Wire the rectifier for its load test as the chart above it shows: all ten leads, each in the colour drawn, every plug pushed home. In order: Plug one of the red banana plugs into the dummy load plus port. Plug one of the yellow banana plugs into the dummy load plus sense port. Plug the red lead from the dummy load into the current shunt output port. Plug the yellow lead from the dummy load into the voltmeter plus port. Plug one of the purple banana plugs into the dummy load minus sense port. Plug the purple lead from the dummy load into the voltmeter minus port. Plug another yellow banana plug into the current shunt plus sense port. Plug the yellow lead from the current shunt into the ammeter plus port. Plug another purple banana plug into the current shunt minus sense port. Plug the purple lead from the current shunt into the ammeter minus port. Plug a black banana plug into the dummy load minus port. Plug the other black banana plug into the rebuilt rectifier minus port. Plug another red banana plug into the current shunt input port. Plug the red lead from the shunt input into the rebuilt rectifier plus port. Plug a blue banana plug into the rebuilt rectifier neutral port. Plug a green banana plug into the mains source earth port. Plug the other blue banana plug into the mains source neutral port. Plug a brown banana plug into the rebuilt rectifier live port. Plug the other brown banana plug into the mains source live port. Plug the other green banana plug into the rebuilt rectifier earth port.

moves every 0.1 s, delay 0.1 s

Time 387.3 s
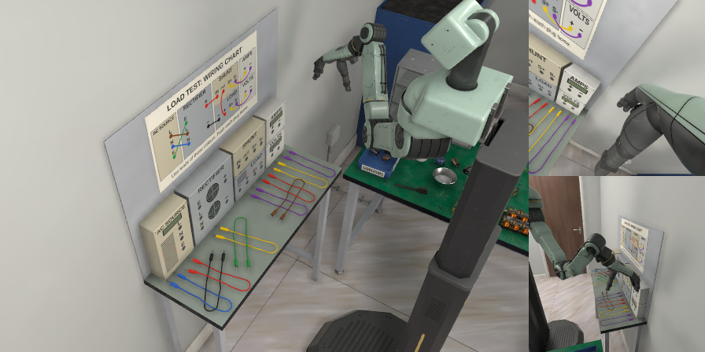C545 R565782660500600500419500559115t519487648i527625649m505626650r484626645e596778578

hold
Rm500498500
Ri497500500m500477498r500488501
Ri495500500m501448482r500451492
Ri493500499m502437455r502431465
Rm502456451r503443438
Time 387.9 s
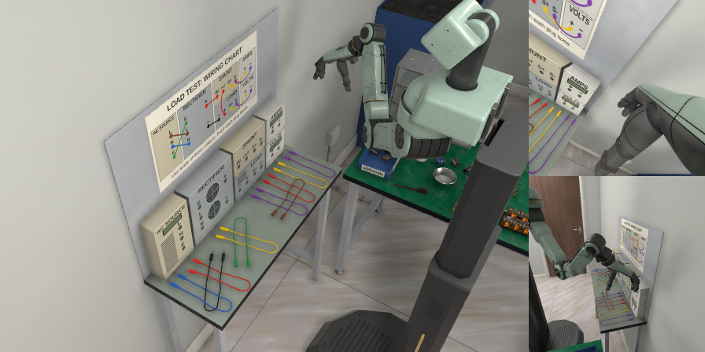C545 R565782660500600500419500559105t519487648i524625649m505596645r484605646e596778578

Rm502482466r504475447
Rm501496487
Rm500499493r500500492
Ri500501500m500500495
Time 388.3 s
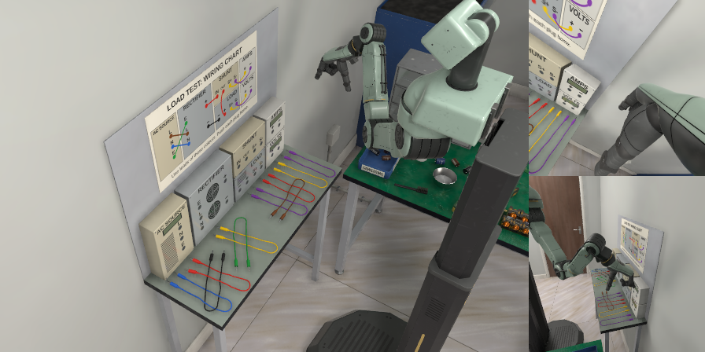C545 R565782660500600500419500559081t520487647i520621650m508553595r487548582e596778578

R493507496499503501500t500503501i500497500m500500496
R483519490499507501500t500507501i500493500
R473529484498511502500t500510501i500491500
R467535480498514502500t500510500i500491500
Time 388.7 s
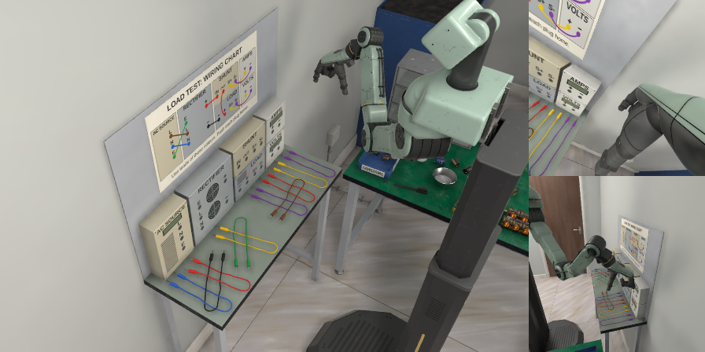C545 R562786658499600499422500563075t520490648i520616650m508553590r487548580e594781575

R465538478498516502500t500510500i500491500
R466539477498516503500t500510500i500490498
R467539477498515504500t500510500i500489492
R467539477498515503500t500510495i501490487
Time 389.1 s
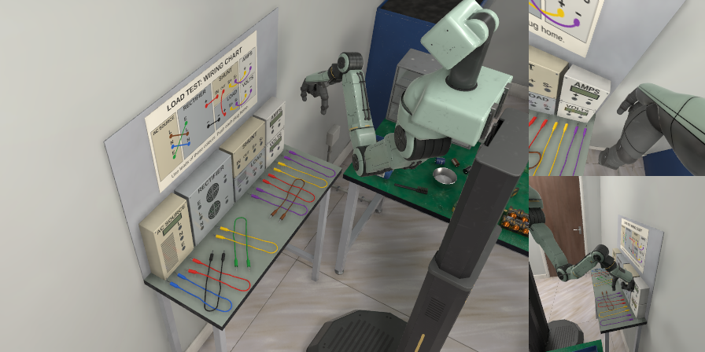C545 R546802648494600496439500579055t520504649i520604649m508553590r487548580e587794560

R467539475498516503500t500511488i502491484
R467539474499516504500t501510484i502492489
R470540473499515504500t502507486i502491495
R473540471499515504500t502507492i501491499
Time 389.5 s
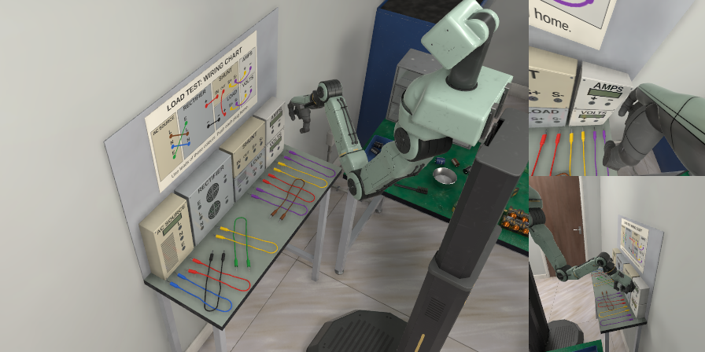C545 R531820637488599495460500592033t521519637i522589632m508553590r487548580e583803543

R475540469500516504500t501508496i501494499
R476541467500516504500t500510499i500495500
R477541467500515505500t500507499i500496500
R478541467499515505500t500502499
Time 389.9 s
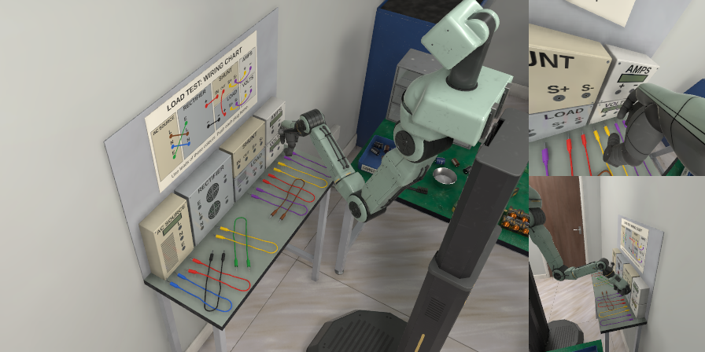C545 R519838624481598498483499599019t522529629i523580630m508553590r487548580e584809527

R478540466499515505500t500501500
R478540466500515506500t500502500
R481536471500513506500t500504500
R486528477500510504500t500501499i500498499r500500499
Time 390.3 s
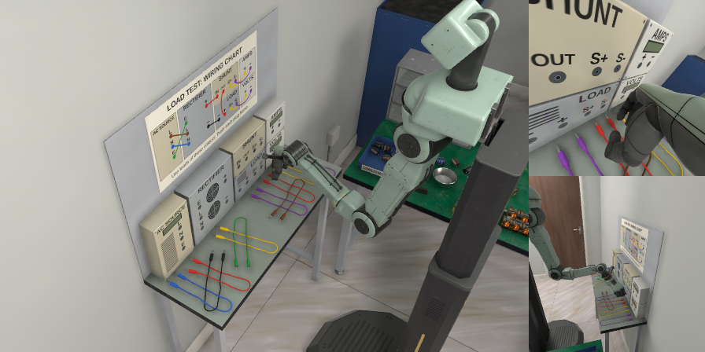C545 R510854611474597501504500600014t522532629i523578631m508553590r487548580e586812516

R491517486500506503500t501503498i501495498m500500497r500500497
R497507494t500499500i500499500m500499500r499500500
Rt500501500i500499500m500500499r499500500
Rt500500501i500503501m500500502r500500502
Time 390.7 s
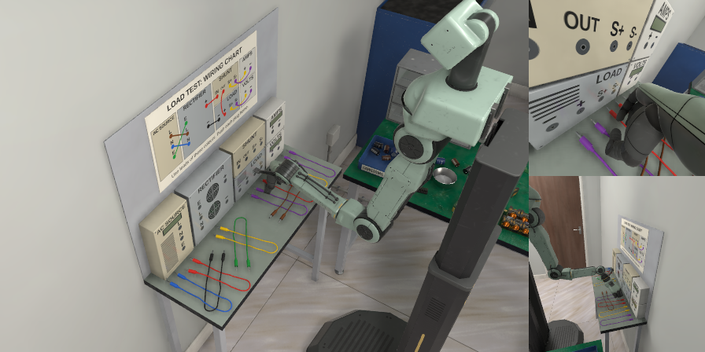C545 R505864602469595505517500599009t523536627i524574630m508552588r487548578e587813512

R500500500
R492502500
R480505500500501500500
R480509500
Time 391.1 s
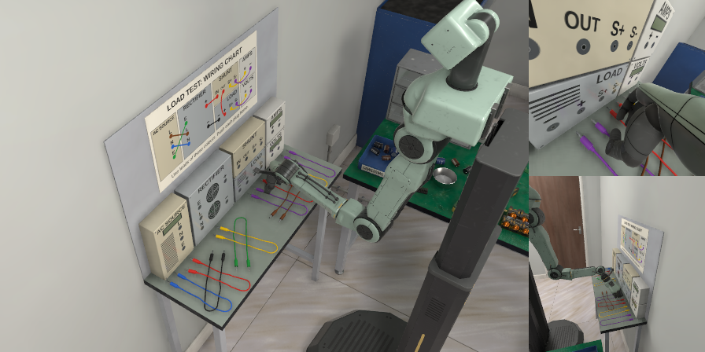C545 R504865602469595505516500599010t523536628i524577630m508552590r486548580e586813513

R490514500
R499516500
R501512500
R501510500
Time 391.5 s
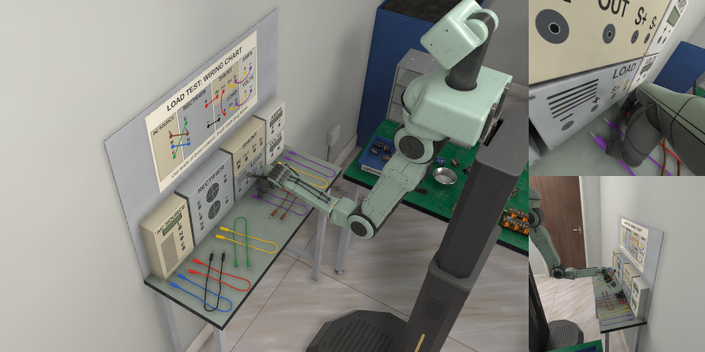C545 R498870602470595505517500598010t523536628i524577630m508552590r487548580e582812515

R500509500
R500506500
hold
R500504500i499500500
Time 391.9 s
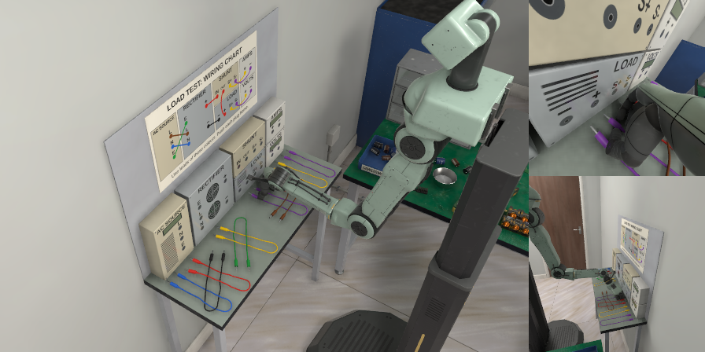C545 R498873602469595505517500599010t522536628i524577630m508552590r487548580e582811515

hold
Rt499499501
hold
R500502499500500499500t500499502
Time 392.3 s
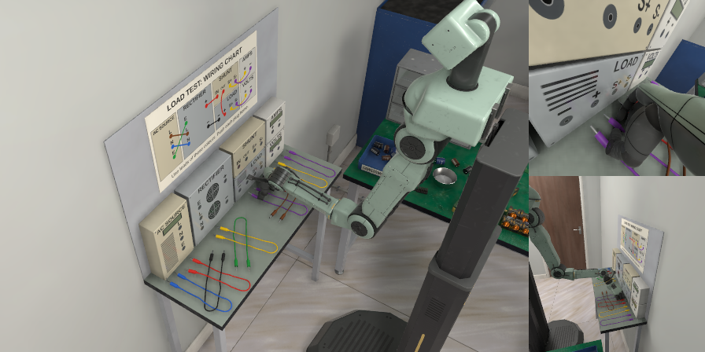C545 R498873602469595505517500599010t522536628i523577630m508552590r487548580e582812515

R499499497500499499500
R497499493500496500500
R495500489500493500500
R493500483500491500500
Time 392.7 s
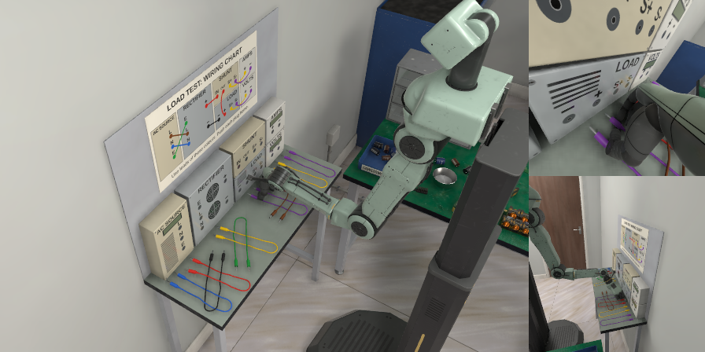C545 R498873601469595504514501599010t522536629i523577630m508552590r487548580e582812515

R492500479501489500500
R493500477501487500500
R495500476500486500500t500499500
R496500478499488500500
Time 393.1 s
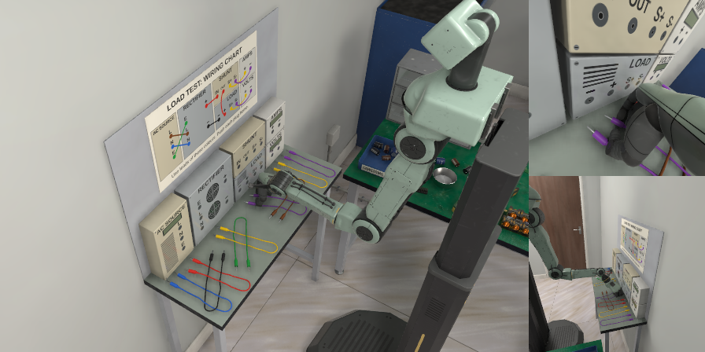C545 R495873592469595500498500600011t522535630i523577630m508552590r487548580e586813511

R498500481499490501500t499500499
R499496489500494501500t500500499
R500489498
R500481502
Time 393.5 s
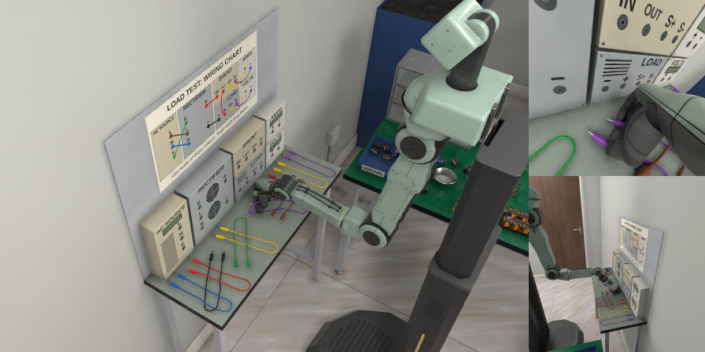C545 R494872584469595495483500599011t522535629i523577630m508552590r487548580e590814508

R500477502499501500500
R500483500
hold
hold
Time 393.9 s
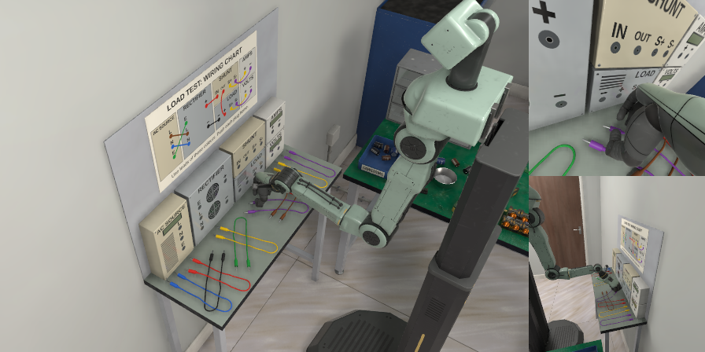C545 R494864585469595495484500599011t522535629i523577630m508552590r487548580e590814508

hold
R506495512500508500500
R513490523500518500500
R518487529500524500500
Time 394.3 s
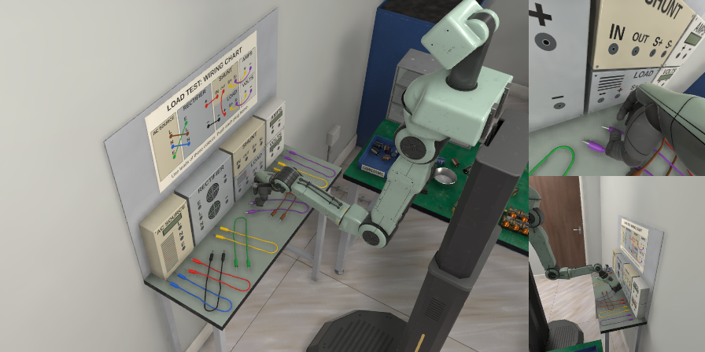C545 R494863585469595495485501599011t522535629i523577630m508552590r487548580e589813508

R521489533500528500500
R523500534500529499500
R522510533500528499500
R518512528501524499500
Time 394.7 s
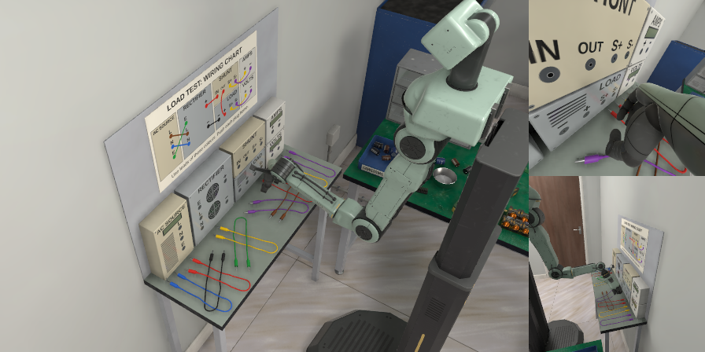C545 R504859601470595508528501596011t522535629i523577630m508552590r487548580e584812513

R514509520501518499500
R509505511501510499500
hold
hold
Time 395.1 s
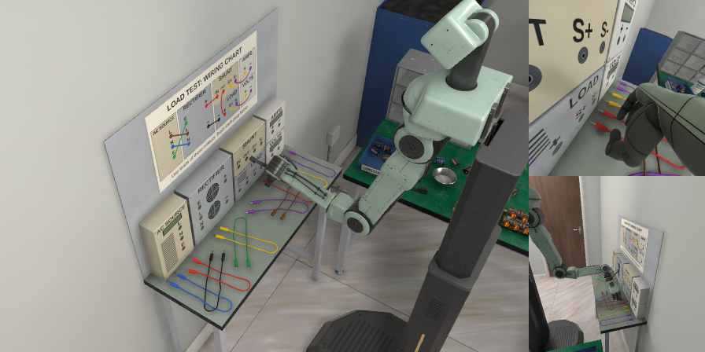C545 R510863610473595516552501585011t522535629i523577630m508552590r487548580e579811518

hold
R489505506500503499500
R480509510500504499500
R484513507
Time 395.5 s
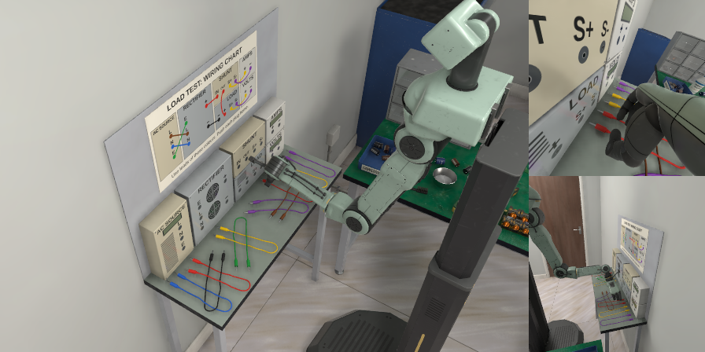C545 R508864611474595517555500584011t522535629i523577630m508552590r487548580e577810520

R494516501500501500500
R499512497
R499507497
R497506496
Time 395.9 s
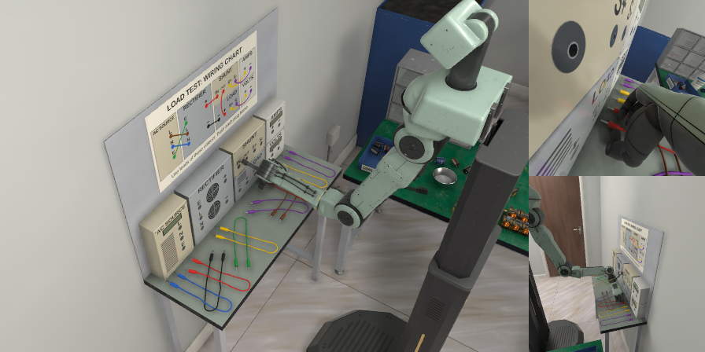C545 R504870613475595518557499582011t522535629i523577630m508552590r487548580e572808522

R496506496
R498506498
R501507499
hold
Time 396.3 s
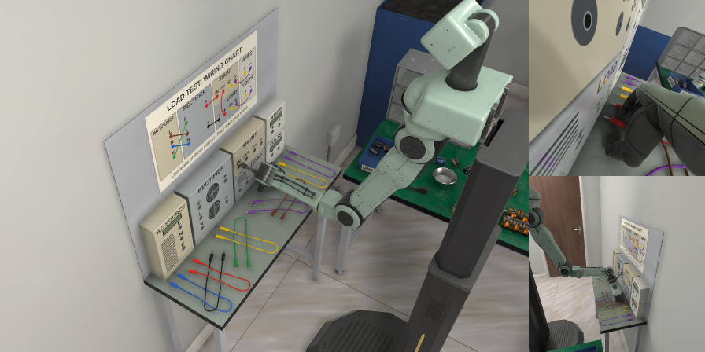C545 R503872611475595518556499583011t522535629i523577630m508552590r487548580e571808522

Rt500500501
Rt499501501i500499501
Rt499504501i500496501
Ri500495500
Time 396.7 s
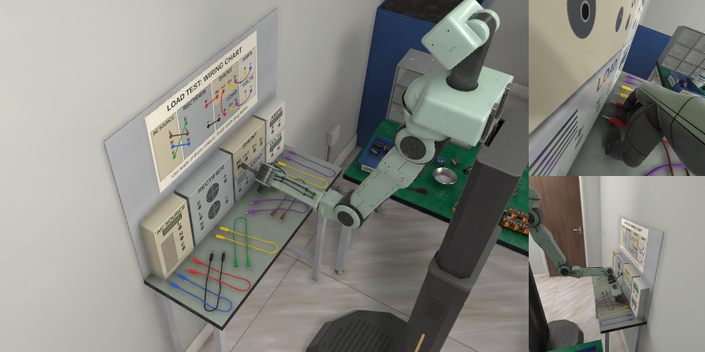C545 R503873611475595518556500583011t523535628i523577630m508552590r487548580e571808522

Ri501495500
Rt500502500i501495500
Ri501495500
Rt499502500i500495500
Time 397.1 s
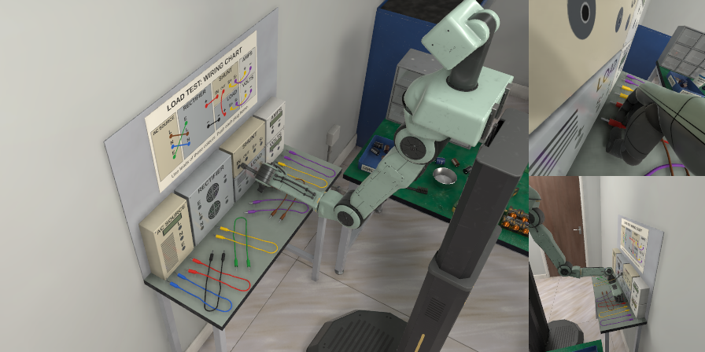C545 R503873611475595518556500583005t523538628i524572631m508552590r487548580e571808522

Rt499503501i500495500
Rt499503501i499500500
Rt500501500i501499499m500500499r500500499
Rt500503498i501495497m500500497r500500497
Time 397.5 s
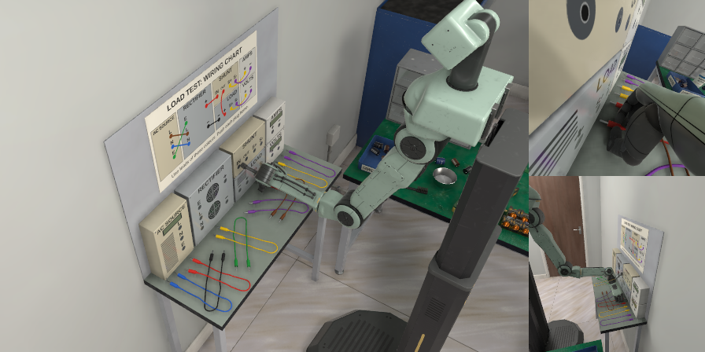C545 R503873611475595518556500583000t523541628i524567631m508552590r487548580e571808522

Rt500506497i501492496m500499496r500500496
Rt500507497i501492496m500500496r500500496
Rt500508497i501492496m500500496r500500497
Rm500500496r500500497
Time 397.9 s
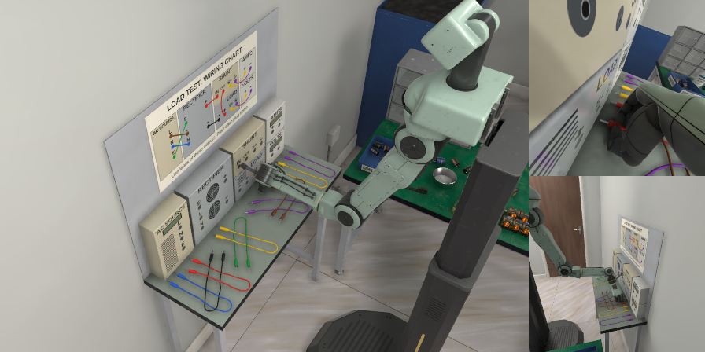C545 R503873611475595518556500583000t523541627i525566630m508552586r487548576e571808522

Ri501493497m500500496r500500497
Rm500500496r500501497
Rm500500496r500501497
R501498500
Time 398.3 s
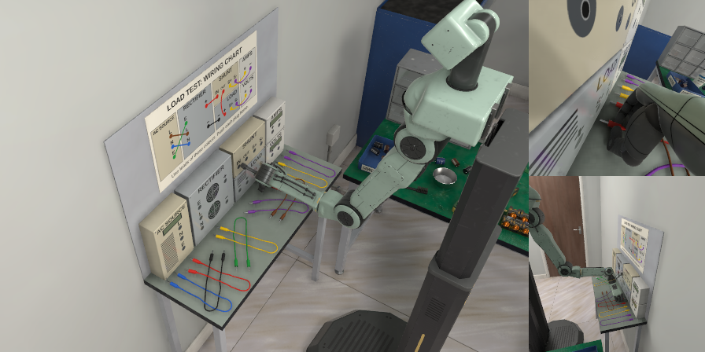C545 R503873611475595518556500583000t523541627i525565630m508552580r487549572e571808522

R501493500m500501497r500501497
R500485501t501507498i501494497
R499481499500500501500t501504499i501496498m500501498r500501498
R498480491499501503500t500503499i500497499m500501499r500501499
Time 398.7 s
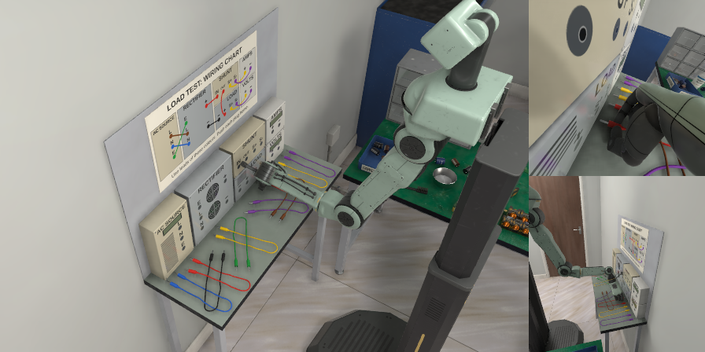C545 R503870611475595518557499582000t522541628i525566630m508553577r486550568e572808522

R495482482498502506500m500501500
R488488476497502510500i501496498
R482495475497502512500t501505498i501495497
R483504480497501511500t501506498i501494497
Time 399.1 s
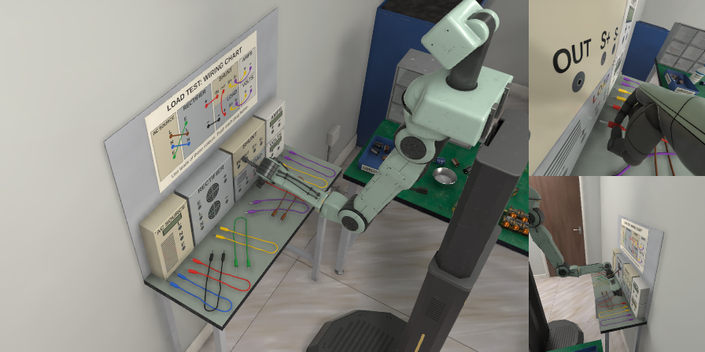C545 R500862604466593516558507581000t522541628i525566631m508554576r486551568e575809518

R486510487497501508500t501505498i501495497
R492509494498501504500t501506497
R497503498t501505498r500501500
R500500499500499501500t501504498i501496498
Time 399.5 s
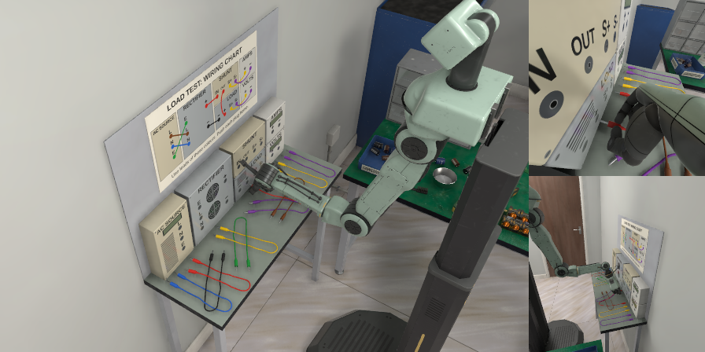C545 R494865598456589514558516579000t522541628i525566631m508554576r486551568e576810516

Ri501497498
hold
Rr500499501
R500500501t500503499m500500501
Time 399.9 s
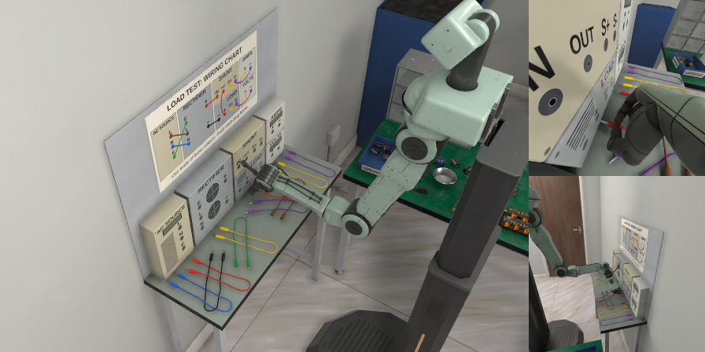C545 R493865598455588513558517580000t523541628i525566631m508554576r486552568e577810516

R500500501500501500500t500504498i500495498
R499498502500502500500t501506497i501494497
R498498503500504499500i501494497m500500499r500501499
R496499504t501507497i501493497
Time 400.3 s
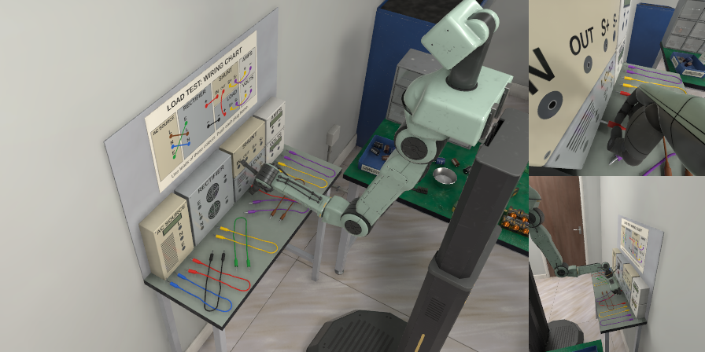C545 R493865598455588514559517579000t522541628i525566631m508554577r486551568e576810516

R494500504
R496500503
Rt502507497
Rt503509496i502491495
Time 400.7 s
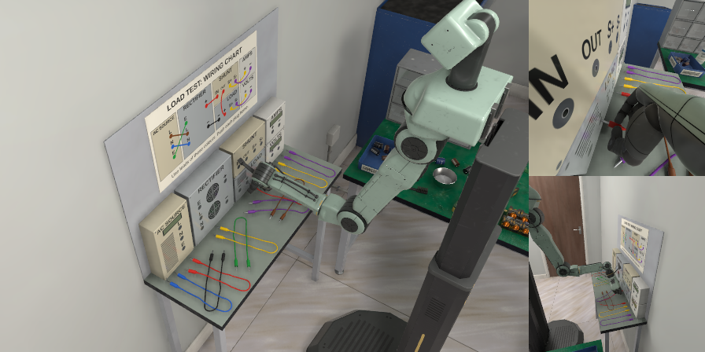C545 R492865600457589515561517577000t522542628i525566631m508554576r486552567e573809518

Rt503510496i502490495
Rt503512495i502489494
R499499500t503513494i502488493
R502499499t504515493i503486492
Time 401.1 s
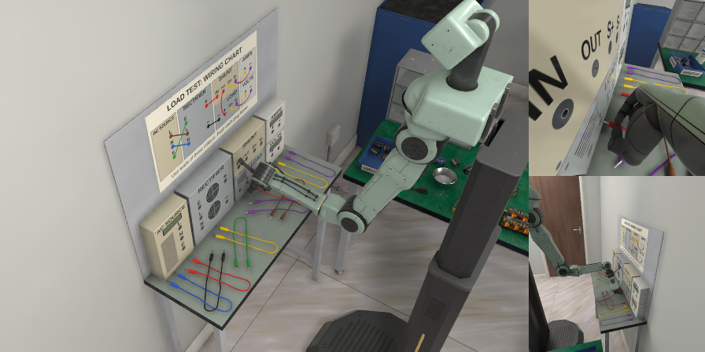C545 R492865600456589515561517577000t522542628i525565631m508554576r486552567e573809518

R504499497
R505500496t502512494i502489493
R504500497t501508496i501493496m500500499
Rt501506497i501494497
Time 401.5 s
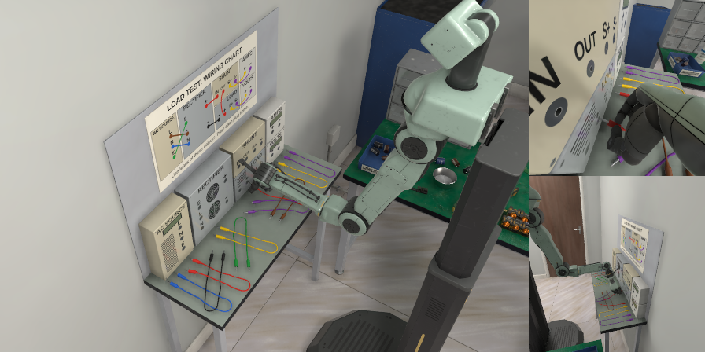C545 R493864598456589515561517577000t523542628i525565631m508554576r486552567e575810517

R501500500
hold
Rm500500501
R499500500500499501500
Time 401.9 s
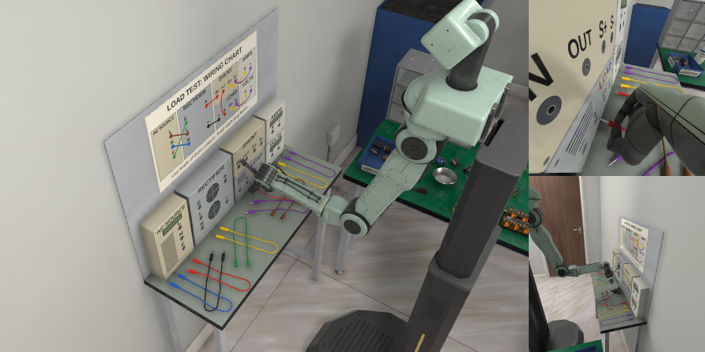C545 R494864598456589515561517577000t523542628i525566631m508554575r486552567e576810516

R497500501500496501500
R495500502500494501500
R494500504500496501500
R495501504
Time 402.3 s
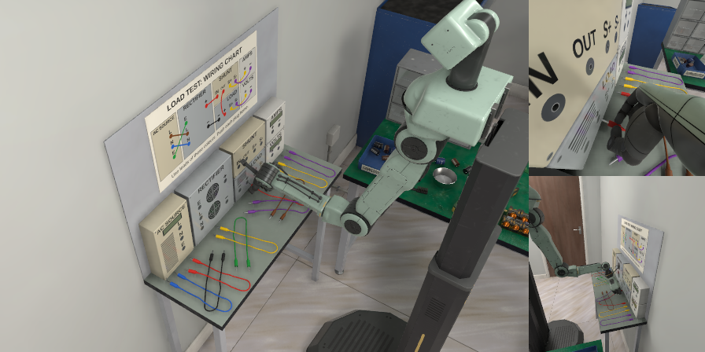C545 R493864598455588513558517580000t523542628i525566631m508554576r486552567e576810516

R496500502
Rt502508497i502492496
Rt502509496i502491495
Rt502511495i502489494
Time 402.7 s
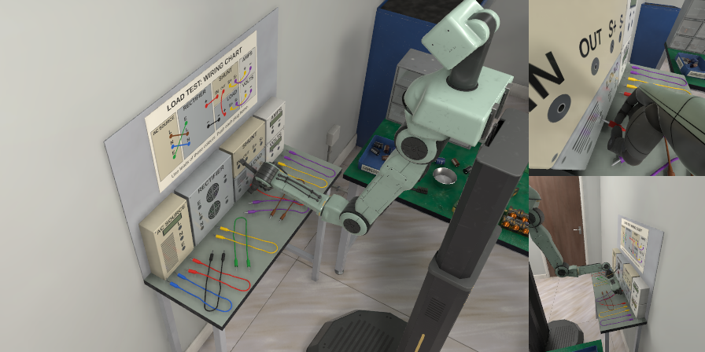C545 R492865599454588512556518581000t522542628i525566631m508554576r486552567e575810517

Rt503513494i502488493
R499499501t503514493i503486492
R502499499
R504500497
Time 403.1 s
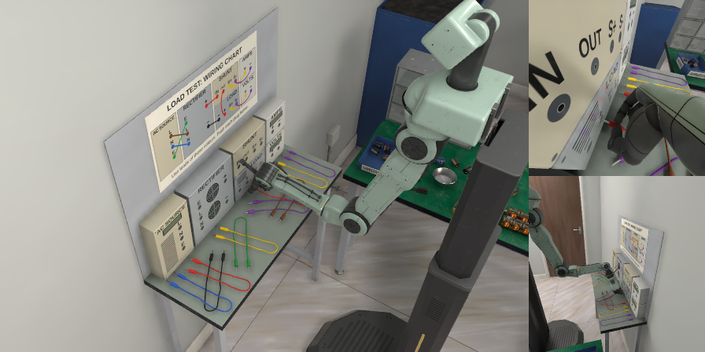C545 R492865599454588512556518581000t522542628i525566631m508554576r486552567e575810517

R505500496t502511495i502489494
R504500497t501507497i501493496m500500499r500500499
Rt501506497i501494496
hold
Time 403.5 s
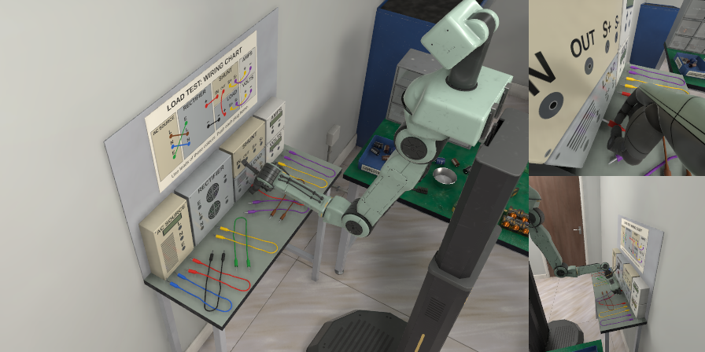C545 R493865598454588512556518581000t523542628i525565631m508554576r486552567e577810516

hold
R500498502501495501500
R498496504501491501500
R496497505500493501500t501507497i501493496m500500501r500500501
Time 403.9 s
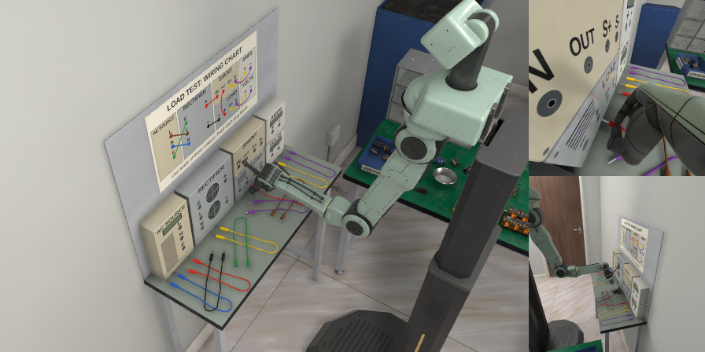C545 R493865598454588512555518582000t523542628i525566631m508554575r486552567e578811515

R494498505t501506497i501494497
hold
Rt502507497i502493496
Rt502509496i502491495
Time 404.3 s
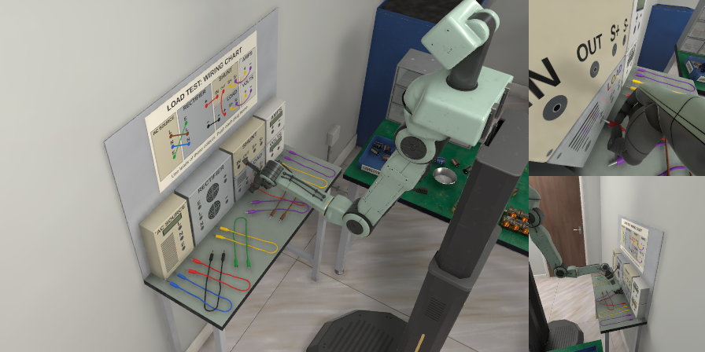C545 R492864600452587508548518586000t522542628i525566631m508554576r486552567e578811516

Rt502510495i502490494
Rt503512494i502488493
R501500499t502514493i502487492
R504499497t503514493i502486492
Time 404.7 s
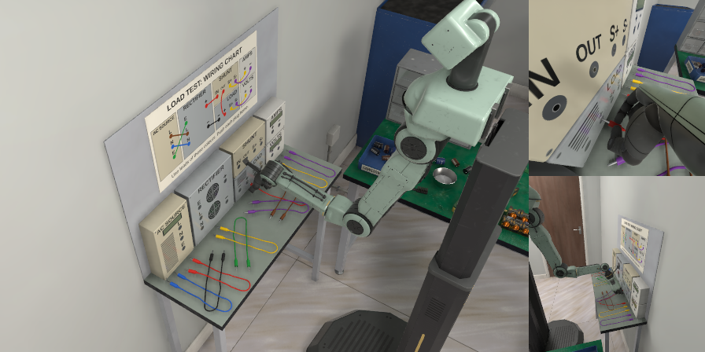C545 R492864600452587508548518586000t523542628i526566631m508554576r486552567e578811516

R506500496t502513494i499488493
R505500497t502508496i500492495m500500499r500500499
Rt501506497i501494496
hold
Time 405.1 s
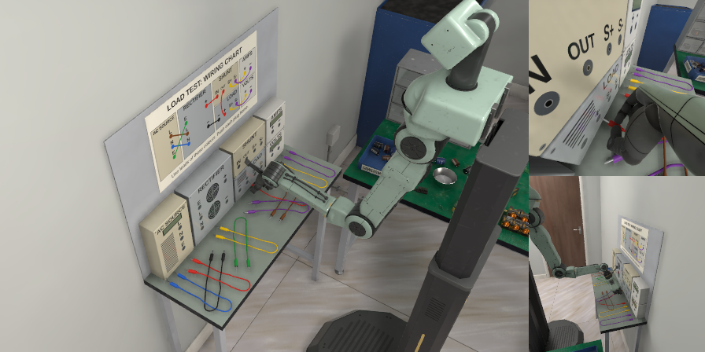C545 R494864598452587509548518586000t523542628i525565631m508554576r486552567e580811515

hold
Rm500500501r500500501
R499502500500502499500
R496505501500507498500
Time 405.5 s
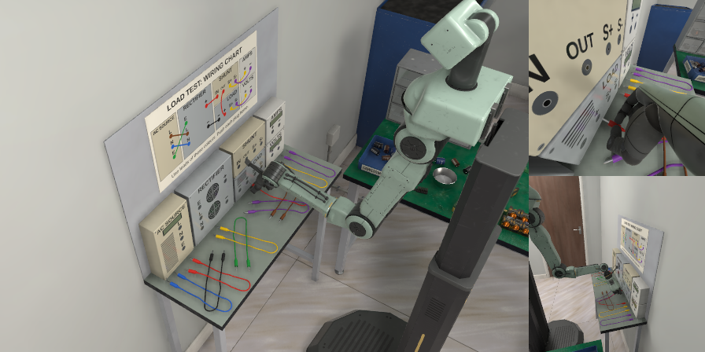C545 R494864598452587509548518586000t524542628i525566631m508554575r486552567e580811515

R493505502500507499500
R491502503
R494501503
hold
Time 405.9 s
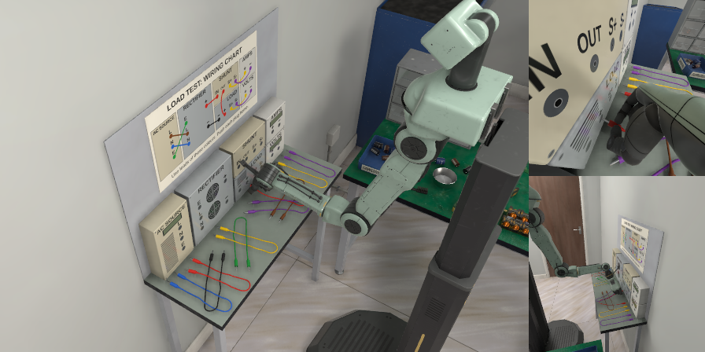C545 R491866599454588512554517582000t523542628i525566631m508554576r486552567e576810517

Rt501507497i501493496
Rt501506497
hold
Rt501507497
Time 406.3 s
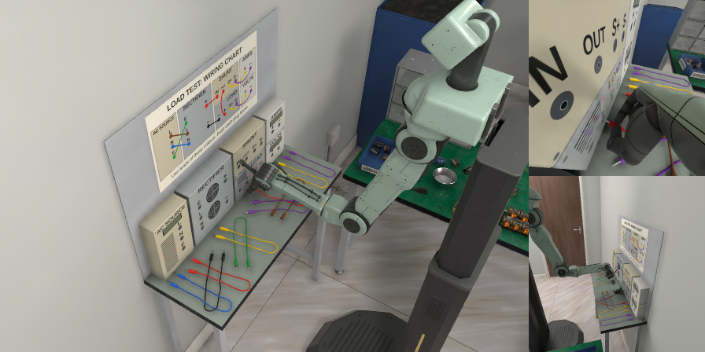C545 R491865600454588512554517582000t523542628i525566631m508554576r486552568e575810517

Rt501509496i502491495
R500498500t501507497i502493496
R500497500i501493497
R500496501
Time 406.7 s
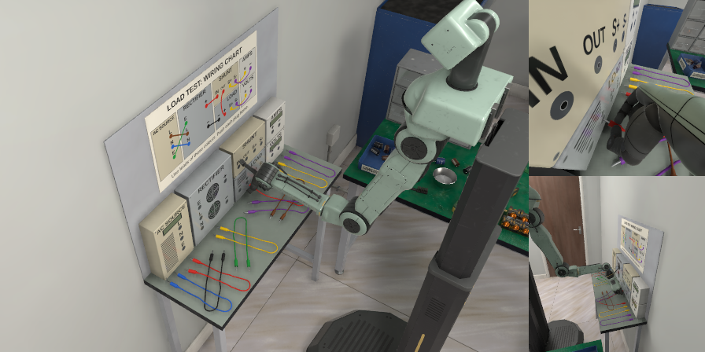C545 R491865600454588512554517582000t524542628i525566631m508554576r486552568e575810517

R500496501
R499496502t501508496i502492495
R498495502t501509496i502490495
R498496502t501511495i502489494
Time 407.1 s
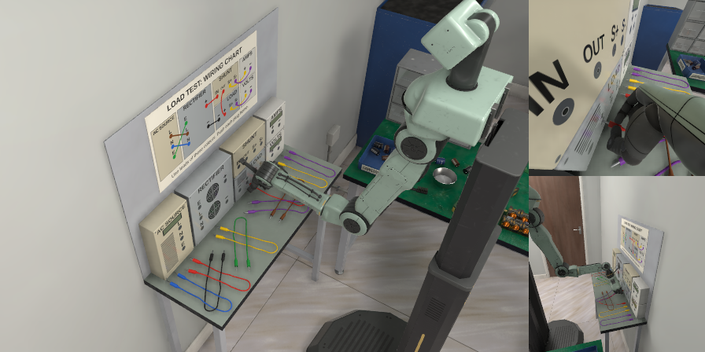C545 R491864600454588512554517582000t523542628i525566631m508554576r486552568e575810517

R498498501t502512494i502488492
Rt503514493i503486491
hold
hold
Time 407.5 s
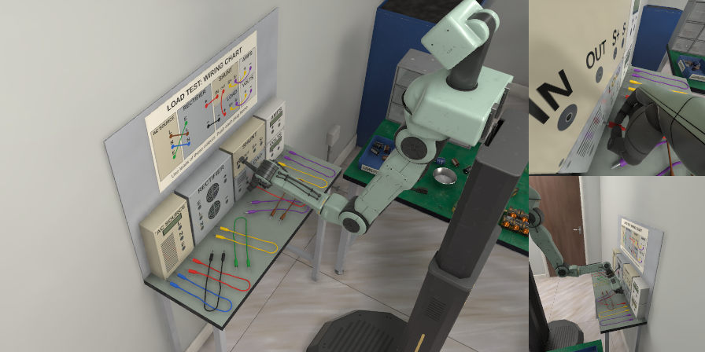C545 R491863600454588512554517582000t523542628i525566631m508554576r486552568e575810518

R497499501t503518490i504483488
R495498502500500500500t503519490i504482488
R493498503t503520489i504480487
R491498504
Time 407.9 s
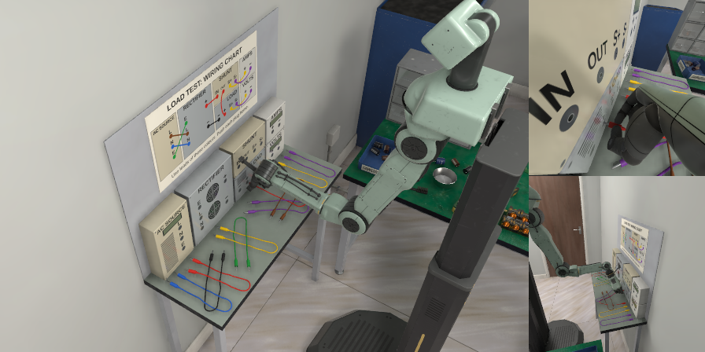C545 R491863601454588512554517582000t523542628i525566631m508554576r486552568e574809518

R491498504
R490497504
R490497505
R490498505
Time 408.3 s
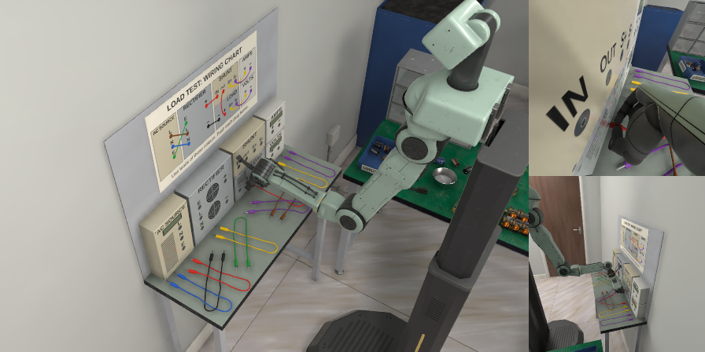C545 R489863602455588512555517582000t521543628i525566632m508554576r486552568e572808519

R490498504
R493498503
hold
hold
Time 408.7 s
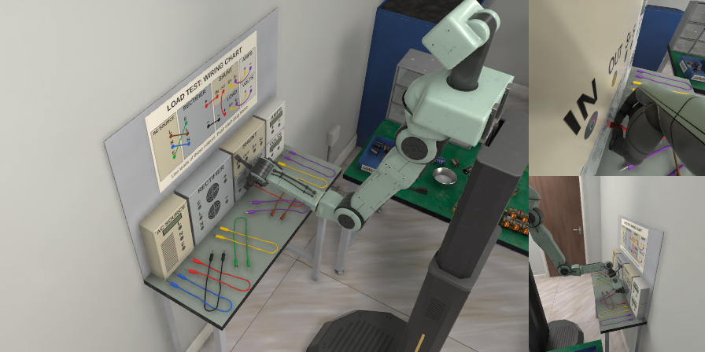C545 R488863602455588512555517582000t520543628i525566632m508554576r486552568e571808520

R498499500
R502499499
R503499499500500500500t506519490
Rt505515493i503484490
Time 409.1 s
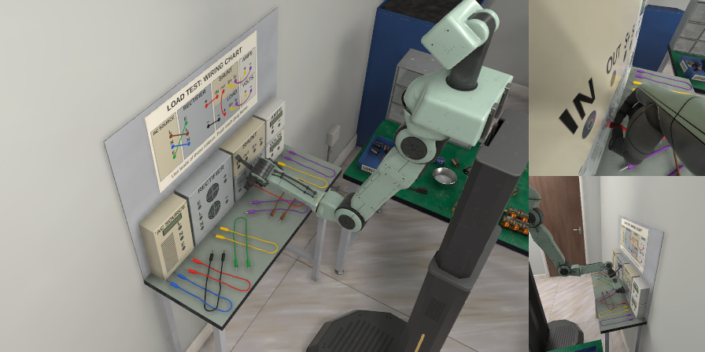C545 R488863602454588512555517582000t521543628i525566632m508554576r486552568e572808520

Rt501505498i501494497
R501500499t499500500i500501500
Rt499499499
Ri500502500
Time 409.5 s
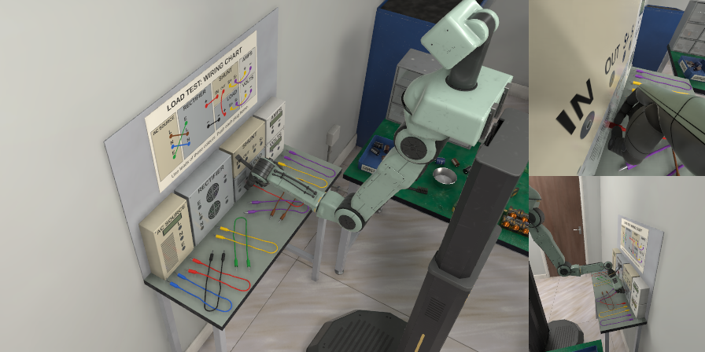C545 R488862602454588512555517582000t522542629i525566632m508554576r486552568e572808520

Rt500499500
R500500500t500497500i500503500
Rt500492501i499508499m500499504r500498503
Rt501492500i499510499m500499507r500497507
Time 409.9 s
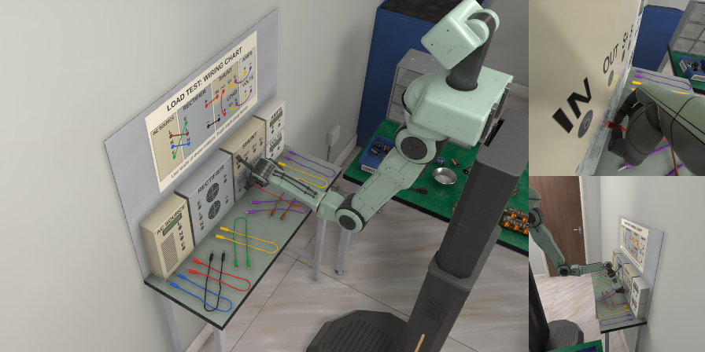C545 R488863602454588512555517582002t521540629i525568632m508554576r486552568e572808519

Rt501496500i499506499m500500507r500497508
Rt501500500m500500507r500499507
Rt500502500m500499506r500500505
Rt500502500m500499505r500500503
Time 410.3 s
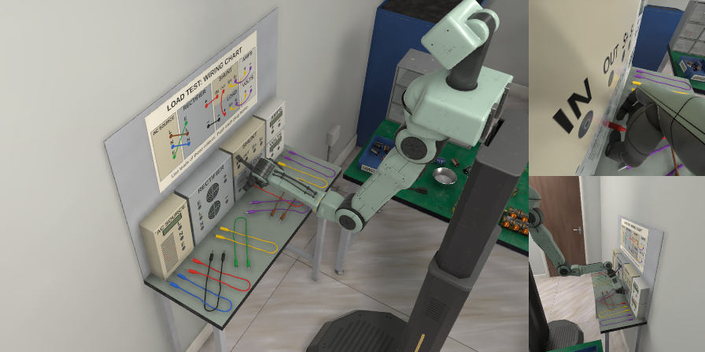C545 R488863602454588512555517582013t522534629i524577631m508553584r487549576e572808519

hold
Rr500500501
hold
R500499500
R503496498
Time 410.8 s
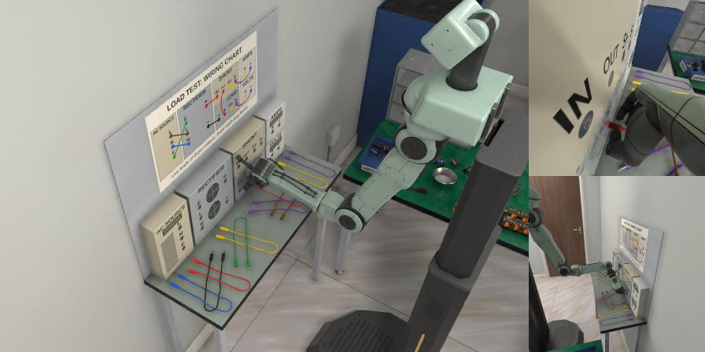C545 R488862602454588512555517582010t522536629i524577631m508552589r487549580e572808519

R506492496
R511489493
R514488491
R514491491
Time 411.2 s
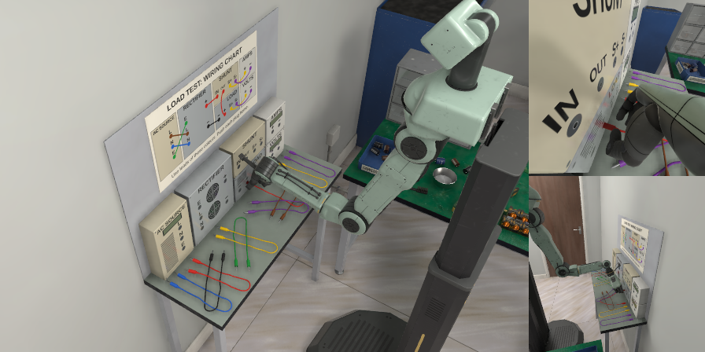C545 R492859600454588512555517582010t522536629i524577631m508552589r487549580e575810518

R510493493
R505497496
hold
hold
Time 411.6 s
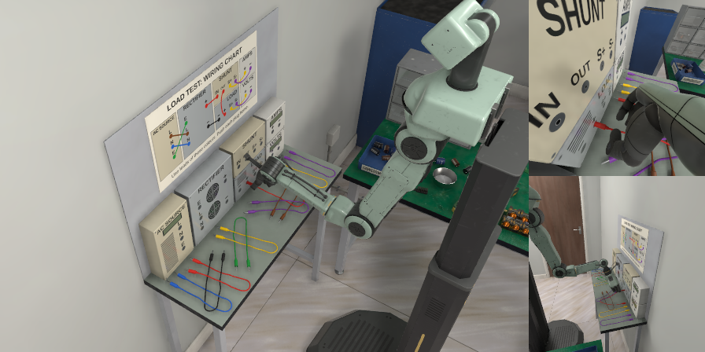C545 R496856597454588512555517582010t522536629i524577631m508552589r487549580e579811515

hold
R510498515501497497500
R521498530503493495500
R529502538503490493500
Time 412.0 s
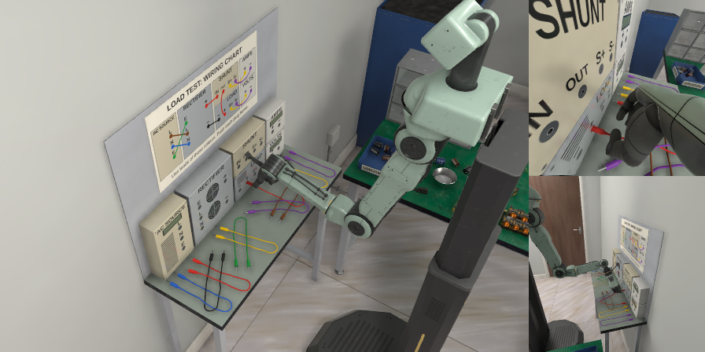C545 R498856602456589512552514584010t522536629i524577631m508552589r487549580e579811516

R534507542504489492500
R536512543504488492500
R536514541504489492500
R530513534504491493500
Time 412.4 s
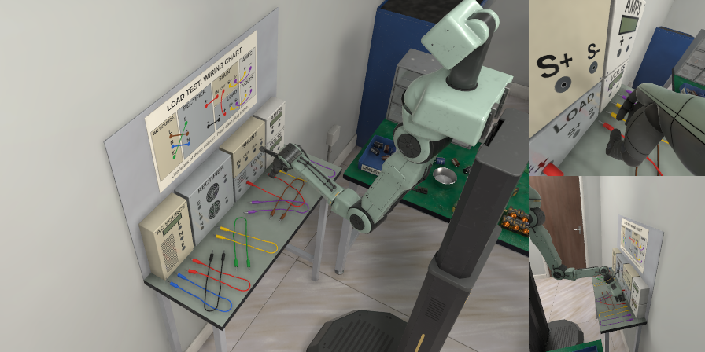C545 R514860620465593509538505592010t522536629i524577631m508552589r487549580e582811520

R521511525503494495500
R511506513502497497500
R504502504
hold
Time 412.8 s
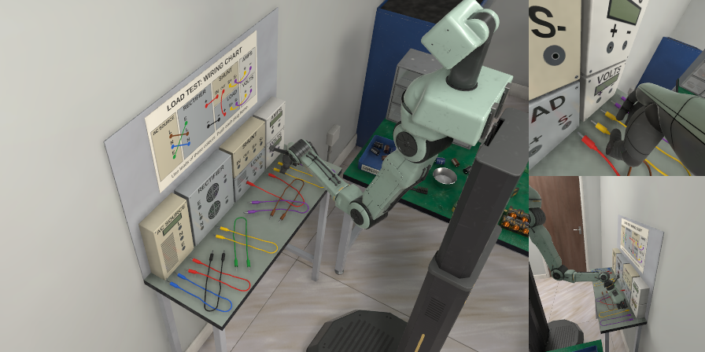C545 R522864629470595509530500595010t522536629i524577631m508552589r487549580e584810524

R500500499
hold
hold
R488504502
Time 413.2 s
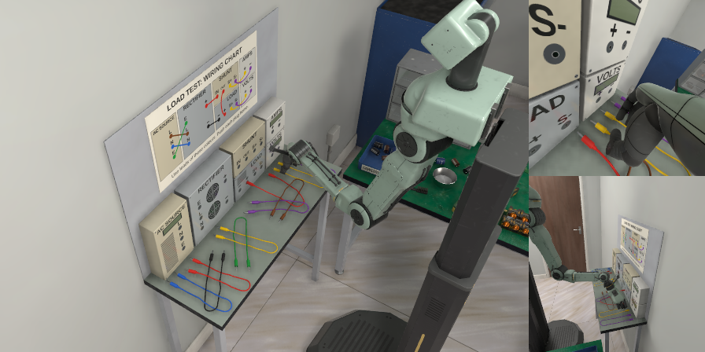C545 R522864629471595510530500595010t522536629i524577631m508552589r487549580e584810523

R478508504500499500500
R483512504
R495516501
R500514500
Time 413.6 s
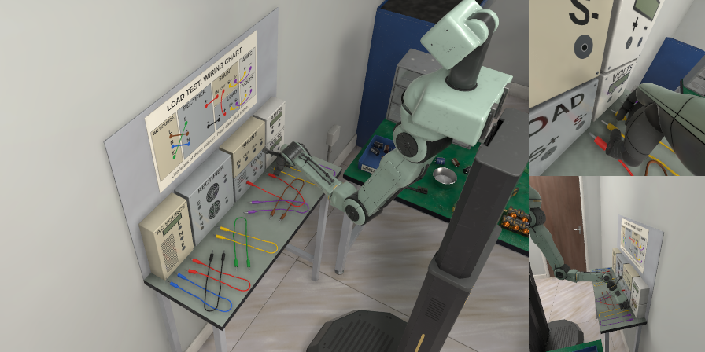C545 R516867630471595509530500596010t522536629i524577631m508552589r487549580e580809527

R501511500
R500509500
R500511499499500500500
Rt501501500i500499500
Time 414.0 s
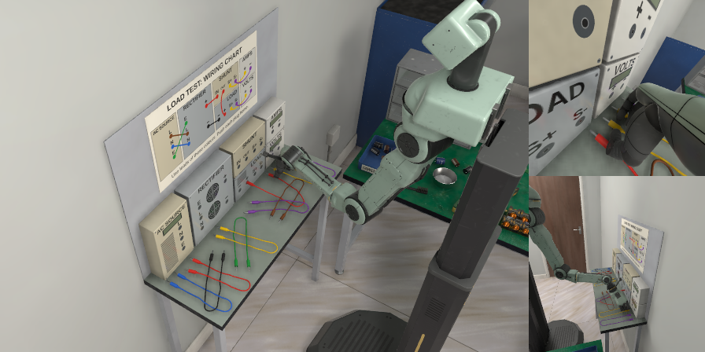C545 R516871631470595511530499596010t522536629i524576630m508552589r487549580e580809527

Rt500504500i500496501
hold
R501510498t500503500i500497501
Rt500502500i500497501
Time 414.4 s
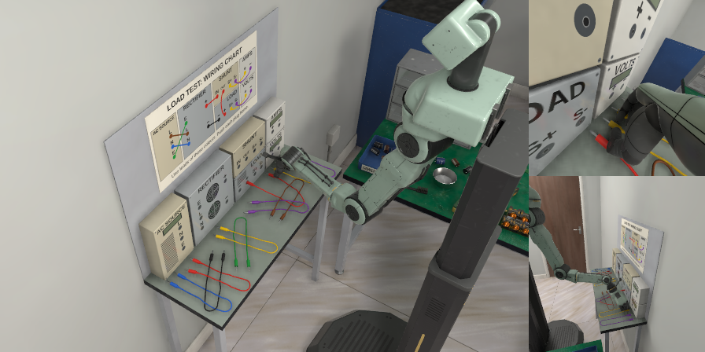C545 R515872631470595511530498596003t522539629i524571629m508552589r487549580e580809527

R501510498i500497502
Rt500503500
Rt500501500
Rt501503498i500501500m500500499r500500499
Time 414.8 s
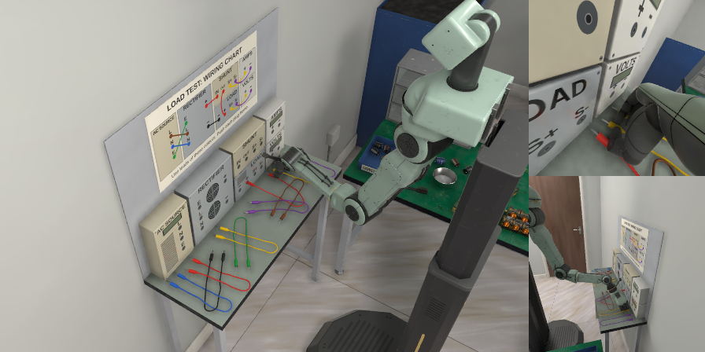C545 R515872630470595511529498596000t522540629i525566630m508552589r487549580e580809527

Rt501506496i501497498m500500497r500500496
Rt501509495i501495497m500500496
Rm500500496r500500496
Rt501510496i501494498m500500496r500500497
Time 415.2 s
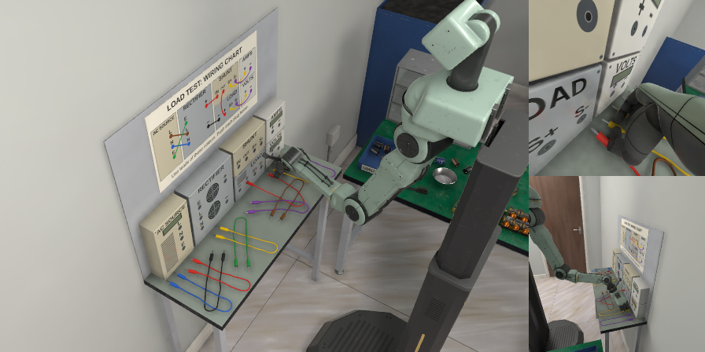C545 R515872630470595511529498596000t522541629i526566629m508552586r487549576e580809527

Rm500500496r500500497
Rm500500496r500501497
hold
R501505500t500510496i500493496m500500496r500501497
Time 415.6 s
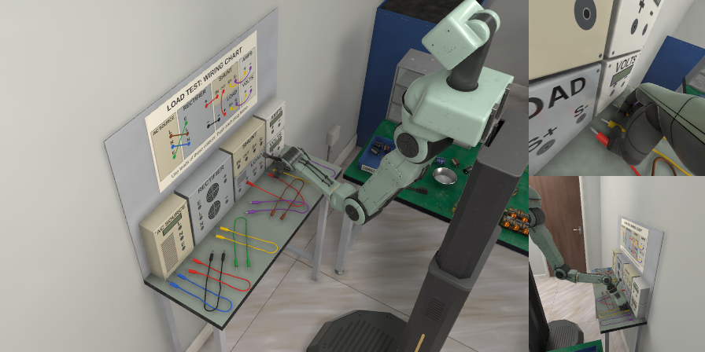C545 R515873630470595510529500596000t523541628i526566630m508552581r486549572e580809527

R501500500
R501495500m500501497r500501497
R501487500
R499480497500501501500t501506497i501495497m500501498r500501498
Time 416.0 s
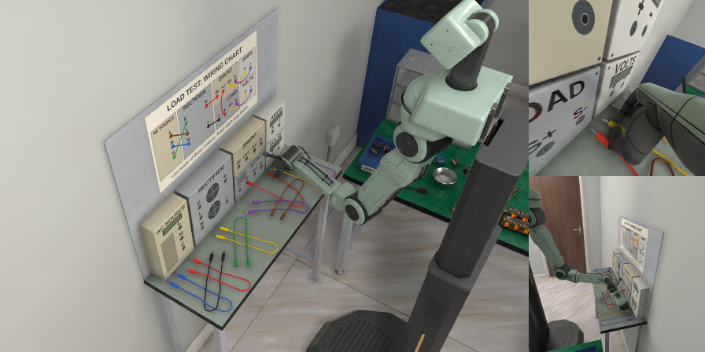C545 R516871630471595509530500596000t522542628i525567630m508553577r486551569e580809527

R495478485497505504500t501504498i501497498m500501499r500501499
R489480472494509508500i501496498
R478488464492512512500t501505498i501495498
R470497462491513514500t501506498i501494497
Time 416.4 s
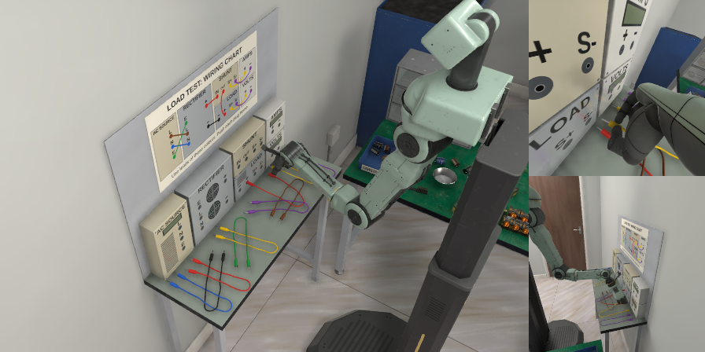C545 R512862622463593507538508592000t522542628i525567631m508554575r486552567e581810523

R472506469491510513500t501507497i501493496
R480512478493507509500t501508497
R490509489496504505500t501509496i502492495
Rt501507497i502493496
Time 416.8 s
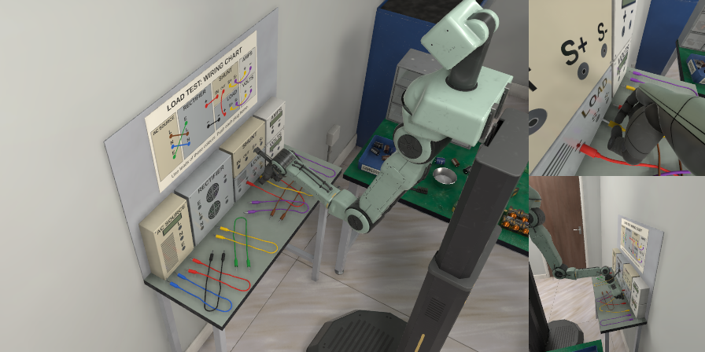C545 R501864610450586504548524584000t522543628i525567631m508554575r486552567e580810520

Rt501504498i501495497
Ri500496498
Rt500505498i500495497m500500501r500500501
R498499501499503499500t501506497i501494496
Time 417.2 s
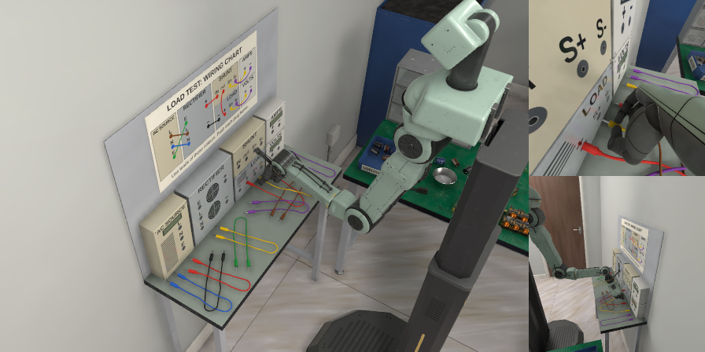C545 R500865609448585504548526584000t522543628i525567631m508554576r486552567e580810520

R497498503499506498500
R495499504499504498500t501507497i501493496
R494500504t501506497m500500499r500500499
hold
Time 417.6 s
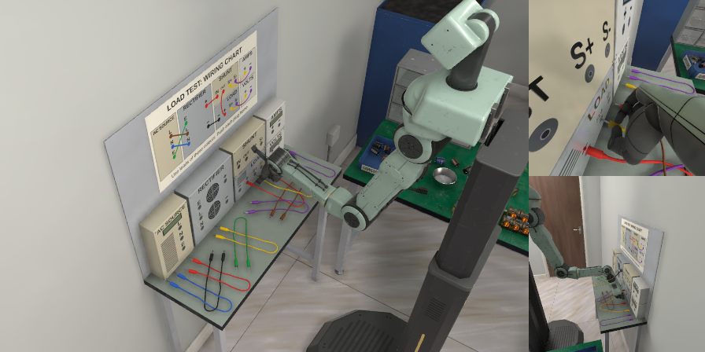C545 R499864611450587505554526580000t522543628i525567631m508554576r486552568e577809522

hold
hold
R499498501t501508497i502492496
R499497502t501509496
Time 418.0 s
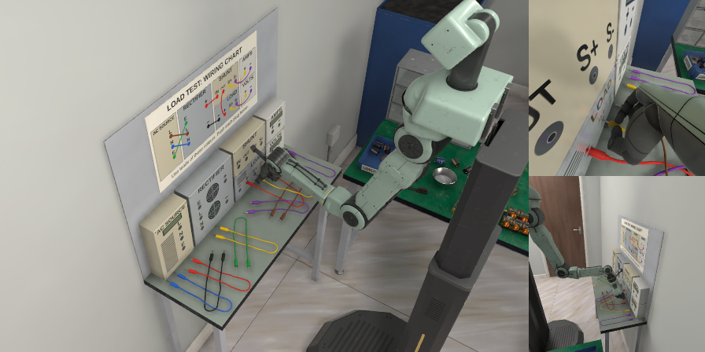C545 R498864611450587505554526580000t522542628i525567631m508554575r486552567e577809522

R499496502i502492495
R497495503t501510495i501489494
R496496503t502512494i502488492
R494498503t503514493i503486491
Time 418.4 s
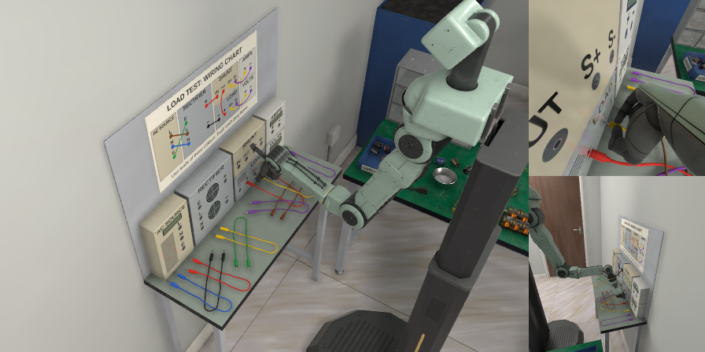C545 R498863612450587505554526580000t521543628i524567631m508554575r486552567e576809523

R492498503t503516492i503484490
R491498504t504518490i503482488
R492499504
R490498505t505519490
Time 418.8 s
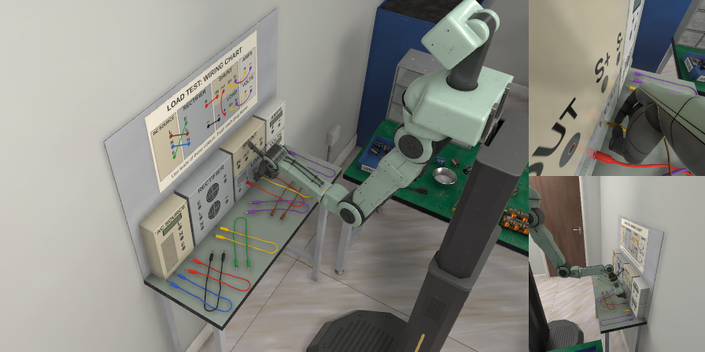C545 R496862613451587505554526580000t520543628i524567631m508554575r486552567e574808524

R490497505
R490497505
hold
hold
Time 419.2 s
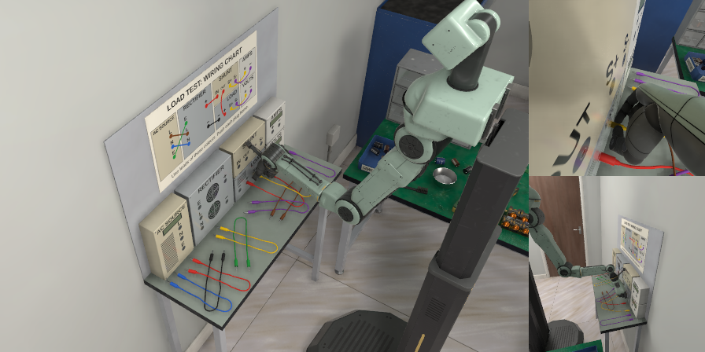C545 R495863614451587505554526580000t520544628i524568631m508554575r486552567e573807526

hold
R499498500
R502499499
R503499499
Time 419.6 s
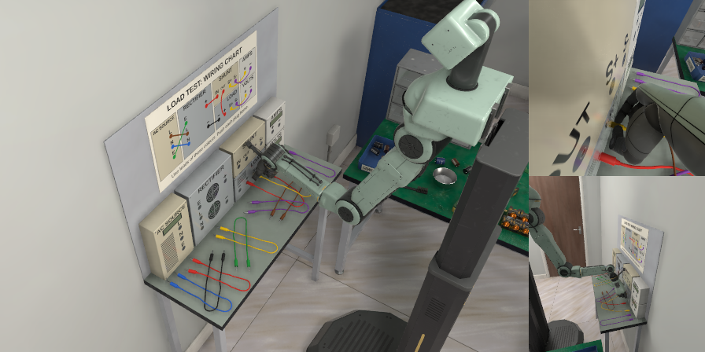C545 R495862614450587505554526580000t520544628i524568632m508554575r486552567e573807526

Rt504514493i503485491
Rt501505498i501495497
Rt499500500i499500500
R500499500t499499500i499501500
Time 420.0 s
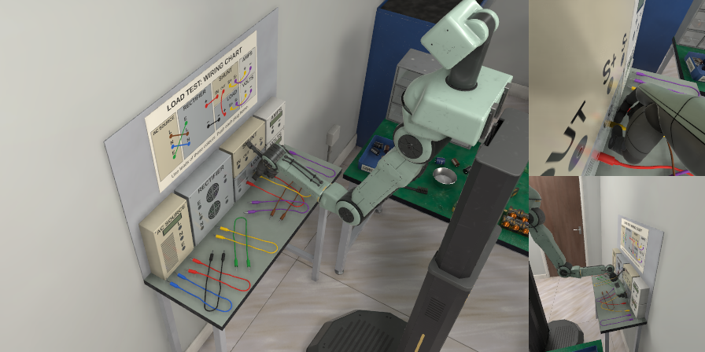C545 R495862614450587505554526580000t521544629i525568632m508554575r486552567e573808525

Ri499501500
Rt500498500i500502500
Rt499496499i499503499
Rt500493499i499507499m500499504r500499503
Rt501493500i499507499m500498508r500499506
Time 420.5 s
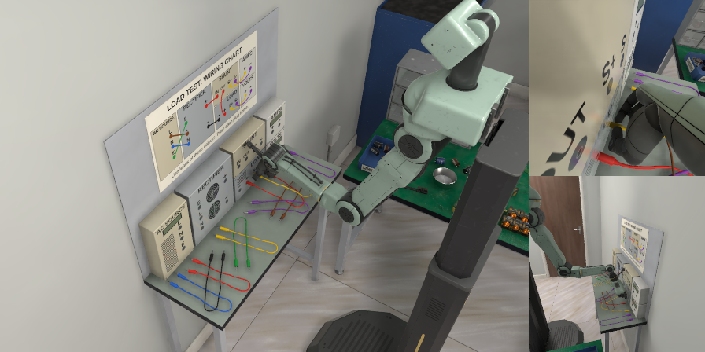C545 R495862614450587505554526580002t520541629i524570632m508554575r486552567e574808525

Rt502497501m500498509r500499506
Rm500500507r500499507
Rm500501506r500499506
Rr500498505
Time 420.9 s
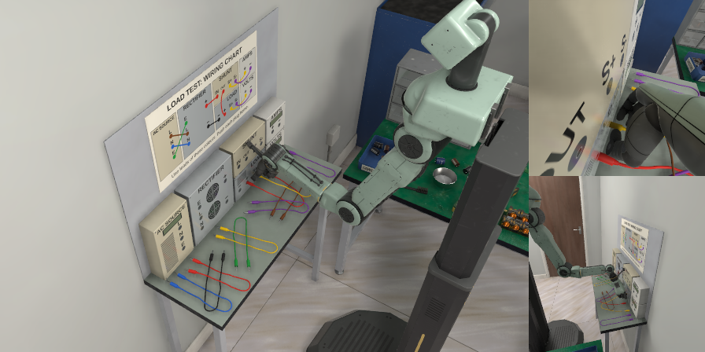C545 R495862614450587505554526580010t522536629i523577631m508552585r487550575e574808525

hold
R500499500
R503496498
R506492496
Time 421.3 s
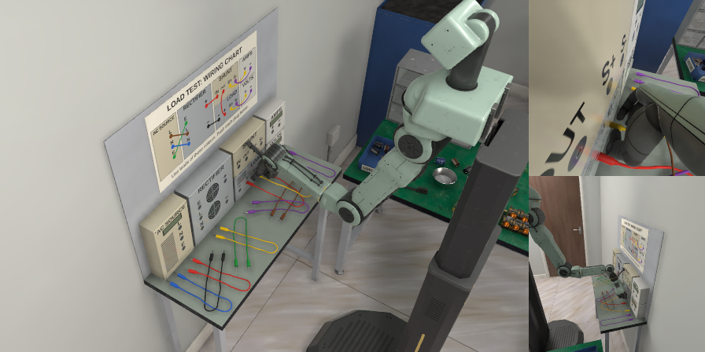C545 R495862614450587505554526580011t522536629i523577631m508553589r487548579e574808525

R511490493
R515488491
R514491491
R510493494m500500501
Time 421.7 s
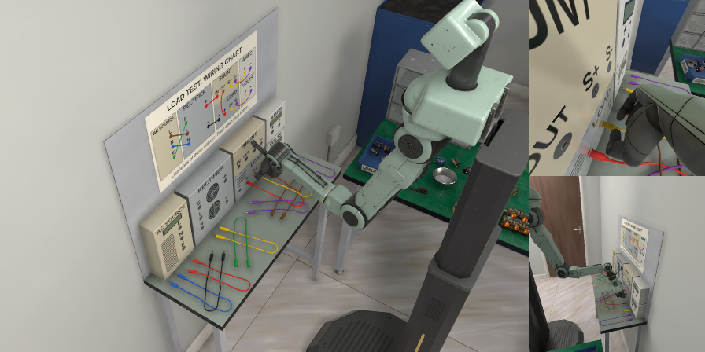C545 R499859611450587505554526580011t522536629i523577631m508553589r487548579e577809522

R505497497
hold
hold
hold
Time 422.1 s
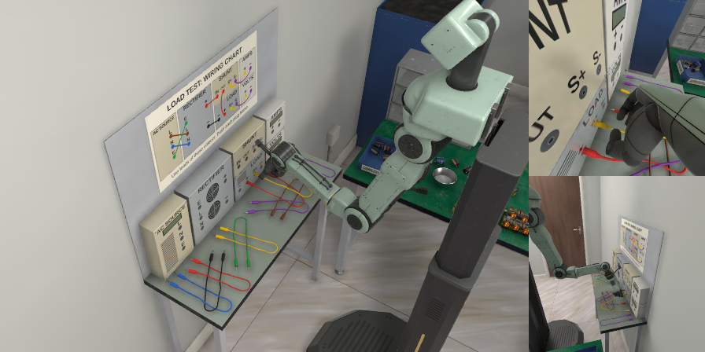C545 R503856609450587505554526580010t522536629i523577631m508553590r487548579e580810520

R510498509503500496500
R520499519506500491500
R527506525507500487500
R529515526507500486500
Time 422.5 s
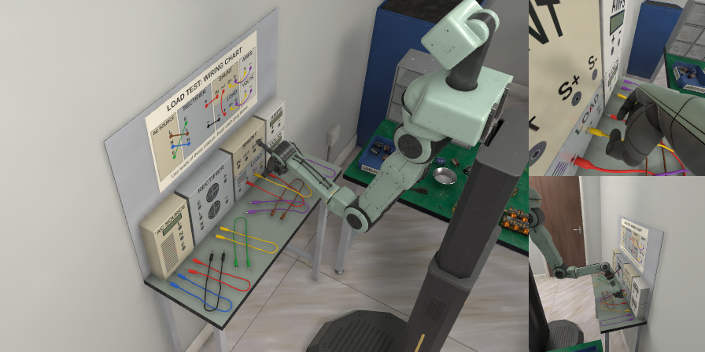C545 R507856613456589509555519581010t522536629i523577631m508553590r487548579e580810521

R523518520506500488500
R515518514505500491500
R507520508503500495500
R500520502
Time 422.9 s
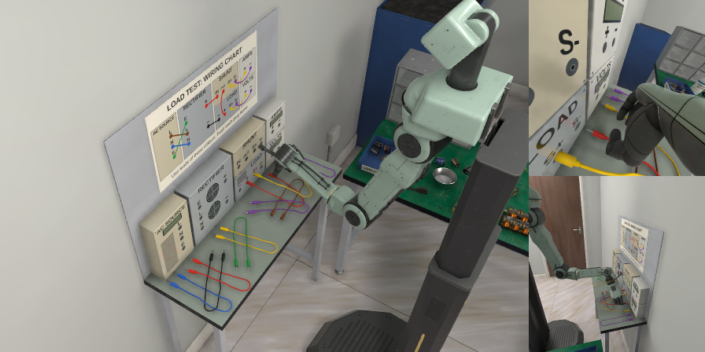C545 R518863623472595516556502583010t522536629i523577631m508553590r487548579e579809523

R494513497
R490506493
R488502492
R488500492
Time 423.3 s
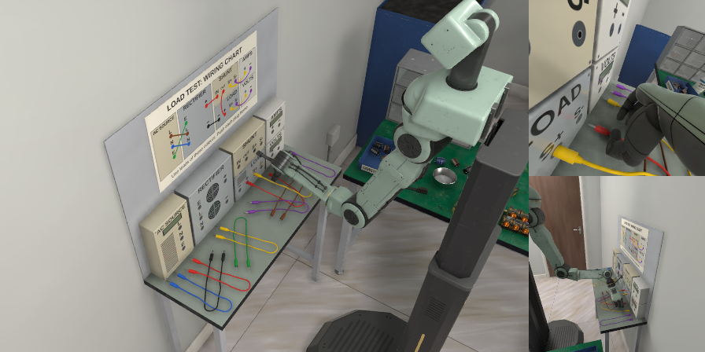C545 R516869622474595517556501583010t522536629i523577631m508553590r487548579e578809524

R493499496
R498500499
hold
hold
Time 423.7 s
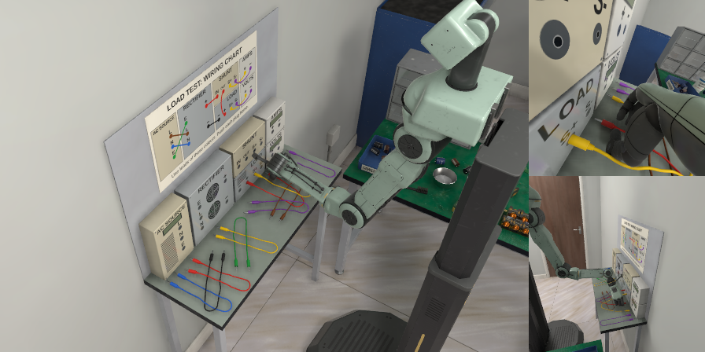C545 R513869620474595518556500583010t522536629i523577631m508553590r487548579e576809523

R495500504500499499500
R490502508
R493506506500499499500
R498509502
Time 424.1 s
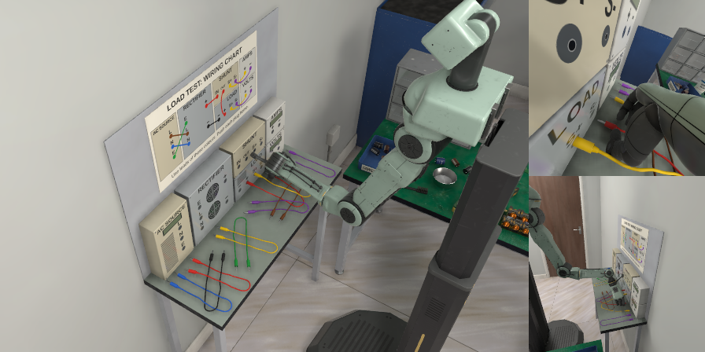C545 R511870622474595517556500583010t522536629i523577631m508553590r487548579e574808525

R501509500t500500499
R500507500
R500504500
hold
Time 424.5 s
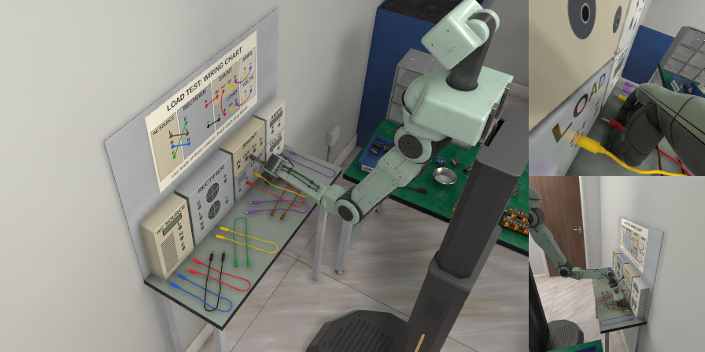C545 R510873623475595517555500583010t522536628i523577630m508553590r487548579e573807527

Rt500499501
Rt500502501i500497500
Rt500504501i500495500
hold
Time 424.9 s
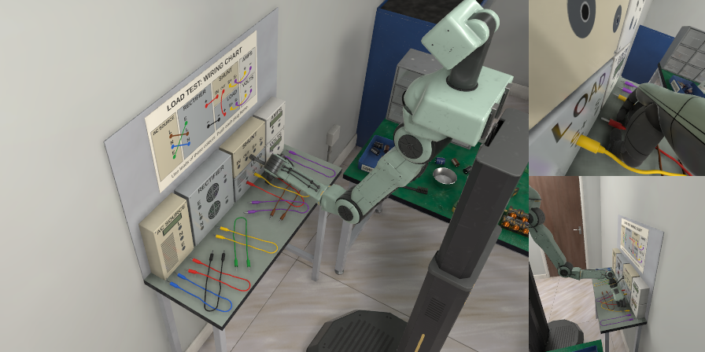C545 R510873623474595517555500583010t522536628i523577630m508553590r487548579e573807526

Ri501495500
Ri501495500
R501504500t500502500i501495500
Rt500502500i500495500
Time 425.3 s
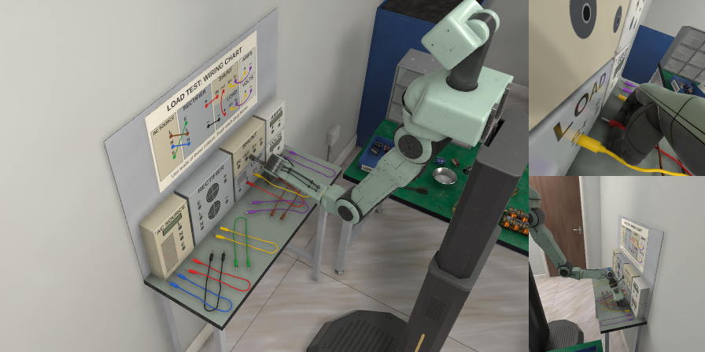C545 R510873622474595517555500583003t522540628i525570630m508553590r487548579e573807526

Rt500503501i499500500
Rt500501500i500498499
Rt500504499i501495498m500500497r500501498
Rt501507497i502491496m500499496r500500496
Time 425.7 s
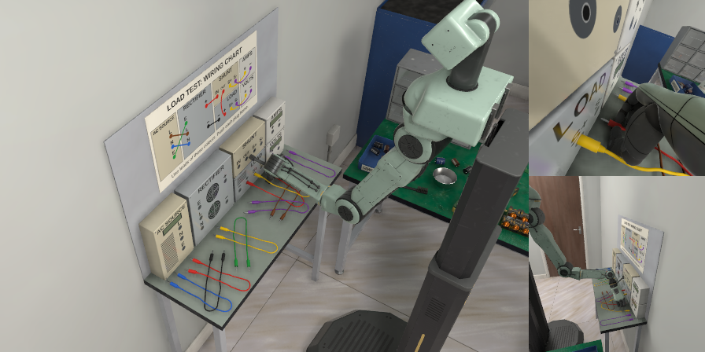C545 R510873622474595517555500583000t523541628i524568631m508553590r487548579e573807526

Rt501508497m500500496
Ri501492496m500500496r500500497
Rm500500496r500500497
Rt500508497m500500496r500500497
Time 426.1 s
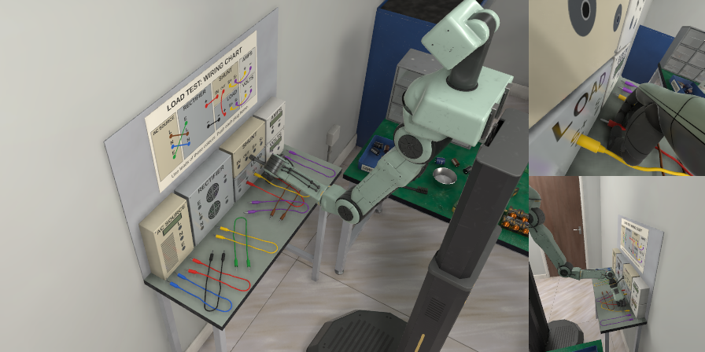C545 R510873622474595517555500583000t523542627i525566630m508553585r487548575e573807526

Rm500500496r500501497
Rm500500496r500501497
R501500500
R501496500m500501497r500501497
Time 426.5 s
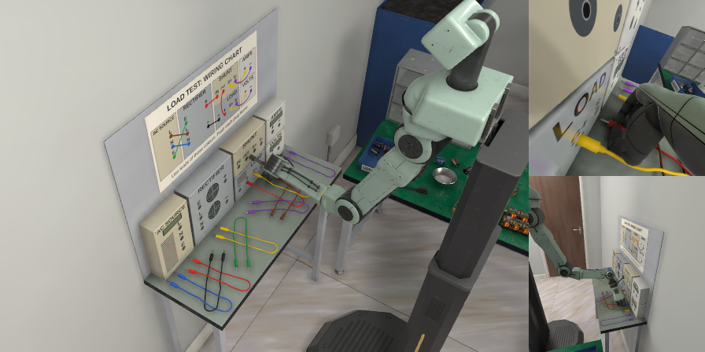C545 R510873623474595517555500583000t523542627i525566630m508553579r487549571e573807526

R500489500t501507498i501493497
R500482499t501504499i501495498m500501498r500501498
R499478496500500501500i501496498r500502499
R498474490499501503500
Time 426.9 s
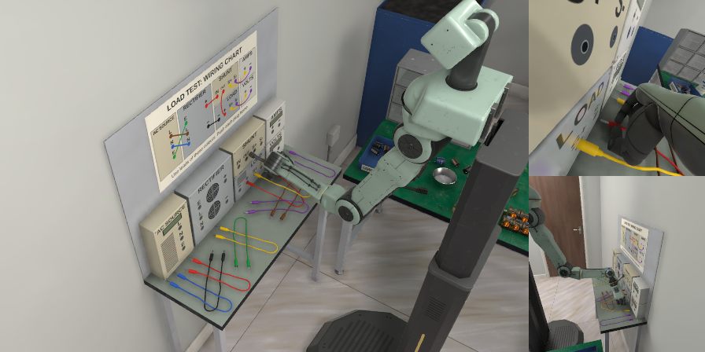C545 R510869622475595517555500583000t522542628i525566631m508554576r486550568e574807526

R495470483498501505500t501505498i501495497
R490467476498501506500t501506498i501494497
R486467472498502506500i501493497
R482466472498502507500t501508497i501493496
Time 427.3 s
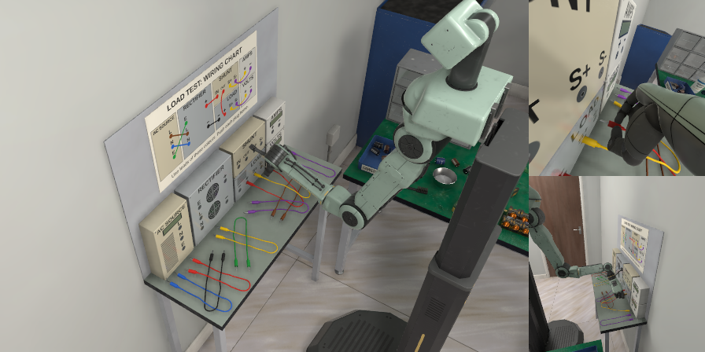C545 R508856615469594516556505582000t522542628i525566631m508554576r486552568e576809522

R479467473498501507500i501492495
R477468475497501506500t502509496
R479471478497501506500
R483476482498500505500
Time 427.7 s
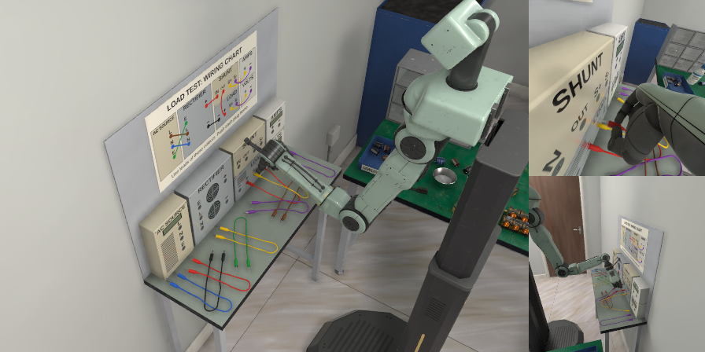C545 R499841603460590515558513581000t522542628i525565631m508554576r486552568e575809519

R489484489499500503500
R495493496
Rt501507497i501493496
Rt501505498i501495498r500500499
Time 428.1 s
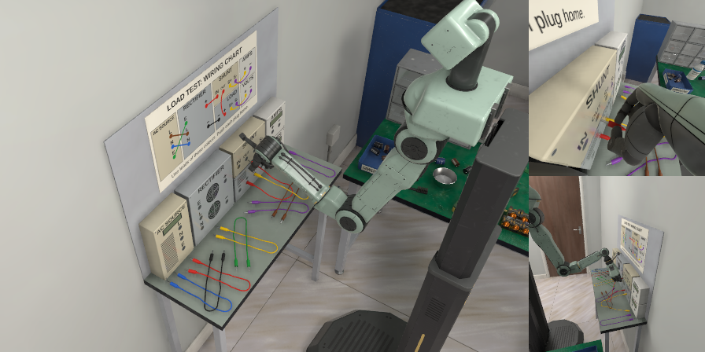C545 R493834598455588514557517580000t522542628i525565631m508554576r486552568e572809519

Rt501504498i501496498
Rr500499500
Rm500500501
Rr500500501
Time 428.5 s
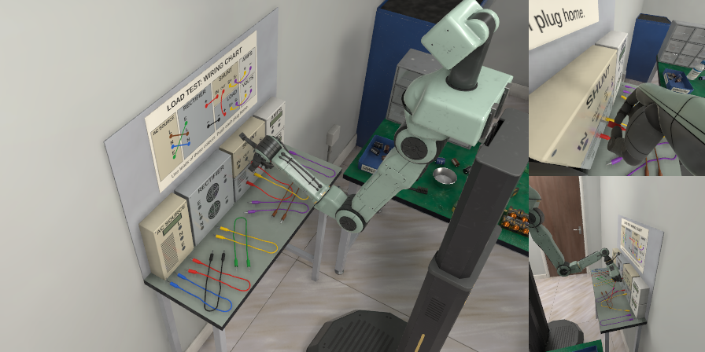C545 R493834598455588513557517580000t522541628i525566631m508554576r486552567e572809519

hold
R499500501500501500500t501506498i501494497
R497500503499503500500t501507497i501494496
R496500505499504500500i501493496m500500499
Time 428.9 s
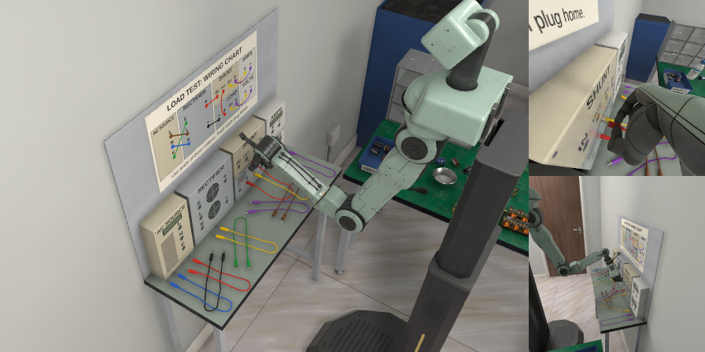C545 R493834598455588514558517580000t522541628i525566631m508554577r486552568e572809519

R495500505
R495499503
R497499501r500500499
Rt502508497i502492496
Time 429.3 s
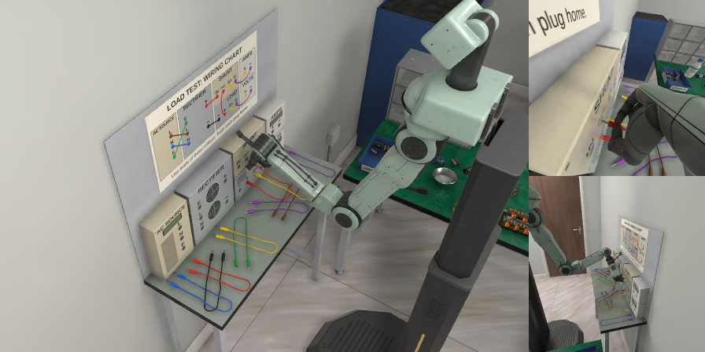C545 R491834600456589514561518578000t521542628i525566631m508554576r486552568e569807521

Rt502510496i502491495
Rt502511495i502490494
Rt502512494i502488493
R499500501t502513494i502487493
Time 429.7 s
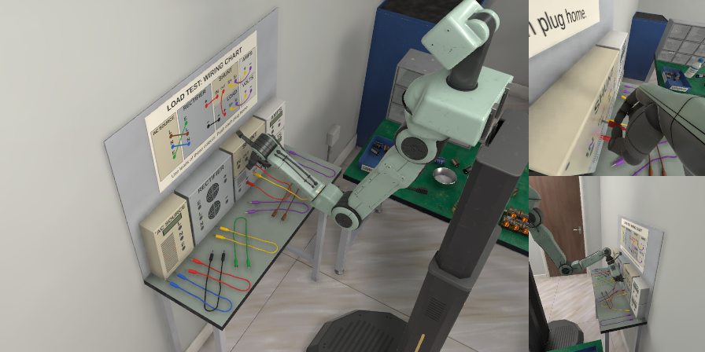C545 R491834600456589514561518578000t522542628i526566631m508554576r487552567e569807521

R499499501t503518491i502482489
R498497501t504519490i501481488
R498496501t504520489i502481487
R498495502t505520489
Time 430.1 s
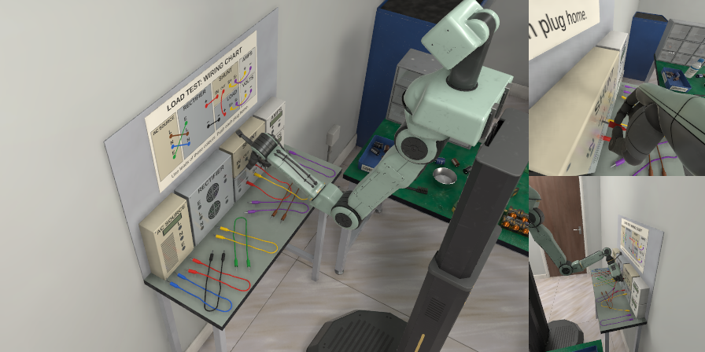C545 R491833600456589514560518578000t520542628i525565631m508554576r486552567e569807521

R497495503
R495495504
R493496504
R492497505
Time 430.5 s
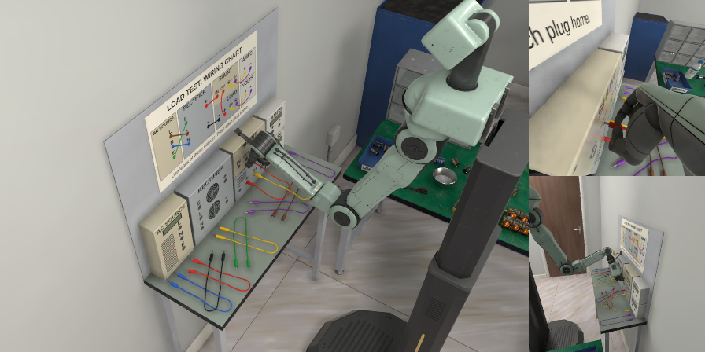C545 R490832601456589514560518578000t521542629i525565631m508554576r486552567e568807522

R492497504
R491497505
R490497505
R489498506
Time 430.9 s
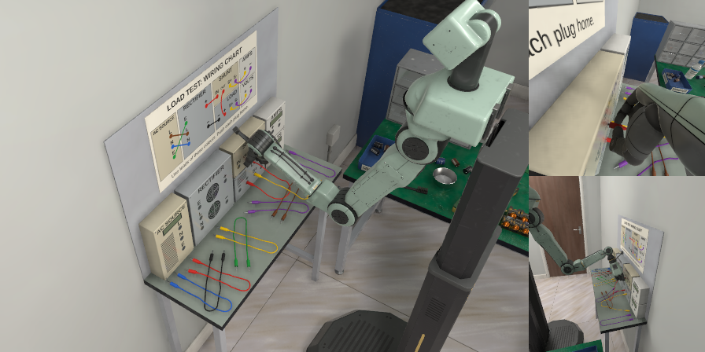C545 R489831602456589514561518577000t519543628i525566632m508554576r486552567e566806523

R491498504
hold
hold
hold
R497499501
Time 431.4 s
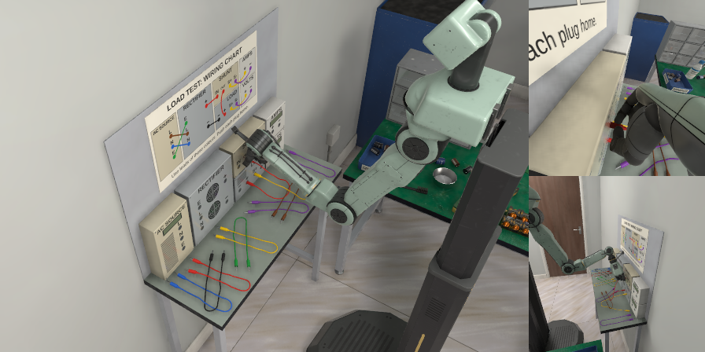C545 R488832602456589514561518577000t519543628i525566632m508554576r486552567e565805523

R502499499
R502499499
Rt504515492i503485490
R501499500t501505498i501495497
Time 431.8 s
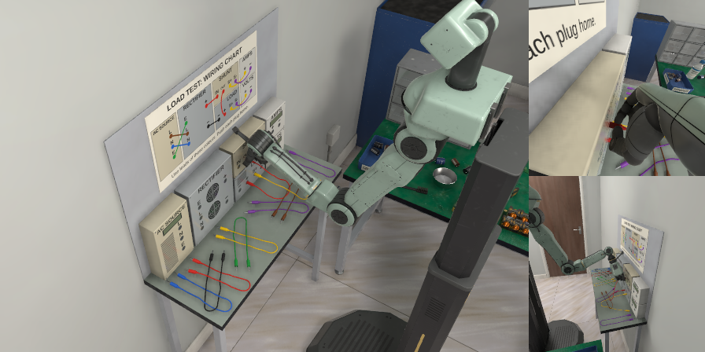C545 R488832602456589514560518578000t520543628i525566632m508554576r486552567e566806523

Rt499500500i499500500
R500500500t499499500i499501500
Ri500501500
Rt500499499i500501499
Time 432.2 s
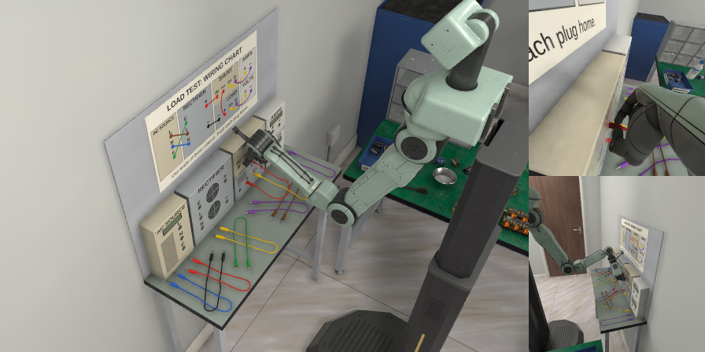C545 R488831602456589514560518578000t519541629i524567632m508554576r486552567e566806523

Rt500497499i500503499
Rt501493500i499509499m500499504r500499504
Rt502491500i499510499m500499507r500498506
Rt502495501m500500507r500499506
Rt502500501i500502500m499500507r500499507
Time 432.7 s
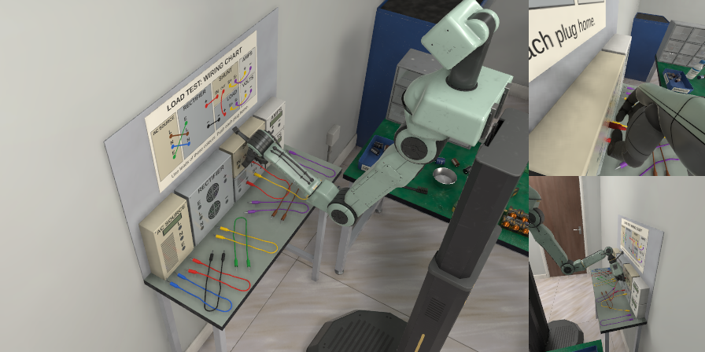C545 R488832602456589514560518578011t520534628i524575631m508553580r487550571e566806523

Rt501503500m499500506r500499506
R499499500m500499505r500499505
Rm500500502
R501498500m500500502
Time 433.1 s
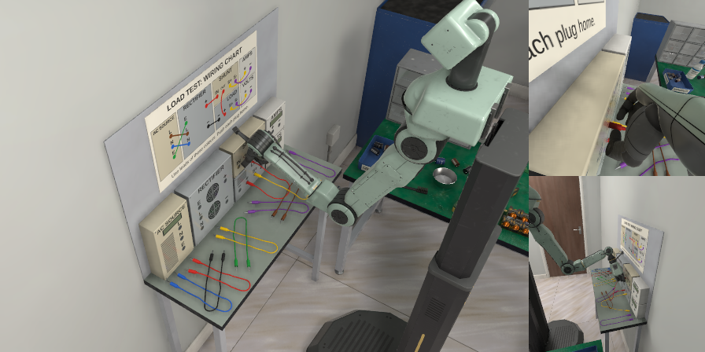C545 R488832602456589514560518578011t522535628i524578631m508553588r487549579e566806523

R504496498m500500501
R507493496
R511490493
R514488491
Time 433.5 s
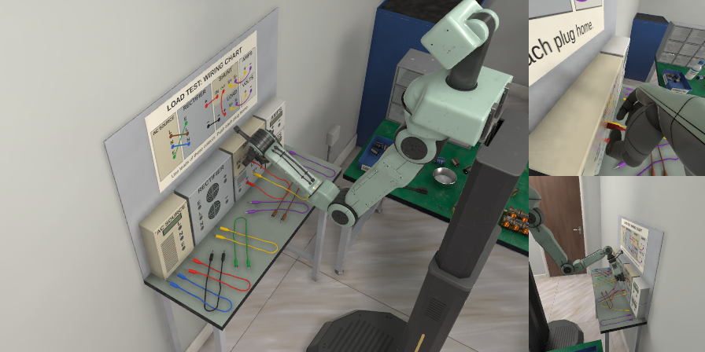C545 R490830601456589514560518578010t522536628i524578631m508552589r487549580e567806522

R514490491
R510493493
R505498497
R501500500
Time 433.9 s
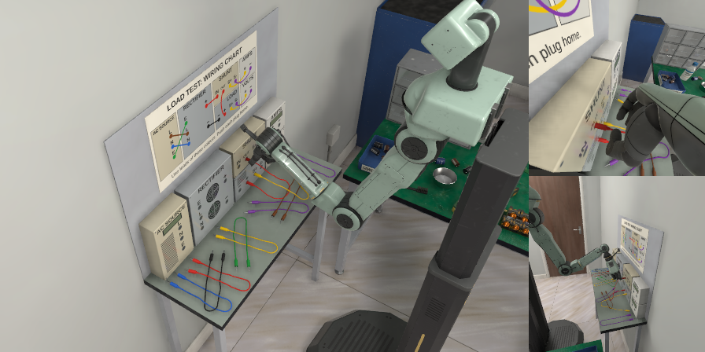C545 R495826598456588515560518578010t522536628i524578631m508552589r487549580e570808520

hold
hold
R506499515501503500500
R513500531502505500500
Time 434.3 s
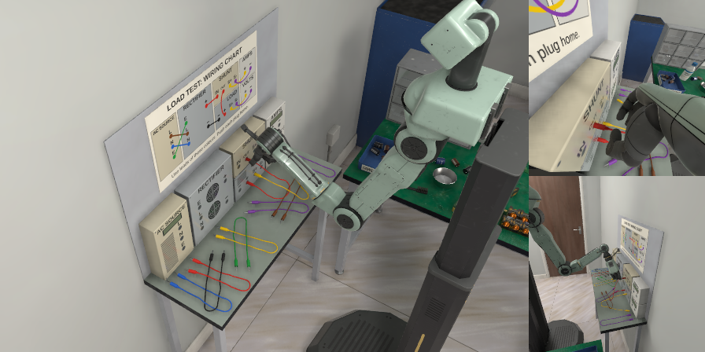C545 R496825597456589514560518578010t522536628i524578631m508552589r487549580e570808520

R520509539502506499500
R524521540502507498500
R525532535504507497500
R525539528505507497500
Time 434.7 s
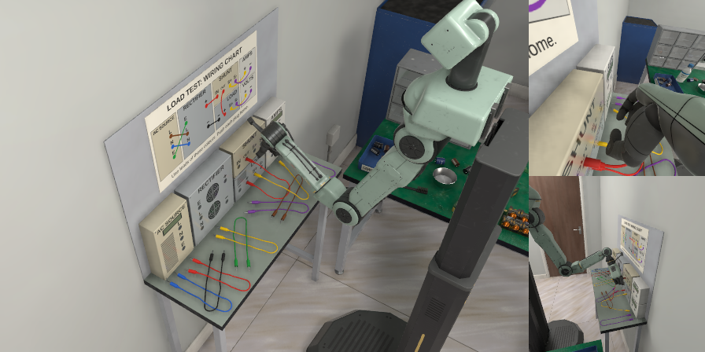C545 R502828611458589520566515573010t522536628i524577631m508552589r487549580e571807525

R525544523505506497500
R525545521505506497500
R526546520505505497500
R525544519505505497500
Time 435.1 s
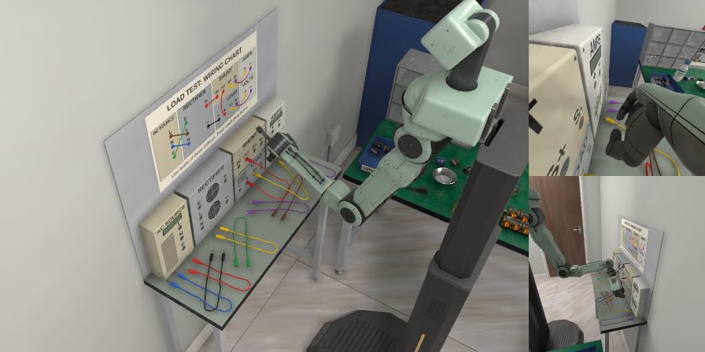C545 R515848625465589530574507567010t522536628i524577631m508552589r487549580e575808525

R521537515504504497500
R516527511503503498500
R508515505
R503505501
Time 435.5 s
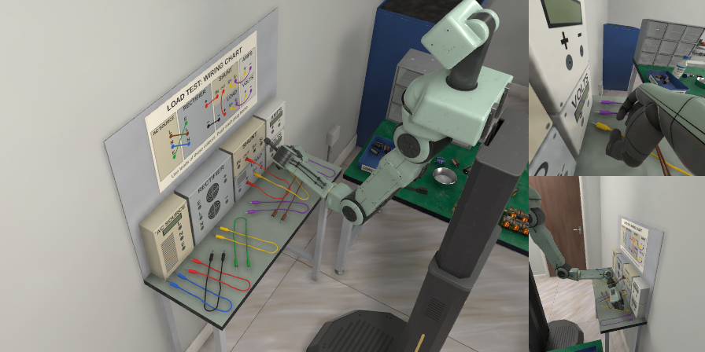C545 R524863632470589536578501563010t522536628i524577631m508552589r487549580e577808526

hold
hold
R490500512500502500500
R482502523500503500500
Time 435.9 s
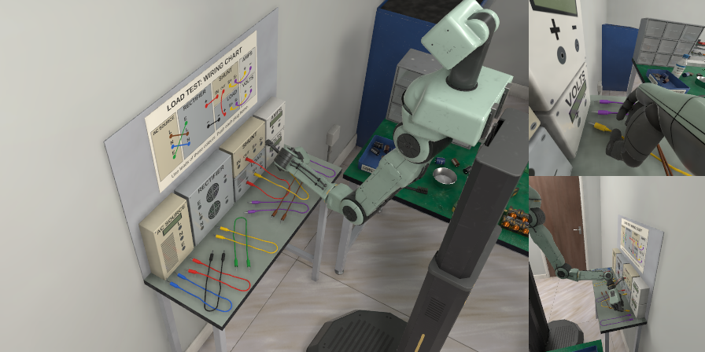C545 R525865633471588537578500562010t522536628i524577631m508552589r487549580e577808526

R486507518
R496514506500501499500
R501514500
R501511499
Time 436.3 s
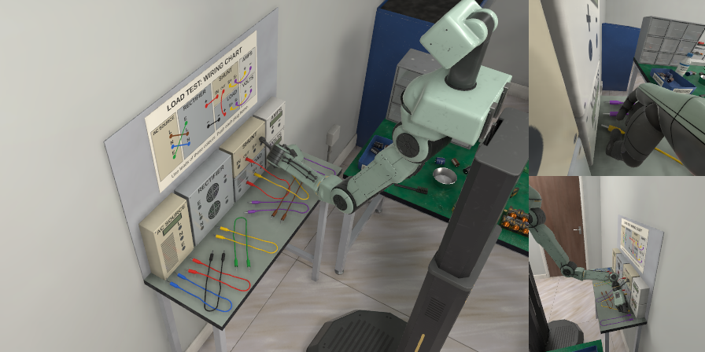C545 R520869640472588538580500560010t522536628i524577631m508552589r487549580e570804534

R501510499
R500508500
R500505500
hold
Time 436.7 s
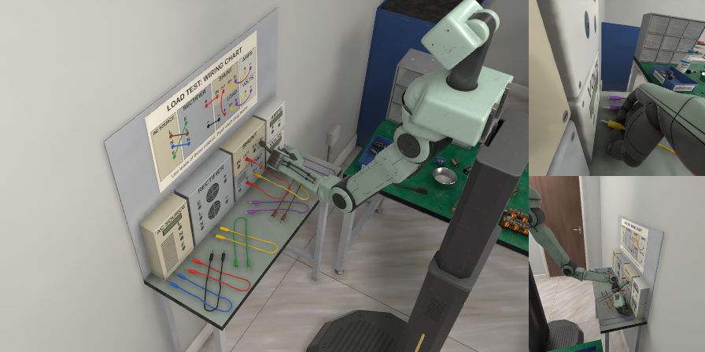C545 R520873640472588538580499560010t522536628i524577631m508552589r487549580e569803535

Rt500500501i500498500
Rt500504501i500495500
hold
Ri501495500
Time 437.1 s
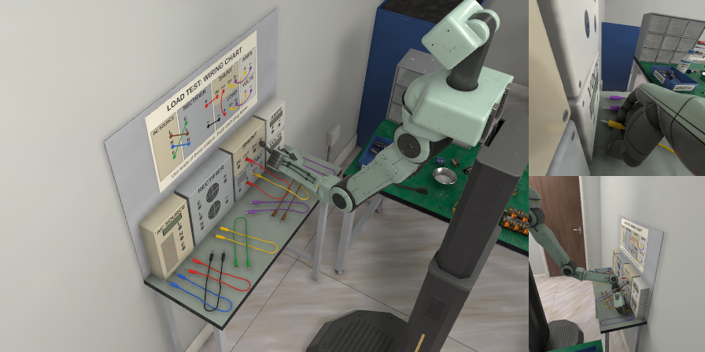C545 R520873640472588538580500560008t522537628i524575630m508552589r487549580e569803535

Ri500495500
Ri500495500
Rt499502500i500495500
Rt499503500i500495500
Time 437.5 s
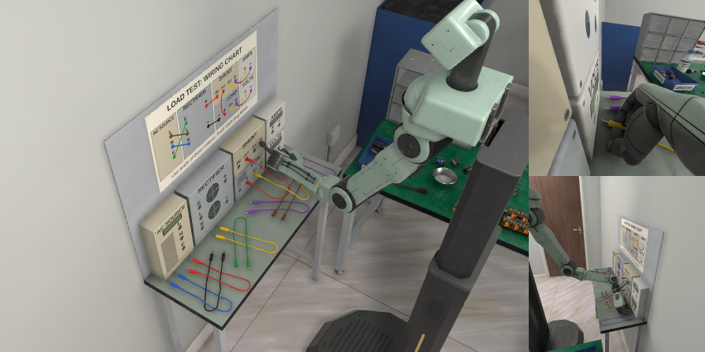C545 R520873640472588538580500560003t523540628i524570631m508552589r487549580e569803535

Rt499499501i500499500
Rt500502499i501498498m500500499r500500499
Rt500506497i501495496m500500496r500500496
Rt500508497i501493496
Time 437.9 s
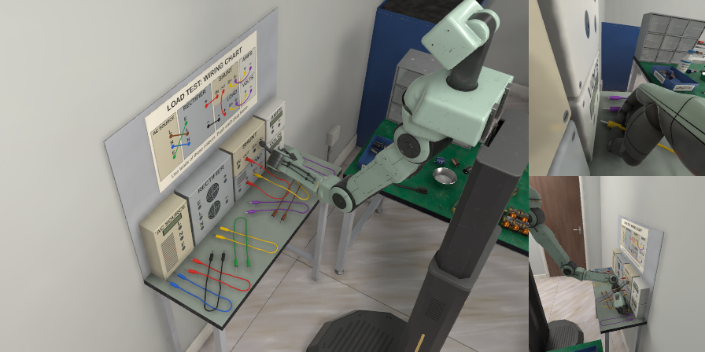C545 R520873640472588538580500560000t523540628i525567631m508552589r487549579e569803535

Rm500500496r500500496
Rt500508498i501493497m500500496r500500497
Rm500500496r500500497
Ri501492497m500500496r500501497
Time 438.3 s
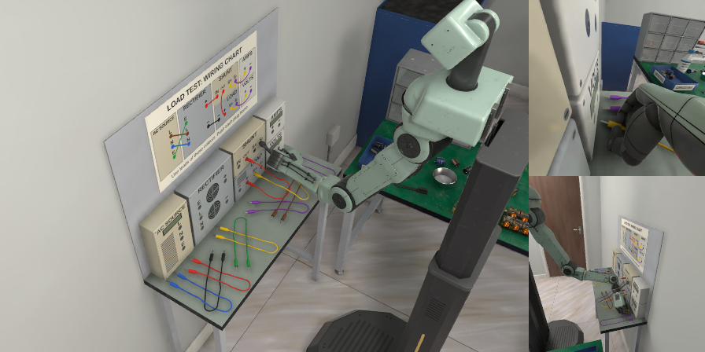C545 R520873640472588538580500560000t523541627i525566630m508552584r487549574e569803535

Rm500500496r500501497
R501502500
R501498500t500508497m500500497r500501497
R501493500
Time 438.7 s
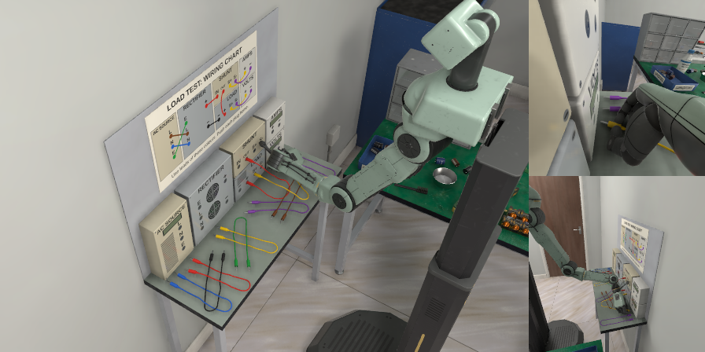C545 R520873640472588538580500560000t523541628i525565630m508553579r487550571e569803535

R500486500t500507497i501494496m500501498r500501498
R500481499500499500500t501504498i501496497r500501498
R503479497498495502500t501503499i501497498m500501499r500501499
R505480495495489504500
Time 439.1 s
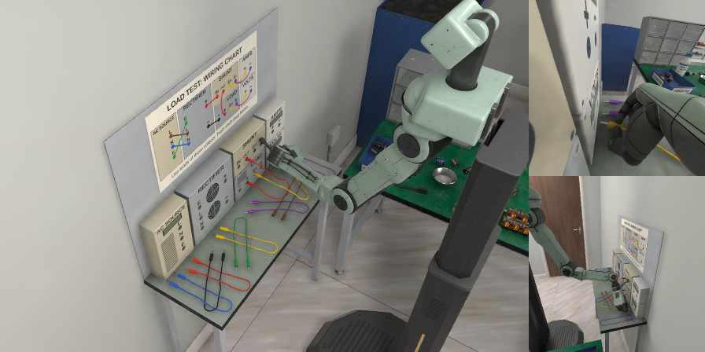C545 R520869640472588538580500560000t522542628i525566631m508553576r487551568e571804534

R502484495493485505500t501505498i501496498
R497490497493484506500t501506497i501495497
R494500499495486506500t501505498
R494508500496489505500
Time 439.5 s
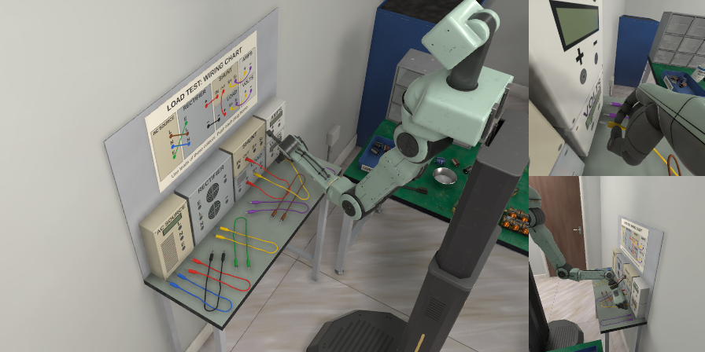C545 R520861637460589523566511574000t523541628i525566630m508554576r487552567e578807530

R497507500498494503500i500496498
Rt501506498i501495498
Rt501505498i501496498
R500500500t500503498i500497498
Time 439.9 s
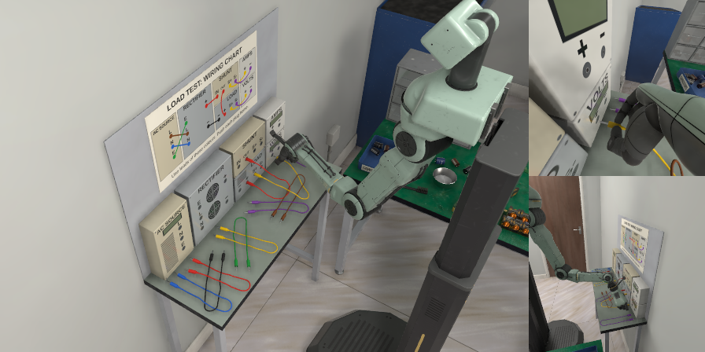C545 R518863637454587515557517580000t523542628i525566631m508554576r487552567e580808530

Rt501504498i500496498
R498502502499503500500t501506497i501495497
R497502504499505500500i501494497
R495502504499504500500t501507497
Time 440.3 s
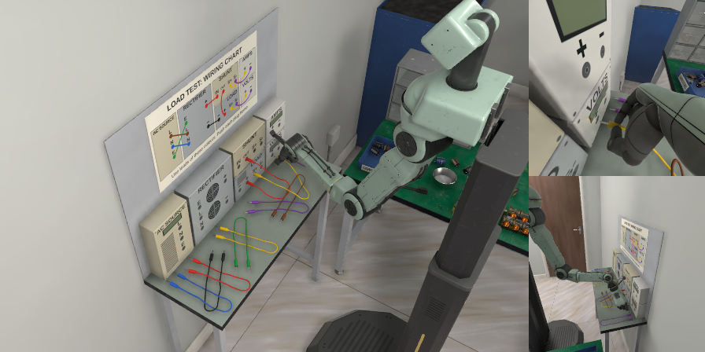C545 R518863637454587516559517579000t523542628i525566631m508554576r487552567e579807531

R494501503
R496500502
Rt502508497i502492496
Rt502510496i502491495
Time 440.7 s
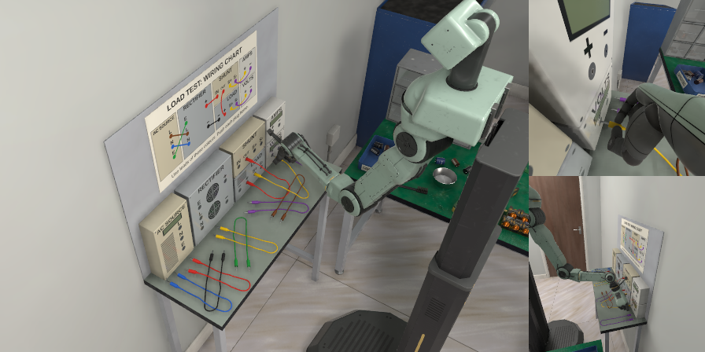C545 R517864638454587516562518577000t522542628i525566630m508554576r487552567e577806533

Rt503511495i502489494
Rt503512494i502488493
R499499501t503514494i502487493
R501499499t503514493i502486492
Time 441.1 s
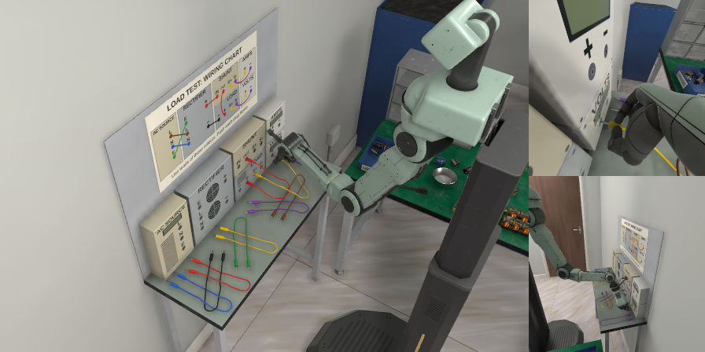C545 R517864638454587516562518577000t522542628i525566631m508554576r487552567e577806533

R504500497
R505500496t502512494i501488493
R504500497t501508496i499492495
Rt502506497i501493496
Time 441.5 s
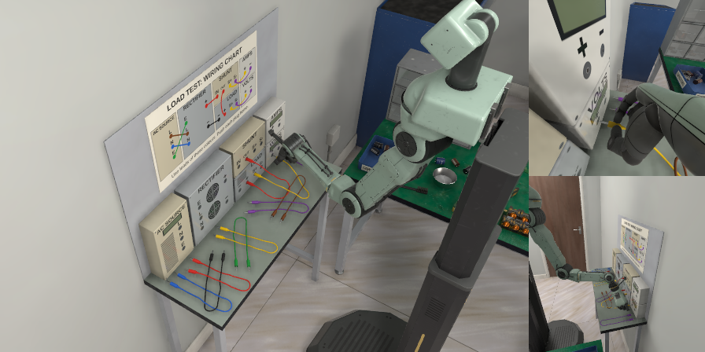C545 R518864637454587516562518577000t523542628i525566631m508554576r487552567e578807532

R501500500
hold
hold
R498499501500496499500
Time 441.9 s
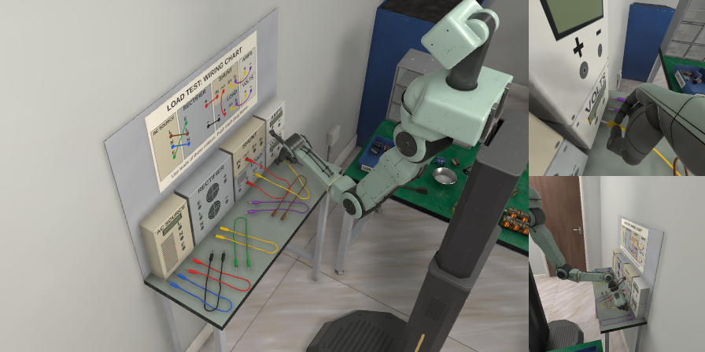C545 R519864637454587516562518577000t523542628i525566631m508554576r487552567e579807531

R496499503500493498500
R495500505500495499500
R495500504
R496500502
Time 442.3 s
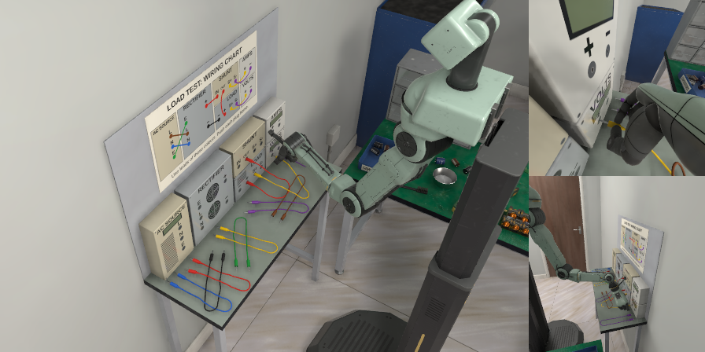C545 R517864638455588513557517581000t523542628i526566631m508554576r487552567e578806533

hold
R500499500
hold
hold
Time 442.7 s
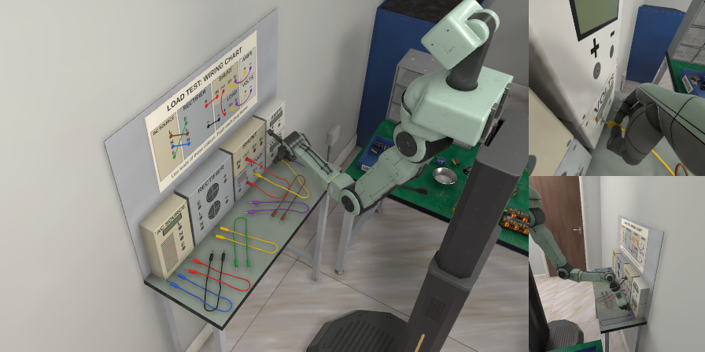C545 R516864639455588513556517581000t524542628i526566631m508554576r487552567e577806534

R498499501t501508497
R497497502i501492495
R495497503t502510496i501490495
R494498503t503512494i502488493
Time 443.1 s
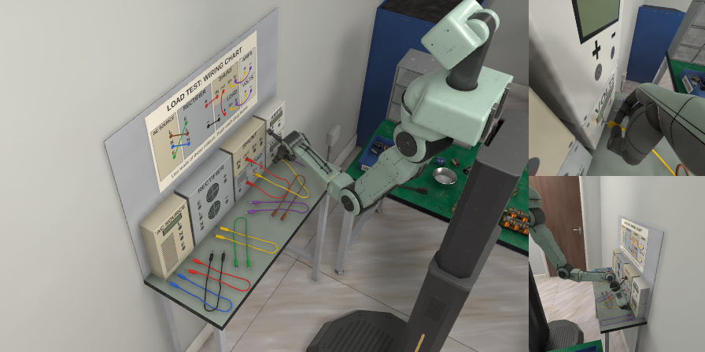C545 R516863639455588513557517581000t523542628i525566631m508554576r487552567e577806534

R492498504t503514493i503487492
R491498505t503516492i503485490
R491498505t503517491i503483489
R490498505500499500500t504519490i504482488
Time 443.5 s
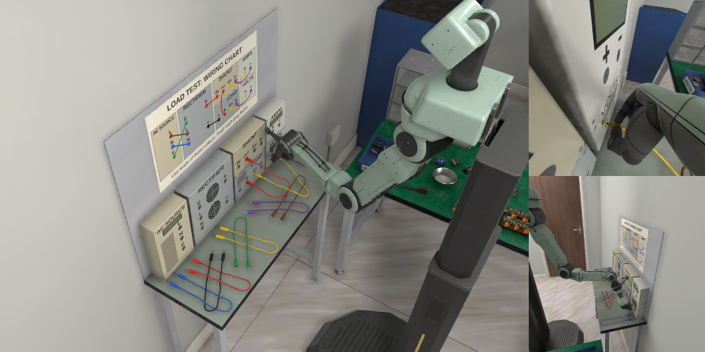C545 R514863640455588513557517581000t522542628i525566631m508554576r487552567e575805536

R490498505
R490498505i504481487
hold
hold
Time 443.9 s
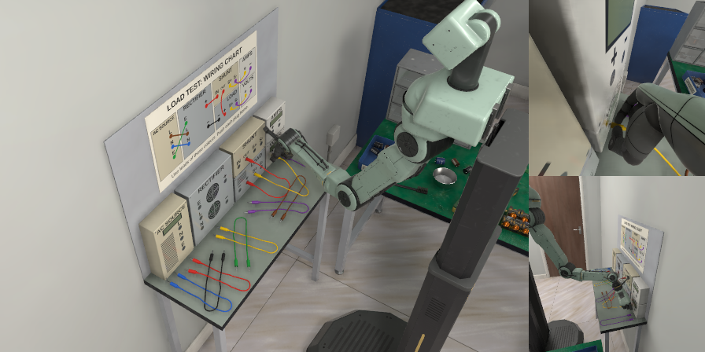C545 R513863641455589512556517581000t521543628i525566631m508554576r487552567e574804537

hold
R499499500
R502500499
R503500498
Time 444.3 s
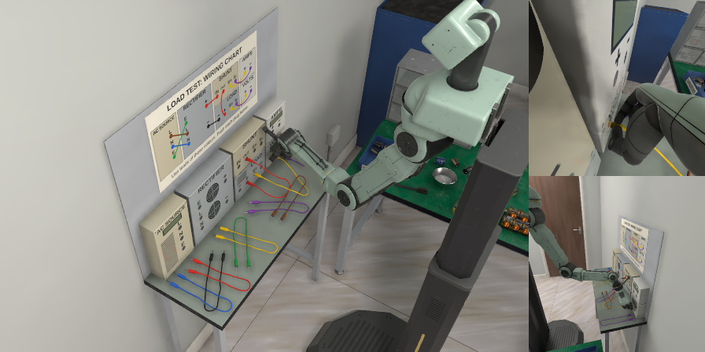C545 R512863641455588513556517581000t521543628i525566632m508554576r487552567e574804537

Rt504513494i503487492
R501500499t501505498i501495498
Rt499500500i499500500
Rt498499500i498501500
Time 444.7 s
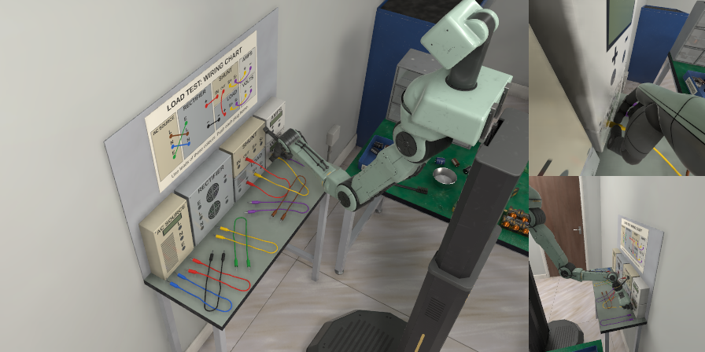C545 R513863641455588513556517581000t523543629i526566632m508554576r487552567e575804537

Rt499498500
Ri500501499
Rt500496499i500503499
R500500500t500492501i499509499m500499504r500499503
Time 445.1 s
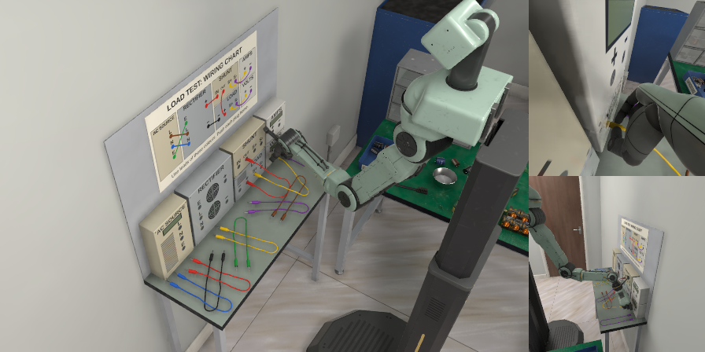C545 R513863641455588513556517581002t522540629i524568631m508554576r487552567e575804537

Rt500493500i499510499m500499507r500499506
Rt500497500i499506500m500500507r500499506
Rt501501500m500500507r500499507
Rt500502500m500500506r500499506
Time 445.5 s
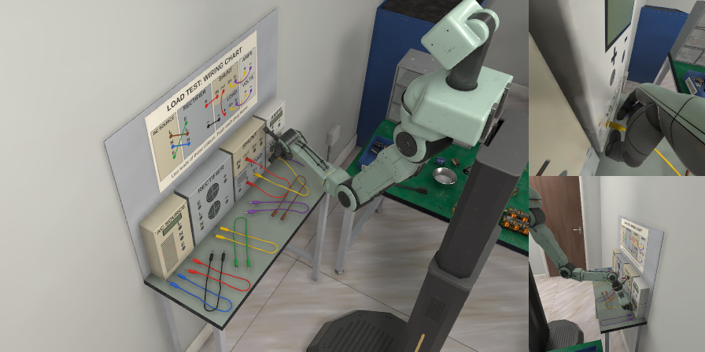C545 R513863641455588513556517581013t522534629i523578630m508553582r487551573e575804537

Rm500499505r500498505
Rm500500503
R500498500
R503495498
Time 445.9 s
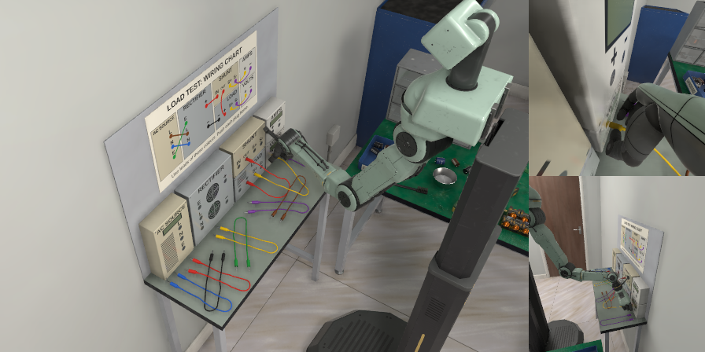C545 R513863641455588513556517581011t522536629i523578631m508552589r487548579e575804537

R506493496
R511490493
R515488490
R514490491
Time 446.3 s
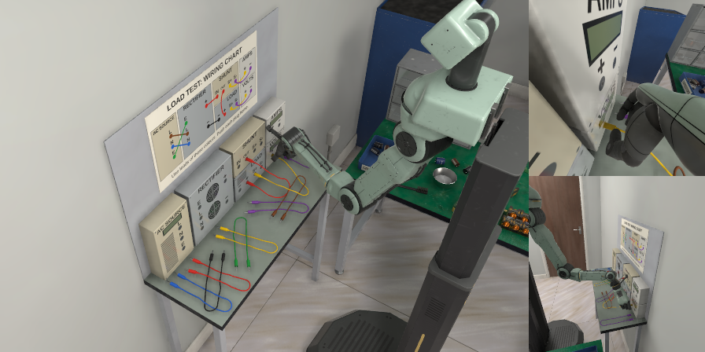C545 R516859639455588513556517581011t522536629i523578631m508553589r487548580e577806534

R510494494
R505498497
R501500499
hold
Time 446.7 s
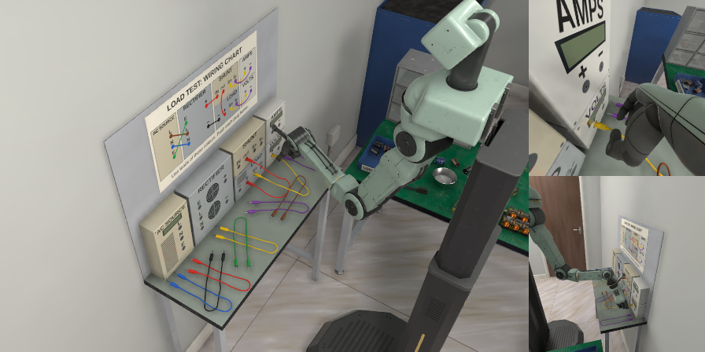C545 R520856636455588513556517581011t522536629i523578631m508553589r487548580e580808531

hold
R510497512500500497500
R521496525501499493500
R529502532502498490500
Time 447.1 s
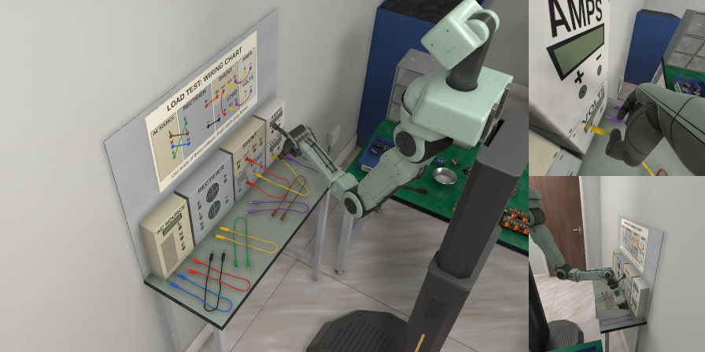C545 R522856638457589513556516581011t522536629i523578631m508553589r487548580e580807532

R532511532503498489500
R526518522504498490500
R517522510504498491500
R507523503
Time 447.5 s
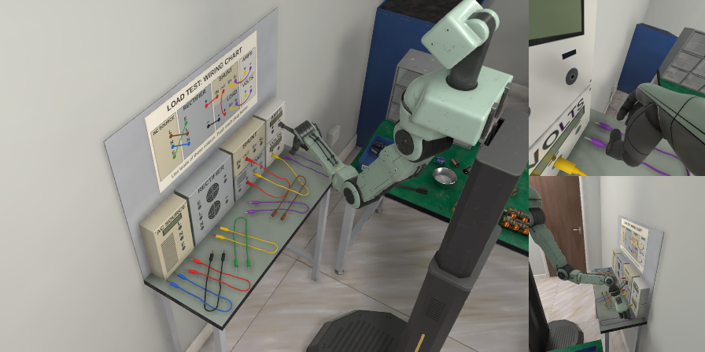C545 R536862652471595515554503584011t522536629i523578631m508553589r487548580e580804539

R499521500
R492514495
R487506489
R485502485
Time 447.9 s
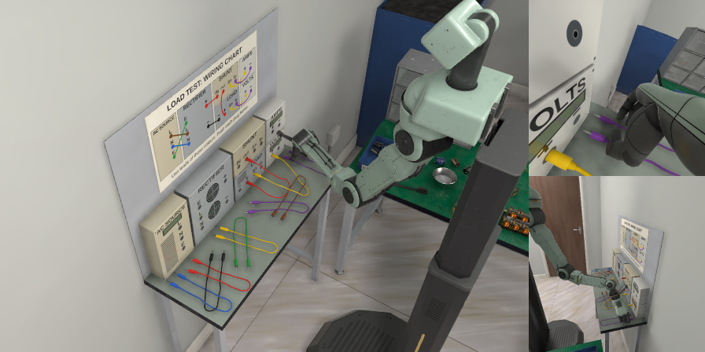C545 R535869651474595516554501584011t522536629i523578631m508553589r487548580e579804540

R486500486
R491499492
R497500497500499500500
hold
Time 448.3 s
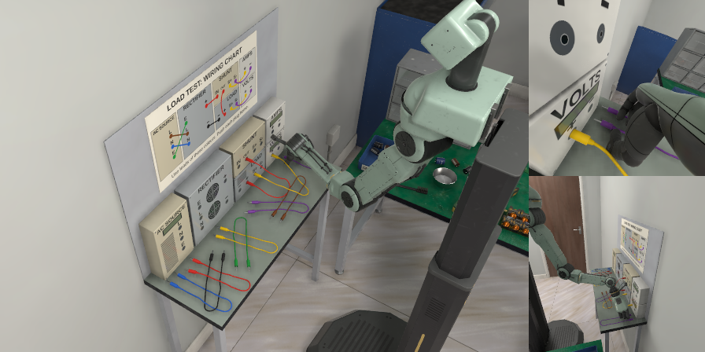C545 R530869646474595517554500584011t522536629i523578631m508553589r487548580e577805537

hold
R493501504
R487502506
R489503504
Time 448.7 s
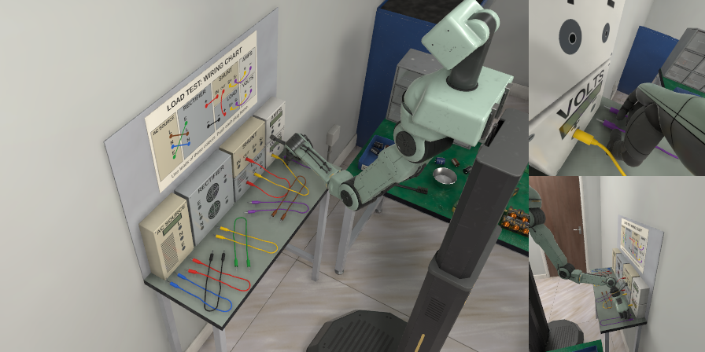C545 R529870647474595517554500584011t522536629i523578631m508553589r487548580e577804537

R495505500t501500500
R498506498
R499506498
R500508499
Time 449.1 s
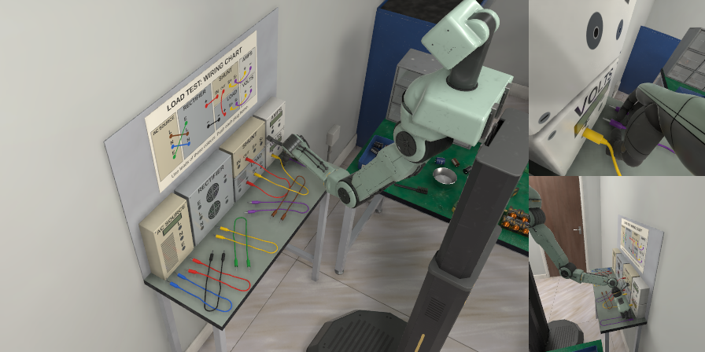C545 R526871647473595517553500585010t522536629i523577631m508553589r487548580e575803539

R500510499
Rt500501500i500499500
Rt500504500i500496500
Ri500496501
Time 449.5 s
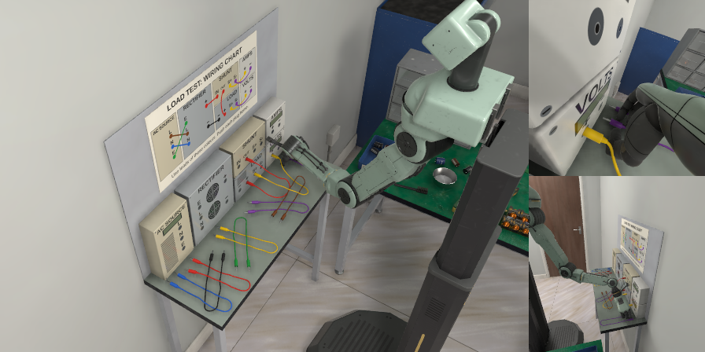C545 R526872647474595518554499584008t522537629i524576630m508553589r487548580e575803539

R500509499t500503500i500497501
Ri500497501
Rt500501501i501495500
Rt500502501
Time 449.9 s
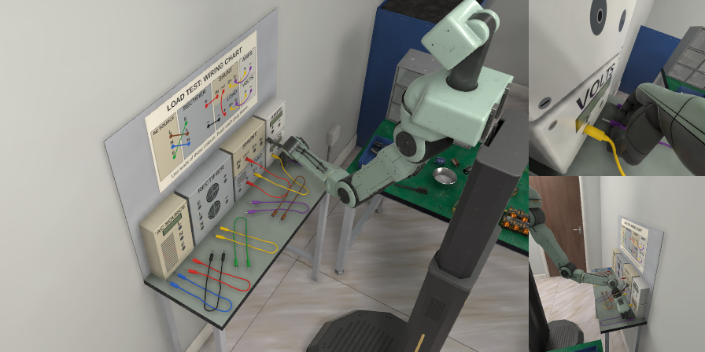C545 R525873647473595517553500585002t522540628i524570630m508553589r487548580e575803539

Rt500503501i500500501
Rt500501500i500498499
Rt501504498i501495497m500500497r500501497
Rt501508497i502491496m500499496r500500496
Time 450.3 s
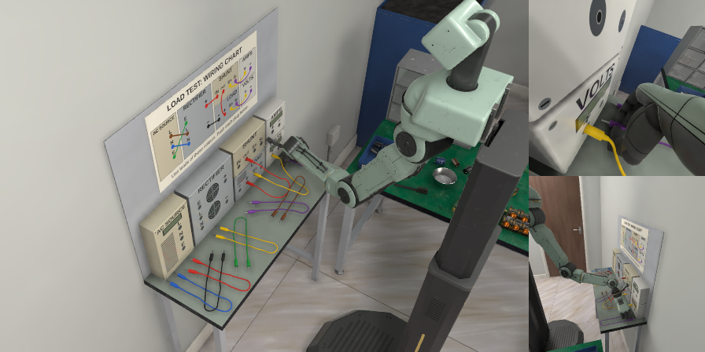C545 R525873647473595517553500585000t522542628i525568631m508553589r487548579e575803539

Rt501508497m500500496
Rm500500496r500500497
Ri501492496m500500496r500500497
Rt501508497m500500496r500500497
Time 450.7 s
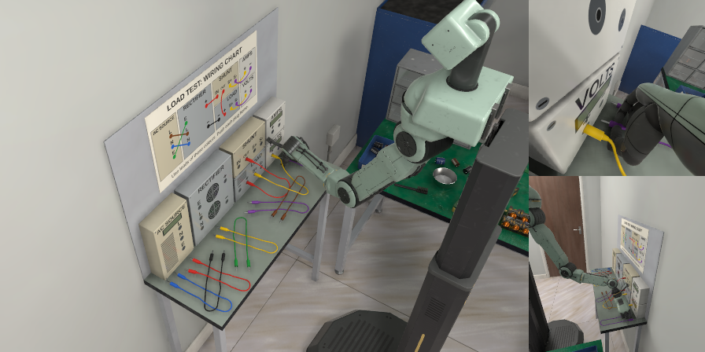C545 R525873647473595517553500584000t523542628i526566630m508553584r487549575e575803539

Rm500500496r500501497
Rm500500496r500501497
R501502500
R501498500m500501497r500501497
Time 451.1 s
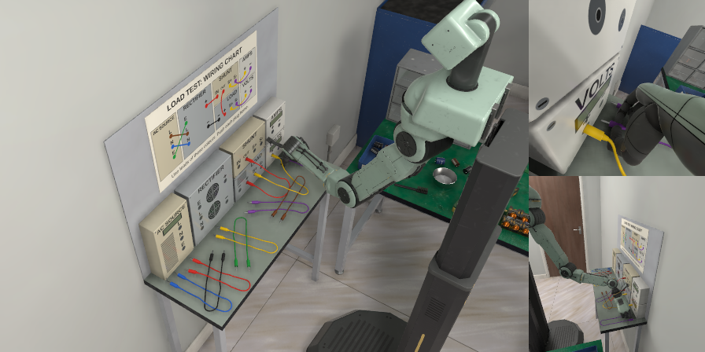C545 R525873647473595517553500585000t523542628i526566630m508552578r487549571e575803539

R500493500
R500486500i500493497m500501498r500501498
R501480499t500507497i500494497r500502499
R505474493500502501500t500506498
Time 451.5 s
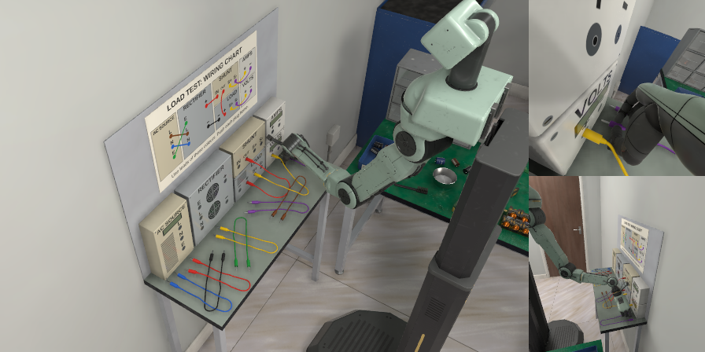C545 R526870647474595517554500584000t523542628i525566630m508554576r487550568e575803539

R510471484499504503500t500504499i501496498
R511474470498504504500m500500501
R510479457498503505500t501506497i501494497
R507488449497502505500t501507497i501493497
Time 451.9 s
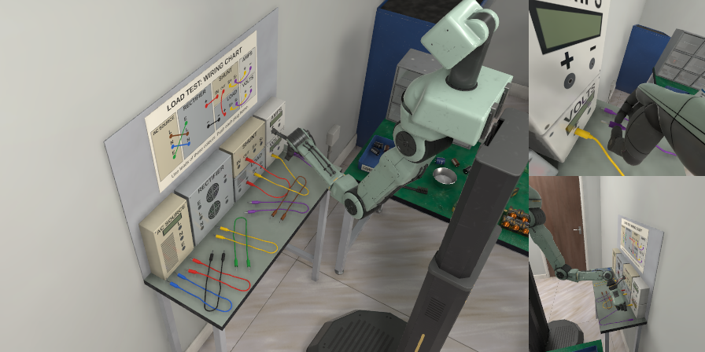C545 R529857637470594517558504582000t522542629i525566631m508554576r487552568e580807531

R505497446495501505500t501508496i501493496
R502503445494501506500i501492496m500500499
R498506448494501506500t502509496i502492495
R482507471494501508500
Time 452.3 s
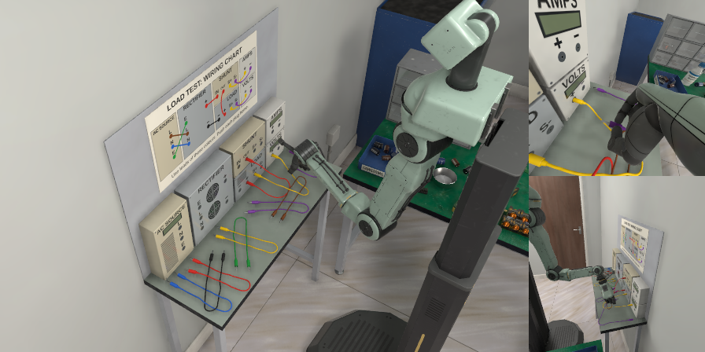C545 R531855613462592512559514580000t522542628i525566631m508554576r487552568e589813515

R465507498493501509500t501509496
R456509518493501509500
R457514527495501508500
R466516524496501506500
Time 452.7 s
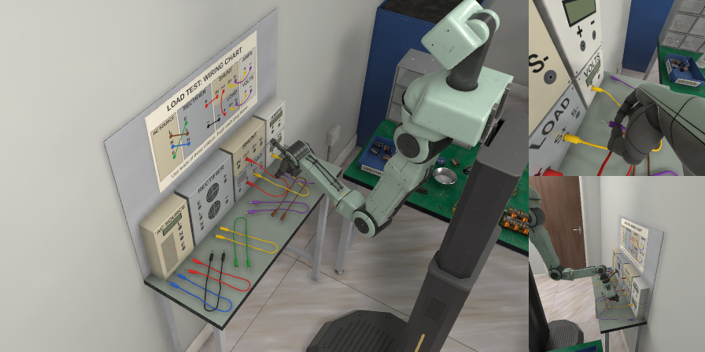C545 R515859613451587505558528577000t522542628i525566630m508554575r487552568e586812517

R477516516497501505500
R489511507
hold
Rt501508497i501493497
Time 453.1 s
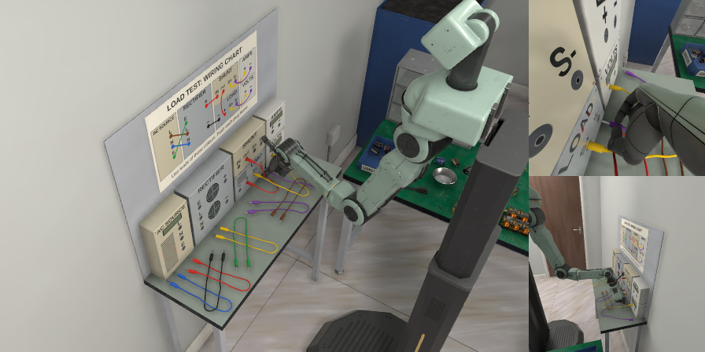C545 R506865619446584503557534575000t522542628i526566630m508554575r487552568e578808526

Rt501505498i500495498
R500500501m500500501
R498500502501503501500t501507497i501493497
R496501502501506501500
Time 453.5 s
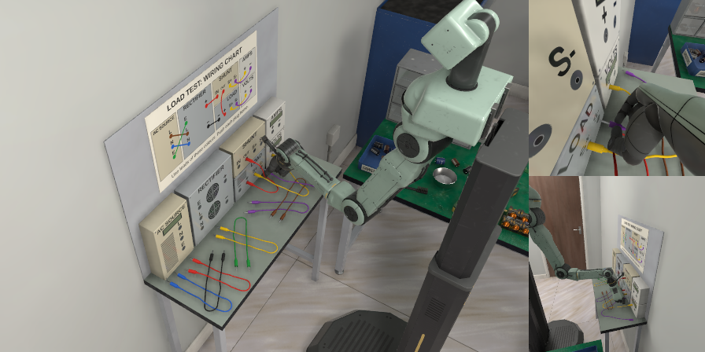C545 R506865619446584503557534575000t522542629i525566631m508554576r487552568e578809526

R494501503501505501500i501493496
R494500504500502500500t501508497
R496500503m500500499
R498500501
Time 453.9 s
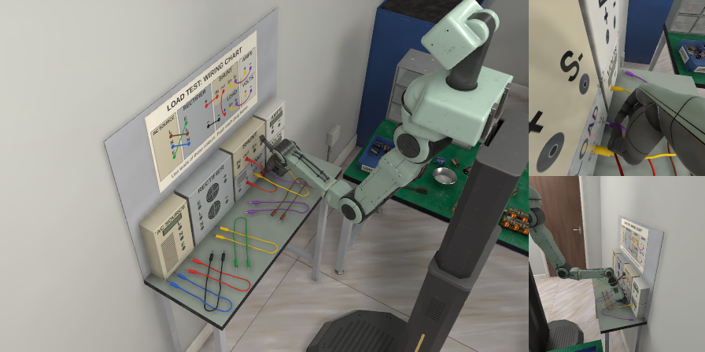C545 R504865621445583507561534572000t522542629i525566631m508554576r487552568e576808527

Rt502509496i502491496
Rt502511495i502490495
Rt502512495i502489494
Rt502513494i502487493
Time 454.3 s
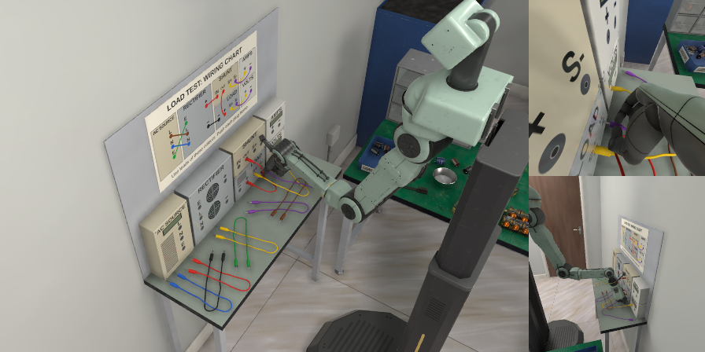C545 R504865621445583507561534572000t521543629i525566631m508554575r487552568e576808528

Rt503516492i503485491
R499498501t504520489i504482488
R499496502i504481488
R499495503
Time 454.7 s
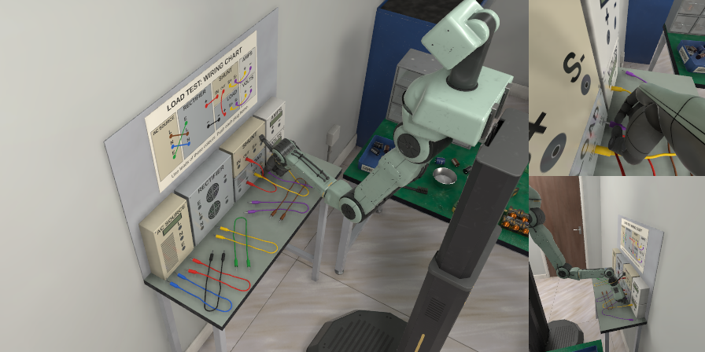C545 R504865621445583507561534572000t521543629i525566631m508554575r487552568e576808528

R498494504t504520489
R496494505
R494495505
R492496505
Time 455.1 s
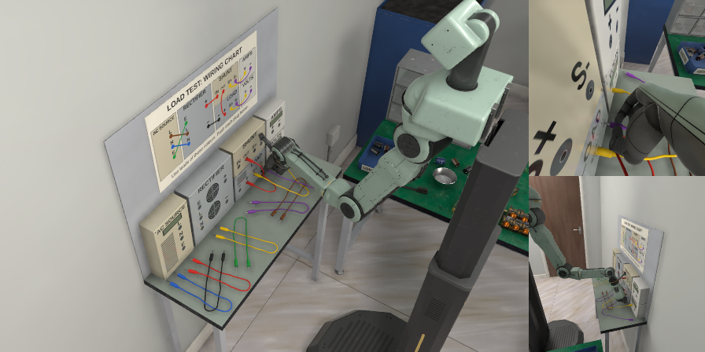C545 R504863622446584506561534572000t520543629i525566631m508554575r487552568e576807529

R491497505
R490496505
R489497506t505521488i504480486
R489498506
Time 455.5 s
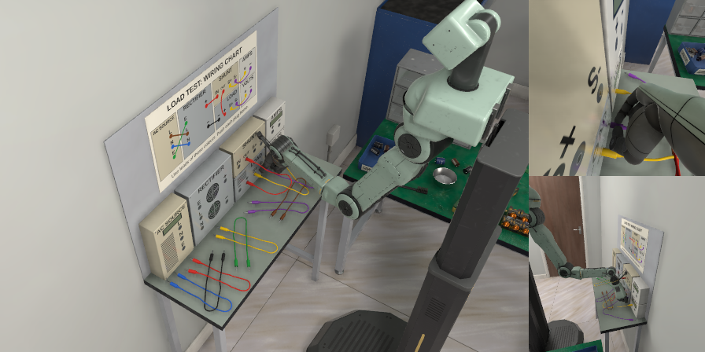C545 R502863623446584507561534571000t519544629i525567632m508554575r487552568e574806530

R490498506
hold
hold
R498498502
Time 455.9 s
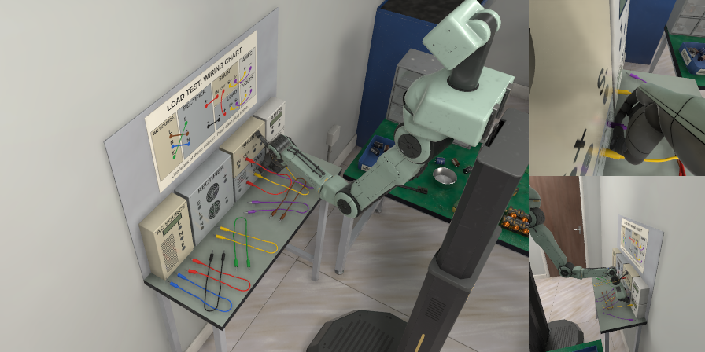C545 R501863623446584507561534571000t519544628i525567632m508554575r487552568e573806531

R502499500
R502500499
Rt504516492i503484490
Rt501505497i501494497
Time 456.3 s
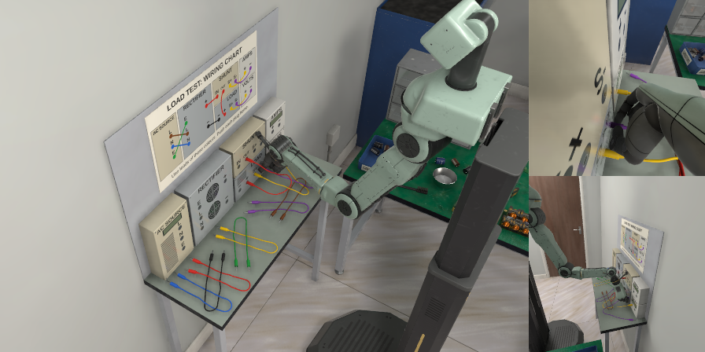C545 R501863623445583507561534572000t520544629i525567632m508554575r487552568e574806530

Rt499500500i501500500
Rt500499500i501501500
R500500500i500501500
Rt500499500i500501500
Rt500497499i500503499
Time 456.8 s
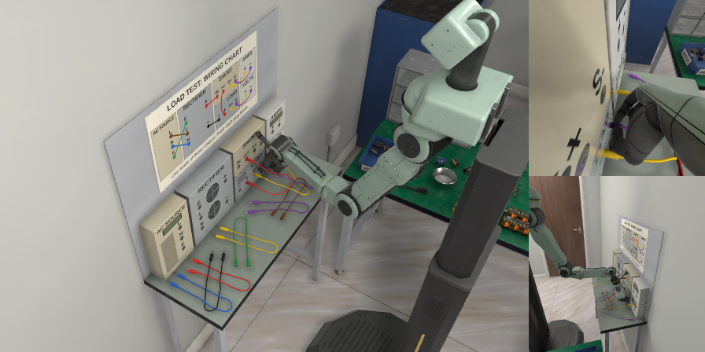C545 R501863623445583507561534572000t520542629i525568632m508554575r487552568e574806530

Rt501492501i499509499m500499504r500498503
Rt502491501i498509499m500499507r500497507
Rt502495500m500501508r500497508
Rt501500499i499501499m500500507r500499507
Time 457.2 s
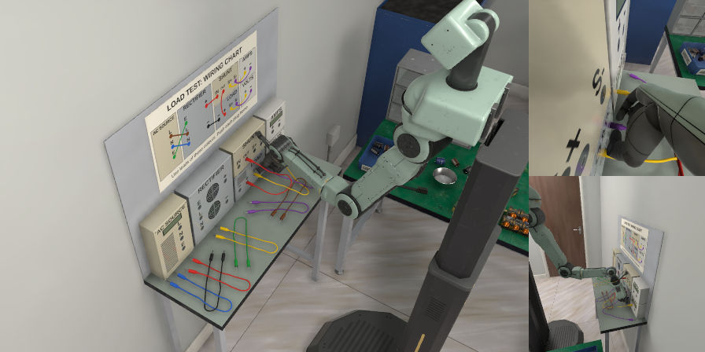C545 R501863623445583507561534572012t521534630i524577631m508553581r487549573e574806530

Rt501502499m500500506r500500505
Rm500499505r500500503
hold
hold
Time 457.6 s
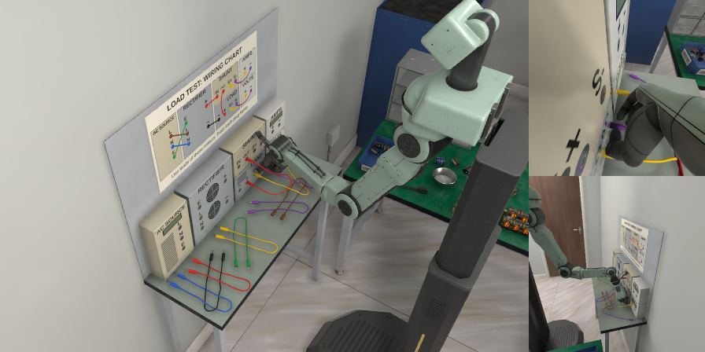C545 R501863623445583507561534572011t522535628i523577630m508552589r487549579e574806530

Rr500500501
R500498500
R503496498
R506493496
R511490493
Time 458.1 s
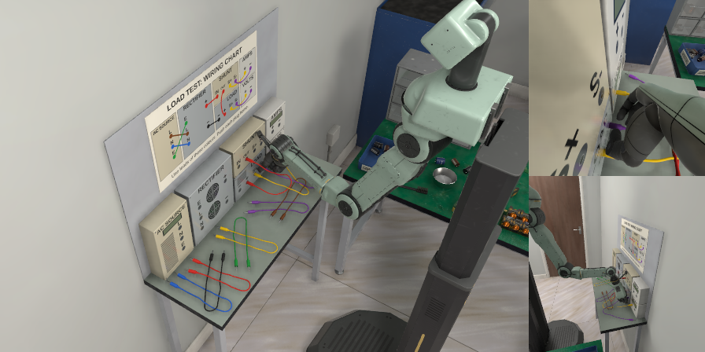C545 R502862623445584507561534572010t522536628i523577630m508552589r487549580e574806530

R515488490
R514490491
R509493494
R505497497
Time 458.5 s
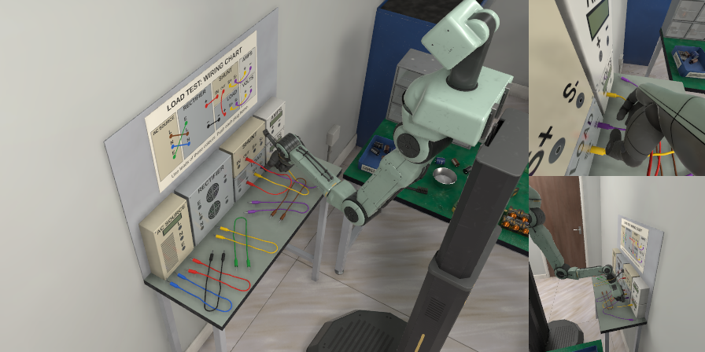C545 R507857620445583507561534572010t522536628i523577630m508552589r487549580e579809526

hold
hold
R513498491501500498500
R527496481502499495500
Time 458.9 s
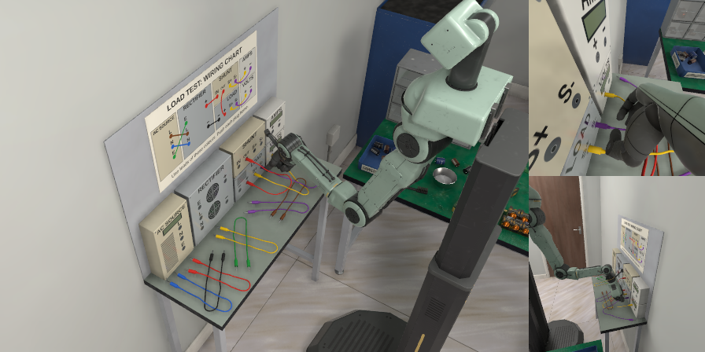C545 R509856618446584507561534572010t522536628i523577630m508552589r487549580e579809525

R537498474503499494500
R541501474503499493500
R541503491503498491500
R536503514503498490500
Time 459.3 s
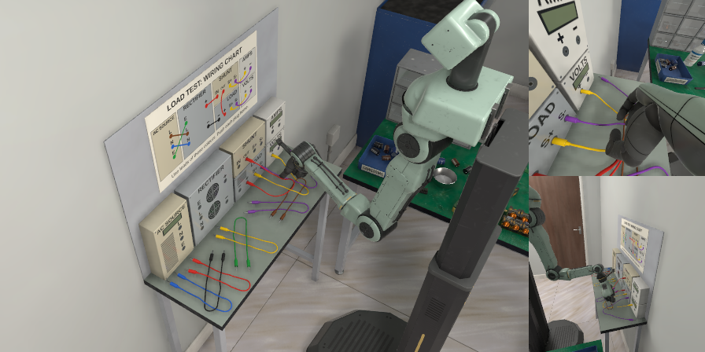C545 R526856608454588510563524574010t522536628i523577630m508552589r487549580e589813513

R525502534503499491500
R515501547504499492500
R510502553504499493500
R508503553504499494500
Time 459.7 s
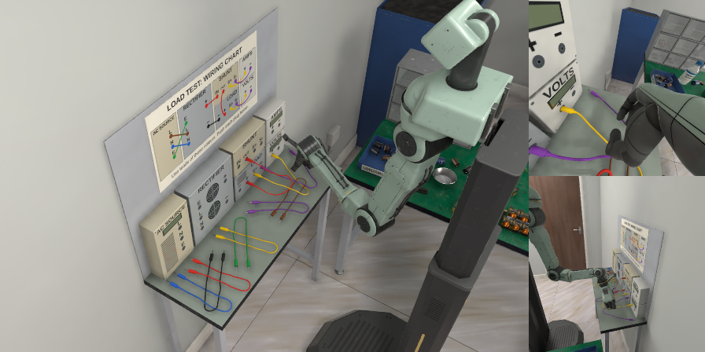C545 R537857625465593514563512577010t522536628i523577630m508552589r487549580e589812518

R505507552504498494500
R502511550504498494500
R499513541504498495500
R497512528503499496500
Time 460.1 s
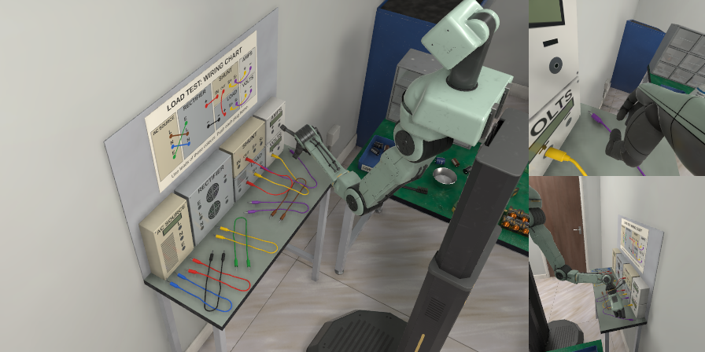C545 R539861647473595517561504579010t522536628i523577630m508552589r487549580e582807534

R497507514
R498502504
R500500500501500500500
hold
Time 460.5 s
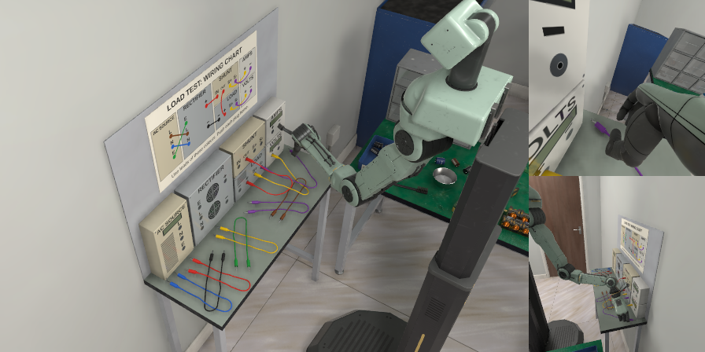C545 R538864653475595518561501579010t522536628i523577630m508552589r487549580e578803541

R499500500501501500500
R494499503504508503500
R489498505507516506500
R487498506508520508500
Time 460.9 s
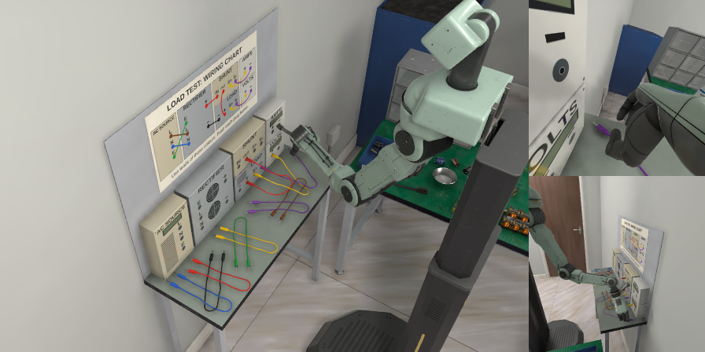C545 R537864654474594522565500576010t522536628i523577630m508552589r487549580e578803541

R487499506508519507500
R492504504505511504500
R498510501
R501515499
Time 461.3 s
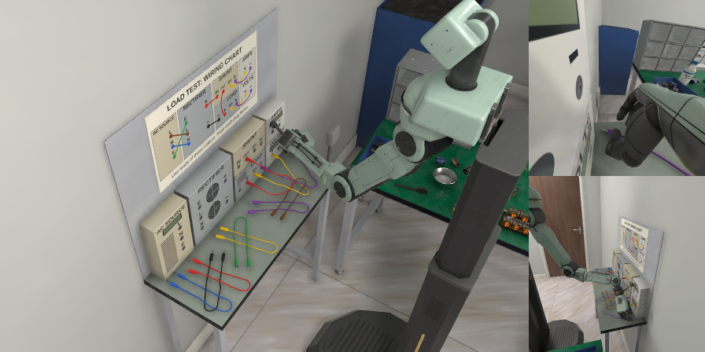C545 R532864657473588539582500558010t522536628i523577630m508552589r487549580e572800543

R500517500500500500500
R500515500
R499511500
R500509500
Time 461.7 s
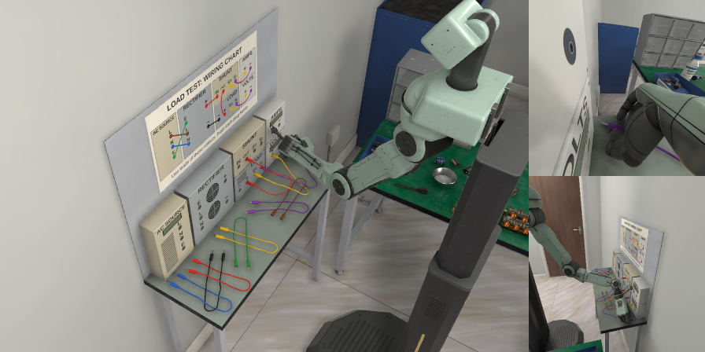C545 R532871657473588539582500557010t522536628i523577630m508552589r487549580e571799545

R500507500t500501500i500498500
R501504499t500504500i501495500
R501503499
Ri500495500
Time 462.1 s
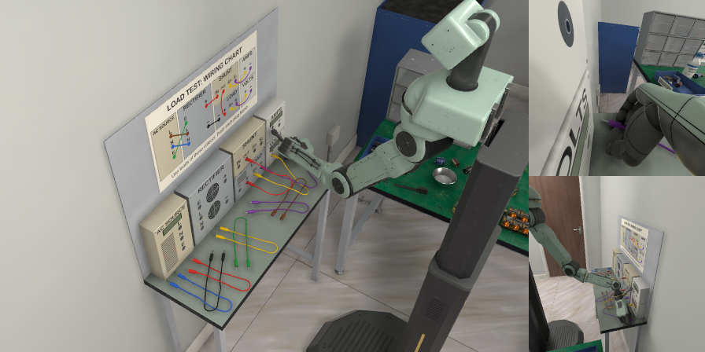C545 R532873657473588539582500558007t523537628i524574630m508552589r487549580e570798546

R501503500i500495500
Rt499502500i500495500
Ri500495500
Rt499503500i500495500
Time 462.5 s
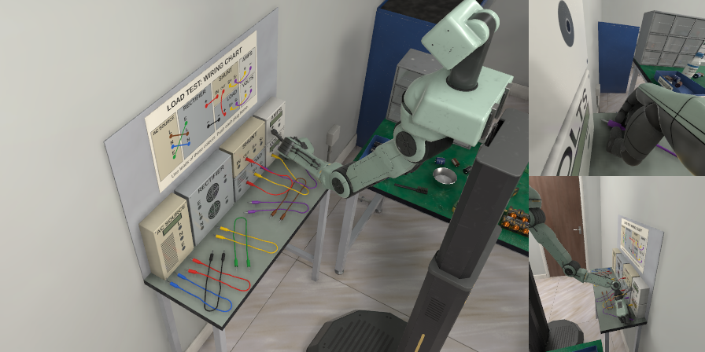C545 R532873657473588539582500558002t523540628i524568631m508552589r487549580e570798546

Rt499499501i500499500
Rt500503499i501498498m500500499r500500499
Rt500506497i501495496m500500496r500500496
Rt500508497i501493496
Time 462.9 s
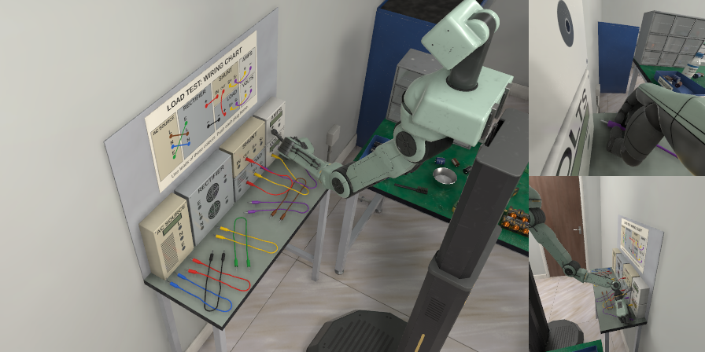C545 R532873657473588539582500558000t523540628i525566630m508552588r487549579e570798546

Rm500500496r500500496
Rt500508498i501493497m500500496r500500497
Rm500500496r500500497
Rt500508497m500500496r500500497
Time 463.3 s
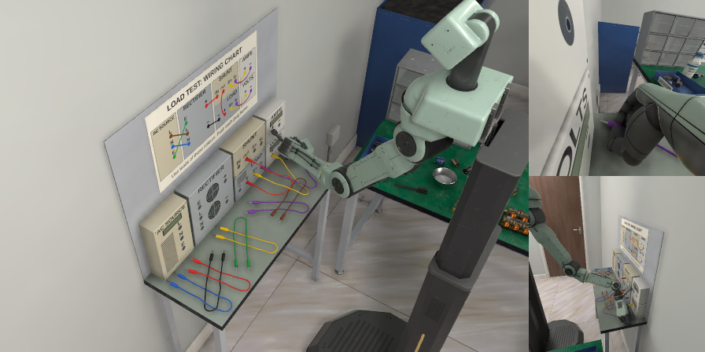C545 R532873657473588539582500558000t523541628i525566630m508553583r487549574e570798546

Ri501492496m500500496r500501497
R501502500
R501498499m500501497r500501497
R501492499
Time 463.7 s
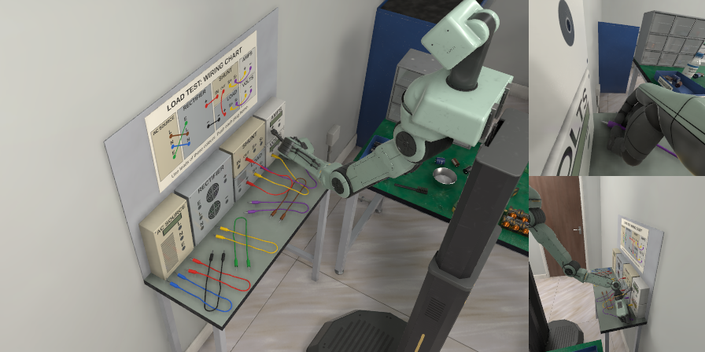C545 R532873657473588539582500558000t523542628i525566630m508553578r487550571e570798546

R500485500t501506498i501495497m500501498r500501497
R500481499t501503499i501497499r500501498
R502480494496495502500
R502480489492489505500t501504498i501496498r500501500
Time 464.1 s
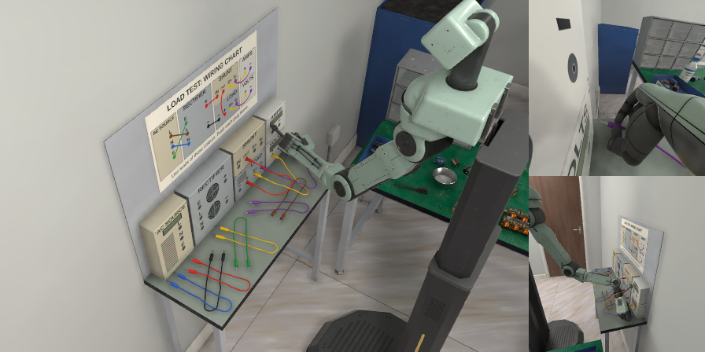C545 R532866656472588538581500558000t523541628i525566631m508554576r487551567e571800544

R495484487491484508500t501505498i501495497
R487490486490482510500t501506498i501494497
R485500489491484509500t501507497i501493496
R487508492494487507500t501508497
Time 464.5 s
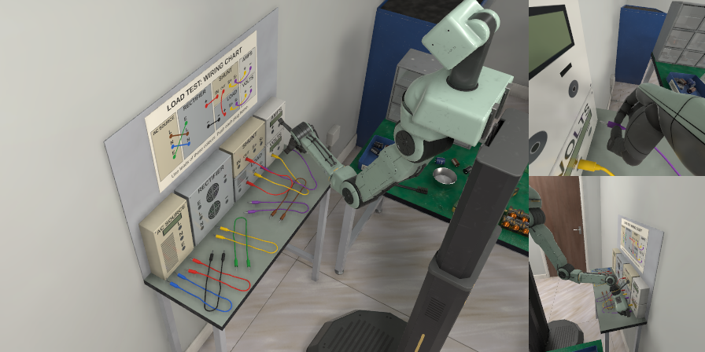C545 R528861649455588517564518574000t523542628i525566631m508554576r487552567e578804539

R493508495497492505500i501492496
R498503498t501509497i501491496
Rt501508497i501492496
Rt501505498i501495498
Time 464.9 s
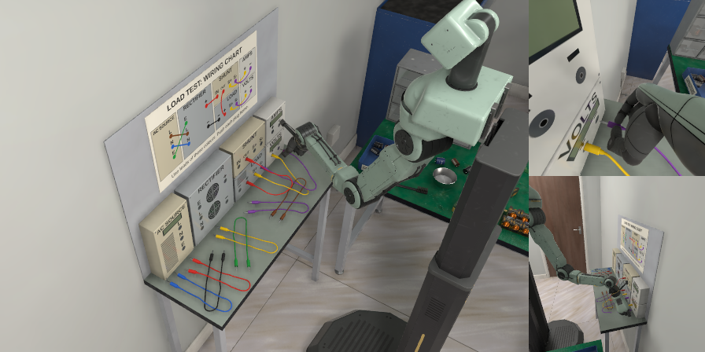C545 R525863647449586509556525579000t523542629i525566631m508554576r487552568e580804539

R500500500499500500500
R499501502498500499500t501507497i501494496
R497501505498500499500i501493496
R495500505498500499500
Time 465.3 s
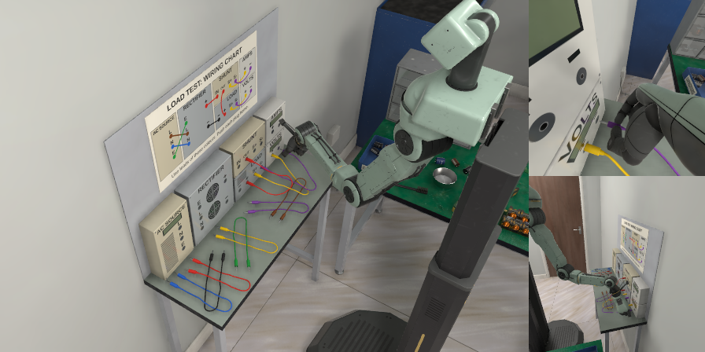C545 R525863648450586507556526579000t523542629i525566631m508554576r487552568e580804540

R495500504
R496500502
hold
R500500500
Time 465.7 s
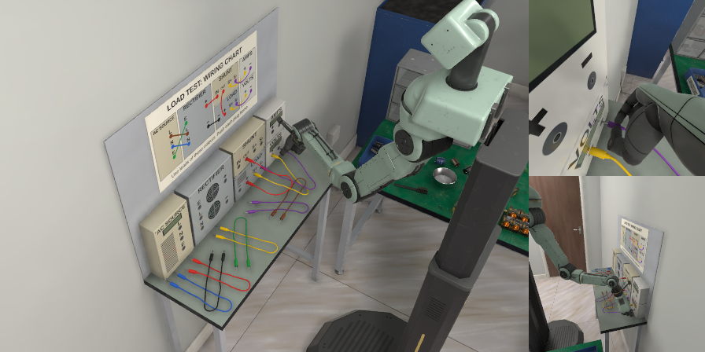C545 R523863649451587506556527578000t522542629i525566631m508554576r487552568e578802543

hold
Rt502508496
R499500501t502509496i502492495
R497499502
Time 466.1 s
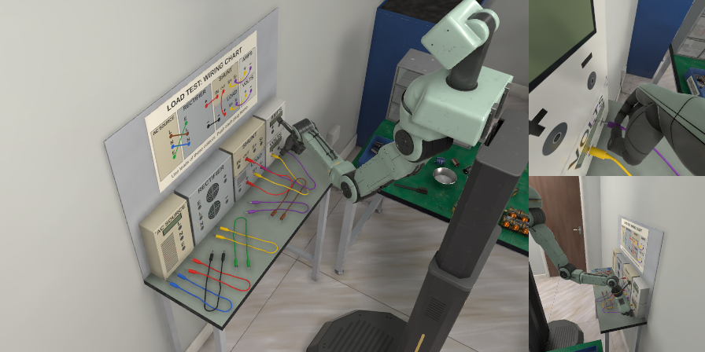C545 R523863649451587506556527578000t523542628i525566631m508554576r487552568e578802543

R495499503i502491495
R494499503t502511495i501489494
R492498504t503513494i502488493
R491498505t503515493i503486492
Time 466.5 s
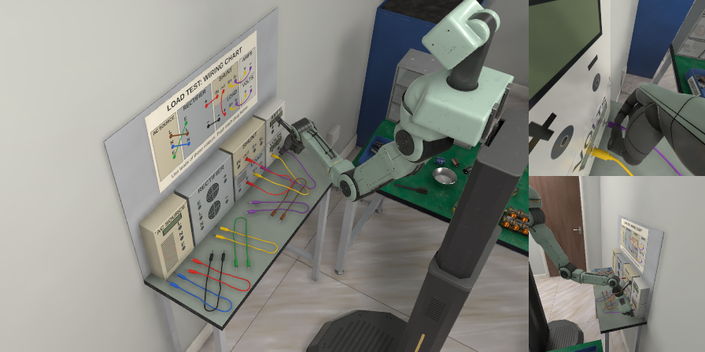C545 R522863650451587506556527578000t522542628i525566631m508554576r487552568e577801544

R491498505t503517491i503484490
R490497505t504518490i502482488
R489498505t505519490i503481488
R489498505501499500500
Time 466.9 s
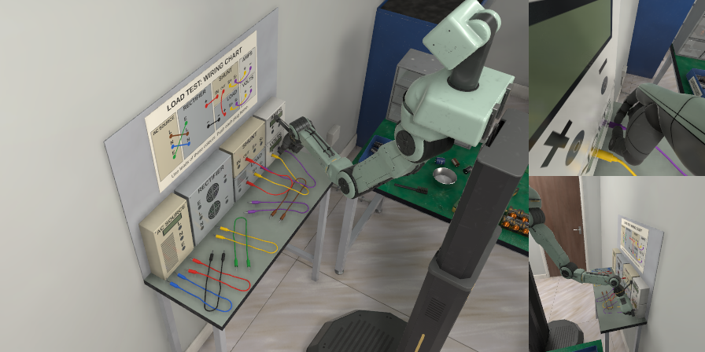C545 R521863651451587506557527578000t521543628i526566631m508554576r487552568e575800546

R491498505i503481487
hold
hold
R498499501
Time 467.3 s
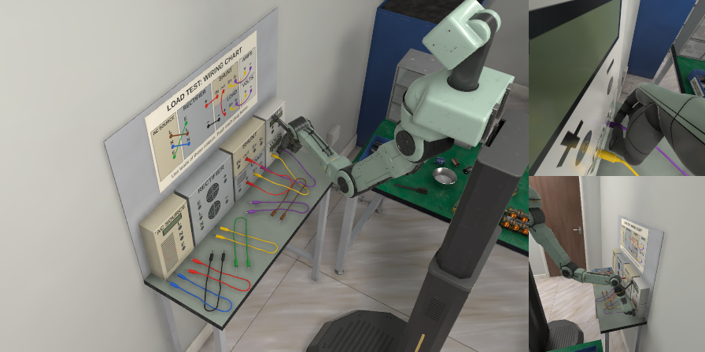C545 R519863652451587506556527578000t520543628i525566631m508554576r487552568e575799547

R503500499
R503500499
Rt504515493i502485491
Rt501505497i501495497
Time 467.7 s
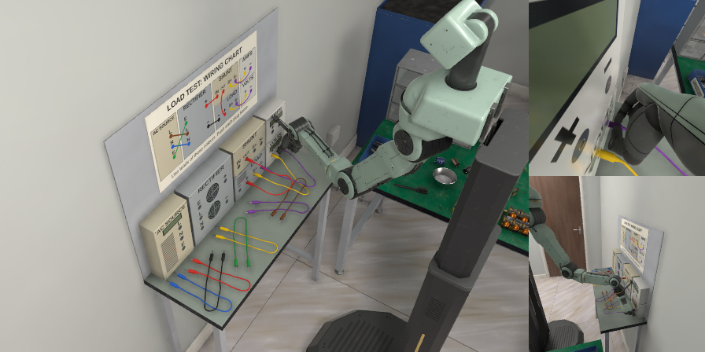C545 R520863651451587506556526579000t522543628i525566632m508554576r487552568e575800546

Rt499500500i499500500
Rt499499500i499501500
Rt499499500i499501500
Rt500499499i500501499
Rt500497499i500503499
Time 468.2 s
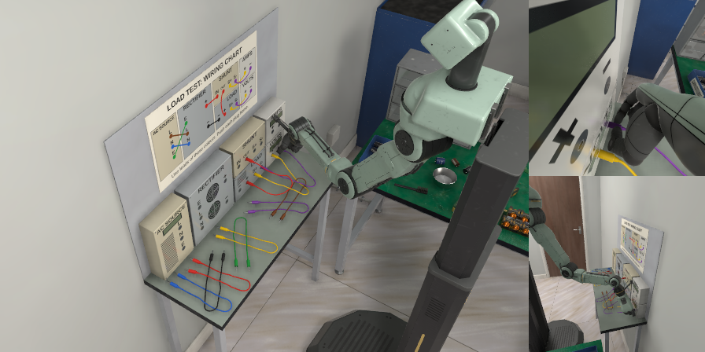C545 R520863651451587506556526579001t521541629i525567632m508554576r487552568e575800546

Rt500492501i499509499m500499504r500499503
Rt500491501i498510499m500499507r500499506
Rt501496500i499506500m500500507r500499506
Rt501501500i499502500m499500507r500499506
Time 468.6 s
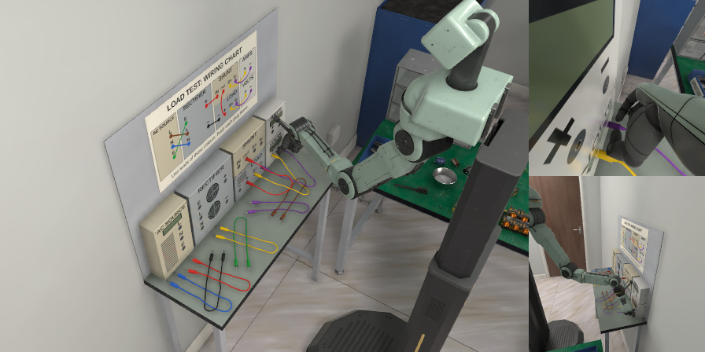C545 R520863651451587506556526579012t521534629i524576631m508553580r487551571e576800546

R499500500t501503500m499500506r500499505
Rm500499505r500498505
R500499500m500500502
R501498500m500500501
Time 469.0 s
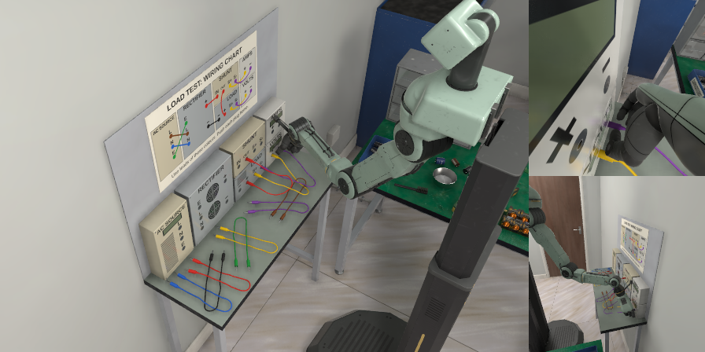C545 R520863651451587506556526579011t522535629i523578631m508552588r487549578e575800546

R503496498m500500501
R506493496
R511490493
R514488491
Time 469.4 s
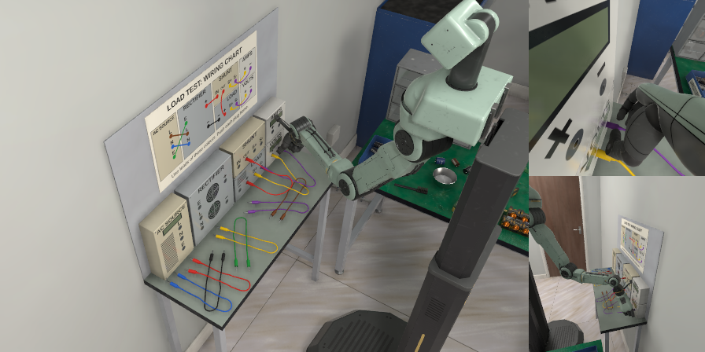C545 R521861650451587506556526579011t522535629i523578631m508552589r487548579e577801545

R514490491
R510493494
R505497497
hold
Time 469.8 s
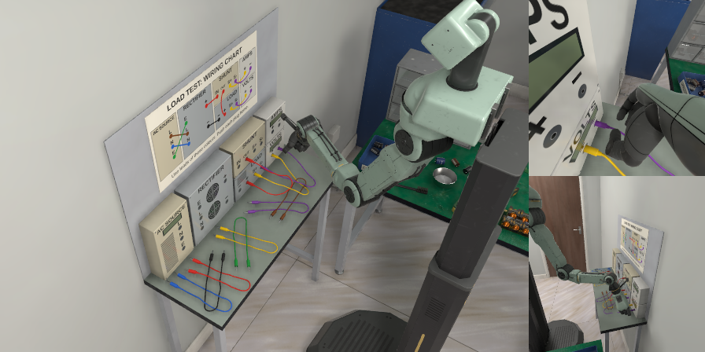C545 R527857647451587506556526579011t522535629i523578631m508552589r487548579e580804540

hold
R497494485501499499500
R495487468503499498500
R493483456504498496500
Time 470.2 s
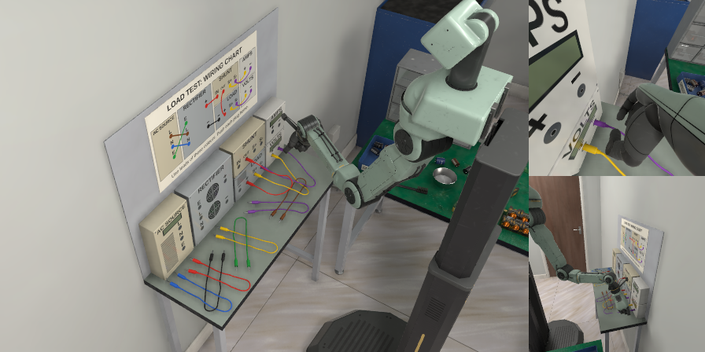C545 R527856646451587506556526579011t522535629i523578631m508552589r487548580e581805538

R492482449504497496500
R492484447504497496500
R492486447503496496500
R492487447503495497500
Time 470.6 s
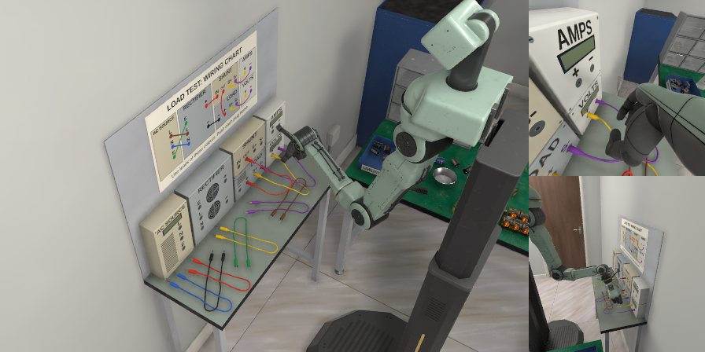C545 R524848623456589511554516582011t522535629i523578631m508552589r487548580e585811521

R491488447503495497500
R489489446503495496500
R487491446503494496500
R483494448503492497500
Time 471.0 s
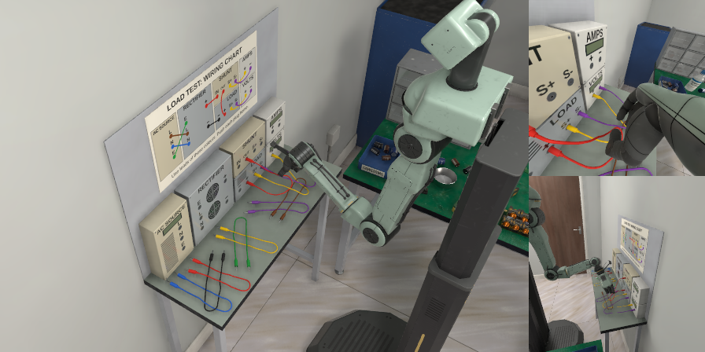C545 R520842600461591514549508587011t522535629i523578631m508552589r487548580e592814508

R478498450502491497500
R472503453502490497500
R467509457501488498500
R463516464500487498500
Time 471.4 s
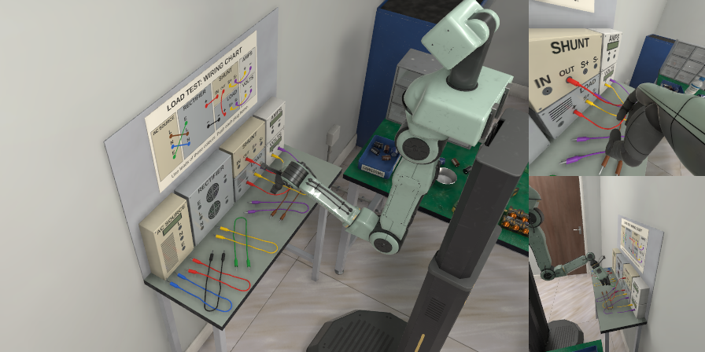C545 R511841578464592514539501592011t522535629i523578631m508552589r487548580e597814502

R459521471500486497500
R457525477500486497500
R456528480499485498500
R455528481499485498500
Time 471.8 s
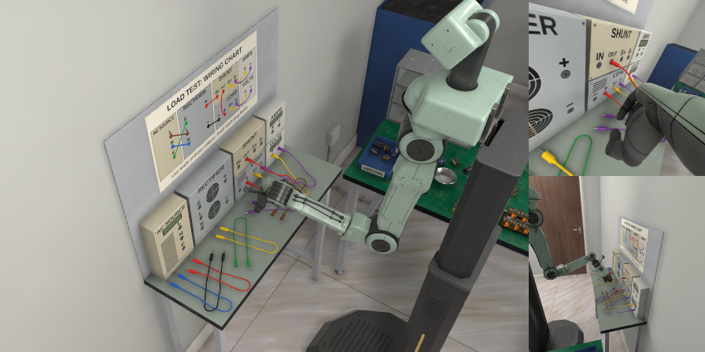C545 R496849565466594509522499598011t522535629i523578631m508552589r487548580e592814503

R457526482499485498500
R464522485499487499500
R473517489499491499500
R486509494499495500500
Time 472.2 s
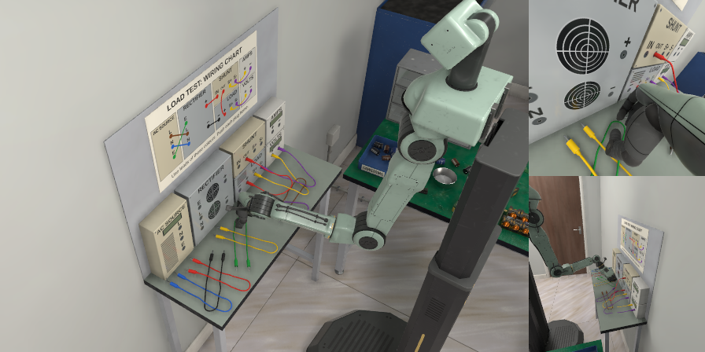C545 R476862556469595500499499600011t522535629i523578631m508552589r487548580e582813505

R495502498
hold
hold
R487504497500499500500
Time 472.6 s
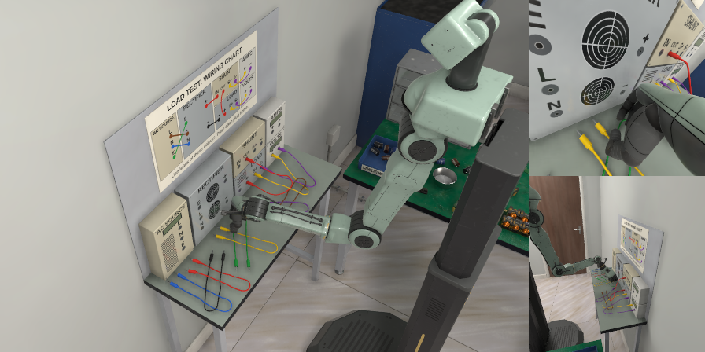C545 R472864555469595498494500600011t522535629i523578631m508552589r487548580e579812505

R476508495500498500500
R482512496
R494515498
R500514500
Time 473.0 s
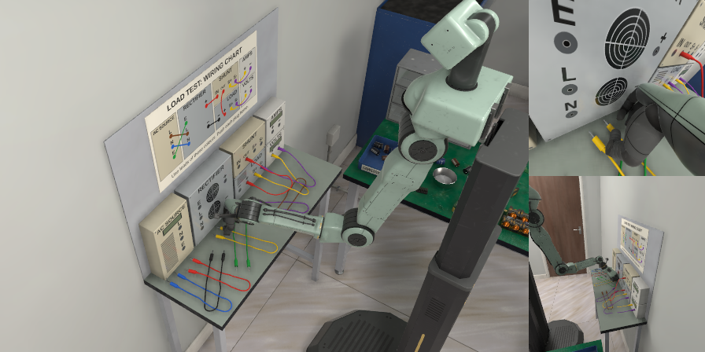C545 R465867553469595498492500600011t522535629i523578631m508552589r487548580e574811506

R502511500
R501510500
R500509500
hold
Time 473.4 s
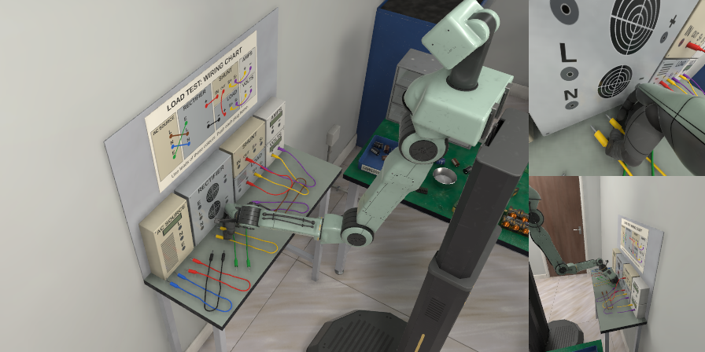C545 R465873553469595497492500600011t522535629i523578631m508552589r487548580e573810506

hold
Rt500502500i501497500
Rt500504500i501495500
hold
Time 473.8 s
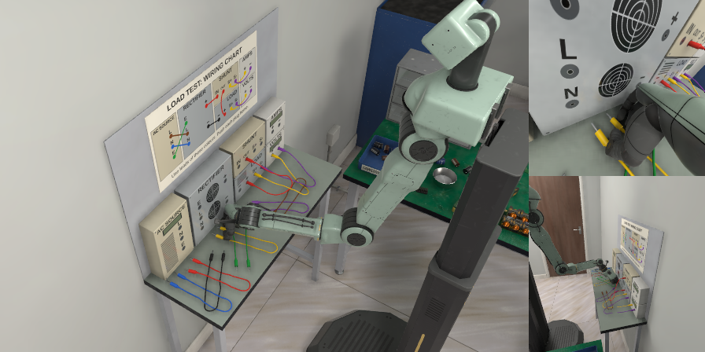C545 R465873553469595497492500600010t522536628i524577630m508552589r487548580e573810506

Ri500495500
Ri500495501
hold
Rt499502501i500501500
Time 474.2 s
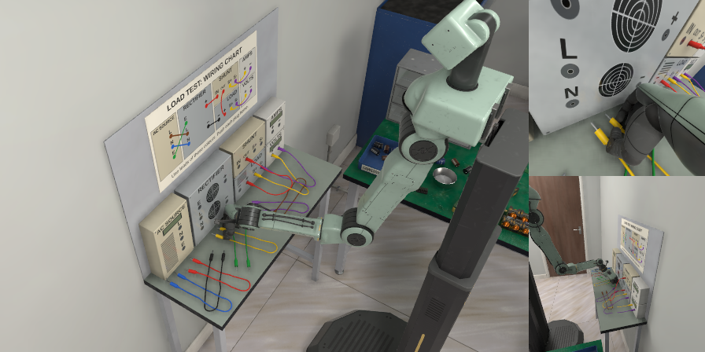C545 R465873553469595497492500600004t523539628i524571630m508552589r487548580e573810506

Rt500501500i501497499
Rt500504498i501494497m500500497r500501497
Rt500507497i501491496m500500496r500500496
Rt500508497i501492496m500500496
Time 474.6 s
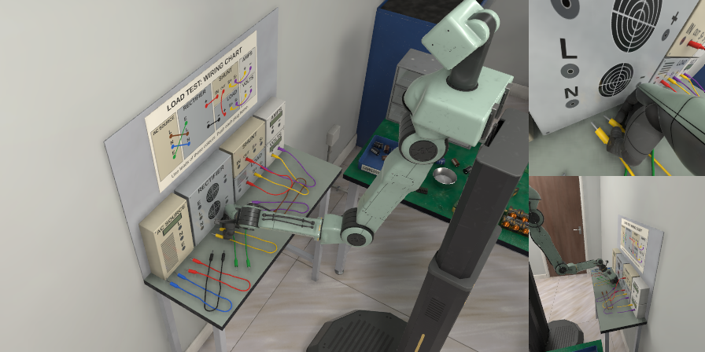C545 R465873553469595497492500600001t523540628i525568630m508552589r487548579e573810506

Rm500500496r500500497
Ri501493497m500500496r500500497
Rt501508498m500500496r500500497
Rm500500496r500501497
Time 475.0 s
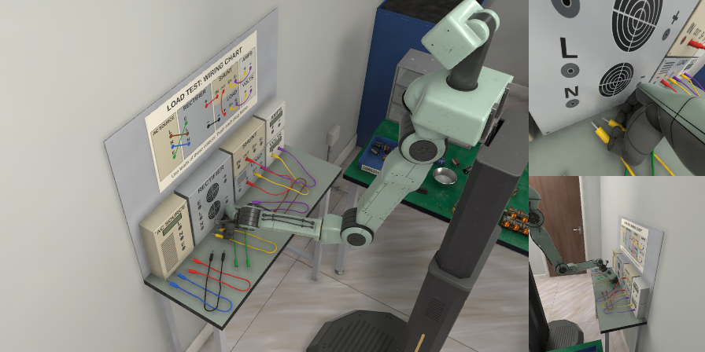C545 R465873553469595497492500600000t522541627i525566629m508552583r487549574e573810506

Ri501492497m500500496r500501497
R500500500
R500496500t501508497m500501497r500501497
R500489500
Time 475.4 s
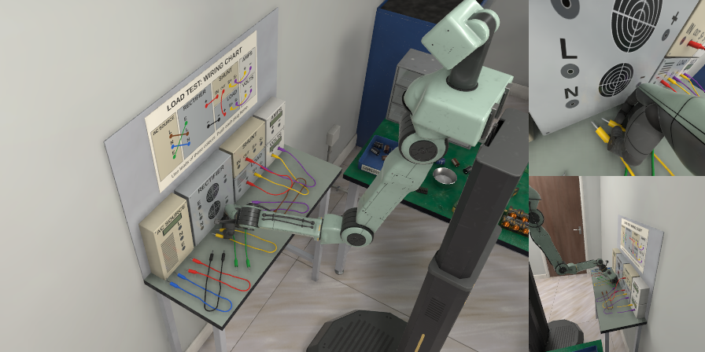C545 R465873553469595497492500600000t522541628i525565630m508552578r487549570e573810506

R501483500t501507498i501494497m500501498r500501498
R503475500500501501500t501504499i501496498m500501499r500502499
R508467500499503501500m500501500
R512459499499505502500t501505499
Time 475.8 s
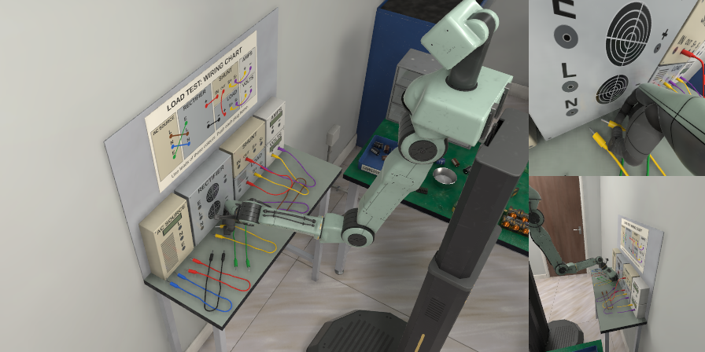C545 R466868553469595498493500600000t521541628i525565631m508554576r487551568e574811506

R516451498498506503500t502506498i501494497
R517446497498506503500t502507497
R516443499498506503500t502508497i501493496
R515443500498507503500t501509496i501492495
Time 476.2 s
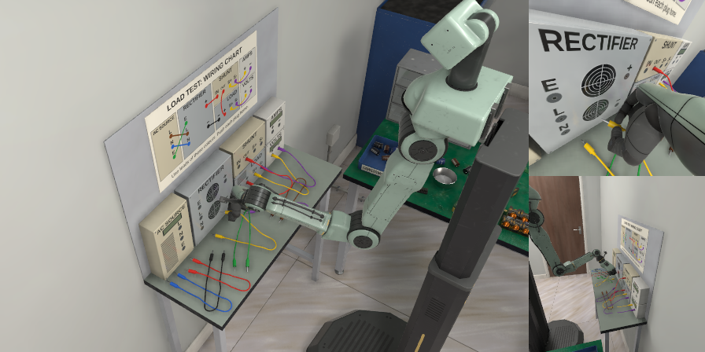C545 R472845552464593499501502600000t522541629i525565631m508554576r487552567e578812505

R513444502498507503500t502509496i502491495
R510443505497506503500
R508442507497506504500
R509444511498506504500
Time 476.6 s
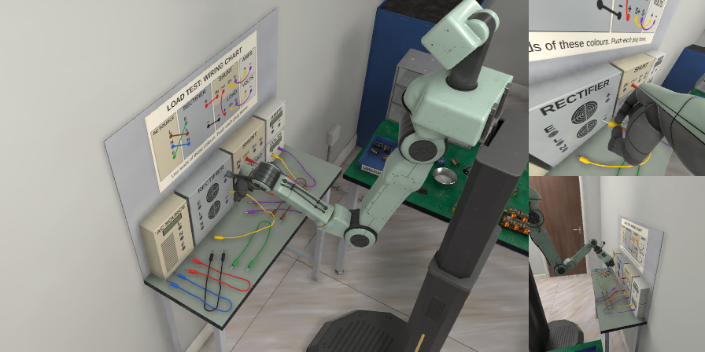C545 R478822553459591499510505599000t521542628i525565631m508554576r487552567e575811506

R513447517498507504500
R521462525497509503500
R531485534496510502500
R537505540496509502500
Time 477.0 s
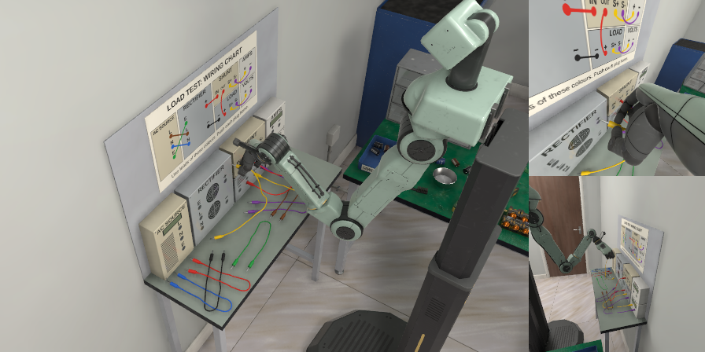C545 R484798560452588501522511597000t522542628i526565631m508554576r487552567e566808511

R538518540497508501500t501506498i500494497
R534525540498508500500t502507497
R527529541497509500500t502508497i501492496
R517532543497509500500t502509496i502491495
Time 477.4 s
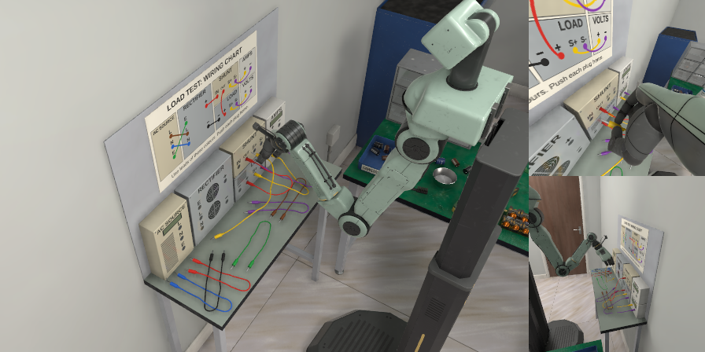C545 R500804578451587502533516593000t521542628i525565631m508554576r487552567e575810515

R508535546497508501500
R499537545497508501500
R493540542497507501500
R490538534498506501500
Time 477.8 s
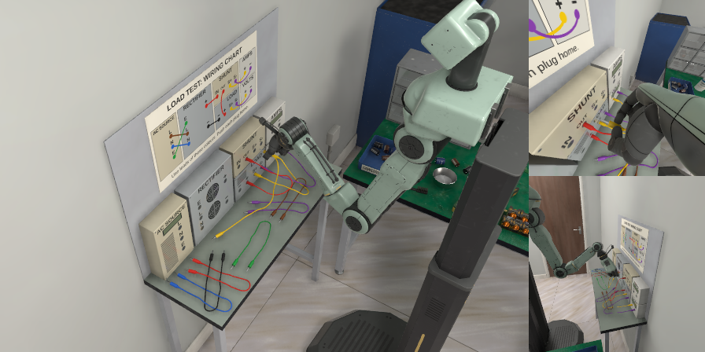C545 R504819598450587503544523587000t521542628i525565631m508554576r487552567e578810520

R491532524499505501500
R493521514500504501500
R497509505
hold
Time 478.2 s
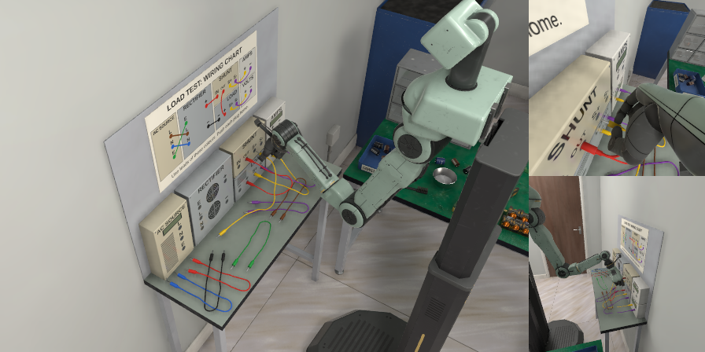C545 R501833609449586503550527583000t521542628i525565631m508554576r487552567e576808524

Rt502508497i501493496
Rt501505498i500495497m500500499
Rt501504499i500496498
Rt502504498m500500501r500499500
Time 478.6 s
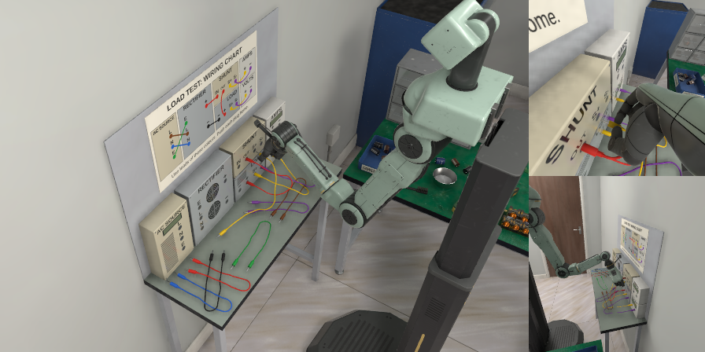C545 R501833609449586504550526583000t521542629i525565631m508554576r487552567e576809524

hold
hold
hold
R498500502499503499500
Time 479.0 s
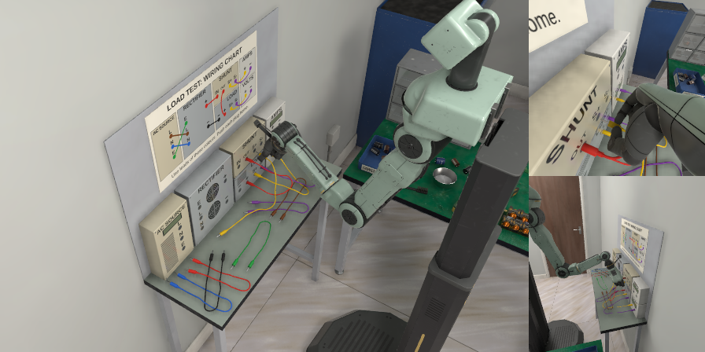C545 R501833609449586504550526583000t522541629i525565631m508554577r487551568e576809524

R496500503499507499500t500507497i501494496r500500501
R494500504
R494500504500501499500t500508497i501493496m500500499r500501500
R496499503t501508497
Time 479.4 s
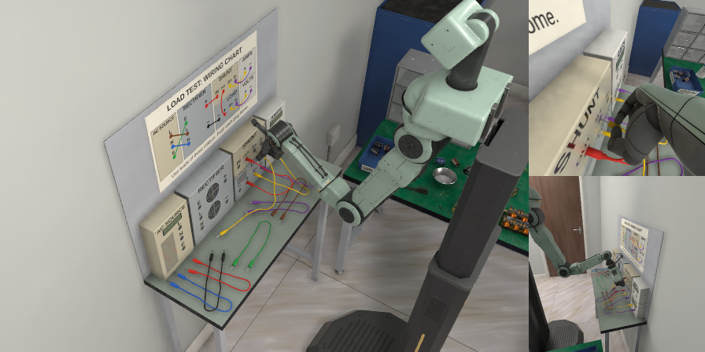C545 R499834611450586506555526579000t522541629i525566631m508554577r487551568e573807525

hold
Rt502509496i502491495
Rt502511495i502490494
Rt502512494i502488493
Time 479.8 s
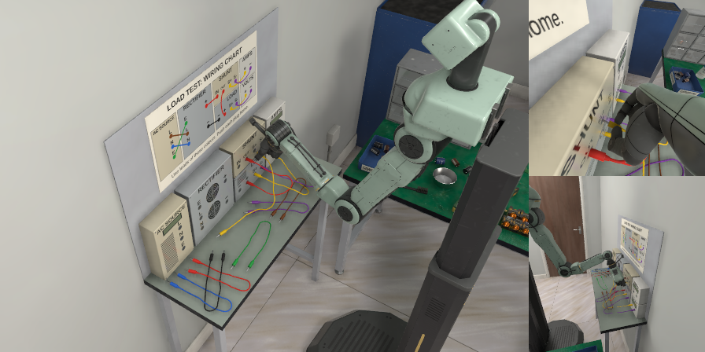C545 R498833611451587506555526579000t522542629i525566631m508554576r487552568e572807526

Rt502513494i503487492
Rt503518491i504483489
R499498501t503520489i504481487
R499496502
R498495504t503520489
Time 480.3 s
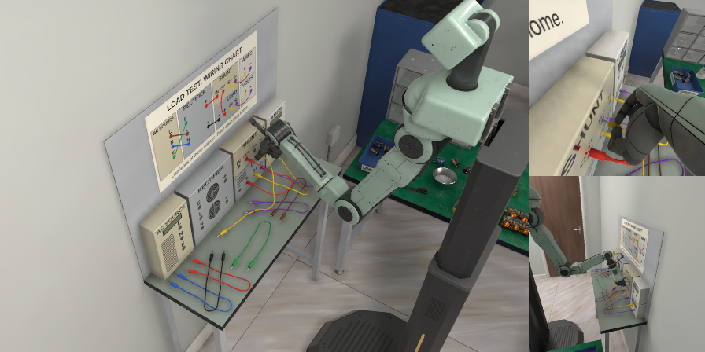C545 R498833611451587506555526579000t522542629i525566631m508554576r487552568e572807526

R496495504i504480487
R494496504
R493496504
R491497505
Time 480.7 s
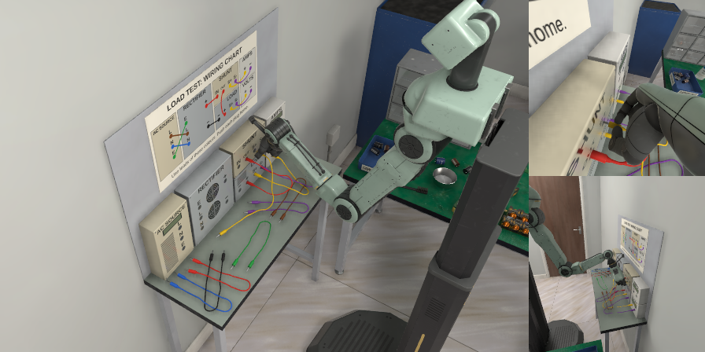C545 R498832612451587506556526579000t521542629i525566632m508554576r487552568e571806527

R491497505
R490497505
R489498505
R489498505
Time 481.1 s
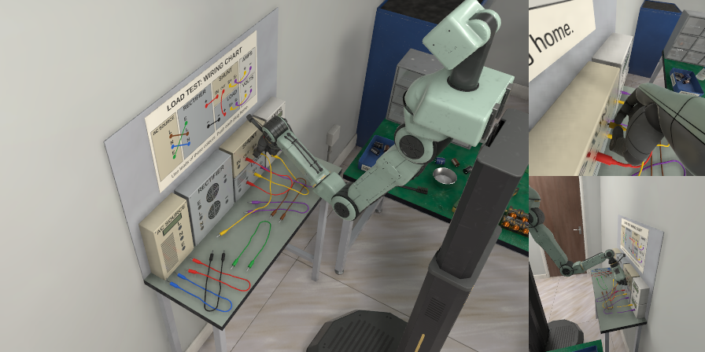C545 R496831613451587506556526579000t519543628i524566632m508554576r487552568e569805529

R491499504
hold
hold
R497499501
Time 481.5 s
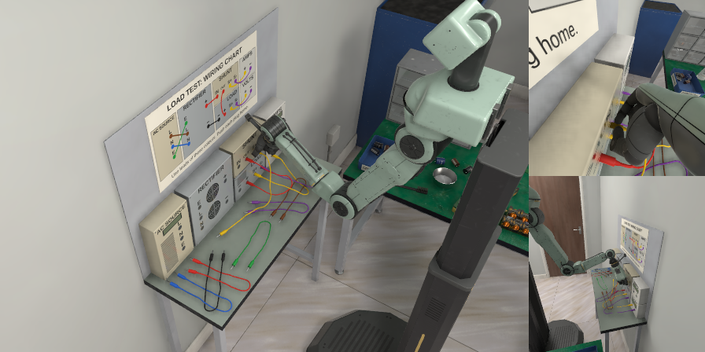C545 R495831614451587506556526579000t519543628i524566632m508554576r487552568e568805529

R501500499
R502500499
R501500499500500500500t504515492i503484490
Rt501505498i501494497
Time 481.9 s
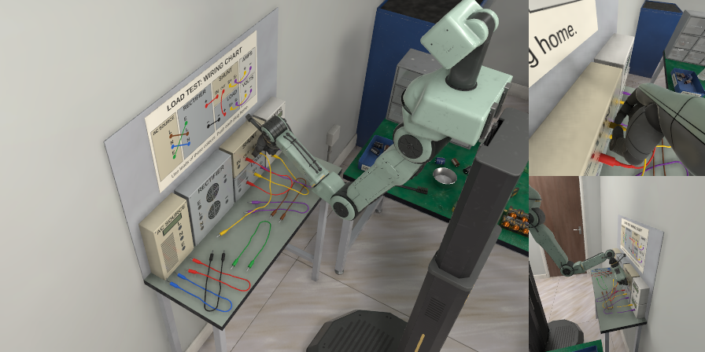C545 R495831614451587506556526579000t519543628i525566632m508554576r487552568e569805529

R500500500t499500500i499500500
Rt499499500i499501500
hold
Rt500499500i500501500
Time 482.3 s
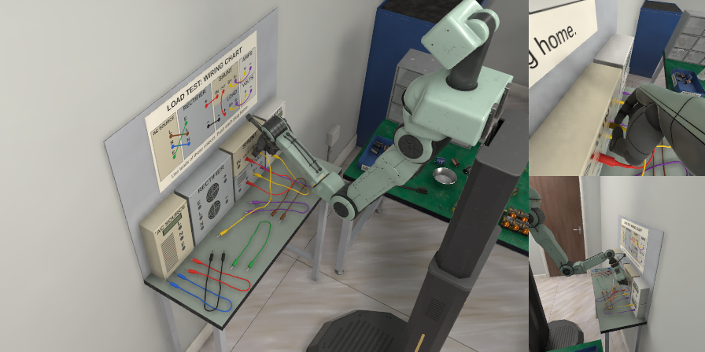C545 R495831614450587507556526579000t519542629i524567633m508554576r487552568e569805529

Rt500496500i500503500
Rt501492500i499509499m500499504r500498503
Rt502490500i499511498m500498508r500497507
Rt502495500i499507498m500498509r500497508
Rt502500500i500502499m500500507r500499507
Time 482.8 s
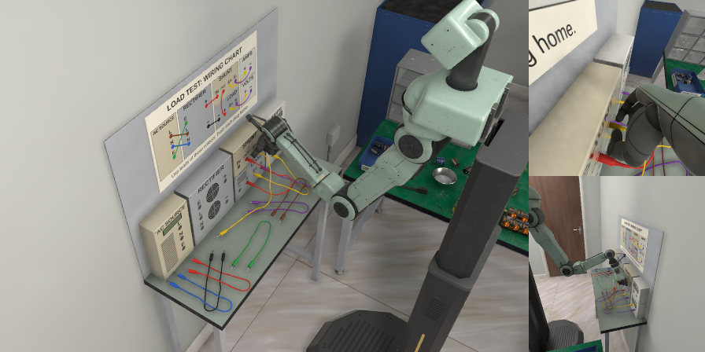C545 R495832614451587506556526579011t520534628i524576631m508553580r487550571e569805529

Rt501503500m500500505r500500505
Rm500500504r500500503
R499499500
R500498500
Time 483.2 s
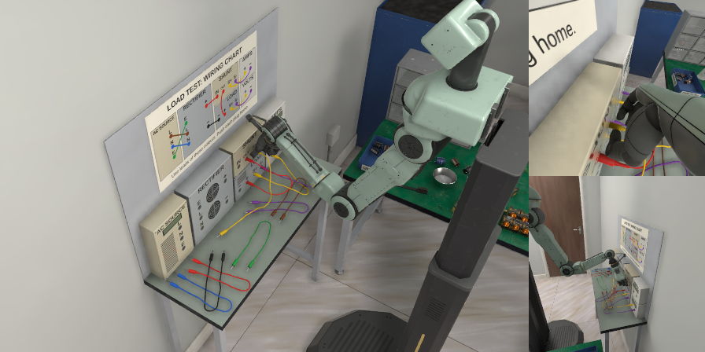C545 R495831614450587507556526579012t522535629i524578630m508552588r487549579e569805529

R503496498
R507493496
R511490493
R515488491
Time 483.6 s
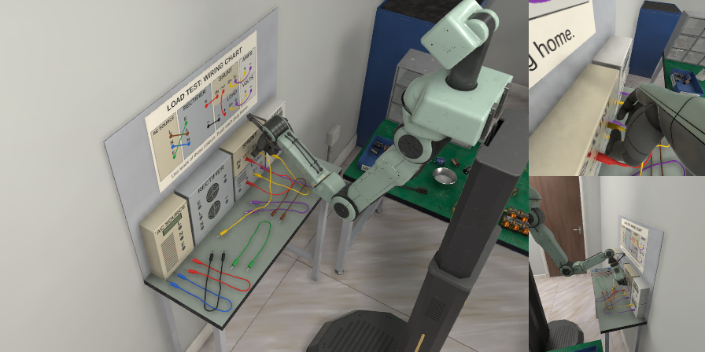C545 R496830613451587507556526579011t522535629i524578630m508552589r487549579e570806528

R514490491
R510494494
R505497497
hold
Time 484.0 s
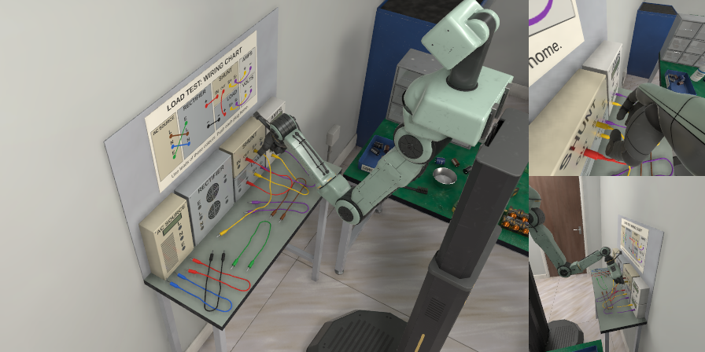C545 R502825609450586507556526579011t522535629i524578630m508552589r487549579e573807526

hold
hold
R498494484501496499500
R496489467503491498500
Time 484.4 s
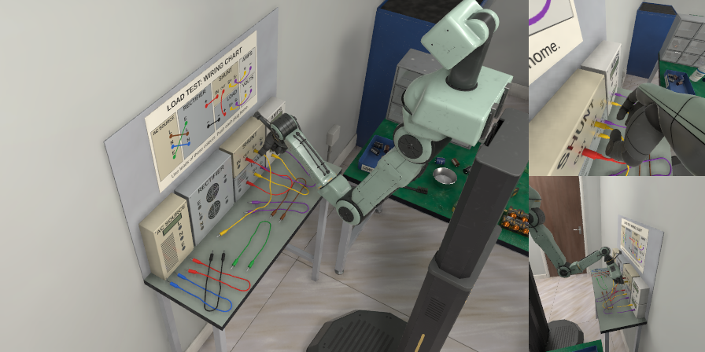C545 R503825609450587507556526579011t522535629i524578630m508552589r487549579e573807526

R495492455505488498500
R495498447505486498500
R494503444504485498500
R493507445503484497500
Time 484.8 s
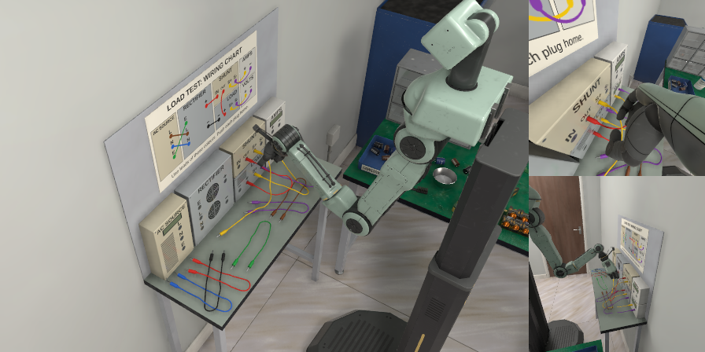C545 R501822590452588504542519589011t522535629i524578630m508552589r487549579e579811516

R489516450503483497500
R483525455504483497500
R477533464504483497500
R472539472503483497500
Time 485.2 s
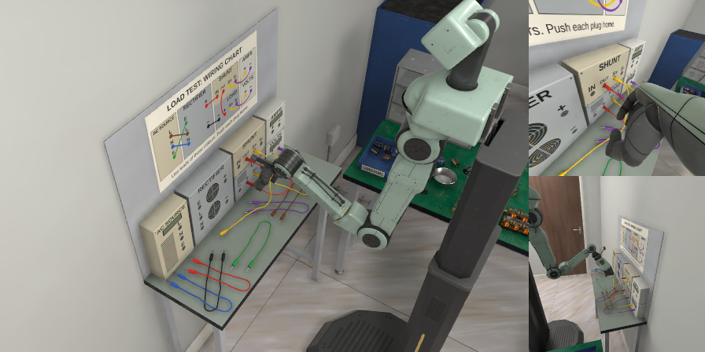C545 R496829568457590499520511597011t522535629i524578630m508552589r487549579e589814506

R471543476503484497500
R470544478503484498500
R470544480504484498500
R470542482504485498500
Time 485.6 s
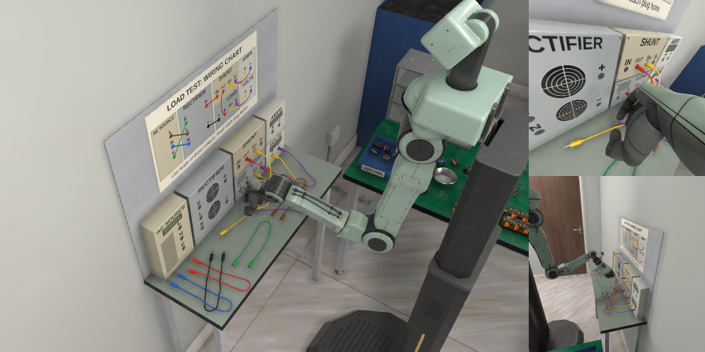C545 R484847556463593494496505600011t522535629i524578630m508552589r487549579e590814504

R474536487503487499500
R480527493502490500500
R489514497501495500500
hold
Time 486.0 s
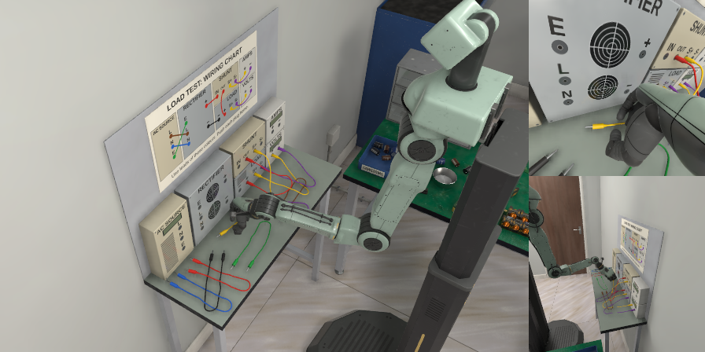C545 R473863550467594492476500597011t522535629i524578630m508552589r487549579e586813504

hold
hold
R486504501500502501500
R474508501500504501500
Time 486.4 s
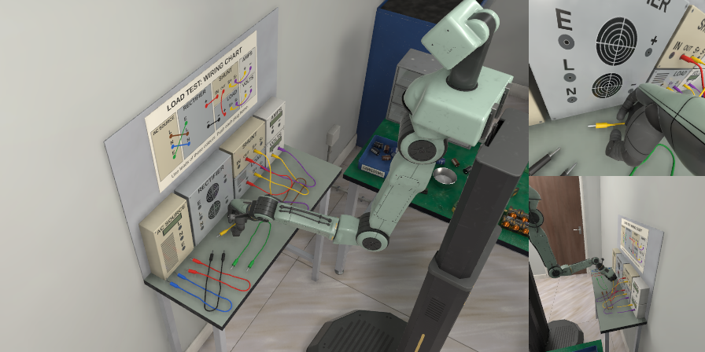C545 R472864550467594491475500597011t522535629i524578630m508552589r487549579e585813504

R480512500
R493516500
R501515500
R502511500
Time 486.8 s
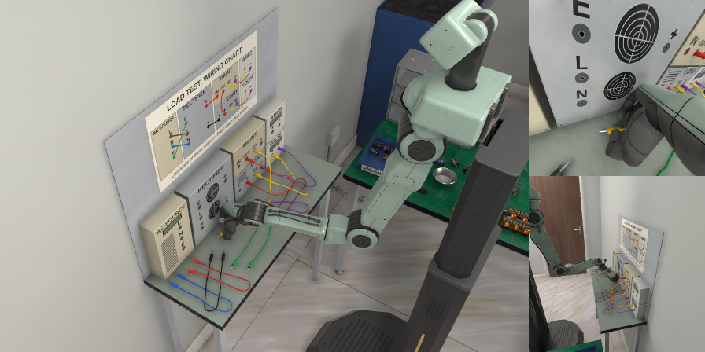C545 R464869550467594493479500598011t522535629i524578630m508552589r487549579e578812506

R501509500
R499508500
hold
Rt501499501
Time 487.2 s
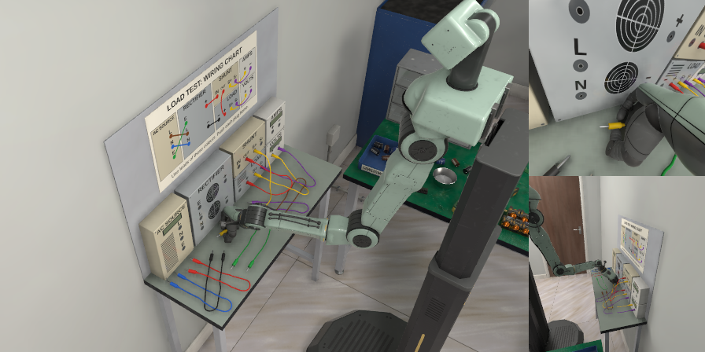C545 R464873550466594493479500598011t522535628i524578630m508552589r487549579e578812506

Rt501502500i500497499m500500499r500500499
Rt501505499i501494498m500500496r500500496
R500503500t501508498i501492497
Rt500507498i501493498m500500496r500500496
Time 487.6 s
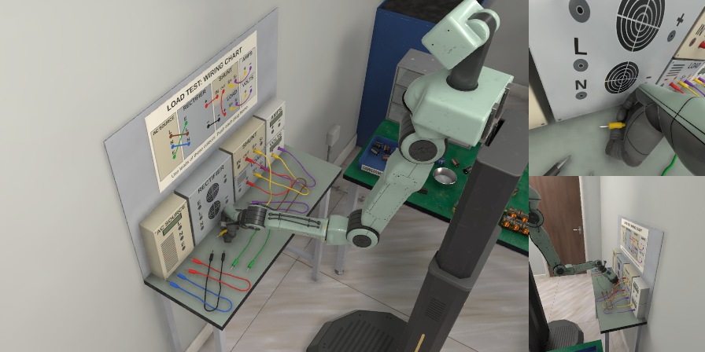C545 R465873550466594492479500598007t523537627i524575629m508552588r487549578e578812506

Rt500505499m500500496r500500497
Rt500504499i501497499m500500496r500500497
Rt500505499i501496499m500500496r500501497
Rt500505499i501495499m500500496r500501497
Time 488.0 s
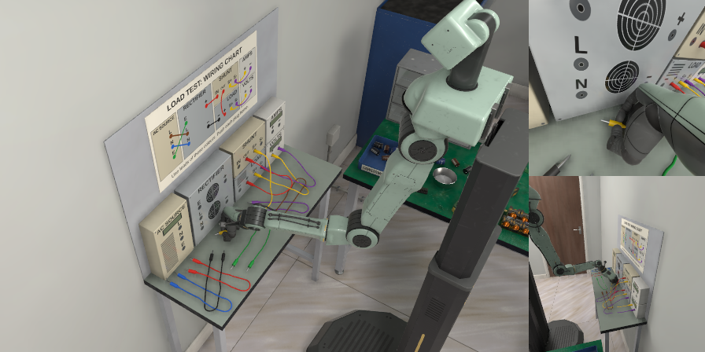C545 R464874550466594493479500598000t523543626i525569628m508552583r487549574e578812506

Rt500505499m500500496r500501497
Rt500506498i501494498m500501497r500501497
Rt500507498
Rm500502499r500501498
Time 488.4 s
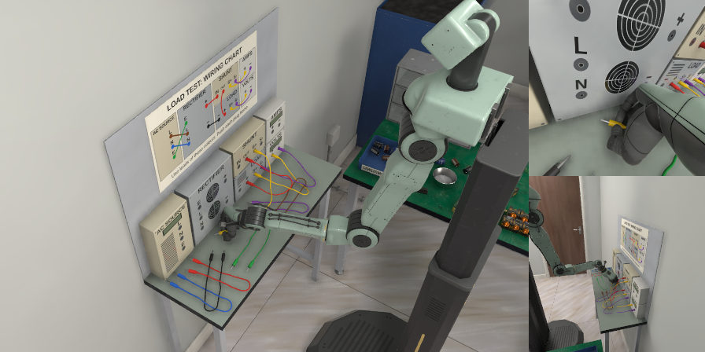C545 R465873550466594493479500598000t523543627i525568628m508553577r487550569e578812506

R500500500i500494498m500501499
R500495501
R500489501t500506498r500501500
R500483500t500503499i501497499
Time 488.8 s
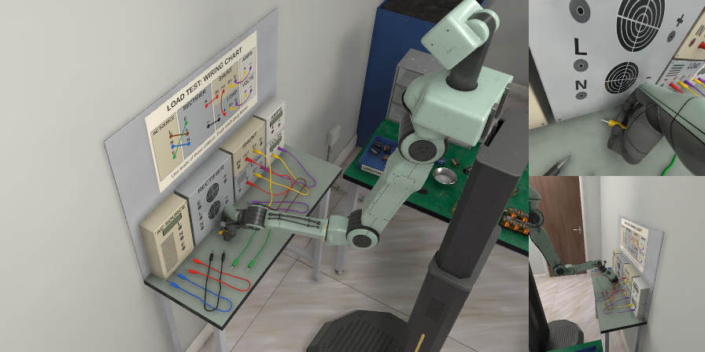C545 R465873550466594493479500598000t523544628i525569629m508554576r487551567e578812506

R506477501499502500500t500502499
R516471504499505501500
R525465507499507502500t500503499i500497499
R531459508499509502500t500504498i500496498
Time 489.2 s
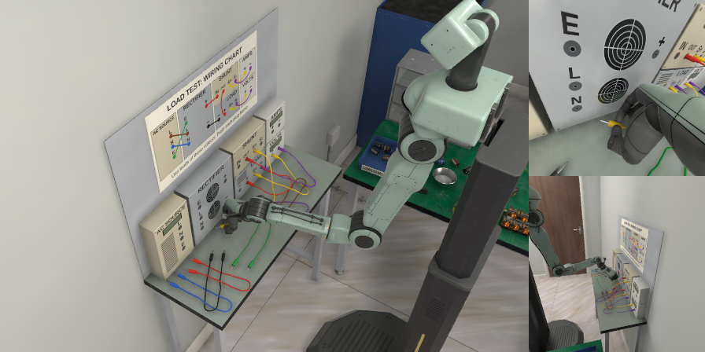C545 R468863551465593493482501598000t523543628i525569630m508554576r487552567e581812505

R534455509498510501500t500505498
R535454510498510501500t500506497i501495497
R534455513498510501500t500507497i501494497
R535457517499510501500t501508496i502493496
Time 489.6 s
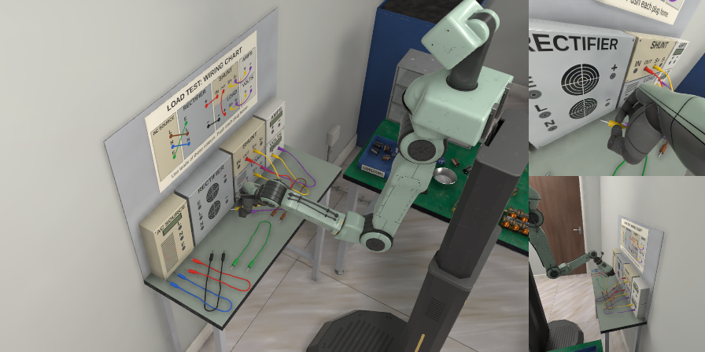C545 R482843555461592496497503600000t523543628i525569630m508554576r487552567e589814504

R535460523499510502500
R535463528499511501500i501492496
R535467533499511501500
R534470536499511501500
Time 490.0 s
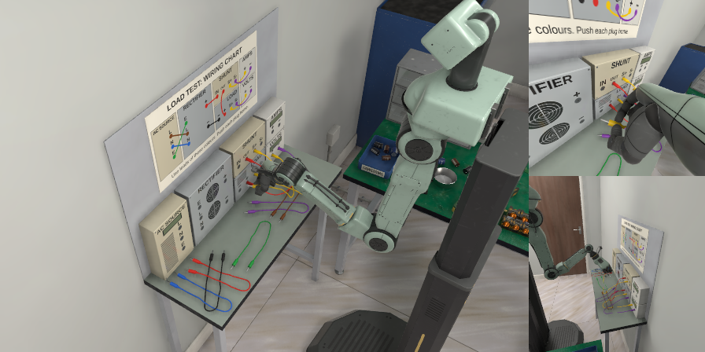C545 R498825565458591501512505599000t523544628i525569630m508554576r487552567e592814504

R533472539499511501500
R532473542499512501500
R529481545499512501500
R524491550499512501500
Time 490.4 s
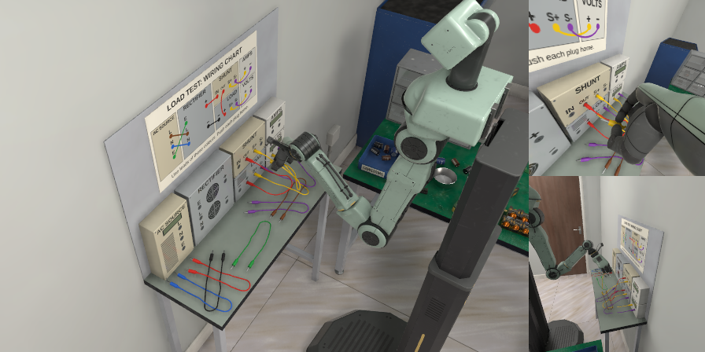C545 R512812582456590506528508596000t523544628i525568630m508554576r487552567e588813509

R517503553499512501500
R509516554498512501500
R502525553498511501500
R499529552498510501500
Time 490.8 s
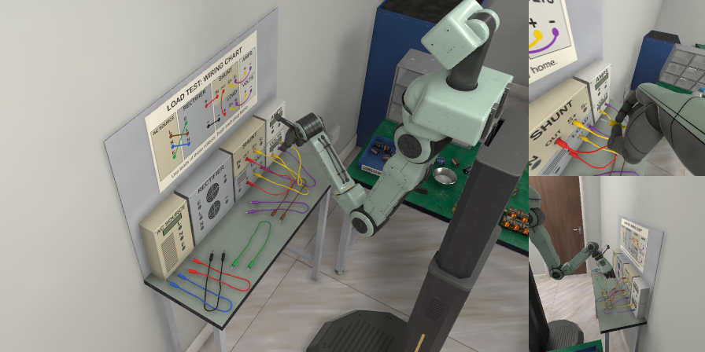C545 R520813604455589510544512589000t523544628i525568630m508554576r487552567e583811519

R497531551498510501500
R496532550499510501500
R497529544499508501500
R498523535499506501500
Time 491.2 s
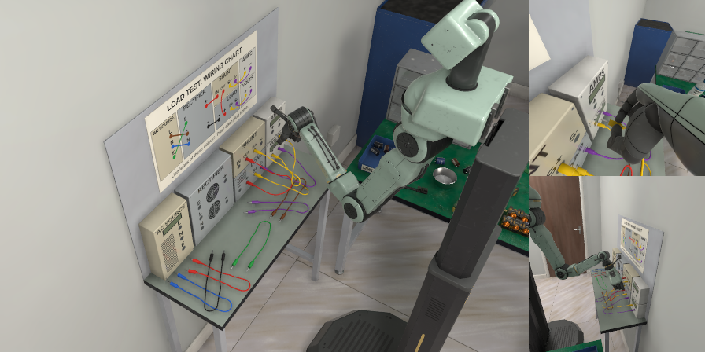C545 R519827627456589513556516581000t523544628i525568630m508554576r487552567e578807530

R499515522500505501500
R500506509
R500501502
Rt500506497i501493497
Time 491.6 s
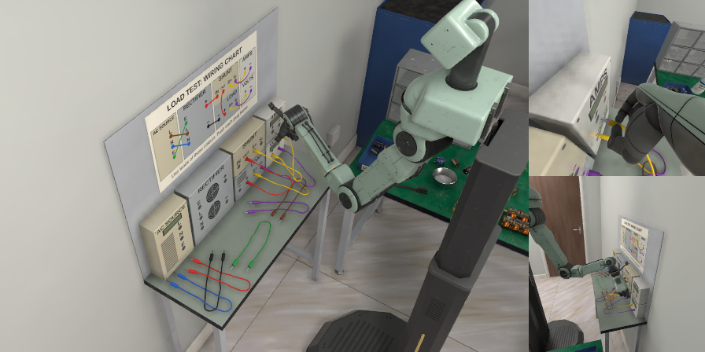C545 R518834637455588514561518577000t523544628i525568630m508554576r487552567e576805536

Rt500504499i501496498
Rt500503499
hold
Rm500500501r500499501
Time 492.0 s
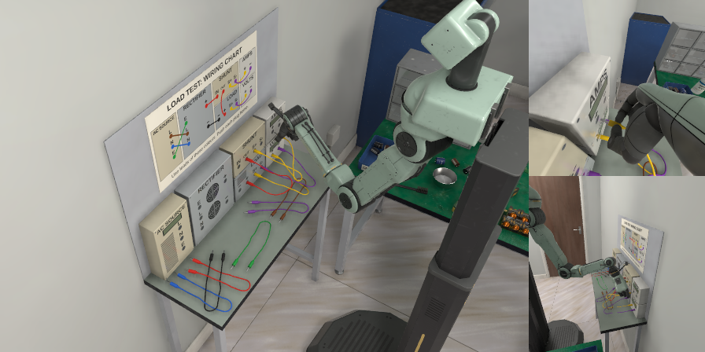C545 R518834637455588515561518577000t523544628i525568630m508554576r487552567e576805535

R499500500t500505497i501495497
R496500500500500499500t500506497i501494497
R494500501m500500499r500501499
R493500503
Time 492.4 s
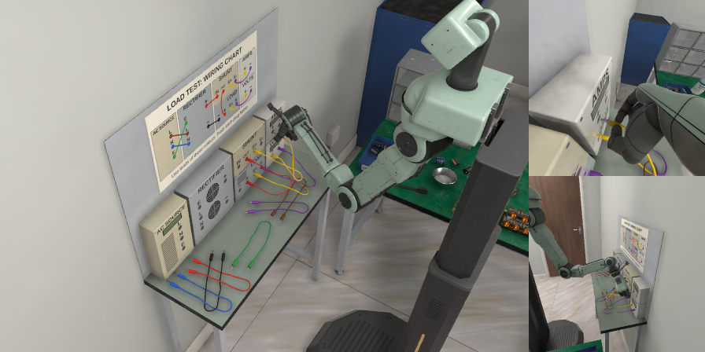C545 R517834637456589515561517577000t523544628i525568630m508554577r487551568e575805536

R495500503
Rt501507497i501493496
Rt502508497i501491496
Rt502509496i502490495
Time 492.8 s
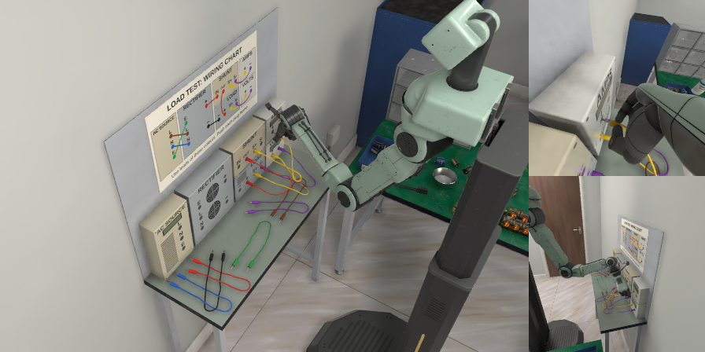C545 R516834638456589515561517577000t521544628i524569630m508554576r487552567e574804537

Rt503511495i503488493
Rt503513494i503487492
R500499500i502486491
R503499498
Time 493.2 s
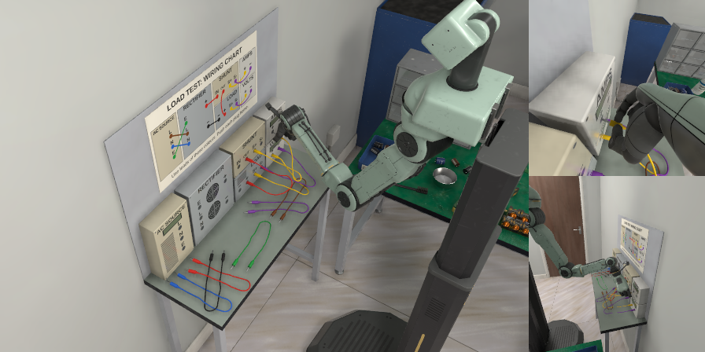C545 R516834638456589515561517577000t522545628i526568631m508554576r487552567e574804537

R505500497
R505500497t502508496i502491494
R503500497t502505498i501494496
R501500499
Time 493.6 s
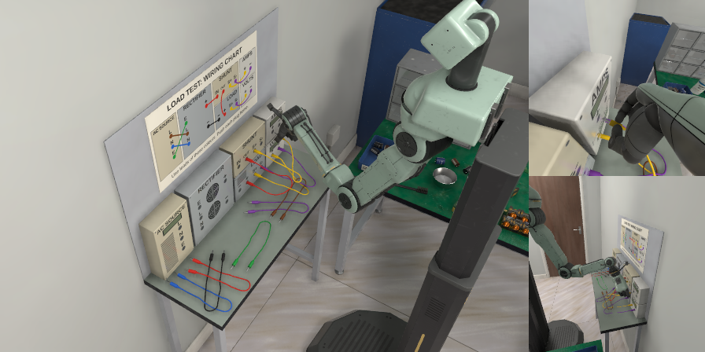C545 R518834637456589515561517577000t522544628i525568630m508554576r487552567e575805535

hold
hold
R498498502501494500500
R496497503501489501500
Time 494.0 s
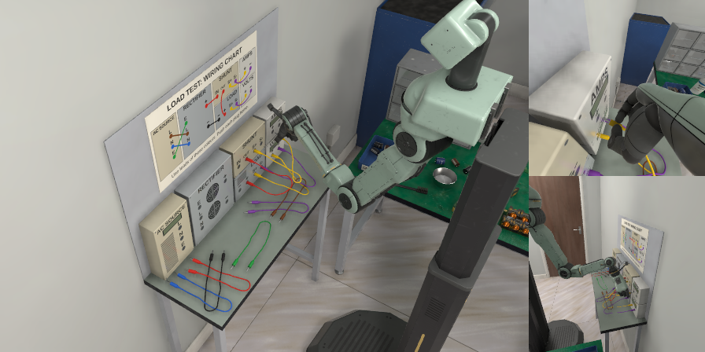C545 R518834637456589514560517578000t523544628i524568630m508554576r487552567e575805535

R495498504501492502500
R495499504
R496500503
hold
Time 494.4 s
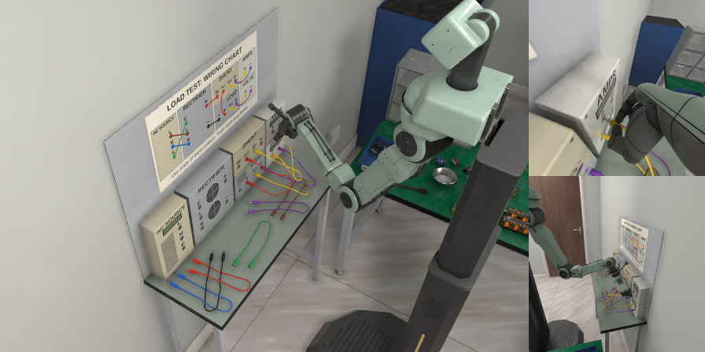C545 R516833638453588511552517584000t523544628i524568630m508554576r487552567e576805536

Rt501506497i501493496
Rt502508497i502491495
Rt501505498i501493496
Rt501506498
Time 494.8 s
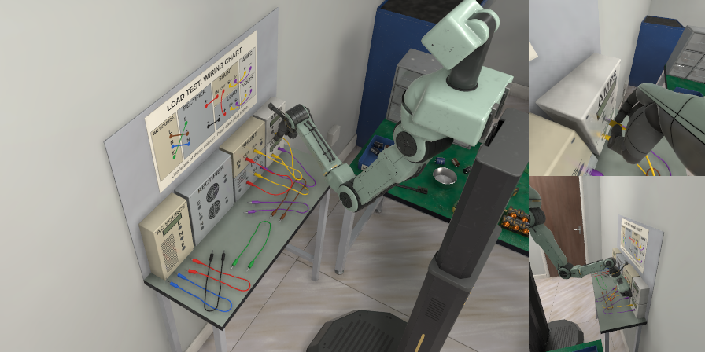C545 R515833639453588511552517584000t523544628i525568630m508554576r487552567e576805536

R499499500t502509496i502490494
R499498500t502512494i503487492
R499497501t502514493i503485491
R498496502t502516492i503483490
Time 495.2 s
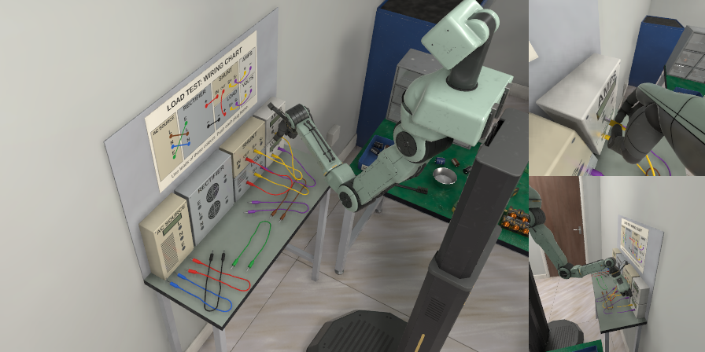C545 R516833638453588511552517583000t523544628i526569630m508554576r487552567e576805536

R496495502t503518490i502481487
R494495502
R493496503
R492497504
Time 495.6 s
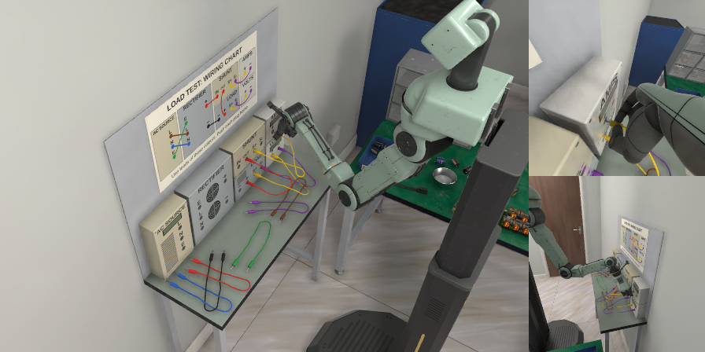C545 R515832639454588511553517583000t522545628i524569631m508554576r487552567e575804537

R491497504
R491496504
R490497505
R489497505
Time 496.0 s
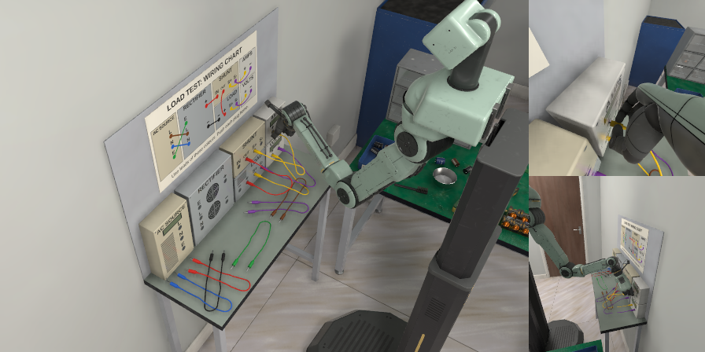C545 R513832640454588511553517583000t521545628i524569631m508554576r487552567e574803539

R490498505
R492497503t504518490i504482489
hold
hold
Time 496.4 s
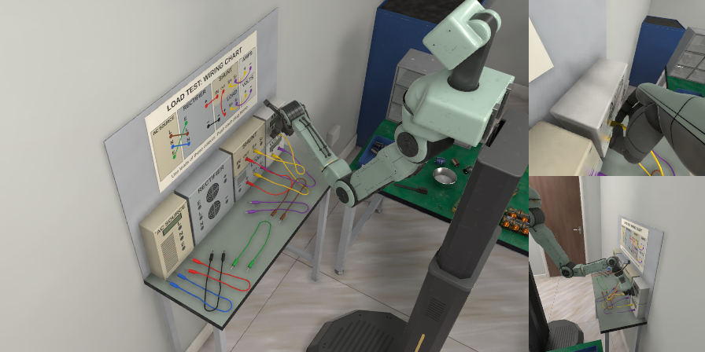C545 R512831641454588511553517583000t521545628i524569631m508554576r487552567e573802540

hold
R498499501
R502499498
R503499498
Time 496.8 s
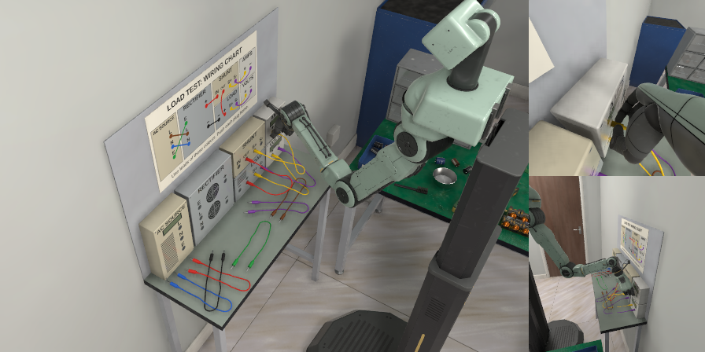C545 R512831641453588511553517583000t520545628i524569631m508554576r487552567e573803539

Rt503513492i503486491
Rt501505498i501495498
R501499499t499500500i500501500
Rt499499500
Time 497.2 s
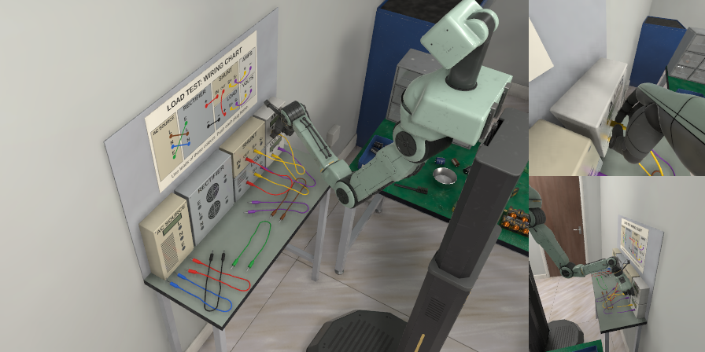C545 R512831641453588511552517584000t521545628i524569632m508554576r487552567e573803539

Rt500499500
Rt500498500i500501500
Rt500496500i500503500
Rt500492500i499507499m500499504r500498503
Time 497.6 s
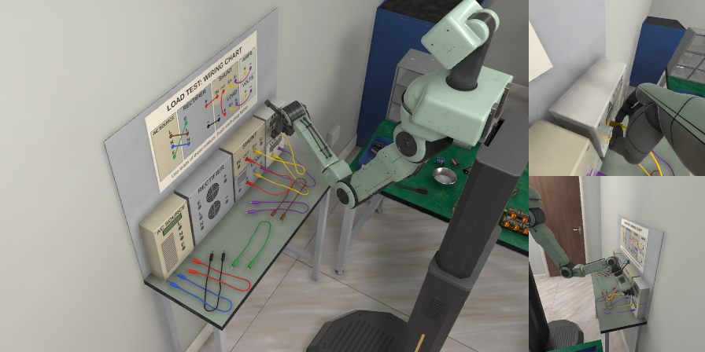C545 R513831641453588511552517584000t521544628i524571632m508554576r487552567e574803539

Rt501492500m500499507r500497507
Rt501495500m500500507r500497508
Rm500500507r500499507
Rt501500500m500500506r500500505
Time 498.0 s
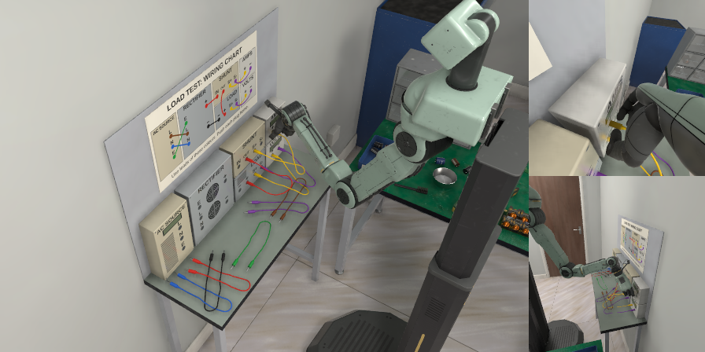C545 R513831641453588511552517584011t521535628i523577631m508553583r487549575e574803539

R499500500m500499505
Rr500500502
R501498500
R503495498
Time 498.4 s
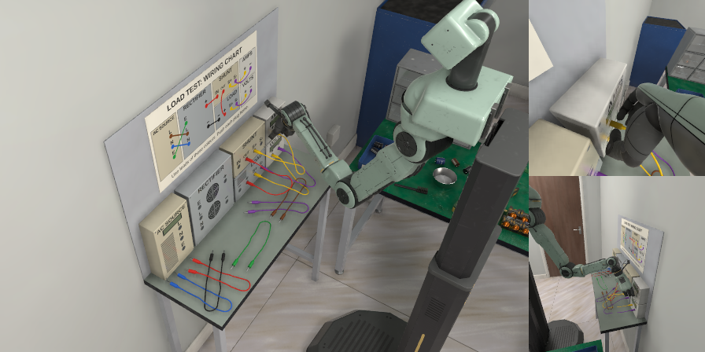C545 R512831641453588511552517584011t522535628i523578631m508552589r487549579e574803539

R506493496
R511490493
R515488490
R514490491
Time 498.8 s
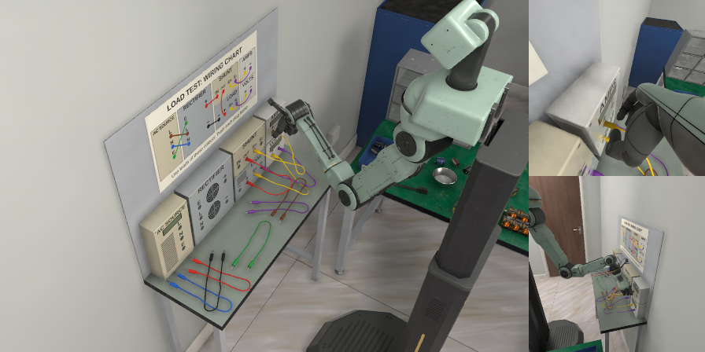C545 R515828639453588511552517584011t522535628i523578631m508552589r487549579e575804538

R510494494
R505497497
R501499499
hold
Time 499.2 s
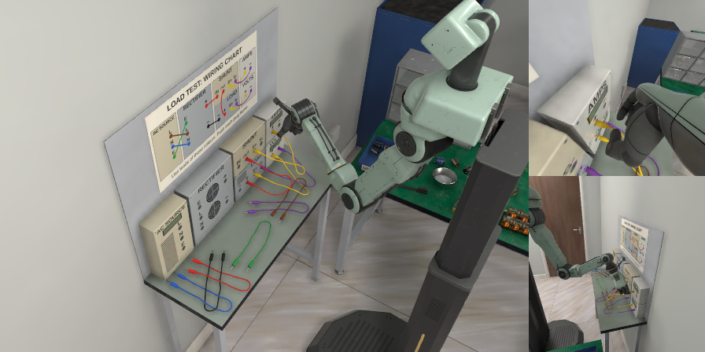C545 R520825636453588511552517584011t522535628i523578631m508552589r487549579e577805535

hold
R498493485501497499500
R495486469502495498500
R493482457502493498500m500500501
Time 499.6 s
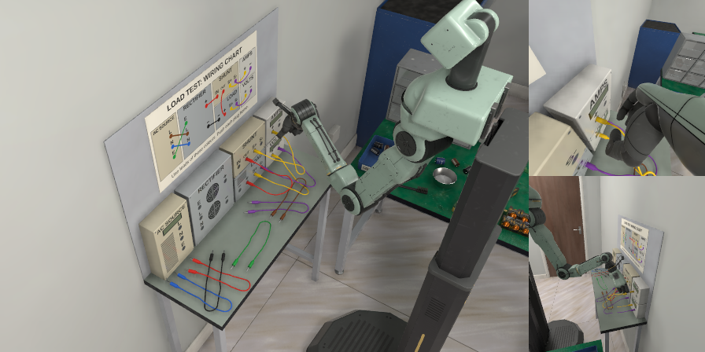C545 R519823631454588511550516585011t522535628i523578631m508552589r487549579e578806534

R492481451502492499500
R492482448502491498500
R492483448501491498500
R491486448501491498500
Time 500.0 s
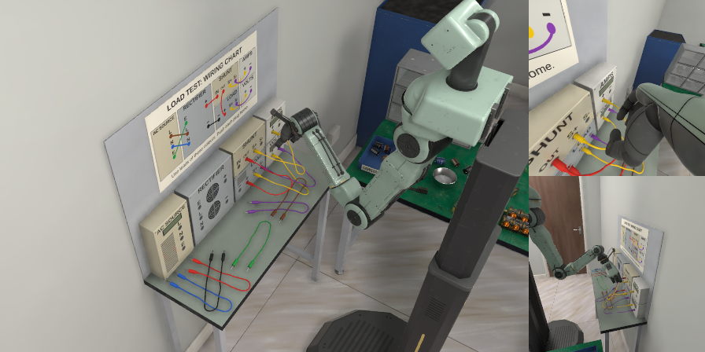C545 R516815610455589509540511591011t522535628i523578631m508552590r487549579e581810523

R490489447501490498500
R487496447501490498500
R483506448500489498500
R479517453500489498500
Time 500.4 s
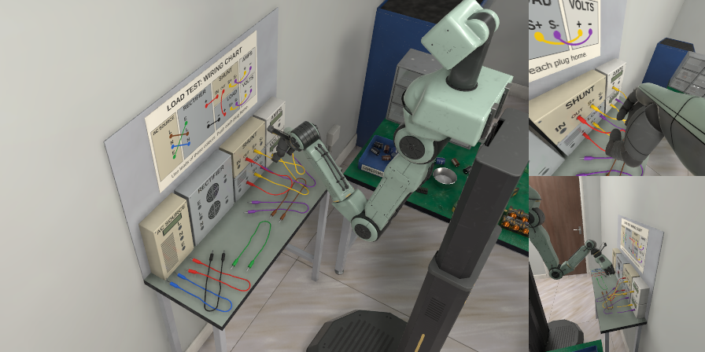C545 R511811586457590506527507596011t522535628i523578631m508552590r487549579e585812513

R477526458500490498500
R476532462499491498500
R476536465499491498500
R479542472500490497500
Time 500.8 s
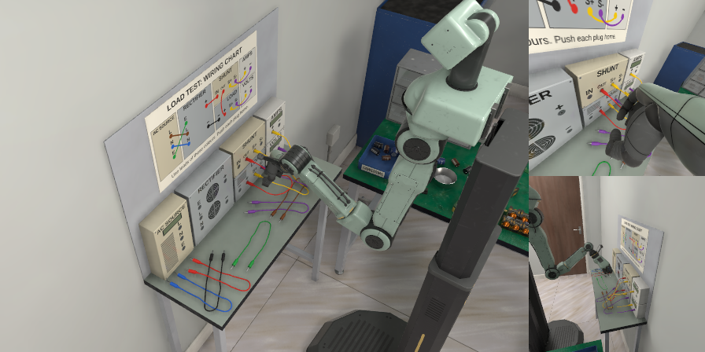C545 R501823568460592500513506599011t522535628i523578631m508552590r487549579e590814506

R484547482501490497500
R493550498501492497500
R502550513502493497500
R509549524502494497500
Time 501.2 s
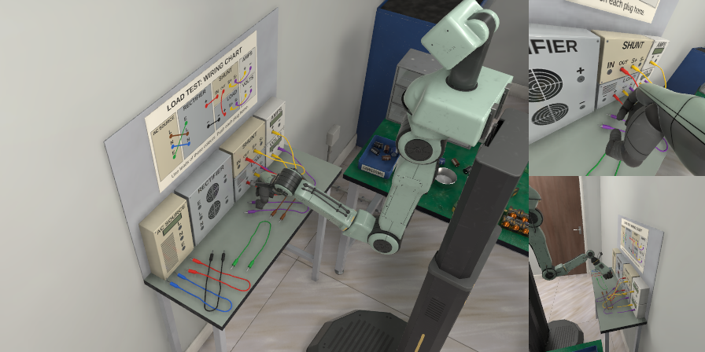C545 R496844563465594497500504600011t522535628i523578631m508552590r487549579e595814502

R513545528502496498500
R513535525502497498500
R510527519502498499500
R505523511
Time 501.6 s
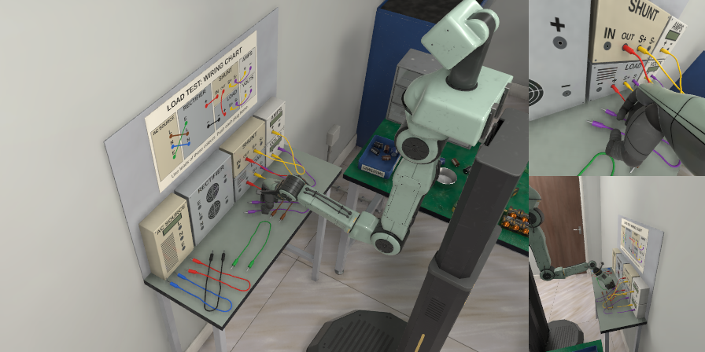C545 R500860573469595496494502600011t522535628i523578631m508552590r487549579e598814502

R501521505
R497514512
R494506521
R493502525
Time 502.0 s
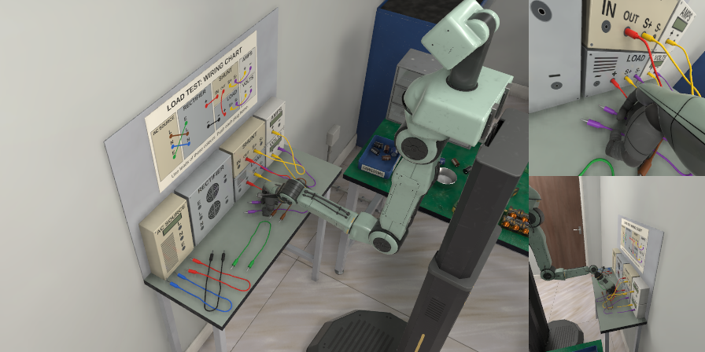C545 R500869579469595497494501600011t522535628i523578631m508552590r487549579e597814503

R494500524
R496499514i500499500
R498499504
R499499500501500500500
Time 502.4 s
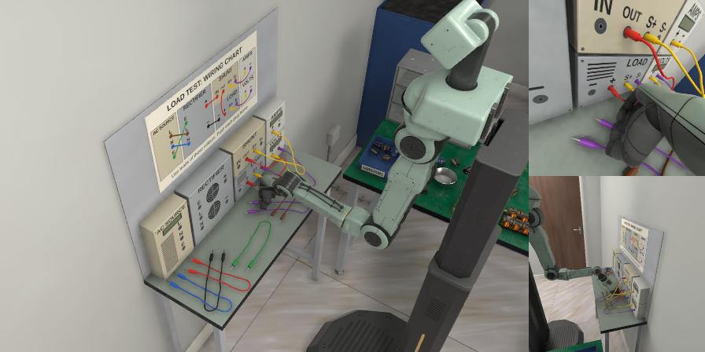C545 R498870587469595497494501600010t522535628i523577630m508552590r487549579e591814507

hold
hold
R492501501500500504500i500501500
R486502500500501508500
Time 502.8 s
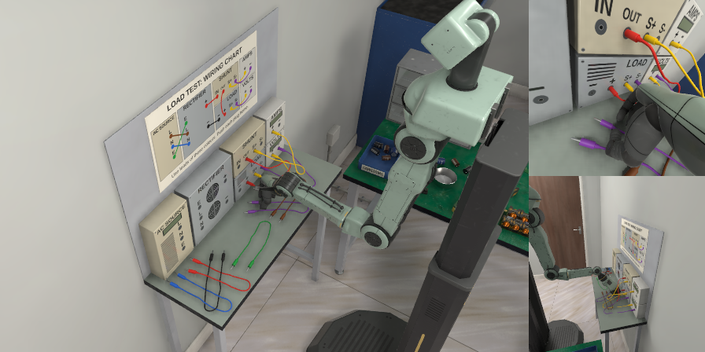C545 R498869587468595498494500600010t522535628i523577631m508552590r487549579e591814507

R490506500500501506500
R495509499
R497509500
R499508500501499500500
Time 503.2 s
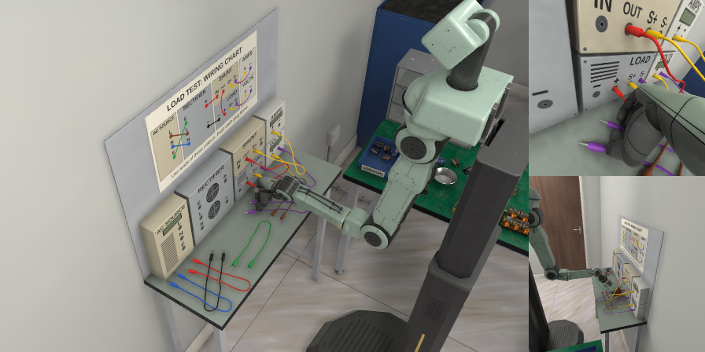C545 R494872587461592498496500600010t522536628i523577630m508552590r487549579e591814507

R500505500
hold
hold
Rt499501501i500498500
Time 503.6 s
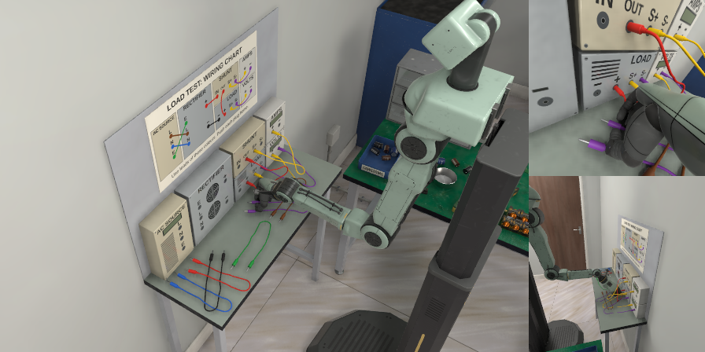C545 R494873587461592499495499600010t523536628i523577630m508552590r487549579e591814507

Rt500504501i501495500
hold
R500504500i501495500
Rt499502500i500495500
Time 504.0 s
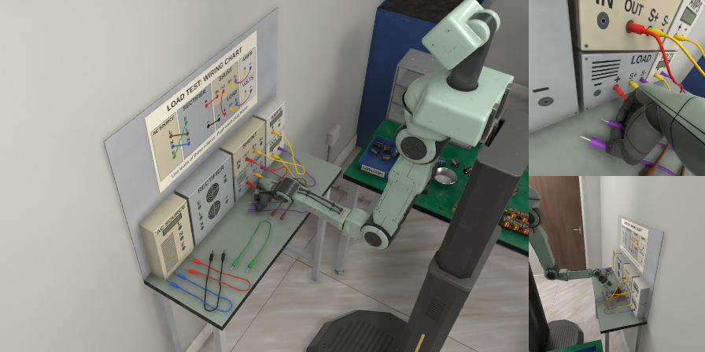C545 R494873587461592499495499600005t523538629i524573630m508552590r487549579e591814507

Rt499502500i500495500
Rt499502500i500495500
Rt499503500i500495500
Rt499504500i500499500
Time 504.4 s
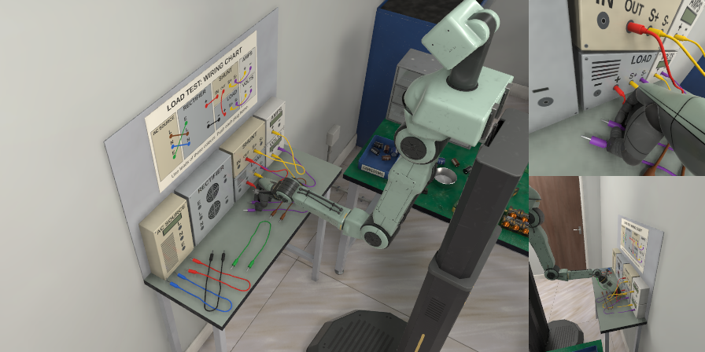C545 R494873587461592499495499600001t523540629i524568631m508552590r487549579e591814507

Rt500502499i501498498
Rt500505498i501494497m500500497r500500498
Rt501508496i502491495m500499496r500500496
Rm500500496
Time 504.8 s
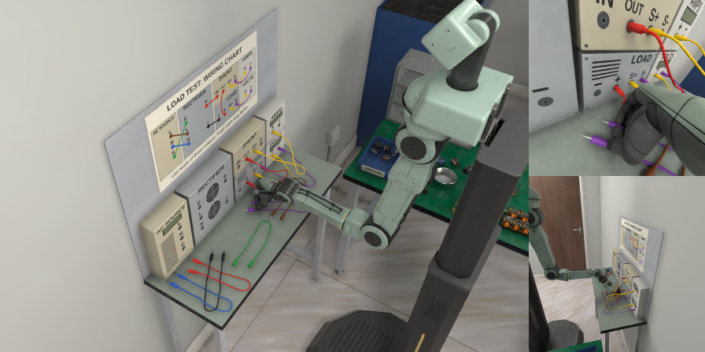C545 R494873587461592499495499600000t523541628i525567630m508552589r487549579e591814507

Rt500508497i501492496m500500496r500500497
Rm500500496r500500497
Rm500500496r500500497
Rm500500496r500501497
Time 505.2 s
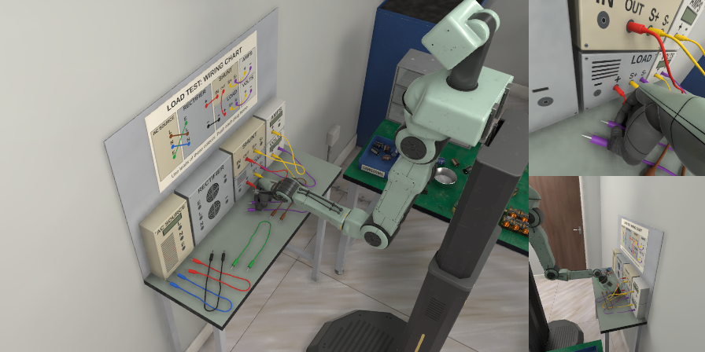C545 R494873587461592499495499600000t523542628i525566630m508552583r487549574e591814507

Rt501509497m500500496r500501497
hold
R500500500m500501497r500501497
R501496499
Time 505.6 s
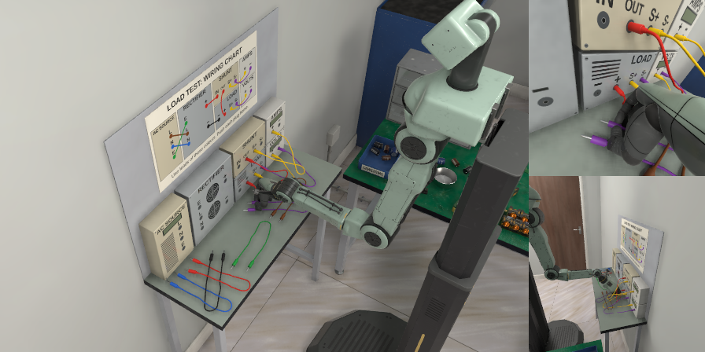C545 R494873587461592499495499600000t523542628i525566630m508552578r487550570e591814507

R505493493
R510492487i502491496m500501499r500501499
R511488483
R512485480
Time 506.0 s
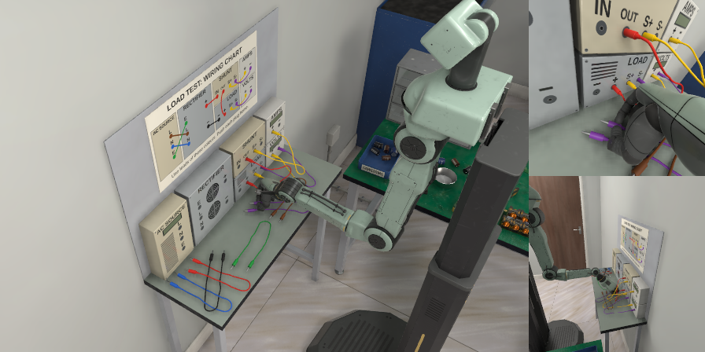C545 R496870584461592499495499600000t523542628i525566631m508553576r487551568e594814505

R516486475503502497500t500507497i501493496
R520486472507504494500t501508496i501492495
R517474475510506494500t501509496i501491495
R508460482511509495500
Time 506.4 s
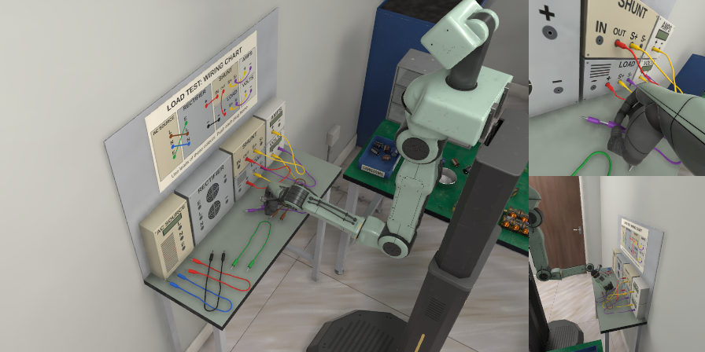C545 R504862573467594508499492600000t522542629i525566631m508554576r487552568e603814499

R488456493507509497500
R469456502502508500500
R466454502498507503500
R472451497496506505500
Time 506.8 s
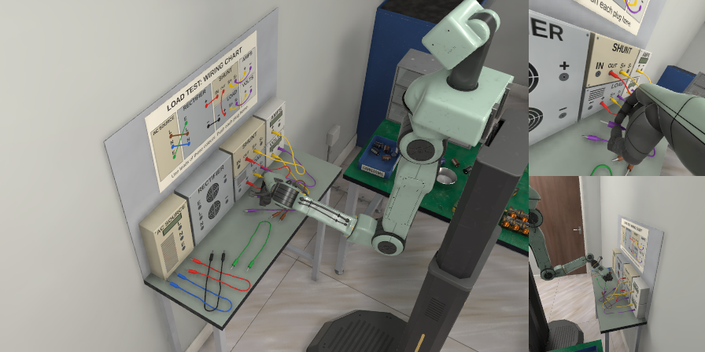C545 R498843571470593520512483598000t522542629i525566631m508554576r487552568e597814501

R486447495495506505500
R498443498495506505500
R506443505494507505500
R512447512493507505500
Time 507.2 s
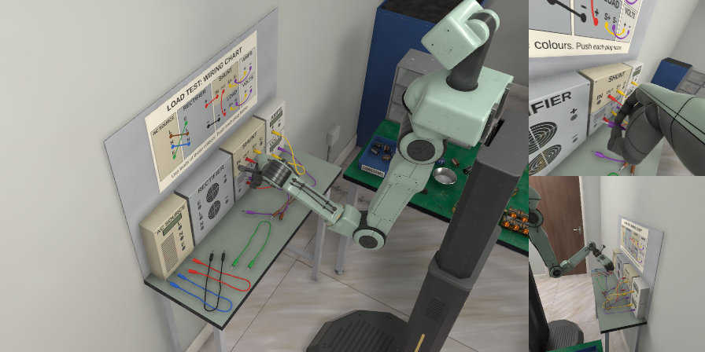C545 R493819569463592517523491597000t522542629i525566631m508554576r487552568e583813506

R519455522493508506500
R526465532493509506500
R531482540493509505500
R532500546493509504500t501508496i502492496
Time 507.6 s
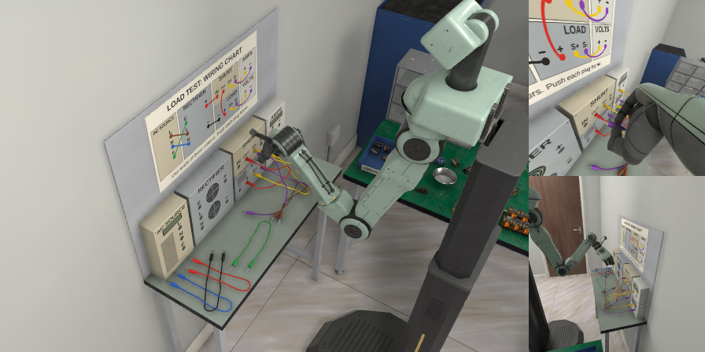C545 R500802578457590512533503594000t522542629i525566631m508554576r487552568e574810513

R528514549494509503500t500507497i501493497
R522522548494508502500i501492496
R512531544493508503500t501509496
R501538541492508504500i502491495
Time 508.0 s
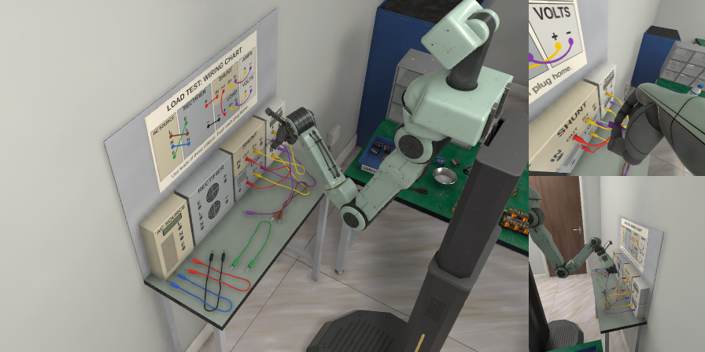C545 R513808601453588507545517588000t522542629i525565631m508554576r487552568e577809522

R491543536492507504500
R485545531493507504500
R487540524495506503500
R491529516497505502500
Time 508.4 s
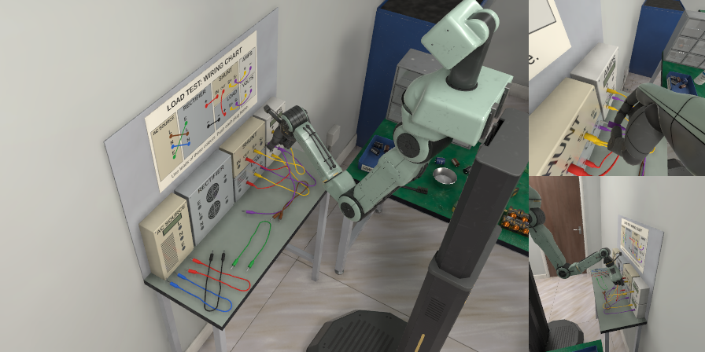C545 R509824614449586501552530580000t522542629i525565631m508554576r487552568e576807529

R496515508499503502500
R499505502500501501500
Rt501508496i501492495
Rt501505497i501495497
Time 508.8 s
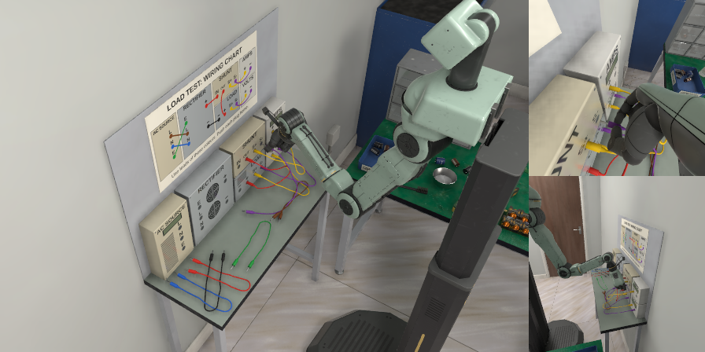C545 R507832619447585500555534577000t522542629i525565631m508554576r487552568e575806531

Rt501504498i501496498
hold
Rt500505498m500500501
R499500501500501500500t501507497i501494497
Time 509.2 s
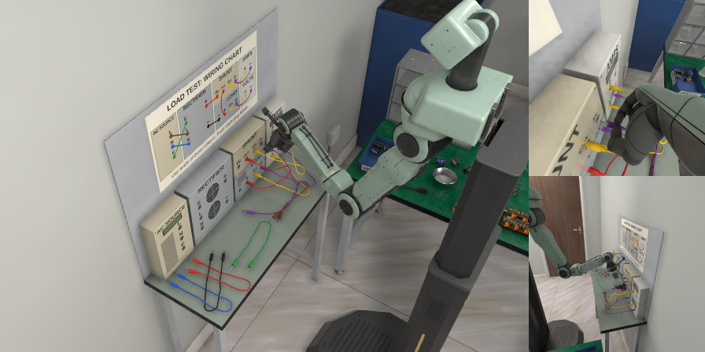C545 R507832619447585501555534577000t522541629i525565631m508554576r487552568e575806531

R498501503499503499500i501493496
R496501504499503499500t501508497m500500499
R494500505
R495500503
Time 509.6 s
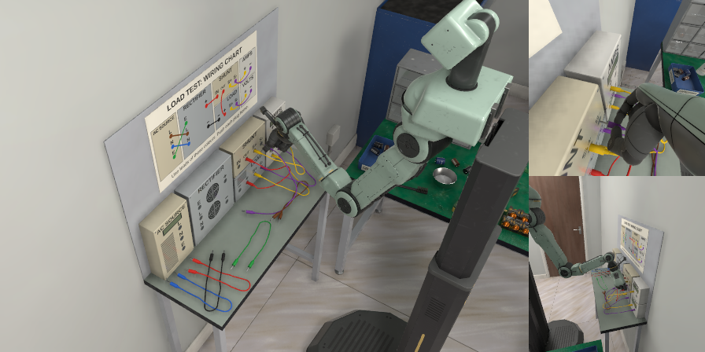C545 R506833620448585502557534575000t522542629i525565631m508554576r487552568e574805532

R498499501
Rt501508496i501492496
Rt501510496i501490495
Rt501508497i501492496
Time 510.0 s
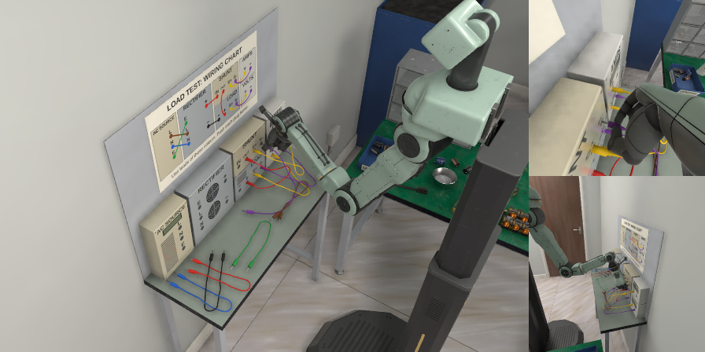C545 R505832621447585502557534575000t522542629i525565631m508554576r487552568e573805533

R499499501t501509496i502491495
R498498502t502512494i503489493
R496497503t502514493i503487492
R494498503t503515492i502485490
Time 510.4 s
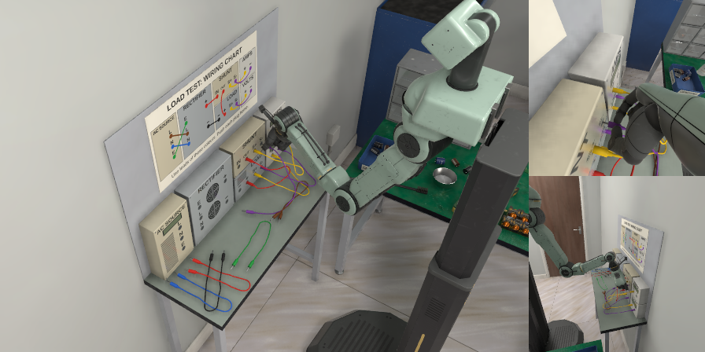C545 R505832621448585502557534574000t522542629i527566632m508554576r487552568e572805533

R492498503t504517491i502483489
R492499505t504519490i504481488
R492499505t504520489i504480487
R491498505
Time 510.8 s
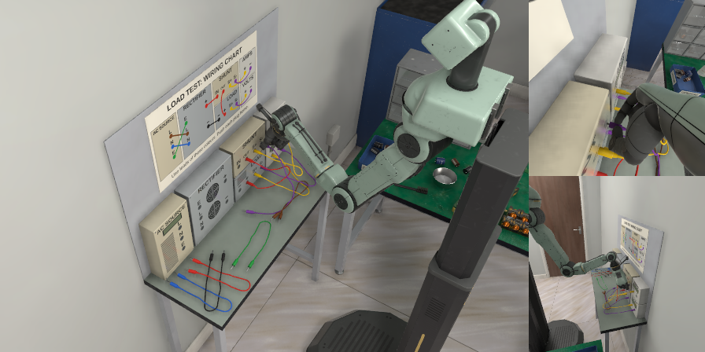C545 R503832622448585502558534574000t521543629i525566632m508554576r487552568e571804535

R490499505i504480486
R489499505
hold
R493499503
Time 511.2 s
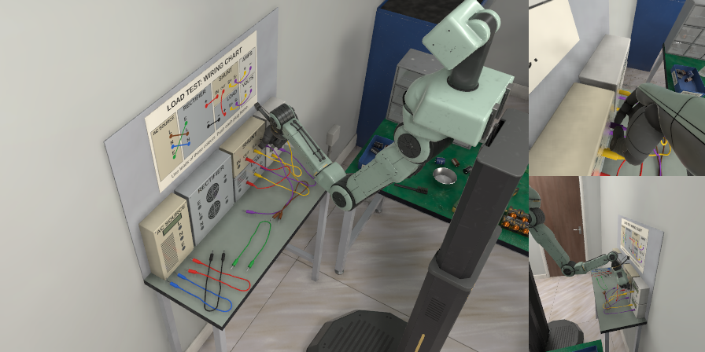C545 R501831624448585501558534574000t519543628i525566632m508554576r487552568e569803536

hold
hold
R498500501
R501501499
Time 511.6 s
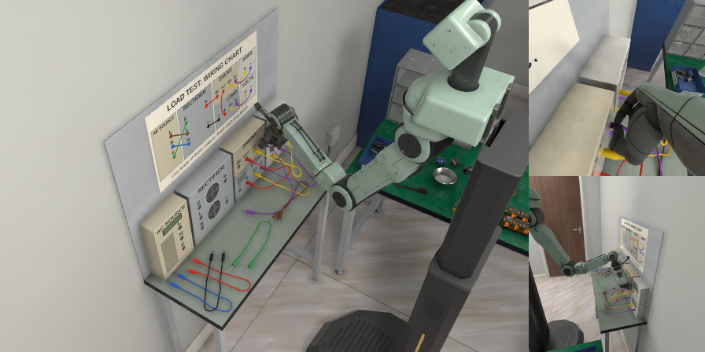C545 R501831624448585502558534574000t519543628i525566632m508554576r487552568e569803536

R502501499
Rt504515492i503484490
Rt501505498i501494497
Rt499500500i500501500
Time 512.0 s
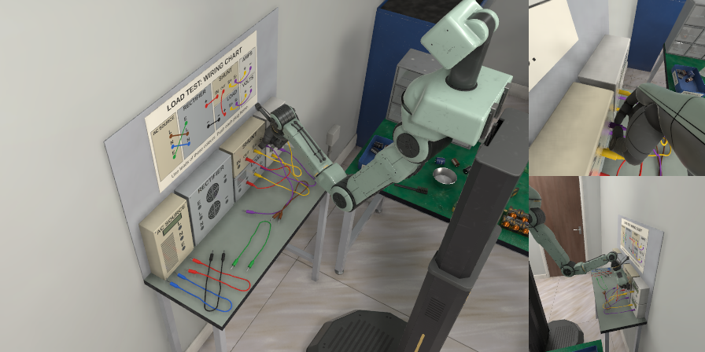C545 R501831623447585502557534575000t520543628i525566632m508554576r487552568e570803535

Rt499499500
Ri500501500
Rt500499500i500501500
Rt500497500i500503500
Rt501492500i499509499m500499504r500499503
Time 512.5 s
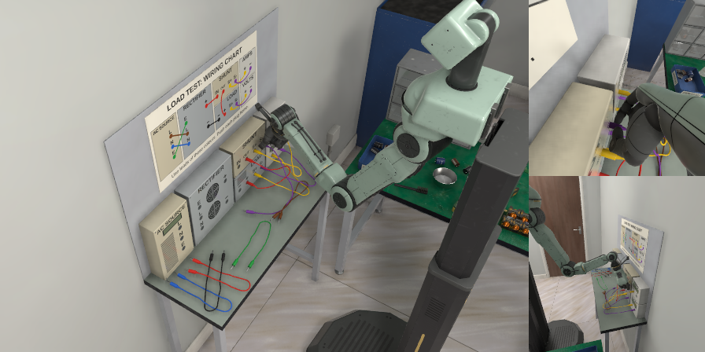C545 R502832623448585502557534575001t519541629i525568632m508554576r487552568e570803535

R499500500t502489500i498511498m500499507r500497507
Rt503494500i499507499m500500507r500497508
Rt502500500i500502500m499500507r500499507
Rt501503500i500499500m499500507r500500505
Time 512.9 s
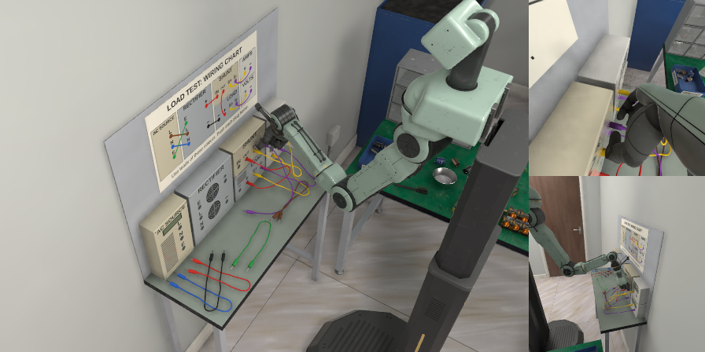C545 R502832623448585502557534575015t522532629i523578631m508553583r487548575e570803535

Rt500503500
R500499500
R500498500r500500501
R503496498m500500501
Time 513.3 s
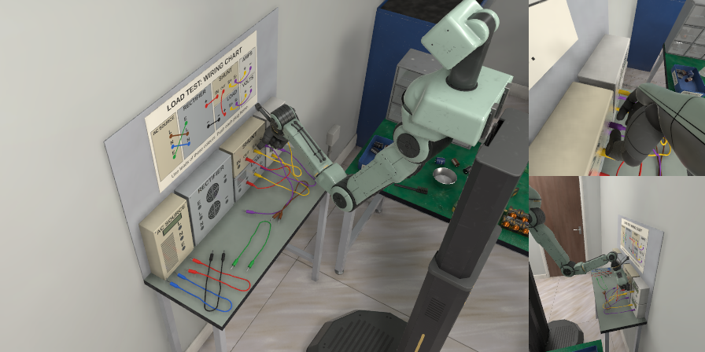C545 R502831623448585502557534575011t522535629i523578631m508553589r487549579e570803535

R506493496
R511490493
R515488491
R514490491
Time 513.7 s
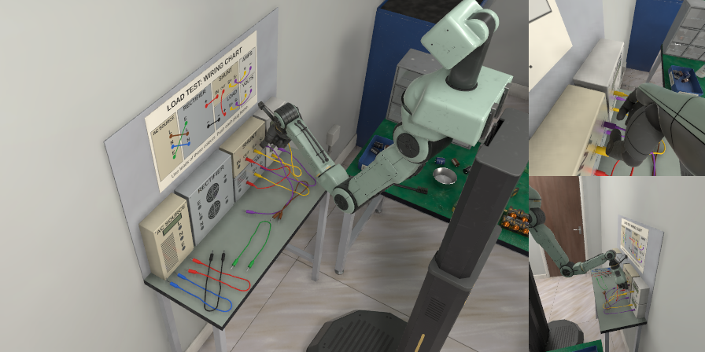C545 R505828621447585502557534575011t522536629i523578631m508553589r487549580e571804534

R510493493
R505497497
R501499500
hold
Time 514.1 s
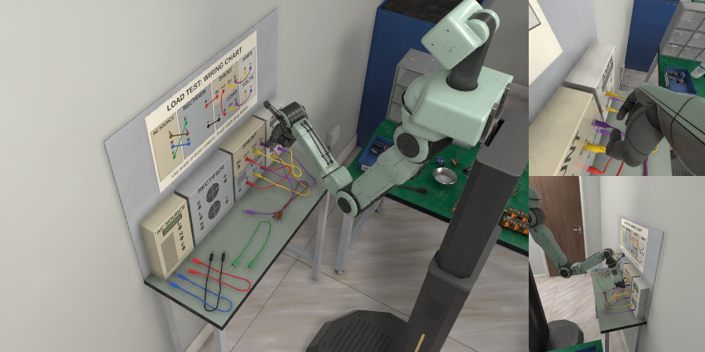C545 R509825619447585502557534575011t522536629i523578631m508553589r487549580e574805532

R500500500
R500499497
R501492484502497499500
R503486469504495497500
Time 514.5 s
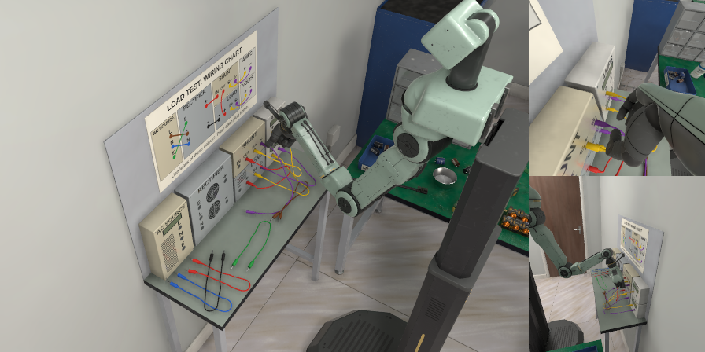C545 R509825617448585502557533575011t522536629i523578631m508553590r487549580e574806532

R504485455505493496500
R503486446506492495500
R502493443506491495500
R501503444505490495500
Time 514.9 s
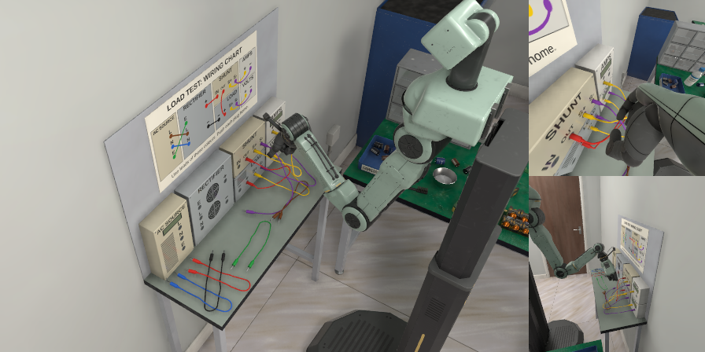C545 R511818597453588504550523583011t522535629i523578631m508553590r487549580e578810521

R500521452504490494500
R499538461504490494500
R498548468504490494500
R497551473504491495500
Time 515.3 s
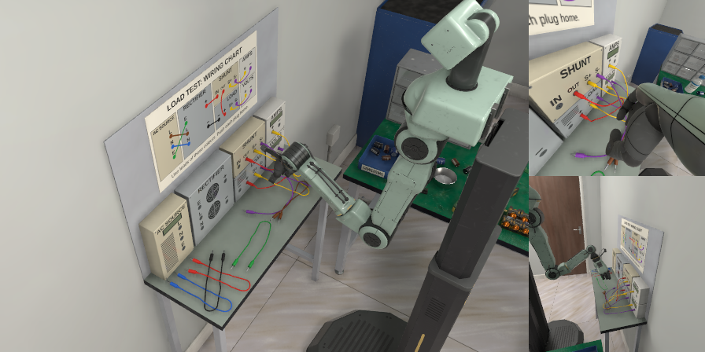C545 R511830577461592505539512591011t522535629i523578631m508553590r487549580e590814507

R495552476503491495500
R491552480503490495500
R479547490504489496500
R468539501504490497500
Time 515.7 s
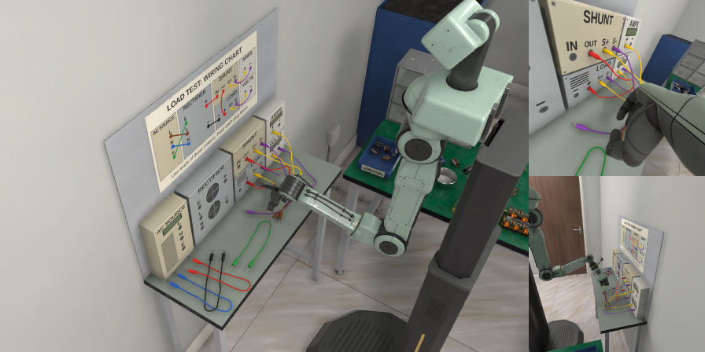C545 R508853568468595505525504597011t522535629i523578631m508553590r487549580e600814501

R470527512502492499500
R478516518501494500500
R489506513
R497500505
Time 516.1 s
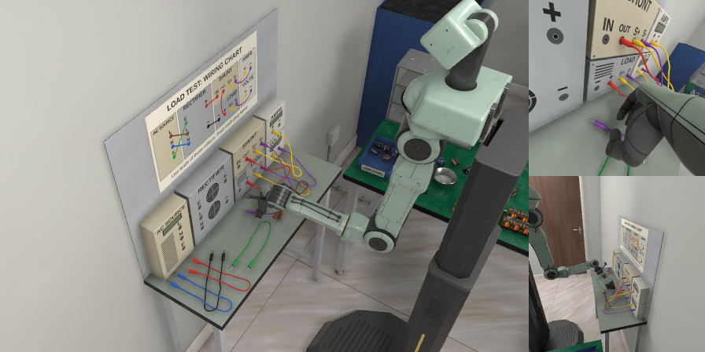C545 R496864573470595504514500599011t522535629i523578631m508553590r487549580e592814504

hold
hold
R488503502500503500500
R478508504500505500500
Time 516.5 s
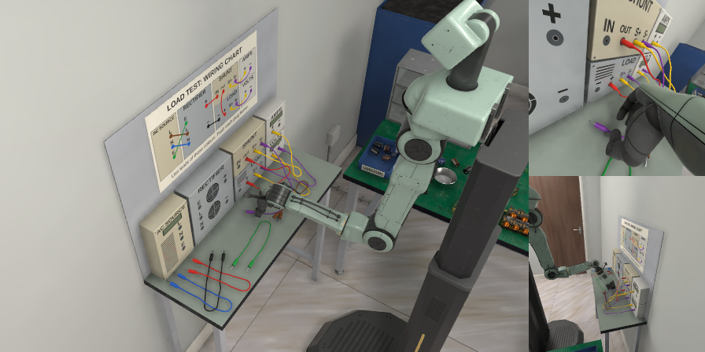C545 R495864573469595505515500599011t522535629i523578631m508553590r487549580e591814504

R483512504
R494515501500501500500
R500514500
R501511500
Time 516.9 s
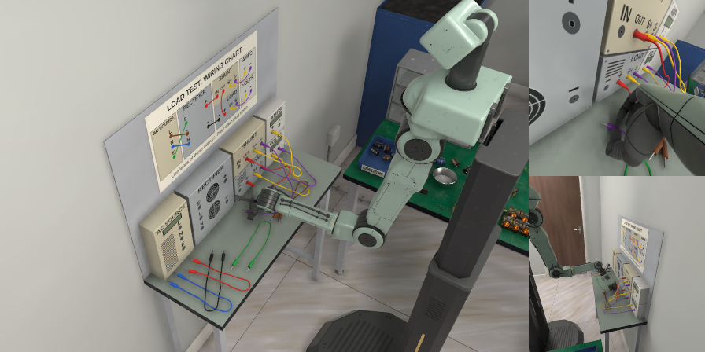C545 R489869574470595506519500598011t522535629i523578631m508553590r487549580e584813507

R501509500
R500508500
R500505500
hold
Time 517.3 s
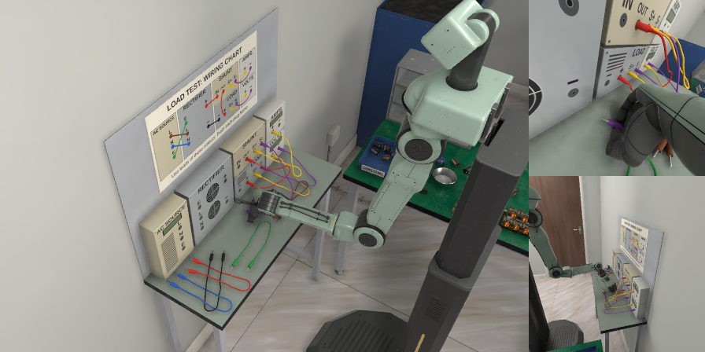C545 R489873574469595506519500598010t522536628i524577630m508553590r487549580e584813507

Rt500502501i500497500
Rt500504501i500495501
hold
Ri501495500
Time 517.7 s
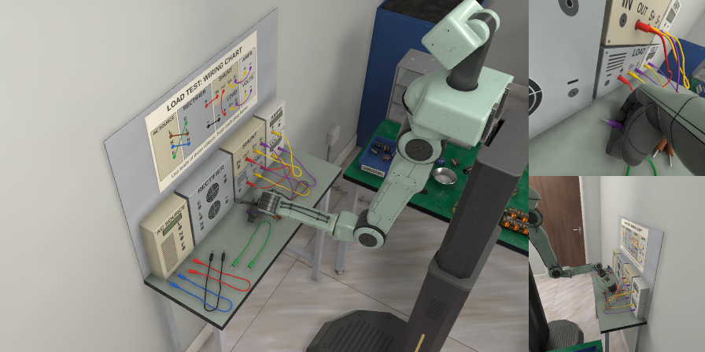C545 R490873574469595506519500598007t522538628i524574631m508553590r487549580e584813507

Ri501495500
Rt500502500i501495500
Ri500495500
Rt499503501i500495500
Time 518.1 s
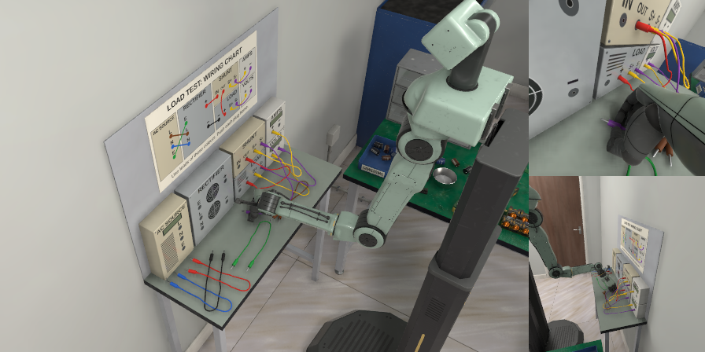C545 R489873574469595506519500598002t523540628i525568631m508553590r487549580e584813507

Rt499500500i500499499
Rt500503498i501497497m500500498r500500498
Rt500506497i501494496m500500496r500500496
Rt500507497i501493496
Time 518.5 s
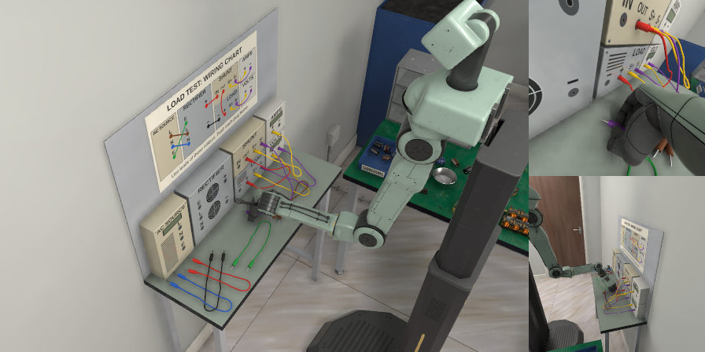C545 R489873574469595506519500598000t523541628i525567630m508553589r487549579e584813507

Rt500508498i501493497m500500496r500500496
Rm500500496r500500497
Ri501493497m500500496r500500497
Rm500500496r500501497
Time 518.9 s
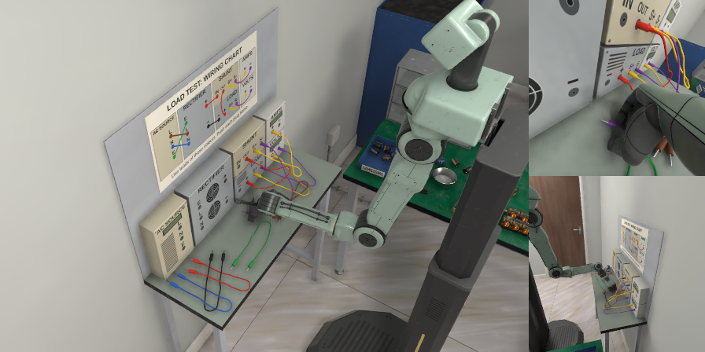C545 R489873574469595506519500598000t523542627i525566630m508553583r487549574e584813507

hold
R501500501t501508497m500500496r500501497
R501495501
R499488497500499499500t501506497i501494497m500501497r500501497
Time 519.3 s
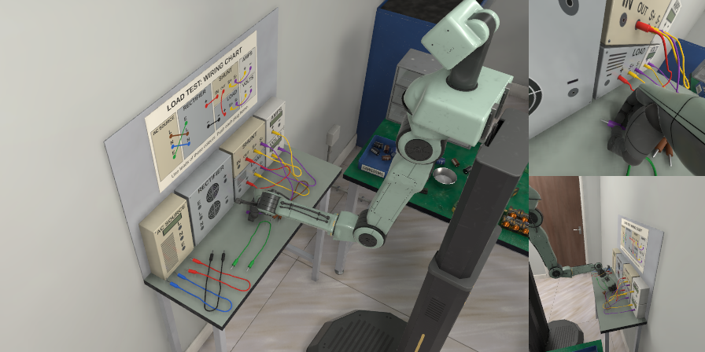C545 R490873574470595506519500598000t522542628i525566630m508553578r487550570e584813507

R495482489500496499500t501504499i501496499m500501498
R492473481500494498500t500503499i500497499r500501499
R489463474500491497500i501496498
R487456471499490497500t501504498i501495497
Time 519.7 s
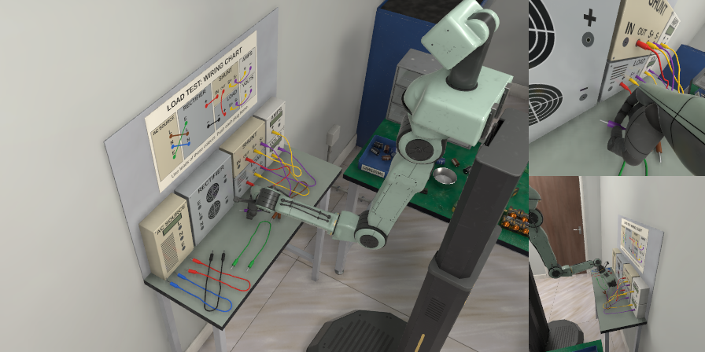C545 R488865570471596505514500599000t522542628i525566631m508554576r487551568e585813506

R487454470499490497500t501505498i501494497
R487454469499490498500t501506497
R487455469499490499500t501507497i501493496
R488454469499490500500t502508497i502492496
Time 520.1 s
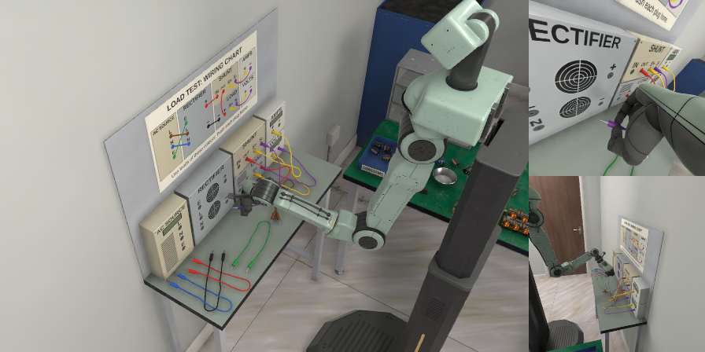C545 R483845556474597500499499600000t522542628i525566631m508554576r487551568e583813505

R489452471499491500500
R491450476500491500500t502509496i502491496
R495448482500491500500t501509496
R501446493499496499500
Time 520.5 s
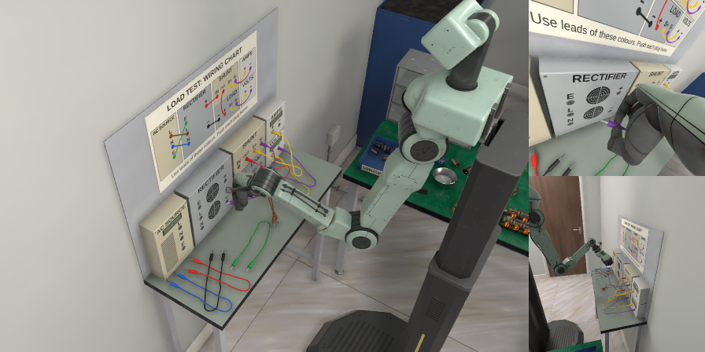C545 R478821543474596497483499599000t522542628i526565631m508554576r487551568e576811504

R508447505499502499500
R515449516500506501500
R520453523502507502500
R524463530503507503500
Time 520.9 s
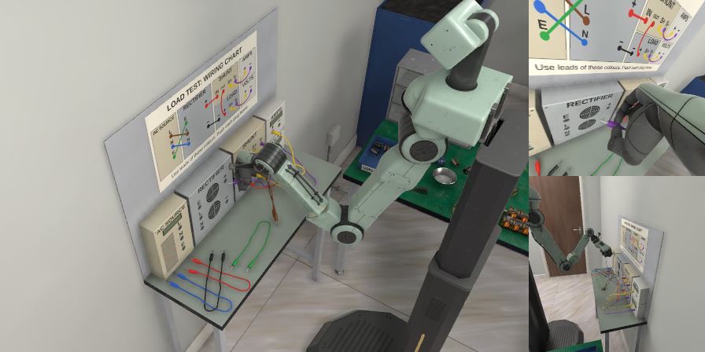C545 R482798546473596498487498599000t522542628i526565631m508554576r487551568e565808506

R529477538503509503500
R532488544502511501500
R532497545501511500500
R531504546500511499500
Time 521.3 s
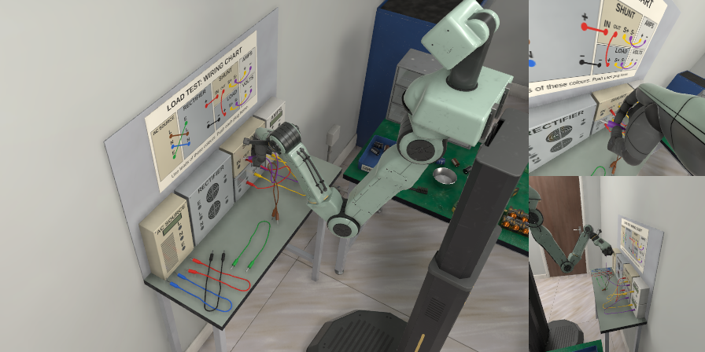C545 R495789563469595505501495600000t522542628i526565631m508554576r487551568e564807512

R532508546498511498500
R531510546497511497500
R531513546497510497500
R525516543497509499500
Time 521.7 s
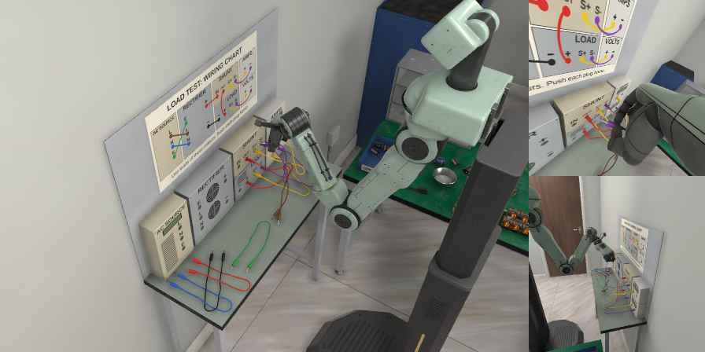C545 R509793584473596506516499599000t522542628i526565631m508554576r487551568e568807520

R516519539498509502500
R510522541499509504500t502510496
R510526547498510505500
R512528551497511506500
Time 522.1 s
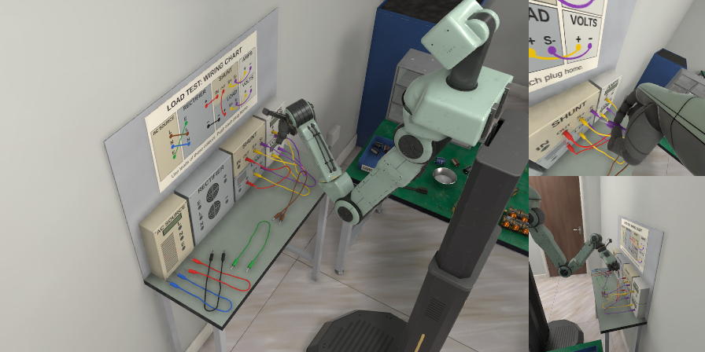C545 R516802602470595505529504596000t522542629i526565631m508554576r487551568e573807526

R513529552497511507500
R512529552497511507500
R512530552497512507500
R512531550497512508500
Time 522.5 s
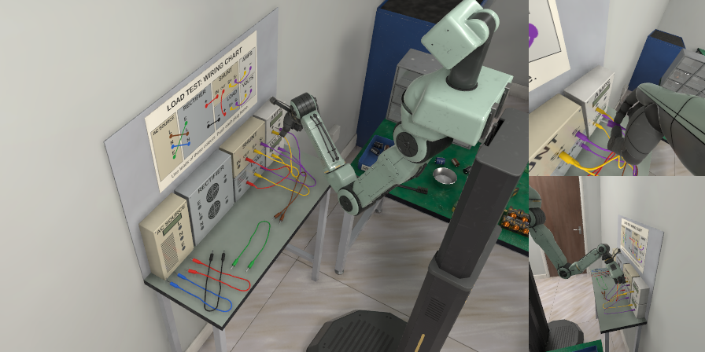C545 R521815625462592504544514589000t522542629i526565631m508554576r487551568e576806534

R512533549497511508500
R510533541498510507500
R506531528499508506500
R501522515500506504500
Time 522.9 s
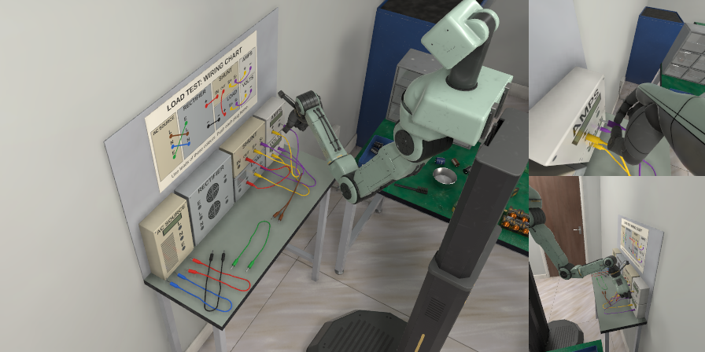C545 R525829645452588505554525580000t522542629i526565631m508554576r487551568e577802543

hold
R500502500
Rt503508496i500493496r500501499
Rt502505497i499496498
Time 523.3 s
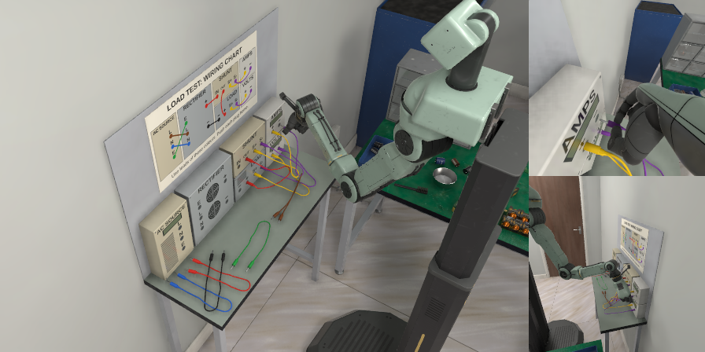C545 R525833647451587507557526578000t522542629i526565631m508554576r487551568e578802544

Rt502504498i500497498
Rr500500501
Rm500500501
R499500501500499500500t500506497i501494497
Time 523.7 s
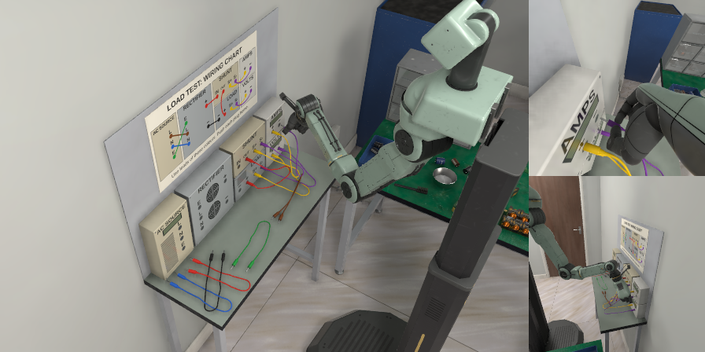C545 R525833647451587507557526578000t524542629i525566631m508554576r487552568e578802543

R497501503500498500500t500507497i501493497
R496502504500498500500
R494502504t501507497m500500499r500500499
R495500503i501493496
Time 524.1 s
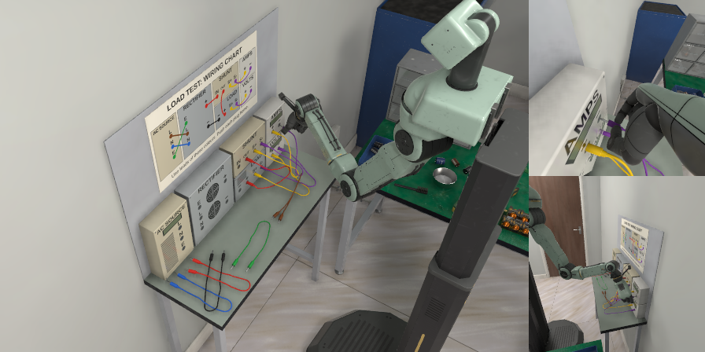C545 R524834648451587506555526580000t523542628i525566631m508554577r487552568e577801544

hold
R499499500
hold
hold
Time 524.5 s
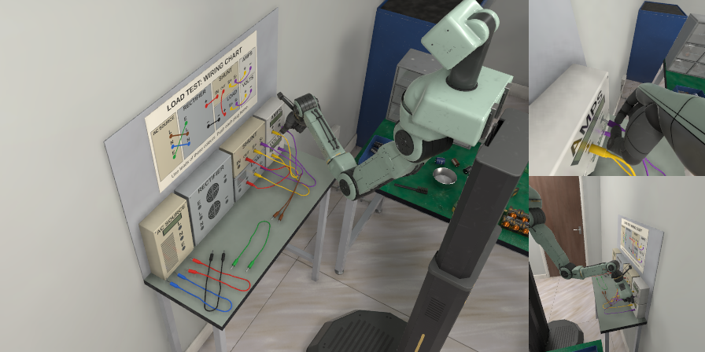C545 R523834649450587506555526580000t523542629i525566631m508554576r487552567e577801545

Rt501508496
R500499501t501510495i502491495
R500497501t501510496
R499496502
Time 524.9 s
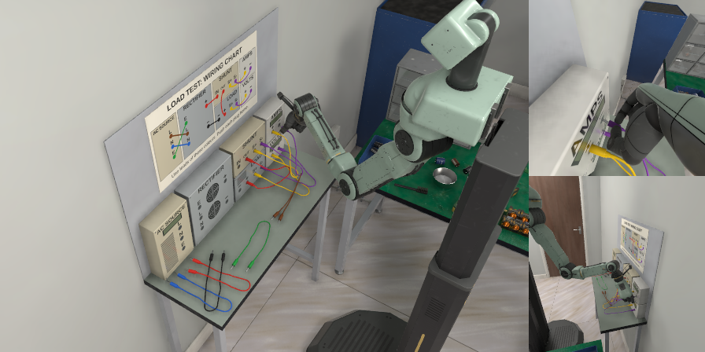C545 R523834649450587506555526580000t523542629i525566631m508554576r487552567e577801545

R498495503t502511495i502490494
R497495503t502513494i502488493
R495497503t503514493i502486492
R493498504t503516491i503484490
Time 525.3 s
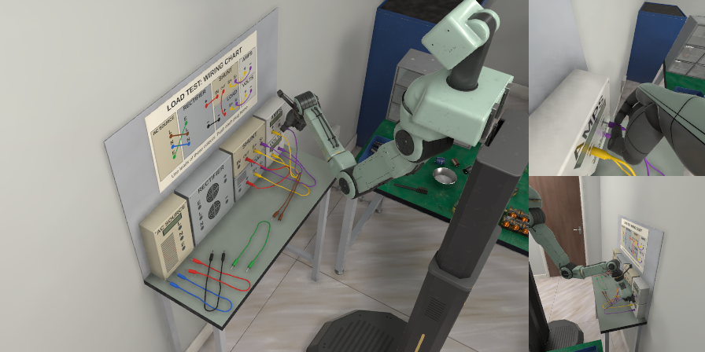C545 R522832650450587506555526580000t522542629i525566632m508554576r487552567e576800546

R491498504t504518490i503482488
R490498504t504519489i502481487
R491498504
R490499505
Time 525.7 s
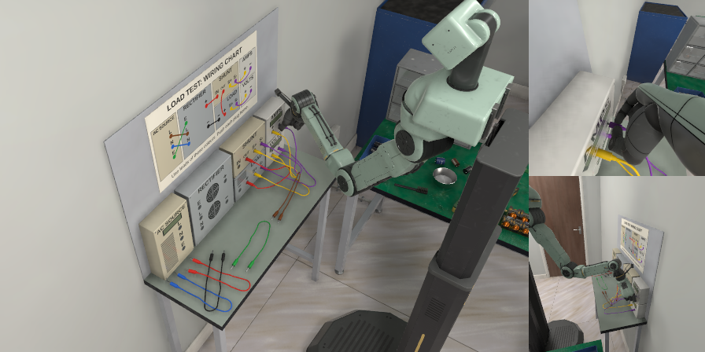C545 R521832651451587506555526579000t521543628i525566632m508554576r487552567e575799548

R490499505
R491499504
R493499503
hold
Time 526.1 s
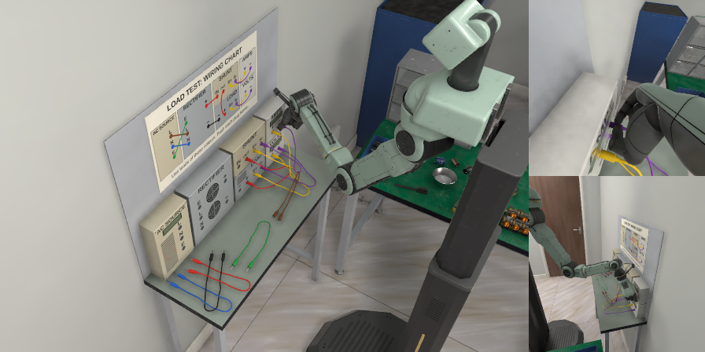C545 R519831652451587506555526579000t521543628i524566632m508554576r487552567e574798549

R493499503500499500500
hold
hold
R498500501
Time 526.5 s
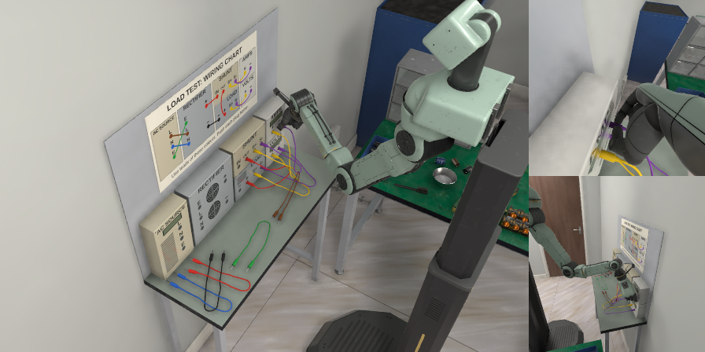C545 R519831652451587506555526579000t521543628i525566632m508554576r487552567e574798549

R502501499
R502501499
Rt502515492i503485490
Rt500505498i501495497
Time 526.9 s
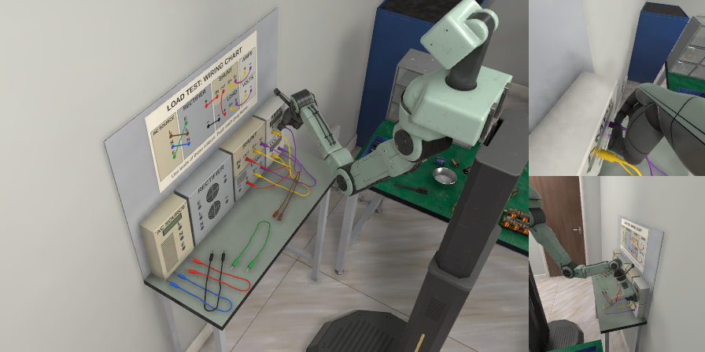C545 R520832651450587506554526580000t521543628i525566632m508554576r487552567e574799548

Rt499500500i499500500
Rt499499500i499501500
Rt500499500
Rt500498500i500501500
Rt500497500i500503500
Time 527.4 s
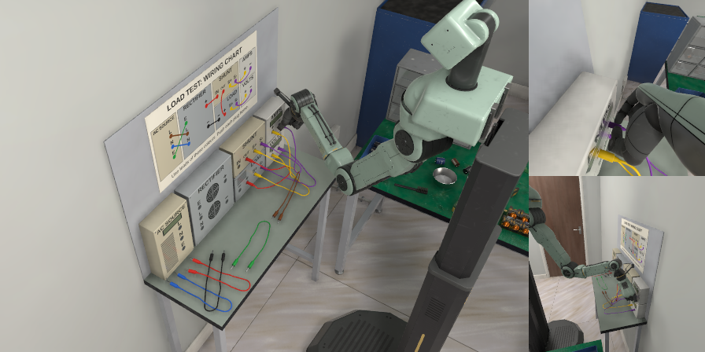C545 R520831651451587506555526580000t521541629i524567632m508554576r487552567e574799548

Rt500492501i499509499m500499504r500498503
Rt501491501i499510499m500499507r500497507
Rt501495500i499506499m500500507r500497509
Rt501500499m500500507r500499507
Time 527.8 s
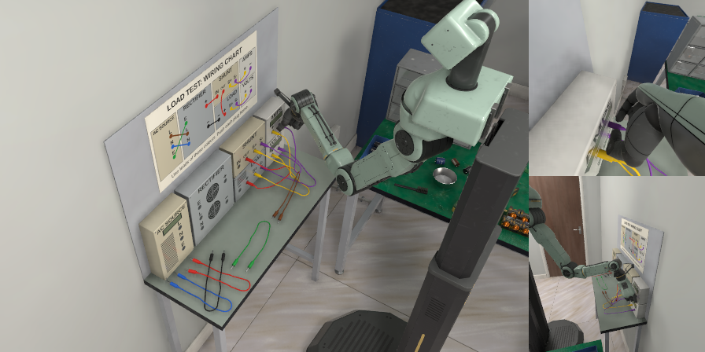C545 R520832651451587506555526580009t521536629i524574631m508553578r487551569e574799548

Rt500503499m500500507r500500505
R499500500r500500503
R499499500
R500498500m500500501r500500501
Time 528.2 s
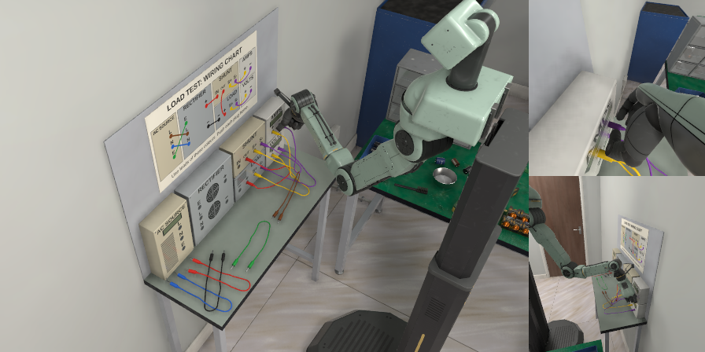C545 R520832651451587506555526580011t522535629i523577631m508553588r487549579e574799548

R503496498
R507493496
R512490493
R514488491
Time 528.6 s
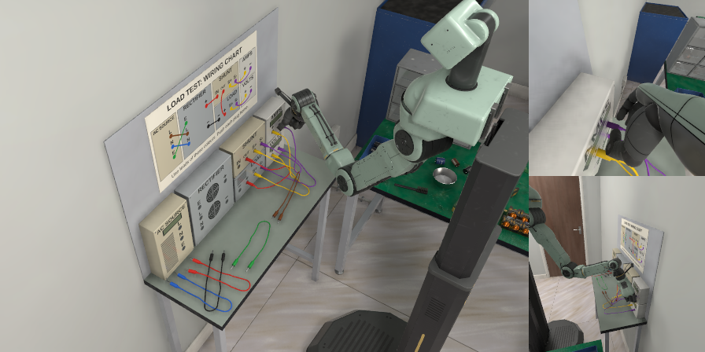C545 R521830650451587506555526580011t522535628i523577631m508552589r487549580e575799548

R513490491
R510493493
R505497497
hold
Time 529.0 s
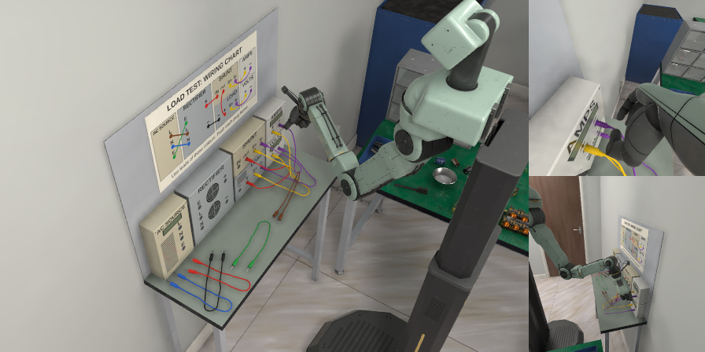C545 R527826647450587506555526580011t522535628i523577631m508552589r487549580e578801545

R500500500
hold
hold
hold
R497493485501501500500
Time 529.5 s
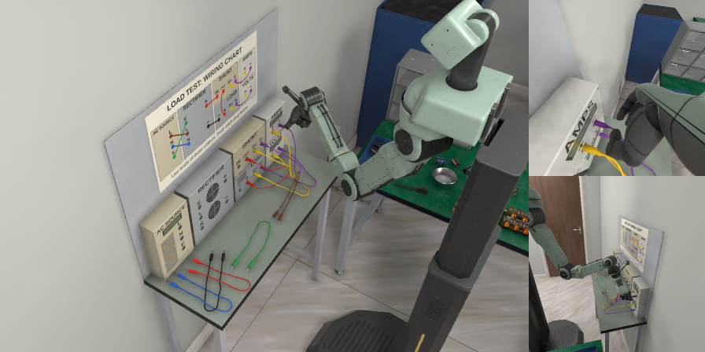C545 R527825647450587506555526580011t522535628i523577631m508552589r487549580e578801545

R494485468502502499500
R493480456503503499500
R492478449503504500500
R491480446502504500500
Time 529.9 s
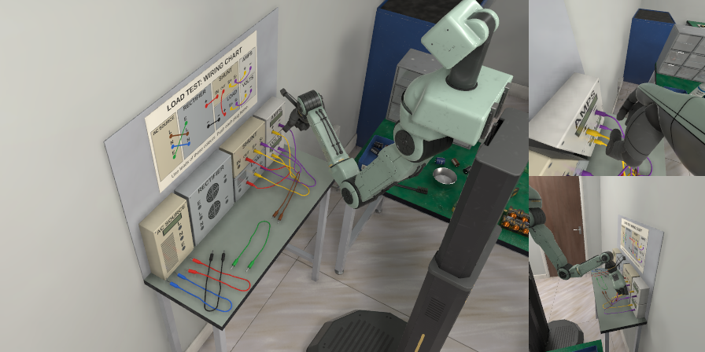C545 R525820635451587510557523579011t522535628i523577631m508552589r487549580e578805537

R491483446501504499500
R490484446501503499500
R489485445501503500500
R488489445501503500500
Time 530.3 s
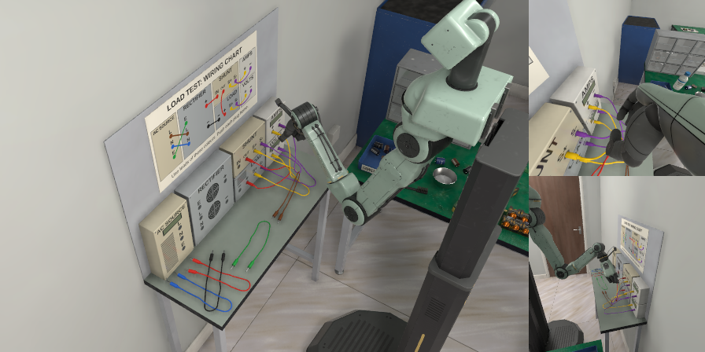C545 R522812614453587516562520576011t522535628i523577631m508552589r487549580e579809525

R485495445501503499500
R480505448501503499500
R475515452500503499500
R471524456499503499500
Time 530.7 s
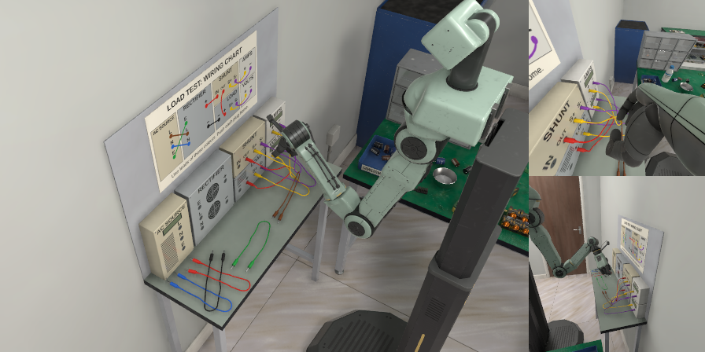C545 R515809588454586522567516573011t522535628i523577631m508552589r487549580e579811514

R470529460499503499500
R469532464500503498500
R469533465500503498500
R468533465499503498500
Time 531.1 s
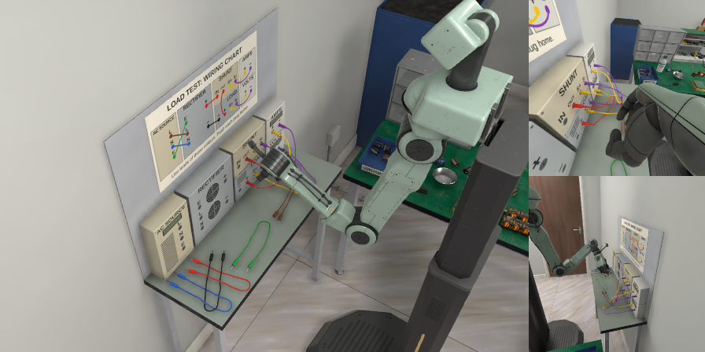C545 R502821570458587525571514569011t522535628i523577631m508552589r487549580e578812508

R469533465499503498500
R470534465499503498500
R471534464499504498500
R471532463498504497500
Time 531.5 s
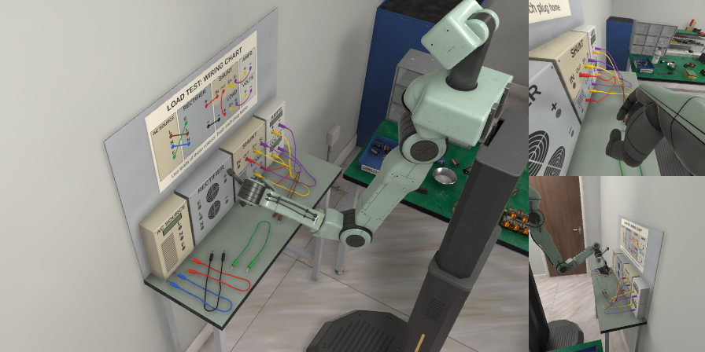C545 R488836555463589528575511565011t522535628i523577631m508552589r487549580e570810504

R472531463498504497500
R475529464498504496500
R478526465498504496500
R482523465498505496500
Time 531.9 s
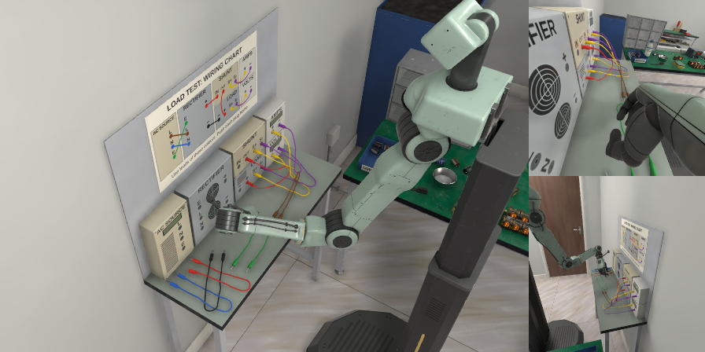C545 R477851538470591529580508559011t522535628i523577631m508552589r487549580e557805500

R487520466497506495500
R490518466496506495500
R494515468496505495500
R498512471497505495500
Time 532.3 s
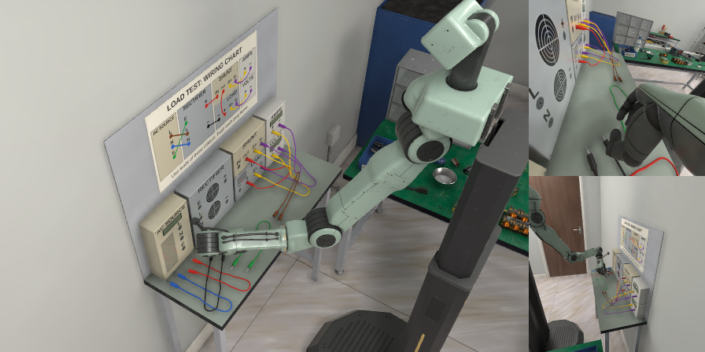C545 R470860523479593529586503551011t522535628i523577631m508552589r487549580e543796495

R500507481498504496500
hold
hold
hold
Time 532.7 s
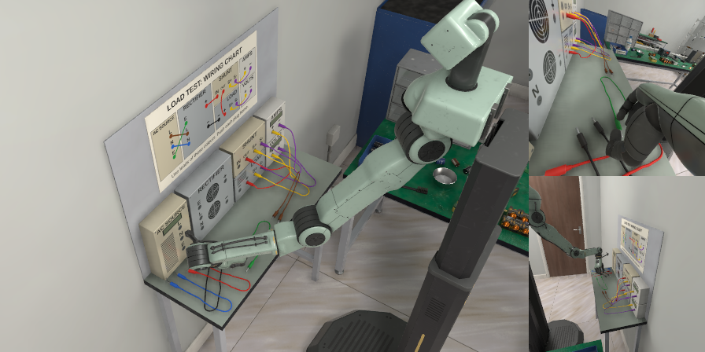C545 R470864514486595529589499546011t522535628i523577631m508552589r487549580e536790491

R491504514498497500500t500499500i500501500
R484508524498494500500t500498500i500502500
R488512517
R496515506
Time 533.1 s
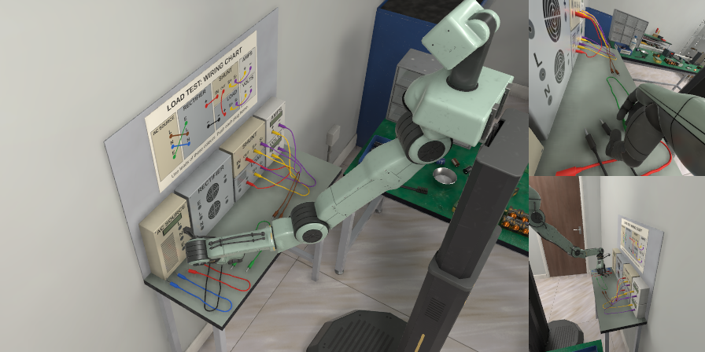C545 R467866520485595526586500550012t522535628i523578631m508553589r487549580e533788494

R499514500
R500512499
R499509499
R500507500
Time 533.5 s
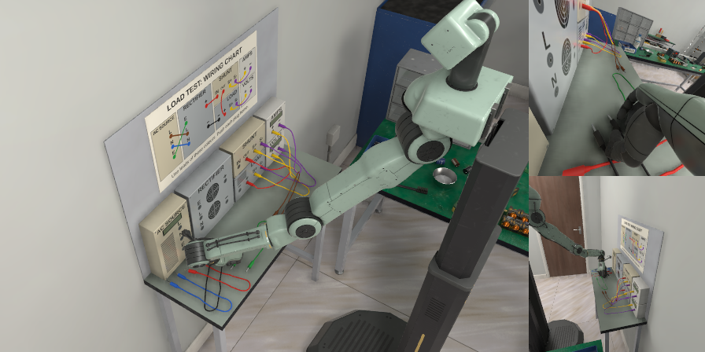C545 R466872521484595526586500551013t522534628i523579631m508553589r487549580e528784494

R500504500
hold
Rt500503501i500497501
Rt500504501i500496501
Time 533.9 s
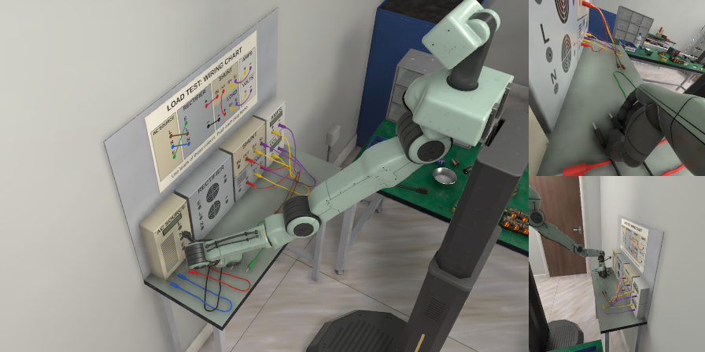C545 R466873521484595526586501551013t522534628i523579630m508553589r487549580e527783494

Ri500495500
Rt500503500i500495500
Ri501495500
Ri501495500
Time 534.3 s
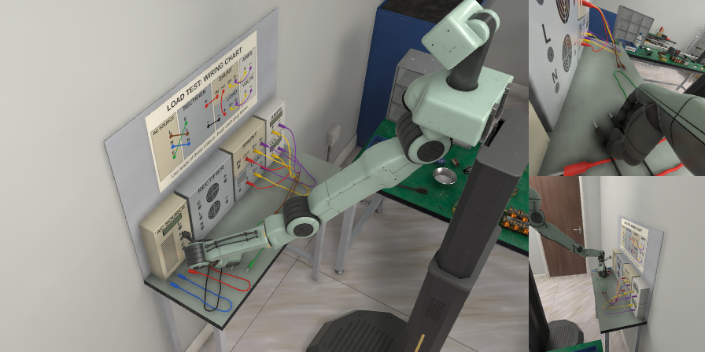C545 R465873521484595526586501551008t522536628i524574630m508553589r487549580e527783494

Rt500503500i501495500
Rt500501500i499500500
Rt500502500i500497499m500500499r500500499
R502503501t501506498i501494497m500500496r500500496
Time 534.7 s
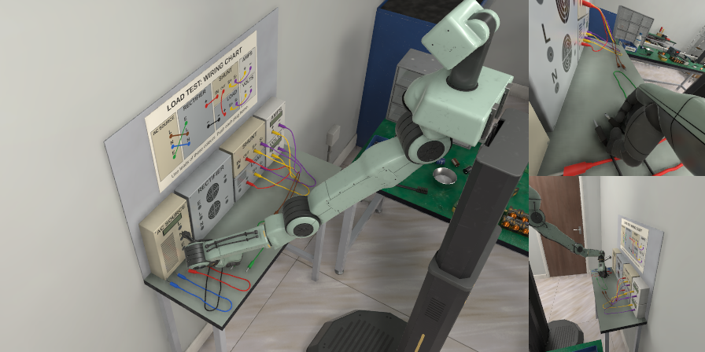C545 R465873521484595526586501551004t522538628i525570630m508553589r487549580e527783494

Rt501508497i502492496
Rt500509498i501493497m500500496r500500496
R501502501500500500500t500507498m500500496r500500497
Rm500500496r500500497
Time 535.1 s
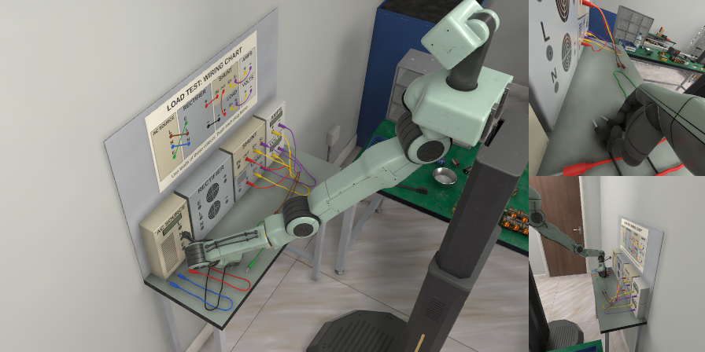C545 R465873521484595526586501551000t523541627i525566629m508553585r487549575e527783494

Rt501507498i501493497m500500496r500501497
Rm500500496r500501497
Rm500500496r500501497
R501500500
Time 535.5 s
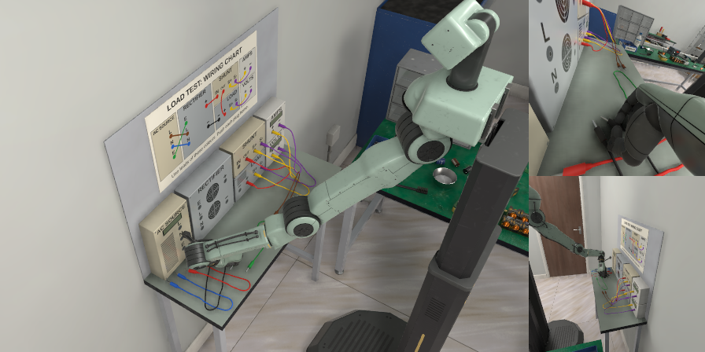C545 R465873521484595526586501551000t522541627i525566629m508553579r487550571e527783494

R501495500m500501498r500501497
R502493505
R505495513499500499500t501504499i501496498m500501499r500501498
R510497522498499499500t501505498i501495497
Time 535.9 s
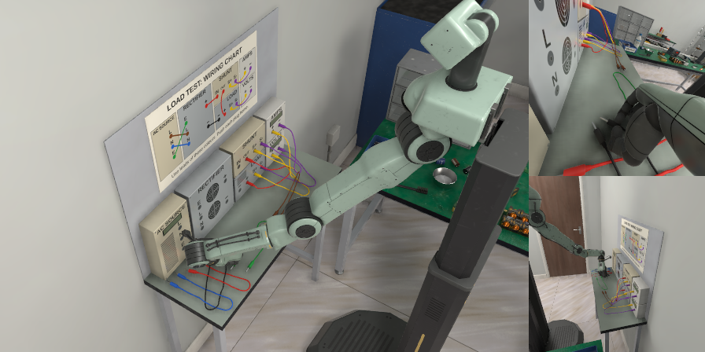C545 R466872522484595525586501551000t522542627i525566630m508554576r487551568e530786494

R513497531498499499500t501503499i501497499
R516497536498499499500
R517496536499499499500t501502499i500498499
R519497535499499499500t501503499i500497498
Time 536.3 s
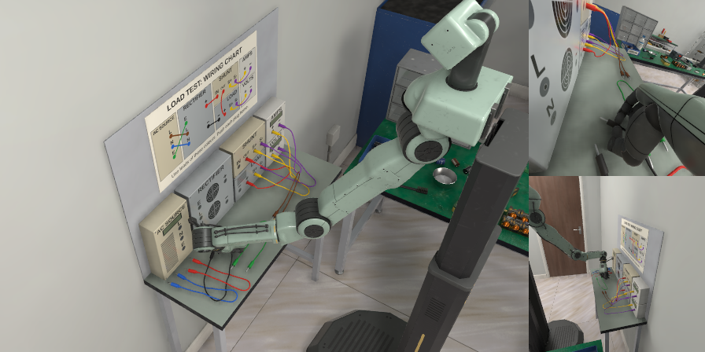C545 R471870534485597522585501552000t522541628i525566630m508554576r487551567e538793501

R519497534500499499500t501504498i501496497
R519497534501498500500t501505498i501495497
R520496534501498500500t501506498i501494497
R521495534501497500500t501505498i501495498
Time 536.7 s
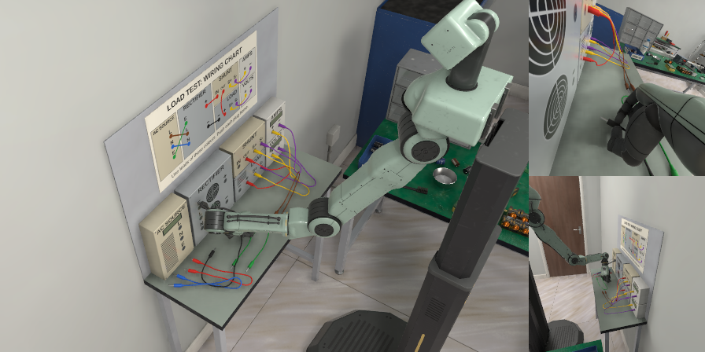C545 R479869549486597520584501554000t522541628i525566630m508554576r487551567e548800507

R520494534501495500500t501506498
R520493534501494500500t501507497i501494496
R520492533501492500500i501493496
R518491530501492500500t501508497i501492496
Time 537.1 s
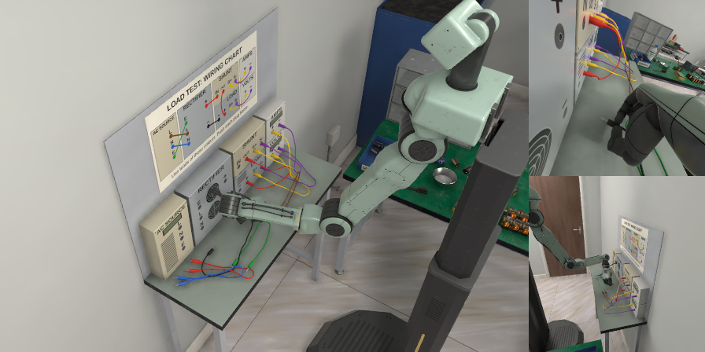C545 R488866565484597519580501560000t522542628i525566630m508554576r487551567e558805511

R515492524501494500500i501493497
R510494516501496500500i501492496
Rt501505498i501494497
Rt501503499i501496498
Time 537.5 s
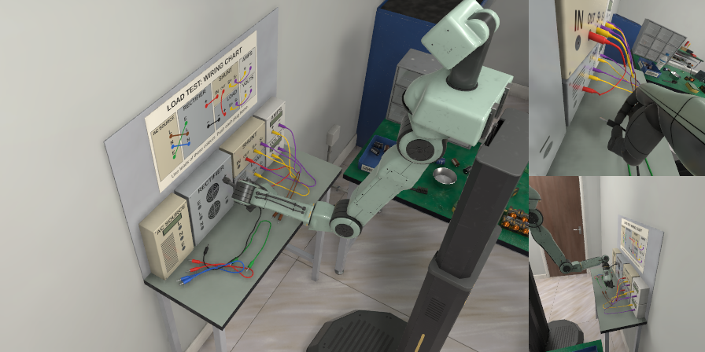C545 R495863575482597517574501568000t522542628i525566630m508554576r487551567e566808512

Rr500500501
hold
Rm500500501
hold
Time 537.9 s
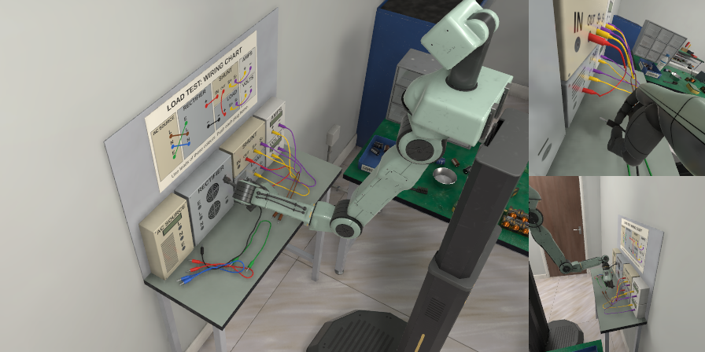C545 R495863575482597518574501568000t522541628i525566630m508554576r487551568e566808512

hold
R500498499
R497488493502498502500
R492475486505497505500
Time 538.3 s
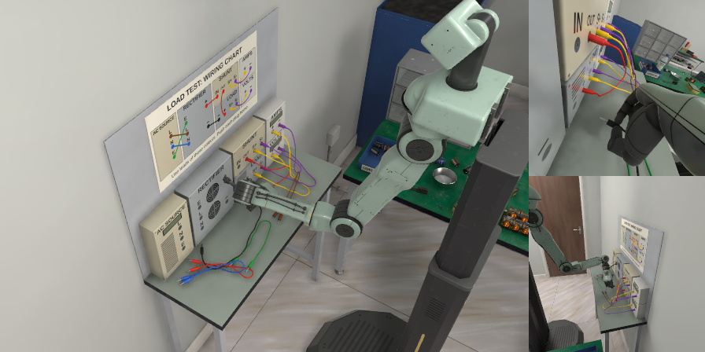C545 R495862575482597518574501568000t522541628i525566630m508554577r487551568e566808512

R489464479507496507500
R488457474508494507500t501505498
R486454472508494508500t501506498i501495498m500500499
R486454472508495508500t501507497i501494497
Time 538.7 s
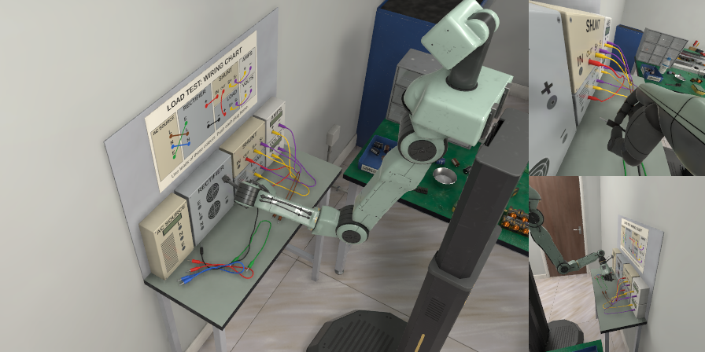C545 R490847567472592526569500573000t522541628i525566630m508554577r487551568e570810507

R485455471507495507500t501507497i501493496
R484457469505496506500t502508497i501492496
R483457468504496506500
R484456468504496506500t502509496i502491495
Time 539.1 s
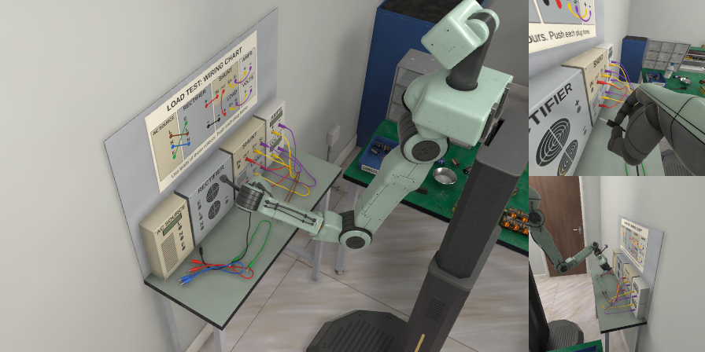C545 R483827554460586533563500577000t522542628i525566630m508554576r487551568e570810503

R487454472505496506500r500501499
R489451477505496506500
R493448482505496506500
R495448487504496507500
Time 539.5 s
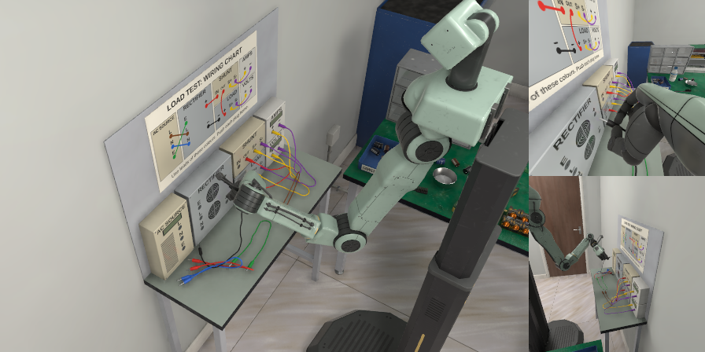C545 R477809543451580536559500581000t522542628i525565631m508554576r487552567e564808498

R498455492503497506500
R500465496503498504500
R500481498502499502500
hold
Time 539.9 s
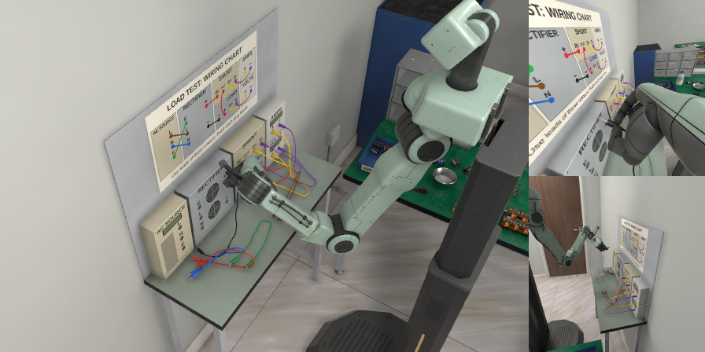C545 R475786538442573537554500584000t522542628i526565631m508554576r487552567e558805495

hold
R500500501
hold
hold
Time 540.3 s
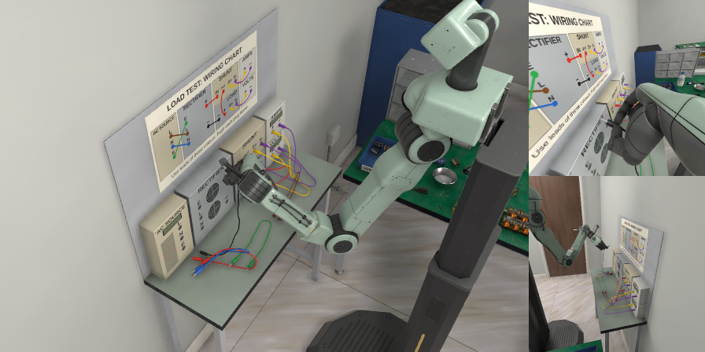C545 R475784538442572538554500584000t522542628i526565631m508554576r487552567e557805495

hold
R497486497502497503500
R494471495503493506500
R495462499504491507500
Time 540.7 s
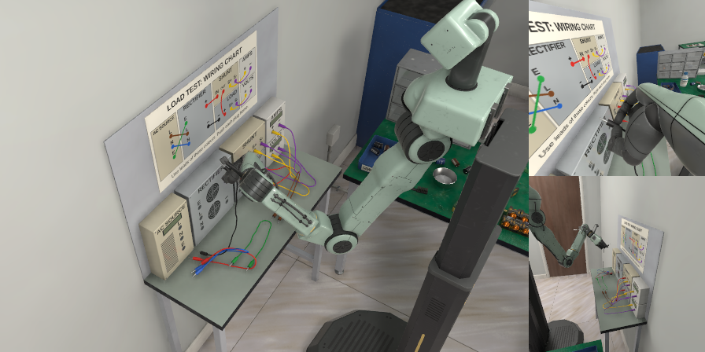C545 R474780537438569537551500586000t522542628i526565631m508554576r487552567e557804495

R497460506504491508500
R501465515503492507500
R504474520503494506500
R504486514502496504500
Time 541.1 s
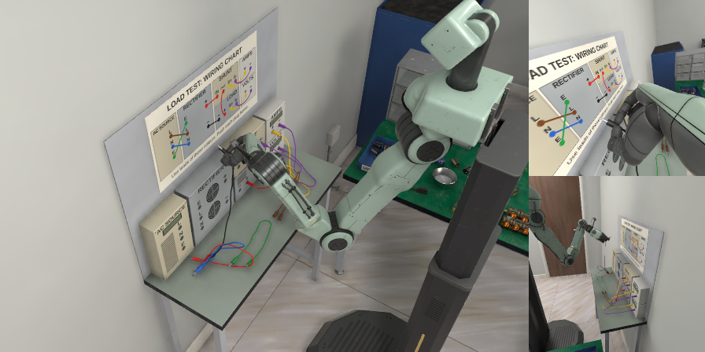C545 R473763540427561531540500592000t522542628i526565631m508554576r487552567e554803496

R502496505
hold
hold
hold
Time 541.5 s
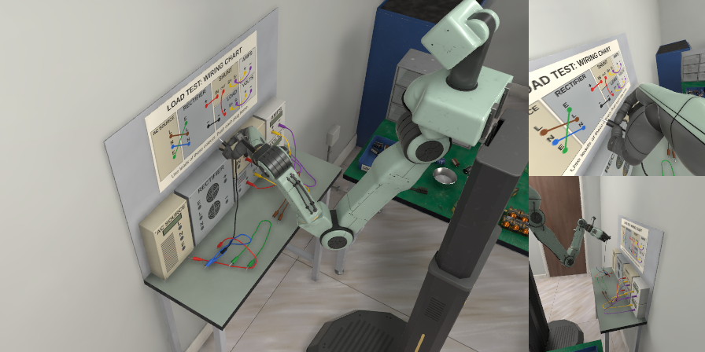C545 R473761543425559530537500593000t522542628i526565631m508554576r487552567e554803498

hold
hold
R500500501
hold
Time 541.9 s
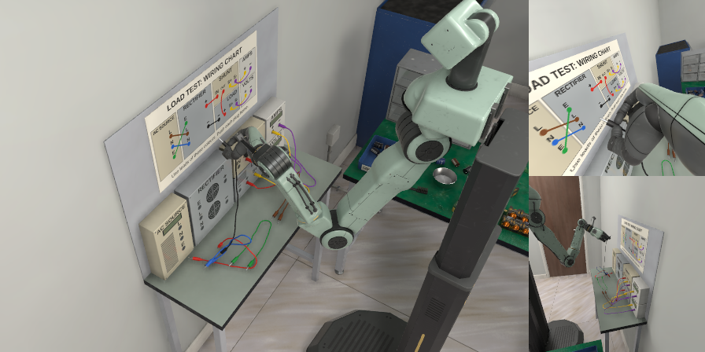C545 R473761543425559531538500593000t522542628i526565631m508554576r487552567e554803498

hold
hold
R495488490501498502500
R488476480501495504500
R484471473501494504500
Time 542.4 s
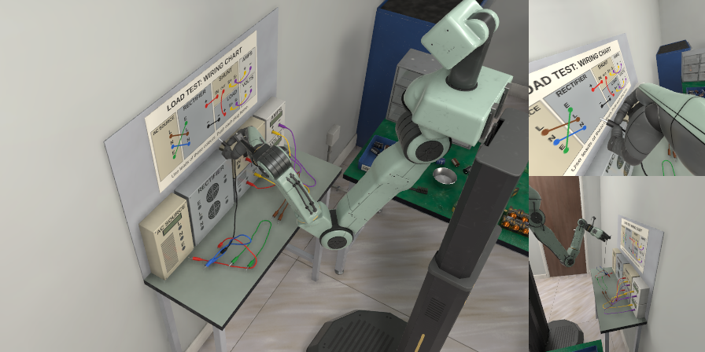C545 R472759542424557530536500593000t522542628i526565631m508554576r487552567e553803497

R482471471502493505500
R480472469502492505500
R479474467501492505500
R478476466501493505500
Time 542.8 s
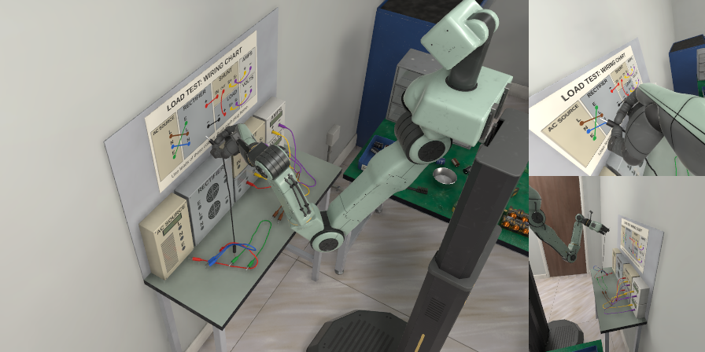C545 R464746528417551523527500596000t522542628i526565631m508554576r487552567e545797491

R478479466501493505500
R479482467500493504500
R482486472500494503500
R490492484500496502500t503508497i501493496
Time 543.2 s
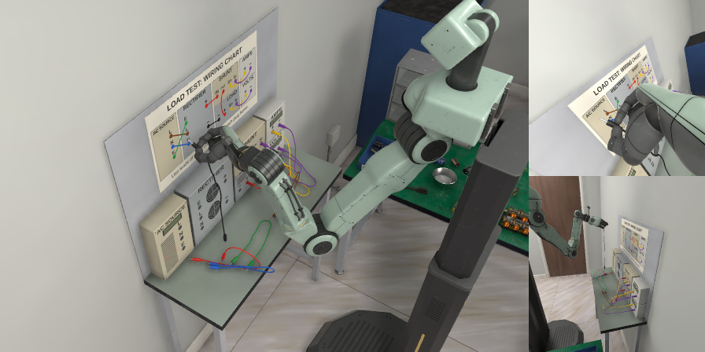C545 R454737513412546515517500599000t522542628i526565631m508554576r487552567e538791484

R497498495t503509497i501492496
R500500500500499501500t503508497i501493496
Rt502505498i500495497
Rt502504499i500496498
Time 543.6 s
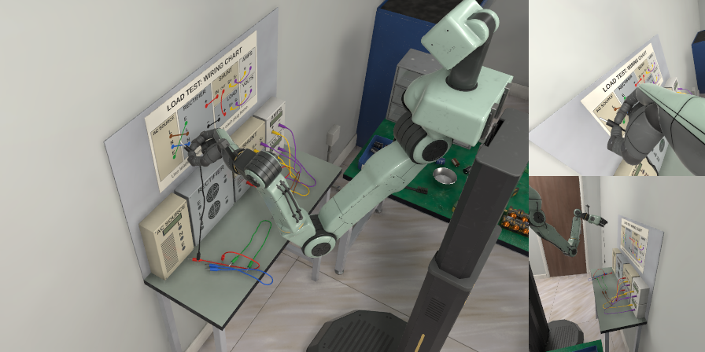C545 R451735509411544512513500599000t523542628i526566631m508554576r487552567e537790482

Rr500499501
Rt501504498m500500501
hold
hold
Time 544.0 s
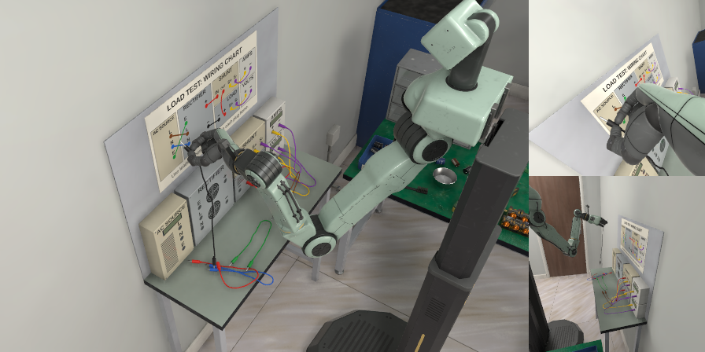C545 R451735509411544512513500599000t524542629i525566631m508554576r487551568e537790482

hold
hold
hold
hold
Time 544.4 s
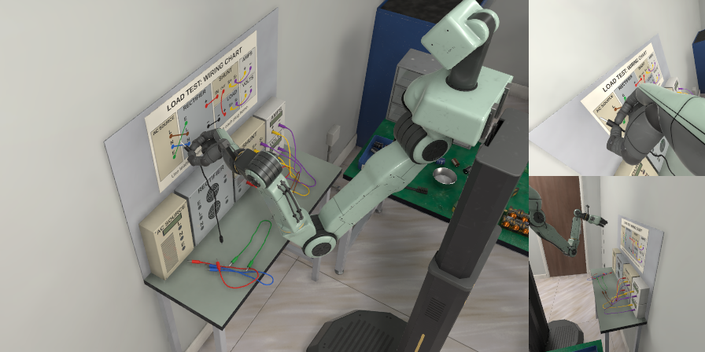C545 R451735509411544512513500599000t524542629i525566631m508554577r487551568e537790482

hold
hold
hold
hold
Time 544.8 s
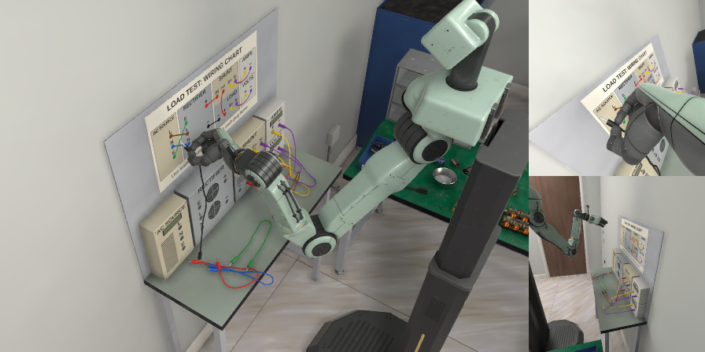C545 R451735509411544512513500599000t524542629i525566631m508554577r487551568e537790482

hold
hold
hold
hold
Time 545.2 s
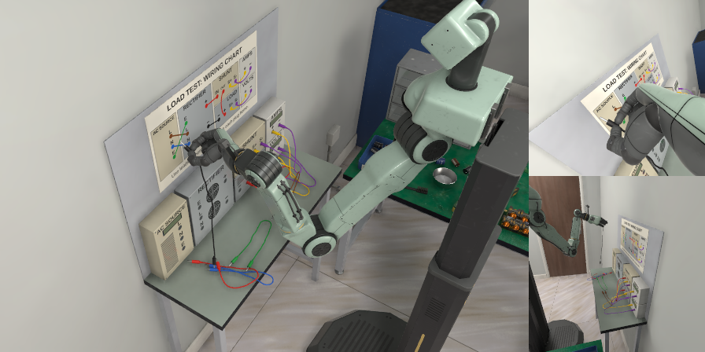C545 R451735509411544512513500599000t524542629i525566631m508554577r487551568e537790482

hold
hold
hold
hold
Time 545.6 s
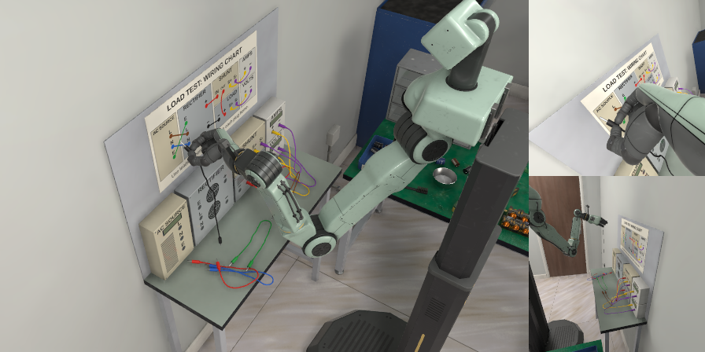C545 R451735509411544512513500599000t524542629i525566631m508554577r487551568e537790482

hold
hold
Rt499504498i501495497
hold
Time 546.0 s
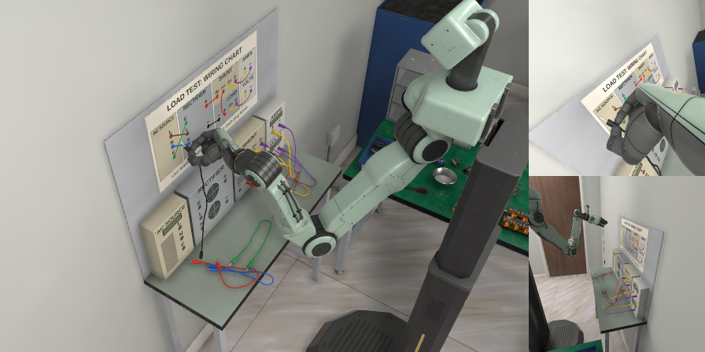C545 R451735509411544512513500599000t524542629i525566631m508554577r487551568e537790482

hold
hold
hold
hold
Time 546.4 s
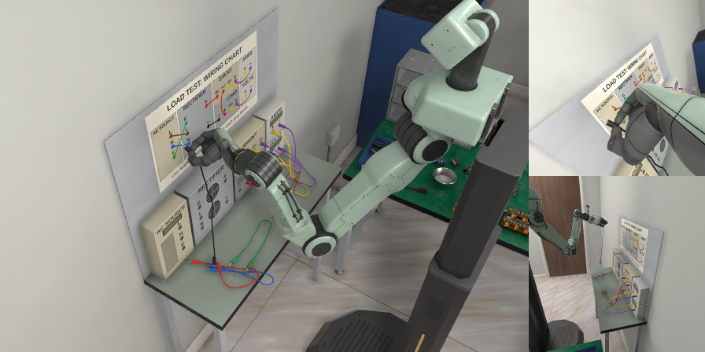C545 R451735509411544512513500599000t522542629i525566631m508554577r487551568e537790482

hold
hold
hold
hold
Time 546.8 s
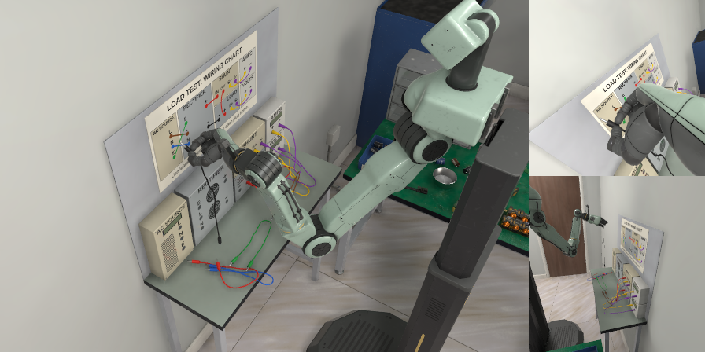C545 R451735509411544512513500599000t522542629i525566631m508554577r487551568e537790482

hold
hold
hold
hold
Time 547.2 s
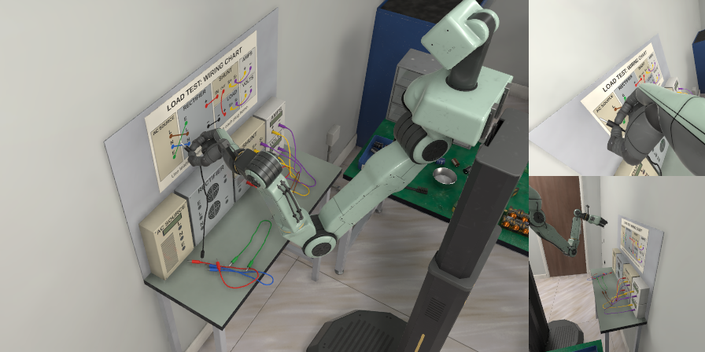C545 R451735509411544512513500599000t522542629i525566631m508554577r487551568e537790482

hold
hold
hold
hold
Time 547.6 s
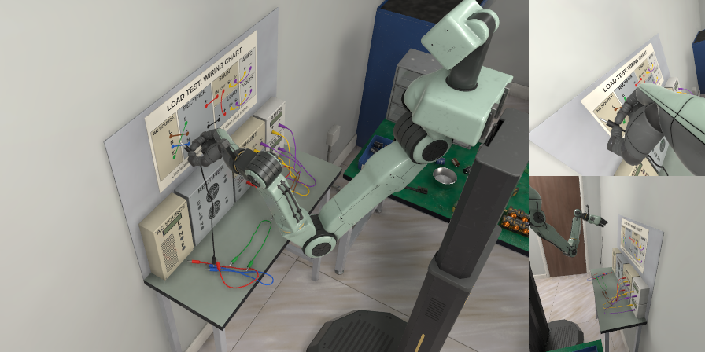C545 R451735509411544512513500599000t522542629i525566631m508554577r487551568e537790482

hold
R501500502
R505502512500502499500
R510505525500503498500
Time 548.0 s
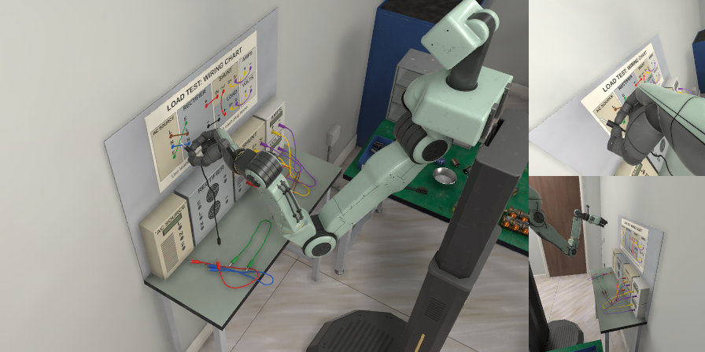C545 R451735509411544512513500599000t522542629i525566631m508554577r487551568e537790482

R514511536499504497500
R516517543499506497500
R516523543499507496500
R514529539499508494500t500505498
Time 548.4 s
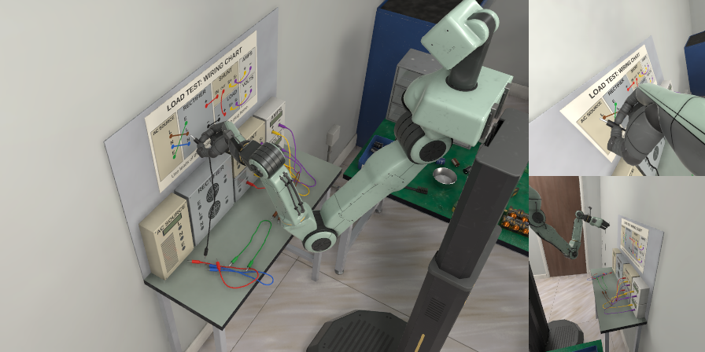C545 R457740524414547517520500598000t522542629i525566631m508554577r487551568e540794490

R511535533499508493500t500506498i501494497
R508540528498507492500i501493496m500500499
R509544524497506491500t501507497i502492495
R511545522497506492500t501508496
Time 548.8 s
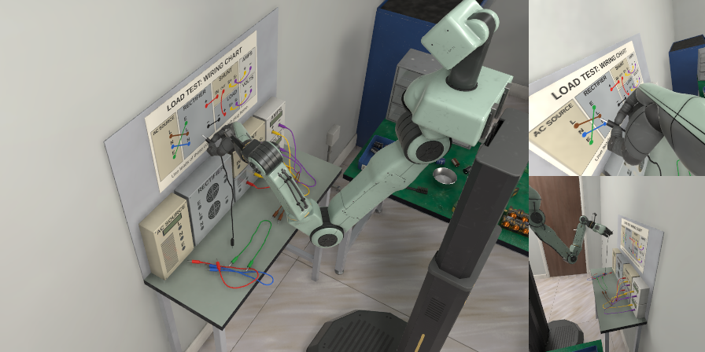C545 R462756539421556525530500595000t522542629i525566631m508554576r487551568e547799497

R513545519497505491500t501509496i502491494
R516545517497505491500
R517545516497504491500r500501499
R517545516496504491500t500506497i501493496
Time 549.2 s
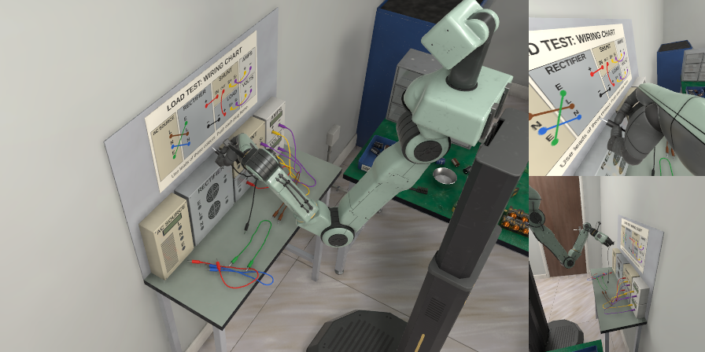C545 R469776548431567528538500593000t523542629i525566631m508554576r487551568e557805501

R518545515496504492500t500507497i501492495
R519545516497504493500t501508497i502491495
R520544516497504493500t501507497i502492495
R520544516497503493500t501508496i502491495
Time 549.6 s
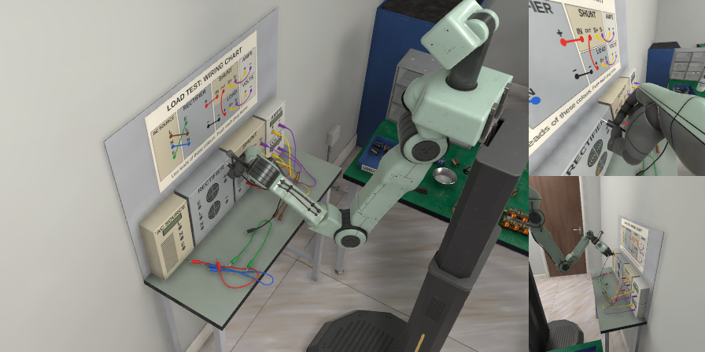C545 R477797556441576528543500590000t522542629i525566631m508554576r487552567e568809504

R519545517497503494500t500509496i501491494
R518545517497504494500t500508497i501491495
R517545518497504494500t501509496i502491494
R514545520498503495500
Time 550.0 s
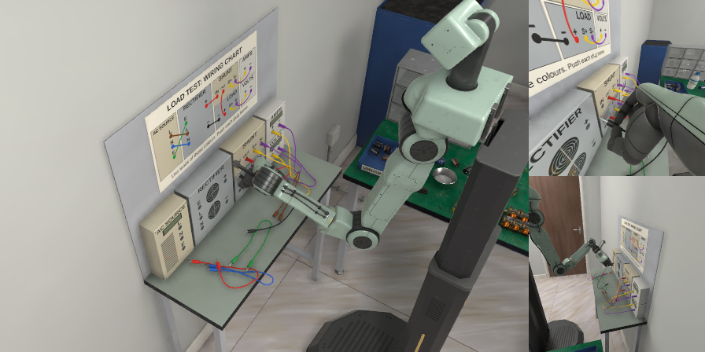C545 R486818563450583526548500588000t522542629i525566631m508554576r487552567e578812505

R512546521498503496500
R510545522498502496500
R507545523498502497500
R504546524499502497500
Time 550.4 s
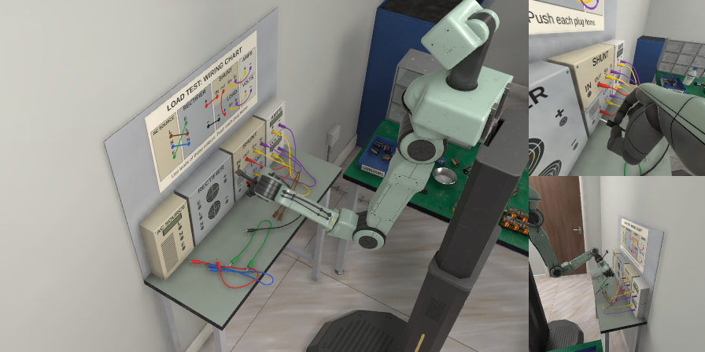C545 R492838572457587525551500586000t523542629i526566631m508554576r487552567e583813505

R497544525503500495500
R491541525508497493500
R486532521510495493500
R484522517509495494500
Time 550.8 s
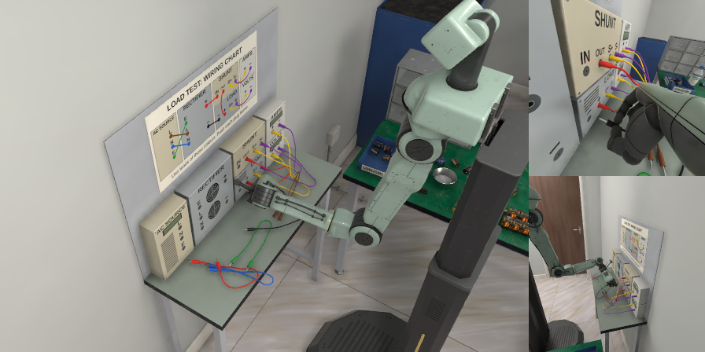C545 R491859584464589529550493586000t523542629i526566631m508554576r487552567e580812508

R490510510
hold
Rt500507497i500492495
R499498499501500500500t500505498i500494497
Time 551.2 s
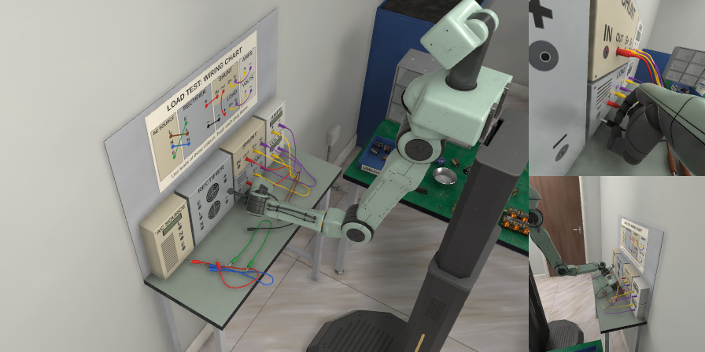C545 R488865589468589534546483587000t523542629i526566631m508554576r487552567e575811510

Rt500504498i500495497
Rr500499501
Rm500500501
hold
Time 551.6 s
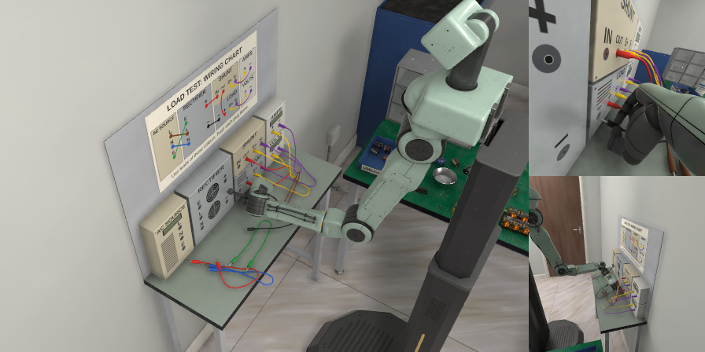C545 R487865588468588535546483587000t522542629i525566631m508554576r487552567e575811510

hold
hold
hold
hold
R499499501500502500500t501506498i502493496
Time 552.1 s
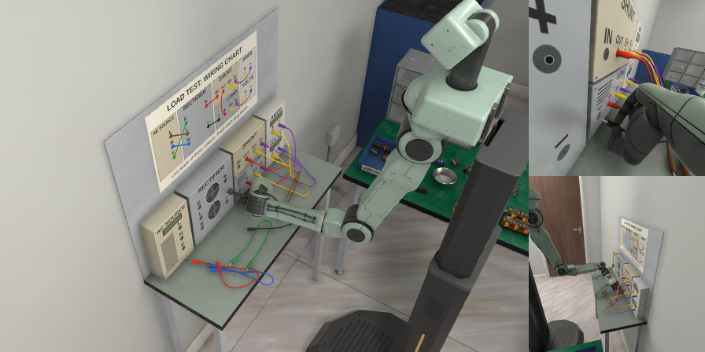C545 R487865588468588535546483587000t522542629i525566631m508554577r487551568e575811510

R498498502500503500500t501507497
R496499503500503500500m500500499
R496500503
R496499503
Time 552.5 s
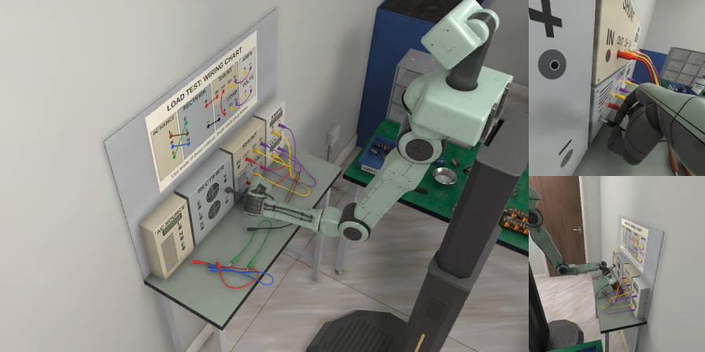C545 R487864589469588536549483585000t522542629i526566631m508554576r487551568e573810511

Rt502508496i501491494
Rt502509496i501490494
Rt503511495i502488493
Rt503513494i502486491
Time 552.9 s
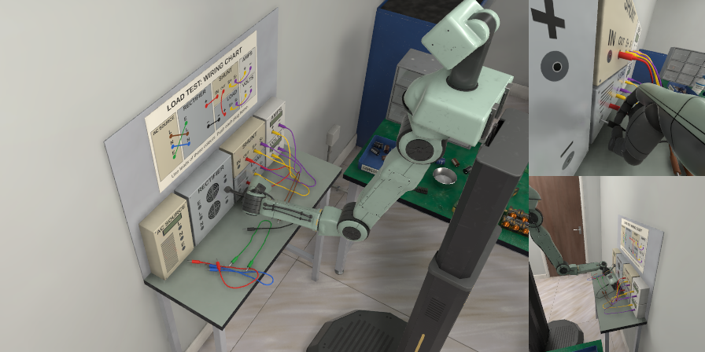C545 R486864590469588536549483585000t521542628i526566631m508554576r487551568e572810511

R501499499t504515493i501485490
R505500496r500501499
R506501496t504513493i501488492
R505500497t503509496i502492495
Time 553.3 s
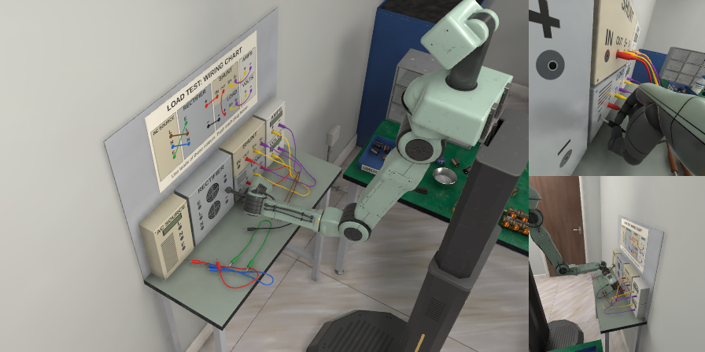C545 R487864589469588536549483585000t522542629i525565631m508554576r487552567e573810511

Rt502507497i501493496
hold
hold
hold
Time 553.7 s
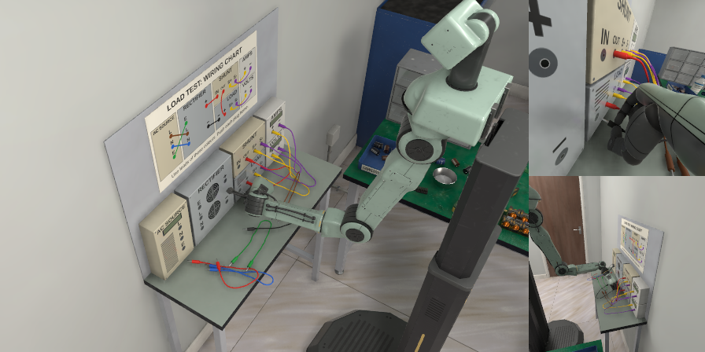C545 R488864588469588536549483585000t522542629i525565631m508554576r487552567e574810510

R497501502
R494502505
R493501505
R493500504
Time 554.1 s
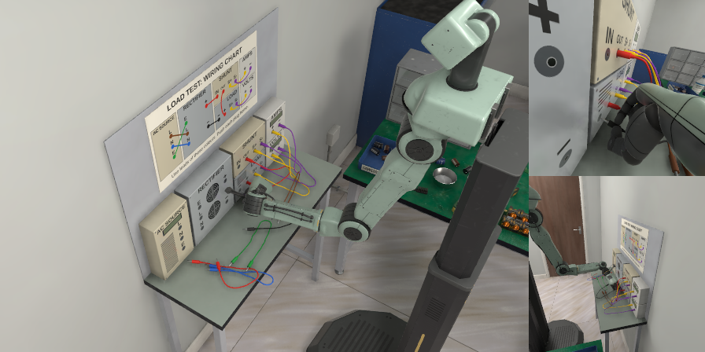C545 R487865590469588536549483585000t522542629i525565631m508554576r487552567e573810511

R496500503
hold
Rt502509496i502492495
Rt502510495i502490494
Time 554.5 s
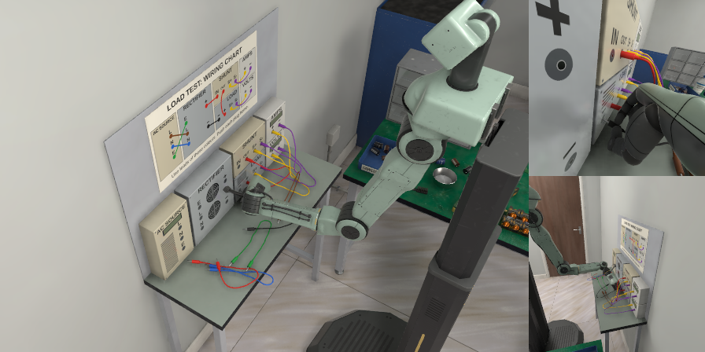C545 R485865590469588536549483585000t522542629i525566631m508554576r487552567e571809512

Rt502512494i502489493
Rt503513493i503488492
R499499500t503517491i503484489
R497497500t503519490i502481487
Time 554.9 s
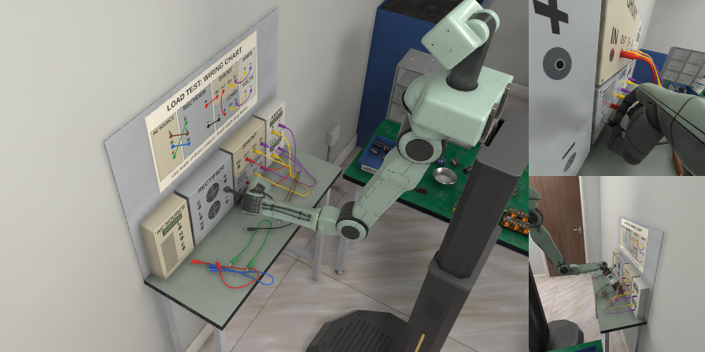C545 R486865591469588536550483585000t523543628i531567632m508554576r487552567e571809512

R496494499t503519490i498479484
R497494499i502479485
R496494500i504480486
R495495502
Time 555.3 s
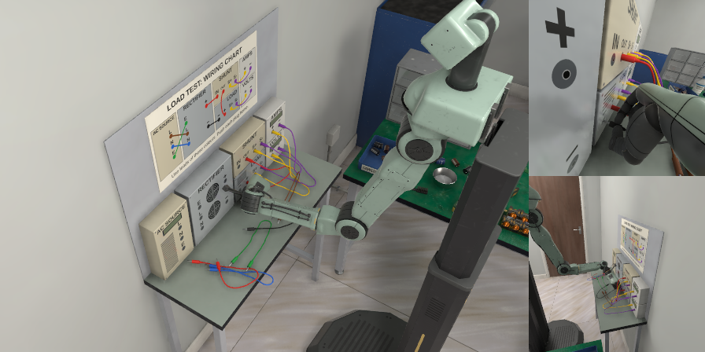C545 R485863590469588536549483585000t521543628i525566632m508554576r487552567e571809512

R493497502
R491497503
R490497504
R491498504
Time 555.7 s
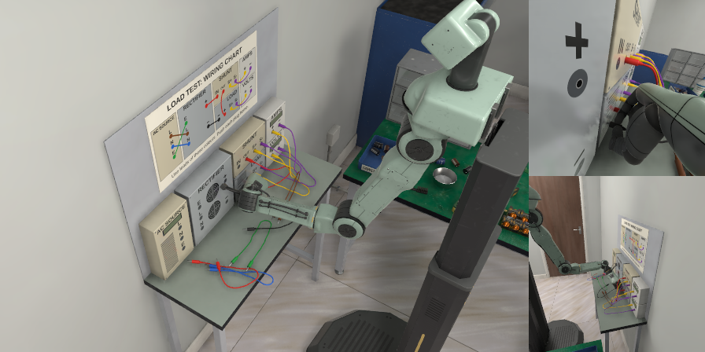C545 R483862591470588536550483585000t520543629i525566632m508554576r487552567e568808512

R489498504
R488498505
R488498505
hold
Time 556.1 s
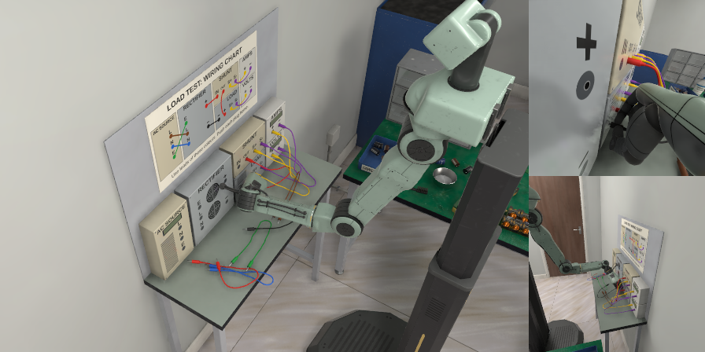C545 R482862592470588536550482585000t520543628i524566632m508554576r487552567e567808513

hold
hold
hold
hold
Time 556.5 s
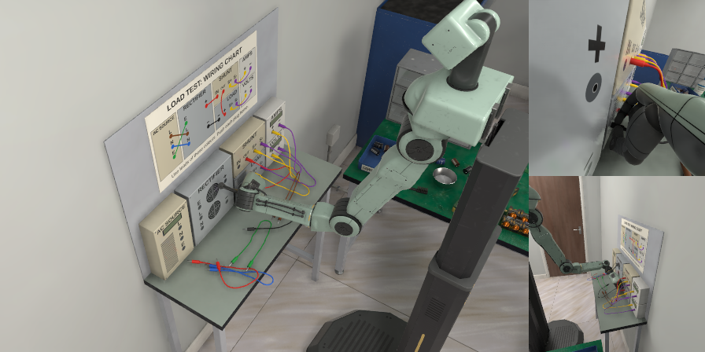C545 R481862593470588536550483585000t520543628i524567632m508554576r487552567e566807514

R499498500
R502498499
R503499498
Rt503515492i503485490
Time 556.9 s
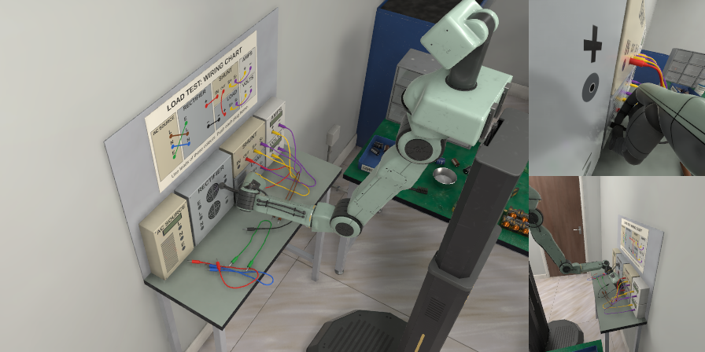C545 R481862592469588536549483585000t521543629i524566632m508554576r487552567e567808513

R501499499t500505497i501494497
Rt499500500i499500500
Rt499499500i499501500
Rt500499500
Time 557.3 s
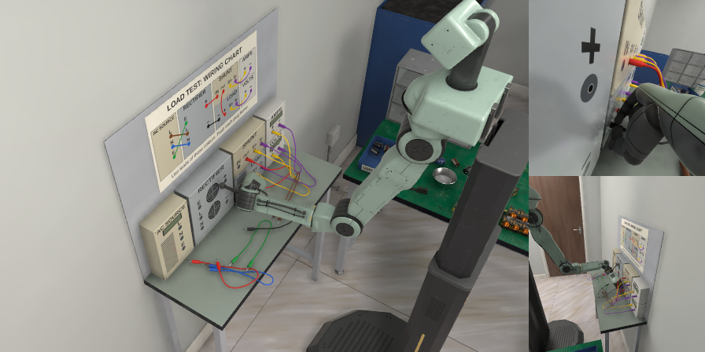C545 R481862592469588536549483585000t520542629i524567632m508554576r487552567e567808513

Rt500499500i500501500
Rt500497499i500503499
Rt500492501i499509499m500499504r500498504
Rt501491501i499510499m500499507r500498506
Rt501496500i499506499m500500507r500499506
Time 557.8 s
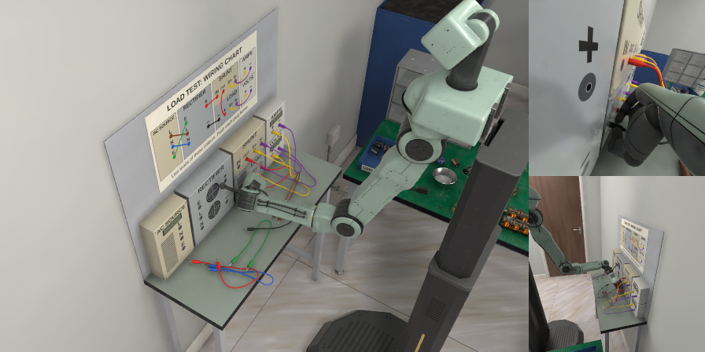C545 R482862592469588536549483585006t520538629i524572631m508553577r487552568e567808513

Rt501500499m500500507r500499507
Rt501502499m500500506r500499506
Rm500499505r500498505
Rm500500503
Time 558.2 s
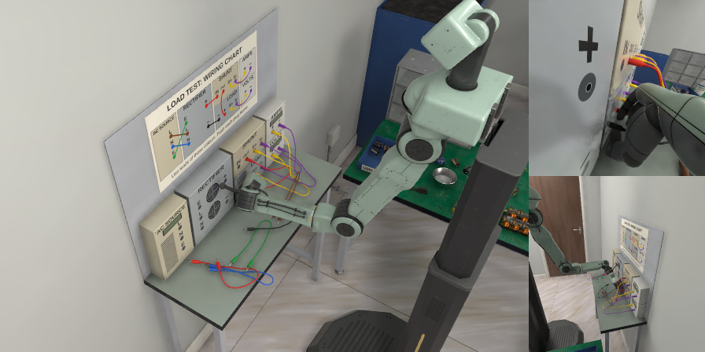C545 R482862592469588536549483585012t522534629i523578631m508553585r487550576e567808513

hold
R500499500
R500498500
R503496498
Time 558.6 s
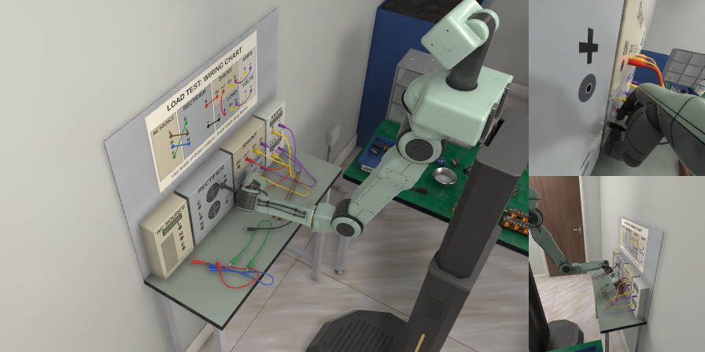C545 R482862592469588536549483585011t522535628i523578631m508553589r487548579e567808513

R506493496
R511490493
R515488491
R514490492
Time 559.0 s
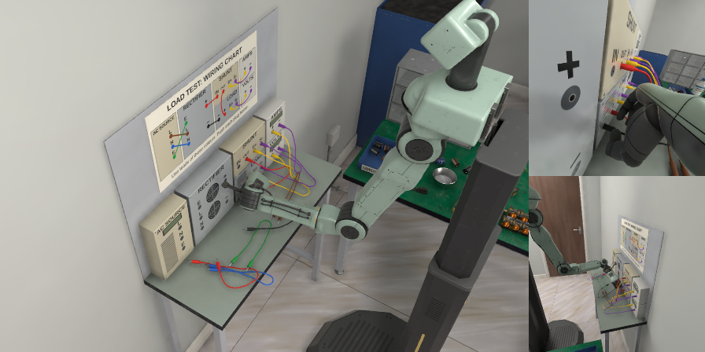C545 R485858590469588536549483585011t522535628i523578631m508553589r487548579e571809512

R511494494
R505497497
hold
hold
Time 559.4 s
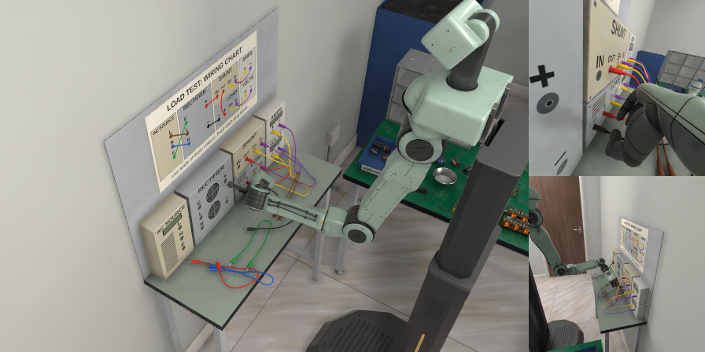C545 R489856588469588536549483585011t522535628i523578631m508553589r487548579e576811509

hold
R503499483500496499500
R507498466501492497500
R520498459502491495500
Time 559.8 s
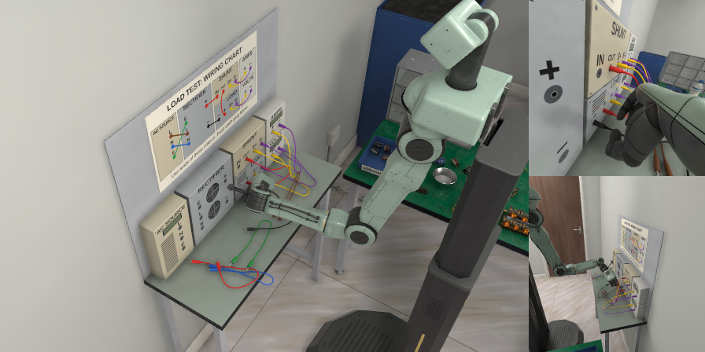C545 R490856583469589534545482587011t522535628i523578631m508553589r487548579e577811508

R533498461502490495500
R542500472499488495500
R540503482495486495500
R513511479490484497500
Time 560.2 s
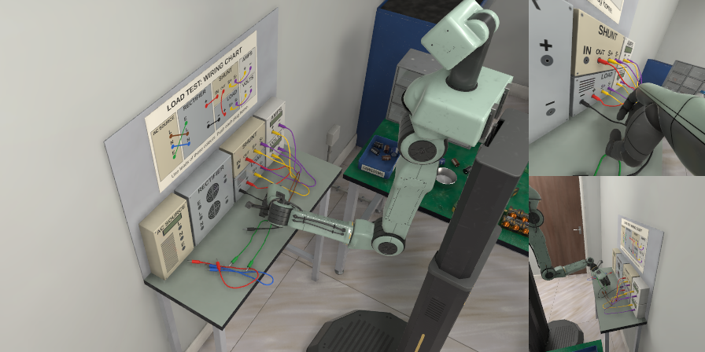C545 R504855568470591530528479593011t522535628i523578631m508553589r487548579e597814501

R485519470486483498500
R475520471486485498500
R479515478489489499500
R489508488493494500500
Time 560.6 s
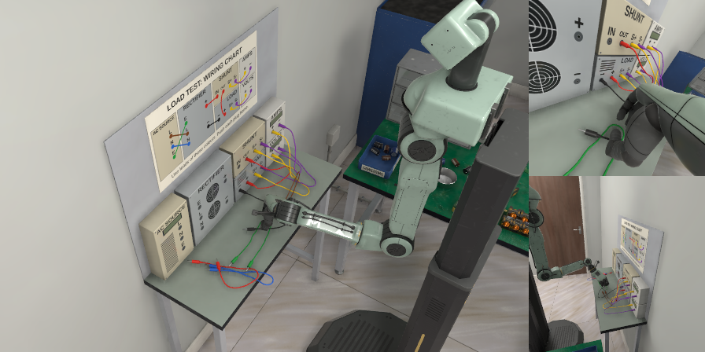C545 R499863555469595505506496600011t522535628i523578631m508553589r487548579e603814500

hold
hold
hold
hold
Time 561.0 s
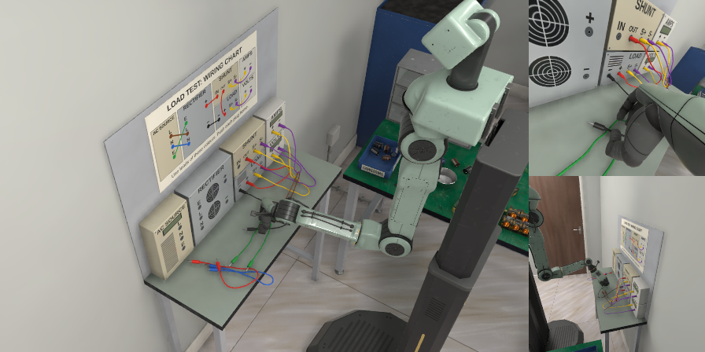C545 R498864553469595500502500600011t522535628i523578631m508553589r487548579e602814500

hold
R485503501500497500500
R472508502500494500500
R479513503
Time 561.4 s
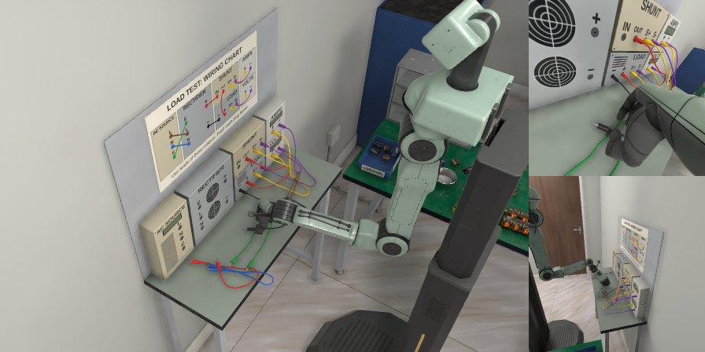C545 R493865553469595500499500600011t522535628i523578631m508553589r487548579e600814500

R493516503
R500514501
R502511500
R501510500
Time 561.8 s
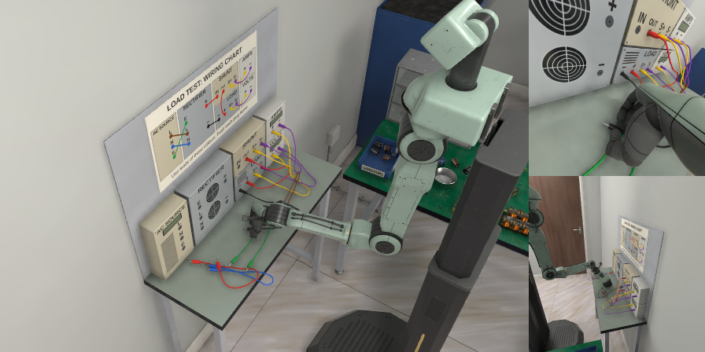C545 R490871554469595499497500600011t522535628i523578631m508553589r487548580e595814502

R500509500
hold
R500504500i500499500
Rt500502501i500497500
Rt500504501i500495500
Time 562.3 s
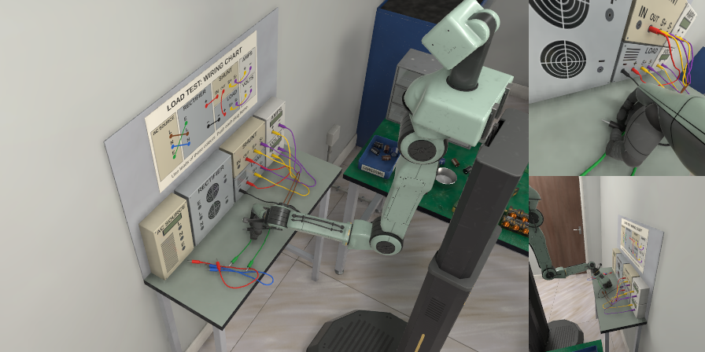C545 R490873554469595499497500600011t522535628i523577630m508553589r487548580e595814502

hold
Rt500499501i500495501
Ri500495500
Ri500495500
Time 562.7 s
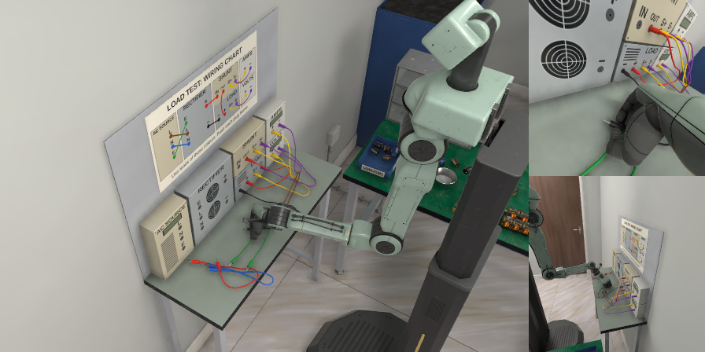C545 R490873554469595499497500600007t522537628i524572631m508553589r487548579e595814502

Ri500495500
Ri500495500
Ri501495500
Ri501495500
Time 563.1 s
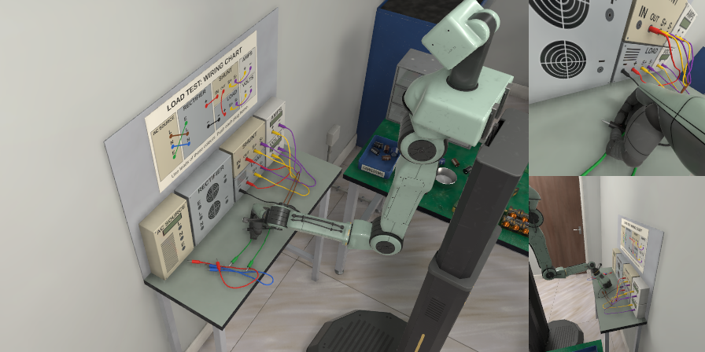C545 R490873554469595499497500600005t522536628i525566631m508553589r487548579e595814502

Rt500500501i500499500
Rt500504499i500497498m500500499r500501499
Rt501508498i501494496m500500496r500500497
Rt501509497i502492495r500500496
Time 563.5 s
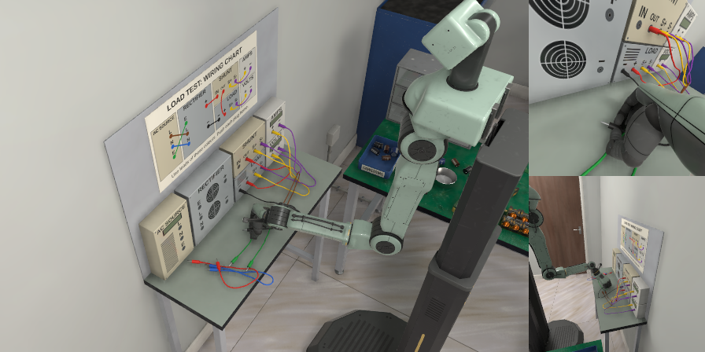C545 R490873554469595499497500600002t522537628i525563631m508553589r487548579e595814502

Rt501509497i502491495m500500496
Rm500500496r500500497
Rm500500496r500500497
Rm500500496r500500497
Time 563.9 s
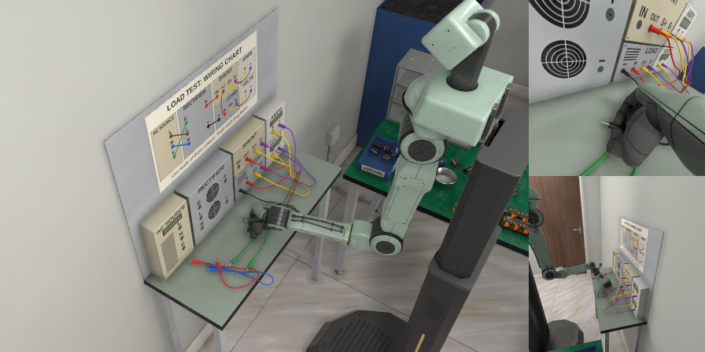C545 R490873554469595499497500600000t523539628i526563630m508553584r487548575e595814502

Rm500500496r500501497
R501501501m500500496r500501497
R501496501
R497491495501499499500t501509497i501491495m500501498r500501497
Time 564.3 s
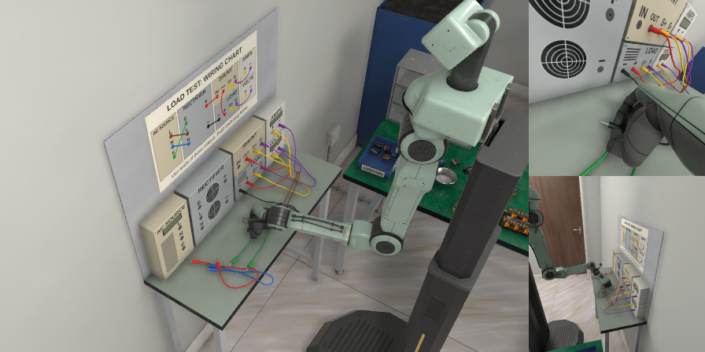C545 R490873554469595499497500600000t523539628i526563630m508553578r487549571e596814502

R491488486501498499500t500507498i500493497m500501498
R485485475500496498500t501504499i500495498r500501498
R478480464500494497500t501504499r500502499
R473476459500494497500t501505498m500500501
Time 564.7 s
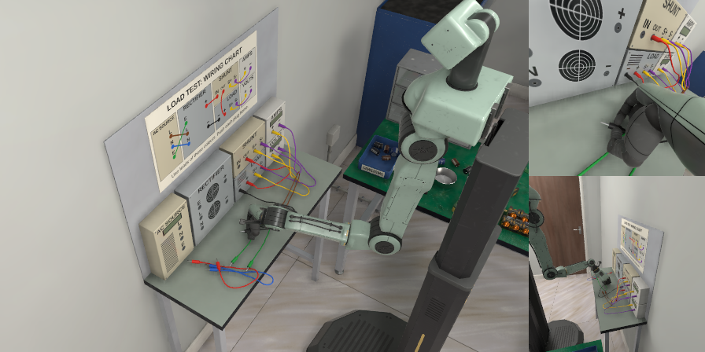C545 R487868548471596498494500600001t522539628i525563631m508554576r487550568e594814502

R471473460500496498500t501506498i501494497
R471471461499498498500t501507497i501493496
R471469462499500499500t501508497i501492495
R471468465499501500500t502509497i502491495m500500499
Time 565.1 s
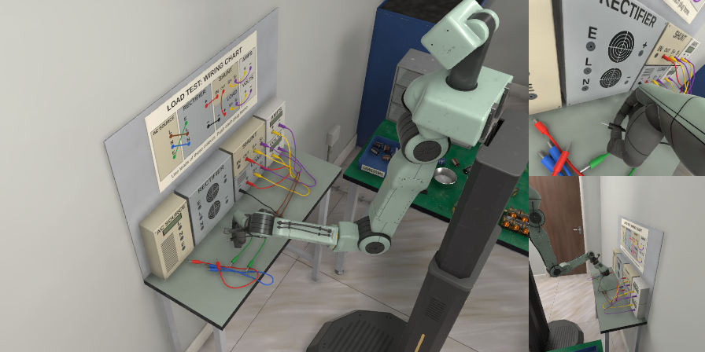C545 R476858533474596498488499599001t522539629i525563631m508554576r487552567e583813501

R470468468499502500500t502510496i502491494
R476476484500509502500
R488489509500519505500
R500498532500524507500
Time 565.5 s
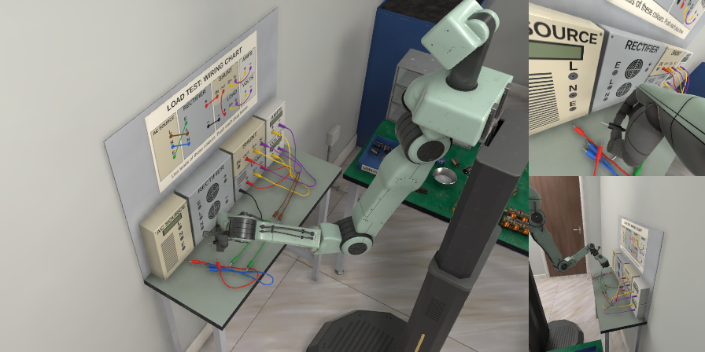C545 R462844518472596500495499600000t522539629i525562631m508554576r487552567e567809497

R507500547500524508500
R509504548499520506500
R509511540498514504500
R510518538497511504500
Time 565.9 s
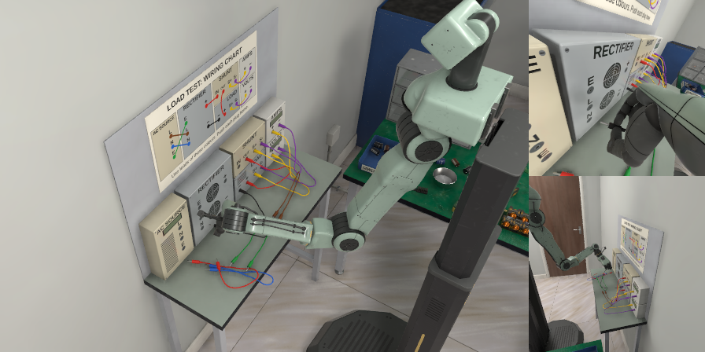C545 R464844536464593510529501596000t522539629i525562631m508554576r487552567e564807500

R513522542497511505500
R516523546496512506500t501509496i501492495
R518524546496513506500i502491495
R517522540496512505500
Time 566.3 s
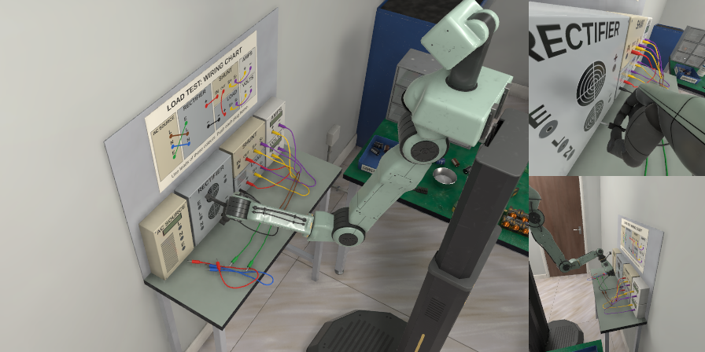C545 R469853555459591511546509589000t522539629i525562631m508554576r487552567e566808506

R514518531497509505500
R509511520498506503500
R504504508
R501500501
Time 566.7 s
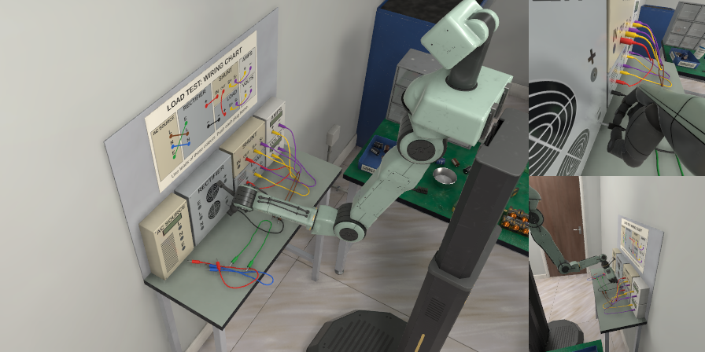C545 R475861569455588513557518580000t521539629i527562631m508554576r487552567e568809510

Rt502507497i500494496
R500500500501500500500t502505498i499496498
hold
Rm500500501r500500501
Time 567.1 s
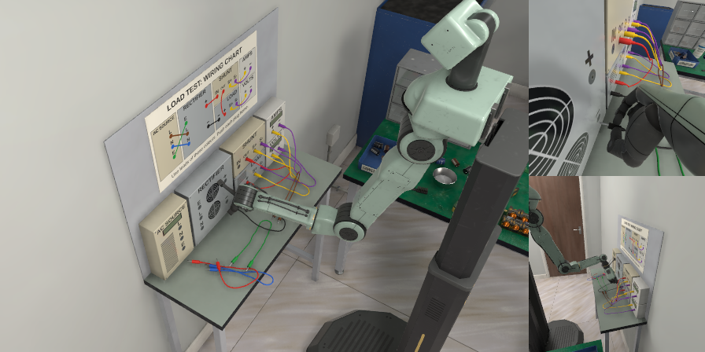C545 R475861570455588513557517580000t522539629i527562631m508554576r487552567e568809510

hold
hold
R500500502500503501500t501507497i501493496
R499501505501505502500
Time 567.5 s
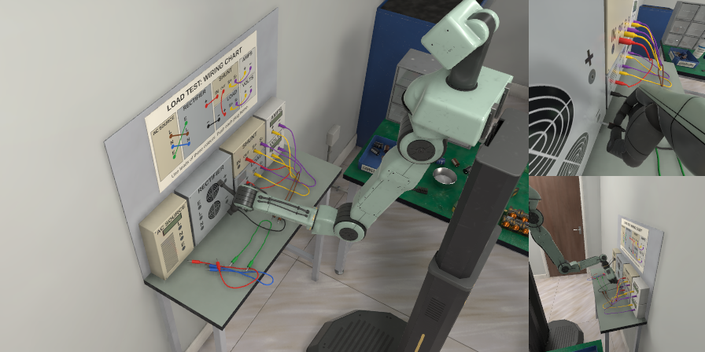C545 R475861570455588514557517580001t522539629i525563632m508554576r487552568e569809510

R497501506501504501500r500500499
R495500505m500500499
hold
R499499501
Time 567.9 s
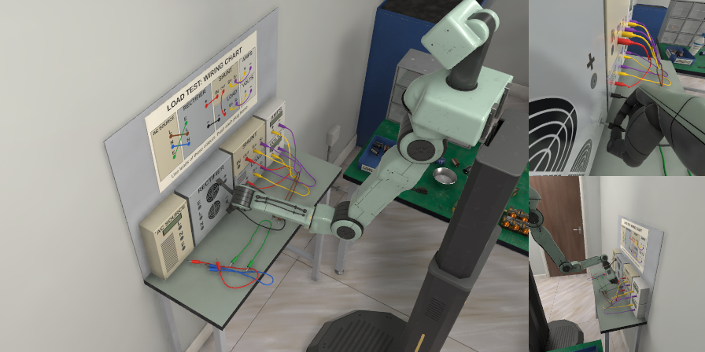C545 R474861572454587517561517577000t522539629i525563632m508554576r487552567e566808511

hold
hold
hold
hold
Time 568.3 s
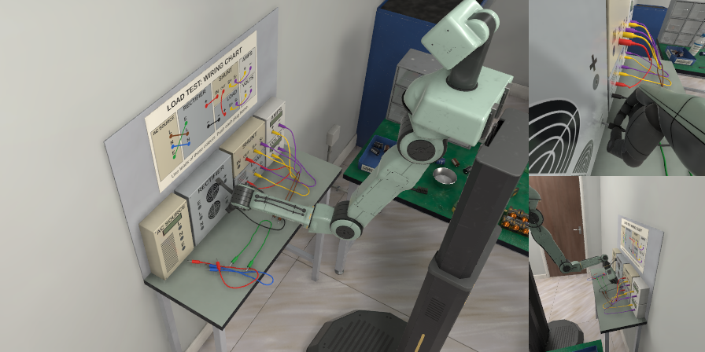C545 R473861572454587517561517577000t522539629i525563632m508554576r487552567e566808511

R499499501t502509497i502492495
R499497501t502509496i502491494
R498496502t502511495i502490493
R497496502t502512494i501488492
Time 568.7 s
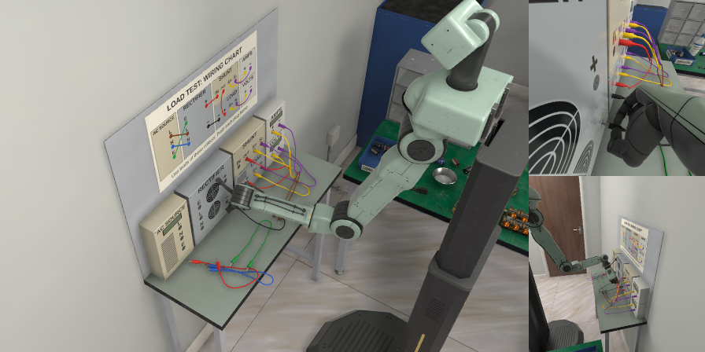C545 R473860572454587517561517577000t522539629i526563631m508554575r487552567e566808511

R495497503t502514493i501486491
R493497503t503516492i500484489
R492497503t504518491i501483488
R492498504t505520490i503481486
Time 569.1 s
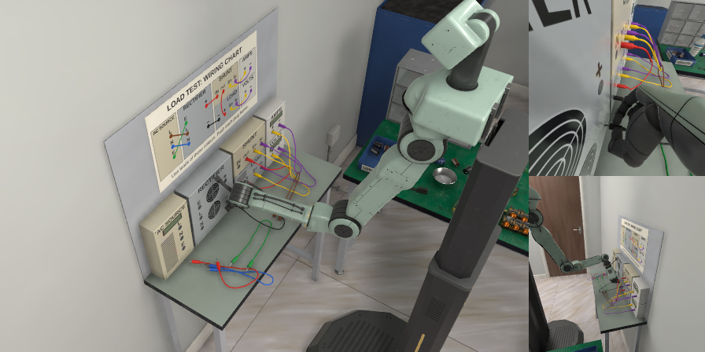C545 R472859573454587517561517577000t520539628i526563631m508554575r487552567e564807512

R492498504
R491498505
R490498505
R490499505
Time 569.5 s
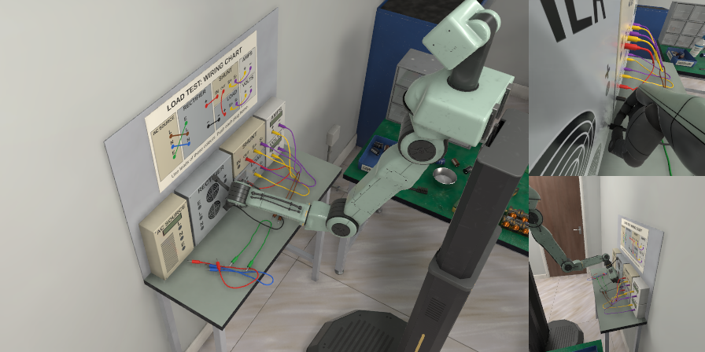C545 R471859574455588517561517577000t520540628i525563632m508554575r487552567e562806512

R492499504
hold
hold
R498499501
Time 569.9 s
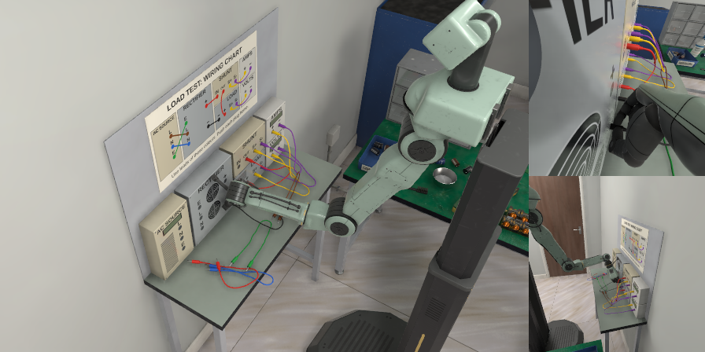C545 R470859574455588517561517577000t520540628i525563632m508554575r487552567e561806513

R502500499
R503500499
Rt503515493i503485490
Rt500505498i501495497
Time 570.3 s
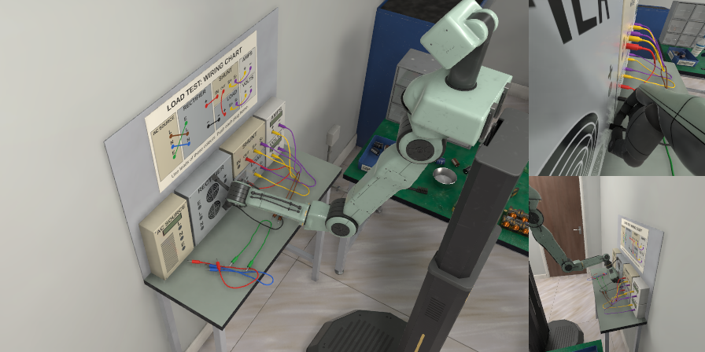C545 R470859574454587517561517577000t521540628i525563632m508554575r487552567e563806512

R501500500t499500500i500501500
Rt499499500
Ri500501500
Rt500499499i500501500
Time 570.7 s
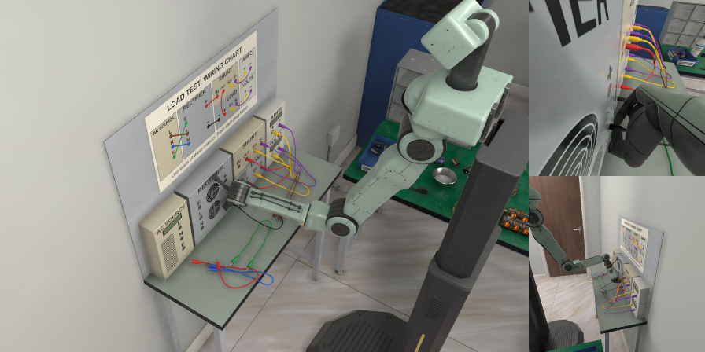C545 R470859574454587517561517577002t520539629i525564632m508554575r487552567e562806512

Rt500497499i499503500
Rt501493499i499509499m500499504r500498503
Rt501492501i498513499m500499507r500497507
Rt502496501i499509499m500501508r500497508
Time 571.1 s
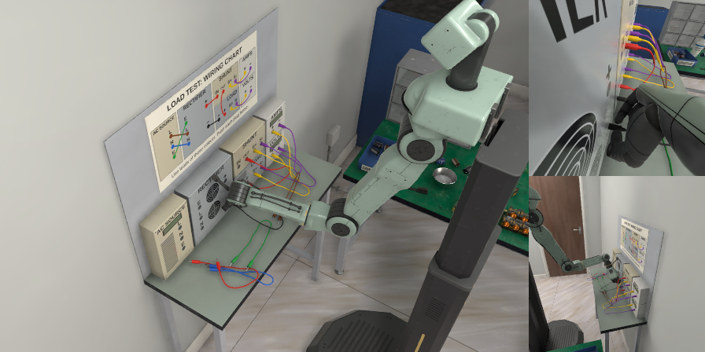C545 R470859574454587517561517577010t520533628i524571631m508553578r487550569e563806512

Rt501501501m500500507r500499507
Rt501503500m500499506r500500505
Rt500503500m500499505
R499499500t500503500r500500502
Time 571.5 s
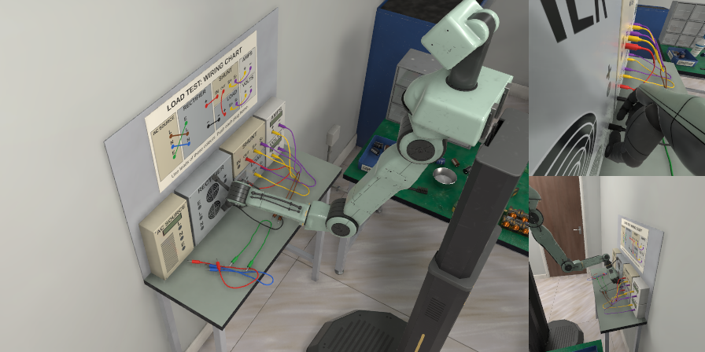C545 R470859574454587517561517577013t522533629i523577631m508552587r487549578e563806512

R500498500
R503496498
R507493496
R511490493
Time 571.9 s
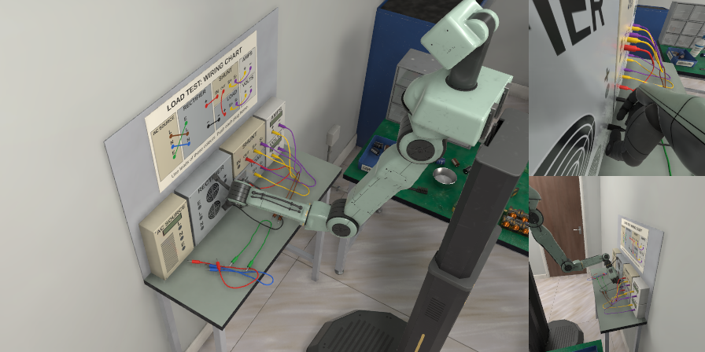C545 R471858574454587517561517577011t522535629i523577631m508552589r487549579e563807512

R514488491
R514490491
R510493494
R505498497
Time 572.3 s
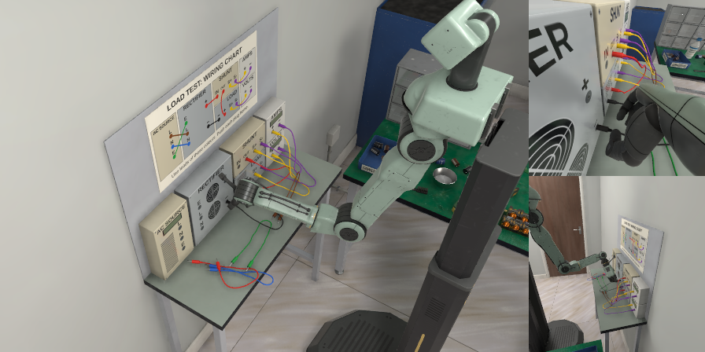C545 R477853570454587517561517577011t522535629i523577631m508552589r487549579e569809510

R501500499
hold
hold
R490496488501496498500
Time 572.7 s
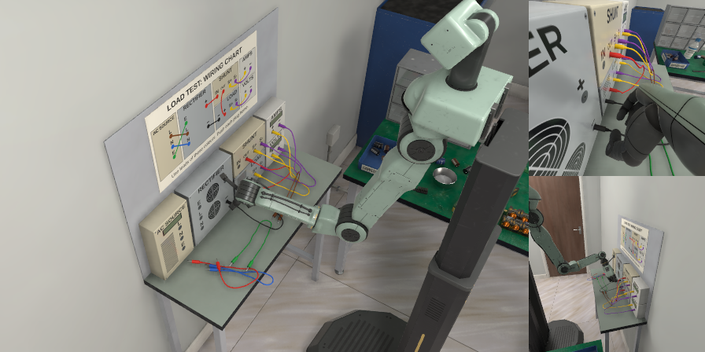C545 R478853570454587517561517577011t522535629i523577631m508552589r487549579e570809509

R480493475502492496500
R475497464502489495500
R474505457502487494500
R476509454502487494500
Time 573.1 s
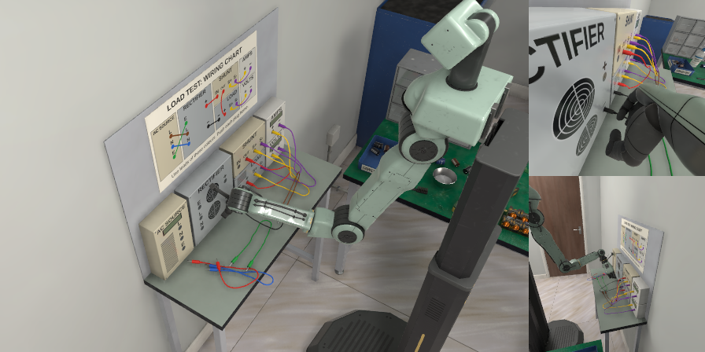C545 R469852557458590513551511585011t522535629i523577631m508552589r487549579e566808507

R477511454502487495500
R478512454502487495500
R477512454501487495500
R477513453501487495500
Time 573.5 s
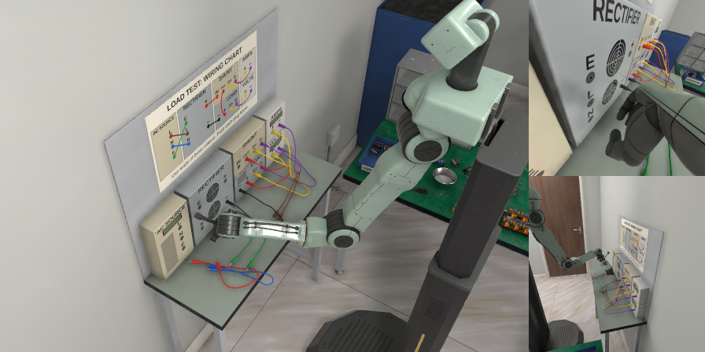C545 R459857536464593509534504594011t522535629i523577631m508552589r487549579e560806501

R479513455501487495500
R484512463501489496500
R488509473500492498500
R494505486499495499500
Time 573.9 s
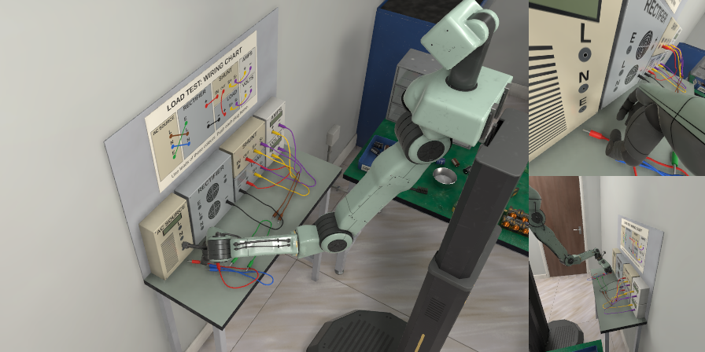C545 R451863518469595506517500598011t522535629i523577631m508552589r487549579e553802495

hold
hold
hold
R488504503
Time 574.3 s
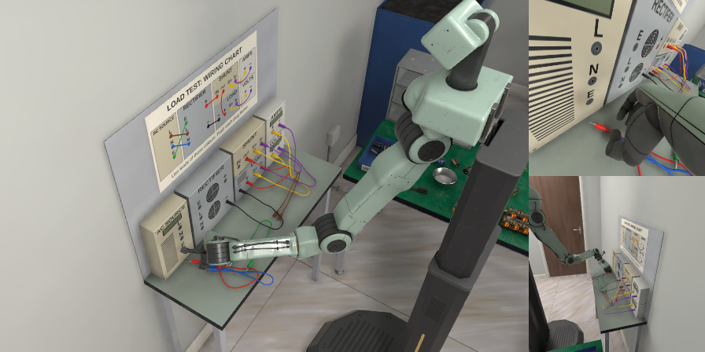C545 R450864516470595504514500599011t522535629i523577631m508552589r487549579e552802494

R478509505501499500500
R483513504
R495515502
R501513500
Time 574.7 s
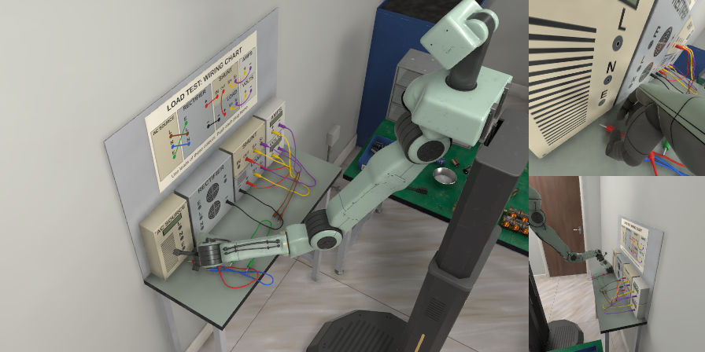C545 R444869518470595505514499599011t522535629i523577631m508552589r487549579e545798494

R502511500
R501510500
R500508500
R499504500
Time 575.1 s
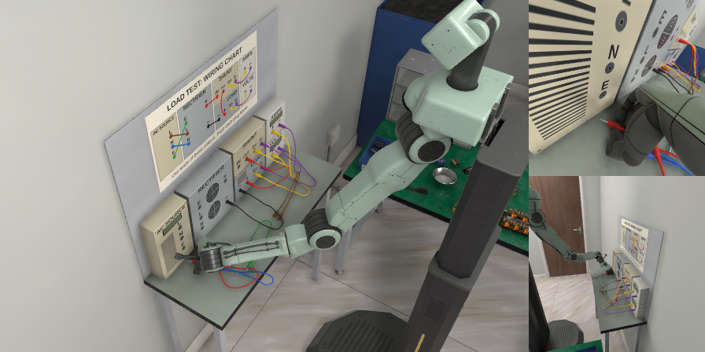C545 R444873518469595505514499599011t522535628i523577631m508552589r487549579e544797493

R500504500t501499501i500499500
Rt501501500i500497499m500500499r500500499
Rt501503499i501495498m500500496r500500496
Rt501507498i501492497
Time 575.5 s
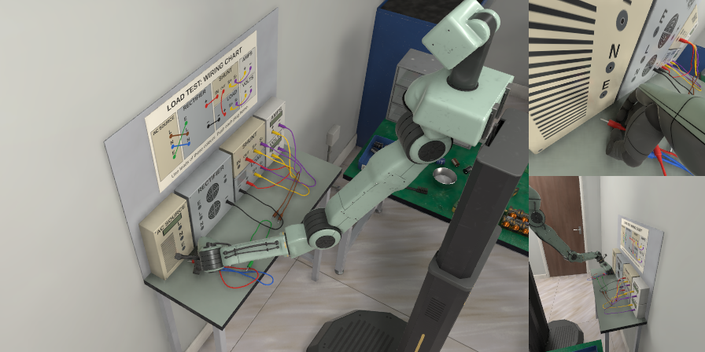C545 R444873517469595504513500599009t522536627i524576630m508552589r487549579e543796493

Rt501507498i501493497m500500496r500500496
R501502501500500500500t501506499i501495499m500500496r500500497
Rt500504500i500496500m500500496r500500497
Rt500504500m500500496r500501497
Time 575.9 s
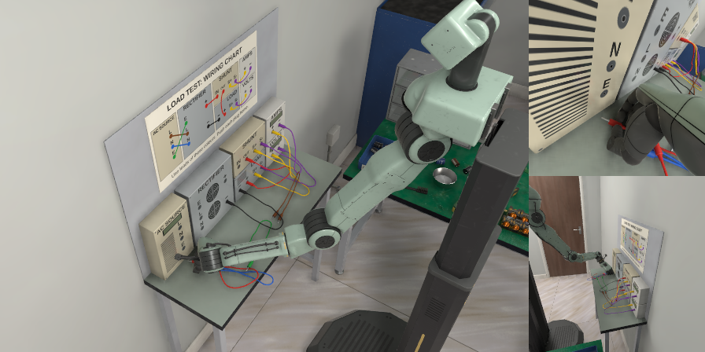C545 R444874517469595504513500599000t523543626i525569628m508553583r487549574e543797493

Rt500505499i501495498m500500496r500501497
R501501500t500506499i501494498m500500496r500501497
R501497500r500501497
R501491500t500507498i501494498m500501498
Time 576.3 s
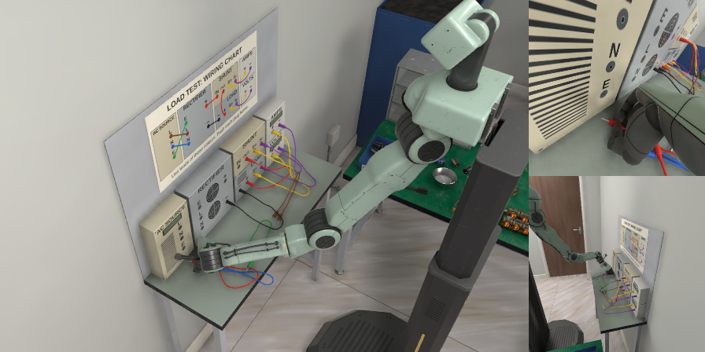C545 R444873517469595504514500599000t523543627i525568629m508553578r487550570e543797493

R504483498500501501500t500506498r500501498
R508475496500501503500t500503499i500496498m500501499r500501499
R512467494501501504500
R514461494501502504500t501504499i501495498
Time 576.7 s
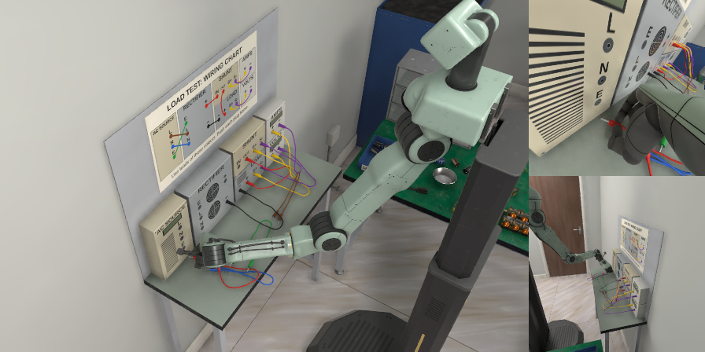C545 R446864516466594505515500599000t522544628i525568630m508554576r487551567e548800494

R515456494501503505500t501505498
R516451494501504506500i501494497
R518448495502504507500t501507497i501493496
R518447496502504508500
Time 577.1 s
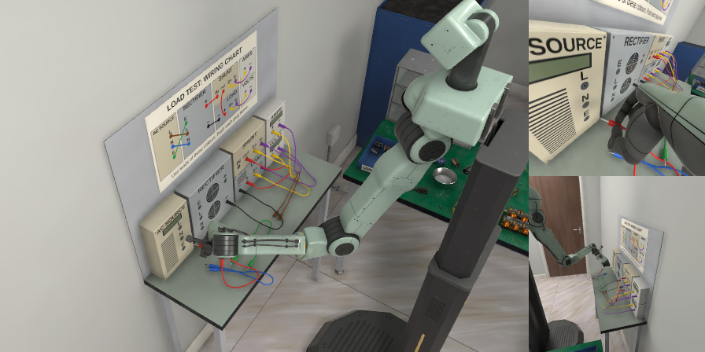C545 R453844514458591508519500598000t522544628i525568630m508554576r487551567e558805493

R518447496502504508500
R518447497502505508500t501508497i502492496
R518447500503505508500
R517447503503505508500
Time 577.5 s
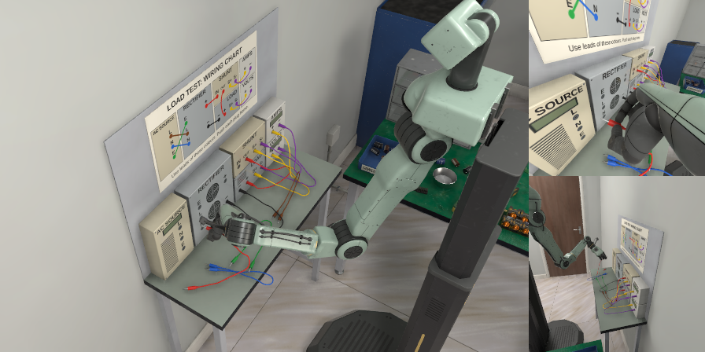C545 R461820512448584513525500597000t523544628i525568630m508554576r487551567e563807492

R514447507503505508500
R511447513503505508500
R508448518503504508500
R507450523503504507500
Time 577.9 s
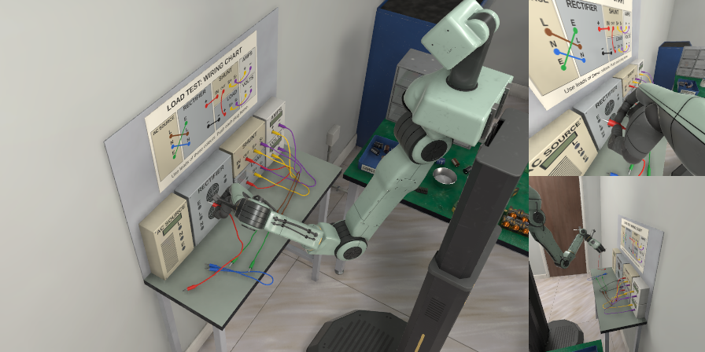C545 R466796517439576520531500595000t523544628i525568630m508554576r487551567e562807491

R508456530503505507500
R510463537503505508500
R513476544503505507500
R517490549501505503500
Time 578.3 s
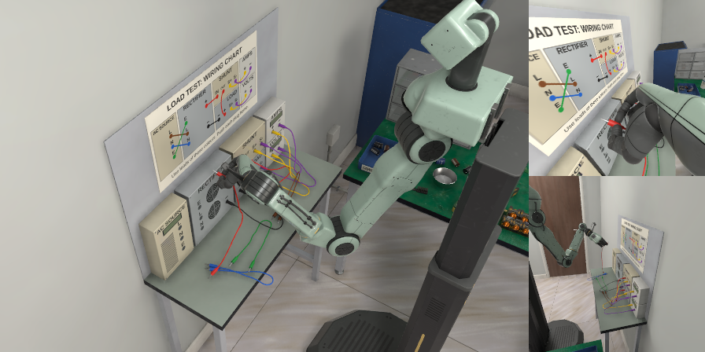C545 R470778531432568527537500593000t523544628i525568630m508554576r487551567e558805493

R520498552500504500500
R521501552500503499500
R522503551500503499500
R522503551500503499500
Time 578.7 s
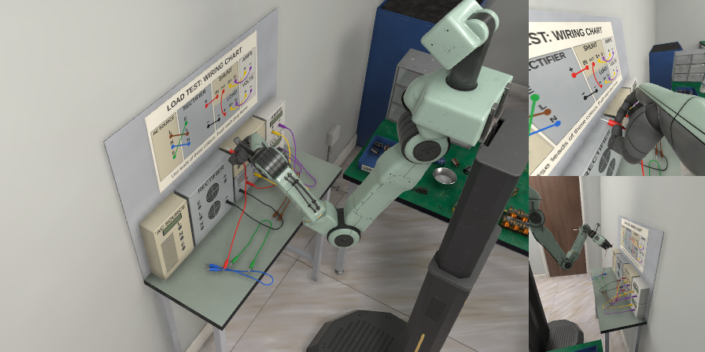C545 R479777554434568530542501591000t523544628i525568630m508554576r487551567e561806502

R522503551500503499500
R523505551501503499500
R517514540501504497500
R506527522500504495500
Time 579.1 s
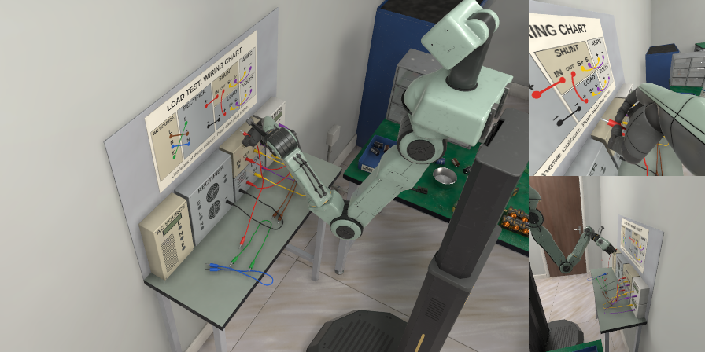C545 R489779577436570533545500589000t523544628i525568630m508554576r487551567e566808511

R498541510500505492500
R495551507500505490500
R495555508500505489500
R497557510499506489500
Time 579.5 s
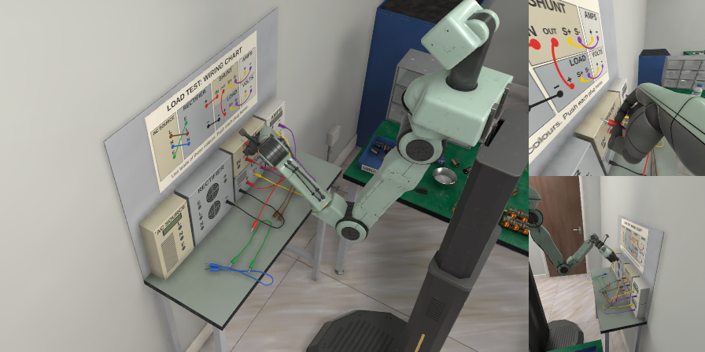C545 R488799582448577536551494586000t523544628i526568630m508554576r487551567e571809511

R497557509499505489500
R497556509500505489500
R497550508500504490500
R497539506499503492500
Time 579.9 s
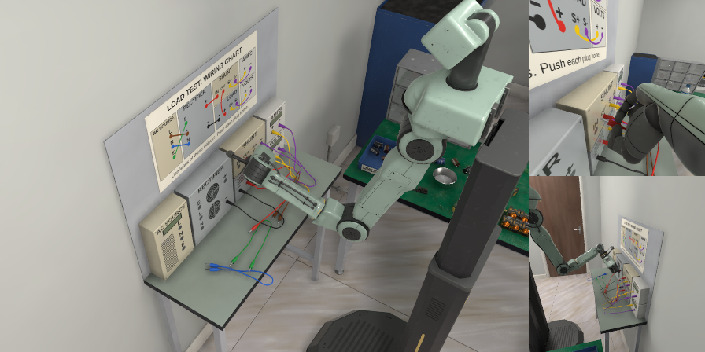C545 R488821587463584539556487582000t523544628i526568630m508554576r487551567e571810510

R499525504499502495500
R500510501
R501501500500500500500t502506497
Ri500494497
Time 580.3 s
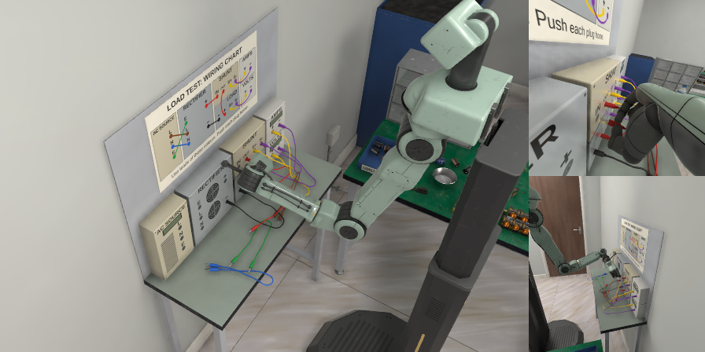C545 R488834588471587539557483580000t523544628i526568630m508554576r487551567e569809511

Rt502503499i500496498
Rt501503499
hold
Rm500500501r500500501
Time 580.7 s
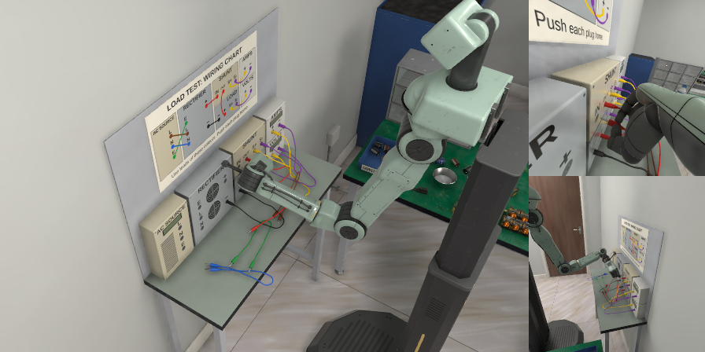C545 R488833588471587539557483580000t524544628i525568630m508554576r487551567e569809511

hold
hold
R497500501500498499500
R495499502499497499500t501505497i501494497
R494499503499498500500t501506497
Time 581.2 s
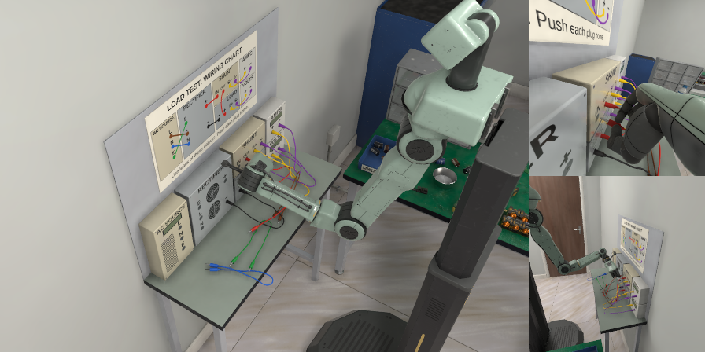C545 R487833589471587539556482581000t524543629i525568630m508554577r487551568e569809511

R494500503500499500500m500500499r500500499
R496500502
R499500501i501493497
Rt501508497i501492496
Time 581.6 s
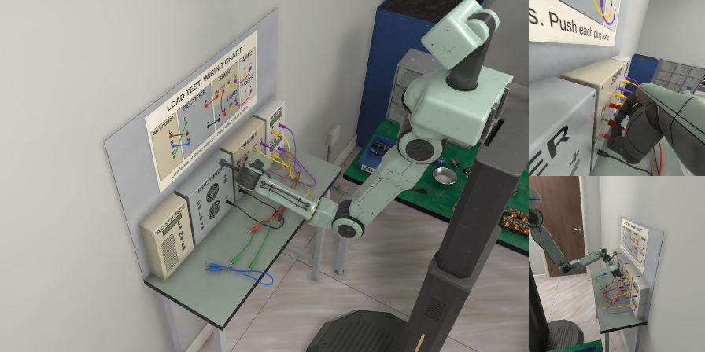C545 R485833590471588538554483582000t523544628i525568630m508554576r487551568e568808512

Rt501509496i502491495
Rt501511495i502489494
Rt502514493i503486492
R499498500t503518490i504482489
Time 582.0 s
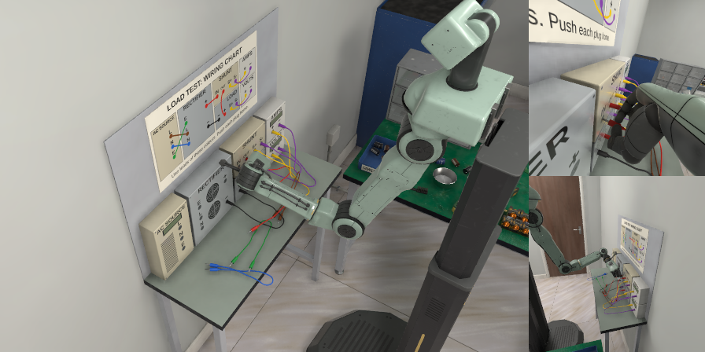C545 R485833590470588538554483582000t523544628i525568631m508554576r487551567e568808512

R498496500t503518490
R496495501t503519489i503481487
R496495501t503517491i504483489
R495495502t503519489i504481487
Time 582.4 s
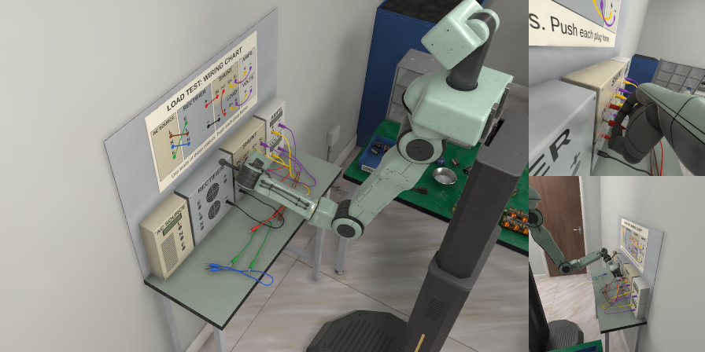C545 R485832590471588538554483582000t522544628i524568631m508554576r487551567e567808512

R493496502
R492497503t504519489
R491498503
R491498504
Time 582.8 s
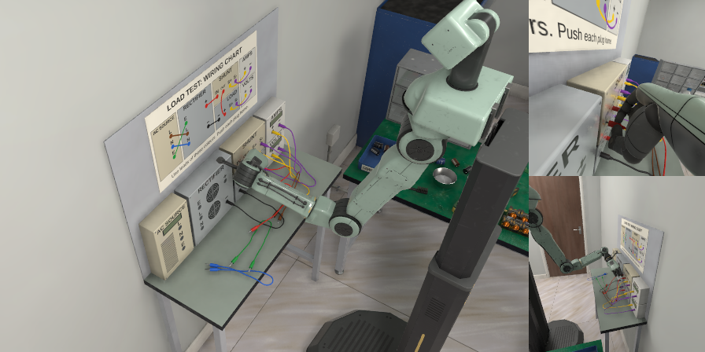C545 R483831591471588538554483582000t522544629i525568631m508554576r487551567e565807513

R490498504
R489498505
R489499505
hold
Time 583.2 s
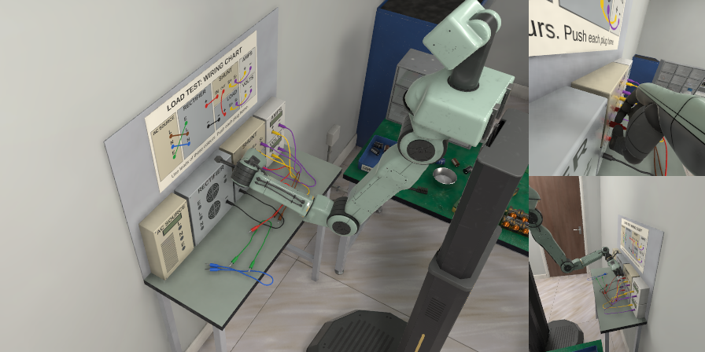C545 R481831592471588538555483582000t520545628i525568631m508554576r487551567e563806514

hold
hold
R498499500
R502499499
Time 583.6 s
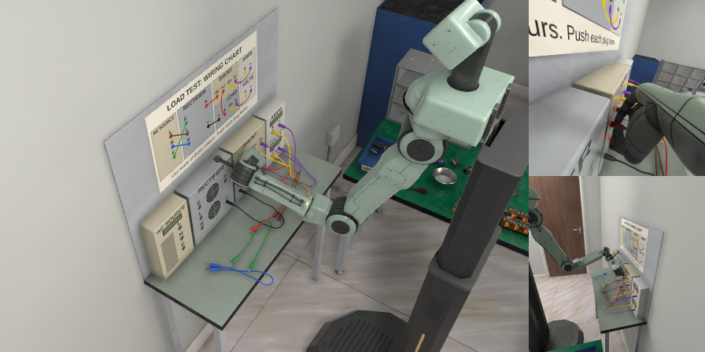C545 R481831592471588538555483582000t520545628i525568631m508554576r487551567e563806514

R502500499
Rt503514492i502485491
Rt501505498i501495498
Rt499500500i499500500
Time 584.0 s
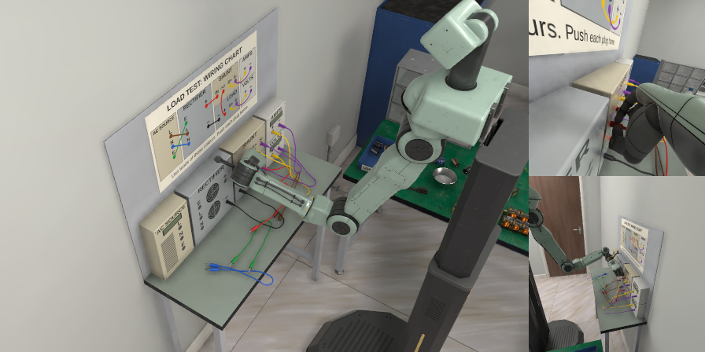C545 R481831592471588538554483582000t522544628i527568632m508554576r487551567e564807514

Rt498499500i498501500
hold
Rt500498500i499502500
Rt500496500i499503500
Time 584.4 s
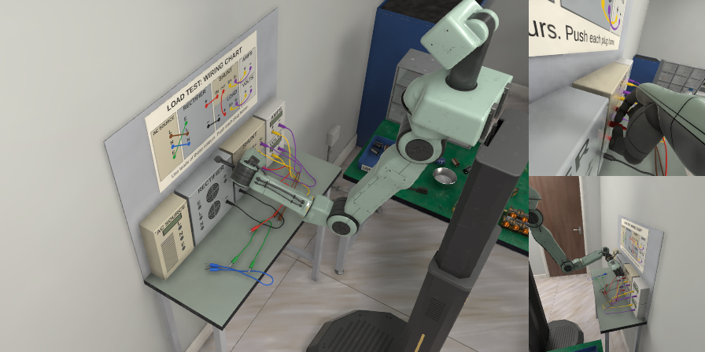C545 R481831592471588538554483582000t520543629i526570632m508554576r487551567e564807514

Rt501493500i499508499m500499504r500499503
Rt501494500i499507499m500499507r500497507
Rt501496500i499504499m500500507r500497508
Rm499500507r500499507
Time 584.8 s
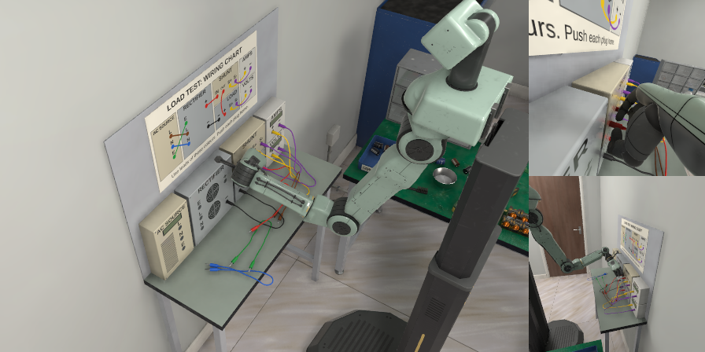C545 R481831592471588538554483582009t521537629i524577631m508553580r487550571e564807514

Rt501499500m499500506r500500505
Rm500500505
Rm500500503r500500502
R499499501
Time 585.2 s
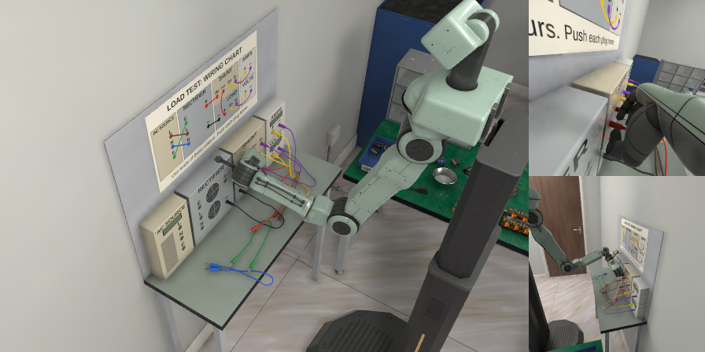C545 R482831592470588538554483582011t522536629i524577631m508553587r487548578e564807514

hold
R501499500
R503496498
R506493495
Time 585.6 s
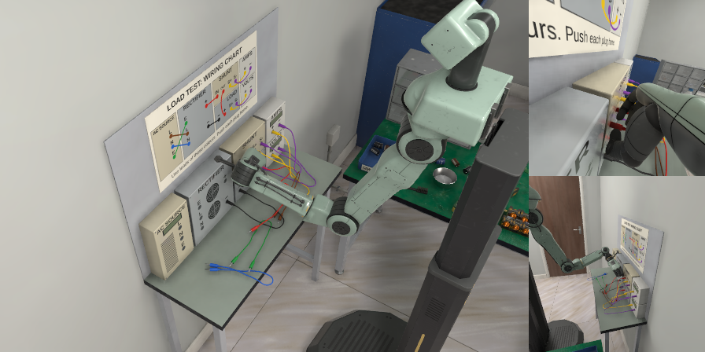C545 R481831592471588538554483582011t522535629i524577631m508553589r487548579e564807514

R511490492
R515488491
R514490492
R510493494
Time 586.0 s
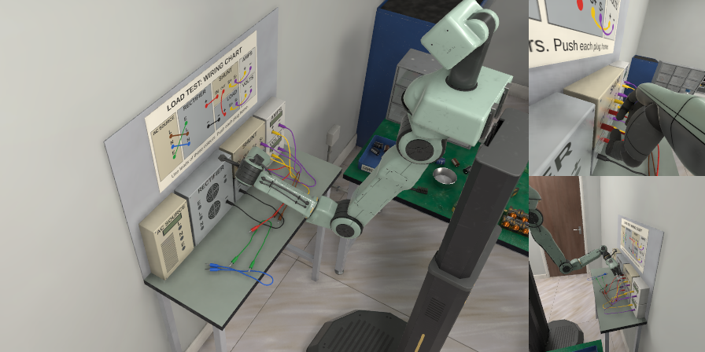C545 R486827589470588538554483582011t522535629i524577631m508553589r487548579e567808512

R506497497
hold
hold
R499498487499492498500
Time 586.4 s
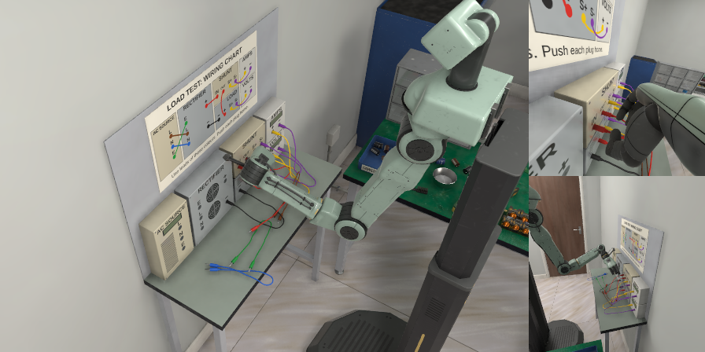C545 R489825587470588538554483582011t522535629i524577631m508553589r487548579e570809511

R500496472497484497500
R502497462496479496500
R502500459496475496500
R503505462496474496500
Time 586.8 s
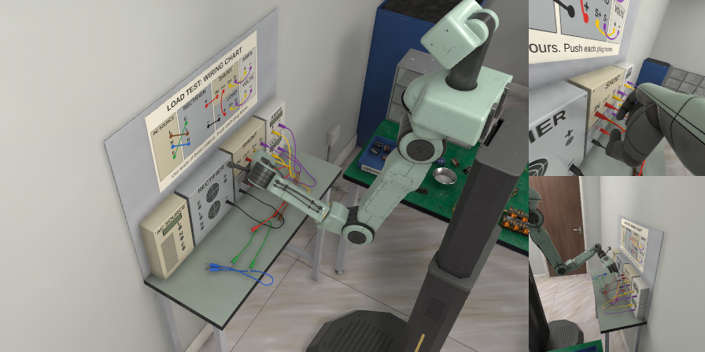C545 R489824576467590528535484592011t522535629i524577631m508553589r487548579e577811507

R505512467496474495500
R509525478495474494500
R513536489495474494500
R515543496496474495500
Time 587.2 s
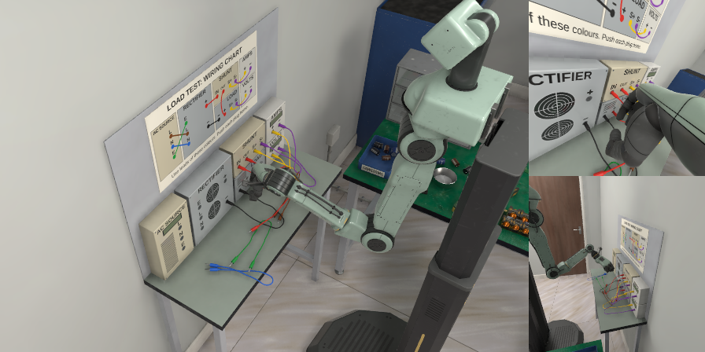C545 R491830561468594509495489599011t522535629i524577631m508553589r487548579e591814503

R516547500496474495500
R514549501497475495500
R510548501498476496500
R504540500498480497500
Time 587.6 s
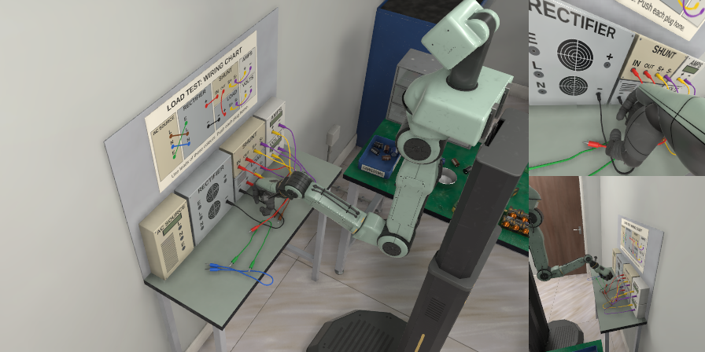C545 R498850559476597492456496590011t522535629i524577631m508553589r487548579e603814499

R499529500499485498500
R498515501500492499500
hold
R500500500
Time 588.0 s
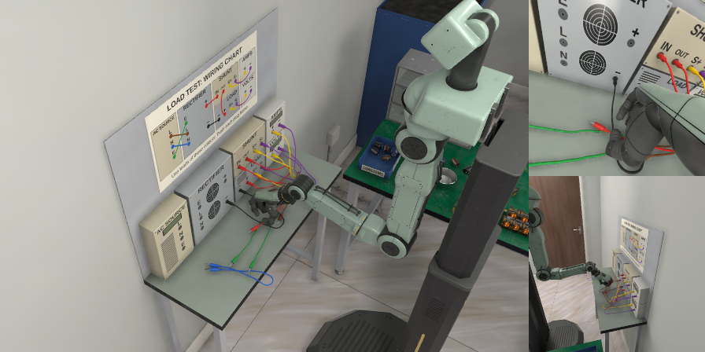C545 R498863559483597486436500577011t522535629i524577631m508553589r487548579e603814499

hold
hold
hold
R500501500
R500501500
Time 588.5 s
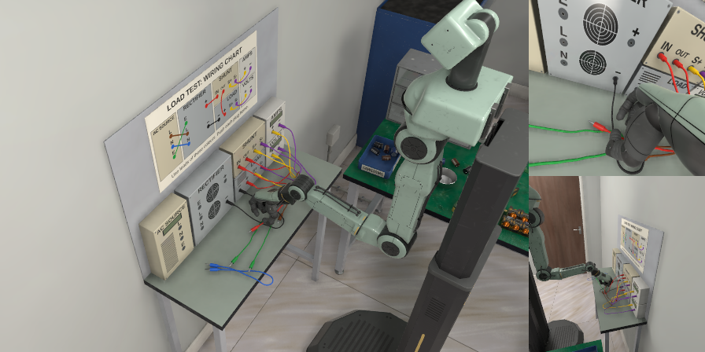C545 R498863559482597486437500577011t522535629i524577631m508553589r487548579e603814499

hold
hold
R491504492500497499500
R484509484501494498500
R488512488
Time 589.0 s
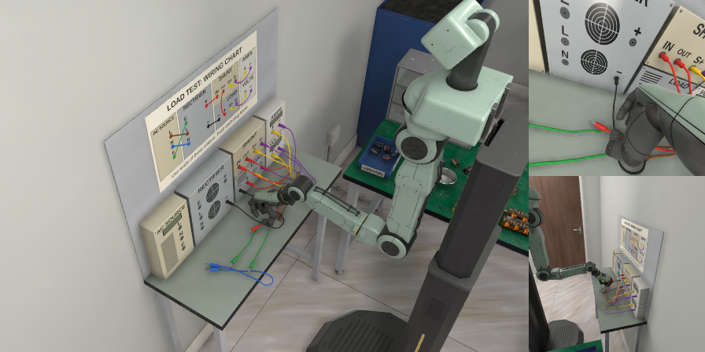C545 R497864557483598486435500576011t522535629i524577631m508553589r487548579e602814499

R496515496
R500514500
R501511500
R501507500
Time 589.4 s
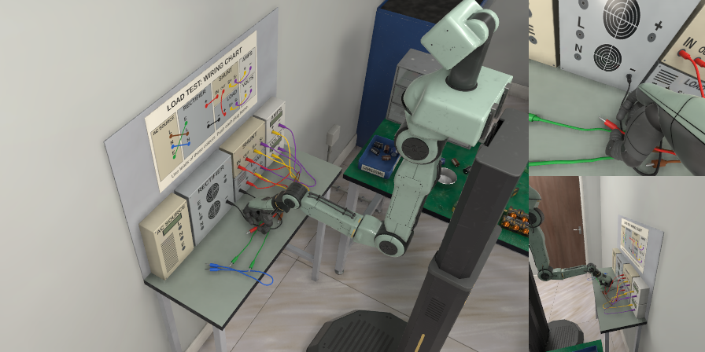C545 R494870554485598486433500574011t522535629i524578631m508553589r487548579e601814500

R500504500
Ri499499499
Ri499498499
R501501499t500502500
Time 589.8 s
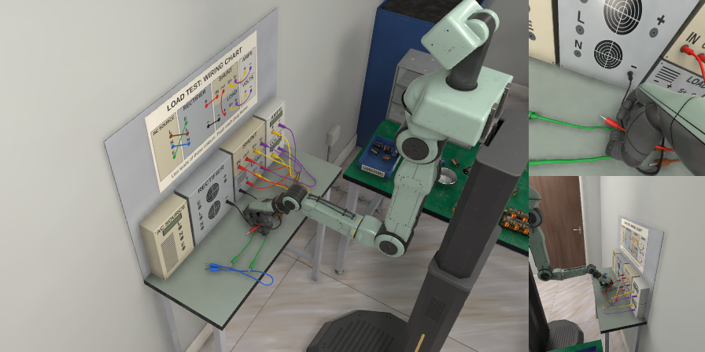C545 R494872554485598486433500574011t522535629i523578631m508553589r487548579e601814500

Rt500505500i501495500
R500501500t500504500
Ri501495500
Rt500501500i500495500
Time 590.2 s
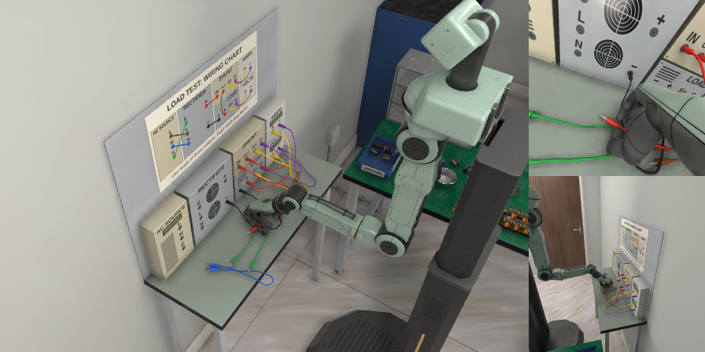C545 R494872554485598486433500574006t522539629i524575631m508553589r487548579e601814500

Rt500501500i500495500
Rt500501500i501495500
Rt500503500i501495500
Rt500504500i501495500
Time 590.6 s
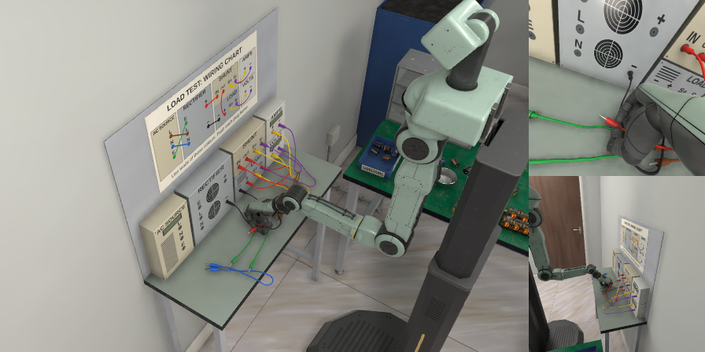C545 R494872554485598486433500574002t522541629i524570631m508553589r487548579e601814500

Rt500504500i500499500
Rt500501499i500497498
Rt501505497i501493496m500500497r500500498
Rt501508496i502490495m500500496r500500496
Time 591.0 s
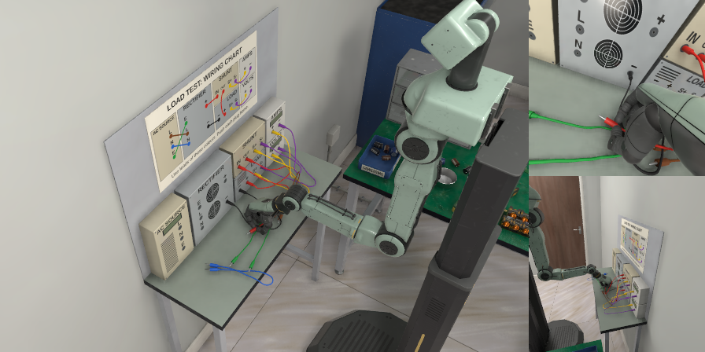C545 R494872554485598486433500574000t522543629i525568631m508553589r487548579e601814500

Rm500500496
Rt501509496i501491496m500500496r500500496
Rm500500496r500500497
Ri501491495m500500496r500500497
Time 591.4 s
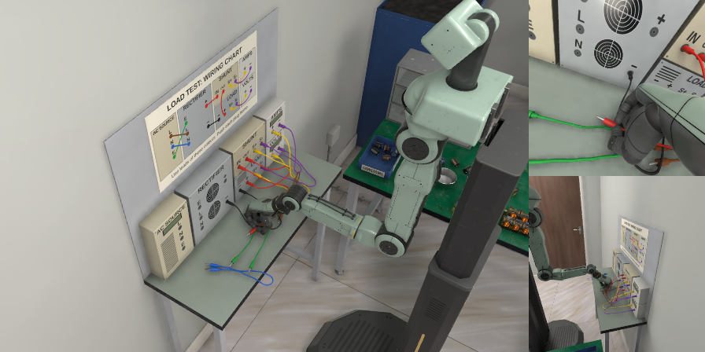C545 R494872554485598486433500574000t522543629i525566631m508553584r487548575e601814500

Ri502491495m500500496r500501497
hold
Rm500500498r500500497
Rt501506497i501495497m500500501r500499501
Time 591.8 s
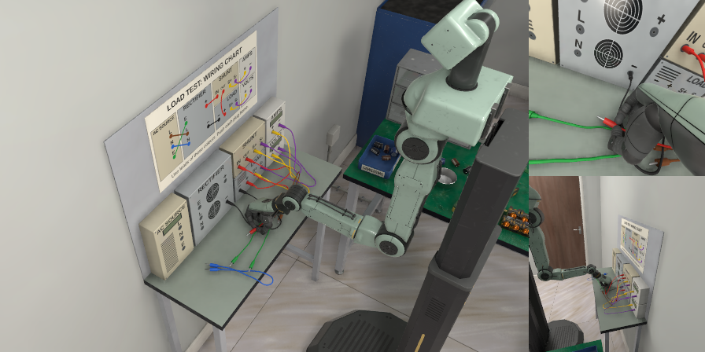C545 R494872554485598486433500574000t522543629i525566631m508553579r487549571e601814500

Rt500499499i499504499m500499507r500499506
Rt500495500i498509500m500500507r500499507
Rt500493500i498510500m500501505r500500507
Rt500495500i499508500m500500503
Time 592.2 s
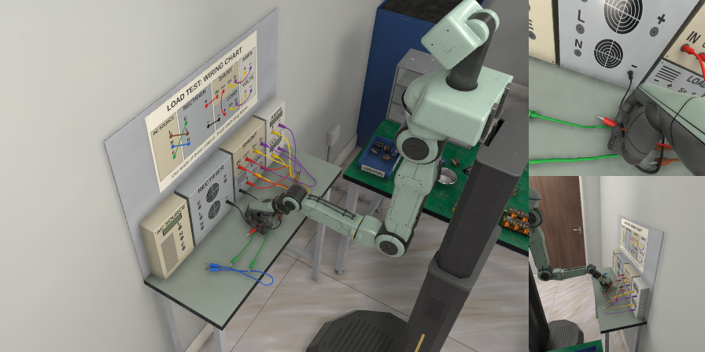C545 R494872554485598486433500574000t522542628i524570630m508552585r487548576e601814500

Rt500498500i499505500m500500503
hold
Rm500500502
hold
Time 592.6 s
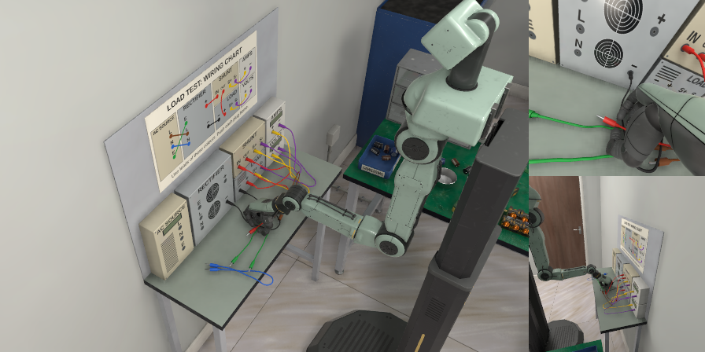C545 R494872554485598486433500574009t522537629i523578630m508553588r487548580e601814500

Ri500500501
R498500498
R496500495499499500500i500499500
R496500495
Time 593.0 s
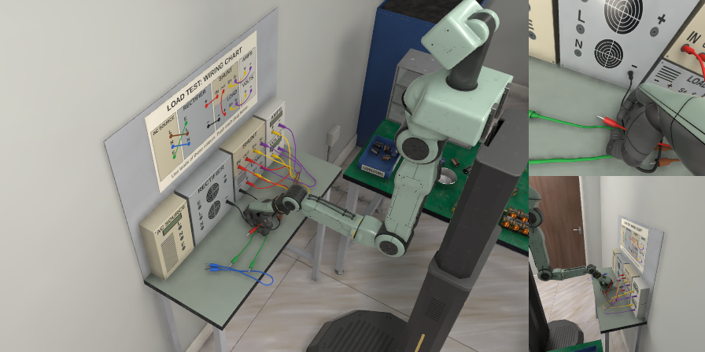C545 R494872554485598486433500574010t522537629i523578631m508552590r487548580e601814500

R497501496500500500500i500498500
R498501497
Ri500498500
hold
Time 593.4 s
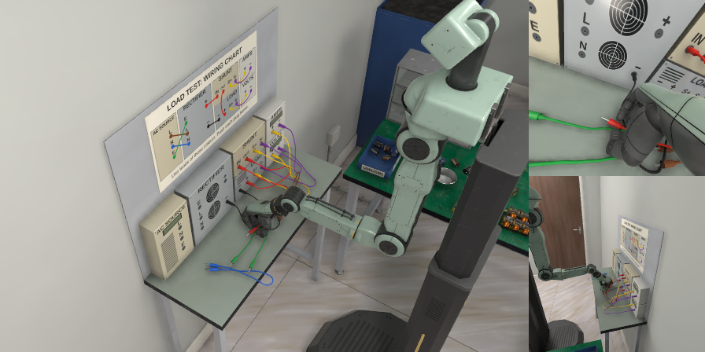C545 R492872552485598486432500574009t522537629i523577631m508552590r487548580e600814500

Ri500497500
Rt500504500i501494500
hold
Ri501494499
Ri501494499
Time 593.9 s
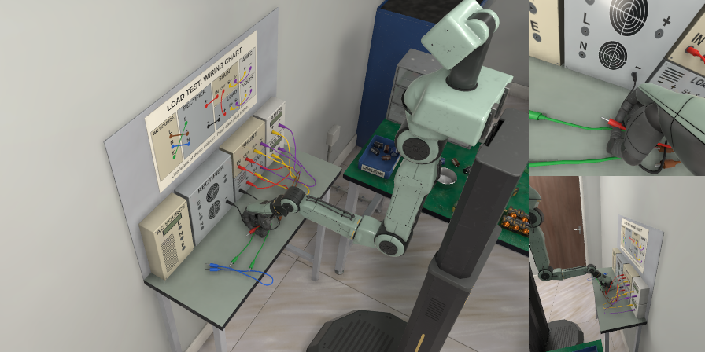C545 R492872552485598486432500574004t522540629i524572631m508552590r487548580e600814500

Rt500502500i500495500
Rt500499500i500499500
Rt500503499i500496498m500500499r500500499
Rt501507497i502493496m500500496r500500497
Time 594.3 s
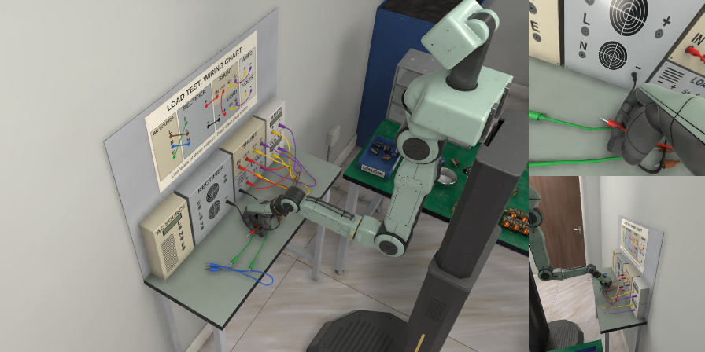C545 R492872552485598486432500574000t522541629i524568631m508552590r487548580e600814500

Rt501510496i502490495r500500496
R500500500m500500496r500500496
Rm500500496r500500497
Rm500500496r500500497
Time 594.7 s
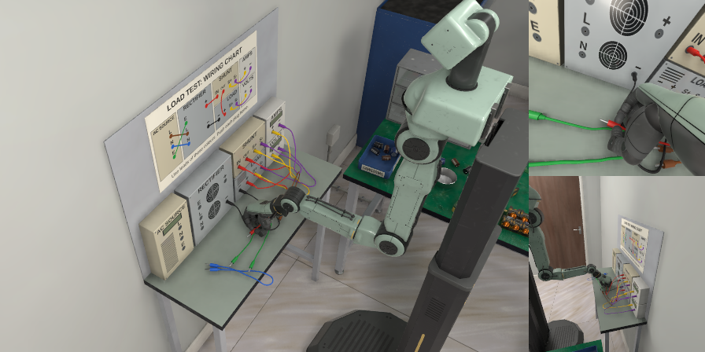C545 R492872552485598485432500574000t522542628i525566630m508552585r487548575e600814500

Rm500500496r500500497
Rm500500496r500501497
R500499500t501509496m500500496r500501497
R500493498500501500500
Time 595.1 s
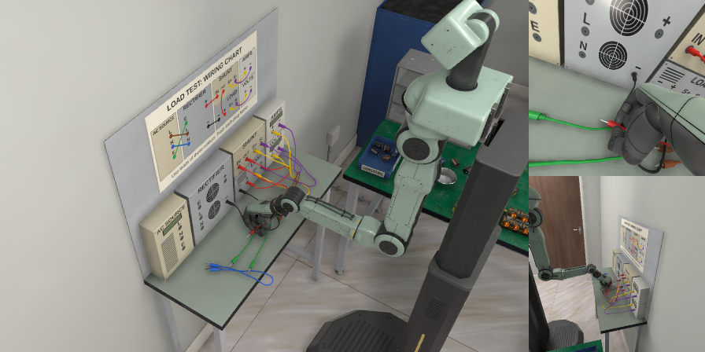C545 R492872552485598486432500574000t522543628i525566631m508552580r487549572e600814500

R499484496500502501500m500501498r500501498
R497473492499507503500
R494464487497511505500i502491495m500501499r500501498
R491461483496512505500
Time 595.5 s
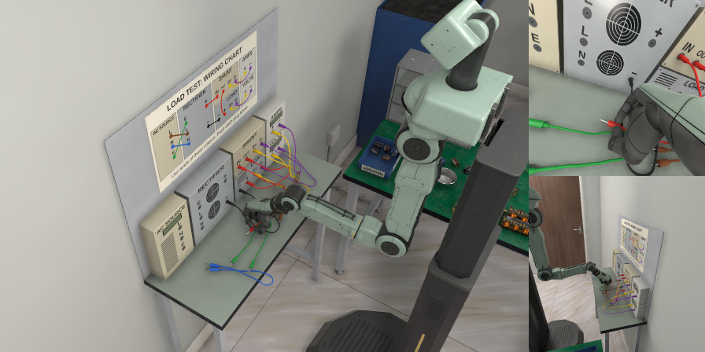C545 R492867551483598486435500576000t522543628i525566631m508553577r487550569e602814500

R489463481496512505500r499502499
R488469481496510505500
R490475484497507504500
R494485491
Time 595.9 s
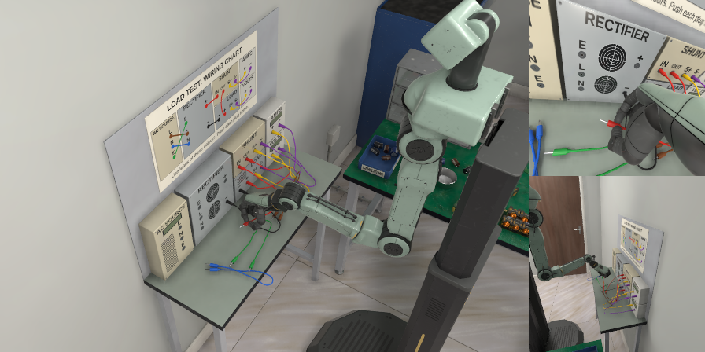C545 R487849542471595485451499587000t522543628i526566631m508554576r486552567e602814500

R498495497499501500500
hold
hold
R500499501
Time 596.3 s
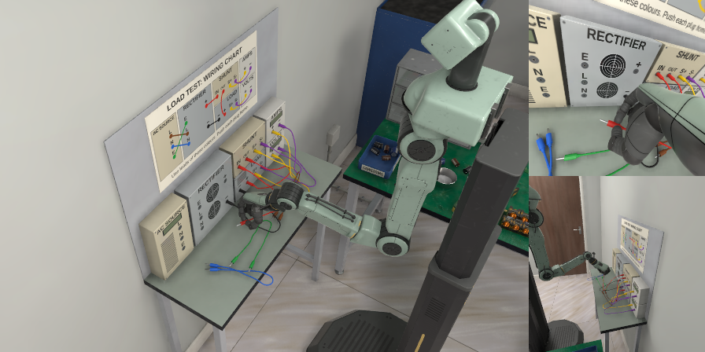C545 R485846540469594484454500589000t522543628i526566631m508554576r486552567e601814500

R499496501499501500500
R496489504498507501500
R493483508497515502500
R491478511496522503500
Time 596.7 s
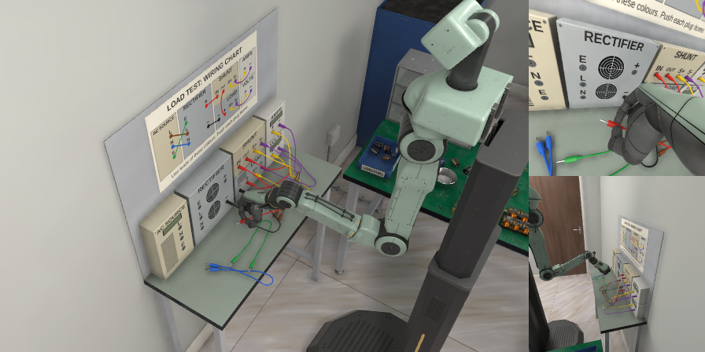C545 R485843541468593484458501591000t522543628i526566631m508554576r486552567e599814501

R490477514495525503500
R490482519495526503500
R491490524496527502500
R493496527496527502500
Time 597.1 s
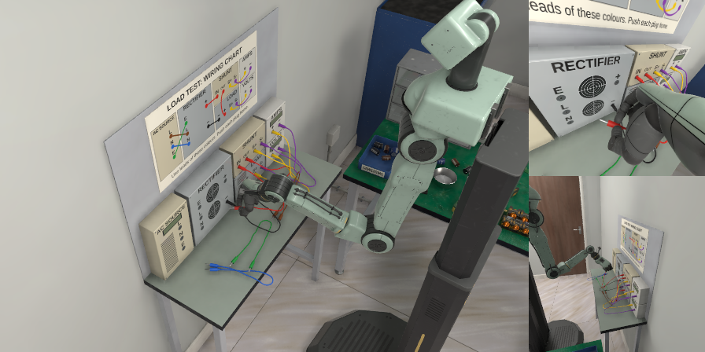C545 R480834547459591491493507600000t522543628i526566631m508554576r486552567e588814503

R494500530496527502500
R495502531496527502500
R495501529496525502500
R495501524497521502500
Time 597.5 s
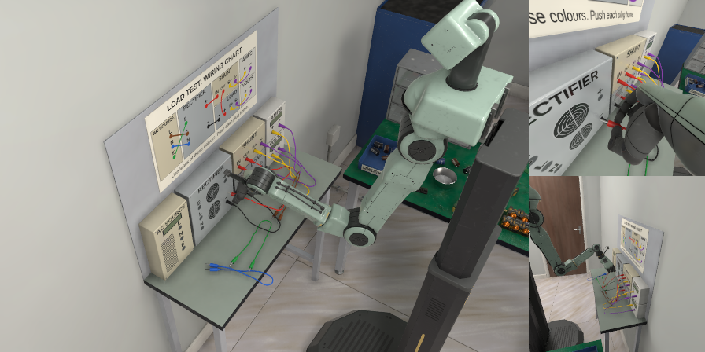C545 R477834561454589503534514593000t522543628i526566631m508554576r486552567e574811507

R496501518498516501500
R499500510500509500500
hold
hold
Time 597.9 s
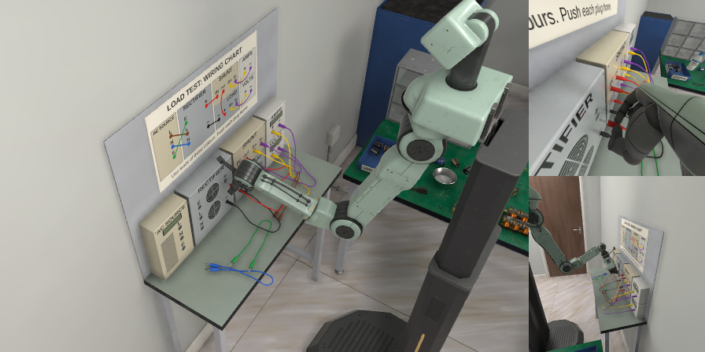C545 R476834569454588512555518582000t522543628i526566631m508554576r486552567e566808511

hold
hold
R497500501499504499500t502510495i501489494
R495499502499508499500t503514493i502486492
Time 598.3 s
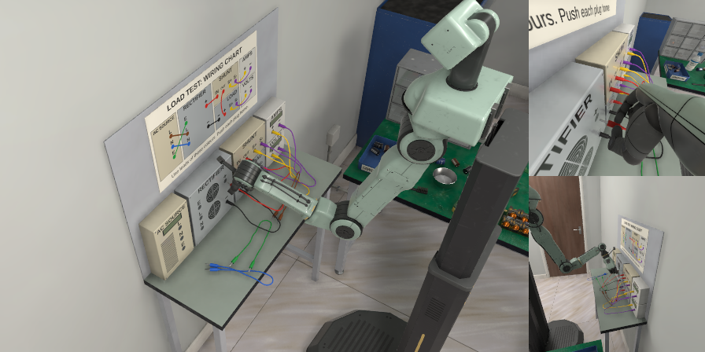C545 R476834569454588512555517582000t522543628i526566631m508554576r486552567e566808511

R494499502500506499500
R494500503t502515493i503486492
R497500502
hold
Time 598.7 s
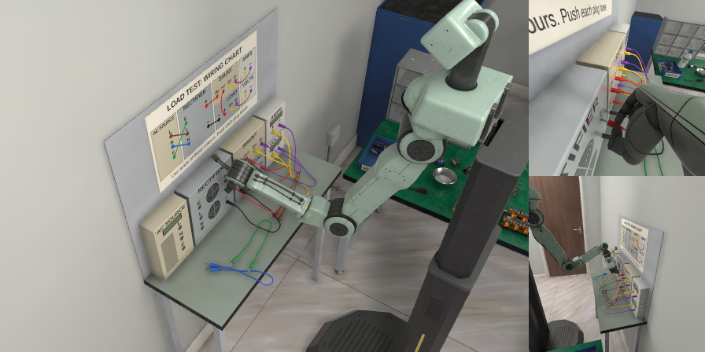C545 R473834571457589515562517577000t522543628i525566631m508554576r486552567e561806512

hold
hold
hold
hold
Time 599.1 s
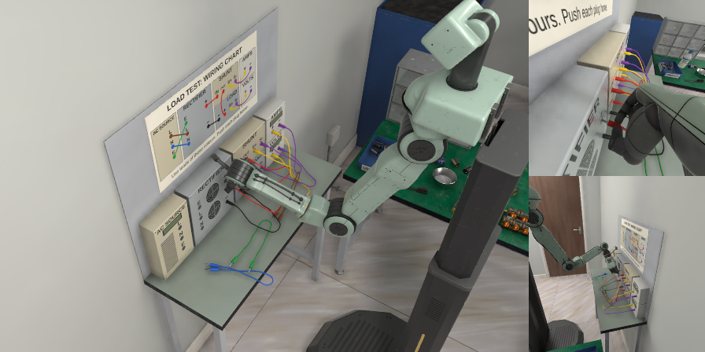C545 R473834571456589515562517577000t521543629i525566631m508554576r486552567e561806512

R499498501
R499497502t503518490i504482488
R498496503i504481488
R497495503t504519489
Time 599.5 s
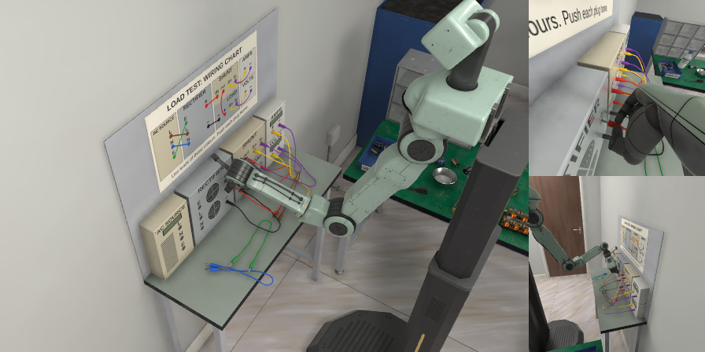C545 R473833571457589515562517577000t521543629i525566631m508554576r486552567e560805512

R495495503i504481487
R493496504
R492497505
R492497504
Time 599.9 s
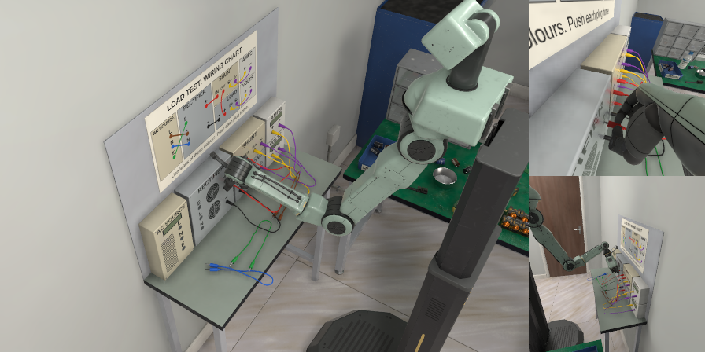C545 R472832572457589515562517577000t521543629i525566631m508554576r486552567e559805513

R491497505500500501500
R489497505
R489498505
R490499505
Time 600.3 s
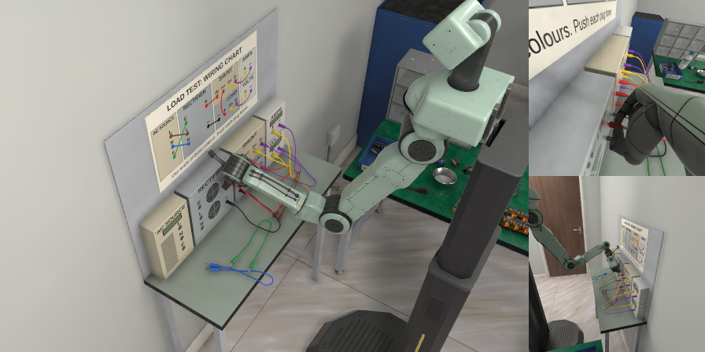C545 R470831573457589515562517577000t519544628i525567632m508554576r486552567e557803514

hold
hold
R493499503
R497499501
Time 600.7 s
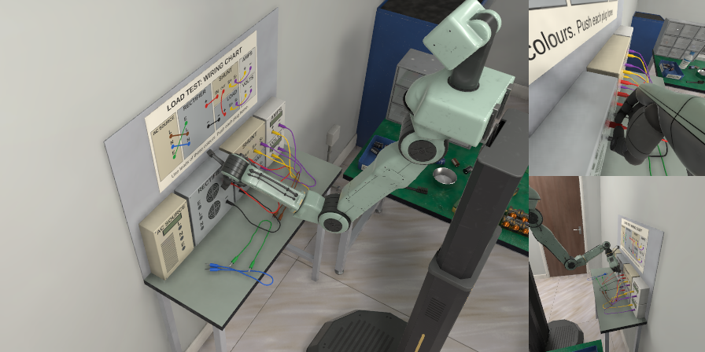C545 R470832573457589515562517576000t519544628i525567632m508554576r486552567e556803514

R501500499
R502500499
Rt504514493i503485491
Rt501505498i501495497
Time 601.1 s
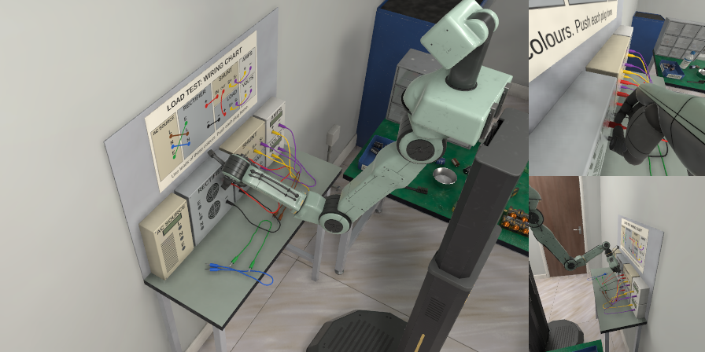C545 R470832573456589515562518577000t520544628i525567632m508554576r486552567e557804514

Rt499500500i501500500
Rt499499500i500501500
Ri500501500
Rt500499499i500501499
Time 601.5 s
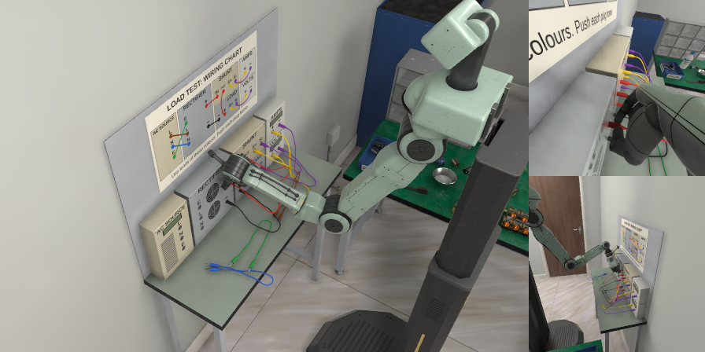C545 R470831573456589515562518577000t519542628i525568632m508554576r486552567e557804514

Rt500497499i500503499
Rt501492500i499509499m500499504r500498503
Rt502492501i499510499m500499508r501497507
Rt502496501i499505500m500498509r501497508
Rt502500500m500500507r500499507
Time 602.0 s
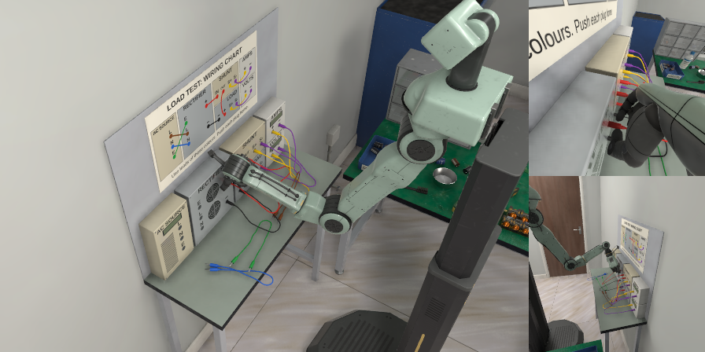C545 R470832573456589515562517577008t520537628i524575631m508553579r486551569e557804514

R499500500m500500505r500500505
Rt501501500r500500503
R500499500m500500502
R501498500r500500501
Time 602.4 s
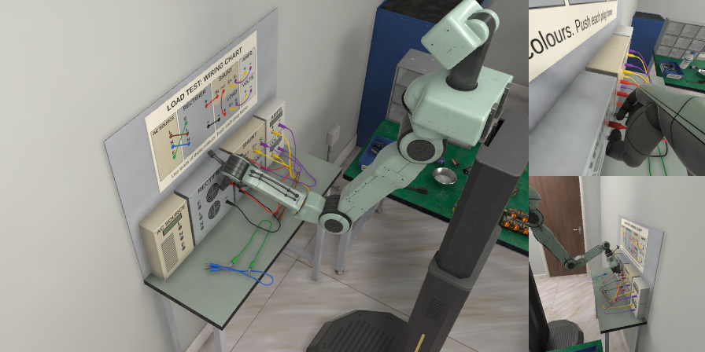C545 R470832573456589515562517577011t522535628i524577631m508552588r487549579e557804514

R503496499
R506493496
R511490493
R515488491
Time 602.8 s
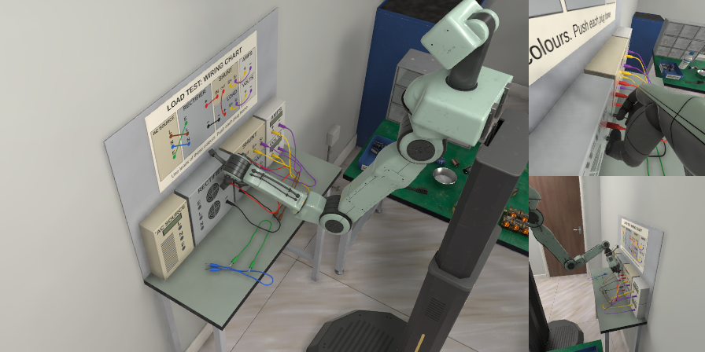C545 R471830572456589515562518577010t522536629i524577631m508552589r487549579e558804513

R514490491
R510494493
R505497497
R501500499
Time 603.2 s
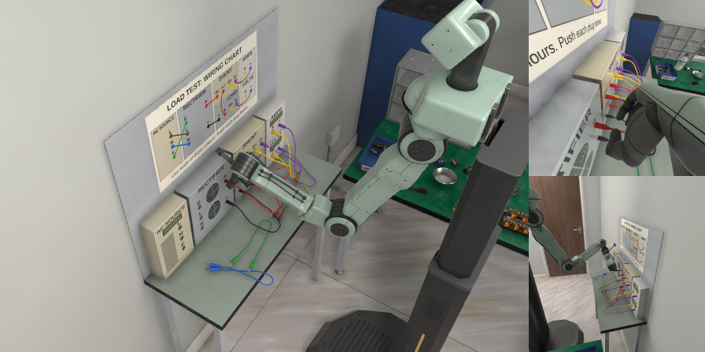C545 R477825569456588515562518577010t522536629i524577631m508552589r487549579e562806512

hold
R500500500
hold
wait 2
R500499500
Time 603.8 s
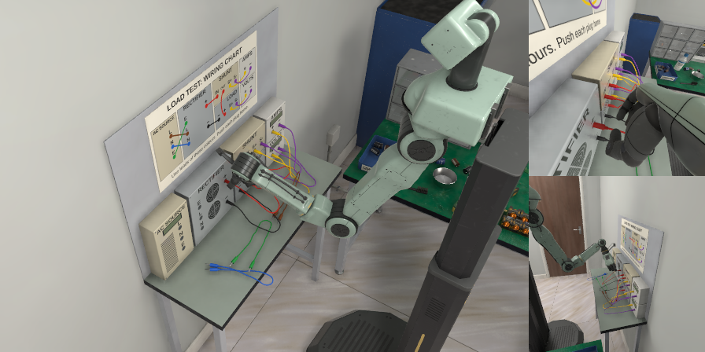C545 R478825568456589515562517577010t522536629i524577631m508552589r487549579e562806511

hold
hold
hold
R498495491501491499500
R496492481503482498500
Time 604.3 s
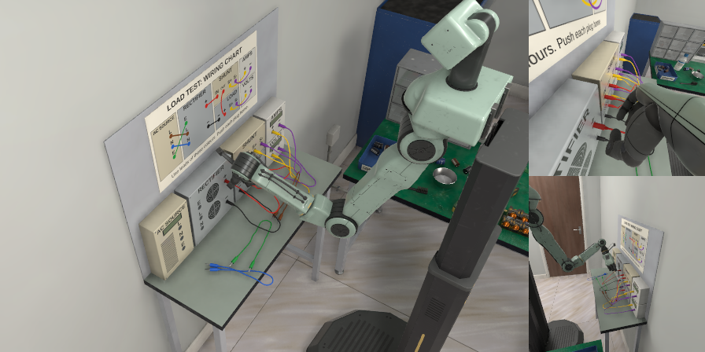C545 R478825568456589515562517577010t522536629i524577631m508552589r487549579e562806511

R496495474504476498500
R496500469504472498500
R497508469504470498500
R499515470503470498500
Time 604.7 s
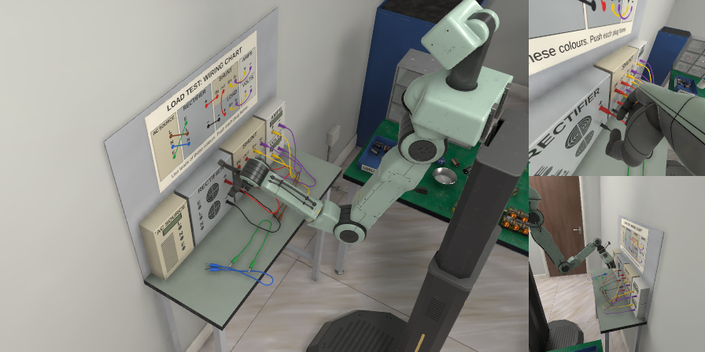C545 R476823559456590506537512592010t522536629i524577631m508552589r487549579e569809507

R501522472503471498500
R502528475503471498500
R503533478502470498500
R504535480502470498500
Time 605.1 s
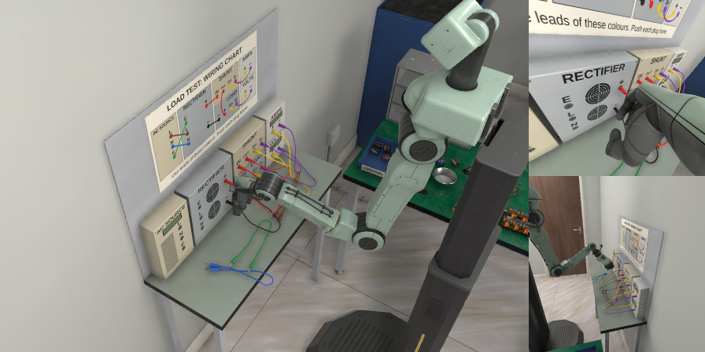C545 R476831545461592492493506600010t522536629i524577631m508552589r487549579e584813504

R504537481502470499500
R504538480503470499500
R505539480503471499500
R505539480503472499500
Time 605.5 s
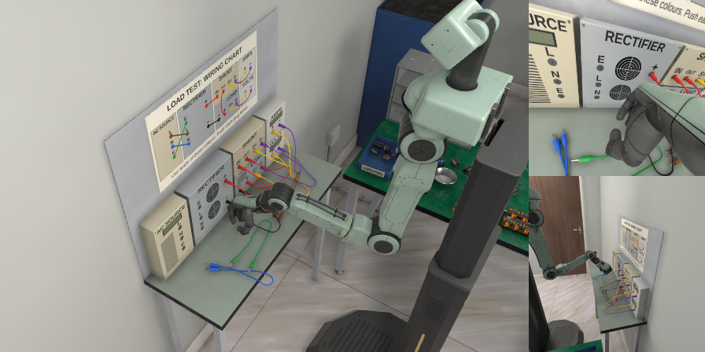C545 R478849534473594479444503583010t522536629i524577631m508552589r487549579e595814502

R504533484503476500500
R504524488502483501500
R502513494500491501500
hold
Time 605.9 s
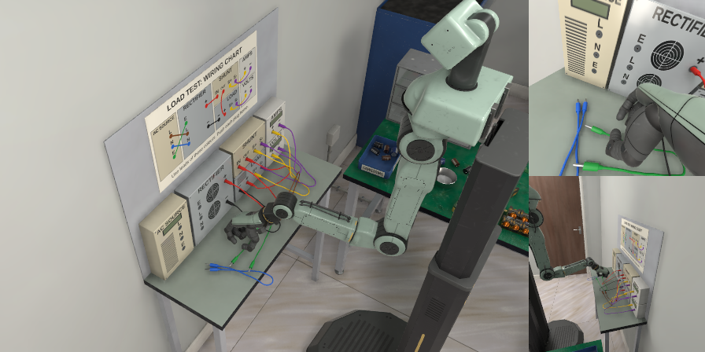C545 R480863527482595475418500558010t522536629i524577631m508552589r487549579e599814501

R500501500500500500500
hold
hold
R493504489
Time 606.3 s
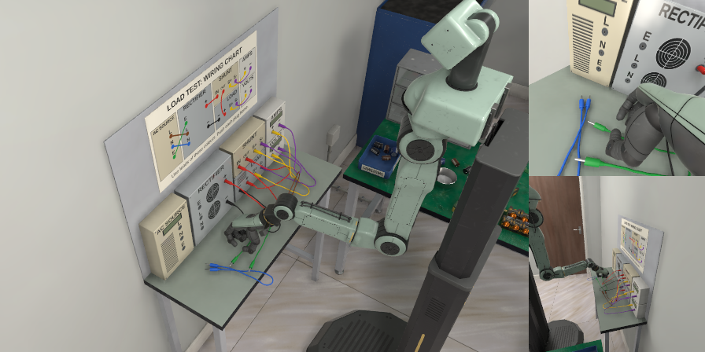C545 R480864526483595475417500555010t522536629i524577631m508552589r487549579e599814501

R487508480500499499500
R490512486
R496516496
R500515500
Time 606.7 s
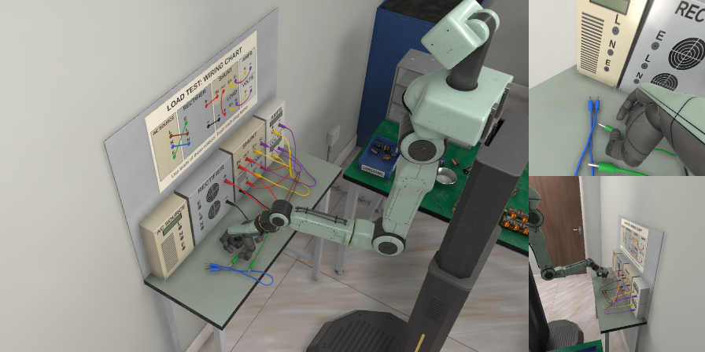C545 R476867521484595475416500555010t522536629i524577631m508552589r487549579e597814501

R501511501
R501509500
R500508500
R500505500
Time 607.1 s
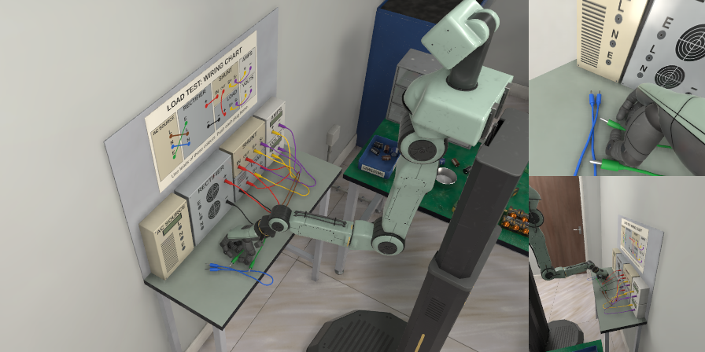C545 R476873521484595474416500555010t522536629i524577631m508552589r487549579e597814501

hold
Rt500503500i500497500
Rt500504500i500495500
hold
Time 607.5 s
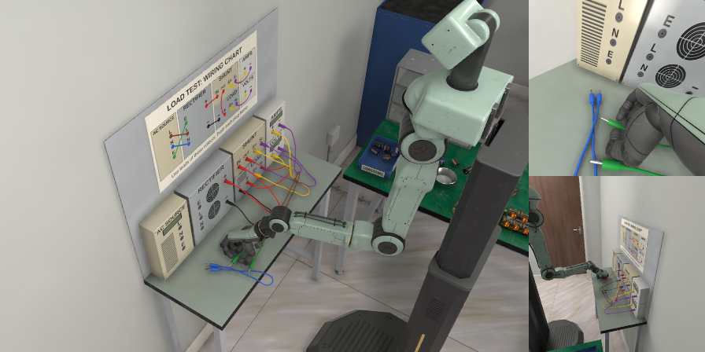C545 R476873521483595474416500555009t523536628i524576630m508552589r487549579e597814501

Rt499503501i500496501
Ri500496501
Ri500495501
Rt500503500i501495500
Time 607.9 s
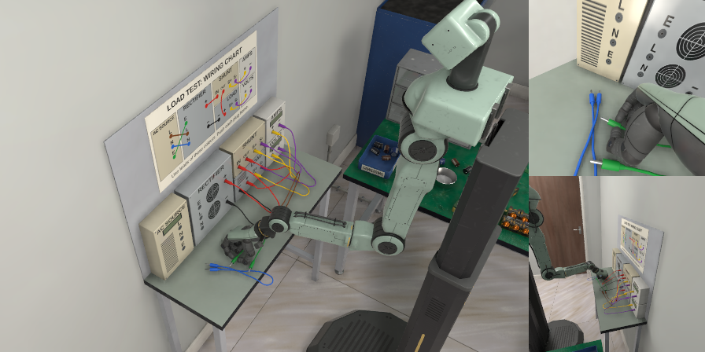C545 R476873521483595474416500555002t523540628i524570631m508552589r487549580e597814501

Rt500503500i501495500
Rt499500500i501499499
Rt500503498i501496497m500500498r500500498
Rt500506497i501493496m500500496r500500496
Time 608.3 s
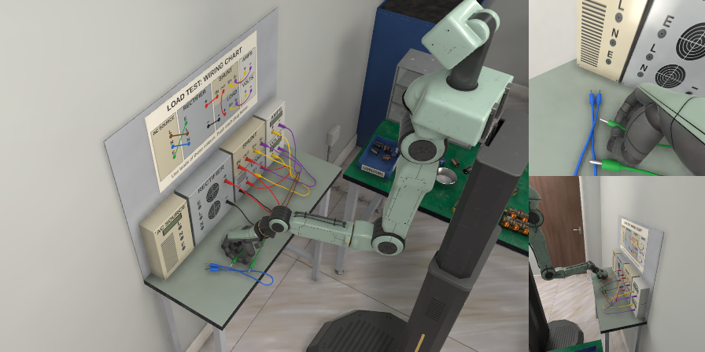C545 R476873521483595474416500555000t523541628i525567631m508552589r487549579e597814501

Rt501507497
Rt501508498i501493497m500500496r500500497
Ri501493497m500500496r500500497
Rm500500496r500500497
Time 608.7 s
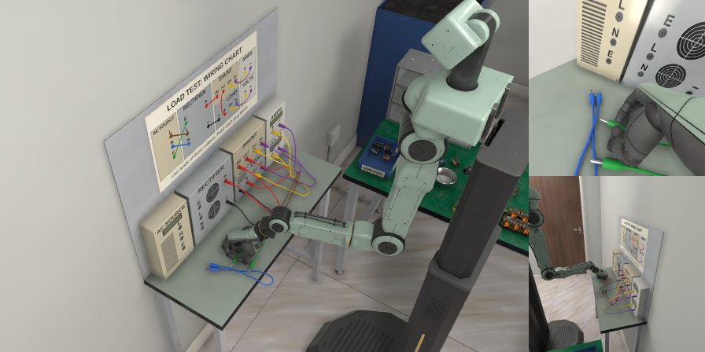C545 R476873521483595474416500555000t523542627i525566630m508552584r487549575e597814501

Rm500500496r500501497
Rm500500496r500501497
R500501500
R500496500m500501497r500501497
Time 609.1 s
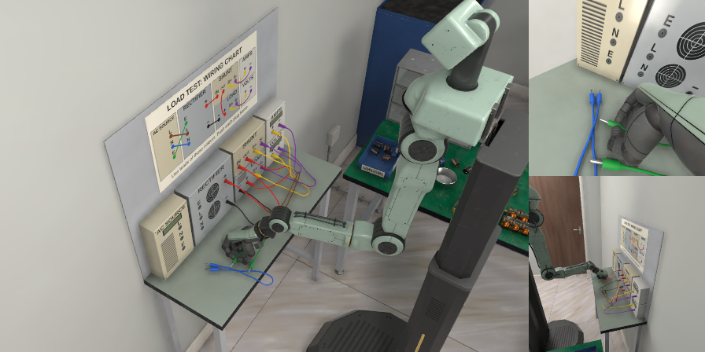C545 R476873521483595474416500555000t523542628i525566630m508552579r487550571e597814501

R499493505500503500500
R497494514501508499500t501505498i501495498m500501498r500501498
R497496525502515498500t500503499i500497499m500501499
R497498536501522499500r500501499
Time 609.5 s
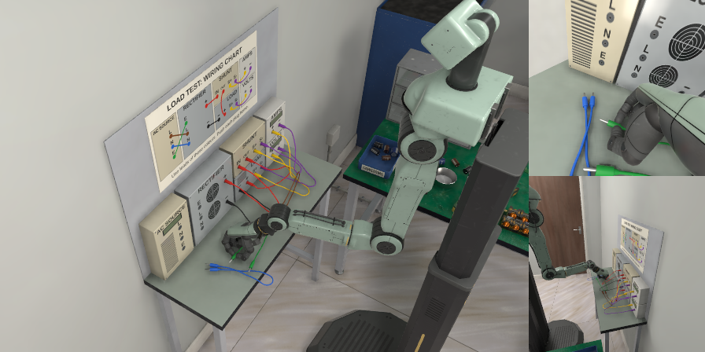C545 R476871525482596477422501562000t523542628i525566631m508554576r486551568e596814501

R499499537500524501500i501496498
R501500529500520502500t501504498i501495497
R502502518500512501500t501505498i501494497
R501505508500505500500t501506497i501494496
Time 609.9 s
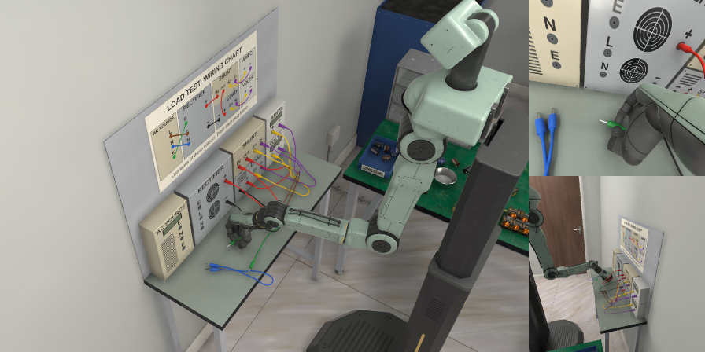C545 R475871539475595483444500583000t522542628i525566631m508554576r486552567e593814502

R500505502i501495497
Rt501503499i501497499
R500501499
Rm500500501
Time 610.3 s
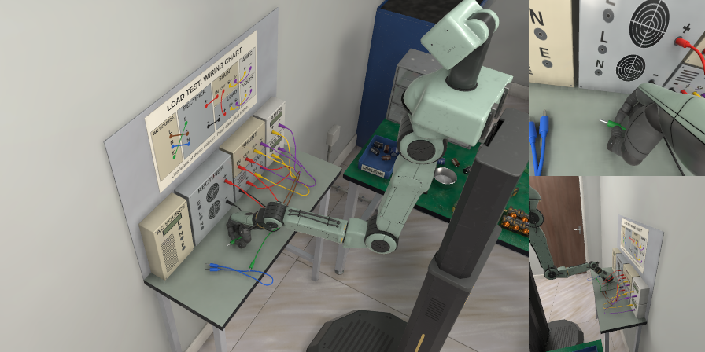C545 R475872540475595483446500584000t522542628i525567631m508554576r486552567e592814503

Ri500496498r500500501
Ri500497498
Rt500501499i500499499r500499500
Rt500499500i501500500m500500499r500500499
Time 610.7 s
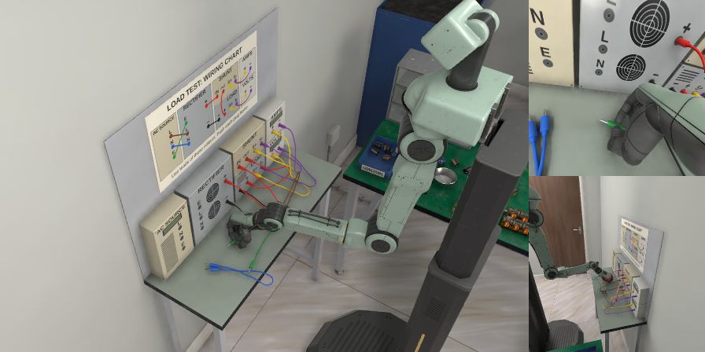C545 R475873540475595483446500584000t523542628i525567631m508554577r486552568e592814503

Ri500501500
Rt500499500i500501500
Rt500499500i500501500
Rt500497500i500503500
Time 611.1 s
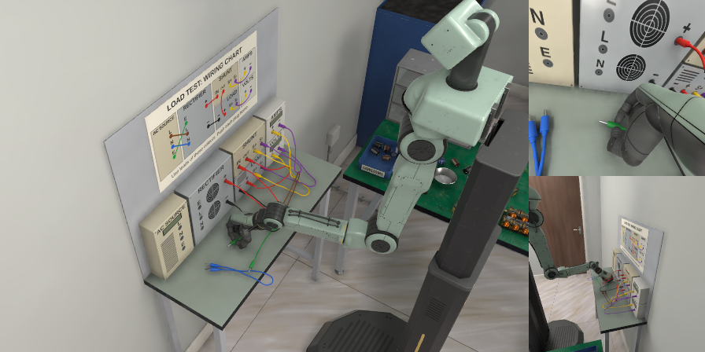C545 R475873540475595483446500584002t522540629i525568631m508554576r486552567e592814503

Rt500494500i499508500m500499503r500499503
Rt500492500i498511499m500498508r500499506
Rt500490500i498511499m500498509r500499506
Rt500494501m500500508r500499507
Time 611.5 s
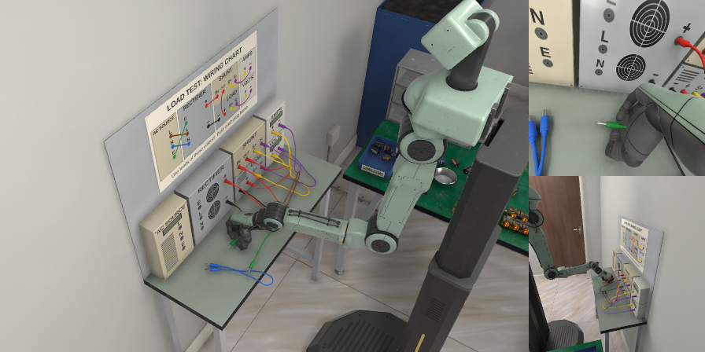C545 R475873540475595483446500584013t522533628i523578631m508552581r486551572e592814503

Rt500498500m500501506r500499506
Rr500498505
R500498500
R500496500
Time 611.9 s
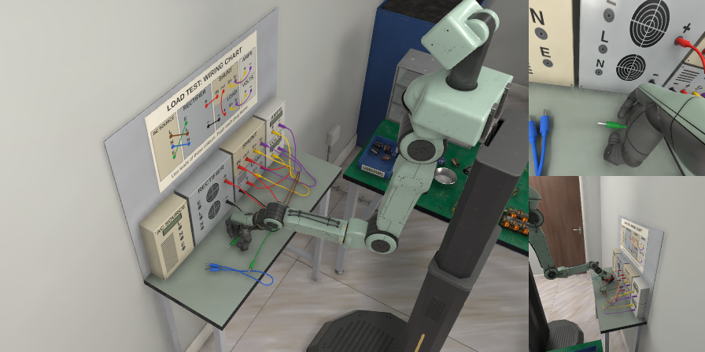C545 R475873540475595483446500584020t522529629i523583630m508553589r487549578e592814503

R500491500m500500501
R500486500
R500480500
R500476500
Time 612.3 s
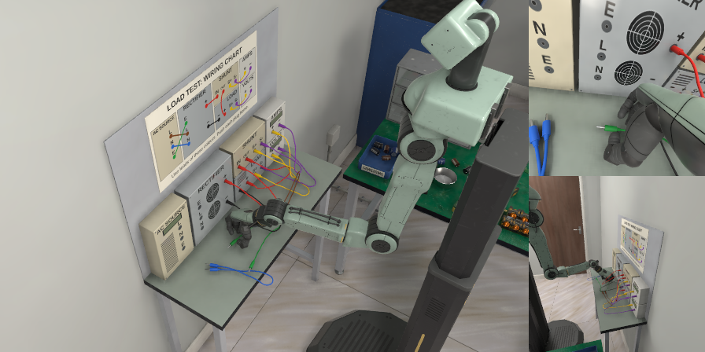C545 R475868540475595483446500584020t522529628i523583630m508553590r487548579e592814503

R500478500
R499484500
R499491500
R500497500
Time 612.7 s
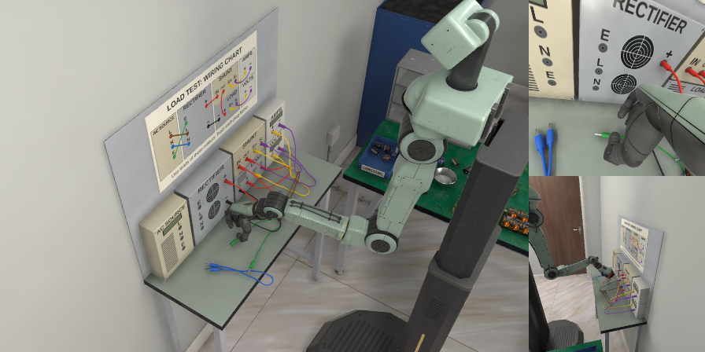C545 R475859540474595484446500584020t522529628i523583630m508553590r487548579e592814503

hold
hold
R497497491499507500500t500503500i500497500
R493495481499515500500t500505500i501495500
R490496475500520499500
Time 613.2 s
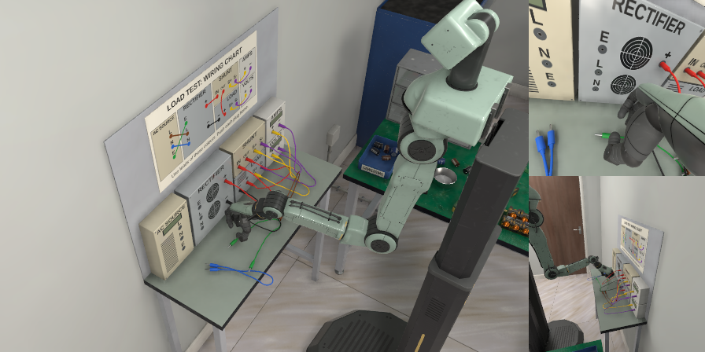C545 R475858539474595484450501586019t522530628i523582630m508553590r487548579e591814503

R489499472500522499500t500503500i500497500
R489502470500523500500
R490506469500524500500t500501500
R490510468500525500500t500499499i500498499m500500499
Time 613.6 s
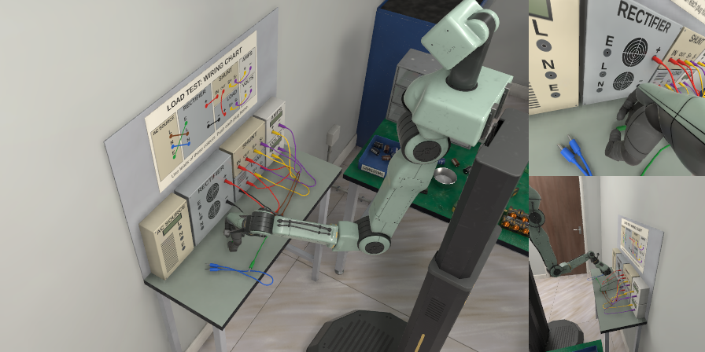C545 R470858527470595493481501598012t522535629i523577630m508553590r487548579e583813501

R491513469500524500500t500499500i500499500m499500500
R493512473500520500500
R495509480500515499500t500503499i500498499m500500499r500500499
R497505489500508499500t500500501i500501500m501500500r500500501
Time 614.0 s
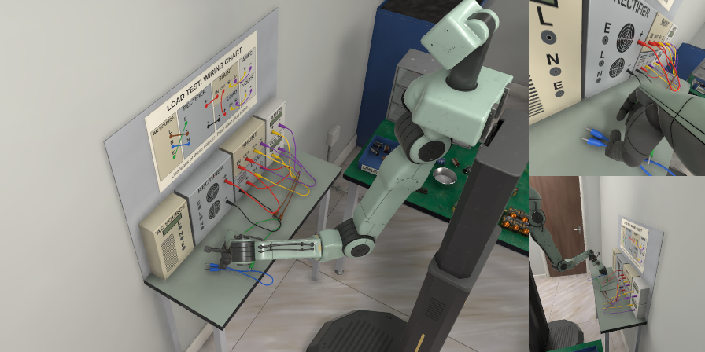C545 R466863514468595505516500599012t522534628i523576630m507553589r487548579e569809495

Rt500501500r500500501
Rm500500501
hold
R499500501
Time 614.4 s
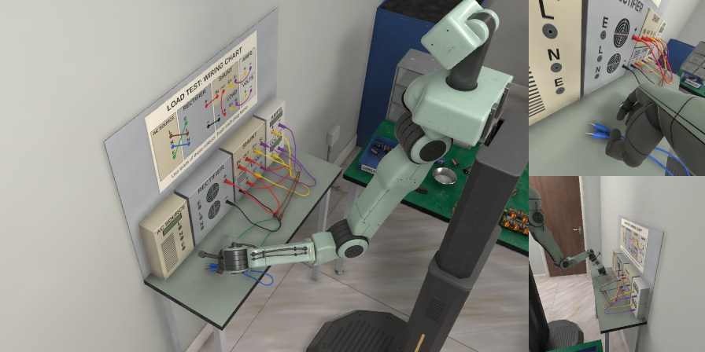C545 R466864512469595507523500597010t522536628i524577630m508553589r487548580e564808493

R490503503500497500500
R480507506500495499500
R485511509
R495513510499499500500
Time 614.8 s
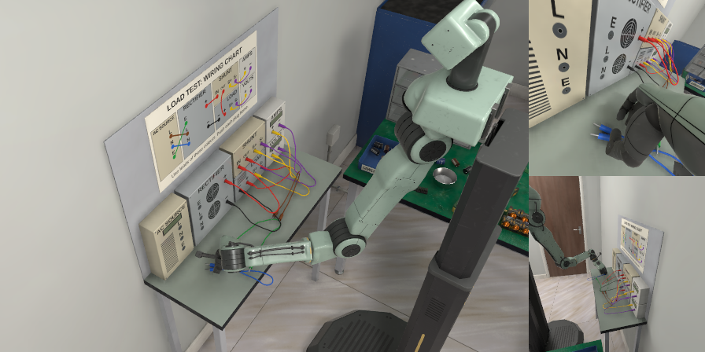C545 R463865513470595506520500598010t522536628i524577630m508553590r487548580e561806493

R502512507
R502508504
R502507505
R502506507t500499501
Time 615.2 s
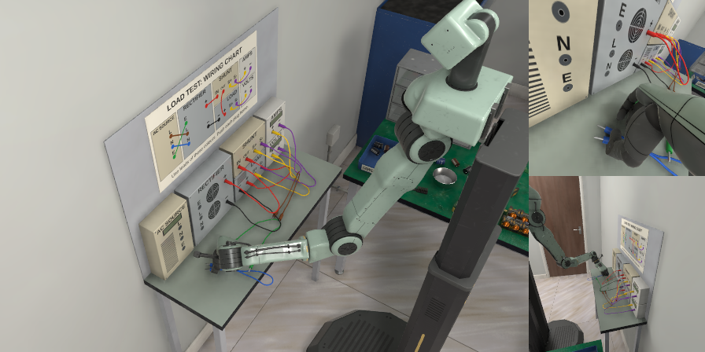C545 R460870516470595505519501598010t522536628i524577630m508553590r487548580e560806494

R502507507
R501508506
R501510504t499497503
R501512502t499498504i500499500
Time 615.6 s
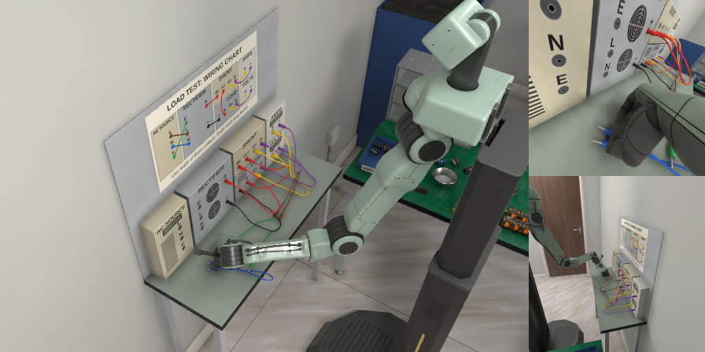C545 R461871519469595505518501598008t523538626i524577630m508553590r487548580e561806495

R501512501t499501503i500496500
R501512501501500499500i500495500
Ri500495500
Rt499498505i500495500
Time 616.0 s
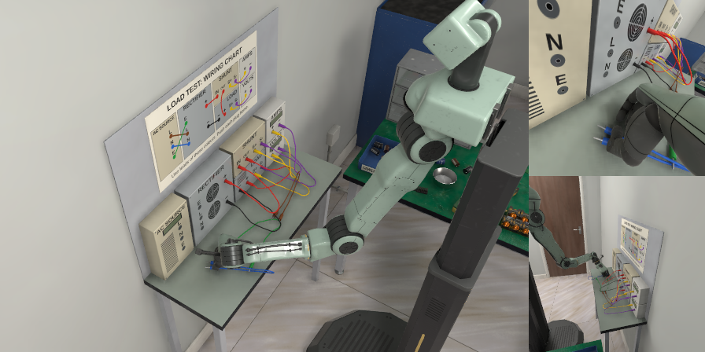C545 R461871519469595505518501598003t523541624i524574630m508553590r487548580e561806495

Rt499497505i500495500
Rt499498505i500495500
Rt499498505i500495500
Rt499498505i501495500
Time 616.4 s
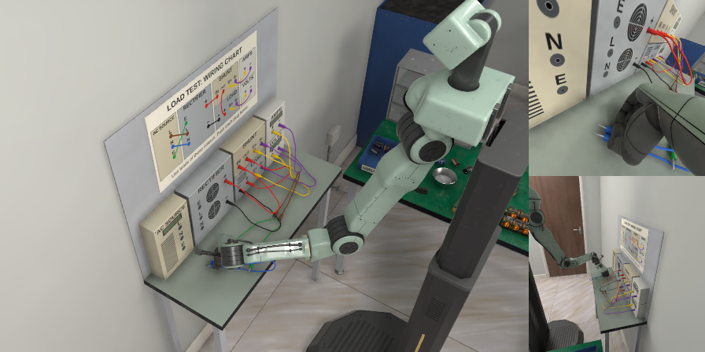C545 R461871519469595505518501598000t523545623i524568631m508553590r487548580e561806495

Rt499497506i501496500
Rt499498506
Rt499498505
Rt499499505
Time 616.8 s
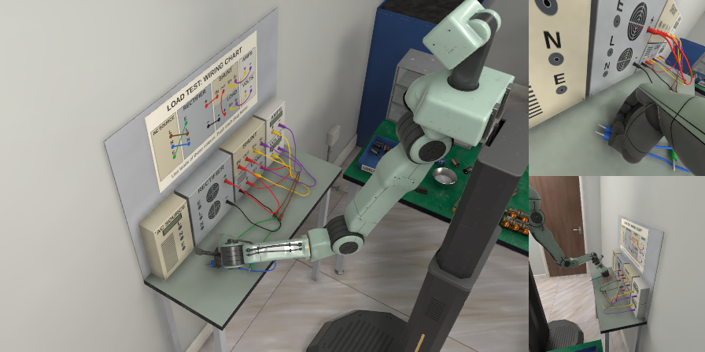C545 R461872519469595505518501598000t524548624i525564631m508553590r487548580e561806496

Ri500498499
Rt499499504
Rt499499504
hold
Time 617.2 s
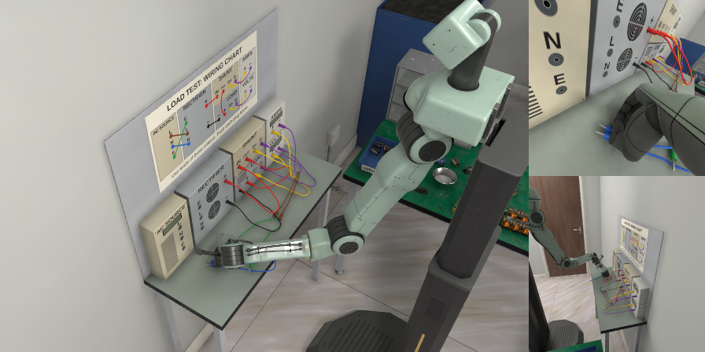C545 R461872519469595505518501598000t524551625i525565632m508553590r487548580e561806496

R500509500t499494505i500502499
R500503500t498491505i499504498
R500495500t498491506i500501499
R500490499t498488505i499503500
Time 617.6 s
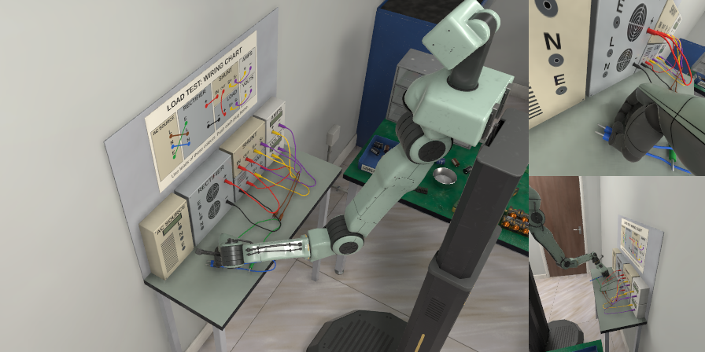C545 R461871519469595505518501598000t523549626i525568631m508553590r487548580e561806496

R501487498t499488503i499506500
R506490491501501500500t500492500i499509500
R512495483501502499500t500497498
R513498482t501500498
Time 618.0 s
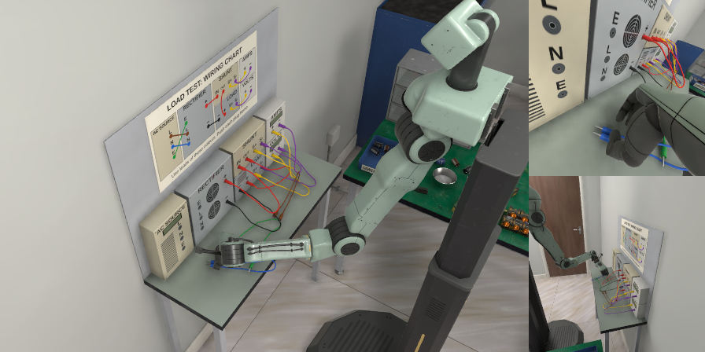C545 R463867517470595506519500598011t522535630i524575631m508553590r487548580e562807495

R511499485
R507500491
hold
hold
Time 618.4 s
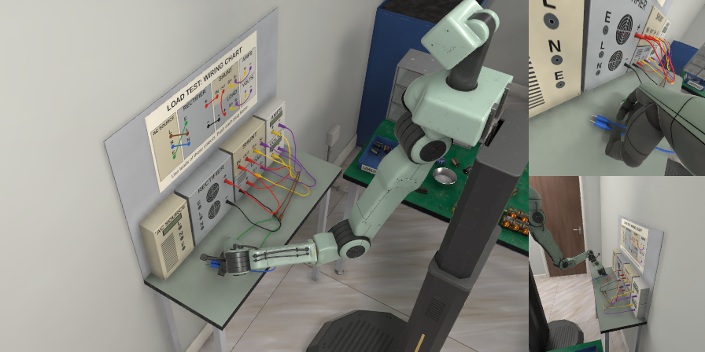C545 R467866511471595507520499598011t522535629i524577631m508553590r487548580e566808493

hold
hold
hold
R475499500500498501500
R454500501500497501500
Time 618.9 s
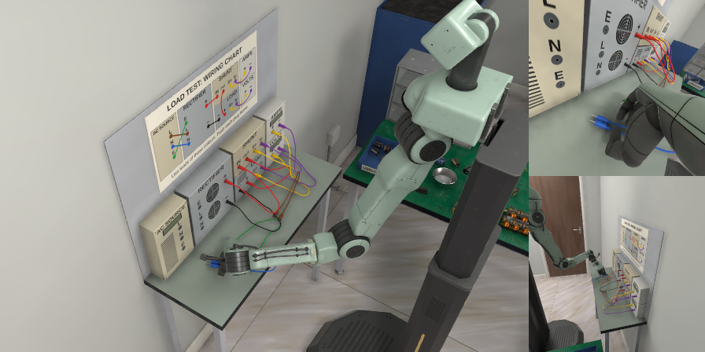C545 R467866511471595506520500598011t522535629i523577631m508553590r487548580e566808493

R463506501
R483513500
R496513499
R501509499
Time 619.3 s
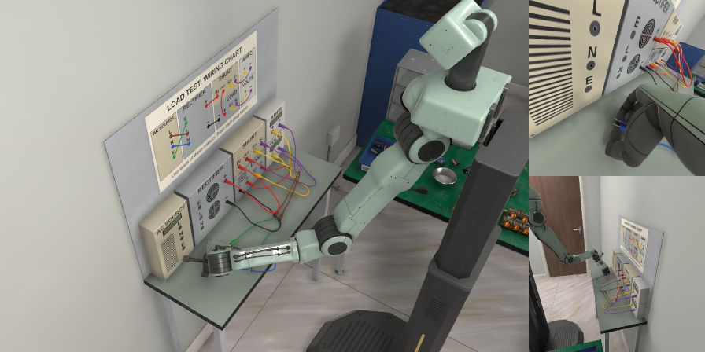C545 R453868511470595506518500598011t523535629i524577631m508553590r487548580e552802492

R501506496
R500504493
R503503489
R507502486
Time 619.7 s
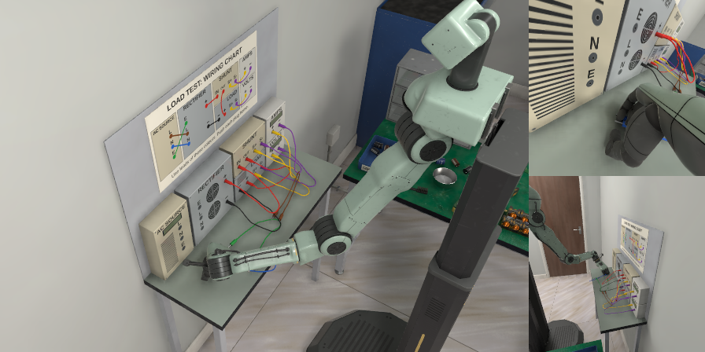C545 R452872510470595506518500598011t523535629i524577630m508553590r487548580e551801491

R510502483500498500500
R511502481500496500500
R510502477499493500500
R509502473499490500500i499500500
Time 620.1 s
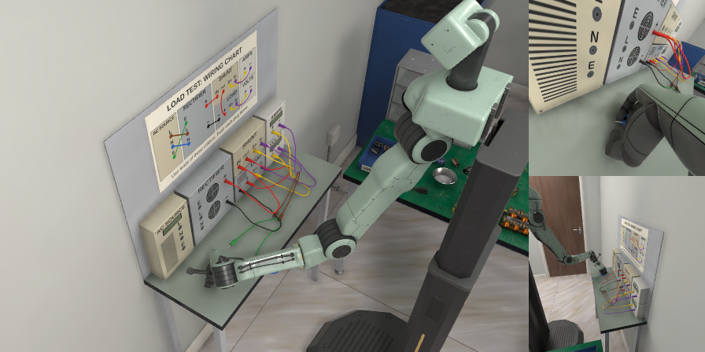C545 R456872503469595505514499599011t523535629i524577631m508553590r487548580e555803489

R510502469500488500500
R510499469500489500500
R507494481499494500500
R503487495
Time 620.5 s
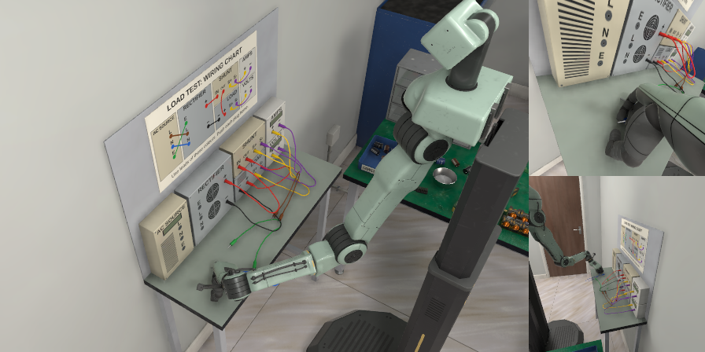C545 R460873489469595500498499600011t522535629i523577631m508553590r487548580e562806487

R501479501t500501500
R500476501
R500484500
R500495500
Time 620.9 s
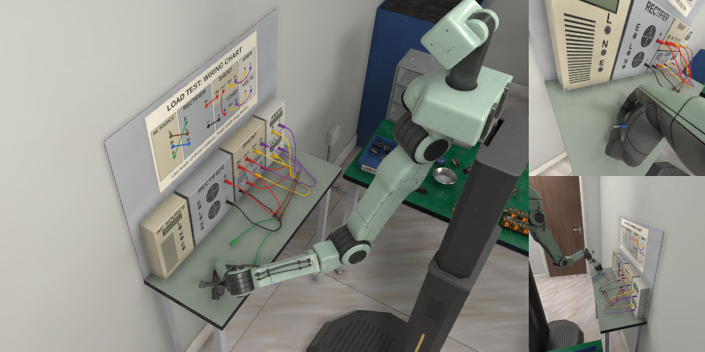C545 R461864488469595499497500600011t523536629i523577631m508553590r487548580e565807487

hold
hold
hold
R505492512500504500500
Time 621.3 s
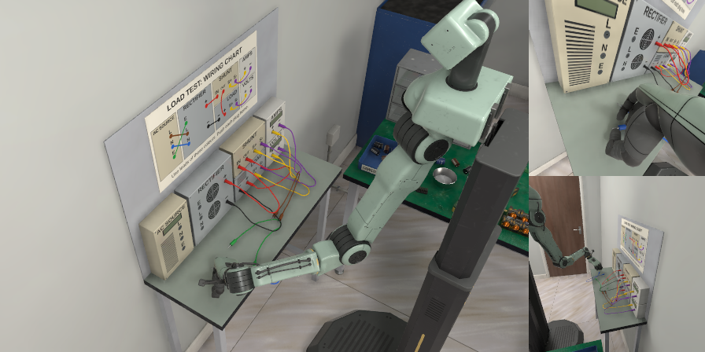C545 R461863488469595499497500600010t523536629i523577631m508553590r487548580e564807487

R511486524500509501500
R516493532500513501500
R518504536501515500500
R516510531501512499500
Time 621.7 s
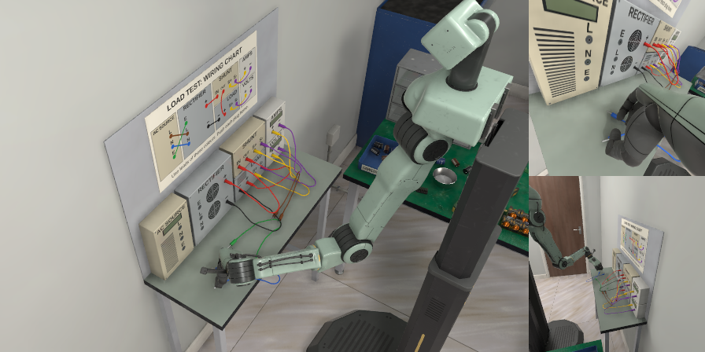C545 R465860497468595502509501600010t523536629i523577631m508553590r487548580e567808490

R512512522500508499500
R507508511500505500500
hold
hold
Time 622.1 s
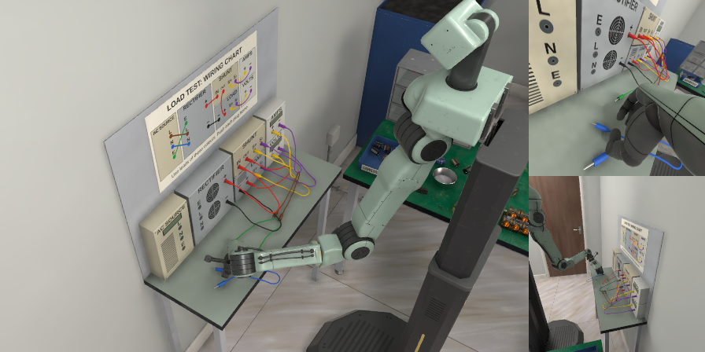C545 R470864507469595507522500597010t523536629i523577631m508553590r487548580e569809493

hold
R487504503500499499500
R478509506500498499500
R484513505
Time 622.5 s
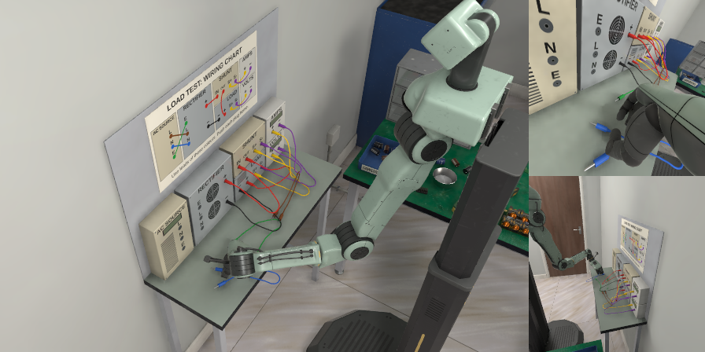C545 R468864508470595507522500598010t523536629i523577631m508553590r487548580e567808492

R495516501500499500500
R500514500
R501511500
R500509500
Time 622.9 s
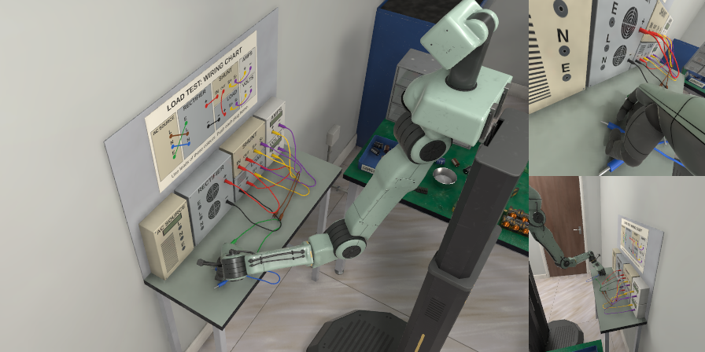C545 R464871509470595507521500598010t523536629i523577631m508553590r487548580e562807492

R500508500
R500504500
Rt500499501
Rt500502500i501497500
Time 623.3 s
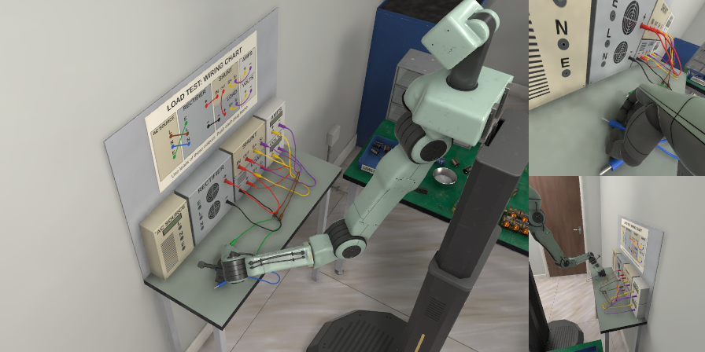C545 R464873509470595506521500598010t523536628i523577630m508553590r487548580e562806492

Rt500503500i501495500
hold
Rt499503501i500496501
Ri500496501
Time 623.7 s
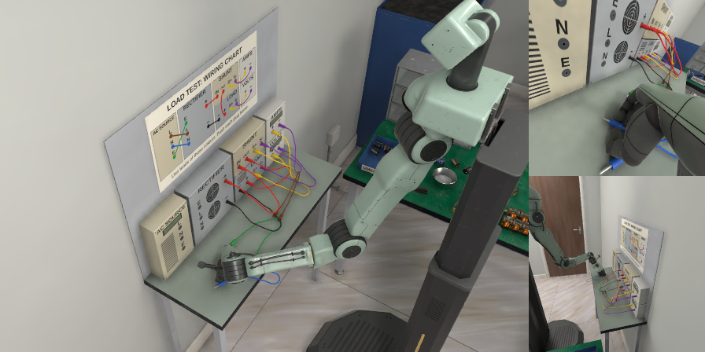C545 R464873509470595506521500598006t523538628i524573630m508553590r487548580e562807492

Ri500495501
Rt500503500i501495500
Ri501495500
Rt499500500i500499499
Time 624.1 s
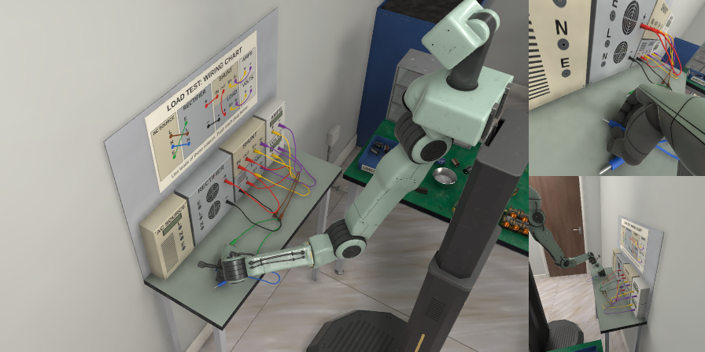C545 R464873509470595506521500598001t522540628i525568631m508553590r487548580e562807492

Rt500503499i500497498m500500498r500500497
Rt501506497i501494496m500499496r500500496
Rt501507497i502493496
R501503500t500508498i501492497m500500496r500500496
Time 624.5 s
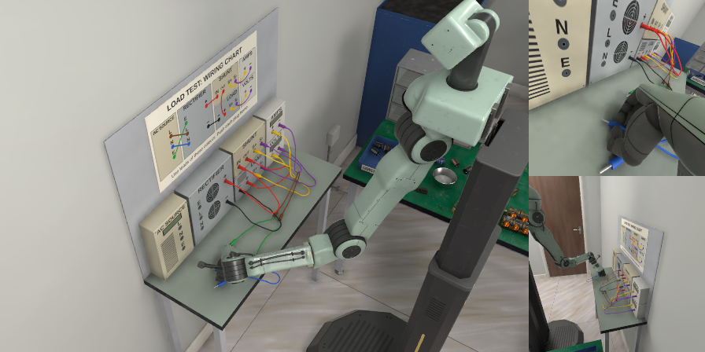C545 R464873509470595506521500598000t523541627i525567630m508553588r487548578e562807492

Rm500500496
Rm500500496r500500497
Rt501507497m500500496r500501497
hold
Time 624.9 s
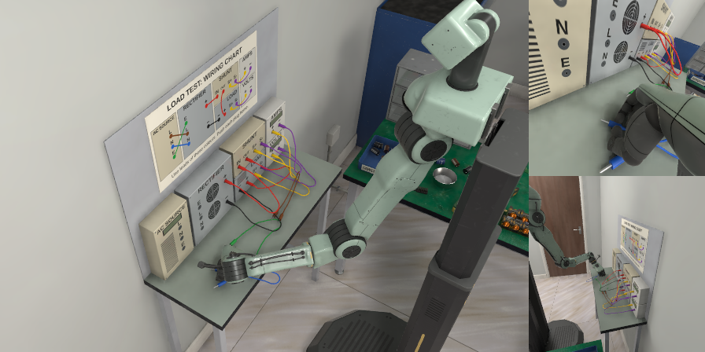C545 R464873509470595506521500598000t522542628i525566630m508552582r487548573e562806492

Rm500500496r500501497
R501500500
R501495500m500501497r500501497
R500489500
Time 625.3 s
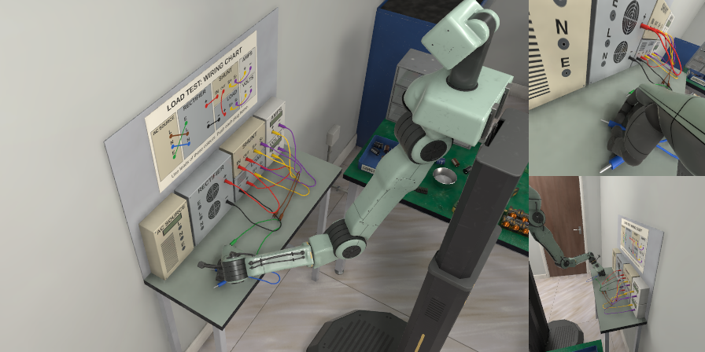C545 R464873509470595506521500598000t523542628i525566630m508552578r486550570e562807492

R500482500t501505498i501495497m500502498r500501498
R498481508500503501500t500503499i500498498m500501499r500502499
R494484519499508503500r500501500
R490485528498512505500m500500501
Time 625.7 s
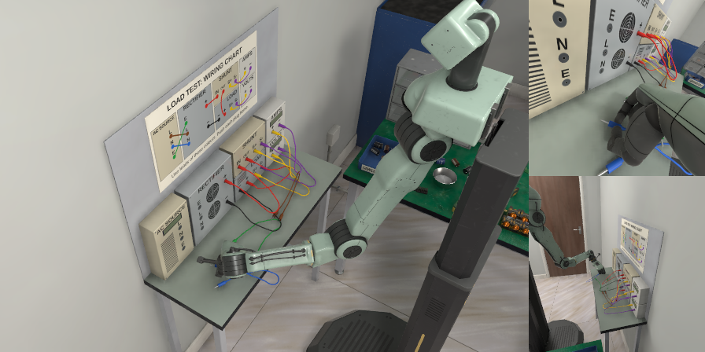C545 R464866510469595507522500597000t522541628i525566630m508554575r486551567e563807492

R488483535497515507500t501503499
R487486539496517508500i501496499
R487492541496517509500t501505499i501495499
R490499536497515508500t501506498i501494498
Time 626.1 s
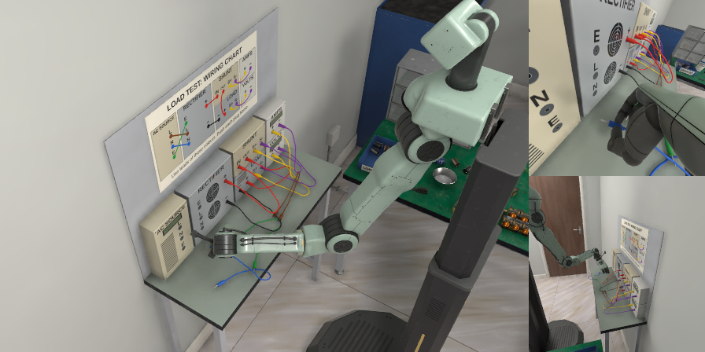C545 R458860525462592510543508590000t522541628i525567630m508554576r486552568e557804497

R493505528497511506500i501494497
R497506517498507504500t501507497i501493496m500500499
R499503506t501508496i501492495
Ri501493496
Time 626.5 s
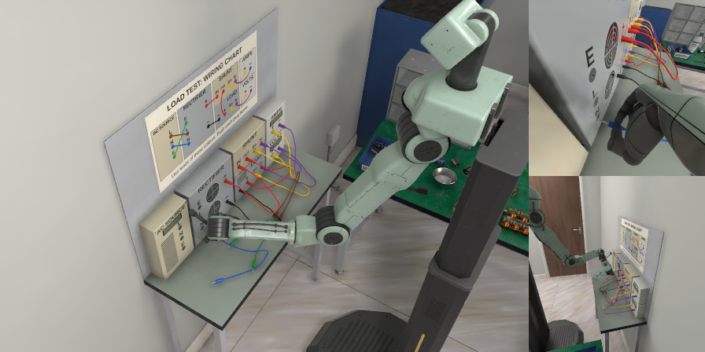C545 R455861538455588513557517581000t522542628i525566631m508554576r486552568e552802501

Rt501504498i501496498
R500500500i501497499
R499500501501502500500t501506497i501495497m500500501
R498500503501504502500i501494497
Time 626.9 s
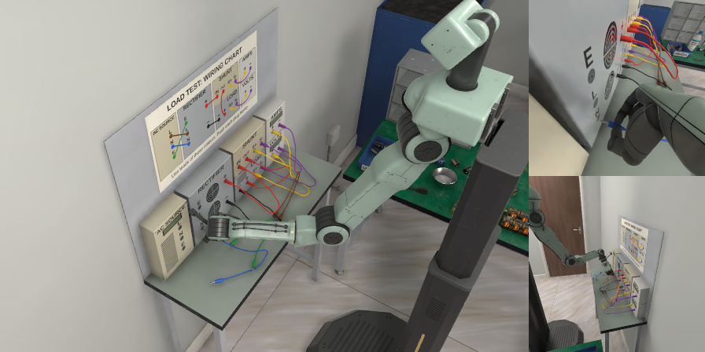C545 R455861538455588513557517580000t522541628i525566631m508554575r486552568e552802501

R497500504501504502500t501507497i501493496
R495500504i501493497
R495499503m500500499
hold
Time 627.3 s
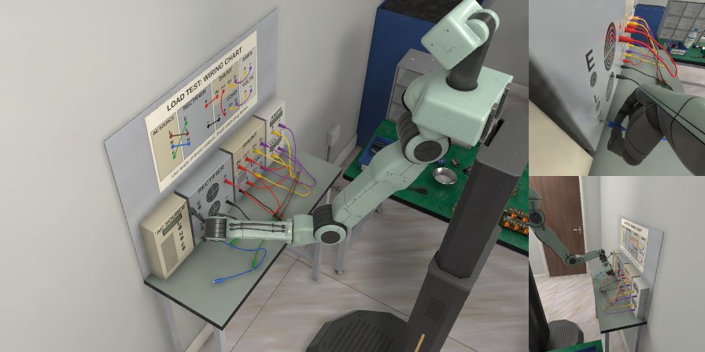C545 R453861540454587517560517578000t522542628i525566631m508554576r486552568e550801501

Rt502508497
Rt502510496i502491495
Rt502512495i502490494
Rt502513494i502488493
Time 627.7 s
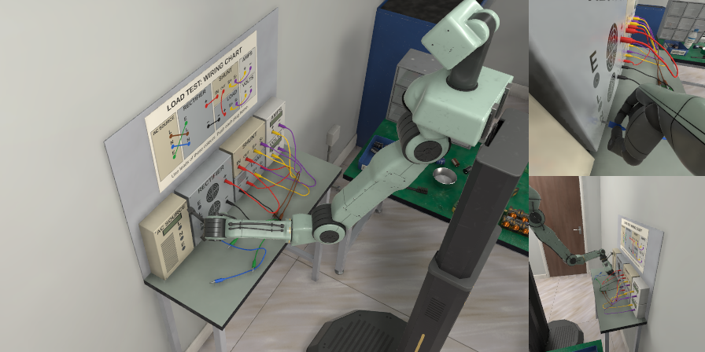C545 R453861540454587517560517578000t522542628i525566631m508554575r486552568e549800501

R499499501t503518491i503483490
R499498502t504520489i504482488
R498496502i504481488
R497495503t504520489
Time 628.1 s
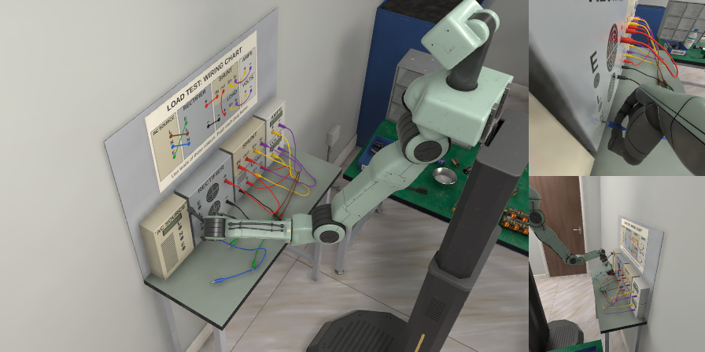C545 R453861540454587516560517578000t522542629i525566631m508554575r486552568e549801501

R496495504
R494496504
R493497504
R492497504
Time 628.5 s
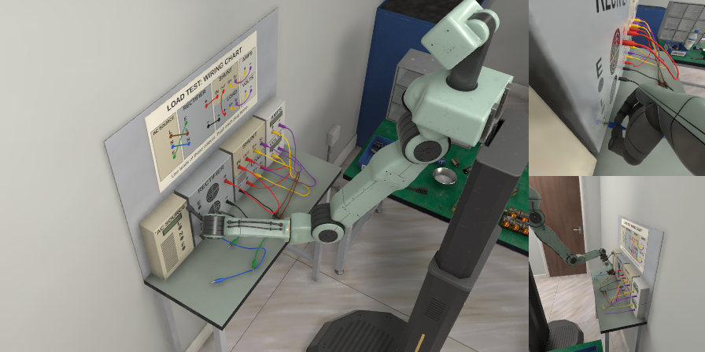C545 R452859541454587516560517578000t521542629i525566632m508554575r486552568e548800502

R491497505
R490497506
R489498506
R490499505
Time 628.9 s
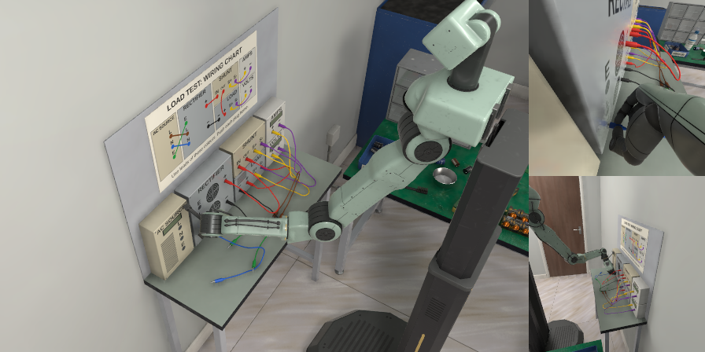C545 R450859542454587517560517578000t520543628i525566632m508554575r486552568e546798502

R492498504
hold
hold
R497499502
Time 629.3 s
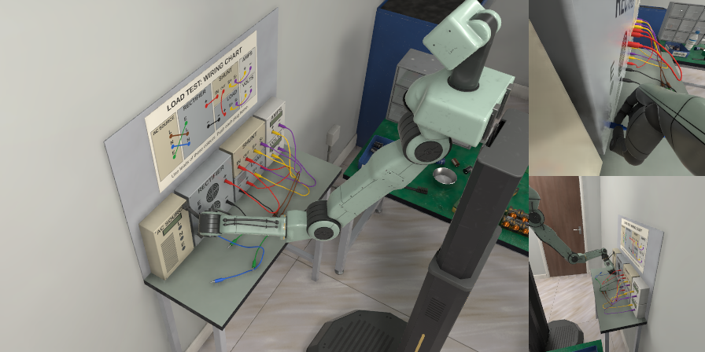C545 R449859542455588517561517578000t519543628i525566632m508554575r486552568e545798503

R502500500
R503500499
Rt504515492i503485490
R501500500t501505497i501495497
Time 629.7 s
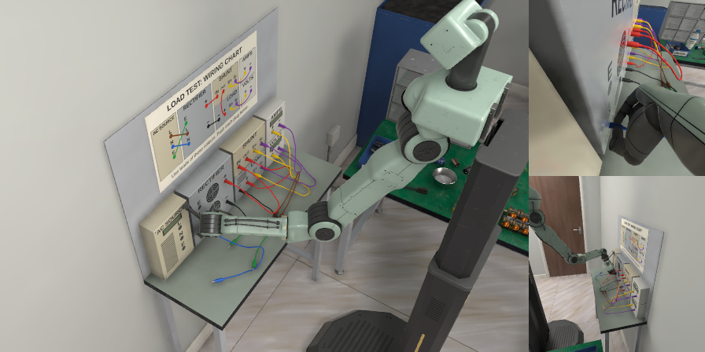C545 R450859542454587517560517578000t520543629i525566632m508554575r486552568e546799502

Rt499500500i500501500
Rt499499500
Ri500501500
Rt500499500i500501500
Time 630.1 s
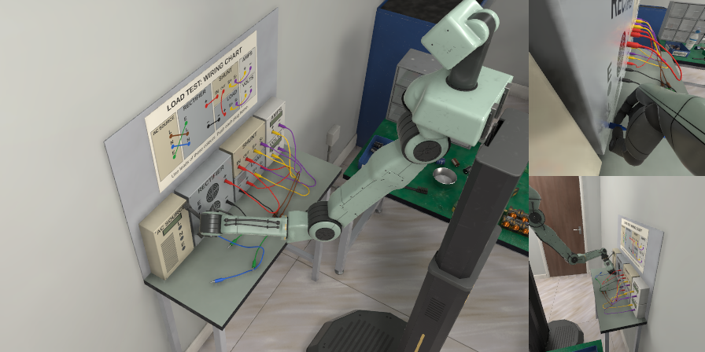C545 R450859542454587517560517578000t520541629i525567632m508554575r486552568e546799502

Rt500497500i500503500
R500500500t501493500i499509499m500499504r500499503
Rt502489500i499511499m500498508r500497507
Rt502494500i499507499m500498509r500497508
Rt501500500i499502499m500500507r500499507
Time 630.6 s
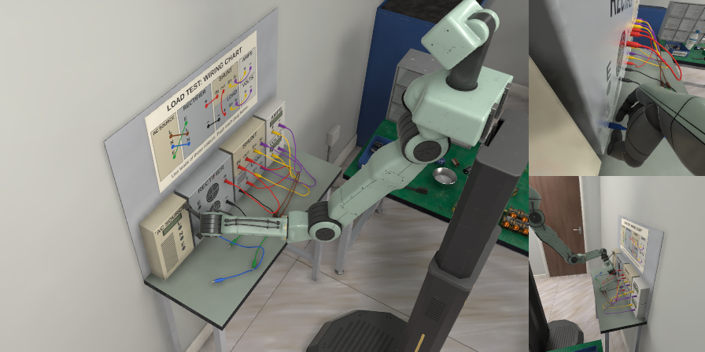C545 R450859542454587517560517578011t521534629i524576631m508553580r487550571e546799502

Rt501504500m500500506r500500505
hold
hold
R500498500r500500501
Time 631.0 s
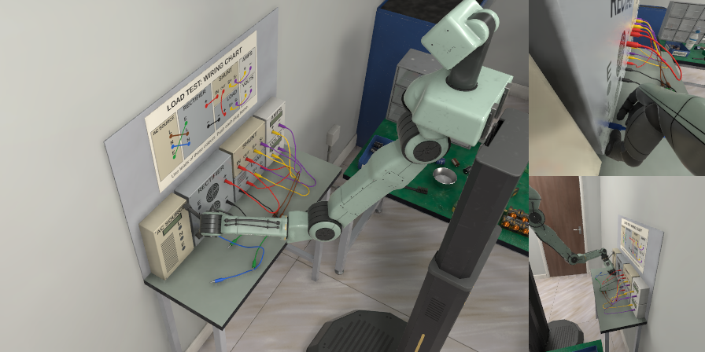C545 R450859542454587517560517578011t522535629i523578630m508552588r487549579e546799502

R503496498
R507493496
R511490493m500501501
R514488491
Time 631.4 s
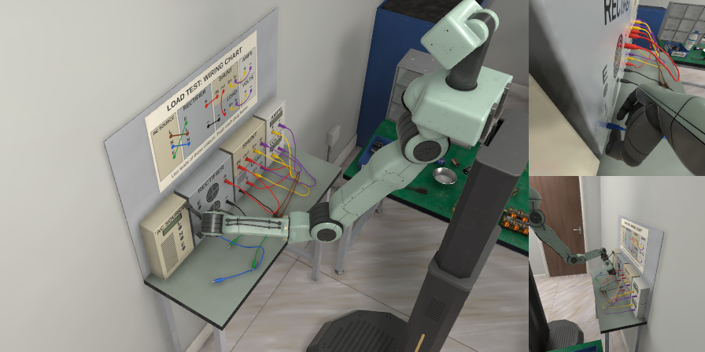C545 R451857541454587516560517578010t522536629i523578630m508552589r487548580e548800502

R514491492
R510493494
R505497497
hold
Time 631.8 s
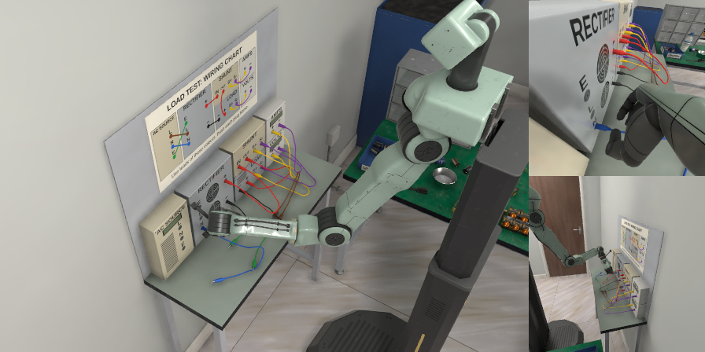C545 R457853538454587517560517578011t522536629i523578630m508553590r487549580e554803501

hold
hold
R508496502501491498500
R517493504501482497500
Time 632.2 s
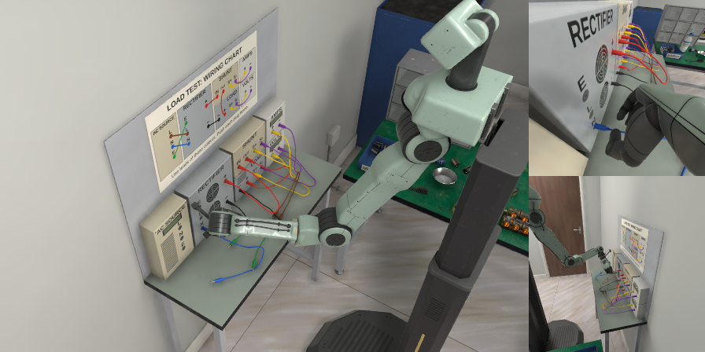C545 R457853537454587517560517578011t522536629i523578630m508553590r487549580e554803501

R524494506501477497500
R528496507502474496500
R529499506503472496500
R529502505503472496500
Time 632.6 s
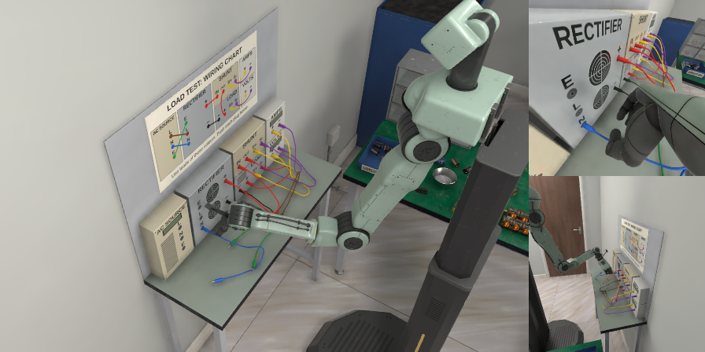C545 R467850539456590503532513594011t522535629i523578630m508553590r487549580e571810502

R529505501503472496500
R527508498503472497500
R526510496503472497500
R523511496504472496500
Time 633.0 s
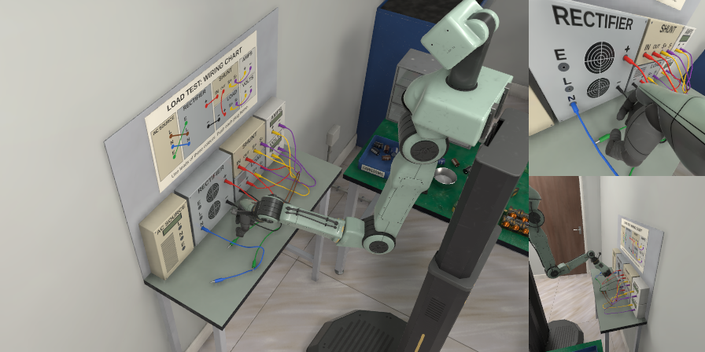C545 R480853539464592489490508599011t522535629i523578630m508553590r487549580e591814502

R514510498504473497500
R504509500504473497500
R491510505504473498500
R481512511504474499500
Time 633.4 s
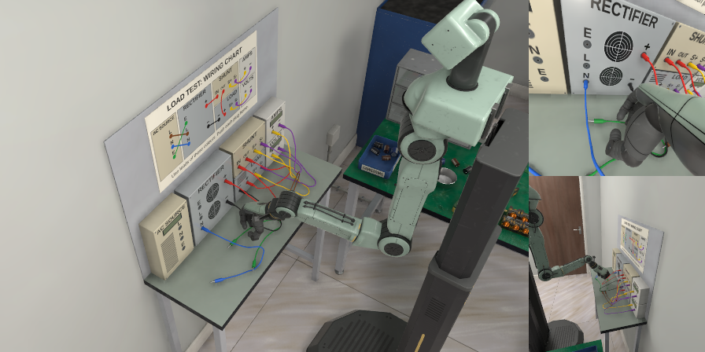C545 R487857538475595482450504586011t522535629i523578630m508553590r487549580e602814500

R480513514504478499500
R483512514503483499500
R489507509502490500500
hold
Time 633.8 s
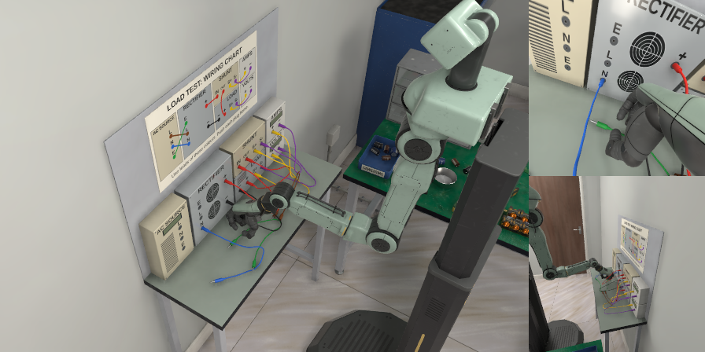C545 R479863543484597480423501564011t522535629i523578630m508553590r487549580e593814504

hold
hold
hold
R493506492499499500500
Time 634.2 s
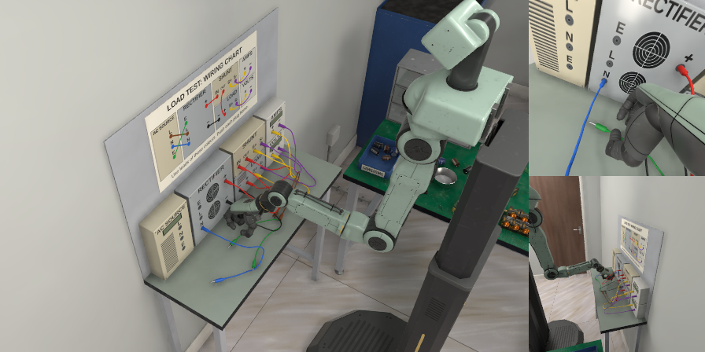C545 R478863544484597480422500562011t522535629i523578630m508553590r487549580e592814504

R487512486
R490515489500499500500
R497516496
R500515500
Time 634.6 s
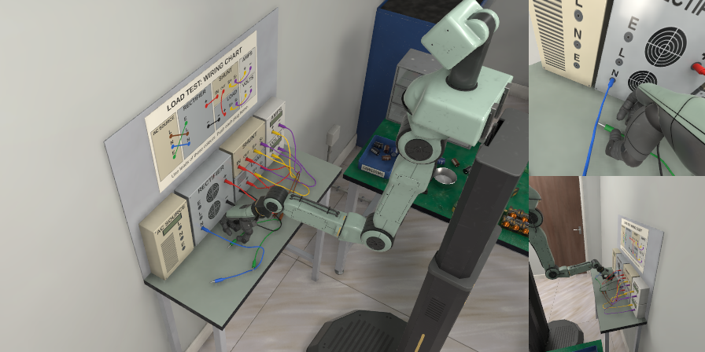C545 R475867540485597479421501561011t522535629i523578630m508553590r487549580e590814505

R501512501
R500509500
R500508500
R500504500
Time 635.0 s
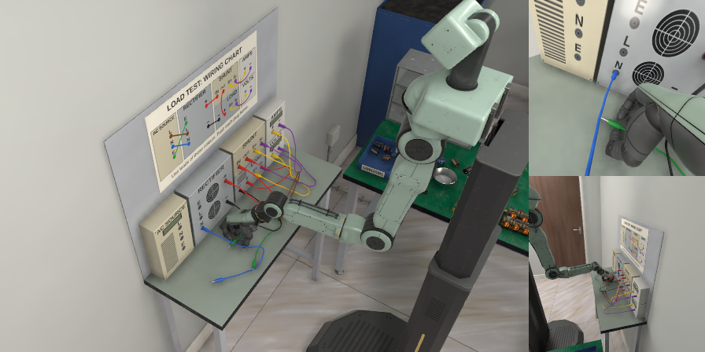C545 R475873540485597479421501561011t522535629i523578630m508553590r487549580e590814505

Ri500500501
Rt500503501i500497501
Rt500504501i501496501
Ri501495501
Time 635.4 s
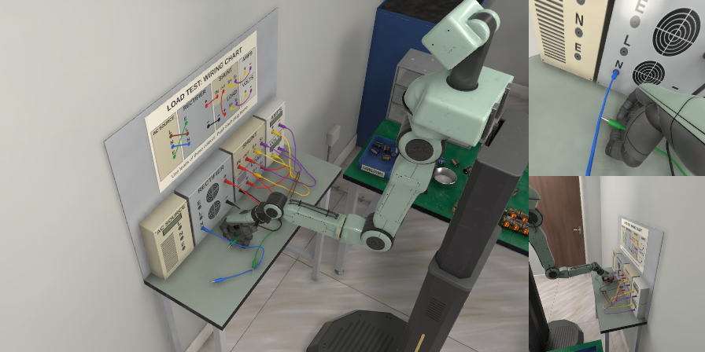C545 R474873540484596479421500561010t523536628i523577630m508553590r487549580e590814505

Ri500495500
Rt499502500i500495500
Ri500495500
Rt499502500i500495500
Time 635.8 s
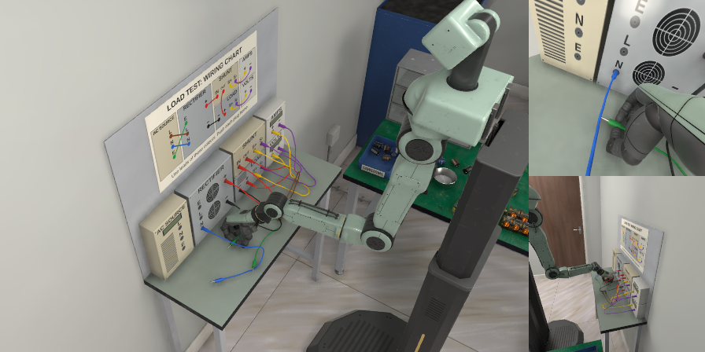C545 R474873540484596479421500561003t523539628i524570630m508553590r487549580e590814505

Rt499503501i500498501
R501504499t500501500i500499499m500500499
Rt501504498i501496497m500500497r500500497
Rt501506497i502493496m500499496r500500496
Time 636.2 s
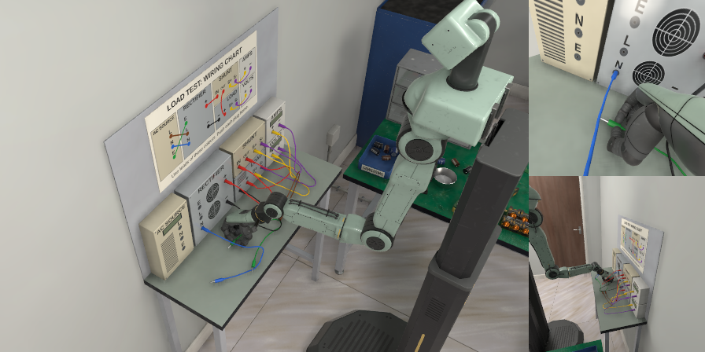C545 R474873540484596479421500561000t522541628i524568631m508553590r487549580e590814505

Rm500500496
Rt501507498i501493497m500500496r500500497
Rm500500496r500500497
Rm500500496r500500497
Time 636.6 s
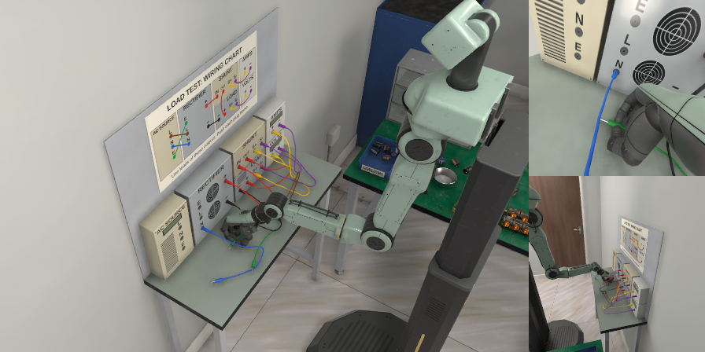C545 R474873540484597479421500561000t523542627i526566629m508553584r487549575e590814505

Rt501507498i501493497m500500496r500501497
Rm500500496r500501497
R501501500
R501496500m500501497r500501497
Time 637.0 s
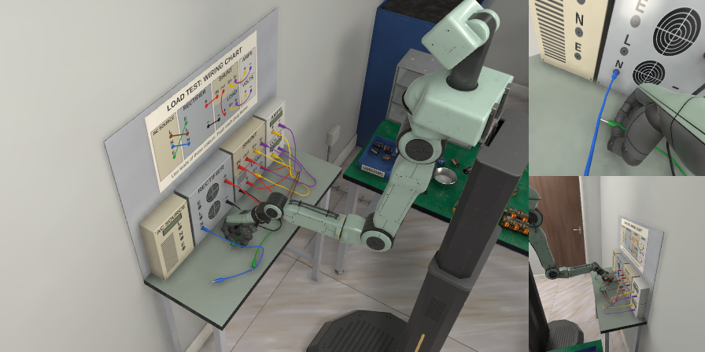C545 R474873540484596479421500561000t523542627i525566630m508553580r487549572e590814505

R502489502500503500500
R505482505500509500500t501505498i501495498m500501498r500501498
R507477505500515500500t500503499i500497499r500501498
R506471502500521500500r500501499
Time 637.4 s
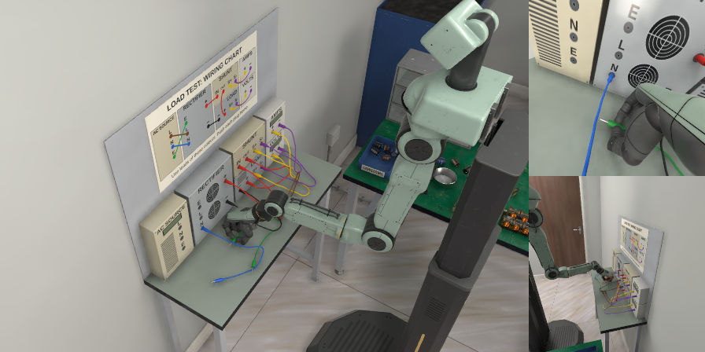C545 R475870540483597480423500564000t523542628i525566630m508554576r486550569e591814504

R503468497500525499500t501505498i501495497
R499467491500526499500i501494497
R492473487500525500500t501507497
R483485485498522501500i501493496
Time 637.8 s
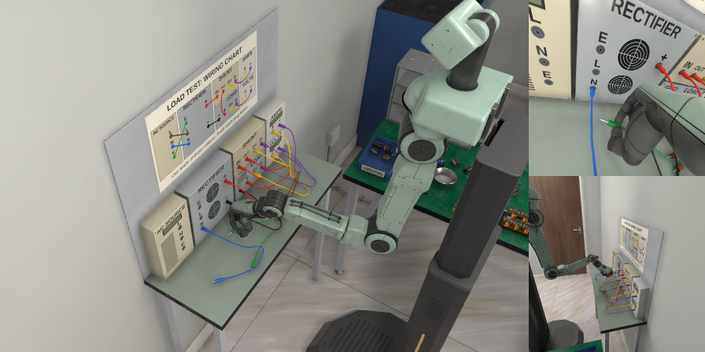C545 R477855540477596487453500588000t522542628i525566630m508554575r486551567e591814503

R475494483497521502500t501508497
R469497480497523503500t502509497i502491496
R467499478496525504500
R467502477496525505500
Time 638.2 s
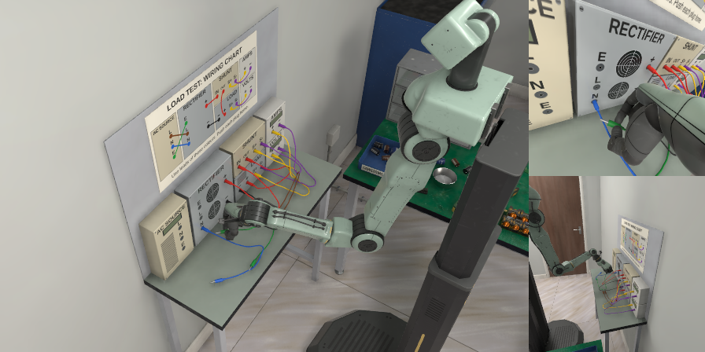C545 R467851533470595493486503599000t522542628i525566630m508554575r486551567e577812502

R469505478497525505500
R471507480497524505500
R473509481497523505500
R477511483497521504500
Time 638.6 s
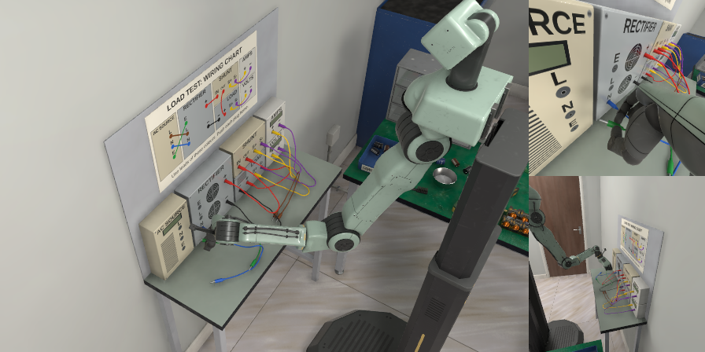C545 R452853524461592502524508597000t522542629i526566631m508554575r486551567e557805497

R481513485497520504500
R485514487497518505500
R488514490497515505500
R493510494498510503500
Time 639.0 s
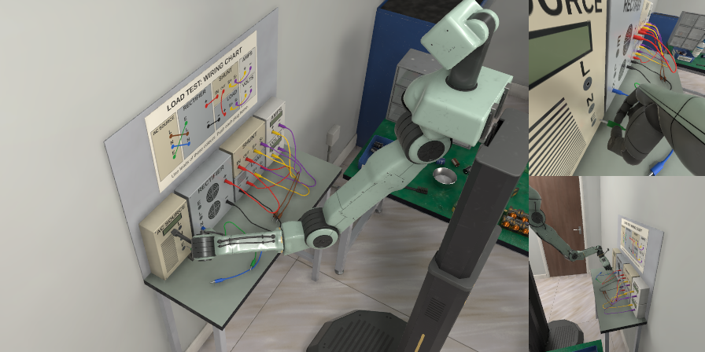C545 R443859517456589512552514584000t522542629i526566631m508554575r486551567e540794493

R498504498
Rt502508496i501493496
R501500500499500500500t502505498i500496498
Rt502504498i500497498
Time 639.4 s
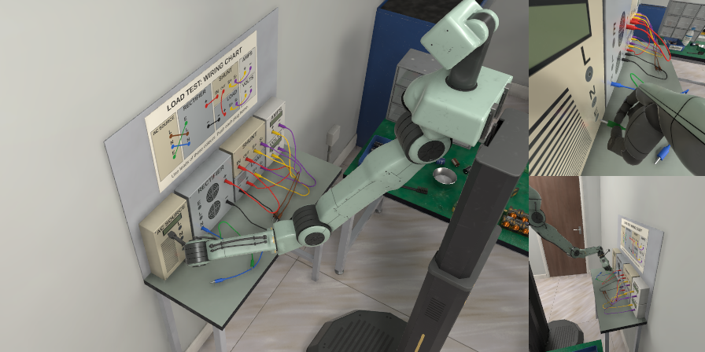C545 R441862516455588514559517579000t522542629i526566631m508554575r486551567e535790491

Rt501504498m500500501
Rr500500501
hold
R499499502500501500500t502506497i501494497
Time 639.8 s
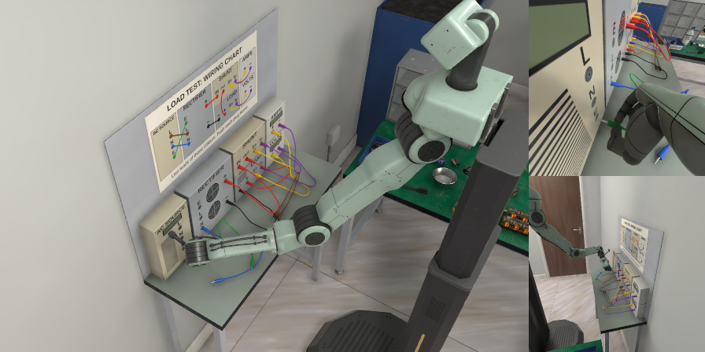C545 R441862515455588514559518579000t523542629i525566631m508554576r486552568e535790492

R497498503500502500500t502507497
R495498504i501493497r500500499
R494499504
R496500503t501507497m500500499
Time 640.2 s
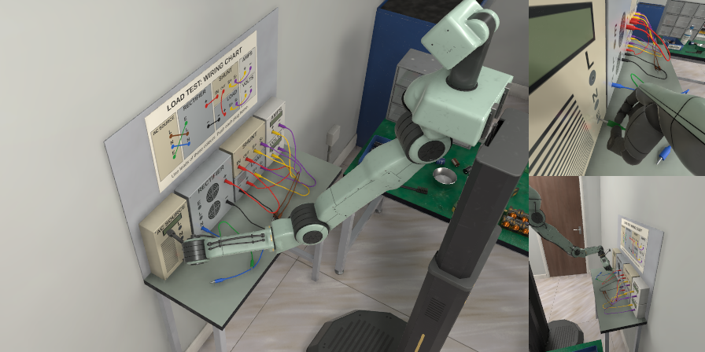C545 R440861516455588514560518578000t523542628i525566631m508554576r486552568e533789492

hold
R499500501t501509496i501492496
Rt502510495i502491495
Rt502512494i502489494
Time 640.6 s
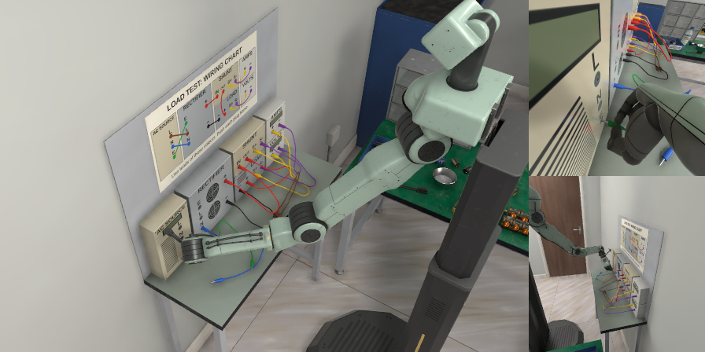C545 R439861517455588514560518578000t523542628i525566631m508554575r486551567e532788492

Rt503514494i503488493
R499498501t503519490i503483489
R498496501t503519489i501482488
R497494501500500500500t504519489i499481486
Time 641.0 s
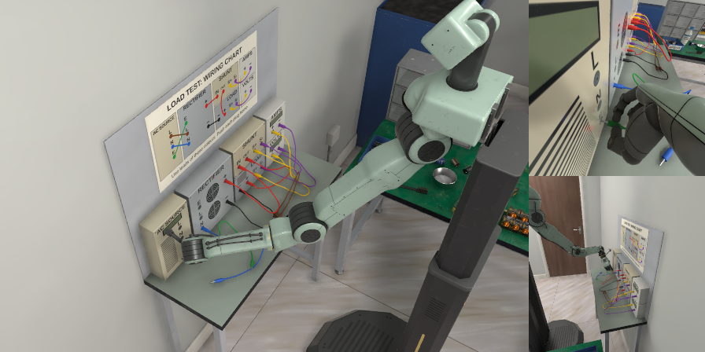C545 R439861517456588515560517578000t522543629i530566632m508554575r486551567e532788492

R498495502i503481488
R497495503
R496496504
R494497505
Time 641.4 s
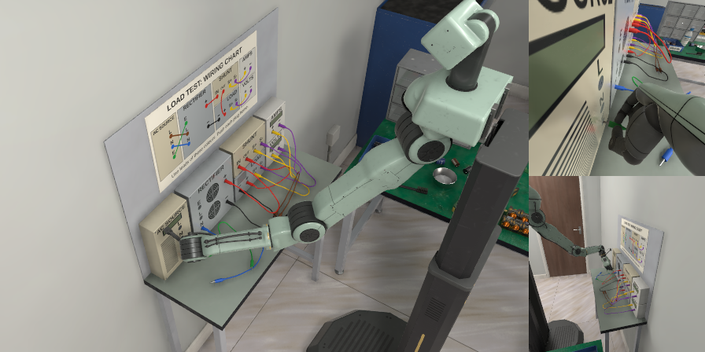C545 R438860518456589514560517578000t521543629i525566631m508554575r486551567e531787492

R492498505
R492499505t504520489i505480487
R491498506
R491498506
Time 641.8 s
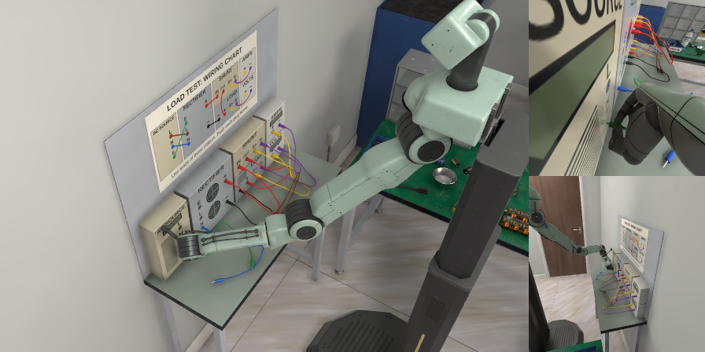C545 R437859519456589515560517578000t521543628i524566632m508554575r486551567e529785493

R490498505
hold
R493498503
hold
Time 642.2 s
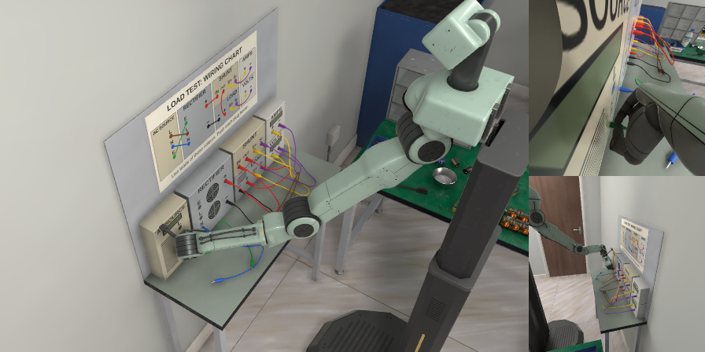C545 R436859520456589515561517578000t519544628i524566632m508554575r486551567e527783493

hold
R498499501
R502500500
R503500499
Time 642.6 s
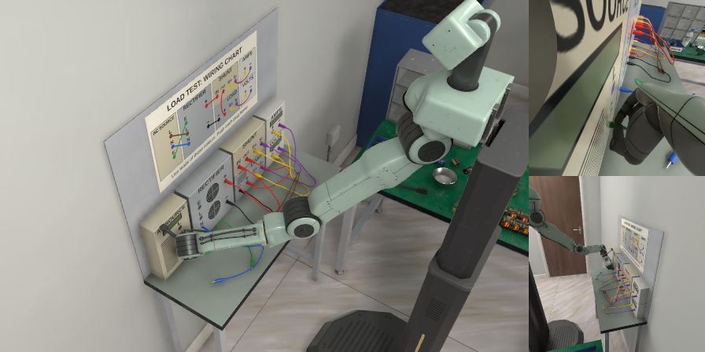C545 R436859520456588515560517578000t520544628i524566632m508554575r486551567e528784493

R502500500t505520489
Rt504514492i503487490m500499503r500499503
Rt503502497i501500496m500498508r500499506
Rt502494500i499510498m499500510r500497511
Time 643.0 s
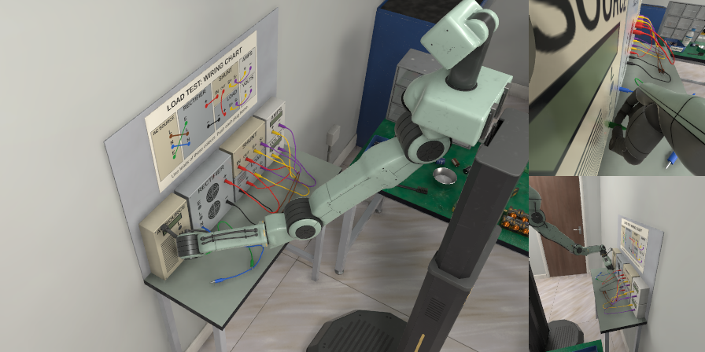C545 R436859520456588514560517578000t521543629i525566632m508554576r487551568e529785493

R500500501t501492500i498511499m499501509
Rt500492502i498510501m500500507r500499506
Rt500497501i499503501
hold
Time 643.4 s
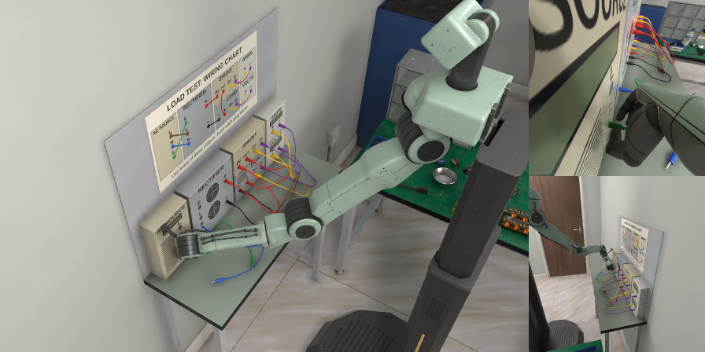C545 R436859520456588515560517578011t522536629i524577630m508553588r487548579e529784493

Rt500501499
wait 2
R500499500
R500498500
R503496498
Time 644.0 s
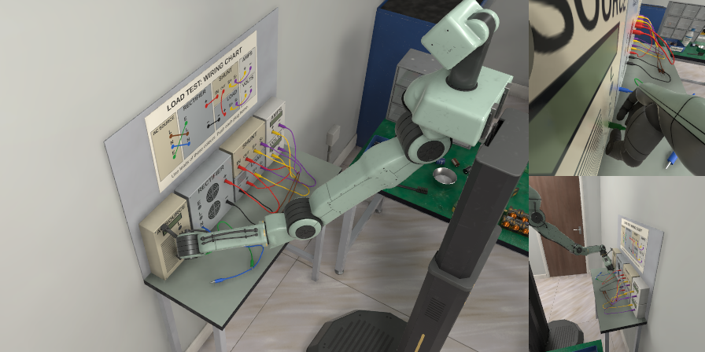C545 R436859520456588515560517578010t522536628i523577631m508552590r487548580e529784493

R507493496
R511490493
R515488491
R514490492
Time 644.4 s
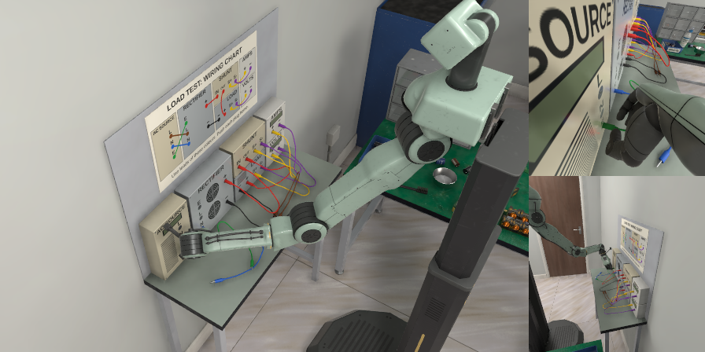C545 R439856518456588514560518578010t522536628i523577631m508552590r487548580e533788492

R510493493
R505497496
hold
hold
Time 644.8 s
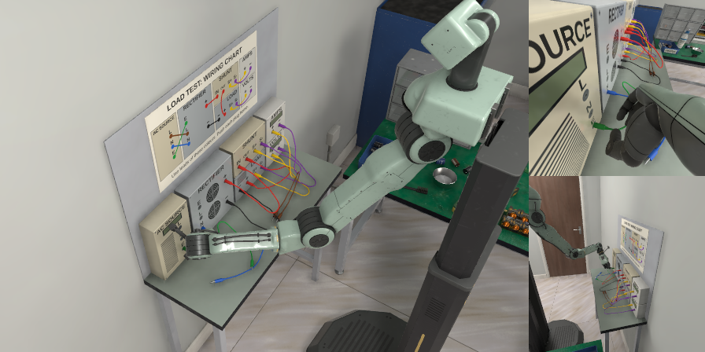C545 R444853515456588514560517578010t522536628i523577631m508552590r487548580e538793492

hold
R510497494502492498500
R521495487504483496500
R529498482505477495500
R532502480505473495500
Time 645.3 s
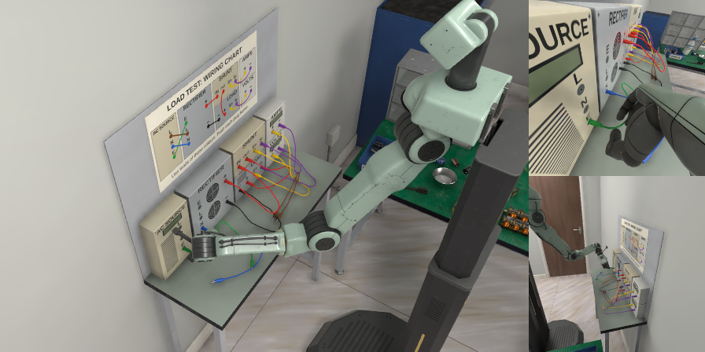C545 R448852512457590511550513585010t522536628i523577631m508552590r487548580e545798491

R531508481504471495500
R529513483504471495500
R527517486504471495500
R525520489504472495500
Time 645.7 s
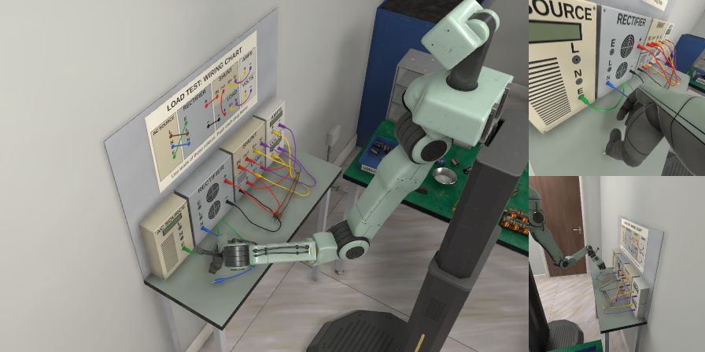C545 R461855503462592500511505599010t522536628i523577631m508552590r487548580e567808492

R520519494503477496500
R514516499502483497500
R507509501501491498500
hold
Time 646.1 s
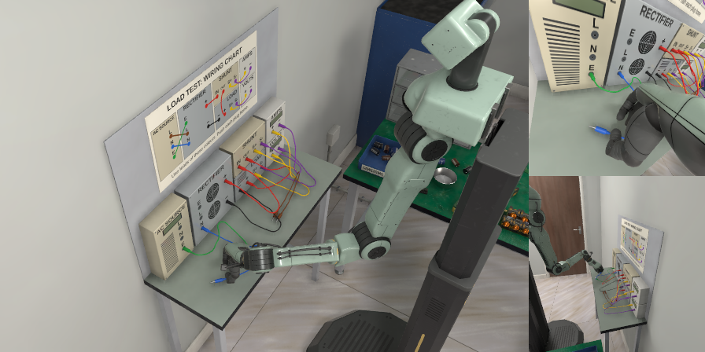C545 R470862500469595493479500598010t522536628i523577631m508552590r487548580e583813496

R499500500
R500500500500500500500
R500500500
R498501500
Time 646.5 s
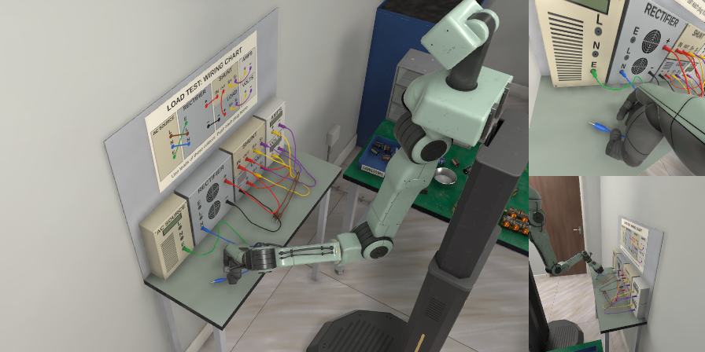C545 R471864500471595492474500596010t522536628i523577631m508552590r487548580e584813496

R487504497500499500500
R478508494500498500500
R484513496500498500500
R495516499
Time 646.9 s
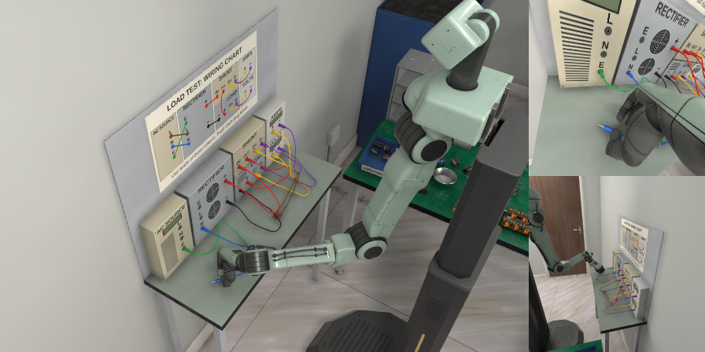C545 R465866499471595491472500596010t522536628i523577631m508552590r487548580e579812495

R501514500
R501511500
R500509500
R500508500
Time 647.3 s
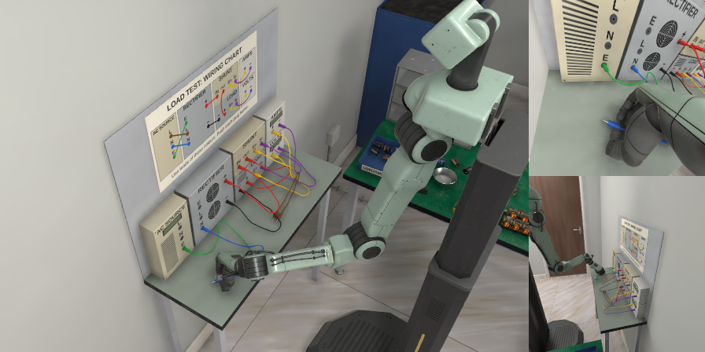C545 R465872499471595491471500596010t522536628i523577631m508552590r487548580e578812495

R500505500
Rt500500501
hold
Ri500499500
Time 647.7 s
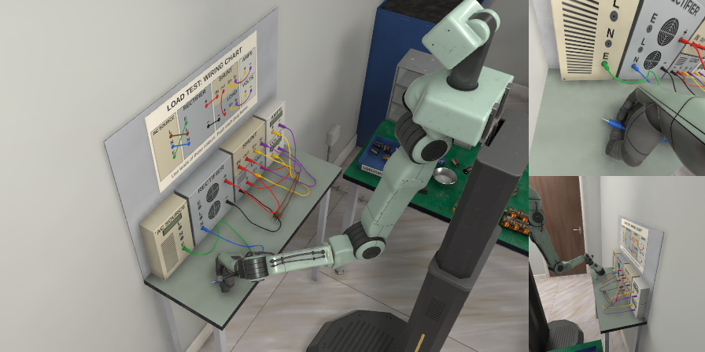C545 R464873499470595491471500596010t522536628i523577630m508552590r487548580e577812495

Rt500504501i501495501
hold
Ri501495500
R500504501500500500500i500495500
Ri500495500
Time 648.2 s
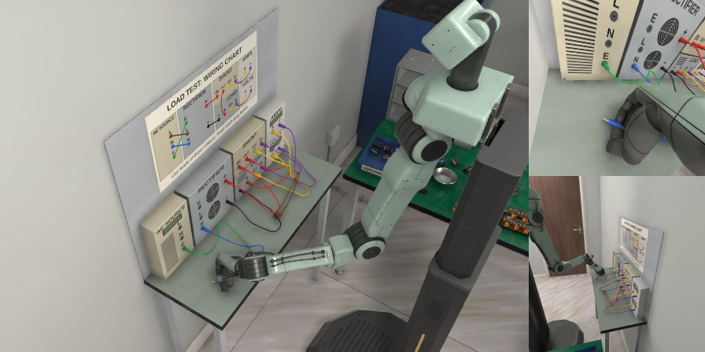C545 R464873498470595491471500596004t523539628i525571631m508552590r487548580e577812495

Rt499502500i500495500
R501503500t499503500i500495500
Rt499500500i500499499
Rt500503498i501496497m500500497r500500497
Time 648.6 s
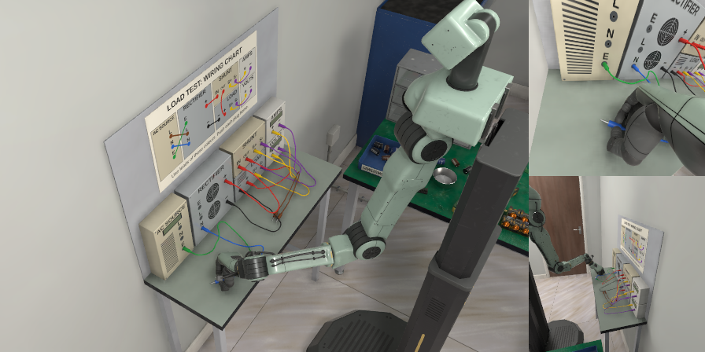C545 R464873499470595491471500596000t523541628i525567631m508552590r487548580e578812495

Rt500506497i501494496m500499496r500500496
R501503500t500507497i501493496
Rt500508498i501492497m500500496r500500496
Rm500500496
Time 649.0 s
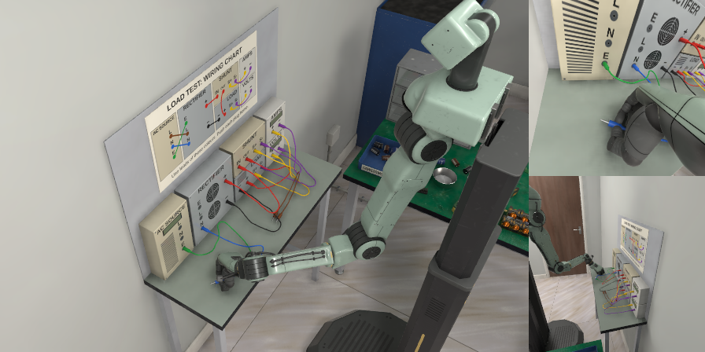C545 R464873498470595491471500596000t523541627i525566629m508551586r487548576e578812495

Rt501508498m500500496r500500497
Rm500500496r500501497
hold
R501502500m500500496r500501497
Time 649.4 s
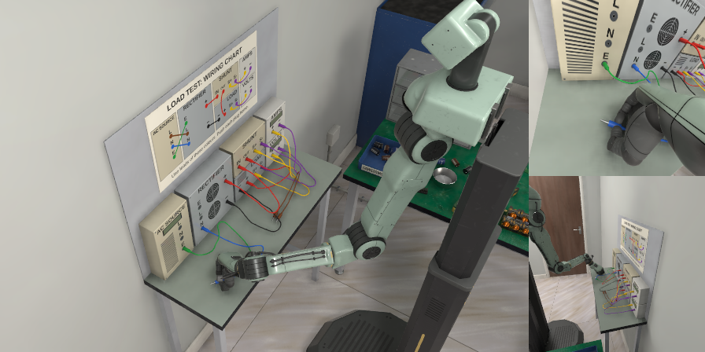C545 R464873498470595491471500596000t523542628i525566630m508552581r487549572e578812495

R501498500
R500492500m500501497r500501497
R500482495500503499500t500506497i501494496
R499473490501507497500t500503499i501496498m500502499r500501498
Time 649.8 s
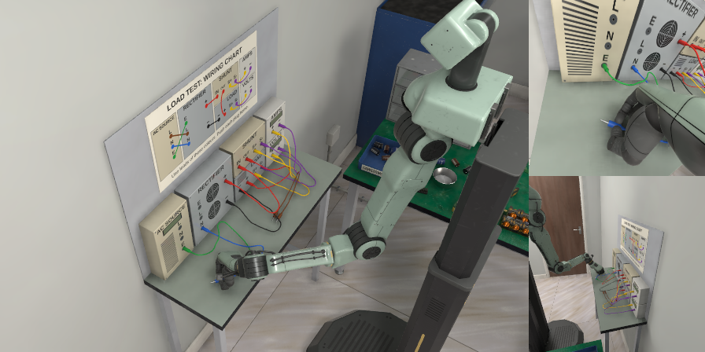C545 R465871498471595491472500596000t523542628i525566631m508553577r487550568e578812495

R494459486501512497500r500501499
R490449484500517496500t501504498
R484448488500522497500t501505497i501495497
R479452494500525498500t501507497i501494497
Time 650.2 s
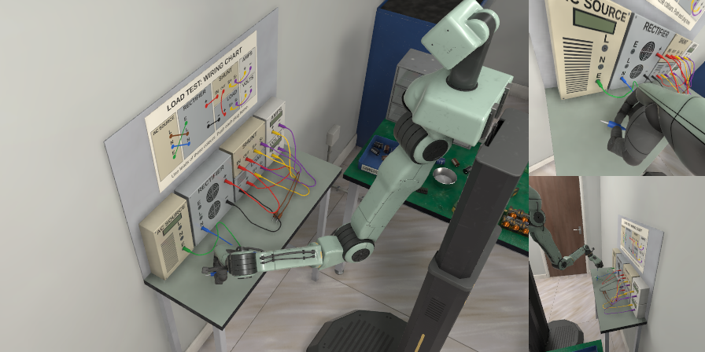C545 R462852493473596498493500600000t522541628i525566631m508554576r486551567e568809490

R479468504499522501500i501493496
R483490515498518504500t501508497i501492496
R484505525498517506500
R482508530497518509500t502509496i502491496
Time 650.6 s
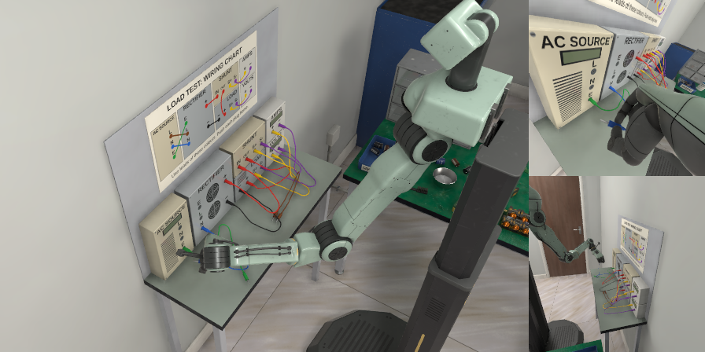C545 R454842495471596504521502598000t522542628i525566630m508554576r486551567e550800486

R480508532496518510500
R480509532496519510500
R483507528497517509500
R487505521498512507500
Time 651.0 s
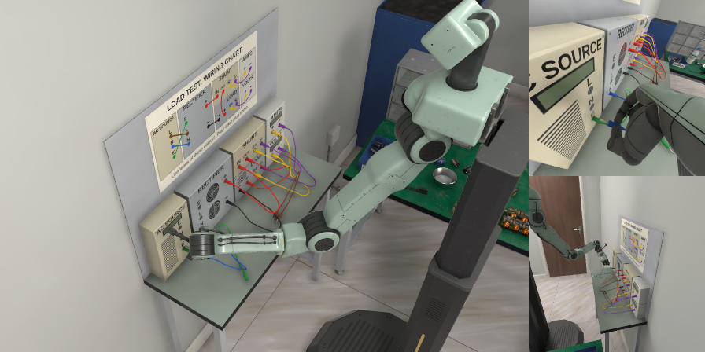C545 R444846511458590510550514586000t523542628i526565631m508554576r486551567e542795490

R493503513499507504500
hold
Rt501508497i500493496
Rt501505498i500496498m500500499
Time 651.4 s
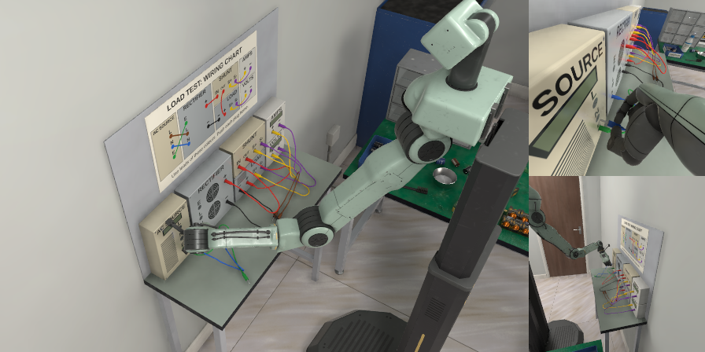C545 R441847516455588513557517581000t523542628i526565631m508554576r486551567e538792492

Rt501504498m499500500
Rt501505498m500500501r500500501
R499500501500502500500t501507497i501494497m500500501
R497501503500503500500
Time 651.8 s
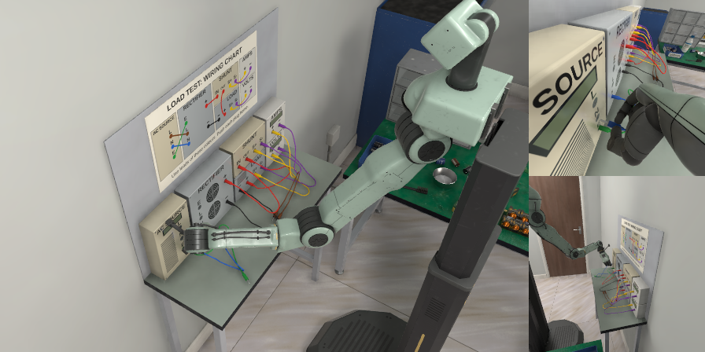C545 R441847516455588513557517580000t523541629i525566631m508554576r486551567e538792492

R495501504500503500500t501508497i501493497m500500499
R494500504
R496500503
R498499502i501493496r500500499
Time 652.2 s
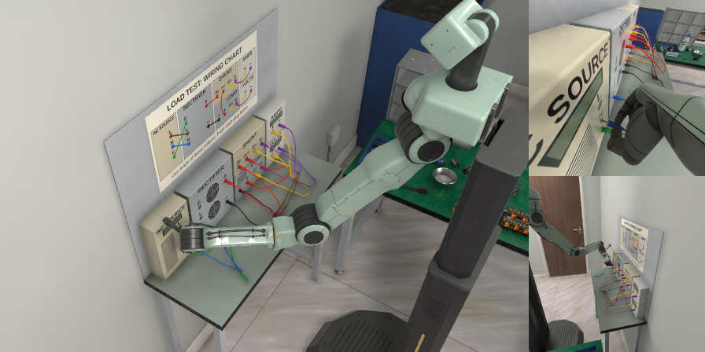C545 R439848517455588515560517578000t523542629i525566631m508554576r486551568e535790492

Rt502508496i502492495
Rt502510496i502490494
Rt502509496i502491495
hold
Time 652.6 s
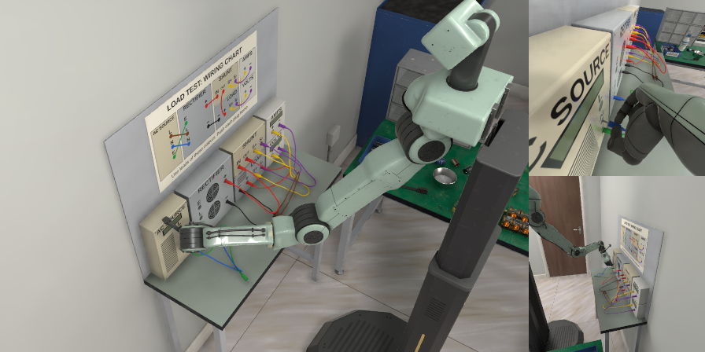C545 R439847517455588515559517579000t523542629i525566632m508554576r486551567e534790492

hold
R499498501t502513494i502488492
R499497501t503515492i503485490
R498496502t503517491i504483489
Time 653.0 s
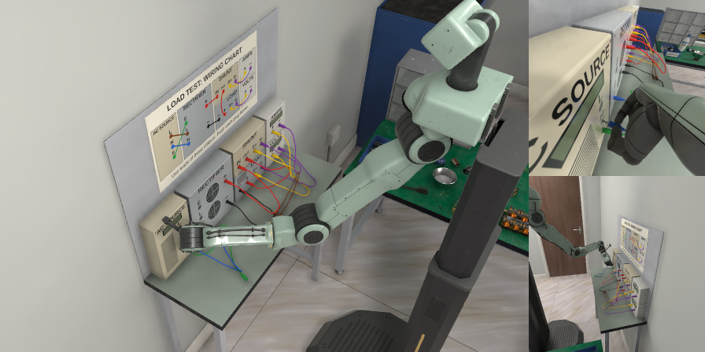C545 R439847517455588514559517579000t522542629i525566632m508554576r486551567e534790492

R498495503t503519490i504482488
R496495504t503520489i504481487
R494496504t504520489
R492497505
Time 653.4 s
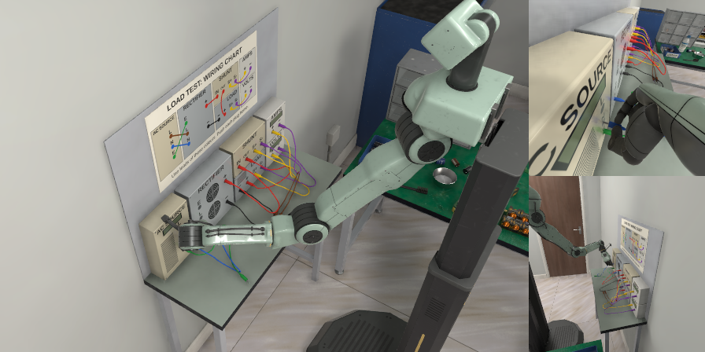C545 R438846518456588514559517579000t522543629i525566632m508554576r486551567e534789493

R492498505
R491497505
R490497506
R489498506
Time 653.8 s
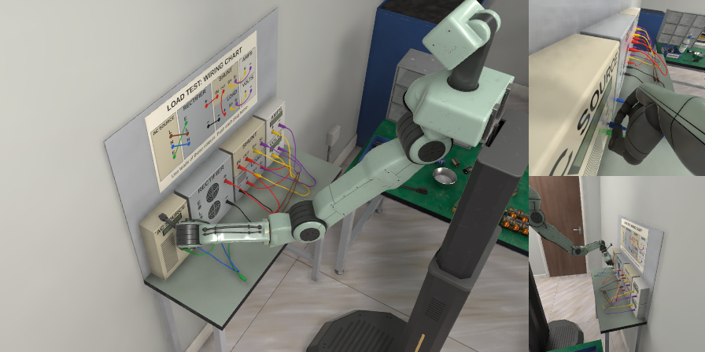C545 R436845519456589515560517578000t521543629i525566632m508554576r486551567e531787493

R490499505
Rt504519489
R493498504
hold
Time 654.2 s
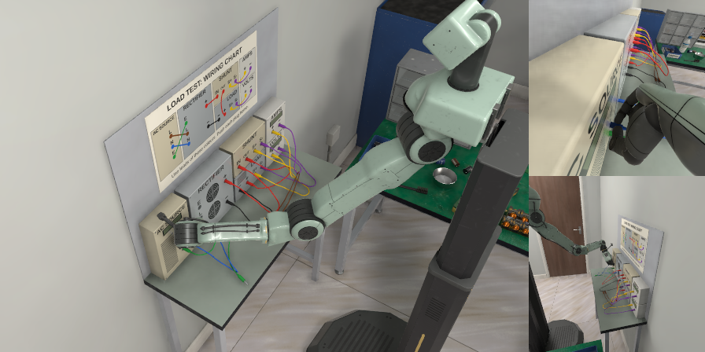C545 R435845520456588515560517578000t520543628i525566632m508554576r486551567e530786493

hold
R498499501
R502500499
R503500499
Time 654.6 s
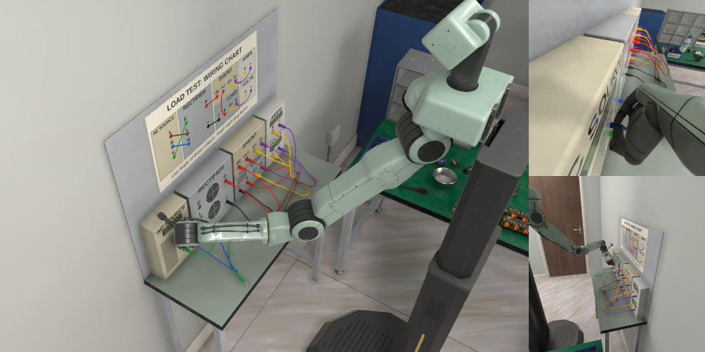C545 R435845520455588515560517578000t520543628i525566632m508554576r486551567e531786493

Rt504514493i503484490
R502500500t501505498i501494497
R501500500t499500500i500501500
Rt499499499
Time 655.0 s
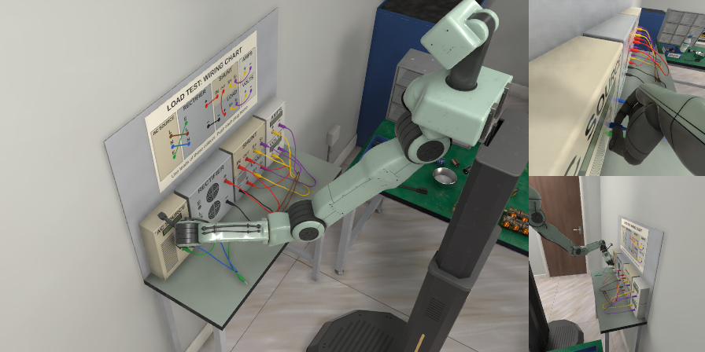C545 R436845520455588515559517578000t520543629i525566632m508554576r486551567e531787493

Ri500501500
Rt500499500i500501500
Rt500497500i500503500
Rt501492501i499509499m500499504r500499504
Rt502490501i499511498m500499507r500498506
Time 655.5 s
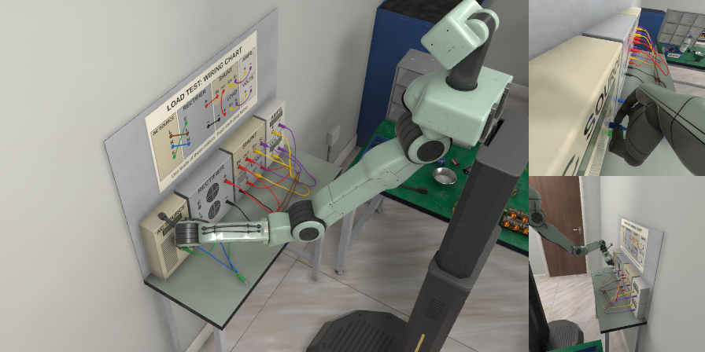C545 R436845520455588514560517578002t520541628i525569632m508554576r486551567e531787493

Rt502495500i499507499m500500507r500499507
Rt501500500i499502500m500500507r500499507
Rt501503500m500500506r500499506
Ri500499500m500499505r500499504
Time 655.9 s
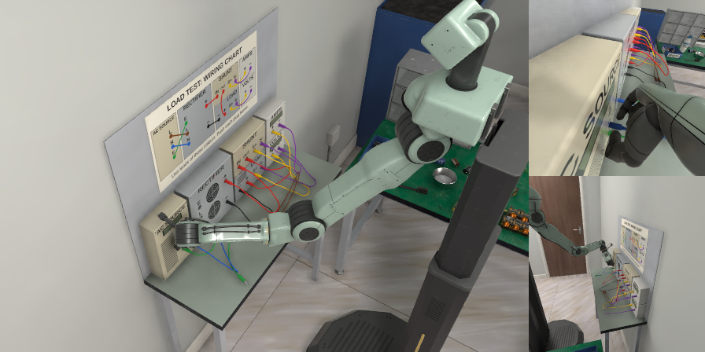C545 R436845520455588514559517579014t522533629i524578631m508553584r487550575e531787493

hold
R500499500m500500502r500500501
R503496499
R507492496
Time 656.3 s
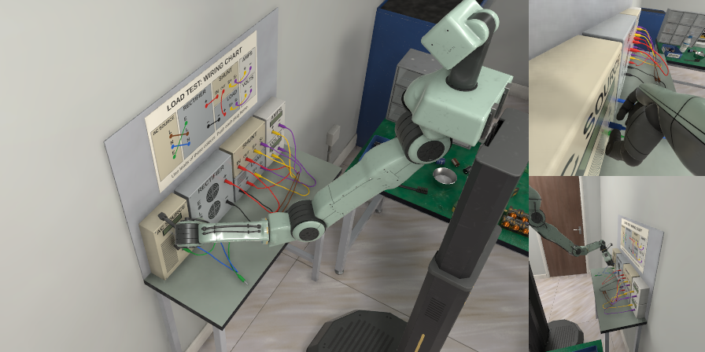C545 R436845520455588514560517578011t522535629i523578631m508552589r487549579e531787493

R512489493
R514488491
R513491491
R510494493
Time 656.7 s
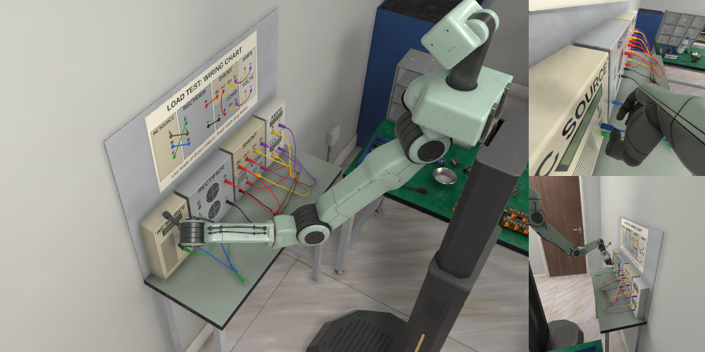C545 R440841517455588514559517579011t522535629i524578631m508553590r487549579e536791492

R505497497
hold
hold
hold
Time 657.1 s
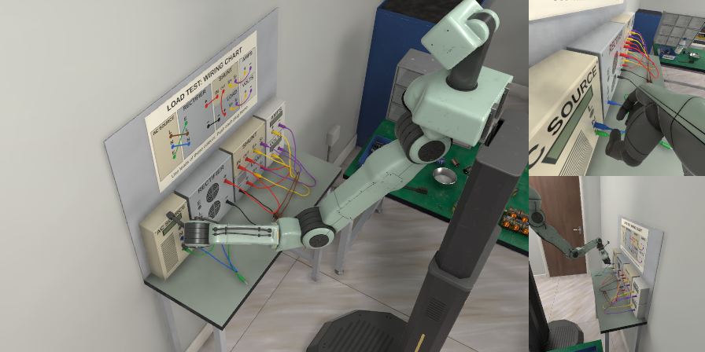C545 R443839515455588514559517579011t522535629i524578631m508553590r487549579e538793491

R501500500
R508497504499497499500
R520493511497491496500
R531490516496487494500
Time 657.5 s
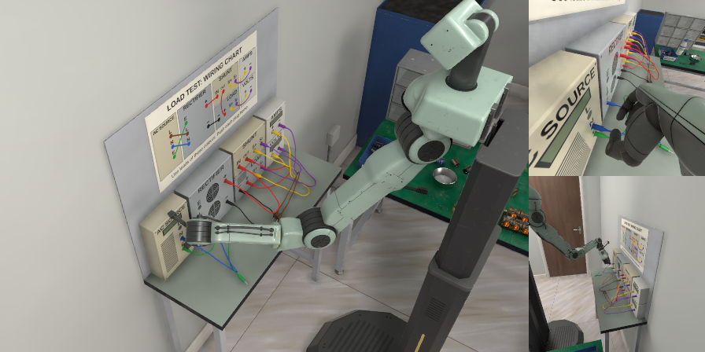C545 R446838516456589512557517581011t522535629i524578631m508553590r487549579e540794492

R537489518495486493500
R539490519495485493500
R542492521495483493500
R546493523494481493500
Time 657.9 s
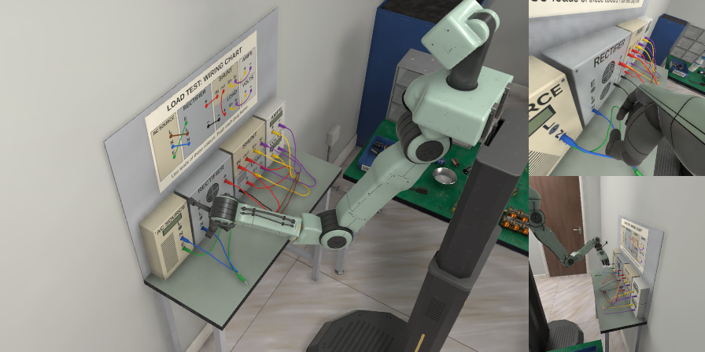C545 R463834524465593495539519590011t522535629i524578631m508553590r487549579e554803498

R549493524495480493500
R551494526496479494500
R551498527497477497500
R550502528498476499500
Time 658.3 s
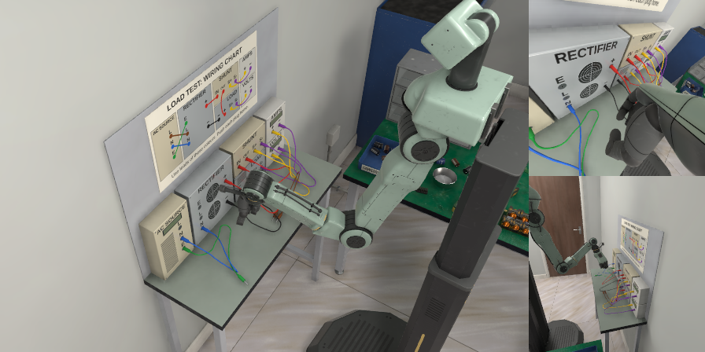C545 R485831534477595479510524597011t522535629i524578631m508553590r487549579e571810504

R547506528500477501500
R541509527501479502500
R537512526502480503500
R533514526503481503500
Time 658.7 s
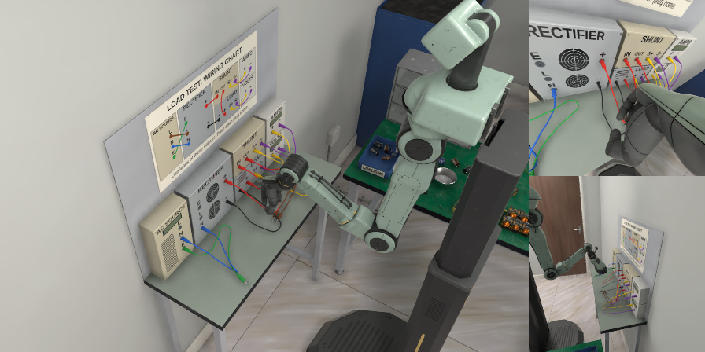C545 R505834546484594471476524594011t522535629i524578631m508553590r487549579e593814504

R529516526503483503500
R527518526503483504500
R524521527504482505500
R522524527504482505500
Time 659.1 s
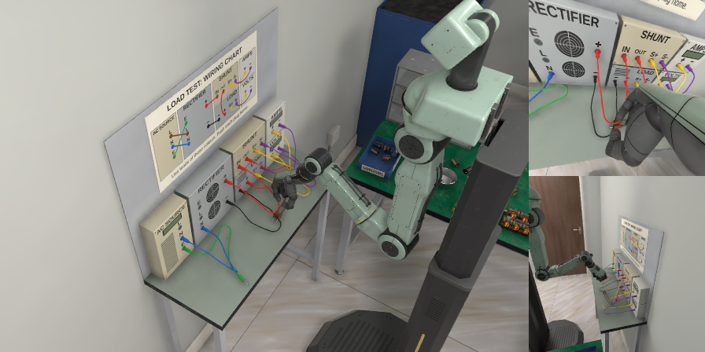C545 R518841558486595471449519584011t522535629i524578631m508553590r487549579e604814498

R515529526505481506500
R504535525505480507500
R497537524505481507500
R493533520505484506500
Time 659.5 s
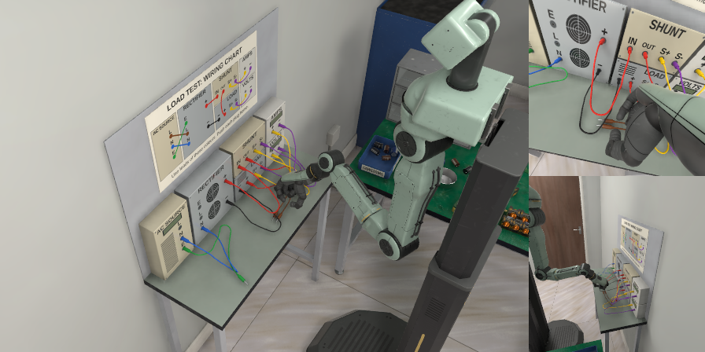C545 R523855569485595472425507566011t522535629i524578631m508553590r487549579e603814496

R492527514504488505500
R495514507502494503500
R498504502501498501500
hold
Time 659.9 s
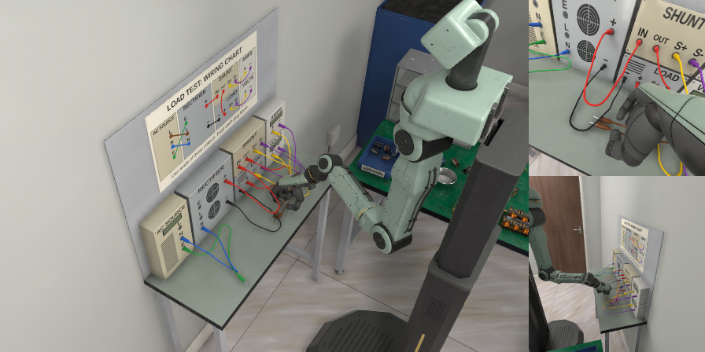C545 R520864575483595473416500554011t522535629i524578631m508553590r487549579e600814502

hold
hold
R499500498
R496503491
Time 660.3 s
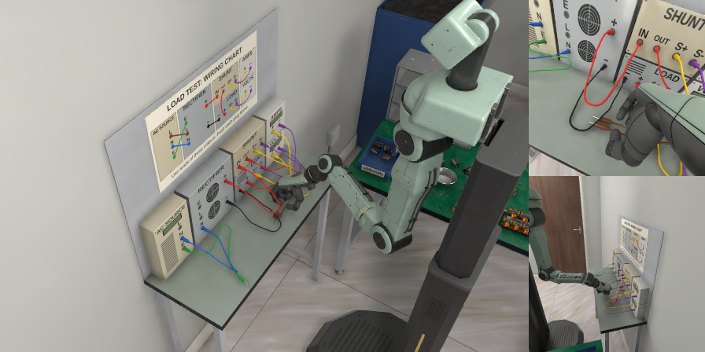C545 R520864575483595474416500554011t522535629i524578631m508553590r487549579e600814502

R493508485500499500500
R495512488
R499513493
R501511497
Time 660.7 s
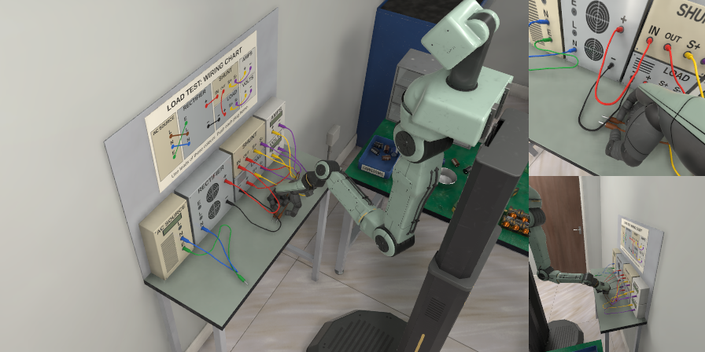C545 R518868570484595474415500553011t522535629i524578631m508553590r487549579e601814500

R502509498
R504506498
R507506496
R509506495
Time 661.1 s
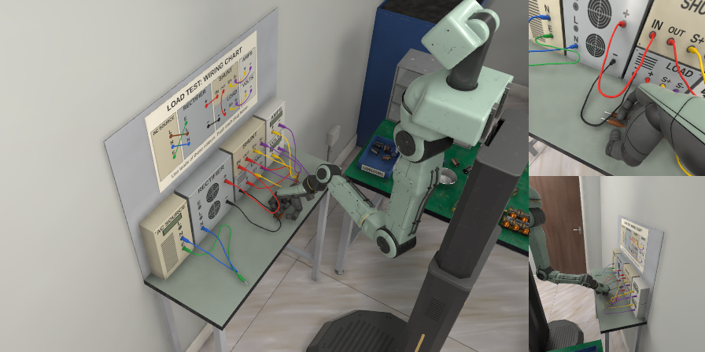C545 R519871569483595474415499553010t522535629i524576630m508553590r487549579e602814499

R511506495i499501501
R513506494
R516505494
R518506493i499501501
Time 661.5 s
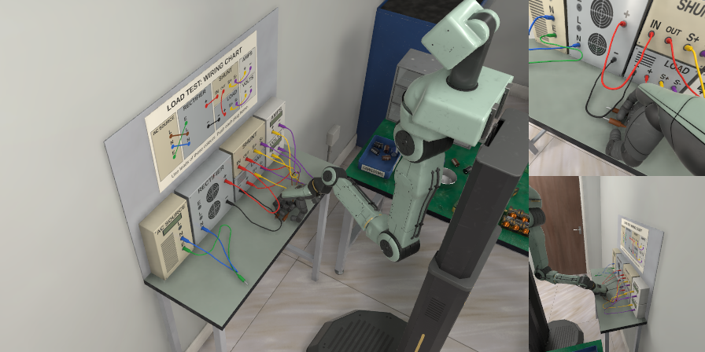C545 R524871567482595475415498553011t522536629i523577630m508553590r487549579e604814495

R516504494
R508495498
R500487502i500499500
R490480510
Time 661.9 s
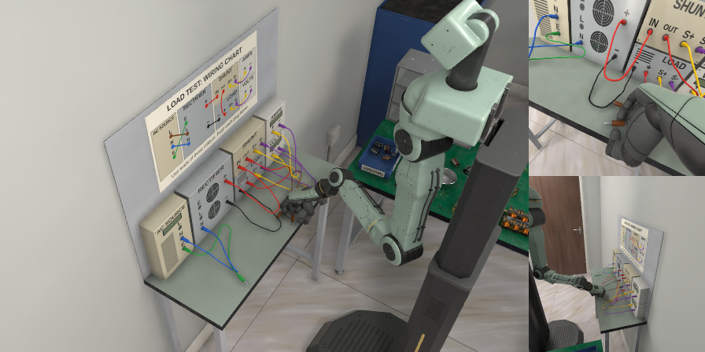C545 R529871565483595474415499553011t522535629i523578631m508553590r487549579e605814491

R481478519
R475486527
R473495529500501500500
R482499519
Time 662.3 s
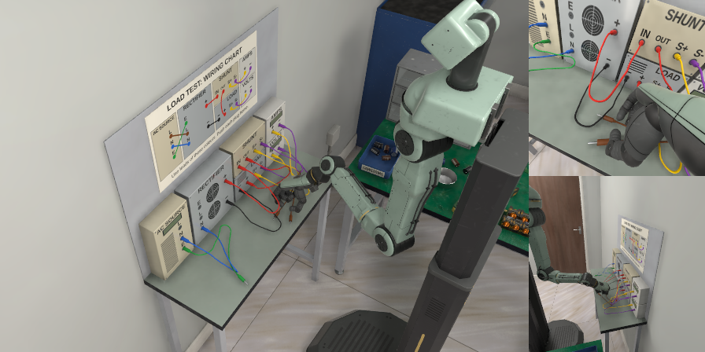C545 R521864574484595474415500553011t522535629i523577631m508553590r487549579e601814500

R494499506500501500500
hold
hold
hold
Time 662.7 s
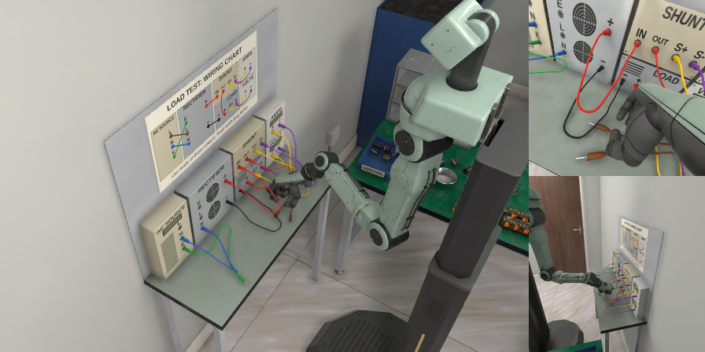C545 R517864577483595474416500554011t522535629i523577631m508553590r487549579e598814506

hold
R500501500
R500501500
hold
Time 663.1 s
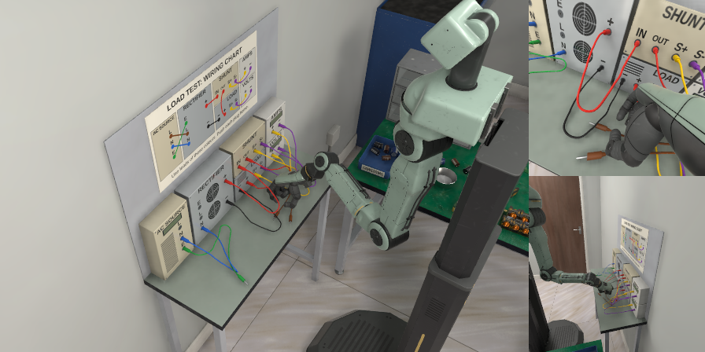C545 R517864577483595474416500554011t522535629i523577631m508553590r487549579e598814505

hold
R493504491500507500500
R487508482500512500500
R490512486501508500500
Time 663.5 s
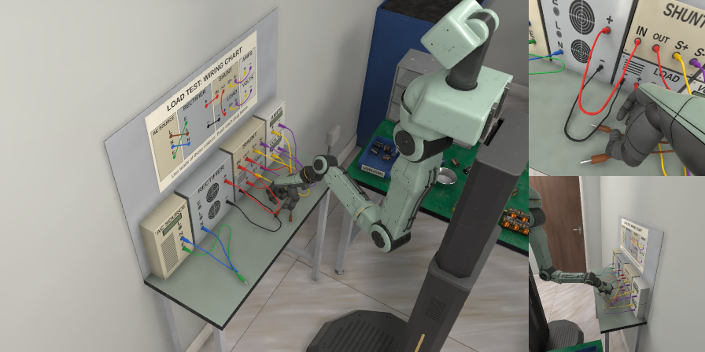C545 R515865575482595475420501560011t522535629i523577631m508553590r487549579e599814504

R495515496501503500500
R498515501
R500513501
R500510500
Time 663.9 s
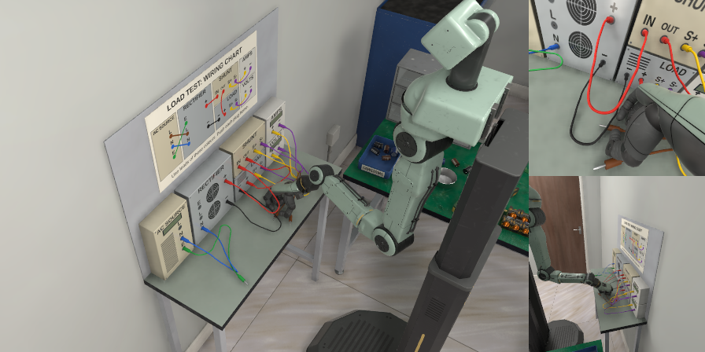C545 R513871573481595476423500564011t522535629i523577631m508553590r487549579e600814501

R500507499
R500505499
hold
Rt500503500i501496500
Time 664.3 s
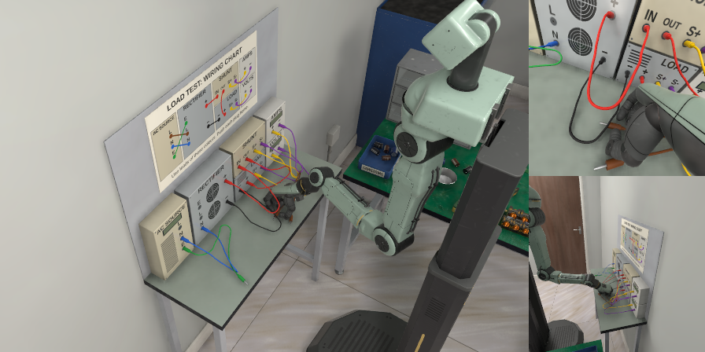C545 R513873573480595477423500564010t523536628i523577631m508553590r487549579e600814501

Rt500504500i501495500
R501504499i500495500
Ri500495501
Rt499502501i500496501
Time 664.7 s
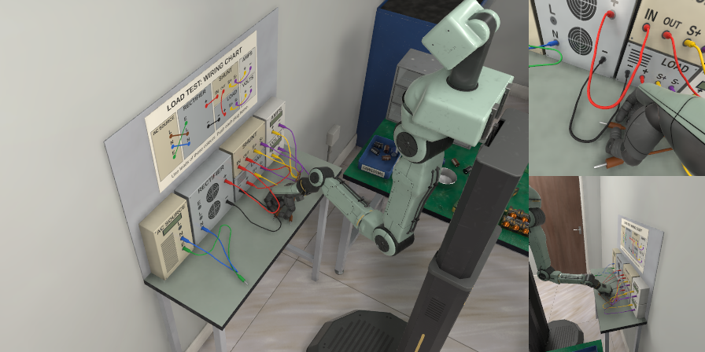C545 R513873573480595477423500564005t523538628i524572630m508553590r487549579e600814501

Rt499502501i500495500
Rt499503501i501495500
Rt499499500i501495500
R500504499t500503499i501497498m500500499r500500499
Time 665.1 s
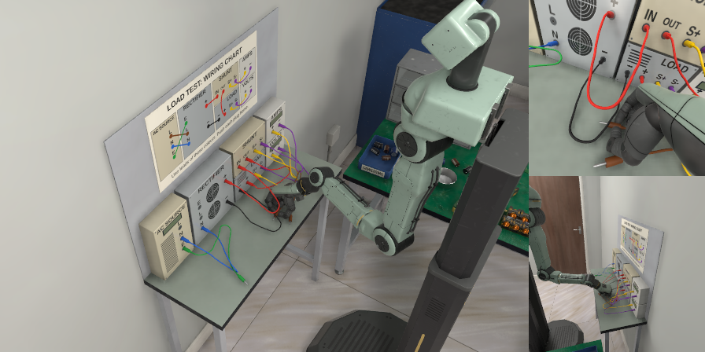C545 R513873573480595477423500564001t523540628i525567631m508553590r487549579e600814501

Rt500508496i501493495m500499496r500500496
Rt501513494i502490493
Rt501512495m500500496r500500496
Rt501513495i502490495m500500496r500500497
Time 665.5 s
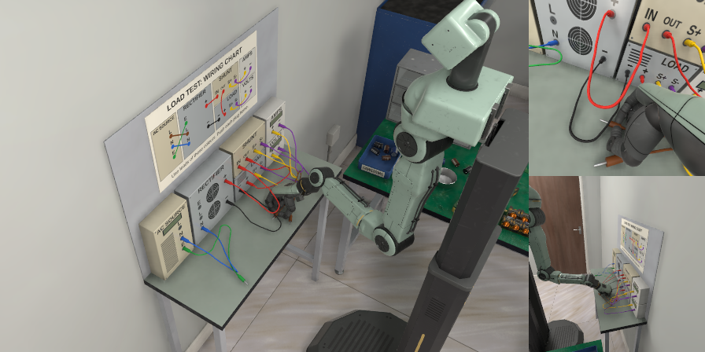C545 R513873573480595477423500564000t523541627i525565629m508552586r487549576e600814501

Rt500512496m500500496r500500497
Rm500500496r500501497
Rm500500496r500501497
hold
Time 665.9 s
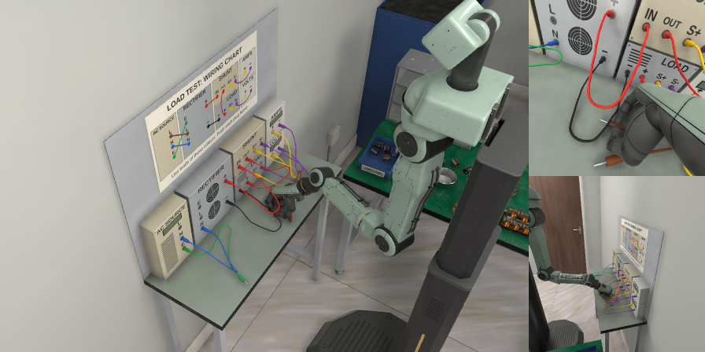C545 R513873573480595477423500564000t523541627i526565629m508552581r487549572e600814501

R502502503i501489495m500500497r500501497
R508501508499500500500
R515492512499500501500m500501498r500501498
R520478512498499502500
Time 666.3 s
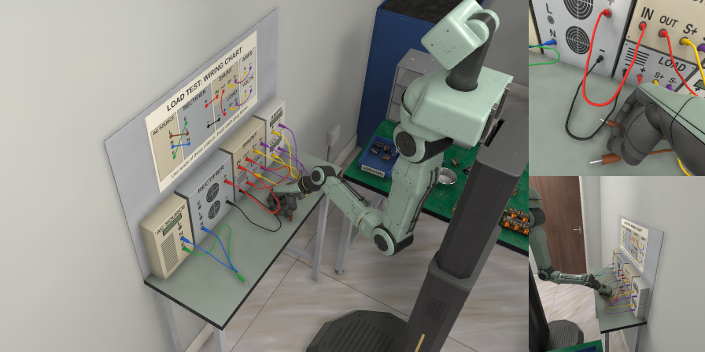C545 R515873574480595476423500564000t524542628i525565630m508552577r487550569e600814501

R519466508497499502500t501511495i502491495m500502499r500501499
R515460503496499502500t501512494i502489494
R511458501495498503500
R509457501493498505500
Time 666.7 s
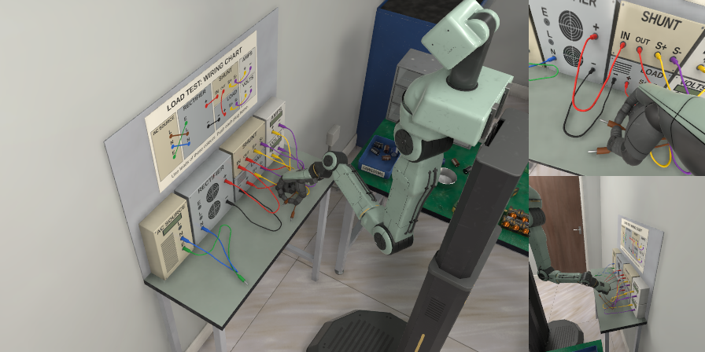C545 R523858578477593472422500563000t523542628i525565630m508554576r487552567e600814501

R507457501491499506500
R507457500490499506500
R506457500490498507500
R505457500490498507500
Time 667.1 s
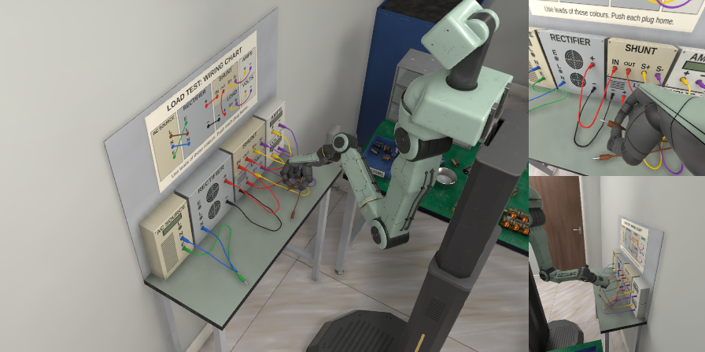C545 R526838577469586460421500562000t523542628i525565630m508554576r487552567e599814506

R504457500490498506500
R503457500490498507500
R502457500491498507500
R500457499492498505500
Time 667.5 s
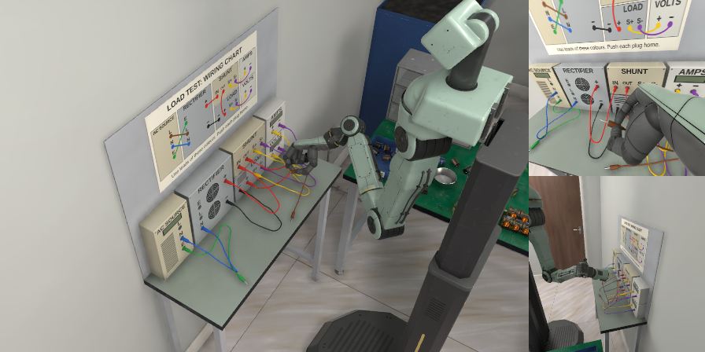C545 R528819577461576448420500560000t523542628i525565630m508554576r487552567e597813514

R497457499492498505500
R495458498492498505500
R494458497493499505500
R493458496493499505500
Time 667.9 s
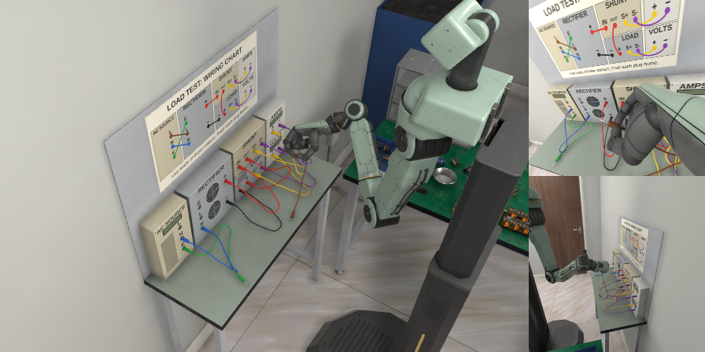C545 R526800576457567440419500558000t523542628i525565630m508554576r487552567e595811524

R493463495494498504500
R493470496495498503500
R494480498496499502500
R497491499t501510495i502491495
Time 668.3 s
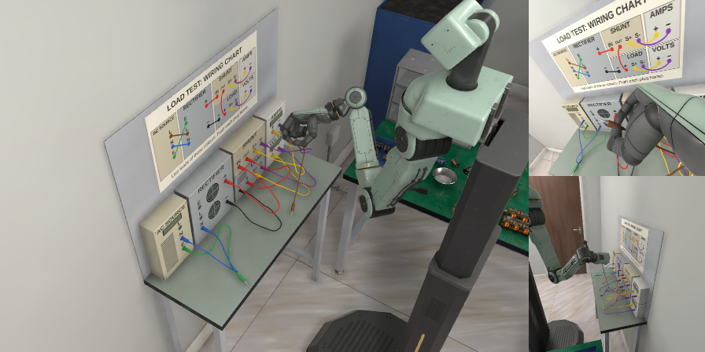C545 R523785574455560434418500557000t523542628i525565630m508554576r487552567e592809532

R500498499t501506497i501495497m500500499
R501500499500500501500t501505498i501496498
hold
hold
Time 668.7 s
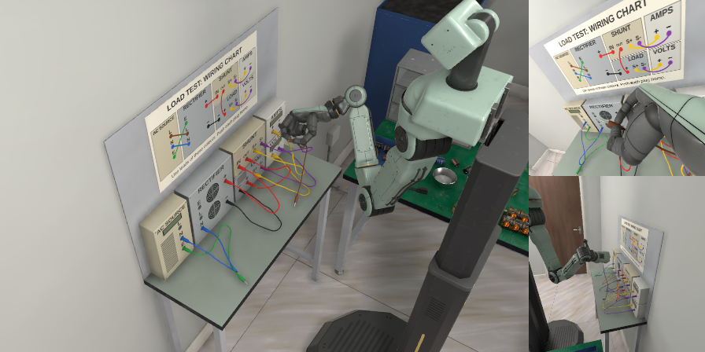C545 R523783573454558433417500556000t523541628i525566631m508554575r487552567e592809533

hold
hold
hold
hold
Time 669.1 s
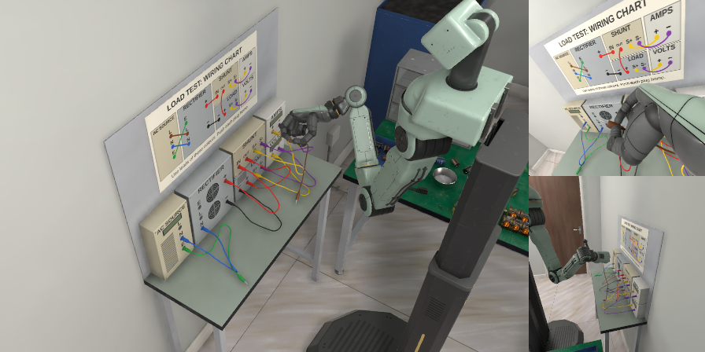C545 R523783573454558433417500556000t523541628i525566631m508554575r487552567e592809533

hold
hold
hold
hold
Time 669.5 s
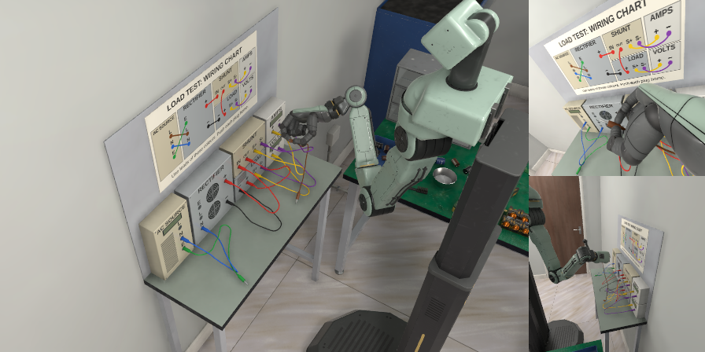C545 R523783573454558433417500556000t523541628i525566631m508554575r487552567e592809533

hold
hold
hold
hold
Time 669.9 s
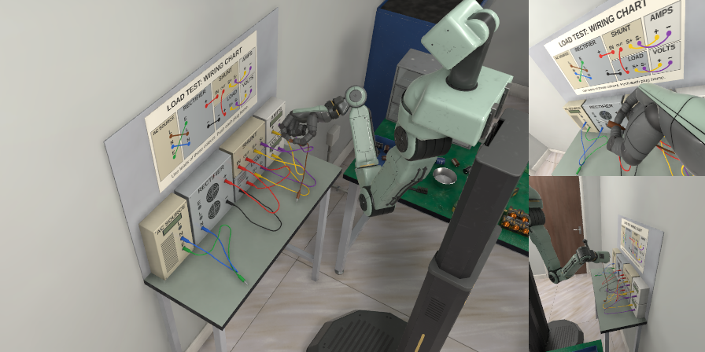C545 R523783573454558433417500556000t523541628i525566631m508554575r487552567e592809533

hold
hold
hold
hold
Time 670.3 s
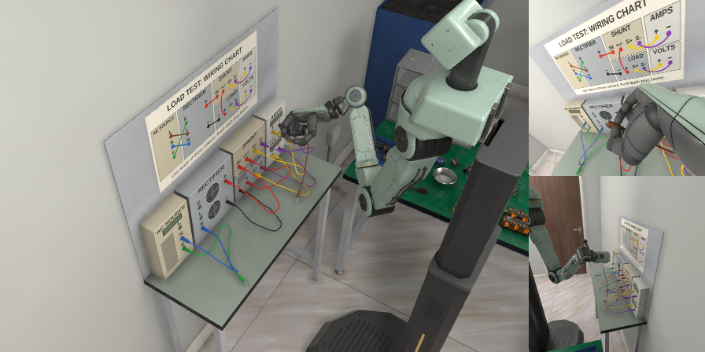C545 R523783573454558433417500556000t523541628i525566631m508554575r487552567e592809533

hold
hold
hold
hold
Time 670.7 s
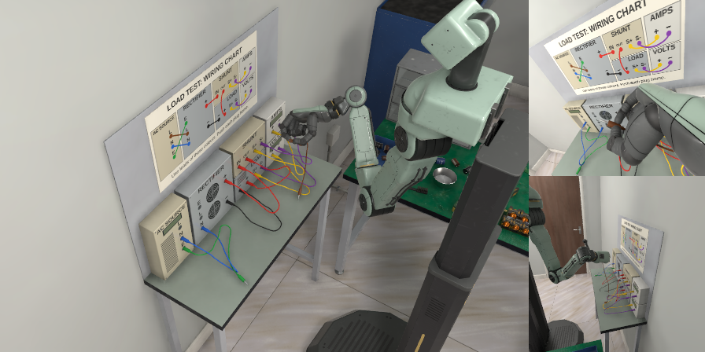C545 R523783573454558433417500556000t523541628i525566631m508554575r487552567e592809533

hold
hold
R498491501499500500500
R496481503498500501500
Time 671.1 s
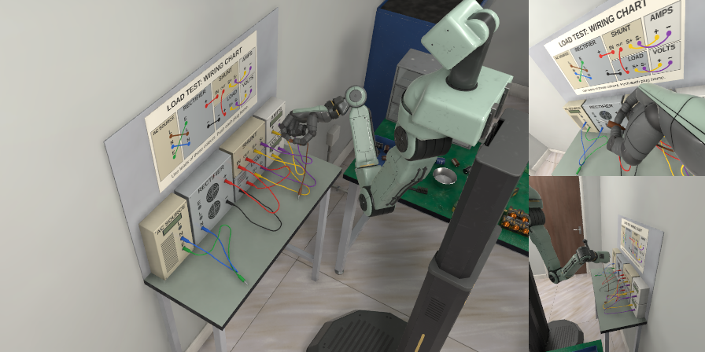C545 R523783573454558433417500557000t523541628i525566631m508554575r487552567e592809533

R493471504498500502500
R492463504497500502500
R492460503497500502500
R492459502497500503500t501507497i501494497m500500501
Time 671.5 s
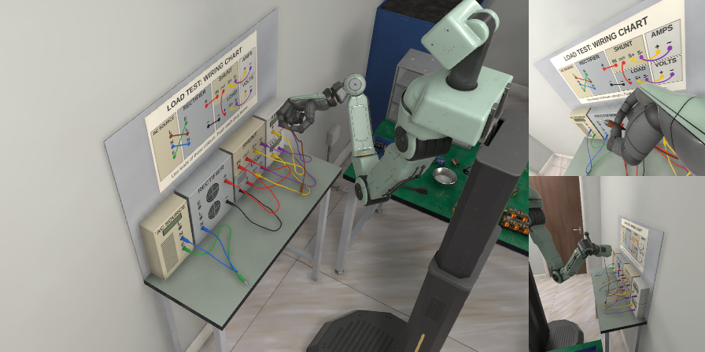C545 R520771575453555431417500556000t523541628i525566631m508554575r487552567e589805542

R492459499496500503500t501508496i501493496
R492459496496500503500t501509495i501492495
R490461490497500502500t501510495i501491495
R487464485498500502500t501512494i502490494
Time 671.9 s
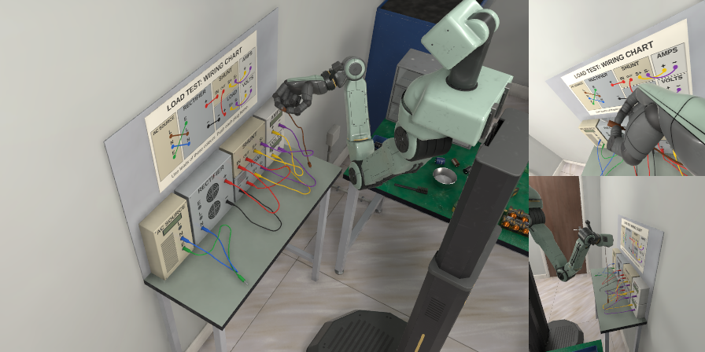C545 R516750574451549428417500556000t523542628i525566630m508554576r487552567e585798553

R484468480498500502500i502489494
R483471477498500502500t501513494i502488494
R485478480
R490485486499500501500
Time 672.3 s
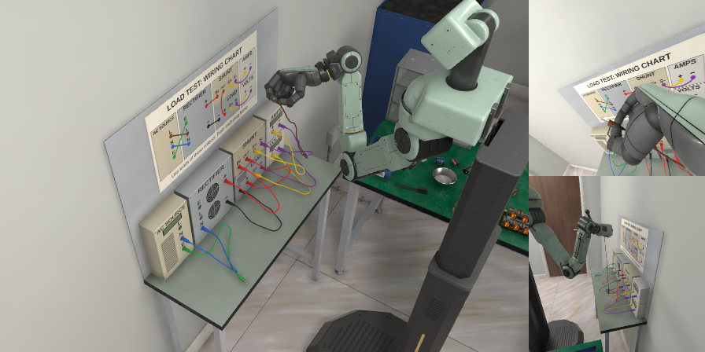C545 R509736565450547427417500556000t523542628i525566631m508554576r487552567e578793559

R495492493
Rt501510496i502491496m500500499
Rt501506497i501495498
R500500500
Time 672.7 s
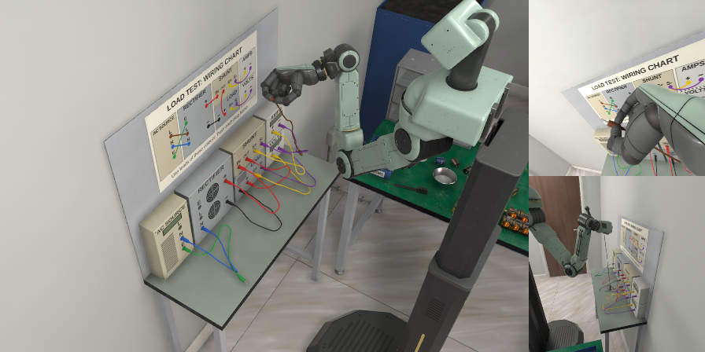C545 R507734562450546427417500556000t523542629i525566631m508554575r487552567e575791560

Ri501494497
hold
hold
R500499499
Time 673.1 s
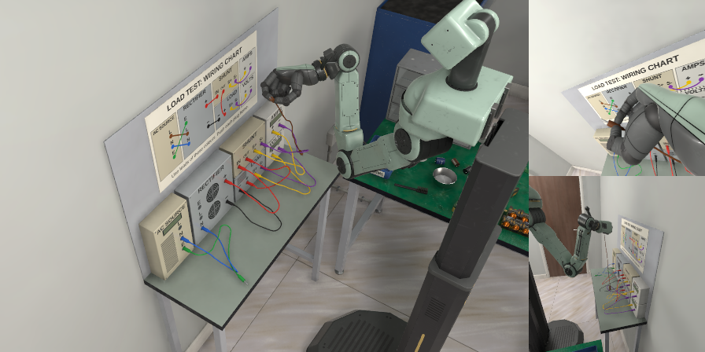C545 R507734562450546427417500556000t524542628i525566631m508554575r487552567e575791560

hold
hold
hold
hold
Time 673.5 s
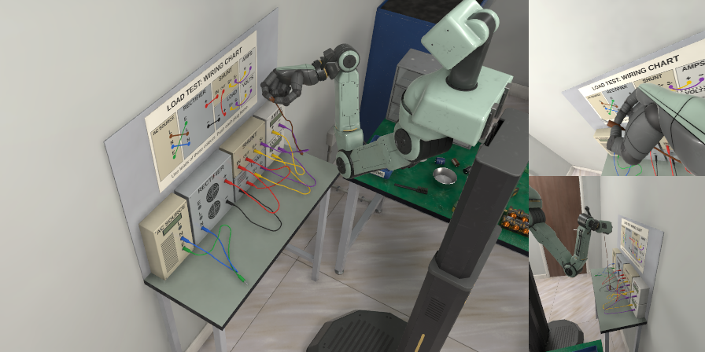C545 R507733562450546427417500556000t524542628i525566631m508554575r487552567e575791560

hold
R501492499499500500500
R501483498498500501500
R502473497498499501500
R502466495497498502500
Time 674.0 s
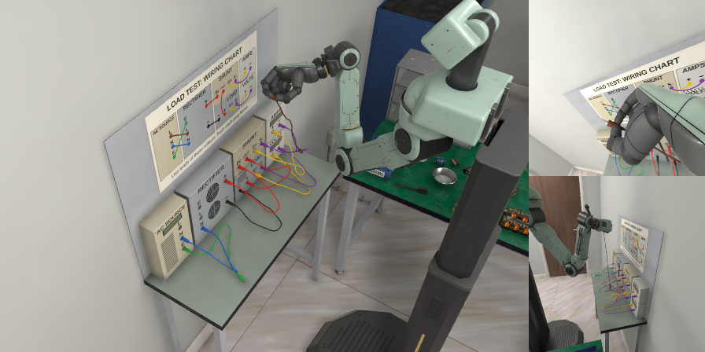C545 R507730562449544426418500557000t524542628i525566631m508554575r487552567e574789562

R502463495497498502500
R502464496497499502500t500508497i501493496m500500501
R502471496497499502500t500507497
R502480497497499501500t501508496i502492495
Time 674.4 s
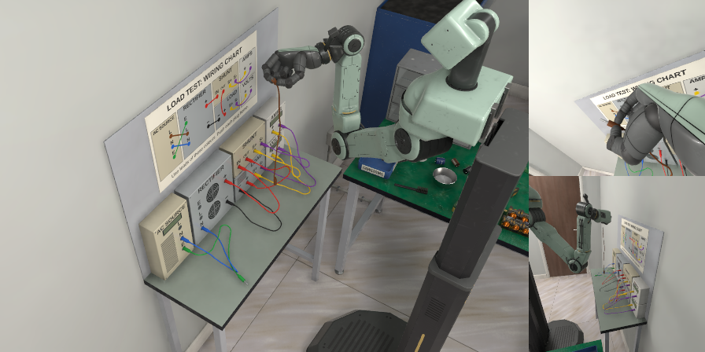C545 R508714560450540423416500555000t524542629i525566631m508554575r487552567e570779571

R501489499t501507496i501493496
Rt501506497i501494497
hold
hold
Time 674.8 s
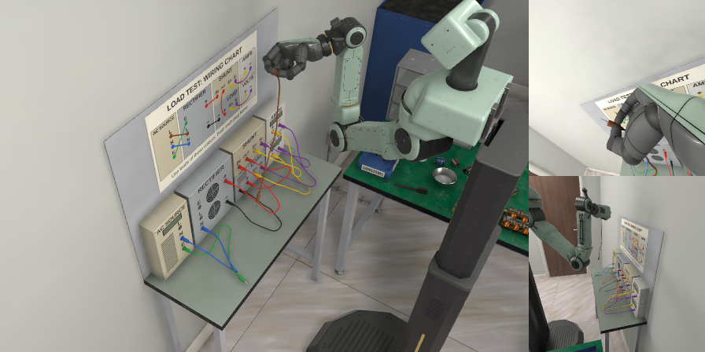C545 R508708559450537422416501554000t524542628i525566631m508554576r487552567e569775575

hold
hold
hold
hold
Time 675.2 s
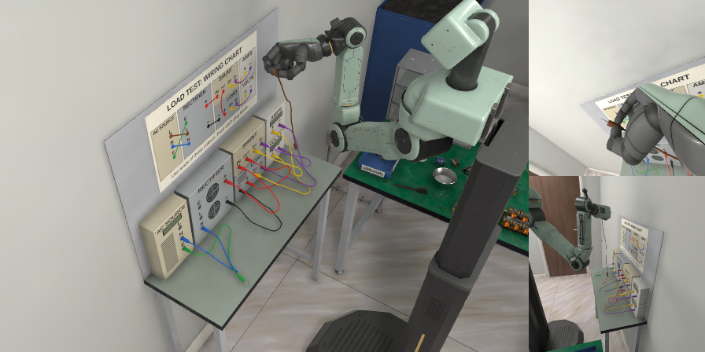C545 R508708559450537422416501554000t524542628i525566631m508554576r487552567e570775574

hold
R500500499
hold
hold
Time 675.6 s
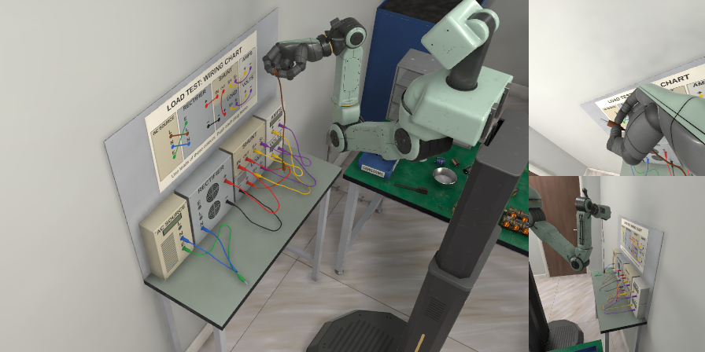C545 R508708559450537422416501554000t524542628i525566631m508554576r487552567e570775574

hold
hold
hold
hold
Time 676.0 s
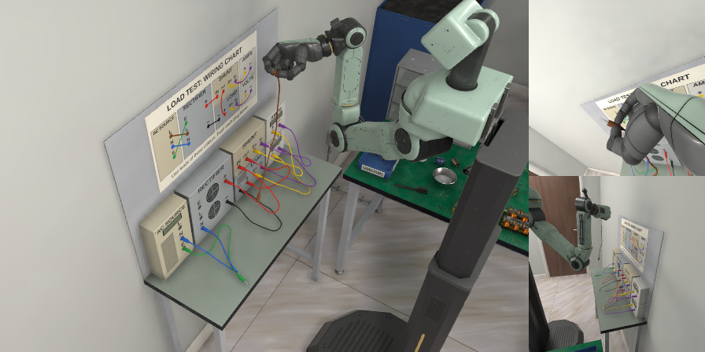C545 R508708559450537422416501554000t524542628i525566631m508554576r487552567e570775574

hold
hold
hold
hold
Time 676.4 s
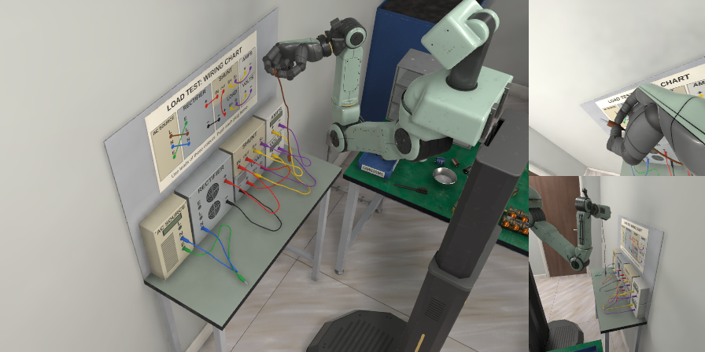C545 R508708559450537422416501554000t524542628i525566631m508554576r487552567e570775574

hold
hold
hold
hold
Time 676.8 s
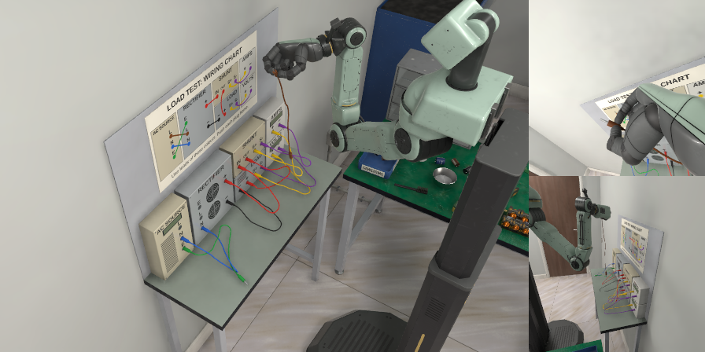C545 R508708559450537422416501554000t524542628i525566631m508554576r487552567e570775574

hold
hold
hold
hold
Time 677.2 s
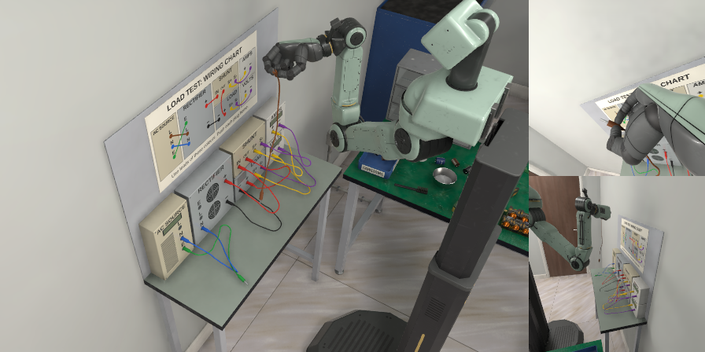C545 R508708559450537422416501554000t524542628i525566631m508554576r487552567e570775574

hold
hold
hold
hold
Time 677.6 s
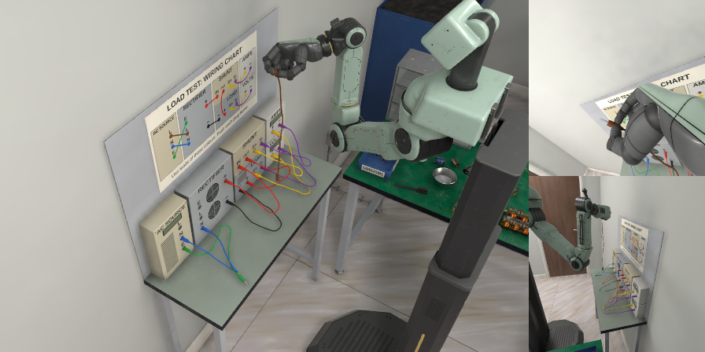C545 R508708559450537422416501554000t524542628i525566631m508554576r487552567e570775574

hold
hold
hold
hold
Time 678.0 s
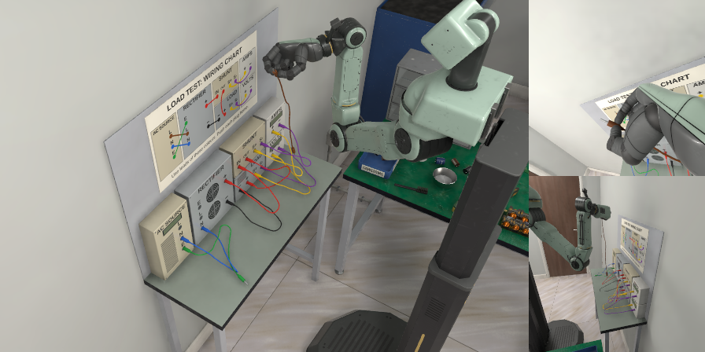C545 R508708559450537422416501554000t524542628i525566631m508554576r487552567e570775574

hold
hold
hold
hold
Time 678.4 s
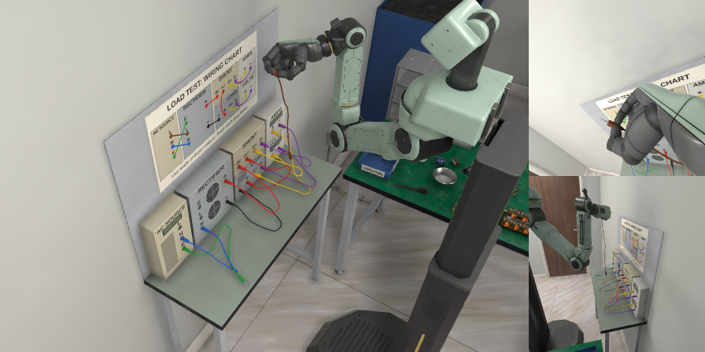C545 R508708559450537422416501554000t524542628i525566631m508554576r487552567e570775574

hold
hold
hold
hold
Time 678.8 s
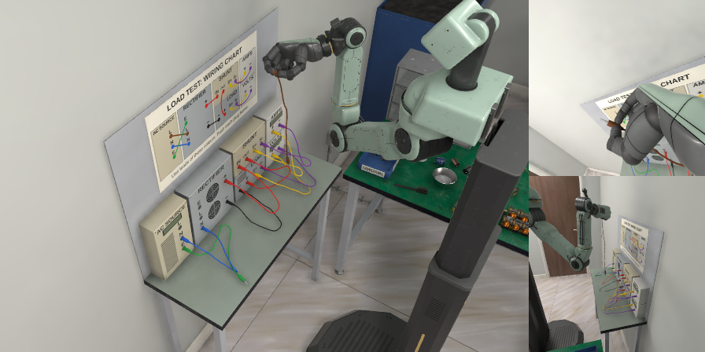C545 R508708559450537422416501554000t524542628i525566631m508554576r487552567e570775574

hold
hold
hold
hold
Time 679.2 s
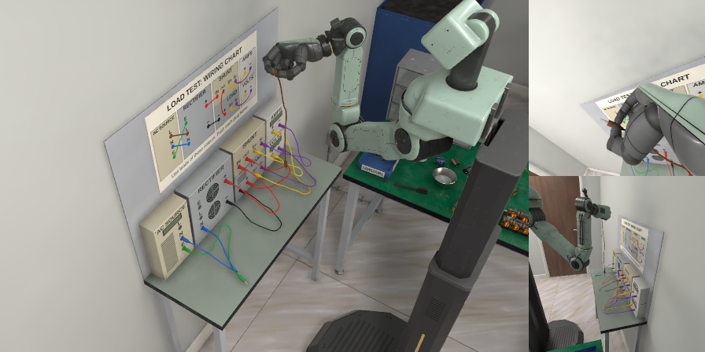C545 R508708559450537422416501554000t524542628i525566631m508554576r487552567e570775574

hold
hold
hold
hold
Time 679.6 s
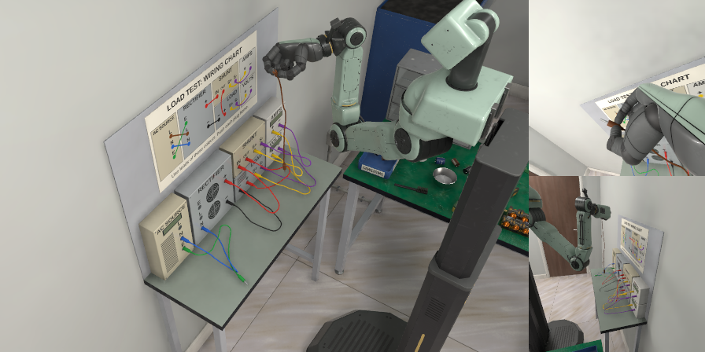C545 R508708559450537422416501554000t524542628i525566631m508554576r487552567e570775574

hold
hold
hold
hold
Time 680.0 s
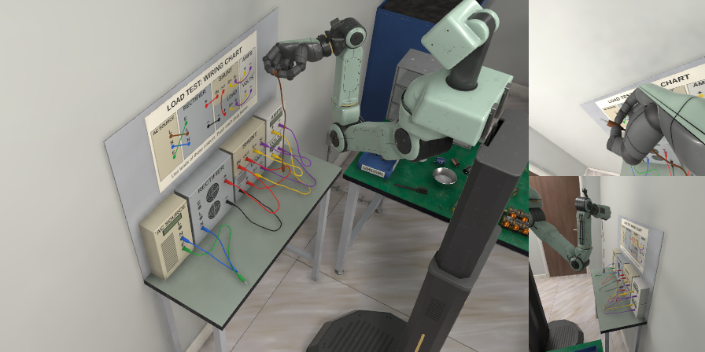C545 R508708559450537422416501554000t524542628i525566631m508554576r487552567e570775574

hold
hold
hold
hold
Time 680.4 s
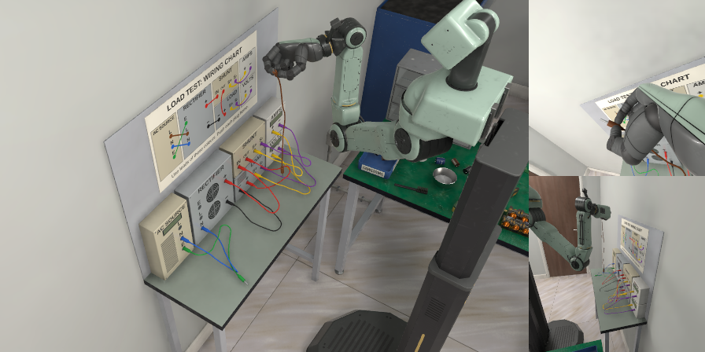C545 R508708559450537422416501554000t524542628i525566631m508554576r487552567e570775574

hold
hold
hold
hold
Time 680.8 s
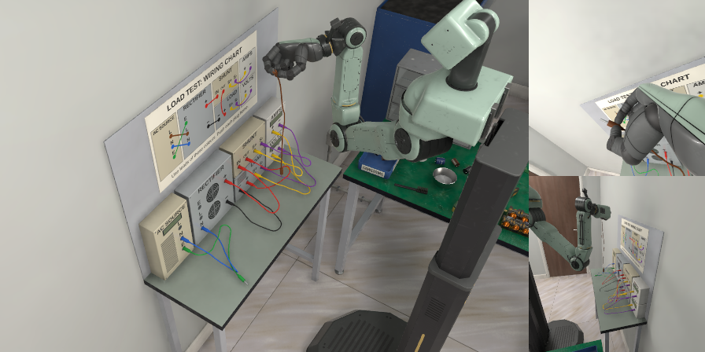C545 R508708559450537422416501554000t524542628i525566631m508554576r487552567e570775574

hold
hold
hold
hold
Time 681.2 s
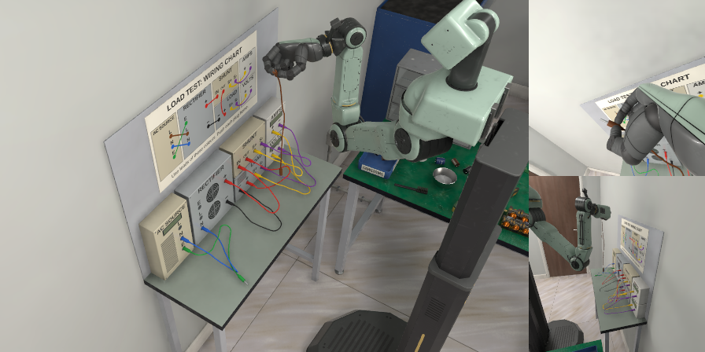C545 R508708559450537422416501554000t524542628i525566631m508554576r487552567e570775574

hold
hold
hold
hold
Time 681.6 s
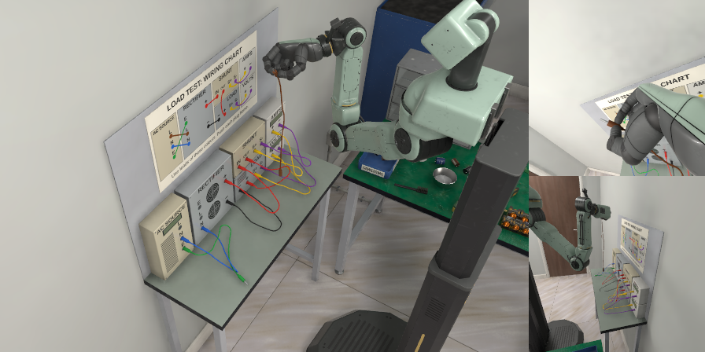C545 R508708559450537422416501554000t524542628i525566631m508554576r487552567e570775574

hold
hold
hold
hold
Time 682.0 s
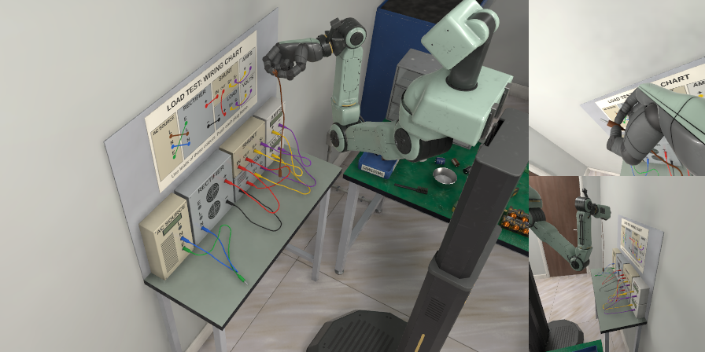C545 R508708559450537422416501554000t524542628i525566631m508554576r487552567e570775574

hold
hold
hold
Rt499506498i501493496
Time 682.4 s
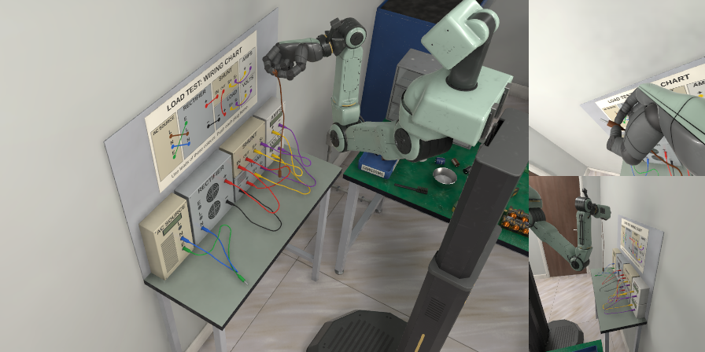C545 R508708559450537422416501554000t524542628i525566631m508554576r487552567e570775574

hold
hold
hold
hold
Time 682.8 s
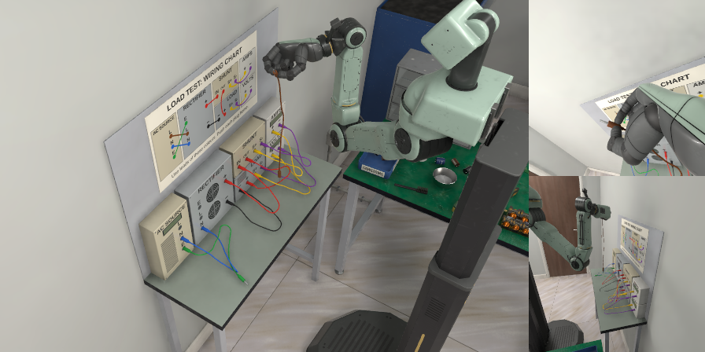C545 R508708559450537422416501554000t522542629i525566631m508554576r487552567e570775574

hold
hold
R499500499
R492502495501499500500
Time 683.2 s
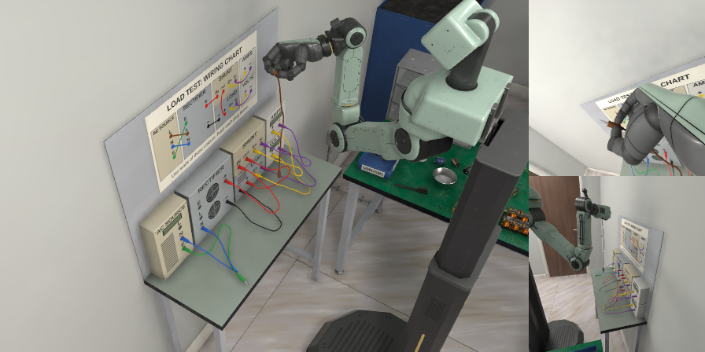C545 R508708559450537422416501554000t522542629i525566631m508554576r487552567e570775574

R483504488
R472508481501498500500
R465513476502497500500
R464517474502498499500t501507497
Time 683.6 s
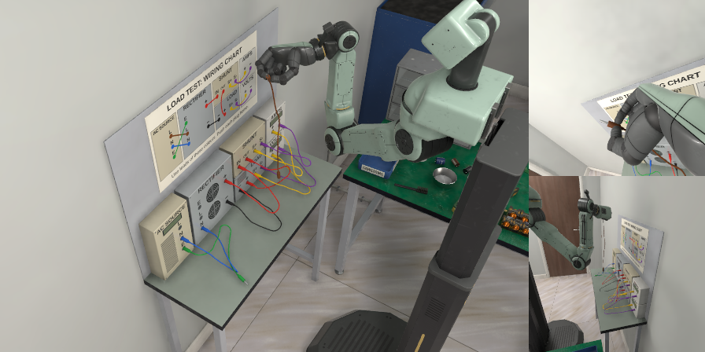C545 R501710554452538421415500552000t522542629i525566631m508554576r487552567e563777570

R466519474502498499500t502508496i502492495
R469521475502499499500t502510495i502491494
R470524475502500499500t502511495i502490494
R471526475502501499500t501512494i502489493
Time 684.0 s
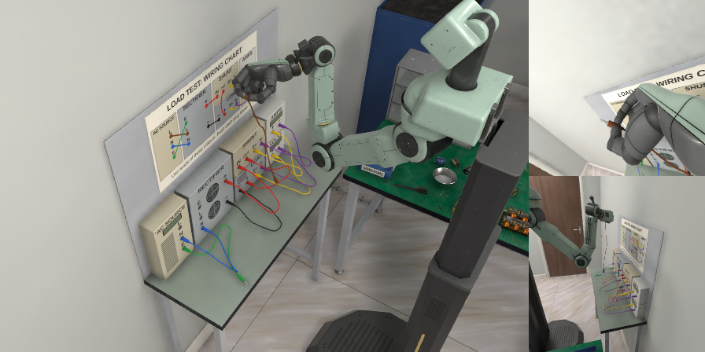C545 R486719542456541420413500549000t523542629i525566631m508554576r487552567e553782558

R473529476502501499500t501513494i502488493
R476532478503501499500
R479535481503501499500
R485539486503501499500
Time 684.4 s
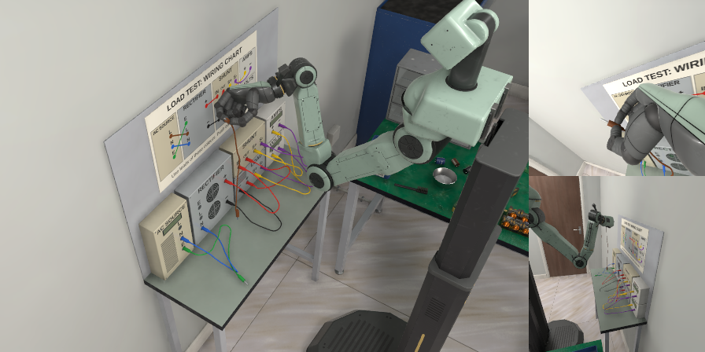C545 R474732532456545422413500549000t523542629i525566631m508554576r487552567e551790543

R491543491503501499500
R496545495503501498500
R500546497503501498500
R503546497504502498500
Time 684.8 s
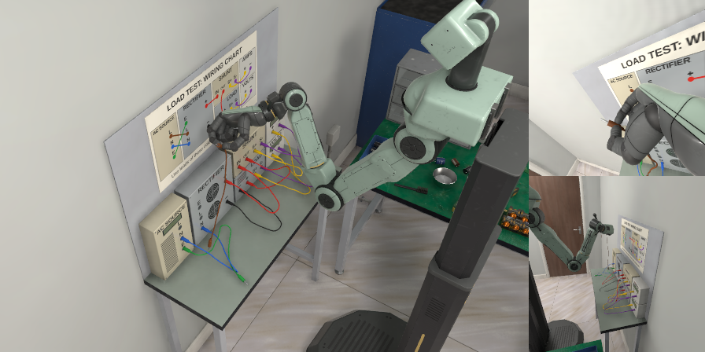C545 R469751527457549424413500549000t523542629i525566631m508554576r487552567e558800531

R507544498505503497500
R518538500505503497500
R528533502505504497500t501511495i502489494
R531533504505506496500t501507496i502493496m500500499
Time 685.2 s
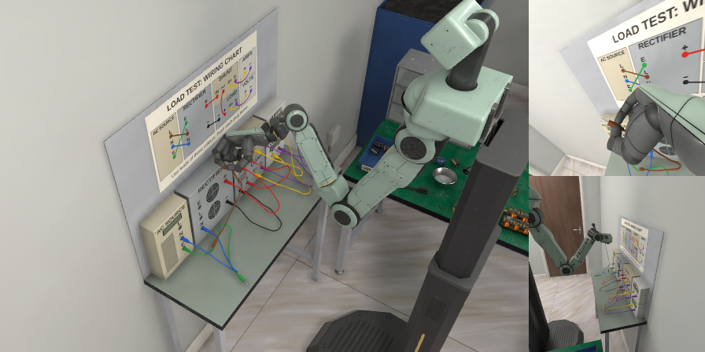C545 R473770527456556429415500552000t523542629i525566631m508554576r487552567e571808522

R529534503506507496500t501506497i501493497
R521538502507513494500t501508496i502492496
R513540501507518493500t501509496i501491495
R508534500506517494500t501511495i502490494m500500501
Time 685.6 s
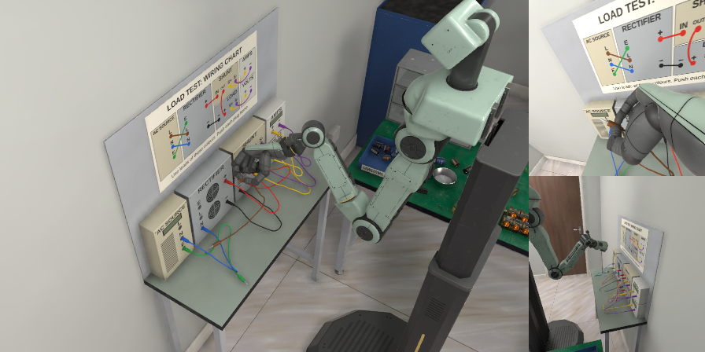C545 R484784529453563438421500561000t523542629i525566631m508554575r487552567e588813510

R504525500505512495500t501512494i502489493
R501513501503506497500t502513493i503488492
R500504501t501511494i502489493
Rt500507496i499493496m500500499
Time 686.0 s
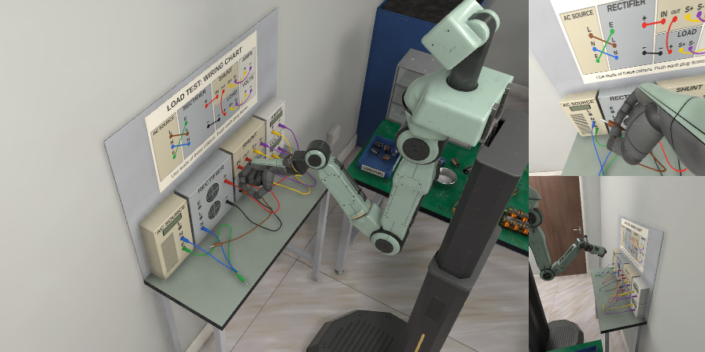C545 R487798530447572455436500577000t524542629i527565631m508554576r487552567e598814502

Rt500506497i498494497
Ri501494497
hold
Rm500500501
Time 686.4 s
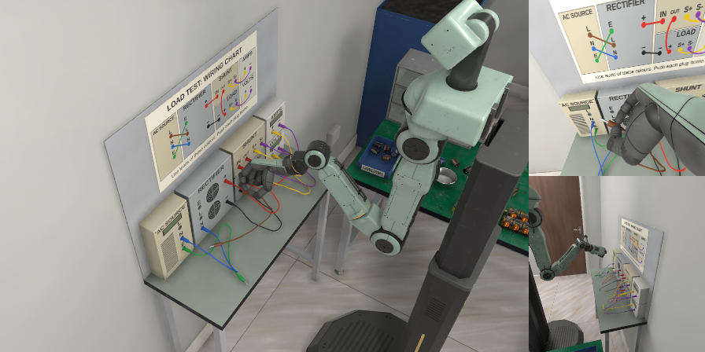C545 R487798530447572456436500577000t523542628i525566631m508554575r487552567e598814502

hold
R504496503500499501500
R509491506499498501500
R514486510499496501500
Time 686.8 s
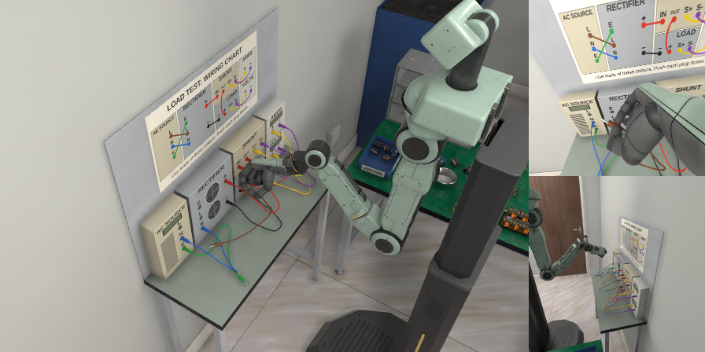C545 R488797530447572455435500576000t523542628i525566631m508554576r487552567e598814502

R516483513499495502500
R518482515498494502500t501508497
R518481514498494501500t501509496i501492496
R518481514499494501500t501510495i502491495
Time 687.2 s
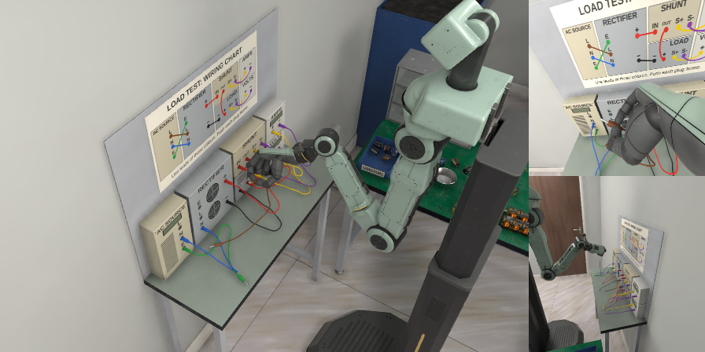C545 R495790535448569450430499572000t523542628i525566631m508554576r487552567e595814505

R517482513499494501500t501511495i502489494
R514486510498496501500t502513494i503488493
R509491507499497500500t502513493
R504496504t501511494i500489493
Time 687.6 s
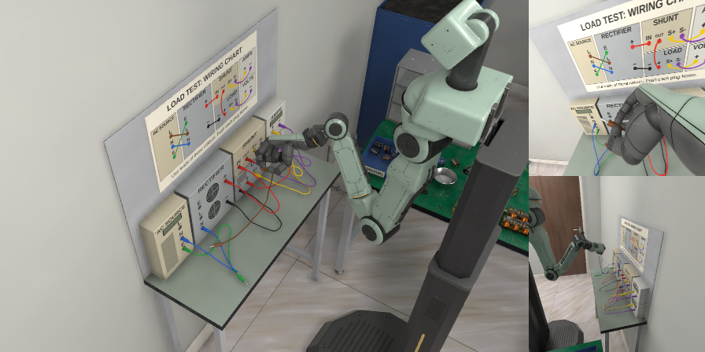C545 R502783540450567445425499566000t524542629i527566631m508554576r487552567e591813512

R501499501t501508496i495492495m500500499
Rt501506497i496494497
Ri501494497
hold
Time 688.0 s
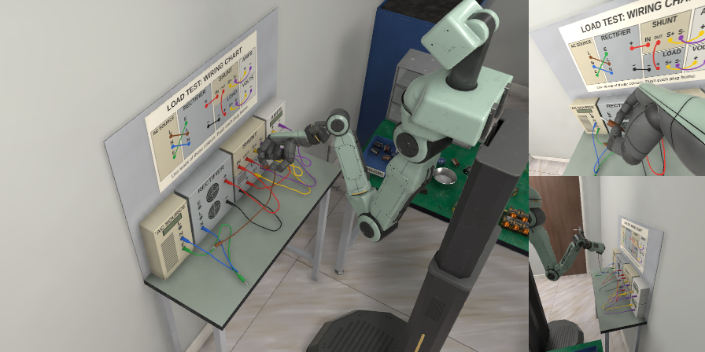C545 R503782541451567444424500565000t523542629i525566631m508554575r487552567e590813513

hold
hold
R505505504
R511511508501501499500
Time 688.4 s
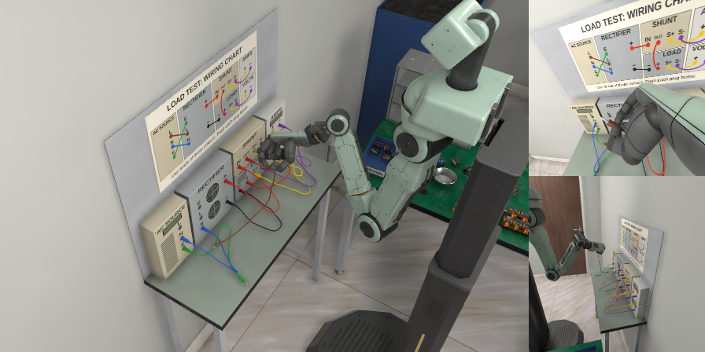C545 R503782541452567444424500565000t523542629i525566631m508554575r487552567e590813513

R516515512503503498500
R519518514504503497500m500500501
R520520513503503496500
R520521512503503496500
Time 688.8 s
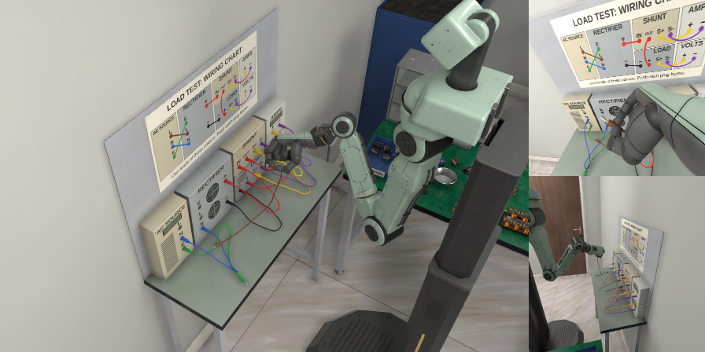C545 R510788546452570448426499567000t523542629i525566631m508554575r487552567e595814509

R521521512503503496500t502508496i502492495
R521521512503504496500t501507497i501493496
R521522511504504496500t501508496i501492495
R521522510504504496500t501507497i501493496
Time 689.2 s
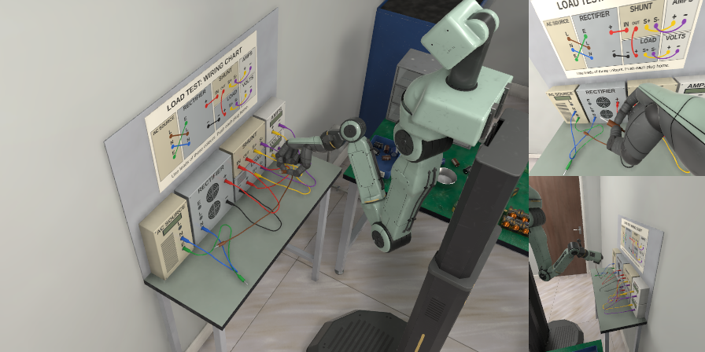C545 R519798552453575453430500571000t524542629i525566631m508554576r487552567e600814502

R521522509503505496500t501508496
R520521508503505496500t501509496i502491495
R515515506503503497500t501511495i502490494
R509509503t502512494i503489493
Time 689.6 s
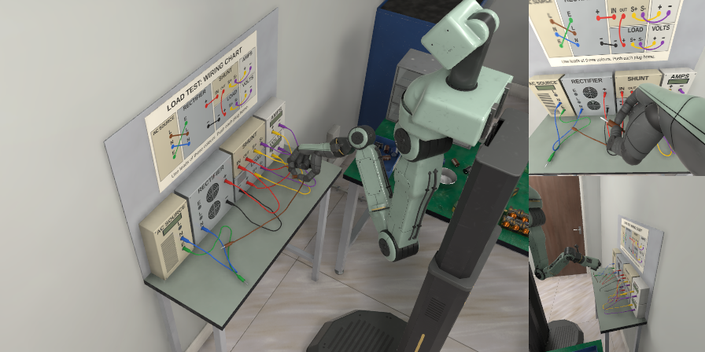C545 R529807557454579460435500576000t524542629i525566631m508554576r487552567e603814493

R504504502501501499500t501511495i502490494
Rt501507497i500493496m500500499
Rt501506497
Ri500494496
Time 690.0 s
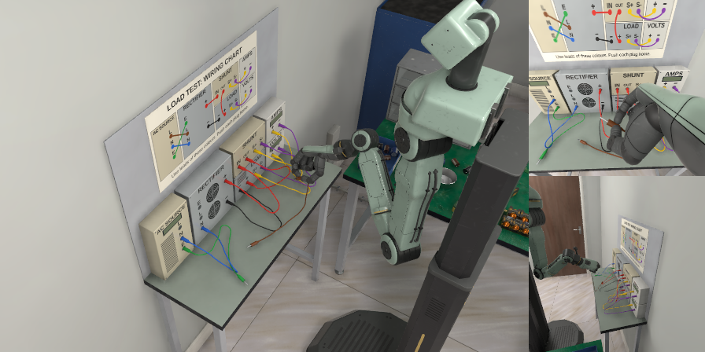C545 R531810558454581463436500577000t524542629i526566631m508554576r487552567e604814491

hold
hold
hold
hold
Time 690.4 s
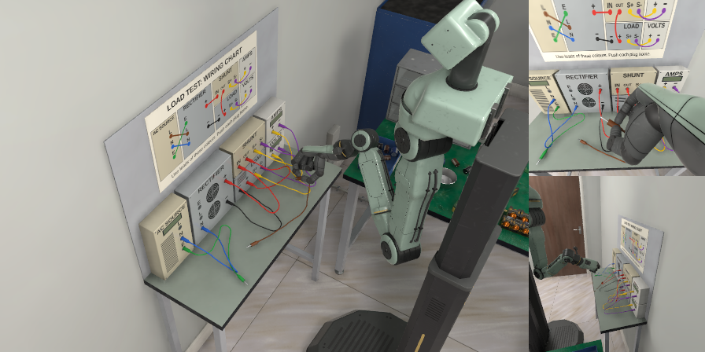C545 R531810558455581463436500577000t524542629i525566631m508554575r487552567e604814491

hold
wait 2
R500499500
R499499499500501500500
R494504497502504496500
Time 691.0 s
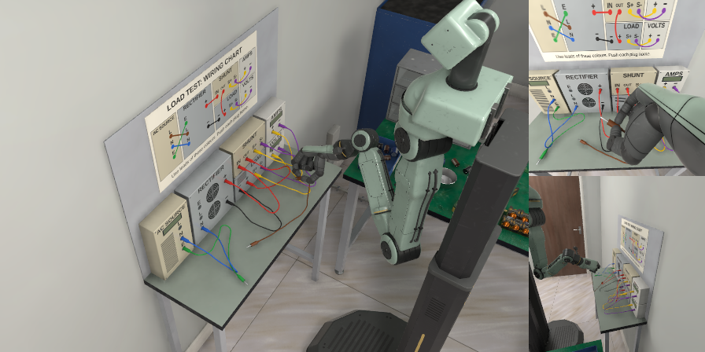C545 R531810558455581463436500577000t524542629i525566631m508554575r487552567e604814491

R489509495504508493500
R488511493505509492500m500500501
R488511493505509492500t501508496i502492496
R489511493505510492500t501509495i502491495
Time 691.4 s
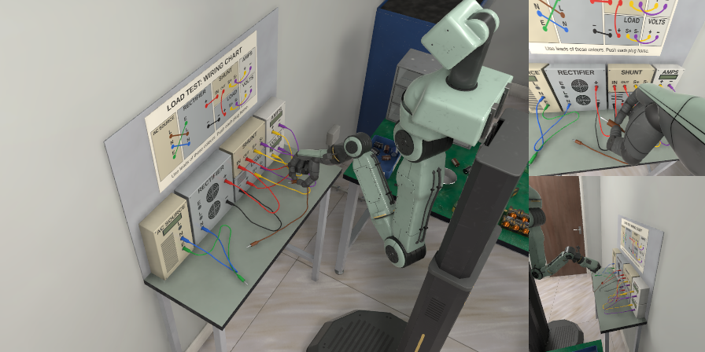C545 R527813556459586471444501583000t524542629i525566631m508554575r487552567e607814489

R489511493505510492500t501511494i502489494
R490511491504509492500t501513494i502488493
R490511489504510493500t501513493
R490512488504510493500i502487492
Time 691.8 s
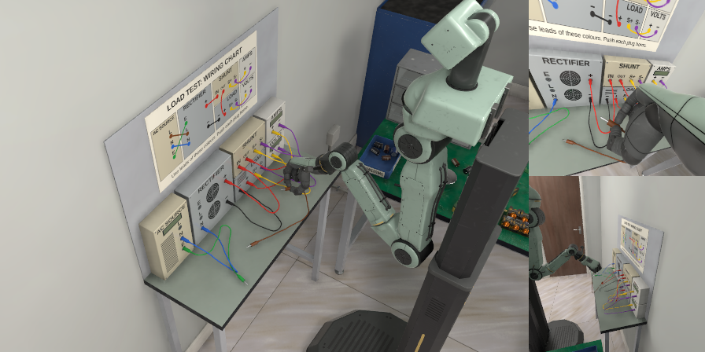C545 R523818554466592481456502590000t524542629i525566631m508554576r487552567e613813490

R491512488504510494500
R491513484502511496500
R492516479500513499500
R492517476500514500500
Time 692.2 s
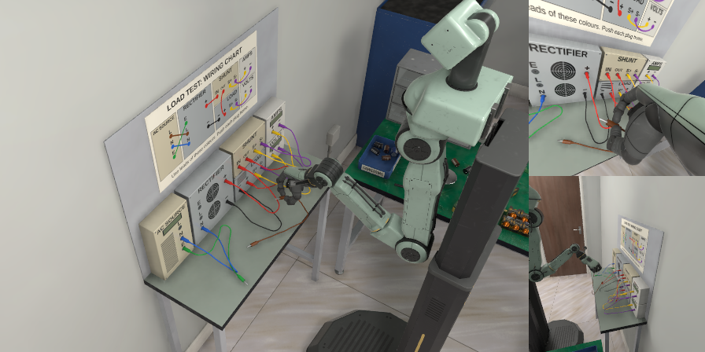C545 R519824548473596492473500596000t524542629i530565631m508554576r487552567e615813494

R491516475500514501500
R485515474499515502500
R481515474499515503500t503514493i498486491
R475513472499516503500
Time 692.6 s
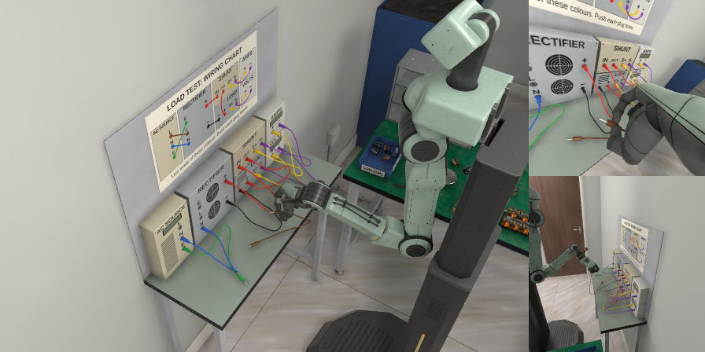C545 R514832537470595499496500600000t524542629i530565631m508554576r487552567e615813499

R468512470499517504500
R463511476499516504500i502488493
R463509492498513504500
R463509506497510504500
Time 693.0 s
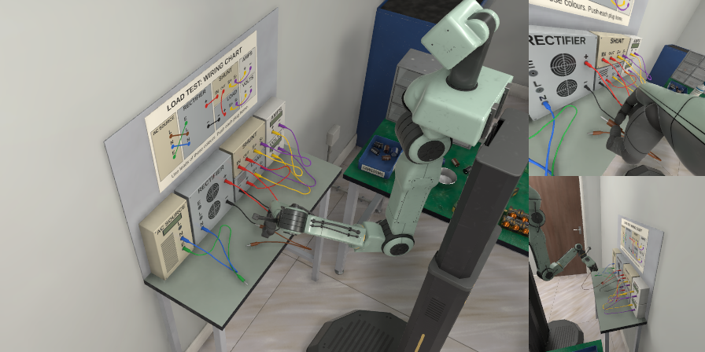C545 R501837525465593508521500598000t524542629i525565631m508554576r487552567e598814500

R459510513496511504500
R455510515495512505500
R453510514496512505500
R453510513496513505500
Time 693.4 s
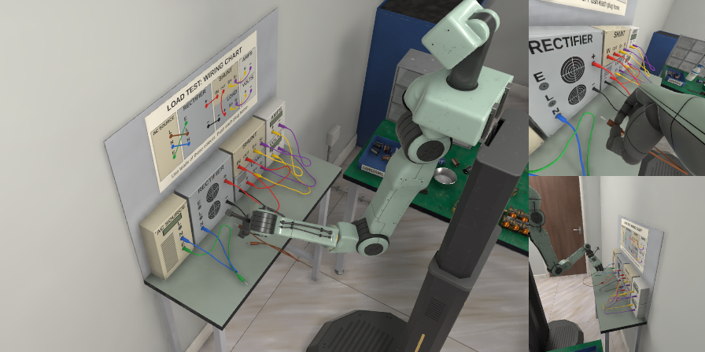C545 R482841530460591510538507592000t524542629i525565631m508554576r487552567e579812499

R453510514496513505500
R457509514496511505500
R466506511497509504500
R478504507498506503500
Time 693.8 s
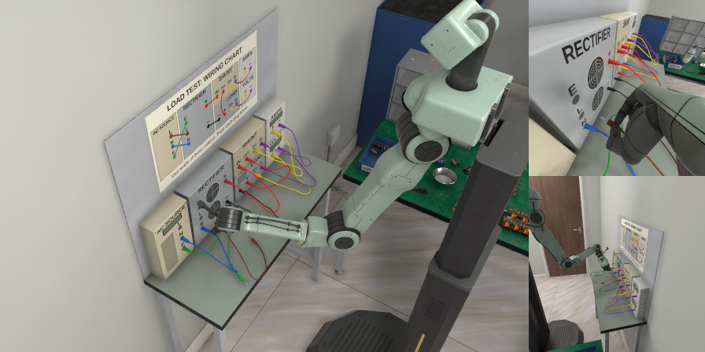C545 R464846535457589513553514584000t524542629i525565631m508554576r487552567e558805500

R491501503
Rt501512493i502489494
Rt501511494i502491495
R500500501t501507496i501494497m500500499
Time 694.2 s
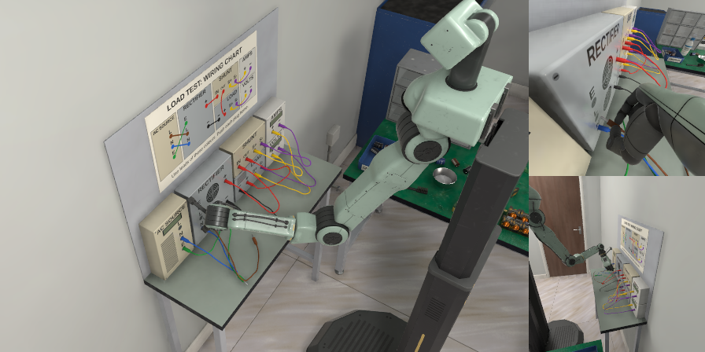C545 R456847537455588514559517579000t524542629i525565631m508554576r487552567e552802501

Ri501495497
hold
hold
R499502503500495501500
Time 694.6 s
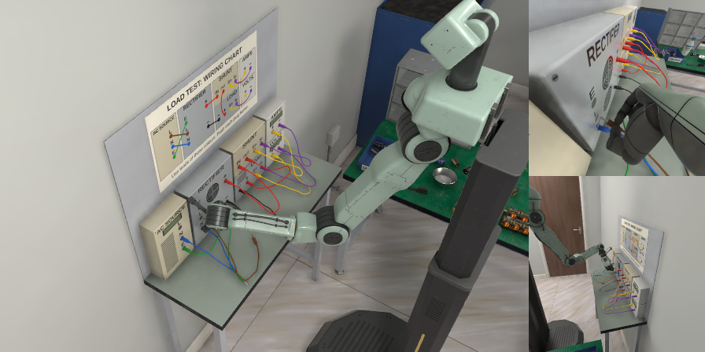C545 R455847538455588514558518579000t524542629i525566631m508554575r487552567e552802501

R497504505501491501500
R495503505501494501500t501508496i501493497m500500501
R494501504t501507496i501494497
R496500503t501508496i501493497
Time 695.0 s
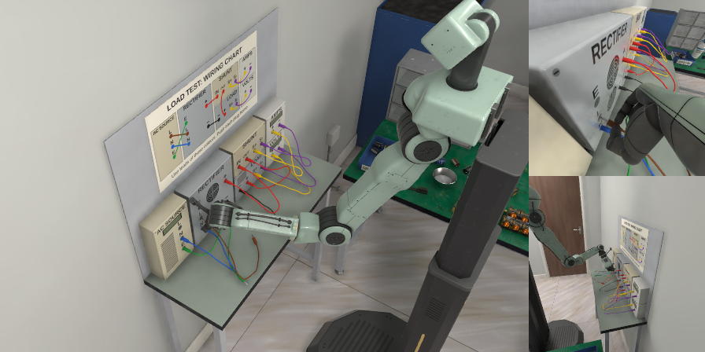C545 R454848539453588511551517584000t524542629i525566631m508554575r487552567e554803502

Rt502510495i502492495
Rt502511495i502490495
Rt502512494i502489494
Rt502515492i502487492
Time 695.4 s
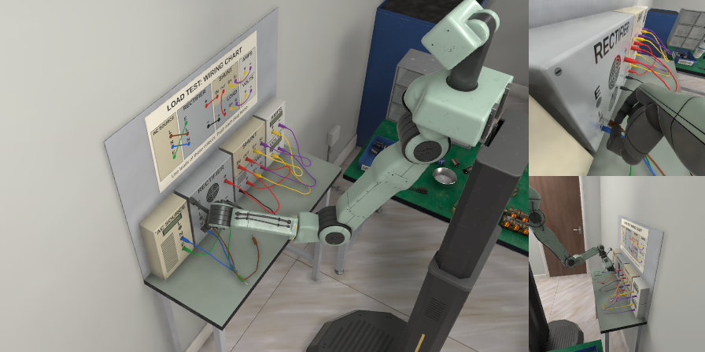C545 R454849539453588511551517584000t524542629i525566631m508554576r487552567e554803502

R501499498
R503499496i501486491
R505499496i496485490
R505500497t503511494i497489493m500500499
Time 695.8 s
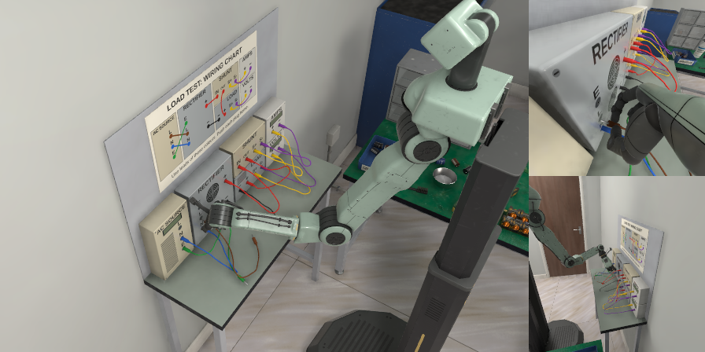C545 R454848539452587511551518584000t523542629i530565631m508554576r487552567e554803502

R503500498t503507496i501494497
hold
Ri499493496
Ri500494496
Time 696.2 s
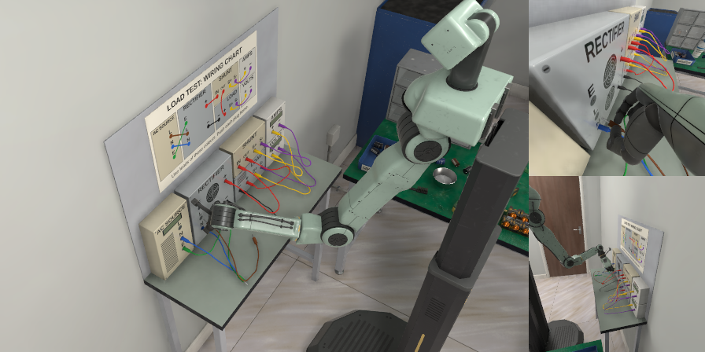C545 R456848538453587511551518584000t524542629i526566631m508554575r487552567e556804501

hold
hold
R497497503500496500500
R493496505501493500500
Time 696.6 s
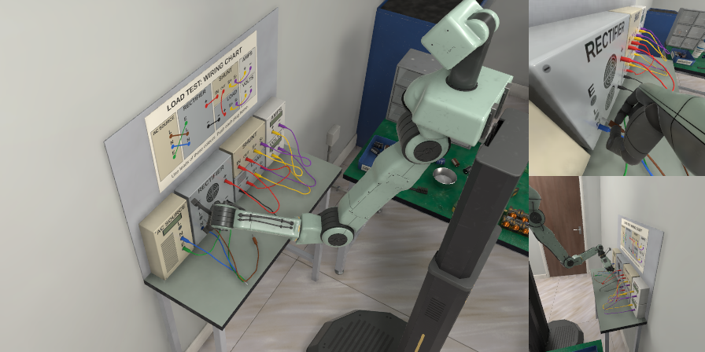C545 R456848538453587511551518584000t524542629i525566631m508554575r487552567e556804501

R493497505501495500500
R494499504
R496500502
hold
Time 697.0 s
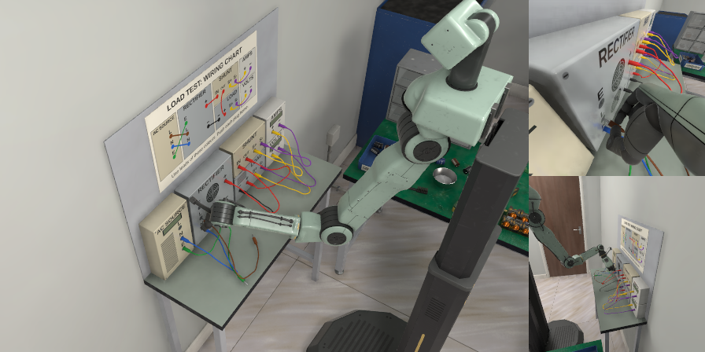C545 R453847540452587508545517588000t524542628i525566631m508554575r487552567e555804502

Rt501509496i501493497m500500501
Rt501510495i502491496
Rt501512495i502490495
Rt501513493i502488493
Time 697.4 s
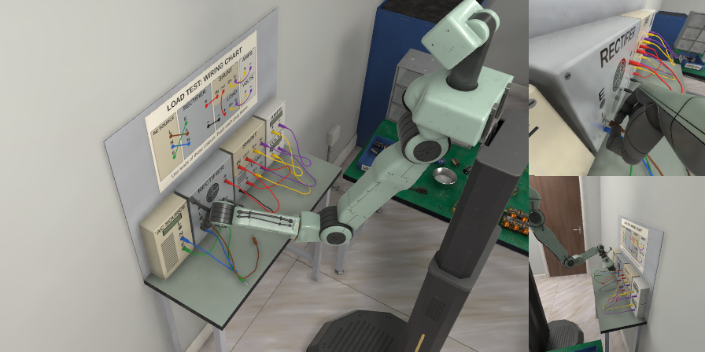C545 R453847540452587508546517587000t524542629i525566631m508554576r487552567e555803502

Rt502516491i503485491
R499498501t502519489i504482489
R499496501t502520489i504481489
R498494502t502520488
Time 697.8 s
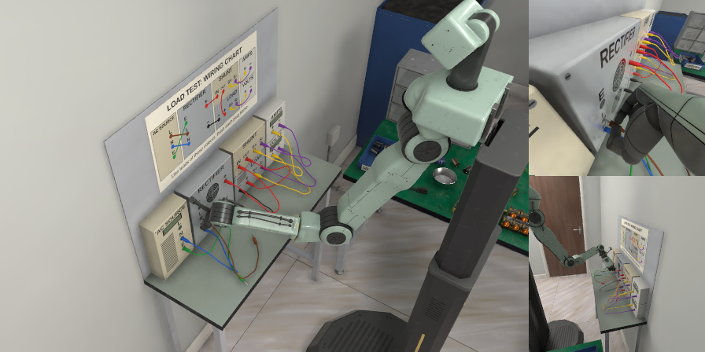C545 R453847540452587508546517587000t524542629i525566631m508554576r487552567e555804502

R497493503i504481488
R495494503
R493497502
R491498503
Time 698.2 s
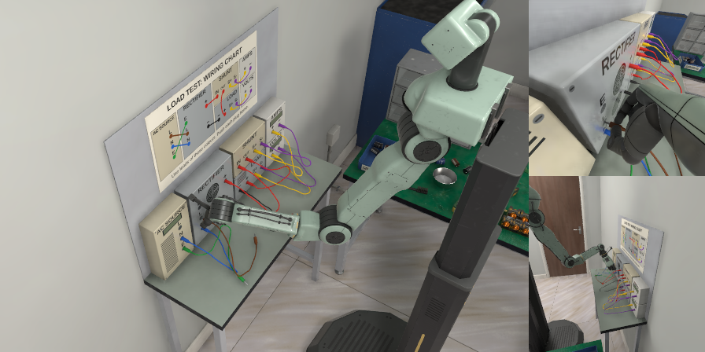C545 R452845541452587508546517587000t523543629i525566632m508554576r487552567e554803503

R491498504
R491497504
R490498504
R489498504
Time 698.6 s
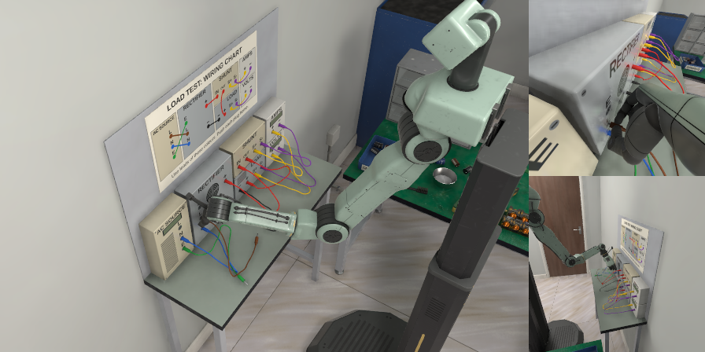C545 R450845542453588508546517587000t522543629i524567632m508554576r487552567e552802503

R490498504
R491498503
hold
hold
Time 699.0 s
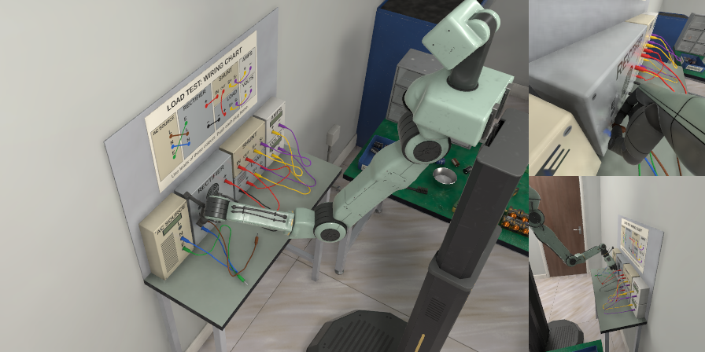C545 R449845543452588508546517587000t522543629i524567632m508554576r487552567e550801503

hold
R494498502
R493498503
R491498504
R490498504
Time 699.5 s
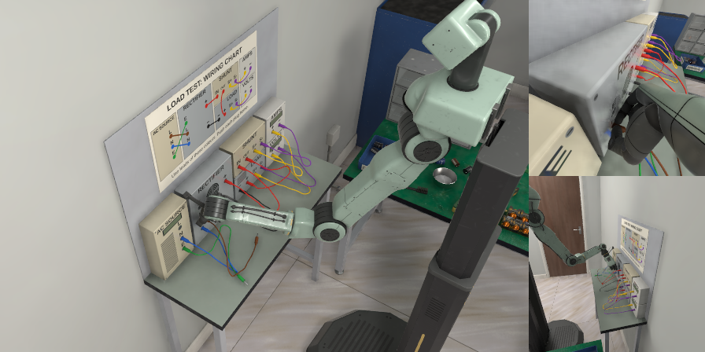C545 R449845543453588508546517587000t522543629i524567632m508554576r487552567e550801504

Rt503519489i505480486
hold
hold
R496499501
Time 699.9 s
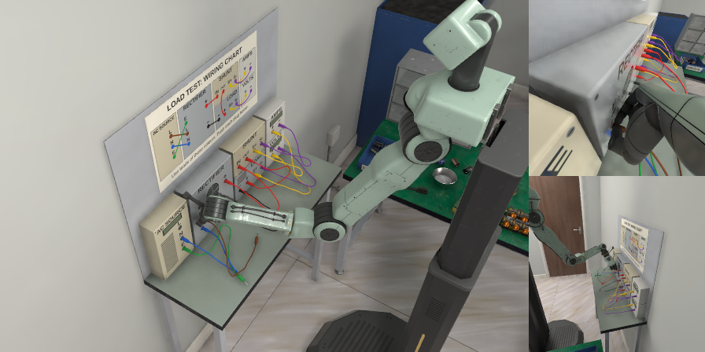C545 R449845543453588509546516587000t522543629i524567632m508554576r487552567e549801504

R501499499
R502500499
R502500499t502515492i503484490
Rt501505497i501494497
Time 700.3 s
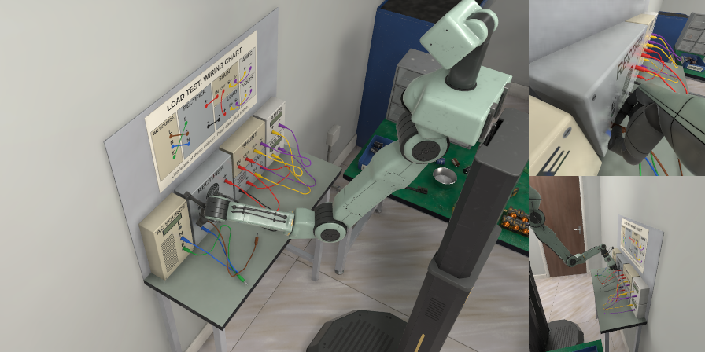C545 R449845543452587508546517587000t522542629i524566632m508554576r487552567e551801503

Rt499500500i499500500
R500499500t499499500i499501500
Ri500502500
Rt500499500i500502500
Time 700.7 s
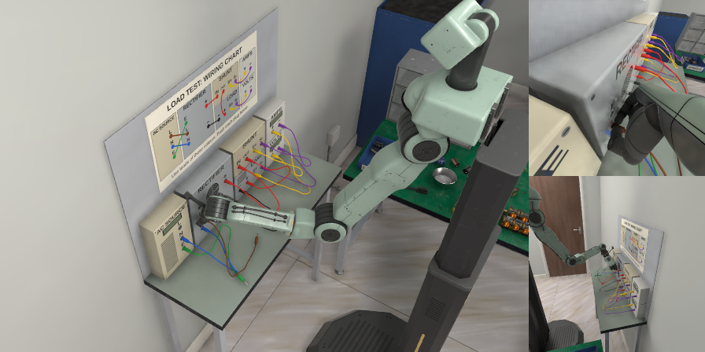C545 R449845543452587508546517587000t522541629i524567632m508554576r487552567e551801503

Rt500496500i500504500
Rt500493499i499508499m500499504r500499503
Rt500492500i499509499m500498508r500499506
Rt500496500i499506499m500498509r500499506
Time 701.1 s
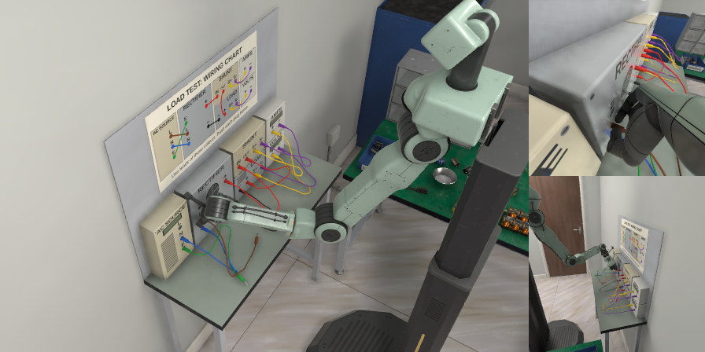C545 R449845543452587508545517587007t522538629i524572632m508554577r487551568e551802503

Rt501500500m500500507r500499507
Rt500502500m500500505r500499506
Ri500499500r500498505
Rm499500502
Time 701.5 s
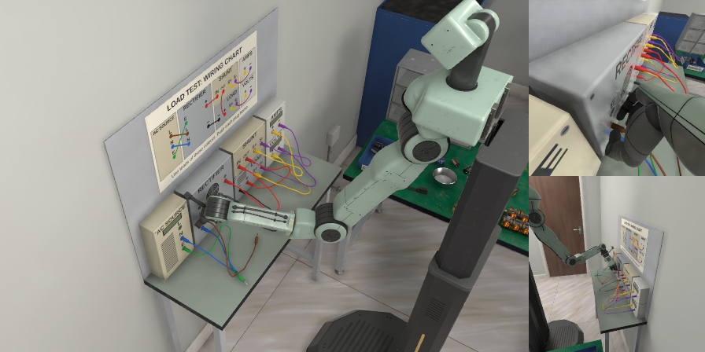C545 R449845543452587508545517587012t522535629i523578631m508552587r487550577e551802503

hold
hold
R500499500m500500501
R503496498
R506492496
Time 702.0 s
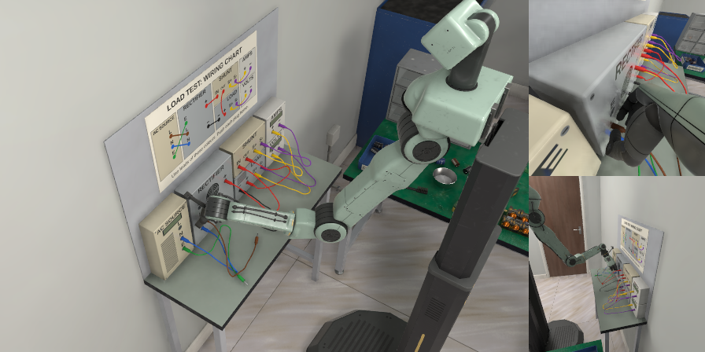C545 R449845543452587508545517587010t522535629i523577631m508552589r487548580e551802503

R512490493
R515488491
R514490491
R510494494
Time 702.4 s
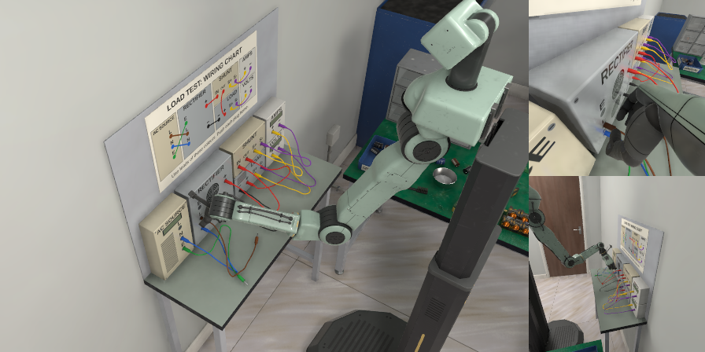C545 R454840540452587508545517588010t522535629i523577631m508552590r487548580e555804502

R505497497
hold
hold
hold
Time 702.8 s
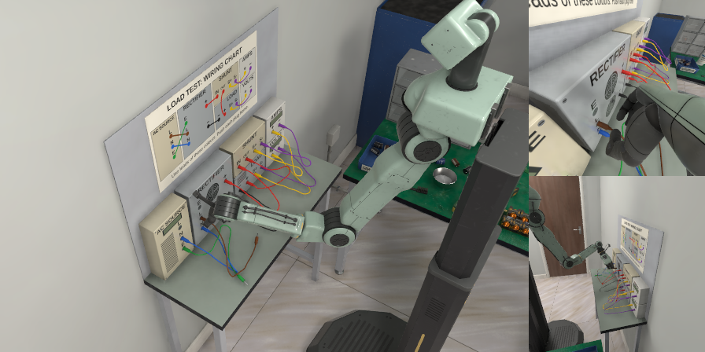C545 R456839538452587508545517588010t522535629i523577631m508552590r487548580e557805502

R500495500e500495500
R500487500e500487500
R500479500e500481500
R500475500e499479500
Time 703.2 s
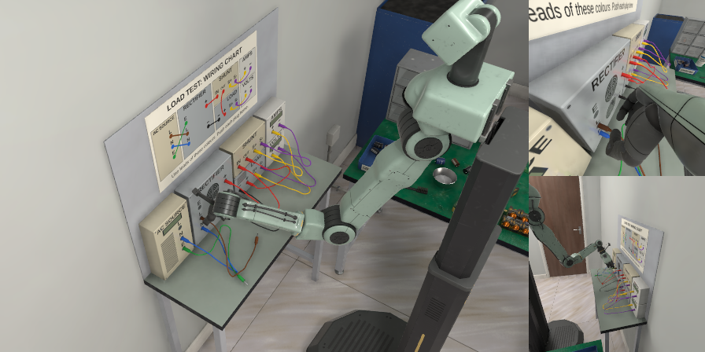C545 R456836538452587508545517587010t522535629i523577631m508552590r487548580e557802502

R500475500e499479500
R500479500e500480500
R500485500e501481500
Re502488500
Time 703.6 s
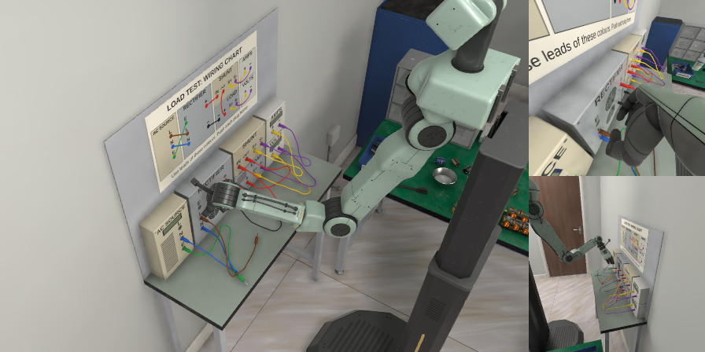C545 R456825538452587508545517587010t522535629i523577631m508552590r487548580e557793502

hold
hold
hold
hold
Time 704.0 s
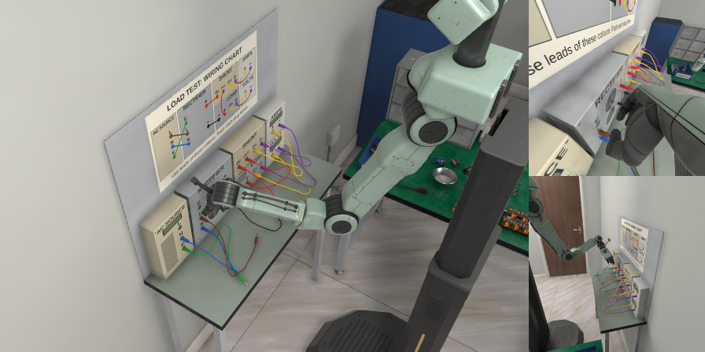C545 R456824538452587508545517588010t522535629i523577631m508552590r487548580e557790502

R511509500499506499500
R523519499499512497500
R532526498500516495500
R536528497500518494500
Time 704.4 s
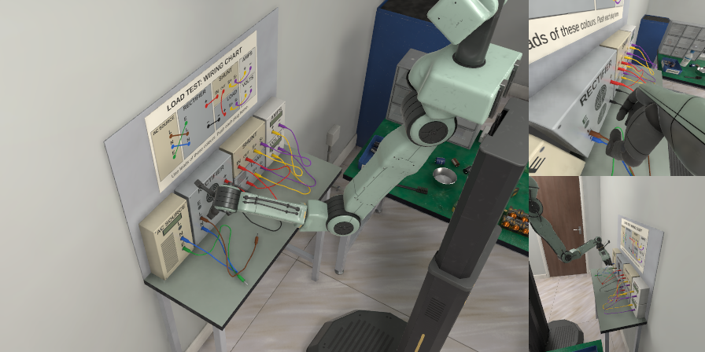C545 R463829538456589513556516581010t522535629i523577631m508552590r487548580e559790501

R537531497499519494500
R536532496499519494500
R534533493499519494500
R531534491499518494500
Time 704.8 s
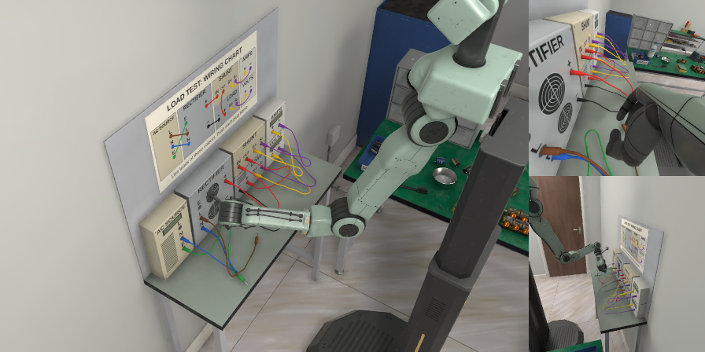C545 R480843537469592524578511561010t522535629i523577631m508552590r487548580e562792500

R529537491499518494500
R527537492499518494500
R522530495498516494500
R516520498498513494500
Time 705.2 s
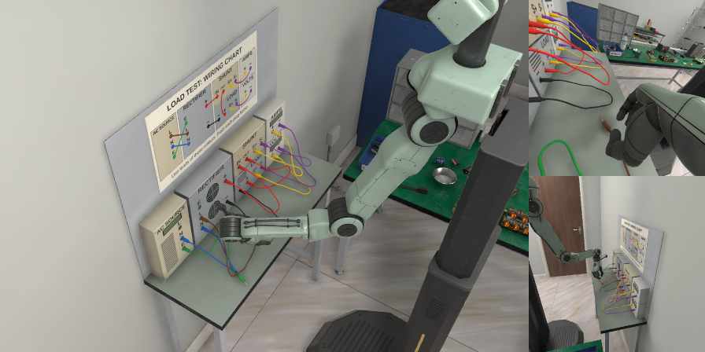C545 R494860533484594530593504537010t522535629i523577631m508552590r487548580e561791500

R509510500499507496500
hold
R501500500499500500500
hold
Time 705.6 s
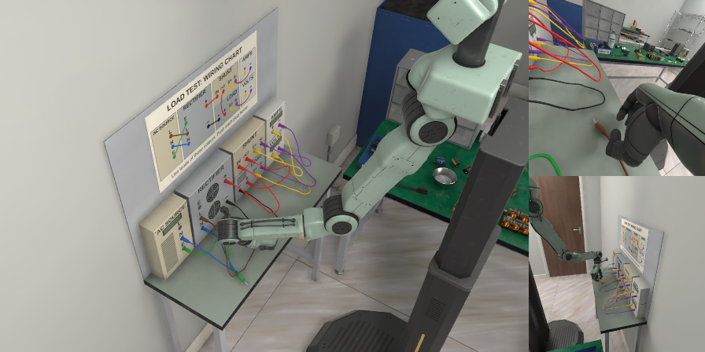C545 R497864533491595530596500529010t522535629i523577631m508552590r487548580e557790501

R499501502
R494504513500502500500
R491508522500503500500
R493512516
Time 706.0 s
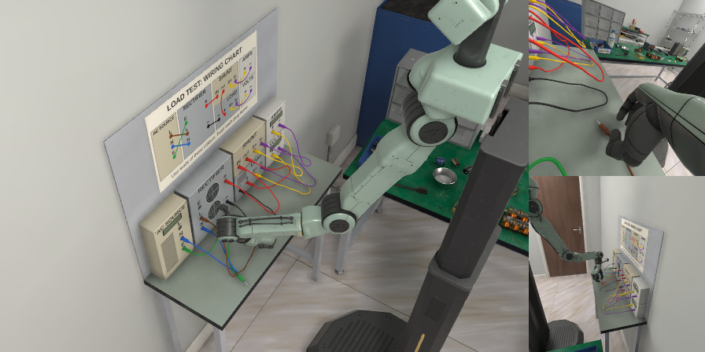C545 R496865537491595530596500527010t522535629i523577631m508552590r487548580e555789502

R498515505
R500514500500500500500
R500512499
R500509499
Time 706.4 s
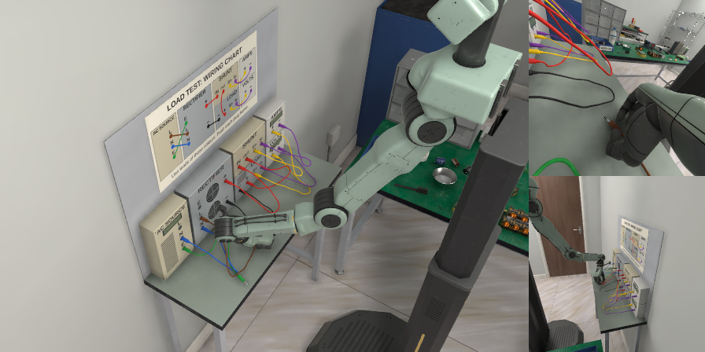C545 R495871539492595529597500526010t522535629i523577631m508552590r487548580e550786504

R500508500
hold
Rt500501500i500498500
Rt500504500i500495500
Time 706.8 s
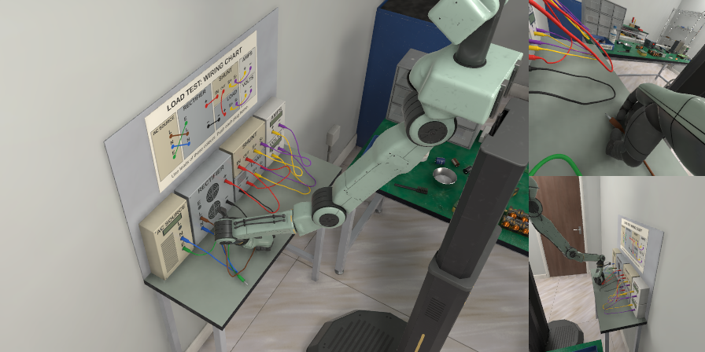C545 R494873539492595530597500526010t522536628i523577630m508552590r487548580e548785504

hold
Rt500503501i501496501
Rt500502501i501496501
Ri501495501
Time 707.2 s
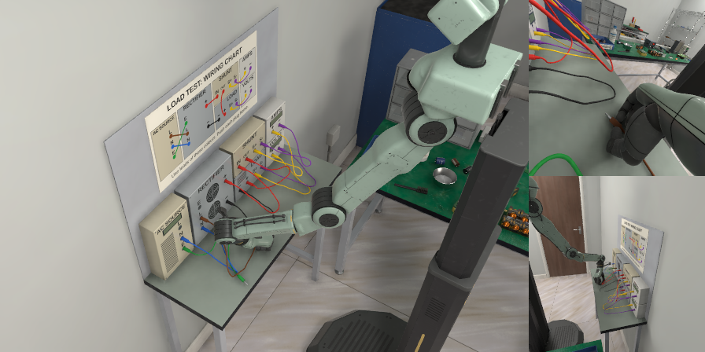C545 R494873539492595529597500526004t523539628i524572631m508552590r487548580e548785504

Rt500502500i500495500
Rt500500499i500499499
Rt500503498i500497497m500500497r500501497
Rt501507497i501494496m500500496r500500496
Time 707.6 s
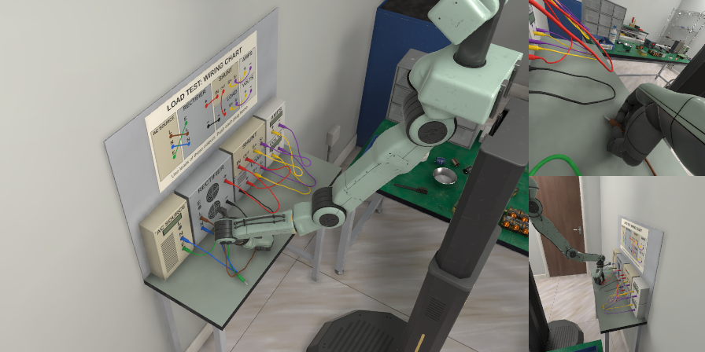C545 R494873539492595529597500526002t523540628i525569630m508552590r487548579e548785504

Rm500500496
R501502500t500507498i501494498m500500496r500500497
Rm500500496r500500497
Ri501494498m500500496r500500497
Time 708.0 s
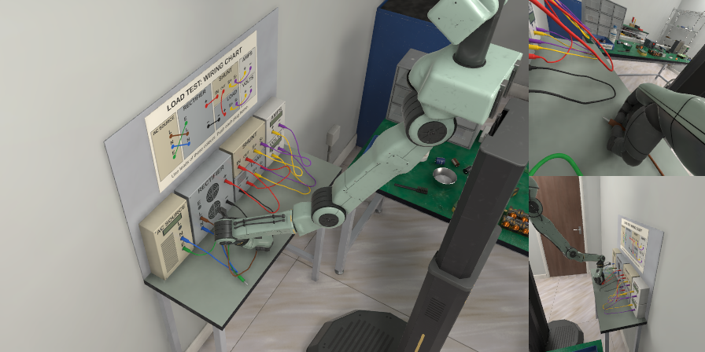C545 R494873539492595529597500526000t523542627i525567629m508552584r487548575e548785504

Rt500507498i501494498m500500496r500501497
R501501500m500500496r500501497
R501497500
R501492500500499500500t501508498i501493497m500501497r500501497
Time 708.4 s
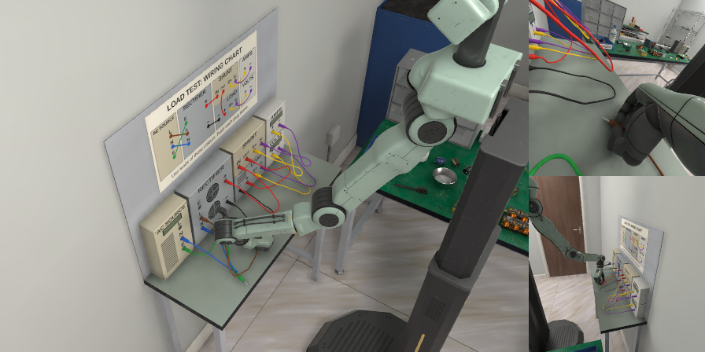C545 R494873539492595529597500526000t522542627i525567630m508552579r487549571e548785504

R502483497501495500500t502507498i501494497
R503477494502490501500t502503500i501496499m500501498r500501498
R503471490503487501500r500502499
R502467488503485501500t501505498i501495498
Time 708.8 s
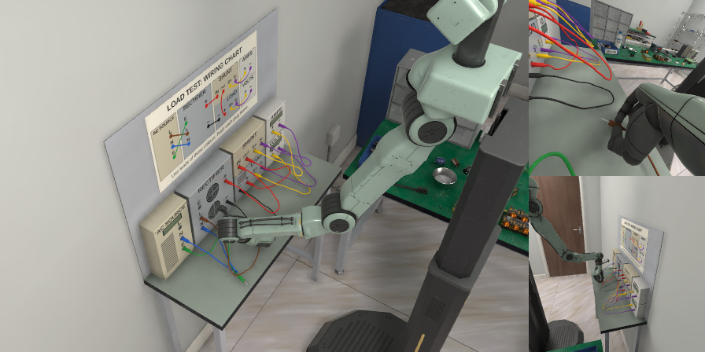C545 R495865537488595530593501536000t522542628i525567631m508554576r487551568e556789502

R500465486503484502500t501507497i501494497
R496462482504482503500t501508496i501493496
R491457477504480505500t502508496i501492495
R485456472504479505500
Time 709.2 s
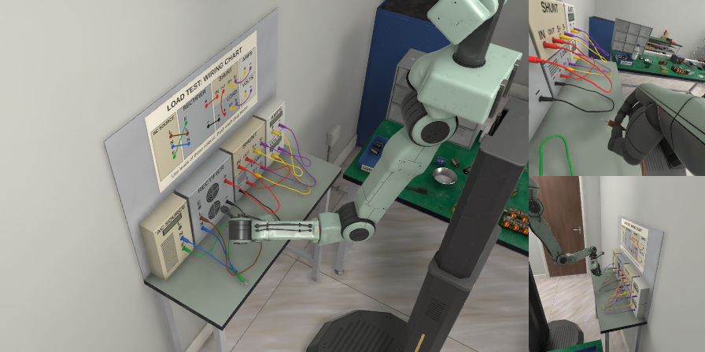C545 R493848530476593529581502559000t522543628i525566631m508554576r487552568e569794498

R480458467504480504500t502509497i502491496
R472465464504483503500
R464472464503487502500t502509496
R457479465501490500500
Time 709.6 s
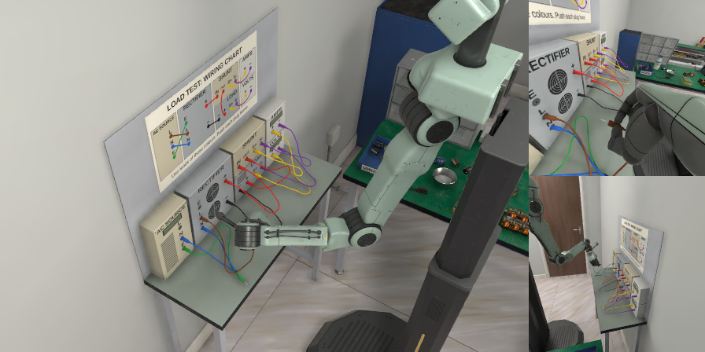C545 R483831516463589526561502579000t522543629i525566631m508554576r487552568e572795494

R454485467500493498500t502508496i501493496
R456494481499495500500i501492495
R462504502497496503500t502509496
R462511518494496505500
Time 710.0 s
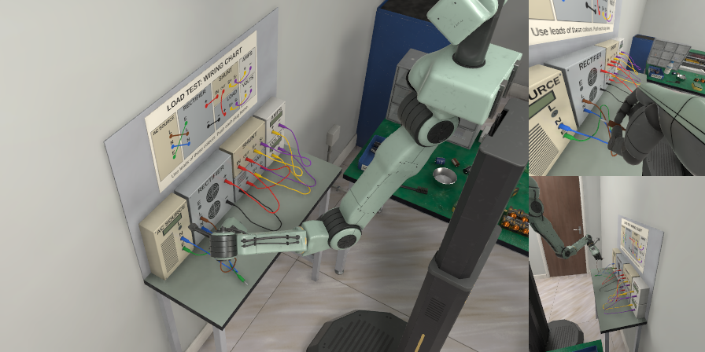C545 R463827505462590522553502585000t522543628i525566631m508554576r487552568e555788487

R457514525492496506500
R458513524492497506500
R466510519493498506500
R479506511
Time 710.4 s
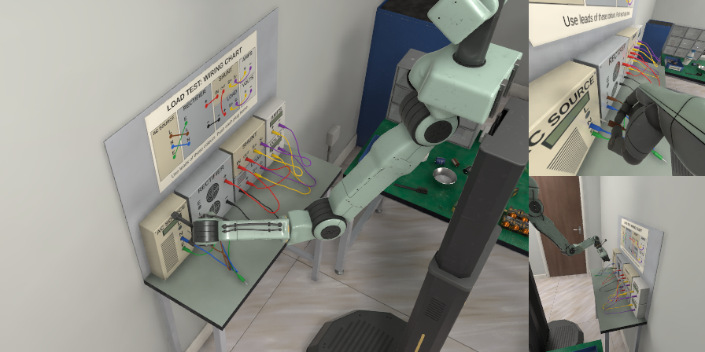C545 R445832514455588511549514586000t522543628i525566631m508554576r487552568e545783491

R493502505498499502500
hold
Rt503508496i501493496
Rt502505498i500496498
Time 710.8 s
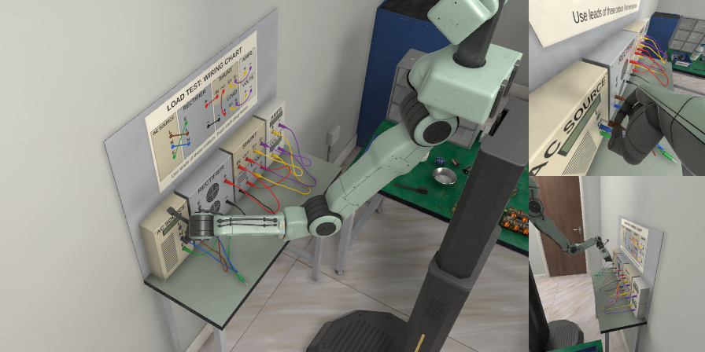C545 R441833516452587508548518586000t522543628i525566631m508554576r487552568e542781493

Rt502504498
Rm500500501
Ri501496498
Rr500499501
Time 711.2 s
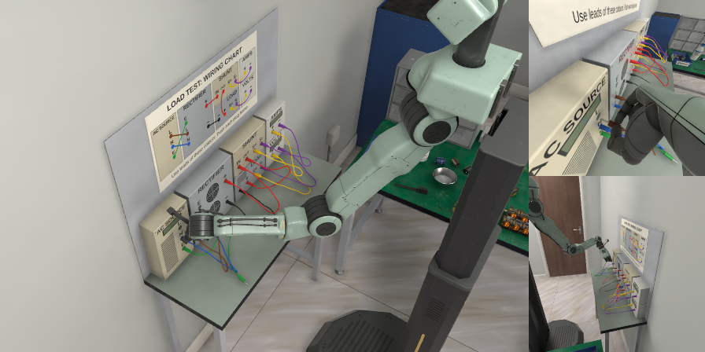C545 R441833516452587508548518586000t523542628i525567631m508554576r487552568e543781493

Rt501505498i501495497
R498500501500502500500t501507497i501494496
R495500502501505499500i501493496r500500499
R494500503m500500499
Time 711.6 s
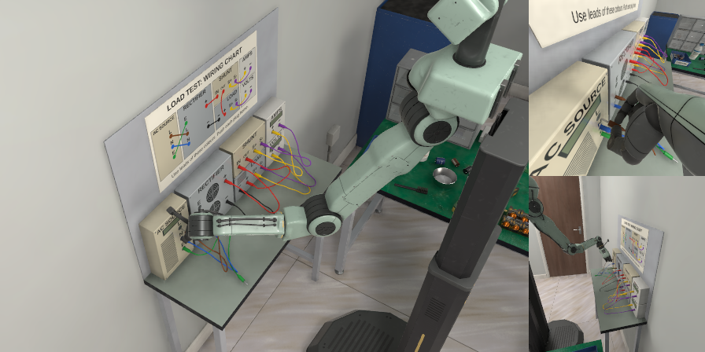C545 R441833516452587510550518585000t523543628i525567631m508554576r487551568e542781493

R494500504
hold
R499499501
Rt501509496i501492495
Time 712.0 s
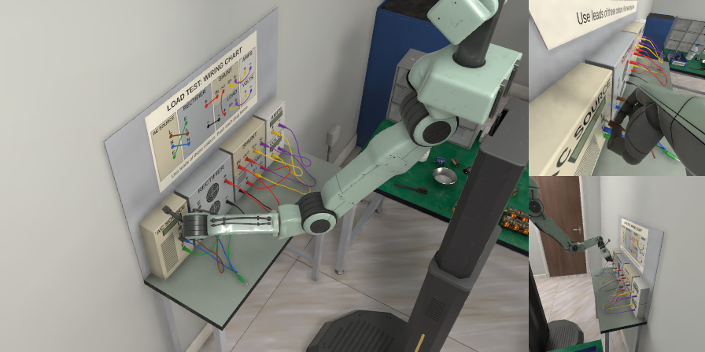C545 R439833517453588511552517584000t523543628i525567631m508554576r487551567e538778493

Rt501508497i501492496r500501500
Rt501509496
Rt501510496i502490495
Rt502512494i503488493
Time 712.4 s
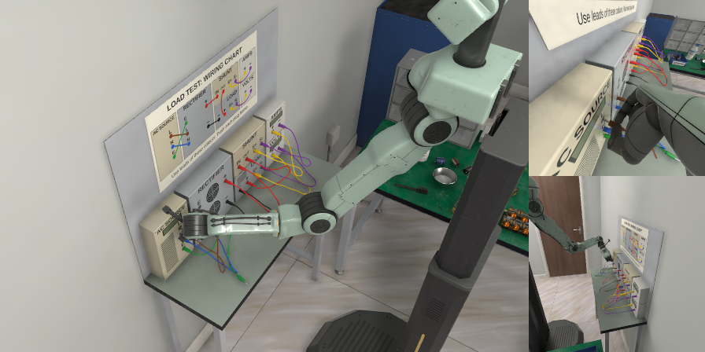C545 R439833517453588511552517584000t523543629i524567631m508554576r487552567e538778493

R499499501t503517491i504483489
R498497501t502519489i503481487
R497496502t503519489i503480487
R497496503
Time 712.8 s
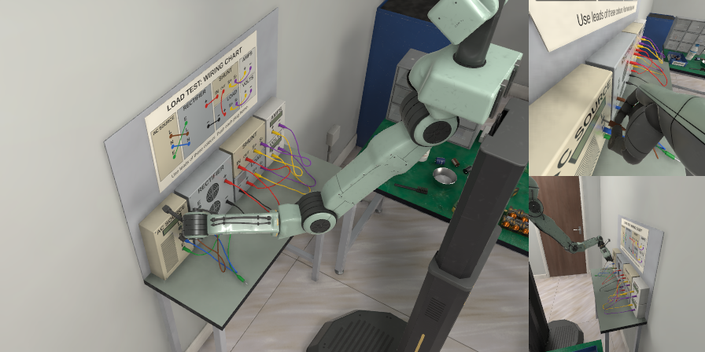C545 R439833517453588511552517584000t522544628i525567631m508554576r487552567e538778493

R496496503
R494496504
R491496504
R489496505
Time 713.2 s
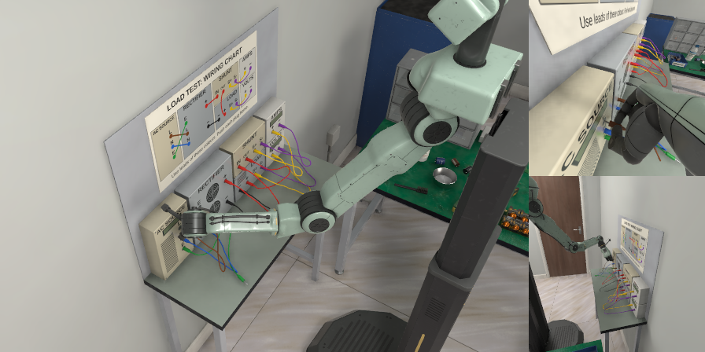C545 R438832518453588511552517584000t522544628i524567632m508554576r487552567e537777493

R491497505
R489498505500500501500
R489498505
R489498505
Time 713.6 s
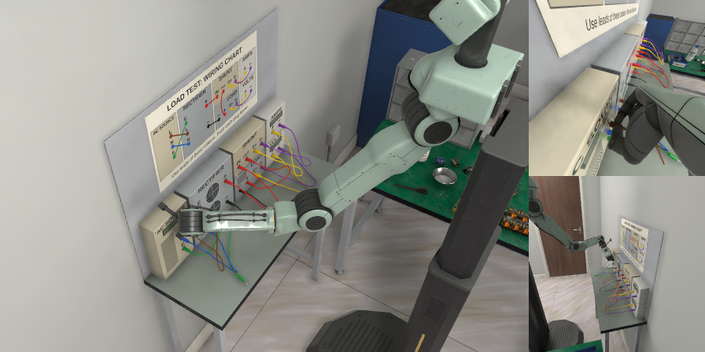C545 R436831519454588511552517584000t521544628i524567632m508554576r487552567e535775493

R491498504
hold
hold
R497499501
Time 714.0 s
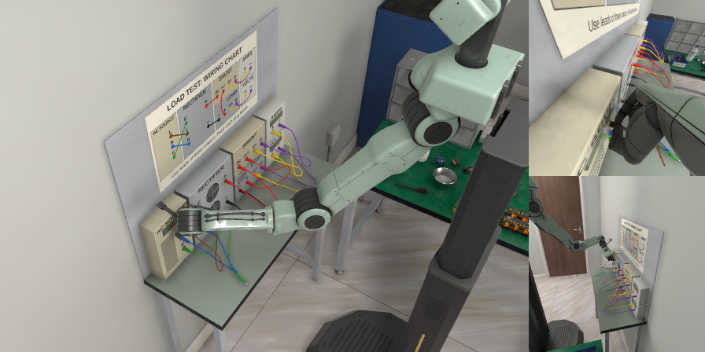C545 R435832520454588511552517584000t521544628i524567632m508554576r487552567e534774494

R502500499
R503500499
R502500499t502514492i503485490
Rt500505497i501495497
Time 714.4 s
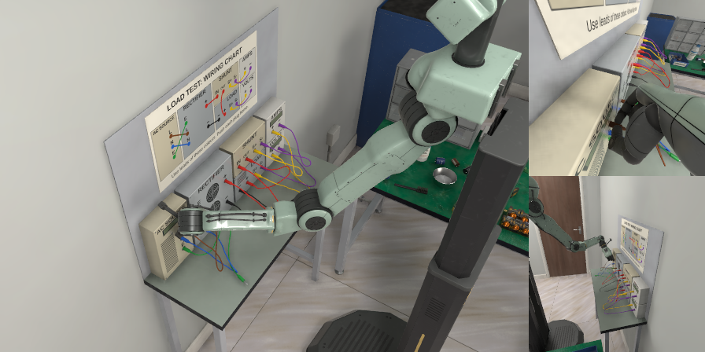C545 R436832520453588511552517584000t522543629i524567632m508554576r487552567e536776494

R500500500t499500500i499500500
Rt499499500i499501500
Rt500499500
Rt500499500i500501500
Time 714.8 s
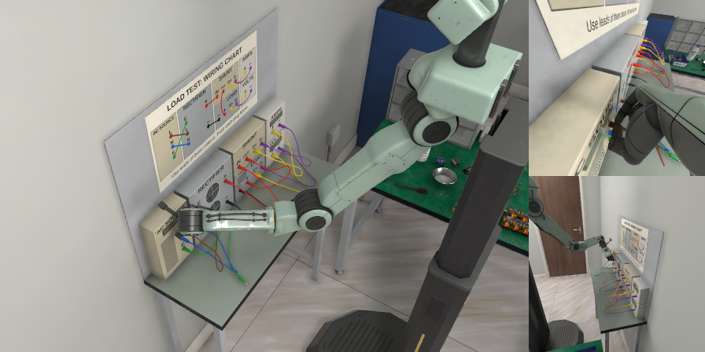C545 R436831520453588511552517584000t521542629i525568632m508554576r487552567e535776494

Rt500497500i499503500
Rt500492501i498509499m500499504r500498503
Rt500491500i498511498m500499507r500497507
Rt501495500i500506499m500501508r500497508
Rt501500500i500501500m500500507r500499507
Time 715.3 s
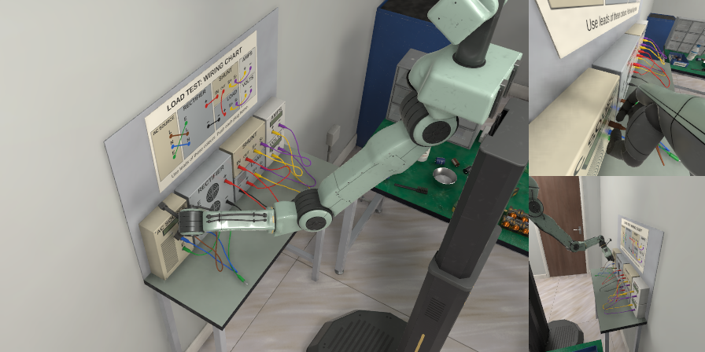C545 R436832519453588511552517584011t521535629i523577631m508553580r487550571e535776493

Rm500500506r500500505
Ri500499500m500499505
R500499501r500500502
R501498500
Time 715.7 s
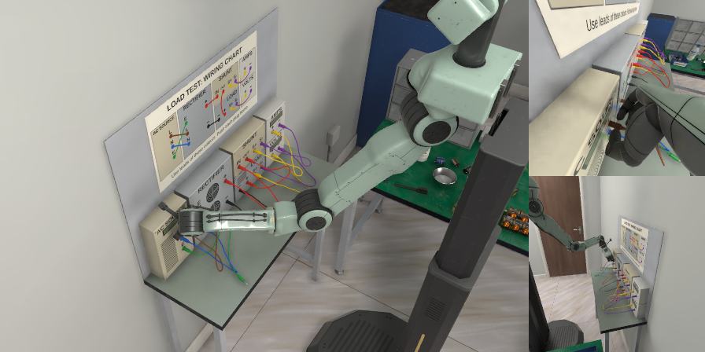C545 R436832519453588511552517584012t522535629i523578631m508553588r487549579e535776493

R503496498
R506493496
R511490493
R515488491
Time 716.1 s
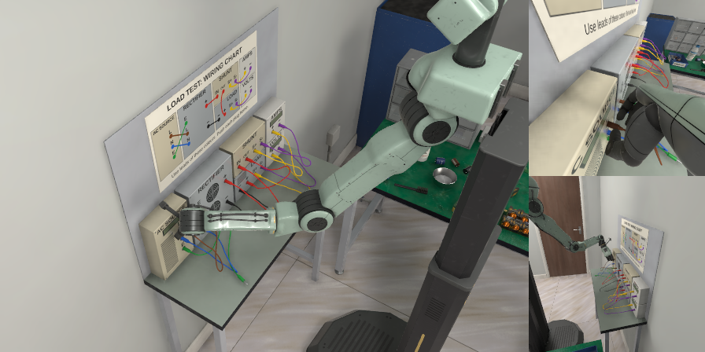C545 R437830519453588511552517584011t522535629i523578631m508552589r487549579e537777493

R514490491
R510494493
R505497497
hold
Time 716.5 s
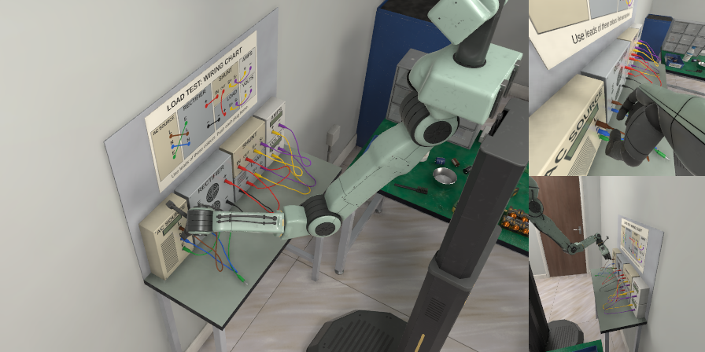C545 R443825515453587511552517584011t522535629i523578631m508552589r487549579e542781492

hold
R506496497500491499500
R513492494500481498500
R519492492501475497500
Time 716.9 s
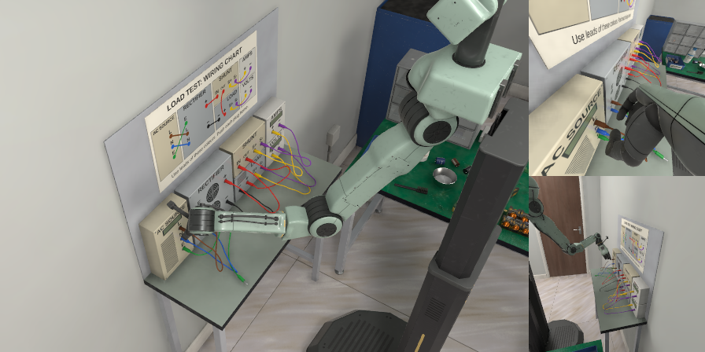C545 R444825514453588508547517587011t522535629i523578631m508552589r487549579e544782492

R523493491501471497500
R523498490501469498500
R522501489501469498500
R523503488501469498500
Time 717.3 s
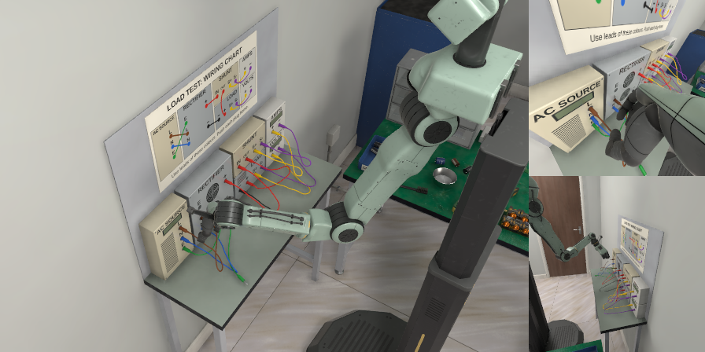C545 R452822510457590493513515598011t522535629i523578631m508552589r487549579e561792495

R523504488501469498500
R523505488501469498500
R522506490501469498500
R520510492501469499500
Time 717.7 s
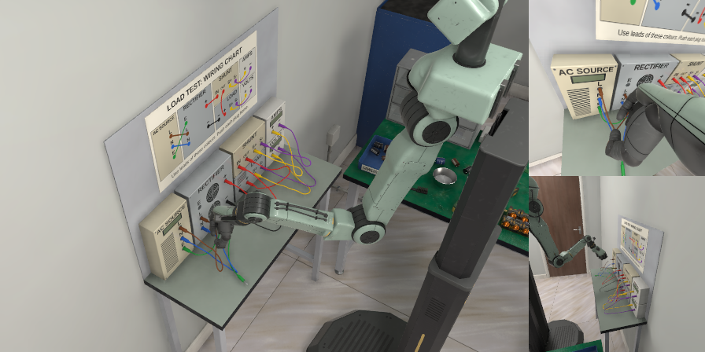C545 R464824503470592474461513591011t522535629i523578631m508552589r487549579e578797498

R518514493501469499500
R516518495502469499500
R514520497502470500500
R513522498502470500500
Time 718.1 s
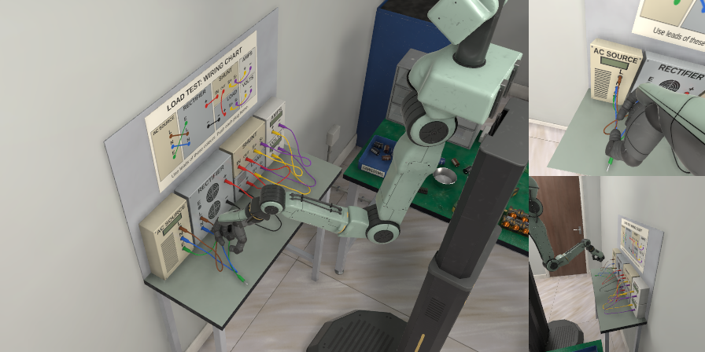C545 R473829500486593466423512563011t522535629i523578631m508552589r487549579e589799501

R512523499502470500500
R511524500502471501500
R509524500502471502500
R507524501502471502500
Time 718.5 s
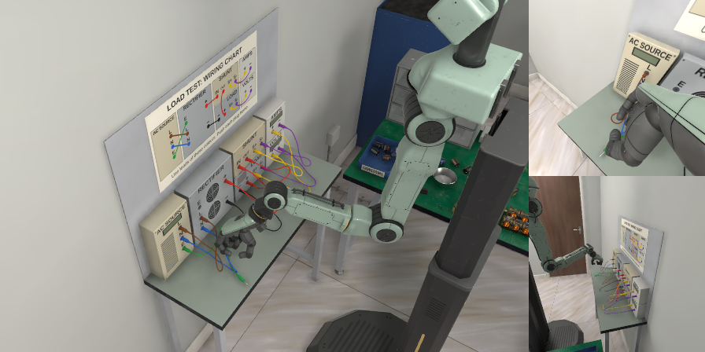C545 R479840499501594467403510523011t522535629i523578631m508552589r487549579e592799502

R505524502502471502500
R501523503502470503500
R497522504502470504500
R494523505502470504500
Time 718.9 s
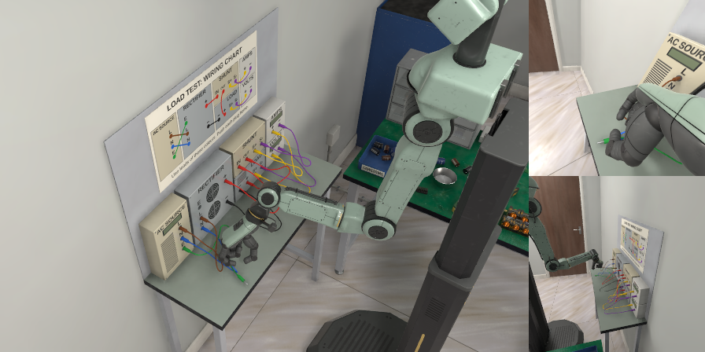C545 R482850500512596473403506478011t522535629i523578631m508552589r487549579e586798504

R492523507502470504500
R492520508501474504500
R494515506501480504500
R496508503501488502500
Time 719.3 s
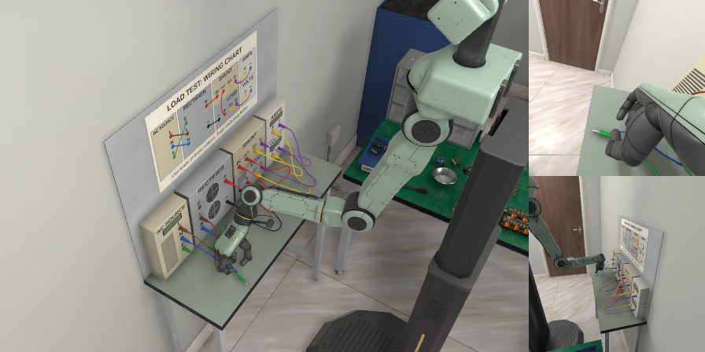C545 R479860503516597481421501438011t522535629i523578631m508552589r487549579e572795510

R499502501500495501500
hold
hold
R506507495501501499500
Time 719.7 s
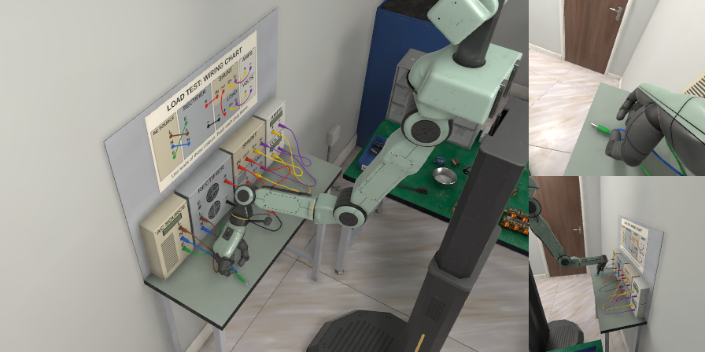C545 R478862504516597483429499430011t522535629i523578631m508552589r487549579e567793511

R511514490
R509517492501500500500
R503516497
R501515500
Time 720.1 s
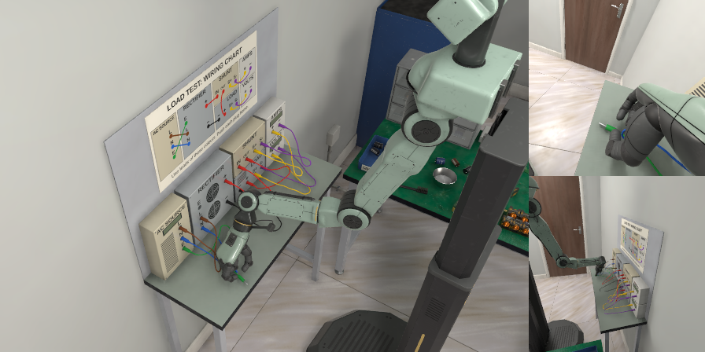C545 R481867501516597484428501430011t522535629i523578631m508552589r487549579e570794510

R499512501
R500509501
R500508500
hold
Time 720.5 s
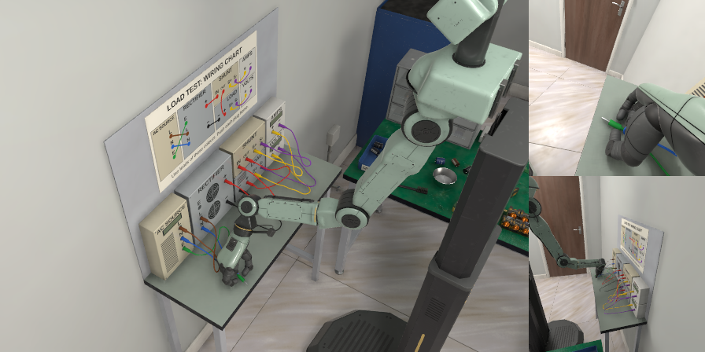C545 R481873501516597484429501430011t522535629i523578631m508552589r487549579e569794510

Rt499501500i500498500
Rt499504500i500495500
hold
Ri501496501
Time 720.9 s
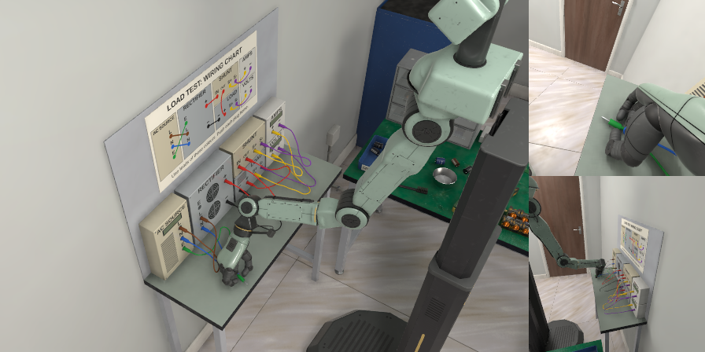C545 R481873501516598485428501430009t523536628i524575630m508552589r487549579e568794510

Rt500502501i501496501
Ri500496501
Rt500502500i500495500
Rt500503500i500495500
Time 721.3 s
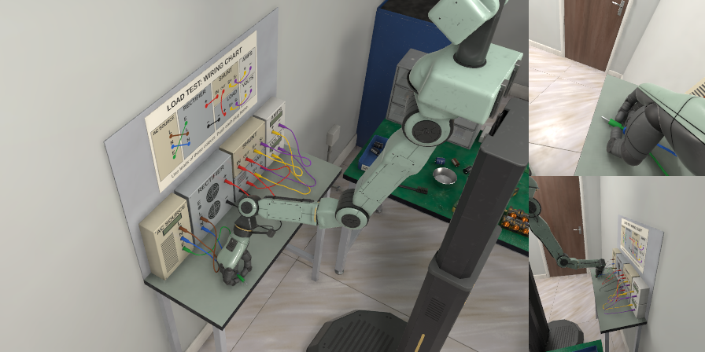C545 R481873501516598485428500430003t522540628i525570631m508552589r487549579e568794510

Rt500503500i500499500
R502504500i500497499
Rt501508497i502492496m500500497r500500497
Rt502513494i503487493m500500496
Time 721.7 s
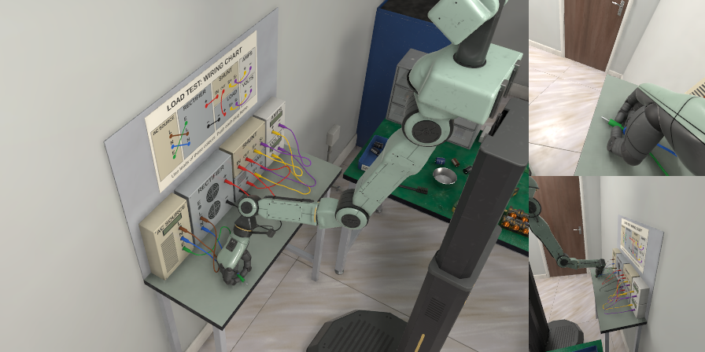C545 R481873501516598485428500430000t522541628i524568631m508552589r487549579e568794510

Rt502514494i503486493m500500496r500500496
Rm500500496r500500497
Rm500500496r500500497
Rm500500496r500500497
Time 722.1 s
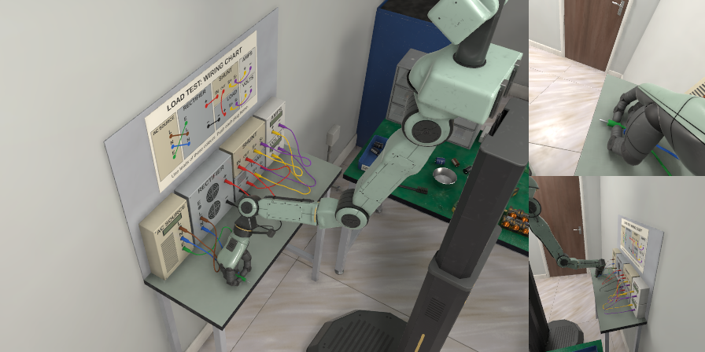C545 R481873501516598485428500430000t523542627i530565630m508552585r487549576e568794510

Rt502514494m500500496r500501497
Rm500500496r500501497
hold
Rm500501498r500501497
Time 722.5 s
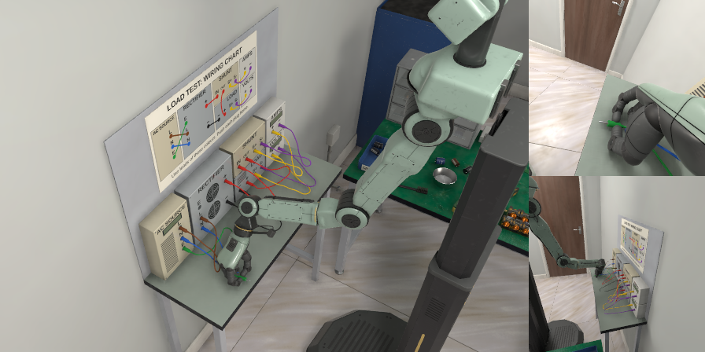C545 R481873501516598485428501430000t522543628i531565630m508553579r487550571e568794510

hold
hold
Rm500501499r500501499
hold
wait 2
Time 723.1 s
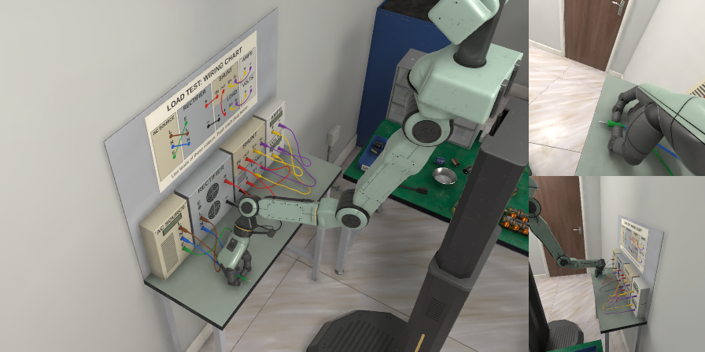C545 R481873501516598485428501430000t522543628i531565630m508554576r487551568e569794510

hold
R506500493499501499500
R512495488498502498500
R514484487495508497500
R513472490493514496500
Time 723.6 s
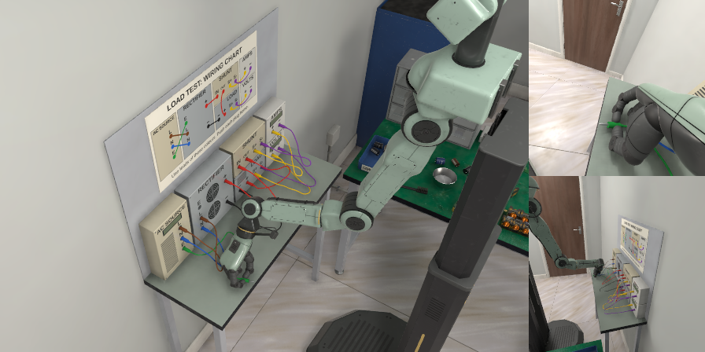C545 R484871498517597482426501433000t520543628i531564630m508554576r487552568e572795509

R512464498491520495500t503511495i496491495
R510461506490524494500t503512494i496489495
R508462510490526495500t504514493i498487493
R507465511491527496500i500486491
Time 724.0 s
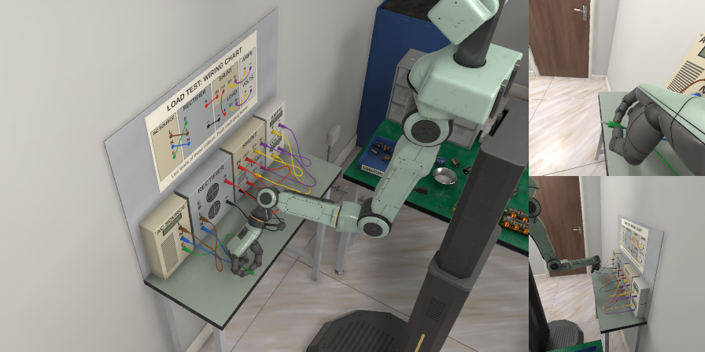C545 R489855497515592464409499460000t520543629i526565631m508554576r487552568e585798506

R506471511493528498500i503485491
R504475512494528500500
R502477515495528500500
R500478518495529500500
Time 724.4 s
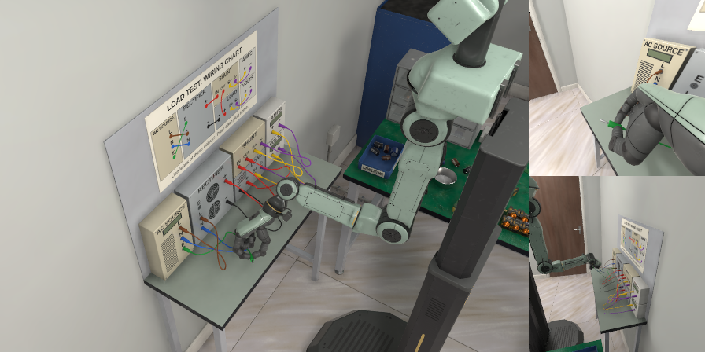C545 R490842502498587452400499501000t521543629i525565631m508554576r487552568e599800501

R498478520495529501500
R497479521496528501500
R498482518497523500500
R498486514498518500500t502515492i503485490
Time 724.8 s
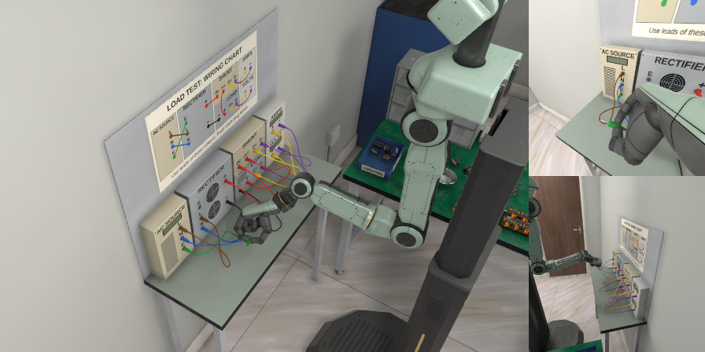C545 R488833510477584451410500543000t521543629i525565631m508554576r487552568e609799497

R498493509499510501500
R499498503t502513494i503486492
R500500500500501500500t502508496i501491494m500500499r500500499
Rt502506497i502492495
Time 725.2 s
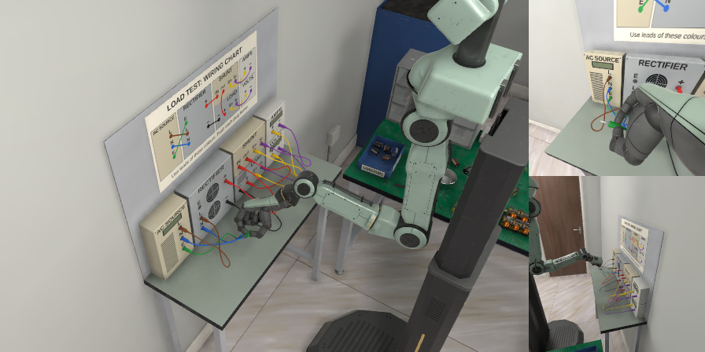C545 R488830514470583453416500554000t519543628i525565631m508554576r487552568e611799496

Ri502492495
Rt501507497
Rm500500501
hold
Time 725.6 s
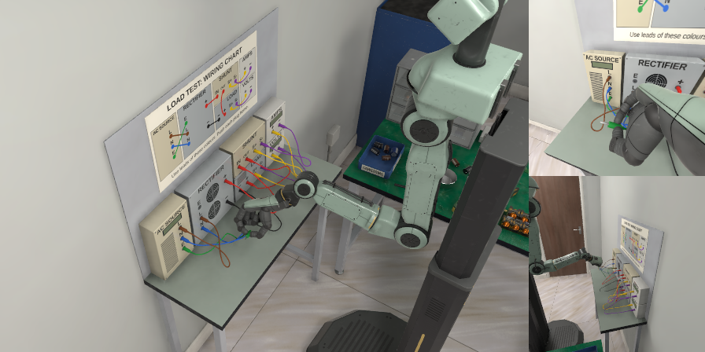C545 R488830513470583453416500554000t519542628i526565631m508554575r487552567e611799496

R500499500
R500496500500501500500
R501490502500506499500
R503485503500513499500
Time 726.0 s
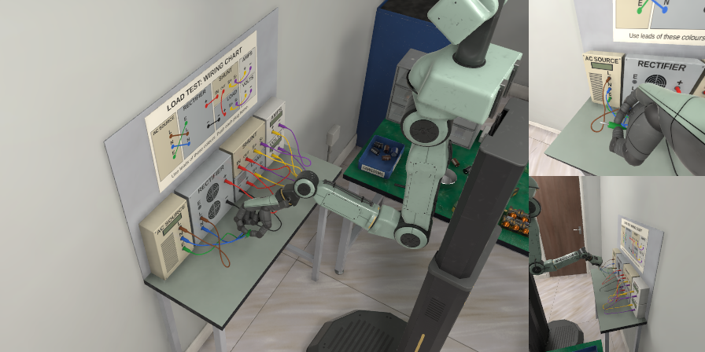C545 R488829513470583453416500555000t519542628i526565631m508554576r487552567e611799496

R504482505501519500500
R503481505501522500500t501509496i501490494
R502483505501523499500t502511495i502488492
R500490506501524499500t502513494i503487491
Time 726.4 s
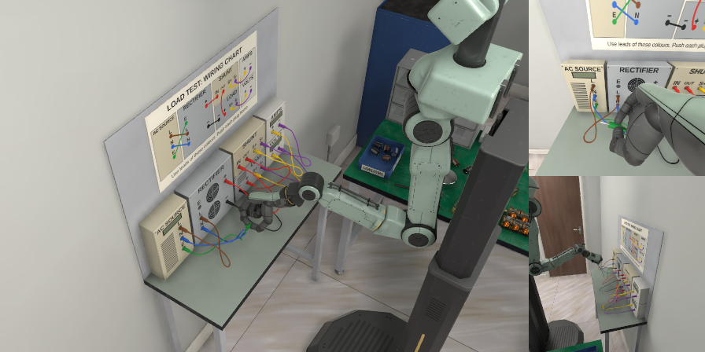C545 R489821516458583465437501577000t519542628i525565631m508554576r487552567e616798496

R497495507501525499500t502514494i503485491
R492499509501527498500i503485490
R487501512501530497500
R481504515501531496500t503514493
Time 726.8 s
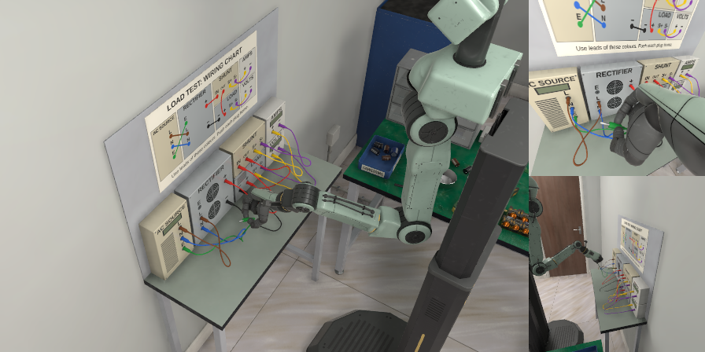C545 R486819521449585485472501596000t518543628i526565631m508554576r487552567e611799500

R477507516501530496500
R475510514499526497500
R474513512496522498500
R472516512494522499500
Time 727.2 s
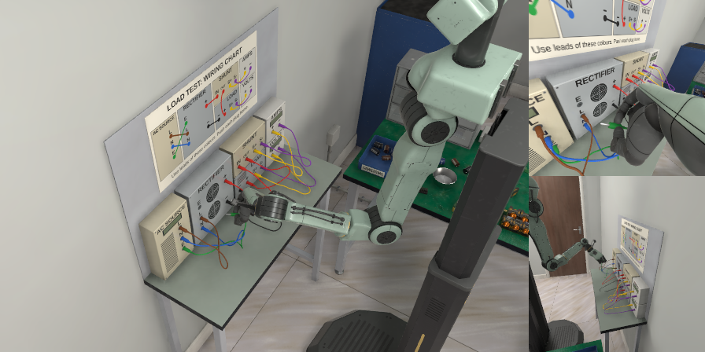C545 R476823528450586506515502599000t518543628i526565631m508554576r487552567e589799499

R469517512493523499500
R468517512493523499500
R470516512493522499500
R474513510494520499500
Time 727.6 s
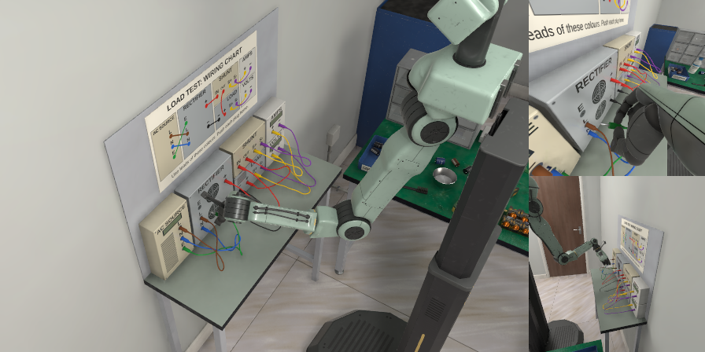C545 R463830534454588514548512587000t518543628i526565630m508554576r487552567e566793499

R479510509495517500500
R487506506496511500500
R495502502
Rt503512495i501487492
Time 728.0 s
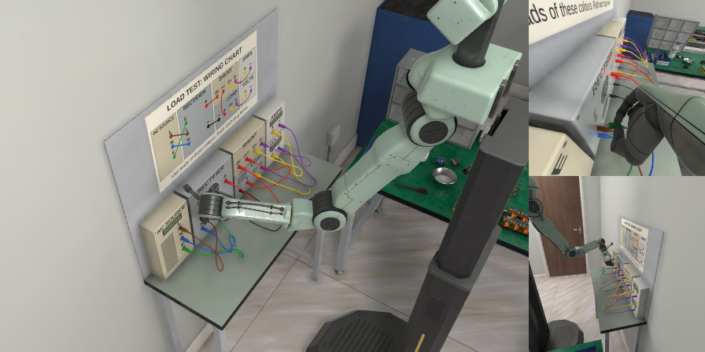C545 R455835537458589517566517573000t517543628i526564630m508554576r487552567e548785501

Rt503508497i501491495m500500499
R500499500500500500500t503506498i499494497
R500500500
R500500502499497499500i500493496
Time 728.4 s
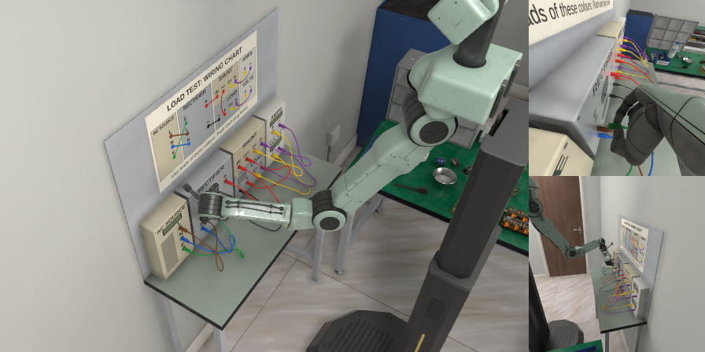C545 R455834537458589517566517573000t518542629i525565631m508554575r487552567e548785501

R501499505497491497500
R502498506496493495500
R502498505496501495500
R500498503496506496500
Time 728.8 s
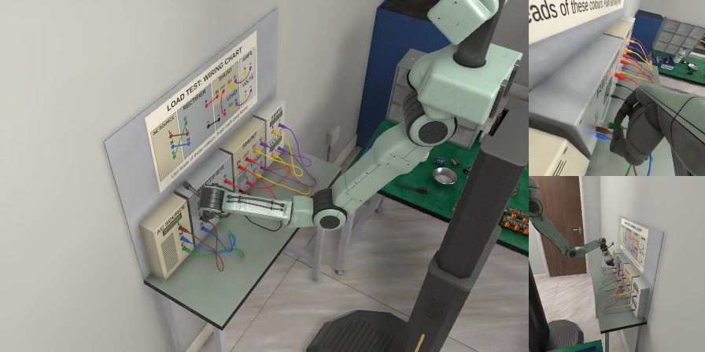C545 R456834539462592510561517577000t518542629i525565631m508554575r487552567e548785502

R500499503496508496500
R500500502497506497500
hold
R501499500500501499500
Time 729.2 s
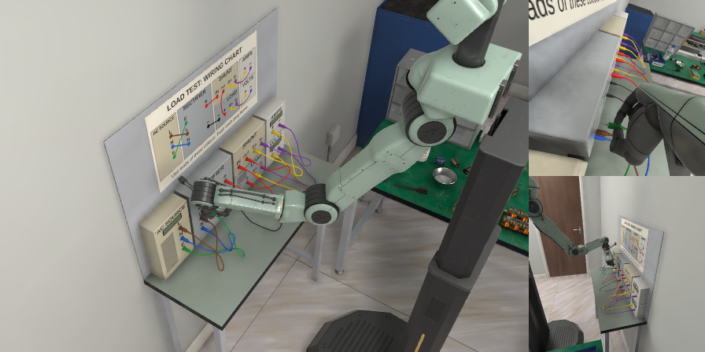C545 R456834540467594509569518571000t518542629i525565631m508554575r487552567e543781504

R501499500
hold
hold
hold
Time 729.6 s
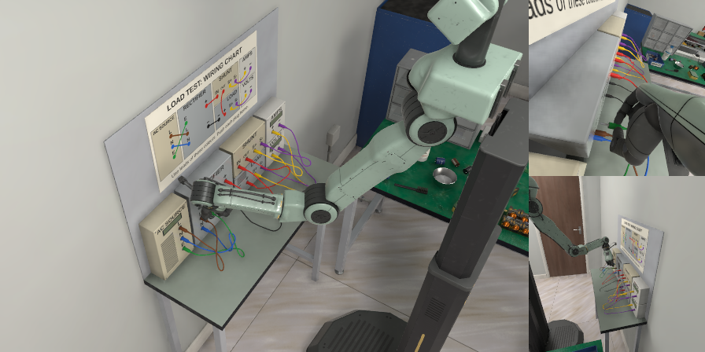C545 R456834540468594509569517570000t518542629i525565631m508554575r487552567e542781504

R498498498
R497496497500499500500
R498497497
hold
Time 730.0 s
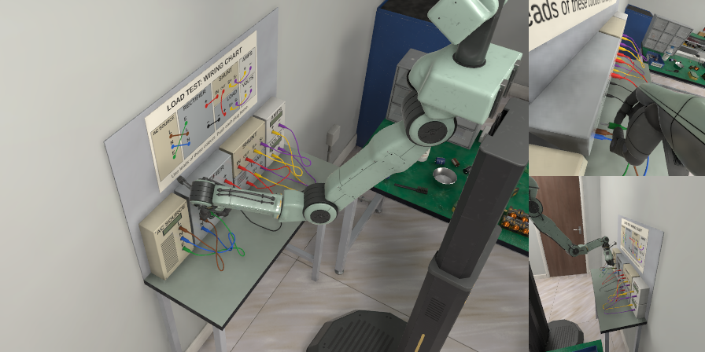C545 R456833539468594509569517571000t518542629i525565631m508554575r487552567e542781504

hold
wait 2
R499500502
R497500503499501500500
R495499504
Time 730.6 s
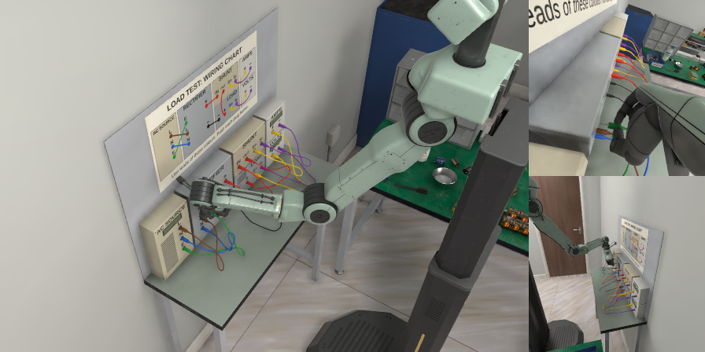C545 R455833539468594509569517571000t518542629i525565631m508554575r487552567e541780504

R495500504500500500500
R497500502
hold
Rt503509496i502491494m500500501
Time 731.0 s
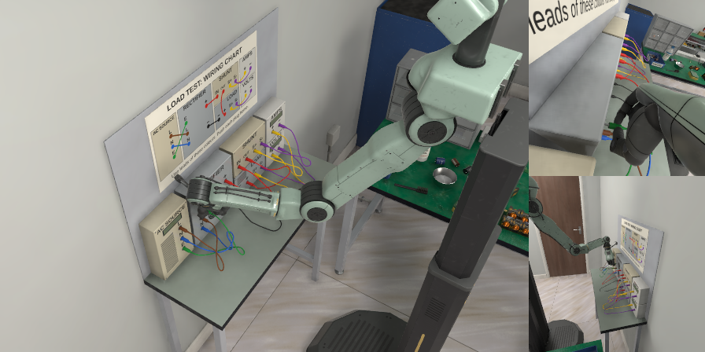C545 R454833540468594508569517570000t518542629i525565631m508554575r487552567e539779505

Rt503510495i502490493
R499500501
R498499501501499501500t503514493i501487491r500500501
R496499502502498502500t504516492i502485490
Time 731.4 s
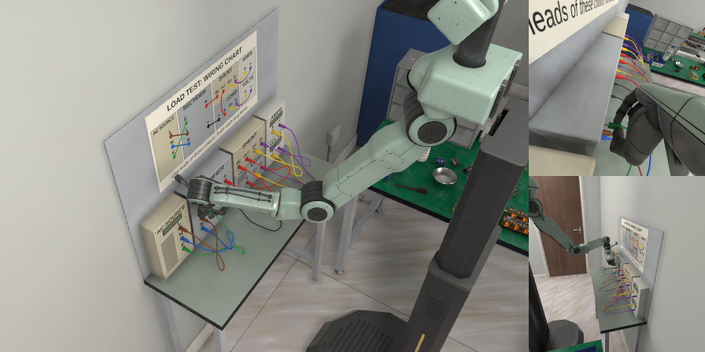C545 R454833540467594508569517570000t518542629i526565631m508554576r487552567e539779505

R495498502504496504500t504518491i502483488
R495497501505494507500t505519490i503481487
R495498501506492508500i504481486
R495497501506492507500
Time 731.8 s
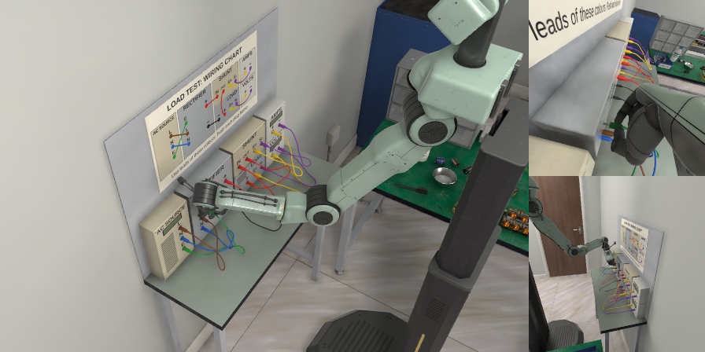C545 R453832541460591511563518576000t517543628i525565631m508554576r487552568e543782504

R494496501504495505500
R493496501
R490497502
R489497504
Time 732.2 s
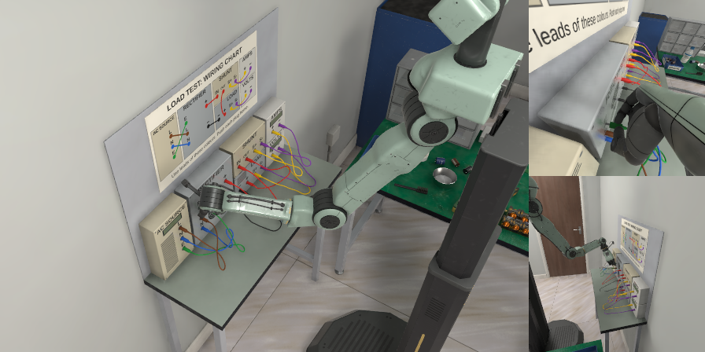C545 R451832541455588513557517580000t518543628i525566631m508554576r487552568e548785503

R490496504
R488497505
R487497505t506517492i504479485
R488497505t509518491i504480487
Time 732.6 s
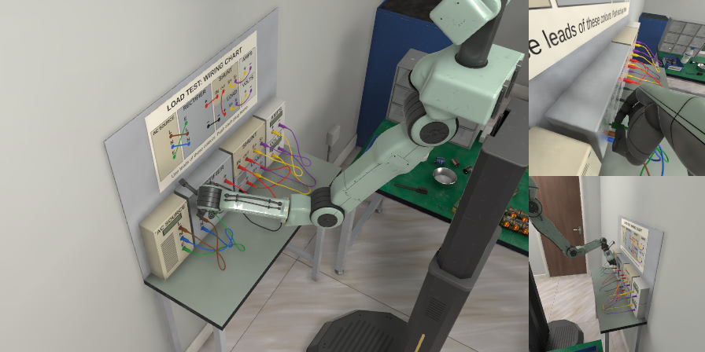C545 R450832542456589513558517580000t515544627i525566632m508554576r487552568e546784503

hold
R491498504
hold
hold
R491497504
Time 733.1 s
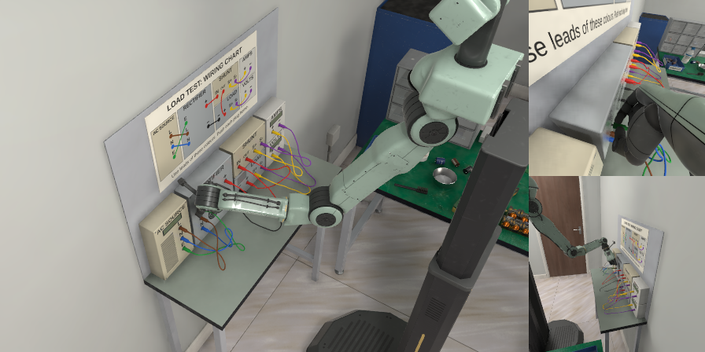C545 R449831542455588513557517580000t515544627i524566632m508554576r487552568e545783503

R490497504
hold
R493498502
R493499503
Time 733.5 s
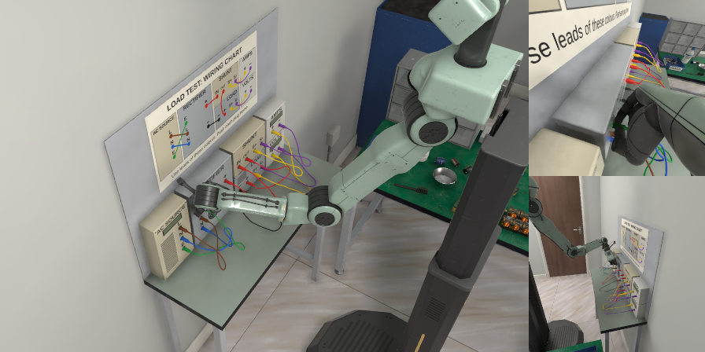C545 R448831543455588513558517580000t516544628i524566632m508554576r487552568e545783503

hold
R493499504
R494498504
hold
R493497503
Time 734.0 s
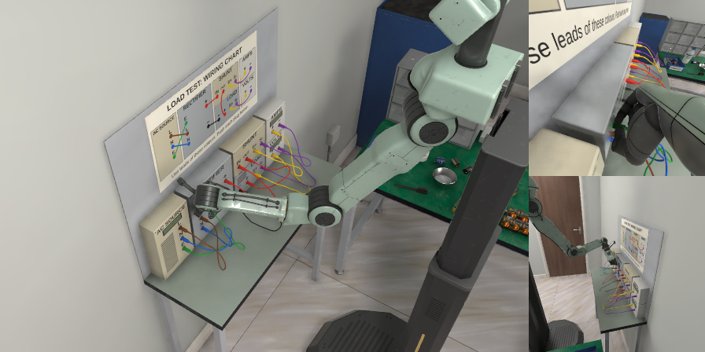C545 R448831543455588513557517580000t516544628i524566632m508554576r487552568e545783503

hold
hold
R498498501
R502499499
R502499499
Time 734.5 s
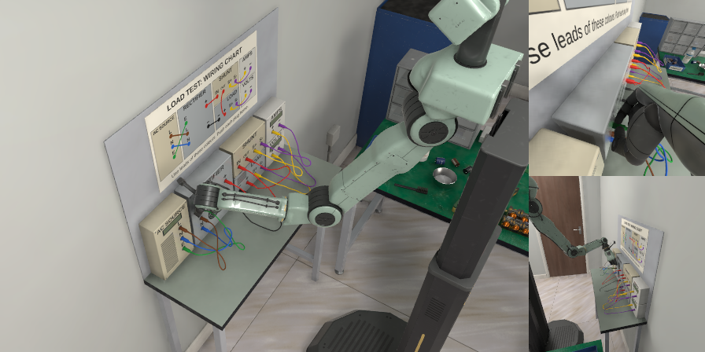C545 R448831543455588513557517580000t517544628i525566632m508554576r487552568e545783503

Rt506514493i503485490
R501499500t502505498i501495497
Rt499500500i499500500
Rt499499500i499501500
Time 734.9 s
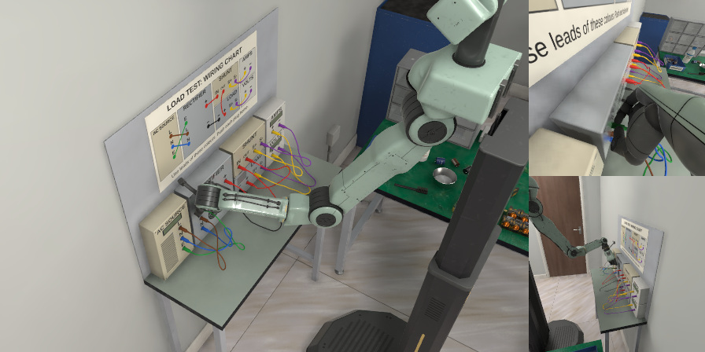C545 R449831543455588513557517580000t518543628i525566632m508554576r487552568e546784503

hold
Rt500499499i500501499
Rt500497499i500503499
R500500500t502493501i499509499m500499504r500499503
Rt504491501i499510499m500498508r500497507
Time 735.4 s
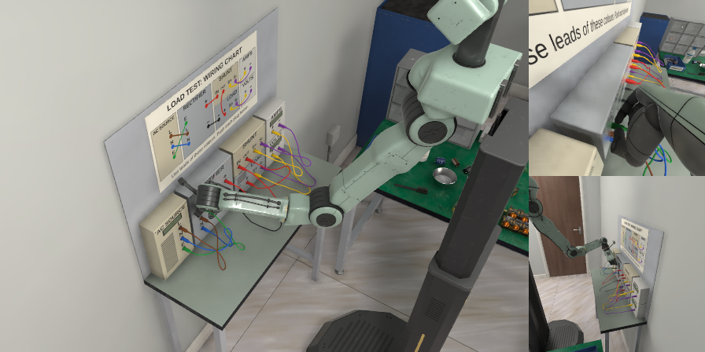C545 R449831543455588513557517580002t517541628i524569632m508554576r487552568e546784503

Rt504495500i499506499m500498509r500497508
Rt503500500m500500507r500499507
Rt502502500m500500505r500500505
Ri500499500
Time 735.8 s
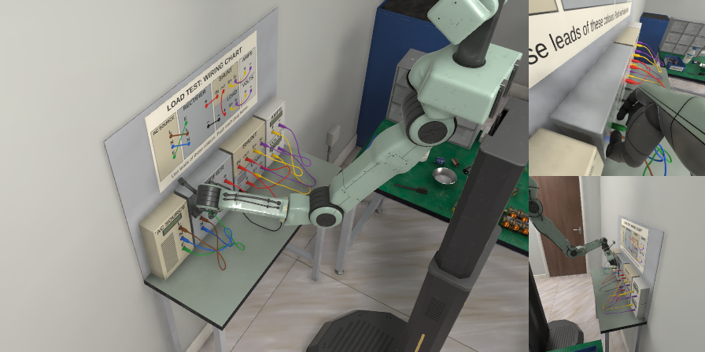C545 R449831543455588513557517580012t521534628i523578631m508552586r487548576e546784503

Rm500500502
R500499500
R503496498
R506492496m500500501
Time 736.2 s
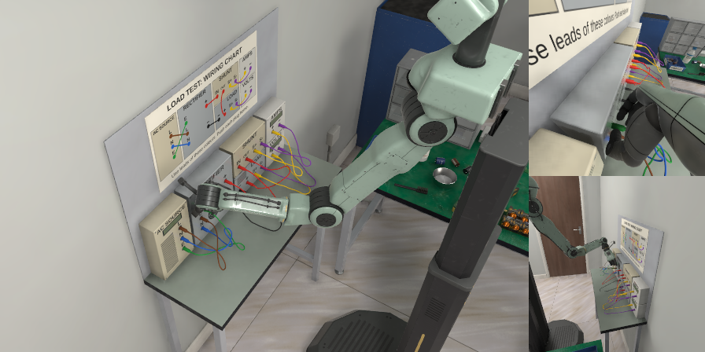C545 R449831543455588513557517580011t522535628i523577631m508552589r487549579e546784503

R512489493
R515488491
R514490491
R510494494
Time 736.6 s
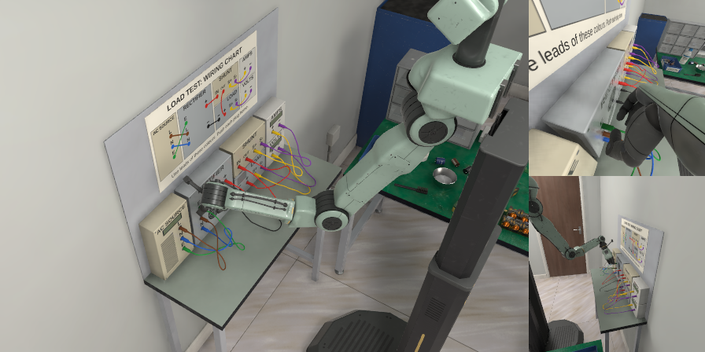C545 R454826539454588513557517580010t522535628i523577631m508552590r487549579e550786502

R505497497
R501500499
hold
hold
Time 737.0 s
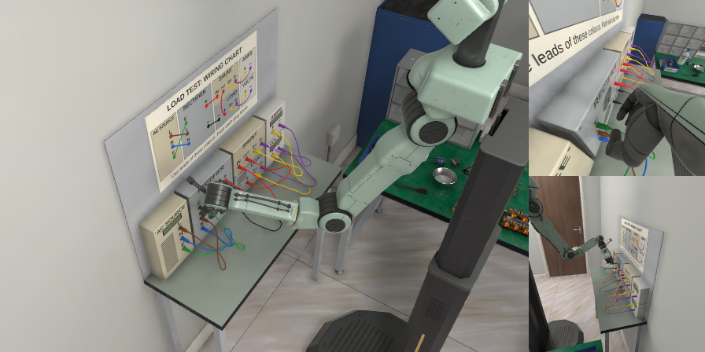C545 R456825538455588513557517580010t522535628i523577631m508552590r487549579e552787501

R512489497500498498500
R526478495500496497500t500498500i500502500
R537476503500494496500t500495500i499506500
R544480515500493494500t500492500i499508500
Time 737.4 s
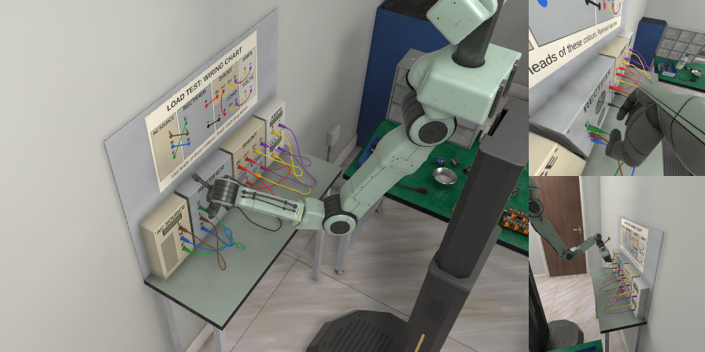C545 R461820537456589512555516582011t522535628i523577631m508552590r487549579e556789501

R544487527500494493500
R542494535501494494500
R541498538501494494500i500501500
R541498538501495494500
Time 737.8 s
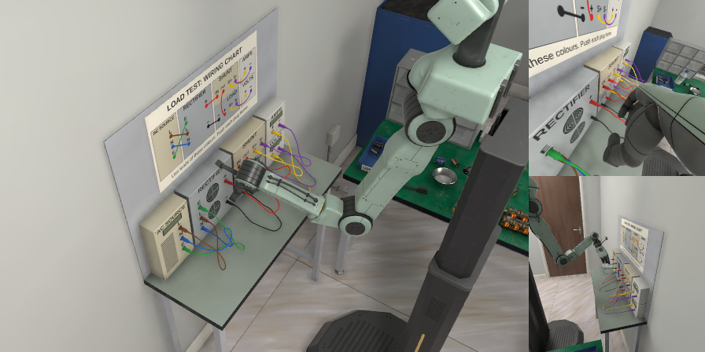C545 R483814549464593507546511588023t522527628i522585631m508552590r487549579e569794504

R541497538501495495500
R541498538502495495500
R540498538502495494500
R540498538502495494500
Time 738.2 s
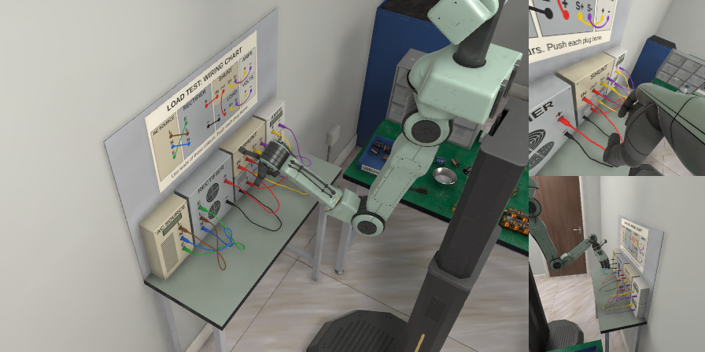C545 R502813566471595506539507592023t522527628i522586631m508552590r487549579e581797507

R541497538502495494500
R540497536502495495500
R534498530502496496500
R525498522502498496500
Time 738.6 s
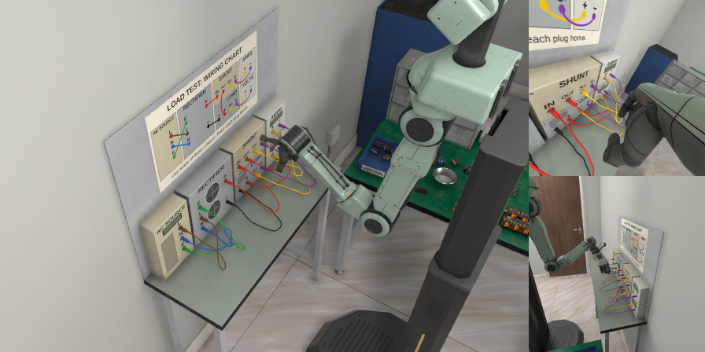C545 R520812582478597505532503595023t522527628i522586631m508552590r487549579e589799508

R513499512
R503500504501500499500
hold
hold
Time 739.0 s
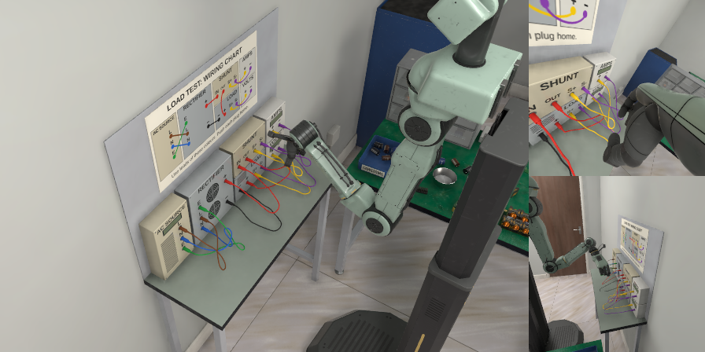C545 R525812587480598506530501595023t522527628i522586631m508552590r487549579e590799508

hold
hold
hold
hold
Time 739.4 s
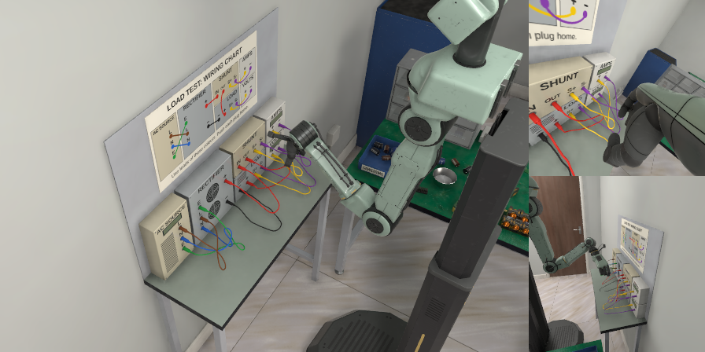C545 R525812586480598506530500595023t522527628i522586631m508552590r487549579e590799508

hold
hold
hold
hold
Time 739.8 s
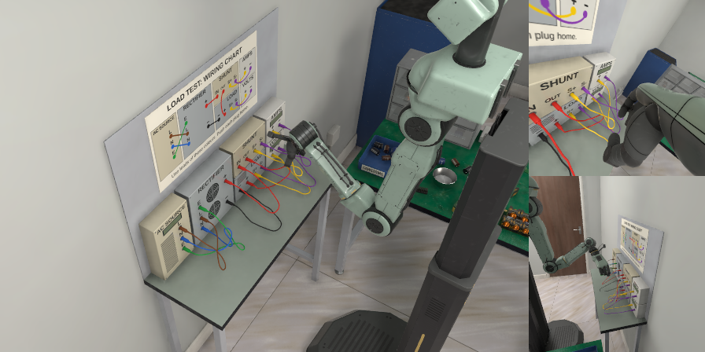C545 R525812586480598506531500595023t522527628i522586631m508552590r487549579e590799508

done
